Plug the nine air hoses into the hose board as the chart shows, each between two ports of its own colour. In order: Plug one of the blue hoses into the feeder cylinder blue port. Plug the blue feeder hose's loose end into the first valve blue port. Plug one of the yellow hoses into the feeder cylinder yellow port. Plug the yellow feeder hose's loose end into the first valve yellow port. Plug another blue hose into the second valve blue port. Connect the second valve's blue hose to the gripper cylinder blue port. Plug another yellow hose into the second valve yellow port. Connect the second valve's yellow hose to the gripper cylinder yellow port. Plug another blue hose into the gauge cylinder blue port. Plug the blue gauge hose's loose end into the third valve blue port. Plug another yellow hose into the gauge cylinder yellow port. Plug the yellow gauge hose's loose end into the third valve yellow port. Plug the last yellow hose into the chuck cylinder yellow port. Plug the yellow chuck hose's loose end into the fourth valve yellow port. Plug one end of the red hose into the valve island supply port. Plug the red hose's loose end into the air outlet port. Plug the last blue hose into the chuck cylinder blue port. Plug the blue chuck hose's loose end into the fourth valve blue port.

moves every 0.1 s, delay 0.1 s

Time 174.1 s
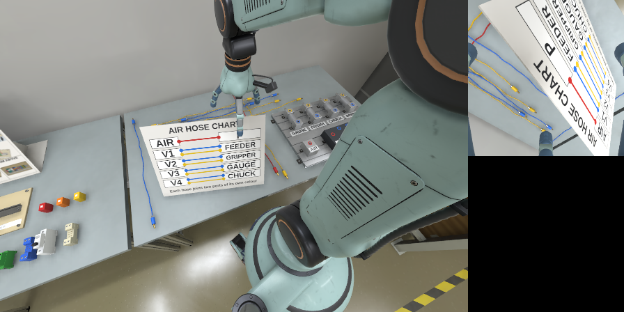C559 R504595348500600501419500442142t500418647i571541647m429541647e537503273

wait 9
R500499500500502500500t500501500i499500500m501500500
R500494500500515500500t500512500i490494500m510494500
R500488500500528500500
R500485500500533500500t500510499i491495499m509495499
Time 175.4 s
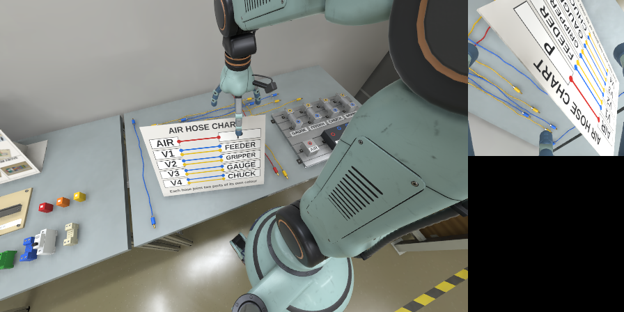C559 R504594348500600501411500455133t500426647i564537647m436537647e537502272

R500484500500535500500t500507499i491495499m509495499
R500485500500535500500t500506500i490495500m510495500
R500487500500533500500t500505500i490494500m510494500
R500492500500519500500t500506500i489494500m511494500
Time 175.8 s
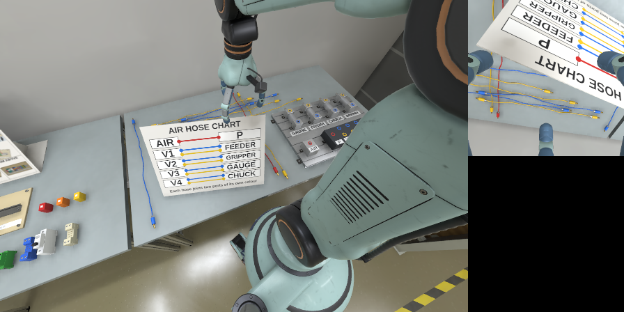C559 R504587348500600501400500507109t500435647i553531647m447531647e538502271

R500497500500506500500t500507500i490494500m510494500
Rt500508500i490494500m510494500
Rt500509500i490494495m510494495
Rt500509500i490494492m510494492
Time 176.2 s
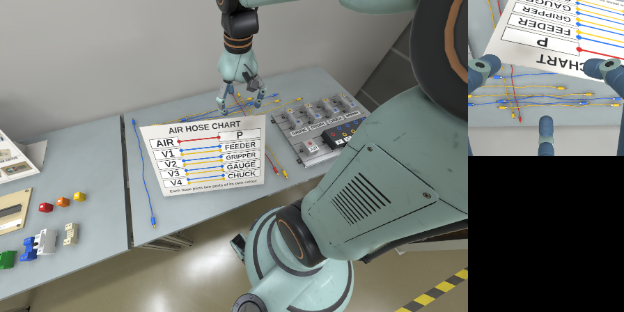C559 R504585348500600501402500518084t500444647i541524646m459524646e538502270

Rt500509500i488493487m512493487
Rt500511495i490494490m510494490
Rt500512492i490494494m510494494
Rt500512489i491495498m509495498 B500499499
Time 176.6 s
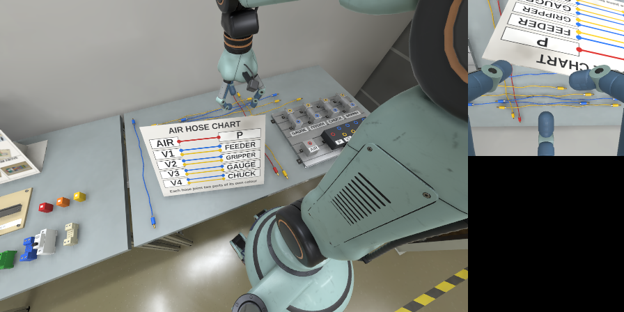C559 R504585348500600501402500517053t500457644i526515633m474515633e538502270

Rt500513491i495497500m505497500 B500495496
Rt500510494i496497500m504497500 B501489490
Rt500507497i497498500m503498500 B501483485
Rt500505499 B501477480
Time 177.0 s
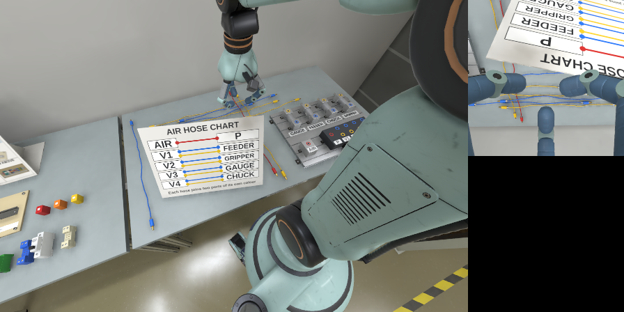C559 R504585348500600501402500517034t500471634i520511633m480511633e539502271

Rt500504500 B501473476
Rt500505500 B501470473
Rt500503499i498499499m502499499 B501467470
Rt500502500i499500500m501500500 B501466469
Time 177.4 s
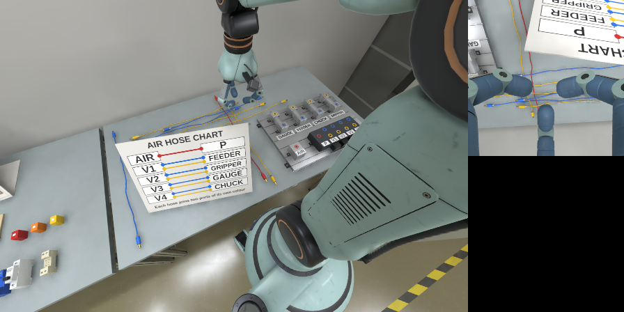C559 R504585348500600501402500517026t500478633i518510633m482510633e540502272

Rt500501499i497499498m503499498 B501466470
R500500500t500501500i501500500m499500500 B501468471
B500470472
B500473475
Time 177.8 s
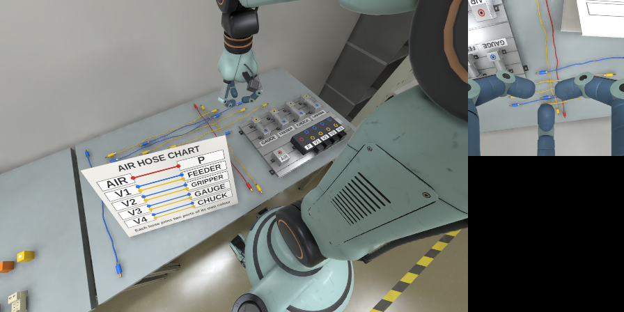C559 R504585348500600501402499517023t500480632i516509632m484509632e539502271

B501477480
B501482484
B501489490
B500496496
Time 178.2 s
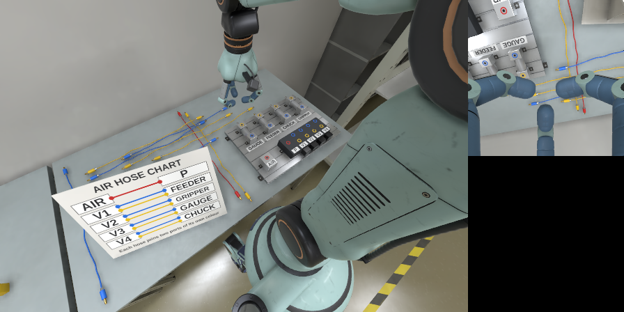C559 R504586348499600501402499517024t500480632i517509632m483509632e538502270

hold
hold
hold
hold
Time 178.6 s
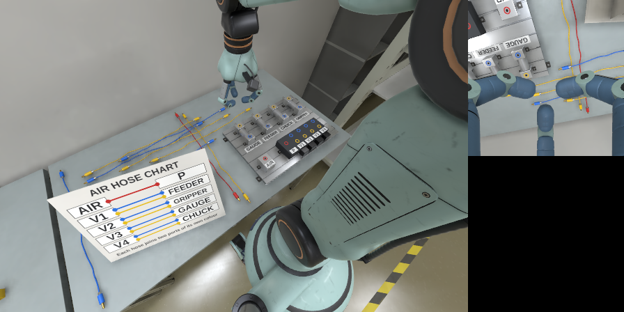C559 R504585348500600501402500517024t500480632i517510632m483509632e538502271

hold
hold
R492513504500498499500
R484528510500495497500
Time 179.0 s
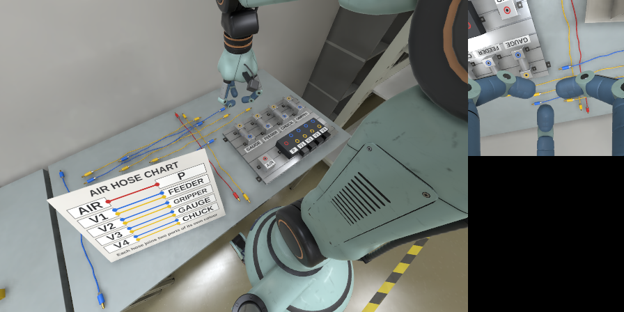C559 R504585348500600501402500517024t500480632i517510632m483509632e538502271

R476541515499491494500
R471549517499486491500
R468554518500481488500
R466557518501478487500
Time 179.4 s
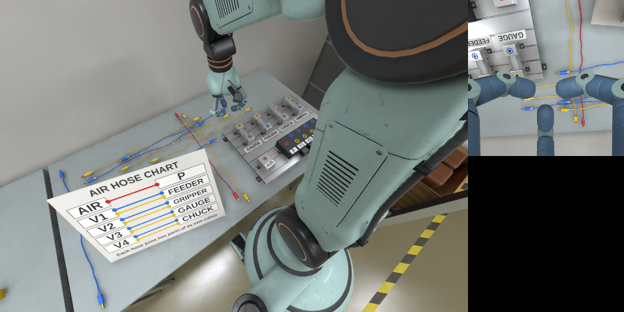C559 R493605355511599500401511500024t500480632i517509632m483509632e525507291

R465558519503476486500
R466559519505475485500
R467559518506476486500
R468558517506478488500
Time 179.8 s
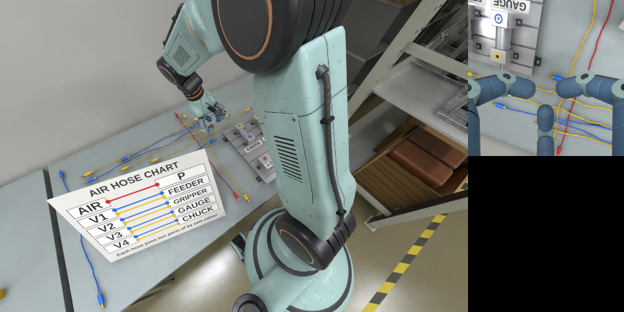C559 R479630363532594511412534467024t500480632i518510632m482509632e504522307

R474555514506482491500
R481551510505486494500
R489541506504491497500
R495531503502495498500
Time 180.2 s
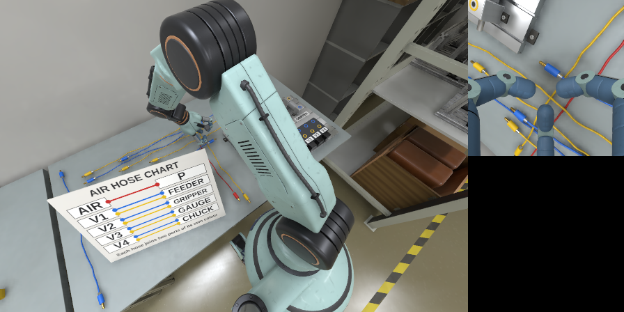C559 R470651369539589525426546451024t500480632i518510632m482509632e492534313

R498517501
hold
R500500500501500501500
hold
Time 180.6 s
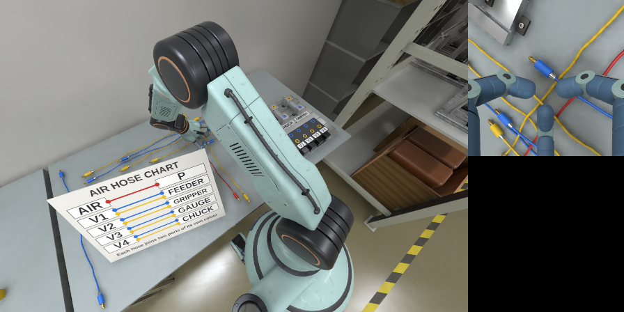C559 R468660370540587528429549448024t500480632i518510632m482509632e487540315

hold
R506509505
R511518510500501500500
R512522512
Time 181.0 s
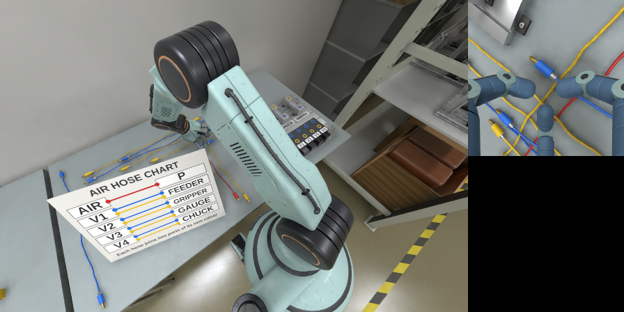C559 R470662371540587528429549449024t500480632i518510632m482509632e487542318

R511523510i500501500m500501500
R507521506t500502499i497499499m503499499
R503516502t500502501i498499501m502499501
R501508500t500502500i497498499m503498499
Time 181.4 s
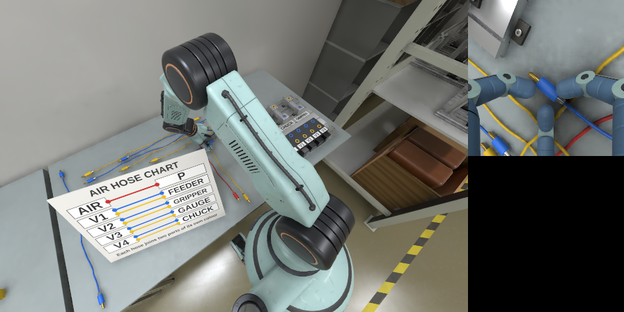C559 R474671375540587528429549449022t500481632i517509632m483509632e486548322

R501505500t500503501i497499501m503499501
Rt500501499i497500499m503500499
Rt500504498i494498497m506499497
Rt500504498i493498496m507498496
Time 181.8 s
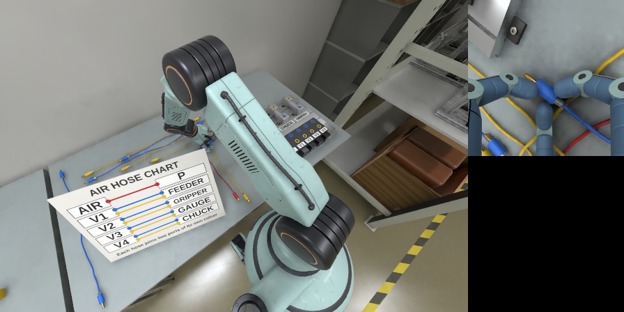C559 R473672375539588528428548449020t500482632i517508633m484507632e486548322

Rt500505498i492498496m507498496
R502505500i493498497m508498497
R501506500t500503499i493498496m507498497
Rt500503500i493497496m507499497
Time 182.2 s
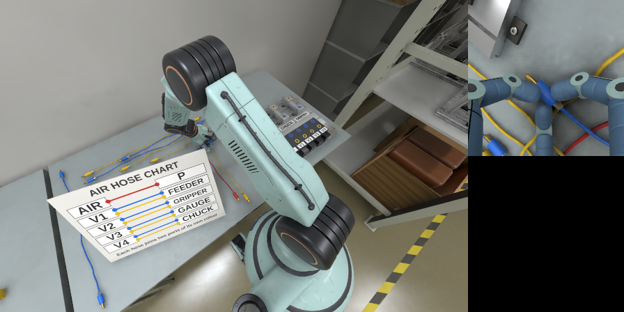C559 R474672375539588529428548449013t500486629i513506631m486505630e486548322

hold
R501503500
R501499500
R501494500
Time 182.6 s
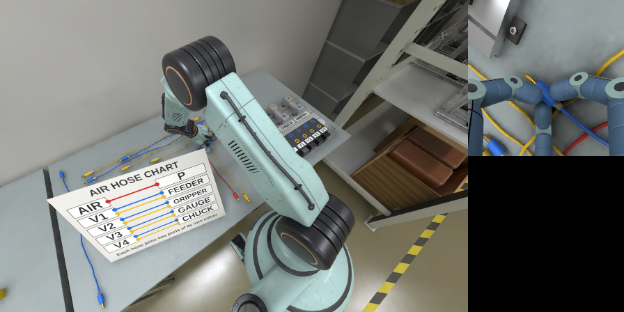C559 R473672375539588529429548449012t500487628i513506631m486504630e486548322

R501489500t500502501i492497496m508498497
R501482500t500502500
R500479500
R500487500m508499495
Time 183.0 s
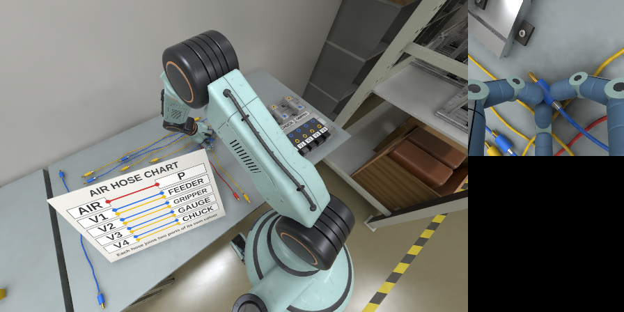C559 R474667375539587528429549450010t500489629i513505631m487504631e488544320

R500496500
hold
hold
R502486501499501501500
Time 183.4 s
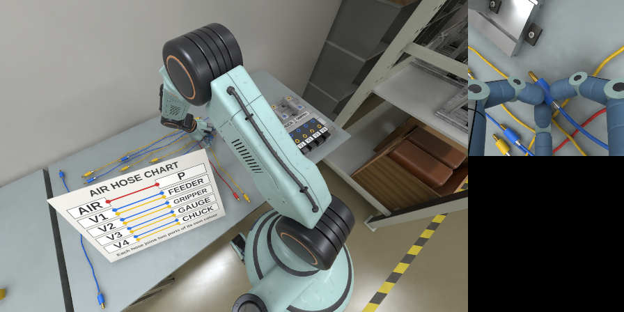C559 R474664375539587528429549449010t500489629i513505632m487504631e489542319

R506471502498501502500
R512460505496500506500
R519455507494500511500
R525454509492501514500
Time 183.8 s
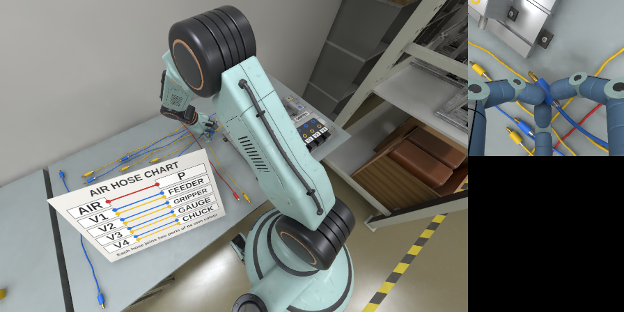C559 R478650376533591524425541448010t500490629i513505632m487504631e500530315

R530456511490501516500i491498494
R533461512490500517500
R535468511490501518500
R538475511490501518500i491497494
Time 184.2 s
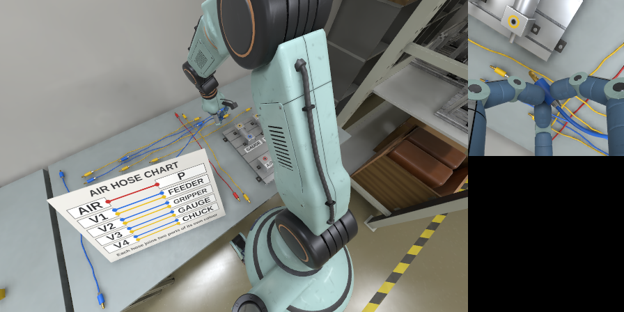C559 R490632380510599511418514445010t500490629i513506632m487504631e518518311

R542481511489501519500
R548488511488501520500
R553494511489502521500
R556500510489502522500
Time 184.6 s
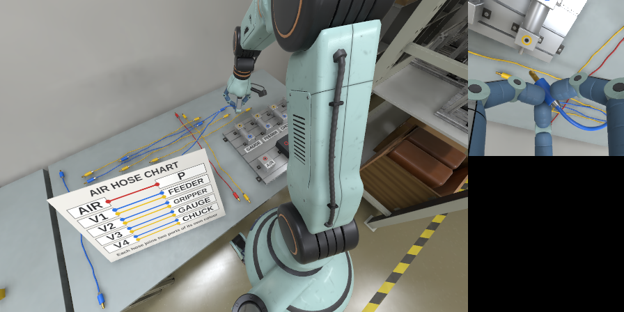C559 R510625385480598495418481447010t500490629i513506632m487504631e532518316

R558505508489502522500
R555516505490502521500m508500496
R548527501491502518500
R533534499492501514500
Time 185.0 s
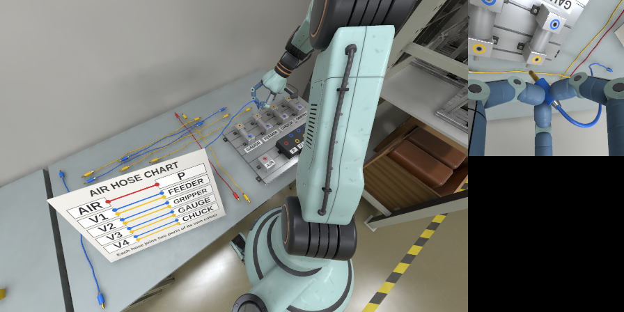C559 R533629387450585482428448455009t500490629i513506632m487504631e550529331

R517536498495501509500
R508532498497501505500
R504524499
R501513499
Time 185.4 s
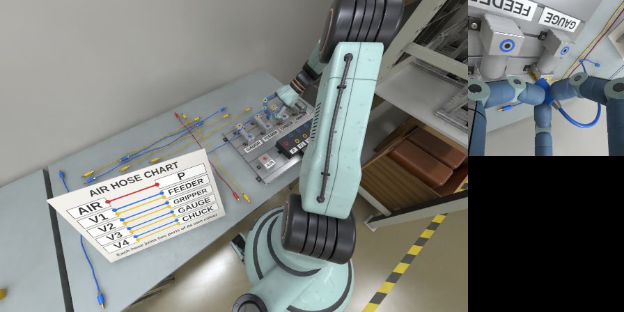C559 R540643386439576477435436460010t500490629i513506632m487504631e557540339

R500505499
hold
hold
R506508504t500500501
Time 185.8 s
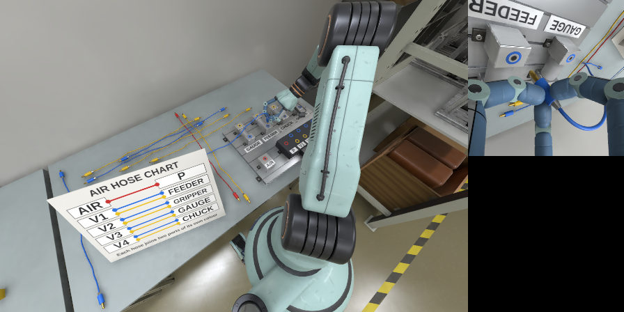C559 R541645386439576478434436460010t500490629i513506632m487504631e557540339

R512516507
R507514505
R498507501
R495503499
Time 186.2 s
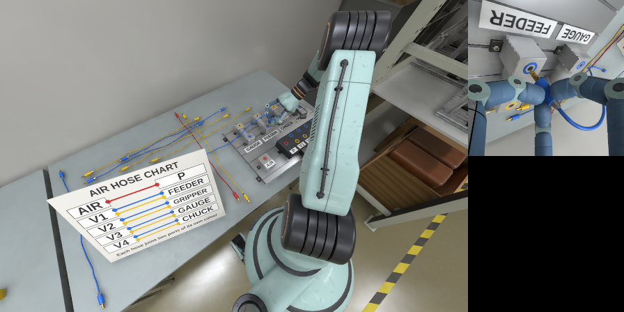C559 R543650388439576477435436460010t500490629i513506632m487504631e558545342

R497502500m509500496
R498502500
R499503500
R499503500
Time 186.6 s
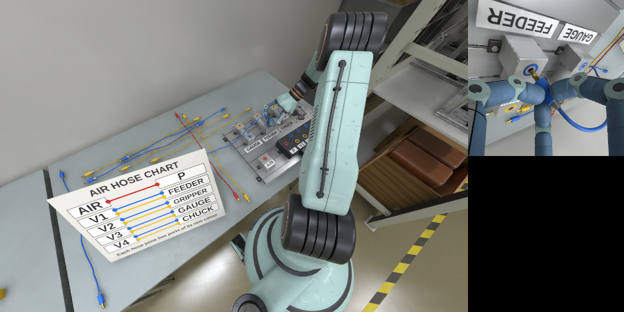C559 R542651388439576477434436460010t500490629i513506632m487504632e558545342

hold
R500501500
R501501500501501501500m509501495
R502501501
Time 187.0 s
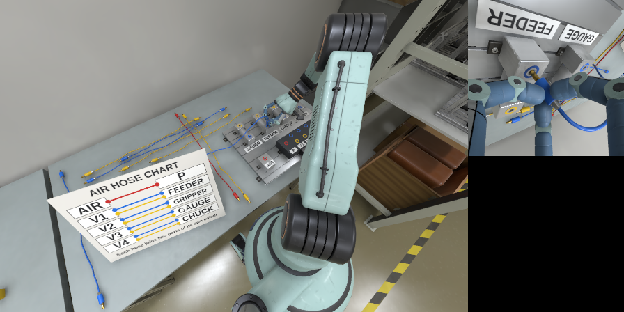C559 R542652388439576478434436460010t500490629i513506632m487504632e558545343

R503501501501501501500
R503501501501502502500
R503501501502502502500t500501499i492497495m508499495
hold
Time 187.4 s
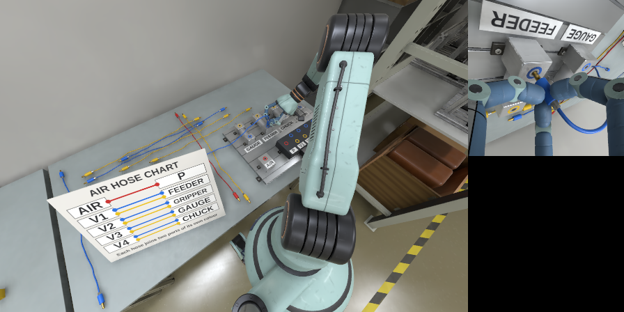C559 R543652388437575481435435460010t500490630i513506632m487504632e560546342

R501500500
hold
hold
hold
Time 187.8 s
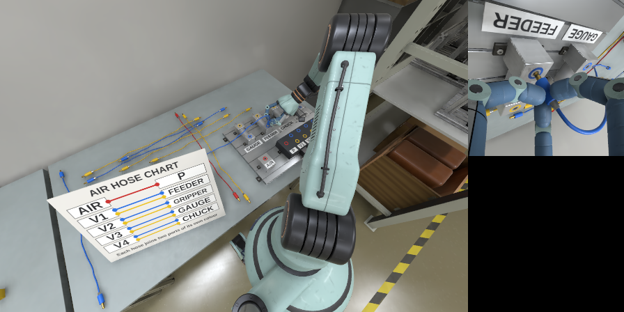C559 R543652388436575482435435460009t500490629i513506632m487504631e560545342

R500501500502499495500
R500501500503499489500t500501499i490496493m510498493
R499501499504499486500
R498501500505499485500t500501499i489496493
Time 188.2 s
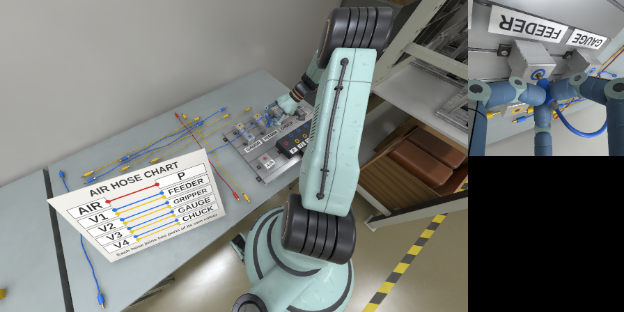C559 R544653388447583484428446457009t500491628i513506632m487503631e556541340

R499501500504499490500
R500501500501499496500
Rm511499494
hold
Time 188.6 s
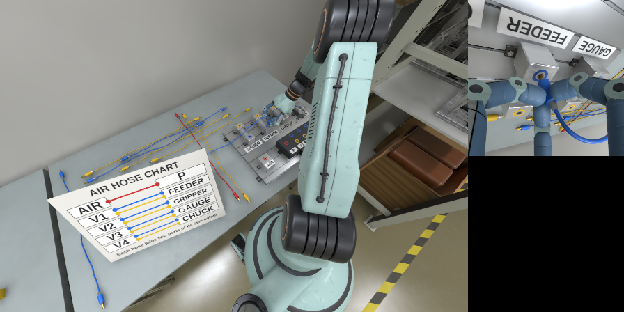C559 R544653389455588486424454454008t500491628i513506631m487503630e553537338

R500500500
Ri490495493
hold
hold
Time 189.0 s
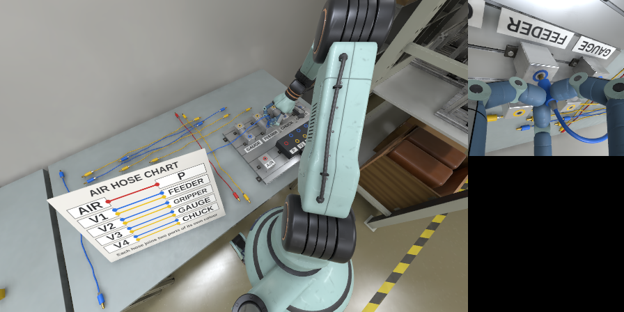C559 R544653388455588486424454454008t500491628i513506631m487503630e553537338

hold
R500502500502500495500
R499503500503499491500m511500494
R498502499504499488500
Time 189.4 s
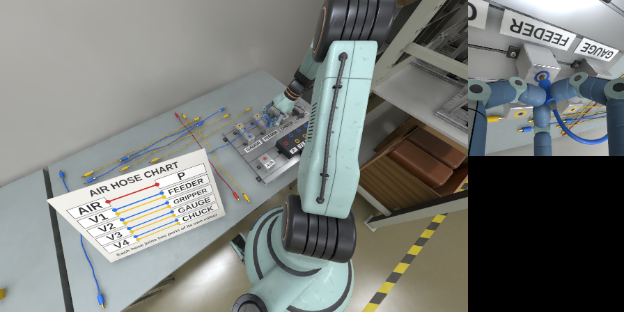C559 R544653389461591488421460453009t500491628i513506631m487503630e551536337

R499502500505499485500
R499501499505499484500
R499501499505499483500
R498500499506499482500i489496493
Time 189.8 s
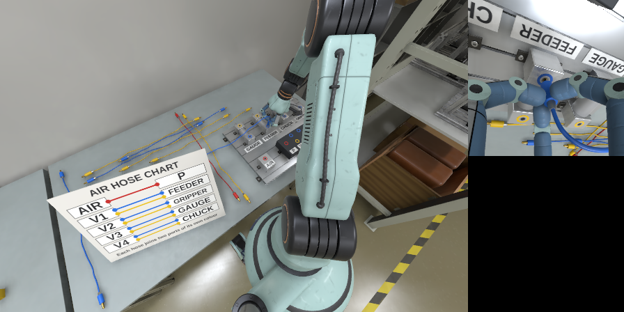C559 R544653388483598495415483450009t500491628i513505631m487503630e544530332

R498500500506499482500
R499500500504499488500
hold
hold
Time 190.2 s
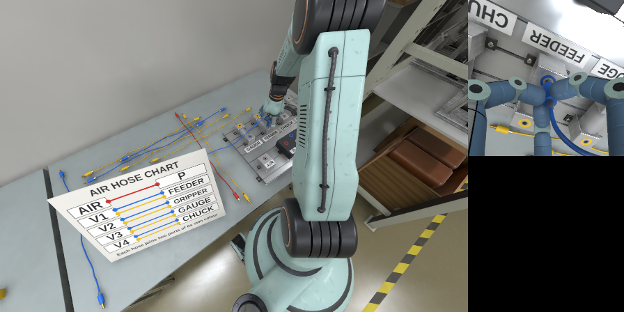C559 R544653388500600501414500449009t500490629i513505631m487503630e539528329

hold
hold
Rt500502499
hold
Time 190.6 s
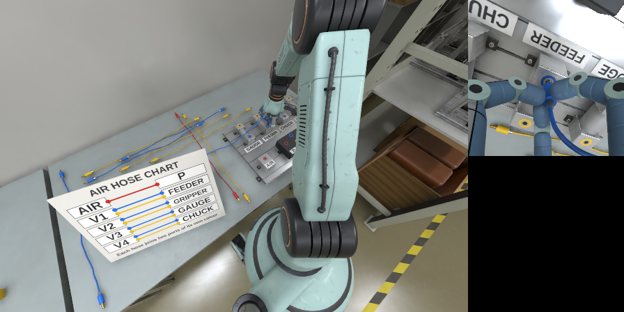C559 R544653388500600501414500449009t500490629i513505631m487503630e538527329

hold
R500502501
R500502502i488496492m512500494
R501505502
R501507501
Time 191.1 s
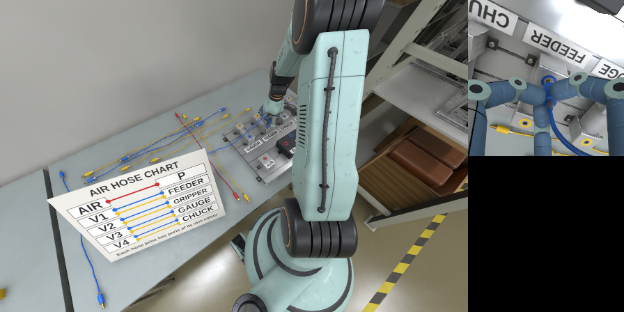C559 R544653389500600500414500449009t500491629i513506631m487503630e538528330

R500507500
R500505500i491496495m508498496
Rt500501500i497498499m503500499
R500502501t500499500i501500500m499501500
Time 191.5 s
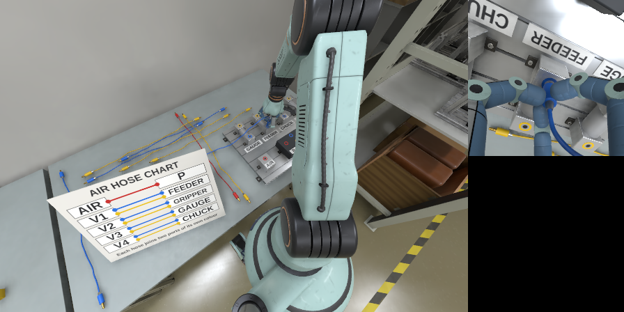C559 R544655389500600500414500449009t500491628i513506631m487503631e538529330

Rt500496500i503502500m497502500
hold
hold
Rt500498501m499501500
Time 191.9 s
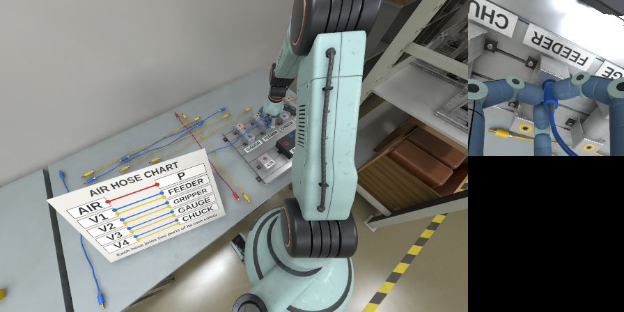C559 R544655389500600500414500449015t500487628i516507631m484504631e538529330

R498497498t500497503i500501501m500503501
R497494497t500496503m500504501
R497491497t500496503m500504502
R499489499t500503502i496499501m504500502
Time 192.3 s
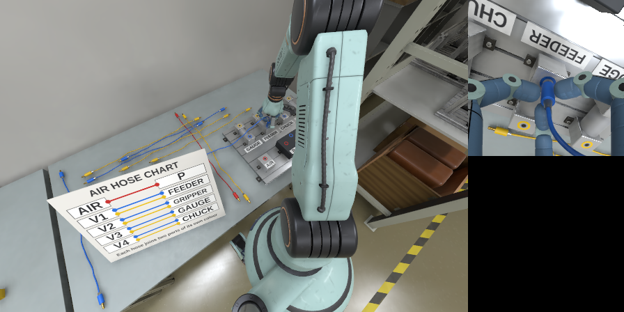C559 R543654388500600501414500449018t500484631i516508632m484507631e538528329

R500491500m504499501
R500495500t500505500i496498500m505498500
Rt500505500i496497500m505498500
Rt500504500i496497500m505498500
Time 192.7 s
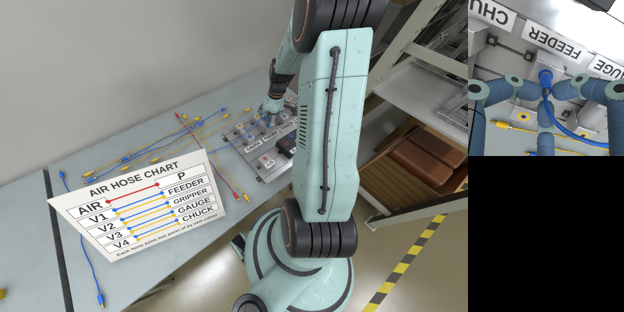C559 R543650388500600500414500449011t500488633i512507632m488507633e538526327

Rt500504500i496498500m505497500
R501501500t500505500i496498500m505497500
R500503500t500499500i496498500m505497500
R500505500t500502499i498499499m503498498
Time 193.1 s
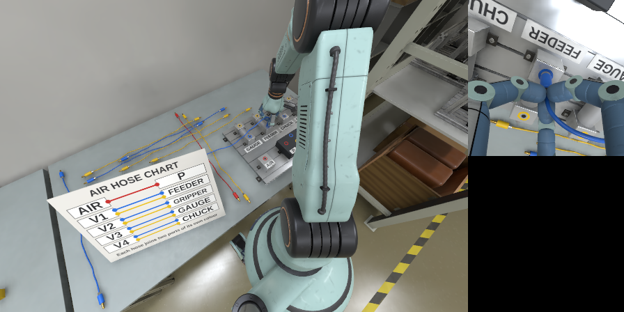C559 R543650388500600501414500449002t500492633i508505633m492505634e538526327

R500510500t500506496i493496495m508495494
R500514500t500510494i488494491m512493490
R500515499t500511493i486493490m514491489
R500515499
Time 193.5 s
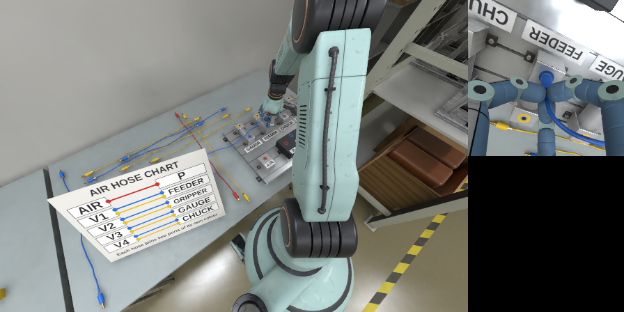C559 R543652388500600501414501449003t500491633i509505633m493505633e538527329

R500514499
R500515499i486492490
R500515499
hold
hold
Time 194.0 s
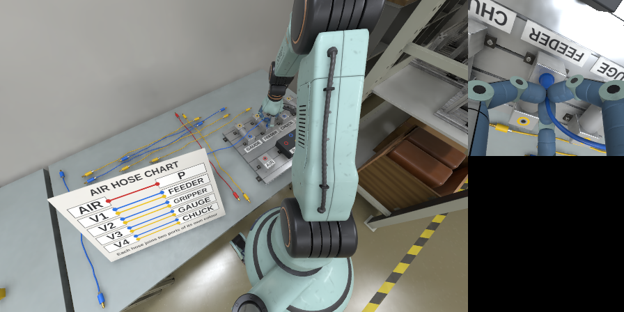C559 R543653389500600501414501449003t500491632i509505632m492505632e538527330

R500508500t500508495i488493492m511493492
R500503500500500500500t500497498i499500497m500499497
R500500500t500484501i512507500m486507500
R501496501t500479502i517510501m482510501
R502482502t500483503i517510502m483510502
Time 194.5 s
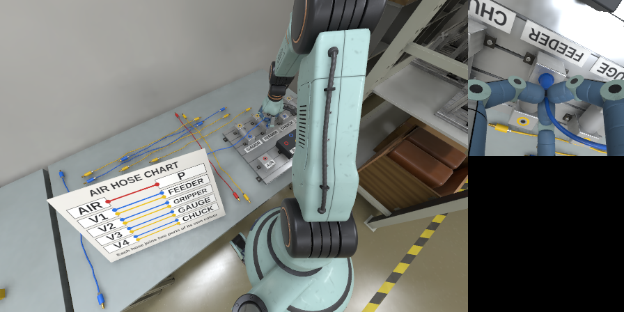C559 R543652388500600501414501449017t500482632i514508631m487508631e538527328

R502468502500501500500i509505501m491505501
R498459503500505499500t500498500i503502500
R492456505501511498500t500500499
R480469506501519497500
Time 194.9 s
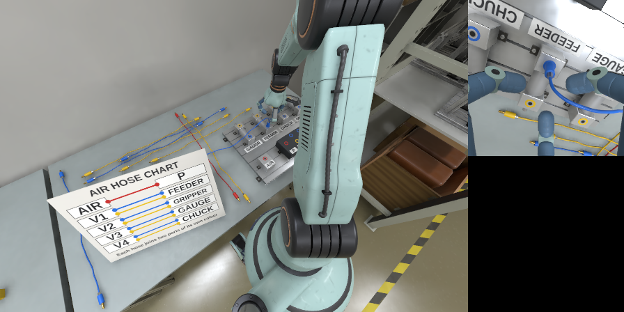C559 R543638390501600502411502454044t500470634i526515633m474515633e537520320

R470487506501525495500
R466500507501528495500
R467506507501530495500
R470509505500531495500
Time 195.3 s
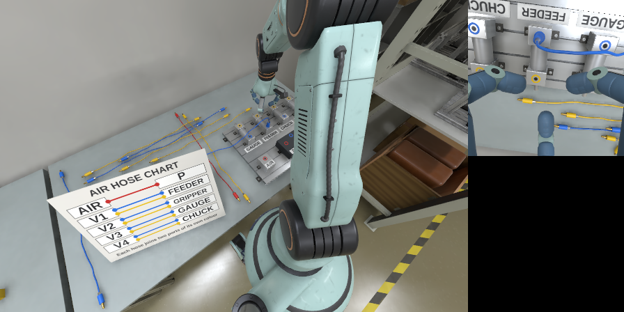C559 R530632392509600502401509491044t500470633i526515632m474515633e530522321

R471508505499532494500t500506500i495497500m504497500
R471508505498533494500i491495500
R472509505498533495500t500505500i496498500m504498500
R473509504498534495500t500504500i496497500m505498500
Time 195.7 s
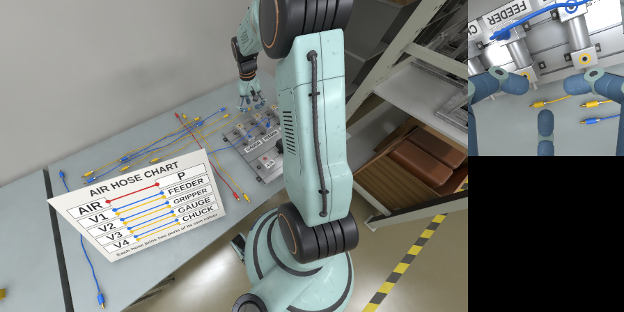C559 R517636394517598494409518538034t500475633i521512633m477513633e523529328

R474508504497534495500i497498500m505498500
R474508505496534496500t500503500m504498500
R474508505496533497500t500500499i498499499m502499499
R475509505496534497500t500503498i494497497m506497497
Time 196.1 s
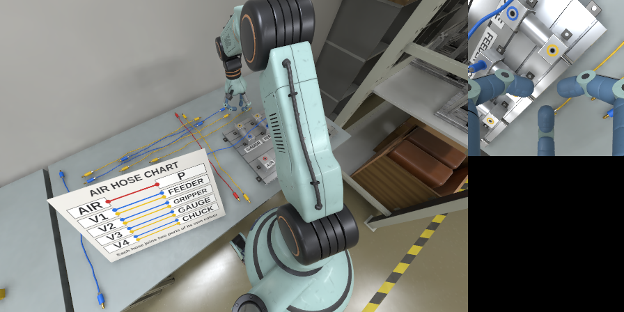C559 R506639396516596480441526577026t500479633i517510633m482511633e517541336

R475509505495534498500t500500499i498499499m502499499
R474508505495533499500t500503499i495497498m505497498
R474508505495533499500t500500501i503502502m498501502
R473509505494534500500
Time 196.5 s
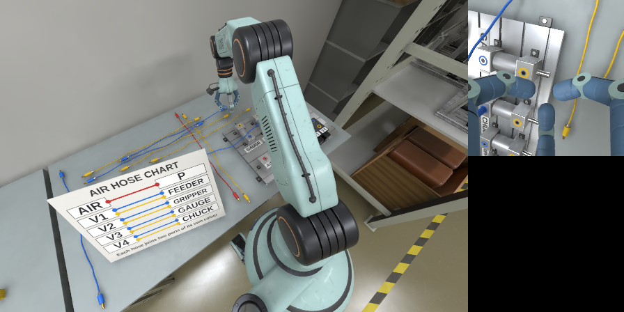C559 R496642398507594468481533592020t500480632i514508631m485509631e515550341

R473510505494534501500
R472512505495533502500
R470516505495534503500m499500500
R472522504496533503500
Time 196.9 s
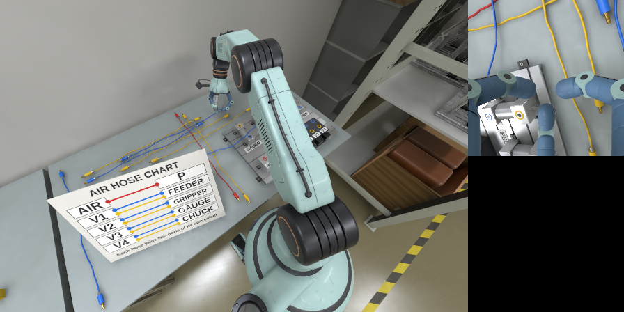C559 R481647400485591460533542584023t500480632i517510633m483510633e514562347

R476529504496530503500
R484530503498520503500
R491528502499511502500
R496517500500505501500
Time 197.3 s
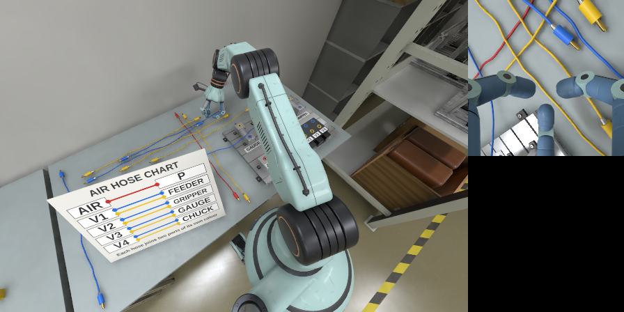C559 R471659401468588464559548565024t500480633i517510633m483510633e514568349

R499506500
hold
hold
R498488494500501501500
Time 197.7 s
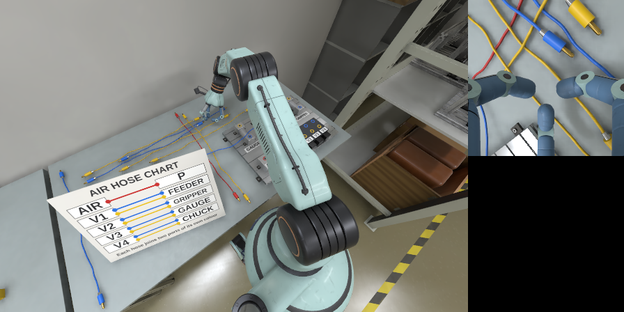C559 R470662402467588465561548563024t500480633i517510633m483510633e513568349

R495476486500502500500
R490470474500504500500
R485470463500506500500
R481472455500507500500
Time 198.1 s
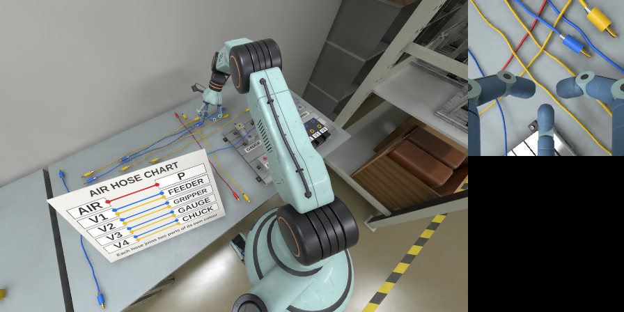C559 R467652393464587467564549560024t500480633i517510633m483510633e512551341

R480474449500509500500
R479476447500510500500
R479477446500510500500
R479479448499509500500
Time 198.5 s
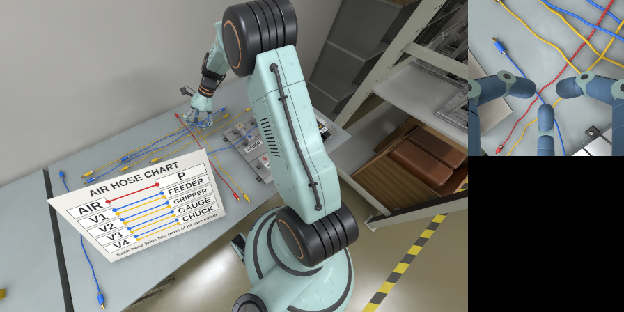C559 R458641371460588473571548551024t500480633i517510633m483510633e511530324

R479481449499509500500
R482493455499507500500
R486506463500505500500
R491517477
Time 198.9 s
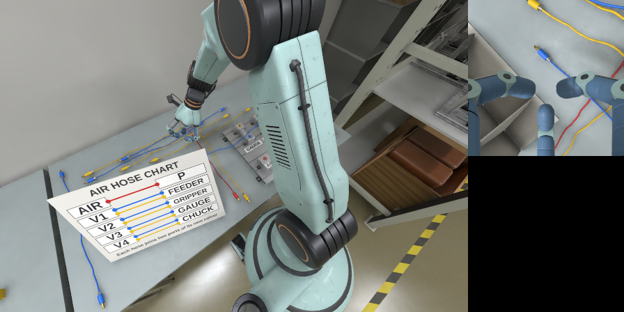C559 R449636350457588478577548541024t500480633i517510633m483510633e510521311

R496521490499501500500
R498514497
R500504500
hold
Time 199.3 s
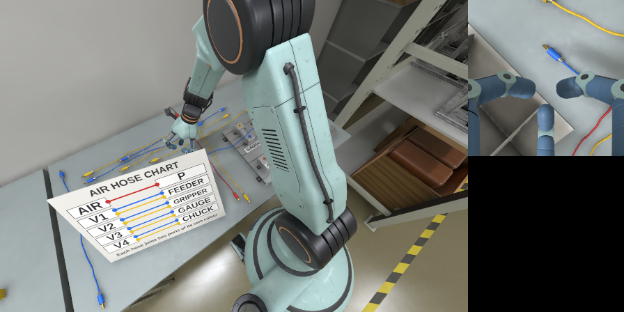C559 R447642345457587478578549539024t500480633i517510633m483510633e508523312

hold
R496512498500501500500
R492525496500503500500
R490533495500505500500
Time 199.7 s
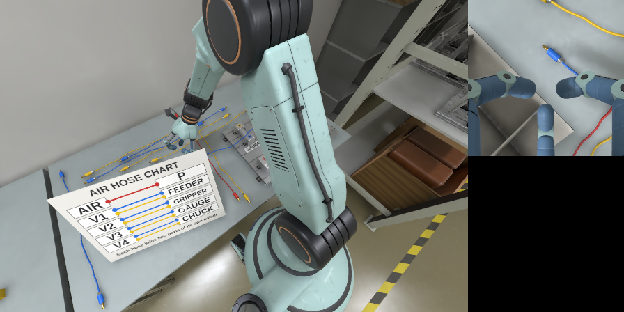C559 R446646345456587479578549538024t500480633i517510633m483510633e505526315

R491535495500506500500
R493532496500505500500
R494525497
R497513498501501500500
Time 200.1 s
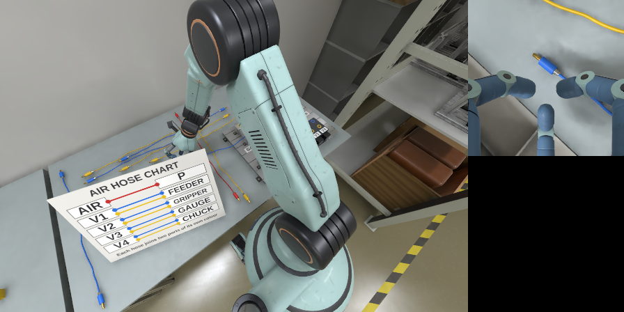C559 R442660343455587481581549533024t500480633i517510633m483510633e499533319

R499504499
R500500500
hold
hold
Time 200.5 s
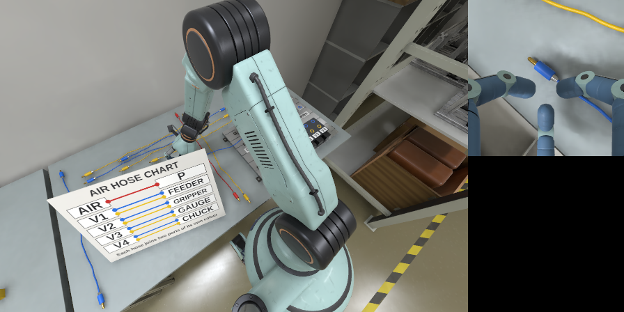C559 R442662343455588482581548532024t500480633i517510633m483510633e499534319

hold
R494506498
R488512497500499500500
R487517496
R489518497t500501500i499499500m501500500
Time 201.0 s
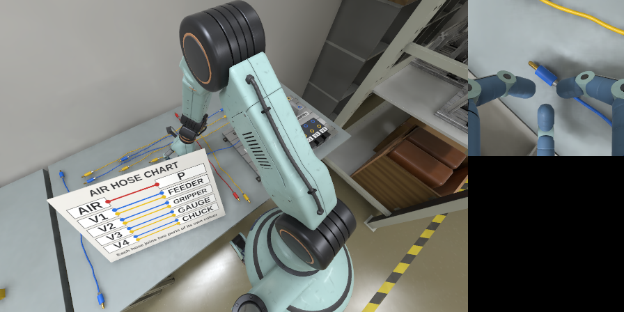C559 R439666342455588482581548533024t500480633i517510633m483510633e495538320

R494515498t500503499i496498498m504498498
R498511500t500501500i499500500m501500500
R500507500t500503499i497498498m503498498
R500503500t500500501i501500501m499500501
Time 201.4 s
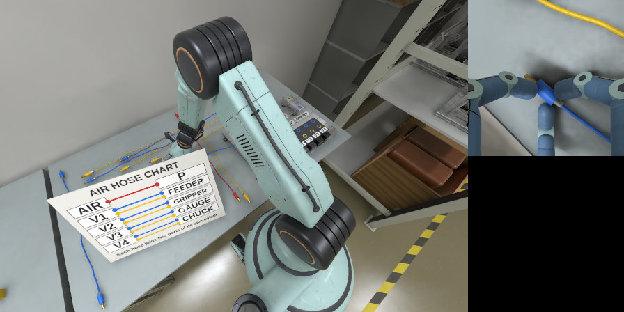C559 R436672341455588482581548533020t500482632i515509632m485509632e492541322

Rt500500501i499499499m501499499
Rt500502499i496498498m504498498
Rt500505498i493496496m507496496
Rt500506498i493496496m508496496
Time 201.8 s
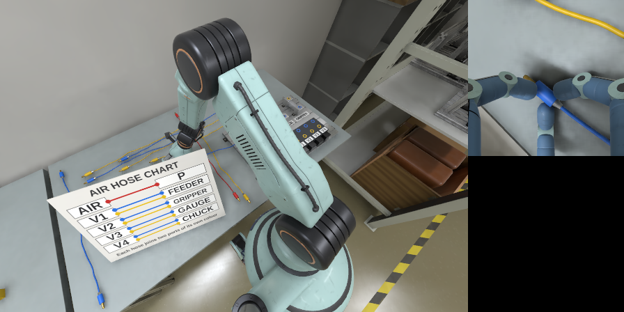C559 R436672341455587482581549533017t500482631i513508631m486508631e492542322

Rm507496496
R501503500i493497496
hold
R500504500
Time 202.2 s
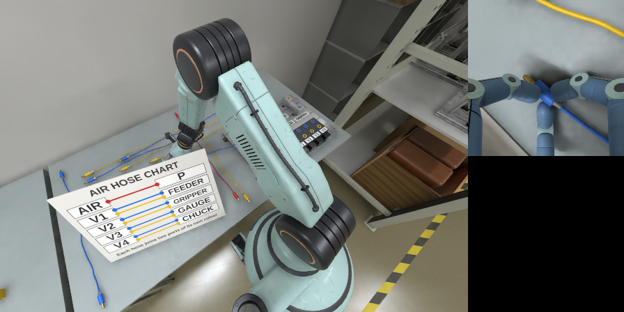C559 R436672341455587482581549533013t500485629i513507631m487506631e492542322

R500502500
R500499499
R500495499
R500490500
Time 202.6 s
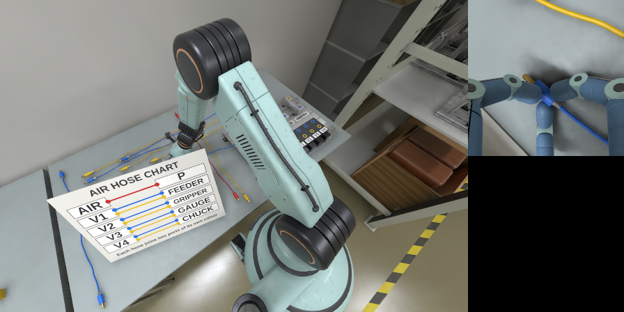C559 R436672341455587482581548533012t500486628i513506631m487506631e493541322

R500484500
R500479500
R500482500
R500492500499499500500
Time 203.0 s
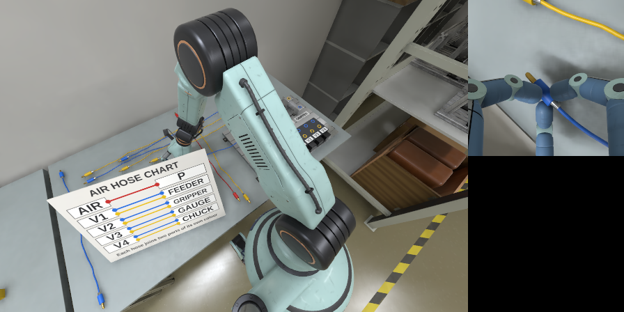C559 R436665341455587482581548533012t500487629i512506631m487506631e495537319

hold
hold
hold
Ri494498496
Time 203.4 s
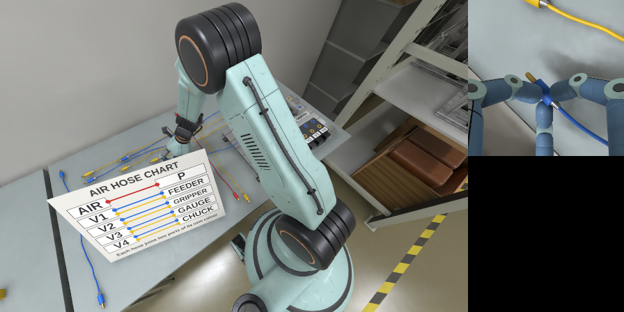C559 R436663341455587481581549533012t500487629i512506631m487506631e496536319

hold
R504493501501499499500
R512480503501497498500t500501499
R519467505501494497500
R524458507502489495500m507498496
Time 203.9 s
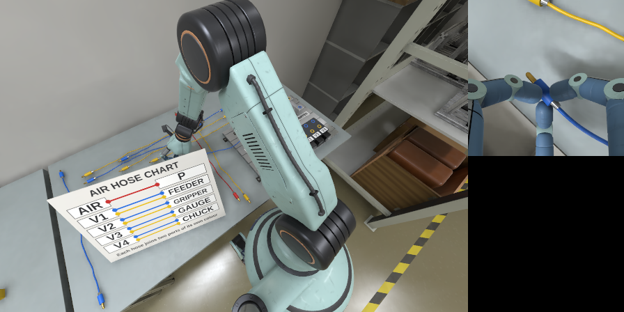C559 R440657342457588481580547537011t500487629i512506631m487506631e501530316

R527453507504485492500
R530449509506482491500
R533450509507479490500m507499496
R538453510508477489500
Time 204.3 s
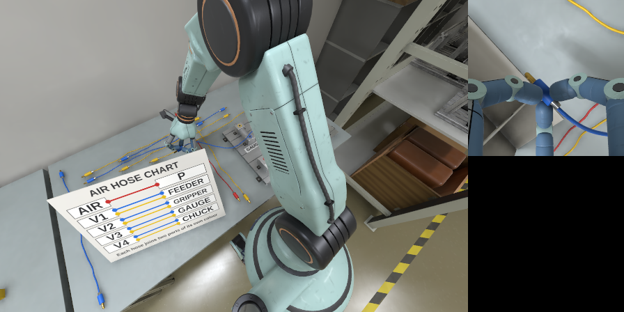C559 R453637345472594479574535558011t500487628i513506631m487505631e511518307

R543458512510476489500
R549465513511474490500t500500501
R554474513512473491500
R557484514514472492500i493499496
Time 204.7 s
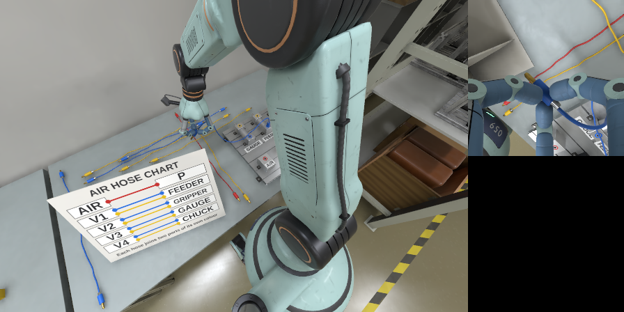C559 R470621350490599486554517582011t500487628i513506631m487506631e518512299

R558492515515472493500
R560497515516471495500
R558499513516472497500i493500496
R553500512515475498500
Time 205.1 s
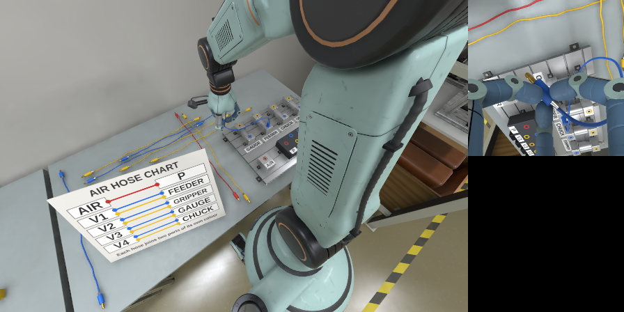C559 R499617357500599510511490599011t500487629i513506631m487506631e531505285

R546501511513478499500
R540501509511481500500
R533501508509485501500m508499495
R529501507507487501500
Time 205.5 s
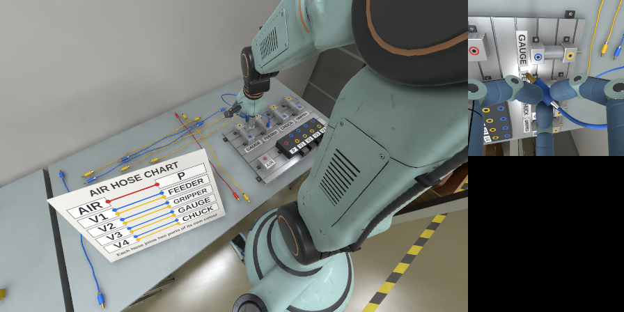C559 R518617362493596527481472594011t500487629i513506631m487506631e536503278

R527501506506488501500
R524501506506489501500
R523502505506490501500i492500496
R523502506506491502500
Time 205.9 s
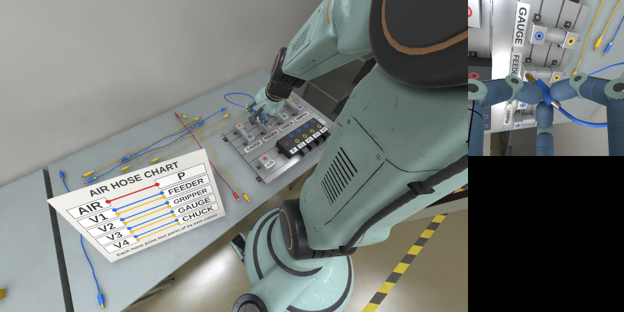C559 R528617365487593533467464587011t500488629i513506631m487506631e536503278

R523503506505491502500
R524505506505490502500
R526507506505489503500
R528508507506489503500
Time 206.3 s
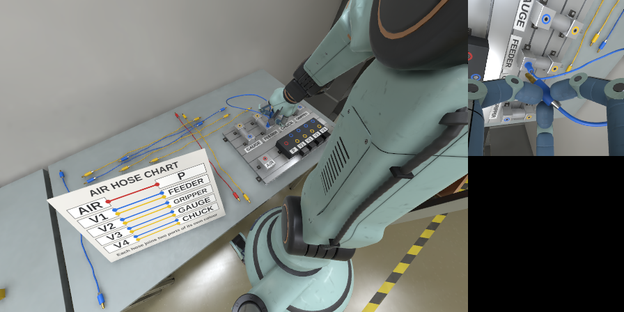C559 R539619368477589539455455577011t500488629i513506631m487506631e538504284

R533511509507487504500
R537515510507485505500
R541523511507484505500
R542533511507484506500
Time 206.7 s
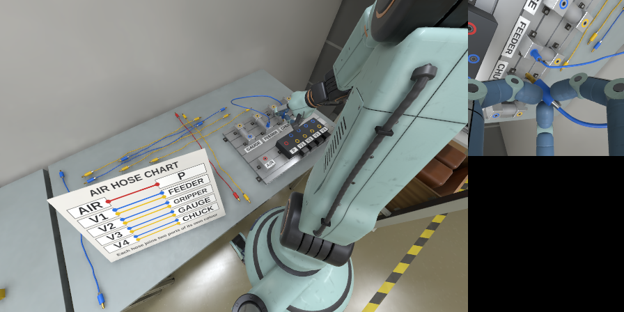C559 R552623371465584541446446564011t500488629i513506631m487506631e545507295

R534539509506485506500
R520541505505488505500
R509538502504492503500
R504531501502496501500
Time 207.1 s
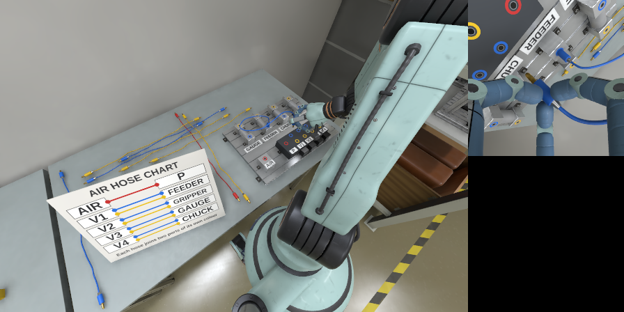C559 R566641375447576538438435545011t500487629i513506631m487506631e567523318

R502520500
R500509500500500500500
hold
hold
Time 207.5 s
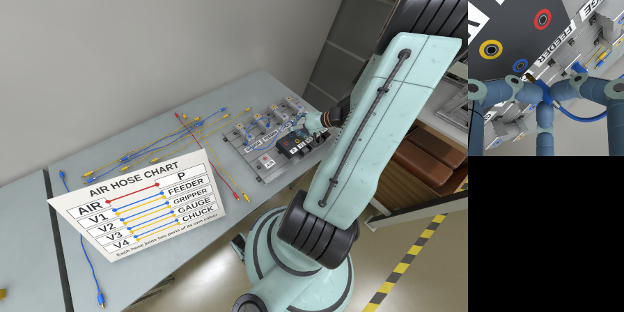C559 R567649375446575537438434542011t500487629i513506631m487506631e570526322

hold
hold
hold
hold
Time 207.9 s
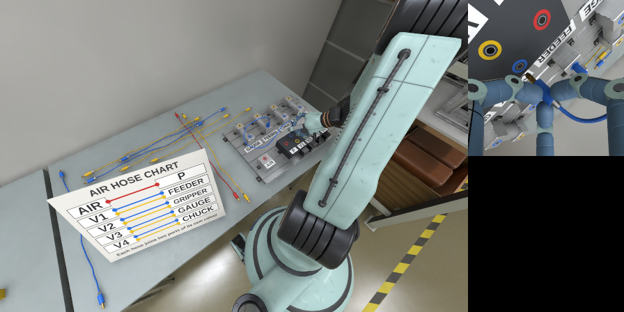C559 R567648375446575537438434542011t500487629i513506631m487506631e570526322

Ri492500496
hold
Rm508499495
hold
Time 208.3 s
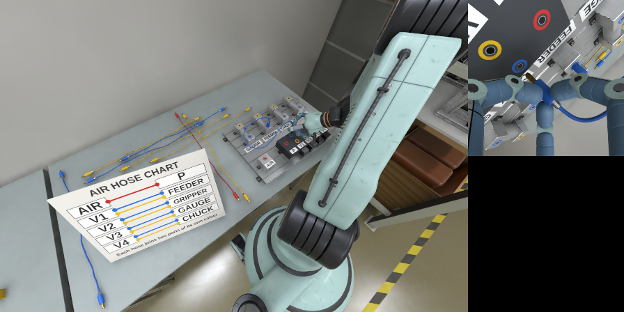C559 R567648375446575537438434542011t500488629i513506631m487506631e570526322

hold
hold
hold
hold
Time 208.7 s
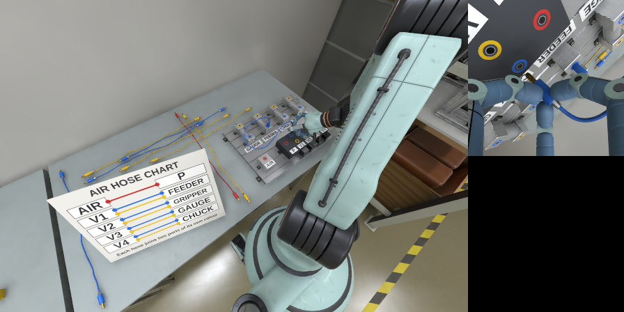C559 R567648375446575537438434542011t500487629i513506631m487506631e570526322

hold
Ri491500495
hold
hold
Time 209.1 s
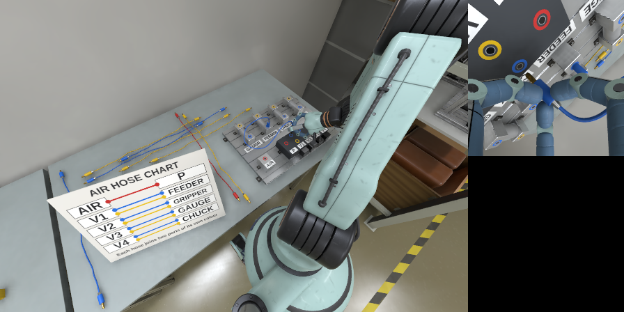C559 R567648375446575537438434542011t500487629i513507631m487506631e570526322

hold
R502503496
R504506493
R503505496
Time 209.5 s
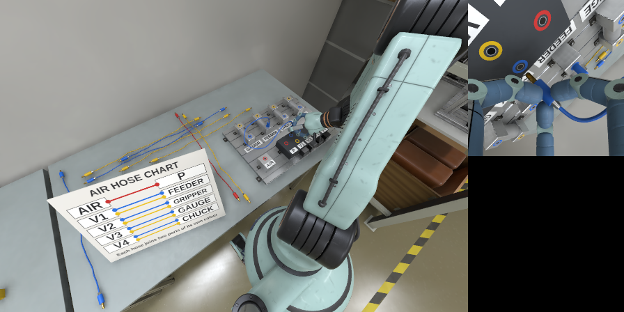C559 R568649374446575537438434542011t500487629i513507631m487506631e571527322

R500503501
R499503503
R499502502
R500502501
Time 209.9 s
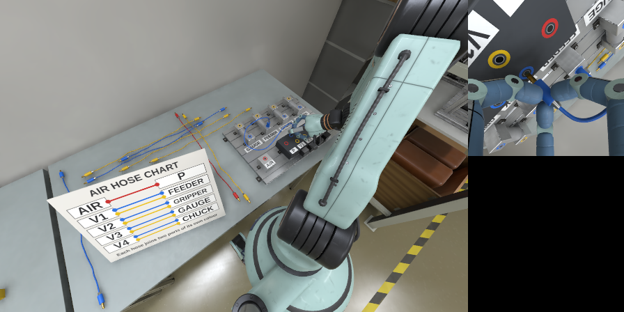C559 R568651374446575537438434543011t500487629i513507631m487506631e572528323

R500502501m509500495
R499503501
R499503501
hold
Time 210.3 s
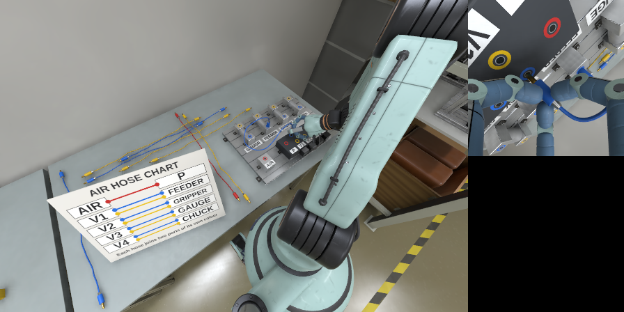C559 R567652375446575537438434543012t500487629i513507631m487507631e572528324

R501500499
R502500498
R503500497i494497495m507497495
R504501497500499501500
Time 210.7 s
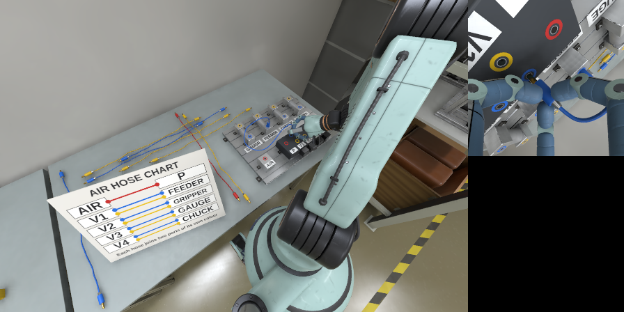C559 R568652374446575538438434542012t500487629i513507631m487507631e572528324

R504501497
hold
R500500500i493498496
R500500500
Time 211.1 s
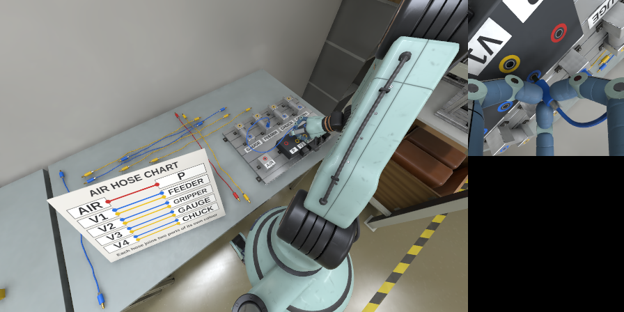C559 R569652373445575537438434542011t500487629i513505631m487506630e573529323

hold
hold
hold
hold
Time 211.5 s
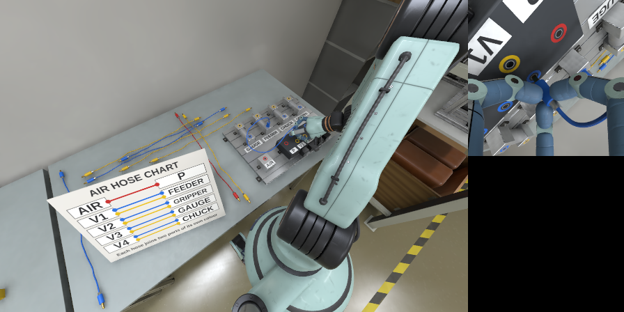C559 R569652373445575537438434542011t500487629i513505631m487505630e574529323

hold
R500501500497500496500t500501499i492498495m508497495
R499502500494500491500t500502499i491497495m509497495
R499502500492500487500i491497494
R499501501490500486500m509497495
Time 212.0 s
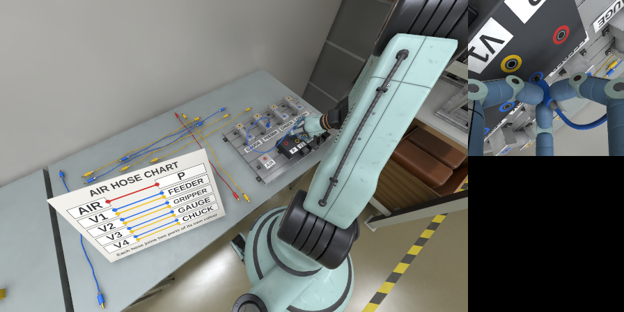C559 R569653373454583531431444546010t500489628i513505630m487505630e568526322

R499501501489500484500
R499500501489500483500t500503499i489496494m511496494
R498500501488500482500t500503500i489496495
R498500501487500482500
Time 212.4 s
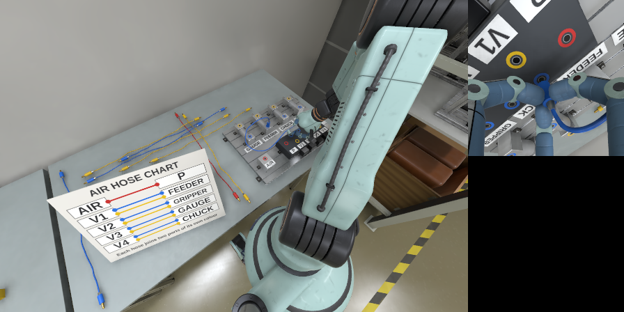C559 R569653373476596516421471554009t500490629i513505630m487505631e558522321

R499500501487500481500t500503499i488496494m512496494
R499500501488499482500t500504498m512495493
R500500501493500488500
Ri487495493m513495493
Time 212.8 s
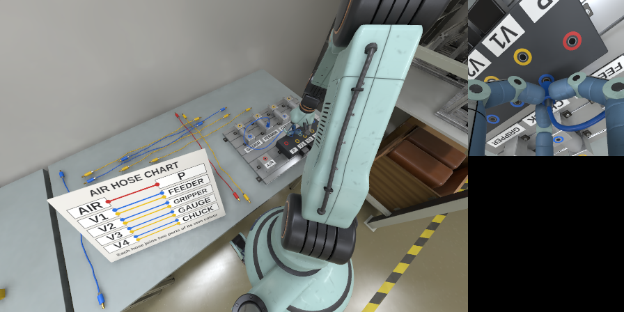C559 R569653373499600501417499556009t500490630i513505631m487505631e550522323

R501501499499500499500
Rt500504497m513495492
Rt500505497i486495492
R501502500i486495491m514494491
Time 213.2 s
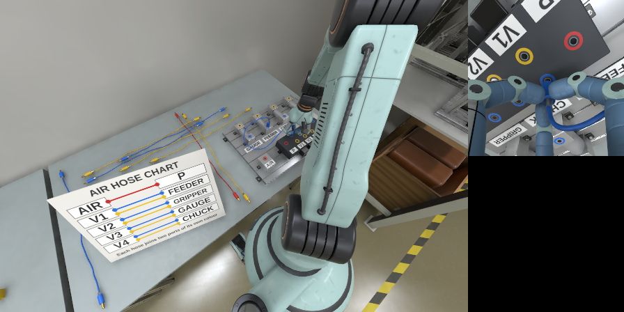C559 R569652373500600500417500556009t500490630i513505632m487505632e550522323

R502502500
R502504499t500505496
R501507499i485494491
R501507499t500506496
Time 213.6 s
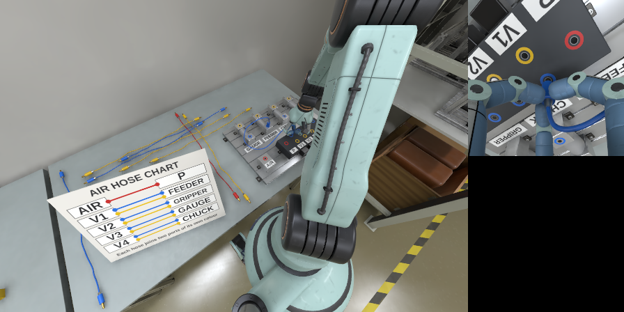C559 R569653374500600500417500556009t500490630i513505632m487505632e550523324

R501506499
Rt500502498i489497494m510497494
R501503499t500496501i497501498m503501498
Rt500492502i503504500m497504500
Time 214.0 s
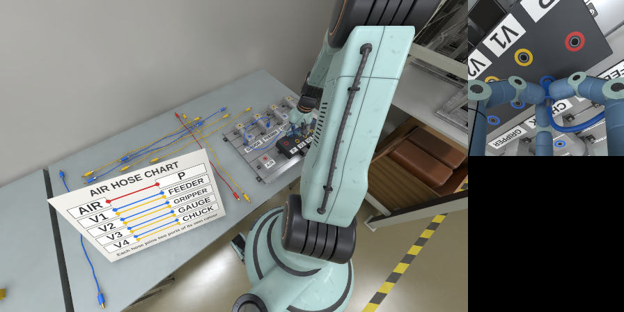C559 R569654374500600500417500556009t500489630i513505632m487505632e550523324

Rt500492503i503505501m496505501
Ri503505501m496505501
Rt500498500i502503501
Ri501500500m500501500
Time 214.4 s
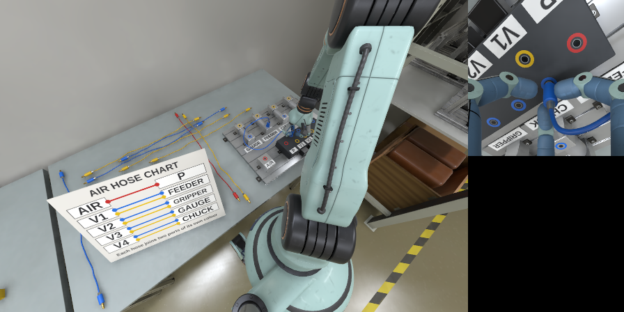C559 R569654373500600500417500556022t500481633i516510632m484510633e550523324

Rm500499500
R498498501i500499500
R496495502
R497491501
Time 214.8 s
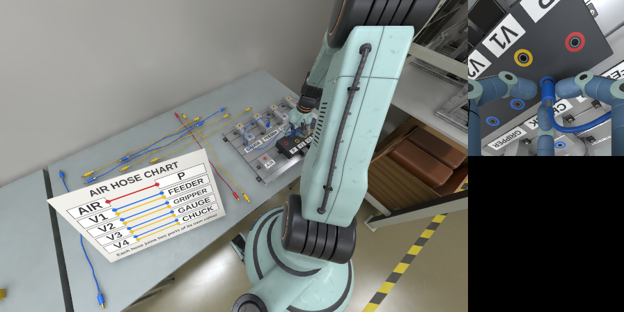C559 R569653374500600500417500556022t500481632i516509632m483509632e550523324

R499489500t500505500i496498500m504498500
R500491500
R500495500i496498500m504498500
Rt500504500i496498500m504498500
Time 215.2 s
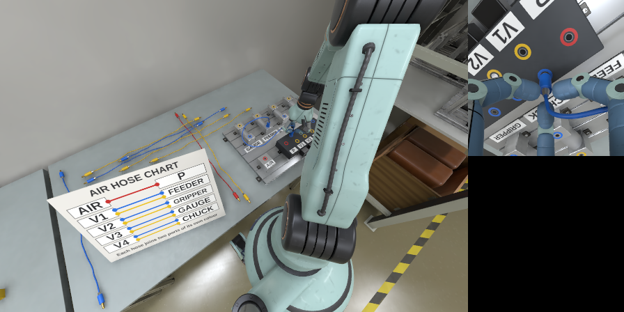C559 R568650374500600500417500556013t500486632i513507632m487507633e549521321

R500500500i496498500m504498500
Rt500504500i496498500m504498500
R500501500t500504500i496498500m504498500
R500503500t500504500i496498500m504498500
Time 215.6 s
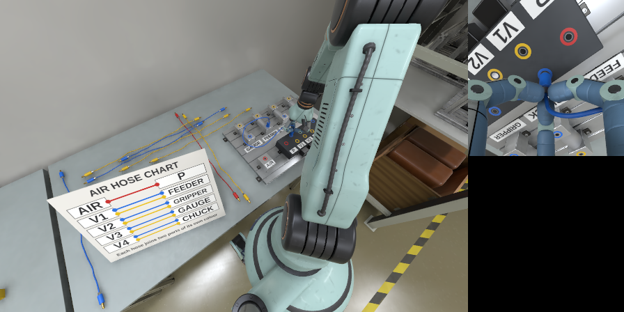C559 R568650374500600500417500556004t500491632i509505633m491505633e549521321

R500505500t500502501i496497500m504497500
R500509500t500499500i499499499m501499499
R500514500t500504498i494497496m506497496
R500514500t500506496i493496495m507496495
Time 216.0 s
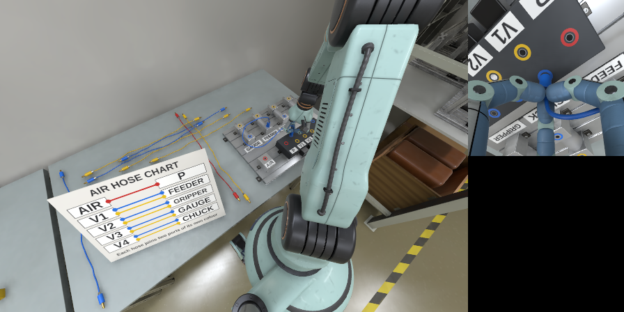C559 R568651374500600500417500556003t500490633i508505633m492505633e549522322

R500513500
R500512500t500507497i491495495m508495495
R500513500m509495495
Rt500508497i490494494m510494494
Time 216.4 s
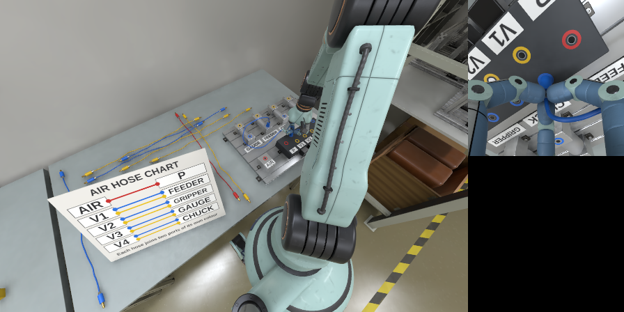C559 R569653374500600501417500556003t500490631i508505632m492505632e550523324

hold
Rt500509496i489493493m511493493
hold
Rt500510495i487492492m513492492
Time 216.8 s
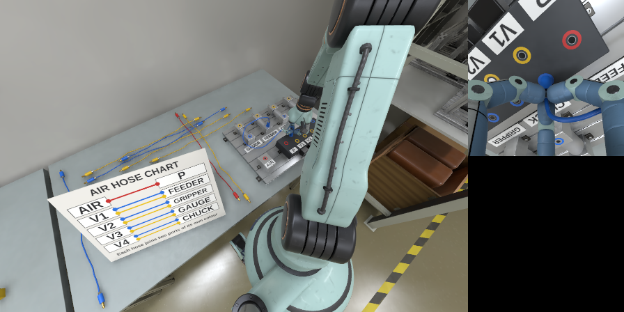C559 R569653374500600501417500556004t500490631i509505631m492505632e550523324

hold
Ri487492491m513492491
R500507500t500503497i494496495m506496495
R500502500500500500500t500490501i507504500m493504500
R500499500t500481502i516509501m483509501
R500495500t500479503i519511502m481511502
R501483499t500487502i513508502m487507502
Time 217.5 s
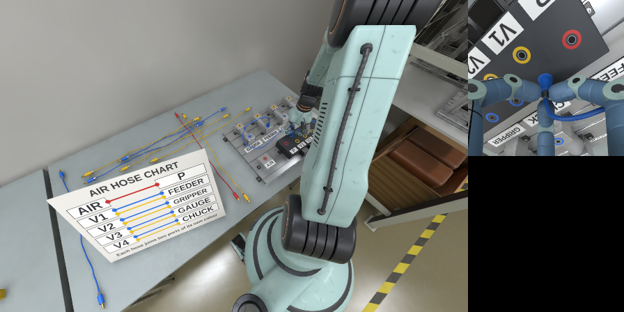C559 R569653374500600501417500556017t500481632i514508631m486508631e549522323

R502470499t500496500i505503500m495503500
R502458499500498499500i501501500m499501500
R500451502499496498500t500501499
R489450512497491497500
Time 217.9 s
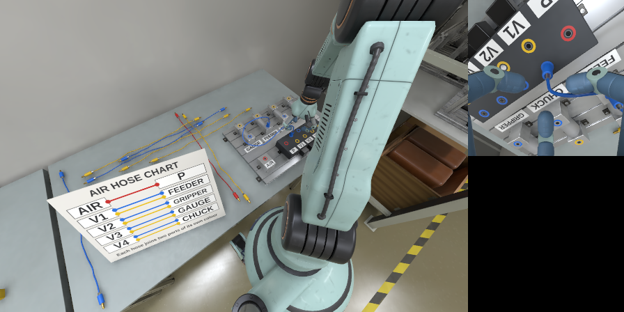C559 R569638373501600501416501554044t500469633i526515633m474515633e547515312

R476456524496485495500
R464473535496480492500
R457493541496477491500
R453507543497474490500
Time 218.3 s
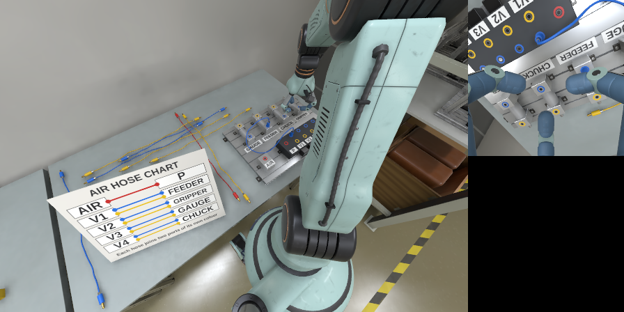C559 R558622385511599497406511532044t500470633i526515633m474515633e540516315

R453514543498473489500t500507500i496497500m504497500
R454518541500473489500
R454522541501472489500i496497500m504498500
R456526539502473490500t500503500i496498500m504498500
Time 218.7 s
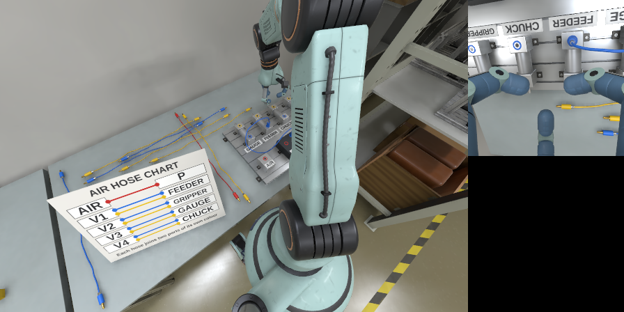C559 R538628403528596502404528492035t500476633i523513633m477513633e528528328

R458532537503474490500t500502500i496498500m504498500
R463538532504476491500t500503500i496498500m504498500
R469543528505478493500t500500499i498499499m502499499
R477544520505483495500t500503498i494497497m506497497
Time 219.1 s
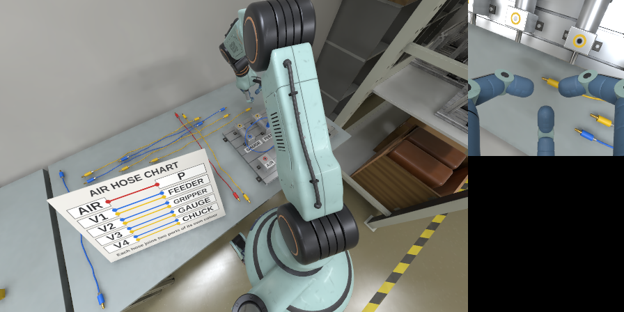C559 R521642419538591518419542460026t500479633i518510633m482511633e517543338

R485542513504487496500t500500499i498499499m502499499
R492536507502492498500t500504498i495497497m505497497
R496529504502496499500t500500501i500500501m500500501
R499516502i502501502m498501502
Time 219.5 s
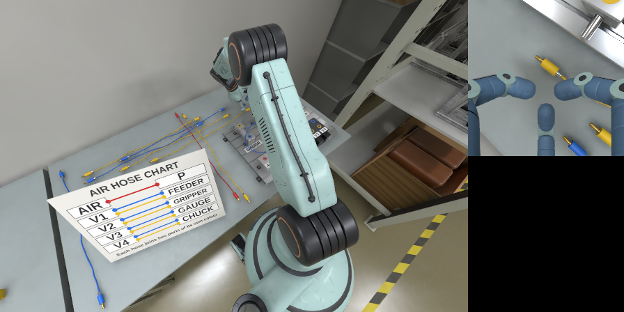C559 R515659425540588527429548449019t500481631i514508630m486508630e512553342

R500506500
hold
hold
R506507503
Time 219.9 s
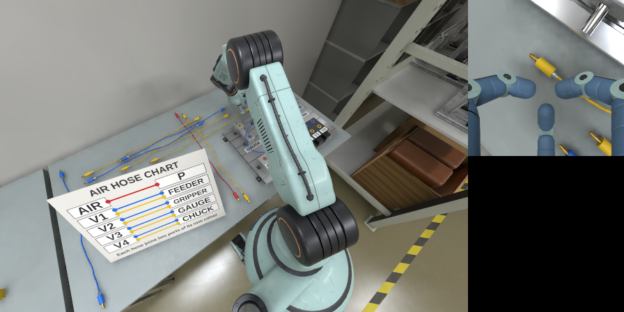C559 R515662425540587529429549449023t500480632i516509632m484510632e512554343

R512514505499501501500
R513519506499502501500
R511519505t500501500i499500500
R506517502t500503499i497498498m503498498
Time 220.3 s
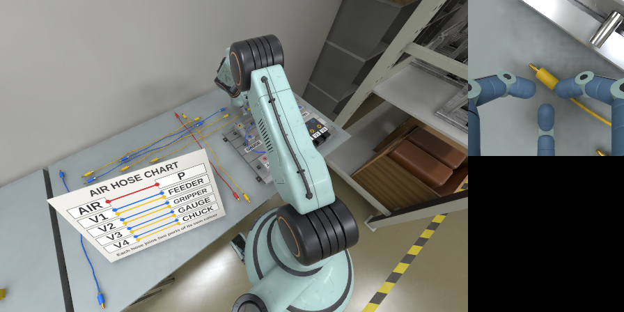C559 R520668427539588527428548450023t500480632i517510632m483510632e514559346

R502512501t500501500i499500500m500499500
R501508500t500502499i497498498m503498498
Rt500499501i501500501m499500501
Rt500501500i498499499m502499499
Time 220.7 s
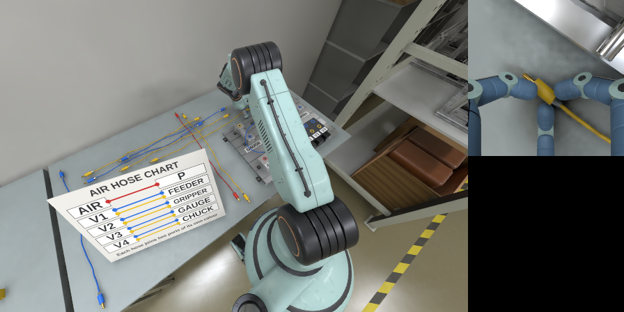C559 R521672428539588528428548450019t500482631i515509632m485508632e514561347

Rt500504499i495497497m505498497
R500503500t500506498i492496495m508496495
hold
Rm506497497
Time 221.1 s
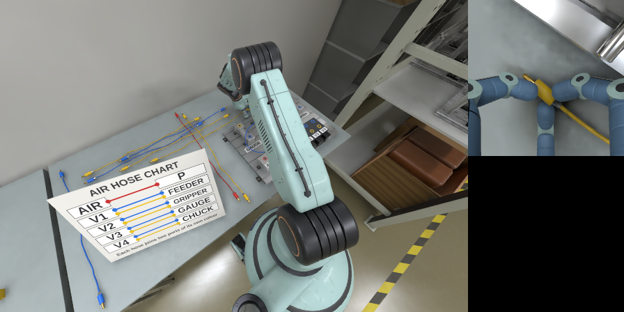C559 R521672428540588528428548450015t500484630i513507631m487507630e514561347

R500504500
hold
hold
R500502500
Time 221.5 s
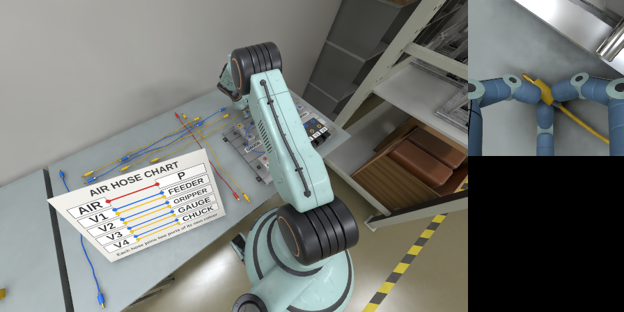C559 R521672428539588528428548450013t500486628i513507631m487506630e514561347

R500498500
R500493500
R500488500
R500482500
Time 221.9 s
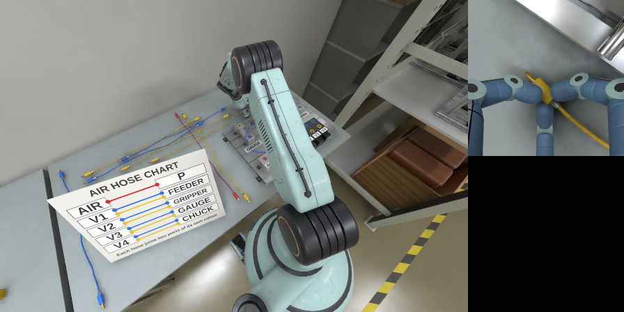C559 R521669428539588527428548450012t500487629i513506631m487506631e514559346

R501479500
R501485500
hold
hold
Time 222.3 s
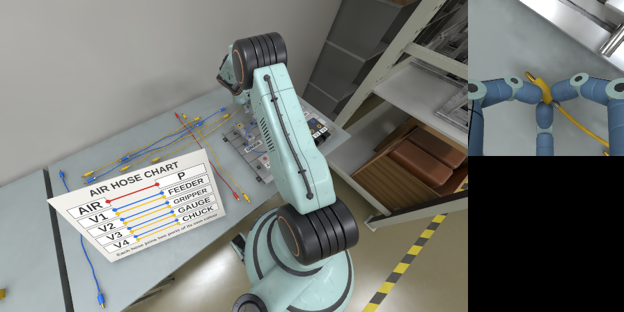C559 R521663428539588527428548450012t500487629i513506631m487506631e515556345

hold
hold
Rt500501500
R500493500i494498497
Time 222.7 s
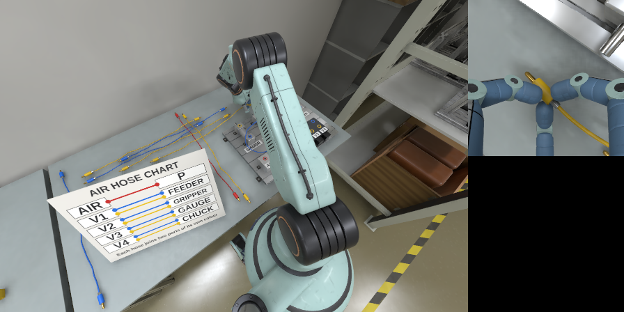C559 R521663428539588527428548450012t500487629i513506631m487506631e515556345

R502480500499500501500
R505467500496501505500
R508459501492501511500m506499497
R511455501488500517500i494498496
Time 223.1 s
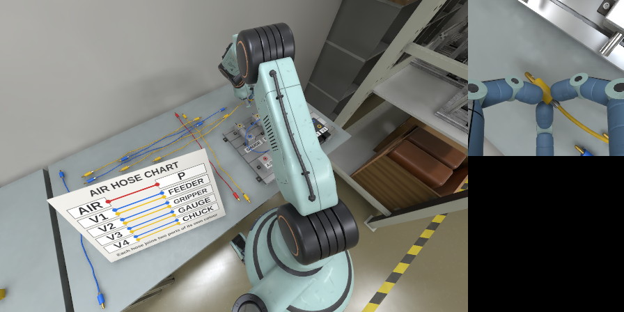C559 R523651428532592522424539448011t500488629i513506631m487506631e520548342

R514453500485500522500
R517456495483500524500
R519460489482499525500
R517471479481499526500
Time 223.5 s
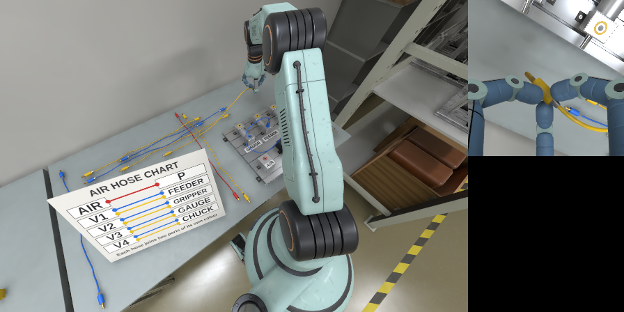C559 R528633425504600502418505443011t500488629i513506631m487506631e530544342

R513486467481499527500
R507504461481499527500
R500522463482500525500
R496534472484500522500m506500496
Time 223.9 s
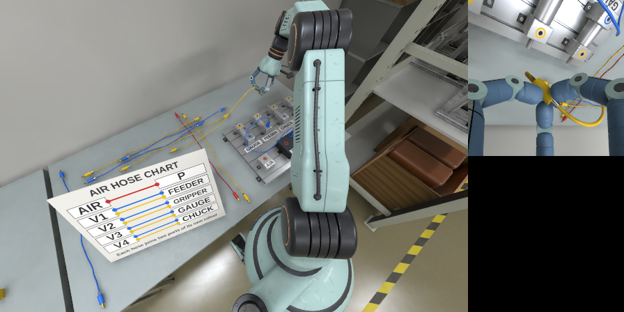C559 R531632409462589473428454448011t500488629i513506631m487506631e545547345

R496539483487500517500
R498537490491500512500
R499528495496500506500
R499517497m506500497
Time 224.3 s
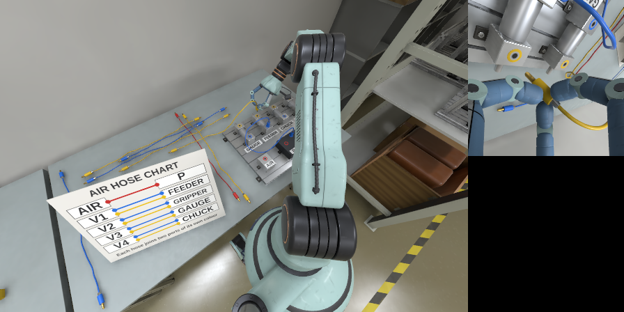C559 R529645403447576462438435455011t500488629i513506631m487506631e549557350

R499508498
hold
hold
Ri493499496
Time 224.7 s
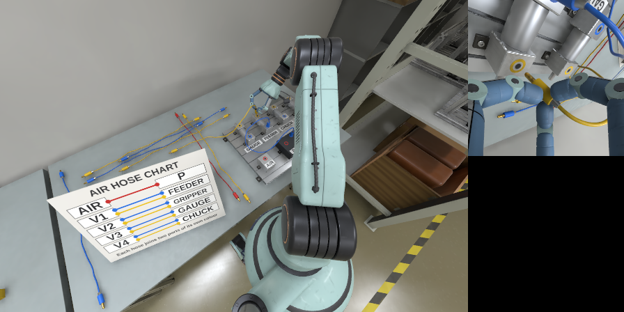C559 R529648403447576462439435456011t500488629i513506631m487506631e549560351

Rt500501499
hold
R504501501
R509504502
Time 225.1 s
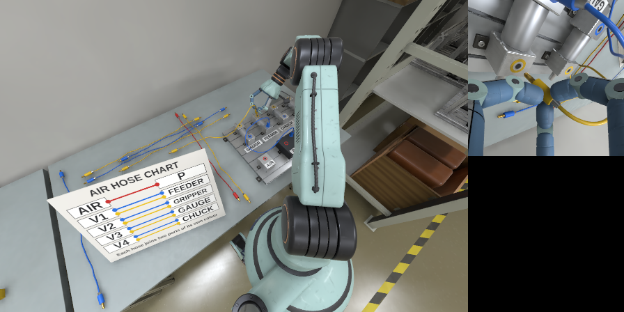C559 R529648403447576462438435455011t500488628i513506631m487506631e550560351

R509505502
R502504500m507500496
R497502500
R497501500
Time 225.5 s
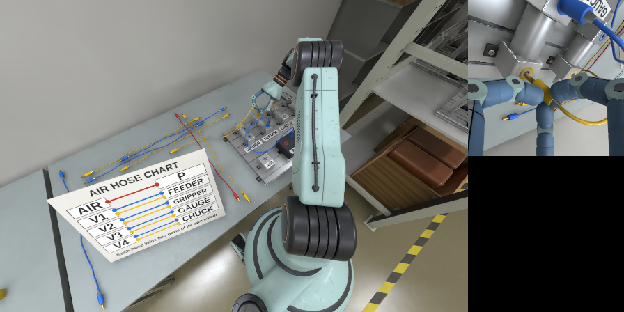C559 R531650403447576462439435456011t500488628i513506631m487506631e551562352

R499502500t500500501i493500496
R499503500
R498503500
R499502500
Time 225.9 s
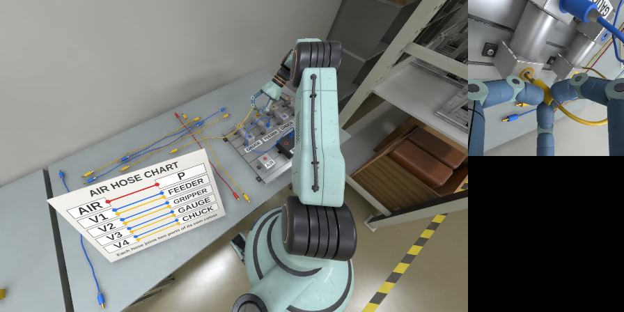C559 R530651403447576462439435456011t500489628i513506631m487507631e550562352

R500502500
hold
R502500501
R503500502499500500500
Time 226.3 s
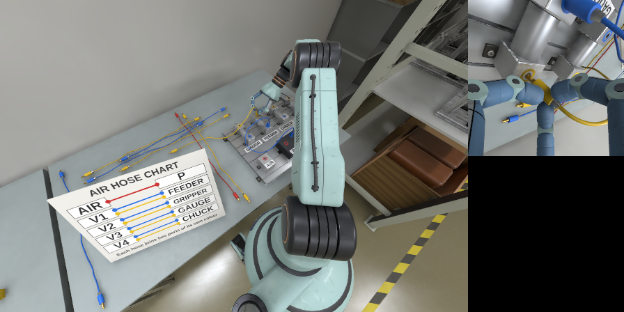C559 R530652404447576462439435456011t500488628i513507631m487507631e551563352

R503501503t500499501i494497496m506497496
R503501503
R503500502500499500500
hold
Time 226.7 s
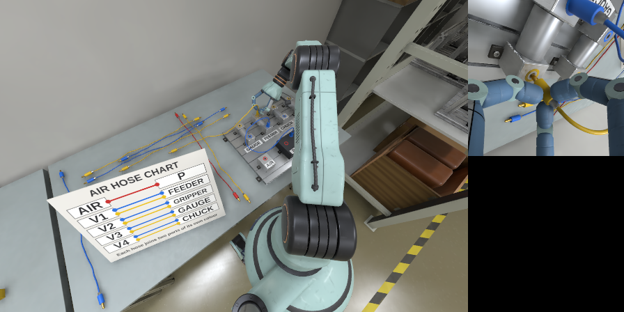C559 R532652405447576461439434456011t500488629i513505631m487506631e551565353

hold
hold
hold
hold
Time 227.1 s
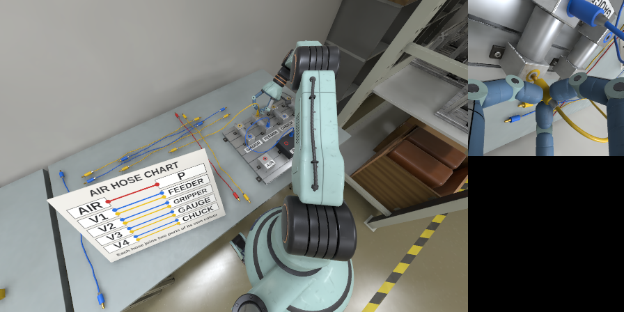C559 R532652405447576461439434456011t500488629i513505630m487505630e551565353

hold
hold
hold
R500501500503500496500t500502499i492498495m508498495
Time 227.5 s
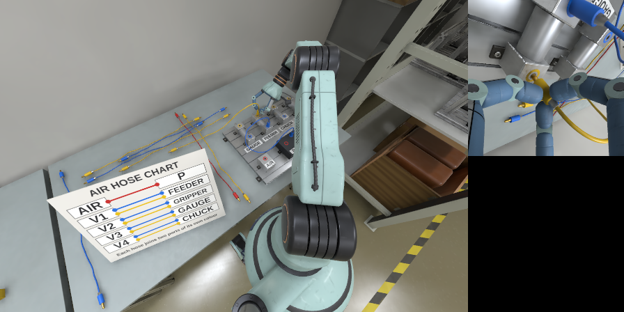C559 R532652405447576461439434456011t500488629i513505630m487505630e551565353

R500502500507500491500i491497495
R499501499509500488500m508497495
R499501499510500486500i491497495
R499500500511500485500
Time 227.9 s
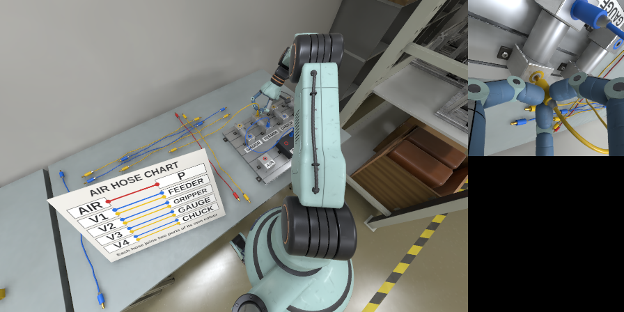C559 R532652405458585470431448450010t500489629i513505630m487505630e548557351

R499500500511500484500
R498499499512500483500
R498499499513500483500i492498495m509498495
R498499499513500482500
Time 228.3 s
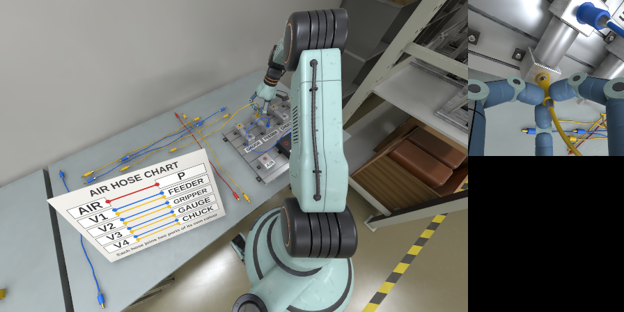C559 R532652405483598488421479443009t500489629i513505630m487505630e539542341

R498499500512500482500
R499499500508499489500
Rt500501499
hold
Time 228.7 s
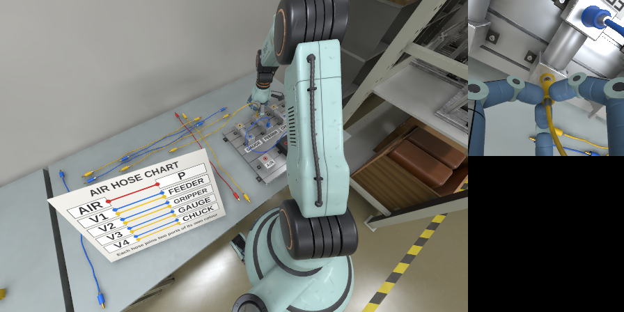C559 R532652405500600500419500441010t500489629i513505630m487505630e534536337

R500501501
hold
hold
hold
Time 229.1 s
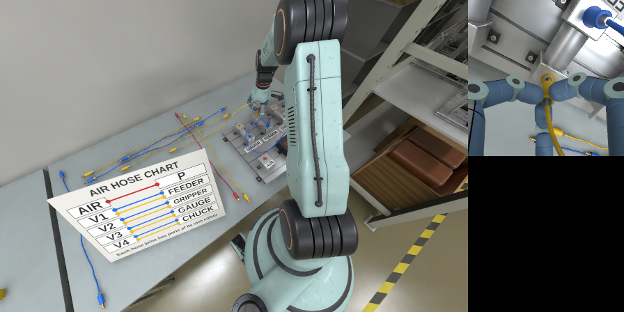C559 R532652405500600500419500441010t500488629i513505630m487505630e533536337

Ri492498496
hold
Rt500504497i490497494m511497493
Rt500509492i483492486m518493485
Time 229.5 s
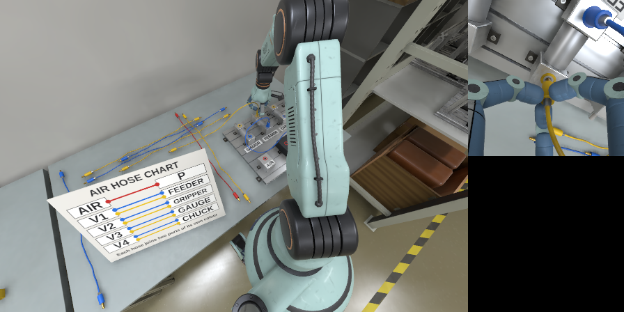C559 R532652405500600500419500441010t500489629i513505630m487505630e533536337

Rt500512491i479491483m521491482
R501501501i479491482m521491481
R501503501
R501505500i479490482m522491481
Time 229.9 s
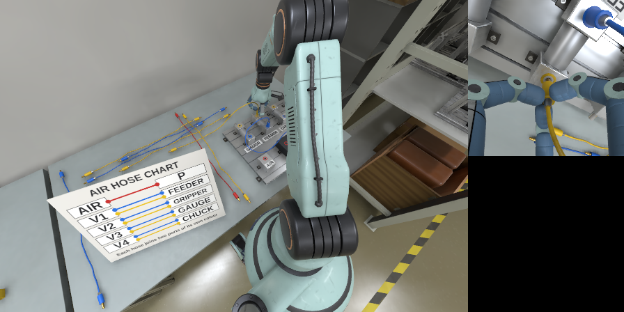C559 R532652405500600500419500441009t500490628i513505630m487505630e534537337

R500508500
R500510500
R501511501
R501511501
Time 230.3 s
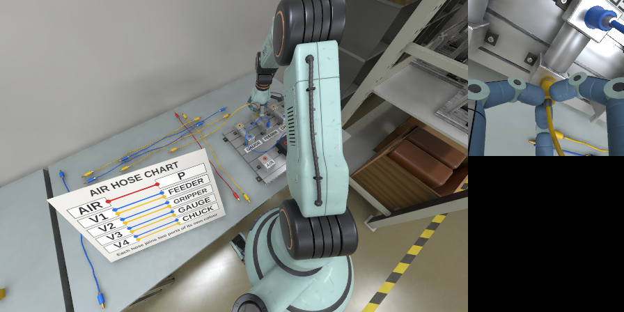C559 R532654405499600500419500441009t500490628i513505629m487505630e533538338

R501511501
hold
hold
hold
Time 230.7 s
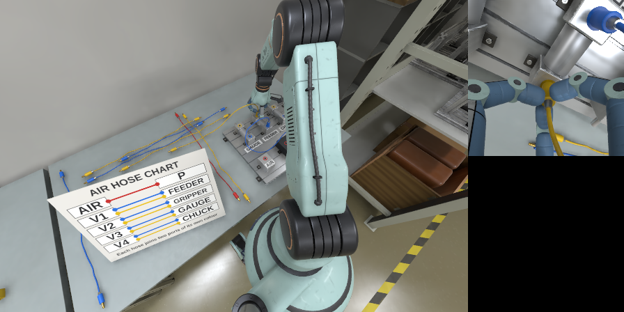C559 R532655405499600500419500441009t500490628i513505630m487505630e533538339

hold
hold
hold
hold
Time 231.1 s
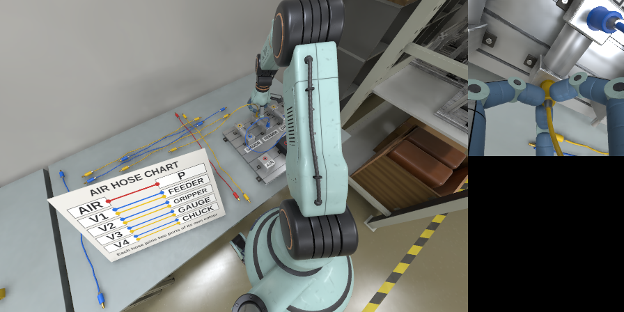C559 R532655405499600500419500441009t500490628i513505630m487505630e533538339

R500504500t500508494i483492487m517492487
R500501500500500500500t500503498i493497496m506497496
R500499500t500499500i501500500m499500500
R500495500t500497500i503502500m498502500
R501483501t500494500i504503500m496503500
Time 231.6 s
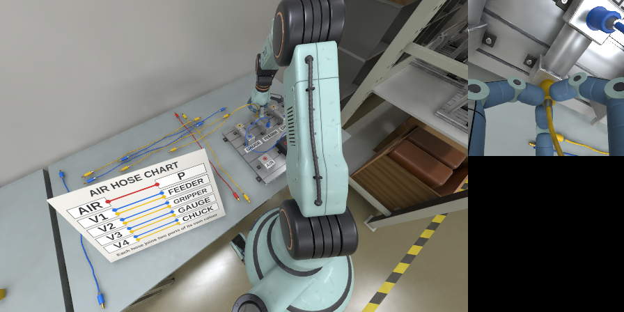C559 R532655405499600500419499441011t500489628i514505630m486505630e533537338

R502469502500501500500t500483504i513509501m487509501
R501457501501504499500t500484505i511508502m489508502
R496451500501509498500m492506502
R482461494501518498500i503503501
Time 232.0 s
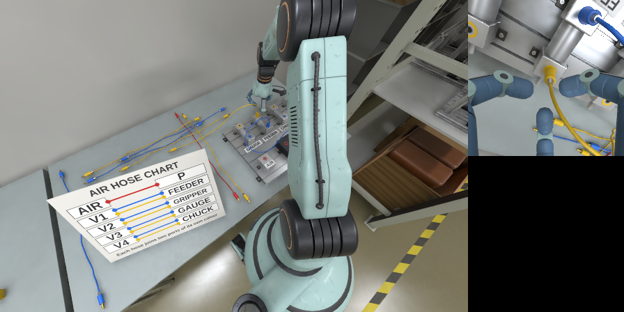C559 R532640405500600501417501445039t500473632i524513631m476513631e533530330

R468477488501525497500i501501501m499501501
R462491485501528495500
R463502485501529495500
R464506486500530495500
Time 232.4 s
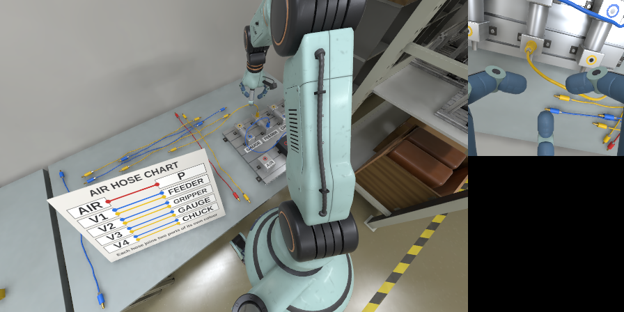C559 R519631400506600502402507479043t500470633i526515632m474515632e526526325

R465507486500531495500t500506499i495497500m504498500
R467508486499531495500i491495500
R468507487499532496500t500505500i496498500m504498500
R468507488498533496500t500503500i496498500m504498500
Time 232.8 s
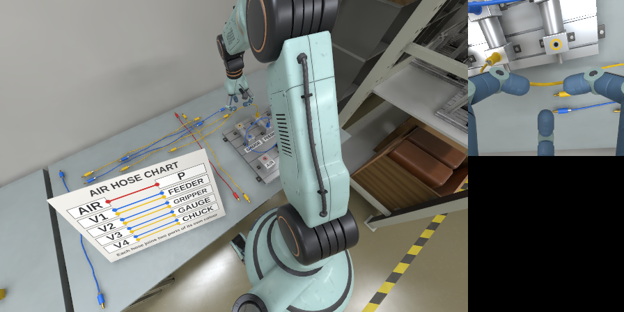C559 R506634395513599498403513520036t500475632i522512633m477513632e520528325

R470507488498532496500t500502500i497499500m504498500
R470507488497532496500t500503500m504498500
R469507488496533496500t500500499i498499499m502499499
R470507489496533497500t500505497i492495495m508496495
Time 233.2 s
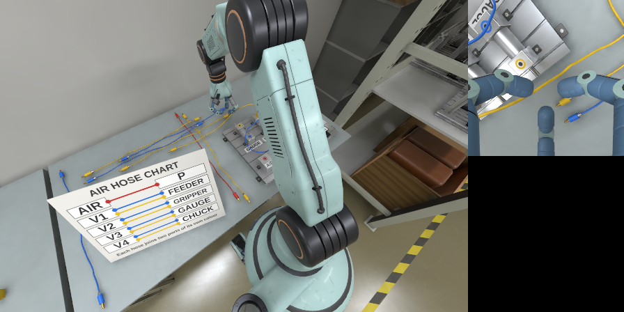C559 R490637388516598485430522568026t500479633i518510633m482511632e510535329

R472507489496532497500t500501499i497498499m502498499
R472507488495532498500t500504498i494496497m506496497
R471507488495533499500t500499502i504502503m497501503
R470507488495533499500m497502503
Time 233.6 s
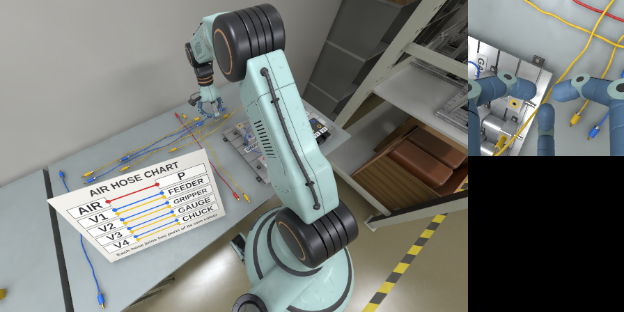C559 R477640383509596472471529591016t500482630i512507630m487508630e506542332

R470507487495533500500
R470507487495532501500
R470507487495532501500
R468508486495533502500
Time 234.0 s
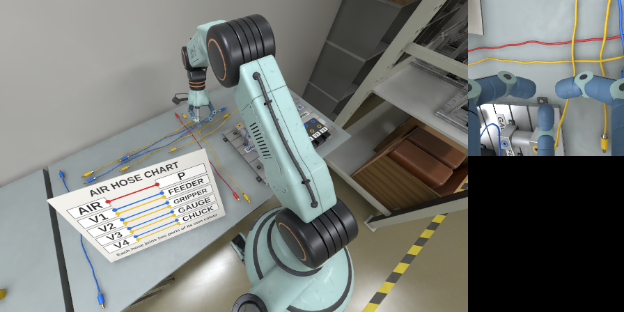C559 R463643377494593464518536591023t500480632i517510633m483510633e503544332

R466509485496533503500
R464510484496532503500
R463513483497532504500
R466521484498529504500
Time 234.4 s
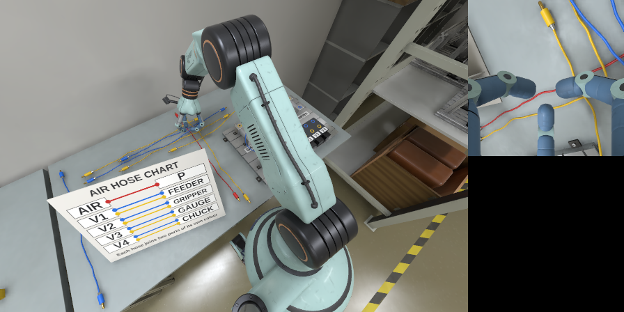C559 R447647370473590466557544569023t500480632i517510633m483510633e501543329

R473528487498525503500
R482530492499517503500
R490527495500509502500
R496517498
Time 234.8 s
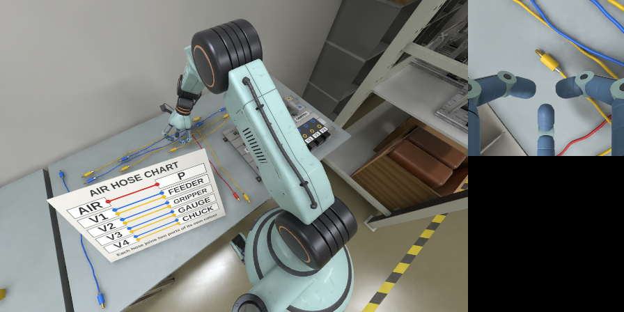C559 R436659365459588474574548547023t500480632i517510633m483510633e497546329

hold
hold
hold
R495507497500501500500
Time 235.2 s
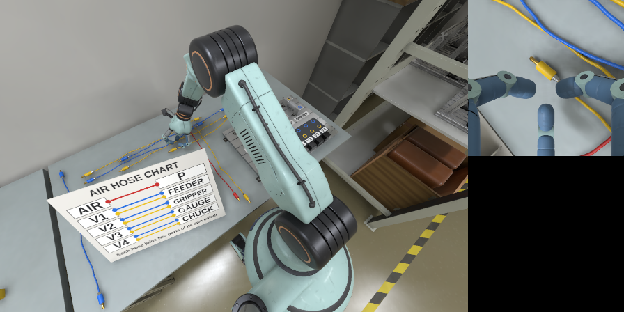C559 R435662365459588475575548546023t500480632i517510633m483510633e496547330

R489514495
R488518495500501500500
R491518496t500501500i499500500m501500500
R495516497500501501500t500503499i496498498m504498498
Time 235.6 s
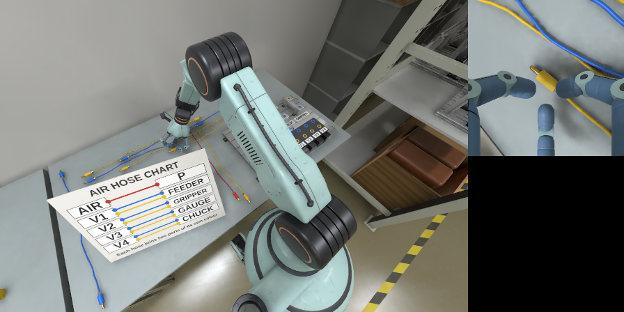C559 R431668363459588475575548545023t500480632i517510633m483510633e493552331

R498511499t500501500i499500500m501500500
R500507499t500502499i497498498m503498498
R500503500t500500501i501500501m499500501
hold
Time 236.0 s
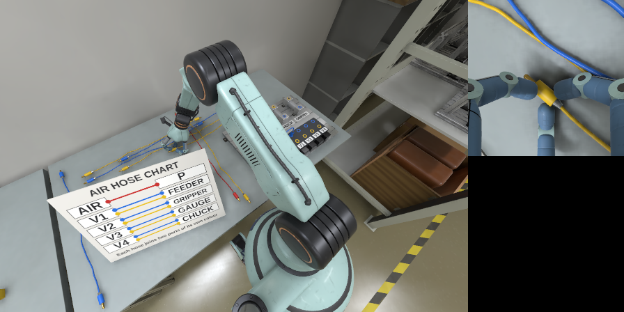C559 R430672363458587476575549544018t500482632i514508632m485509632e492554331

Rt500502501i499500501m501499501
Rt500501499i497499498m503498498
Rt500504498i493496496m507496496
Rt500506497i491495494m509495494
hold
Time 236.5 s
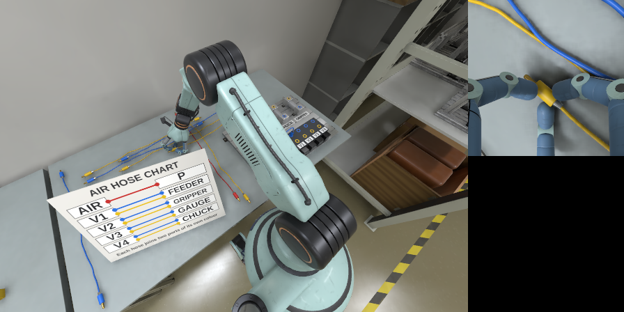C559 R430672363457587476575549544015t500483631i513507631m487507631e492554331

R500502500
hold
R500503500
hold
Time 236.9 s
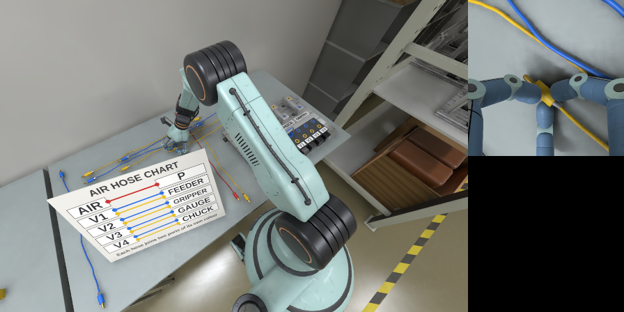C559 R430672363457587476575549544012t500487628i513506631m487506631e492554332

R500500500
R500496500
R500491500
R500487500
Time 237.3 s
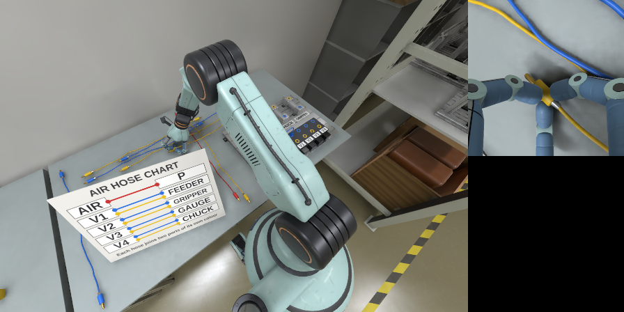C559 R430670363458587476575549544011t500487629i513506631m487506631e492553331

R500482499
R500480499
R500486500i493498496
hold
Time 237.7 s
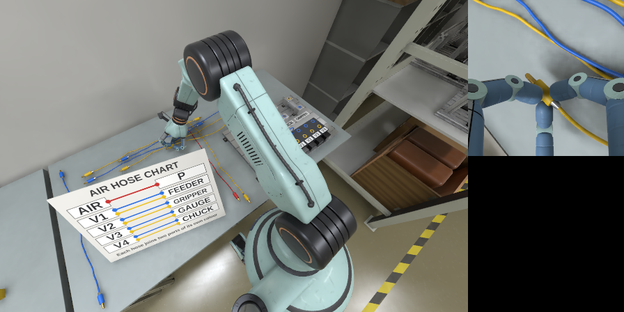C559 R430663363458587476575549544011t500487629i513506631m487506631e494548329

hold
hold
R508486501501498499500t500501500
R517472501501496497500
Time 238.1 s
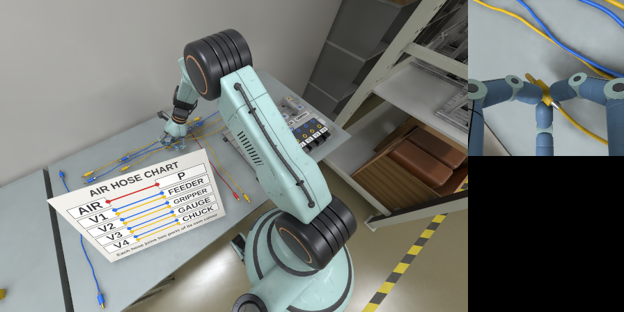C559 R431661363458588476575548545011t500488629i512506631m487506631e495546328

R523461501502492496500
R527455501504488494500
R530450501506485492500
R533449501507482491500m508498496
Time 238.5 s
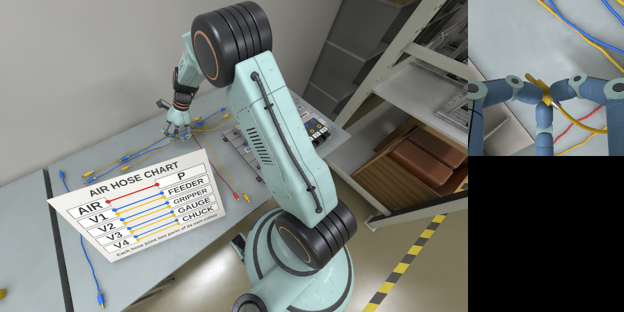C559 R443642363470592476570539560011t500488629i513506631m487506631e502533321

R538451501508480491500
R544455501509479491500
R549462501510477491500
R553471501511476492500
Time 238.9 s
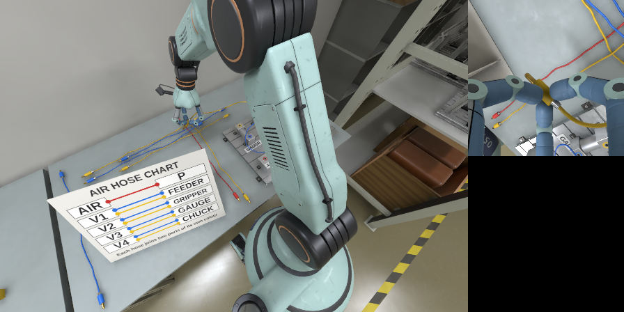C559 R462622364488598483551521584011t500488629i513505631m487505632e512520311

R558481502513476493500
R562488501514475494500
R562494500515474495500
R562498501516474496500m507499495
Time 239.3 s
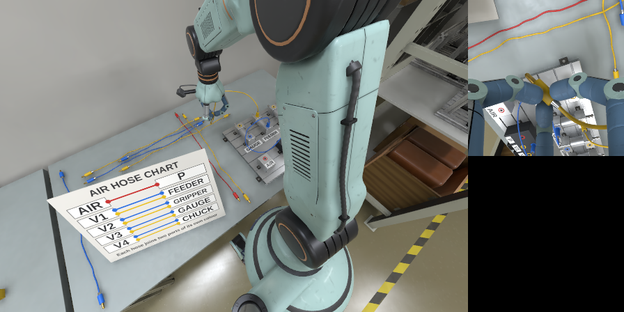C559 R489617365499600502517498599011t500488629i513505631m487505632e524510297

R559500500515475498500i492499495
R556500500514477499500
R549500501512480500500
R541500501510483501500
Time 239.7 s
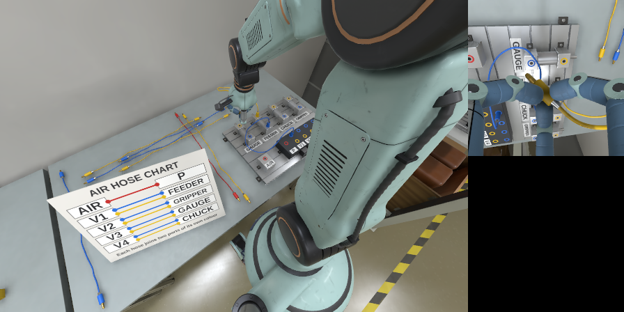C559 R513617365495597522483477596011t500488629i513506631m487506631e533504284

R536501500509486501500
R531501500507488501500
R528501501506489502500
R527501501506490502500
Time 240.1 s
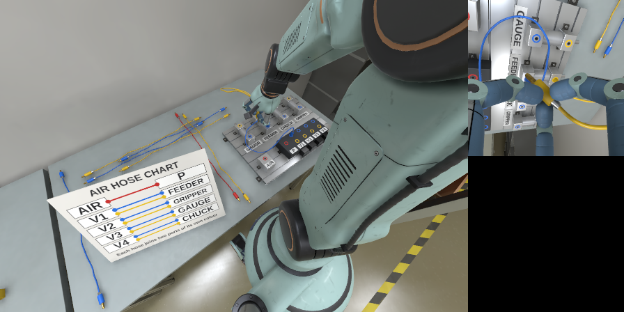C559 R527617366487594532466466587011t500488629i513506631m487506631e536503279

R526502500505490502500
R527503500505490502500
R527504501506490502500m508499496
R528505501506490502500
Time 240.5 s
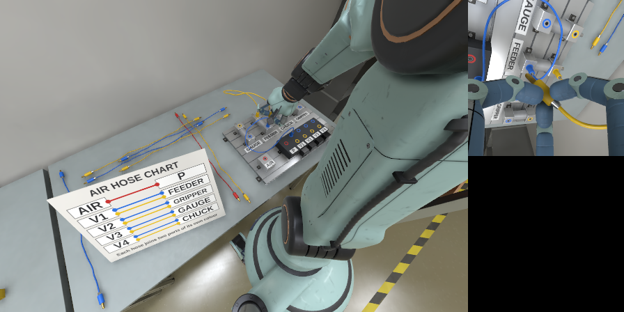C559 R539618366478590537455457578011t500488629i513506631m487506631e537503280

R531507501505489503500
R534509501506488504500
R539514502507487505500
R544519502507486505500t500501500
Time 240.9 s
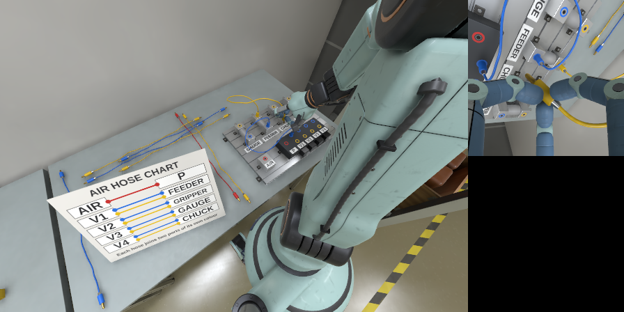C559 R554622367466585540445448565011t500488628i513506631m487506632e544506291

R545528502507485506500
R543536501506485506500
R530540501505488505500
R515539501504491504500i492499495
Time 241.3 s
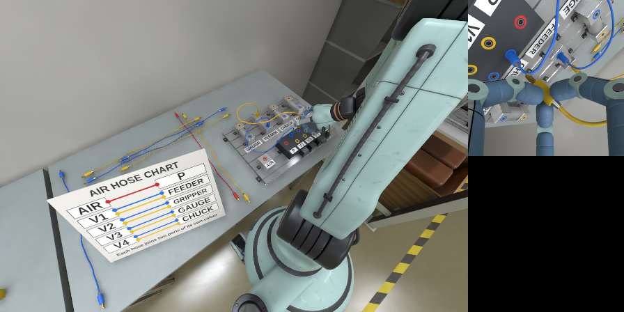C559 R570636367450578538438437547010t500489628i513506631m487506632e565517310

R506534500502494502500
R503527500501497501500
R501515499
R501505499
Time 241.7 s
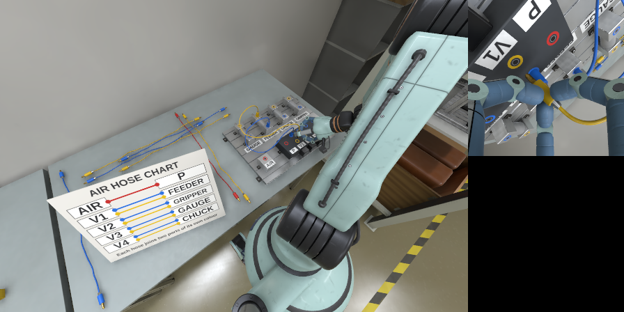C559 R572648367445575536437434542010t500489628i513506631m487506632e574525318

Ri492500495
hold
Rm508499495
hold
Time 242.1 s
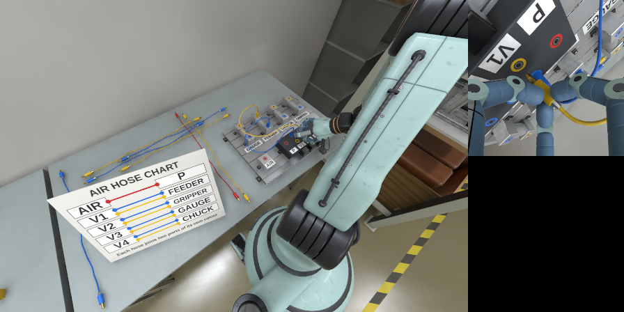C559 R573648367446576537437434542010t500489628i513506631m487506632e574525318

hold
Ri491499495
hold
hold
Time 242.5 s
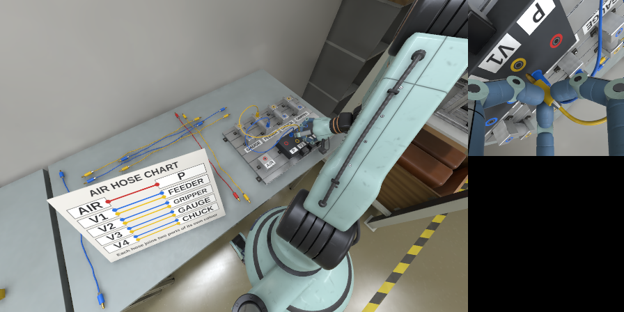C559 R573648367446576537437435542010t500489628i513506631m487506632e574525318

hold
hold
hold
hold
R502504496
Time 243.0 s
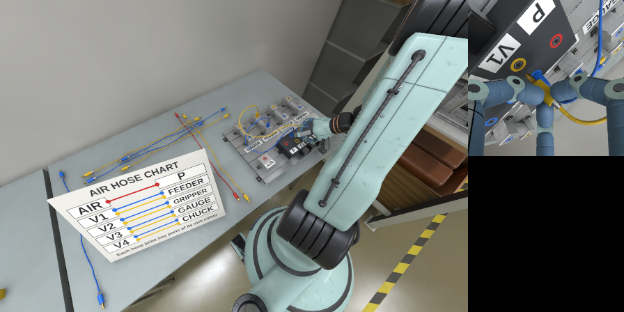C559 R573648367446576537437435542010t500489628i513506631m487506632e574525318

R504508492
R502507496
R500504501m509499495
R499502503
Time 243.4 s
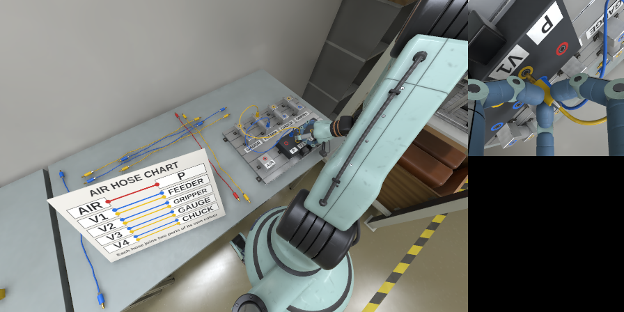C559 R573650366446576537437434542010t500489628i513506631m487506632e576526319

R499502502
R499502501
R499502501
R500503501i491500495
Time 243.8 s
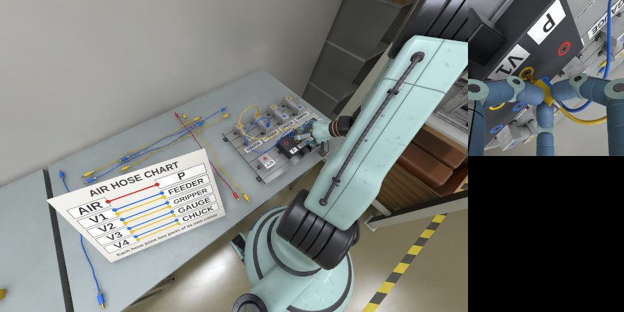C559 R573651366446576537437435542010t500489628i513506631m487506632e576527320

R500503501t500499500
hold
R501500499i491499495
R502500498t500500501i493496495m507497495
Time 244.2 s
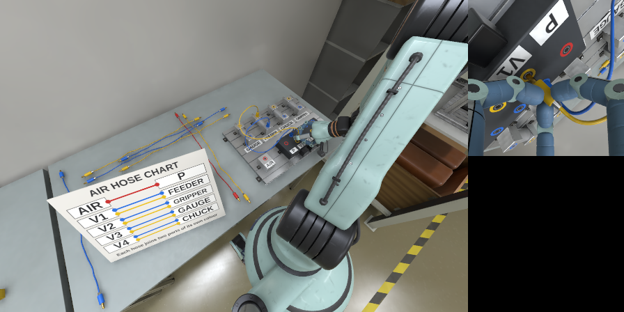C559 R573652367446576537437435542011t500488628i512507631m487506632e576528320

R503500497
R503501497
R504501498
hold
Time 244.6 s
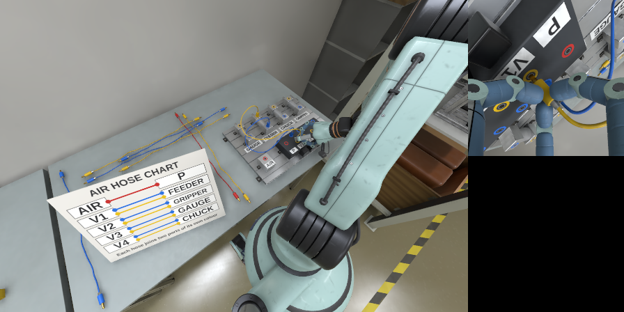C559 R574652365446576537437434542010t500488629i513505631m487505631e577528320

R501500499
hold
hold
hold
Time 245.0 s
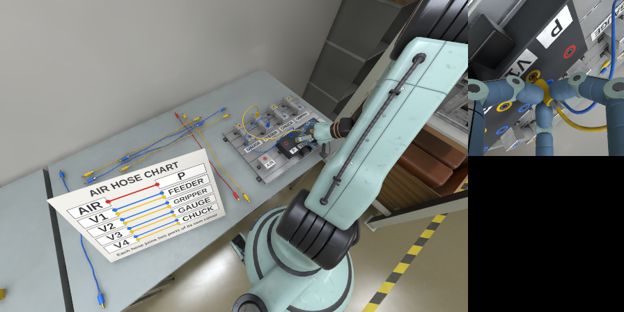C559 R575652365446576537437434542010t500488629i513505631m487505631e577528320

hold
hold
hold
hold
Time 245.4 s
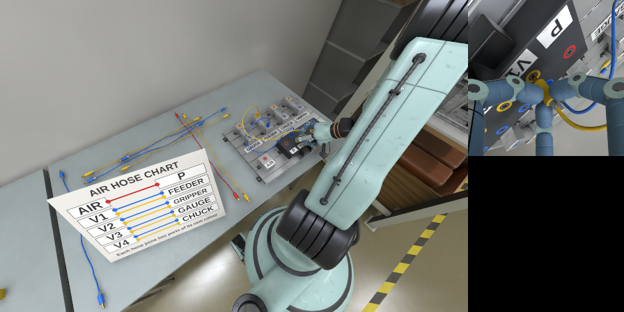C559 R575652365446576537437435542010t500488629i513505631m487505631e577528320

hold
hold
R500501500497500496500t500501500i491498495m509497495
R500502500494500491500t500502499i490497494m509497494
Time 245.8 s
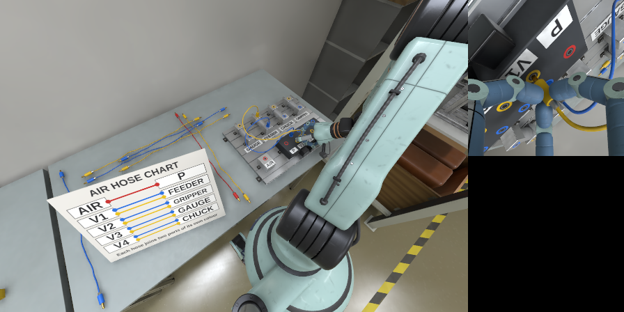C559 R575652365446576536437435543010t500488629i513505631m487505631e576527320

R499501500492500488500m510497494
R499501500490500486500
R499500501489500484500
R499500501489499484500
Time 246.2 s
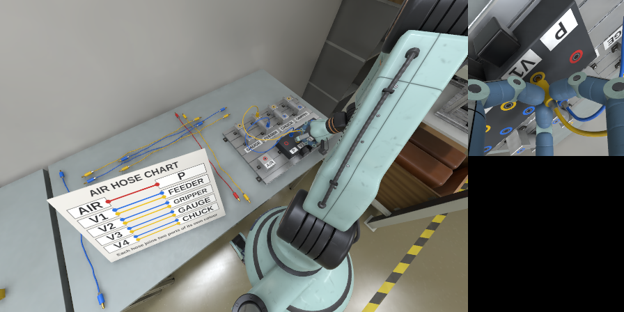C559 R575653365462589525426454550009t500490629i513505631m487505631e566522318

R498500501489499483500
R499499501488500482500
R498499501487500481500
R499499502488500482500
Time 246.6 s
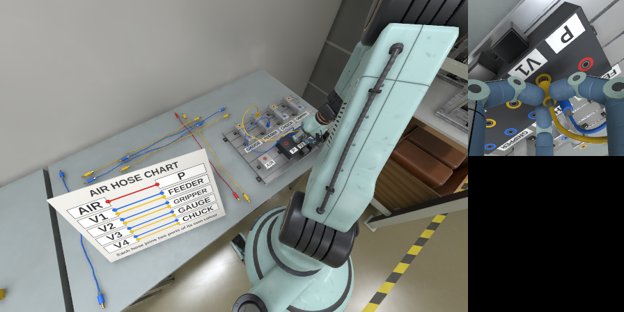C559 R575653365486599508418484555009t500490629i513504631m487505631e556520318

R500500501493500489500
hold
hold
Ri490498494
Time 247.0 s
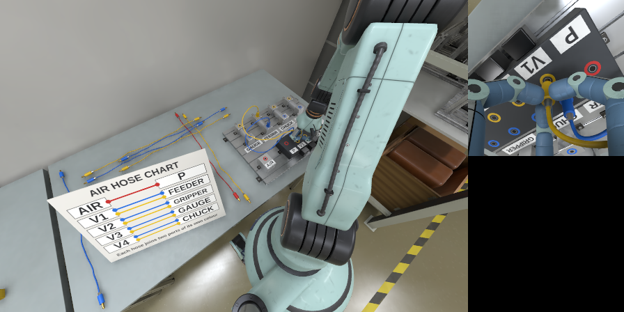C559 R575652365499600500417500555009t500489629i513504631m487505631e553520319

hold
Rt500503497i487496491m512495491
Rt500509493i480492484m519491484
Rt500512491i478491480m522490480
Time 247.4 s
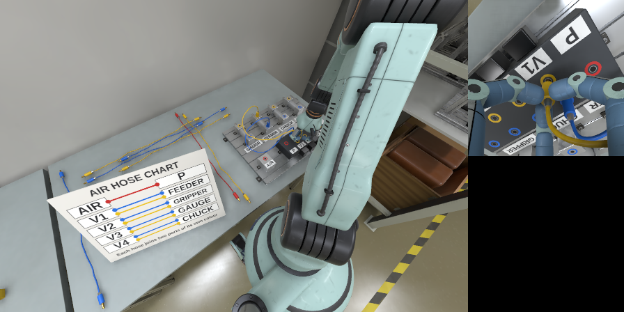C559 R575652365499600500417500556009t500489629i513504631m487505631e553520319

R500501500i477490480
R500502500
R501505499i477490480
R501508499
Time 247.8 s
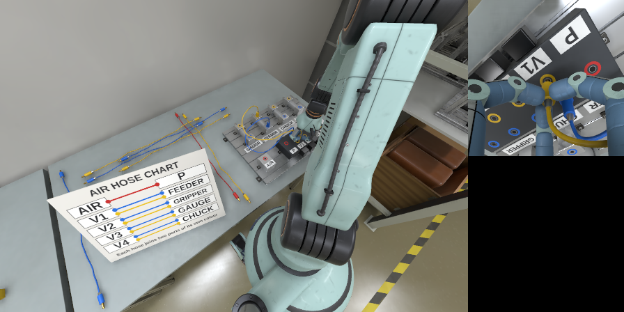C559 R575653365499600500417499556009t500490629i513505631m487505631e553520320

R500510500m523489480
R500511500
R501511499
R501511499
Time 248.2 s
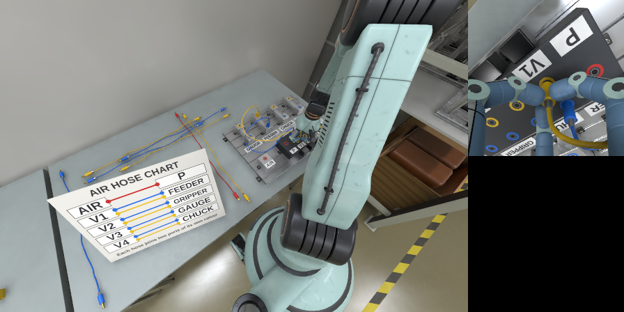C559 R575655365499600500417499555009t500490628i513505630m487505630e553521321

hold
hold
hold
R500504500t500506496i487494491m513494491
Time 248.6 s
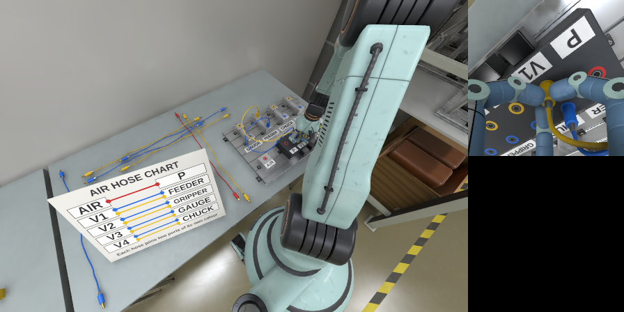C559 R575656365499600500417499556009t500490628i513505630m487505630e554522322

R500501500t500500501i499500500m501500500
R500499500500500500500t500498500i501501500m499501500
R500496500t500496500i503502500m496502500
R501483499t500488501i509506501m491506501
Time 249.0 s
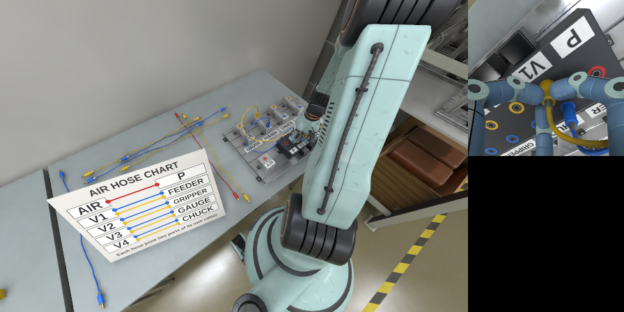C559 R575655365499600500417499556013t500488629i514505631m486506631e553521321

R502468499t500483504i513510501m487509501
R500455499499498499500t500486504i510508501m491507501
R493450500499496499500i505505501
R471461506498492497500m498502501
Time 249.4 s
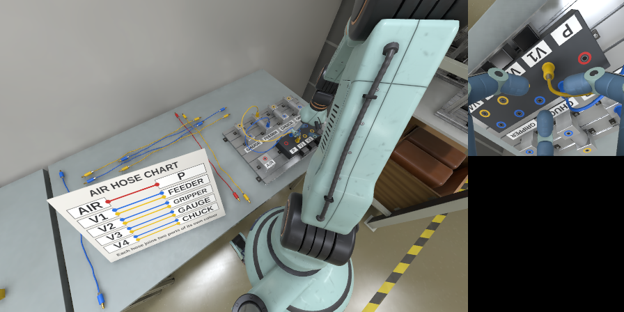C559 R574637365500600500415500553042t500471633i525514632m475514632e549513309

R450478513497487496500t500499500
R438494518497484495500
R434506518497482494500
R434511517497480493500
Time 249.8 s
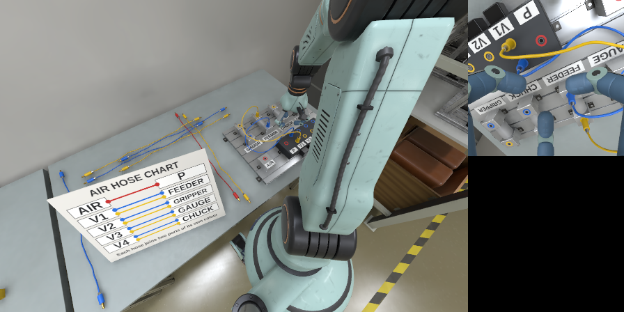C559 R550633371509600497406510533044t500470633i526515632m474515633e538513309

R434511518498479493500t500506500i495497500m505497500
R434512517499478493500i492495500m509495500
R434512517500477492500t500505500i496498500m505498500
R435512517501477492500t500503500i496498500m505498500
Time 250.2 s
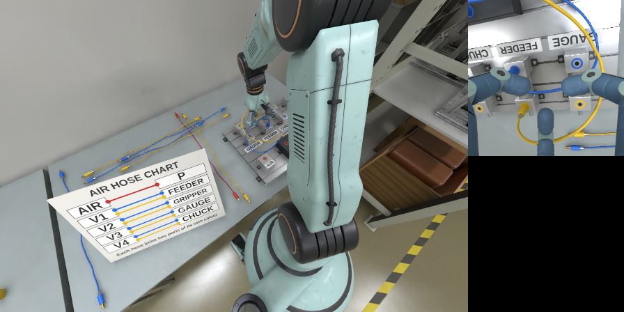C559 R521637379523597500403523500031t500476633i520512632m480511633e524520316

R434512517501477492500t500503500i497498500
R435512516502477492500t500503500
R435512516503477493500t500500499i498499499m502498499
R435512516503479494500t500504497i494496496m507496496
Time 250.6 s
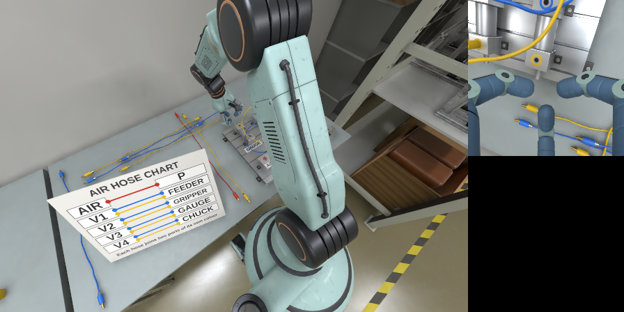C559 R493642387533594511412535468025t500479633i517510632m483510633e507530321

R435512517504480494500t500501499i498499499m502498499
R437514517504481495500t500504499i495497498m505497498
R441516515504484496500t500500502i503502502m497502502
R451523513504487497500
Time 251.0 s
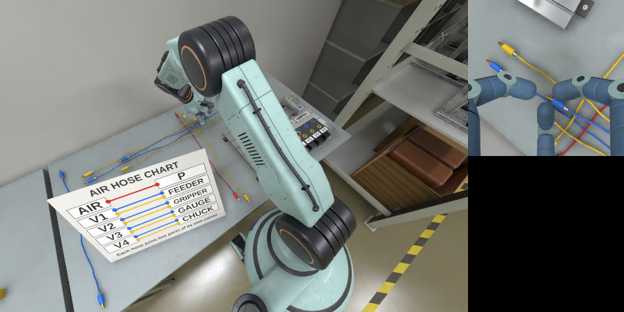C559 R465648394537590526428545447017t500482631i513508630m487507631e491545324

R462529511503490497500
R477530507502494499500i502501501m498501501
R488528504501496500500t500499500
R497516502
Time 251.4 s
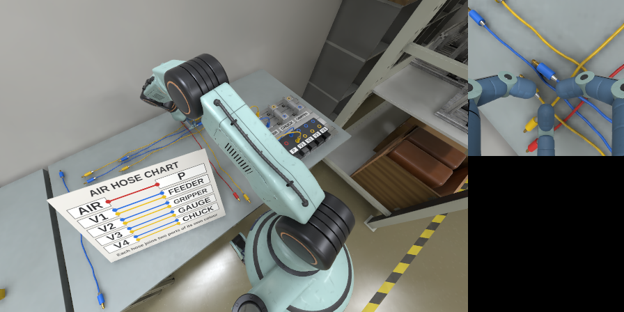C559 R452660397537587532435548441023t500480633i517510632m483510632e482560326

R500505501
hold
hold
hold
R505507505
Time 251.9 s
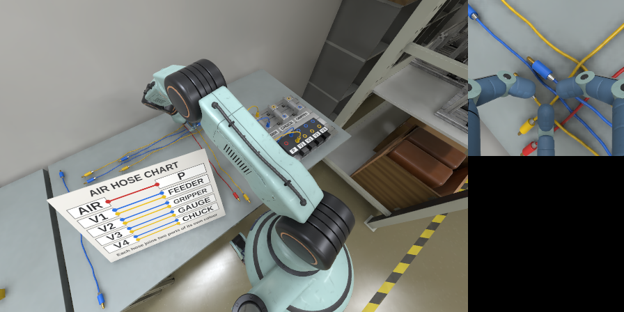C559 R452662398536588532436548441023t500480633i517510632m483510633e482560326

R510514510501500500500
R511519511
R509519509t500501500m501500500
R506518506500501501500t500503499i497498499m503498499
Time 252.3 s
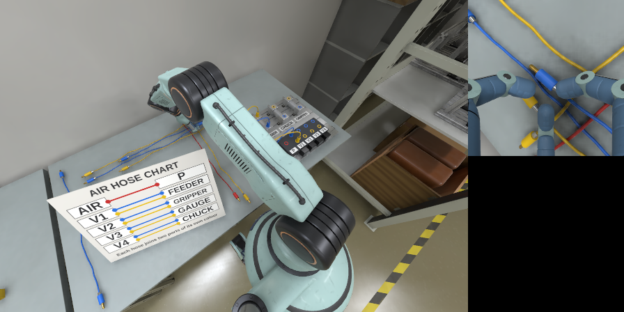C559 R456668401536587533436549441023t500480633i517510632m483510633e483565329

R502513502t500501500i500500501m501500500
R501508500t500503499i497498498m503498498
Rt500499500i500501500m499501501
Rt500502499i497500499m502500500
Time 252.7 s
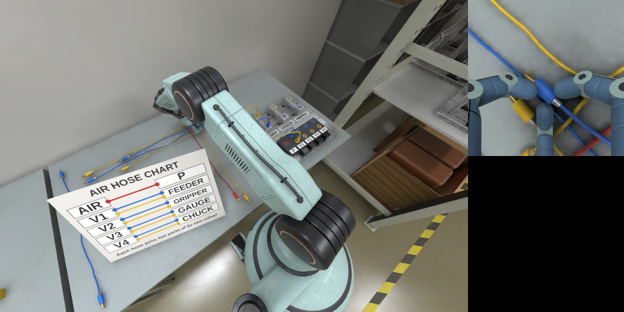C559 R457672403535588532434548442018t500482632i516508631m485507630e483567331

Rt500502499i496499499m503500499
R501505501
Rt500502500m503500500
R500505501t500503500i496499499m503499500
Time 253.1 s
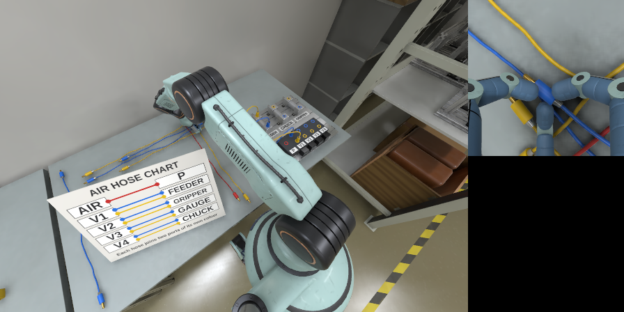C559 R457672403535588532434548442016t500483631i514507630m487506630e482567331

R500506501t500503499i495499498m504499499
R501505501t500504499m505498498
R501502501t500504499i493498497
R501497501t500504499i492498496m506498497
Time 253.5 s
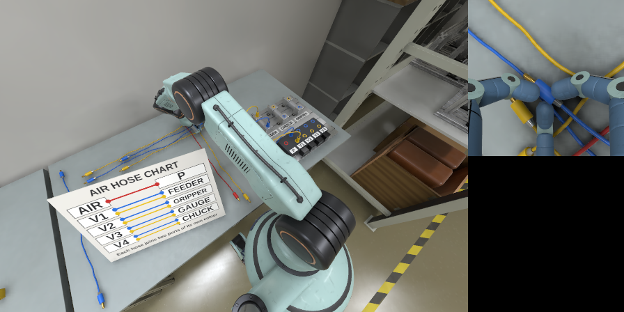C559 R457672403535588532434548442014t500485630i515506631m487506630e482567331

R501492500t500504499m507497496
R500485500i491497495
R500479500i491497496m508498496
R500482500
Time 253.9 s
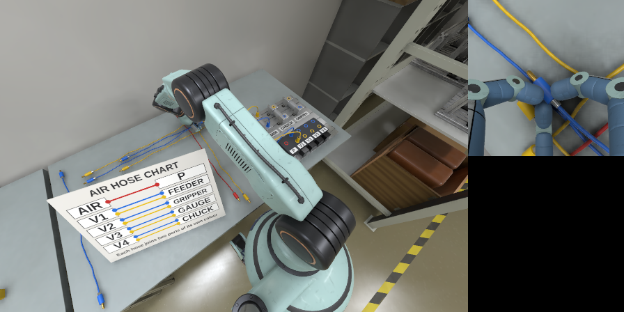C559 R457667403536588533435548442011t500489629i514506631m487504631e484563329

R500492500
hold
hold
hold
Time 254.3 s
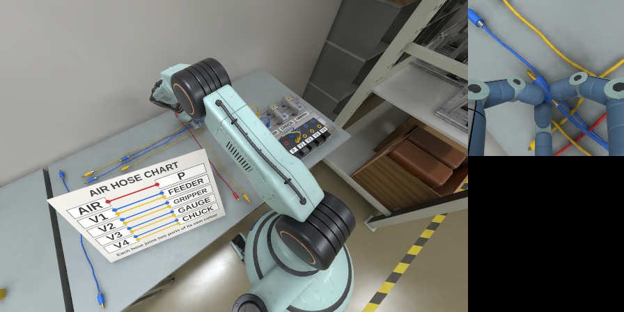C559 R457664403536588533435548442010t500489629i513506632m487504631e484561329

R501485496
R503468491499500501500i492497494
R506457484498500502500
R510454477497501504500
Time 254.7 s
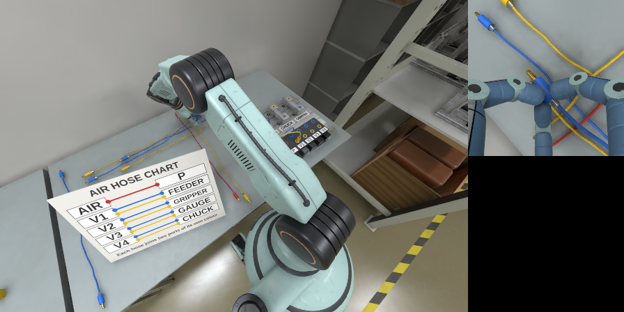C559 R458652399534589532434546441010t500489629i513505632m487504631e487551325

R512453469495501505500
R515453462494502506500
R516455459494502507500
R517456458493502507500
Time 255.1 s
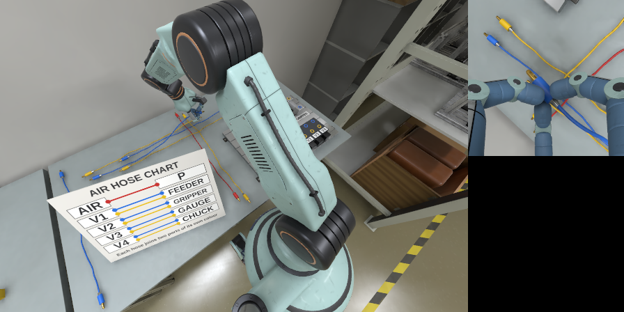C559 R464632383525593525429536440010t500489629i513505632m487504631e499529313

R517456456492502508500m509499495
R517457456492502508500
R518457457492503509500
R520457457491503509500i491498494
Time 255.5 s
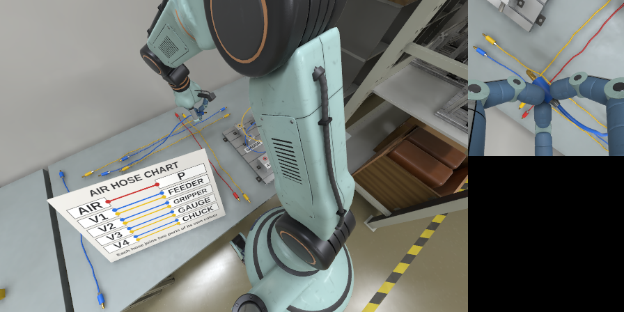C559 R471613363514598515423520439010t500489629i514505632m487504631e515512297

R525460457491502510500
R532466461491502510500t500500501
R545482472491503510500
R557498484491503511500
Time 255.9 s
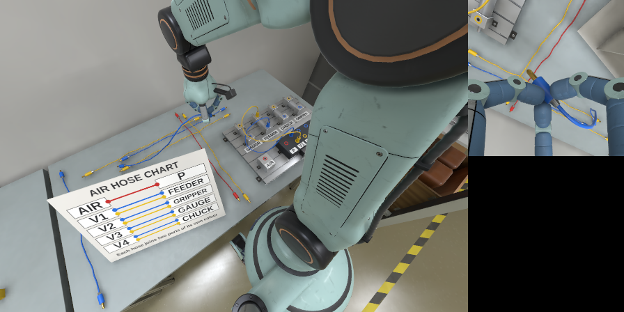C559 R482599348500600505420503440010t500489629i513506632m487504631e529505283

R562510494491503511500
R561516500492503511500
R562519502492502511500
R562520503493502510500m509500495
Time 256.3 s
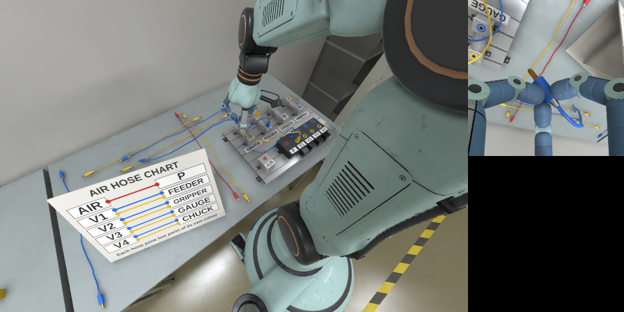C559 R512605345480598492420479444010t500489629i513506632m487504631e536503275

R561521505493503509500i492497494
R561521508493503510500
R560521516493502510500
R558521524494502509500
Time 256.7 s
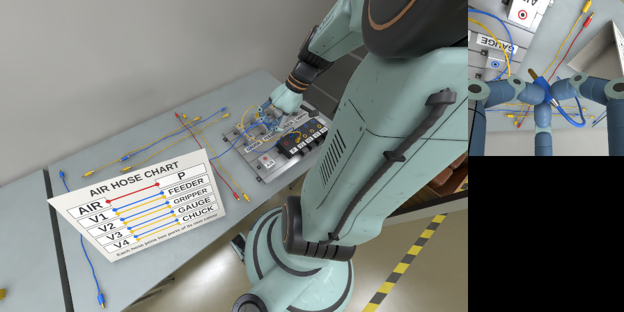C559 R538614348464592484423460451010t500489629i513506632m487504631e541506292

R553521533494502509500
R549520539495502509500
R546521542495502508500
R544522542495502507500
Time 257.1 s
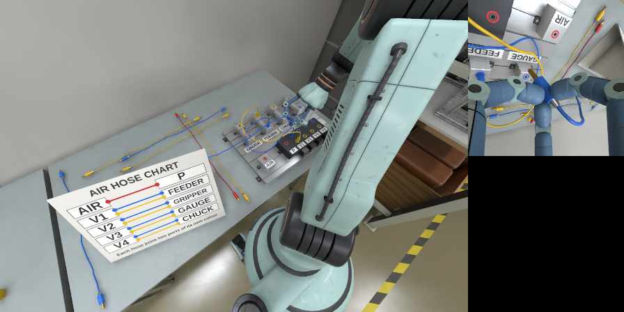C559 R560622364451584478428446457010t500489629i513506632m487504631e557519317

R541528540496502507500
R536534535497502506500
R525539525498502505500
R514540514498501504500
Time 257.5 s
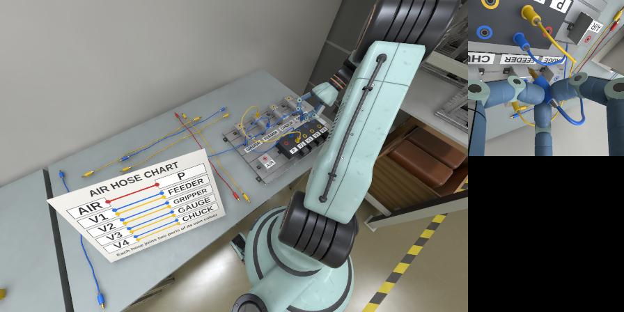C559 R574636378442577474433437462010t500489629i513506632m487504631e572539334

R507535507499501502500
R503528504
R501516502m509500495
hold
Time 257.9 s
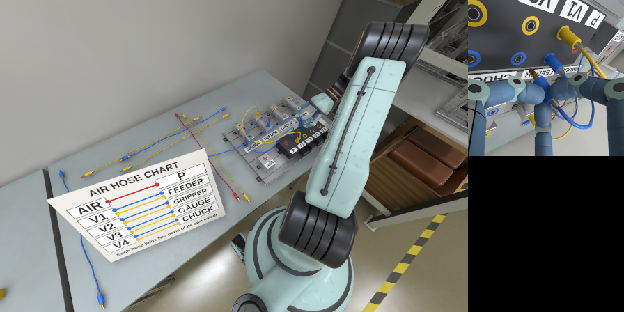C559 R577647381440576474434435463010t500489629i513506632m487504631e576548339

hold
hold
hold
hold
hold
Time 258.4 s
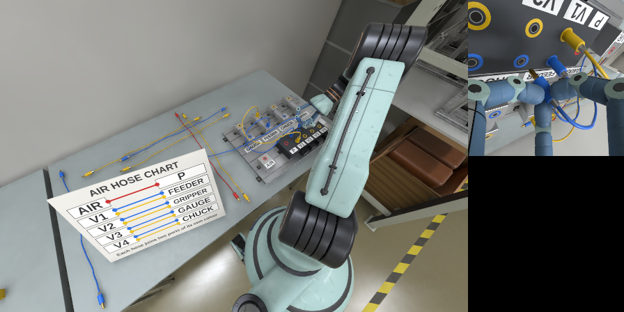C559 R577647381440576474434435463010t500489629i513506632m487504631e576548339

hold
Ri492497495
hold
hold
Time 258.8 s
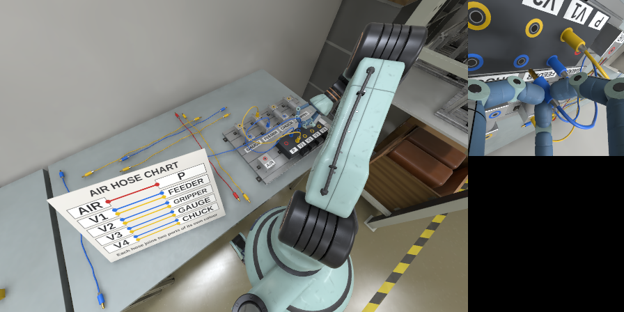C559 R577647381440576474434435463009t500489629i513506632m488504631e576548339

hold
hold
R506504500t500501500
R510507500
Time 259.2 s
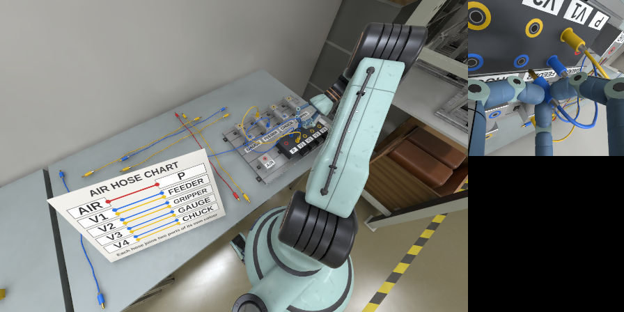C559 R577648381440576474434435463010t500489629i513506632m488504631e577549339

R506506500
R499504500
R496502501
R497502501
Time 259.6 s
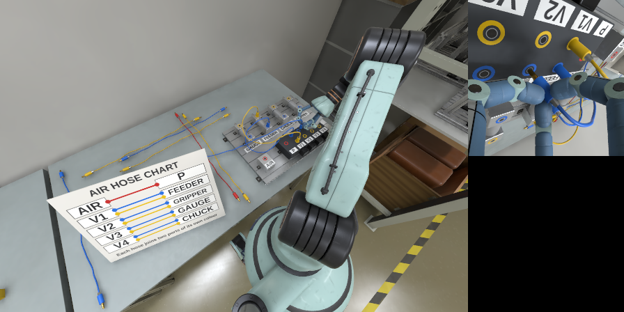C559 R579650381440576474434435463010t500489630i514506632m488504631e577550340

R499503500
R499503500
R499502500
R499502500i491497494
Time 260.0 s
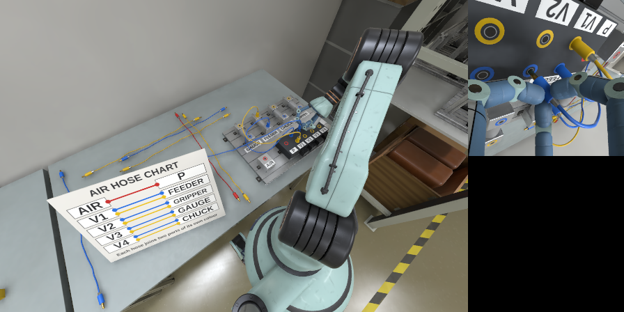C559 R578651381440576474434435463010t500489630i514506632m488504631e577551340

R500502500
R502501500500500501500
R503501500501501501500
R504501500
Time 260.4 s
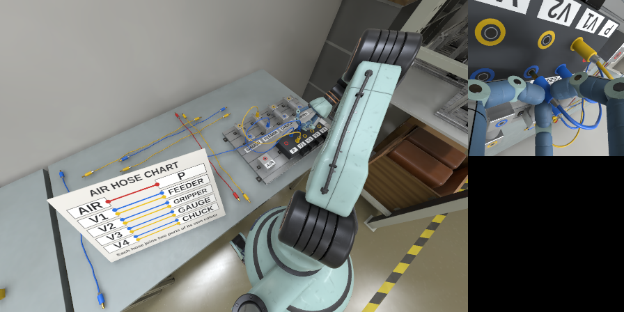C559 R578652381440575475434435463010t500490630i514506632m487504631e578552340

R503501500t500500499m508499495
hold
hold
Ri492498495
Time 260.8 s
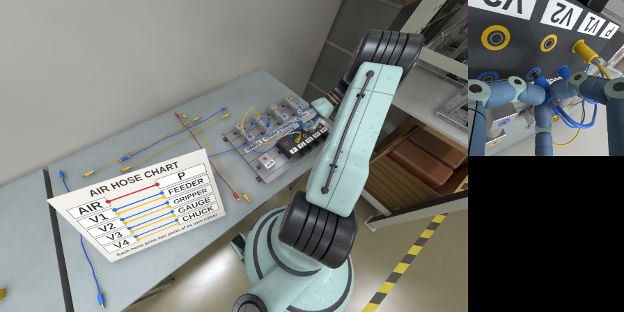C559 R579652381439576475434435463009t500490629i514505632m487504631e578552340

Rm508499496
hold
hold
hold
R500501500502500496500
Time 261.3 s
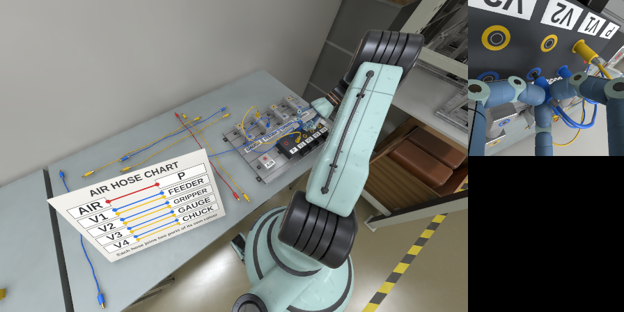C559 R579652381439576475434435463009t500490629i514505632m487504631e578552340

R499502500504500490500t500502499i490497493m510498494
R499501500505500489500i489496493m510497494
R500501500503500494500
hold
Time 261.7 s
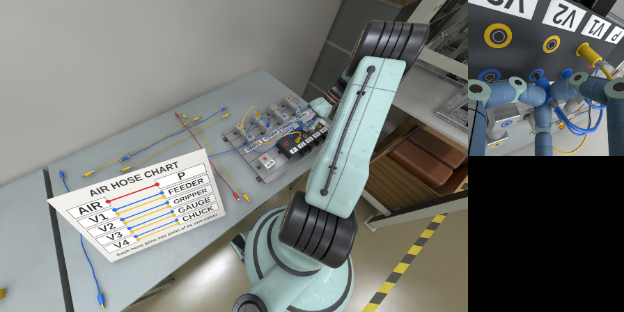C559 R579652381449583480427445460009t500491628i513505631m487504631e575545338

Rm511498494
hold
R500500500
hold
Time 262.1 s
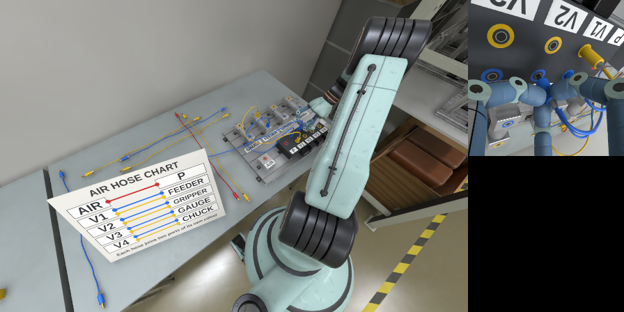C559 R579652381449584480426446460009t500491628i513506631m487503631e574545338

hold
hold
hold
R500501500500500499500
R500501500502500496500m511499493
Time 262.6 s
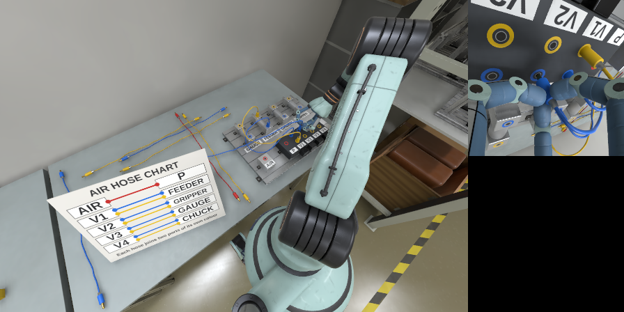C559 R579652381449584480426446460009t500491628i513506631m487503631e574545338

R499502500503500492500
R499502500504500489500
R499502500505499488500
R499501499506499486500
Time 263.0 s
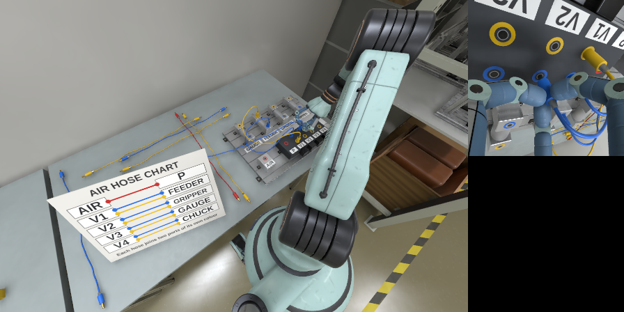C559 R579653381458589483421455458008t500491628i513506631m487503631e571541336

R498501499506499485500
R498500499506500484500m511500494
R498500500507500484500
R498500500507499483500
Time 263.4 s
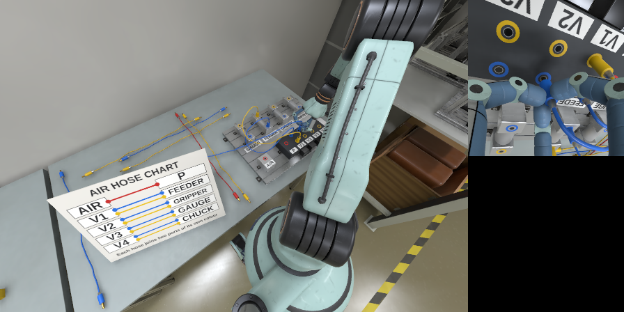C559 R579653381478597491414477454009t500491628i513506631m487503630e563532331

R499500500506499484500
R499500500504499490500t500501500i490495493
hold
hold
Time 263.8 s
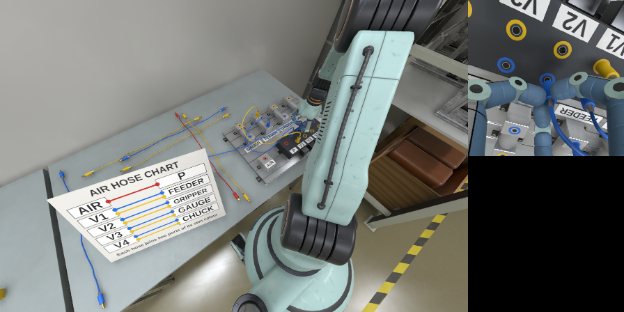C559 R579652381499600500412499452009t500491629i514505631m487503630e556527327

Rt500501499
hold
Ri489495492m512500494
R501501501t500502498
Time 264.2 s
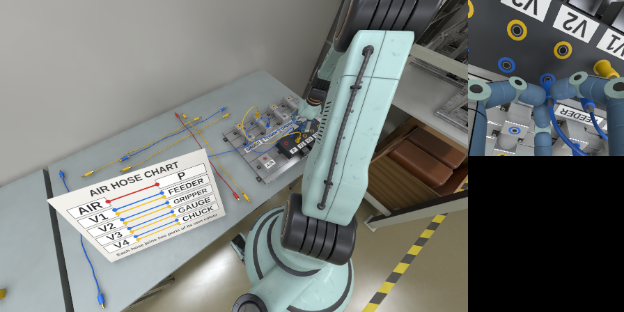C559 R579652381499600500412500452009t500491629i514505631m487503630e555527327

R502502502
R502504501
R501506500t500502499
R500507500
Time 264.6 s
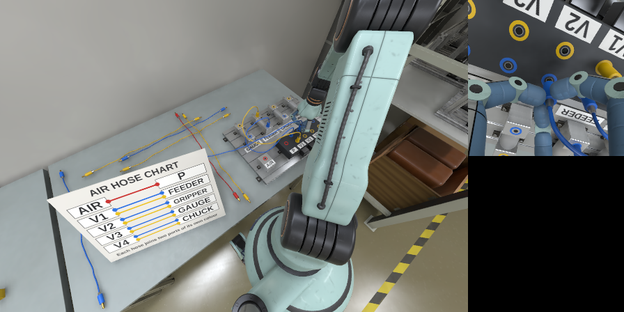C559 R580653382499600500412500452009t500491628i514505631m487503630e556527328

R500507500t500501500i491496495m508498496
Ri497499499m503500499
R500502500t500499500i501500500m499500500
Rt500497500i503502500m497502500
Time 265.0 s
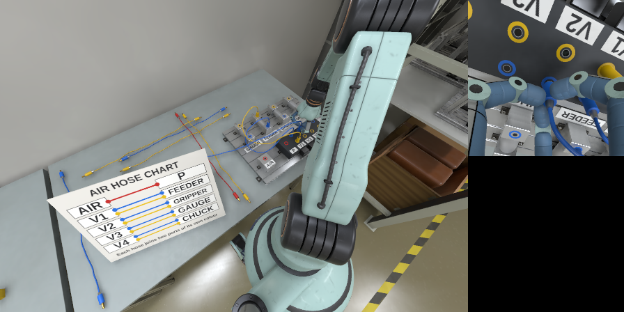C559 R580654382500600500412500452009t500491628i514505631m487503631e556528329

hold
Rm498501500
Rt500497502i500501501m499502501
R498498498t500496503i499501501m500503501
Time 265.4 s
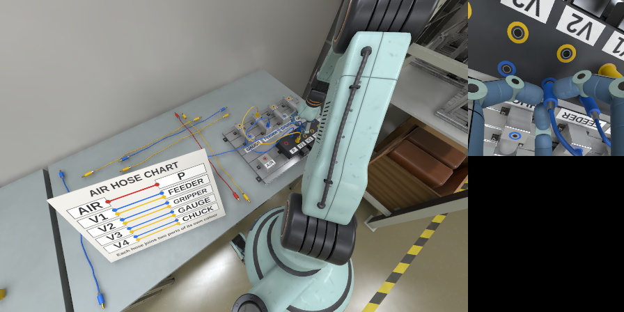C559 R580655382499600500412500452015t500488628i517507631m485505631e556528329

R496495497t500495503i499502501
R497490498t500496502m500502501
R499488499t500503502i496499501m504499502
R500491500m504499501
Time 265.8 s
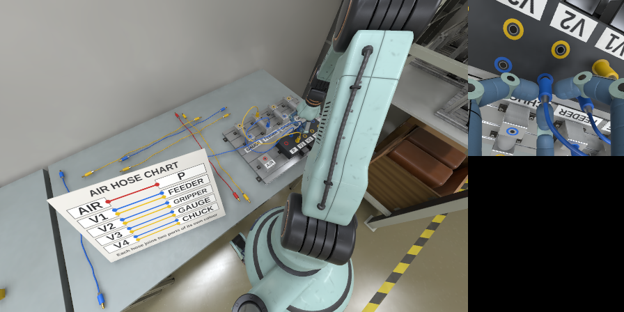C559 R578652381500600500412500452019t500483631i516509632m485508632e555526327

R500495500i496498500m504498500
Rt500505500i495497500m505498500
Rt500505500i495497500m505498500
Rt500505500i496497500m504498500
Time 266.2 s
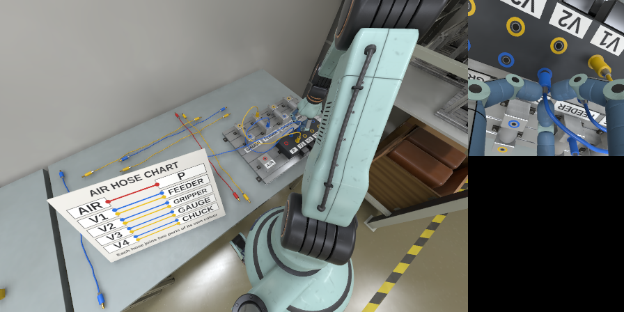C559 R578650381499600500412500452007t500489633i510506633m490506633e554525325

R500501500t500505500i495497500m505497500
R500503500t500499500i495497500
R500506500i499499499m505496499
R500511500t500505497i494497496m505496496
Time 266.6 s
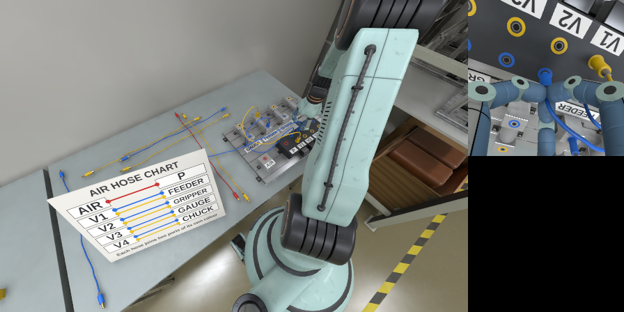C559 R579650381500600500412500452002t500490633i507504634m493504634e555525326

R500514500t500507497i494498495m506497495
R500515500i492497495m506497495
R499515499t500507497m508495495
R499513499t500507496i491494494m508494494
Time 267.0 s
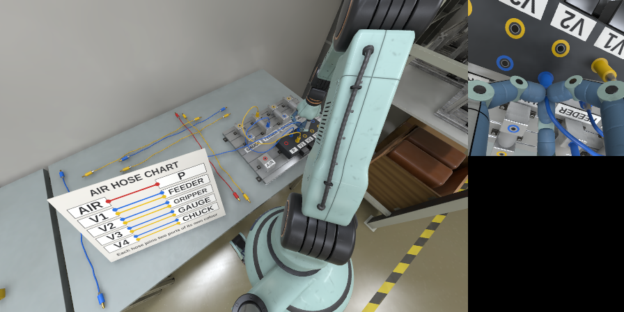C559 R579652381500600500412500452003t500491633i509505633m492505633e555527327

R499514499
Rt500509496i489493494m510494494
hold
Rt500510496i488493493m511493493
hold
R499512500i487492492m512492492
R499507500500500500500t500503498i494496496m505496496
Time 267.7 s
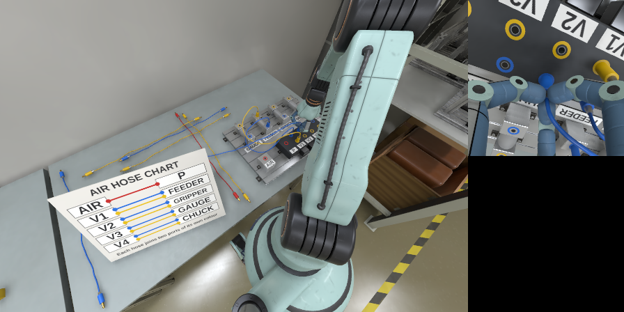C559 R579653381500600501412500452003t500491632i509506632m492505632e555527328

R500502500t500490501i507504500m492504500
R500500500t500480502i516509501m483509501
R500496500t500479502i518510501m481511501
R501483500t500487501m488507501
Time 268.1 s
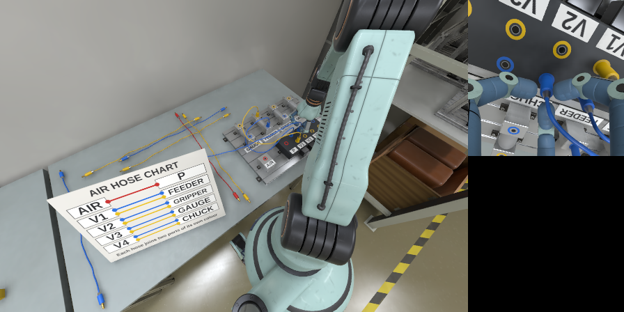C559 R579652381500600501412500452034t500474634i521512632m479512632e555526326

R502469501500501500500t500496500i505503500
R499458501500504499500
R493454499500509499500t500501499
R480463494501517498500
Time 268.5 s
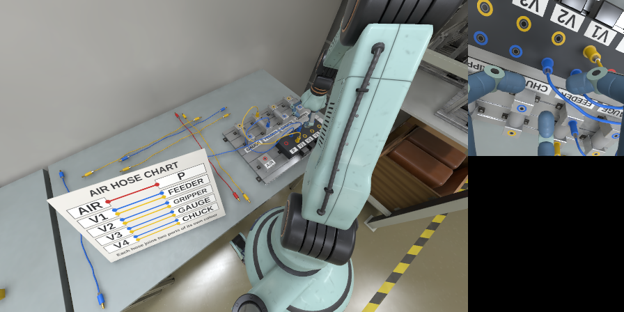C559 R578635381501600501409501458044t500470633i526515632m474515632e551519318

R469476490501524496500
R465488489500527496500
R466496489500528496500
R468500490500528496500
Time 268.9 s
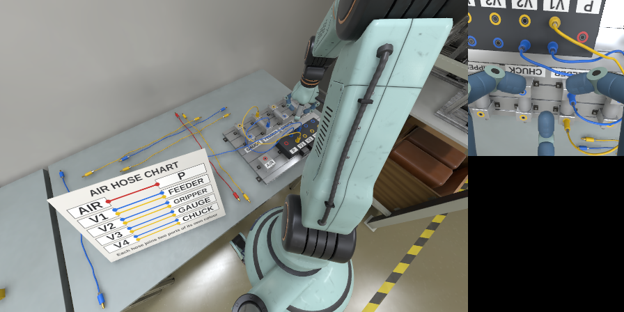C559 R564628376508600501400508496044t500470633i526515632m474515632e543513309

R469500490499528496500t500506500i495497500m504497500
R469500490499529496500i492495500
R470501490498530496500t500505500i496497500m504497500
R471501491498531497500t500503500i496497500m504498500
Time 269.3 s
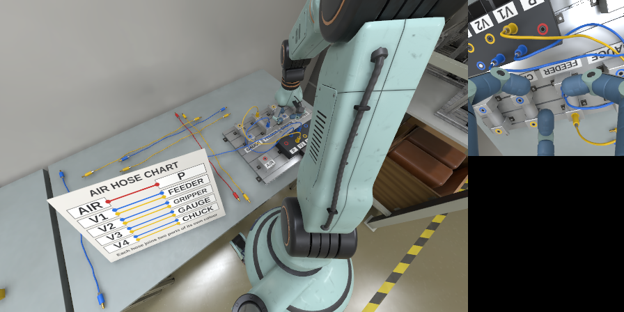C559 R550628372513599495409514538033t500476633i520511632m478512632e537512307

R470501491498532496500t500503500i497499500m504498500
R471501491497532496500t500503500m504498500
R472501491496532497500t500499500i499500500m501500500
R472501491496533498500t500502499i496497498m504498498
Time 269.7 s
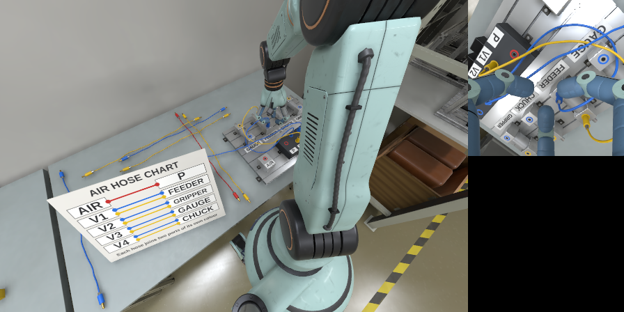C559 R537629367514598484438521576026t500478633i518511632m482511633e533514309

R472501491496532498500t500502500i500499500m501499500
R472501491496532499500t500503498i497498498m504498498
R473501491495532500500t500499500i501501501m499500501
R473501491495533500500t500500501
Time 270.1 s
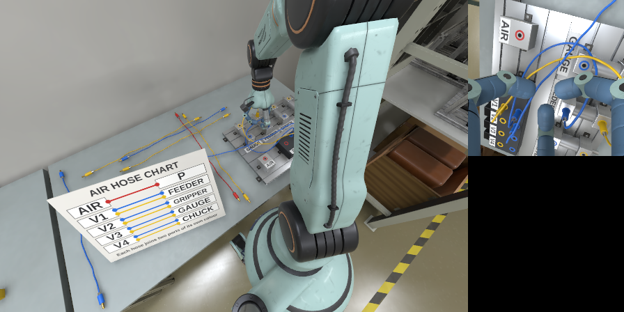C559 R525629363506596473482528594021t500480631i516509631m484509631e530516312

R473501491495532500500t500500501
R472500490495533501500
R471500490495533502500
R471501490496532502500
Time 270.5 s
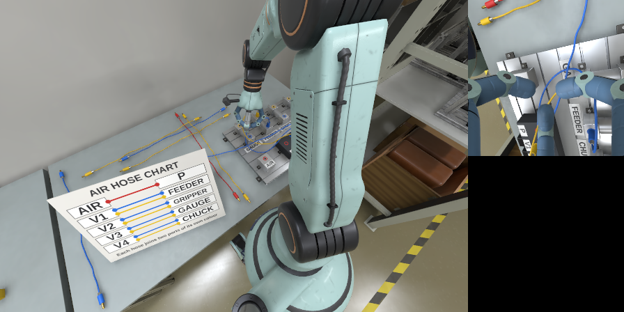C559 R512629359490594467529535589024t500480633i517510632m483510632e529516313

R471501490496532502500
R469501489496532503500
R467501487496532504500
R465503486497533504500
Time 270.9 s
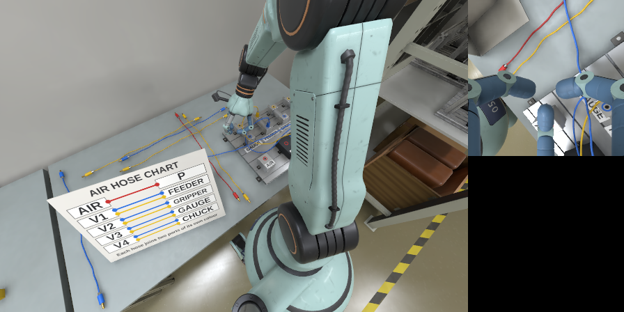C559 R497630354471591471566542563024t500480632i517510632m483510633e528515309

R463506486498532504500
R465514487499529505500
R470522488499525504500
R480526492499517503500
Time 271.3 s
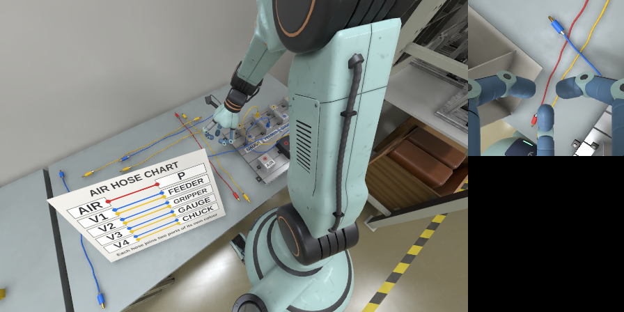C559 R481636349455588484584547528024t500480632i517510632m483510633e525513306

R489524496500509502500
R496515498
R500505499
R501501500501500500500
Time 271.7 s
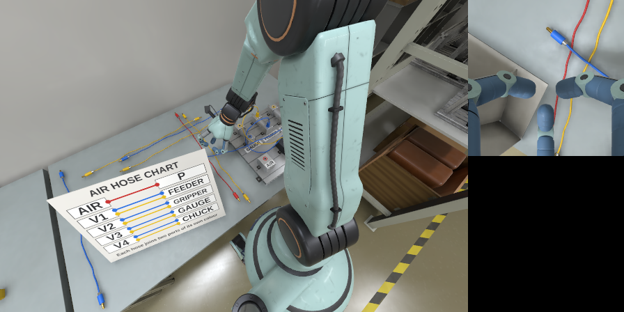C559 R478642347453587488585549521024t500480632i517510632m483510633e523516309

hold
hold
R492511504500501500500
R485523508500502500500
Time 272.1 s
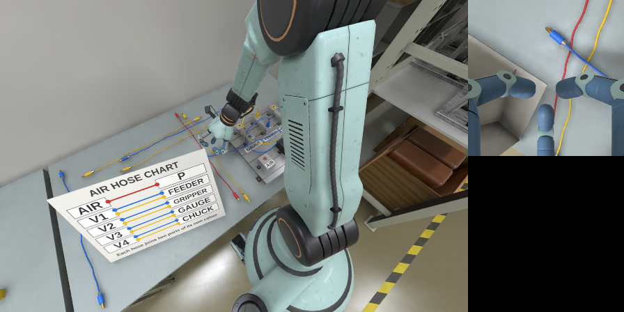C559 R477644348453587489585549521024t500480632i517510632m483510633e522517311

R481532510500504500500
R480535510500506500500
R484531508
R489525505501502500500
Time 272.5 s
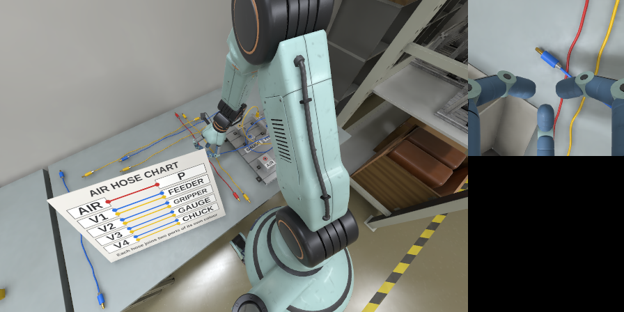C559 R469658352453588491586548515024t500480632i517510632m483510633e514527321

R495514503
hold
R500500500
hold
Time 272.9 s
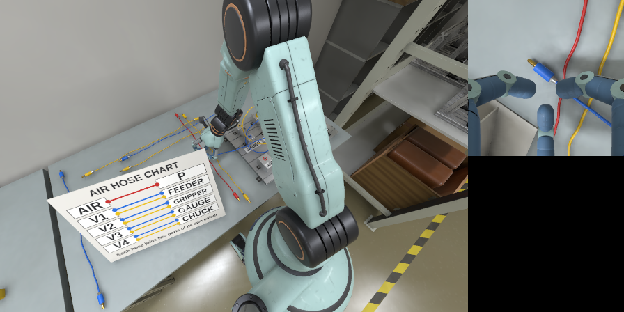C559 R468662353452588492586548515024t500480632i517510632m483510633e512529324

R499501499
R494506498
R488512498
R487517498
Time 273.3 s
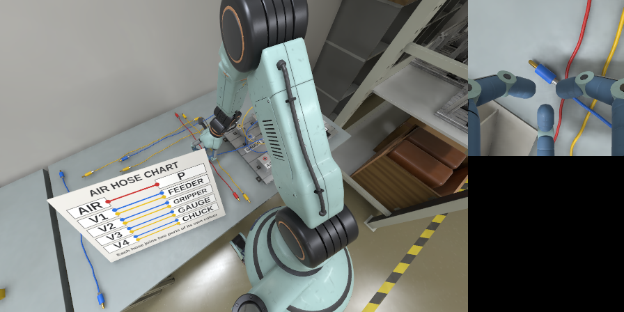C559 R465665353452588492586548515024t500480632i517510632m483510633e510531325

R490519498m501500500
R494516498t500503499i497498498m504498498
R498512499500501501500t500501500i500499500m501500500
R500507500t500503499i497498498m503498498
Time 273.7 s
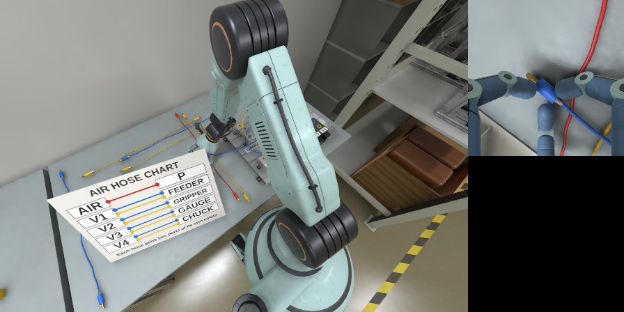C559 R462672352452587492586549514020t500482632i515509632m485509632e507537328

R500503500t500500501i500501501m500500501
Rt500502500i498499500m503498499
Rt500504498i495498498m505497497
hold
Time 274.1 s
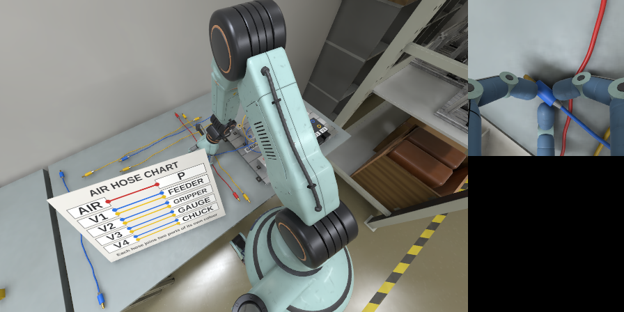C559 R462672352452587492586549514017t500482632i514507631m486508632e506537328

Rt500505498i495498497m505497497
Rt500505498i494497496m507497496
Ri493497496
R500502500m507496496
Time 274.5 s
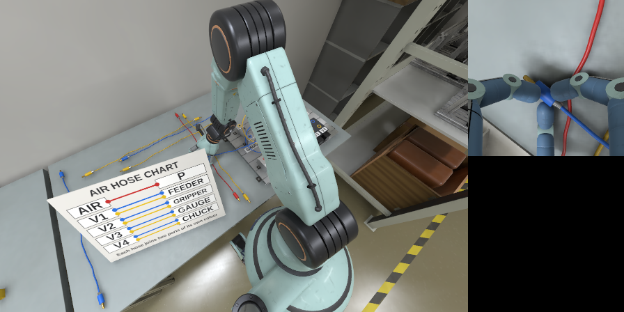C559 R462672352452587492586549514013t500487628i513506630m487507631e506537328

Rt500503500
R500503500
hold
R499500500
R499497500
R500492500t500502501i492498496m508497495
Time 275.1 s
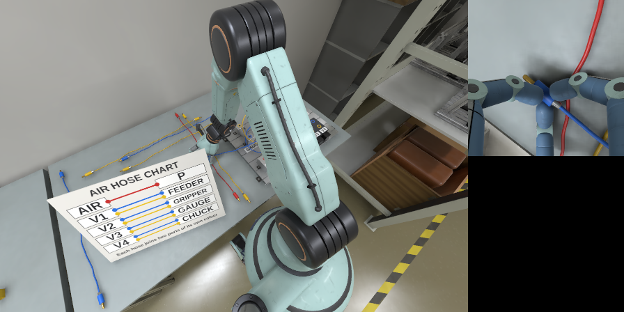C559 R462672352452587492586549514011t500488628i513505631m487506631e507537328

R500487500
R500482500
R500480500
R500486500i492498495
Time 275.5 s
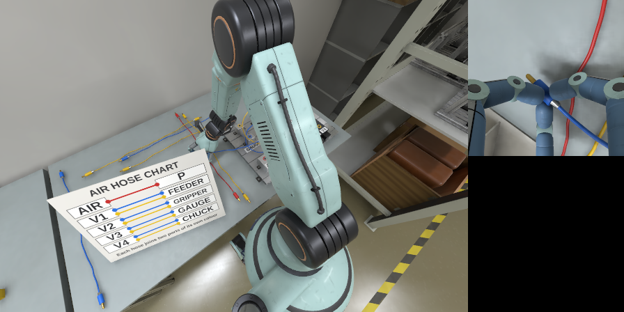C559 R462664352452587492586549514010t500489629i513505631m487506631e509532324

hold
hold
hold
R507486504500500498500
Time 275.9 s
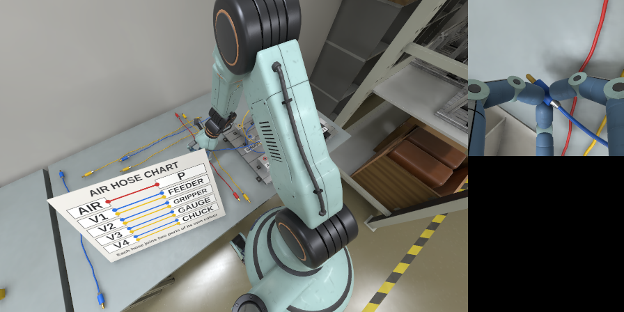C559 R462663352452587492586549514010t500489629i513505631m487506631e509531323

R515472508501501497500
R521461511501502495500m509497495
R523456512501503493500
R527452515501505490500
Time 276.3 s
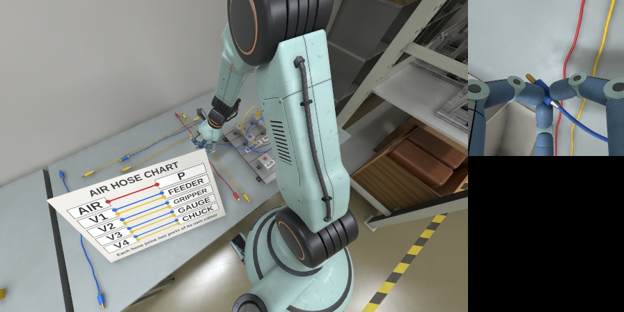C559 R470648356458590495590543512010t500489629i513505631m487506632e517520314

R532452518501505488500
R539461523501506487500
R546473526500506486500
R550484529500507484500
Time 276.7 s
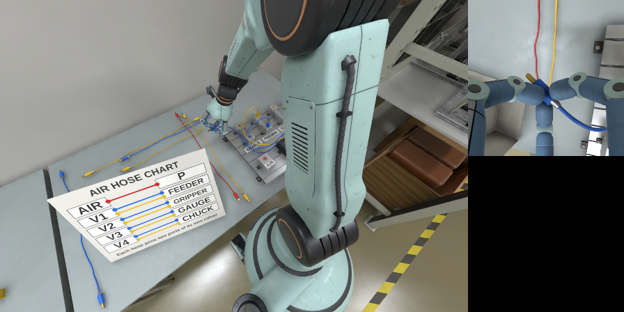C559 R488631366474597499596526504010t500489629i513505631m487506632e525513305

R553493531500507483500
R553498531500507483500
R554500531500507483500
R553501530499508483500
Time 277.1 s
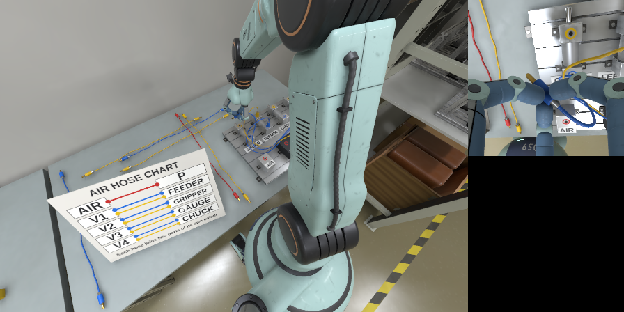C559 R512629379498600500600502493010t500489629i513505631m487506632e528515310

R554501531498508482500
R553501531498508482500
R554501531498508482500
R553501531497507483500
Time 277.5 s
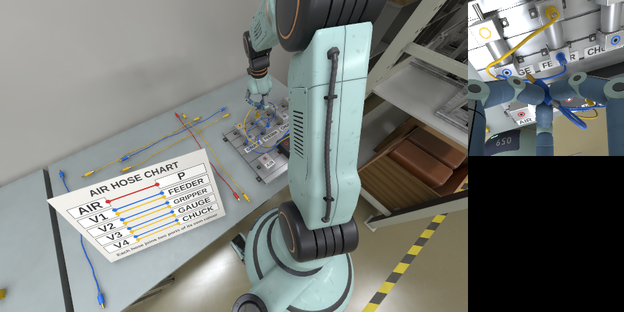C559 R536629392523597495595477481010t500489629i513505631m487506632e530522322

R554502531497507484500
R555502532497507484500
R554502531496506484500
R554503531496506485500
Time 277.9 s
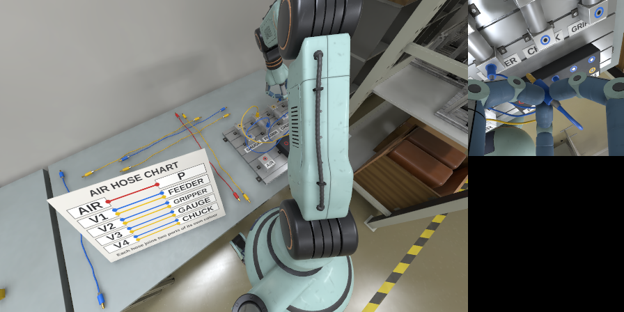C559 R561628405543589486585455474010t500489629i513505631m487506632e535535336

R554504531496506487500
R552511530496505488500
R547519526497504489500
R533530518497503491500
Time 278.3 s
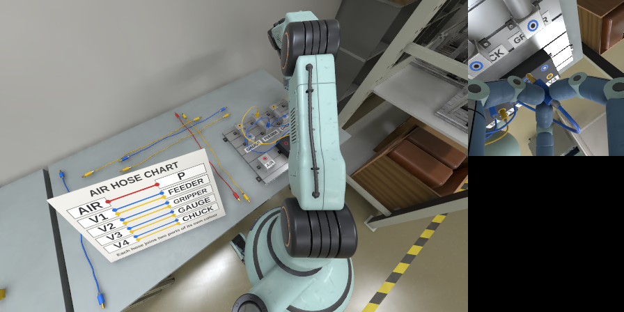C559 R583632417556580477574440470010t500489629i513505631m487506632e543555350

R518537510498502494500
R508535505499501496500
R503529502m509497494
R501516501
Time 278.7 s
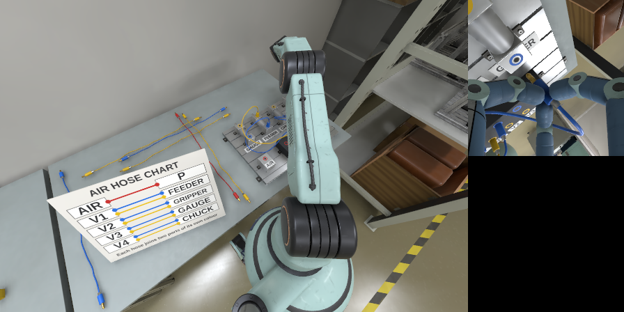C559 R589645420560576473569435469010t500489629i513505631m487506632e545568355

R500505500
hold
hold
hold
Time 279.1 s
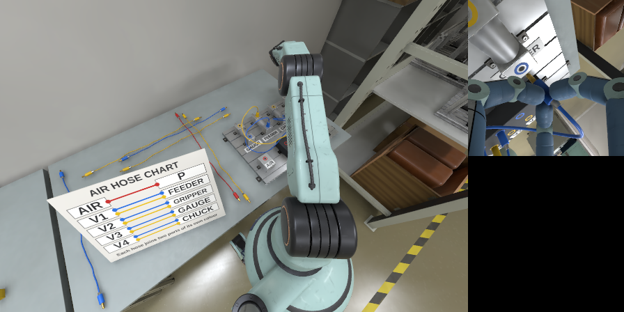C559 R589647420560576474569435469010t500489629i513505631m487506632e545571355

hold
hold
R499504500
R498507501
R499506500
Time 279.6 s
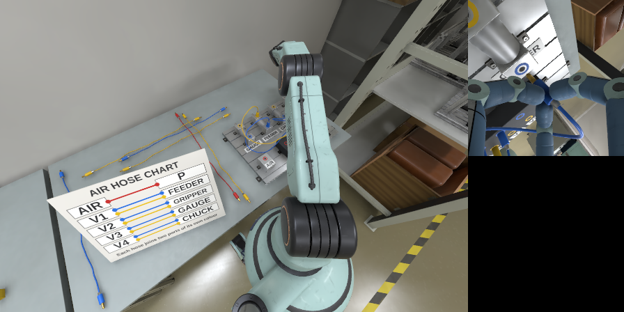C559 R589649420560576474569435469010t500489629i513505631m487506632e545572356

R501504498
R501503498
R501502498
R501502498
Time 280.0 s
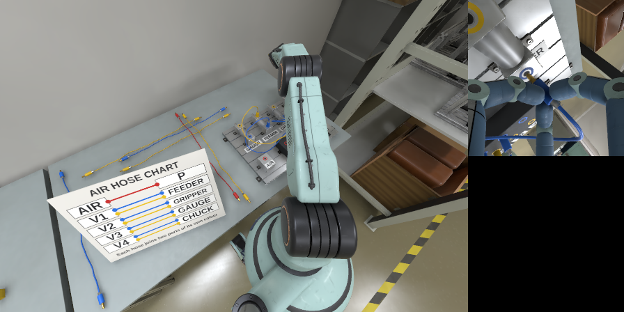C559 R589650420560576474569435469010t500489629i513505631m487505632e545572356

R501502499
R500503499t500500501
hold
R500501500
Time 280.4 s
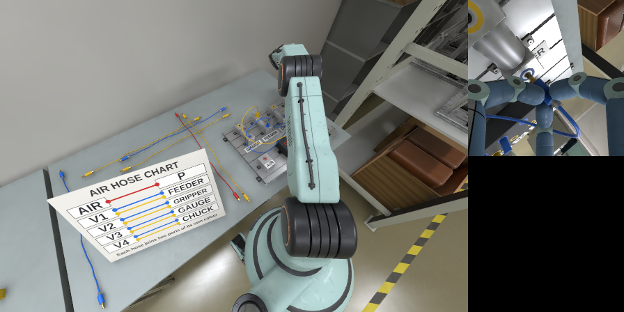C559 R589651419560576474569435469010t500489629i513505631m487505632e545572356

R500501501
R499501501499500499500
R497501501
R497501501
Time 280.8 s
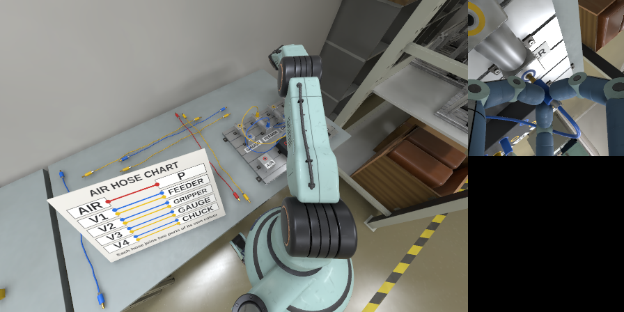C559 R589652420560575473569434470010t500489629i513505631m487505632e544573356

R497501501t500501500
Ri492498496m509498494
hold
hold
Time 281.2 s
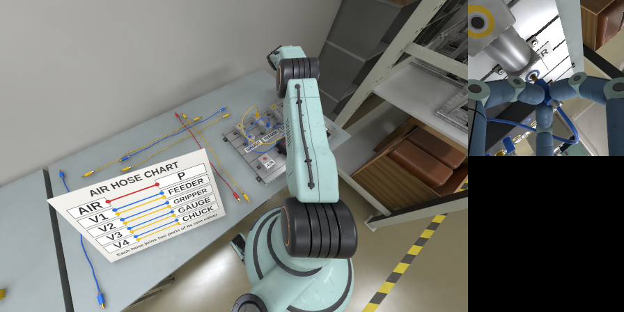C559 R588652420561575473569434470010t500489629i513505631m487505631e544574356

R500500500
Ri492498495
R500500500501500503500t500502499i490497494m511497493
R500501500503500508500t500502498i489496493m511497492
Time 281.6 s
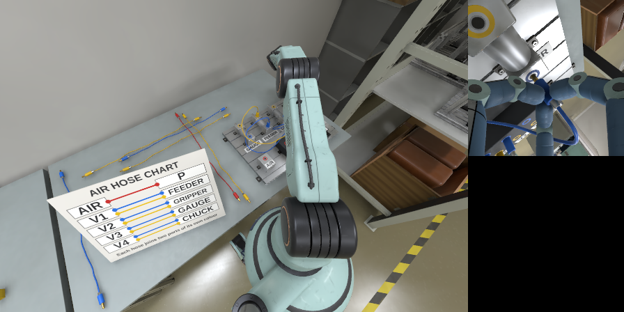C559 R588652420560575473569434470010t500490629i513505631m487505631e544574356

R500502500505501512500
R500502499506501514500
R501501499507500516500t500501500m511496493
R501500500508500518500i489497493
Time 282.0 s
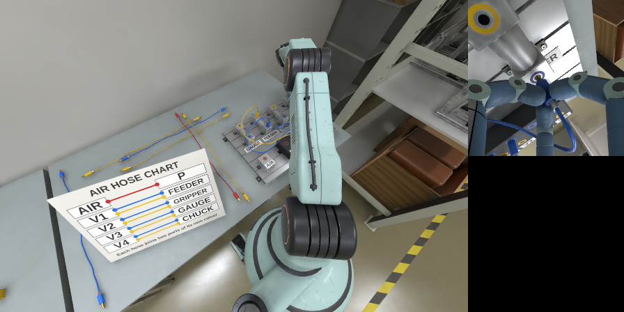C559 R587652420543588481581453464009t500490628i513505631m488506631e549564353

R501499500508500519500
R501499500509500520500
R501499499509500521500t500502499
R502500499509500521500t500504498i488496493m512495494
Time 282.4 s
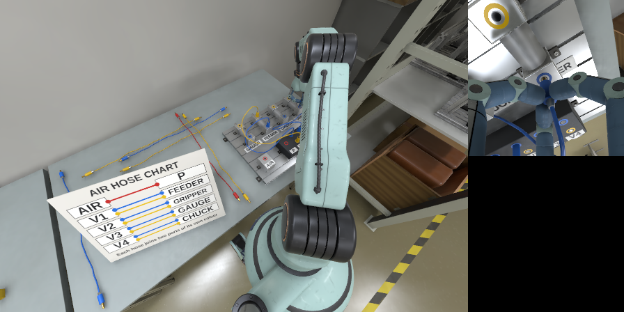C559 R587652420515599493590484460009t500490629i513505631m488505631e557555348

R502500500507500516500
R500500501504501509500
Ri487495493m512495493
Rt500505497i487495492
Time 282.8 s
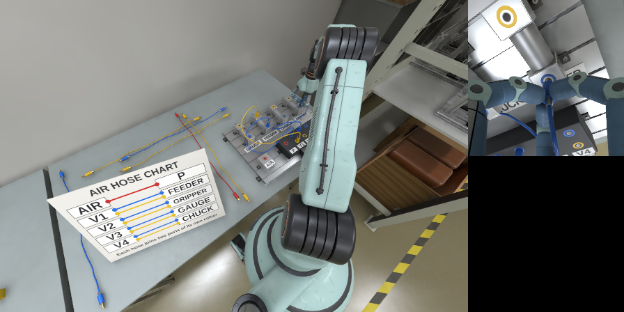C559 R587652420500600500591500459009t500490630i513505632m488505631e561552346

hold
R500501500i486495492m513494492
R500502499t500506496i486494491
R499503500
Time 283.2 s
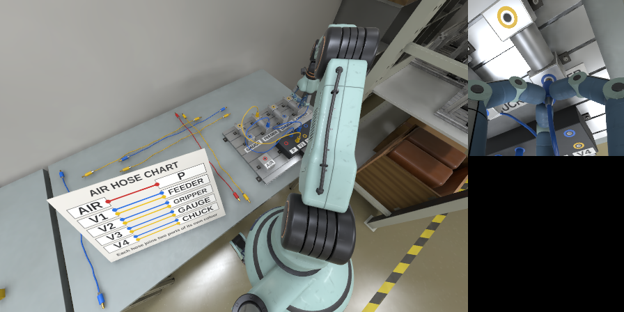C559 R587652420500600500591500459009t500490630i513505632m488505632e561552346

R499505500m514494491
R499507500
R499507500
Rt500504497i487495492m512495492
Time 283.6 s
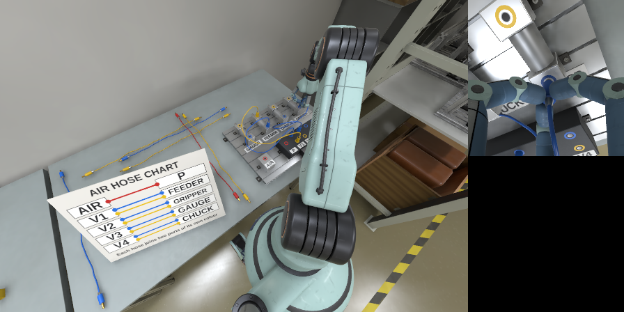C559 R587653420500600500591500459009t500491630i513505632m488505632e561553346

Rt500499499i493499496m506498496
R500501500t500493502i500503500m499503500
R502499499t500491502i503504501m496504501
R503495499i503505501m496505501
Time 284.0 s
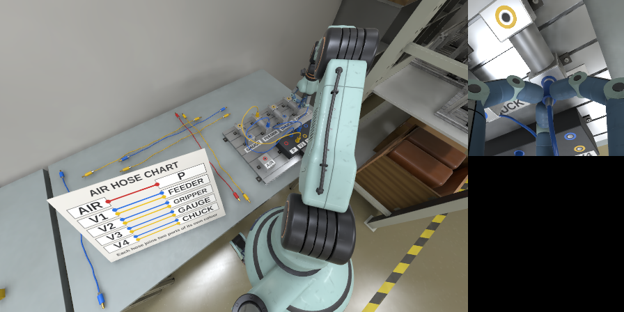C559 R587653420500600500591500459013t500487631i513506632m487506632e562553346

R502491500i503504501m497504501
R501491500t500506500i500501500m504498500
R500494500t500506500i500499500m504497500
R500497500i500499500m504497500
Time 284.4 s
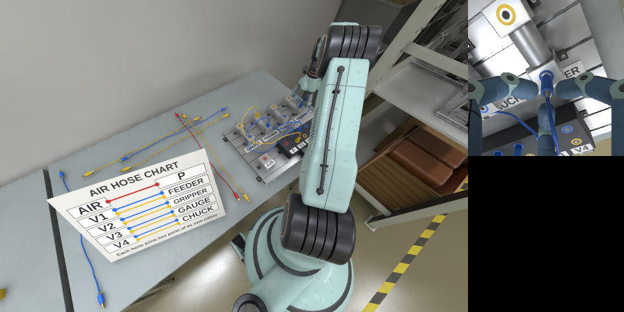C559 R588650420500600500591500459016t500486632i516510633m487508633e562551345

Rt500504500m504497500
Rt500504500m504497500
Rm505497500
R500502500t500504501m505498500
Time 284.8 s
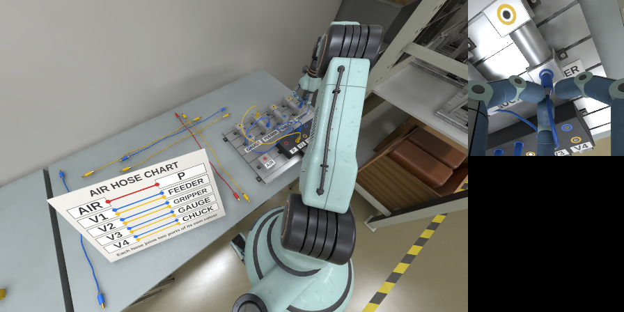C559 R588649420500600500591500459009t500491632i516509633m491505633e562551345

R500504500t500504501m505498500
R500507500t500499500m505497500
R500511500t500502498i496498498m503497497
R500513500t500506496i491495495m508495494
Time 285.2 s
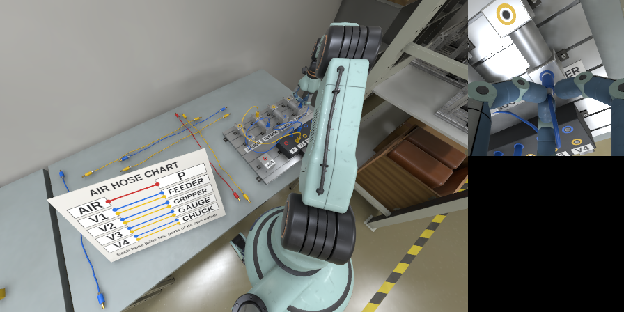C559 R588651420500600500591500459006t500491632i515509633m494504632e562552346

R500515501t500510494i487493492m512493491
R501516501t500510495i489494493m512491491
R502516500
R502517500
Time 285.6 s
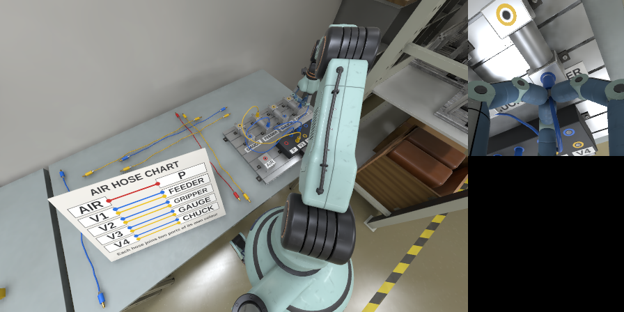C559 R588652420500600501591500459004t500493631i512507631m494505631e562552347

hold
hold
R502517501t500513493i485491489m517488487
R502519501t500514492i484490488m518488486
R502518501t500514491i484490487m518488485
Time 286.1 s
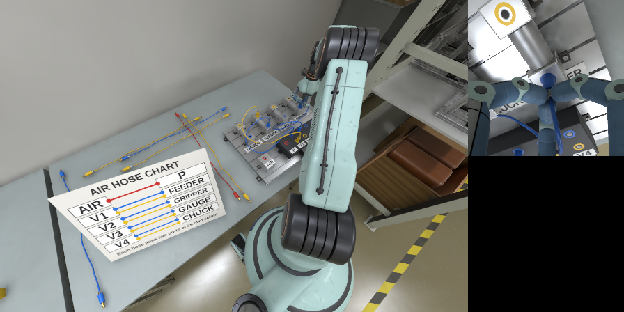C559 R588653420500600501591500459004t500493630i512508631m494505631e562553347

R502518501
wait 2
R501510501499500500500t500511493i486491489m515489488
R500502500t500498499i496497496m502497496
R500499500500500500500t500483503i509505501m486506501
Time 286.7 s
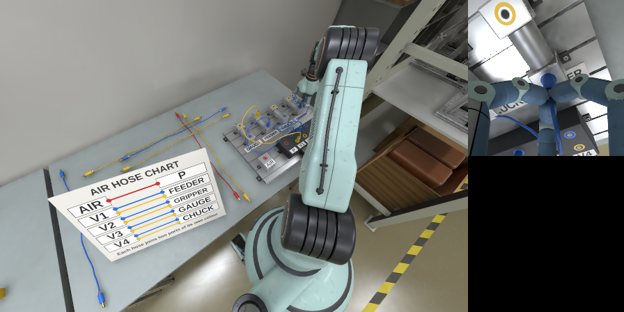C559 R587653420501600501591500459004t500493631i512507631m494505631e562552346

R499495501t500479502i514508502m480510502
R497482501t500478502i515509503m480511503
R495469501500499500500t500490500i508505501m489506501
R491457502500496500500t500497500
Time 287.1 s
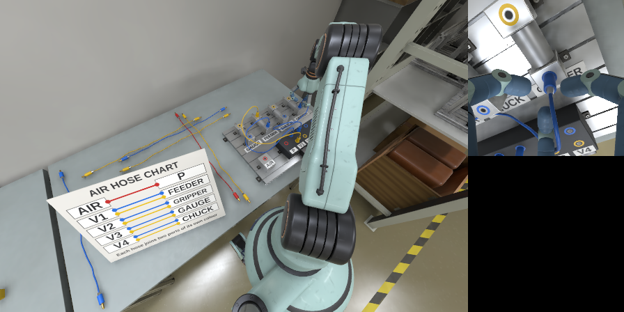C559 R586647420501600501591500459042t500470633i525514632m476514632e560548344

R484451501500491501500t500501500
R472453500500481503500m500500501
R461460498499472504500m501500500
R455472497499468504500
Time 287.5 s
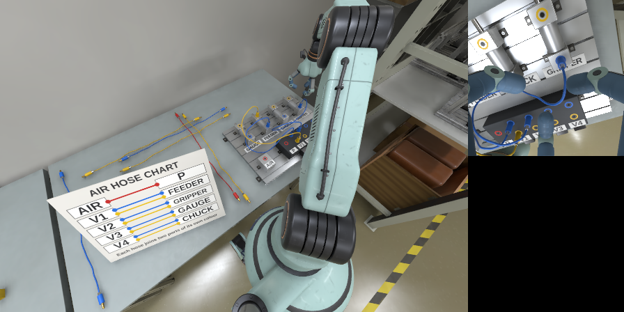C559 R577627420498600502598502480045t500470633i526515632m473515633e554539339

R453483496499467505500
R455492496498467505500
R457498496497467504500t500506500i495497500m505497500
R459502497497467504500i491495500m509495500
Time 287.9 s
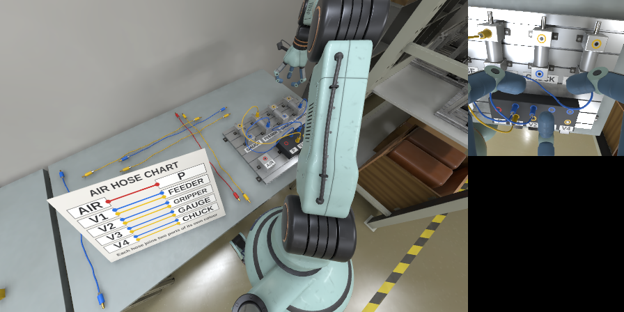C559 R559621418493600498597507524044t500470633i526515632m474515632e548536337

R460505497497467504500t500505500i495497500m504498500
R462506497496467504500t500504500i496497500m504497500
R462506496496467503500i497498500m502498500
R463506497496467503500t500503500
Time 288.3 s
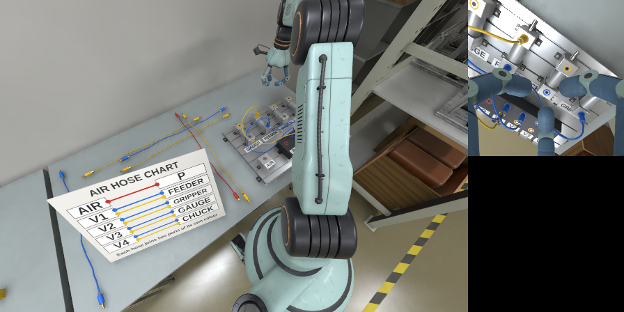C559 R541622417491599489573514567030t500476633i520511632m480512632e541539340

R463506497496467502500t500500499i498499499m502499499
R465506497496468502500t500504497i493496496m507496496
R465506497495468501500t500501499i498499499m502499499
R464506497495467500500t500504499i495497498m505498498
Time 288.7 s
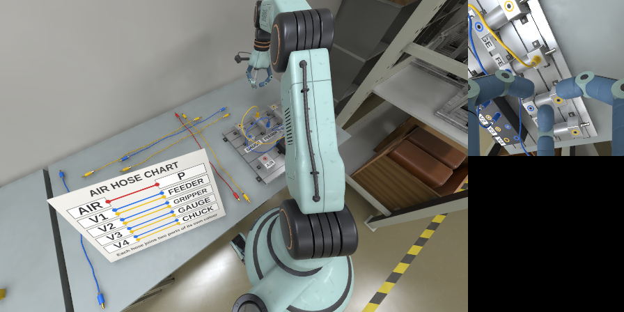C559 R523625415498598479525521595019t500480631i514508630m485508630e530547344

R464506497496467500500t500499502i504502503m497502503
R464506496496467500500m497502502
R464506496496467499500
R465506496496468498500
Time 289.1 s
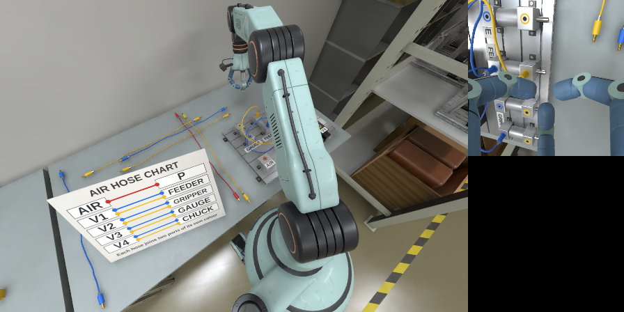C559 R508627413511596474476528593022t500480632i516509632m484509632e519555346

R464506496496467497500
R464506496497467497500
R464507496497468497500
R462509495497467497500
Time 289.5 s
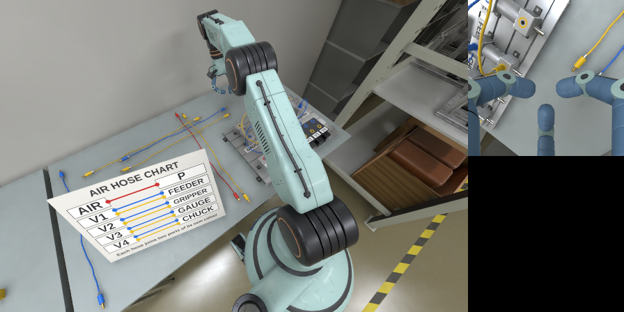C559 R494629412525594478440533573024t500480633i517510633m483510632e510561345

R461511495498467497500
R461513495499467496500
R462515495500467496500
R461517495500468497500
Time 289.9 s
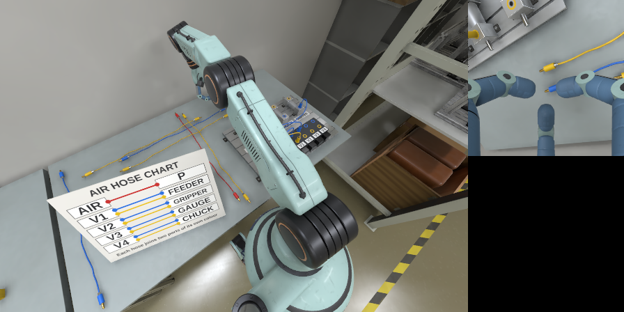C559 R476635410540591493413540527024t500480633i518510633m483510632e494568340

R460520494500468496500
R458525494501467496500
R458528494502468497500
R464532495502472498500
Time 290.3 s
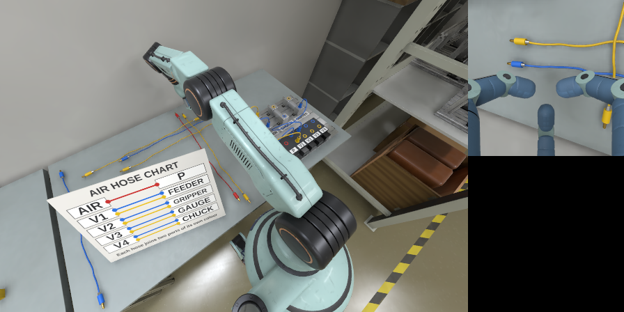C559 R458644408543589515413546483024t500480633i518510633m483510632e484571333

R473535496501477498500
R483535497501484499500
R491528499501492500500
R496517500
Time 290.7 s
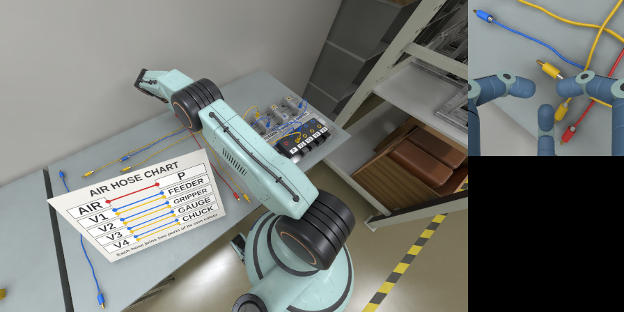C559 R447659407540587529423549459024t500480633i518510633m483510632e479576330

R498505500
hold
hold
R506507504500499501500
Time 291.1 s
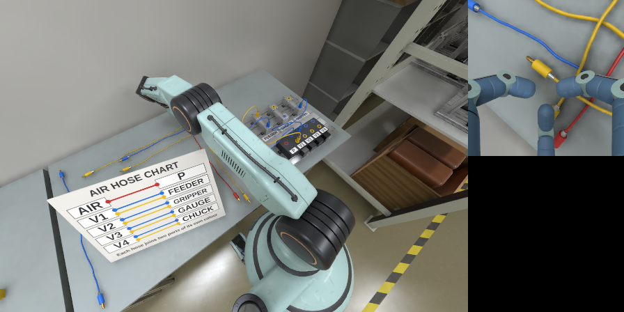C559 R446661407539587530424549458024t500480633i518510633m483510632e479577330

R512514508
R513517509500499500500
R511518508500499500500t500501500i499500499
R506516505500499500500t500503499i496498498m503498499
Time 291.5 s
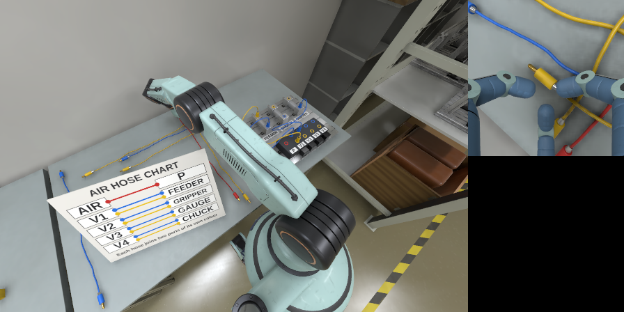C559 R451668410538587530424548457024t500480633i518510633m483510632e481579333

R502513502t500501500i499500500m500499500
R500508500t500503499i497498498m503498498
Rt500505498i494497497m506497497
Rt500503499i497499499m504498498
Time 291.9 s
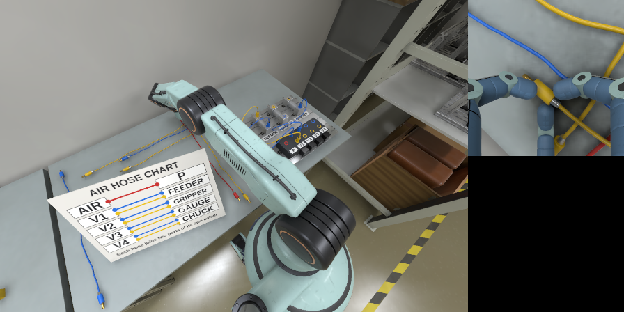C559 R452672411538587530424548456018t500482632i514507630m485508631e481582334

R501503501t500502499i497500500m503499499
Rt500502499i497499499m504498498
Rt500503500i496499499
R500504501t500503499i495499498m505497497
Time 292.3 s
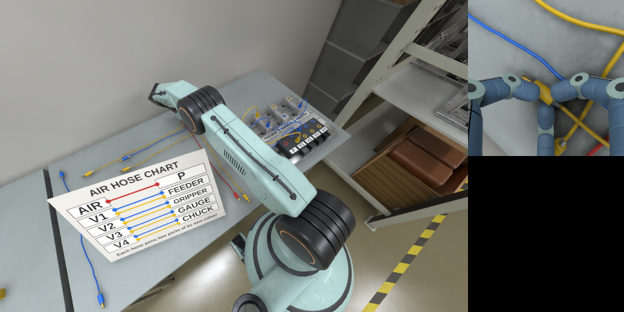C559 R452672411538587530424548456014t500485630i513506630m486508631e481581334

Ri494498498m506497497
R501505500t500503499i493498497m507496496
R501503501t500503500m508496496
R501500501t500503500i493498497
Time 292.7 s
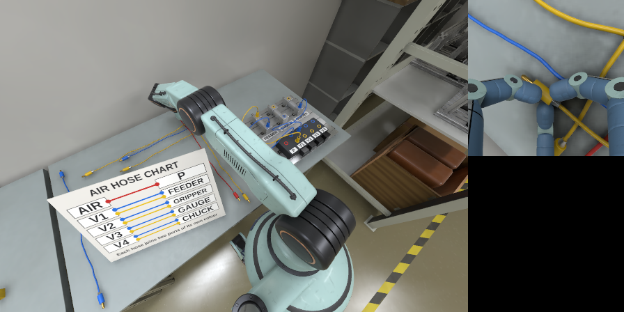C559 R452672411538587530424548456012t500487629i513505630m486507631e481582334

R501496501
R501491501t500502500i492498496m509496494
R500484500t500502500i491498496
R500479499
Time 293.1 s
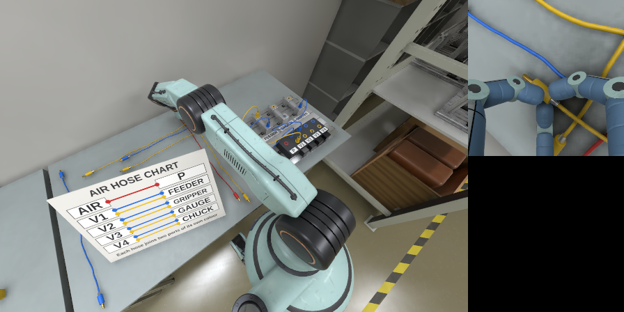C559 R452669411538587530424548456010t500489629i513504631m487506632e481578333

R500482500
R500492500
hold
hold
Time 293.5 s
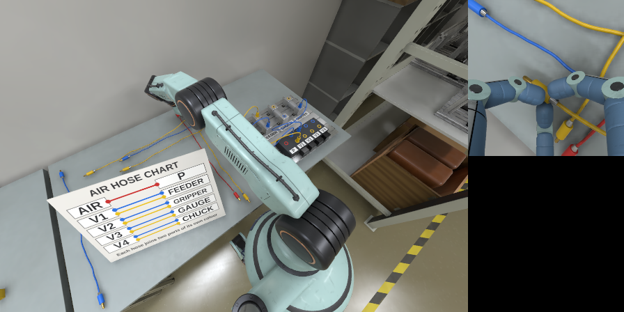C559 R452663411538587530424548456009t500490629i513503632m487506632e482575332

hold
R500508491500499496500
R499517484501499492500
R499520484501499491500
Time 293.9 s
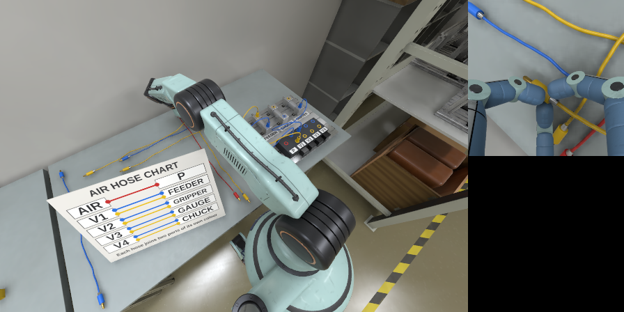C559 R452667407543585531428553456009t500490629i513503632m487506632e479577331

R500516490501499492500i493499496m507497496
R500509495501499495500i498500499m502499499
R500503499t500499500i501501500m499501500
Rt500496500i503502500m497502500
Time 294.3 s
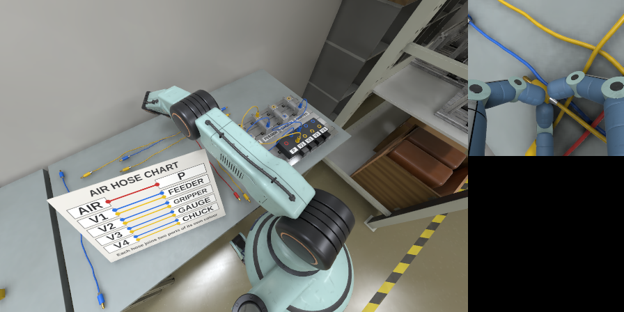C559 R452671405549581533432559456009t500490629i513503632m486506632e477582330

Rt500494501i505503500m495503500
hold
Rt500497501i504503501m497502501
Rt500497501i503505501m498502501
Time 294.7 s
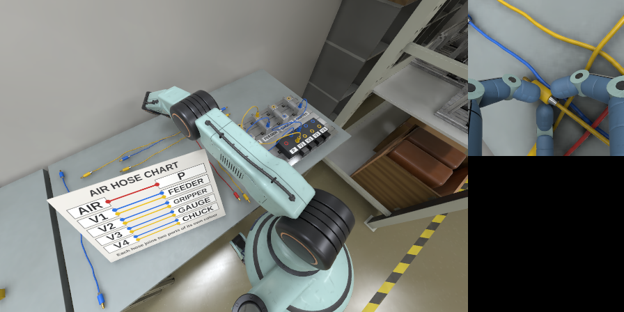C559 R452671405549581532432559456018t500484630i517505631m483508631e477582330

Rt500497502i502506501m499503501
Rt500497502i502506502m498503502
Ri502506503
R500499500m498502502
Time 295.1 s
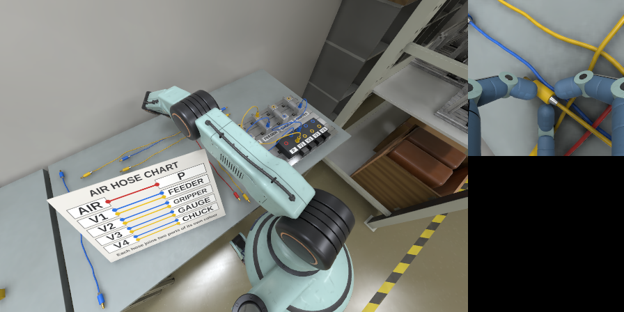C559 R452671405549581532432559455022t500481632i517509632m483510632e477582330

R499497500i502505502
R497492498498500502500t500499501
R495486497496500505500
R493483497496500507500i500499500m500500499
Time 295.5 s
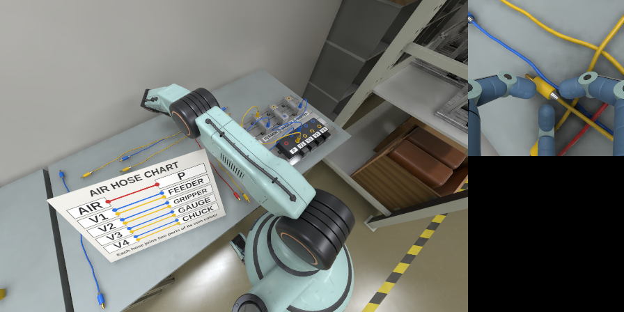C559 R451667404546584530430555454027t500480633i518513633m482511634e478578330

R491484498496501507500i499497499m501499499
R492487497
R494488497499500501500
R496493498
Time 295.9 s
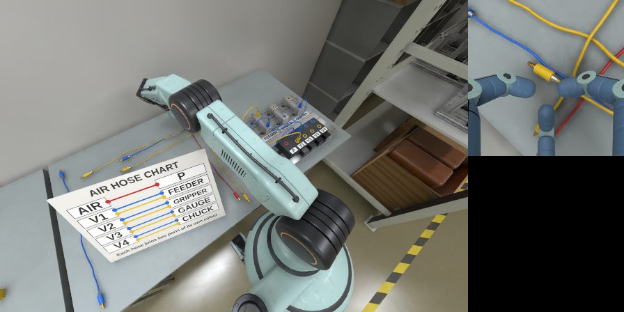C559 R447661403541587527427549452025t500480633i518511633m483510633e479574329

hold
hold
hold
R506508504501496501500
R512515507502492502500
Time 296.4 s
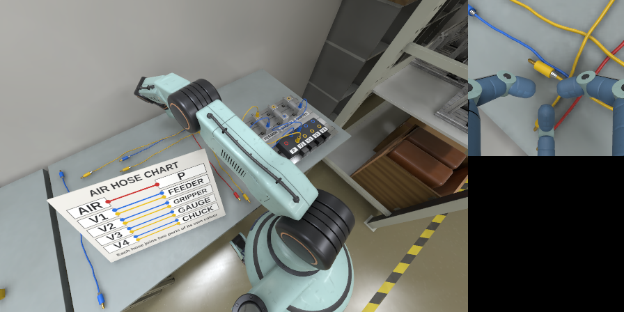C559 R447661403540587527427549452025t500480633i518511633m483510633e478574329

R513519507503490502500
R511520505503490503500
R506518503502493502500t500503498i497498498m504498498
R503513501t500500499i500499500m500499500
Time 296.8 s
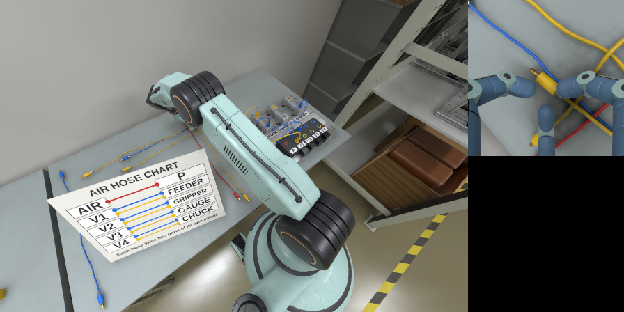C559 R452668406533587535432548444025t500480633i518510633m483510633e481569330

R500508500t500502498i497498498m503498498
R500505500t500504498i494497497m506496496
R501504501t500506497i492496496m508495495
Rt500503499i495499499m504498498
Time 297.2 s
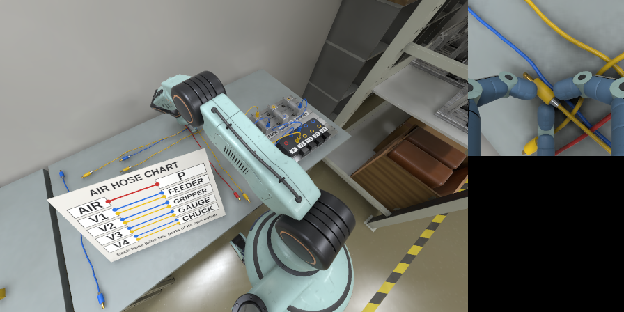C559 R452672406532587536434548443017t500482631i515507630m486508631e481570331

Rt500501501i497500500m502499500
Rt500501501i496500499m503499499
Rt500502501m504498499
R500504501t500501501i497500500m502499499
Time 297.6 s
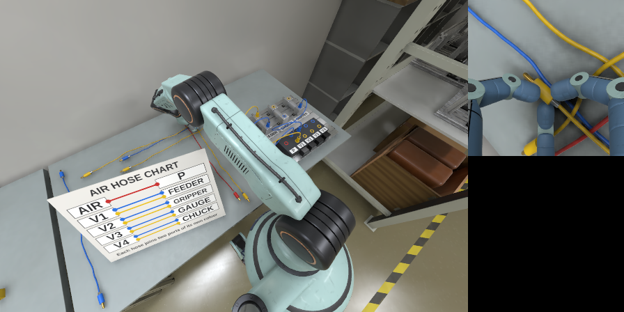C559 R452672406532587536434548443014t500485630i514506630m487507631e481570331

R500505501
hold
R501502501
R501499501
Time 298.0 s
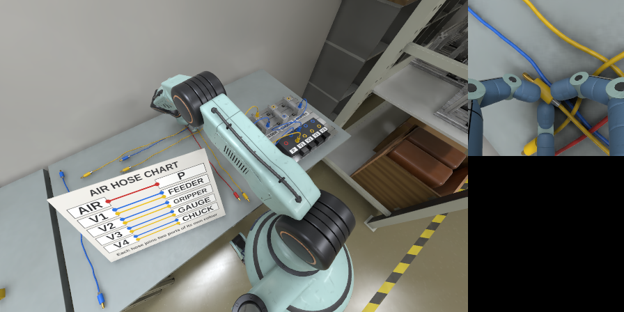C559 R452672406532587536434548443014t500485630i514506631m487507631e481569331

R501494501i496500499m503499499
R500489501t500502500i495499498m505498498
R500482501t500503499i494498497
R500479500t500501500i497500498m503499498
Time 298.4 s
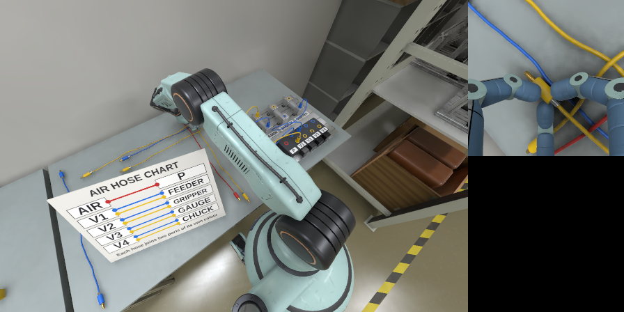C559 R452668406532587537434548443012t500487631i513506632m487506631e482566330

R500486500i496500498m504499498
Ri495499498m505499498
Ri496499498m504499498
Ri497500498
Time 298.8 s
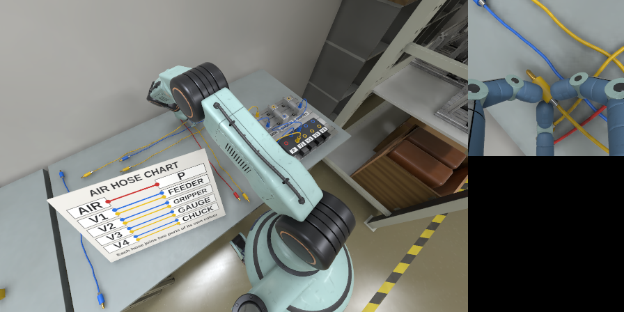C559 R452663406532587537433548443012t500487630i513506632m487506632e483564329

R501498499
R502485495499501500500
R503472489499502501500
R507465478498504503500
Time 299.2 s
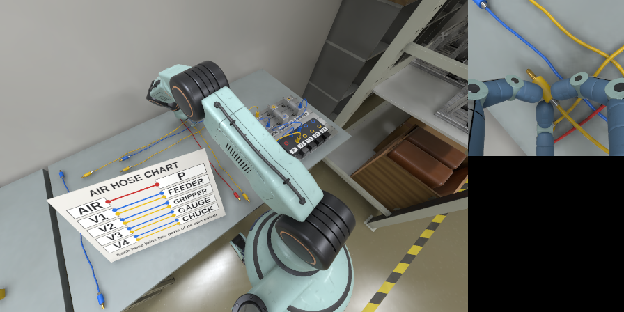C559 R453659404532588536433548444012t500487631i513506632m487506632e484558327

R511463467497506504500
R514465457496508505500i496499498
R516470450494510506500t500501499i495498497m505499497
R518474447494511507500t500502499i494498496m506498496
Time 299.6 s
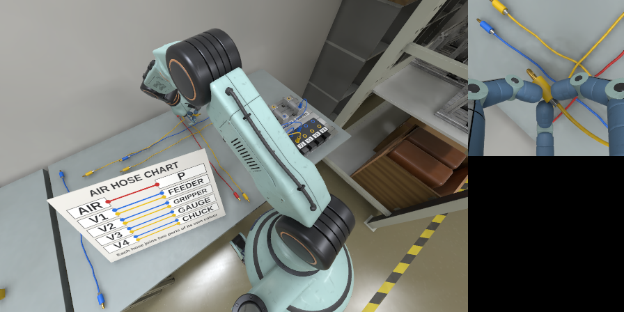C559 R458644388529591529424540449012t500487630i513506632m487506632e492537317

R518476446494512508500i493497496m507497496
R519477446494513509500t500502499i492497495m508497495
R520477445494513510500t500502499
R523477446494514511500i492497495
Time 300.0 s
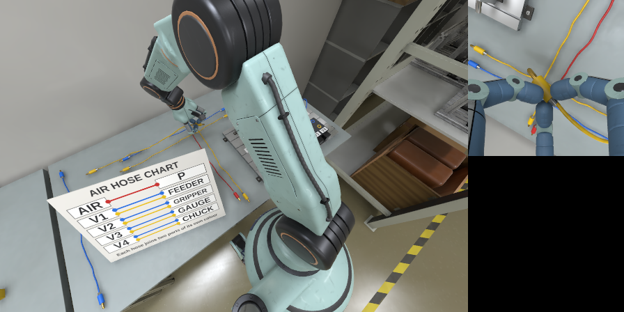C559 R466633364520596518412526461010t500489630i513506631m487505632e505519303

R528479450494515511500m509498495
R539483458495515511500
R549488469495515511500t500501500
R557492480493516510500m509498494
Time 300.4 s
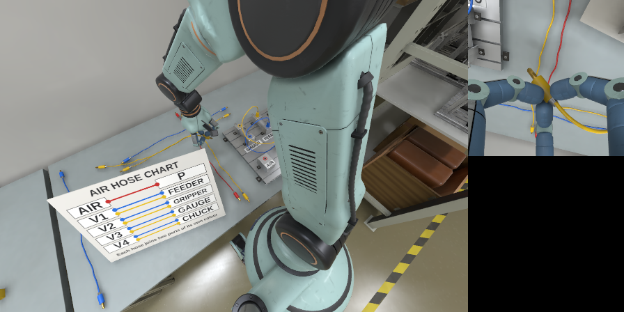C559 R480625344506599509402508480010t500489629i513506632m487505632e524507288

R562496489491516509500
R562499494490516508500
R562500496490517508500i491498495
R563501497492517509500
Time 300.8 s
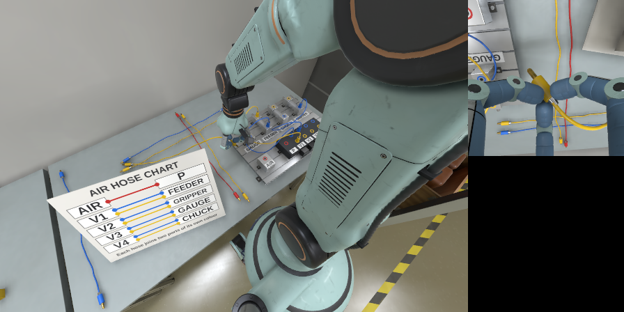C559 R506624339492600497400492504010t500489629i513506632m488505632e535504280

R564501498495517510500
R563501501498518511500
R562502506501518512500
R560504516504517512500i491498494
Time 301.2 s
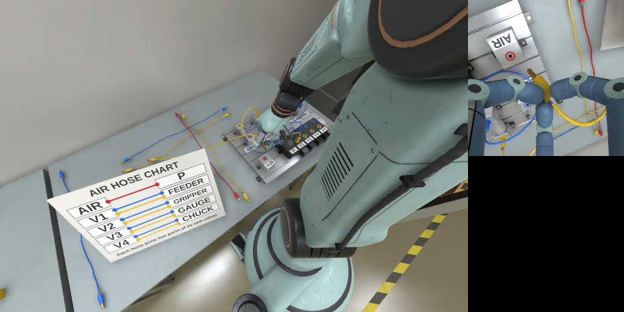C559 R533624338473596496408475531010t500489629i513506632m487505632e538504281

R558505526507516511500
R554506533512515509500
R550506537517514508500
R548507540517513506500m510499494
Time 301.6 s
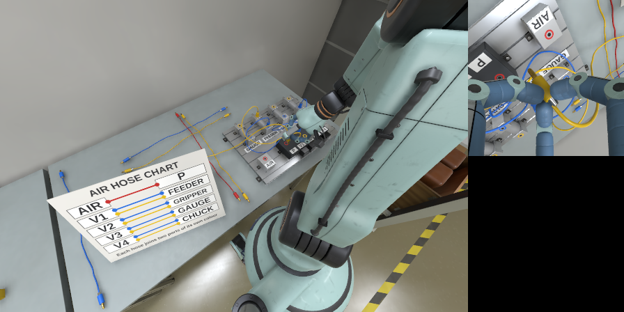C559 R557626350458589517423455546010t500489629i513506632m487505632e549507294

R547510540515513506500
R545517539511511506500t500500501
R540524535507510505500
R528531525505508504500i490498494
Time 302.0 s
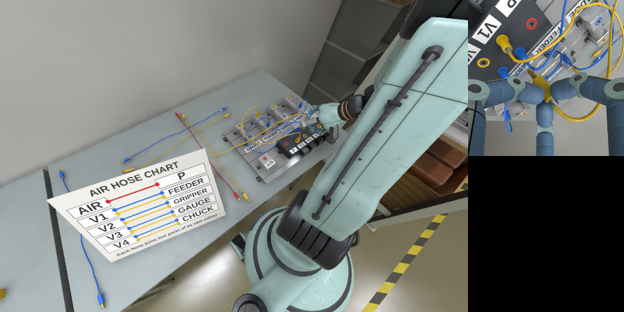C559 R576631368455580540436440548010t500489630i513506632m488506632e566515308

R517536515504506503500
R508534508503504501500
R504527504
R502516502501501500500
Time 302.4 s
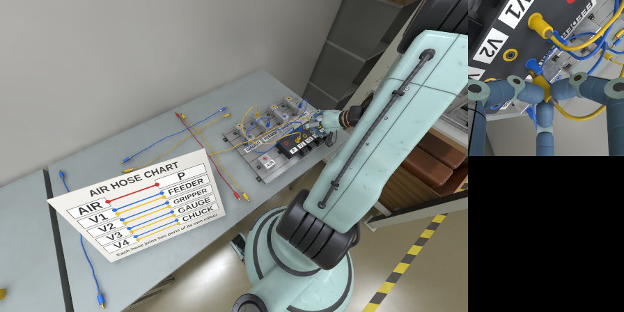C559 R583645374455576547442435549010t500489630i513506632m488506632e576525317

Rt500499501i491499495m508499495
R500500499500501500500t500498501i493500496m507500495
hold
R500500500m507500496
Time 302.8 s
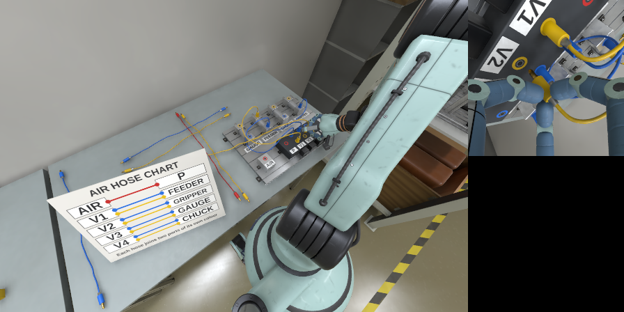C559 R583647374455575548443435550011t500488631i513506632m488506631e577526318

hold
Rt500502499i495499497m505498497
hold
hold
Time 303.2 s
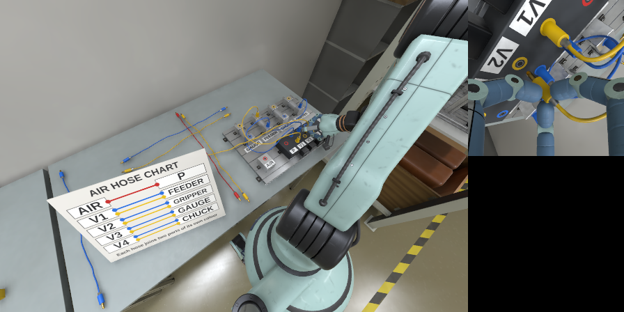C559 R583648374455575548443435550011t500487631i513506631m488506631e576526318

Rt500501499
R500501499i494499497
R502503494
R504505490
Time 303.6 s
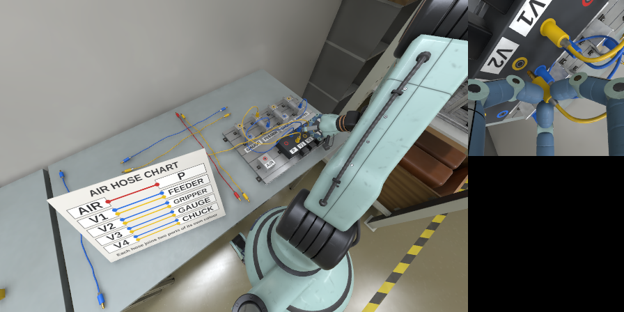C559 R583648374455575548443435550011t500488630i513506631m488506631e577526318

R503504495t500500501
R501503501m506498497
R499502503
R499502502
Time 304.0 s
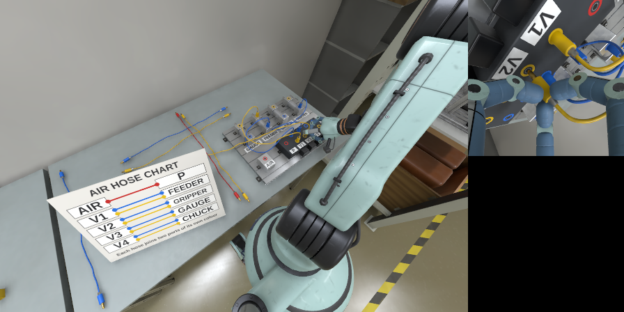C559 R584650372455575548443435550010t500488630i513506632m488506632e578527318

R500502501
R500502501
R500503501
R500503501
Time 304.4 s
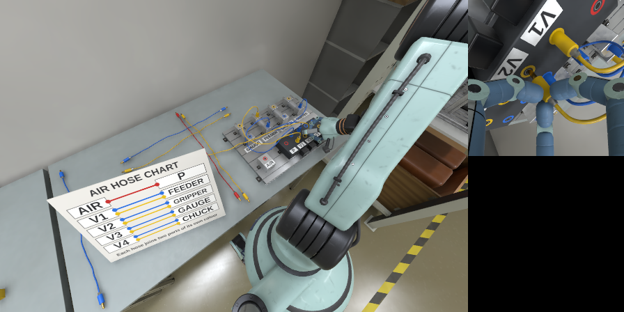C559 R584650373455575548443435550010t500488631i513506632m488506632e578527319

R500502500499499500500m506499496
R501502499498498501500t500501499i493498496m507498495
R502503499498497502500i492497495m508497495
R503503499497497503500t500502499m509497495
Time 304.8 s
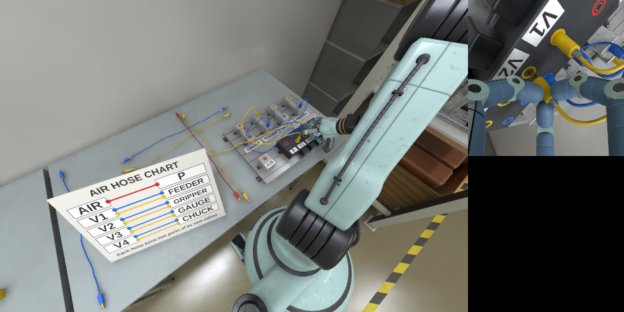C559 R585651372453576546443435550010t500488630i513506631m488506631e580528319

hold
R501502500499499501500
hold
hold
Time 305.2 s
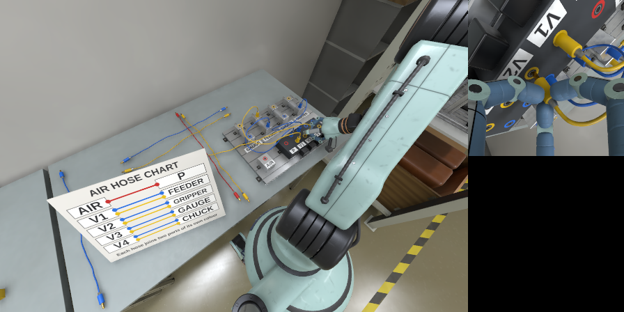C559 R585651372450575543443434550010t500489630i513506631m487506631e581529320

Rm509498494
R499501500
R500497500
R500494500499500499500
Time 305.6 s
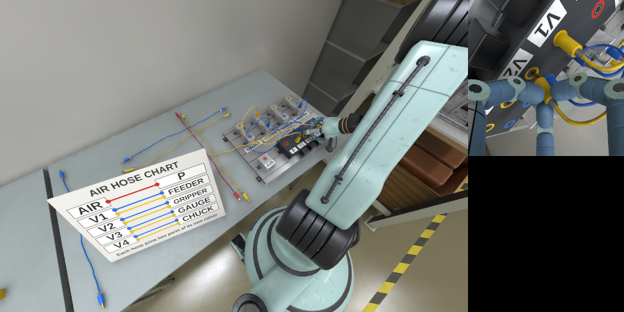C559 R585651372450575543443434550010t500489630i513506631m488506631e580529319

R499492501496500496500t500498501i494499497m507499497
R497493502493500492500
R497496503491500490500
R497498503492500490500i496500498m503499498
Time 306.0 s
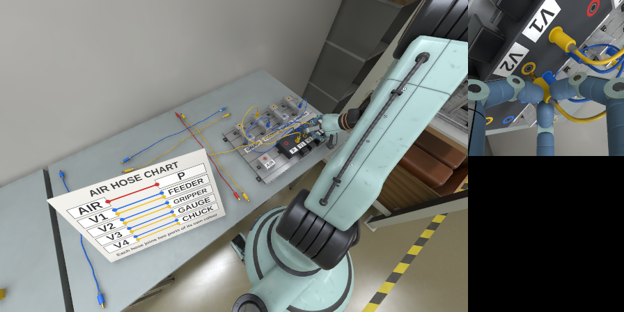C559 R585648373457582537438443554011t500488631i513505631m488506631e574525318

R499499503495500493500i497501499m502500499
hold
hold
Ri496500498m503499498
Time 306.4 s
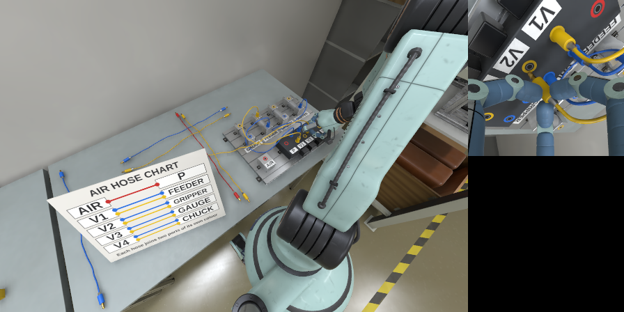C559 R584648373464588532434452558011t500487631i513505632m488506631e571523318

Rt500501499m504499497
Ri495499497m505498497
Rt500499500i497500499m503500499
R498502498i496500498
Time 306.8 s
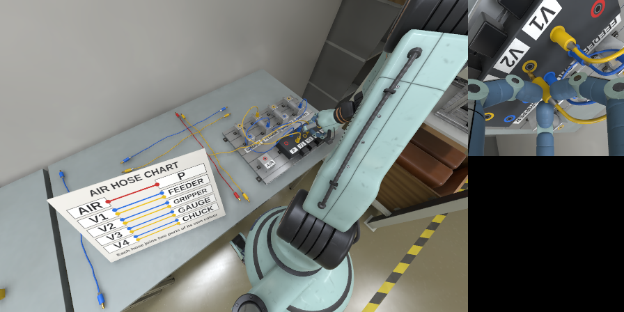C559 R584648373464588532434452558011t500488630i513505631m488506631e571523318

R496504497i497500499
R497504499t500501500i496500498m504499498
R499503502t500502499i495499497m505498497
Ri494499497m506498497
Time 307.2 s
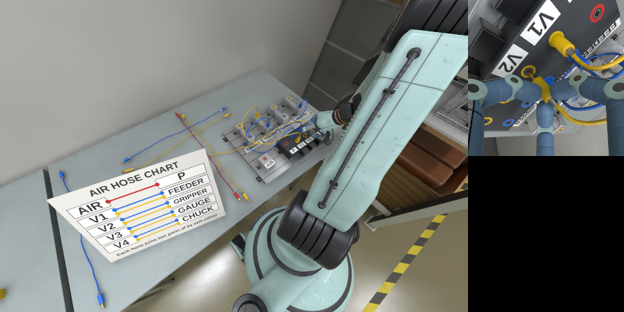C559 R583649373464587532434452558011t500487631i513506632m488506632e571524319

Rm506498496
Ri495499497m505499497
R500498500
R500494500
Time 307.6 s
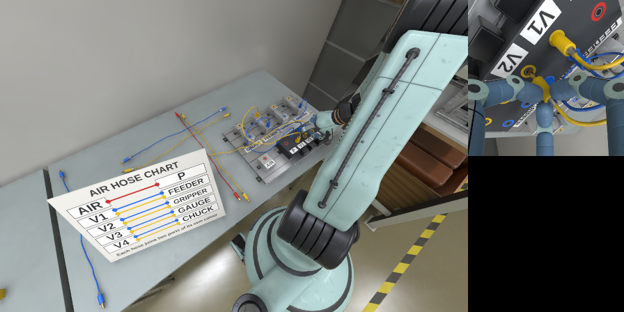C559 R583649373464587532434452558010t500488630i513505631m488506631e571524318

R501493500502500502500
R502495500505500505500
R503499500506500507500
R502501500506500508500
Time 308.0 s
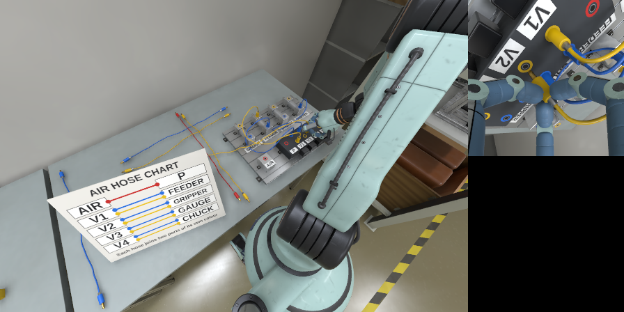C559 R584647373460584536437446555010t500488630i513505631m488506631e573524318

R502502500505500506500
hold
hold
R501502496
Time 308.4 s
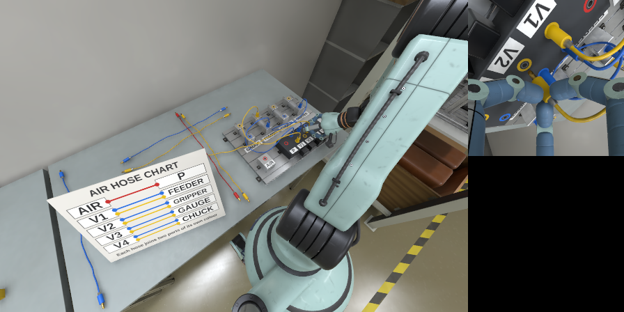C559 R584648373454579540440439552010t500488630i513505631m488506631e576526318

R502505493
R501505496
R500503501
R499502503
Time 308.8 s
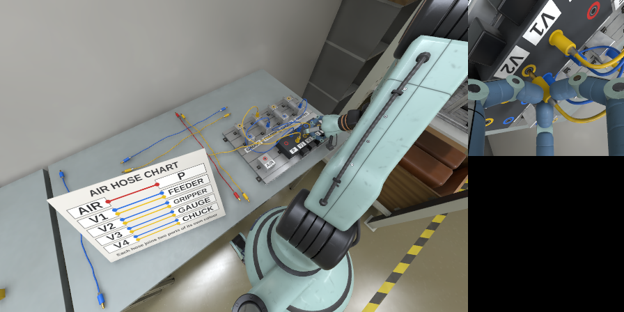C559 R585649372454579540440439552010t500488630i513505631m488506631e577527318

R499502502i494499497
R499502501
R500502501
R500503501
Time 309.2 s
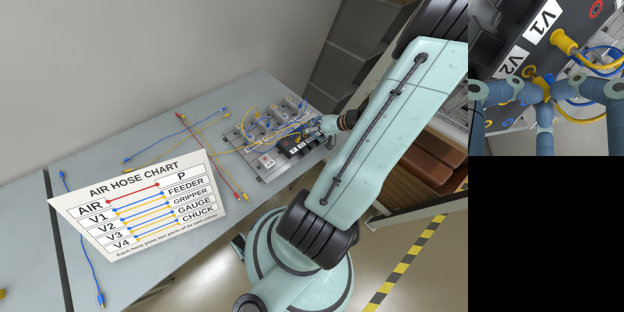C559 R584650373454579540440439552010t500488630i513505631m488506631e577527319

R500503501
R500502500
R501501499t500500501
R502501498499500499500
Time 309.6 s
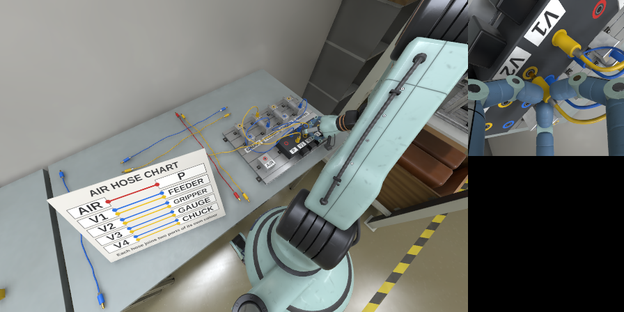C559 R584651373454579540440439552010t500488630i513505631m488506631e578528320

R502501498i496500498m504499498
Rt500499500i497500498m503500498
R500500499t500500499i496500498m504499498
Rt500501499i495499497m505498497
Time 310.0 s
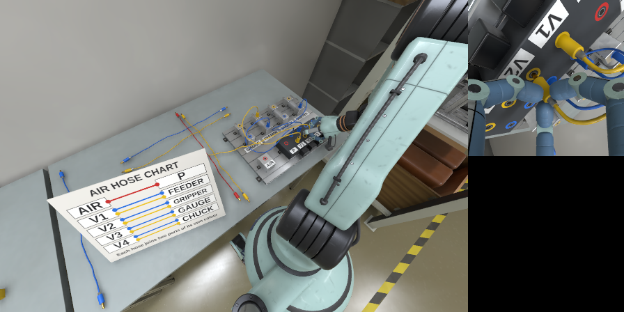C559 R585651372455580540440440552011t500488631i513505631m488506631e578528319

Rt500502499i494498496m506498496
Rt500502499i493498496m507497496
Rt500502499i492498495m508497495
R500500500499500499500t500501499i494499496m506498496
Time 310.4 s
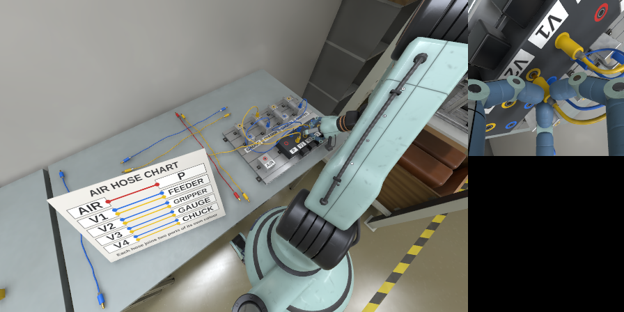C559 R585651372455580540440440552010t500489630i513505631m488505631e578528319

R500501500496500496500i493498496m507498496
R500502501493500492500
R499502501491500490500
R499502501490500488500i492498495m508497495
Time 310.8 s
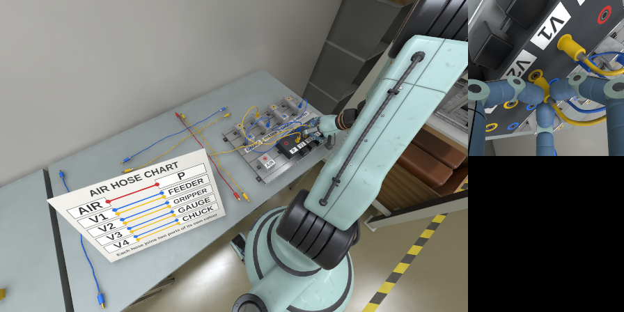C559 R585652372461586534435449557009t500489629i513505631m488505631e573525319

R499501501489500487500t500502499i491497495m509497495
R499500501488500486500t500503499i490497494m510496494
R499500501487500486500
R499500501487500485500t500503498
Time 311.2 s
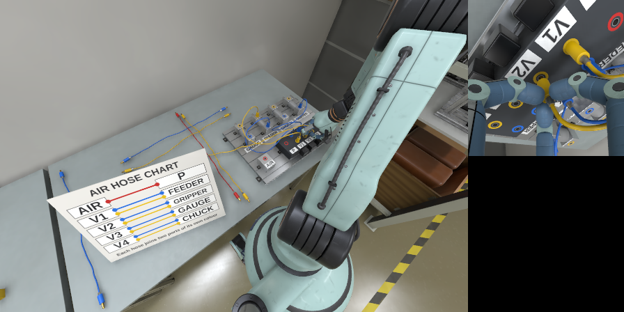C559 R585652372479596518428472563009t500490630i513505631m488505631e564523320

R500500502487499484500
R500500502488499486500
R500500501493500492500t500505497i488496493m512495493
hold
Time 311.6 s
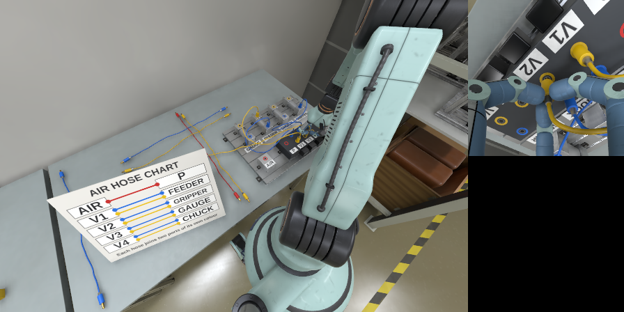C559 R586651372499600501424498565009t500490630i513505631m488505631e558523322

hold
hold
hold
hold
Rt500504497
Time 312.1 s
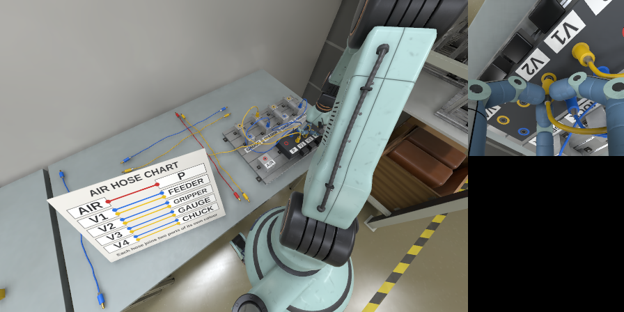C559 R586651372500600500424499565009t500490630i513505631m488505632e558523323

hold
hold
R500502500t500505497
Ri487495493m512495492
R499504500
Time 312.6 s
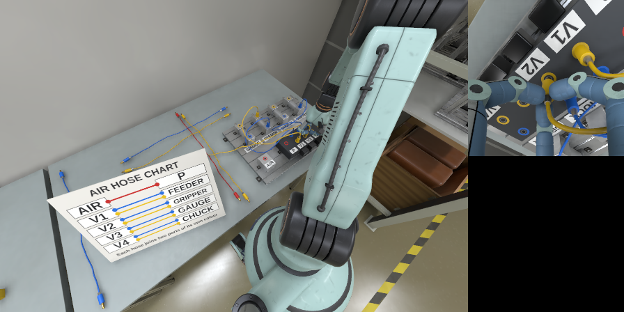C559 R586651372500600500424499565008t500490630i513505631m488505632e558523323

R500506500
R500507500i487495492m513494492
R500506500
R500504500t500502498i491497494m509497494
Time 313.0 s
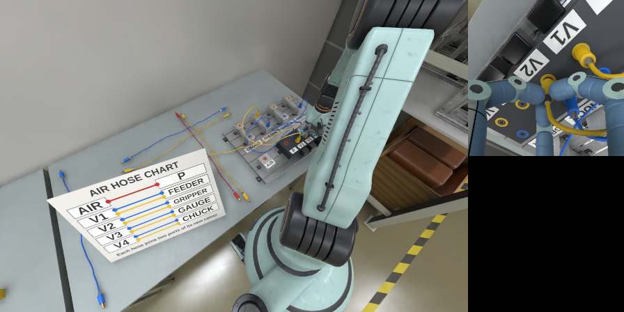C559 R585653372500600501424499565008t500490630i513505631m488505632e558524324

Rt500496501i498501499m502501498
Rt500492503i503504501m497504501
Rt500491503i503505502m496505501
Ri504505502m495505502
Rt500498500i503504501m497502501
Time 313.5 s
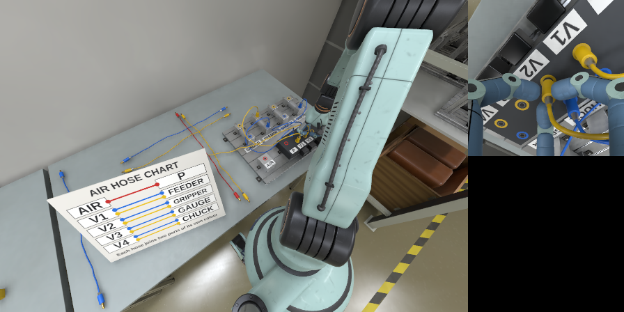C559 R585653372499600500424499565019t500482632i515508632m485509632e558524324

Rm499500500
R500499500
R498498501i500499500
R497496502i499498500
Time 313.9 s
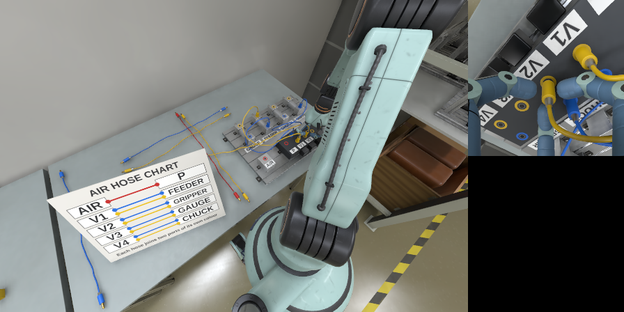C559 R585653372499600500424499565023t500481632i517511633m483509633e558524324

R498493501
R499492500t500505500i496497500m504498500
R500494500i495497500
R500496501m504498500
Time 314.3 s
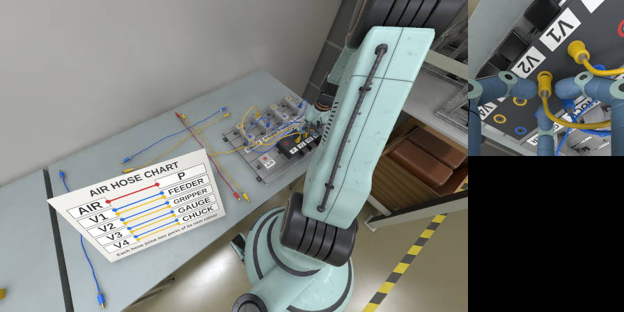C559 R584651373500600500424499565020t500482632i516509633m484509633e557523323

Rt500504500i495497500m504497500
Rt500504500i495497500m504497500
Rt500504500i495497500m504497500
R500501500t500504501i495497500m505498500
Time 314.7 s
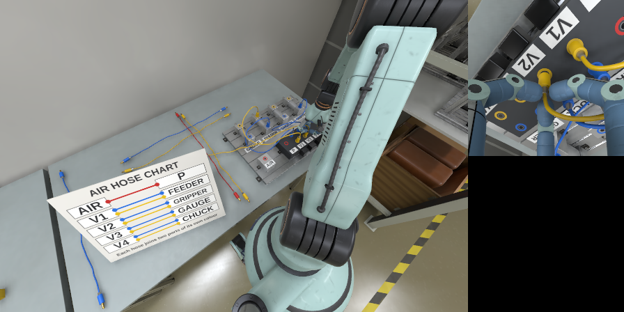C559 R584650373499600500424499565006t500489632i509505633m490505633e557523322

R500503500t500504501i495497500m505498500
R500505500t500499500i499500499m505498499
R500510499t500501499i498498498m502499498
R500514499t500505497i493496495m506496495
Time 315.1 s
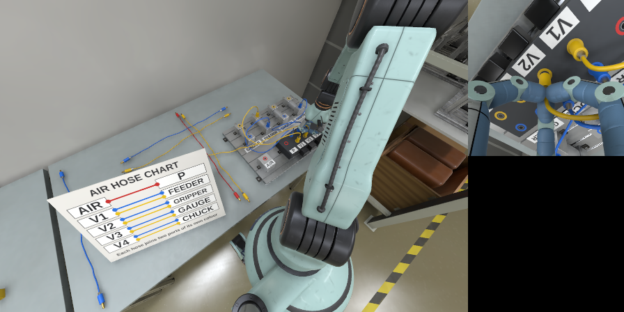C559 R584650373500600500424499565002t500491633i507504634m492504633e557523323

R500514500t500507497i491495495m507496495
R500514500t500507497i490494495m508495495
R500512500t500508496i490494494m509495494
R500514500i489493493m510494494
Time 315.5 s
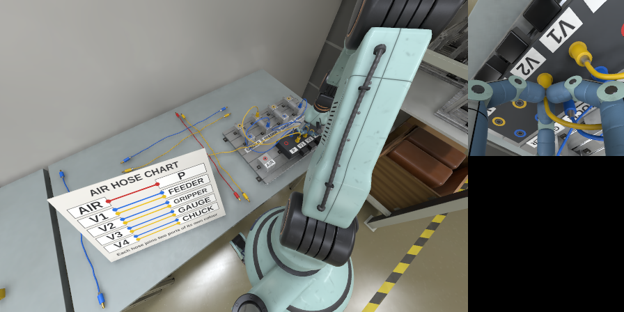C559 R585653373500600501424499565003t500490632i508505633m492505632e558524324

hold
R500513500499500500500t500509496i488492493m511493493
Ri487492492m512493492
Rt500510495
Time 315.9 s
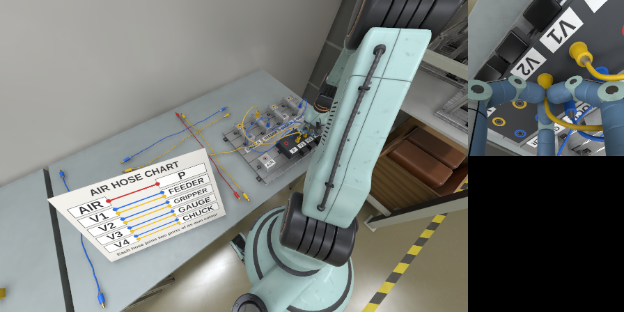C559 R585653373500600501424500565003t500490632i508505632m492505632e558524325

Rt500511495i486491491m513492491
Rt500511494i485491490
R500512500
R500507500t500504497i493495495m506496495
R500502500500500500500t500491500i507503499m493504499
R500500500t500481502i517509501m483509501
R500495499t500479503i519511501m481511502
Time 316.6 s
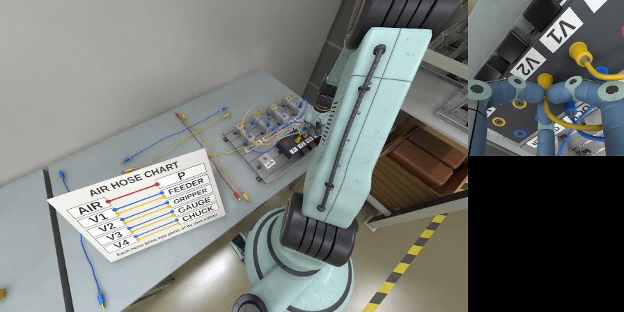C559 R584653373500600501424500565009t500486631i510506631m490506631e557524323

R501481498t500488502m487507502
R501468497t500496500i506503500
R497455495500504499500
R488451492498509499500t500501499
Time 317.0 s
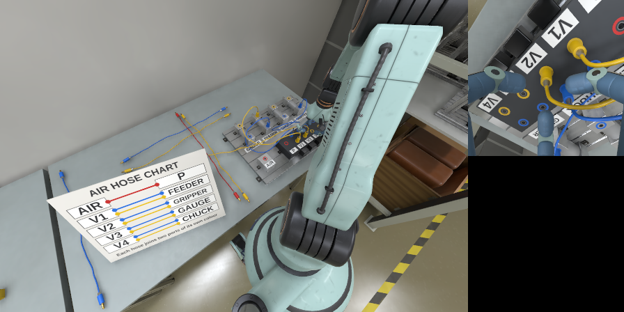C559 R584642372500600501425500566044t500469634i526515632m474515633e554517315

R471463490496516498500
R457479489495523496500
R451492489494526496500
R451498489494528497500
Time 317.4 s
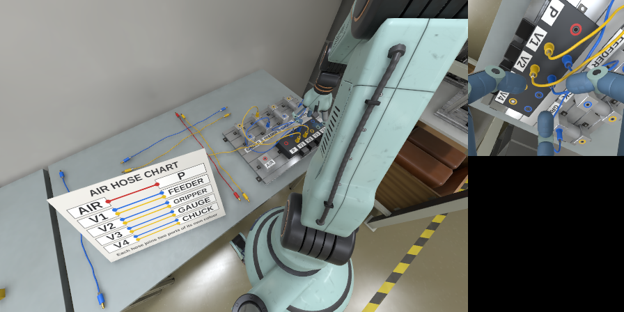C559 R571628367504600496446506584044t500470633i526515632m474515633e544512306

R452501489493531498500
R452501490492532499500t500506499i495498500m505497499
R452502490492533500500i491495500
R454502490492534500500t500505500i496498500m505498500
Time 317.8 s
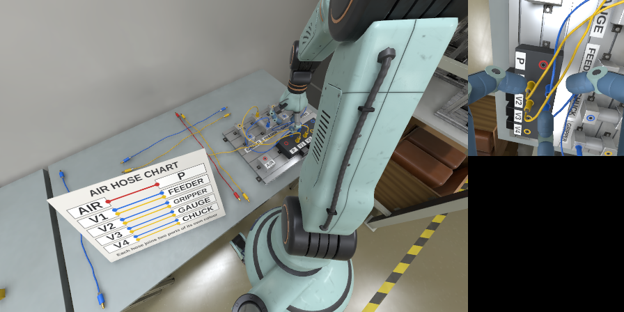C559 R552628363503599485484515597042t500472633i526514632m475514633e540512306

R455502490492534502500t500503500i496498500m504498500
R455502490492533503500t500502500i497498500m504498500
R455502490492533504500t500503500
R454502490493534505500t500499500i499500500m501500500
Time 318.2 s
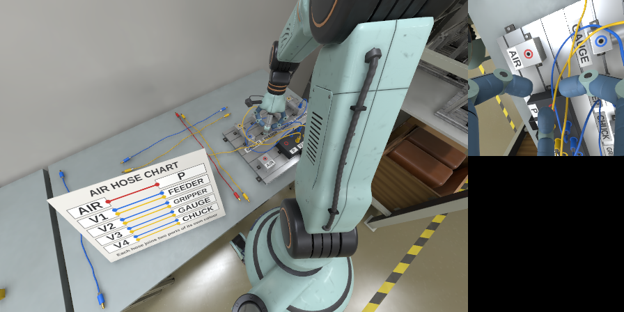C559 R529629357490596474538528588028t500477632i519511633m481511633e535513308

R453502489494534505500t500502499i496498498m504498498
R451502487494534506500t500502500i499500500m501499500
R447503487495534507500t500503499i496498498m504498498
R446505487496533507500t500499501i501500501m499500501
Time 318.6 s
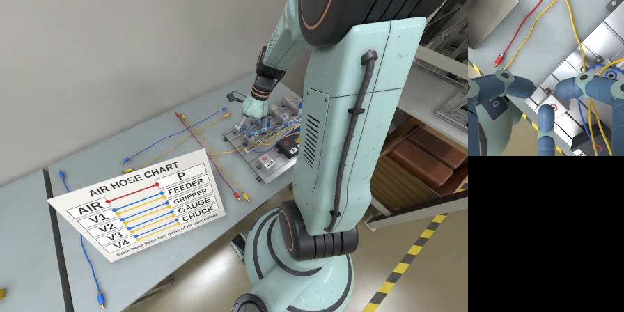C559 R507630352469592476574539555023t500480632i516510632m483510632e531512305

R452513488498528507500t500500501i501501501
R459523489499523506500i502501501
R474528493499514504500
R486527497500508503500
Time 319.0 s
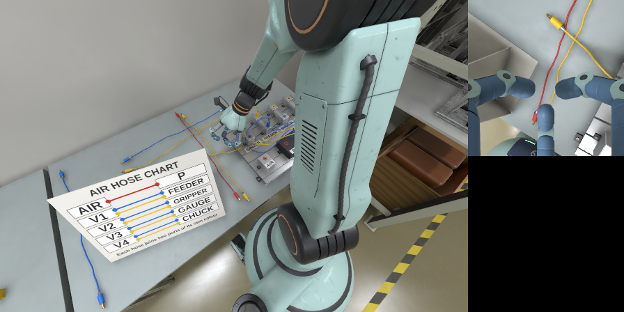C559 R487636348455588487585547523024t500480633i517510632m483510632e527513306

R494517499
hold
R501501500500500500500
hold
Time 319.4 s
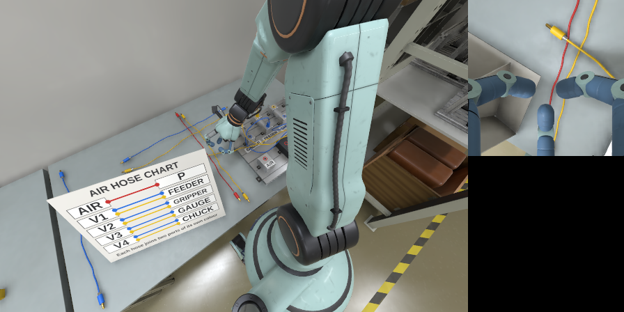C559 R485642347453587489585549520024t500480633i517510632m483510632e526515309

hold
R491511505
R483523511
R478531515
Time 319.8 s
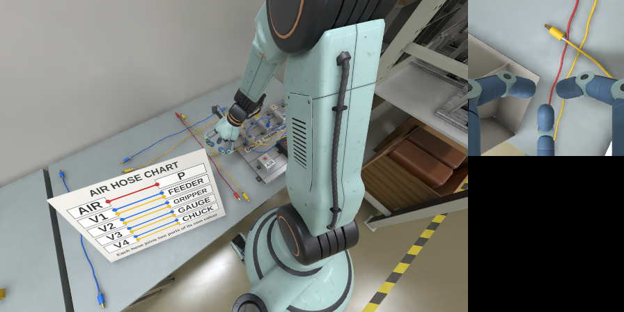C559 R482646349453587489585548520024t500480633i517510632m483510632e523519314

R478533515
R483531511
R489525507
R494514504
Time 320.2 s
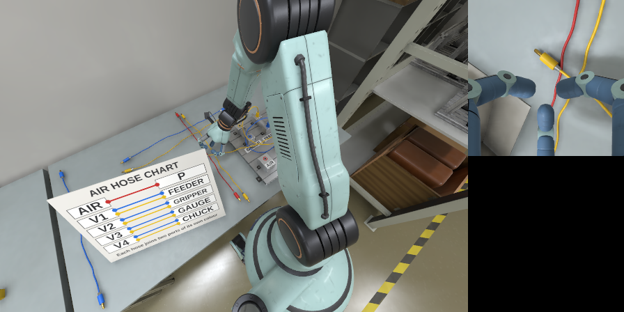C559 R474659355453588488585548520024t500480633i517510632m483510632e516529324

R498504501
hold
hold
R493506498
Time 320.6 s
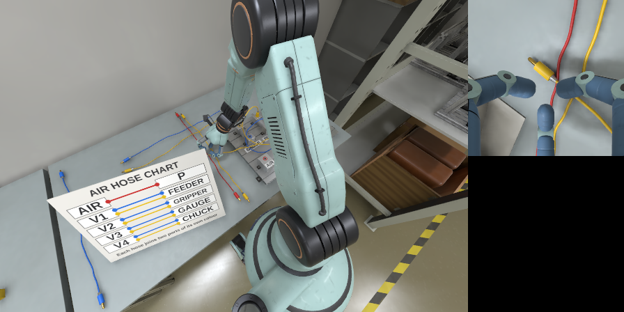C559 R473662355453587489585548520024t500480633i517510632m483510632e515530325

R486513497
R485518497501501500500
R488519497t500501500m501500500
R493517498t500503498i497498498m503498498
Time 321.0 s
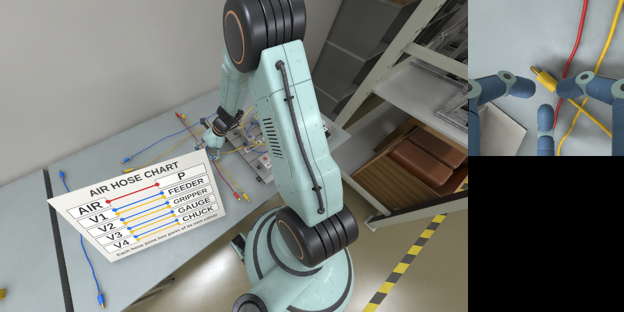C559 R468668354453588490585548519024t500480633i517510632m483510632e510535328

R497513499t500501500i500499500m501500500
R499507500t500503499i497498499m503498499
R500503500t500504498i494497497m505497497
Rt500503499i497499499m503498498
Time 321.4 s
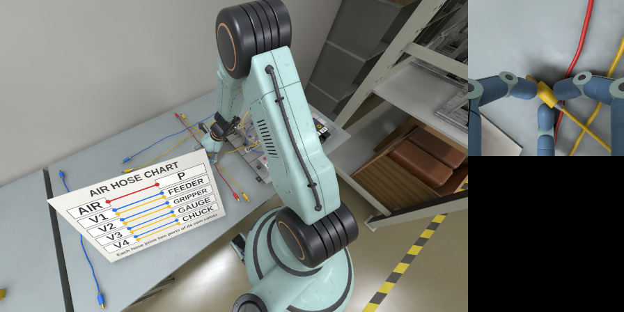C559 R466672354453587490585548519018t500482632i515508631m485508632e509537330

Rt500503499i497499499m503498498
Rt500503499i497499499m504498498
Rt500503499i496499498
Rt500504499i495498498m506498497
R500503500i494498497m506497496
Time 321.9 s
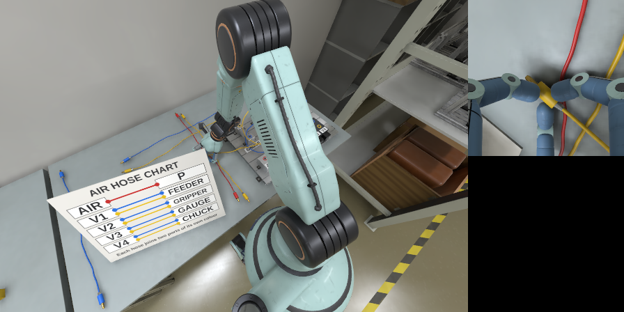C559 R466672354452587490585549519014t500486629i513506630m486507631e509537330

Rt500504500i493497497m507497496
R500500499
R500497499
R500492499t500503500i493497496m508497495
R500487500i492497496m509496495
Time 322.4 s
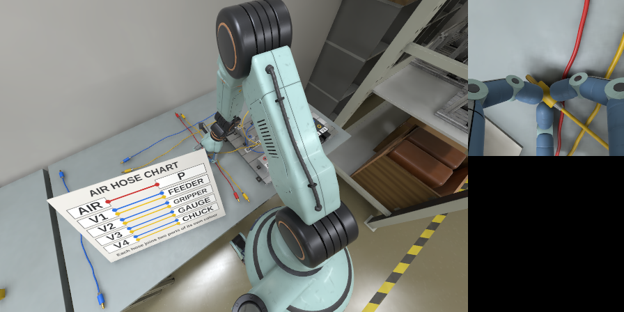C559 R467671354453588490585548519011t500489629i513505631m486507631e510536329

R500482500
R500480500
R500487500
R500496500
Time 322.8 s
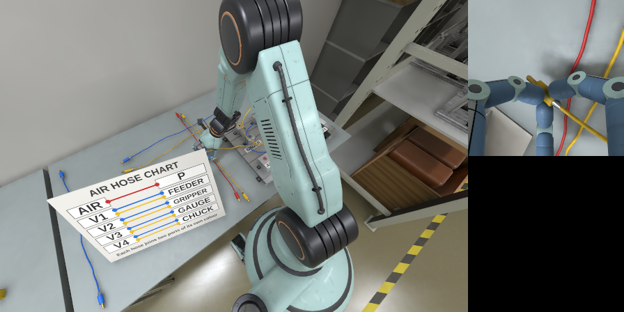C559 R466663354453587490585548519010t500490629i513504632m487506632e511531325

hold
hold
R506487505500501499500
R513473510500501497500
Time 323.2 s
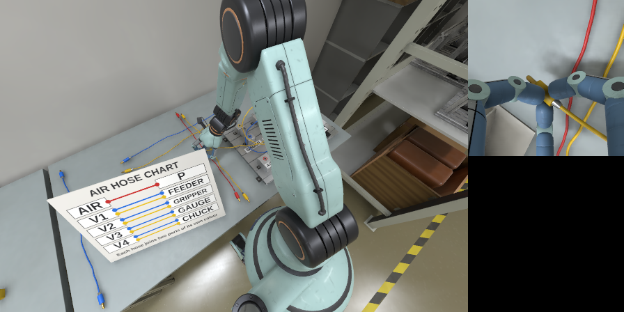C559 R466663354453587490585548519010t500490629i513504632m487506632e512531325

R518462513501501495500
R520457516502502493500
R524453519502503491500
R528454522502503489500
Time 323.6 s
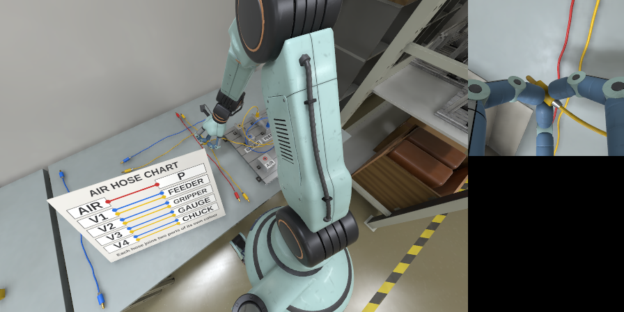C559 R475645360460591493590541518010t500490629i513504632m487506632e520519313

R534462526502503487500
R539471530503504486500
R543483534503504485500
R546493537502504485500
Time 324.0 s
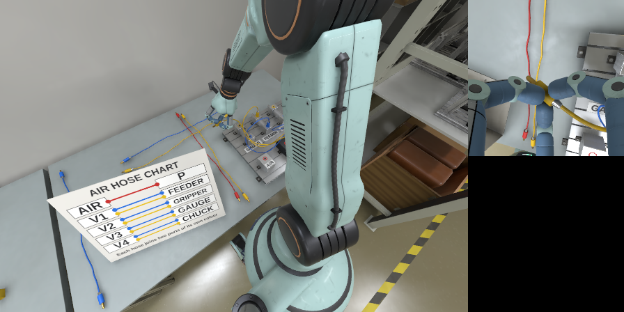C559 R491630372477597499596523514010t500490629i513504632m487506632e525515309

R548499537502505484500i491500495
R547500537503505483500
R547500537503504483500
R547501536502504483500
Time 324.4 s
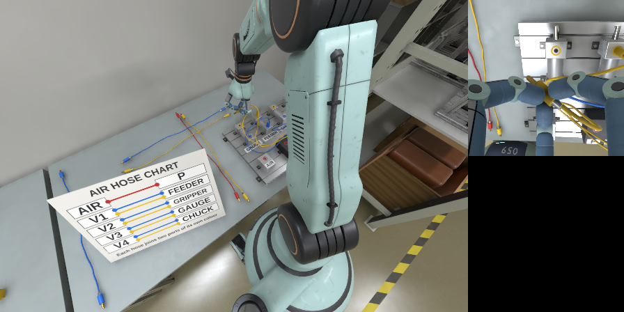C559 R513629388500600503600500507010t500490629i513504632m487506632e527519317

R548502537502505482500
R547502537501504482500
R546502537501504483500
R547502537501504483500
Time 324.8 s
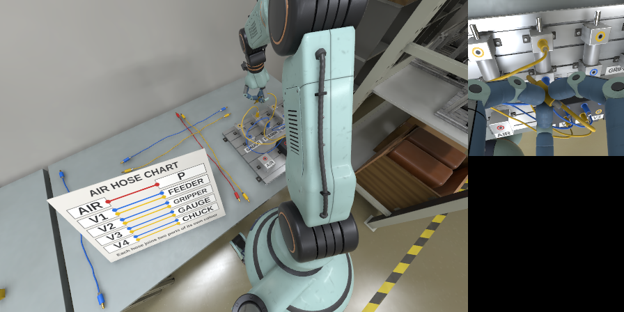C559 R535629404525597503597475500010t500490629i513504631m487506632e529528329

R548502536501504484500
R547503536501503485500
R547504537500503486500
R547505537500503486500
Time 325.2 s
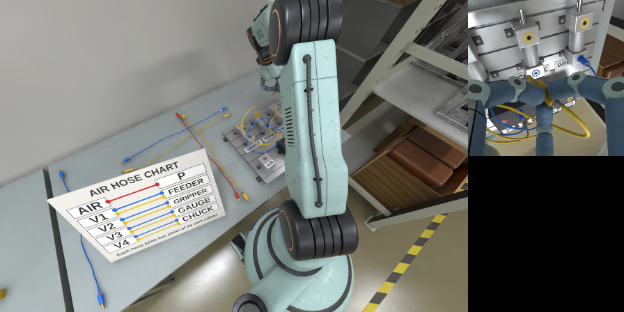C559 R554629418544590502590456495010t500490629i513504631m487506632e532538338

R545512534500502487500m509498494
R540521531500502489500t500500501
R528531522500501491500
R515536511500500493500
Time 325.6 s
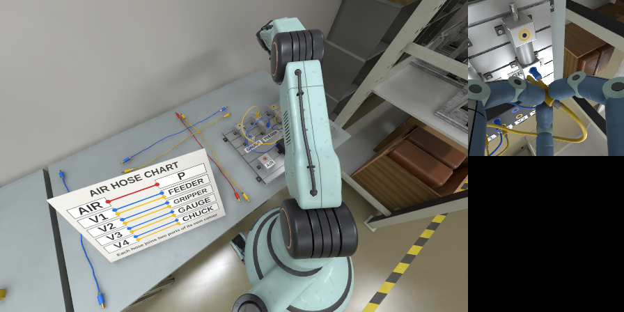C559 R574633433559581499580441491010t500490629i513504632m487506632e537559351

R506534504500500496500
R502527502
R500516501
hold
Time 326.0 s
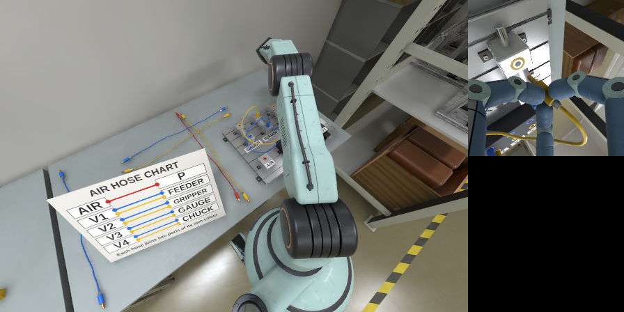C559 R578648436564577498576436491010t500490629i513504632m487506632e538572355

hold
hold
R497503502
R493505503
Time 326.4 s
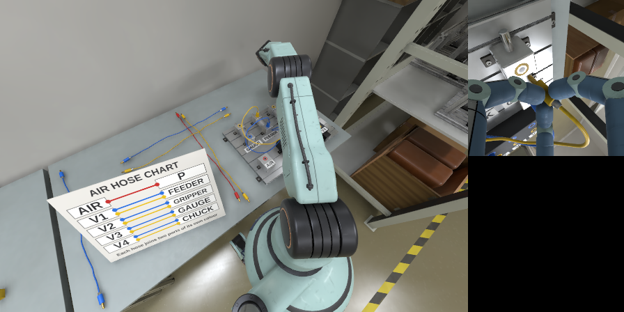C559 R578648436564577498576436491010t500490629i513504632m487506632e538573356

R495505501500500499500
R500503499
R502502499
R502502499
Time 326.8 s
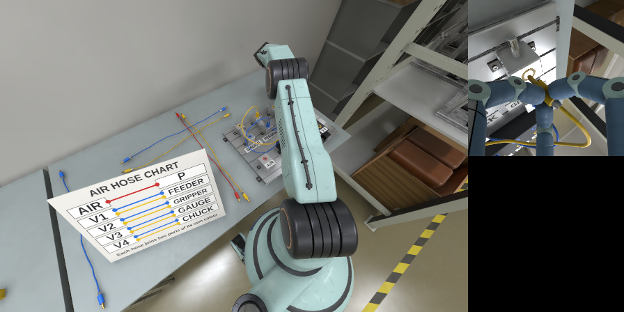C559 R577650437565576498576435491010t500490629i513504632m487506632e537574356

R502503499
R502502499
R501502499
R500502500
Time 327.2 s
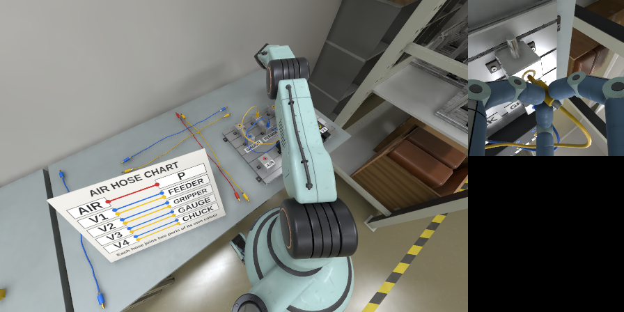C559 R577651436565576498576435491010t500490629i513504632m487506632e537574356

hold
R499501500
R499501500499501500500m510498494
R498501500498502500500
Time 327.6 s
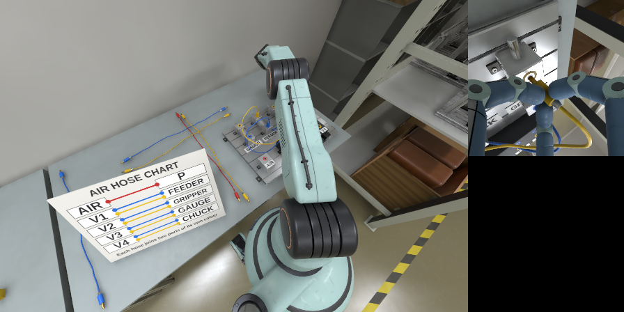C559 R577652436565576498576435491010t500490629i513504632m487506632e537575356

R497501500
R497501500499501500500t500501499i492499495m508497495
R498500500499501500500
hold
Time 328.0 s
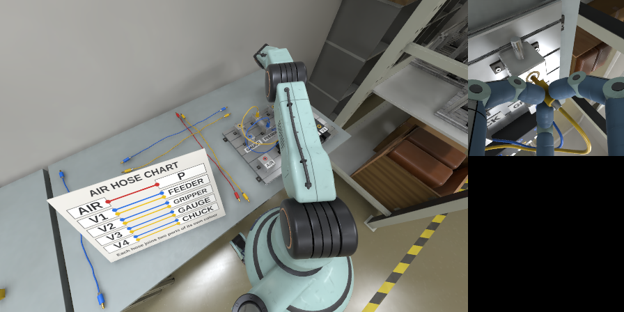C559 R576652436565576495575435491009t500490629i513504632m487506632e537579357

hold
hold
hold
hold
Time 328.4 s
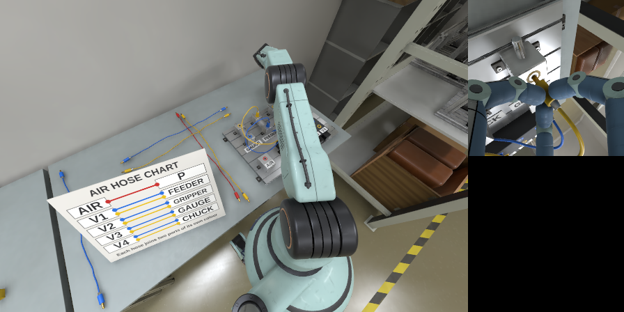C559 R576652436565576494575435491009t500490629i513504631m487505632e537579357

hold
hold
hold
R500501500500500505500t500501500i491498494m510497494
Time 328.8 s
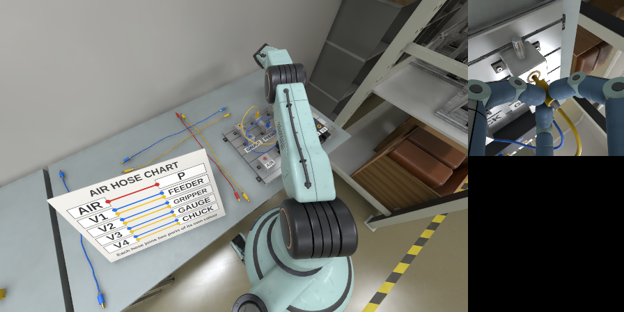C559 R576652436565576494575435491009t500490629i513504631m487505632e537579357

R500502500501500511500t500502499i490497493m511496493
R502502499501500514500
R502501499501500516500
R501500500502500518500
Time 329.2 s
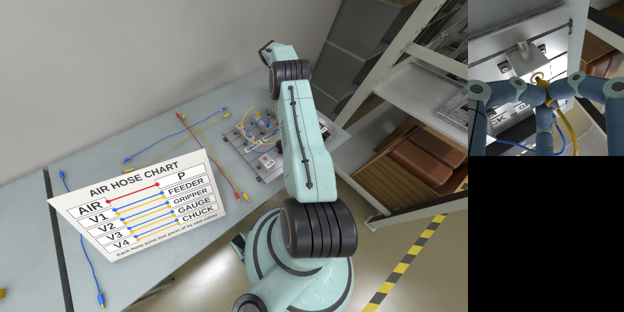C559 R576653436552586496585448490009t500491629i513504631m487505632e542573356

R501500500502501520500t500504498i488497493m512495492
R502499500501501521500t500504499
R502499500501500521500
R502500499502500522500i487497493m513495492
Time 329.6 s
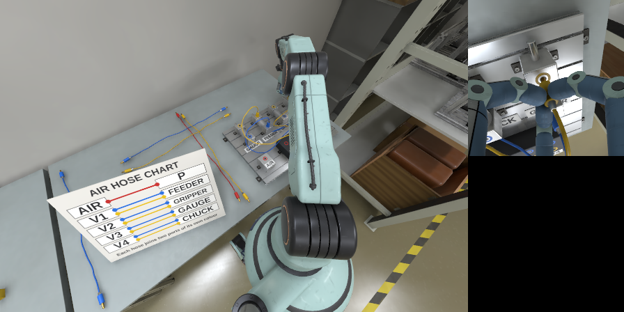C559 R576652436528596497595472489008t500492629i513504631m487505632e548569355

R502500499502501521500
R501500500501500513500t500504498m513494492
R500501501500500505500
R499501500t500504497i486496492
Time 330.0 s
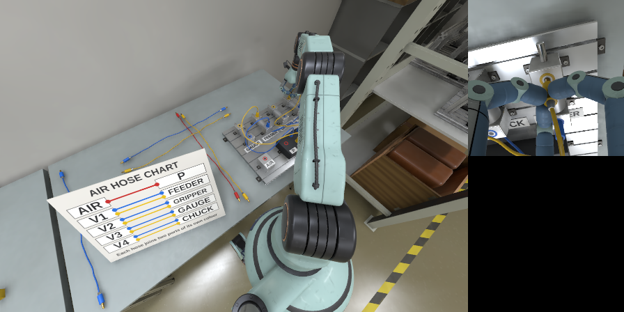C559 R575652436501600500599499488008t500492630i513503632m487506632e557569354

Rm514494491
hold
hold
Rt500505497m515493491
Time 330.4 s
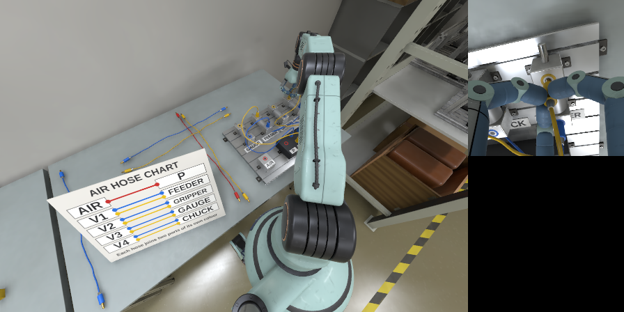C559 R576652436501600500599499488008t500492630i513503632m487506632e557569354

R499502500
R499504500i485496491
R499507500t500505496m515493490
R499507500
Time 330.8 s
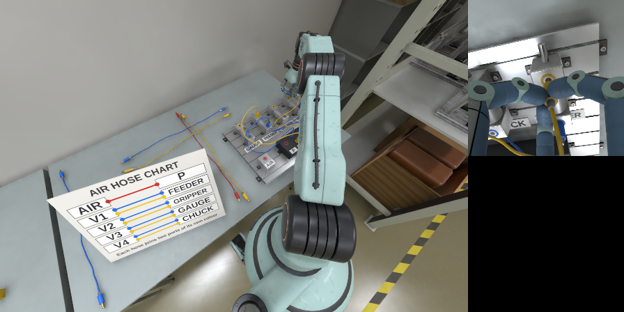C559 R576652436501600500599499488008t500493630i514503632m487506633e557570354

R499506501i485495491
Rt500501498i489497494m511495493
R499503500t500494501i497502498m503499497
Rt500490503i503505501m497502500
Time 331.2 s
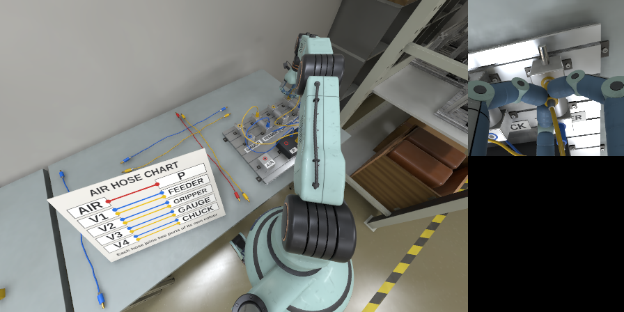C559 R575653436501600500599499488008t500492630i514502632m488507632e557570354

Rt500490503i504506501m496503500
Ri504506502m496503501
Ri501504501
Rm499501500
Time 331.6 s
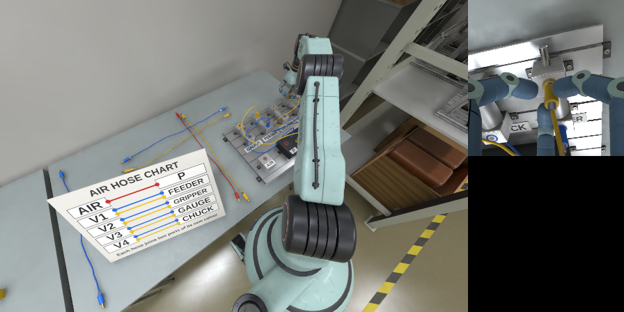C559 R575654436500600500599499488021t500482633i517508633m484509632e557570354

R501499500i499501500
R503498500m501500500
R505495499
R504492499
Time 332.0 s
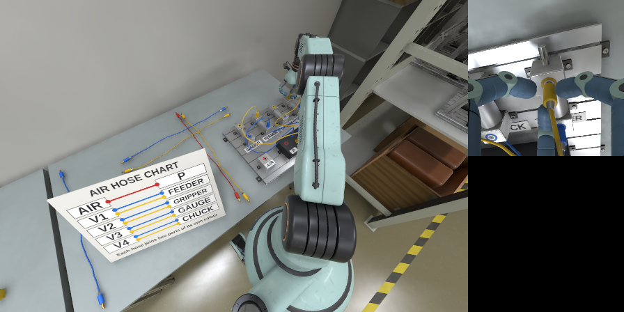C559 R576653436501600500599499488022t500481633i516510633m484510632e558570354

R501489500t500505500i495497500m504497500
R500492500
R500495500t500505500i495497500m504497500
Rt500505500i495497500m504498500
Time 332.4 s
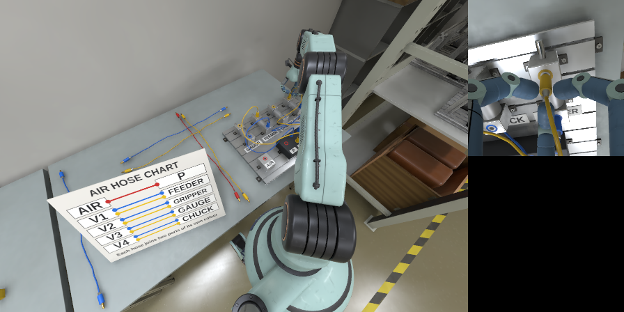C559 R577650436501600500599499488013t500485633i513507633m487507633e558568354

Rt500504500i495497500m504498500
R500501500t500505500i495497500m505498500
R500502500t500505500i495497499m505497500
R500503500t500505500i495497499m505497500
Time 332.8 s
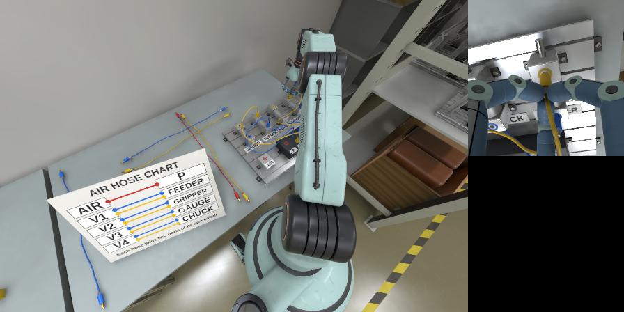C559 R577649436501600500599499488003t500491633i508504633m491505633e558568354

R500506500t500502498i497498497m503499498
R500511500t500505497i493496495m506496496
R500515499t500505496m507496495
R500516499t500506497i492495495
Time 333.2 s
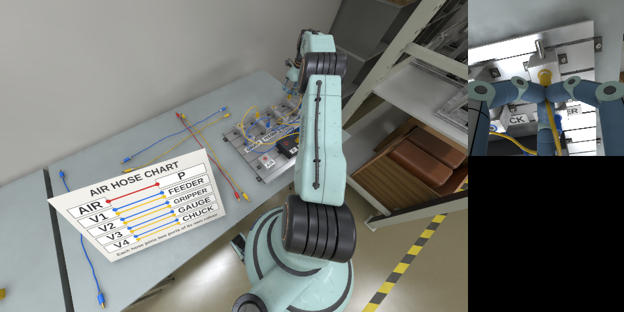C559 R577650436501600500599499488002t500491633i507504633m492505633e558569354

R500517500i491495494m508495495
R500515500t500507496i490494494m509495495
R500516499t500508496i489494494
Ri489493494m511494494
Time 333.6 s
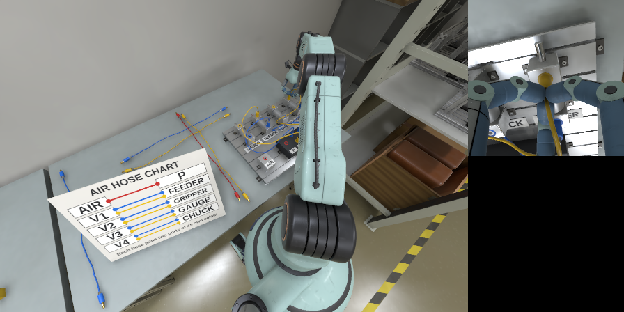C559 R577652437501600501599499488003t500491633i508504632m491505632e558570355

Rt500509495i488493492m512494493
hold
Rt500510495i486492491m513493492
R501514499
R501508500499500500500t500503497i494496495m506497495
R501502500500500500500t500490500i507504499m493504499
R500499500t500481500i517510500m484510500
R499494500t500479502i519511501m482511502
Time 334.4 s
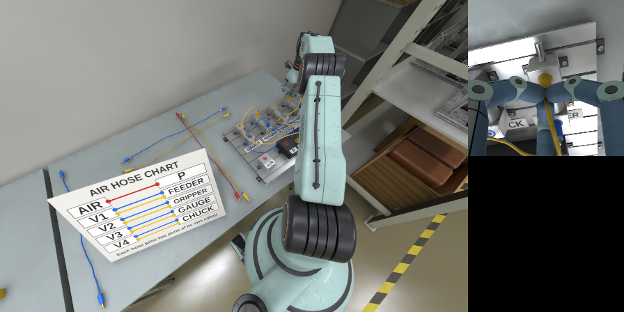C559 R577652436501600501599499488009t500486632i510506631m489506631e557569353

R497481500t500488501i513508501
R495467499i506503500m495503500
R493456497500499500500t500500499
R490450494500497500500
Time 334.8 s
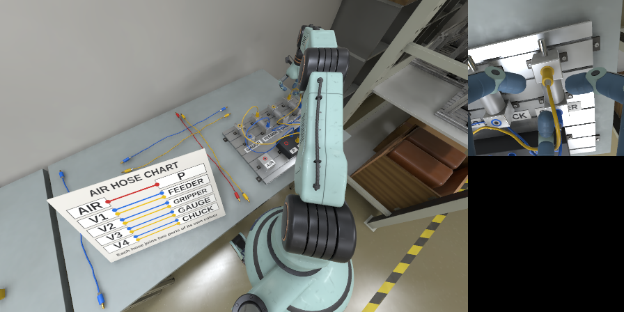C559 R575642436501600501599499488044t500470633i526515633m474515633e556562351

R484446488500495501500
R479445481499493502500
R476446474499491502500
R473447469499490502500
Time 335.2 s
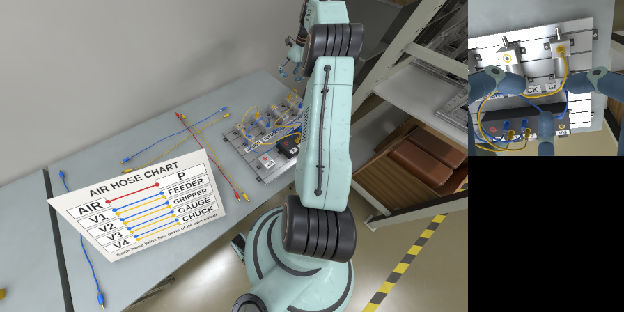C559 R567618429499600501600501497044t500470632i526515632m474515632e551543342

R471450467499489502500
R470450466499489503500t500506500i495497500m505497500
R470453465499488503500i491495500m508495500
R467457462498487503500i496498500m504498500
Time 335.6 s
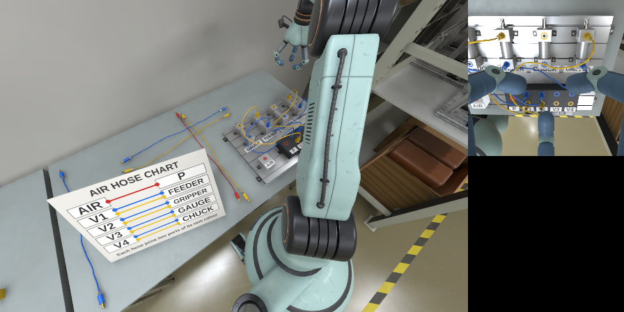C559 R556598417496600501599503511042t500472632i525514632m475515632e546529331

R463467458498487503500t500503500i496498500m504498500
R460478454498486503500i497499500m503498500
R459490451498485504500t500502500
R457499450497485504500t500499500i499500500m500499500
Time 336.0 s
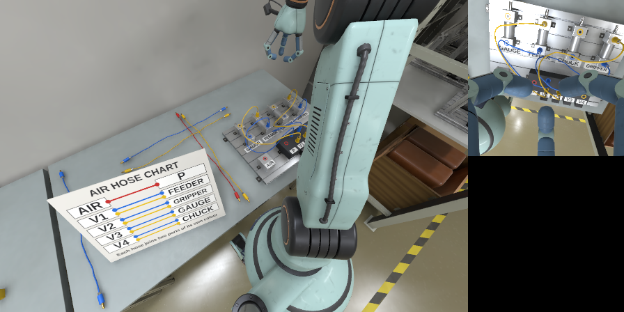C559 R538583396492600499594508534027t500477632i519511633m482511632e538513308

R456503449497485503500t500502499i496497498m504498498
R456505449497484503500t500502500i500499500m501500500
R456505450497484504500t500503499i496498498m504498498
R457505450496484504500t500499501i501501501m499501501
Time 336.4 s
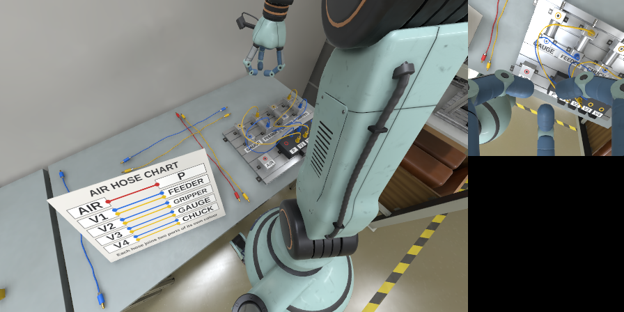C559 R519584373489599493583513555023t500479632i516509632m484509632e534506291

R456506450496483503500t500501501
R456506450497482503500
R455506450496482503500t500501500
R455505449496483503500
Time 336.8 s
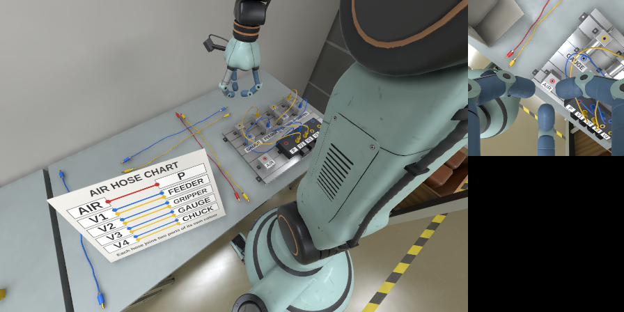C559 R499587351488598486565518573023t500480633i517510633m483510632e534504280

R456505450496483503500
R456506450495482503500
R456506450495482503500
R456506450495483502500
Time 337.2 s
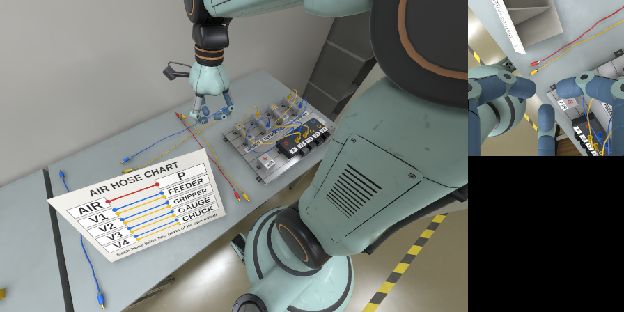C559 R480589328490597478543524587023t500480633i517510633m483510632e535503276

R455506449495483502500
R454506449495483502500
R454506450495483502500
R455507450495483502500
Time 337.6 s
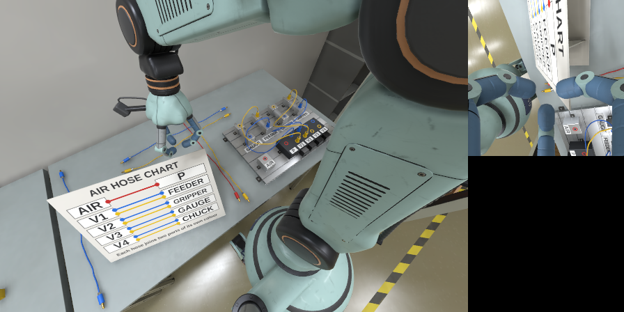C559 R461591306495595470519530593023t500480633i517510633m483510632e530504279

R455508449495483501500
R455511449495484501500
R456518450495484501500
R459525453496485500500
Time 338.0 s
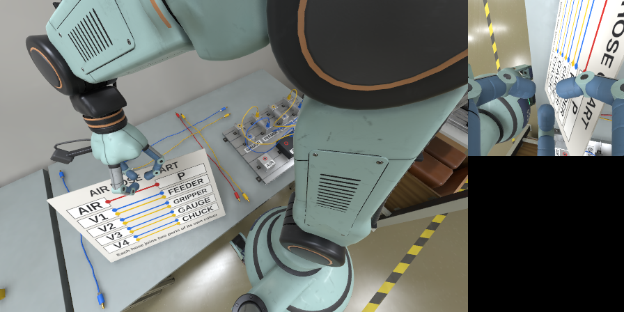C559 R442596284503593464495536593023t500480633i517510633m483510632e514508281

R460533455496485500500
R462538458496486500500
R463542458496486500500
R464543459496487500500
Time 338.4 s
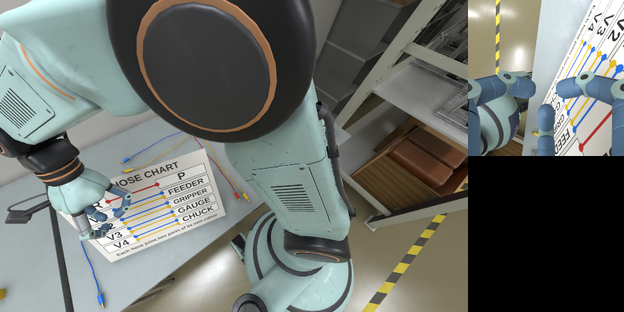C559 R425610265513591461475541588023t500480633i517510633m483510632e492519279

R465544459496487500500
R465544459497488500500
R465545459497489500500
R466545460497489500500
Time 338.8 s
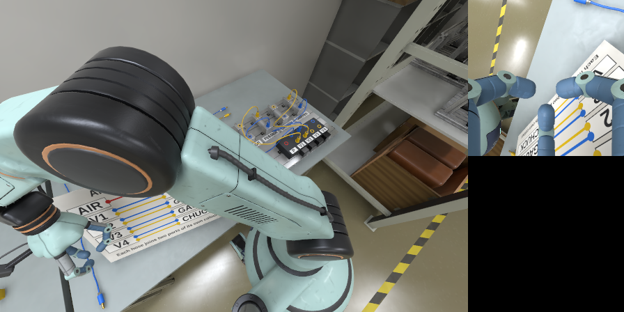C559 R410628247522589461459545579023t500480633i517510633m483510632e471537272

R468544463498491500500
R472544467498492500500
R478544473498493500500
R483542481499495500500
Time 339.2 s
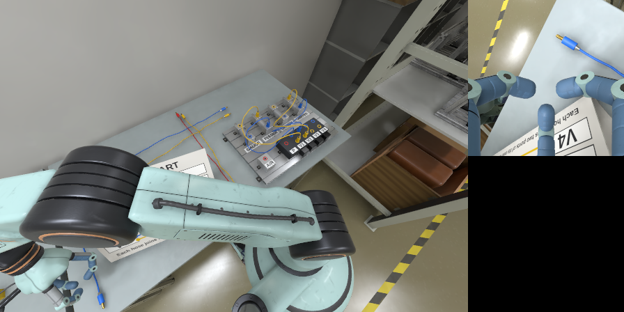C559 R397647232529588462449548571024t500480633i517510633m483510632e457560263

R489539487499497501500
R493534491499498501500
R497520496
R499507499
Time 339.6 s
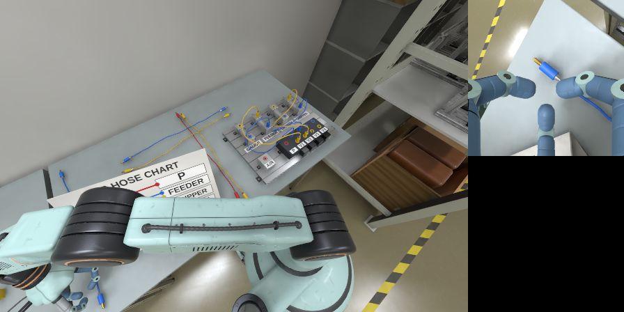C559 R393662227532587462445549568024t500480633i517510633m483510632e452574260

R500501500
hold
R500501499
R504507496
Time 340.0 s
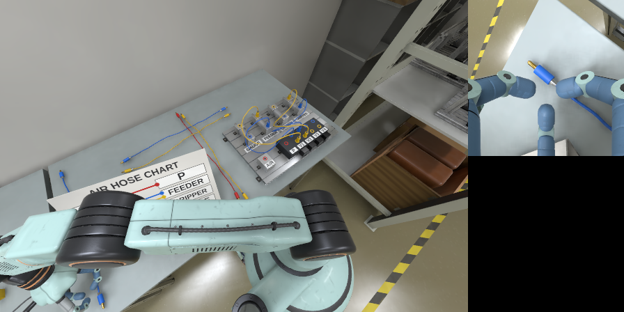C559 R393662227531587462445549568024t500480633i517510633m483510632e452574260

R509513493500501500500
R510517492
R508518494500501501500i499500500
R505517497t500503499i497498498m503498498
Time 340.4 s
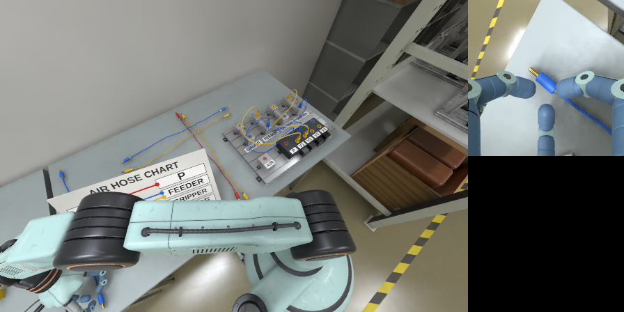C559 R396668224530587462446549569023t500480633i517510633m483510632e452573258

R502512499t500501500i500499500m500499500
R500507500t500503499i497498498m503498498
Rt500504498i495497497m505497497
R500504500t500506498i493496496m507496496
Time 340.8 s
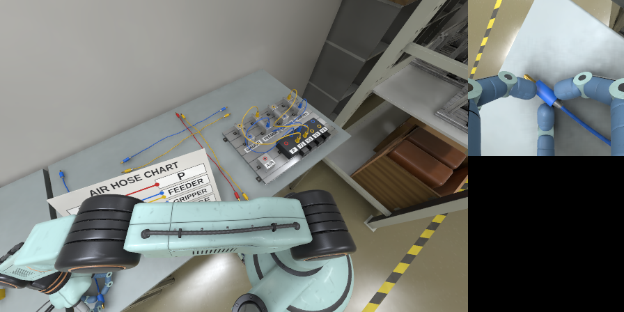C559 R396672223530587462446548569020t500481632i515508632m485509631e452574258

Rt500506497i493497496m506496496
Rt500505499i494497497m506497497
hold
R500504500
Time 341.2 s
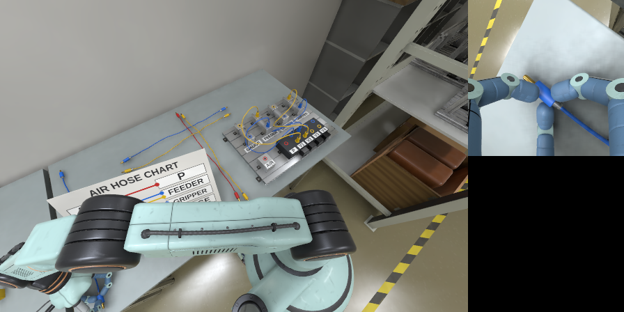C559 R396672223529587462446548569014t500485629i513506630m487507630e452574258

R500505500
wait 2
R501502500
R501499500
R500494500
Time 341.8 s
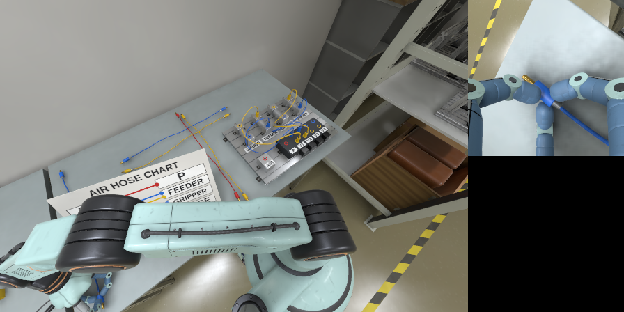C559 R397672223529588462446548569013t500486628i513506631m487506631e452574258

R500488500
R500482500
R500479500
R500486500
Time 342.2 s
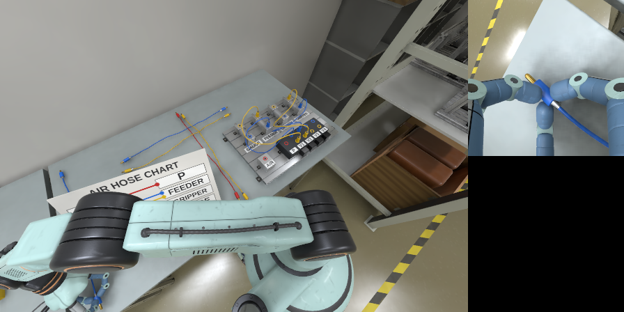C559 R397666223529588462446548569012t500487629i513506631m487506631e454569258

hold
hold
hold
R500484501499500504500
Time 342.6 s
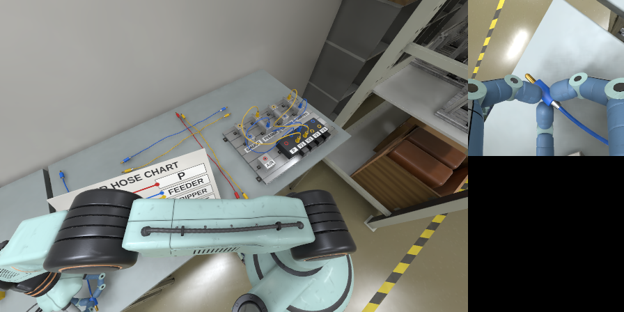C559 R397664223530588462446548569012t500487629i513506631m487506631e454568258

R500467502498500509500t500501499
R501456504497499514500
R501451505496497518500
R501446506496497520500
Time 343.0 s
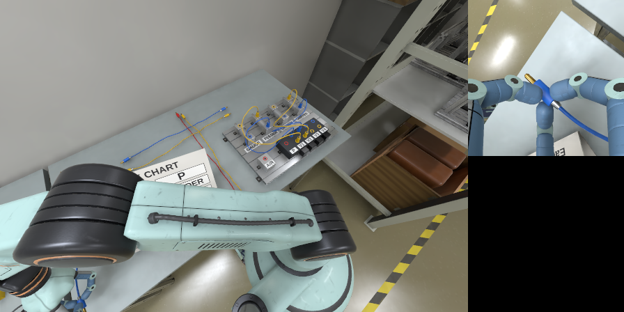C559 R396646225512590458436539566011t500487628i513506631m487506631e463547262

R501442507497497519500
R500441509500496511500i494499497
R498439510502496504500
R497440512502496500500
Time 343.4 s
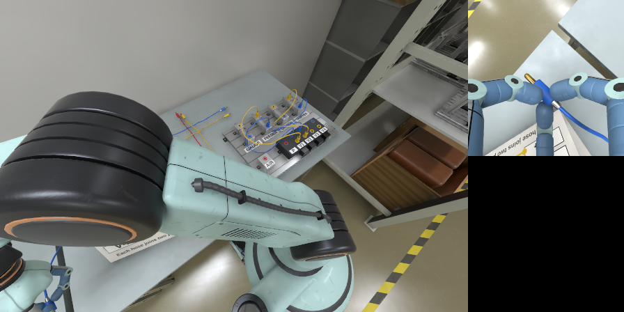C559 R396620228497590458426527562011t500487628i513506631m487506631e477530265

R497442516503495497500
R497445524505495494500i494499496
R496450531505495493500
R495456538505495495500
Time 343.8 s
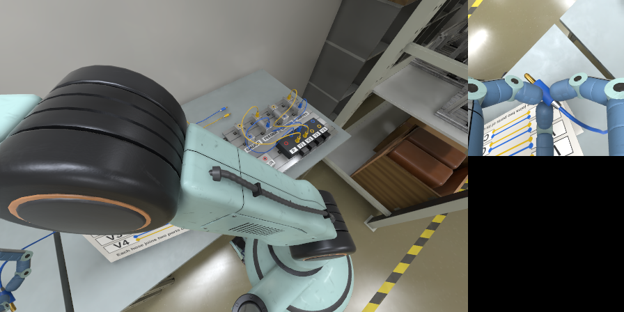C559 R395598237504593462423527558011t500488628i513506631m487506631e478528267

R495460544505495498500t500500501m506499497
R496462547505495504500
R497463548505495509500
R498463549506495511500m507499496
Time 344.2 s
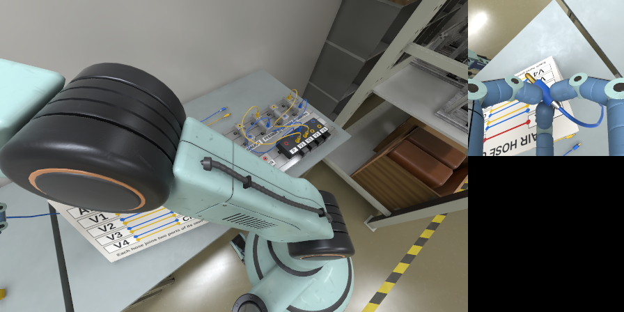C559 R394578259502595470418519554011t500488629i513506631m487506631e478529273

R498465549508495511500
R500467550509495510500i494500496
R503470552509495509500
R509477553510496505500
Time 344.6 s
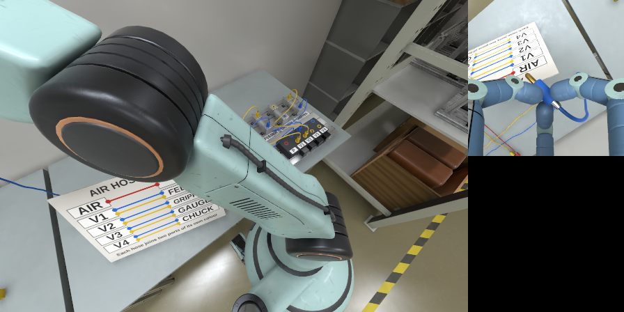C559 R394563282489598482412499548011t500488628i513506631m487506631e483526279

R514483555511496502500m507499496
R519490555511496500500
R522495555511496499500
R525497554511496498500
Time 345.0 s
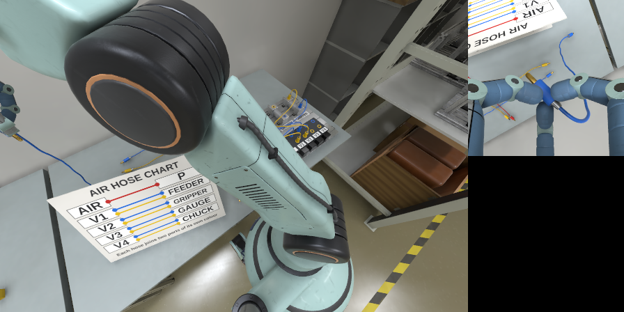C559 R402558307488599497410491542012t500488629i513507631m487506631e488523285

R527500552510497496500i493499496
R532505549508496496500
R538511545507495496500m507500496
R544517537505494495500
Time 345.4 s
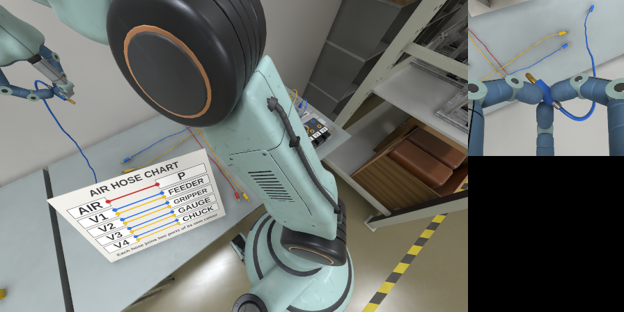C559 R414559327492599507407490535012t500488629i513507631m487506631e494520289

R548521529502493495500
R549524525499493495500
R550525524497493495500
R550526523495493497500
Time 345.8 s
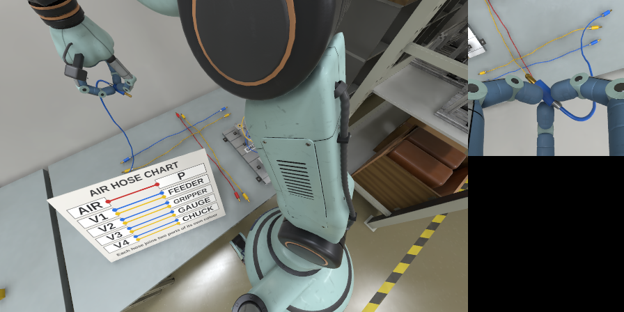C559 R438570341499600507403497524012t500488629i513507631m487507631e511511290

R551527523495493500500
R551526522497494505500
R551526522499494509500
R551526521500494512500
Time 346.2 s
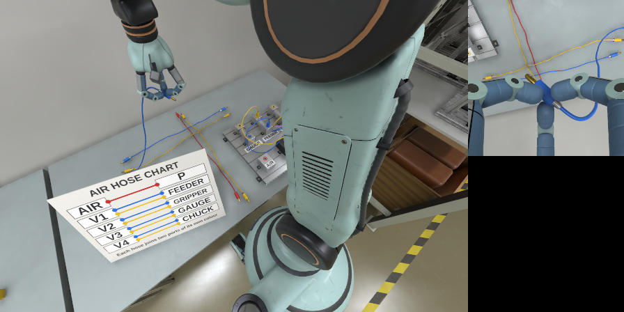C559 R460583351491600502401491514012t500488629i513507631m487507631e524507287

R550528520501494514500
R549530519501494514500i493500496
R547532517501495513500
R544534516501495513500t500501499
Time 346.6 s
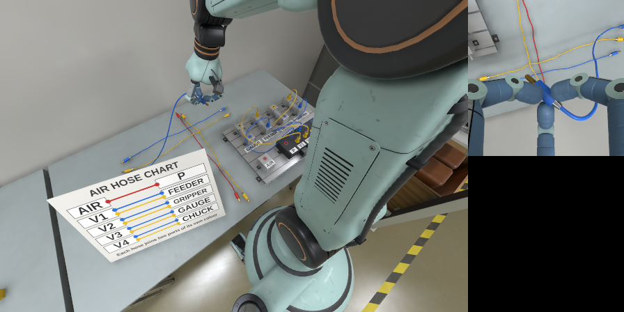C559 R481596359470595501405470506012t500488629i513507631m487507631e532505285

R544536515501495513500
R543537514501495512500
R542539513501495512500
R542541513500496512500
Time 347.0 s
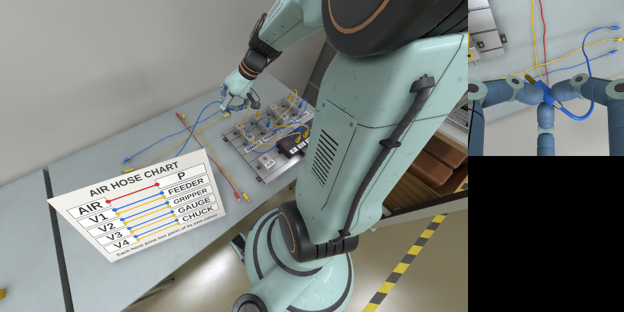C559 R500612365452588499412452499011t500488628i513507631m487507631e534508296

R541543513500496511500t500500501
R536545512500496509500
R529546509500496508500
R519543505500497506500
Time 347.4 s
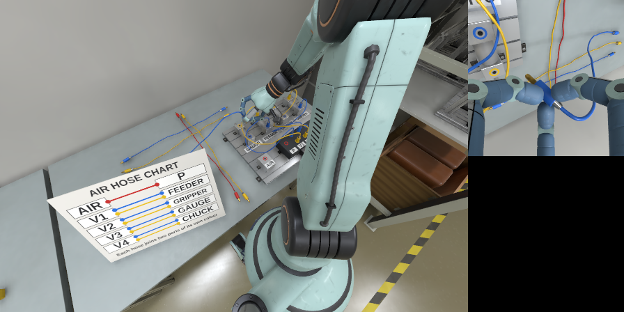C559 R515631370439579495421439494011t500488628i513507631m487507631e542518317

R511539503500498504500
R506534502500499503500
R503528501
R502516500
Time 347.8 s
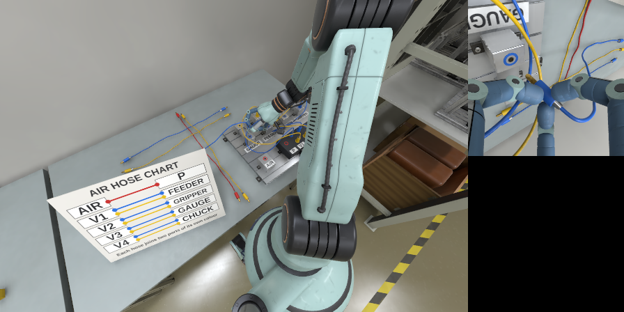C559 R518647371435576493425435493011t500488628i513507631m487507631e546527329

R500505499
hold
R500500500
hold
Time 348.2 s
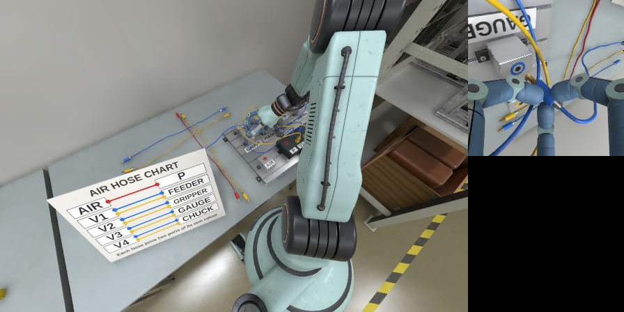C559 R519648371435576493424435493012t500488628i513507631m487507631e546528330

hold
R503503500i493499496
R506507501
R503507501
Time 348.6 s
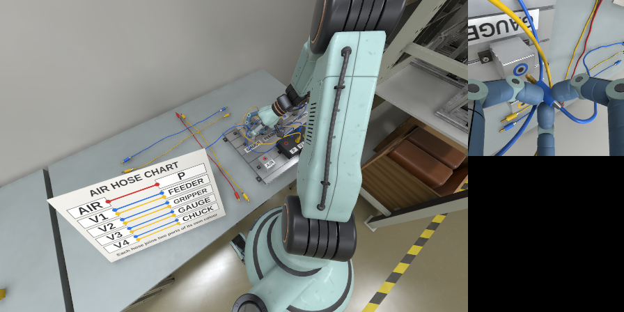C559 R520649371435576493424435492012t500488628i513507631m487507631e547529331

R499505501t500502501i492496496m508496496
R497503501
R498503501t500502500
R498503501t500503499i491496495m509496495
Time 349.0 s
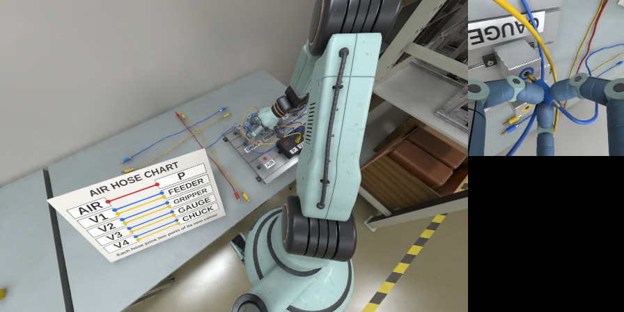C559 R519651372435576493424435493011t500489630i513506632m487506632e547530332

R498502501
R499502501
Ri490496494m510496494
R500502500t500502500
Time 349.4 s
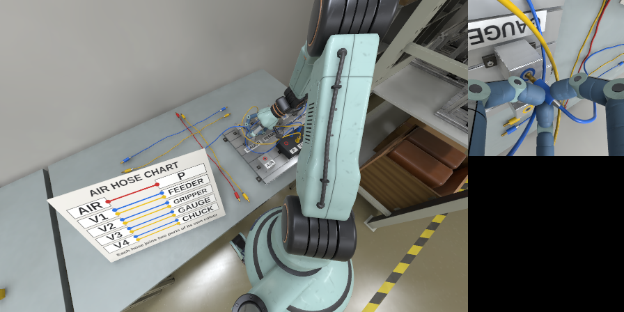C559 R519652372435576493424435493009t500490629i513506632m487506632e546531333

R501502500500500501500
R502501500
R504501500i490495493m510495493
R505501500t500502500
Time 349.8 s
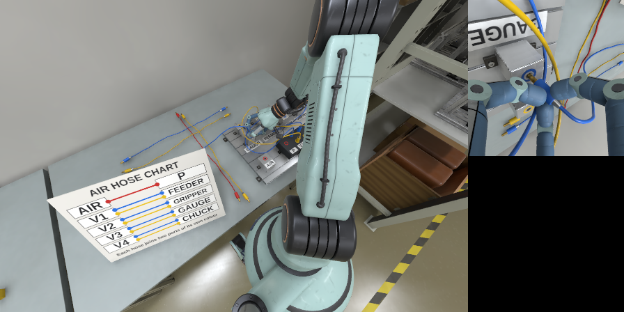C559 R520652372435575493425434492009t500491629i513506633m487506633e547531333

R505502500t500502500
R504501500
hold
Ri489496493m511495493
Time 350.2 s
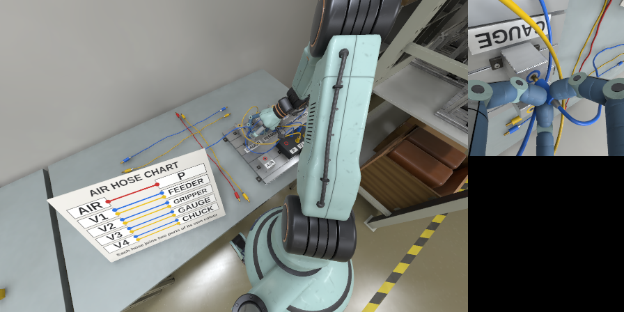C559 R521652372435575493425434493008t500491629i513505633m487506633e548532333

hold
hold
R500502501501500495500t500503499i488495492m512495492
R500502501501500489500t500504498i487494491m513494491
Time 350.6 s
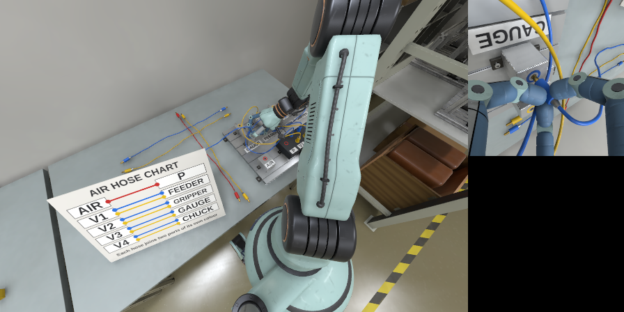C559 R521653372437577494423437492008t500492629i513506633m487506633e547531332

R499502499501500485500i486494491
R499502499502500483500
R499501500502500482500
R499500500502500480500
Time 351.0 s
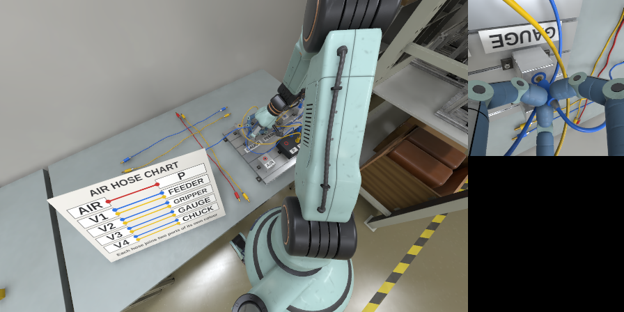C559 R521653372457590496410456491008t500492629i513505633m487506633e540525327

R498499500502500478500m514494491
R498499500502500478500t500504498
R498499500502499478500
R498499500502499478500
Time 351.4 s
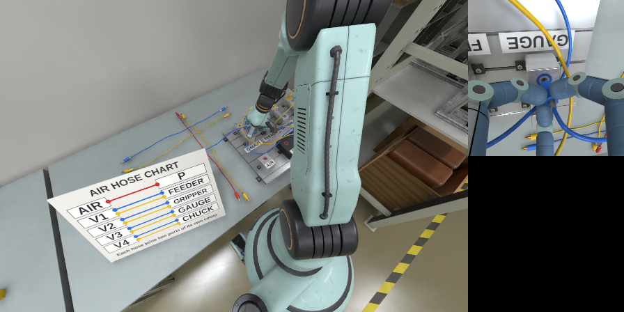C559 R522653372487599498401487490008t500492630i513505633m487506633e531522321

R499499501502500486500m514493491
R500500501
Ri485494490
hold
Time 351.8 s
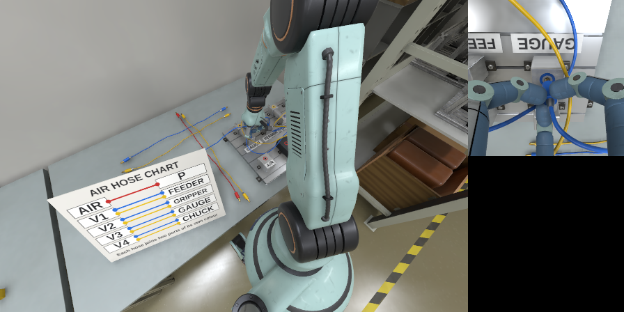C559 R521652372499600500401499490008t500492631i513505633m487505633e528521320

Rt500505496
hold
hold
hold
hold
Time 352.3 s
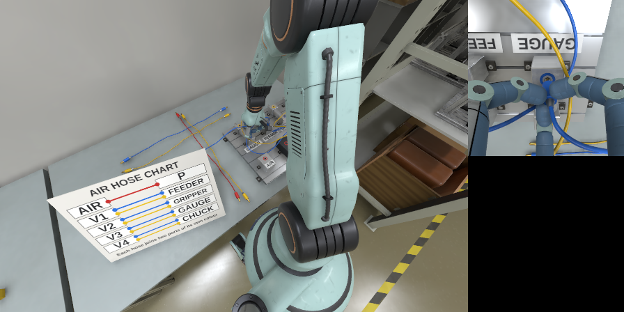C559 R521652372499600500401499490008t500492631i513505633m487505633e528521320

R502501500
R503502500t500506496i485493490m515493489
R503504500
R502506500
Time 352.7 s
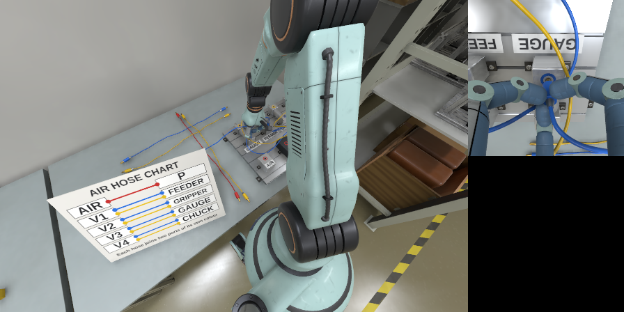C559 R521652373499600500401499490008t500492631i513505633m487505633e528521320

R501507500
Rm515493490
R502503500t500502498i488496493m511496493
R501502500t500495500i496500497m503500497
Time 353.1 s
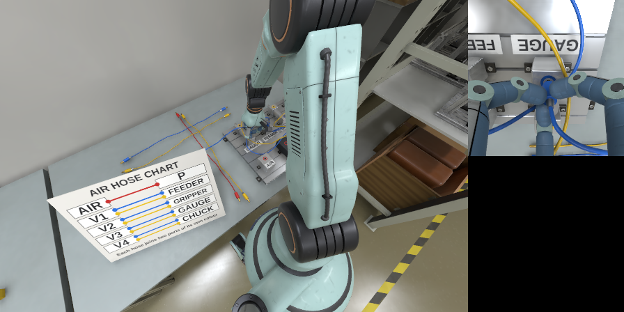C559 R521654373499600500401499490008t500492631i513505633m487505633e528522321

R499500500t500490502i502504499m497503499
R497497500t500490503i503505500m496504500
R497492500t500494502i503505500m496505501
R498490500t500505500i496499500m503499500
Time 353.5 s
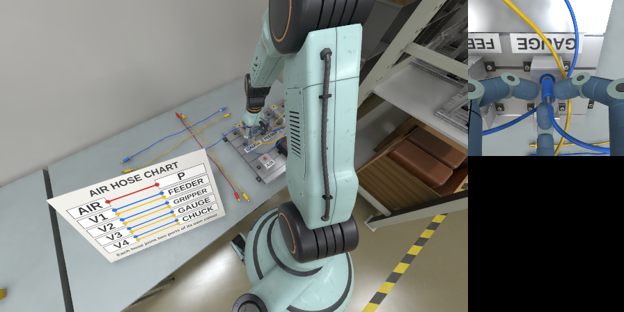C559 R520652372500600500401500490020t500482633i515509633m484509632e528521320

R499492500i496497500m504498500
R500495500t500506500
Rt500504500i496497500m504498500
Rt500504500i496497500m504498500
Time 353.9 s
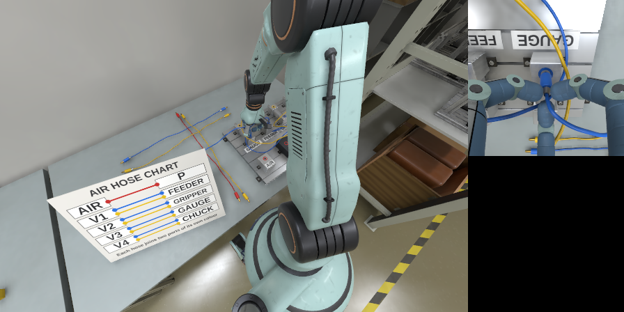C559 R520649372500600500401500490009t500489633i511506633m488507633e528520318

Rt500504500i496498500m504497500
R500501500t500505500i495497500m504497500
R500503500t500505500i495498500m504497500
R500506500t500499500i499500500m505497500
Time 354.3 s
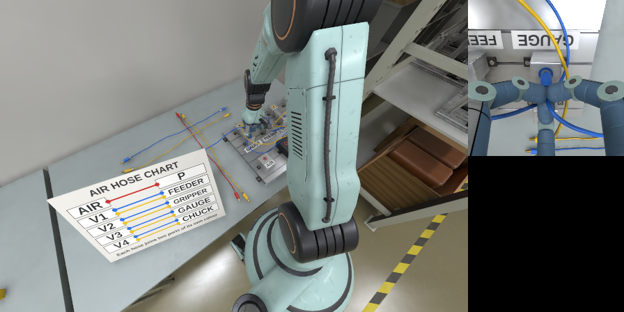C559 R520649373499600500401499490002t500493633i508505634m492505633e528520318

R500510499t500503498i496498497m503498498
R500515499t500505497i493496495m506496496
R500515500t500506497m506497496
R500514500t500507496i491495495m507496495
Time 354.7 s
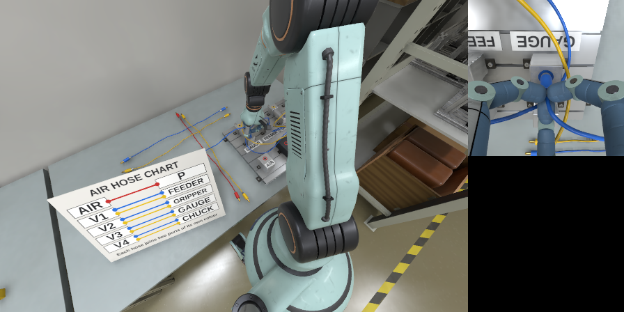C559 R520652373499600500401499490003t500492633i509505633m492505633e527522320

R499512500
R499513500t500508496i490494494m509495494
hold
Rt500509496i488493494m510494494
hold
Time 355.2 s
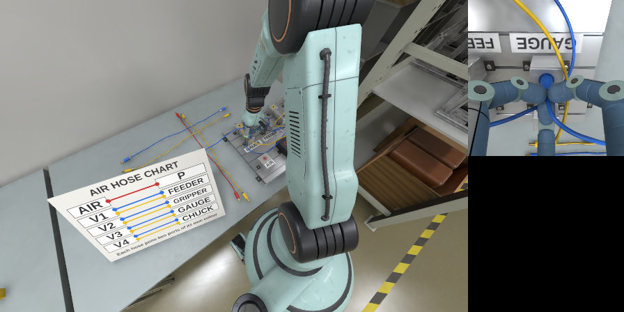C559 R520653373499600500401499490003t500492632i509506632m492505632e527522321

Rt500510496i487492493m511493493
hold
R499507500t500503498i494496496m505497496
R500502500500500500500t500489502i507504500m492504500
R500499500t500480500i516509500m483509500
R501495501t500478501i518511501m481511501
R502483500t500487500i512507501m488507501
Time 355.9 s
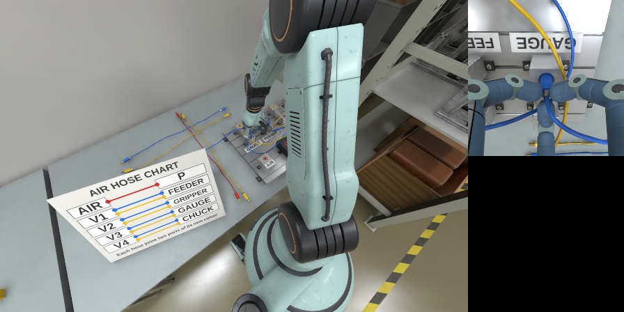C559 R521652372499600500401499490027t500478633i518510632m482510632e528521319

R502470500500501500500t500496500
R500459499500503500500
R495454496500507499500
R482462491500515497500
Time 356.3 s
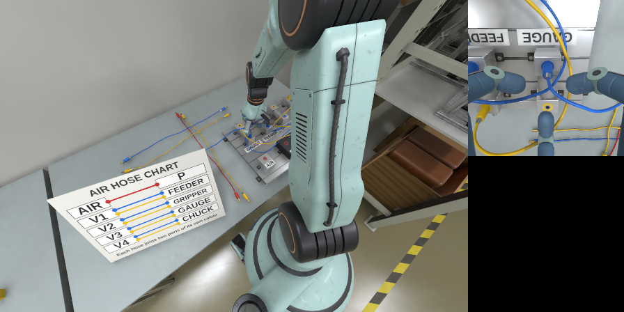C559 R521638372499600501400499493044t500470633i526515633m474515632e530514308

R469475488499521496500
R463489487498524495500
R463496486498526495500
R463500486498528495500
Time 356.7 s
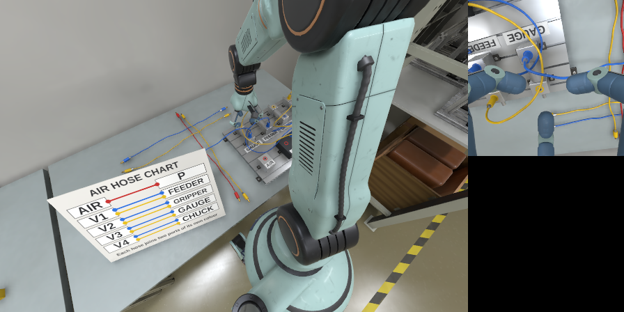C559 R508628367506600499404506526044t500470633i526515633m474515632e525512303

R463501486498529496500t500506500i495497500m505497500
R464501487497530496500i491495500m509495500
R465501487496531496500t500505500i496497500m504498500
R465501488496532496500t500503500i496497500m504498500
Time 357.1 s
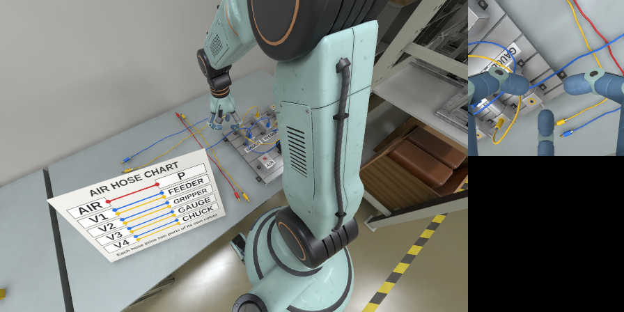C559 R491628360511599491425514565033t500475633i521512633m479512632e518515306

R466501488495532497500t500503500i497498500m503498500
R467501487495532498500t500503500
R468501488495532498500t500499500i499500500m501500500
R468502488494532499500t500502499i495498498m504498498
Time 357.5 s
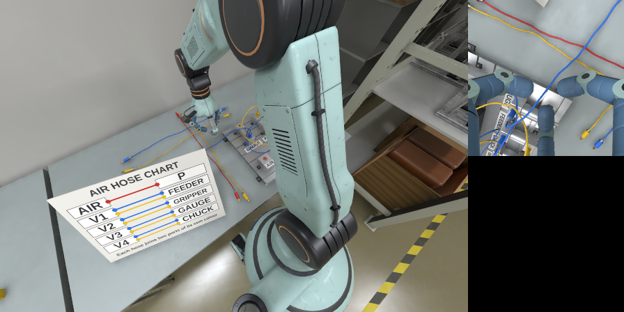C559 R476628354509597479465522591025t500478633i518510633m482510632e511520309

R467502487494532500500t500499500i499500500m501500500
R468501488494532501500t500503499i496498498m503498498
R468501488494532501500t500501501i502501501m498501501
R467501487494532502500
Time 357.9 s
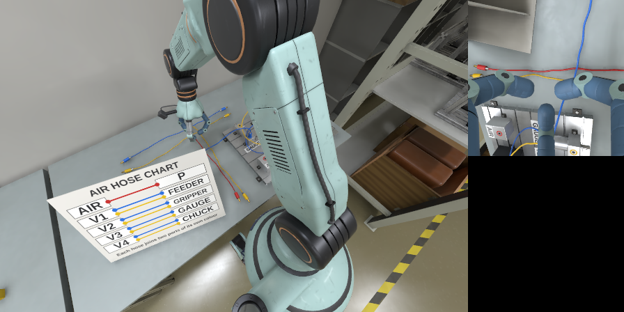C559 R462629349497595469511531594021t500479632i515509632m485509631e507522311

R466501486494532503500
R465501485495532503500m499500501
R463501485496532503500
R460503484496532505500
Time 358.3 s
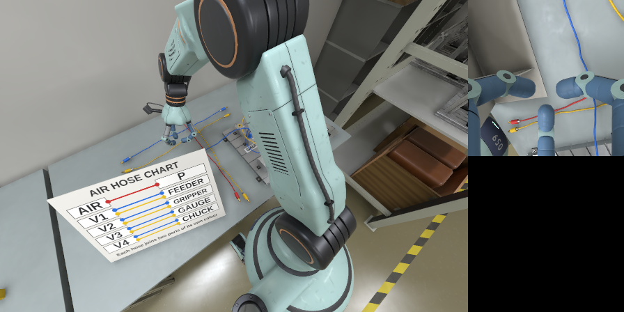C559 R445629342478592467553539575024t500480633i517510633m482510633e505522309

R459506483496530505500
R463514485497527505500
R469522487498523504500
R479526491500515503500
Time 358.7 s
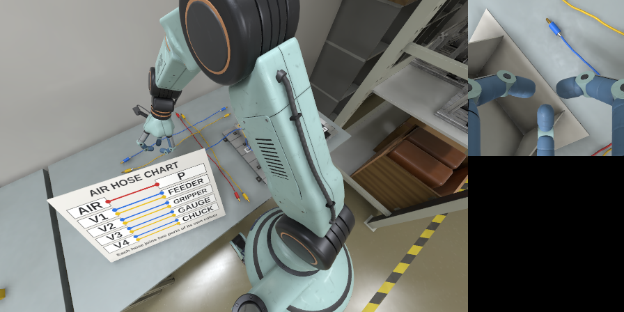C559 R428634336460588476576547544024t500480633i517510633m482510633e501523306

R489525496501508502500
R496516498
hold
hold
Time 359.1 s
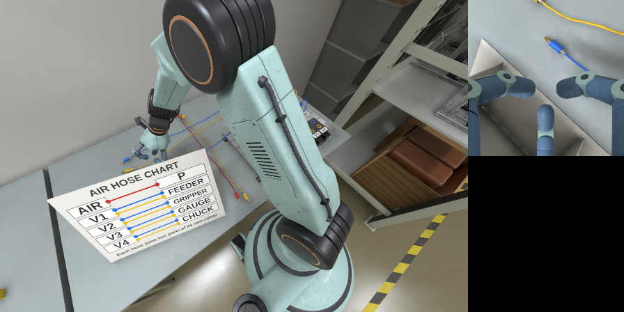C559 R423642334456588480580548536024t500480633i517510633m482510633e497526307

hold
R495512501500501500500
R489525502500502500500
R485533502500503500500
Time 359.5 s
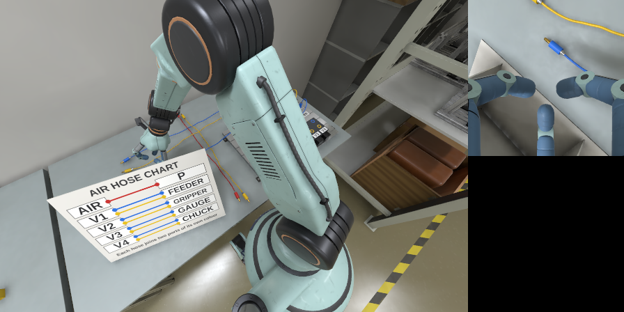C559 R421646334456587481580548535024t500480633i517510633m482510633e494529309

R485535501500504500500
R488531500
R492525501
R496514501
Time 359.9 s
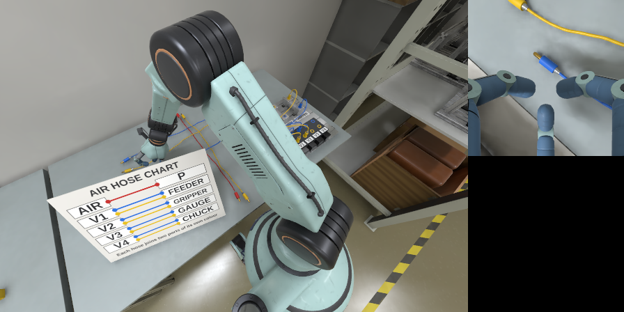C559 R416659335455588482582548532024t500480633i517510633m482510633e487539313

hold
hold
hold
hold
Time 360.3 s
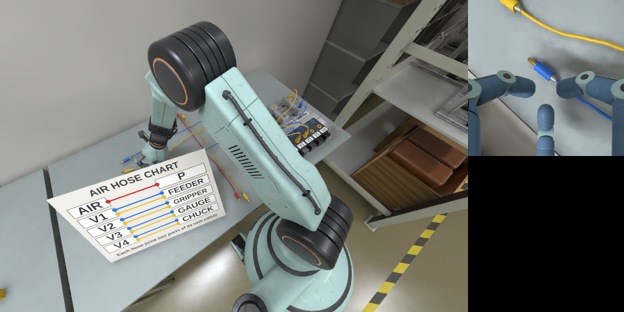C559 R415662335455588482581548532024t500480633i517510633m482510633e486539313

R494507498
R488513495
R486517494
R489518496t500501499i499499499m501500499
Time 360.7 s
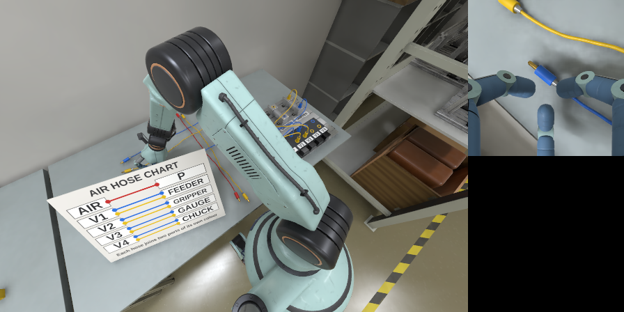C559 R412665334455588482581548532024t500480633i517510633m482510633e482544313

R494516498t500503498i496498498m504498498
R498513499t500501500i500499500m501500500
R500507500t500502499i497498499m503498499
R500503500t500505498i494497497m506497497
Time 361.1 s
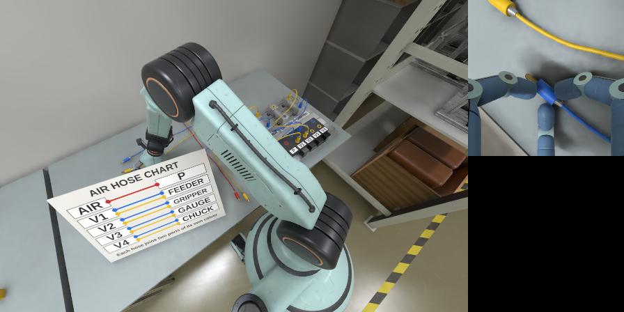C559 R409672333455588482582548532020t500481632i515509632m485509632e480547314

Rt500506497i492496495m508495495
Rt500504499i496498498m504498498
Rt500503500m504498498
Rt500503499i494497496m506497496
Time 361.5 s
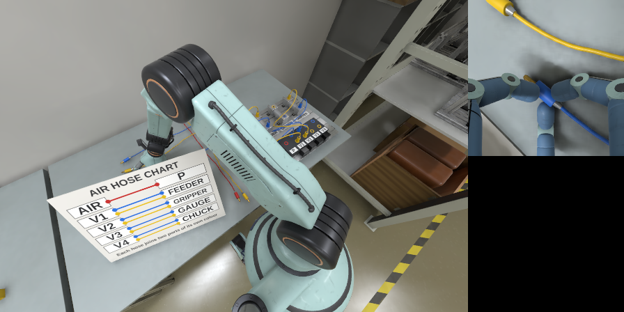C559 R409672333455587482581549532014t500485629i513507631m487507631e480548315

Rt500503499
R500502500t500504500i493497496m507496496
R500502500i493497496
R500503500
hold
R500500500
R500497500
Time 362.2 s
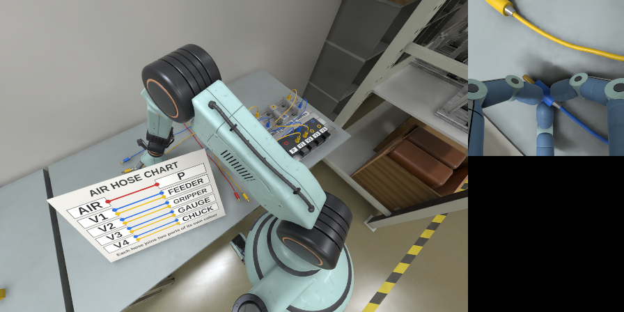C559 R409672333455587482581549532011t500488628i513506631m487506632e480548315

R500492500
R500487499t500501500
R500482499
R500480500
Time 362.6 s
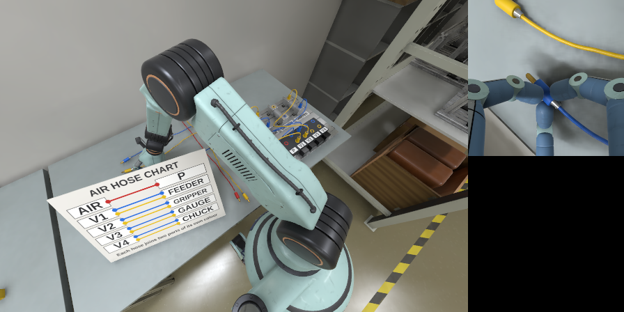C559 R409666333455587482581549532011t500488629i513506631m487506631e482544313

R500487500
hold
hold
hold
R508486503500497499500
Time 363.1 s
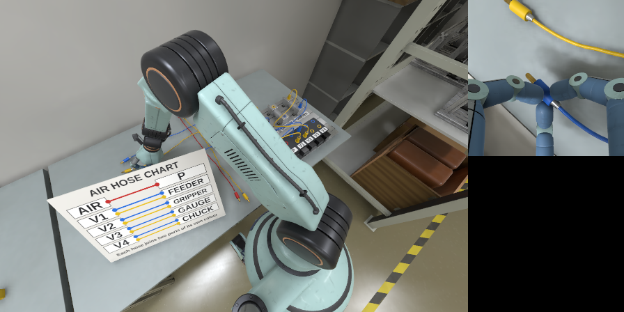C559 R409663333455587482581548532011t500488629i513506631m487506631e483542312

R516472506501494498500m507498496
R521462508502490497500
R524458508502485495500
R528455510503481494500
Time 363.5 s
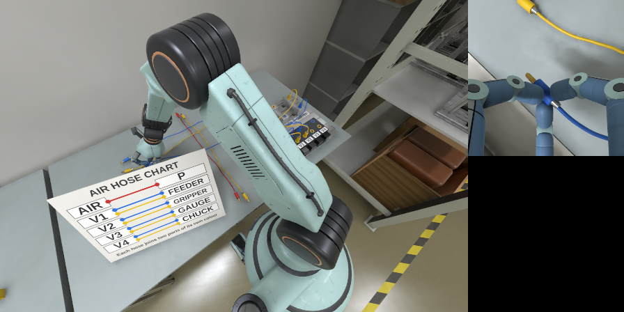C559 R417650335460589479579545542011t500489629i513506631m487506631e491532310

R534454512504478493500
R541461514505476493500
R548471516507474493500
R552483517508471493500m507499496
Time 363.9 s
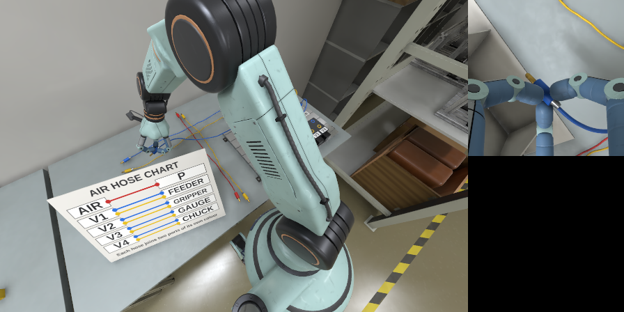C559 R431634339474593475566536566011t500489629i513506631m487506631e499525308

R555491517509470493500
R555497517510469494500t500501499
R555499516510469495500
R553500516510469497500
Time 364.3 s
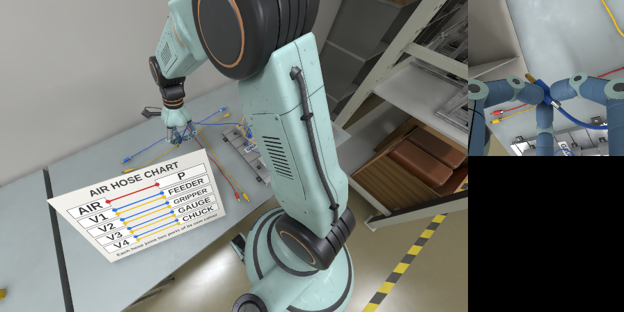C559 R458629348494598483527518594010t500489628i513506631m487506631e510518304

R553500516511469498500i493499496
R551500515511470500500
R550500514511470501500
R547501513511471502500
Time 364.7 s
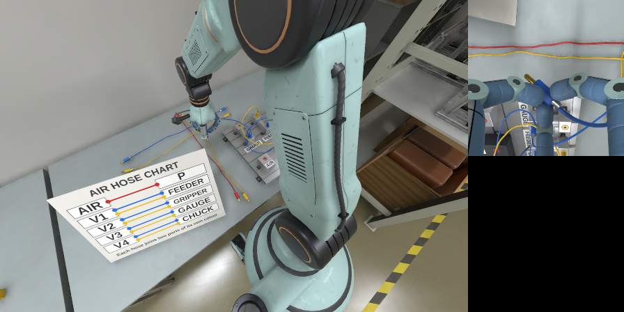C559 R481629355499600498482502598010t500489628i513506631m487506631e520512299

R543501512509473502500
R538500511508477503500t500500501
R534500510507480504500
R532500509506481503500i492499496
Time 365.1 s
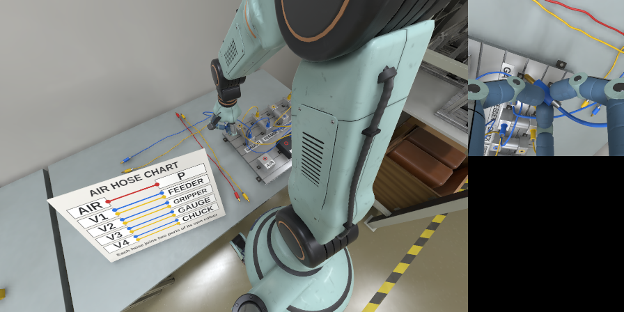C559 R499629360492599510447487584010t500489628i513506631m487506631e528508295

R529500508505483503500
R527500508505484504500
R527501508504484504500
R527501508504484504500
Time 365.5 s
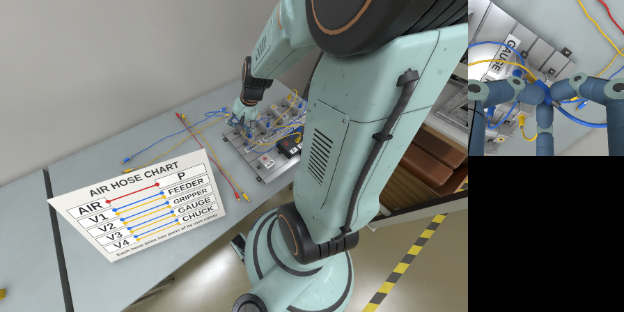C559 R511629364483597515429477566010t500489628i513506631m487506632e533507295

R527501508504483504500
R529500509504483505500
R531500510503482505500
R536500512503479506500
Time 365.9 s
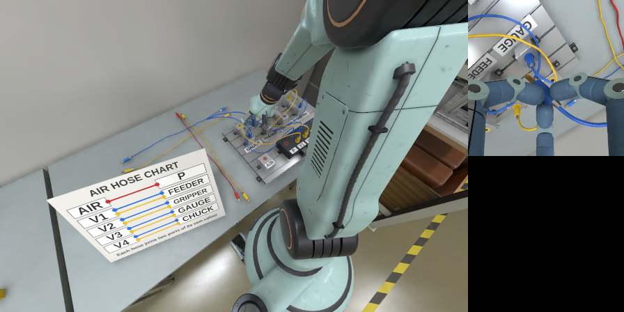C559 R524629368472595514416469545010t500489628i513506631m487506632e537509299

R540501513503478508500
R546501515502475509500
R552501517502472509500m508499496
R557502519501471510500i492500495
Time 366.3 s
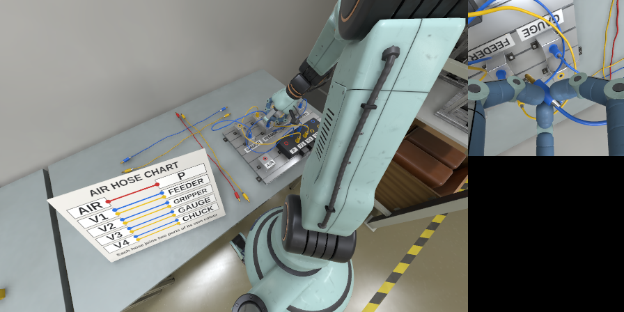C559 R542629374457590505411457511010t500489628i513506631m487506632e549516313

R558502519500472510500
R558503519498474510500
R556505519497475509500
R553512518497477507500
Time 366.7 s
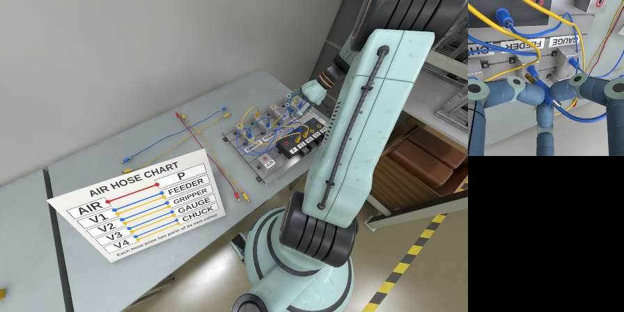C559 R568630381446582483421443476010t500489628i513506631m487506632e568534331

R547520516498481506500
R532528511498485505500
R518534507498488503500
R507533504498492501500
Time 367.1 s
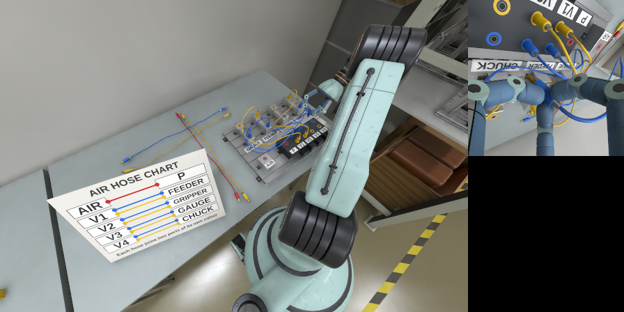C559 R585637386445577467435436460010t500489628i512507631m487506632e578552340

R502528502499496501500
R500516500
hold
hold
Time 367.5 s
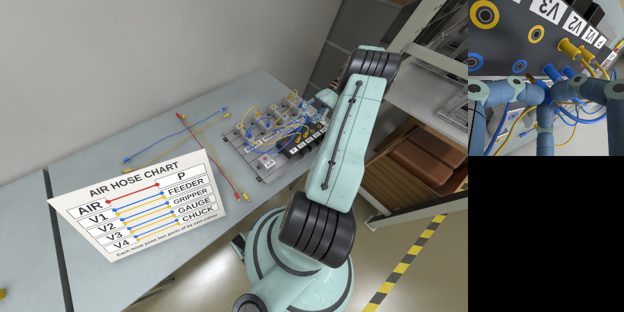C559 R587648387447575461439434456010t500489628i512507631m487506632e580563345

Rm508499495
hold
Ri492499495
hold
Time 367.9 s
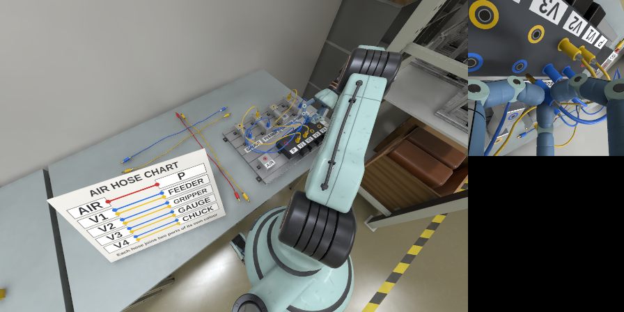C559 R587648387447575461439434456010t500489628i512507631m487506632e580563345

hold
hold
hold
R505503501
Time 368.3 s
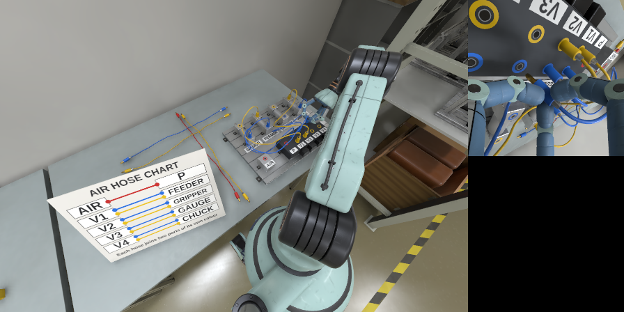C559 R587648387447575461439434456010t500489628i512507631m487506632e580563345

R509506501
R505506501
R499503500
R497502500
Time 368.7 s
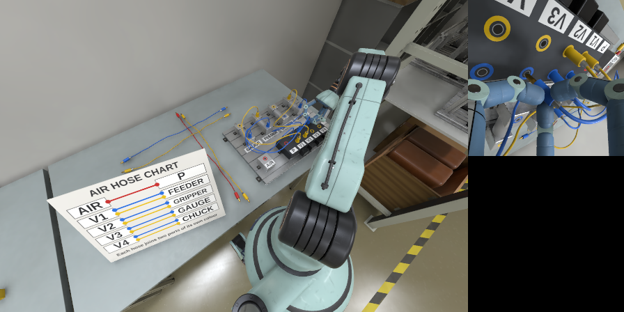C559 R589650387447575461439434456010t500489628i512507631m487506632e581565345

R498502500
R499503500
R498503500m508500495
R498502500
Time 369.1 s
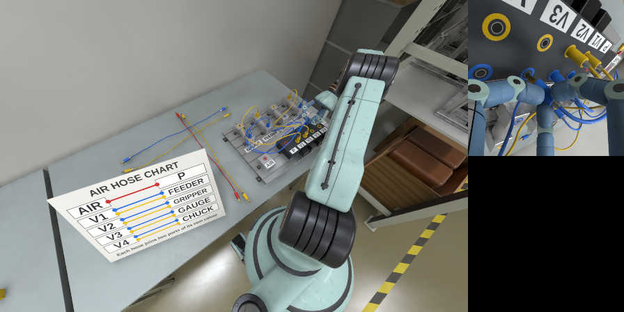C559 R588651387447575461439434456010t500489628i512507631m487506632e581566345

R499502500
hold
R501501501i492498495
R502501502
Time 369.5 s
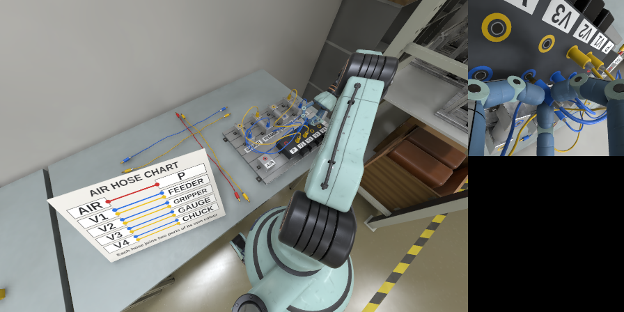C559 R588652387447575461439434456010t500489628i512507631m487507632e581566346

R503501502
R504500502i494496495m507496495
R503500502
R502501502i493497495
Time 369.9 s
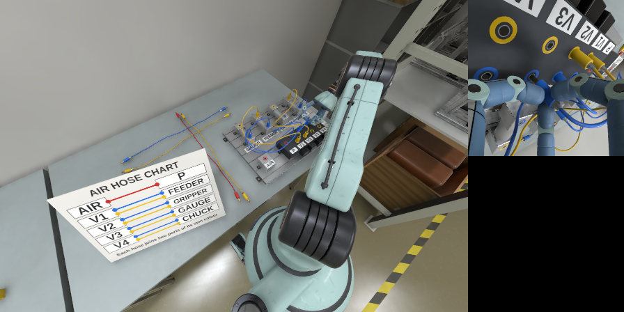C559 R589652388447575461439434456010t500489629i513506631m487506631e582568346

Rm507498496
Ri493498496
hold
R500500500
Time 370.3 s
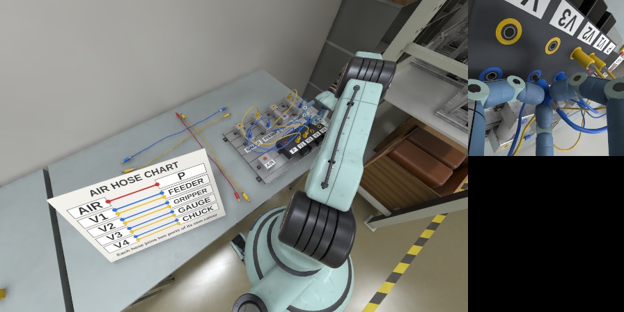C559 R589652388447575461439434456010t500489629i513505631m487505631e582568346

hold
hold
hold
R500501500503500496500t500501499i492498495m508498495
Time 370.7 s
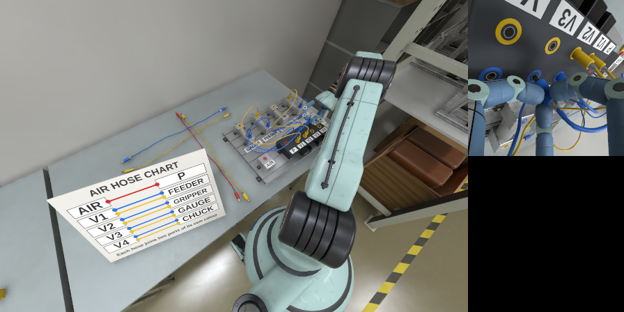C559 R589652388447575461439434456010t500489629i513505631m487505631e582568346

R500502500506500491500t500502499i491497494m509497494
R499501500509500488500
R499501500510500486500
R499500499511500485500
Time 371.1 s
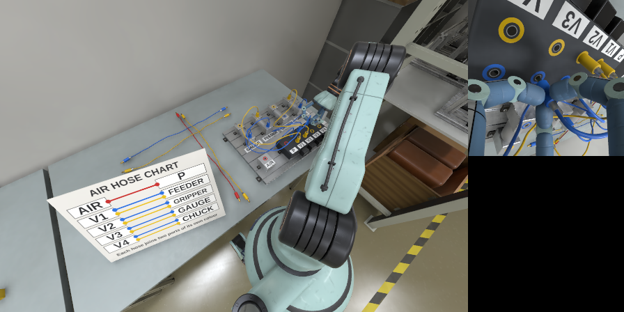C559 R590653389460587471429451449009t500490629i513505630m487505630e577555343

R499499499512500484500
R498499499512500483500
R498499499512499482500
R499499500513499481500
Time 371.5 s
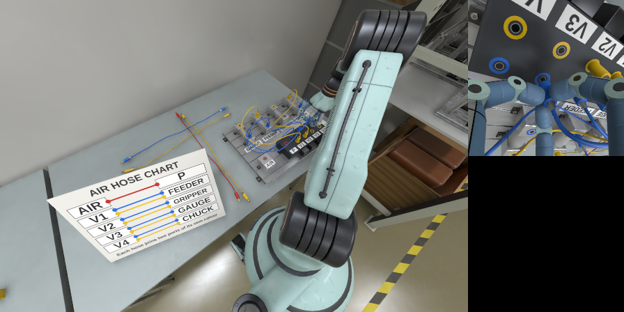C559 R590653388483598488421479443009t500490629i513505630m487505630e567539336

R499499500513500482500
R499499500508500489500
R500500500503500496500
hold
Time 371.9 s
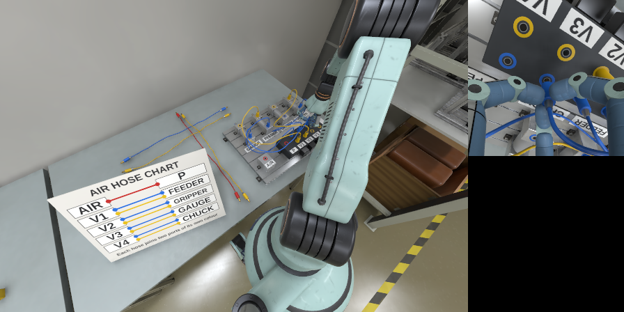C559 R590652388500600500419500441009t500490629i513505630m487505630e561532332

Rt500502498m509498495
hold
Rt500504497i488496493m512496493
R501500502t500510493i481492486m519492486
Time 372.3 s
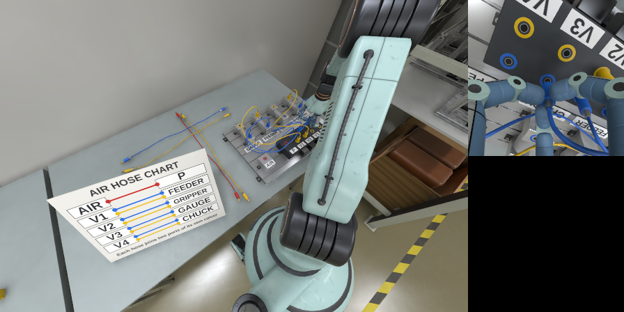C559 R590652388500600500419500442009t500490629i513505630m487505630e561532331

R502501502t500512491i478490482m522490482
Rt500512490i478490481m522490481
R501503501
R501506501
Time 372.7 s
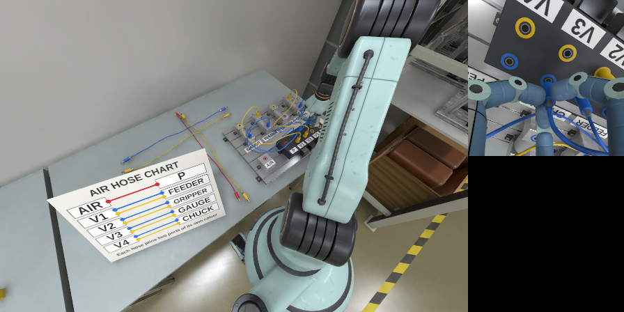C559 R590652389500600500419500442009t500491629i513505630m487505630e561532332

R501508501
R501511501
R501511501
R501511501
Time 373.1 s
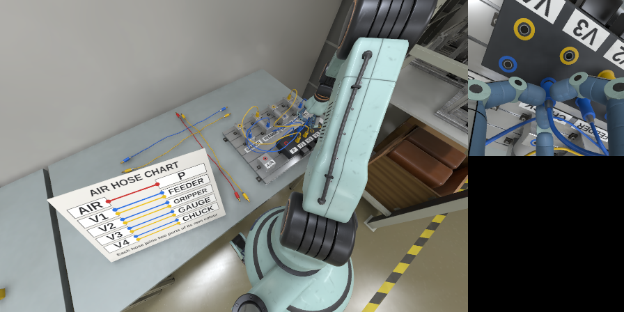C559 R590655389500600500419500441009t500491628i513506630m487506630e562533333

R501512501
hold
hold
R501505501t500506496i487494492m512494492
R500502500t500501500i499500500m501500500
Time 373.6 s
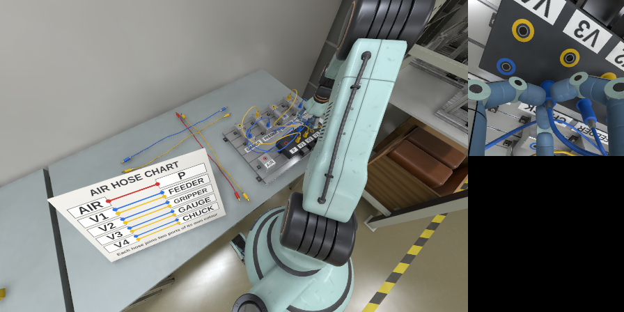C559 R590656389500600500419500441009t500491628i513506630m487506630e562534333

R500500500t500498500i501501500m499501500
R501496500t500496500i504502500m497502500
R501483501t500487502i510506501m491506501
R501468502t500482504i513509502m485510502
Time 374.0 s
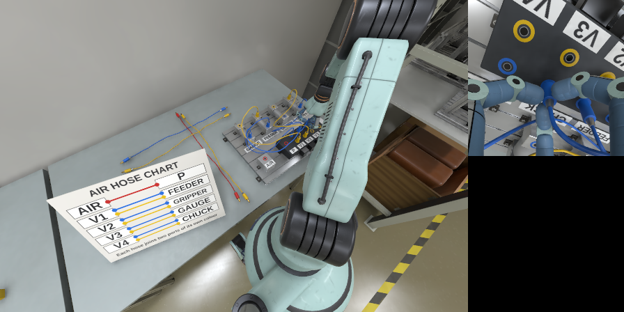C559 R590652389501600500419501442018t500485629i517508630m484508630e561532331

R500457503500504500500i509507502m490507502
R497451504500509499500t500492502m495504501
R485450506501517498500
R472455506501525498500t500499500
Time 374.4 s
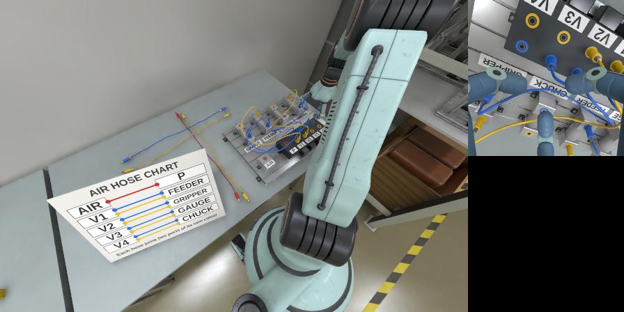C559 R587632391502600502411503454043t500470633i526514632m474515632e556523323

R463468506500529497500
R459479506500530497500
R459488506500529497500
R460493505500529497500t500506500i496498500m505497500
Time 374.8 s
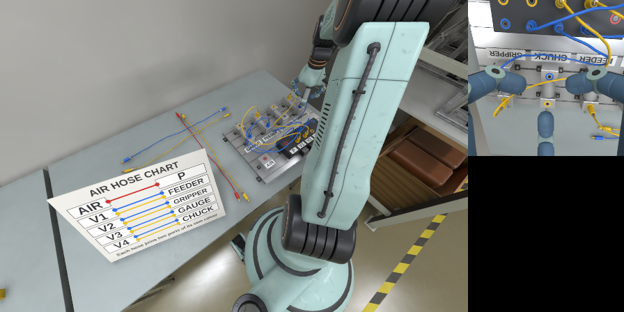C559 R570621393507600500400507496043t500470633i526515632m474515632e547519318

R460498505499531497500m509495500
R461501506499531497500t500505500i496498500m504498500
R462503506499531497500t500503500i496498500m504498500
R462504505499533497500t500503500i496498500m503499500
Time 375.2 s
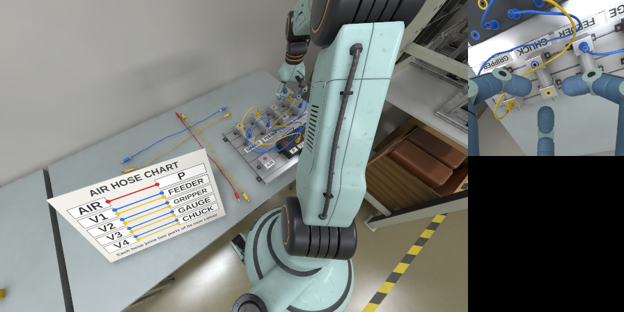C559 R553621395511599495410512542031t500476633i521512632m480511632e540521321

R463505505498533497500t500503500i496498500
R464505505498533497500t500500499i498499499m502499499
R464505505497533498500t500504497i493496496m507495496
R465505505497532498500t500501499i498499499m502498499
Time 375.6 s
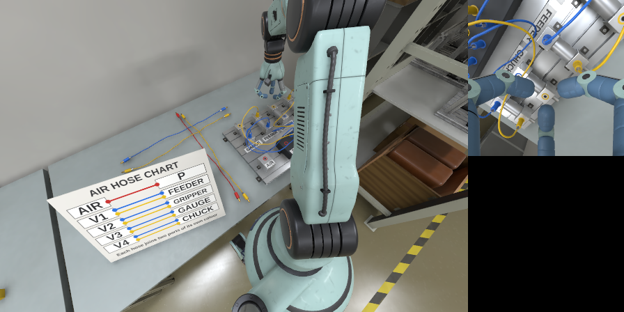C559 R537623397511598486442518580023t500479632i517510631m484509631e534526327

R466506505497532499500t500504498i494496497m506496497
R466505505497533499500t500499502i502501503m496502503
R467505505497533499500t500499502
R467505504497533500500
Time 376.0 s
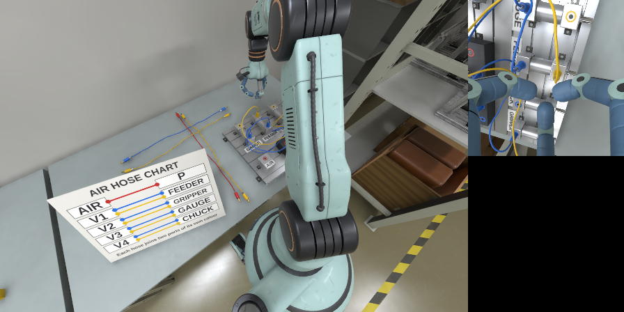C559 R522625399504597477487523597021t500480632i515509632m485508632e529533333

R467505504497533501500
R468505504497533501500
R468505504497533501500
R467505504497533502500
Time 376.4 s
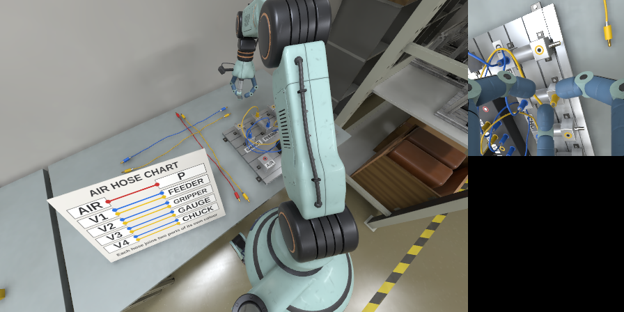C559 R507627401491596474535528590023t500480633i517510633m483510633e526538337

R466505504497533502500
R467505504497532502500
R466506504498533503500
R466507504499533504500
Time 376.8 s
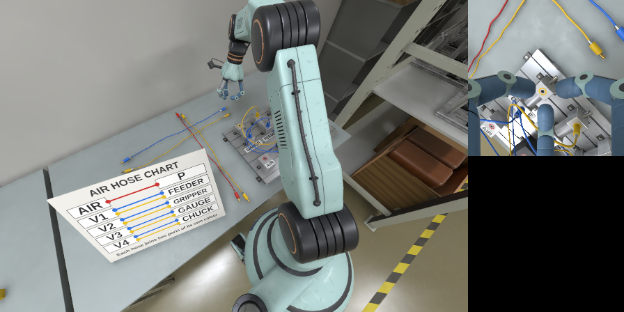C559 R491630403475594478573533560023t500480633i517510633m482510633e523540337

R466507503499533504500
R465508503499533503500
R465509503499532503500
R463511503500533504500
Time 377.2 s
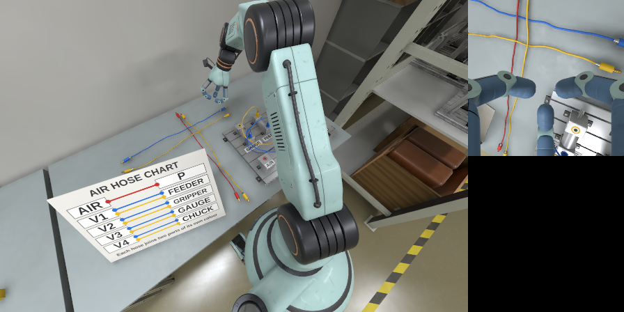C559 R475633405463592492591538517023t500480633i517510633m482510633e519538335

R462514503501533504500
R461516503502532503500
R460518503502532503500
R459520503502532503500
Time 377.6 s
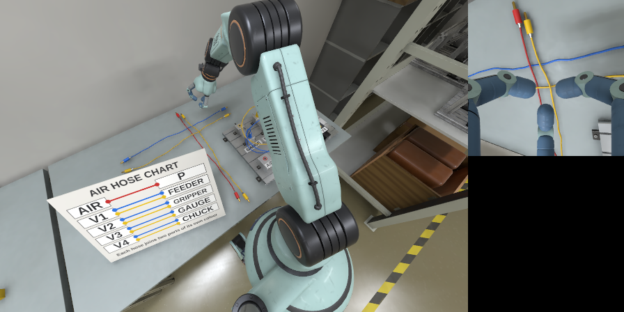C559 R457640407459590512586543472024t500480633i517510633m482510633e511538331

R461523504502529503500
R464525503503526502500
R470529502503522502500
R476530502503518502500
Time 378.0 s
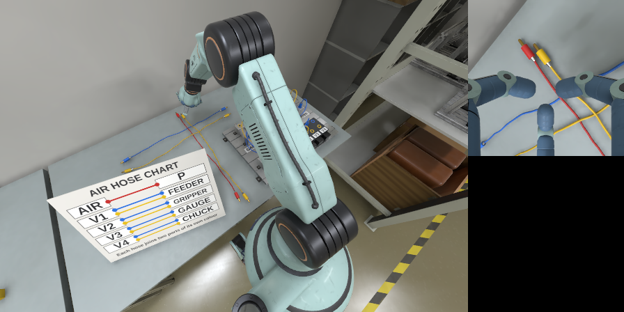C559 R443649409463589528569546445024t500480633i517510633m482510633e503542331

R484530502502512501500
R490526501501507500500
R496516500501503500500
hold
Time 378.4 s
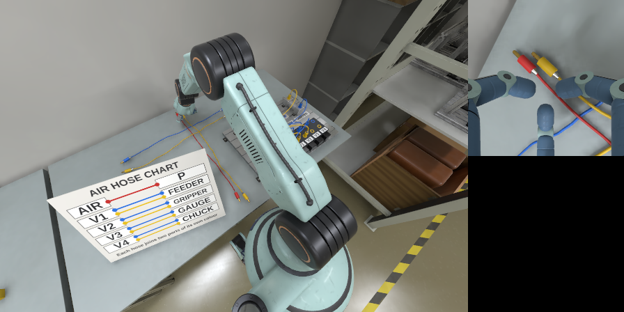C559 R437661410468588535559548435024t500480633i517510633m482510633e496551332

hold
hold
R496506506500501500500
R493513511500502500500
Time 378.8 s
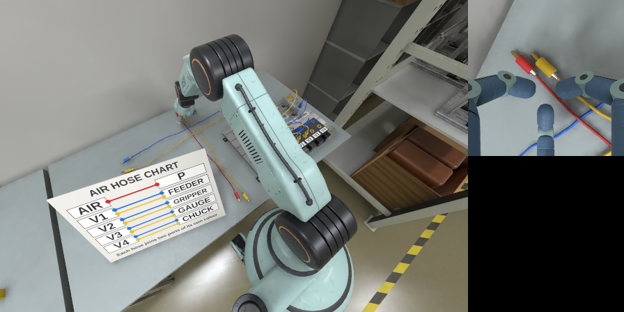C559 R436662411468587536558549435024t500480633i517510633m482510633e495553333

R493518512500502500500
R494518510501502500500t500501499i499499499m501500499
R496516505t500503499i496498498m504498498
R498512502t500501500i499500500m501500500
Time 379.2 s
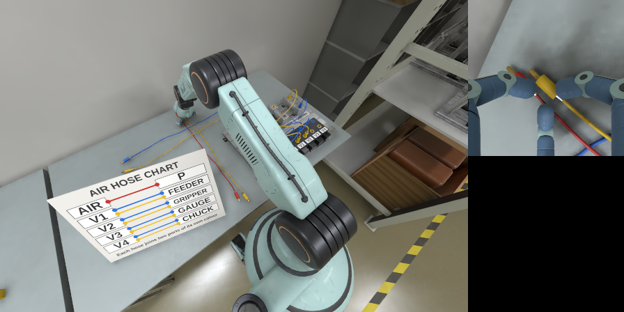C559 R434670415469587537557548433021t500481632i516509632m484509632e492562336

R500507500t500502500i498499499m503499499
Rt500500501i501500501m500500501
R500502500
Rm499501501
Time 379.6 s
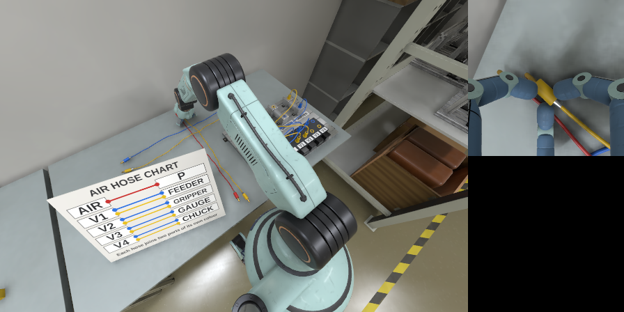C559 R434671415468587537557549434019t500482632i515508632m485508632e492563336

Rt500502499i496498498m503499499
Rt500505498i493496496m506497497
Rt500507496i491495494m509496495
Rt500506497
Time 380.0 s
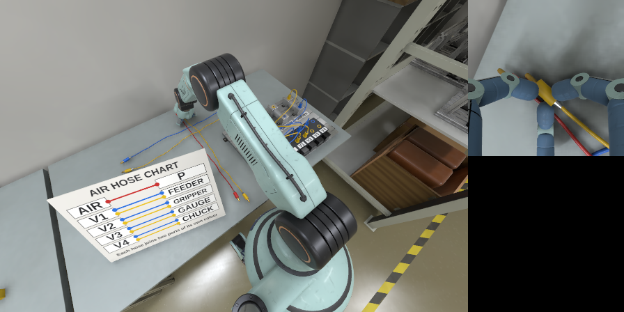C559 R434671415468587537556549434015t500484631i513507632m487507631e492563336

R501503500i492496495
Rm508497496
R500503500
hold
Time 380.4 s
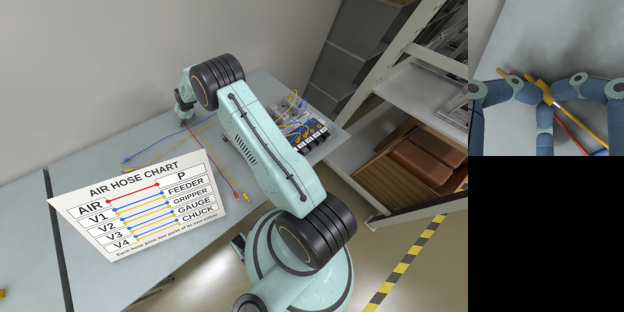C559 R434672415468587538556549434011t500488628i513506631m487506631e492563336

R500500500
R500497500
R500492500t500502501i491497495m508497495
R500487500
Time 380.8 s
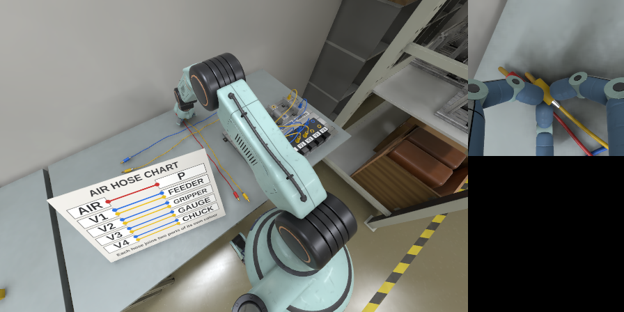C559 R434670415469587537557549433010t500489628i513505632m487505631e492562336

R500482500m509497495
R500480500
R500486500i491497494
hold
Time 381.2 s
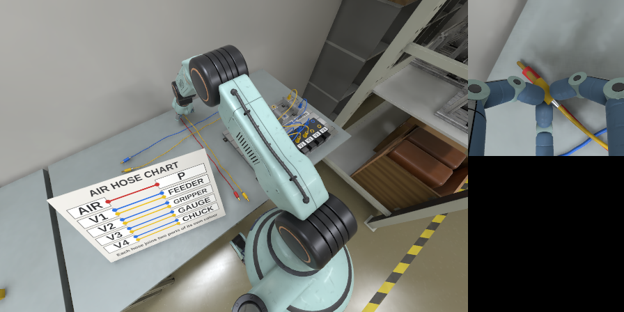C559 R434663415469587537557549434010t500490629i513505632m487505632e493557334

hold
hold
hold
R502483498500499500500
R503466495500497500500
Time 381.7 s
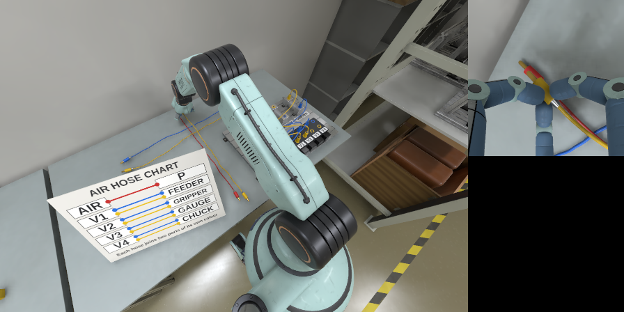C559 R434660414468587537557549434010t500490629i513505632m487505632e494555333

R506456491500494500500
R508452487499491500500
R511448483499489500500
R514446479500487500500
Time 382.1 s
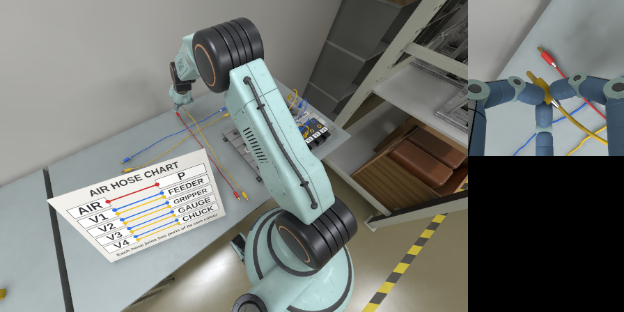C559 R437642410465587534563549440010t500490629i513505632m487505632e499544329

R516446476499486500500
R516445474499484500500
R516445473499483500500
R517445473499482499500
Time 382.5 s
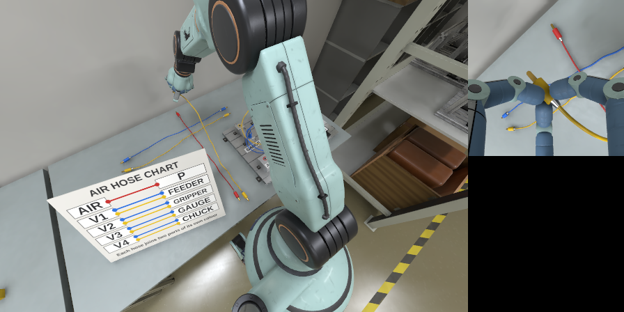C559 R444615397457587524576549458010t500490629i513505632m487505632e511523315

R517446474499481499500
R517445474499480500500
R516445474499480500500
R516446474499479500500
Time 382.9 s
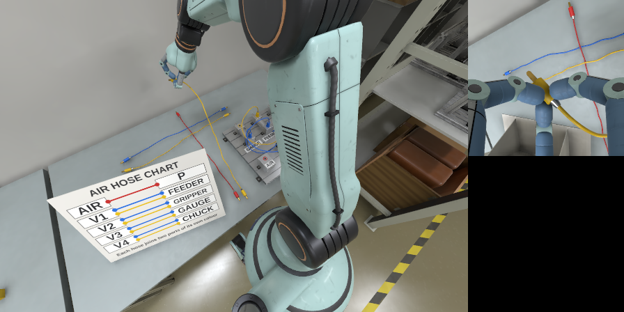C559 R451591385452587511585549482010t500490629i513505632m487505632e520514304

R516445474499478500500
R516445474499477500500
R517446475499477500500
R516446475500477500500m509498494
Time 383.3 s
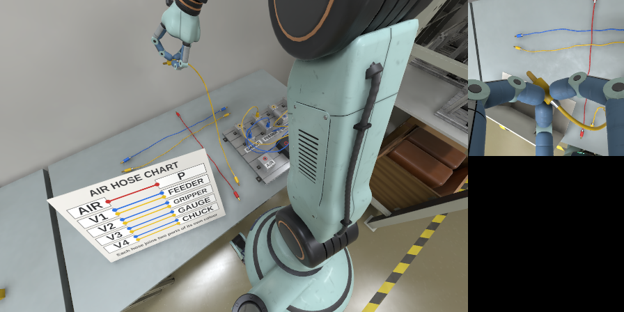C559 R458567373451587495586549511009t500490629i513505632m487505632e526510298

R516445474502476502500
R516445473505475503500
R515446473508475505500
R511446471510475506500
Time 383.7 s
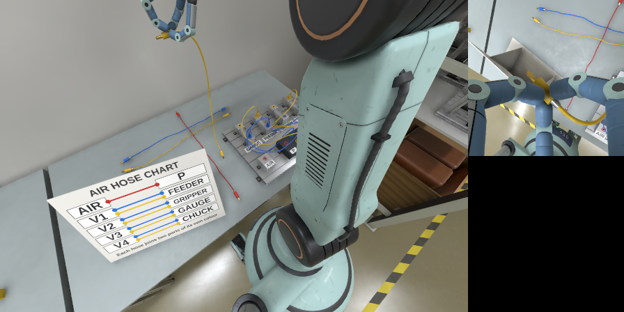C559 R465543361451586485574550545009t500490629i513505632m487505632e529507292

R498452468511475506500
R482461465510474505500
R463477467509474504500
R449492471508475503500
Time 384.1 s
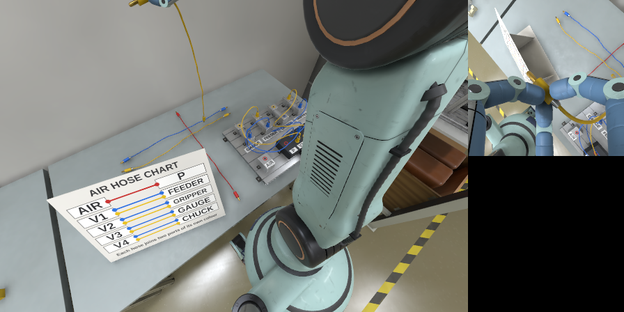C559 R458526346451585480546544577009t500490629i513505632m487505632e528506289

R443501474510476502500
R441505474513476502500
R442506474515477503500
R443506474516478503500
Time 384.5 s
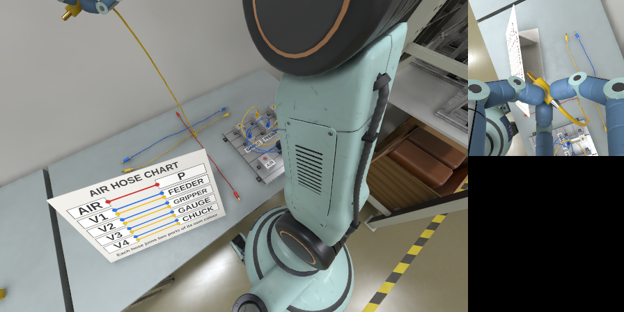C559 R433528334457588480514528595009t500490629i513505632m487505632e516510293

R444511475516479502500
R451518480517480500500
R479530495518481495500
R513539511517481491500
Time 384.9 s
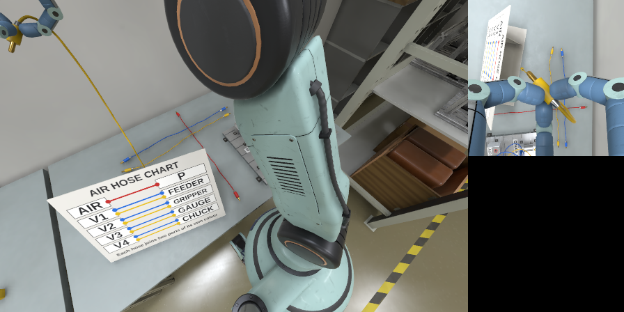C559 R415536327465593492483503599009t500490629i513505632m487505632e505515292

R534539520515481488500
R542538524513480485500m510498493
R542537525510479485500
R542537525507478486500
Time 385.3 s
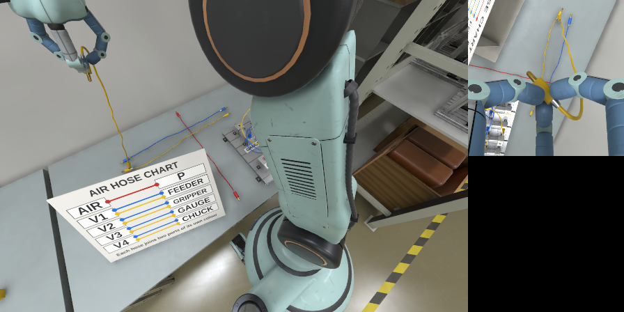C559 R432554337485599503453490588009t500490629i513505632m487505632e512511289

R543537525505478490500
R544537525505477495500
R544536524506477501500
R543536523506478506500
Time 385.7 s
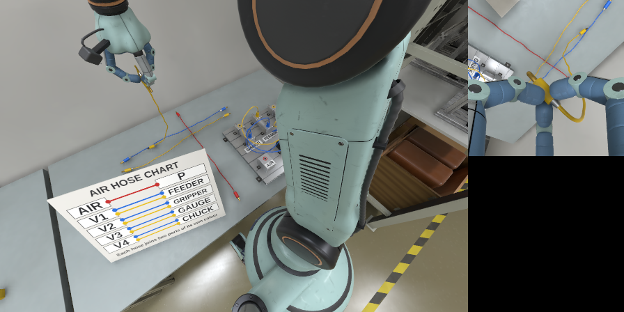C559 R451571348490599507425488565009t500490629i513505632m487505632e522507287

R542534522506480508500i490498494
R540534523506481509500
R536533522505482509500
R533531521505484509500
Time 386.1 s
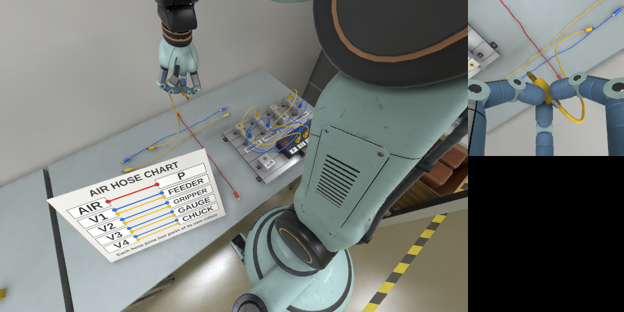C559 R468586358474596510412473539009t500490629i513505632m487505632e531505283

R531530521504485509500
R530530521503485509500t500500501
R529531522502486509500
R529532523502486509500
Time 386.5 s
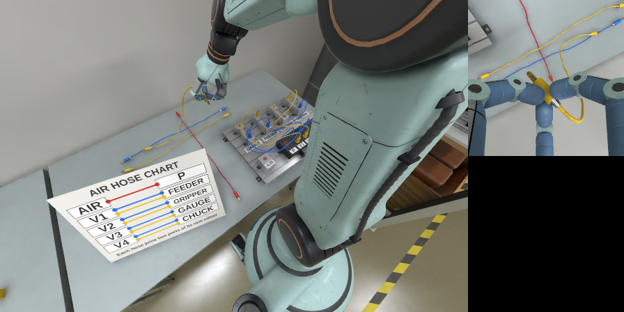C559 R481599368459591507411459518009t500490629i513505632m487505632e531506289

R531535524502485509500
R533537526502485510500
R533539527501486510500
R533542526500486509500
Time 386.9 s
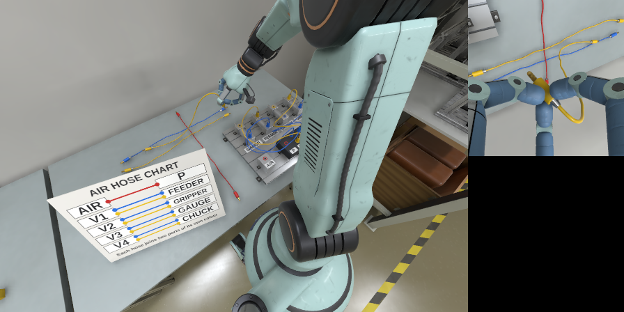C559 R495615379446584498416446498009t500490629i513505632m487505632e533514309

R530546523500486508500
R524546519500488507500
R517544513499490506500
R510540507499493504500
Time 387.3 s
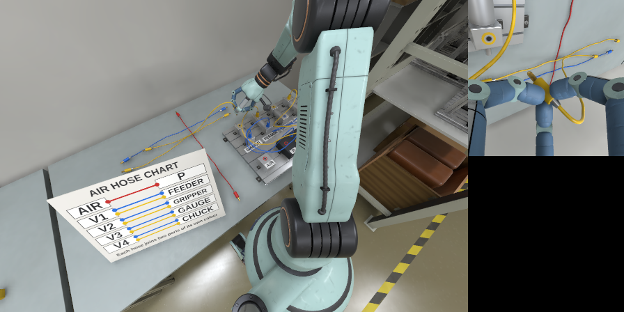C559 R505635387438577485425436483009t500490629i513505632m487505632e539530331

R505536503500495502500
R503530502500497501500t500502500i489496494m510497494
R501518501
hold
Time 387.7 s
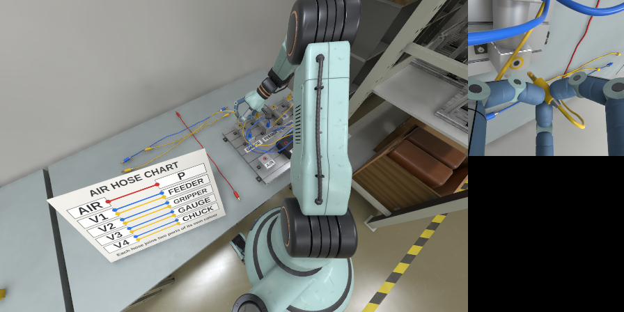C559 R507648388437575481427434480009t500490629i513505633m487505632e540539339

Rt500503499m510496494
hold
Ri489496493
Rm511496493
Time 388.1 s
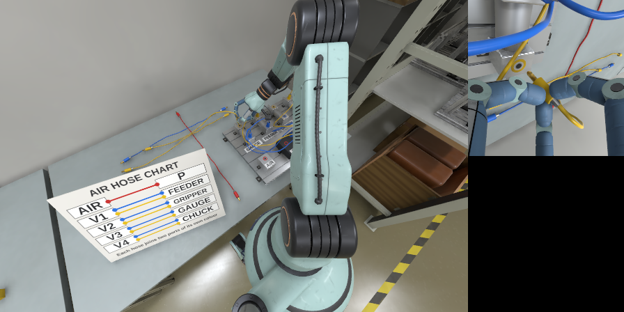C559 R507648388437576482427435480008t500491629i513505633m487505633e540539339

hold
R501501500
R506503501
R510506502
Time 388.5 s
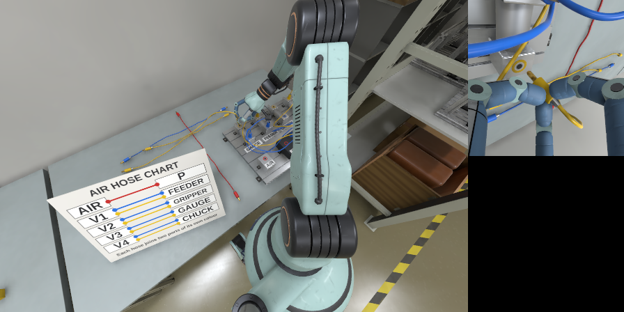C559 R508648388437576482427435480008t500491629i513505633m487505633e541539340

R505505502
R499503501
R497502500
R498502500
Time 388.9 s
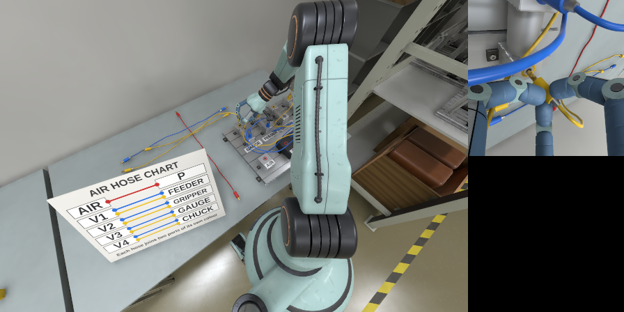C559 R509650389437576482427435480008t500491629i513505633m487505633e541540340

R498503501
R498503501
R499502500
R500502500
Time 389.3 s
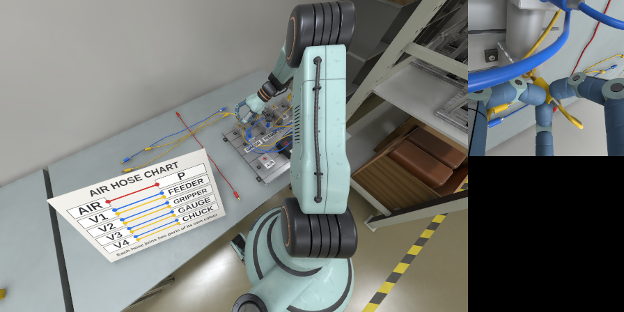C559 R508651389437576482427435480008t500491629i513505633m487505633e541541341

hold
R501501500
R502501500
R503501500501500501500
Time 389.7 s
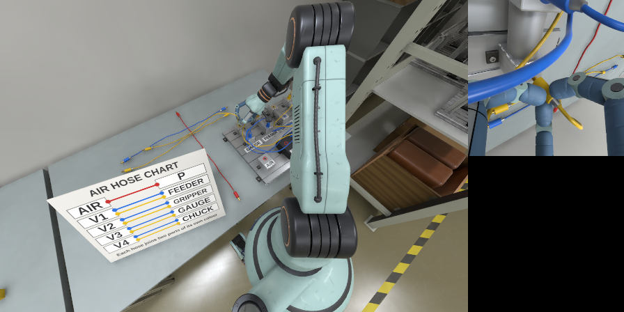C559 R508652389437576482427435480008t500492629i513505633m487505633e541541341

R504500500t500502500
R504500500i488496493
hold
hold
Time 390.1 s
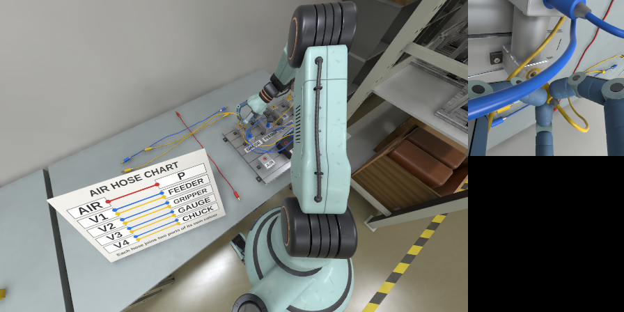C559 R510652389436575483428434479008t500492629i513505634m487505633e542541341

R500501500i488495492m512496493
hold
R500501500500501499500t500503499i486495491m513495492
R500501500501501495500t500504498i485494490m514494490
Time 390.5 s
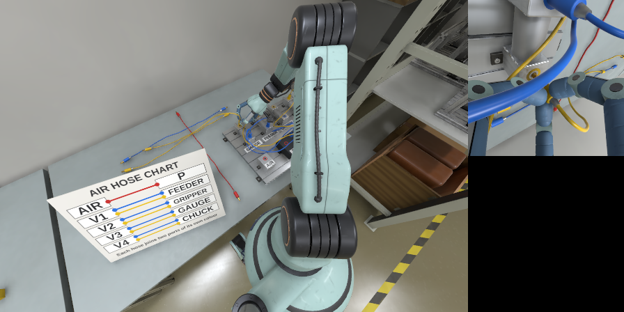C559 R510652389437576483427434480007t500492629i513505634m487505633e542541341

R499502500503500490500
R499502499504499486500t500504498m515494489
R499501500505500483500i485493489
R499500500505500482500
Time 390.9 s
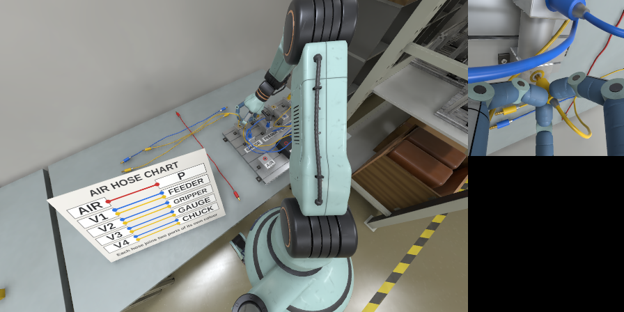C559 R510652389452587487416450477007t500493629i513505634m487505634e537536337

R498500500505500480500
R498500500505500479500
R498499500506500479500
R498499500506500478500
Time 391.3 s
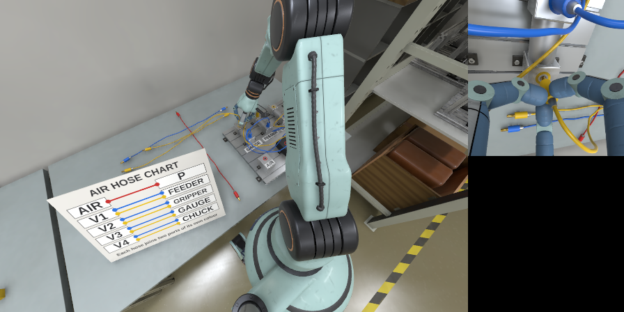C559 R510652389480598495406480474007t500493630i513505634m487505634e528530331

R498499500506500480500
R498500500504500487500
R500500501502500495500
hold
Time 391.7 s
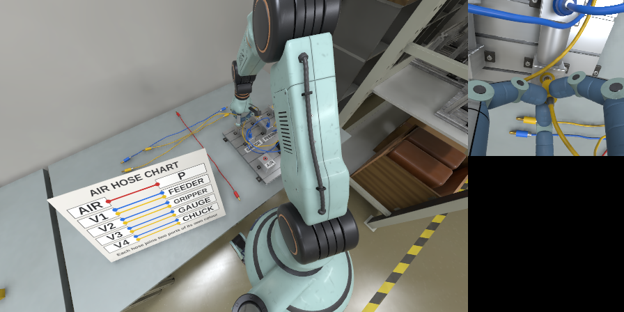C559 R510652389499600500404500474008t500492631i513505634m487505634e523529328

hold
hold
hold
R501501501
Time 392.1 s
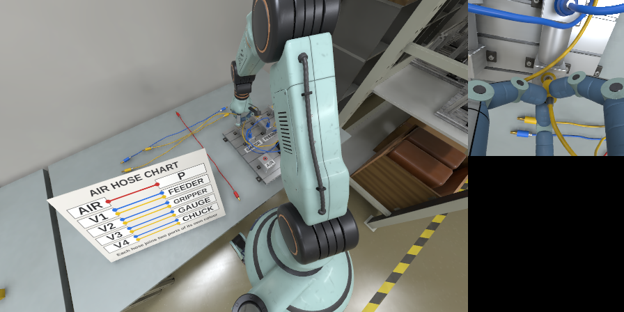C559 R510652389500600501404500473008t500492631i513505634m487505634e523529328

R502502501t500506496i483493488m516493489
R502504501
R502506501
R502507500
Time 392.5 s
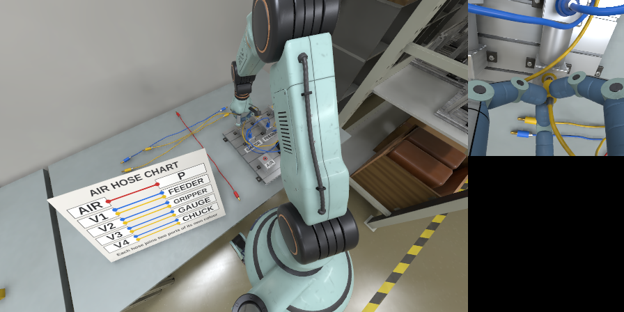C559 R510652389500600501404500473008t500492631i513505634m487505634e523530328

R501506500
R501503500t500502498i488496492m512496492
Rt500495500i496500496m503500496
Rt500490502i502504498m498504499
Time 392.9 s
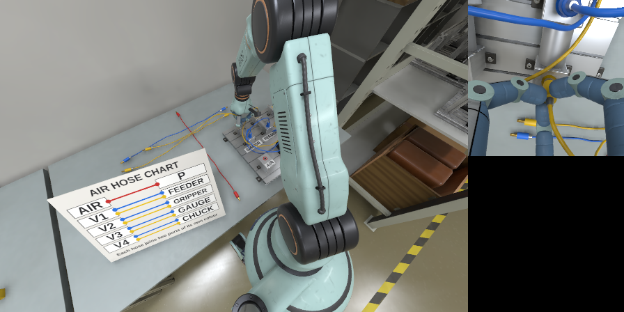C559 R510653389500600501404500473009t500491630i513505634m487505633e523530329

Rt500490502i503505499m497504499
Ri503505500m496505501
Rt500498501
Ri501500500m499501500
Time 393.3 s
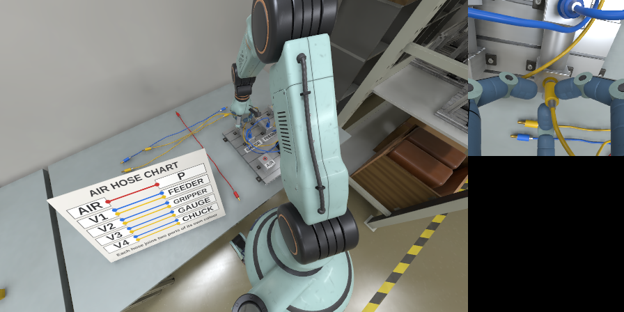C559 R510654389500600501404500473022t500481632i516510632m484510633e523530329

Ri500499500m500499500
R497498500
R495495499
R497492499
R499491499t500505499i496498500m504498500
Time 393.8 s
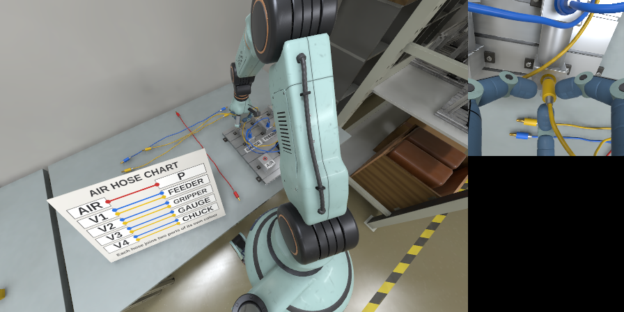C559 R509652389500600501404500473021t500481633i516509632m483509633e523529327

R500493500
R500496500t500505500i496498500m505498500
Rt500504500i496497500m505498500
Rt500504500i496497500m504497500
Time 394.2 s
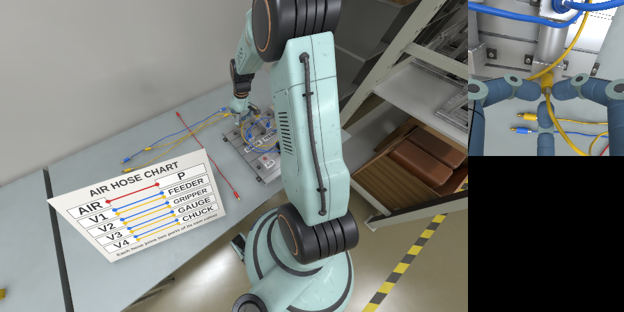C559 R509649389500600501404500473012t500487632i512507632m488507633e523528326

Rt500504500i496497500m504497500
R500501500t500504500i496498500m504497500
R500503500t500504500i495498500m505498500
R500505500t500505500i497499500m505498500
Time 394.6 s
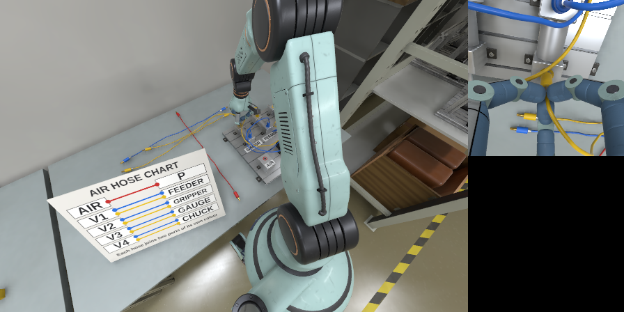C559 R509650389500600501404500473002t500492633i509504633m492504633e523528327

R500510500t500501499i497499498m503499498
R500515500t500504497i493497495m506496495
R500516500m507496496
R500514499t500506497i491495496m508495496
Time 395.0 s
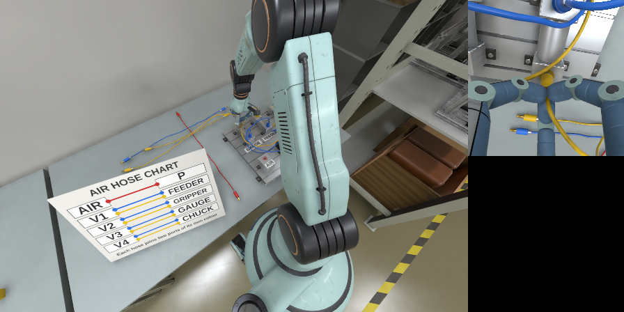C559 R509652389500600501404500473003t500491633i509505633m492505633e522530328

R499512500t500507497i491495495m509495495
R499513500i490494495
Rt500508496i489494494m510494494
hold
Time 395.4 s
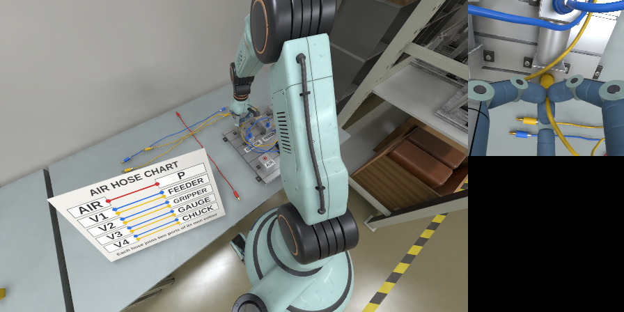C559 R509653389499600501404500473003t500491632i509505632m492505632e522530329

Rt500509496i488493493m511493493
hold
R499512500t500509495i487493492m512493492
R500507500t500502498i494497496m505497496
R500502500500500500500t500489500i507504499m492504499
R500499500t500480500i516509500m483510500
R501494500t500479502i518511502m481511502
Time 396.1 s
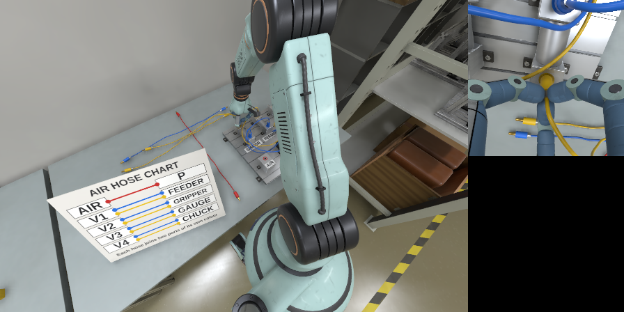C559 R509652389500600501404500474018t500481632i515508631m486508631e523529328

R502481501t500488501i512507501m488507501
R502469501500501500500t500496500
R497458500501505499500i501501500m499501500
R489454497500510498500
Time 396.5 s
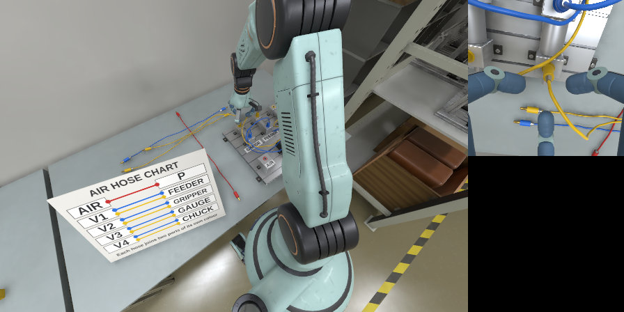C559 R509640389500600502403500477044t500470633i526515632m474515632e524524321

R474468493500517497500
R461487491500524496500
R456501491499528495500
R457506491499530495500
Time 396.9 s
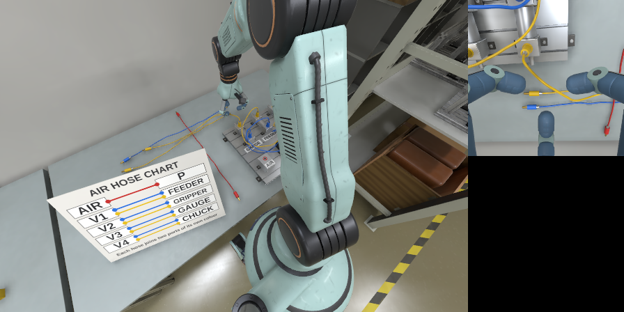C559 R497631386505600501400505505044t500470632i526515633m474515633e521521317

R460508491499531495500
R461508491498533495500t500504500i495497500m504497500
R462508492497534496500t500510500i491495500
R463508492497533496500t500506500i496497500m504497500
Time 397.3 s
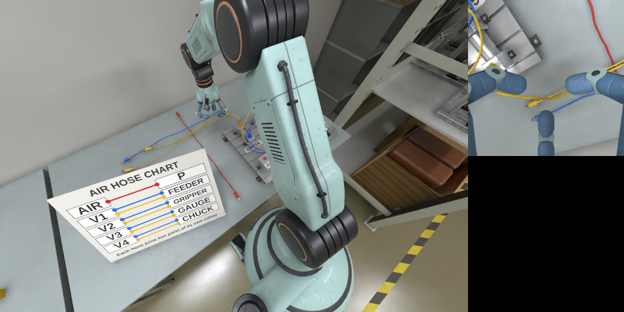C559 R477634381512599493418514556036t500474632i522513633m477513633e508530321

R465508492496533496500t500504500i496497500m504498500
R465508493496534497500t500502500i497498500m504498500
R466508493496534498500m504498500
R468507493495533498500t500499499i499499499m501499499
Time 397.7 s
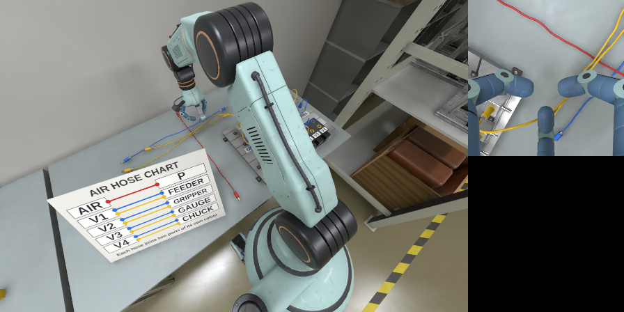C559 R461638378511598481457522588026t500479633i518510633m481511633e499540326

R468507493495533499500t500502498i494497497m505497497
R467508493495534500500t500501500i498499499m502499499
R467507492494534501500t500504499i495497498m505497498
R467507492494534501500t500499501i502501501m498501501
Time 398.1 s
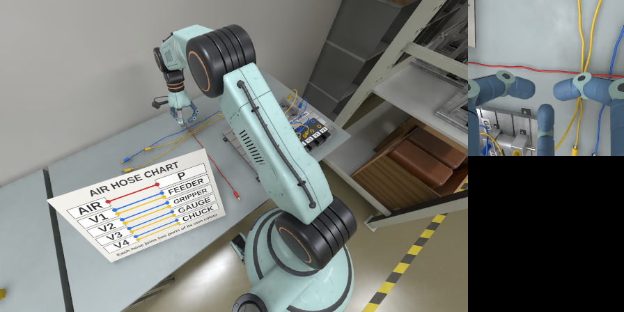C559 R446641374499595470505530595020t500480631i514508631m485509631e495548329

R466508492495533502500t500500501i503502502m498501502
R464508491495534503500
R464508491496534503500
R462509491496534504500
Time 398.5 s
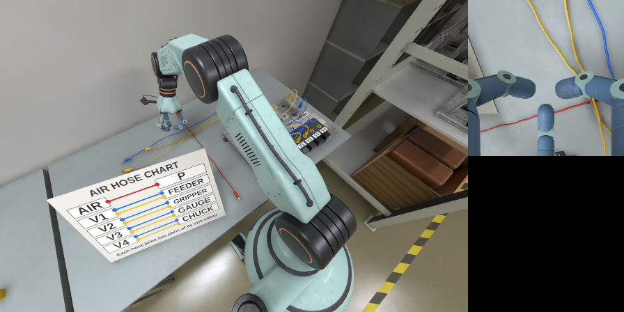C559 R430644370480593468550538578023t500480632i517510633m483510633e492551329

R460510490496533505500
R459514489497533505500
R462521490498530505500
R468528491499526504500
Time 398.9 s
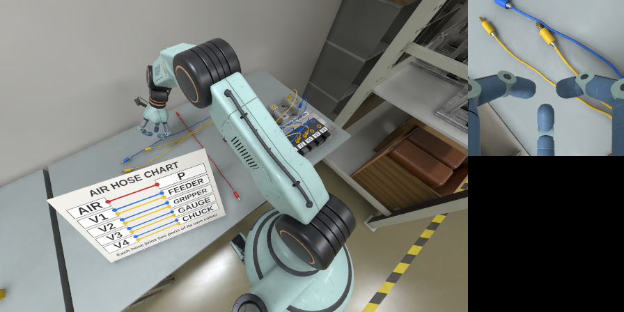C559 R412651366461589477577546544024t500480632i517510633m483510633e487552326

R478530494500517503500
R488528497500509502500
R495517499501504502500
R499505500501501501500
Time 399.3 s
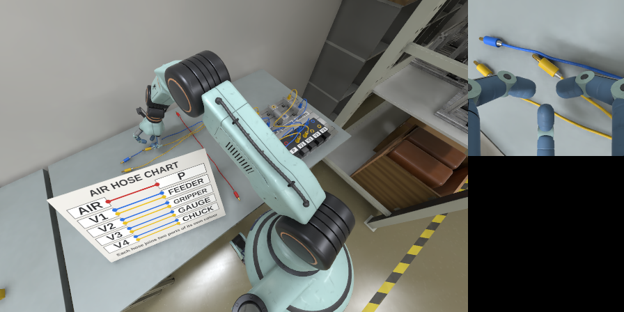C559 R405661365454587483582548530024t500480632i517510633m483510633e484556325

hold
hold
R494507500
R489514499500499500500
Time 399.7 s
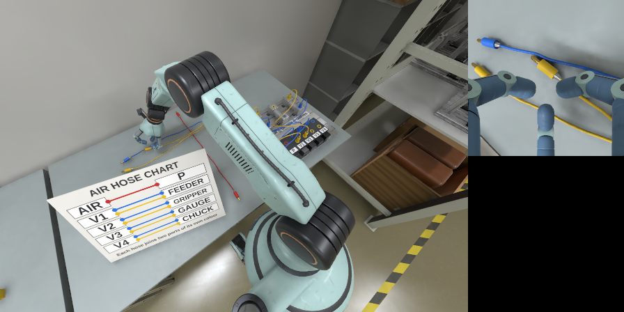C559 R404662365454587484582549530024t500480632i517510633m483510633e483557325

R488518499
R490518499500499500500t500501500i499500500m501500500
R494516499t500503499i496498498m504498498
R498512500t500501500i499500500m501500500
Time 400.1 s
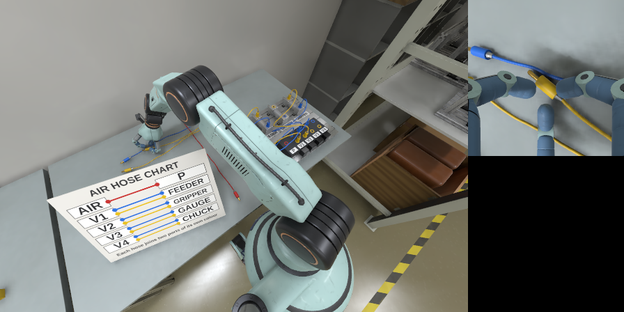C559 R400670364455588483582548531021t500481632i516510632m484509632e479565326

R500507500t500502499i497498498m503498498
R500504500t500500501i501500501m499500501
hold
R500502499
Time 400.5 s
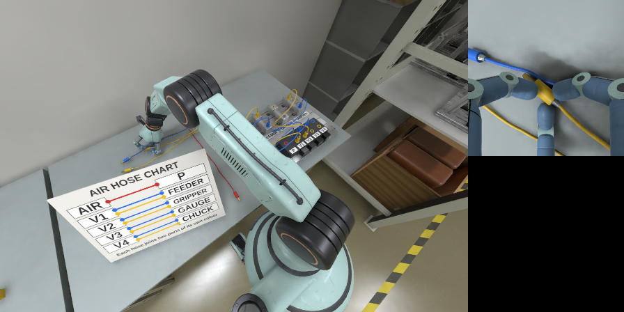C559 R400672365455587483582548531018t500482632i514508631m485508632e479566327

Rt500501500i500500501m502499499
Rt500503498i496498498m506497497
Rt500506497i493496496m509495495
Rt500506497i492496496m508496495
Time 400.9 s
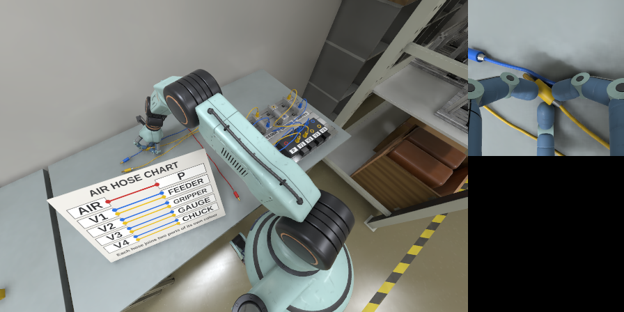C559 R400672364455587483582548531015t500484630i514507631m487507631e479566327

hold
Rm508496495
R500503499t500503500i492497495
hold
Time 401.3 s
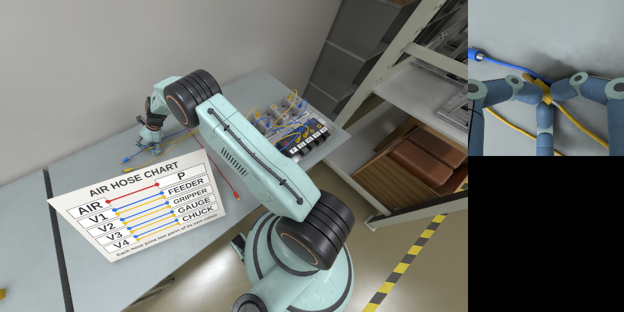C559 R400672364454587483582549531011t500488628i513506631m487506631e479566327

R500502499
R500499499
R500494500
R500490500
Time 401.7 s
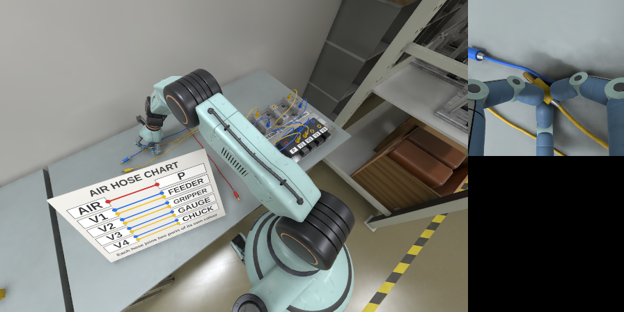C559 R400671364455587483582548531010t500489629i513506631m487505631e479566326

R500485500i491497495m509497495
R500479500
R500482500t500501500
R500491500
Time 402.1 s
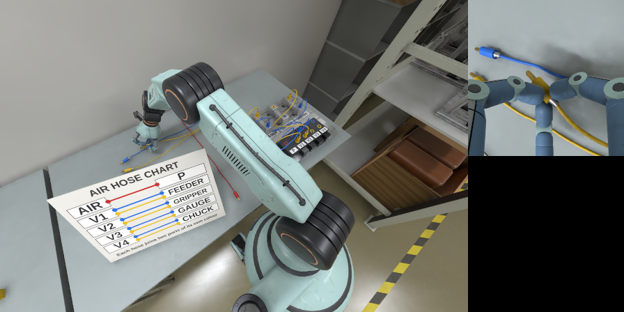C559 R400663364455587483582548531010t500489629i513505632m487505632e481561325

R499498500
hold
hold
hold
R508486501500498499500
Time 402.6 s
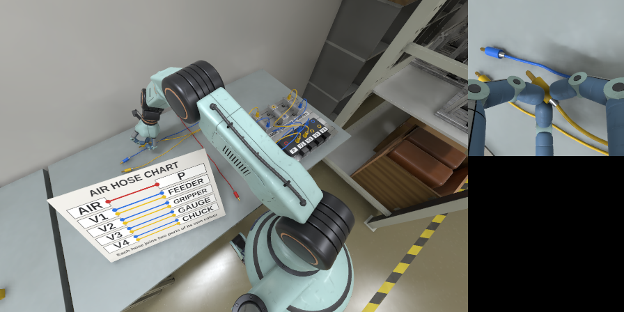C559 R400663364455588483582548531010t500489629i513505632m487505632e481561325

R517472502501496498500
R523461502502495497500
R527456503502493496500
R531452504502490494500
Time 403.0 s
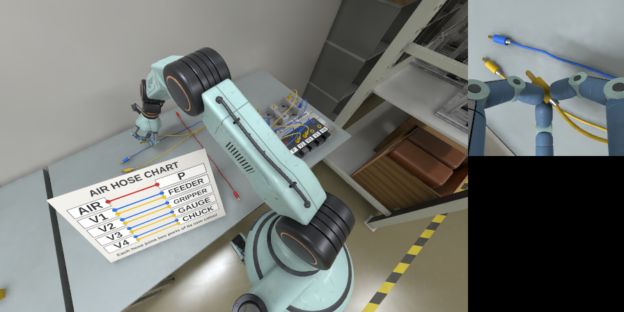C559 R407650365458589482581545537010t500489629i513505632m487505632e487548323

R534451504503488493500
R540453505504487492500
R545458505504487491500
R550466505505486491500
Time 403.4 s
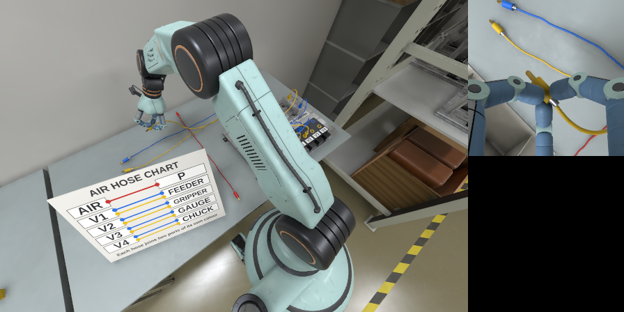C559 R424629367471594481577535553010t500489629i513505632m487505632e496535319

R555472505506485492500
R557479505507484492500
R560484506508483491500
R561490506508482491500
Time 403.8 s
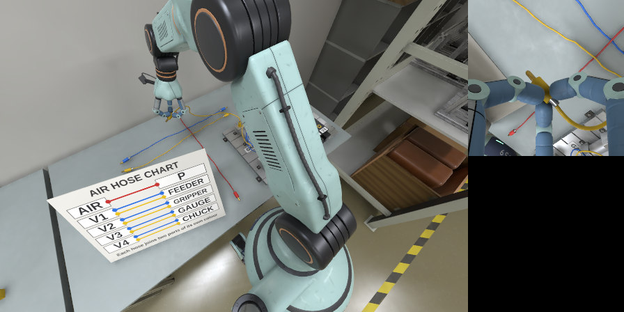C559 R449618369486598486566520573010t500489629i513505632m487505632e508523313

R561495506509482492500
R562498506510482493500
R562499505510482493500
R563500505511481494500
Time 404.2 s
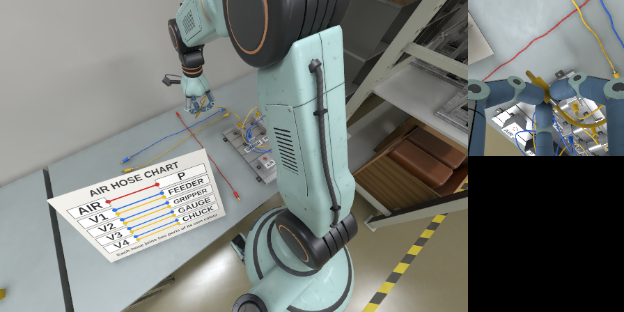C559 R476616371498600498545502589010t500489629i513505632m487505632e518515305

R563500505512481495500
R564500505512482496500
R563500504512482496500
R559500504512483497500
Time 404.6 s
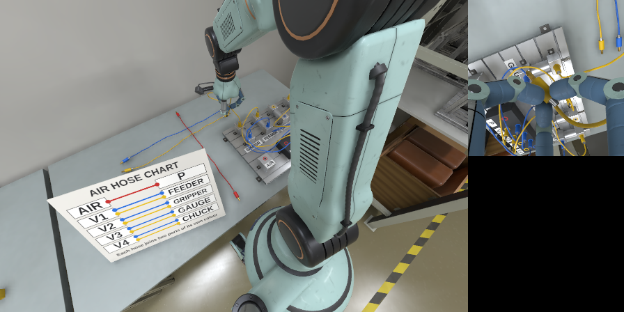C559 R504616374502599516519484597010t500489629i513505632m487505632e529508294

R556500504511484498500
R550500504510486499500
R545500504509487499500
R539500503507489500500
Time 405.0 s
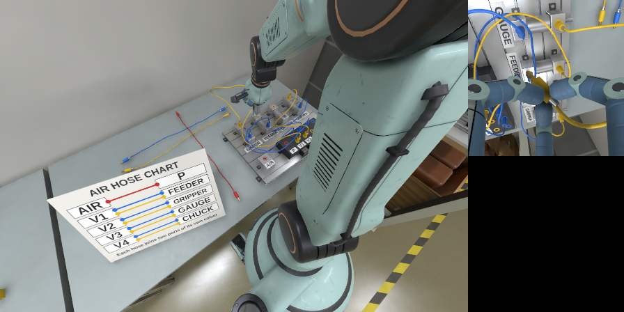C559 R524616376498595530498469595010t500489629i513505632m487505632e534505288

R535501503506491500500
R533501503506492500500
R531502503506492500500
R531503503505492501500
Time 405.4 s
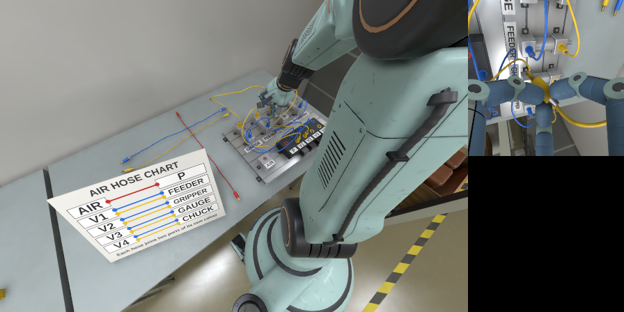C559 R540616377493592539485460590010t500489629i513505632m487505632e537505286

R530504503505493501500
R531505503505492501500
R534506502505492501500
R538508503506491501500t500501501
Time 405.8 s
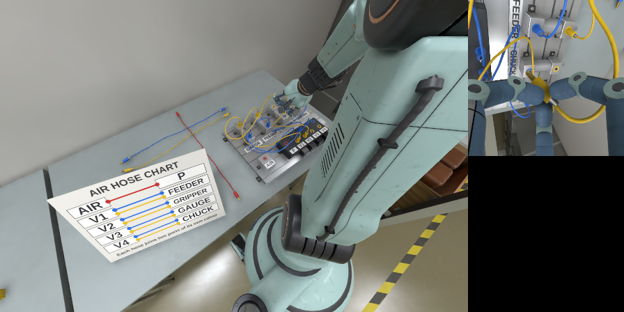C559 R556618379485588545474452584010t500489629i513505632m487505632e542506291

R543511504507490502500
R549515505507489503500i490498494m509497494
R554519505507489503500t500501500
R552525505507489503500t500500499i492499495m508498495
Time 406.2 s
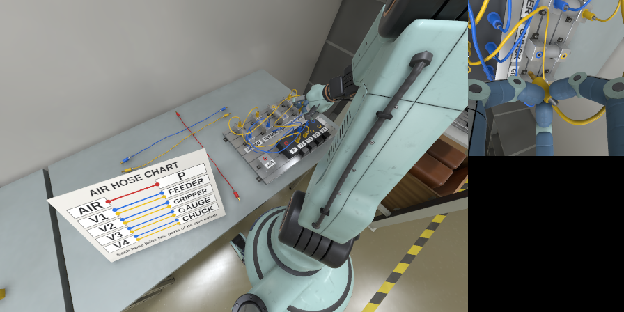C559 R576624381474582550464443574010t500489630i513505632m487505632e557511304

R545531504506490503500
R531535503505493502500i491498495
R518537501504495501500t500500501
R508534500502496501500t500501500i491498494m509498494
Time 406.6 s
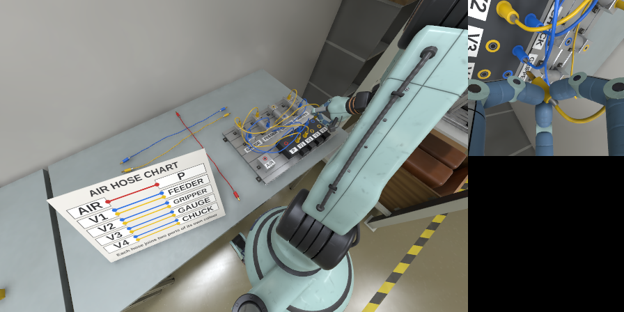C559 R592638382464577553457436563009t500489629i513505632m487505632e575524316

R504527500t500500501i492499495m508499495
R502516500501500500500i493499496m507499496
hold
R499500499
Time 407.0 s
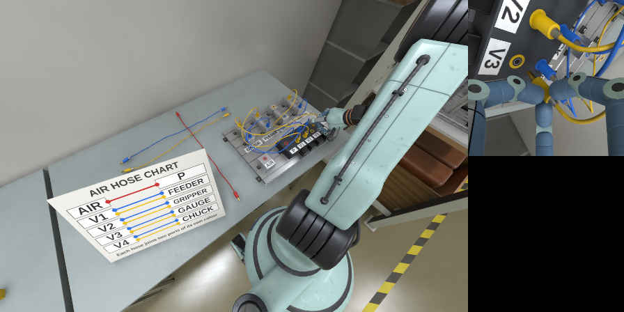C559 R594647382461575553456434561009t500489630i513505632m487505632e580529319

Ri494500496m506499496
hold
R500500499
R501503491
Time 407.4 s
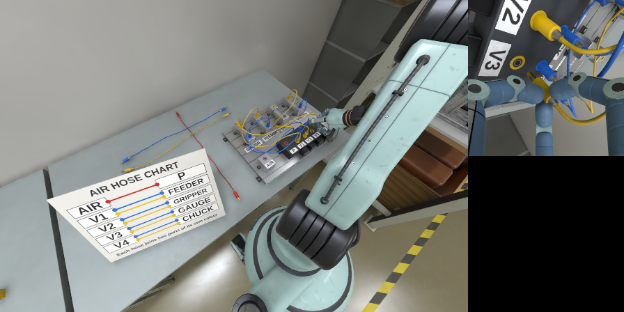C559 R594647382462575553456434561010t500489630i513505632m487505632e580528319

R503505484m506499497
R502504490
R500503500
R499503504
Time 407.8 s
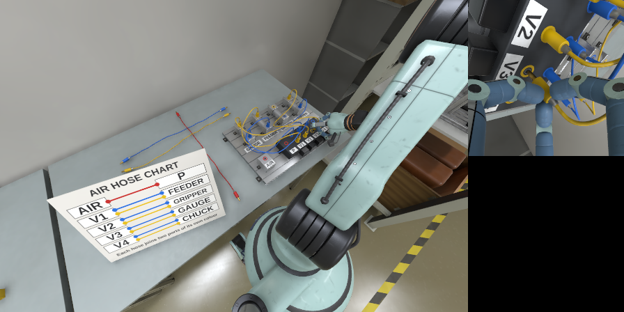C559 R595649378462575553456434561010t500489630i513505632m487505632e581529319

R500503503
R500502502
R500502501
R500502501i494499497
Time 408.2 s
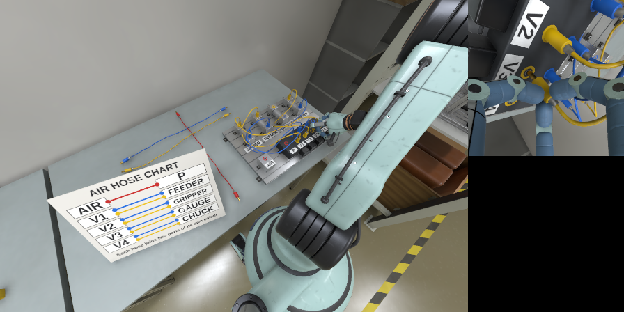C559 R595650379462575553456434561010t500489630i513505632m487505632e581530319

R500502501
R500502500499500500500
hold
R501501499498500499500
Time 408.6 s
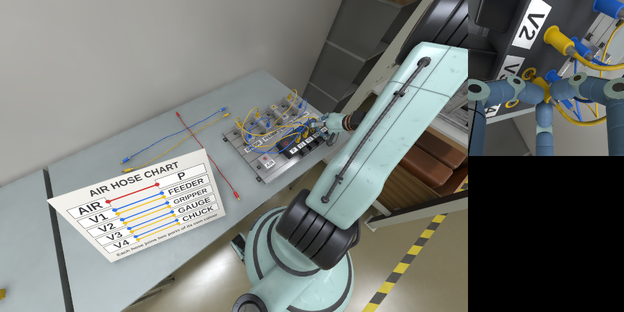C559 R595651380462576553456435562010t500489630i513505632m487505632e582530320

R502501498498499498500
Ri493499496m506498496
Rt500501499i493498495m507498495
R500500500t500502499i491497495m508497495
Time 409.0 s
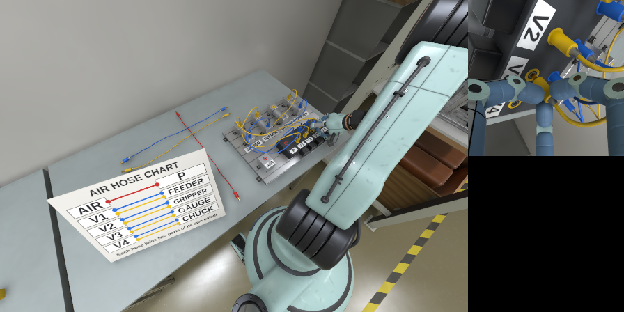C559 R595651379462577551454437562010t500489630i513505632m487505632e581530320

hold
hold
R500501500496500497500t500502498i490497493m510497493
R500502500491500494500t500500499i493498495m508498495
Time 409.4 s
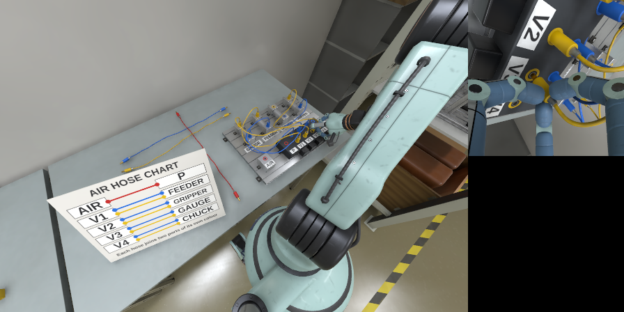C559 R595651379463578550454437563009t500490630i513505632m487505632e580529320

R499502501489500492500i492498495
R499502501487500490500
R499501501485500489500t500501500i491498494m509497494
R499500501485500489500t500503499i490497494m510496494
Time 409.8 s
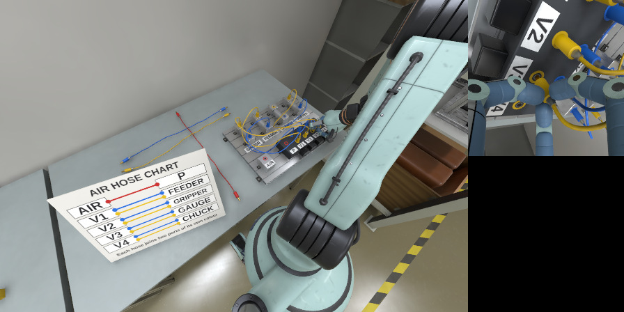C559 R595652379474590535447456572009t500489629i513505631m488505631e573526321

R499500502484500488500i489497493m511496493
R499500502483499487500
R499500502483499487500t500503498
R500500502484500488500t500505498i488496494m512495493
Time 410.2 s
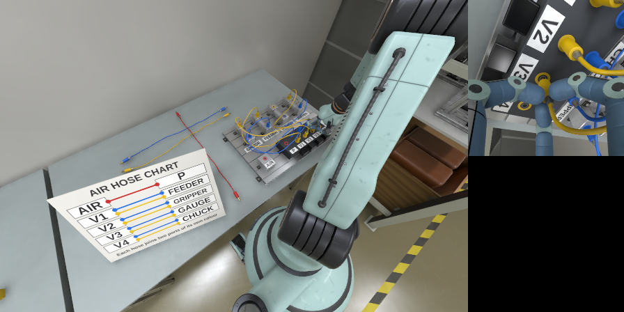C559 R595651379490599513441484579009t500490630i513505631m488505631e566527324

R500500501489501492500
Ri488496493
R501501499499500499500t500505497i487495493m513495492
hold
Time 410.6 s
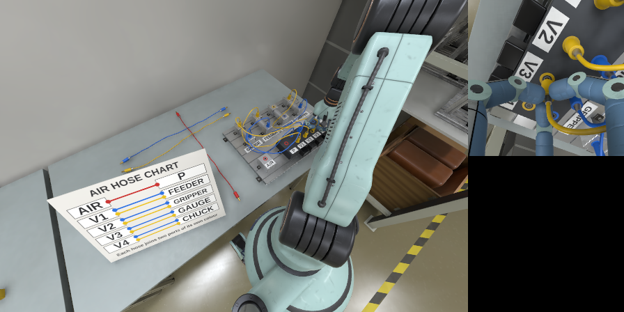C559 R595651379500600500441500581009t500490631i513505631m488505632e563528326

hold
Rt500506496i486495492m514494491
R501503499i486494491m514494490
R501505499
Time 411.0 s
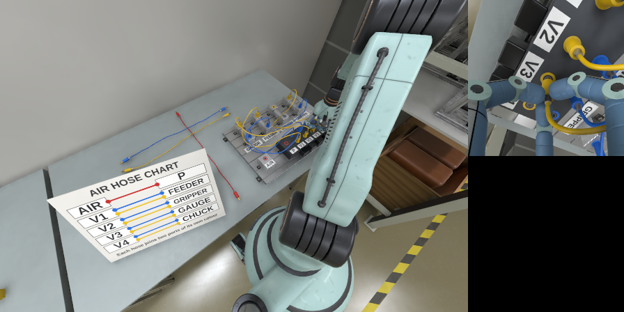C559 R595651379500600500441500580008t500490631i513505632m488505633e563528326

R501507499
R500507500
R500504500
Rt500503498i490497494m510496493
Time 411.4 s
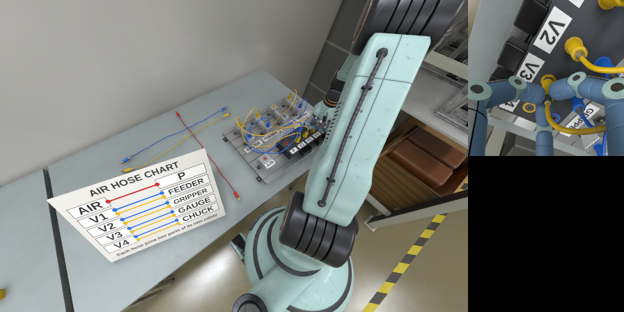C559 R595652379500600500441500580008t500490631i513505632m488505633e564529327

Rt500496500i497501498m502501497
Rt500492502i503504501m497504500
Rt500491502i504505501m496505500
Ri504505502m496505501
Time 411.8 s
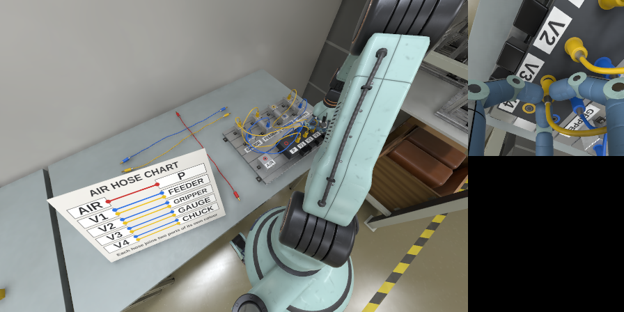C559 R595653379500600500441500580015t500485632i514507632m486507632e564529327

Rt500498501
Ri501501500m499500500
Rm500499500
R499498502i499499500m501499500
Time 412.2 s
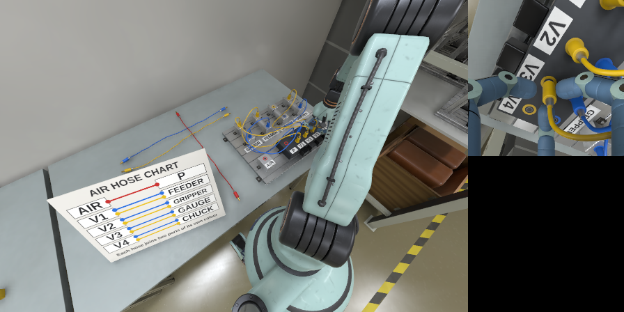C559 R595653379500600500441500580023t500481633i517510633m483510632e564529327

R498496503
R498493503
R499492501t500505500i496497500m504498500
R500493500i496497500
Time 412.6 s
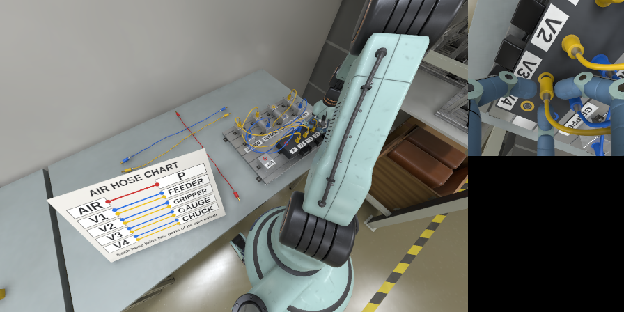C559 R595651380500600500441500580021t500481633i516509633m484509632e563528327

R500496500t500505500i495497500m504498500
Rt500505500i495498500m504498500
Rt500504500i495498500m504498500
Rt500505500i495497500m504497500
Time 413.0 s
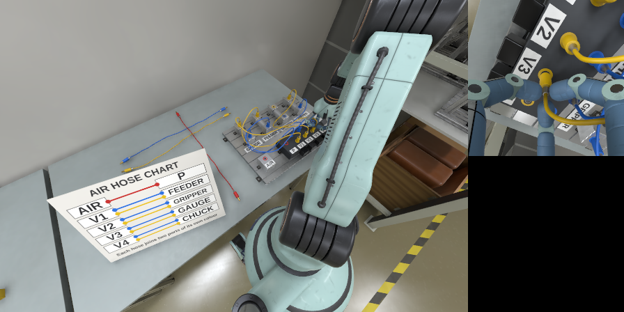C559 R595649380500600500441500580008t500488633i510506633m489507633e563527326

R500501500t500505500i495497500m504497500
R500503500t500505500i495497500m504497500
R500505500t500500499i500499499m505497500
R500510500
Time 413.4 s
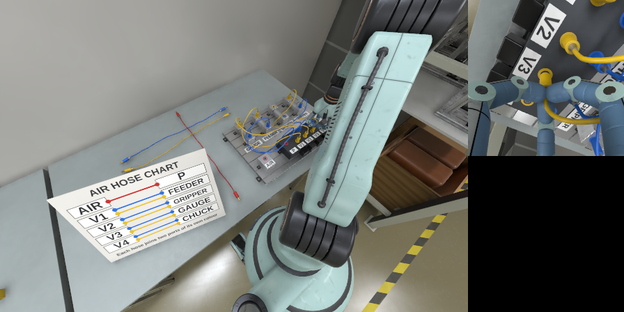C559 R595650380500600500441500580001t500492634i507505634m492505633e563527326

R500515500t500505497i494496495m505497496
R500515499t500507497i492496495m505497495
R499514499t500508497i490495495m506496495
R499512500m507495495
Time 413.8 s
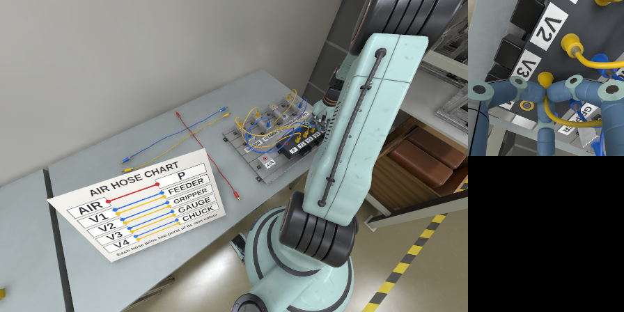C559 R595652380500600500441500580003t500491633i509505633m493505633e563529328

R499513500t500508496i489493494m508495494
R499514500
Rt500509496i488493493m509494494
Rt500510496i487492493m510494493
R499513500
R499512500t500510495i486492492
R500507500t500503498i493496496m504497496
R500502500500500500500t500490501i507504500m491504500
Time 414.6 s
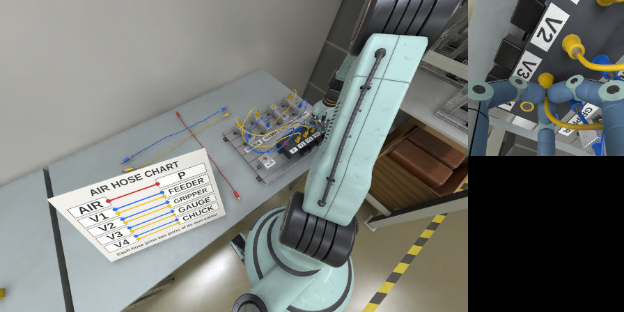C559 R595652380500600501440500580003t500491632i509506632m493505632e564529328

R500500500t500481501i516509500m482510500
R500495500t500479502i518510501m481511501
R501482498m488507501
R501468497t500496500i506503500
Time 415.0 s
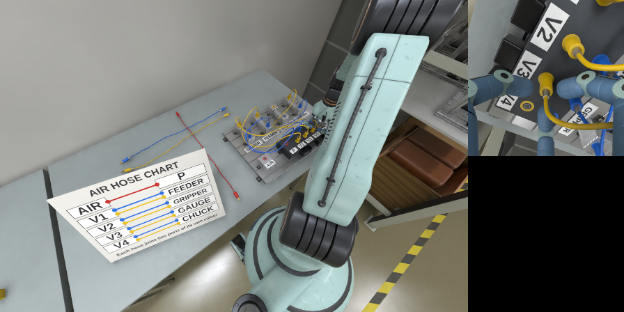C559 R595651380500600501440500580039t500471634i523513632m477513632e562527325

R498456498499498500500i502501500
R492448500499495499500t500501499
R476450506498491498500
R460458512496486497500
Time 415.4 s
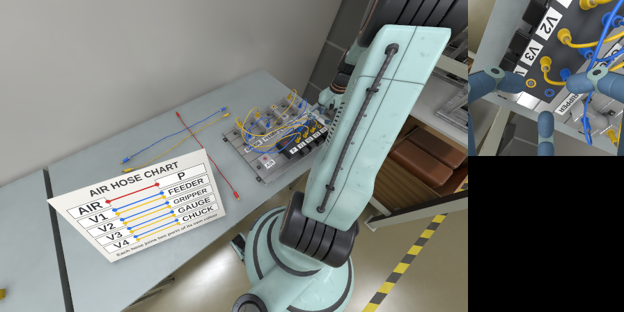C559 R592631380501600500436501577044t500470633i526515633m474515632e556518316

R447474518495482496500
R440490520495480495500
R438501521495478494500
R437508521495477494500t500506500i495497500m505497500
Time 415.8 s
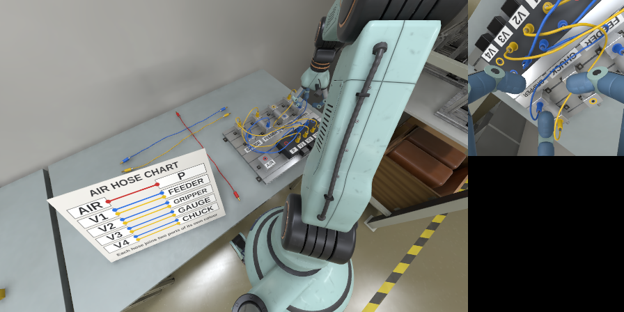C559 R572621386508600495420509559044t500470633i526515633m474515633e547517316

R437512521496476493500i491495500m509495500
R436512521497474492500t500505500i496498500m504498500
R436512520498474492500t500504500i495498500m504497500
R437513520499474492500i497498500m503498500
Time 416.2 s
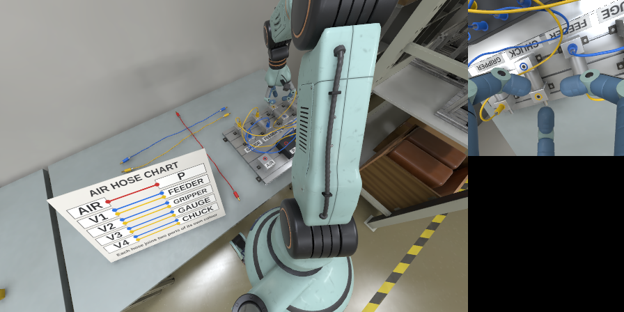C559 R541626396524597495405525520031t500476633i520512633m480512633e530525325

R439515520500475492500t500503500
R439518519501475492500t500499499i498499499m502499499
R440522519502476493500t500503498i494497497m506497497
R442527518502477493500t500501499i498499499m502499499
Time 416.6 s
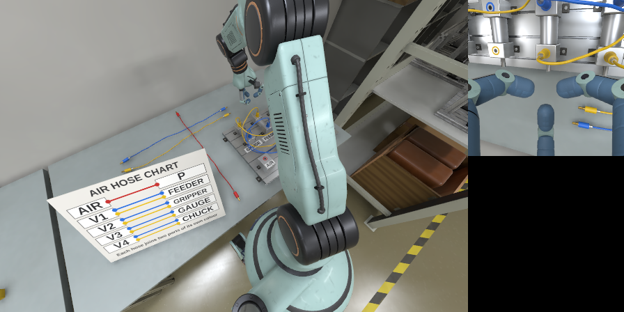C559 R514633406536593506408537484025t500478632i517510632m483510632e514535330

R446533517502479494500t500503499i496497498m504498498
R452537516503482495500t500500502i503501502m497502502
R462540512503485496500
R473540508503489498500t500500501i503502502
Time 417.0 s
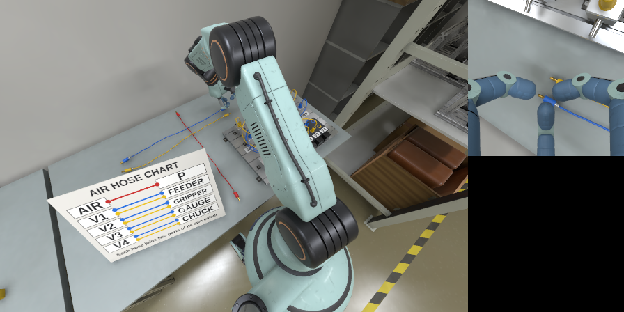C559 R491647413542589520421546459020t500480632i515508632m485509632e501551335

R485535505502493499500
R493530503501496500500
R498516502
R500505500
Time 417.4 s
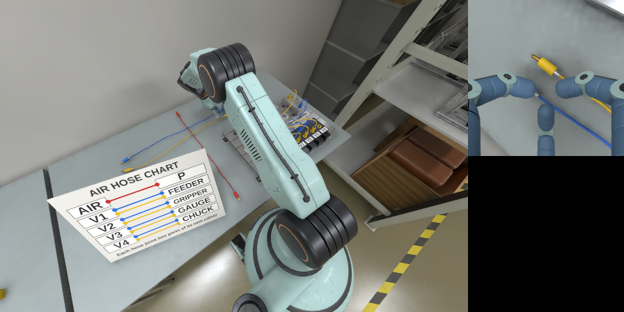C559 R485661415541588525426548453023t500480633i517510633m483510633e497559338

hold
R501500500
hold
hold
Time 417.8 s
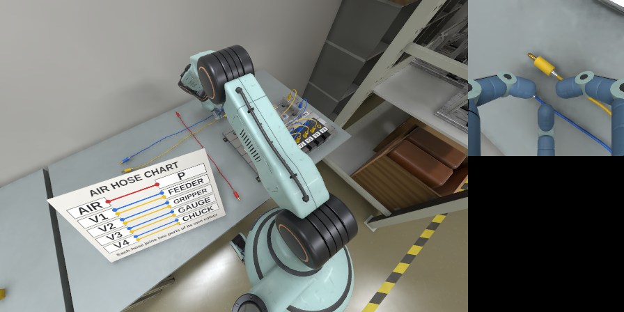C559 R485662416541588526426548453023t500480633i517510633m483510633e497559338

R507507503
R513514505500499500500
R514518506
R512518505t500501500i499500500m501499500
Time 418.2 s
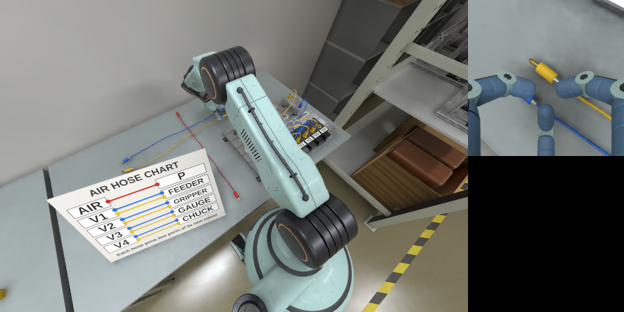C559 R488665417541588526426548453023t500480633i517510633m483510633e498560339

R508517503t500503499i496498498m504498498
R503513501t500501500i499500500m501500500
R501508500m501500500
R500503500t500500501i501500501m499500501
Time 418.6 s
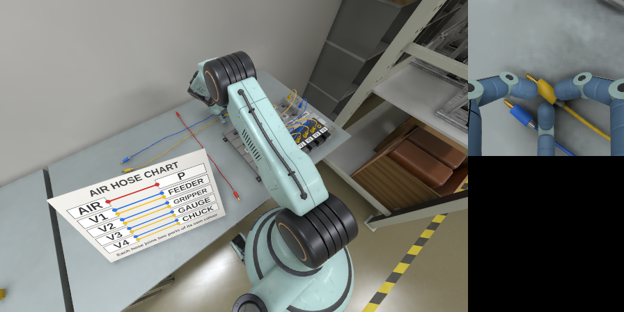C559 R492672418541588526426548453019t500482632i515509632m485509632e499564341

hold
Rt500503501i498499500m502499500
Rt500501499i497498498m503498498
Rt500504498i493496496m507496496
Rt500506497i491495494m508495494
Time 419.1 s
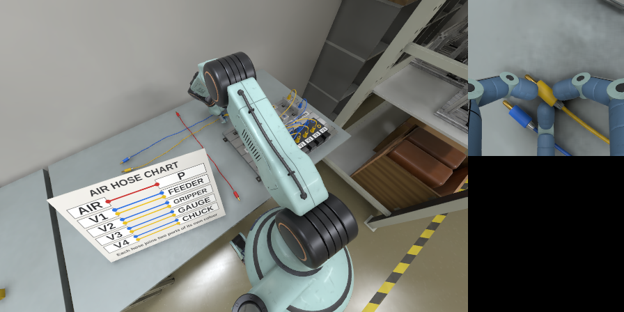C559 R492672418541587526426548453017t500482631i514508632m486508632e499564341

R499503500500500500500
Rm507497496
hold
R500504500
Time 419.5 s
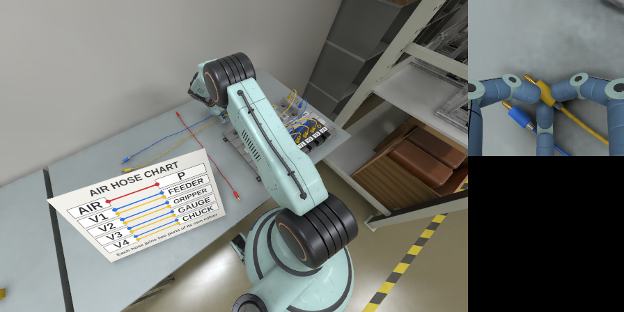C559 R491672418541587527427549453012t500486628i513506631m487506631e499565341

hold
R500501500
R500497500
R500492500
R500487500
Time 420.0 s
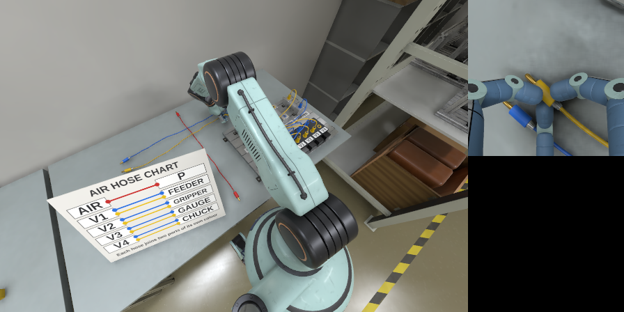C559 R492670418541587526426549453011t500488628i513506631m487506631e499563341

R500482500
R500480500
R500486500
Ri493498496
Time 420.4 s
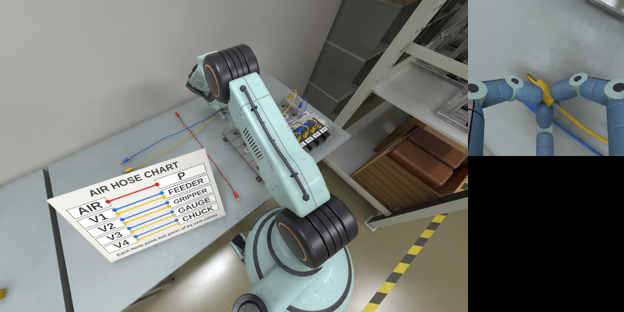C559 R491663418541587526426548453011t500488628i513506631m487506631e500559339

hold
hold
hold
R502486500
R506471501498500502500
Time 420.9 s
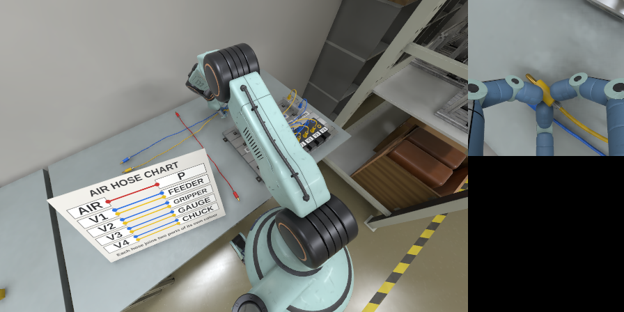C559 R491663418541587526426548453011t500488628i513506631m487506631e500559339

R513460503495502507500
R520454505492504512500
R527451507490505516500
R534452508488506520500
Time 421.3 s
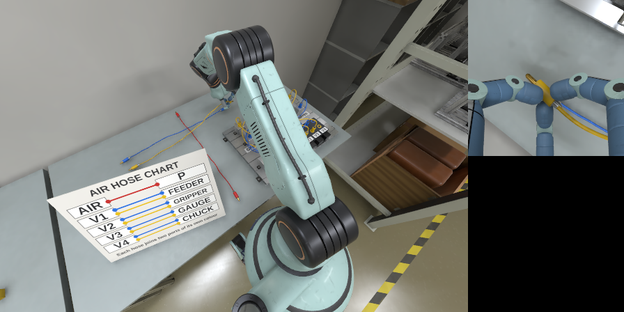C559 R498645419530594518419535452011t500488628i513506631m487506631e511545337

R541458508487506523500
R547465508487507525500
R555475507487507526500
R560486505487507527500
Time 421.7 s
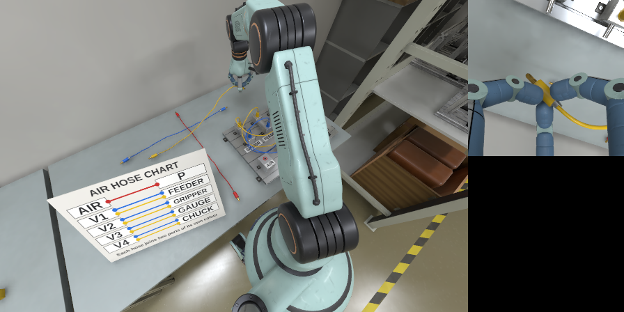C559 R513629422501600501410502456011t500488628i513506631m487506631e526541339

R561498502488507527500
R560508499489507526500
R552522496491506524500
R543535494493505521500
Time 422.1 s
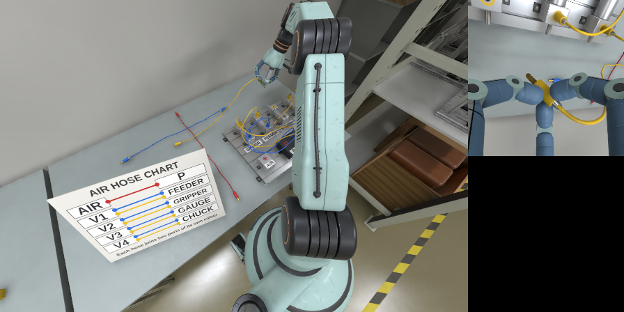C559 R540627422458590485415456470010t500488628i513506631m487506631e554555349

R529540495494504517500t500501500
R516539496496503512500
R507533498498502506500
R503525498499501503500
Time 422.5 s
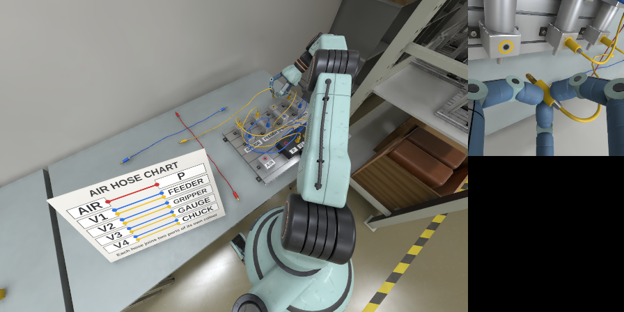C559 R551643420438577482426436478010t500488628i513506631m487506631e564571353

R501514499m507499496
hold
hold
hold
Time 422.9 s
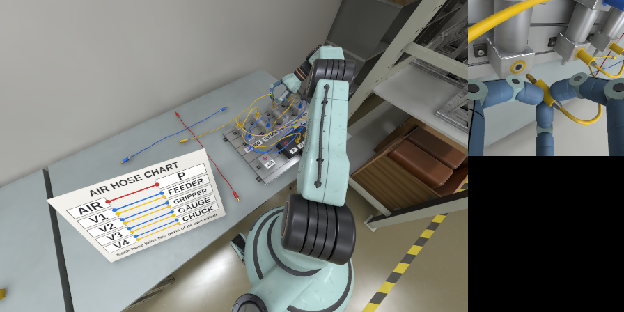C559 R551648420437575482428434479011t500488628i513506631m487506631e565573353

Rt500501499
R503501500
R508504500
R508506500
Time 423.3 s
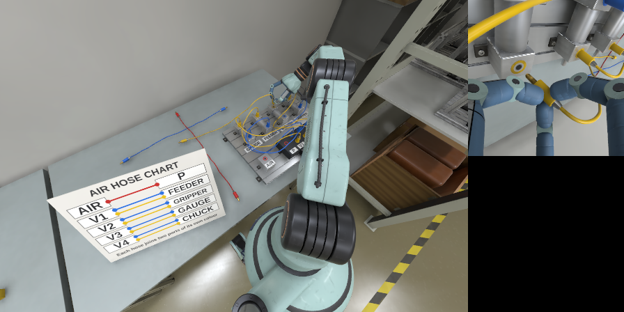C559 R552649420437576482427435479010t500489628i513506631m487506631e566574353

R502505500
R498502500
R497502500i492499495
R498502501
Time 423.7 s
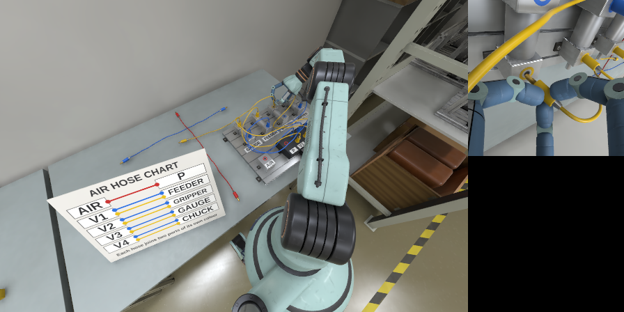C559 R553651420437576482427434479010t500489627i513506631m487506631e566575354

R499503501
R499503500t500500501
R499502500
R500501500
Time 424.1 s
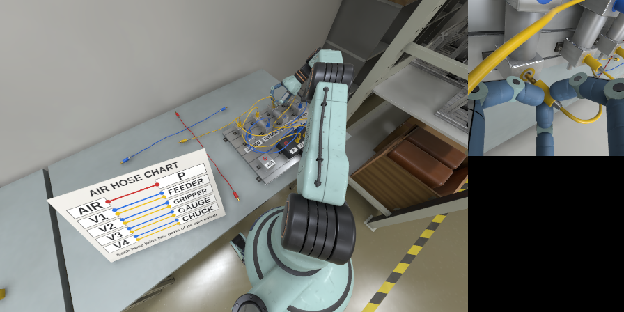C559 R552652420437576482427434479010t500489628i513506631m487506631e566576354

R501501500
R502501500
R503501501
R504500501
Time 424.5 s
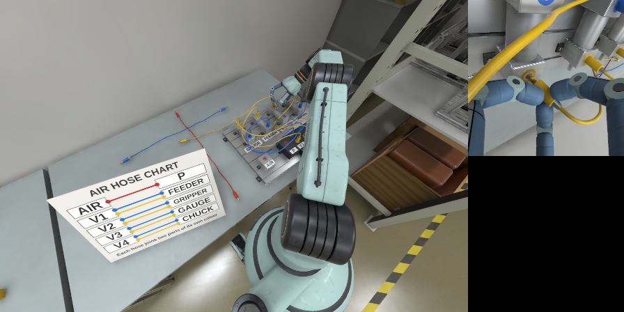C559 R553652420437576482427434479010t500489628i513506631m487506631e566577354

R505500501t500499501i493497495m507498495
R504500501
hold
Ri493498496m507498496
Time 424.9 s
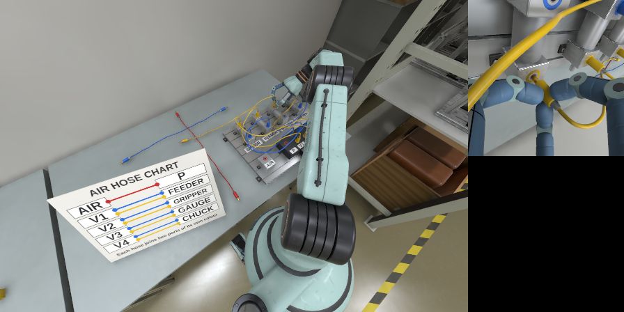C559 R554652420437576482427434479010t500488629i513505631m487505631e567578354

hold
hold
hold
hold
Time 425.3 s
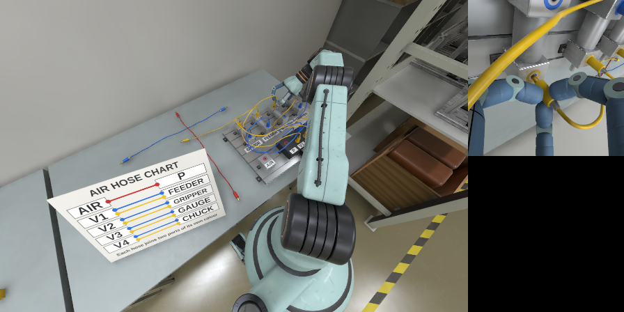C559 R554652420437576482427434479010t500488629i513505631m487505631e567578354

hold
hold
hold
R500501500501500495500t500502499i491497494m509497494
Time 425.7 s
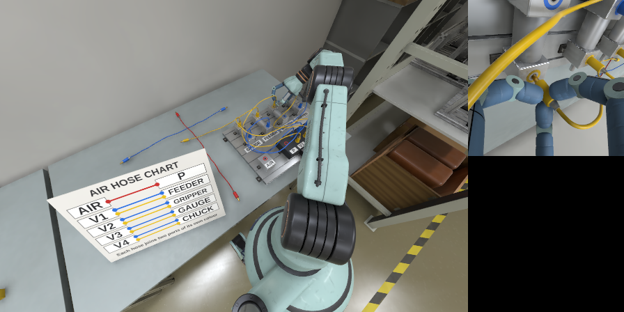C559 R554652420437576482427434479010t500488629i513505631m487505631e567578354

R500502500503500490500i490497494
R499501500504500486500
R499501500505500483500
R499500500505500482500
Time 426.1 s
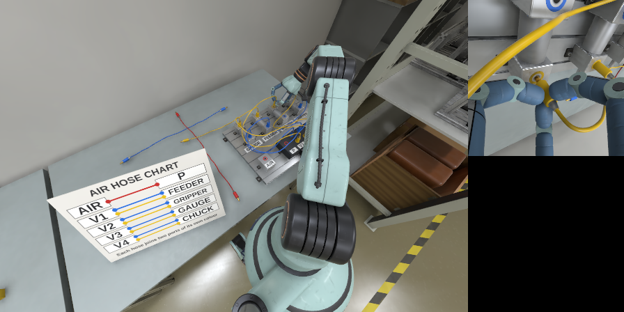C559 R555653421447584485420445477009t500489629i513505631m487505630e563570353

R499499500506500481500
R499499500506500480500
R499499499506500479500
R498499499506500479500
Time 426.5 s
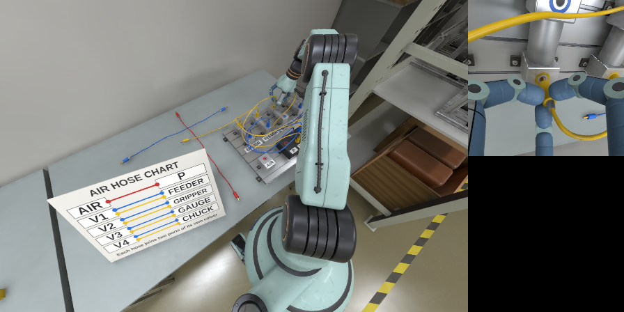C559 R555653421476597494407476474009t500489628i513505631m487505630e552553348

R498499500506499479500
R499499500503499487500
R500500501501500495500
R501501501
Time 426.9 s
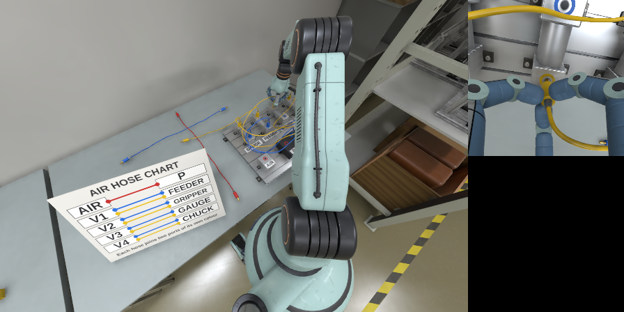C559 R555652421499600500404499472010t500489629i513505631m487505630e546548346

hold
hold
R500501500
hold
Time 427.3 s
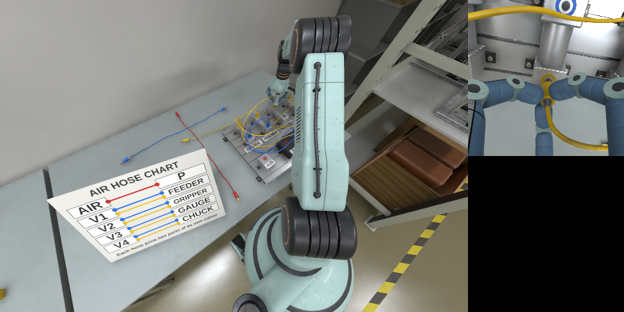C559 R555652421500600500404500472010t500489629i513505631m487505630e545548346

hold
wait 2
Rt500506495i484494488m515494489
R500502500t500512491i478490481m522491482
R500503500i478490480m522491481
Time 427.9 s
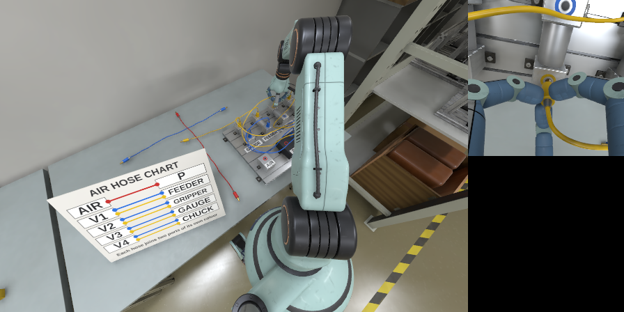C559 R555652421500600500404500472009t500489629i513504630m487504630e545548346

R501505500
R501508500
R501511500
R501511500
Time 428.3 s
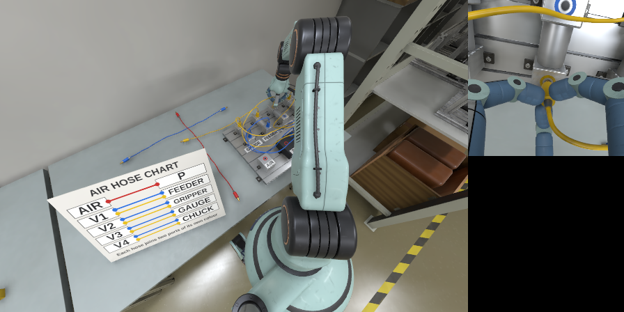C559 R555654421500600500404500472009t500490628i513505630m487505630e545549346

R501511500
R501512500
hold
hold
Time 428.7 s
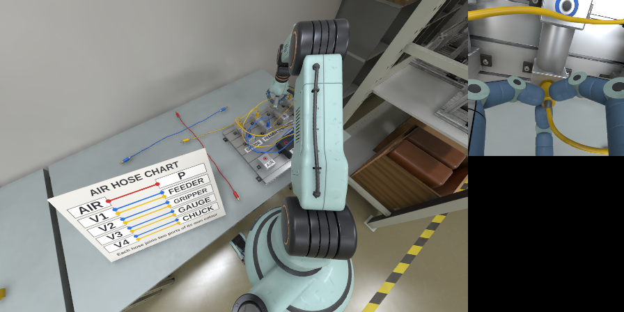C559 R555656421500600500404500472009t500490628i513505630m487505630e545550347

hold
hold
R501504500t500508494i482492486m518492487
R500501500500500500500t500503498i493497496m507497496
R500500500t500499500i501500500m499500500
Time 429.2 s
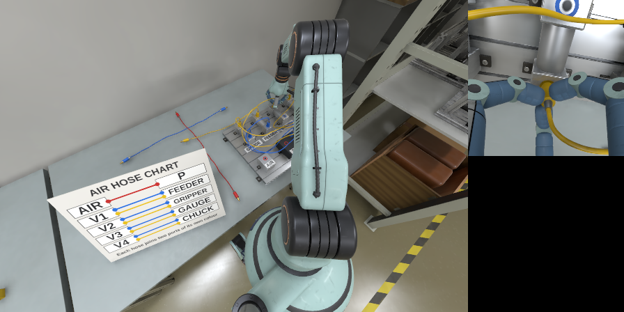C559 R555656420500600500404500472009t500489628i513505630m487505630e545549346

R501496500t500497500i503502500m497502500
R502483500t500494501i504503500m496503500
R503468501t500484502i513509501m487509501
R502455501500503499500t500485503i511508502m489508502
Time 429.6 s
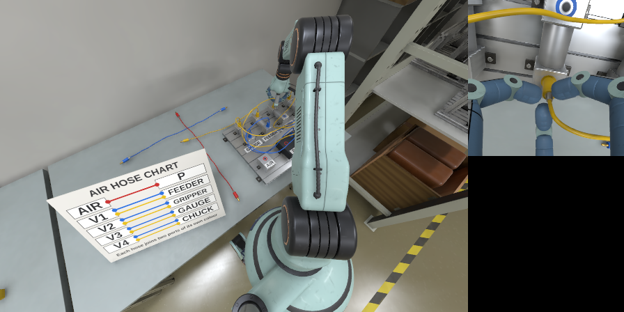C559 R555648420500600500404500472023t500482629i518508631m482508630e545546344

R498447499500509499500t500489503
R485447494500517497500t500495502i503503501m497503501
R471452489500524495500
R461467485500528495500
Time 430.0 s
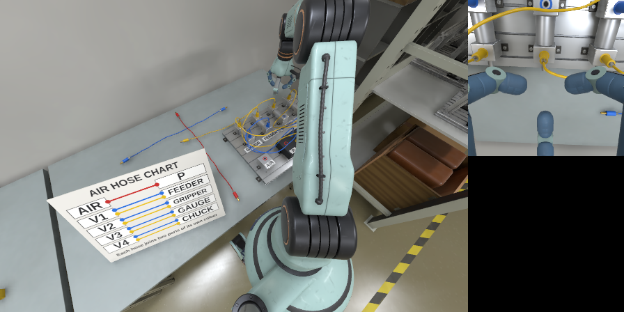C559 R551628419503600501400503491043t500471632i526514632m474514632e543537338

R455481483499530495500
R453493482498531495500
R454501483497532494500t500506500i495498500m505498500
R456505484497533495500i491496500m509495500
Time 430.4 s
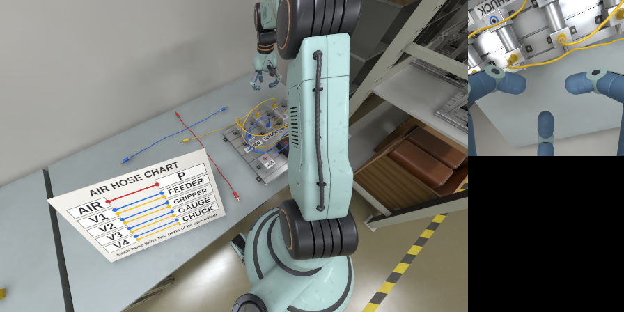C559 R529621410511599495410512542041t500472633i525514632m475514632e531531332

R458507484497533495500t500505500i496498500m504498500
R460507484496532496500t500503500i496498500m504498500
R460508485495532497500t500503500i498498500m503498500
R461508486495533497500
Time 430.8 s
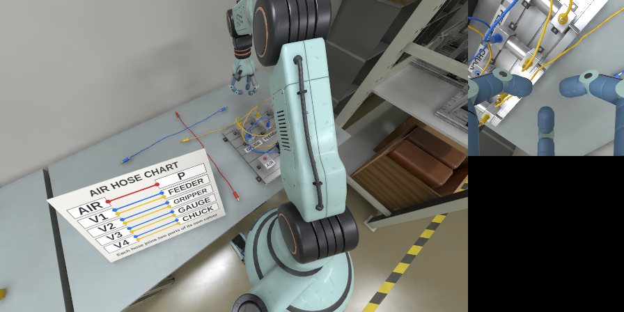C559 R513624404513598485437520575029t500477633i519511632m481511632e524534333

R462509486495533497500t500500499i498499499
R461508485495533498500t500504497i493496496m507496496
R462508485494533499500t500501499i498499499m502499499
R462509485494532500500t500504499i495497498m505497497
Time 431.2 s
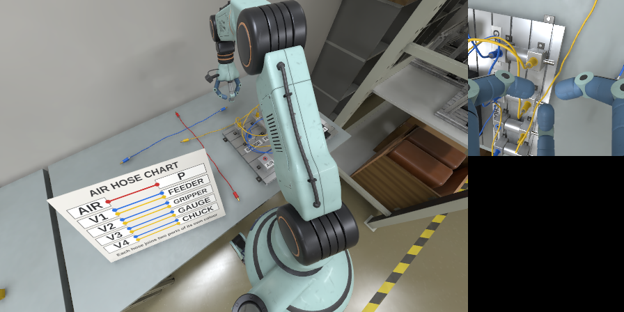C559 R496627397506596473482528594020t500480631i515508630m486508631e517540335

R461510485495532501500t500500502i503502502m496502502
R461512484495533502500i503502502
R461515483494533502500
R460519483495533503500
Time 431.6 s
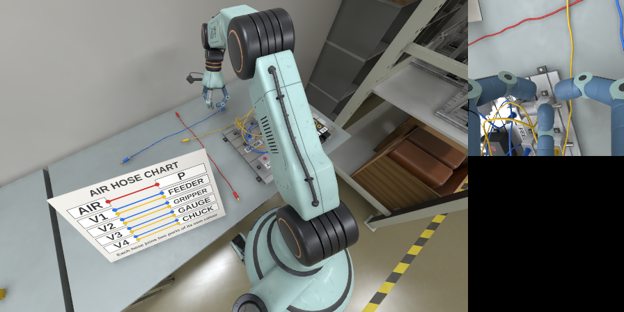C559 R475633389487593465533537587022t500481632i516510632m483509632e512543336

R459523483495534503500
R459528483496532504500
R460534483497530504500
R467537486498527504500
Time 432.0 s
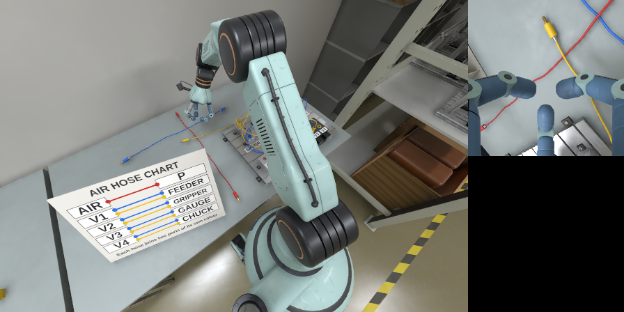C559 R459643382469590469564544563023t500481632i517510632m482510632e509543334

R476538490499522504500
R486535494500513503500
R493529496500507502500
R497517498
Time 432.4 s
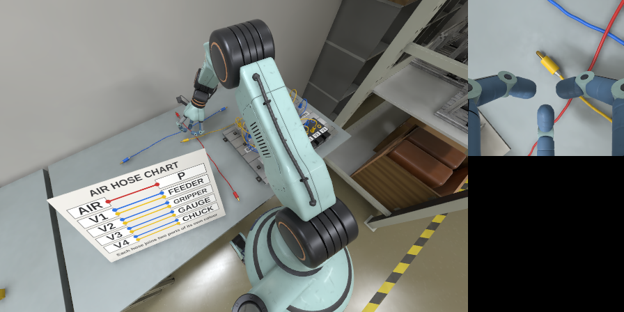C559 R449660378457587477577549541023t500481632i517510632m482510632e504548335

R499506499
hold
hold
R495507499500503500500
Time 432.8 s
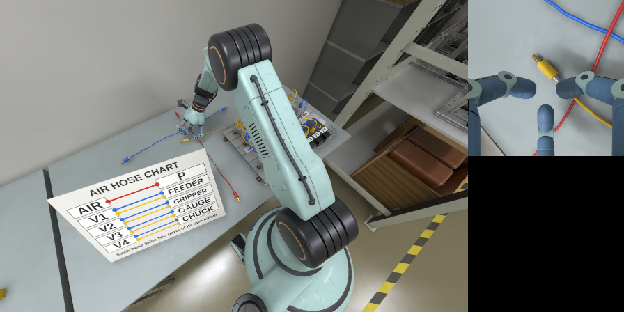C559 R448661378457587477577549541023t500481632i517510632m482510632e504548336

R489514497500506499500
R488518496501507499500
R490519497501506500500t500501500
R494517498500504500500t500503499i497498499m503499499
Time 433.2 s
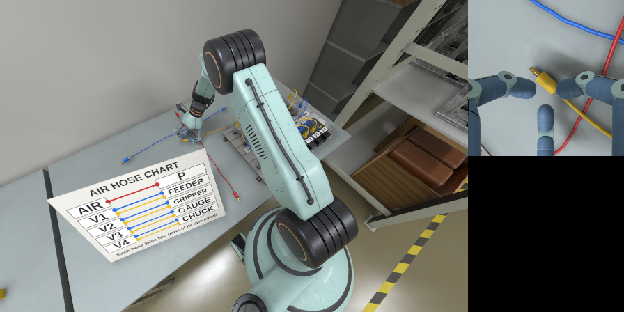C559 R444669377456588481581548534023t500481632i517510632m482510632e501552336

R498512499t500501500i499499500m502499500
R500507499t500502499i497498499m503499499
R500503500t500499501i501500501m499500501
Rt500501500i498499499m502499499
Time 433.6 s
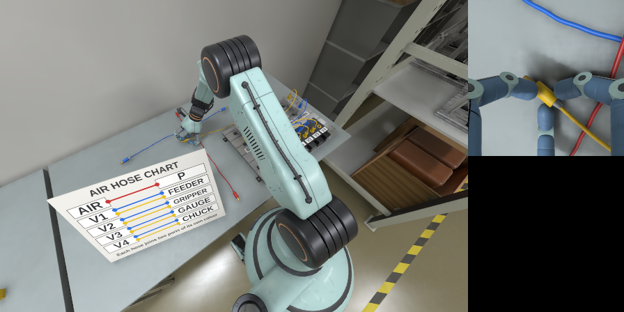C559 R443672377455588482581548532019t500482631i515508632m485509632e500554337

Rt500503499i496498498m504498498
Rt500504499i494497497m506497497
Rt500505499i495497497m506497497
Rt500505499i495497497m506497497
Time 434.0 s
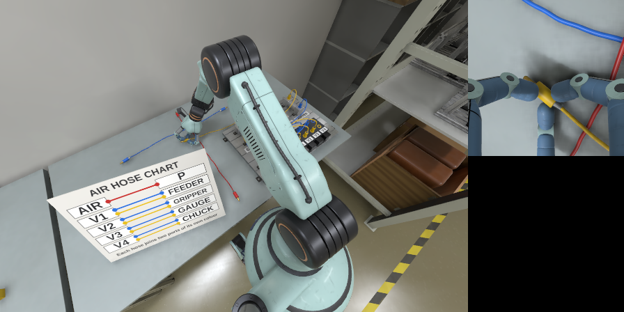C559 R443672377455588482581548532015t500484630i513507631m486508631e500554337

Rt500505499i494497496m507496496
R501503500
hold
R500502500
R500499501
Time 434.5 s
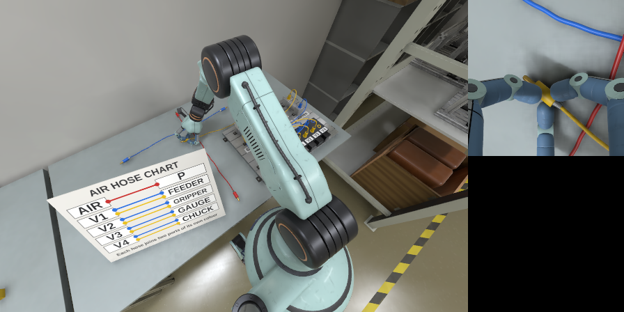C559 R443672377455588482581548532012t500487628i513506631m487507631e500554337

R500495501
R500490500
R500484500i493498496
R500479500
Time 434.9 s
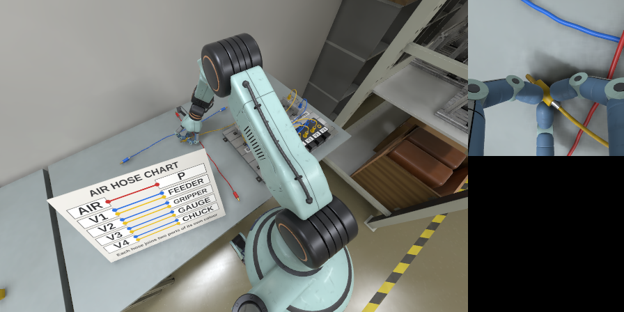C559 R443669377455588482581548532011t500488629i513506631m487506631e501551335

R500482500
hold
Rt500501499
R500500500
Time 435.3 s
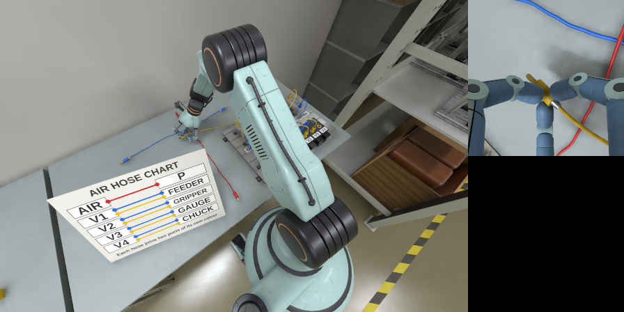C559 R443663377455588482581548532011t500488629i513506631m487506631e501548334

Rm507498496
hold
R504493500500499500500
R512480501501496499500m507499496
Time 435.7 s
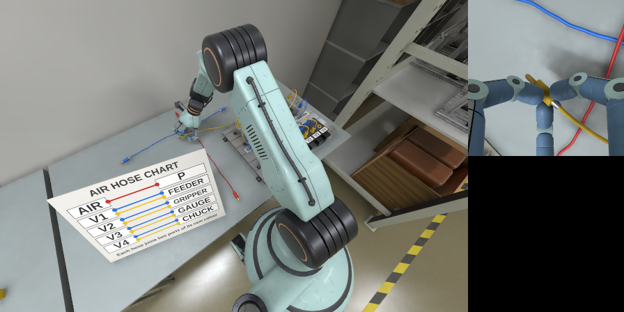C559 R443663377455588482581548533011t500489628i513506631m487506631e502547333

R519467502502491497500
R524458502503487495500
R529453503504482493500
R534452503504478492500
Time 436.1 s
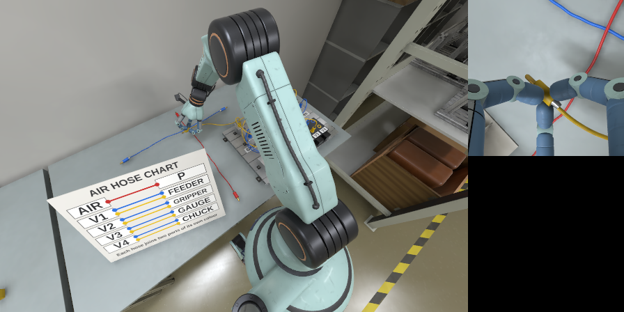C559 R452647377463591479578542547011t500489628i513506631m487506631e508537328

R541457503506475491500
R550466504508473491500
R556479504509472492500i493499496
R559489504510470492500
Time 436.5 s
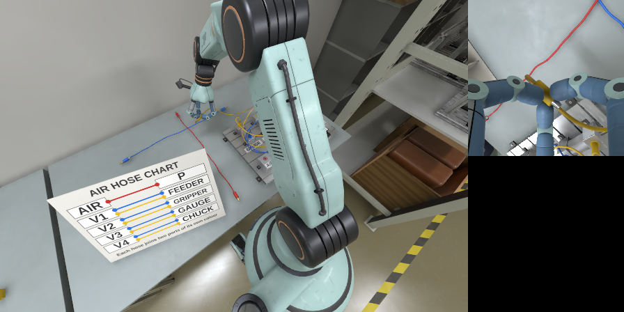C559 R472631379482596480558527577011t500489628i513506631m487506631e515527322

R559496503511469493500
R558499503512469494500
R557499503513468496500
R555500502513469498500m507499496
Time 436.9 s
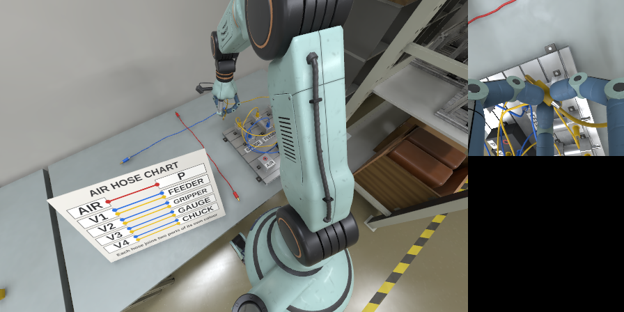C559 R499629380498600493518507598011t500489628i513506631m487506631e524519314

R552500502513471499500
R548500502512473500500i492499496
R543500502510476501500
R538501502508479502500
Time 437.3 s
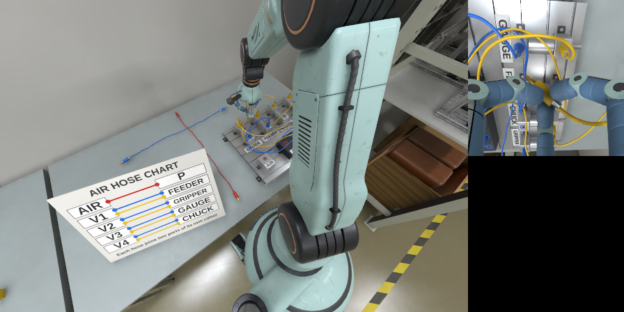C559 R521629382497599511476489596010t500489628i513506631m487507631e532513307

R534500502508481503500i492499495
R532500502507482503500
R532500502507483503500t500500501
R531501502506483503500
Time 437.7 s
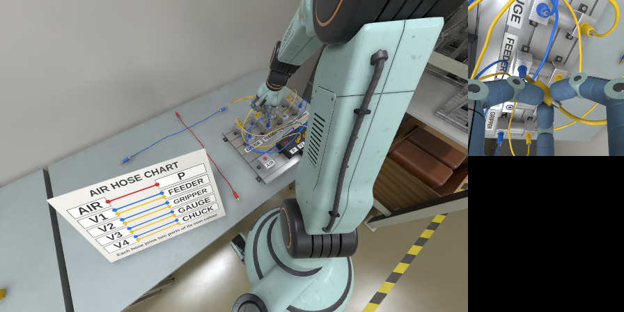C559 R534629383489598519453478585010t500489628i513506631m487507631e537511305

R531500502506483504500
R532500502506483505500
R537501502506481505500i492500495
R542501503506479506500
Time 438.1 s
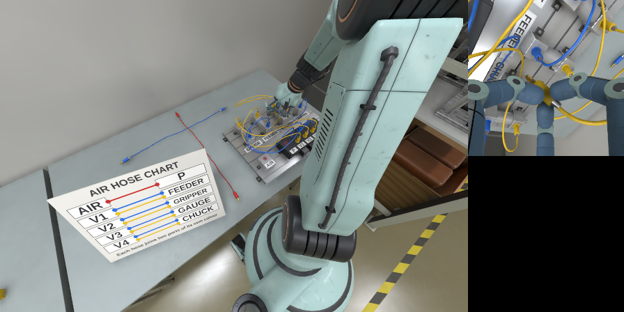C559 R550629384476594524433466566010t500489629i513506631m487507631e546513308

R548501504506476508500
R554501504505474510500m507499496
R559501505505473511500
R563502506504473511500
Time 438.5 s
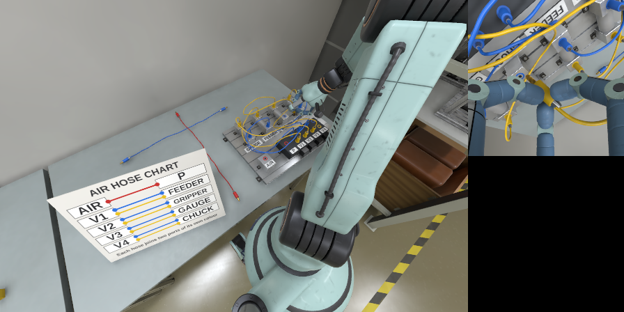C559 R571629385455588519420452535011t500489629i513506631m487507631e564522319

R562507505503475510500
R558515505502478509500
R547524504501481508500i492499495
R529533503500485506500m507500496
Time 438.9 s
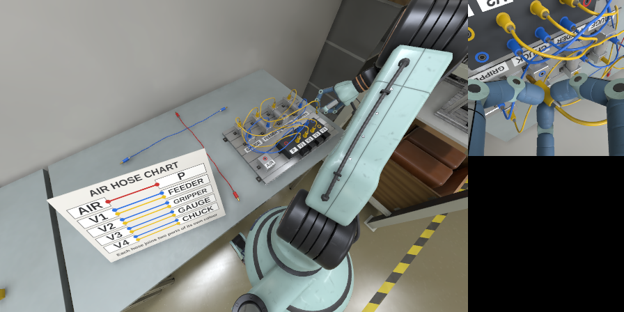C559 R597633387439579503421439503010t500489629i513506631m487507631e587544330

R514535502500490504500
R505531501500494502500
R501522501
R500510501m508499496
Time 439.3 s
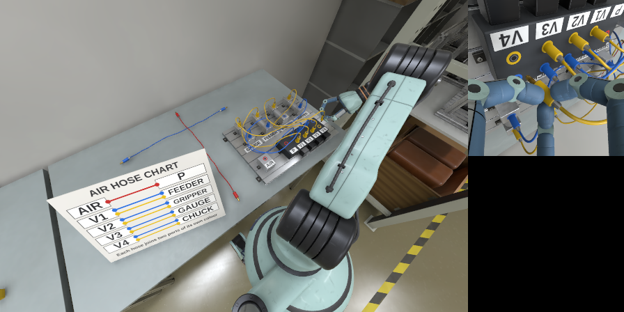C559 R603647387435575493425434492011t500489629i513506631m487507631e593558335

hold
hold
hold
R504504496
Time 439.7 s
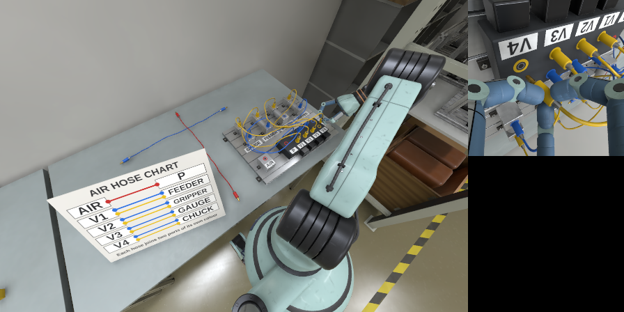C559 R603648387435576494425435492011t500489629i513506631m487507631e593559336

R506507494
R503506496
R499503500
R498502502
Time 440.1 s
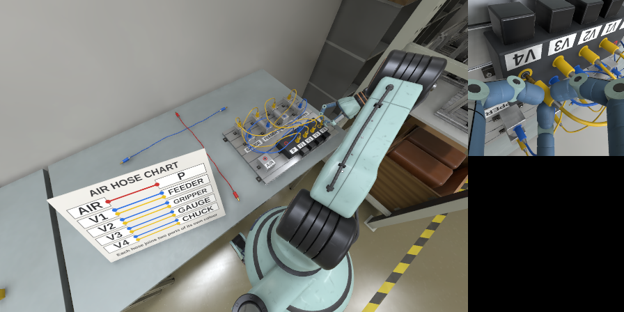C559 R604650385435576494425434492011t500489629i513506631m487507631e594560335

R498502502
R499502501
R499503501
R499503501
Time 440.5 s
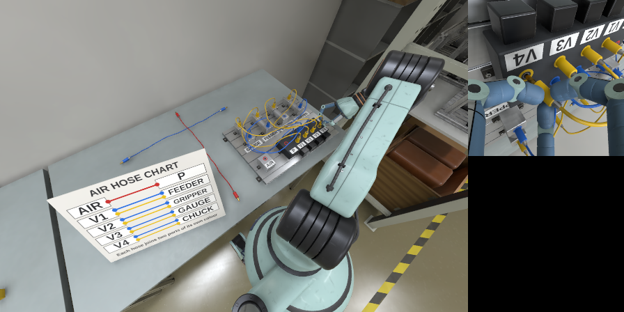C559 R604651386435576494425435492011t500489629i513506631m487507631e594560336

R499502500
R500501500m508500496
R501501500
R502501500
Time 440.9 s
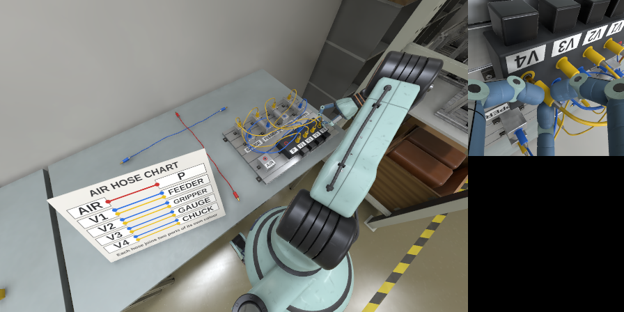C559 R604652386435576494425435492011t500489629i513506631m487507631e594560336

R503500501499499501500
R504500501i494497495m506496495
R504501501i494497496
R503501501
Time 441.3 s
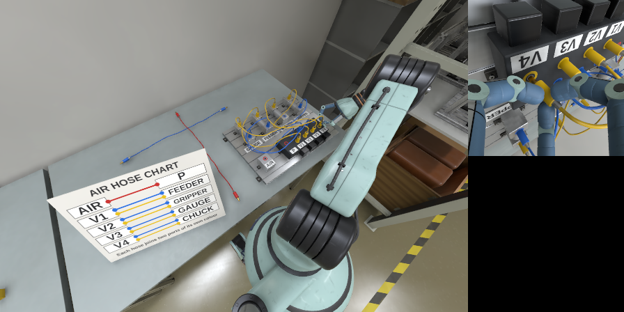C559 R605652387434575492425434492011t500489629i513506631m487507631e595563336

Rm506498496
hold
R500500500
R500500500500500498500t500502499i492498495m508497495
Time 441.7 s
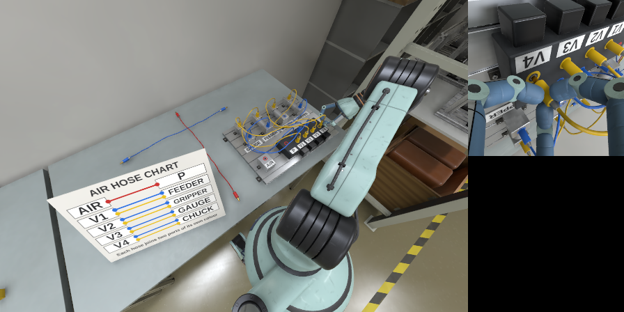C559 R606652387434575492425434492010t500489629i513505631m487506630e595563336

R500501500501500494500i491497495m509497495
R499502500501500489500
R499501500502500485500
R499500501502500483500i491497494
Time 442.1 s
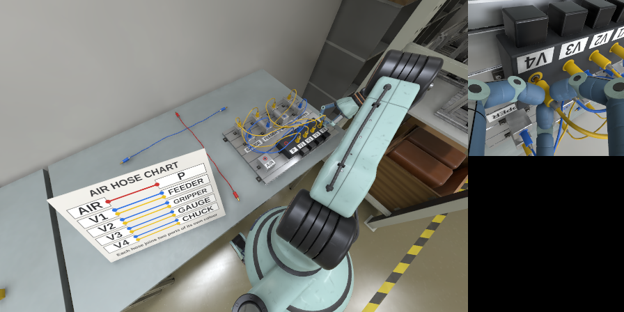C559 R606653387441581493420441491010t500490629i513505631m487506630e592558336

R499500501502500481500
R498499500502500480500
R498499500502500479500
R498499500502499478500i491498495
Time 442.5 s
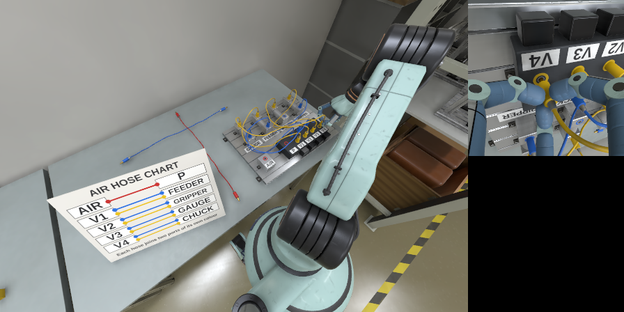C559 R606653387469595497405469490009t500490629i513505630m487506630e579542333

R498499500502499478500t500501499m509498495
R498499501502500480500
R499499501502500488500
hold
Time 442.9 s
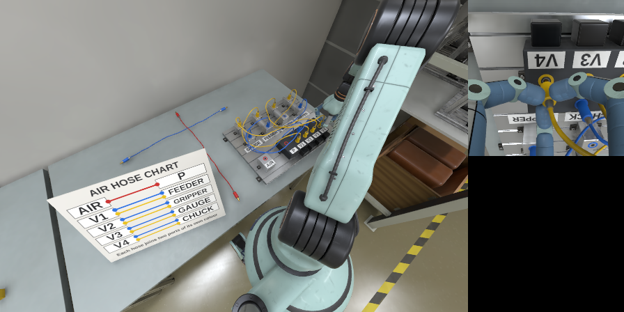C559 R606652387497600499401497489009t500490629i513505630m487506630e571536332

hold
hold
hold
R501501501t500503498i488497493m512497493
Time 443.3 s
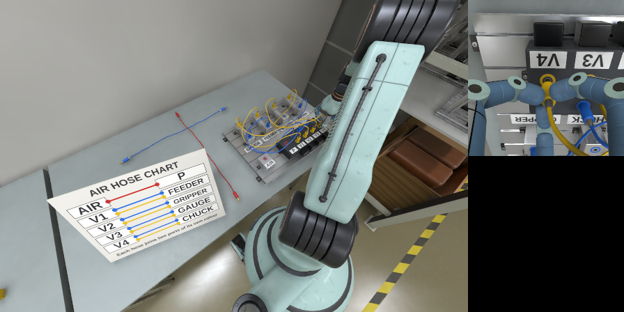C559 R606652387500600500401500489009t500490629i513505630m487506630e569535331

R502501501t500509493i481493485m519492485
R502502500t500511491i478491481m522491481
R502503500t500511491
R501506500
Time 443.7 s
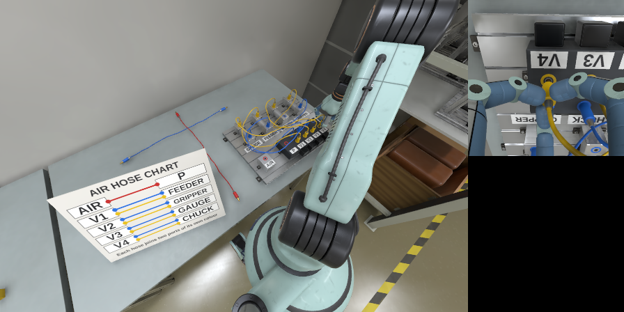C559 R606652387500600500401500489009t500491628i513506630m487506630e570535331

R501508501
R501511501
R501511500
R501511500t500510492
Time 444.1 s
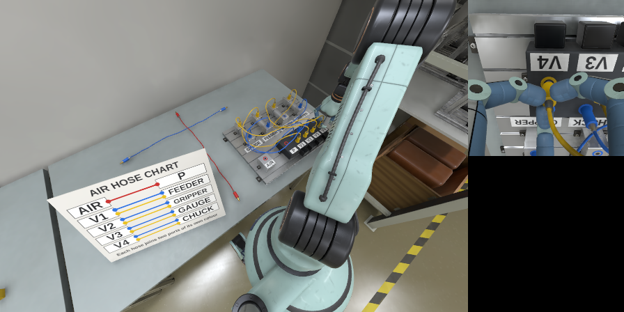C559 R606654388500600500401500489009t500491628i513506630m487506630e570536332

R501512500i478489481m522489481
hold
hold
R501505500t500506496i488494492m512494492
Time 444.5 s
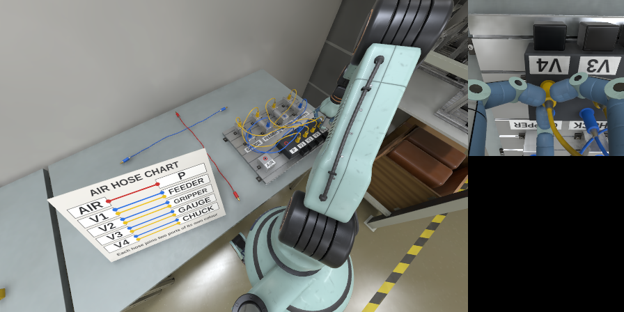C559 R606656388500600501401500489009t500491628i513506630m487506630e571536333

R500502500t500501500i499500500m501500500
R500499500t500498500i501501500m499501500
R500495500t500496500i503502500m497502500
R501482500t500487503i509506501m490506501
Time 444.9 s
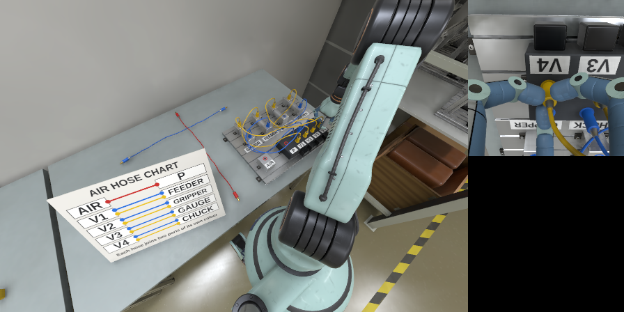C559 R606655387500600500401500489013t500489628i514506630m486507630e570536332

R502467501t500483504i514510502m487509502
R501455501500498500500t500486504i510507502m491507502
R495448502500496499500t500492502i505504501
R478449504500492498500
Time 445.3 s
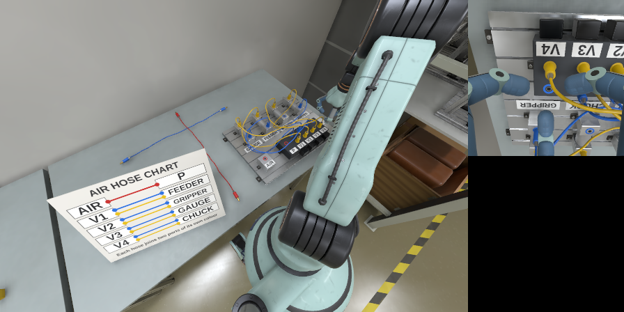C559 R606639387500600501401501487041t500473633i526514632m475514632e568530327

R461455506500488497500t500498500
R446467508500485497500
R438479509501483496500
R435490509502482496500
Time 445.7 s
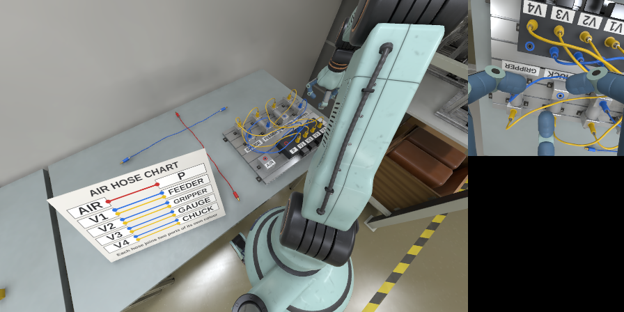C559 R587622390505600502405506468043t500470633i526515632m475515632e556520319

R433498508502481496500t500506500i495497501m504497501
R433503508502479496500i492495501
R434506508503478497500t500505500i496498500m504497500
R434508508503477497500t500504500i495497500m505497500
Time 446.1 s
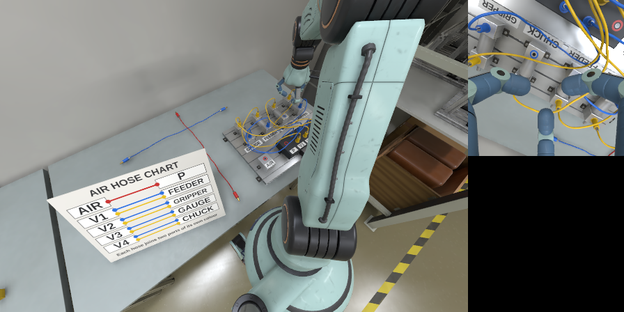C559 R555622395511599509423515438032t500476633i520511633m478512633e540516315

R433508508504476497500
R434508508505476497500t500503500m503498500
R434508508505476497500t500500499i498499498m503499498
R434509508505476498500t500504497i493496496m507496496
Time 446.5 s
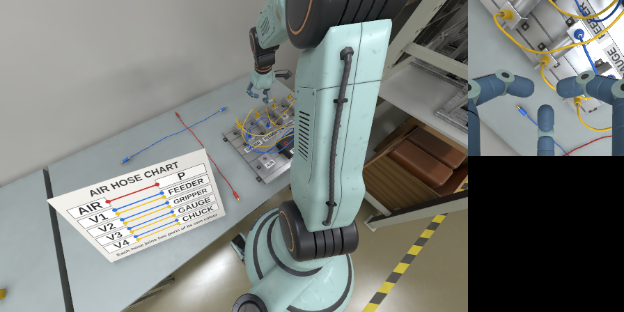C559 R525625399512597520451523416025t500479633i517510633m482510633e529518315

R433509509506475499500t500500499i498499499m502499499
R435508508506476499500t500503499i496498498m504498498
R434509508506476499500t500500502i504502502m497502502
R435509508506476500500
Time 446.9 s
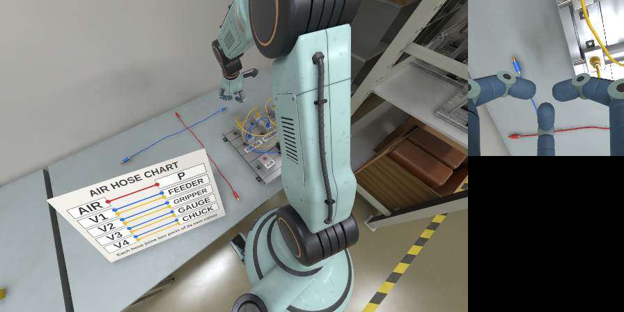C559 R495629403506595531485532406018t500481631i514508630m486508631e518522317

R435511508506476501500t500499501
R435515509506477502500
R437518509506479502500
R438521509505480502500
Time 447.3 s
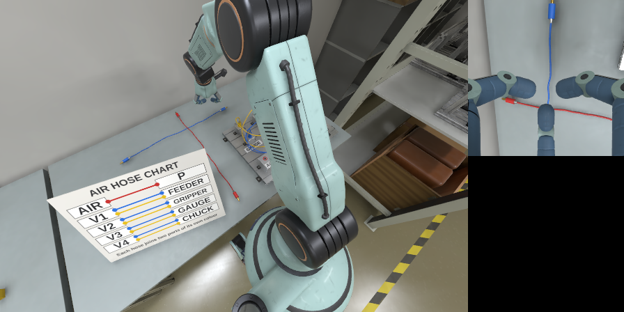C559 R470634406495592538514539409024t500480633i517510632m483510632e510527319

R439524509505481503500
R442527509505483503500
R447529508504485502500
R457532507503488502500
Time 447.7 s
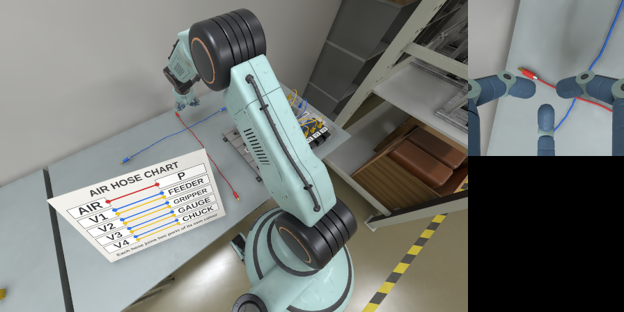C559 R440646410481589541540545420024t500480632i517510632m483510632e496543326

R468534505502491503500
R480534504502494502500
R490529503
R496518502501499501500
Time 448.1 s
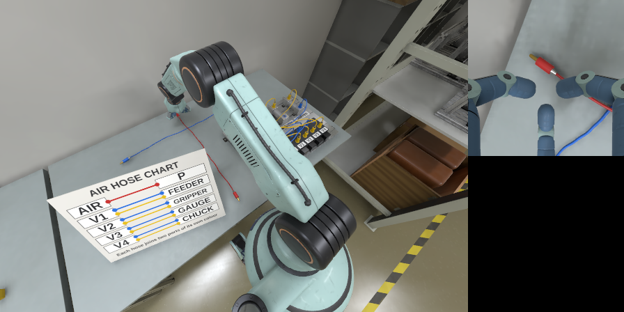C559 R429660412475588541546548425024t500480632i517510632m483510632e489556330

hold
R502500501500500501500
hold
hold
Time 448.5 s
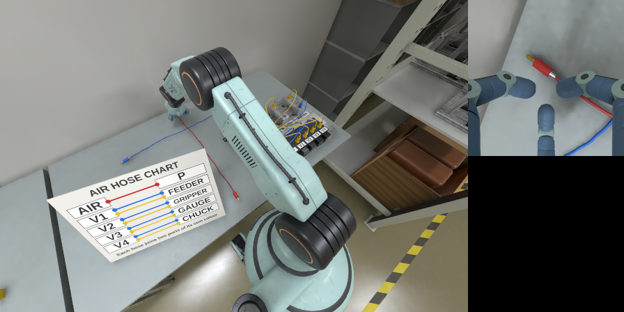C559 R429661412474587541546549426024t500480632i517510632m483510632e489557331

R497507507500501500500
R494513513500502500500
R493518514500503500500
R494519512500503500500t500501500
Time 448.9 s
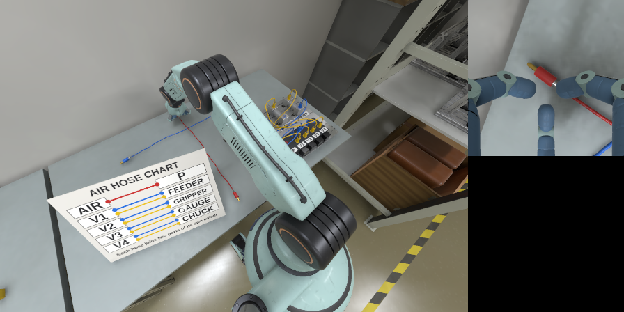C559 R427666416476588541544548424024t500480632i517510632m483510632e488564333

R496517507t500503499i497498499m503498499
R499513503t500501500i500501500m500499500
R500507501t500503499i497498498m503498498
R500503500t500499501i500500501m500500501
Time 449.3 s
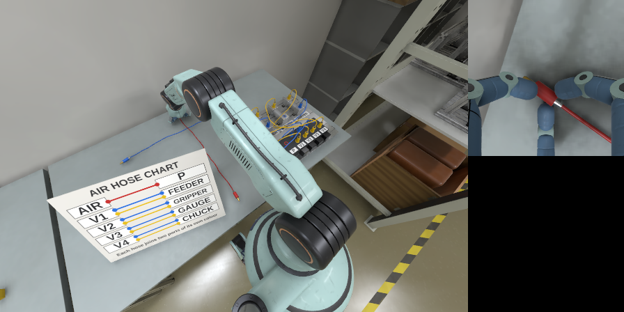C559 R426671418476588542543548424021t500482632i516509632m484509632e486570335

Rt500501500i497498499m503499499
Rt500504498i495497497m505497497
Rt500505498i493496496m507496496
Ri495498497m505497497
Rt500505499i494497497m506497496
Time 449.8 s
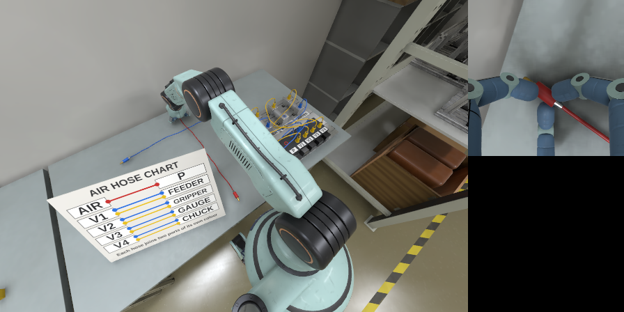C559 R426672419476587542543549424015t500484630i513507631m487507631e486570335

hold
R501503500t500503500
R500504500
hold
R500503500
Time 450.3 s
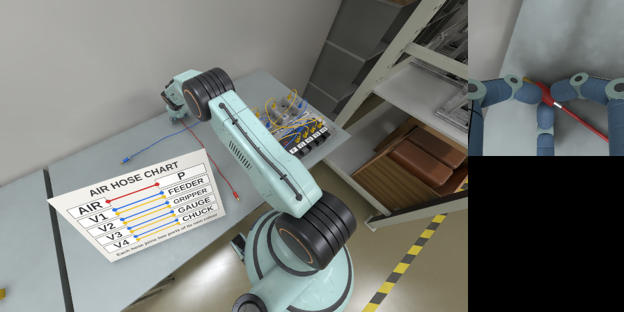C559 R426672419476587542543549424012t500487628i513506631m487507631e486570335

R500500500
R500495500
R500490500
R500484500
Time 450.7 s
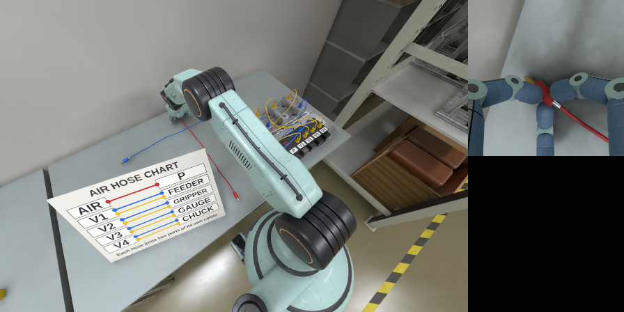C559 R426669419476587542543549424012t500488629i513506631m487506631e487569335

R501480499
R500482500
R500491500
hold
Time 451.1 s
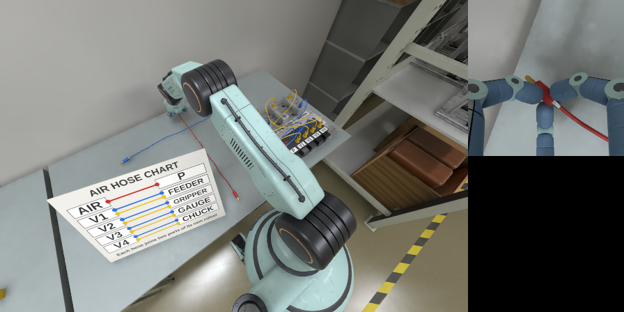C559 R426663418476587542543548424011t500488629i513506631m487506631e488564334

Ri494499496
hold
Rt500501499
R501492500500501500500
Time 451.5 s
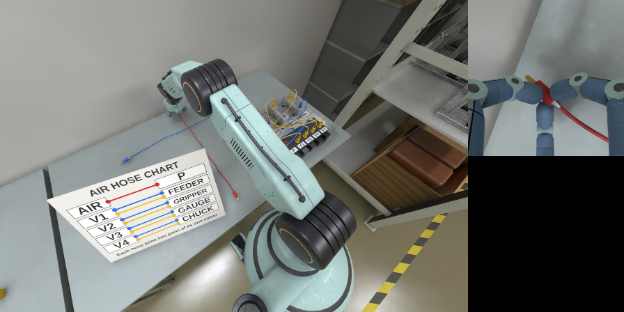C559 R426663418476588542543548424011t500488629i513506631m487506631e488564334

R502477499500502500500
R504463497500503500500
R507454496500506500500
R510449495500509499500
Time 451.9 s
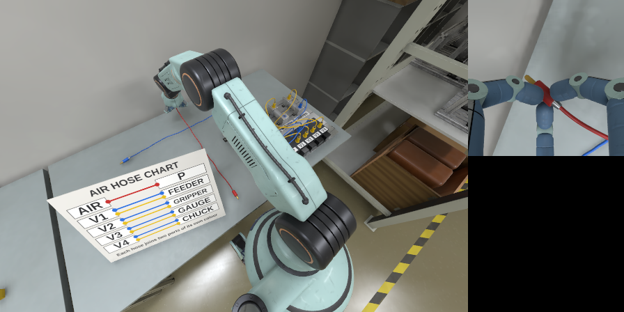C559 R428648417478587544539549422011t500488628i513506631m487506631e490554330

R513445493500511499500m507499496
R516443491500512500500
R518442491500513500500
R518442491499514499500t500500501
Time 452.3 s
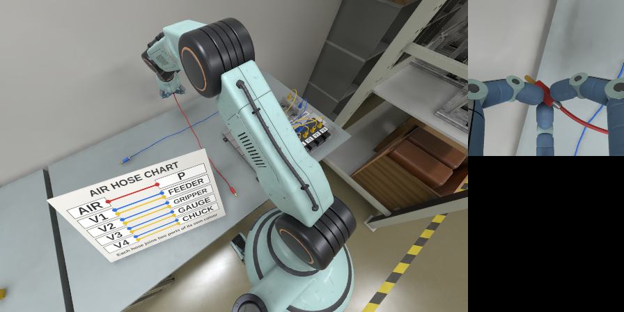C559 R435623414486587547524549416011t500488628i513506631m487506631e496539322

R518442491499516499500
R518442491500517499500
R518442490500517499500
R518442490500518499500
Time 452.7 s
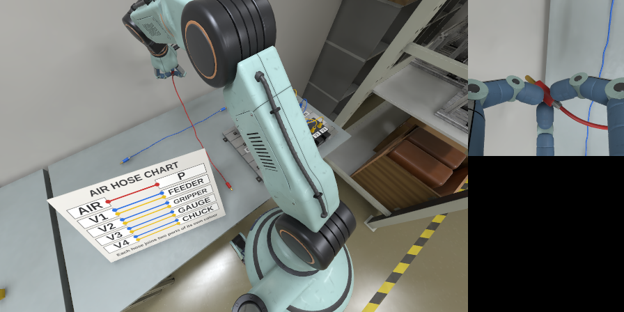C559 R443598409498587549504549413011t500488629i513506631m487506631e501528314

R518443491499519499500
R519442492499519499500
R519443491500519500500
R521445490500520500500
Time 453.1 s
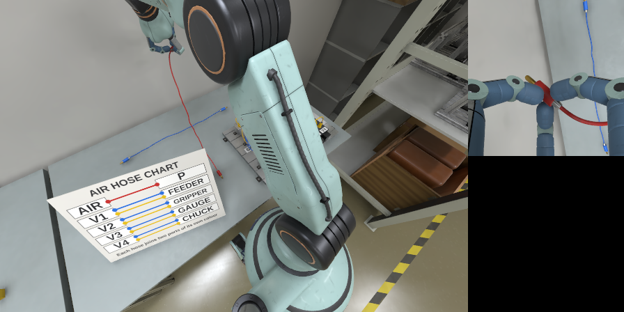C559 R452573405511587547479549415011t500488629i513506631m487507631e503525311

R527447489500521499500i494500496
R536463489498521499500
R547487489496521501500
R554508490494521503500
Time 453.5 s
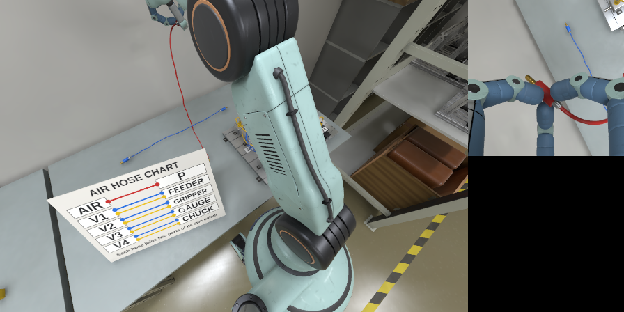C559 R468557400524589540454546424011t500488629i513506631m487507631e507522310

R556521490492521505500
R554528491490521507500
R553530491489521509500i494500497
R552531492489520511500
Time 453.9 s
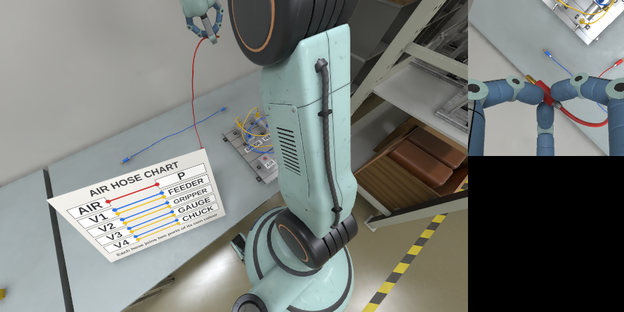C559 R492569395523595520427530438011t500488629i513506631m487507631e519516307

R553531491489520513500
R553532490490520515500
R551532488491519516500
R549534485492519516500
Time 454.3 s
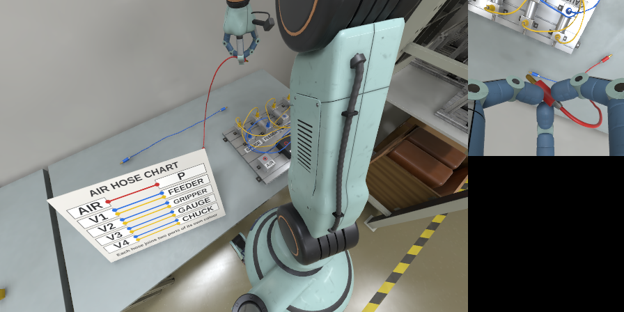C559 R514584390503600501408503461011t500488629i513507631m487507631e530512305

R546536482493518517500t500500499
R543538479494518518500m507499497
R541539476496517518500
R540540474497516518500
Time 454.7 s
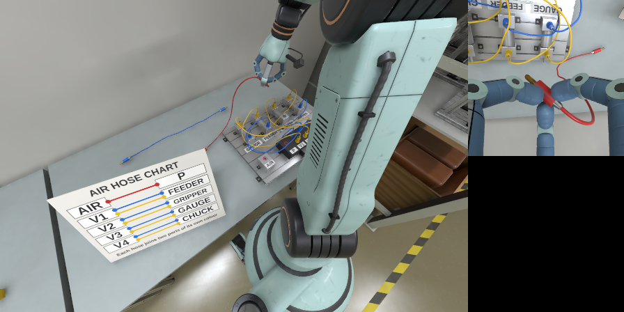C559 R533601380475597495404474488011t500488628i513507631m487507631e539510303

R538540473498515517500t500500501m507500496
R537541473499514516500
R537543474500513516500
R534545476501512514500
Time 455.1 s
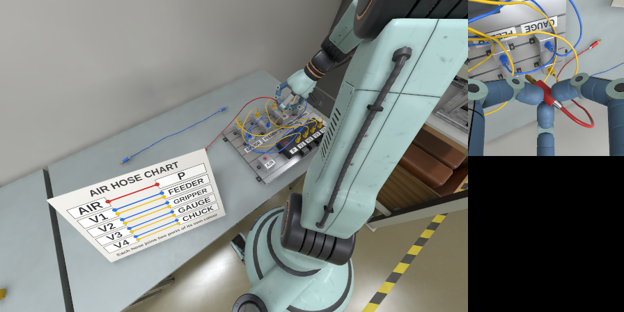C559 R549619369450587502414450509011t500488628i513507631m488507631e550512306

R528547480501511512500
R520546485501509510500
R512543491502508507500
R506537495501506504500
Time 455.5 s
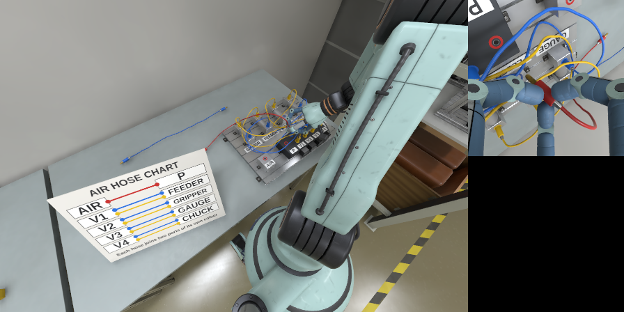C559 R558639362437577512425436519011t500488628i513507631m488507631e564520316

R503531496500503502500
R502520498t500502501i492496496m508496496
R501509499
R500502500501500500500t500502500m508496495
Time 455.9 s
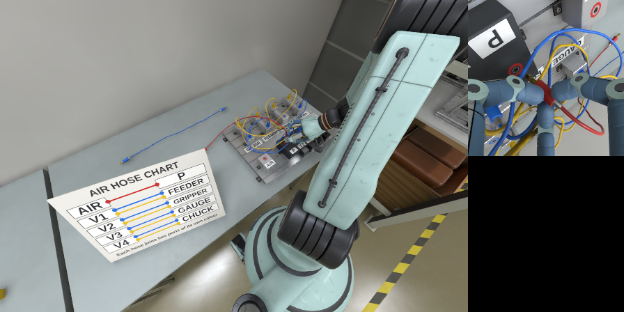C559 R559648361436576514427435521010t500489629i513506632m488506632e569526322

Rt500503500i491496495m509496495
Rt500503499m509496494
Ri490496494
Rm510496494
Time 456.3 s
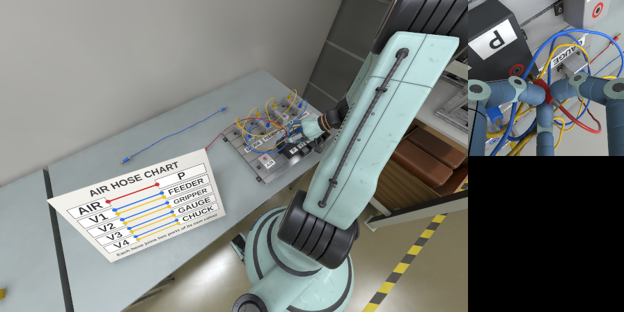C559 R559648362436575515427434520009t500490629i513506632m488506632e569526322

R503502500
R509505500
R510506500
R504505501
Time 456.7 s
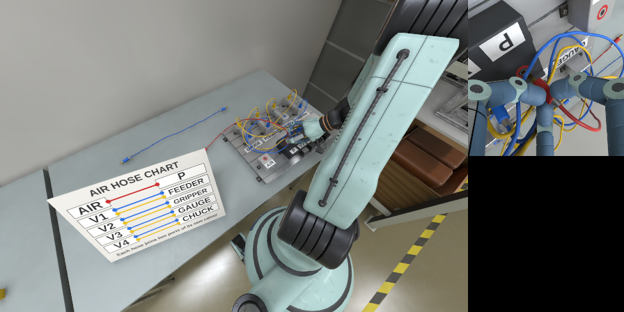C559 R561649361436575515427434520008t500491628i513505632m488506633e570527322

R498503502t500502500m510496493
R497502502
R499502501
R500503501i489496493
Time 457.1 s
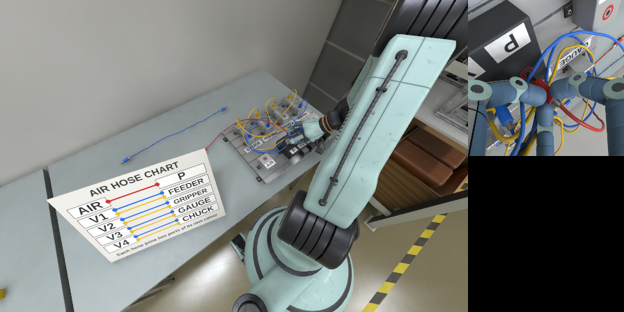C559 R561651362436576515427435520008t500491628i513505633m488506633e571528323

R499503501
R499502501
R500502500
R501502500500501500500
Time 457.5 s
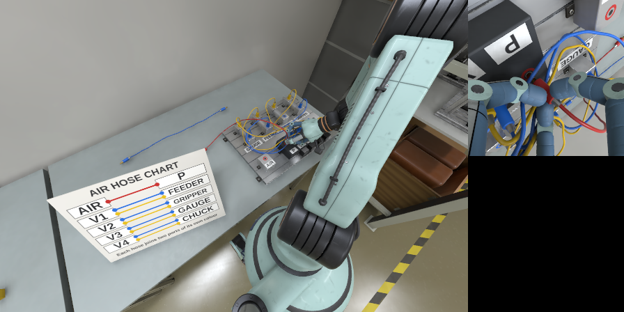C559 R561652362436576515427435520008t500492628i513505633m488506633e571529324

R503501500501502500500
R504501499502502500500
R503501499m510495493
R502501500
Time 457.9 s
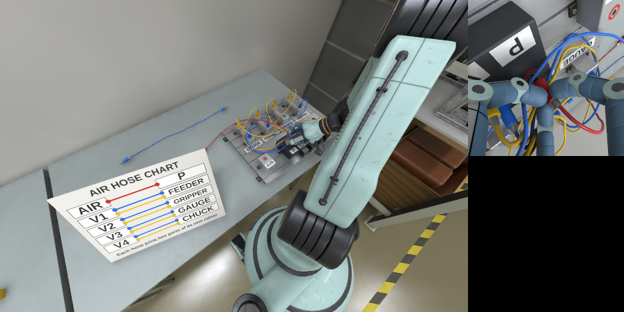C559 R562652362437575517428434521008t500492628i513505633m488506633e572528324

Rt500501500
hold
Rm511495493
R501501501499500497500t500503499i487495491m513494491
R500502501498500492500i486495491
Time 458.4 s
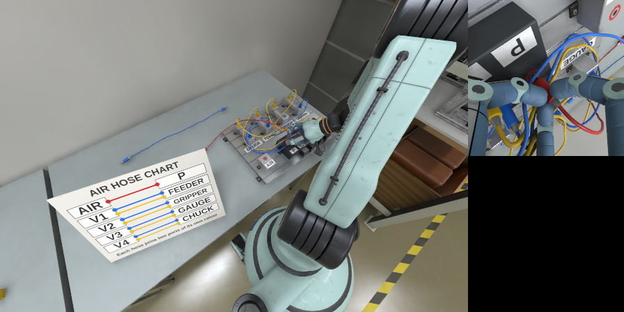C559 R562652362437576517427435521008t500492629i513505633m488506633e572528323

R499502500497500488500t500503499i486494491m513493490
R499501500496500485500t500503499
R499501500495500482500
R499500501494500481500i485494490m514493490
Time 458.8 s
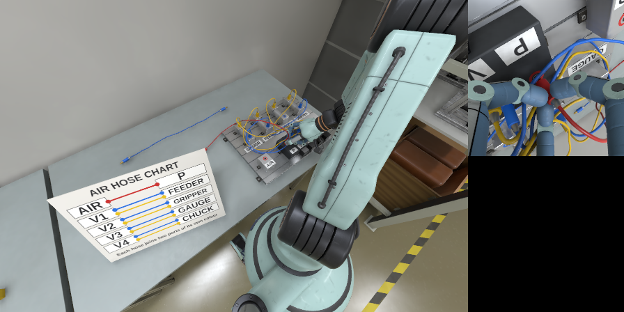C559 R562653362452587513416451524007t500493629i514505633m488506633e562522320

R499500501494500480500
R499499501494500479500t500504498
R498499500494500479500
R498499501493500478500
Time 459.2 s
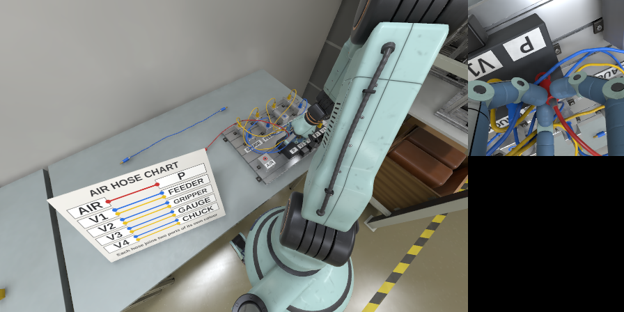C559 R562652362480598505406479527008t500492630i513505633m488506633e551518317

R499500501495500482500
hold
hold
hold
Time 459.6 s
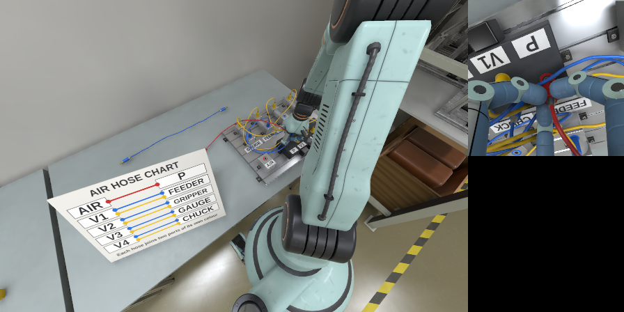C559 R562652362499600500404499528008t500492631i514505633m488506633e546518317

R501501501
hold
Rt500506496i484494490m515493490
Ri484493489m515493489
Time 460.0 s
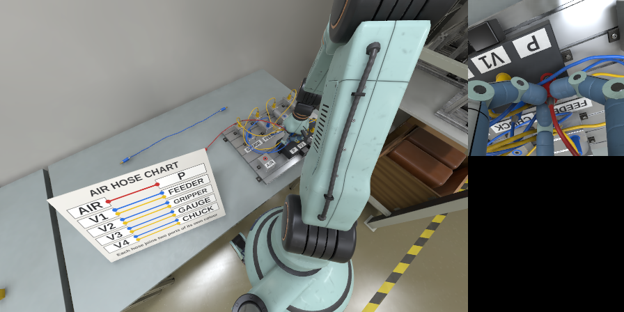C559 R562652362499600500404499528008t500492631i514505633m488506633e546518317

R502503501
R502505501
R502507500m515492489
R501507500
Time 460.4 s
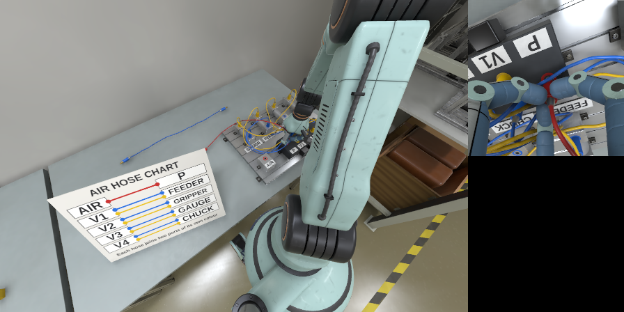C559 R562653363499600500404499528008t500492631i514505633m488506633e547518318

Rt500504496i485494490m514493490
Rt500499499i492498495m507497495
R500501500t500492501i499502498m499502498
R497499500t500490502i502504499m496504499
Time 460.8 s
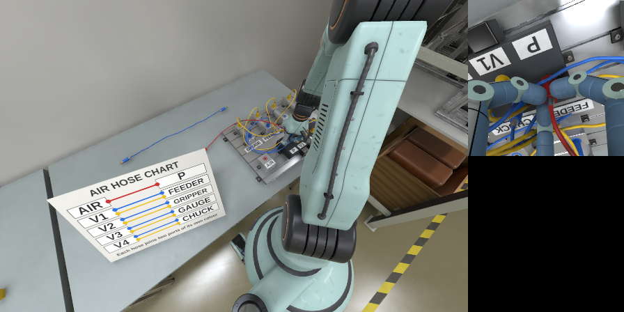C559 R562653362499600500404499528009t500491630i514505633m488505633e547518318

R496495501t500491502i503505500m496504500
R497491501t500494501m496504501
R499491500t500505501i500501500m499501501
R500494500t500506500i500499500
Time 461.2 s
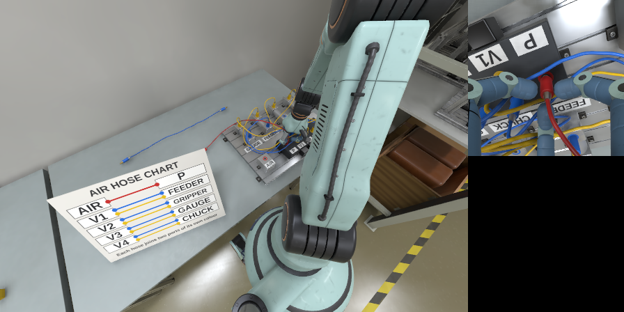C559 R561651363500600500404500528022t500481632i516510633m484509632e545517316

Ri500499500m500500501
Rt500505500
Rm499500500
Rt500504500
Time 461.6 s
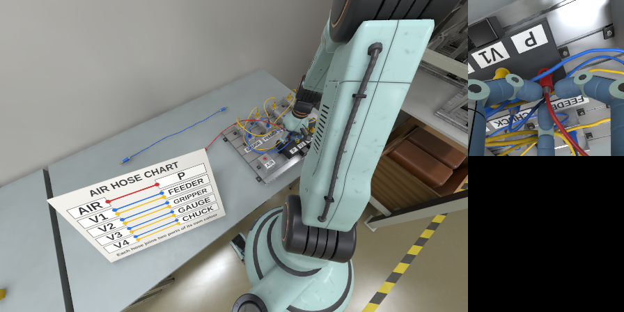C559 R561650363499600500404499528016t500489633i516509633m484509633e545517315

R500502500t500505500
R500504500t500505500
R500506500t500500499i498500499m502499499
R500510500t500503497i494497497m507496497
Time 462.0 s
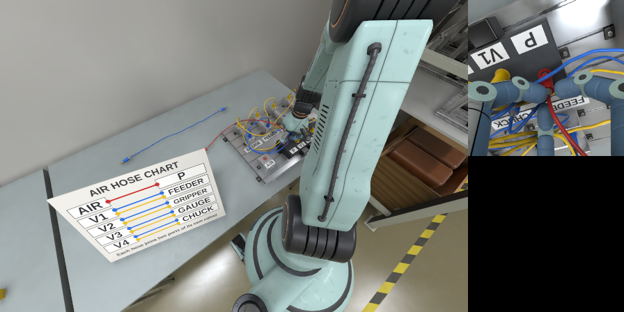C559 R561651363499600500404499528014t500493633i516509633m483509633e545517316

R499512500t500504497i492496496m508496496
R498512499
R498512500i494496497m505497497
R498514500t500503502i493495497
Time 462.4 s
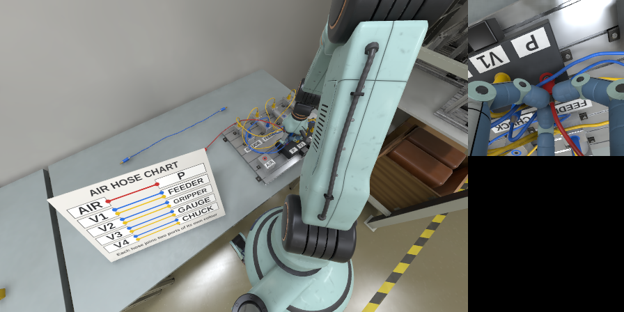C559 R561653363499600500404499528007t500495627i513508630m488507631e546518318

Rt500503502i493495496m506496496
Rt500503503i492495495m507496495
R496512501499500499500i491494495m508496495
hold
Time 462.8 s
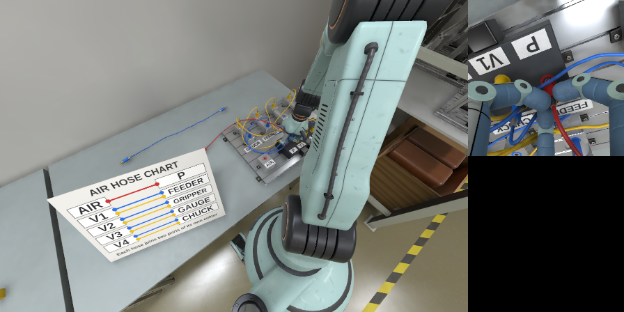C559 R562653363499600501404499528007t500496625i514508631m487507631e546518318

Rt500504503i489493493m509495494
Rm510494493
R497508500t500503504i490494494m509495495
R499503500500500500500t500496506i495497497m504498498
R499500500t500488508i500500501m499501501
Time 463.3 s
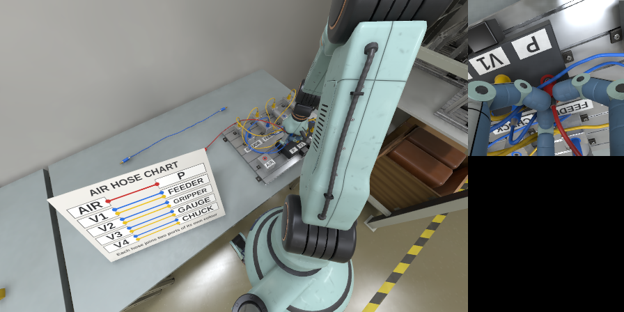C559 R562653362499600501404499527007t500496625i514508631m487507631e546518317

R498499500499500499500t500486507i502501501m497502501
R497497500t500485507i503503502m496503502
R498495501t500488506i503502501
R500495500t500503502i496498500m503498501
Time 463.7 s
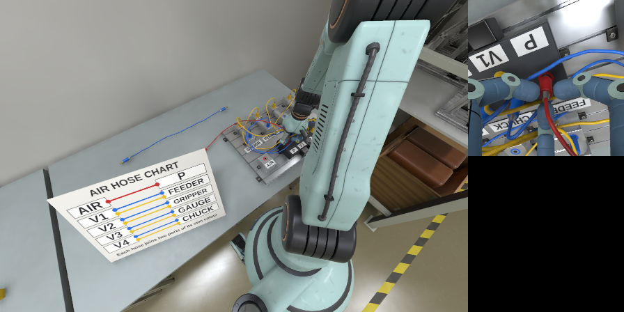C559 R561651362500600500404500527022t500480633i516509633m485509632e545517316

R500496500i496497500
R500498500i496497500m505497500
Rt500506499i496497500m505497500
Rt500505500i495498500m505497500
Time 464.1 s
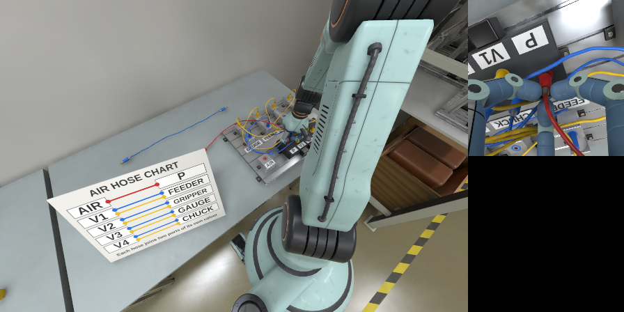C559 R561650362500600500404500527009t500488633i511506633m489506633e545517315

Rt500505500i495498500m505497500
R500502500t500505500i495498500m505497500
R500504500t500500499i500500499m503498499
R500507500t500505496i494496495m507496495
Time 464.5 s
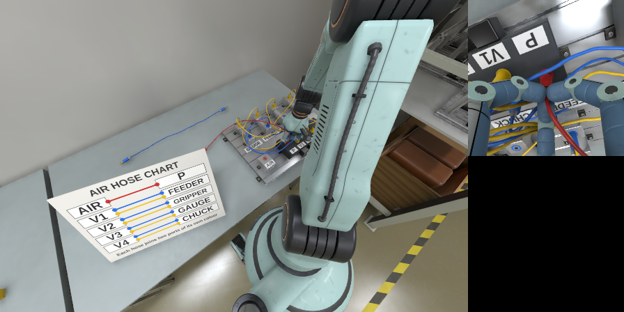C559 R561650363500600500404500527002t500491633i508505633m493504634e545517316

R500511500t500506496i493496495
R500513499i491495496m508495495
R500514499t500507497i491495495m509495494
R500512500t500508496i490494494
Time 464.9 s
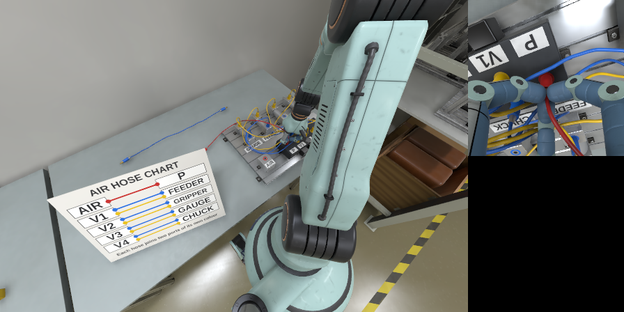C559 R561652363500600500404500528003t500491632i509505633m493505633e546518317

R500513500i489494493m510494493
R500514500
Rt500509495i487493492m512493493
hold
Rt500510495i486492492m513492492
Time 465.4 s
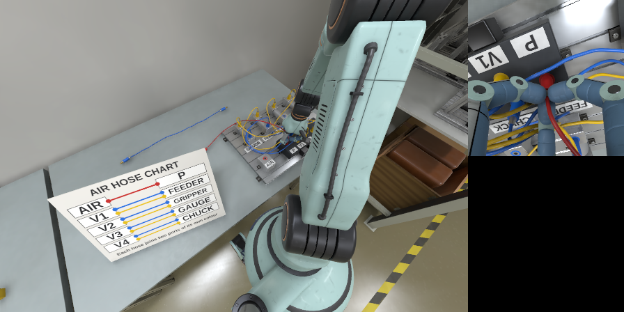C559 R562653363500600501404500528003t500491632i509506632m492505632e546518318

Ri485491491m514491491
R499510500t500508496i488493493m511493493
R500504500t500496500i499499498m499500498
R500501500500500500500t500484500i512507500m486507500
R500499500t500479502i517510501m482510501
R501489500t500482502i516510501m481511502
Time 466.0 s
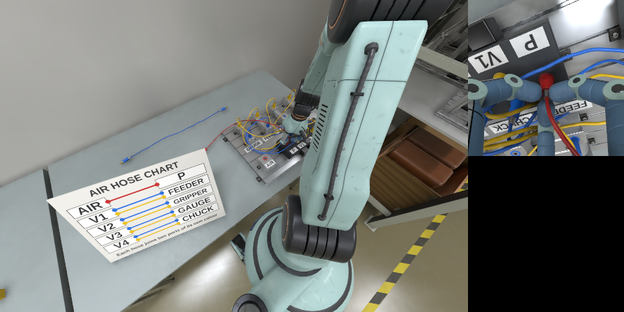C559 R561652362500600501404500528025t500477632i518510632m483509631e546518317

R503476499t500492501i509505501m485509501
R502463499500502500500m491505500
R500453499499504499500i501500500m499500500
R491450499498508497500t500501499m503498500
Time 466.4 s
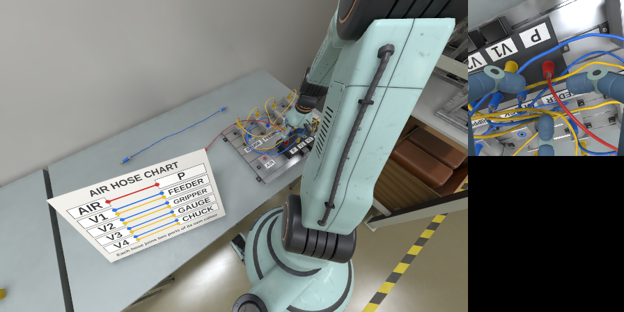C559 R562637362501600501405500530048t500469633i526515633m470517632e544511306

R477454500498514496500m504498500
R465465502497519495500
R457479502496521495500
R453492503496522495500
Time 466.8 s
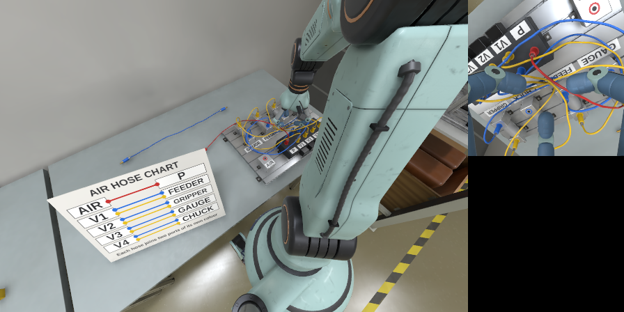C559 R548622362507600496416508554044t500470632i526515632m474515632e537507296

R452502503496524495500
R450508503495526495500t500509500i491495500m509495500
R449511503494528496500
R448513503493530496500t500505500i496498500m504498500
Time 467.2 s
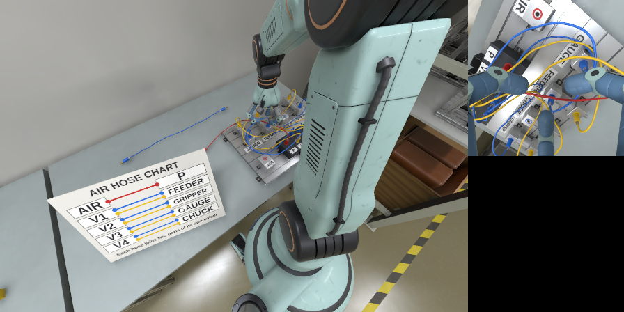C559 R529623363512598487440518578035t500475633i523513633m478513633e533510301

R448514503492531497500t500502500i497498500m503498500
R447515503492531498500t500502500i498499500
R447516503491531499500t500498500i499499500m501499500
R447520503491531500500t500502498i494497497m505497497
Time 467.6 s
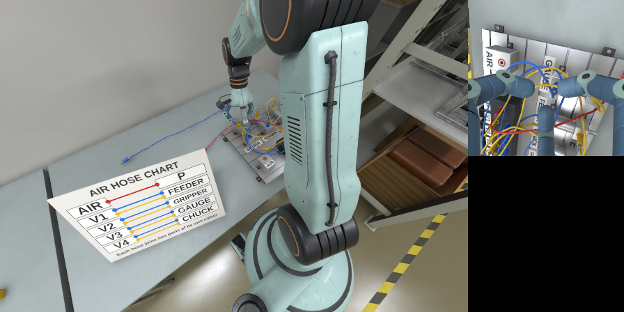C559 R504629364505595469488532594026t500479632i518510633m482510632e522520316

R447526503492532501500t500499500i499500500m501500500
R449532503492531502500t500503499i496498498m504498498
R452538502492529503500t500506498i494496497m506496497
R460542502494525504500t500501501i502501501m498501501
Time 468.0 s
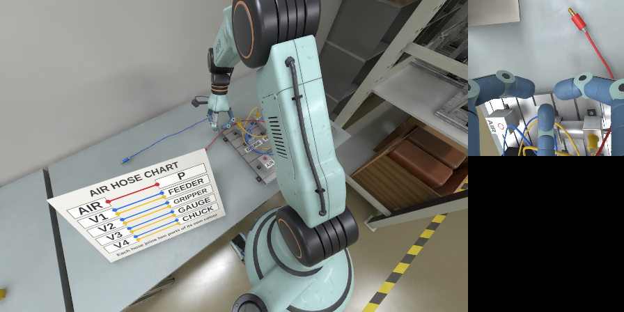C559 R481642365488590458529543585018t500481631i514508631m486508630e514533328

R470543501496520504500
R482539501497514503500
R490534500499508502500m498501501
R495524500
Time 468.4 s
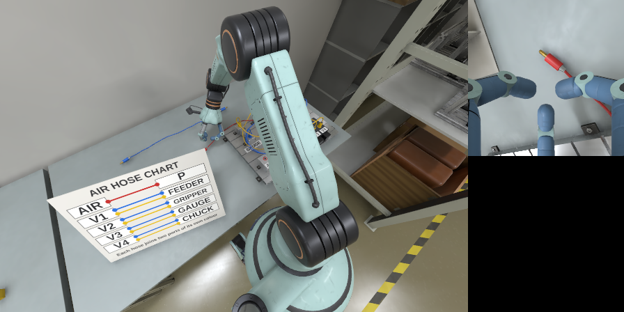C559 R472657366476587458544549575023t500480633i517510632m483510632e510541334

R499511500
hold
hold
hold
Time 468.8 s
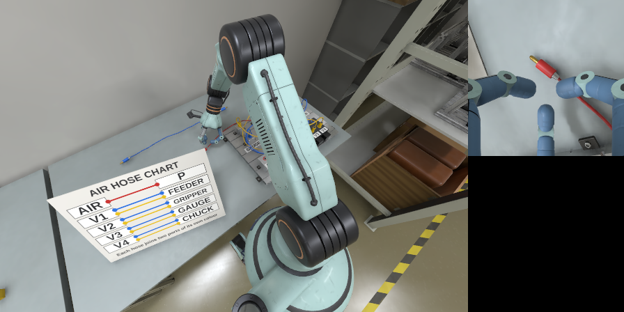C559 R471661366475587458545548575024t500480633i517510632m483510632e509545336

R495507495
R492515490
R491519489
R493519491t500501500
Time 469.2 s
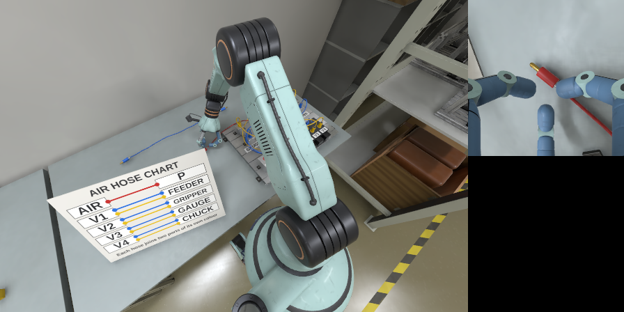C559 R468667363475587458545548575024t500480633i517510632m483510632e507547336

R496517495t500503498i497498498m503498498
R499513498t500501500i499500500m500500501
R500507500t500502499i497498499m503498499
R500503500t500504498i494497497m506497497
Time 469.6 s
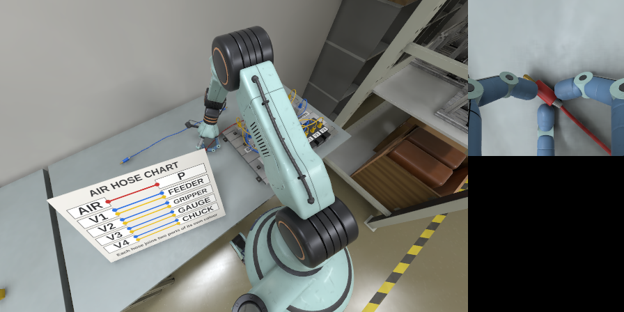C559 R467672361475587458545549575020t500482631i516509632m484509632e505550338

Rt500505498
Rt500506498i494496496m506497496
hold
R500503500t500505499i494497496m506497496
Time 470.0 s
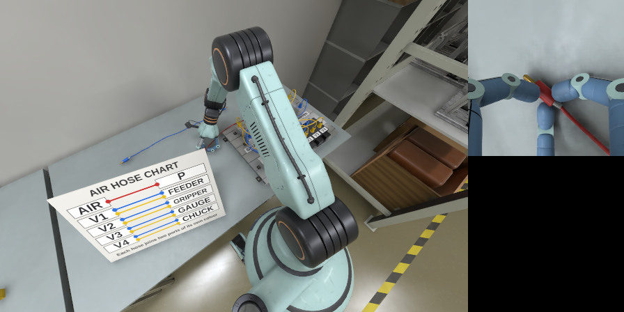C559 R467672361475587458545549575014t500486629i513507631m487507630e505550338

hold
R500503500m506497497
R500502500
R500499500
R500495500
R500490500
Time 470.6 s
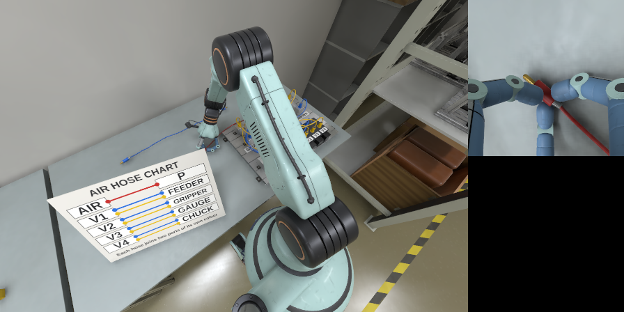C559 R467672361475587458545549575011t500488628i513507631m487507631e505550337

R500484500
R500479500
R501482500
Rm506499496
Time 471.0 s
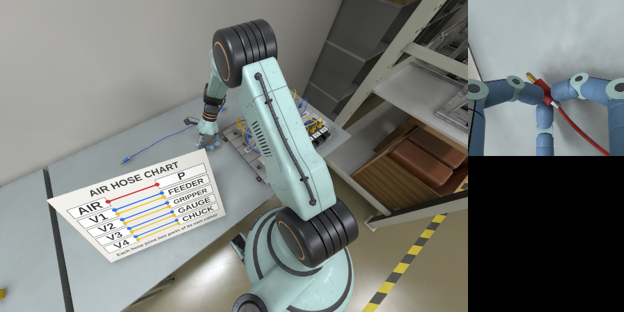C559 R467666361475588459545548575011t500489629i513507631m487506631e506546335

R500499500
hold
hold
R501485502501501499500
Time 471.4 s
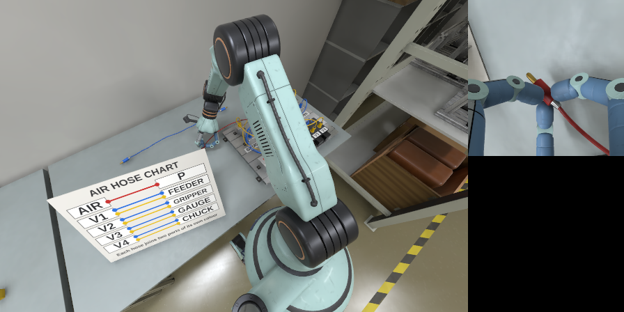C559 R467663361475587459545548575011t500489629i513507631m487506631e507545334

R503469504502502499500
R507458508503504498500i494498497m505499497
R510453512504505496500
R514450518506507495500
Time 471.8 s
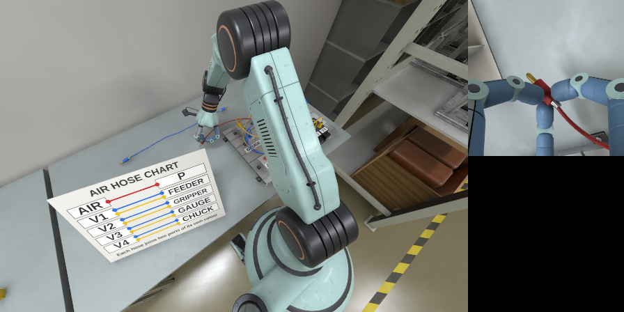C559 R469649364475590463550544575011t500489629i513507631m487506631e511534327

R518449522507508495500
R520449524508509494500
R521450524508509492500
R522449522508510491500
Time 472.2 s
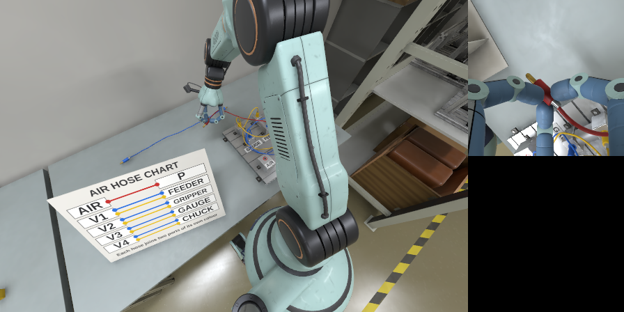C559 R477627374479595477562531572011t500489629i513506631m487506631e518523318

R523449518509511491500
R525448514509511490500
R527447509508511489500t500501499
R527448507508512489500
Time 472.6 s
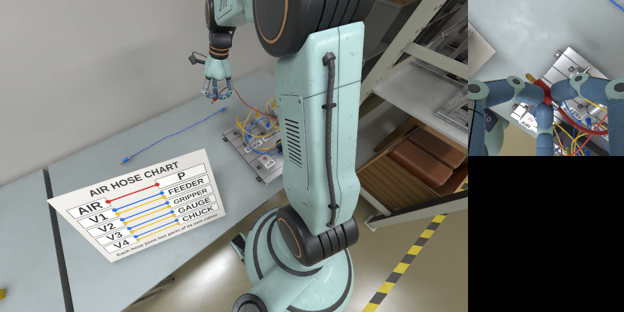C559 R489604381490599492577513563011t500489629i513506631m487506631e524515308

R528449504508512488500
R532454496507512487500
R536463487507513487500
R537484474506513487500m506500497
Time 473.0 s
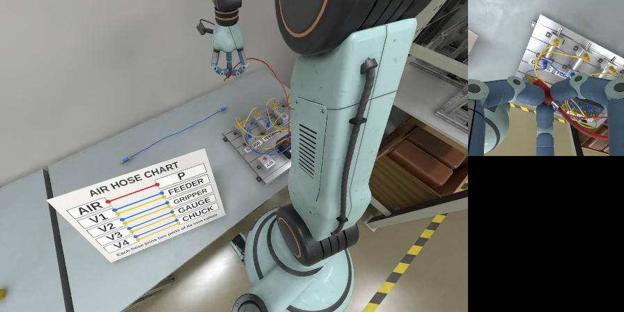C559 R501585382505600503587494550010t500489628i513506631m487506631e527510300

R536506462505512486500
R534520457505512486500
R531528456504512486500t500500501
R528535459503512486500i493499496m506499497
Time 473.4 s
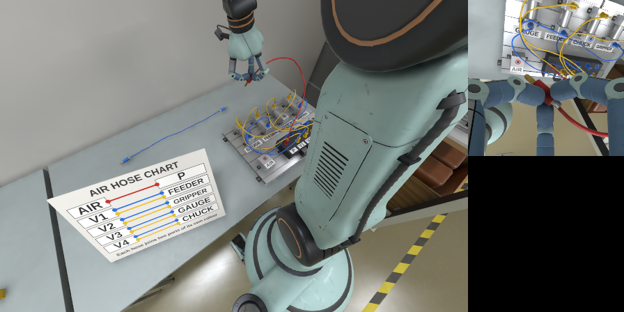C559 R519586366528596509592471528010t500490628i513506631m487507631e534504281

R525540464502511486500
R521547470501511487500
R518552476501511488500
R516554480501510489500
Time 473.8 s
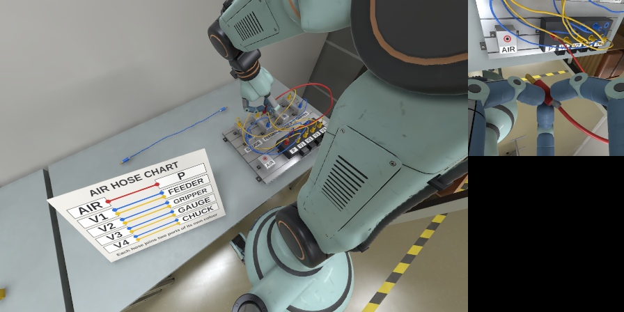C559 R530604351547588506587452511010t500490628i513506631m487507631e532504283

R514555483500509490500
R511556486500508491500i493500496
R508554489500507492500
R505548493500505494500
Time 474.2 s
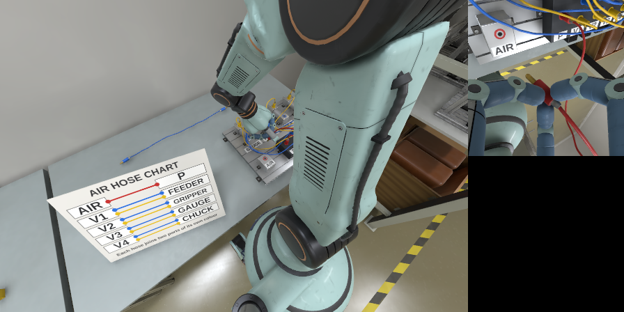C559 R536629344561579499579439499010t500490628i513506631m487507631e521512301

R502541496500504496500
R501532498500502498500
R501526499500501499500
R500514499
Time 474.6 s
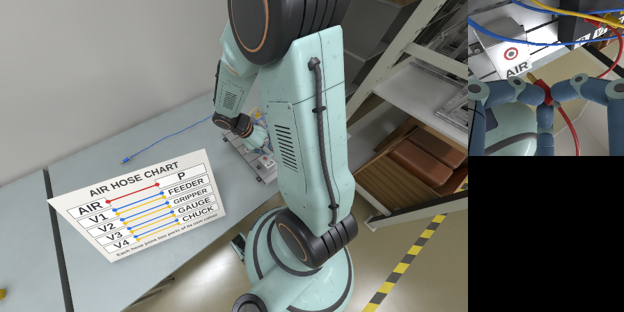C559 R538646342566575495575434495010t500490628i513507631m487507631e514521313

R500504499
hold
Rm507500496
hold
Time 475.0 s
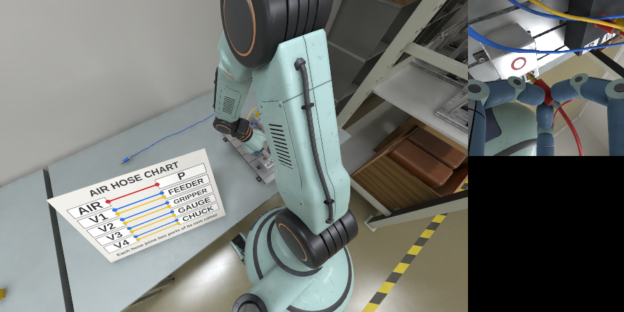C559 R538648342566575495575434495010t500490628i513507631m487507631e513522314

hold
hold
hold
hold
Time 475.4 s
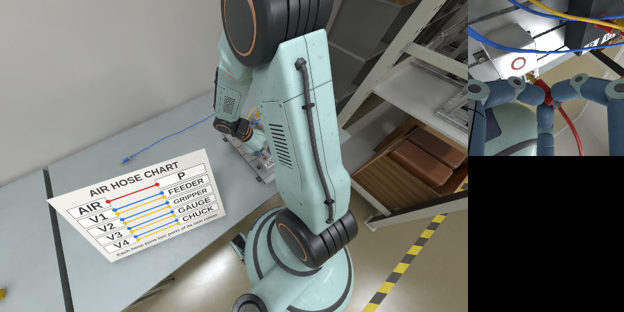C559 R538648342565575495575434495010t500490628i513507631m487507631e513522314

R495504504
R491507506
R495506503
R500505500
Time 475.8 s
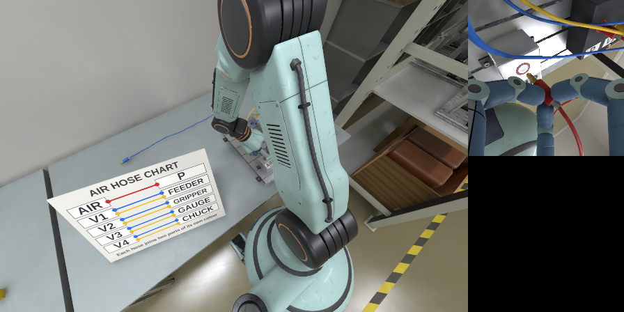C559 R536649343566575495575434495010t500490628i513507631m487507631e512523315

R503504498
R502502498
R501502499
R501502499
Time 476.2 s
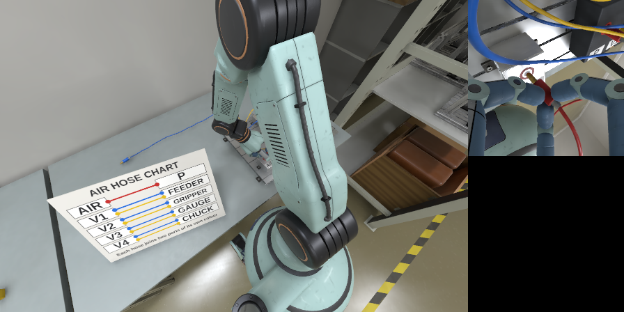C559 R536651343565575495575434495010t500490628i513507631m487507631e511524316

R501503499
hold
R500501500
R499501501
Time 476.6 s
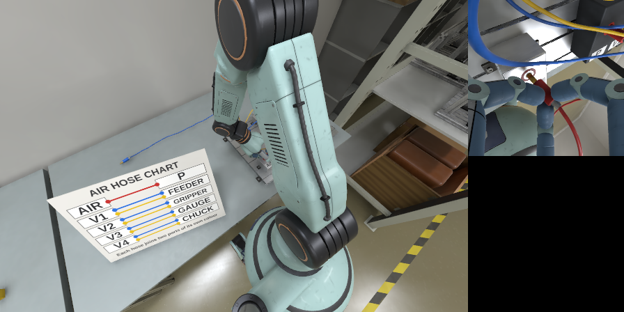C559 R536652342565575495575434495010t500490628i513507631m487507631e511525317

R498501501501500500500
R497500500t500499501i494497496m506497496
R496500500
R496501501
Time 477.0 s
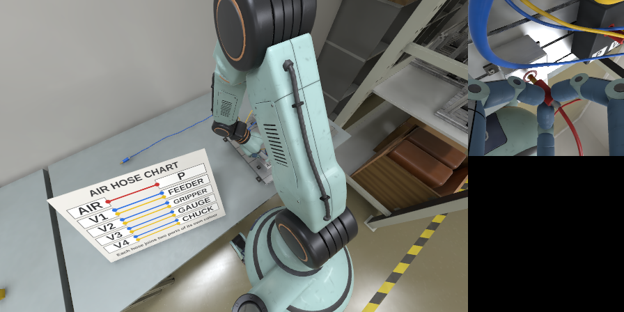C559 R536652342566575496575434495010t500489629i513506631m487506631e510525317

hold
hold
hold
R500500500
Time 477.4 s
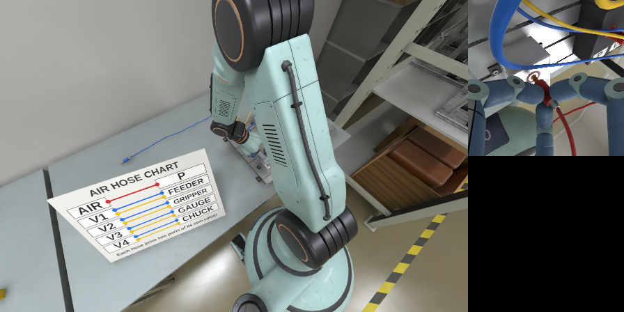C559 R535653343566575496575434495010t500489629i513505630m487506631e510525317

hold
hold
hold
hold
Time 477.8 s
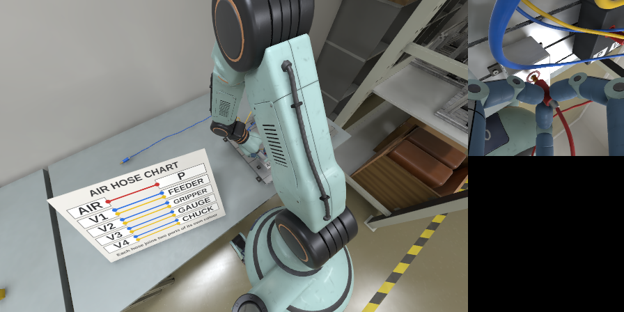C559 R535652343565575496575434495010t500489629i513505630m487505631e510525317

R500501500500500505500t500501499i493498495m507498495
R500502500501500511500t500502499i492497495m508498495
R501502499501500515500m508497495
R501501499501500517500
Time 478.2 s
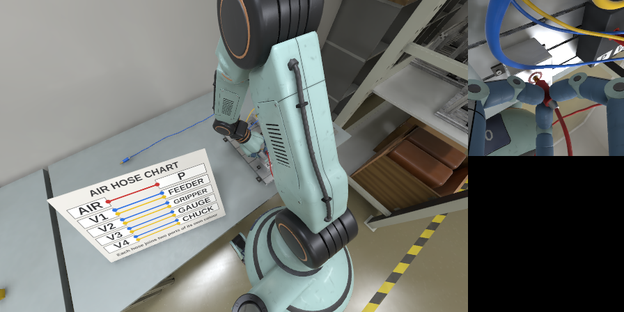C559 R535653343560580496580440494010t500489629i513505630m487506630e513523315

R502500500501500518500
R502500500501501520500t500504499i490496495m511496495
R501500499501501521500
R501499499501500521500i489496494
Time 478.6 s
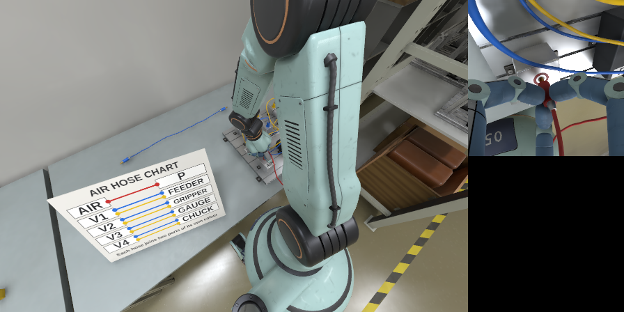C559 R534653342532595498594468493009t500490629i513505630m487505631e525515308

R501500499501500521500t500504498m511496494
R501500500501500521500t500505497i488495493m512496493
R501500500501500515500
R500500501m512495493
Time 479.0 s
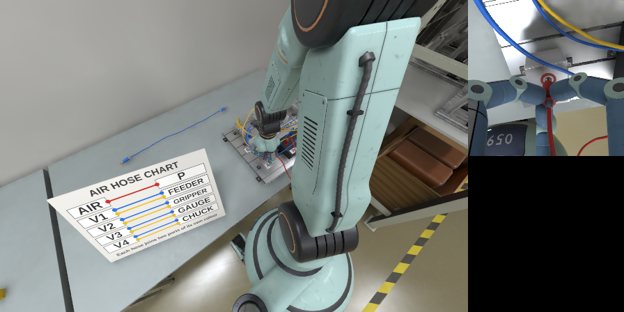C559 R534653342505600499600495493009t500491630i513506631m487505631e532512306

hold
hold
hold
hold
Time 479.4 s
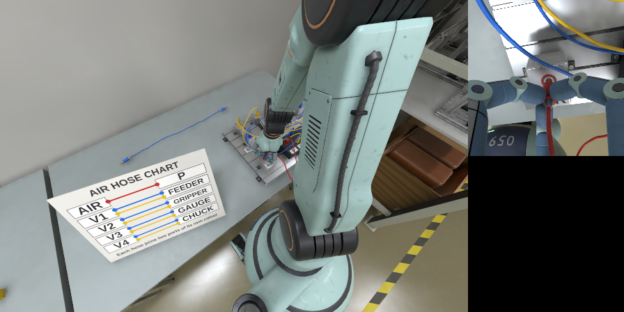C559 R534653343500600500600500493009t500491630i513506631m487505632e533512305

hold
hold
R498502500t500506497i487494492m513495492
R498504500
R499506500
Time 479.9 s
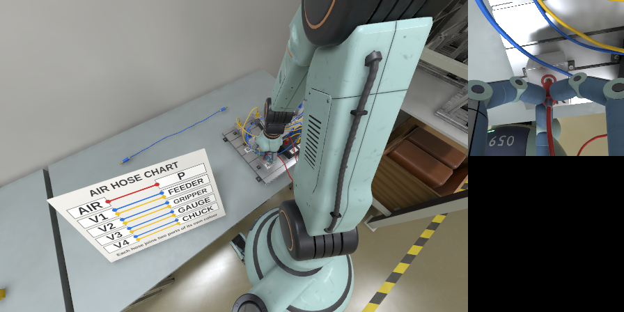C559 R534653343500600500600500493009t500491631i513506631m487505632e533512306

R499507500t500506496
R498505500m514494491
Rt500502498i490496494m510496494
Rt500495500i498500498m503500498
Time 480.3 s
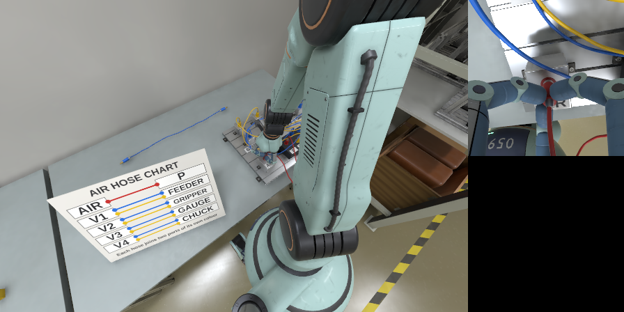C559 R534654343500600500600500493008t500492631i513506632m487506632e533513307

Rt500491502i503503501m498503501
R499502500t500491502i504504501m497504501
Ri504504502m497504502
Ri502502501m498503501
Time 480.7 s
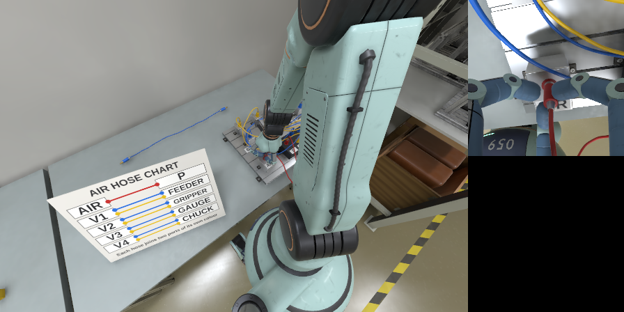C559 R534655343500600500600500493019t500483632i515509632m485508632e533513307

Rm499501500
hold
R502498499
R505495499m500499500
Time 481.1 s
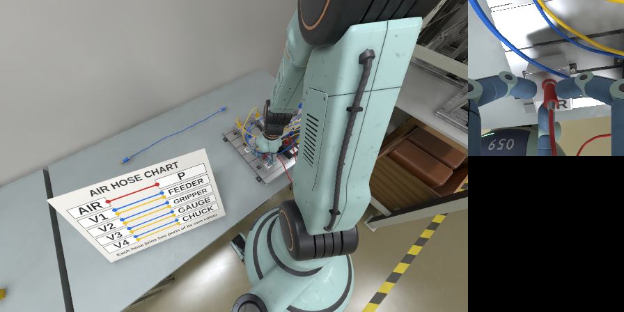C559 R534655343500600500600500493022t500481633i516510633m484510633e533513307

R504491500
R501489500t500505500i496497500m504497500
R500492500m505498500
R500496500t500505500i495497500m505498500
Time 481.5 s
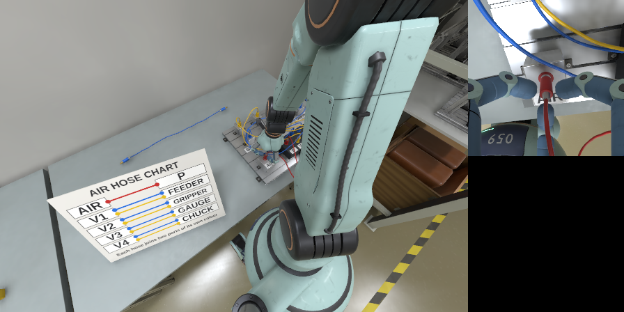C559 R535651343500600500600500493018t500484633i515509633m485508633e534511303

R500498500t500504500i495497500m505498500
Rt500504500i495497500m505497500
Rt500504500i495497500m505497500
R500501500t500504500i495497500m505497500
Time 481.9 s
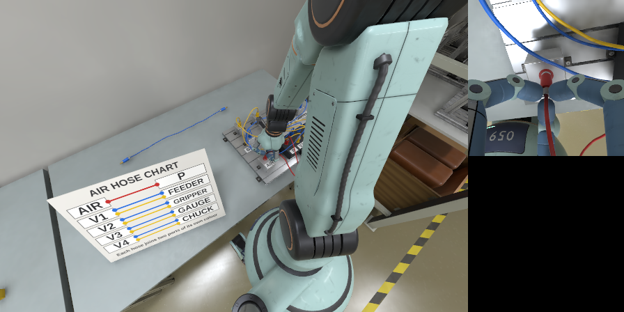C559 R535650342500600500600500493005t500489633i509505633m491505633e534510303

R500503500t500505500i499500499m505497499
R500505500t500503500m501499499
R500510500t500503498i493497496m506497496
R500514500t500503497i492495495m506496495
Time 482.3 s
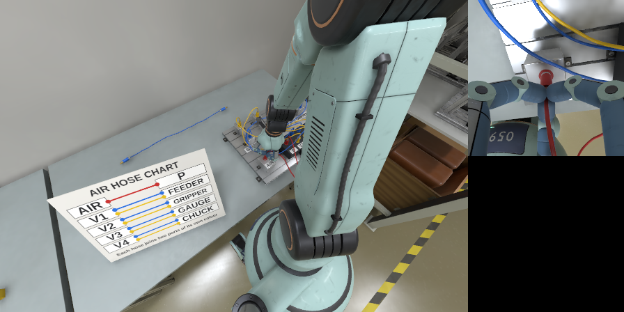C559 R535651343500600500600500493002t500492633i509505633m493505633e534511304

R500514500t500504497i491495495m508495495
R500513500t500506497i490495495
R500512500t500506497i490494495m509495495
R500513500t500507496i489494494m510494494
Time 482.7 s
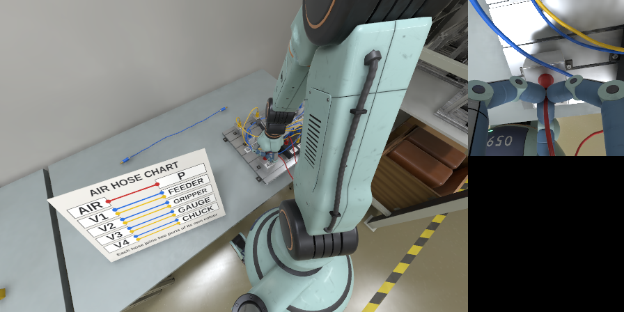C559 R535653343500600500600500493003t500491632i509505632m492505632e534512307

R500513500
Rt500508497i488493494m512494494
Rt500509496i487493493m512493493
hold
Rt500510496i486492492m514493492
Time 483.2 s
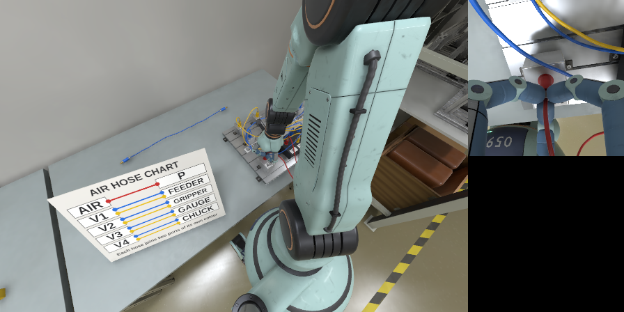C559 R535653343500600500600500493004t500490631i509505631m492504631e534512307

hold
R500507500t500503498i493496496m506497496
R500502500500500500500t500490501i506504500m493505500
R500500500t500481502i516510501m483510501
R499495500t500480503i518511502m481511502
R498482501m487507501
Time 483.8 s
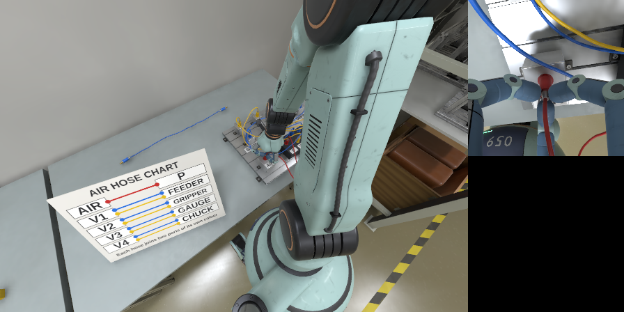C559 R535653342500600500600500493026t500477633i517510632m482510632e534511305

R496470501t500496500i505503500m495503500
R494458503500495501500m499501500
R491452507500489502500t500501499
R488454514499480503500
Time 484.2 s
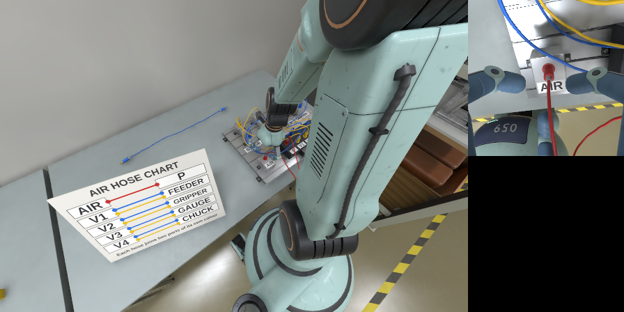C559 R533638344499600501600501498044t500470633i526515632m474515632e535505289

R485461521499472503500
R482472528498468504500
R481483531498467505500
R481492532498467505500
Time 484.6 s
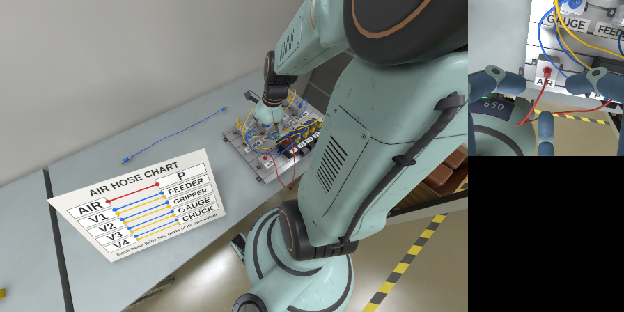C559 R527623351495600499594505533043t500470633i526515632m474515632e535505287

R482497530497467504500t500506500i496498500m505497500
R483501528497467503500m509495500
R483504528497468503500t500505500i496498500m504498500
R484506527496468503500t500503500i496497500m504498500
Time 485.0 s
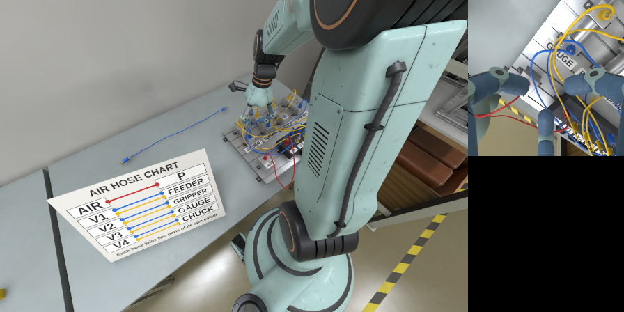C559 R519621364492599491566512574036t500475633i523514632m478513633e533509300

R485507526496468503500t500503500i496497500m503499500
R485507525497467502500t500503500i496498500
R484506525496467501500t500499499i499499499m501499499
R484506524496468501500t500503498i495497497m506496497
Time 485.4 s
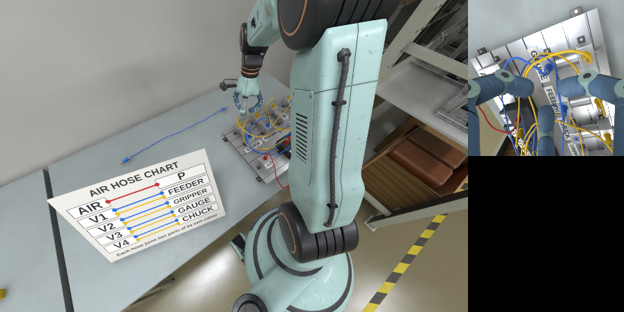C559 R512624377497598481515520597026t500479633i518511632m483511633e527520318

R484507524496468500500t500501499i498499499m502498499
R485507524496468499500t500504499i495497498m505497498
R485507524496468499500t500499501i502501502m498501502
R485507523497468499500t500500501i502501502m497502502
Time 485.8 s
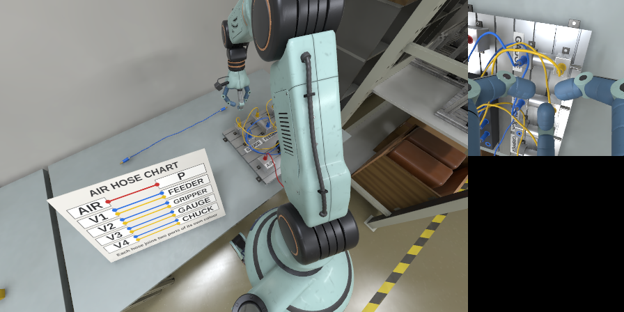C559 R505626388509596475467526591018t500481631i515508630m486508631e520532329

R484507523497468498500
R484508523497468497500
R484509523497467497500
R485510523498468497500
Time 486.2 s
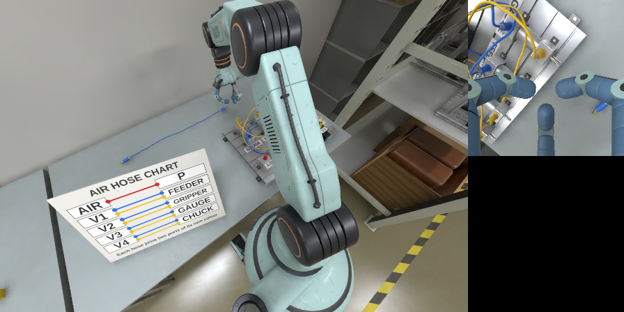C559 R498630398524595478429533562023t500480632i517510632m483510633e512544336

R485511523499468497500
R484513523499468496500
R484515523500468496500
R484518523500468496500
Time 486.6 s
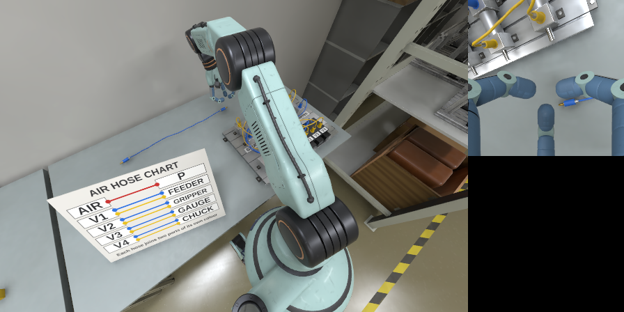C559 R492635409537592491410538520023t500480632i517510632m483510633e504555340

R484520523501467496500
R485524524502467496500
R485528524502468496500
R487533520502470497500
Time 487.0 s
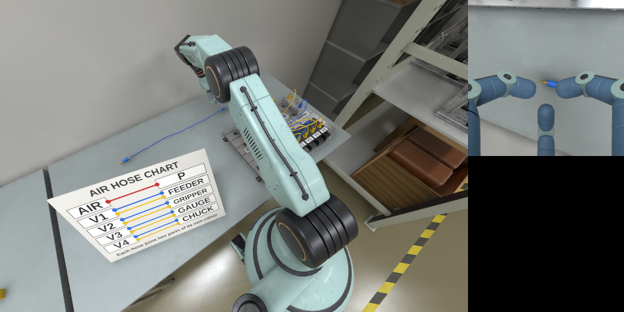C559 R486643419543590509412544481023t500480632i517510632m483510633e499562341

R489536516502474498500
R493533510502482499500
R496528506502491500500
R499517503502496500500
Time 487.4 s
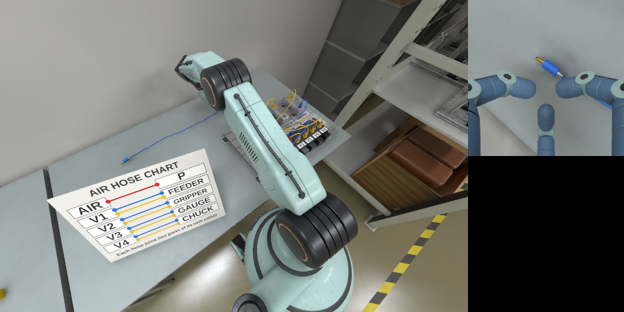C559 R481657427540588526427548451023t500480632i517510632m483510633e496569341

hold
hold
hold
R506507502500501500500
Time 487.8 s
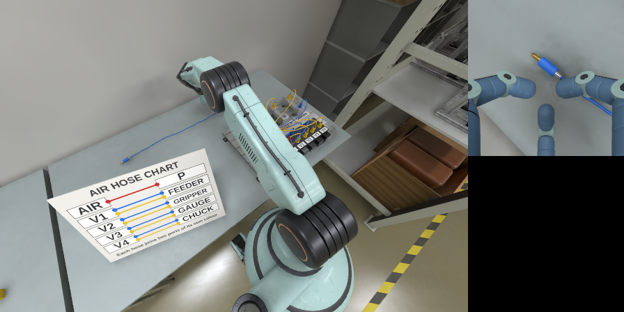C559 R481661428539587529429549449023t500480632i517510632m483510633e496570342

R512514504
R513519505500502500500
R510519504t500501500m501500500
R506517502t500503499i497498498m503498498
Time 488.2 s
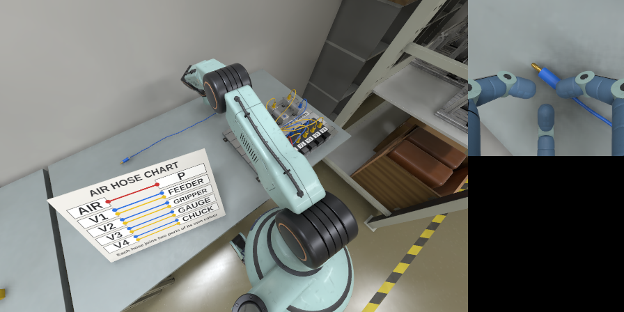C559 R485666429540587528428549450023t500480632i517510632m483510633e497573343

R502513500t500501500i499500500m500499500
R501508500t500502499i497498498m503498498
R500503500t500504498i494497497m506497497
Rt500506498i493496496m508496496
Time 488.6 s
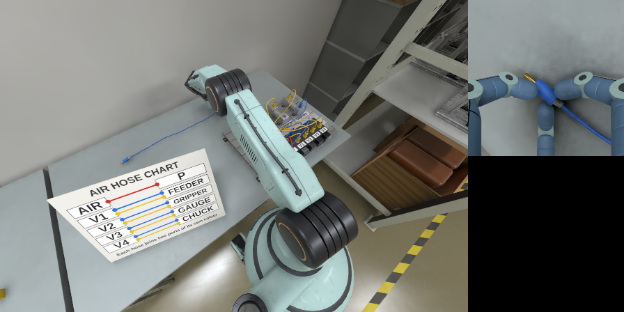C559 R487672430540587528428549451019t500482631i515509631m485508631e498577345

Ri493496496
Rm505497497
hold
R500503500
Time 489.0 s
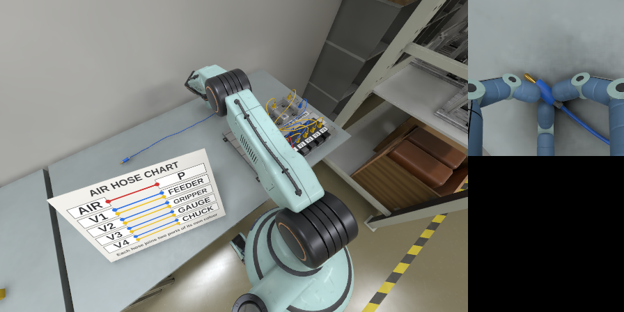C559 R486672430540587528428549451013t500486629i514507631m487507631e498577345

hold
R500504500
hold
R501501499
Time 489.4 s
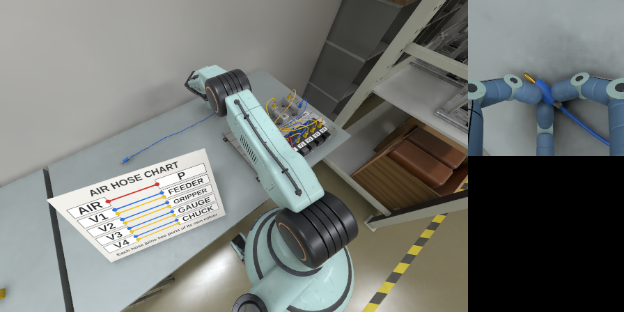C559 R486672430540587528428549451012t500487628i514507631m487506631e497577345

R501498499
R500493500
R500487500
R500481500
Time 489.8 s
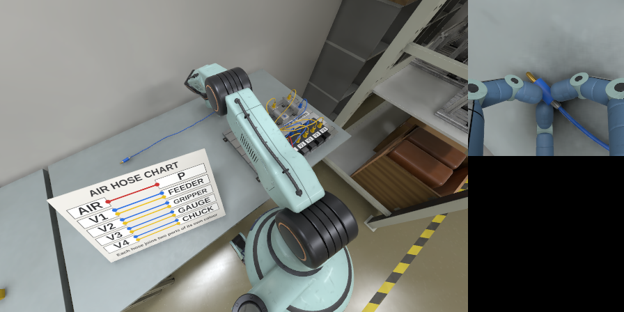C559 R487670429540587528428549450012t500487629i513506631m487506631e498576344

R500480500
R500486500
R500496500499500500500t500501499
hold
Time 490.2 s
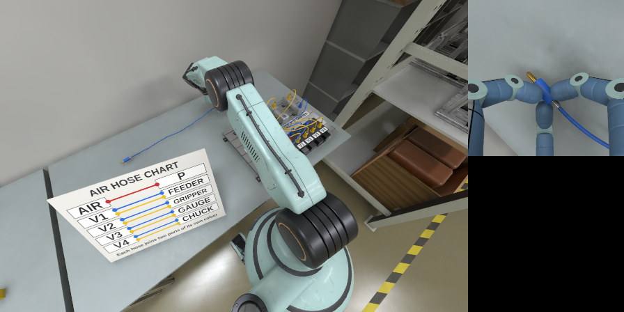C559 R486663429540588528428548450012t500487629i513506631m487506631e498571343

hold
Ri495498497
R501497500
R505486501500501501500
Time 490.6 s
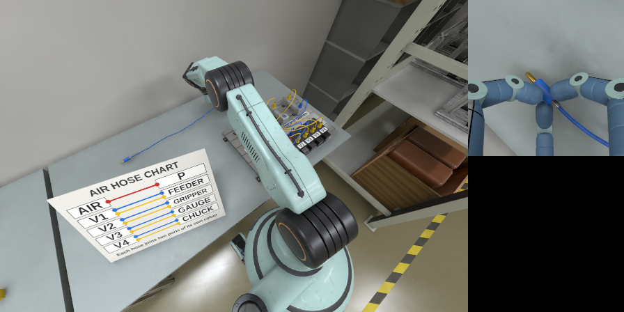C559 R486663429540588527428548450011t500488628i513506631m487505631e498571343

R510473503499501502500i494499497m506499497
R519464505497501504500
R529460508495502507500
R540462510493503510500
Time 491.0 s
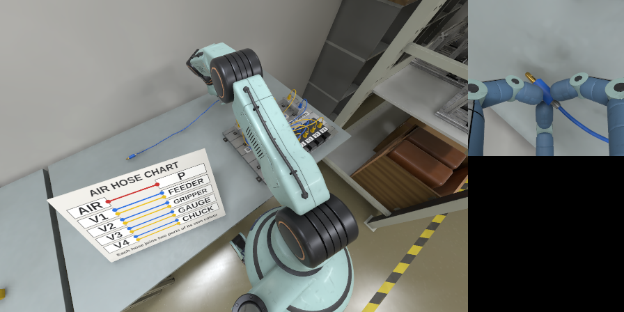C559 R495648431535591523424542450011t500488628i513506631m487505631e506560343

R547466512492504512500
R551468514493504514500
R552471513494504515500m506500496
R554473512498504517500
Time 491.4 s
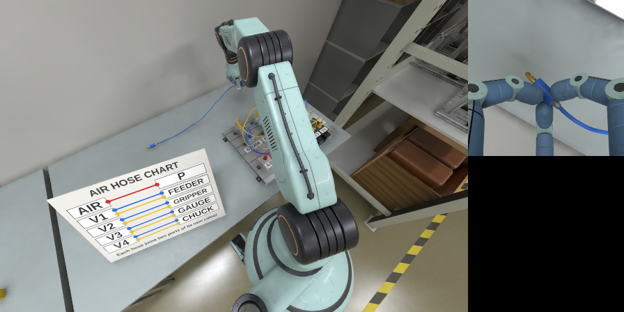C559 R516634436516598512415520451011t500488628i513506631m487506631e523554346

R554476511501504518500
R557480509502503519500
R559485507501503519500
R559491502498503518500
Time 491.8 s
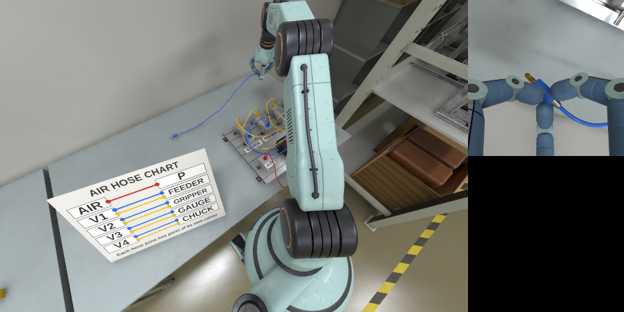C559 R540625440489598514410496456011t500488628i513506631m487506631e542549347

R559497495494502517500
R550503480493501517500
R539506463492502518500
R524508450488502517500
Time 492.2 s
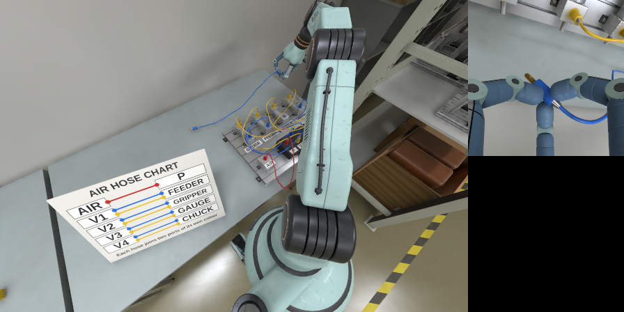C559 R561626431464593505414469460011t500488628i513506631m487506630e560552346

R510511447484502516500i494500496
R503520449482502516500
R501528454483502514500
R500534466488502511500
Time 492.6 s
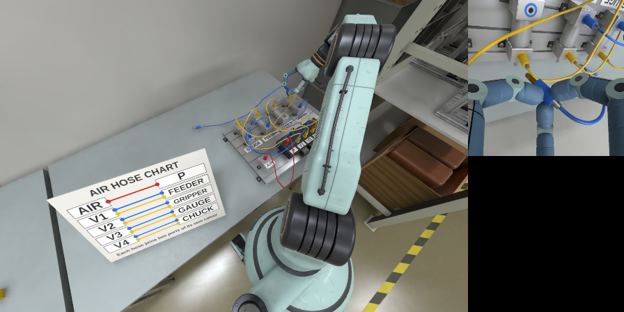C559 R564633409443581487423442473011t500488628i513507631m487506631e567551344

R499537480493501508500
R499533490497501504500
R500525495499500501500
R500514498
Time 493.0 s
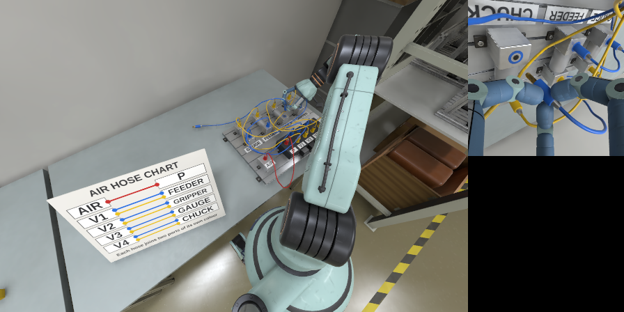C559 R563647403437575483428434478011t500488628i513507631m487506631e571557346

hold
hold
hold
R503503499
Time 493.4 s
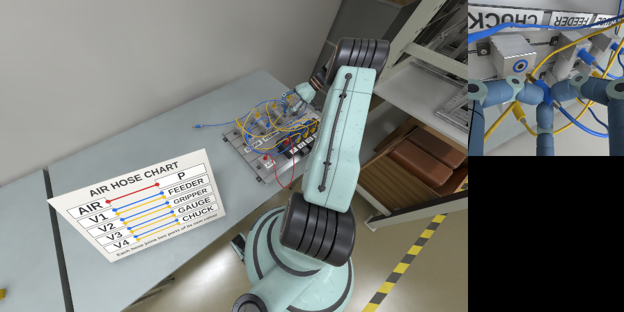C559 R563648403437576483428435478011t500488628i513507631m487506631e571558346

R506506498i493500497
R504506499
R499504501
R497502501
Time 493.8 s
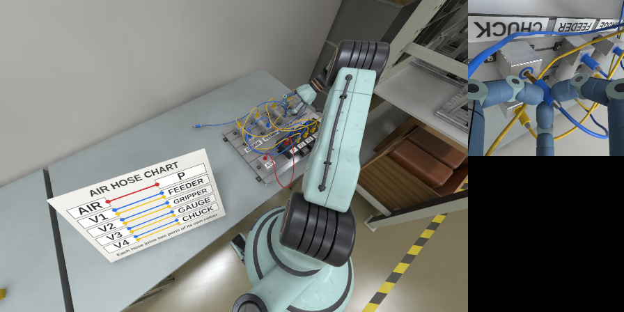C559 R565650403437576483428435478011t500488628i513507631m487506631e571559347

R498502501m507499496
R499502501
R499502500
R499502500
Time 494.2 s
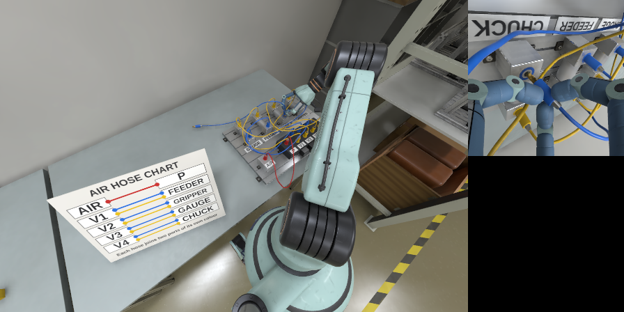C559 R564651403437576483428435478011t500488628i513507631m487506631e571560347

R499502500
R500502500
R501501500
R503500501499500500500
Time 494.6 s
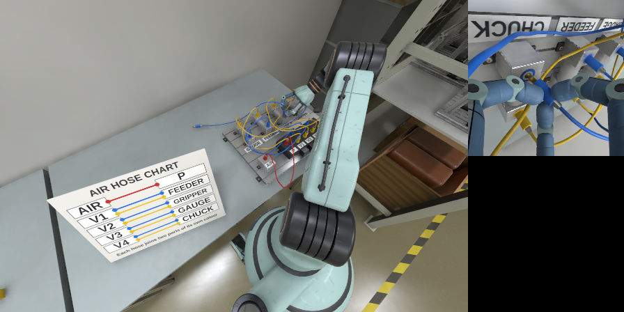C559 R564652403437576483428435478011t500488628i513507631m487506631e571560347

R504500501t500499501i495497496m506498496
R504501501499499500500
R504501500
R503501501
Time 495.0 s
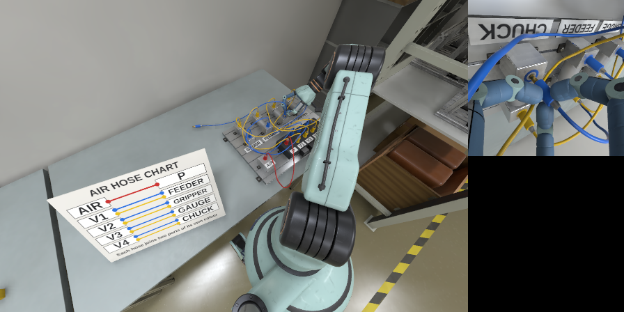C559 R566652404437575481428434478011t500487629i513506630m487506630e572562348

hold
R500500500
hold
hold
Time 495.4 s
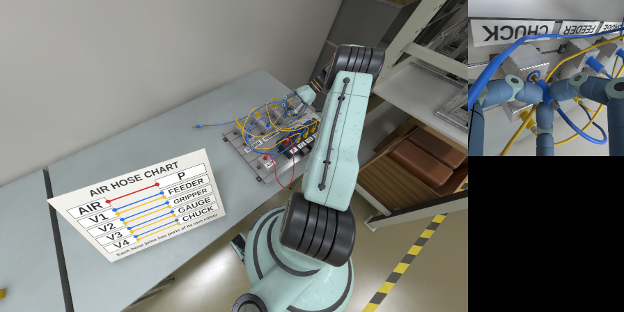C559 R566652404437575482428434478011t500487629i513505630m487506630e572563348

hold
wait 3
R500501500502500495500t500501499i493498496m506498496
R500502500503500489500t500502499i492498495m507497495
R499501500504500486500m508497495
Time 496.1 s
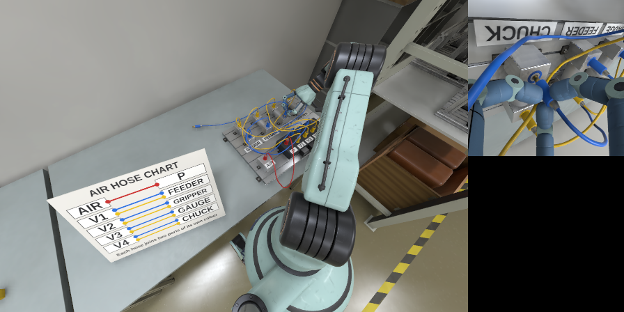C559 R566653404443580483423441477011t500488628i513505630m487506630e570559347

R499501500505500484500
R499500500505500482500t500503499i490497495m510496495
R499500500505500481500
R498499500506499480500
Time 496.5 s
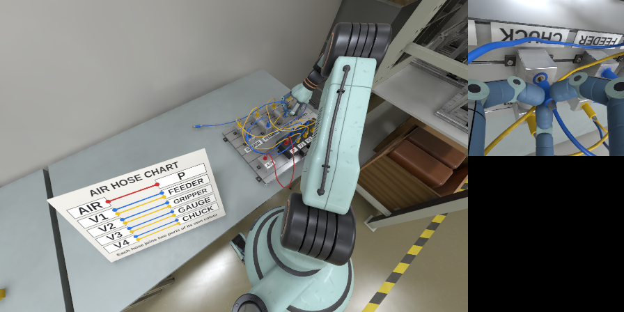C559 R566653404465593490410464474009t500490628i513505630m487505630e562547343

R499499500506499479500
R499499500506500478500t500502499
R498500500506500479500
R498500500504500487500
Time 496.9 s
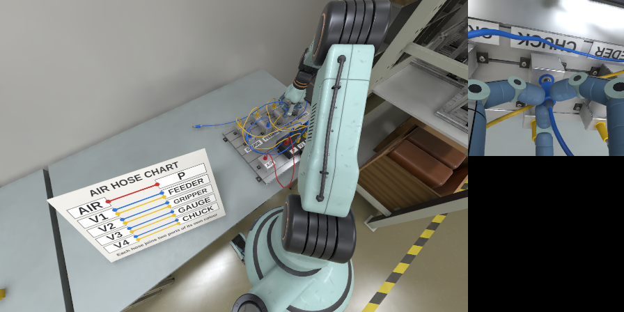C559 R566653404496600499404496471009t500490629i513505630m487505630e551538338

hold
hold
R501501501t500505497i487495492m513495491
R501501501t500510493i481491485m520491484
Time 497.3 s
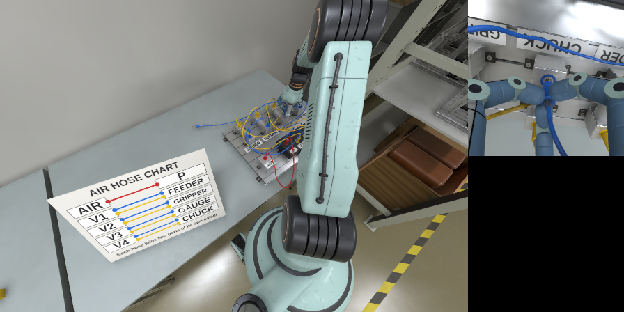C559 R566652404500600500404500471009t500490629i513505630m487505630e550537338

R501502501t500513491i478489481m523490480
R501503501t500513490i477489480m523489479
R501506501t500512490
R501508500
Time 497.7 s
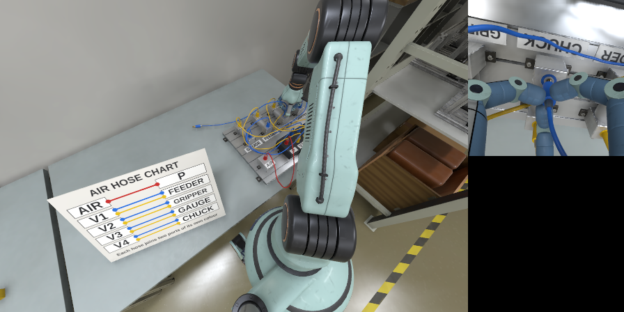C559 R566653405500600500404500471009t500491629i513506630m487505631e550537338

R501511500
R501511501t500514490i476488480m524488479
R501512501
R501513500
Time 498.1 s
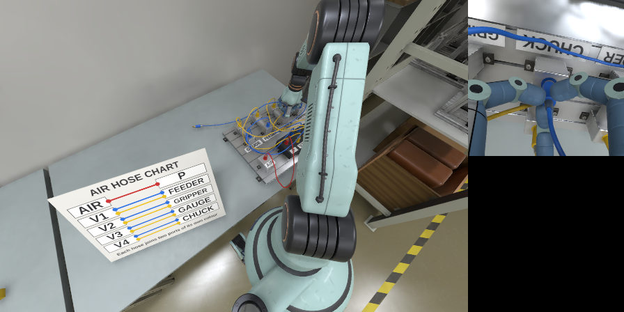C559 R567655405500600500404500471009t500491629i513506630m487506631e550539340

hold
hold
R500505500t500511492i478489483m522489482
R500502500500500500500t500499498i491496493m509496493
R500500500t500485503i507506501m493506501
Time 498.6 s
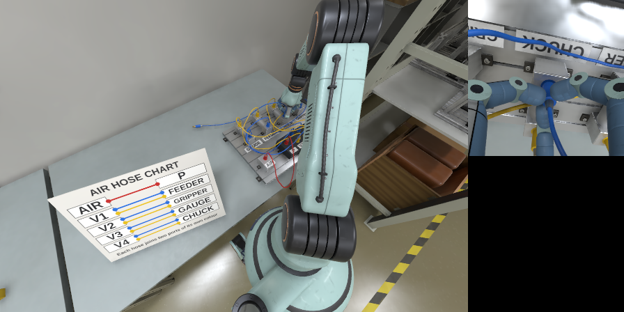C559 R566655404500600501404500471009t500491629i513506630m487505631e550538339

R500495501t500479505i513509502m487510502
R502482501t500481505i515511503m484511503
R503469501500501500500t500491502i509506502m490506502
R501456501500504499500t500498500m496502501
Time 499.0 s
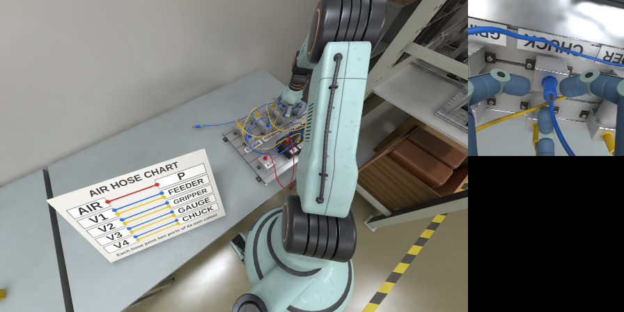C559 R567650404500600501404500472042t500470634i525514632m475514633e550535336

R498447501500510498500t500500499
R486449500500519497500t500501499i499500500m501500500
R474456500500526496500
R465468499499529495500
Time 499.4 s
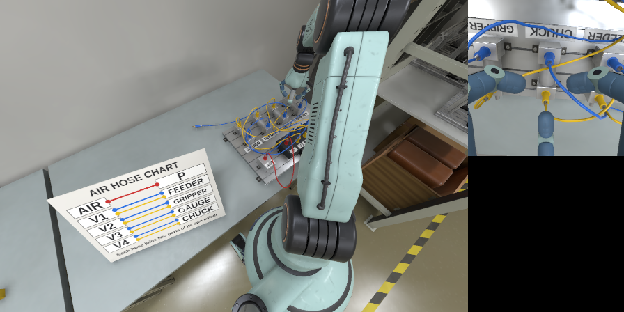C559 R563628405504600501400504493045t500470633i526515633m474515633e545526327

R460482498499530495500
R457492499499531495500
R459498499498532496500t500507500i496497500m505497500
R459503498497533496500
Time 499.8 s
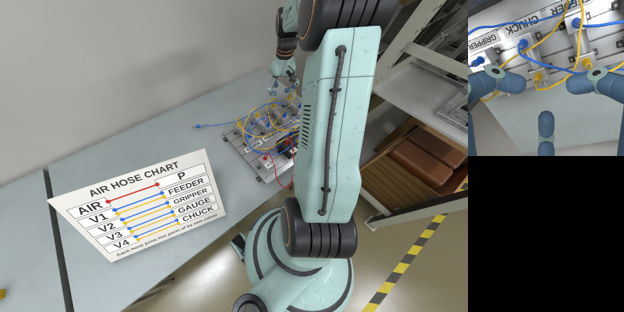C559 R548621404510599498406510532044t500470633i526515633m474515633e538525326

R461506498497533496500i496497500m505497500
R463507499497532497500t500503500i496497500m505497500
R464508499496533497500t500503500i496498500
R464508498496533497500i496498500
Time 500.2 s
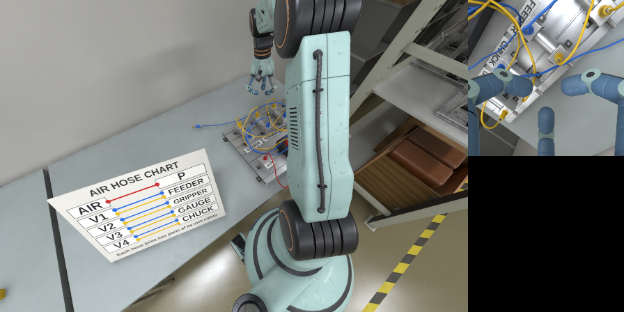C559 R528623403512598486438518577030t500478633i521511633m481512633e529532332

R464508498496533498500t500500499i497499499m503498498
R465508498495533499500t500504497i492496496m508495495
R466508499495533500500t500501499i497499498m503498498
R466508499495533500500t500504498i495497497m505497497
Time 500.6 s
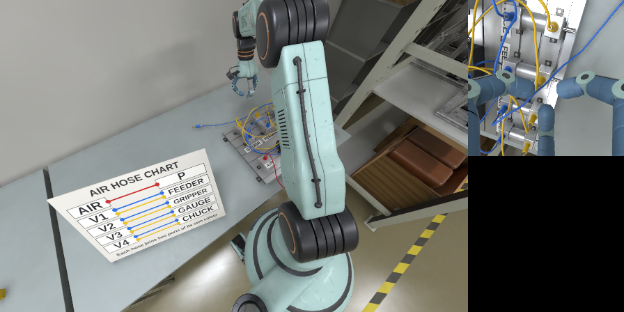C559 R513627402505597475484526595019t500481631i515509631m486508630e524540338

R465508498495533500500t500499502i503502503m496502503
R465509498495533501500i504502503
R465510498495533502500
R465512498496533503500
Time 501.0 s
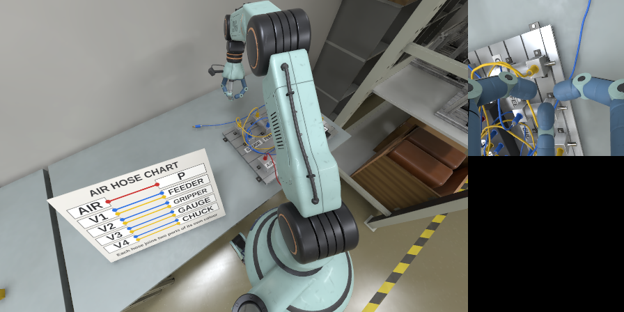C559 R496630401490594468532533589022t500481632i516510632m484509632e521545341

R465515497497533503500
R465518497497533504500
R463521497497533505500
R462527497498533505500
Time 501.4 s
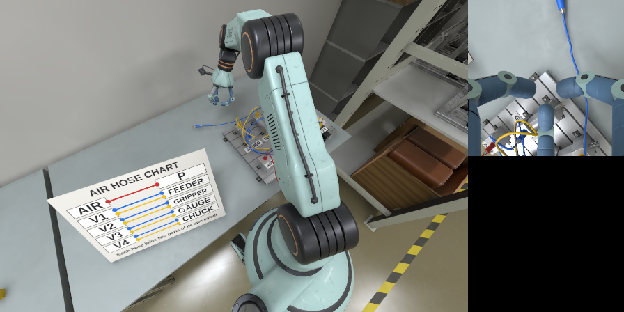C559 R480637400470591473569540561024t500480633i517510633m483510633e518546340

R464531496498532504500
R469536496499529504500
R477538498500524504500
R485535499501516503500
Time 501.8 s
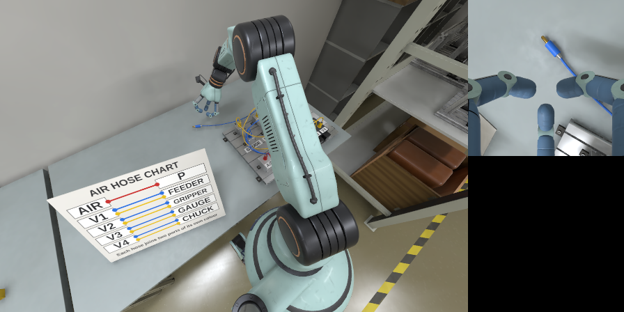C559 R464652399455588487585547523024t500480633i517510633m483510633e514548340

R493529499501508501500
R497517499
R499506500
hold
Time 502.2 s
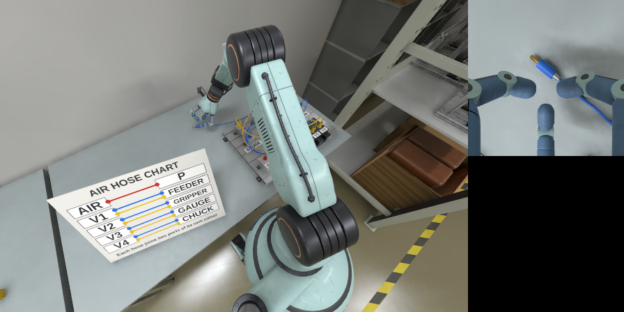C559 R461662399453588492587548514024t500480633i517510633m483510633e512551341

hold
R494506500500501501500
R488513499
R487518499500501500500
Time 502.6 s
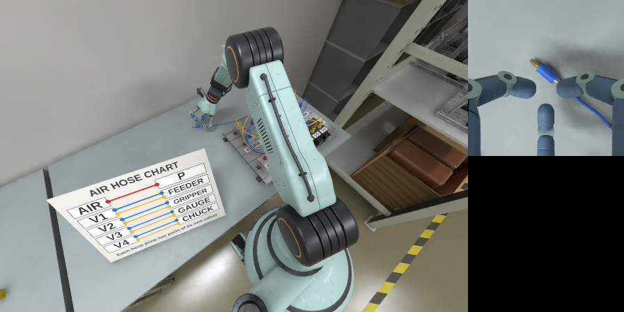C559 R458665399452587492586549513024t500480633i517510633m483510633e510553342

R490518500501501500500t500501500i499499500m501500500
R495516500t500503499i496498498m504498498
R498513500t500501500i499500500m501500500
R499507500i499499500
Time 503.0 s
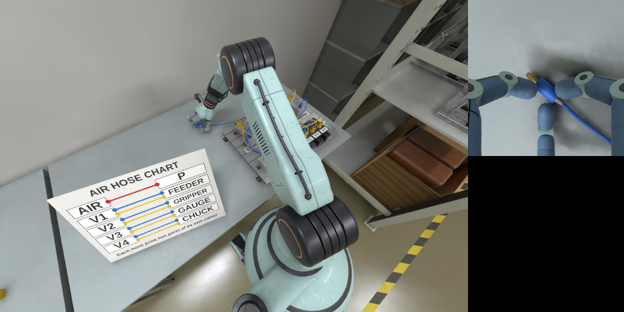C559 R456672399452587493586549513019t500482632i515509632m485509632e508558344

R499503500m499500501
Rt500500501i499499499m501499499
R500502500t500502499i496498498m504497498
Rt500505498i493496496m507496496
Rt500506497i492496495m508496495
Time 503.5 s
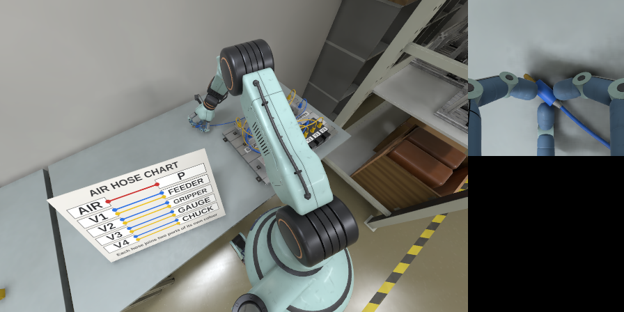C559 R455672399452587493586549513018t500482631i514508631m486508632e508559344

R500502500i493496496m507496496
hold
R500503500t500503500
hold
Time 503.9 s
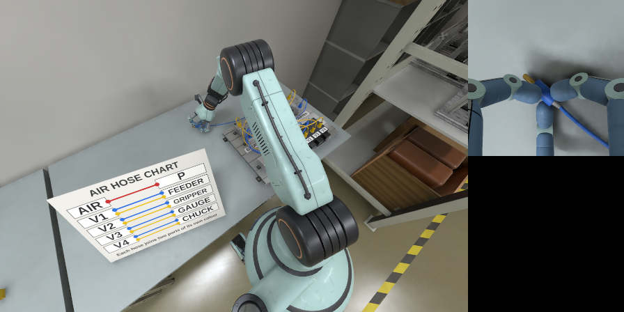C559 R455672399452587494586549513012t500487628i513506631m487506631e508559344

R500501500
R499499500
R499494500
R500489500
R500484500
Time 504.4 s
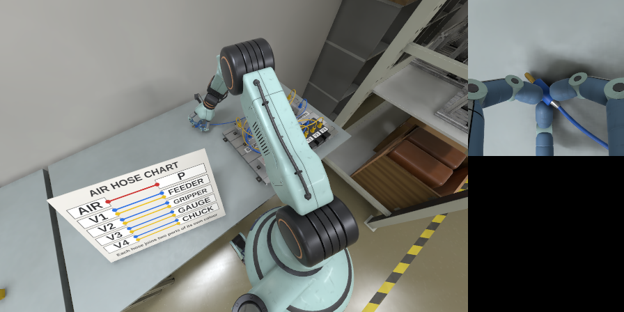C559 R455670399452587493586549513011t500488629i513506631m487505631e508558343

R500480500
R500483500
R501492499
hold
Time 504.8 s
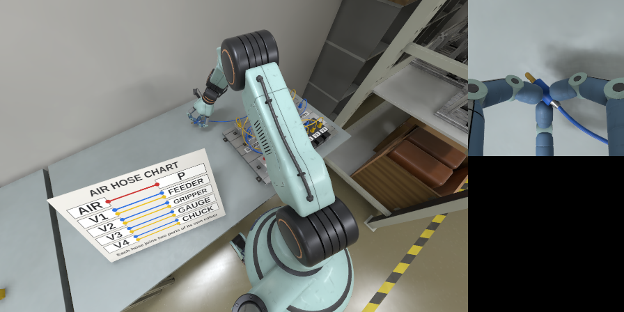C559 R455663399452587494586549513011t500488629i513506631m487505631e509553341

R500500500
hold
R501492500500499500500
R504476501500496499500
R509462501500493497500i494499496
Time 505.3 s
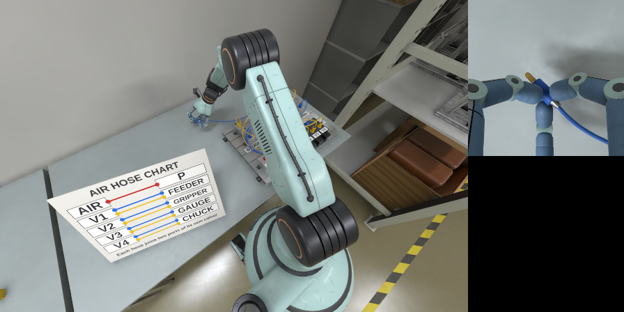C559 R456660399452587493586549514011t500488629i513505631m487505631e510550340

R515454501501489496500t500501499
R523451502501485495500
R530450503502482494500
R535449503503479493500
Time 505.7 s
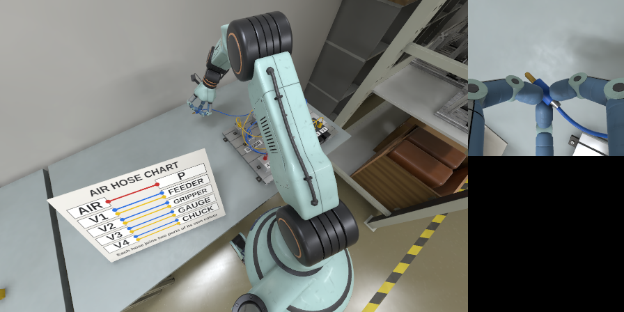C559 R464640399460590486585543531010t500488628i513506631m487505631e515541335

R537450502503477493500
R538451502504476492500i493499496
R538451502505474492500m507499495
R540451502506472493500
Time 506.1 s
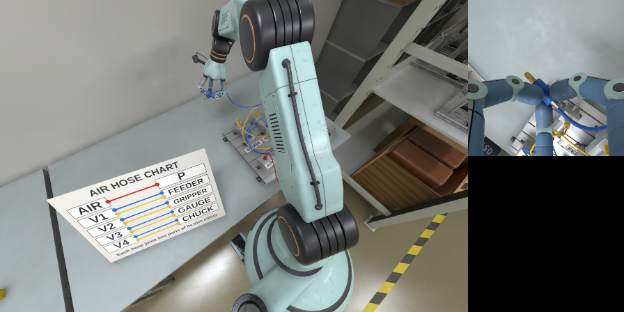C559 R479621400473595482575532557010t500488628i513506631m487505631e519535332

R542453501507471493500m508499496
R543454501508470494500t500500501
R544454500509470494500
R545455499510469495500
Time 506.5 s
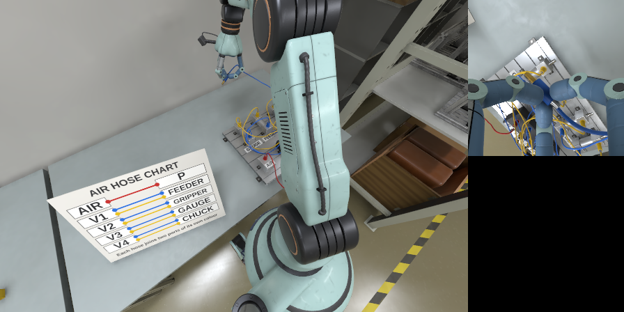C559 R500597400492599486541516590010t500488628i513506631m487505631e526525323

R544457499510468497500
R545458500510468498500
R547459499511468499500
R547464499511470501500
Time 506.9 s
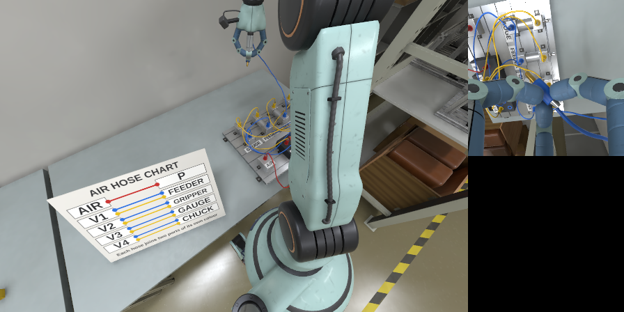C559 R520578400499600501495499600010t500488628i513506631m487505632e533515312

R547472498510472502500
R549483499509473503500
R550494498508473504500
R549502498508474505500
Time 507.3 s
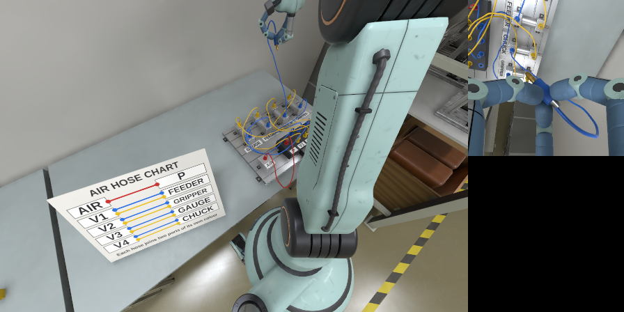C559 R541568400491599515454483587010t500488628i513506631m487505632e540511304

R548508498507475505500m508500495
R549512498507475505500
R551515498506475506500
R551519498505474507500
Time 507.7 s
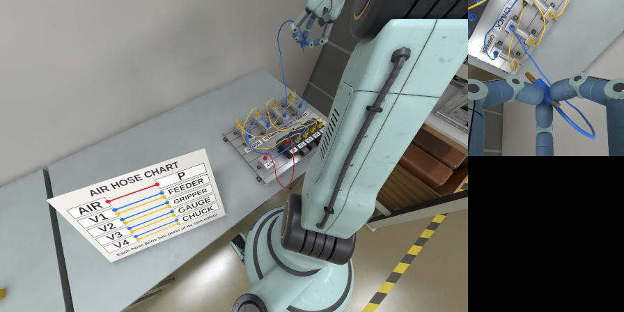C559 R562572398476595519427470561010t500488628i513506631m487505631e550512306

R550526498505473508500
R546537498505472509500
R537548497504472510500
R527555498502473510500
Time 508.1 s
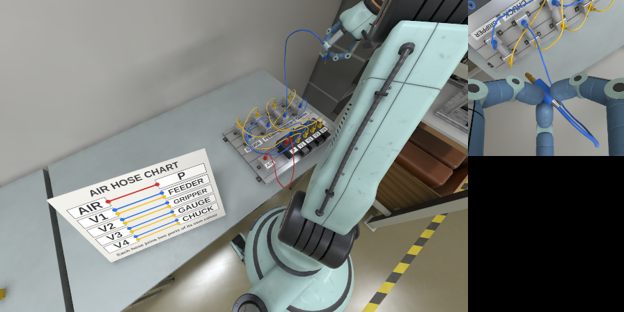C559 R581583397460591513414458530010t500488628i513506631m487506631e562519315

R520559498501474509500
R517560498500476508500t500501500
R517562498500477508500
R515561498499479507500
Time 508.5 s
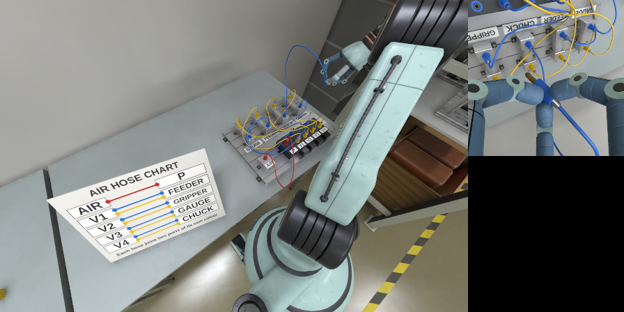C559 R592611396444583493418444491010t500489628i513506631m487506631e580542333

R512559498499482506500
R507554499499485505500i492499496
R504549499498487504500
R502539500499491503500
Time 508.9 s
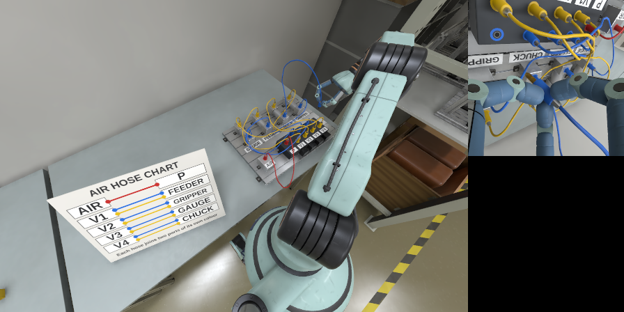C559 R596633395441577478427437473010t500489628i513506631m487506631e586560341

R501532500500495502500
R500522500
R500510500
Rt500502501i491496495m509496495
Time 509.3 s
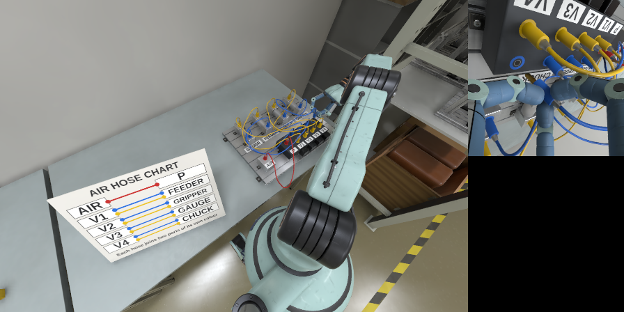C559 R597648395441575471432434467010t500489628i513506632m487506632e588574344

hold
R500500500t500502500
Rt500503499i490496494m510496494
Ri490496494
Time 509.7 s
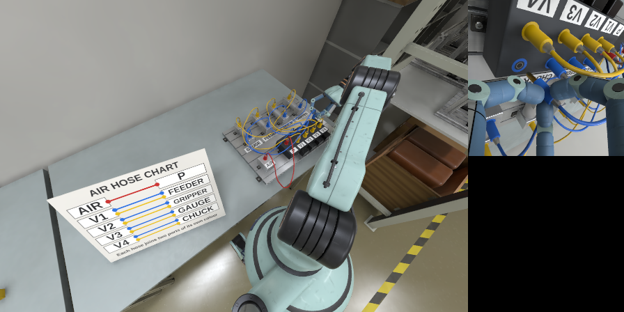C559 R597648395441575471432434467010t500489629i513506632m487506632e588573344

hold
Rm511496493
Ri489496493
R503501500t500502500
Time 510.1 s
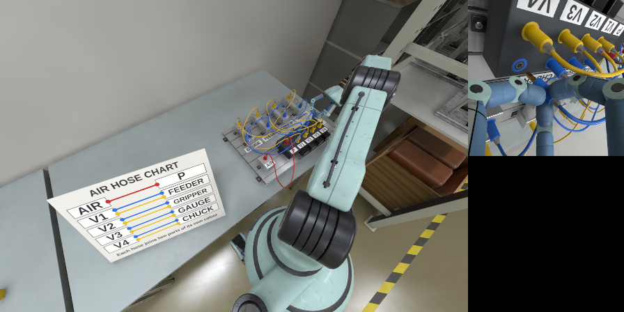C559 R597648395441575472432434467008t500491629i513505633m488505633e588573344

R509503500
R509505500
R503504500
R498503500
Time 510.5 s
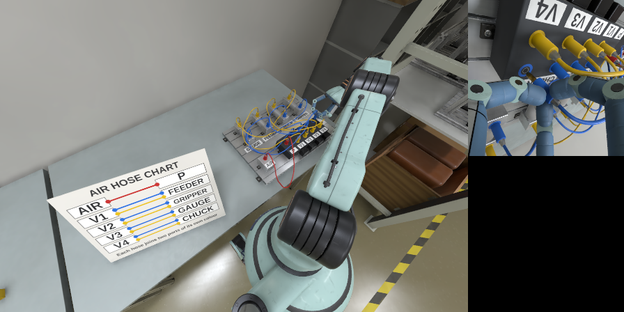C559 R599649395441575472432434467008t500491629i513506633m487506633e589577344

R497502501
R498502501
R499503500
R499503500
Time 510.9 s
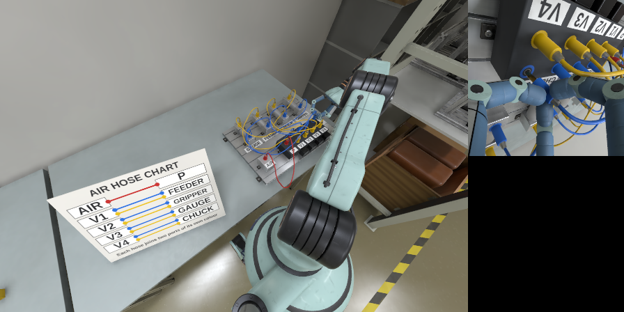C559 R598650395441575471432434467008t500491629i513506633m487506633e589577345

R499503500
hold
R501501500
R502501501
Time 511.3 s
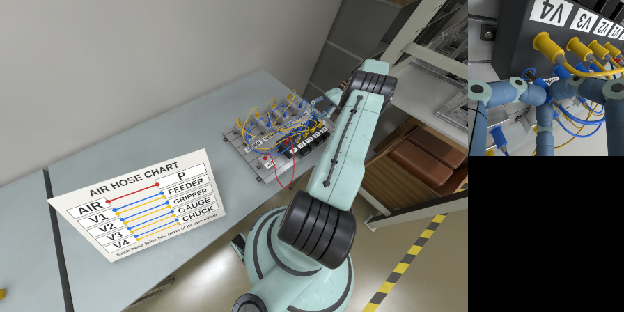C559 R598651395441575471432434467008t500491629i513506633m487506633e589577345

R502501501
R503501501
R504501501i489495493m511495493
R503501501t500502500
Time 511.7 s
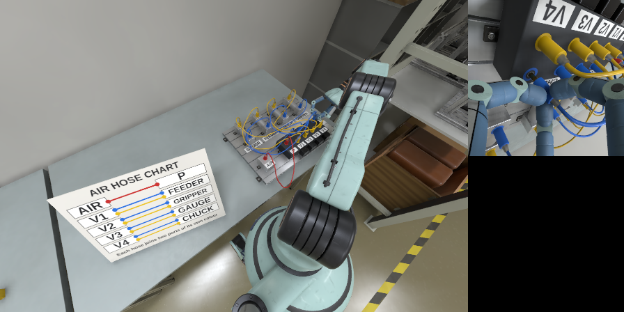C559 R599651395441575471432434467008t500492629i513506633m487505633e590579345

hold
hold
R501502501502500495500t500503499i487494491m513495491
R500503501505500490500t500504498i486494490m514494490
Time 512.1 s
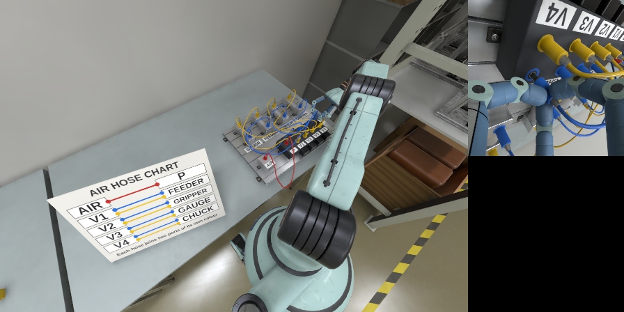C559 R600652395442576472431435467008t500492629i513506633m487505633e589577345

R499502500507499487500i486493490m515494490
R499501499508499485500
R500500499508500483500
R500499499508500482500
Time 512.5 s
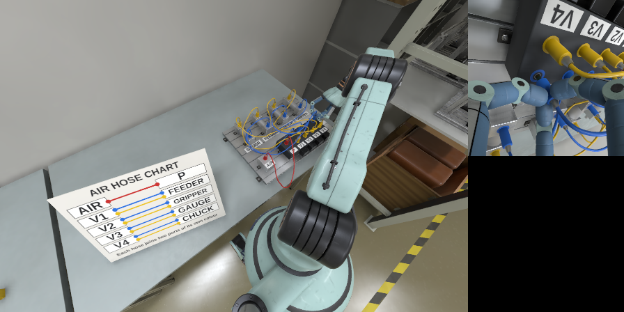C559 R600652396458589480420454461007t500493629i513506633m487505634e582558342

R499499500509500481500i485493490
R498498500510500480500
R498498499510499479500m515493489
R499498499509499480500t500505497
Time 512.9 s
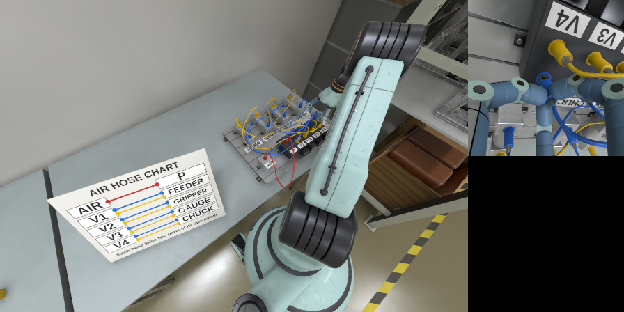C559 R600652396486599493411484457008t500492630i513505633m487505634e570542337

R499499501506500488500m516493489
R500499501
hold
hold
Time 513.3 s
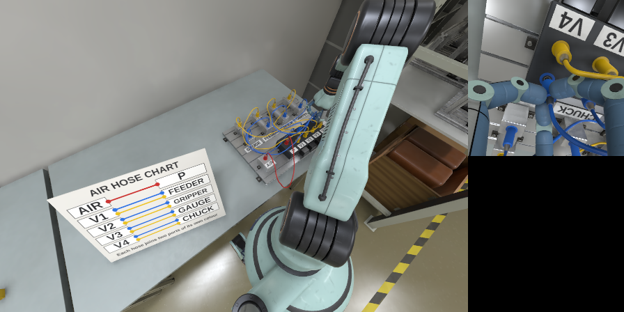C559 R600652396500600500410500456008t500492631i513505634m487505634e566538335

R501500501t500506496i484493489m517493488
R502501502
R502503501
R502506501t500506495
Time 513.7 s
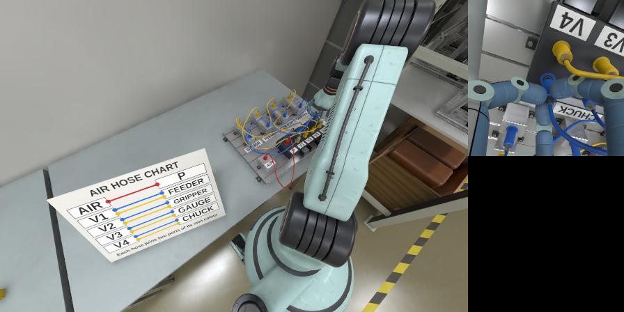C559 R600652396500600500410500456008t500492631i513505634m487505634e567538335

R501507501
R501506501
Rt500502497i488495491m512495491
R501505500t500495500i496500496m504500496
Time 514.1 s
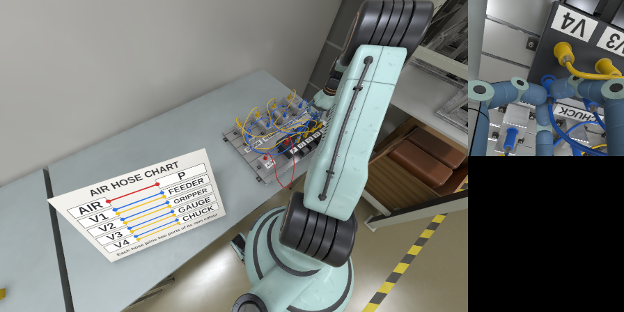C559 R600653396500600500410500456008t500492631i513505634m487505634e567538336

R499502499t500490502i502504499m498504499
R497499498t500490503i503505500m497505500
R497494498t500494502i504505500m496505500
R498490499t500505501i500501500m504499500
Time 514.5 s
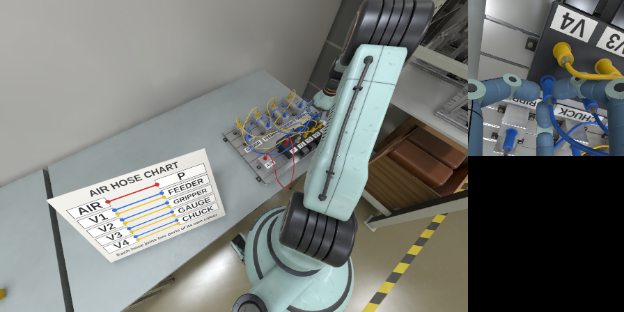C559 R599653395500600500410500456019t500482632i515509632m485508633e566537335

R499491500t500506500i501500500m504498500
R500495500t500506500
Rt500505500m504497500
Rt500505500m504497500
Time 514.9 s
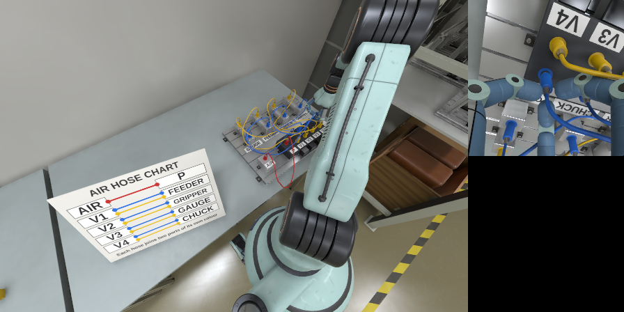C559 R599649395500600500410500456014t500487633i516509632m488507633e566536334

Rt500505500m504497500
R500501500t500505500m505497500
R500503500t500500499m505497499
R500505500t500499499m505497499
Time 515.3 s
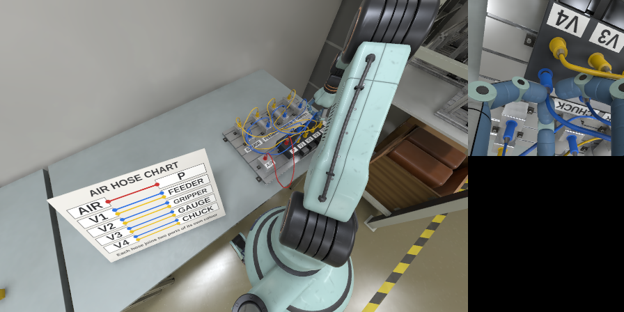C559 R599649395500600500410500456007t500493634i516509632m492505634e566536334

R500510500t500504498i497498499m503497497
R500513500t500506497i495497497m504497496
R500513499t500507497i494497497m505496496
R499515498i495497497m505494496
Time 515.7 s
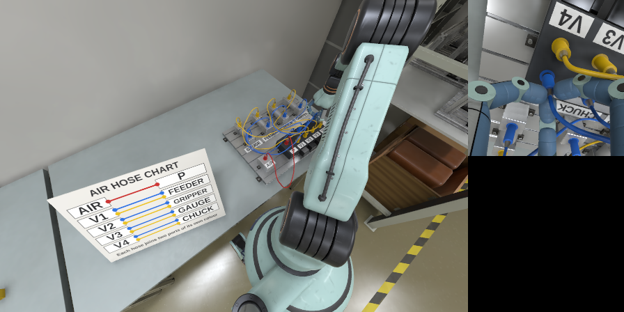C559 R599651396501600501410501456004t500493631i513508631m494506631e566537335

R499515497t500506498m506493496
R499515497i495497497m507493496
hold
Rt500507497i494496496m508492495
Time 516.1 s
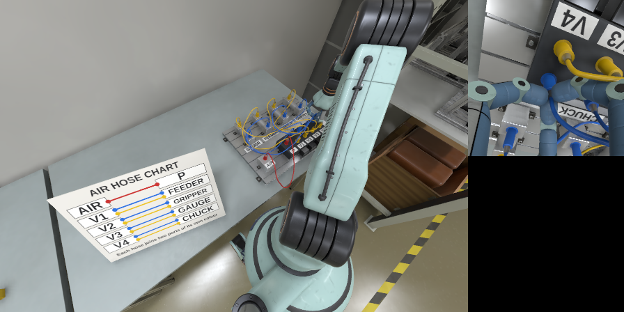C559 R600653396501600501410501456004t500493630i513507631m494506631e566538336

hold
Rt500508497i493496495m510491494
hold
R499506498t500501500i498499499m502496499
R500502500500500500500t500485506i510506506m486505506
R500500500t500474508i519511509m474512509
R501496500t500473508i521512509m472515509
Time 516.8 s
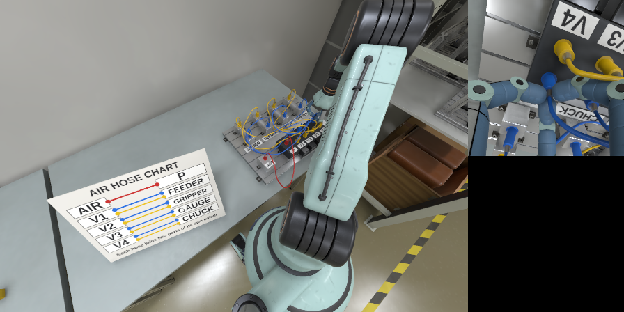C559 R599653396501600501410501456025t500481636i520512635m484510636e566538335

R502485501t500482503i514508504m482510504
R503472502i506503501m493504501
R504459502t500497500
R503451500
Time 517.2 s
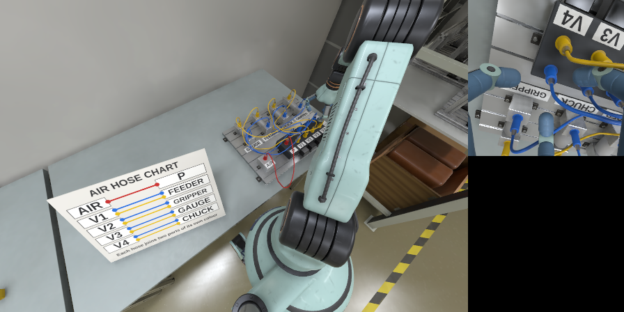C559 R601641397501600501410501456060t500463639i533519640m467519640e565533331

R500446494
R497443489
R493445482499500501500t500499501
R489449477
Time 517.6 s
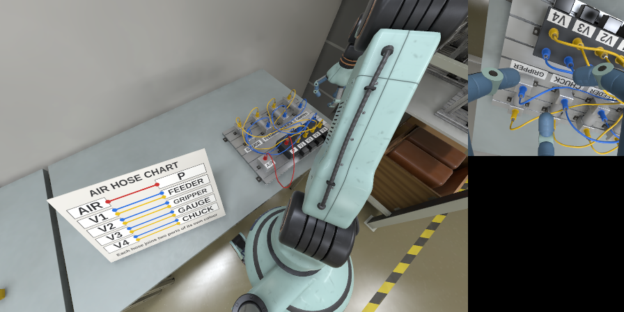C559 R599617392501600501410501456060t500463639i533519640m467519640e561522321

R488455477
R489462480
R492471484
R494478488
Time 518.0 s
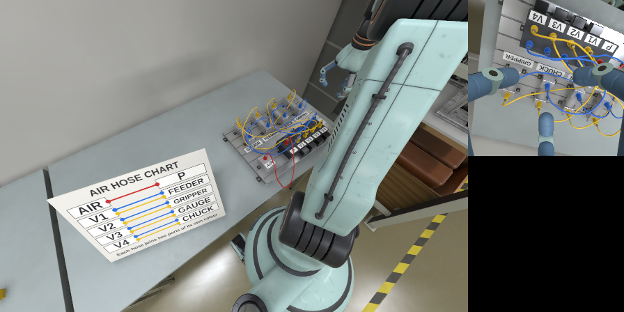C559 R595600383500600501410501456060t500462640i533519640m467519640e555514309

R497488493
R499497498499500500500
hold
hold
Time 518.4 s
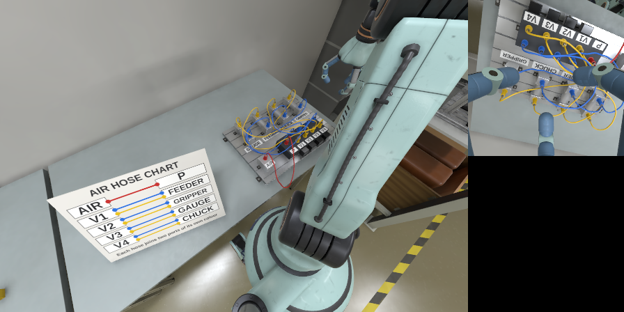C559 R594596381500600500410500456060t500462640i533519640m467519640e554513307

hold
hold
hold
hold
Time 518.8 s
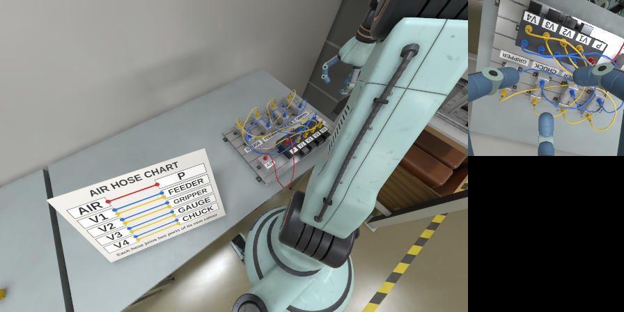C559 R594597381500600500410500456060t500462640i533519640m467519640e554513307

hold
hold
hold
hold
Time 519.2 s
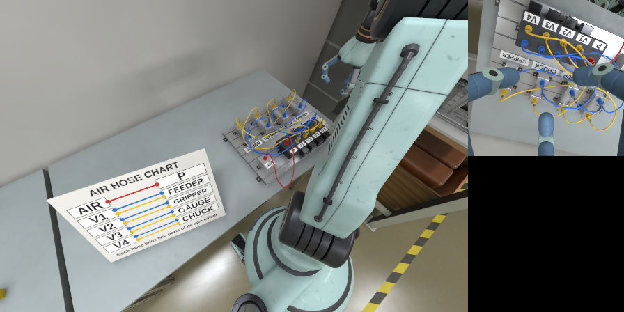C559 R594597381500600500410500456060t500462640i533519640m467519640e554513307

done
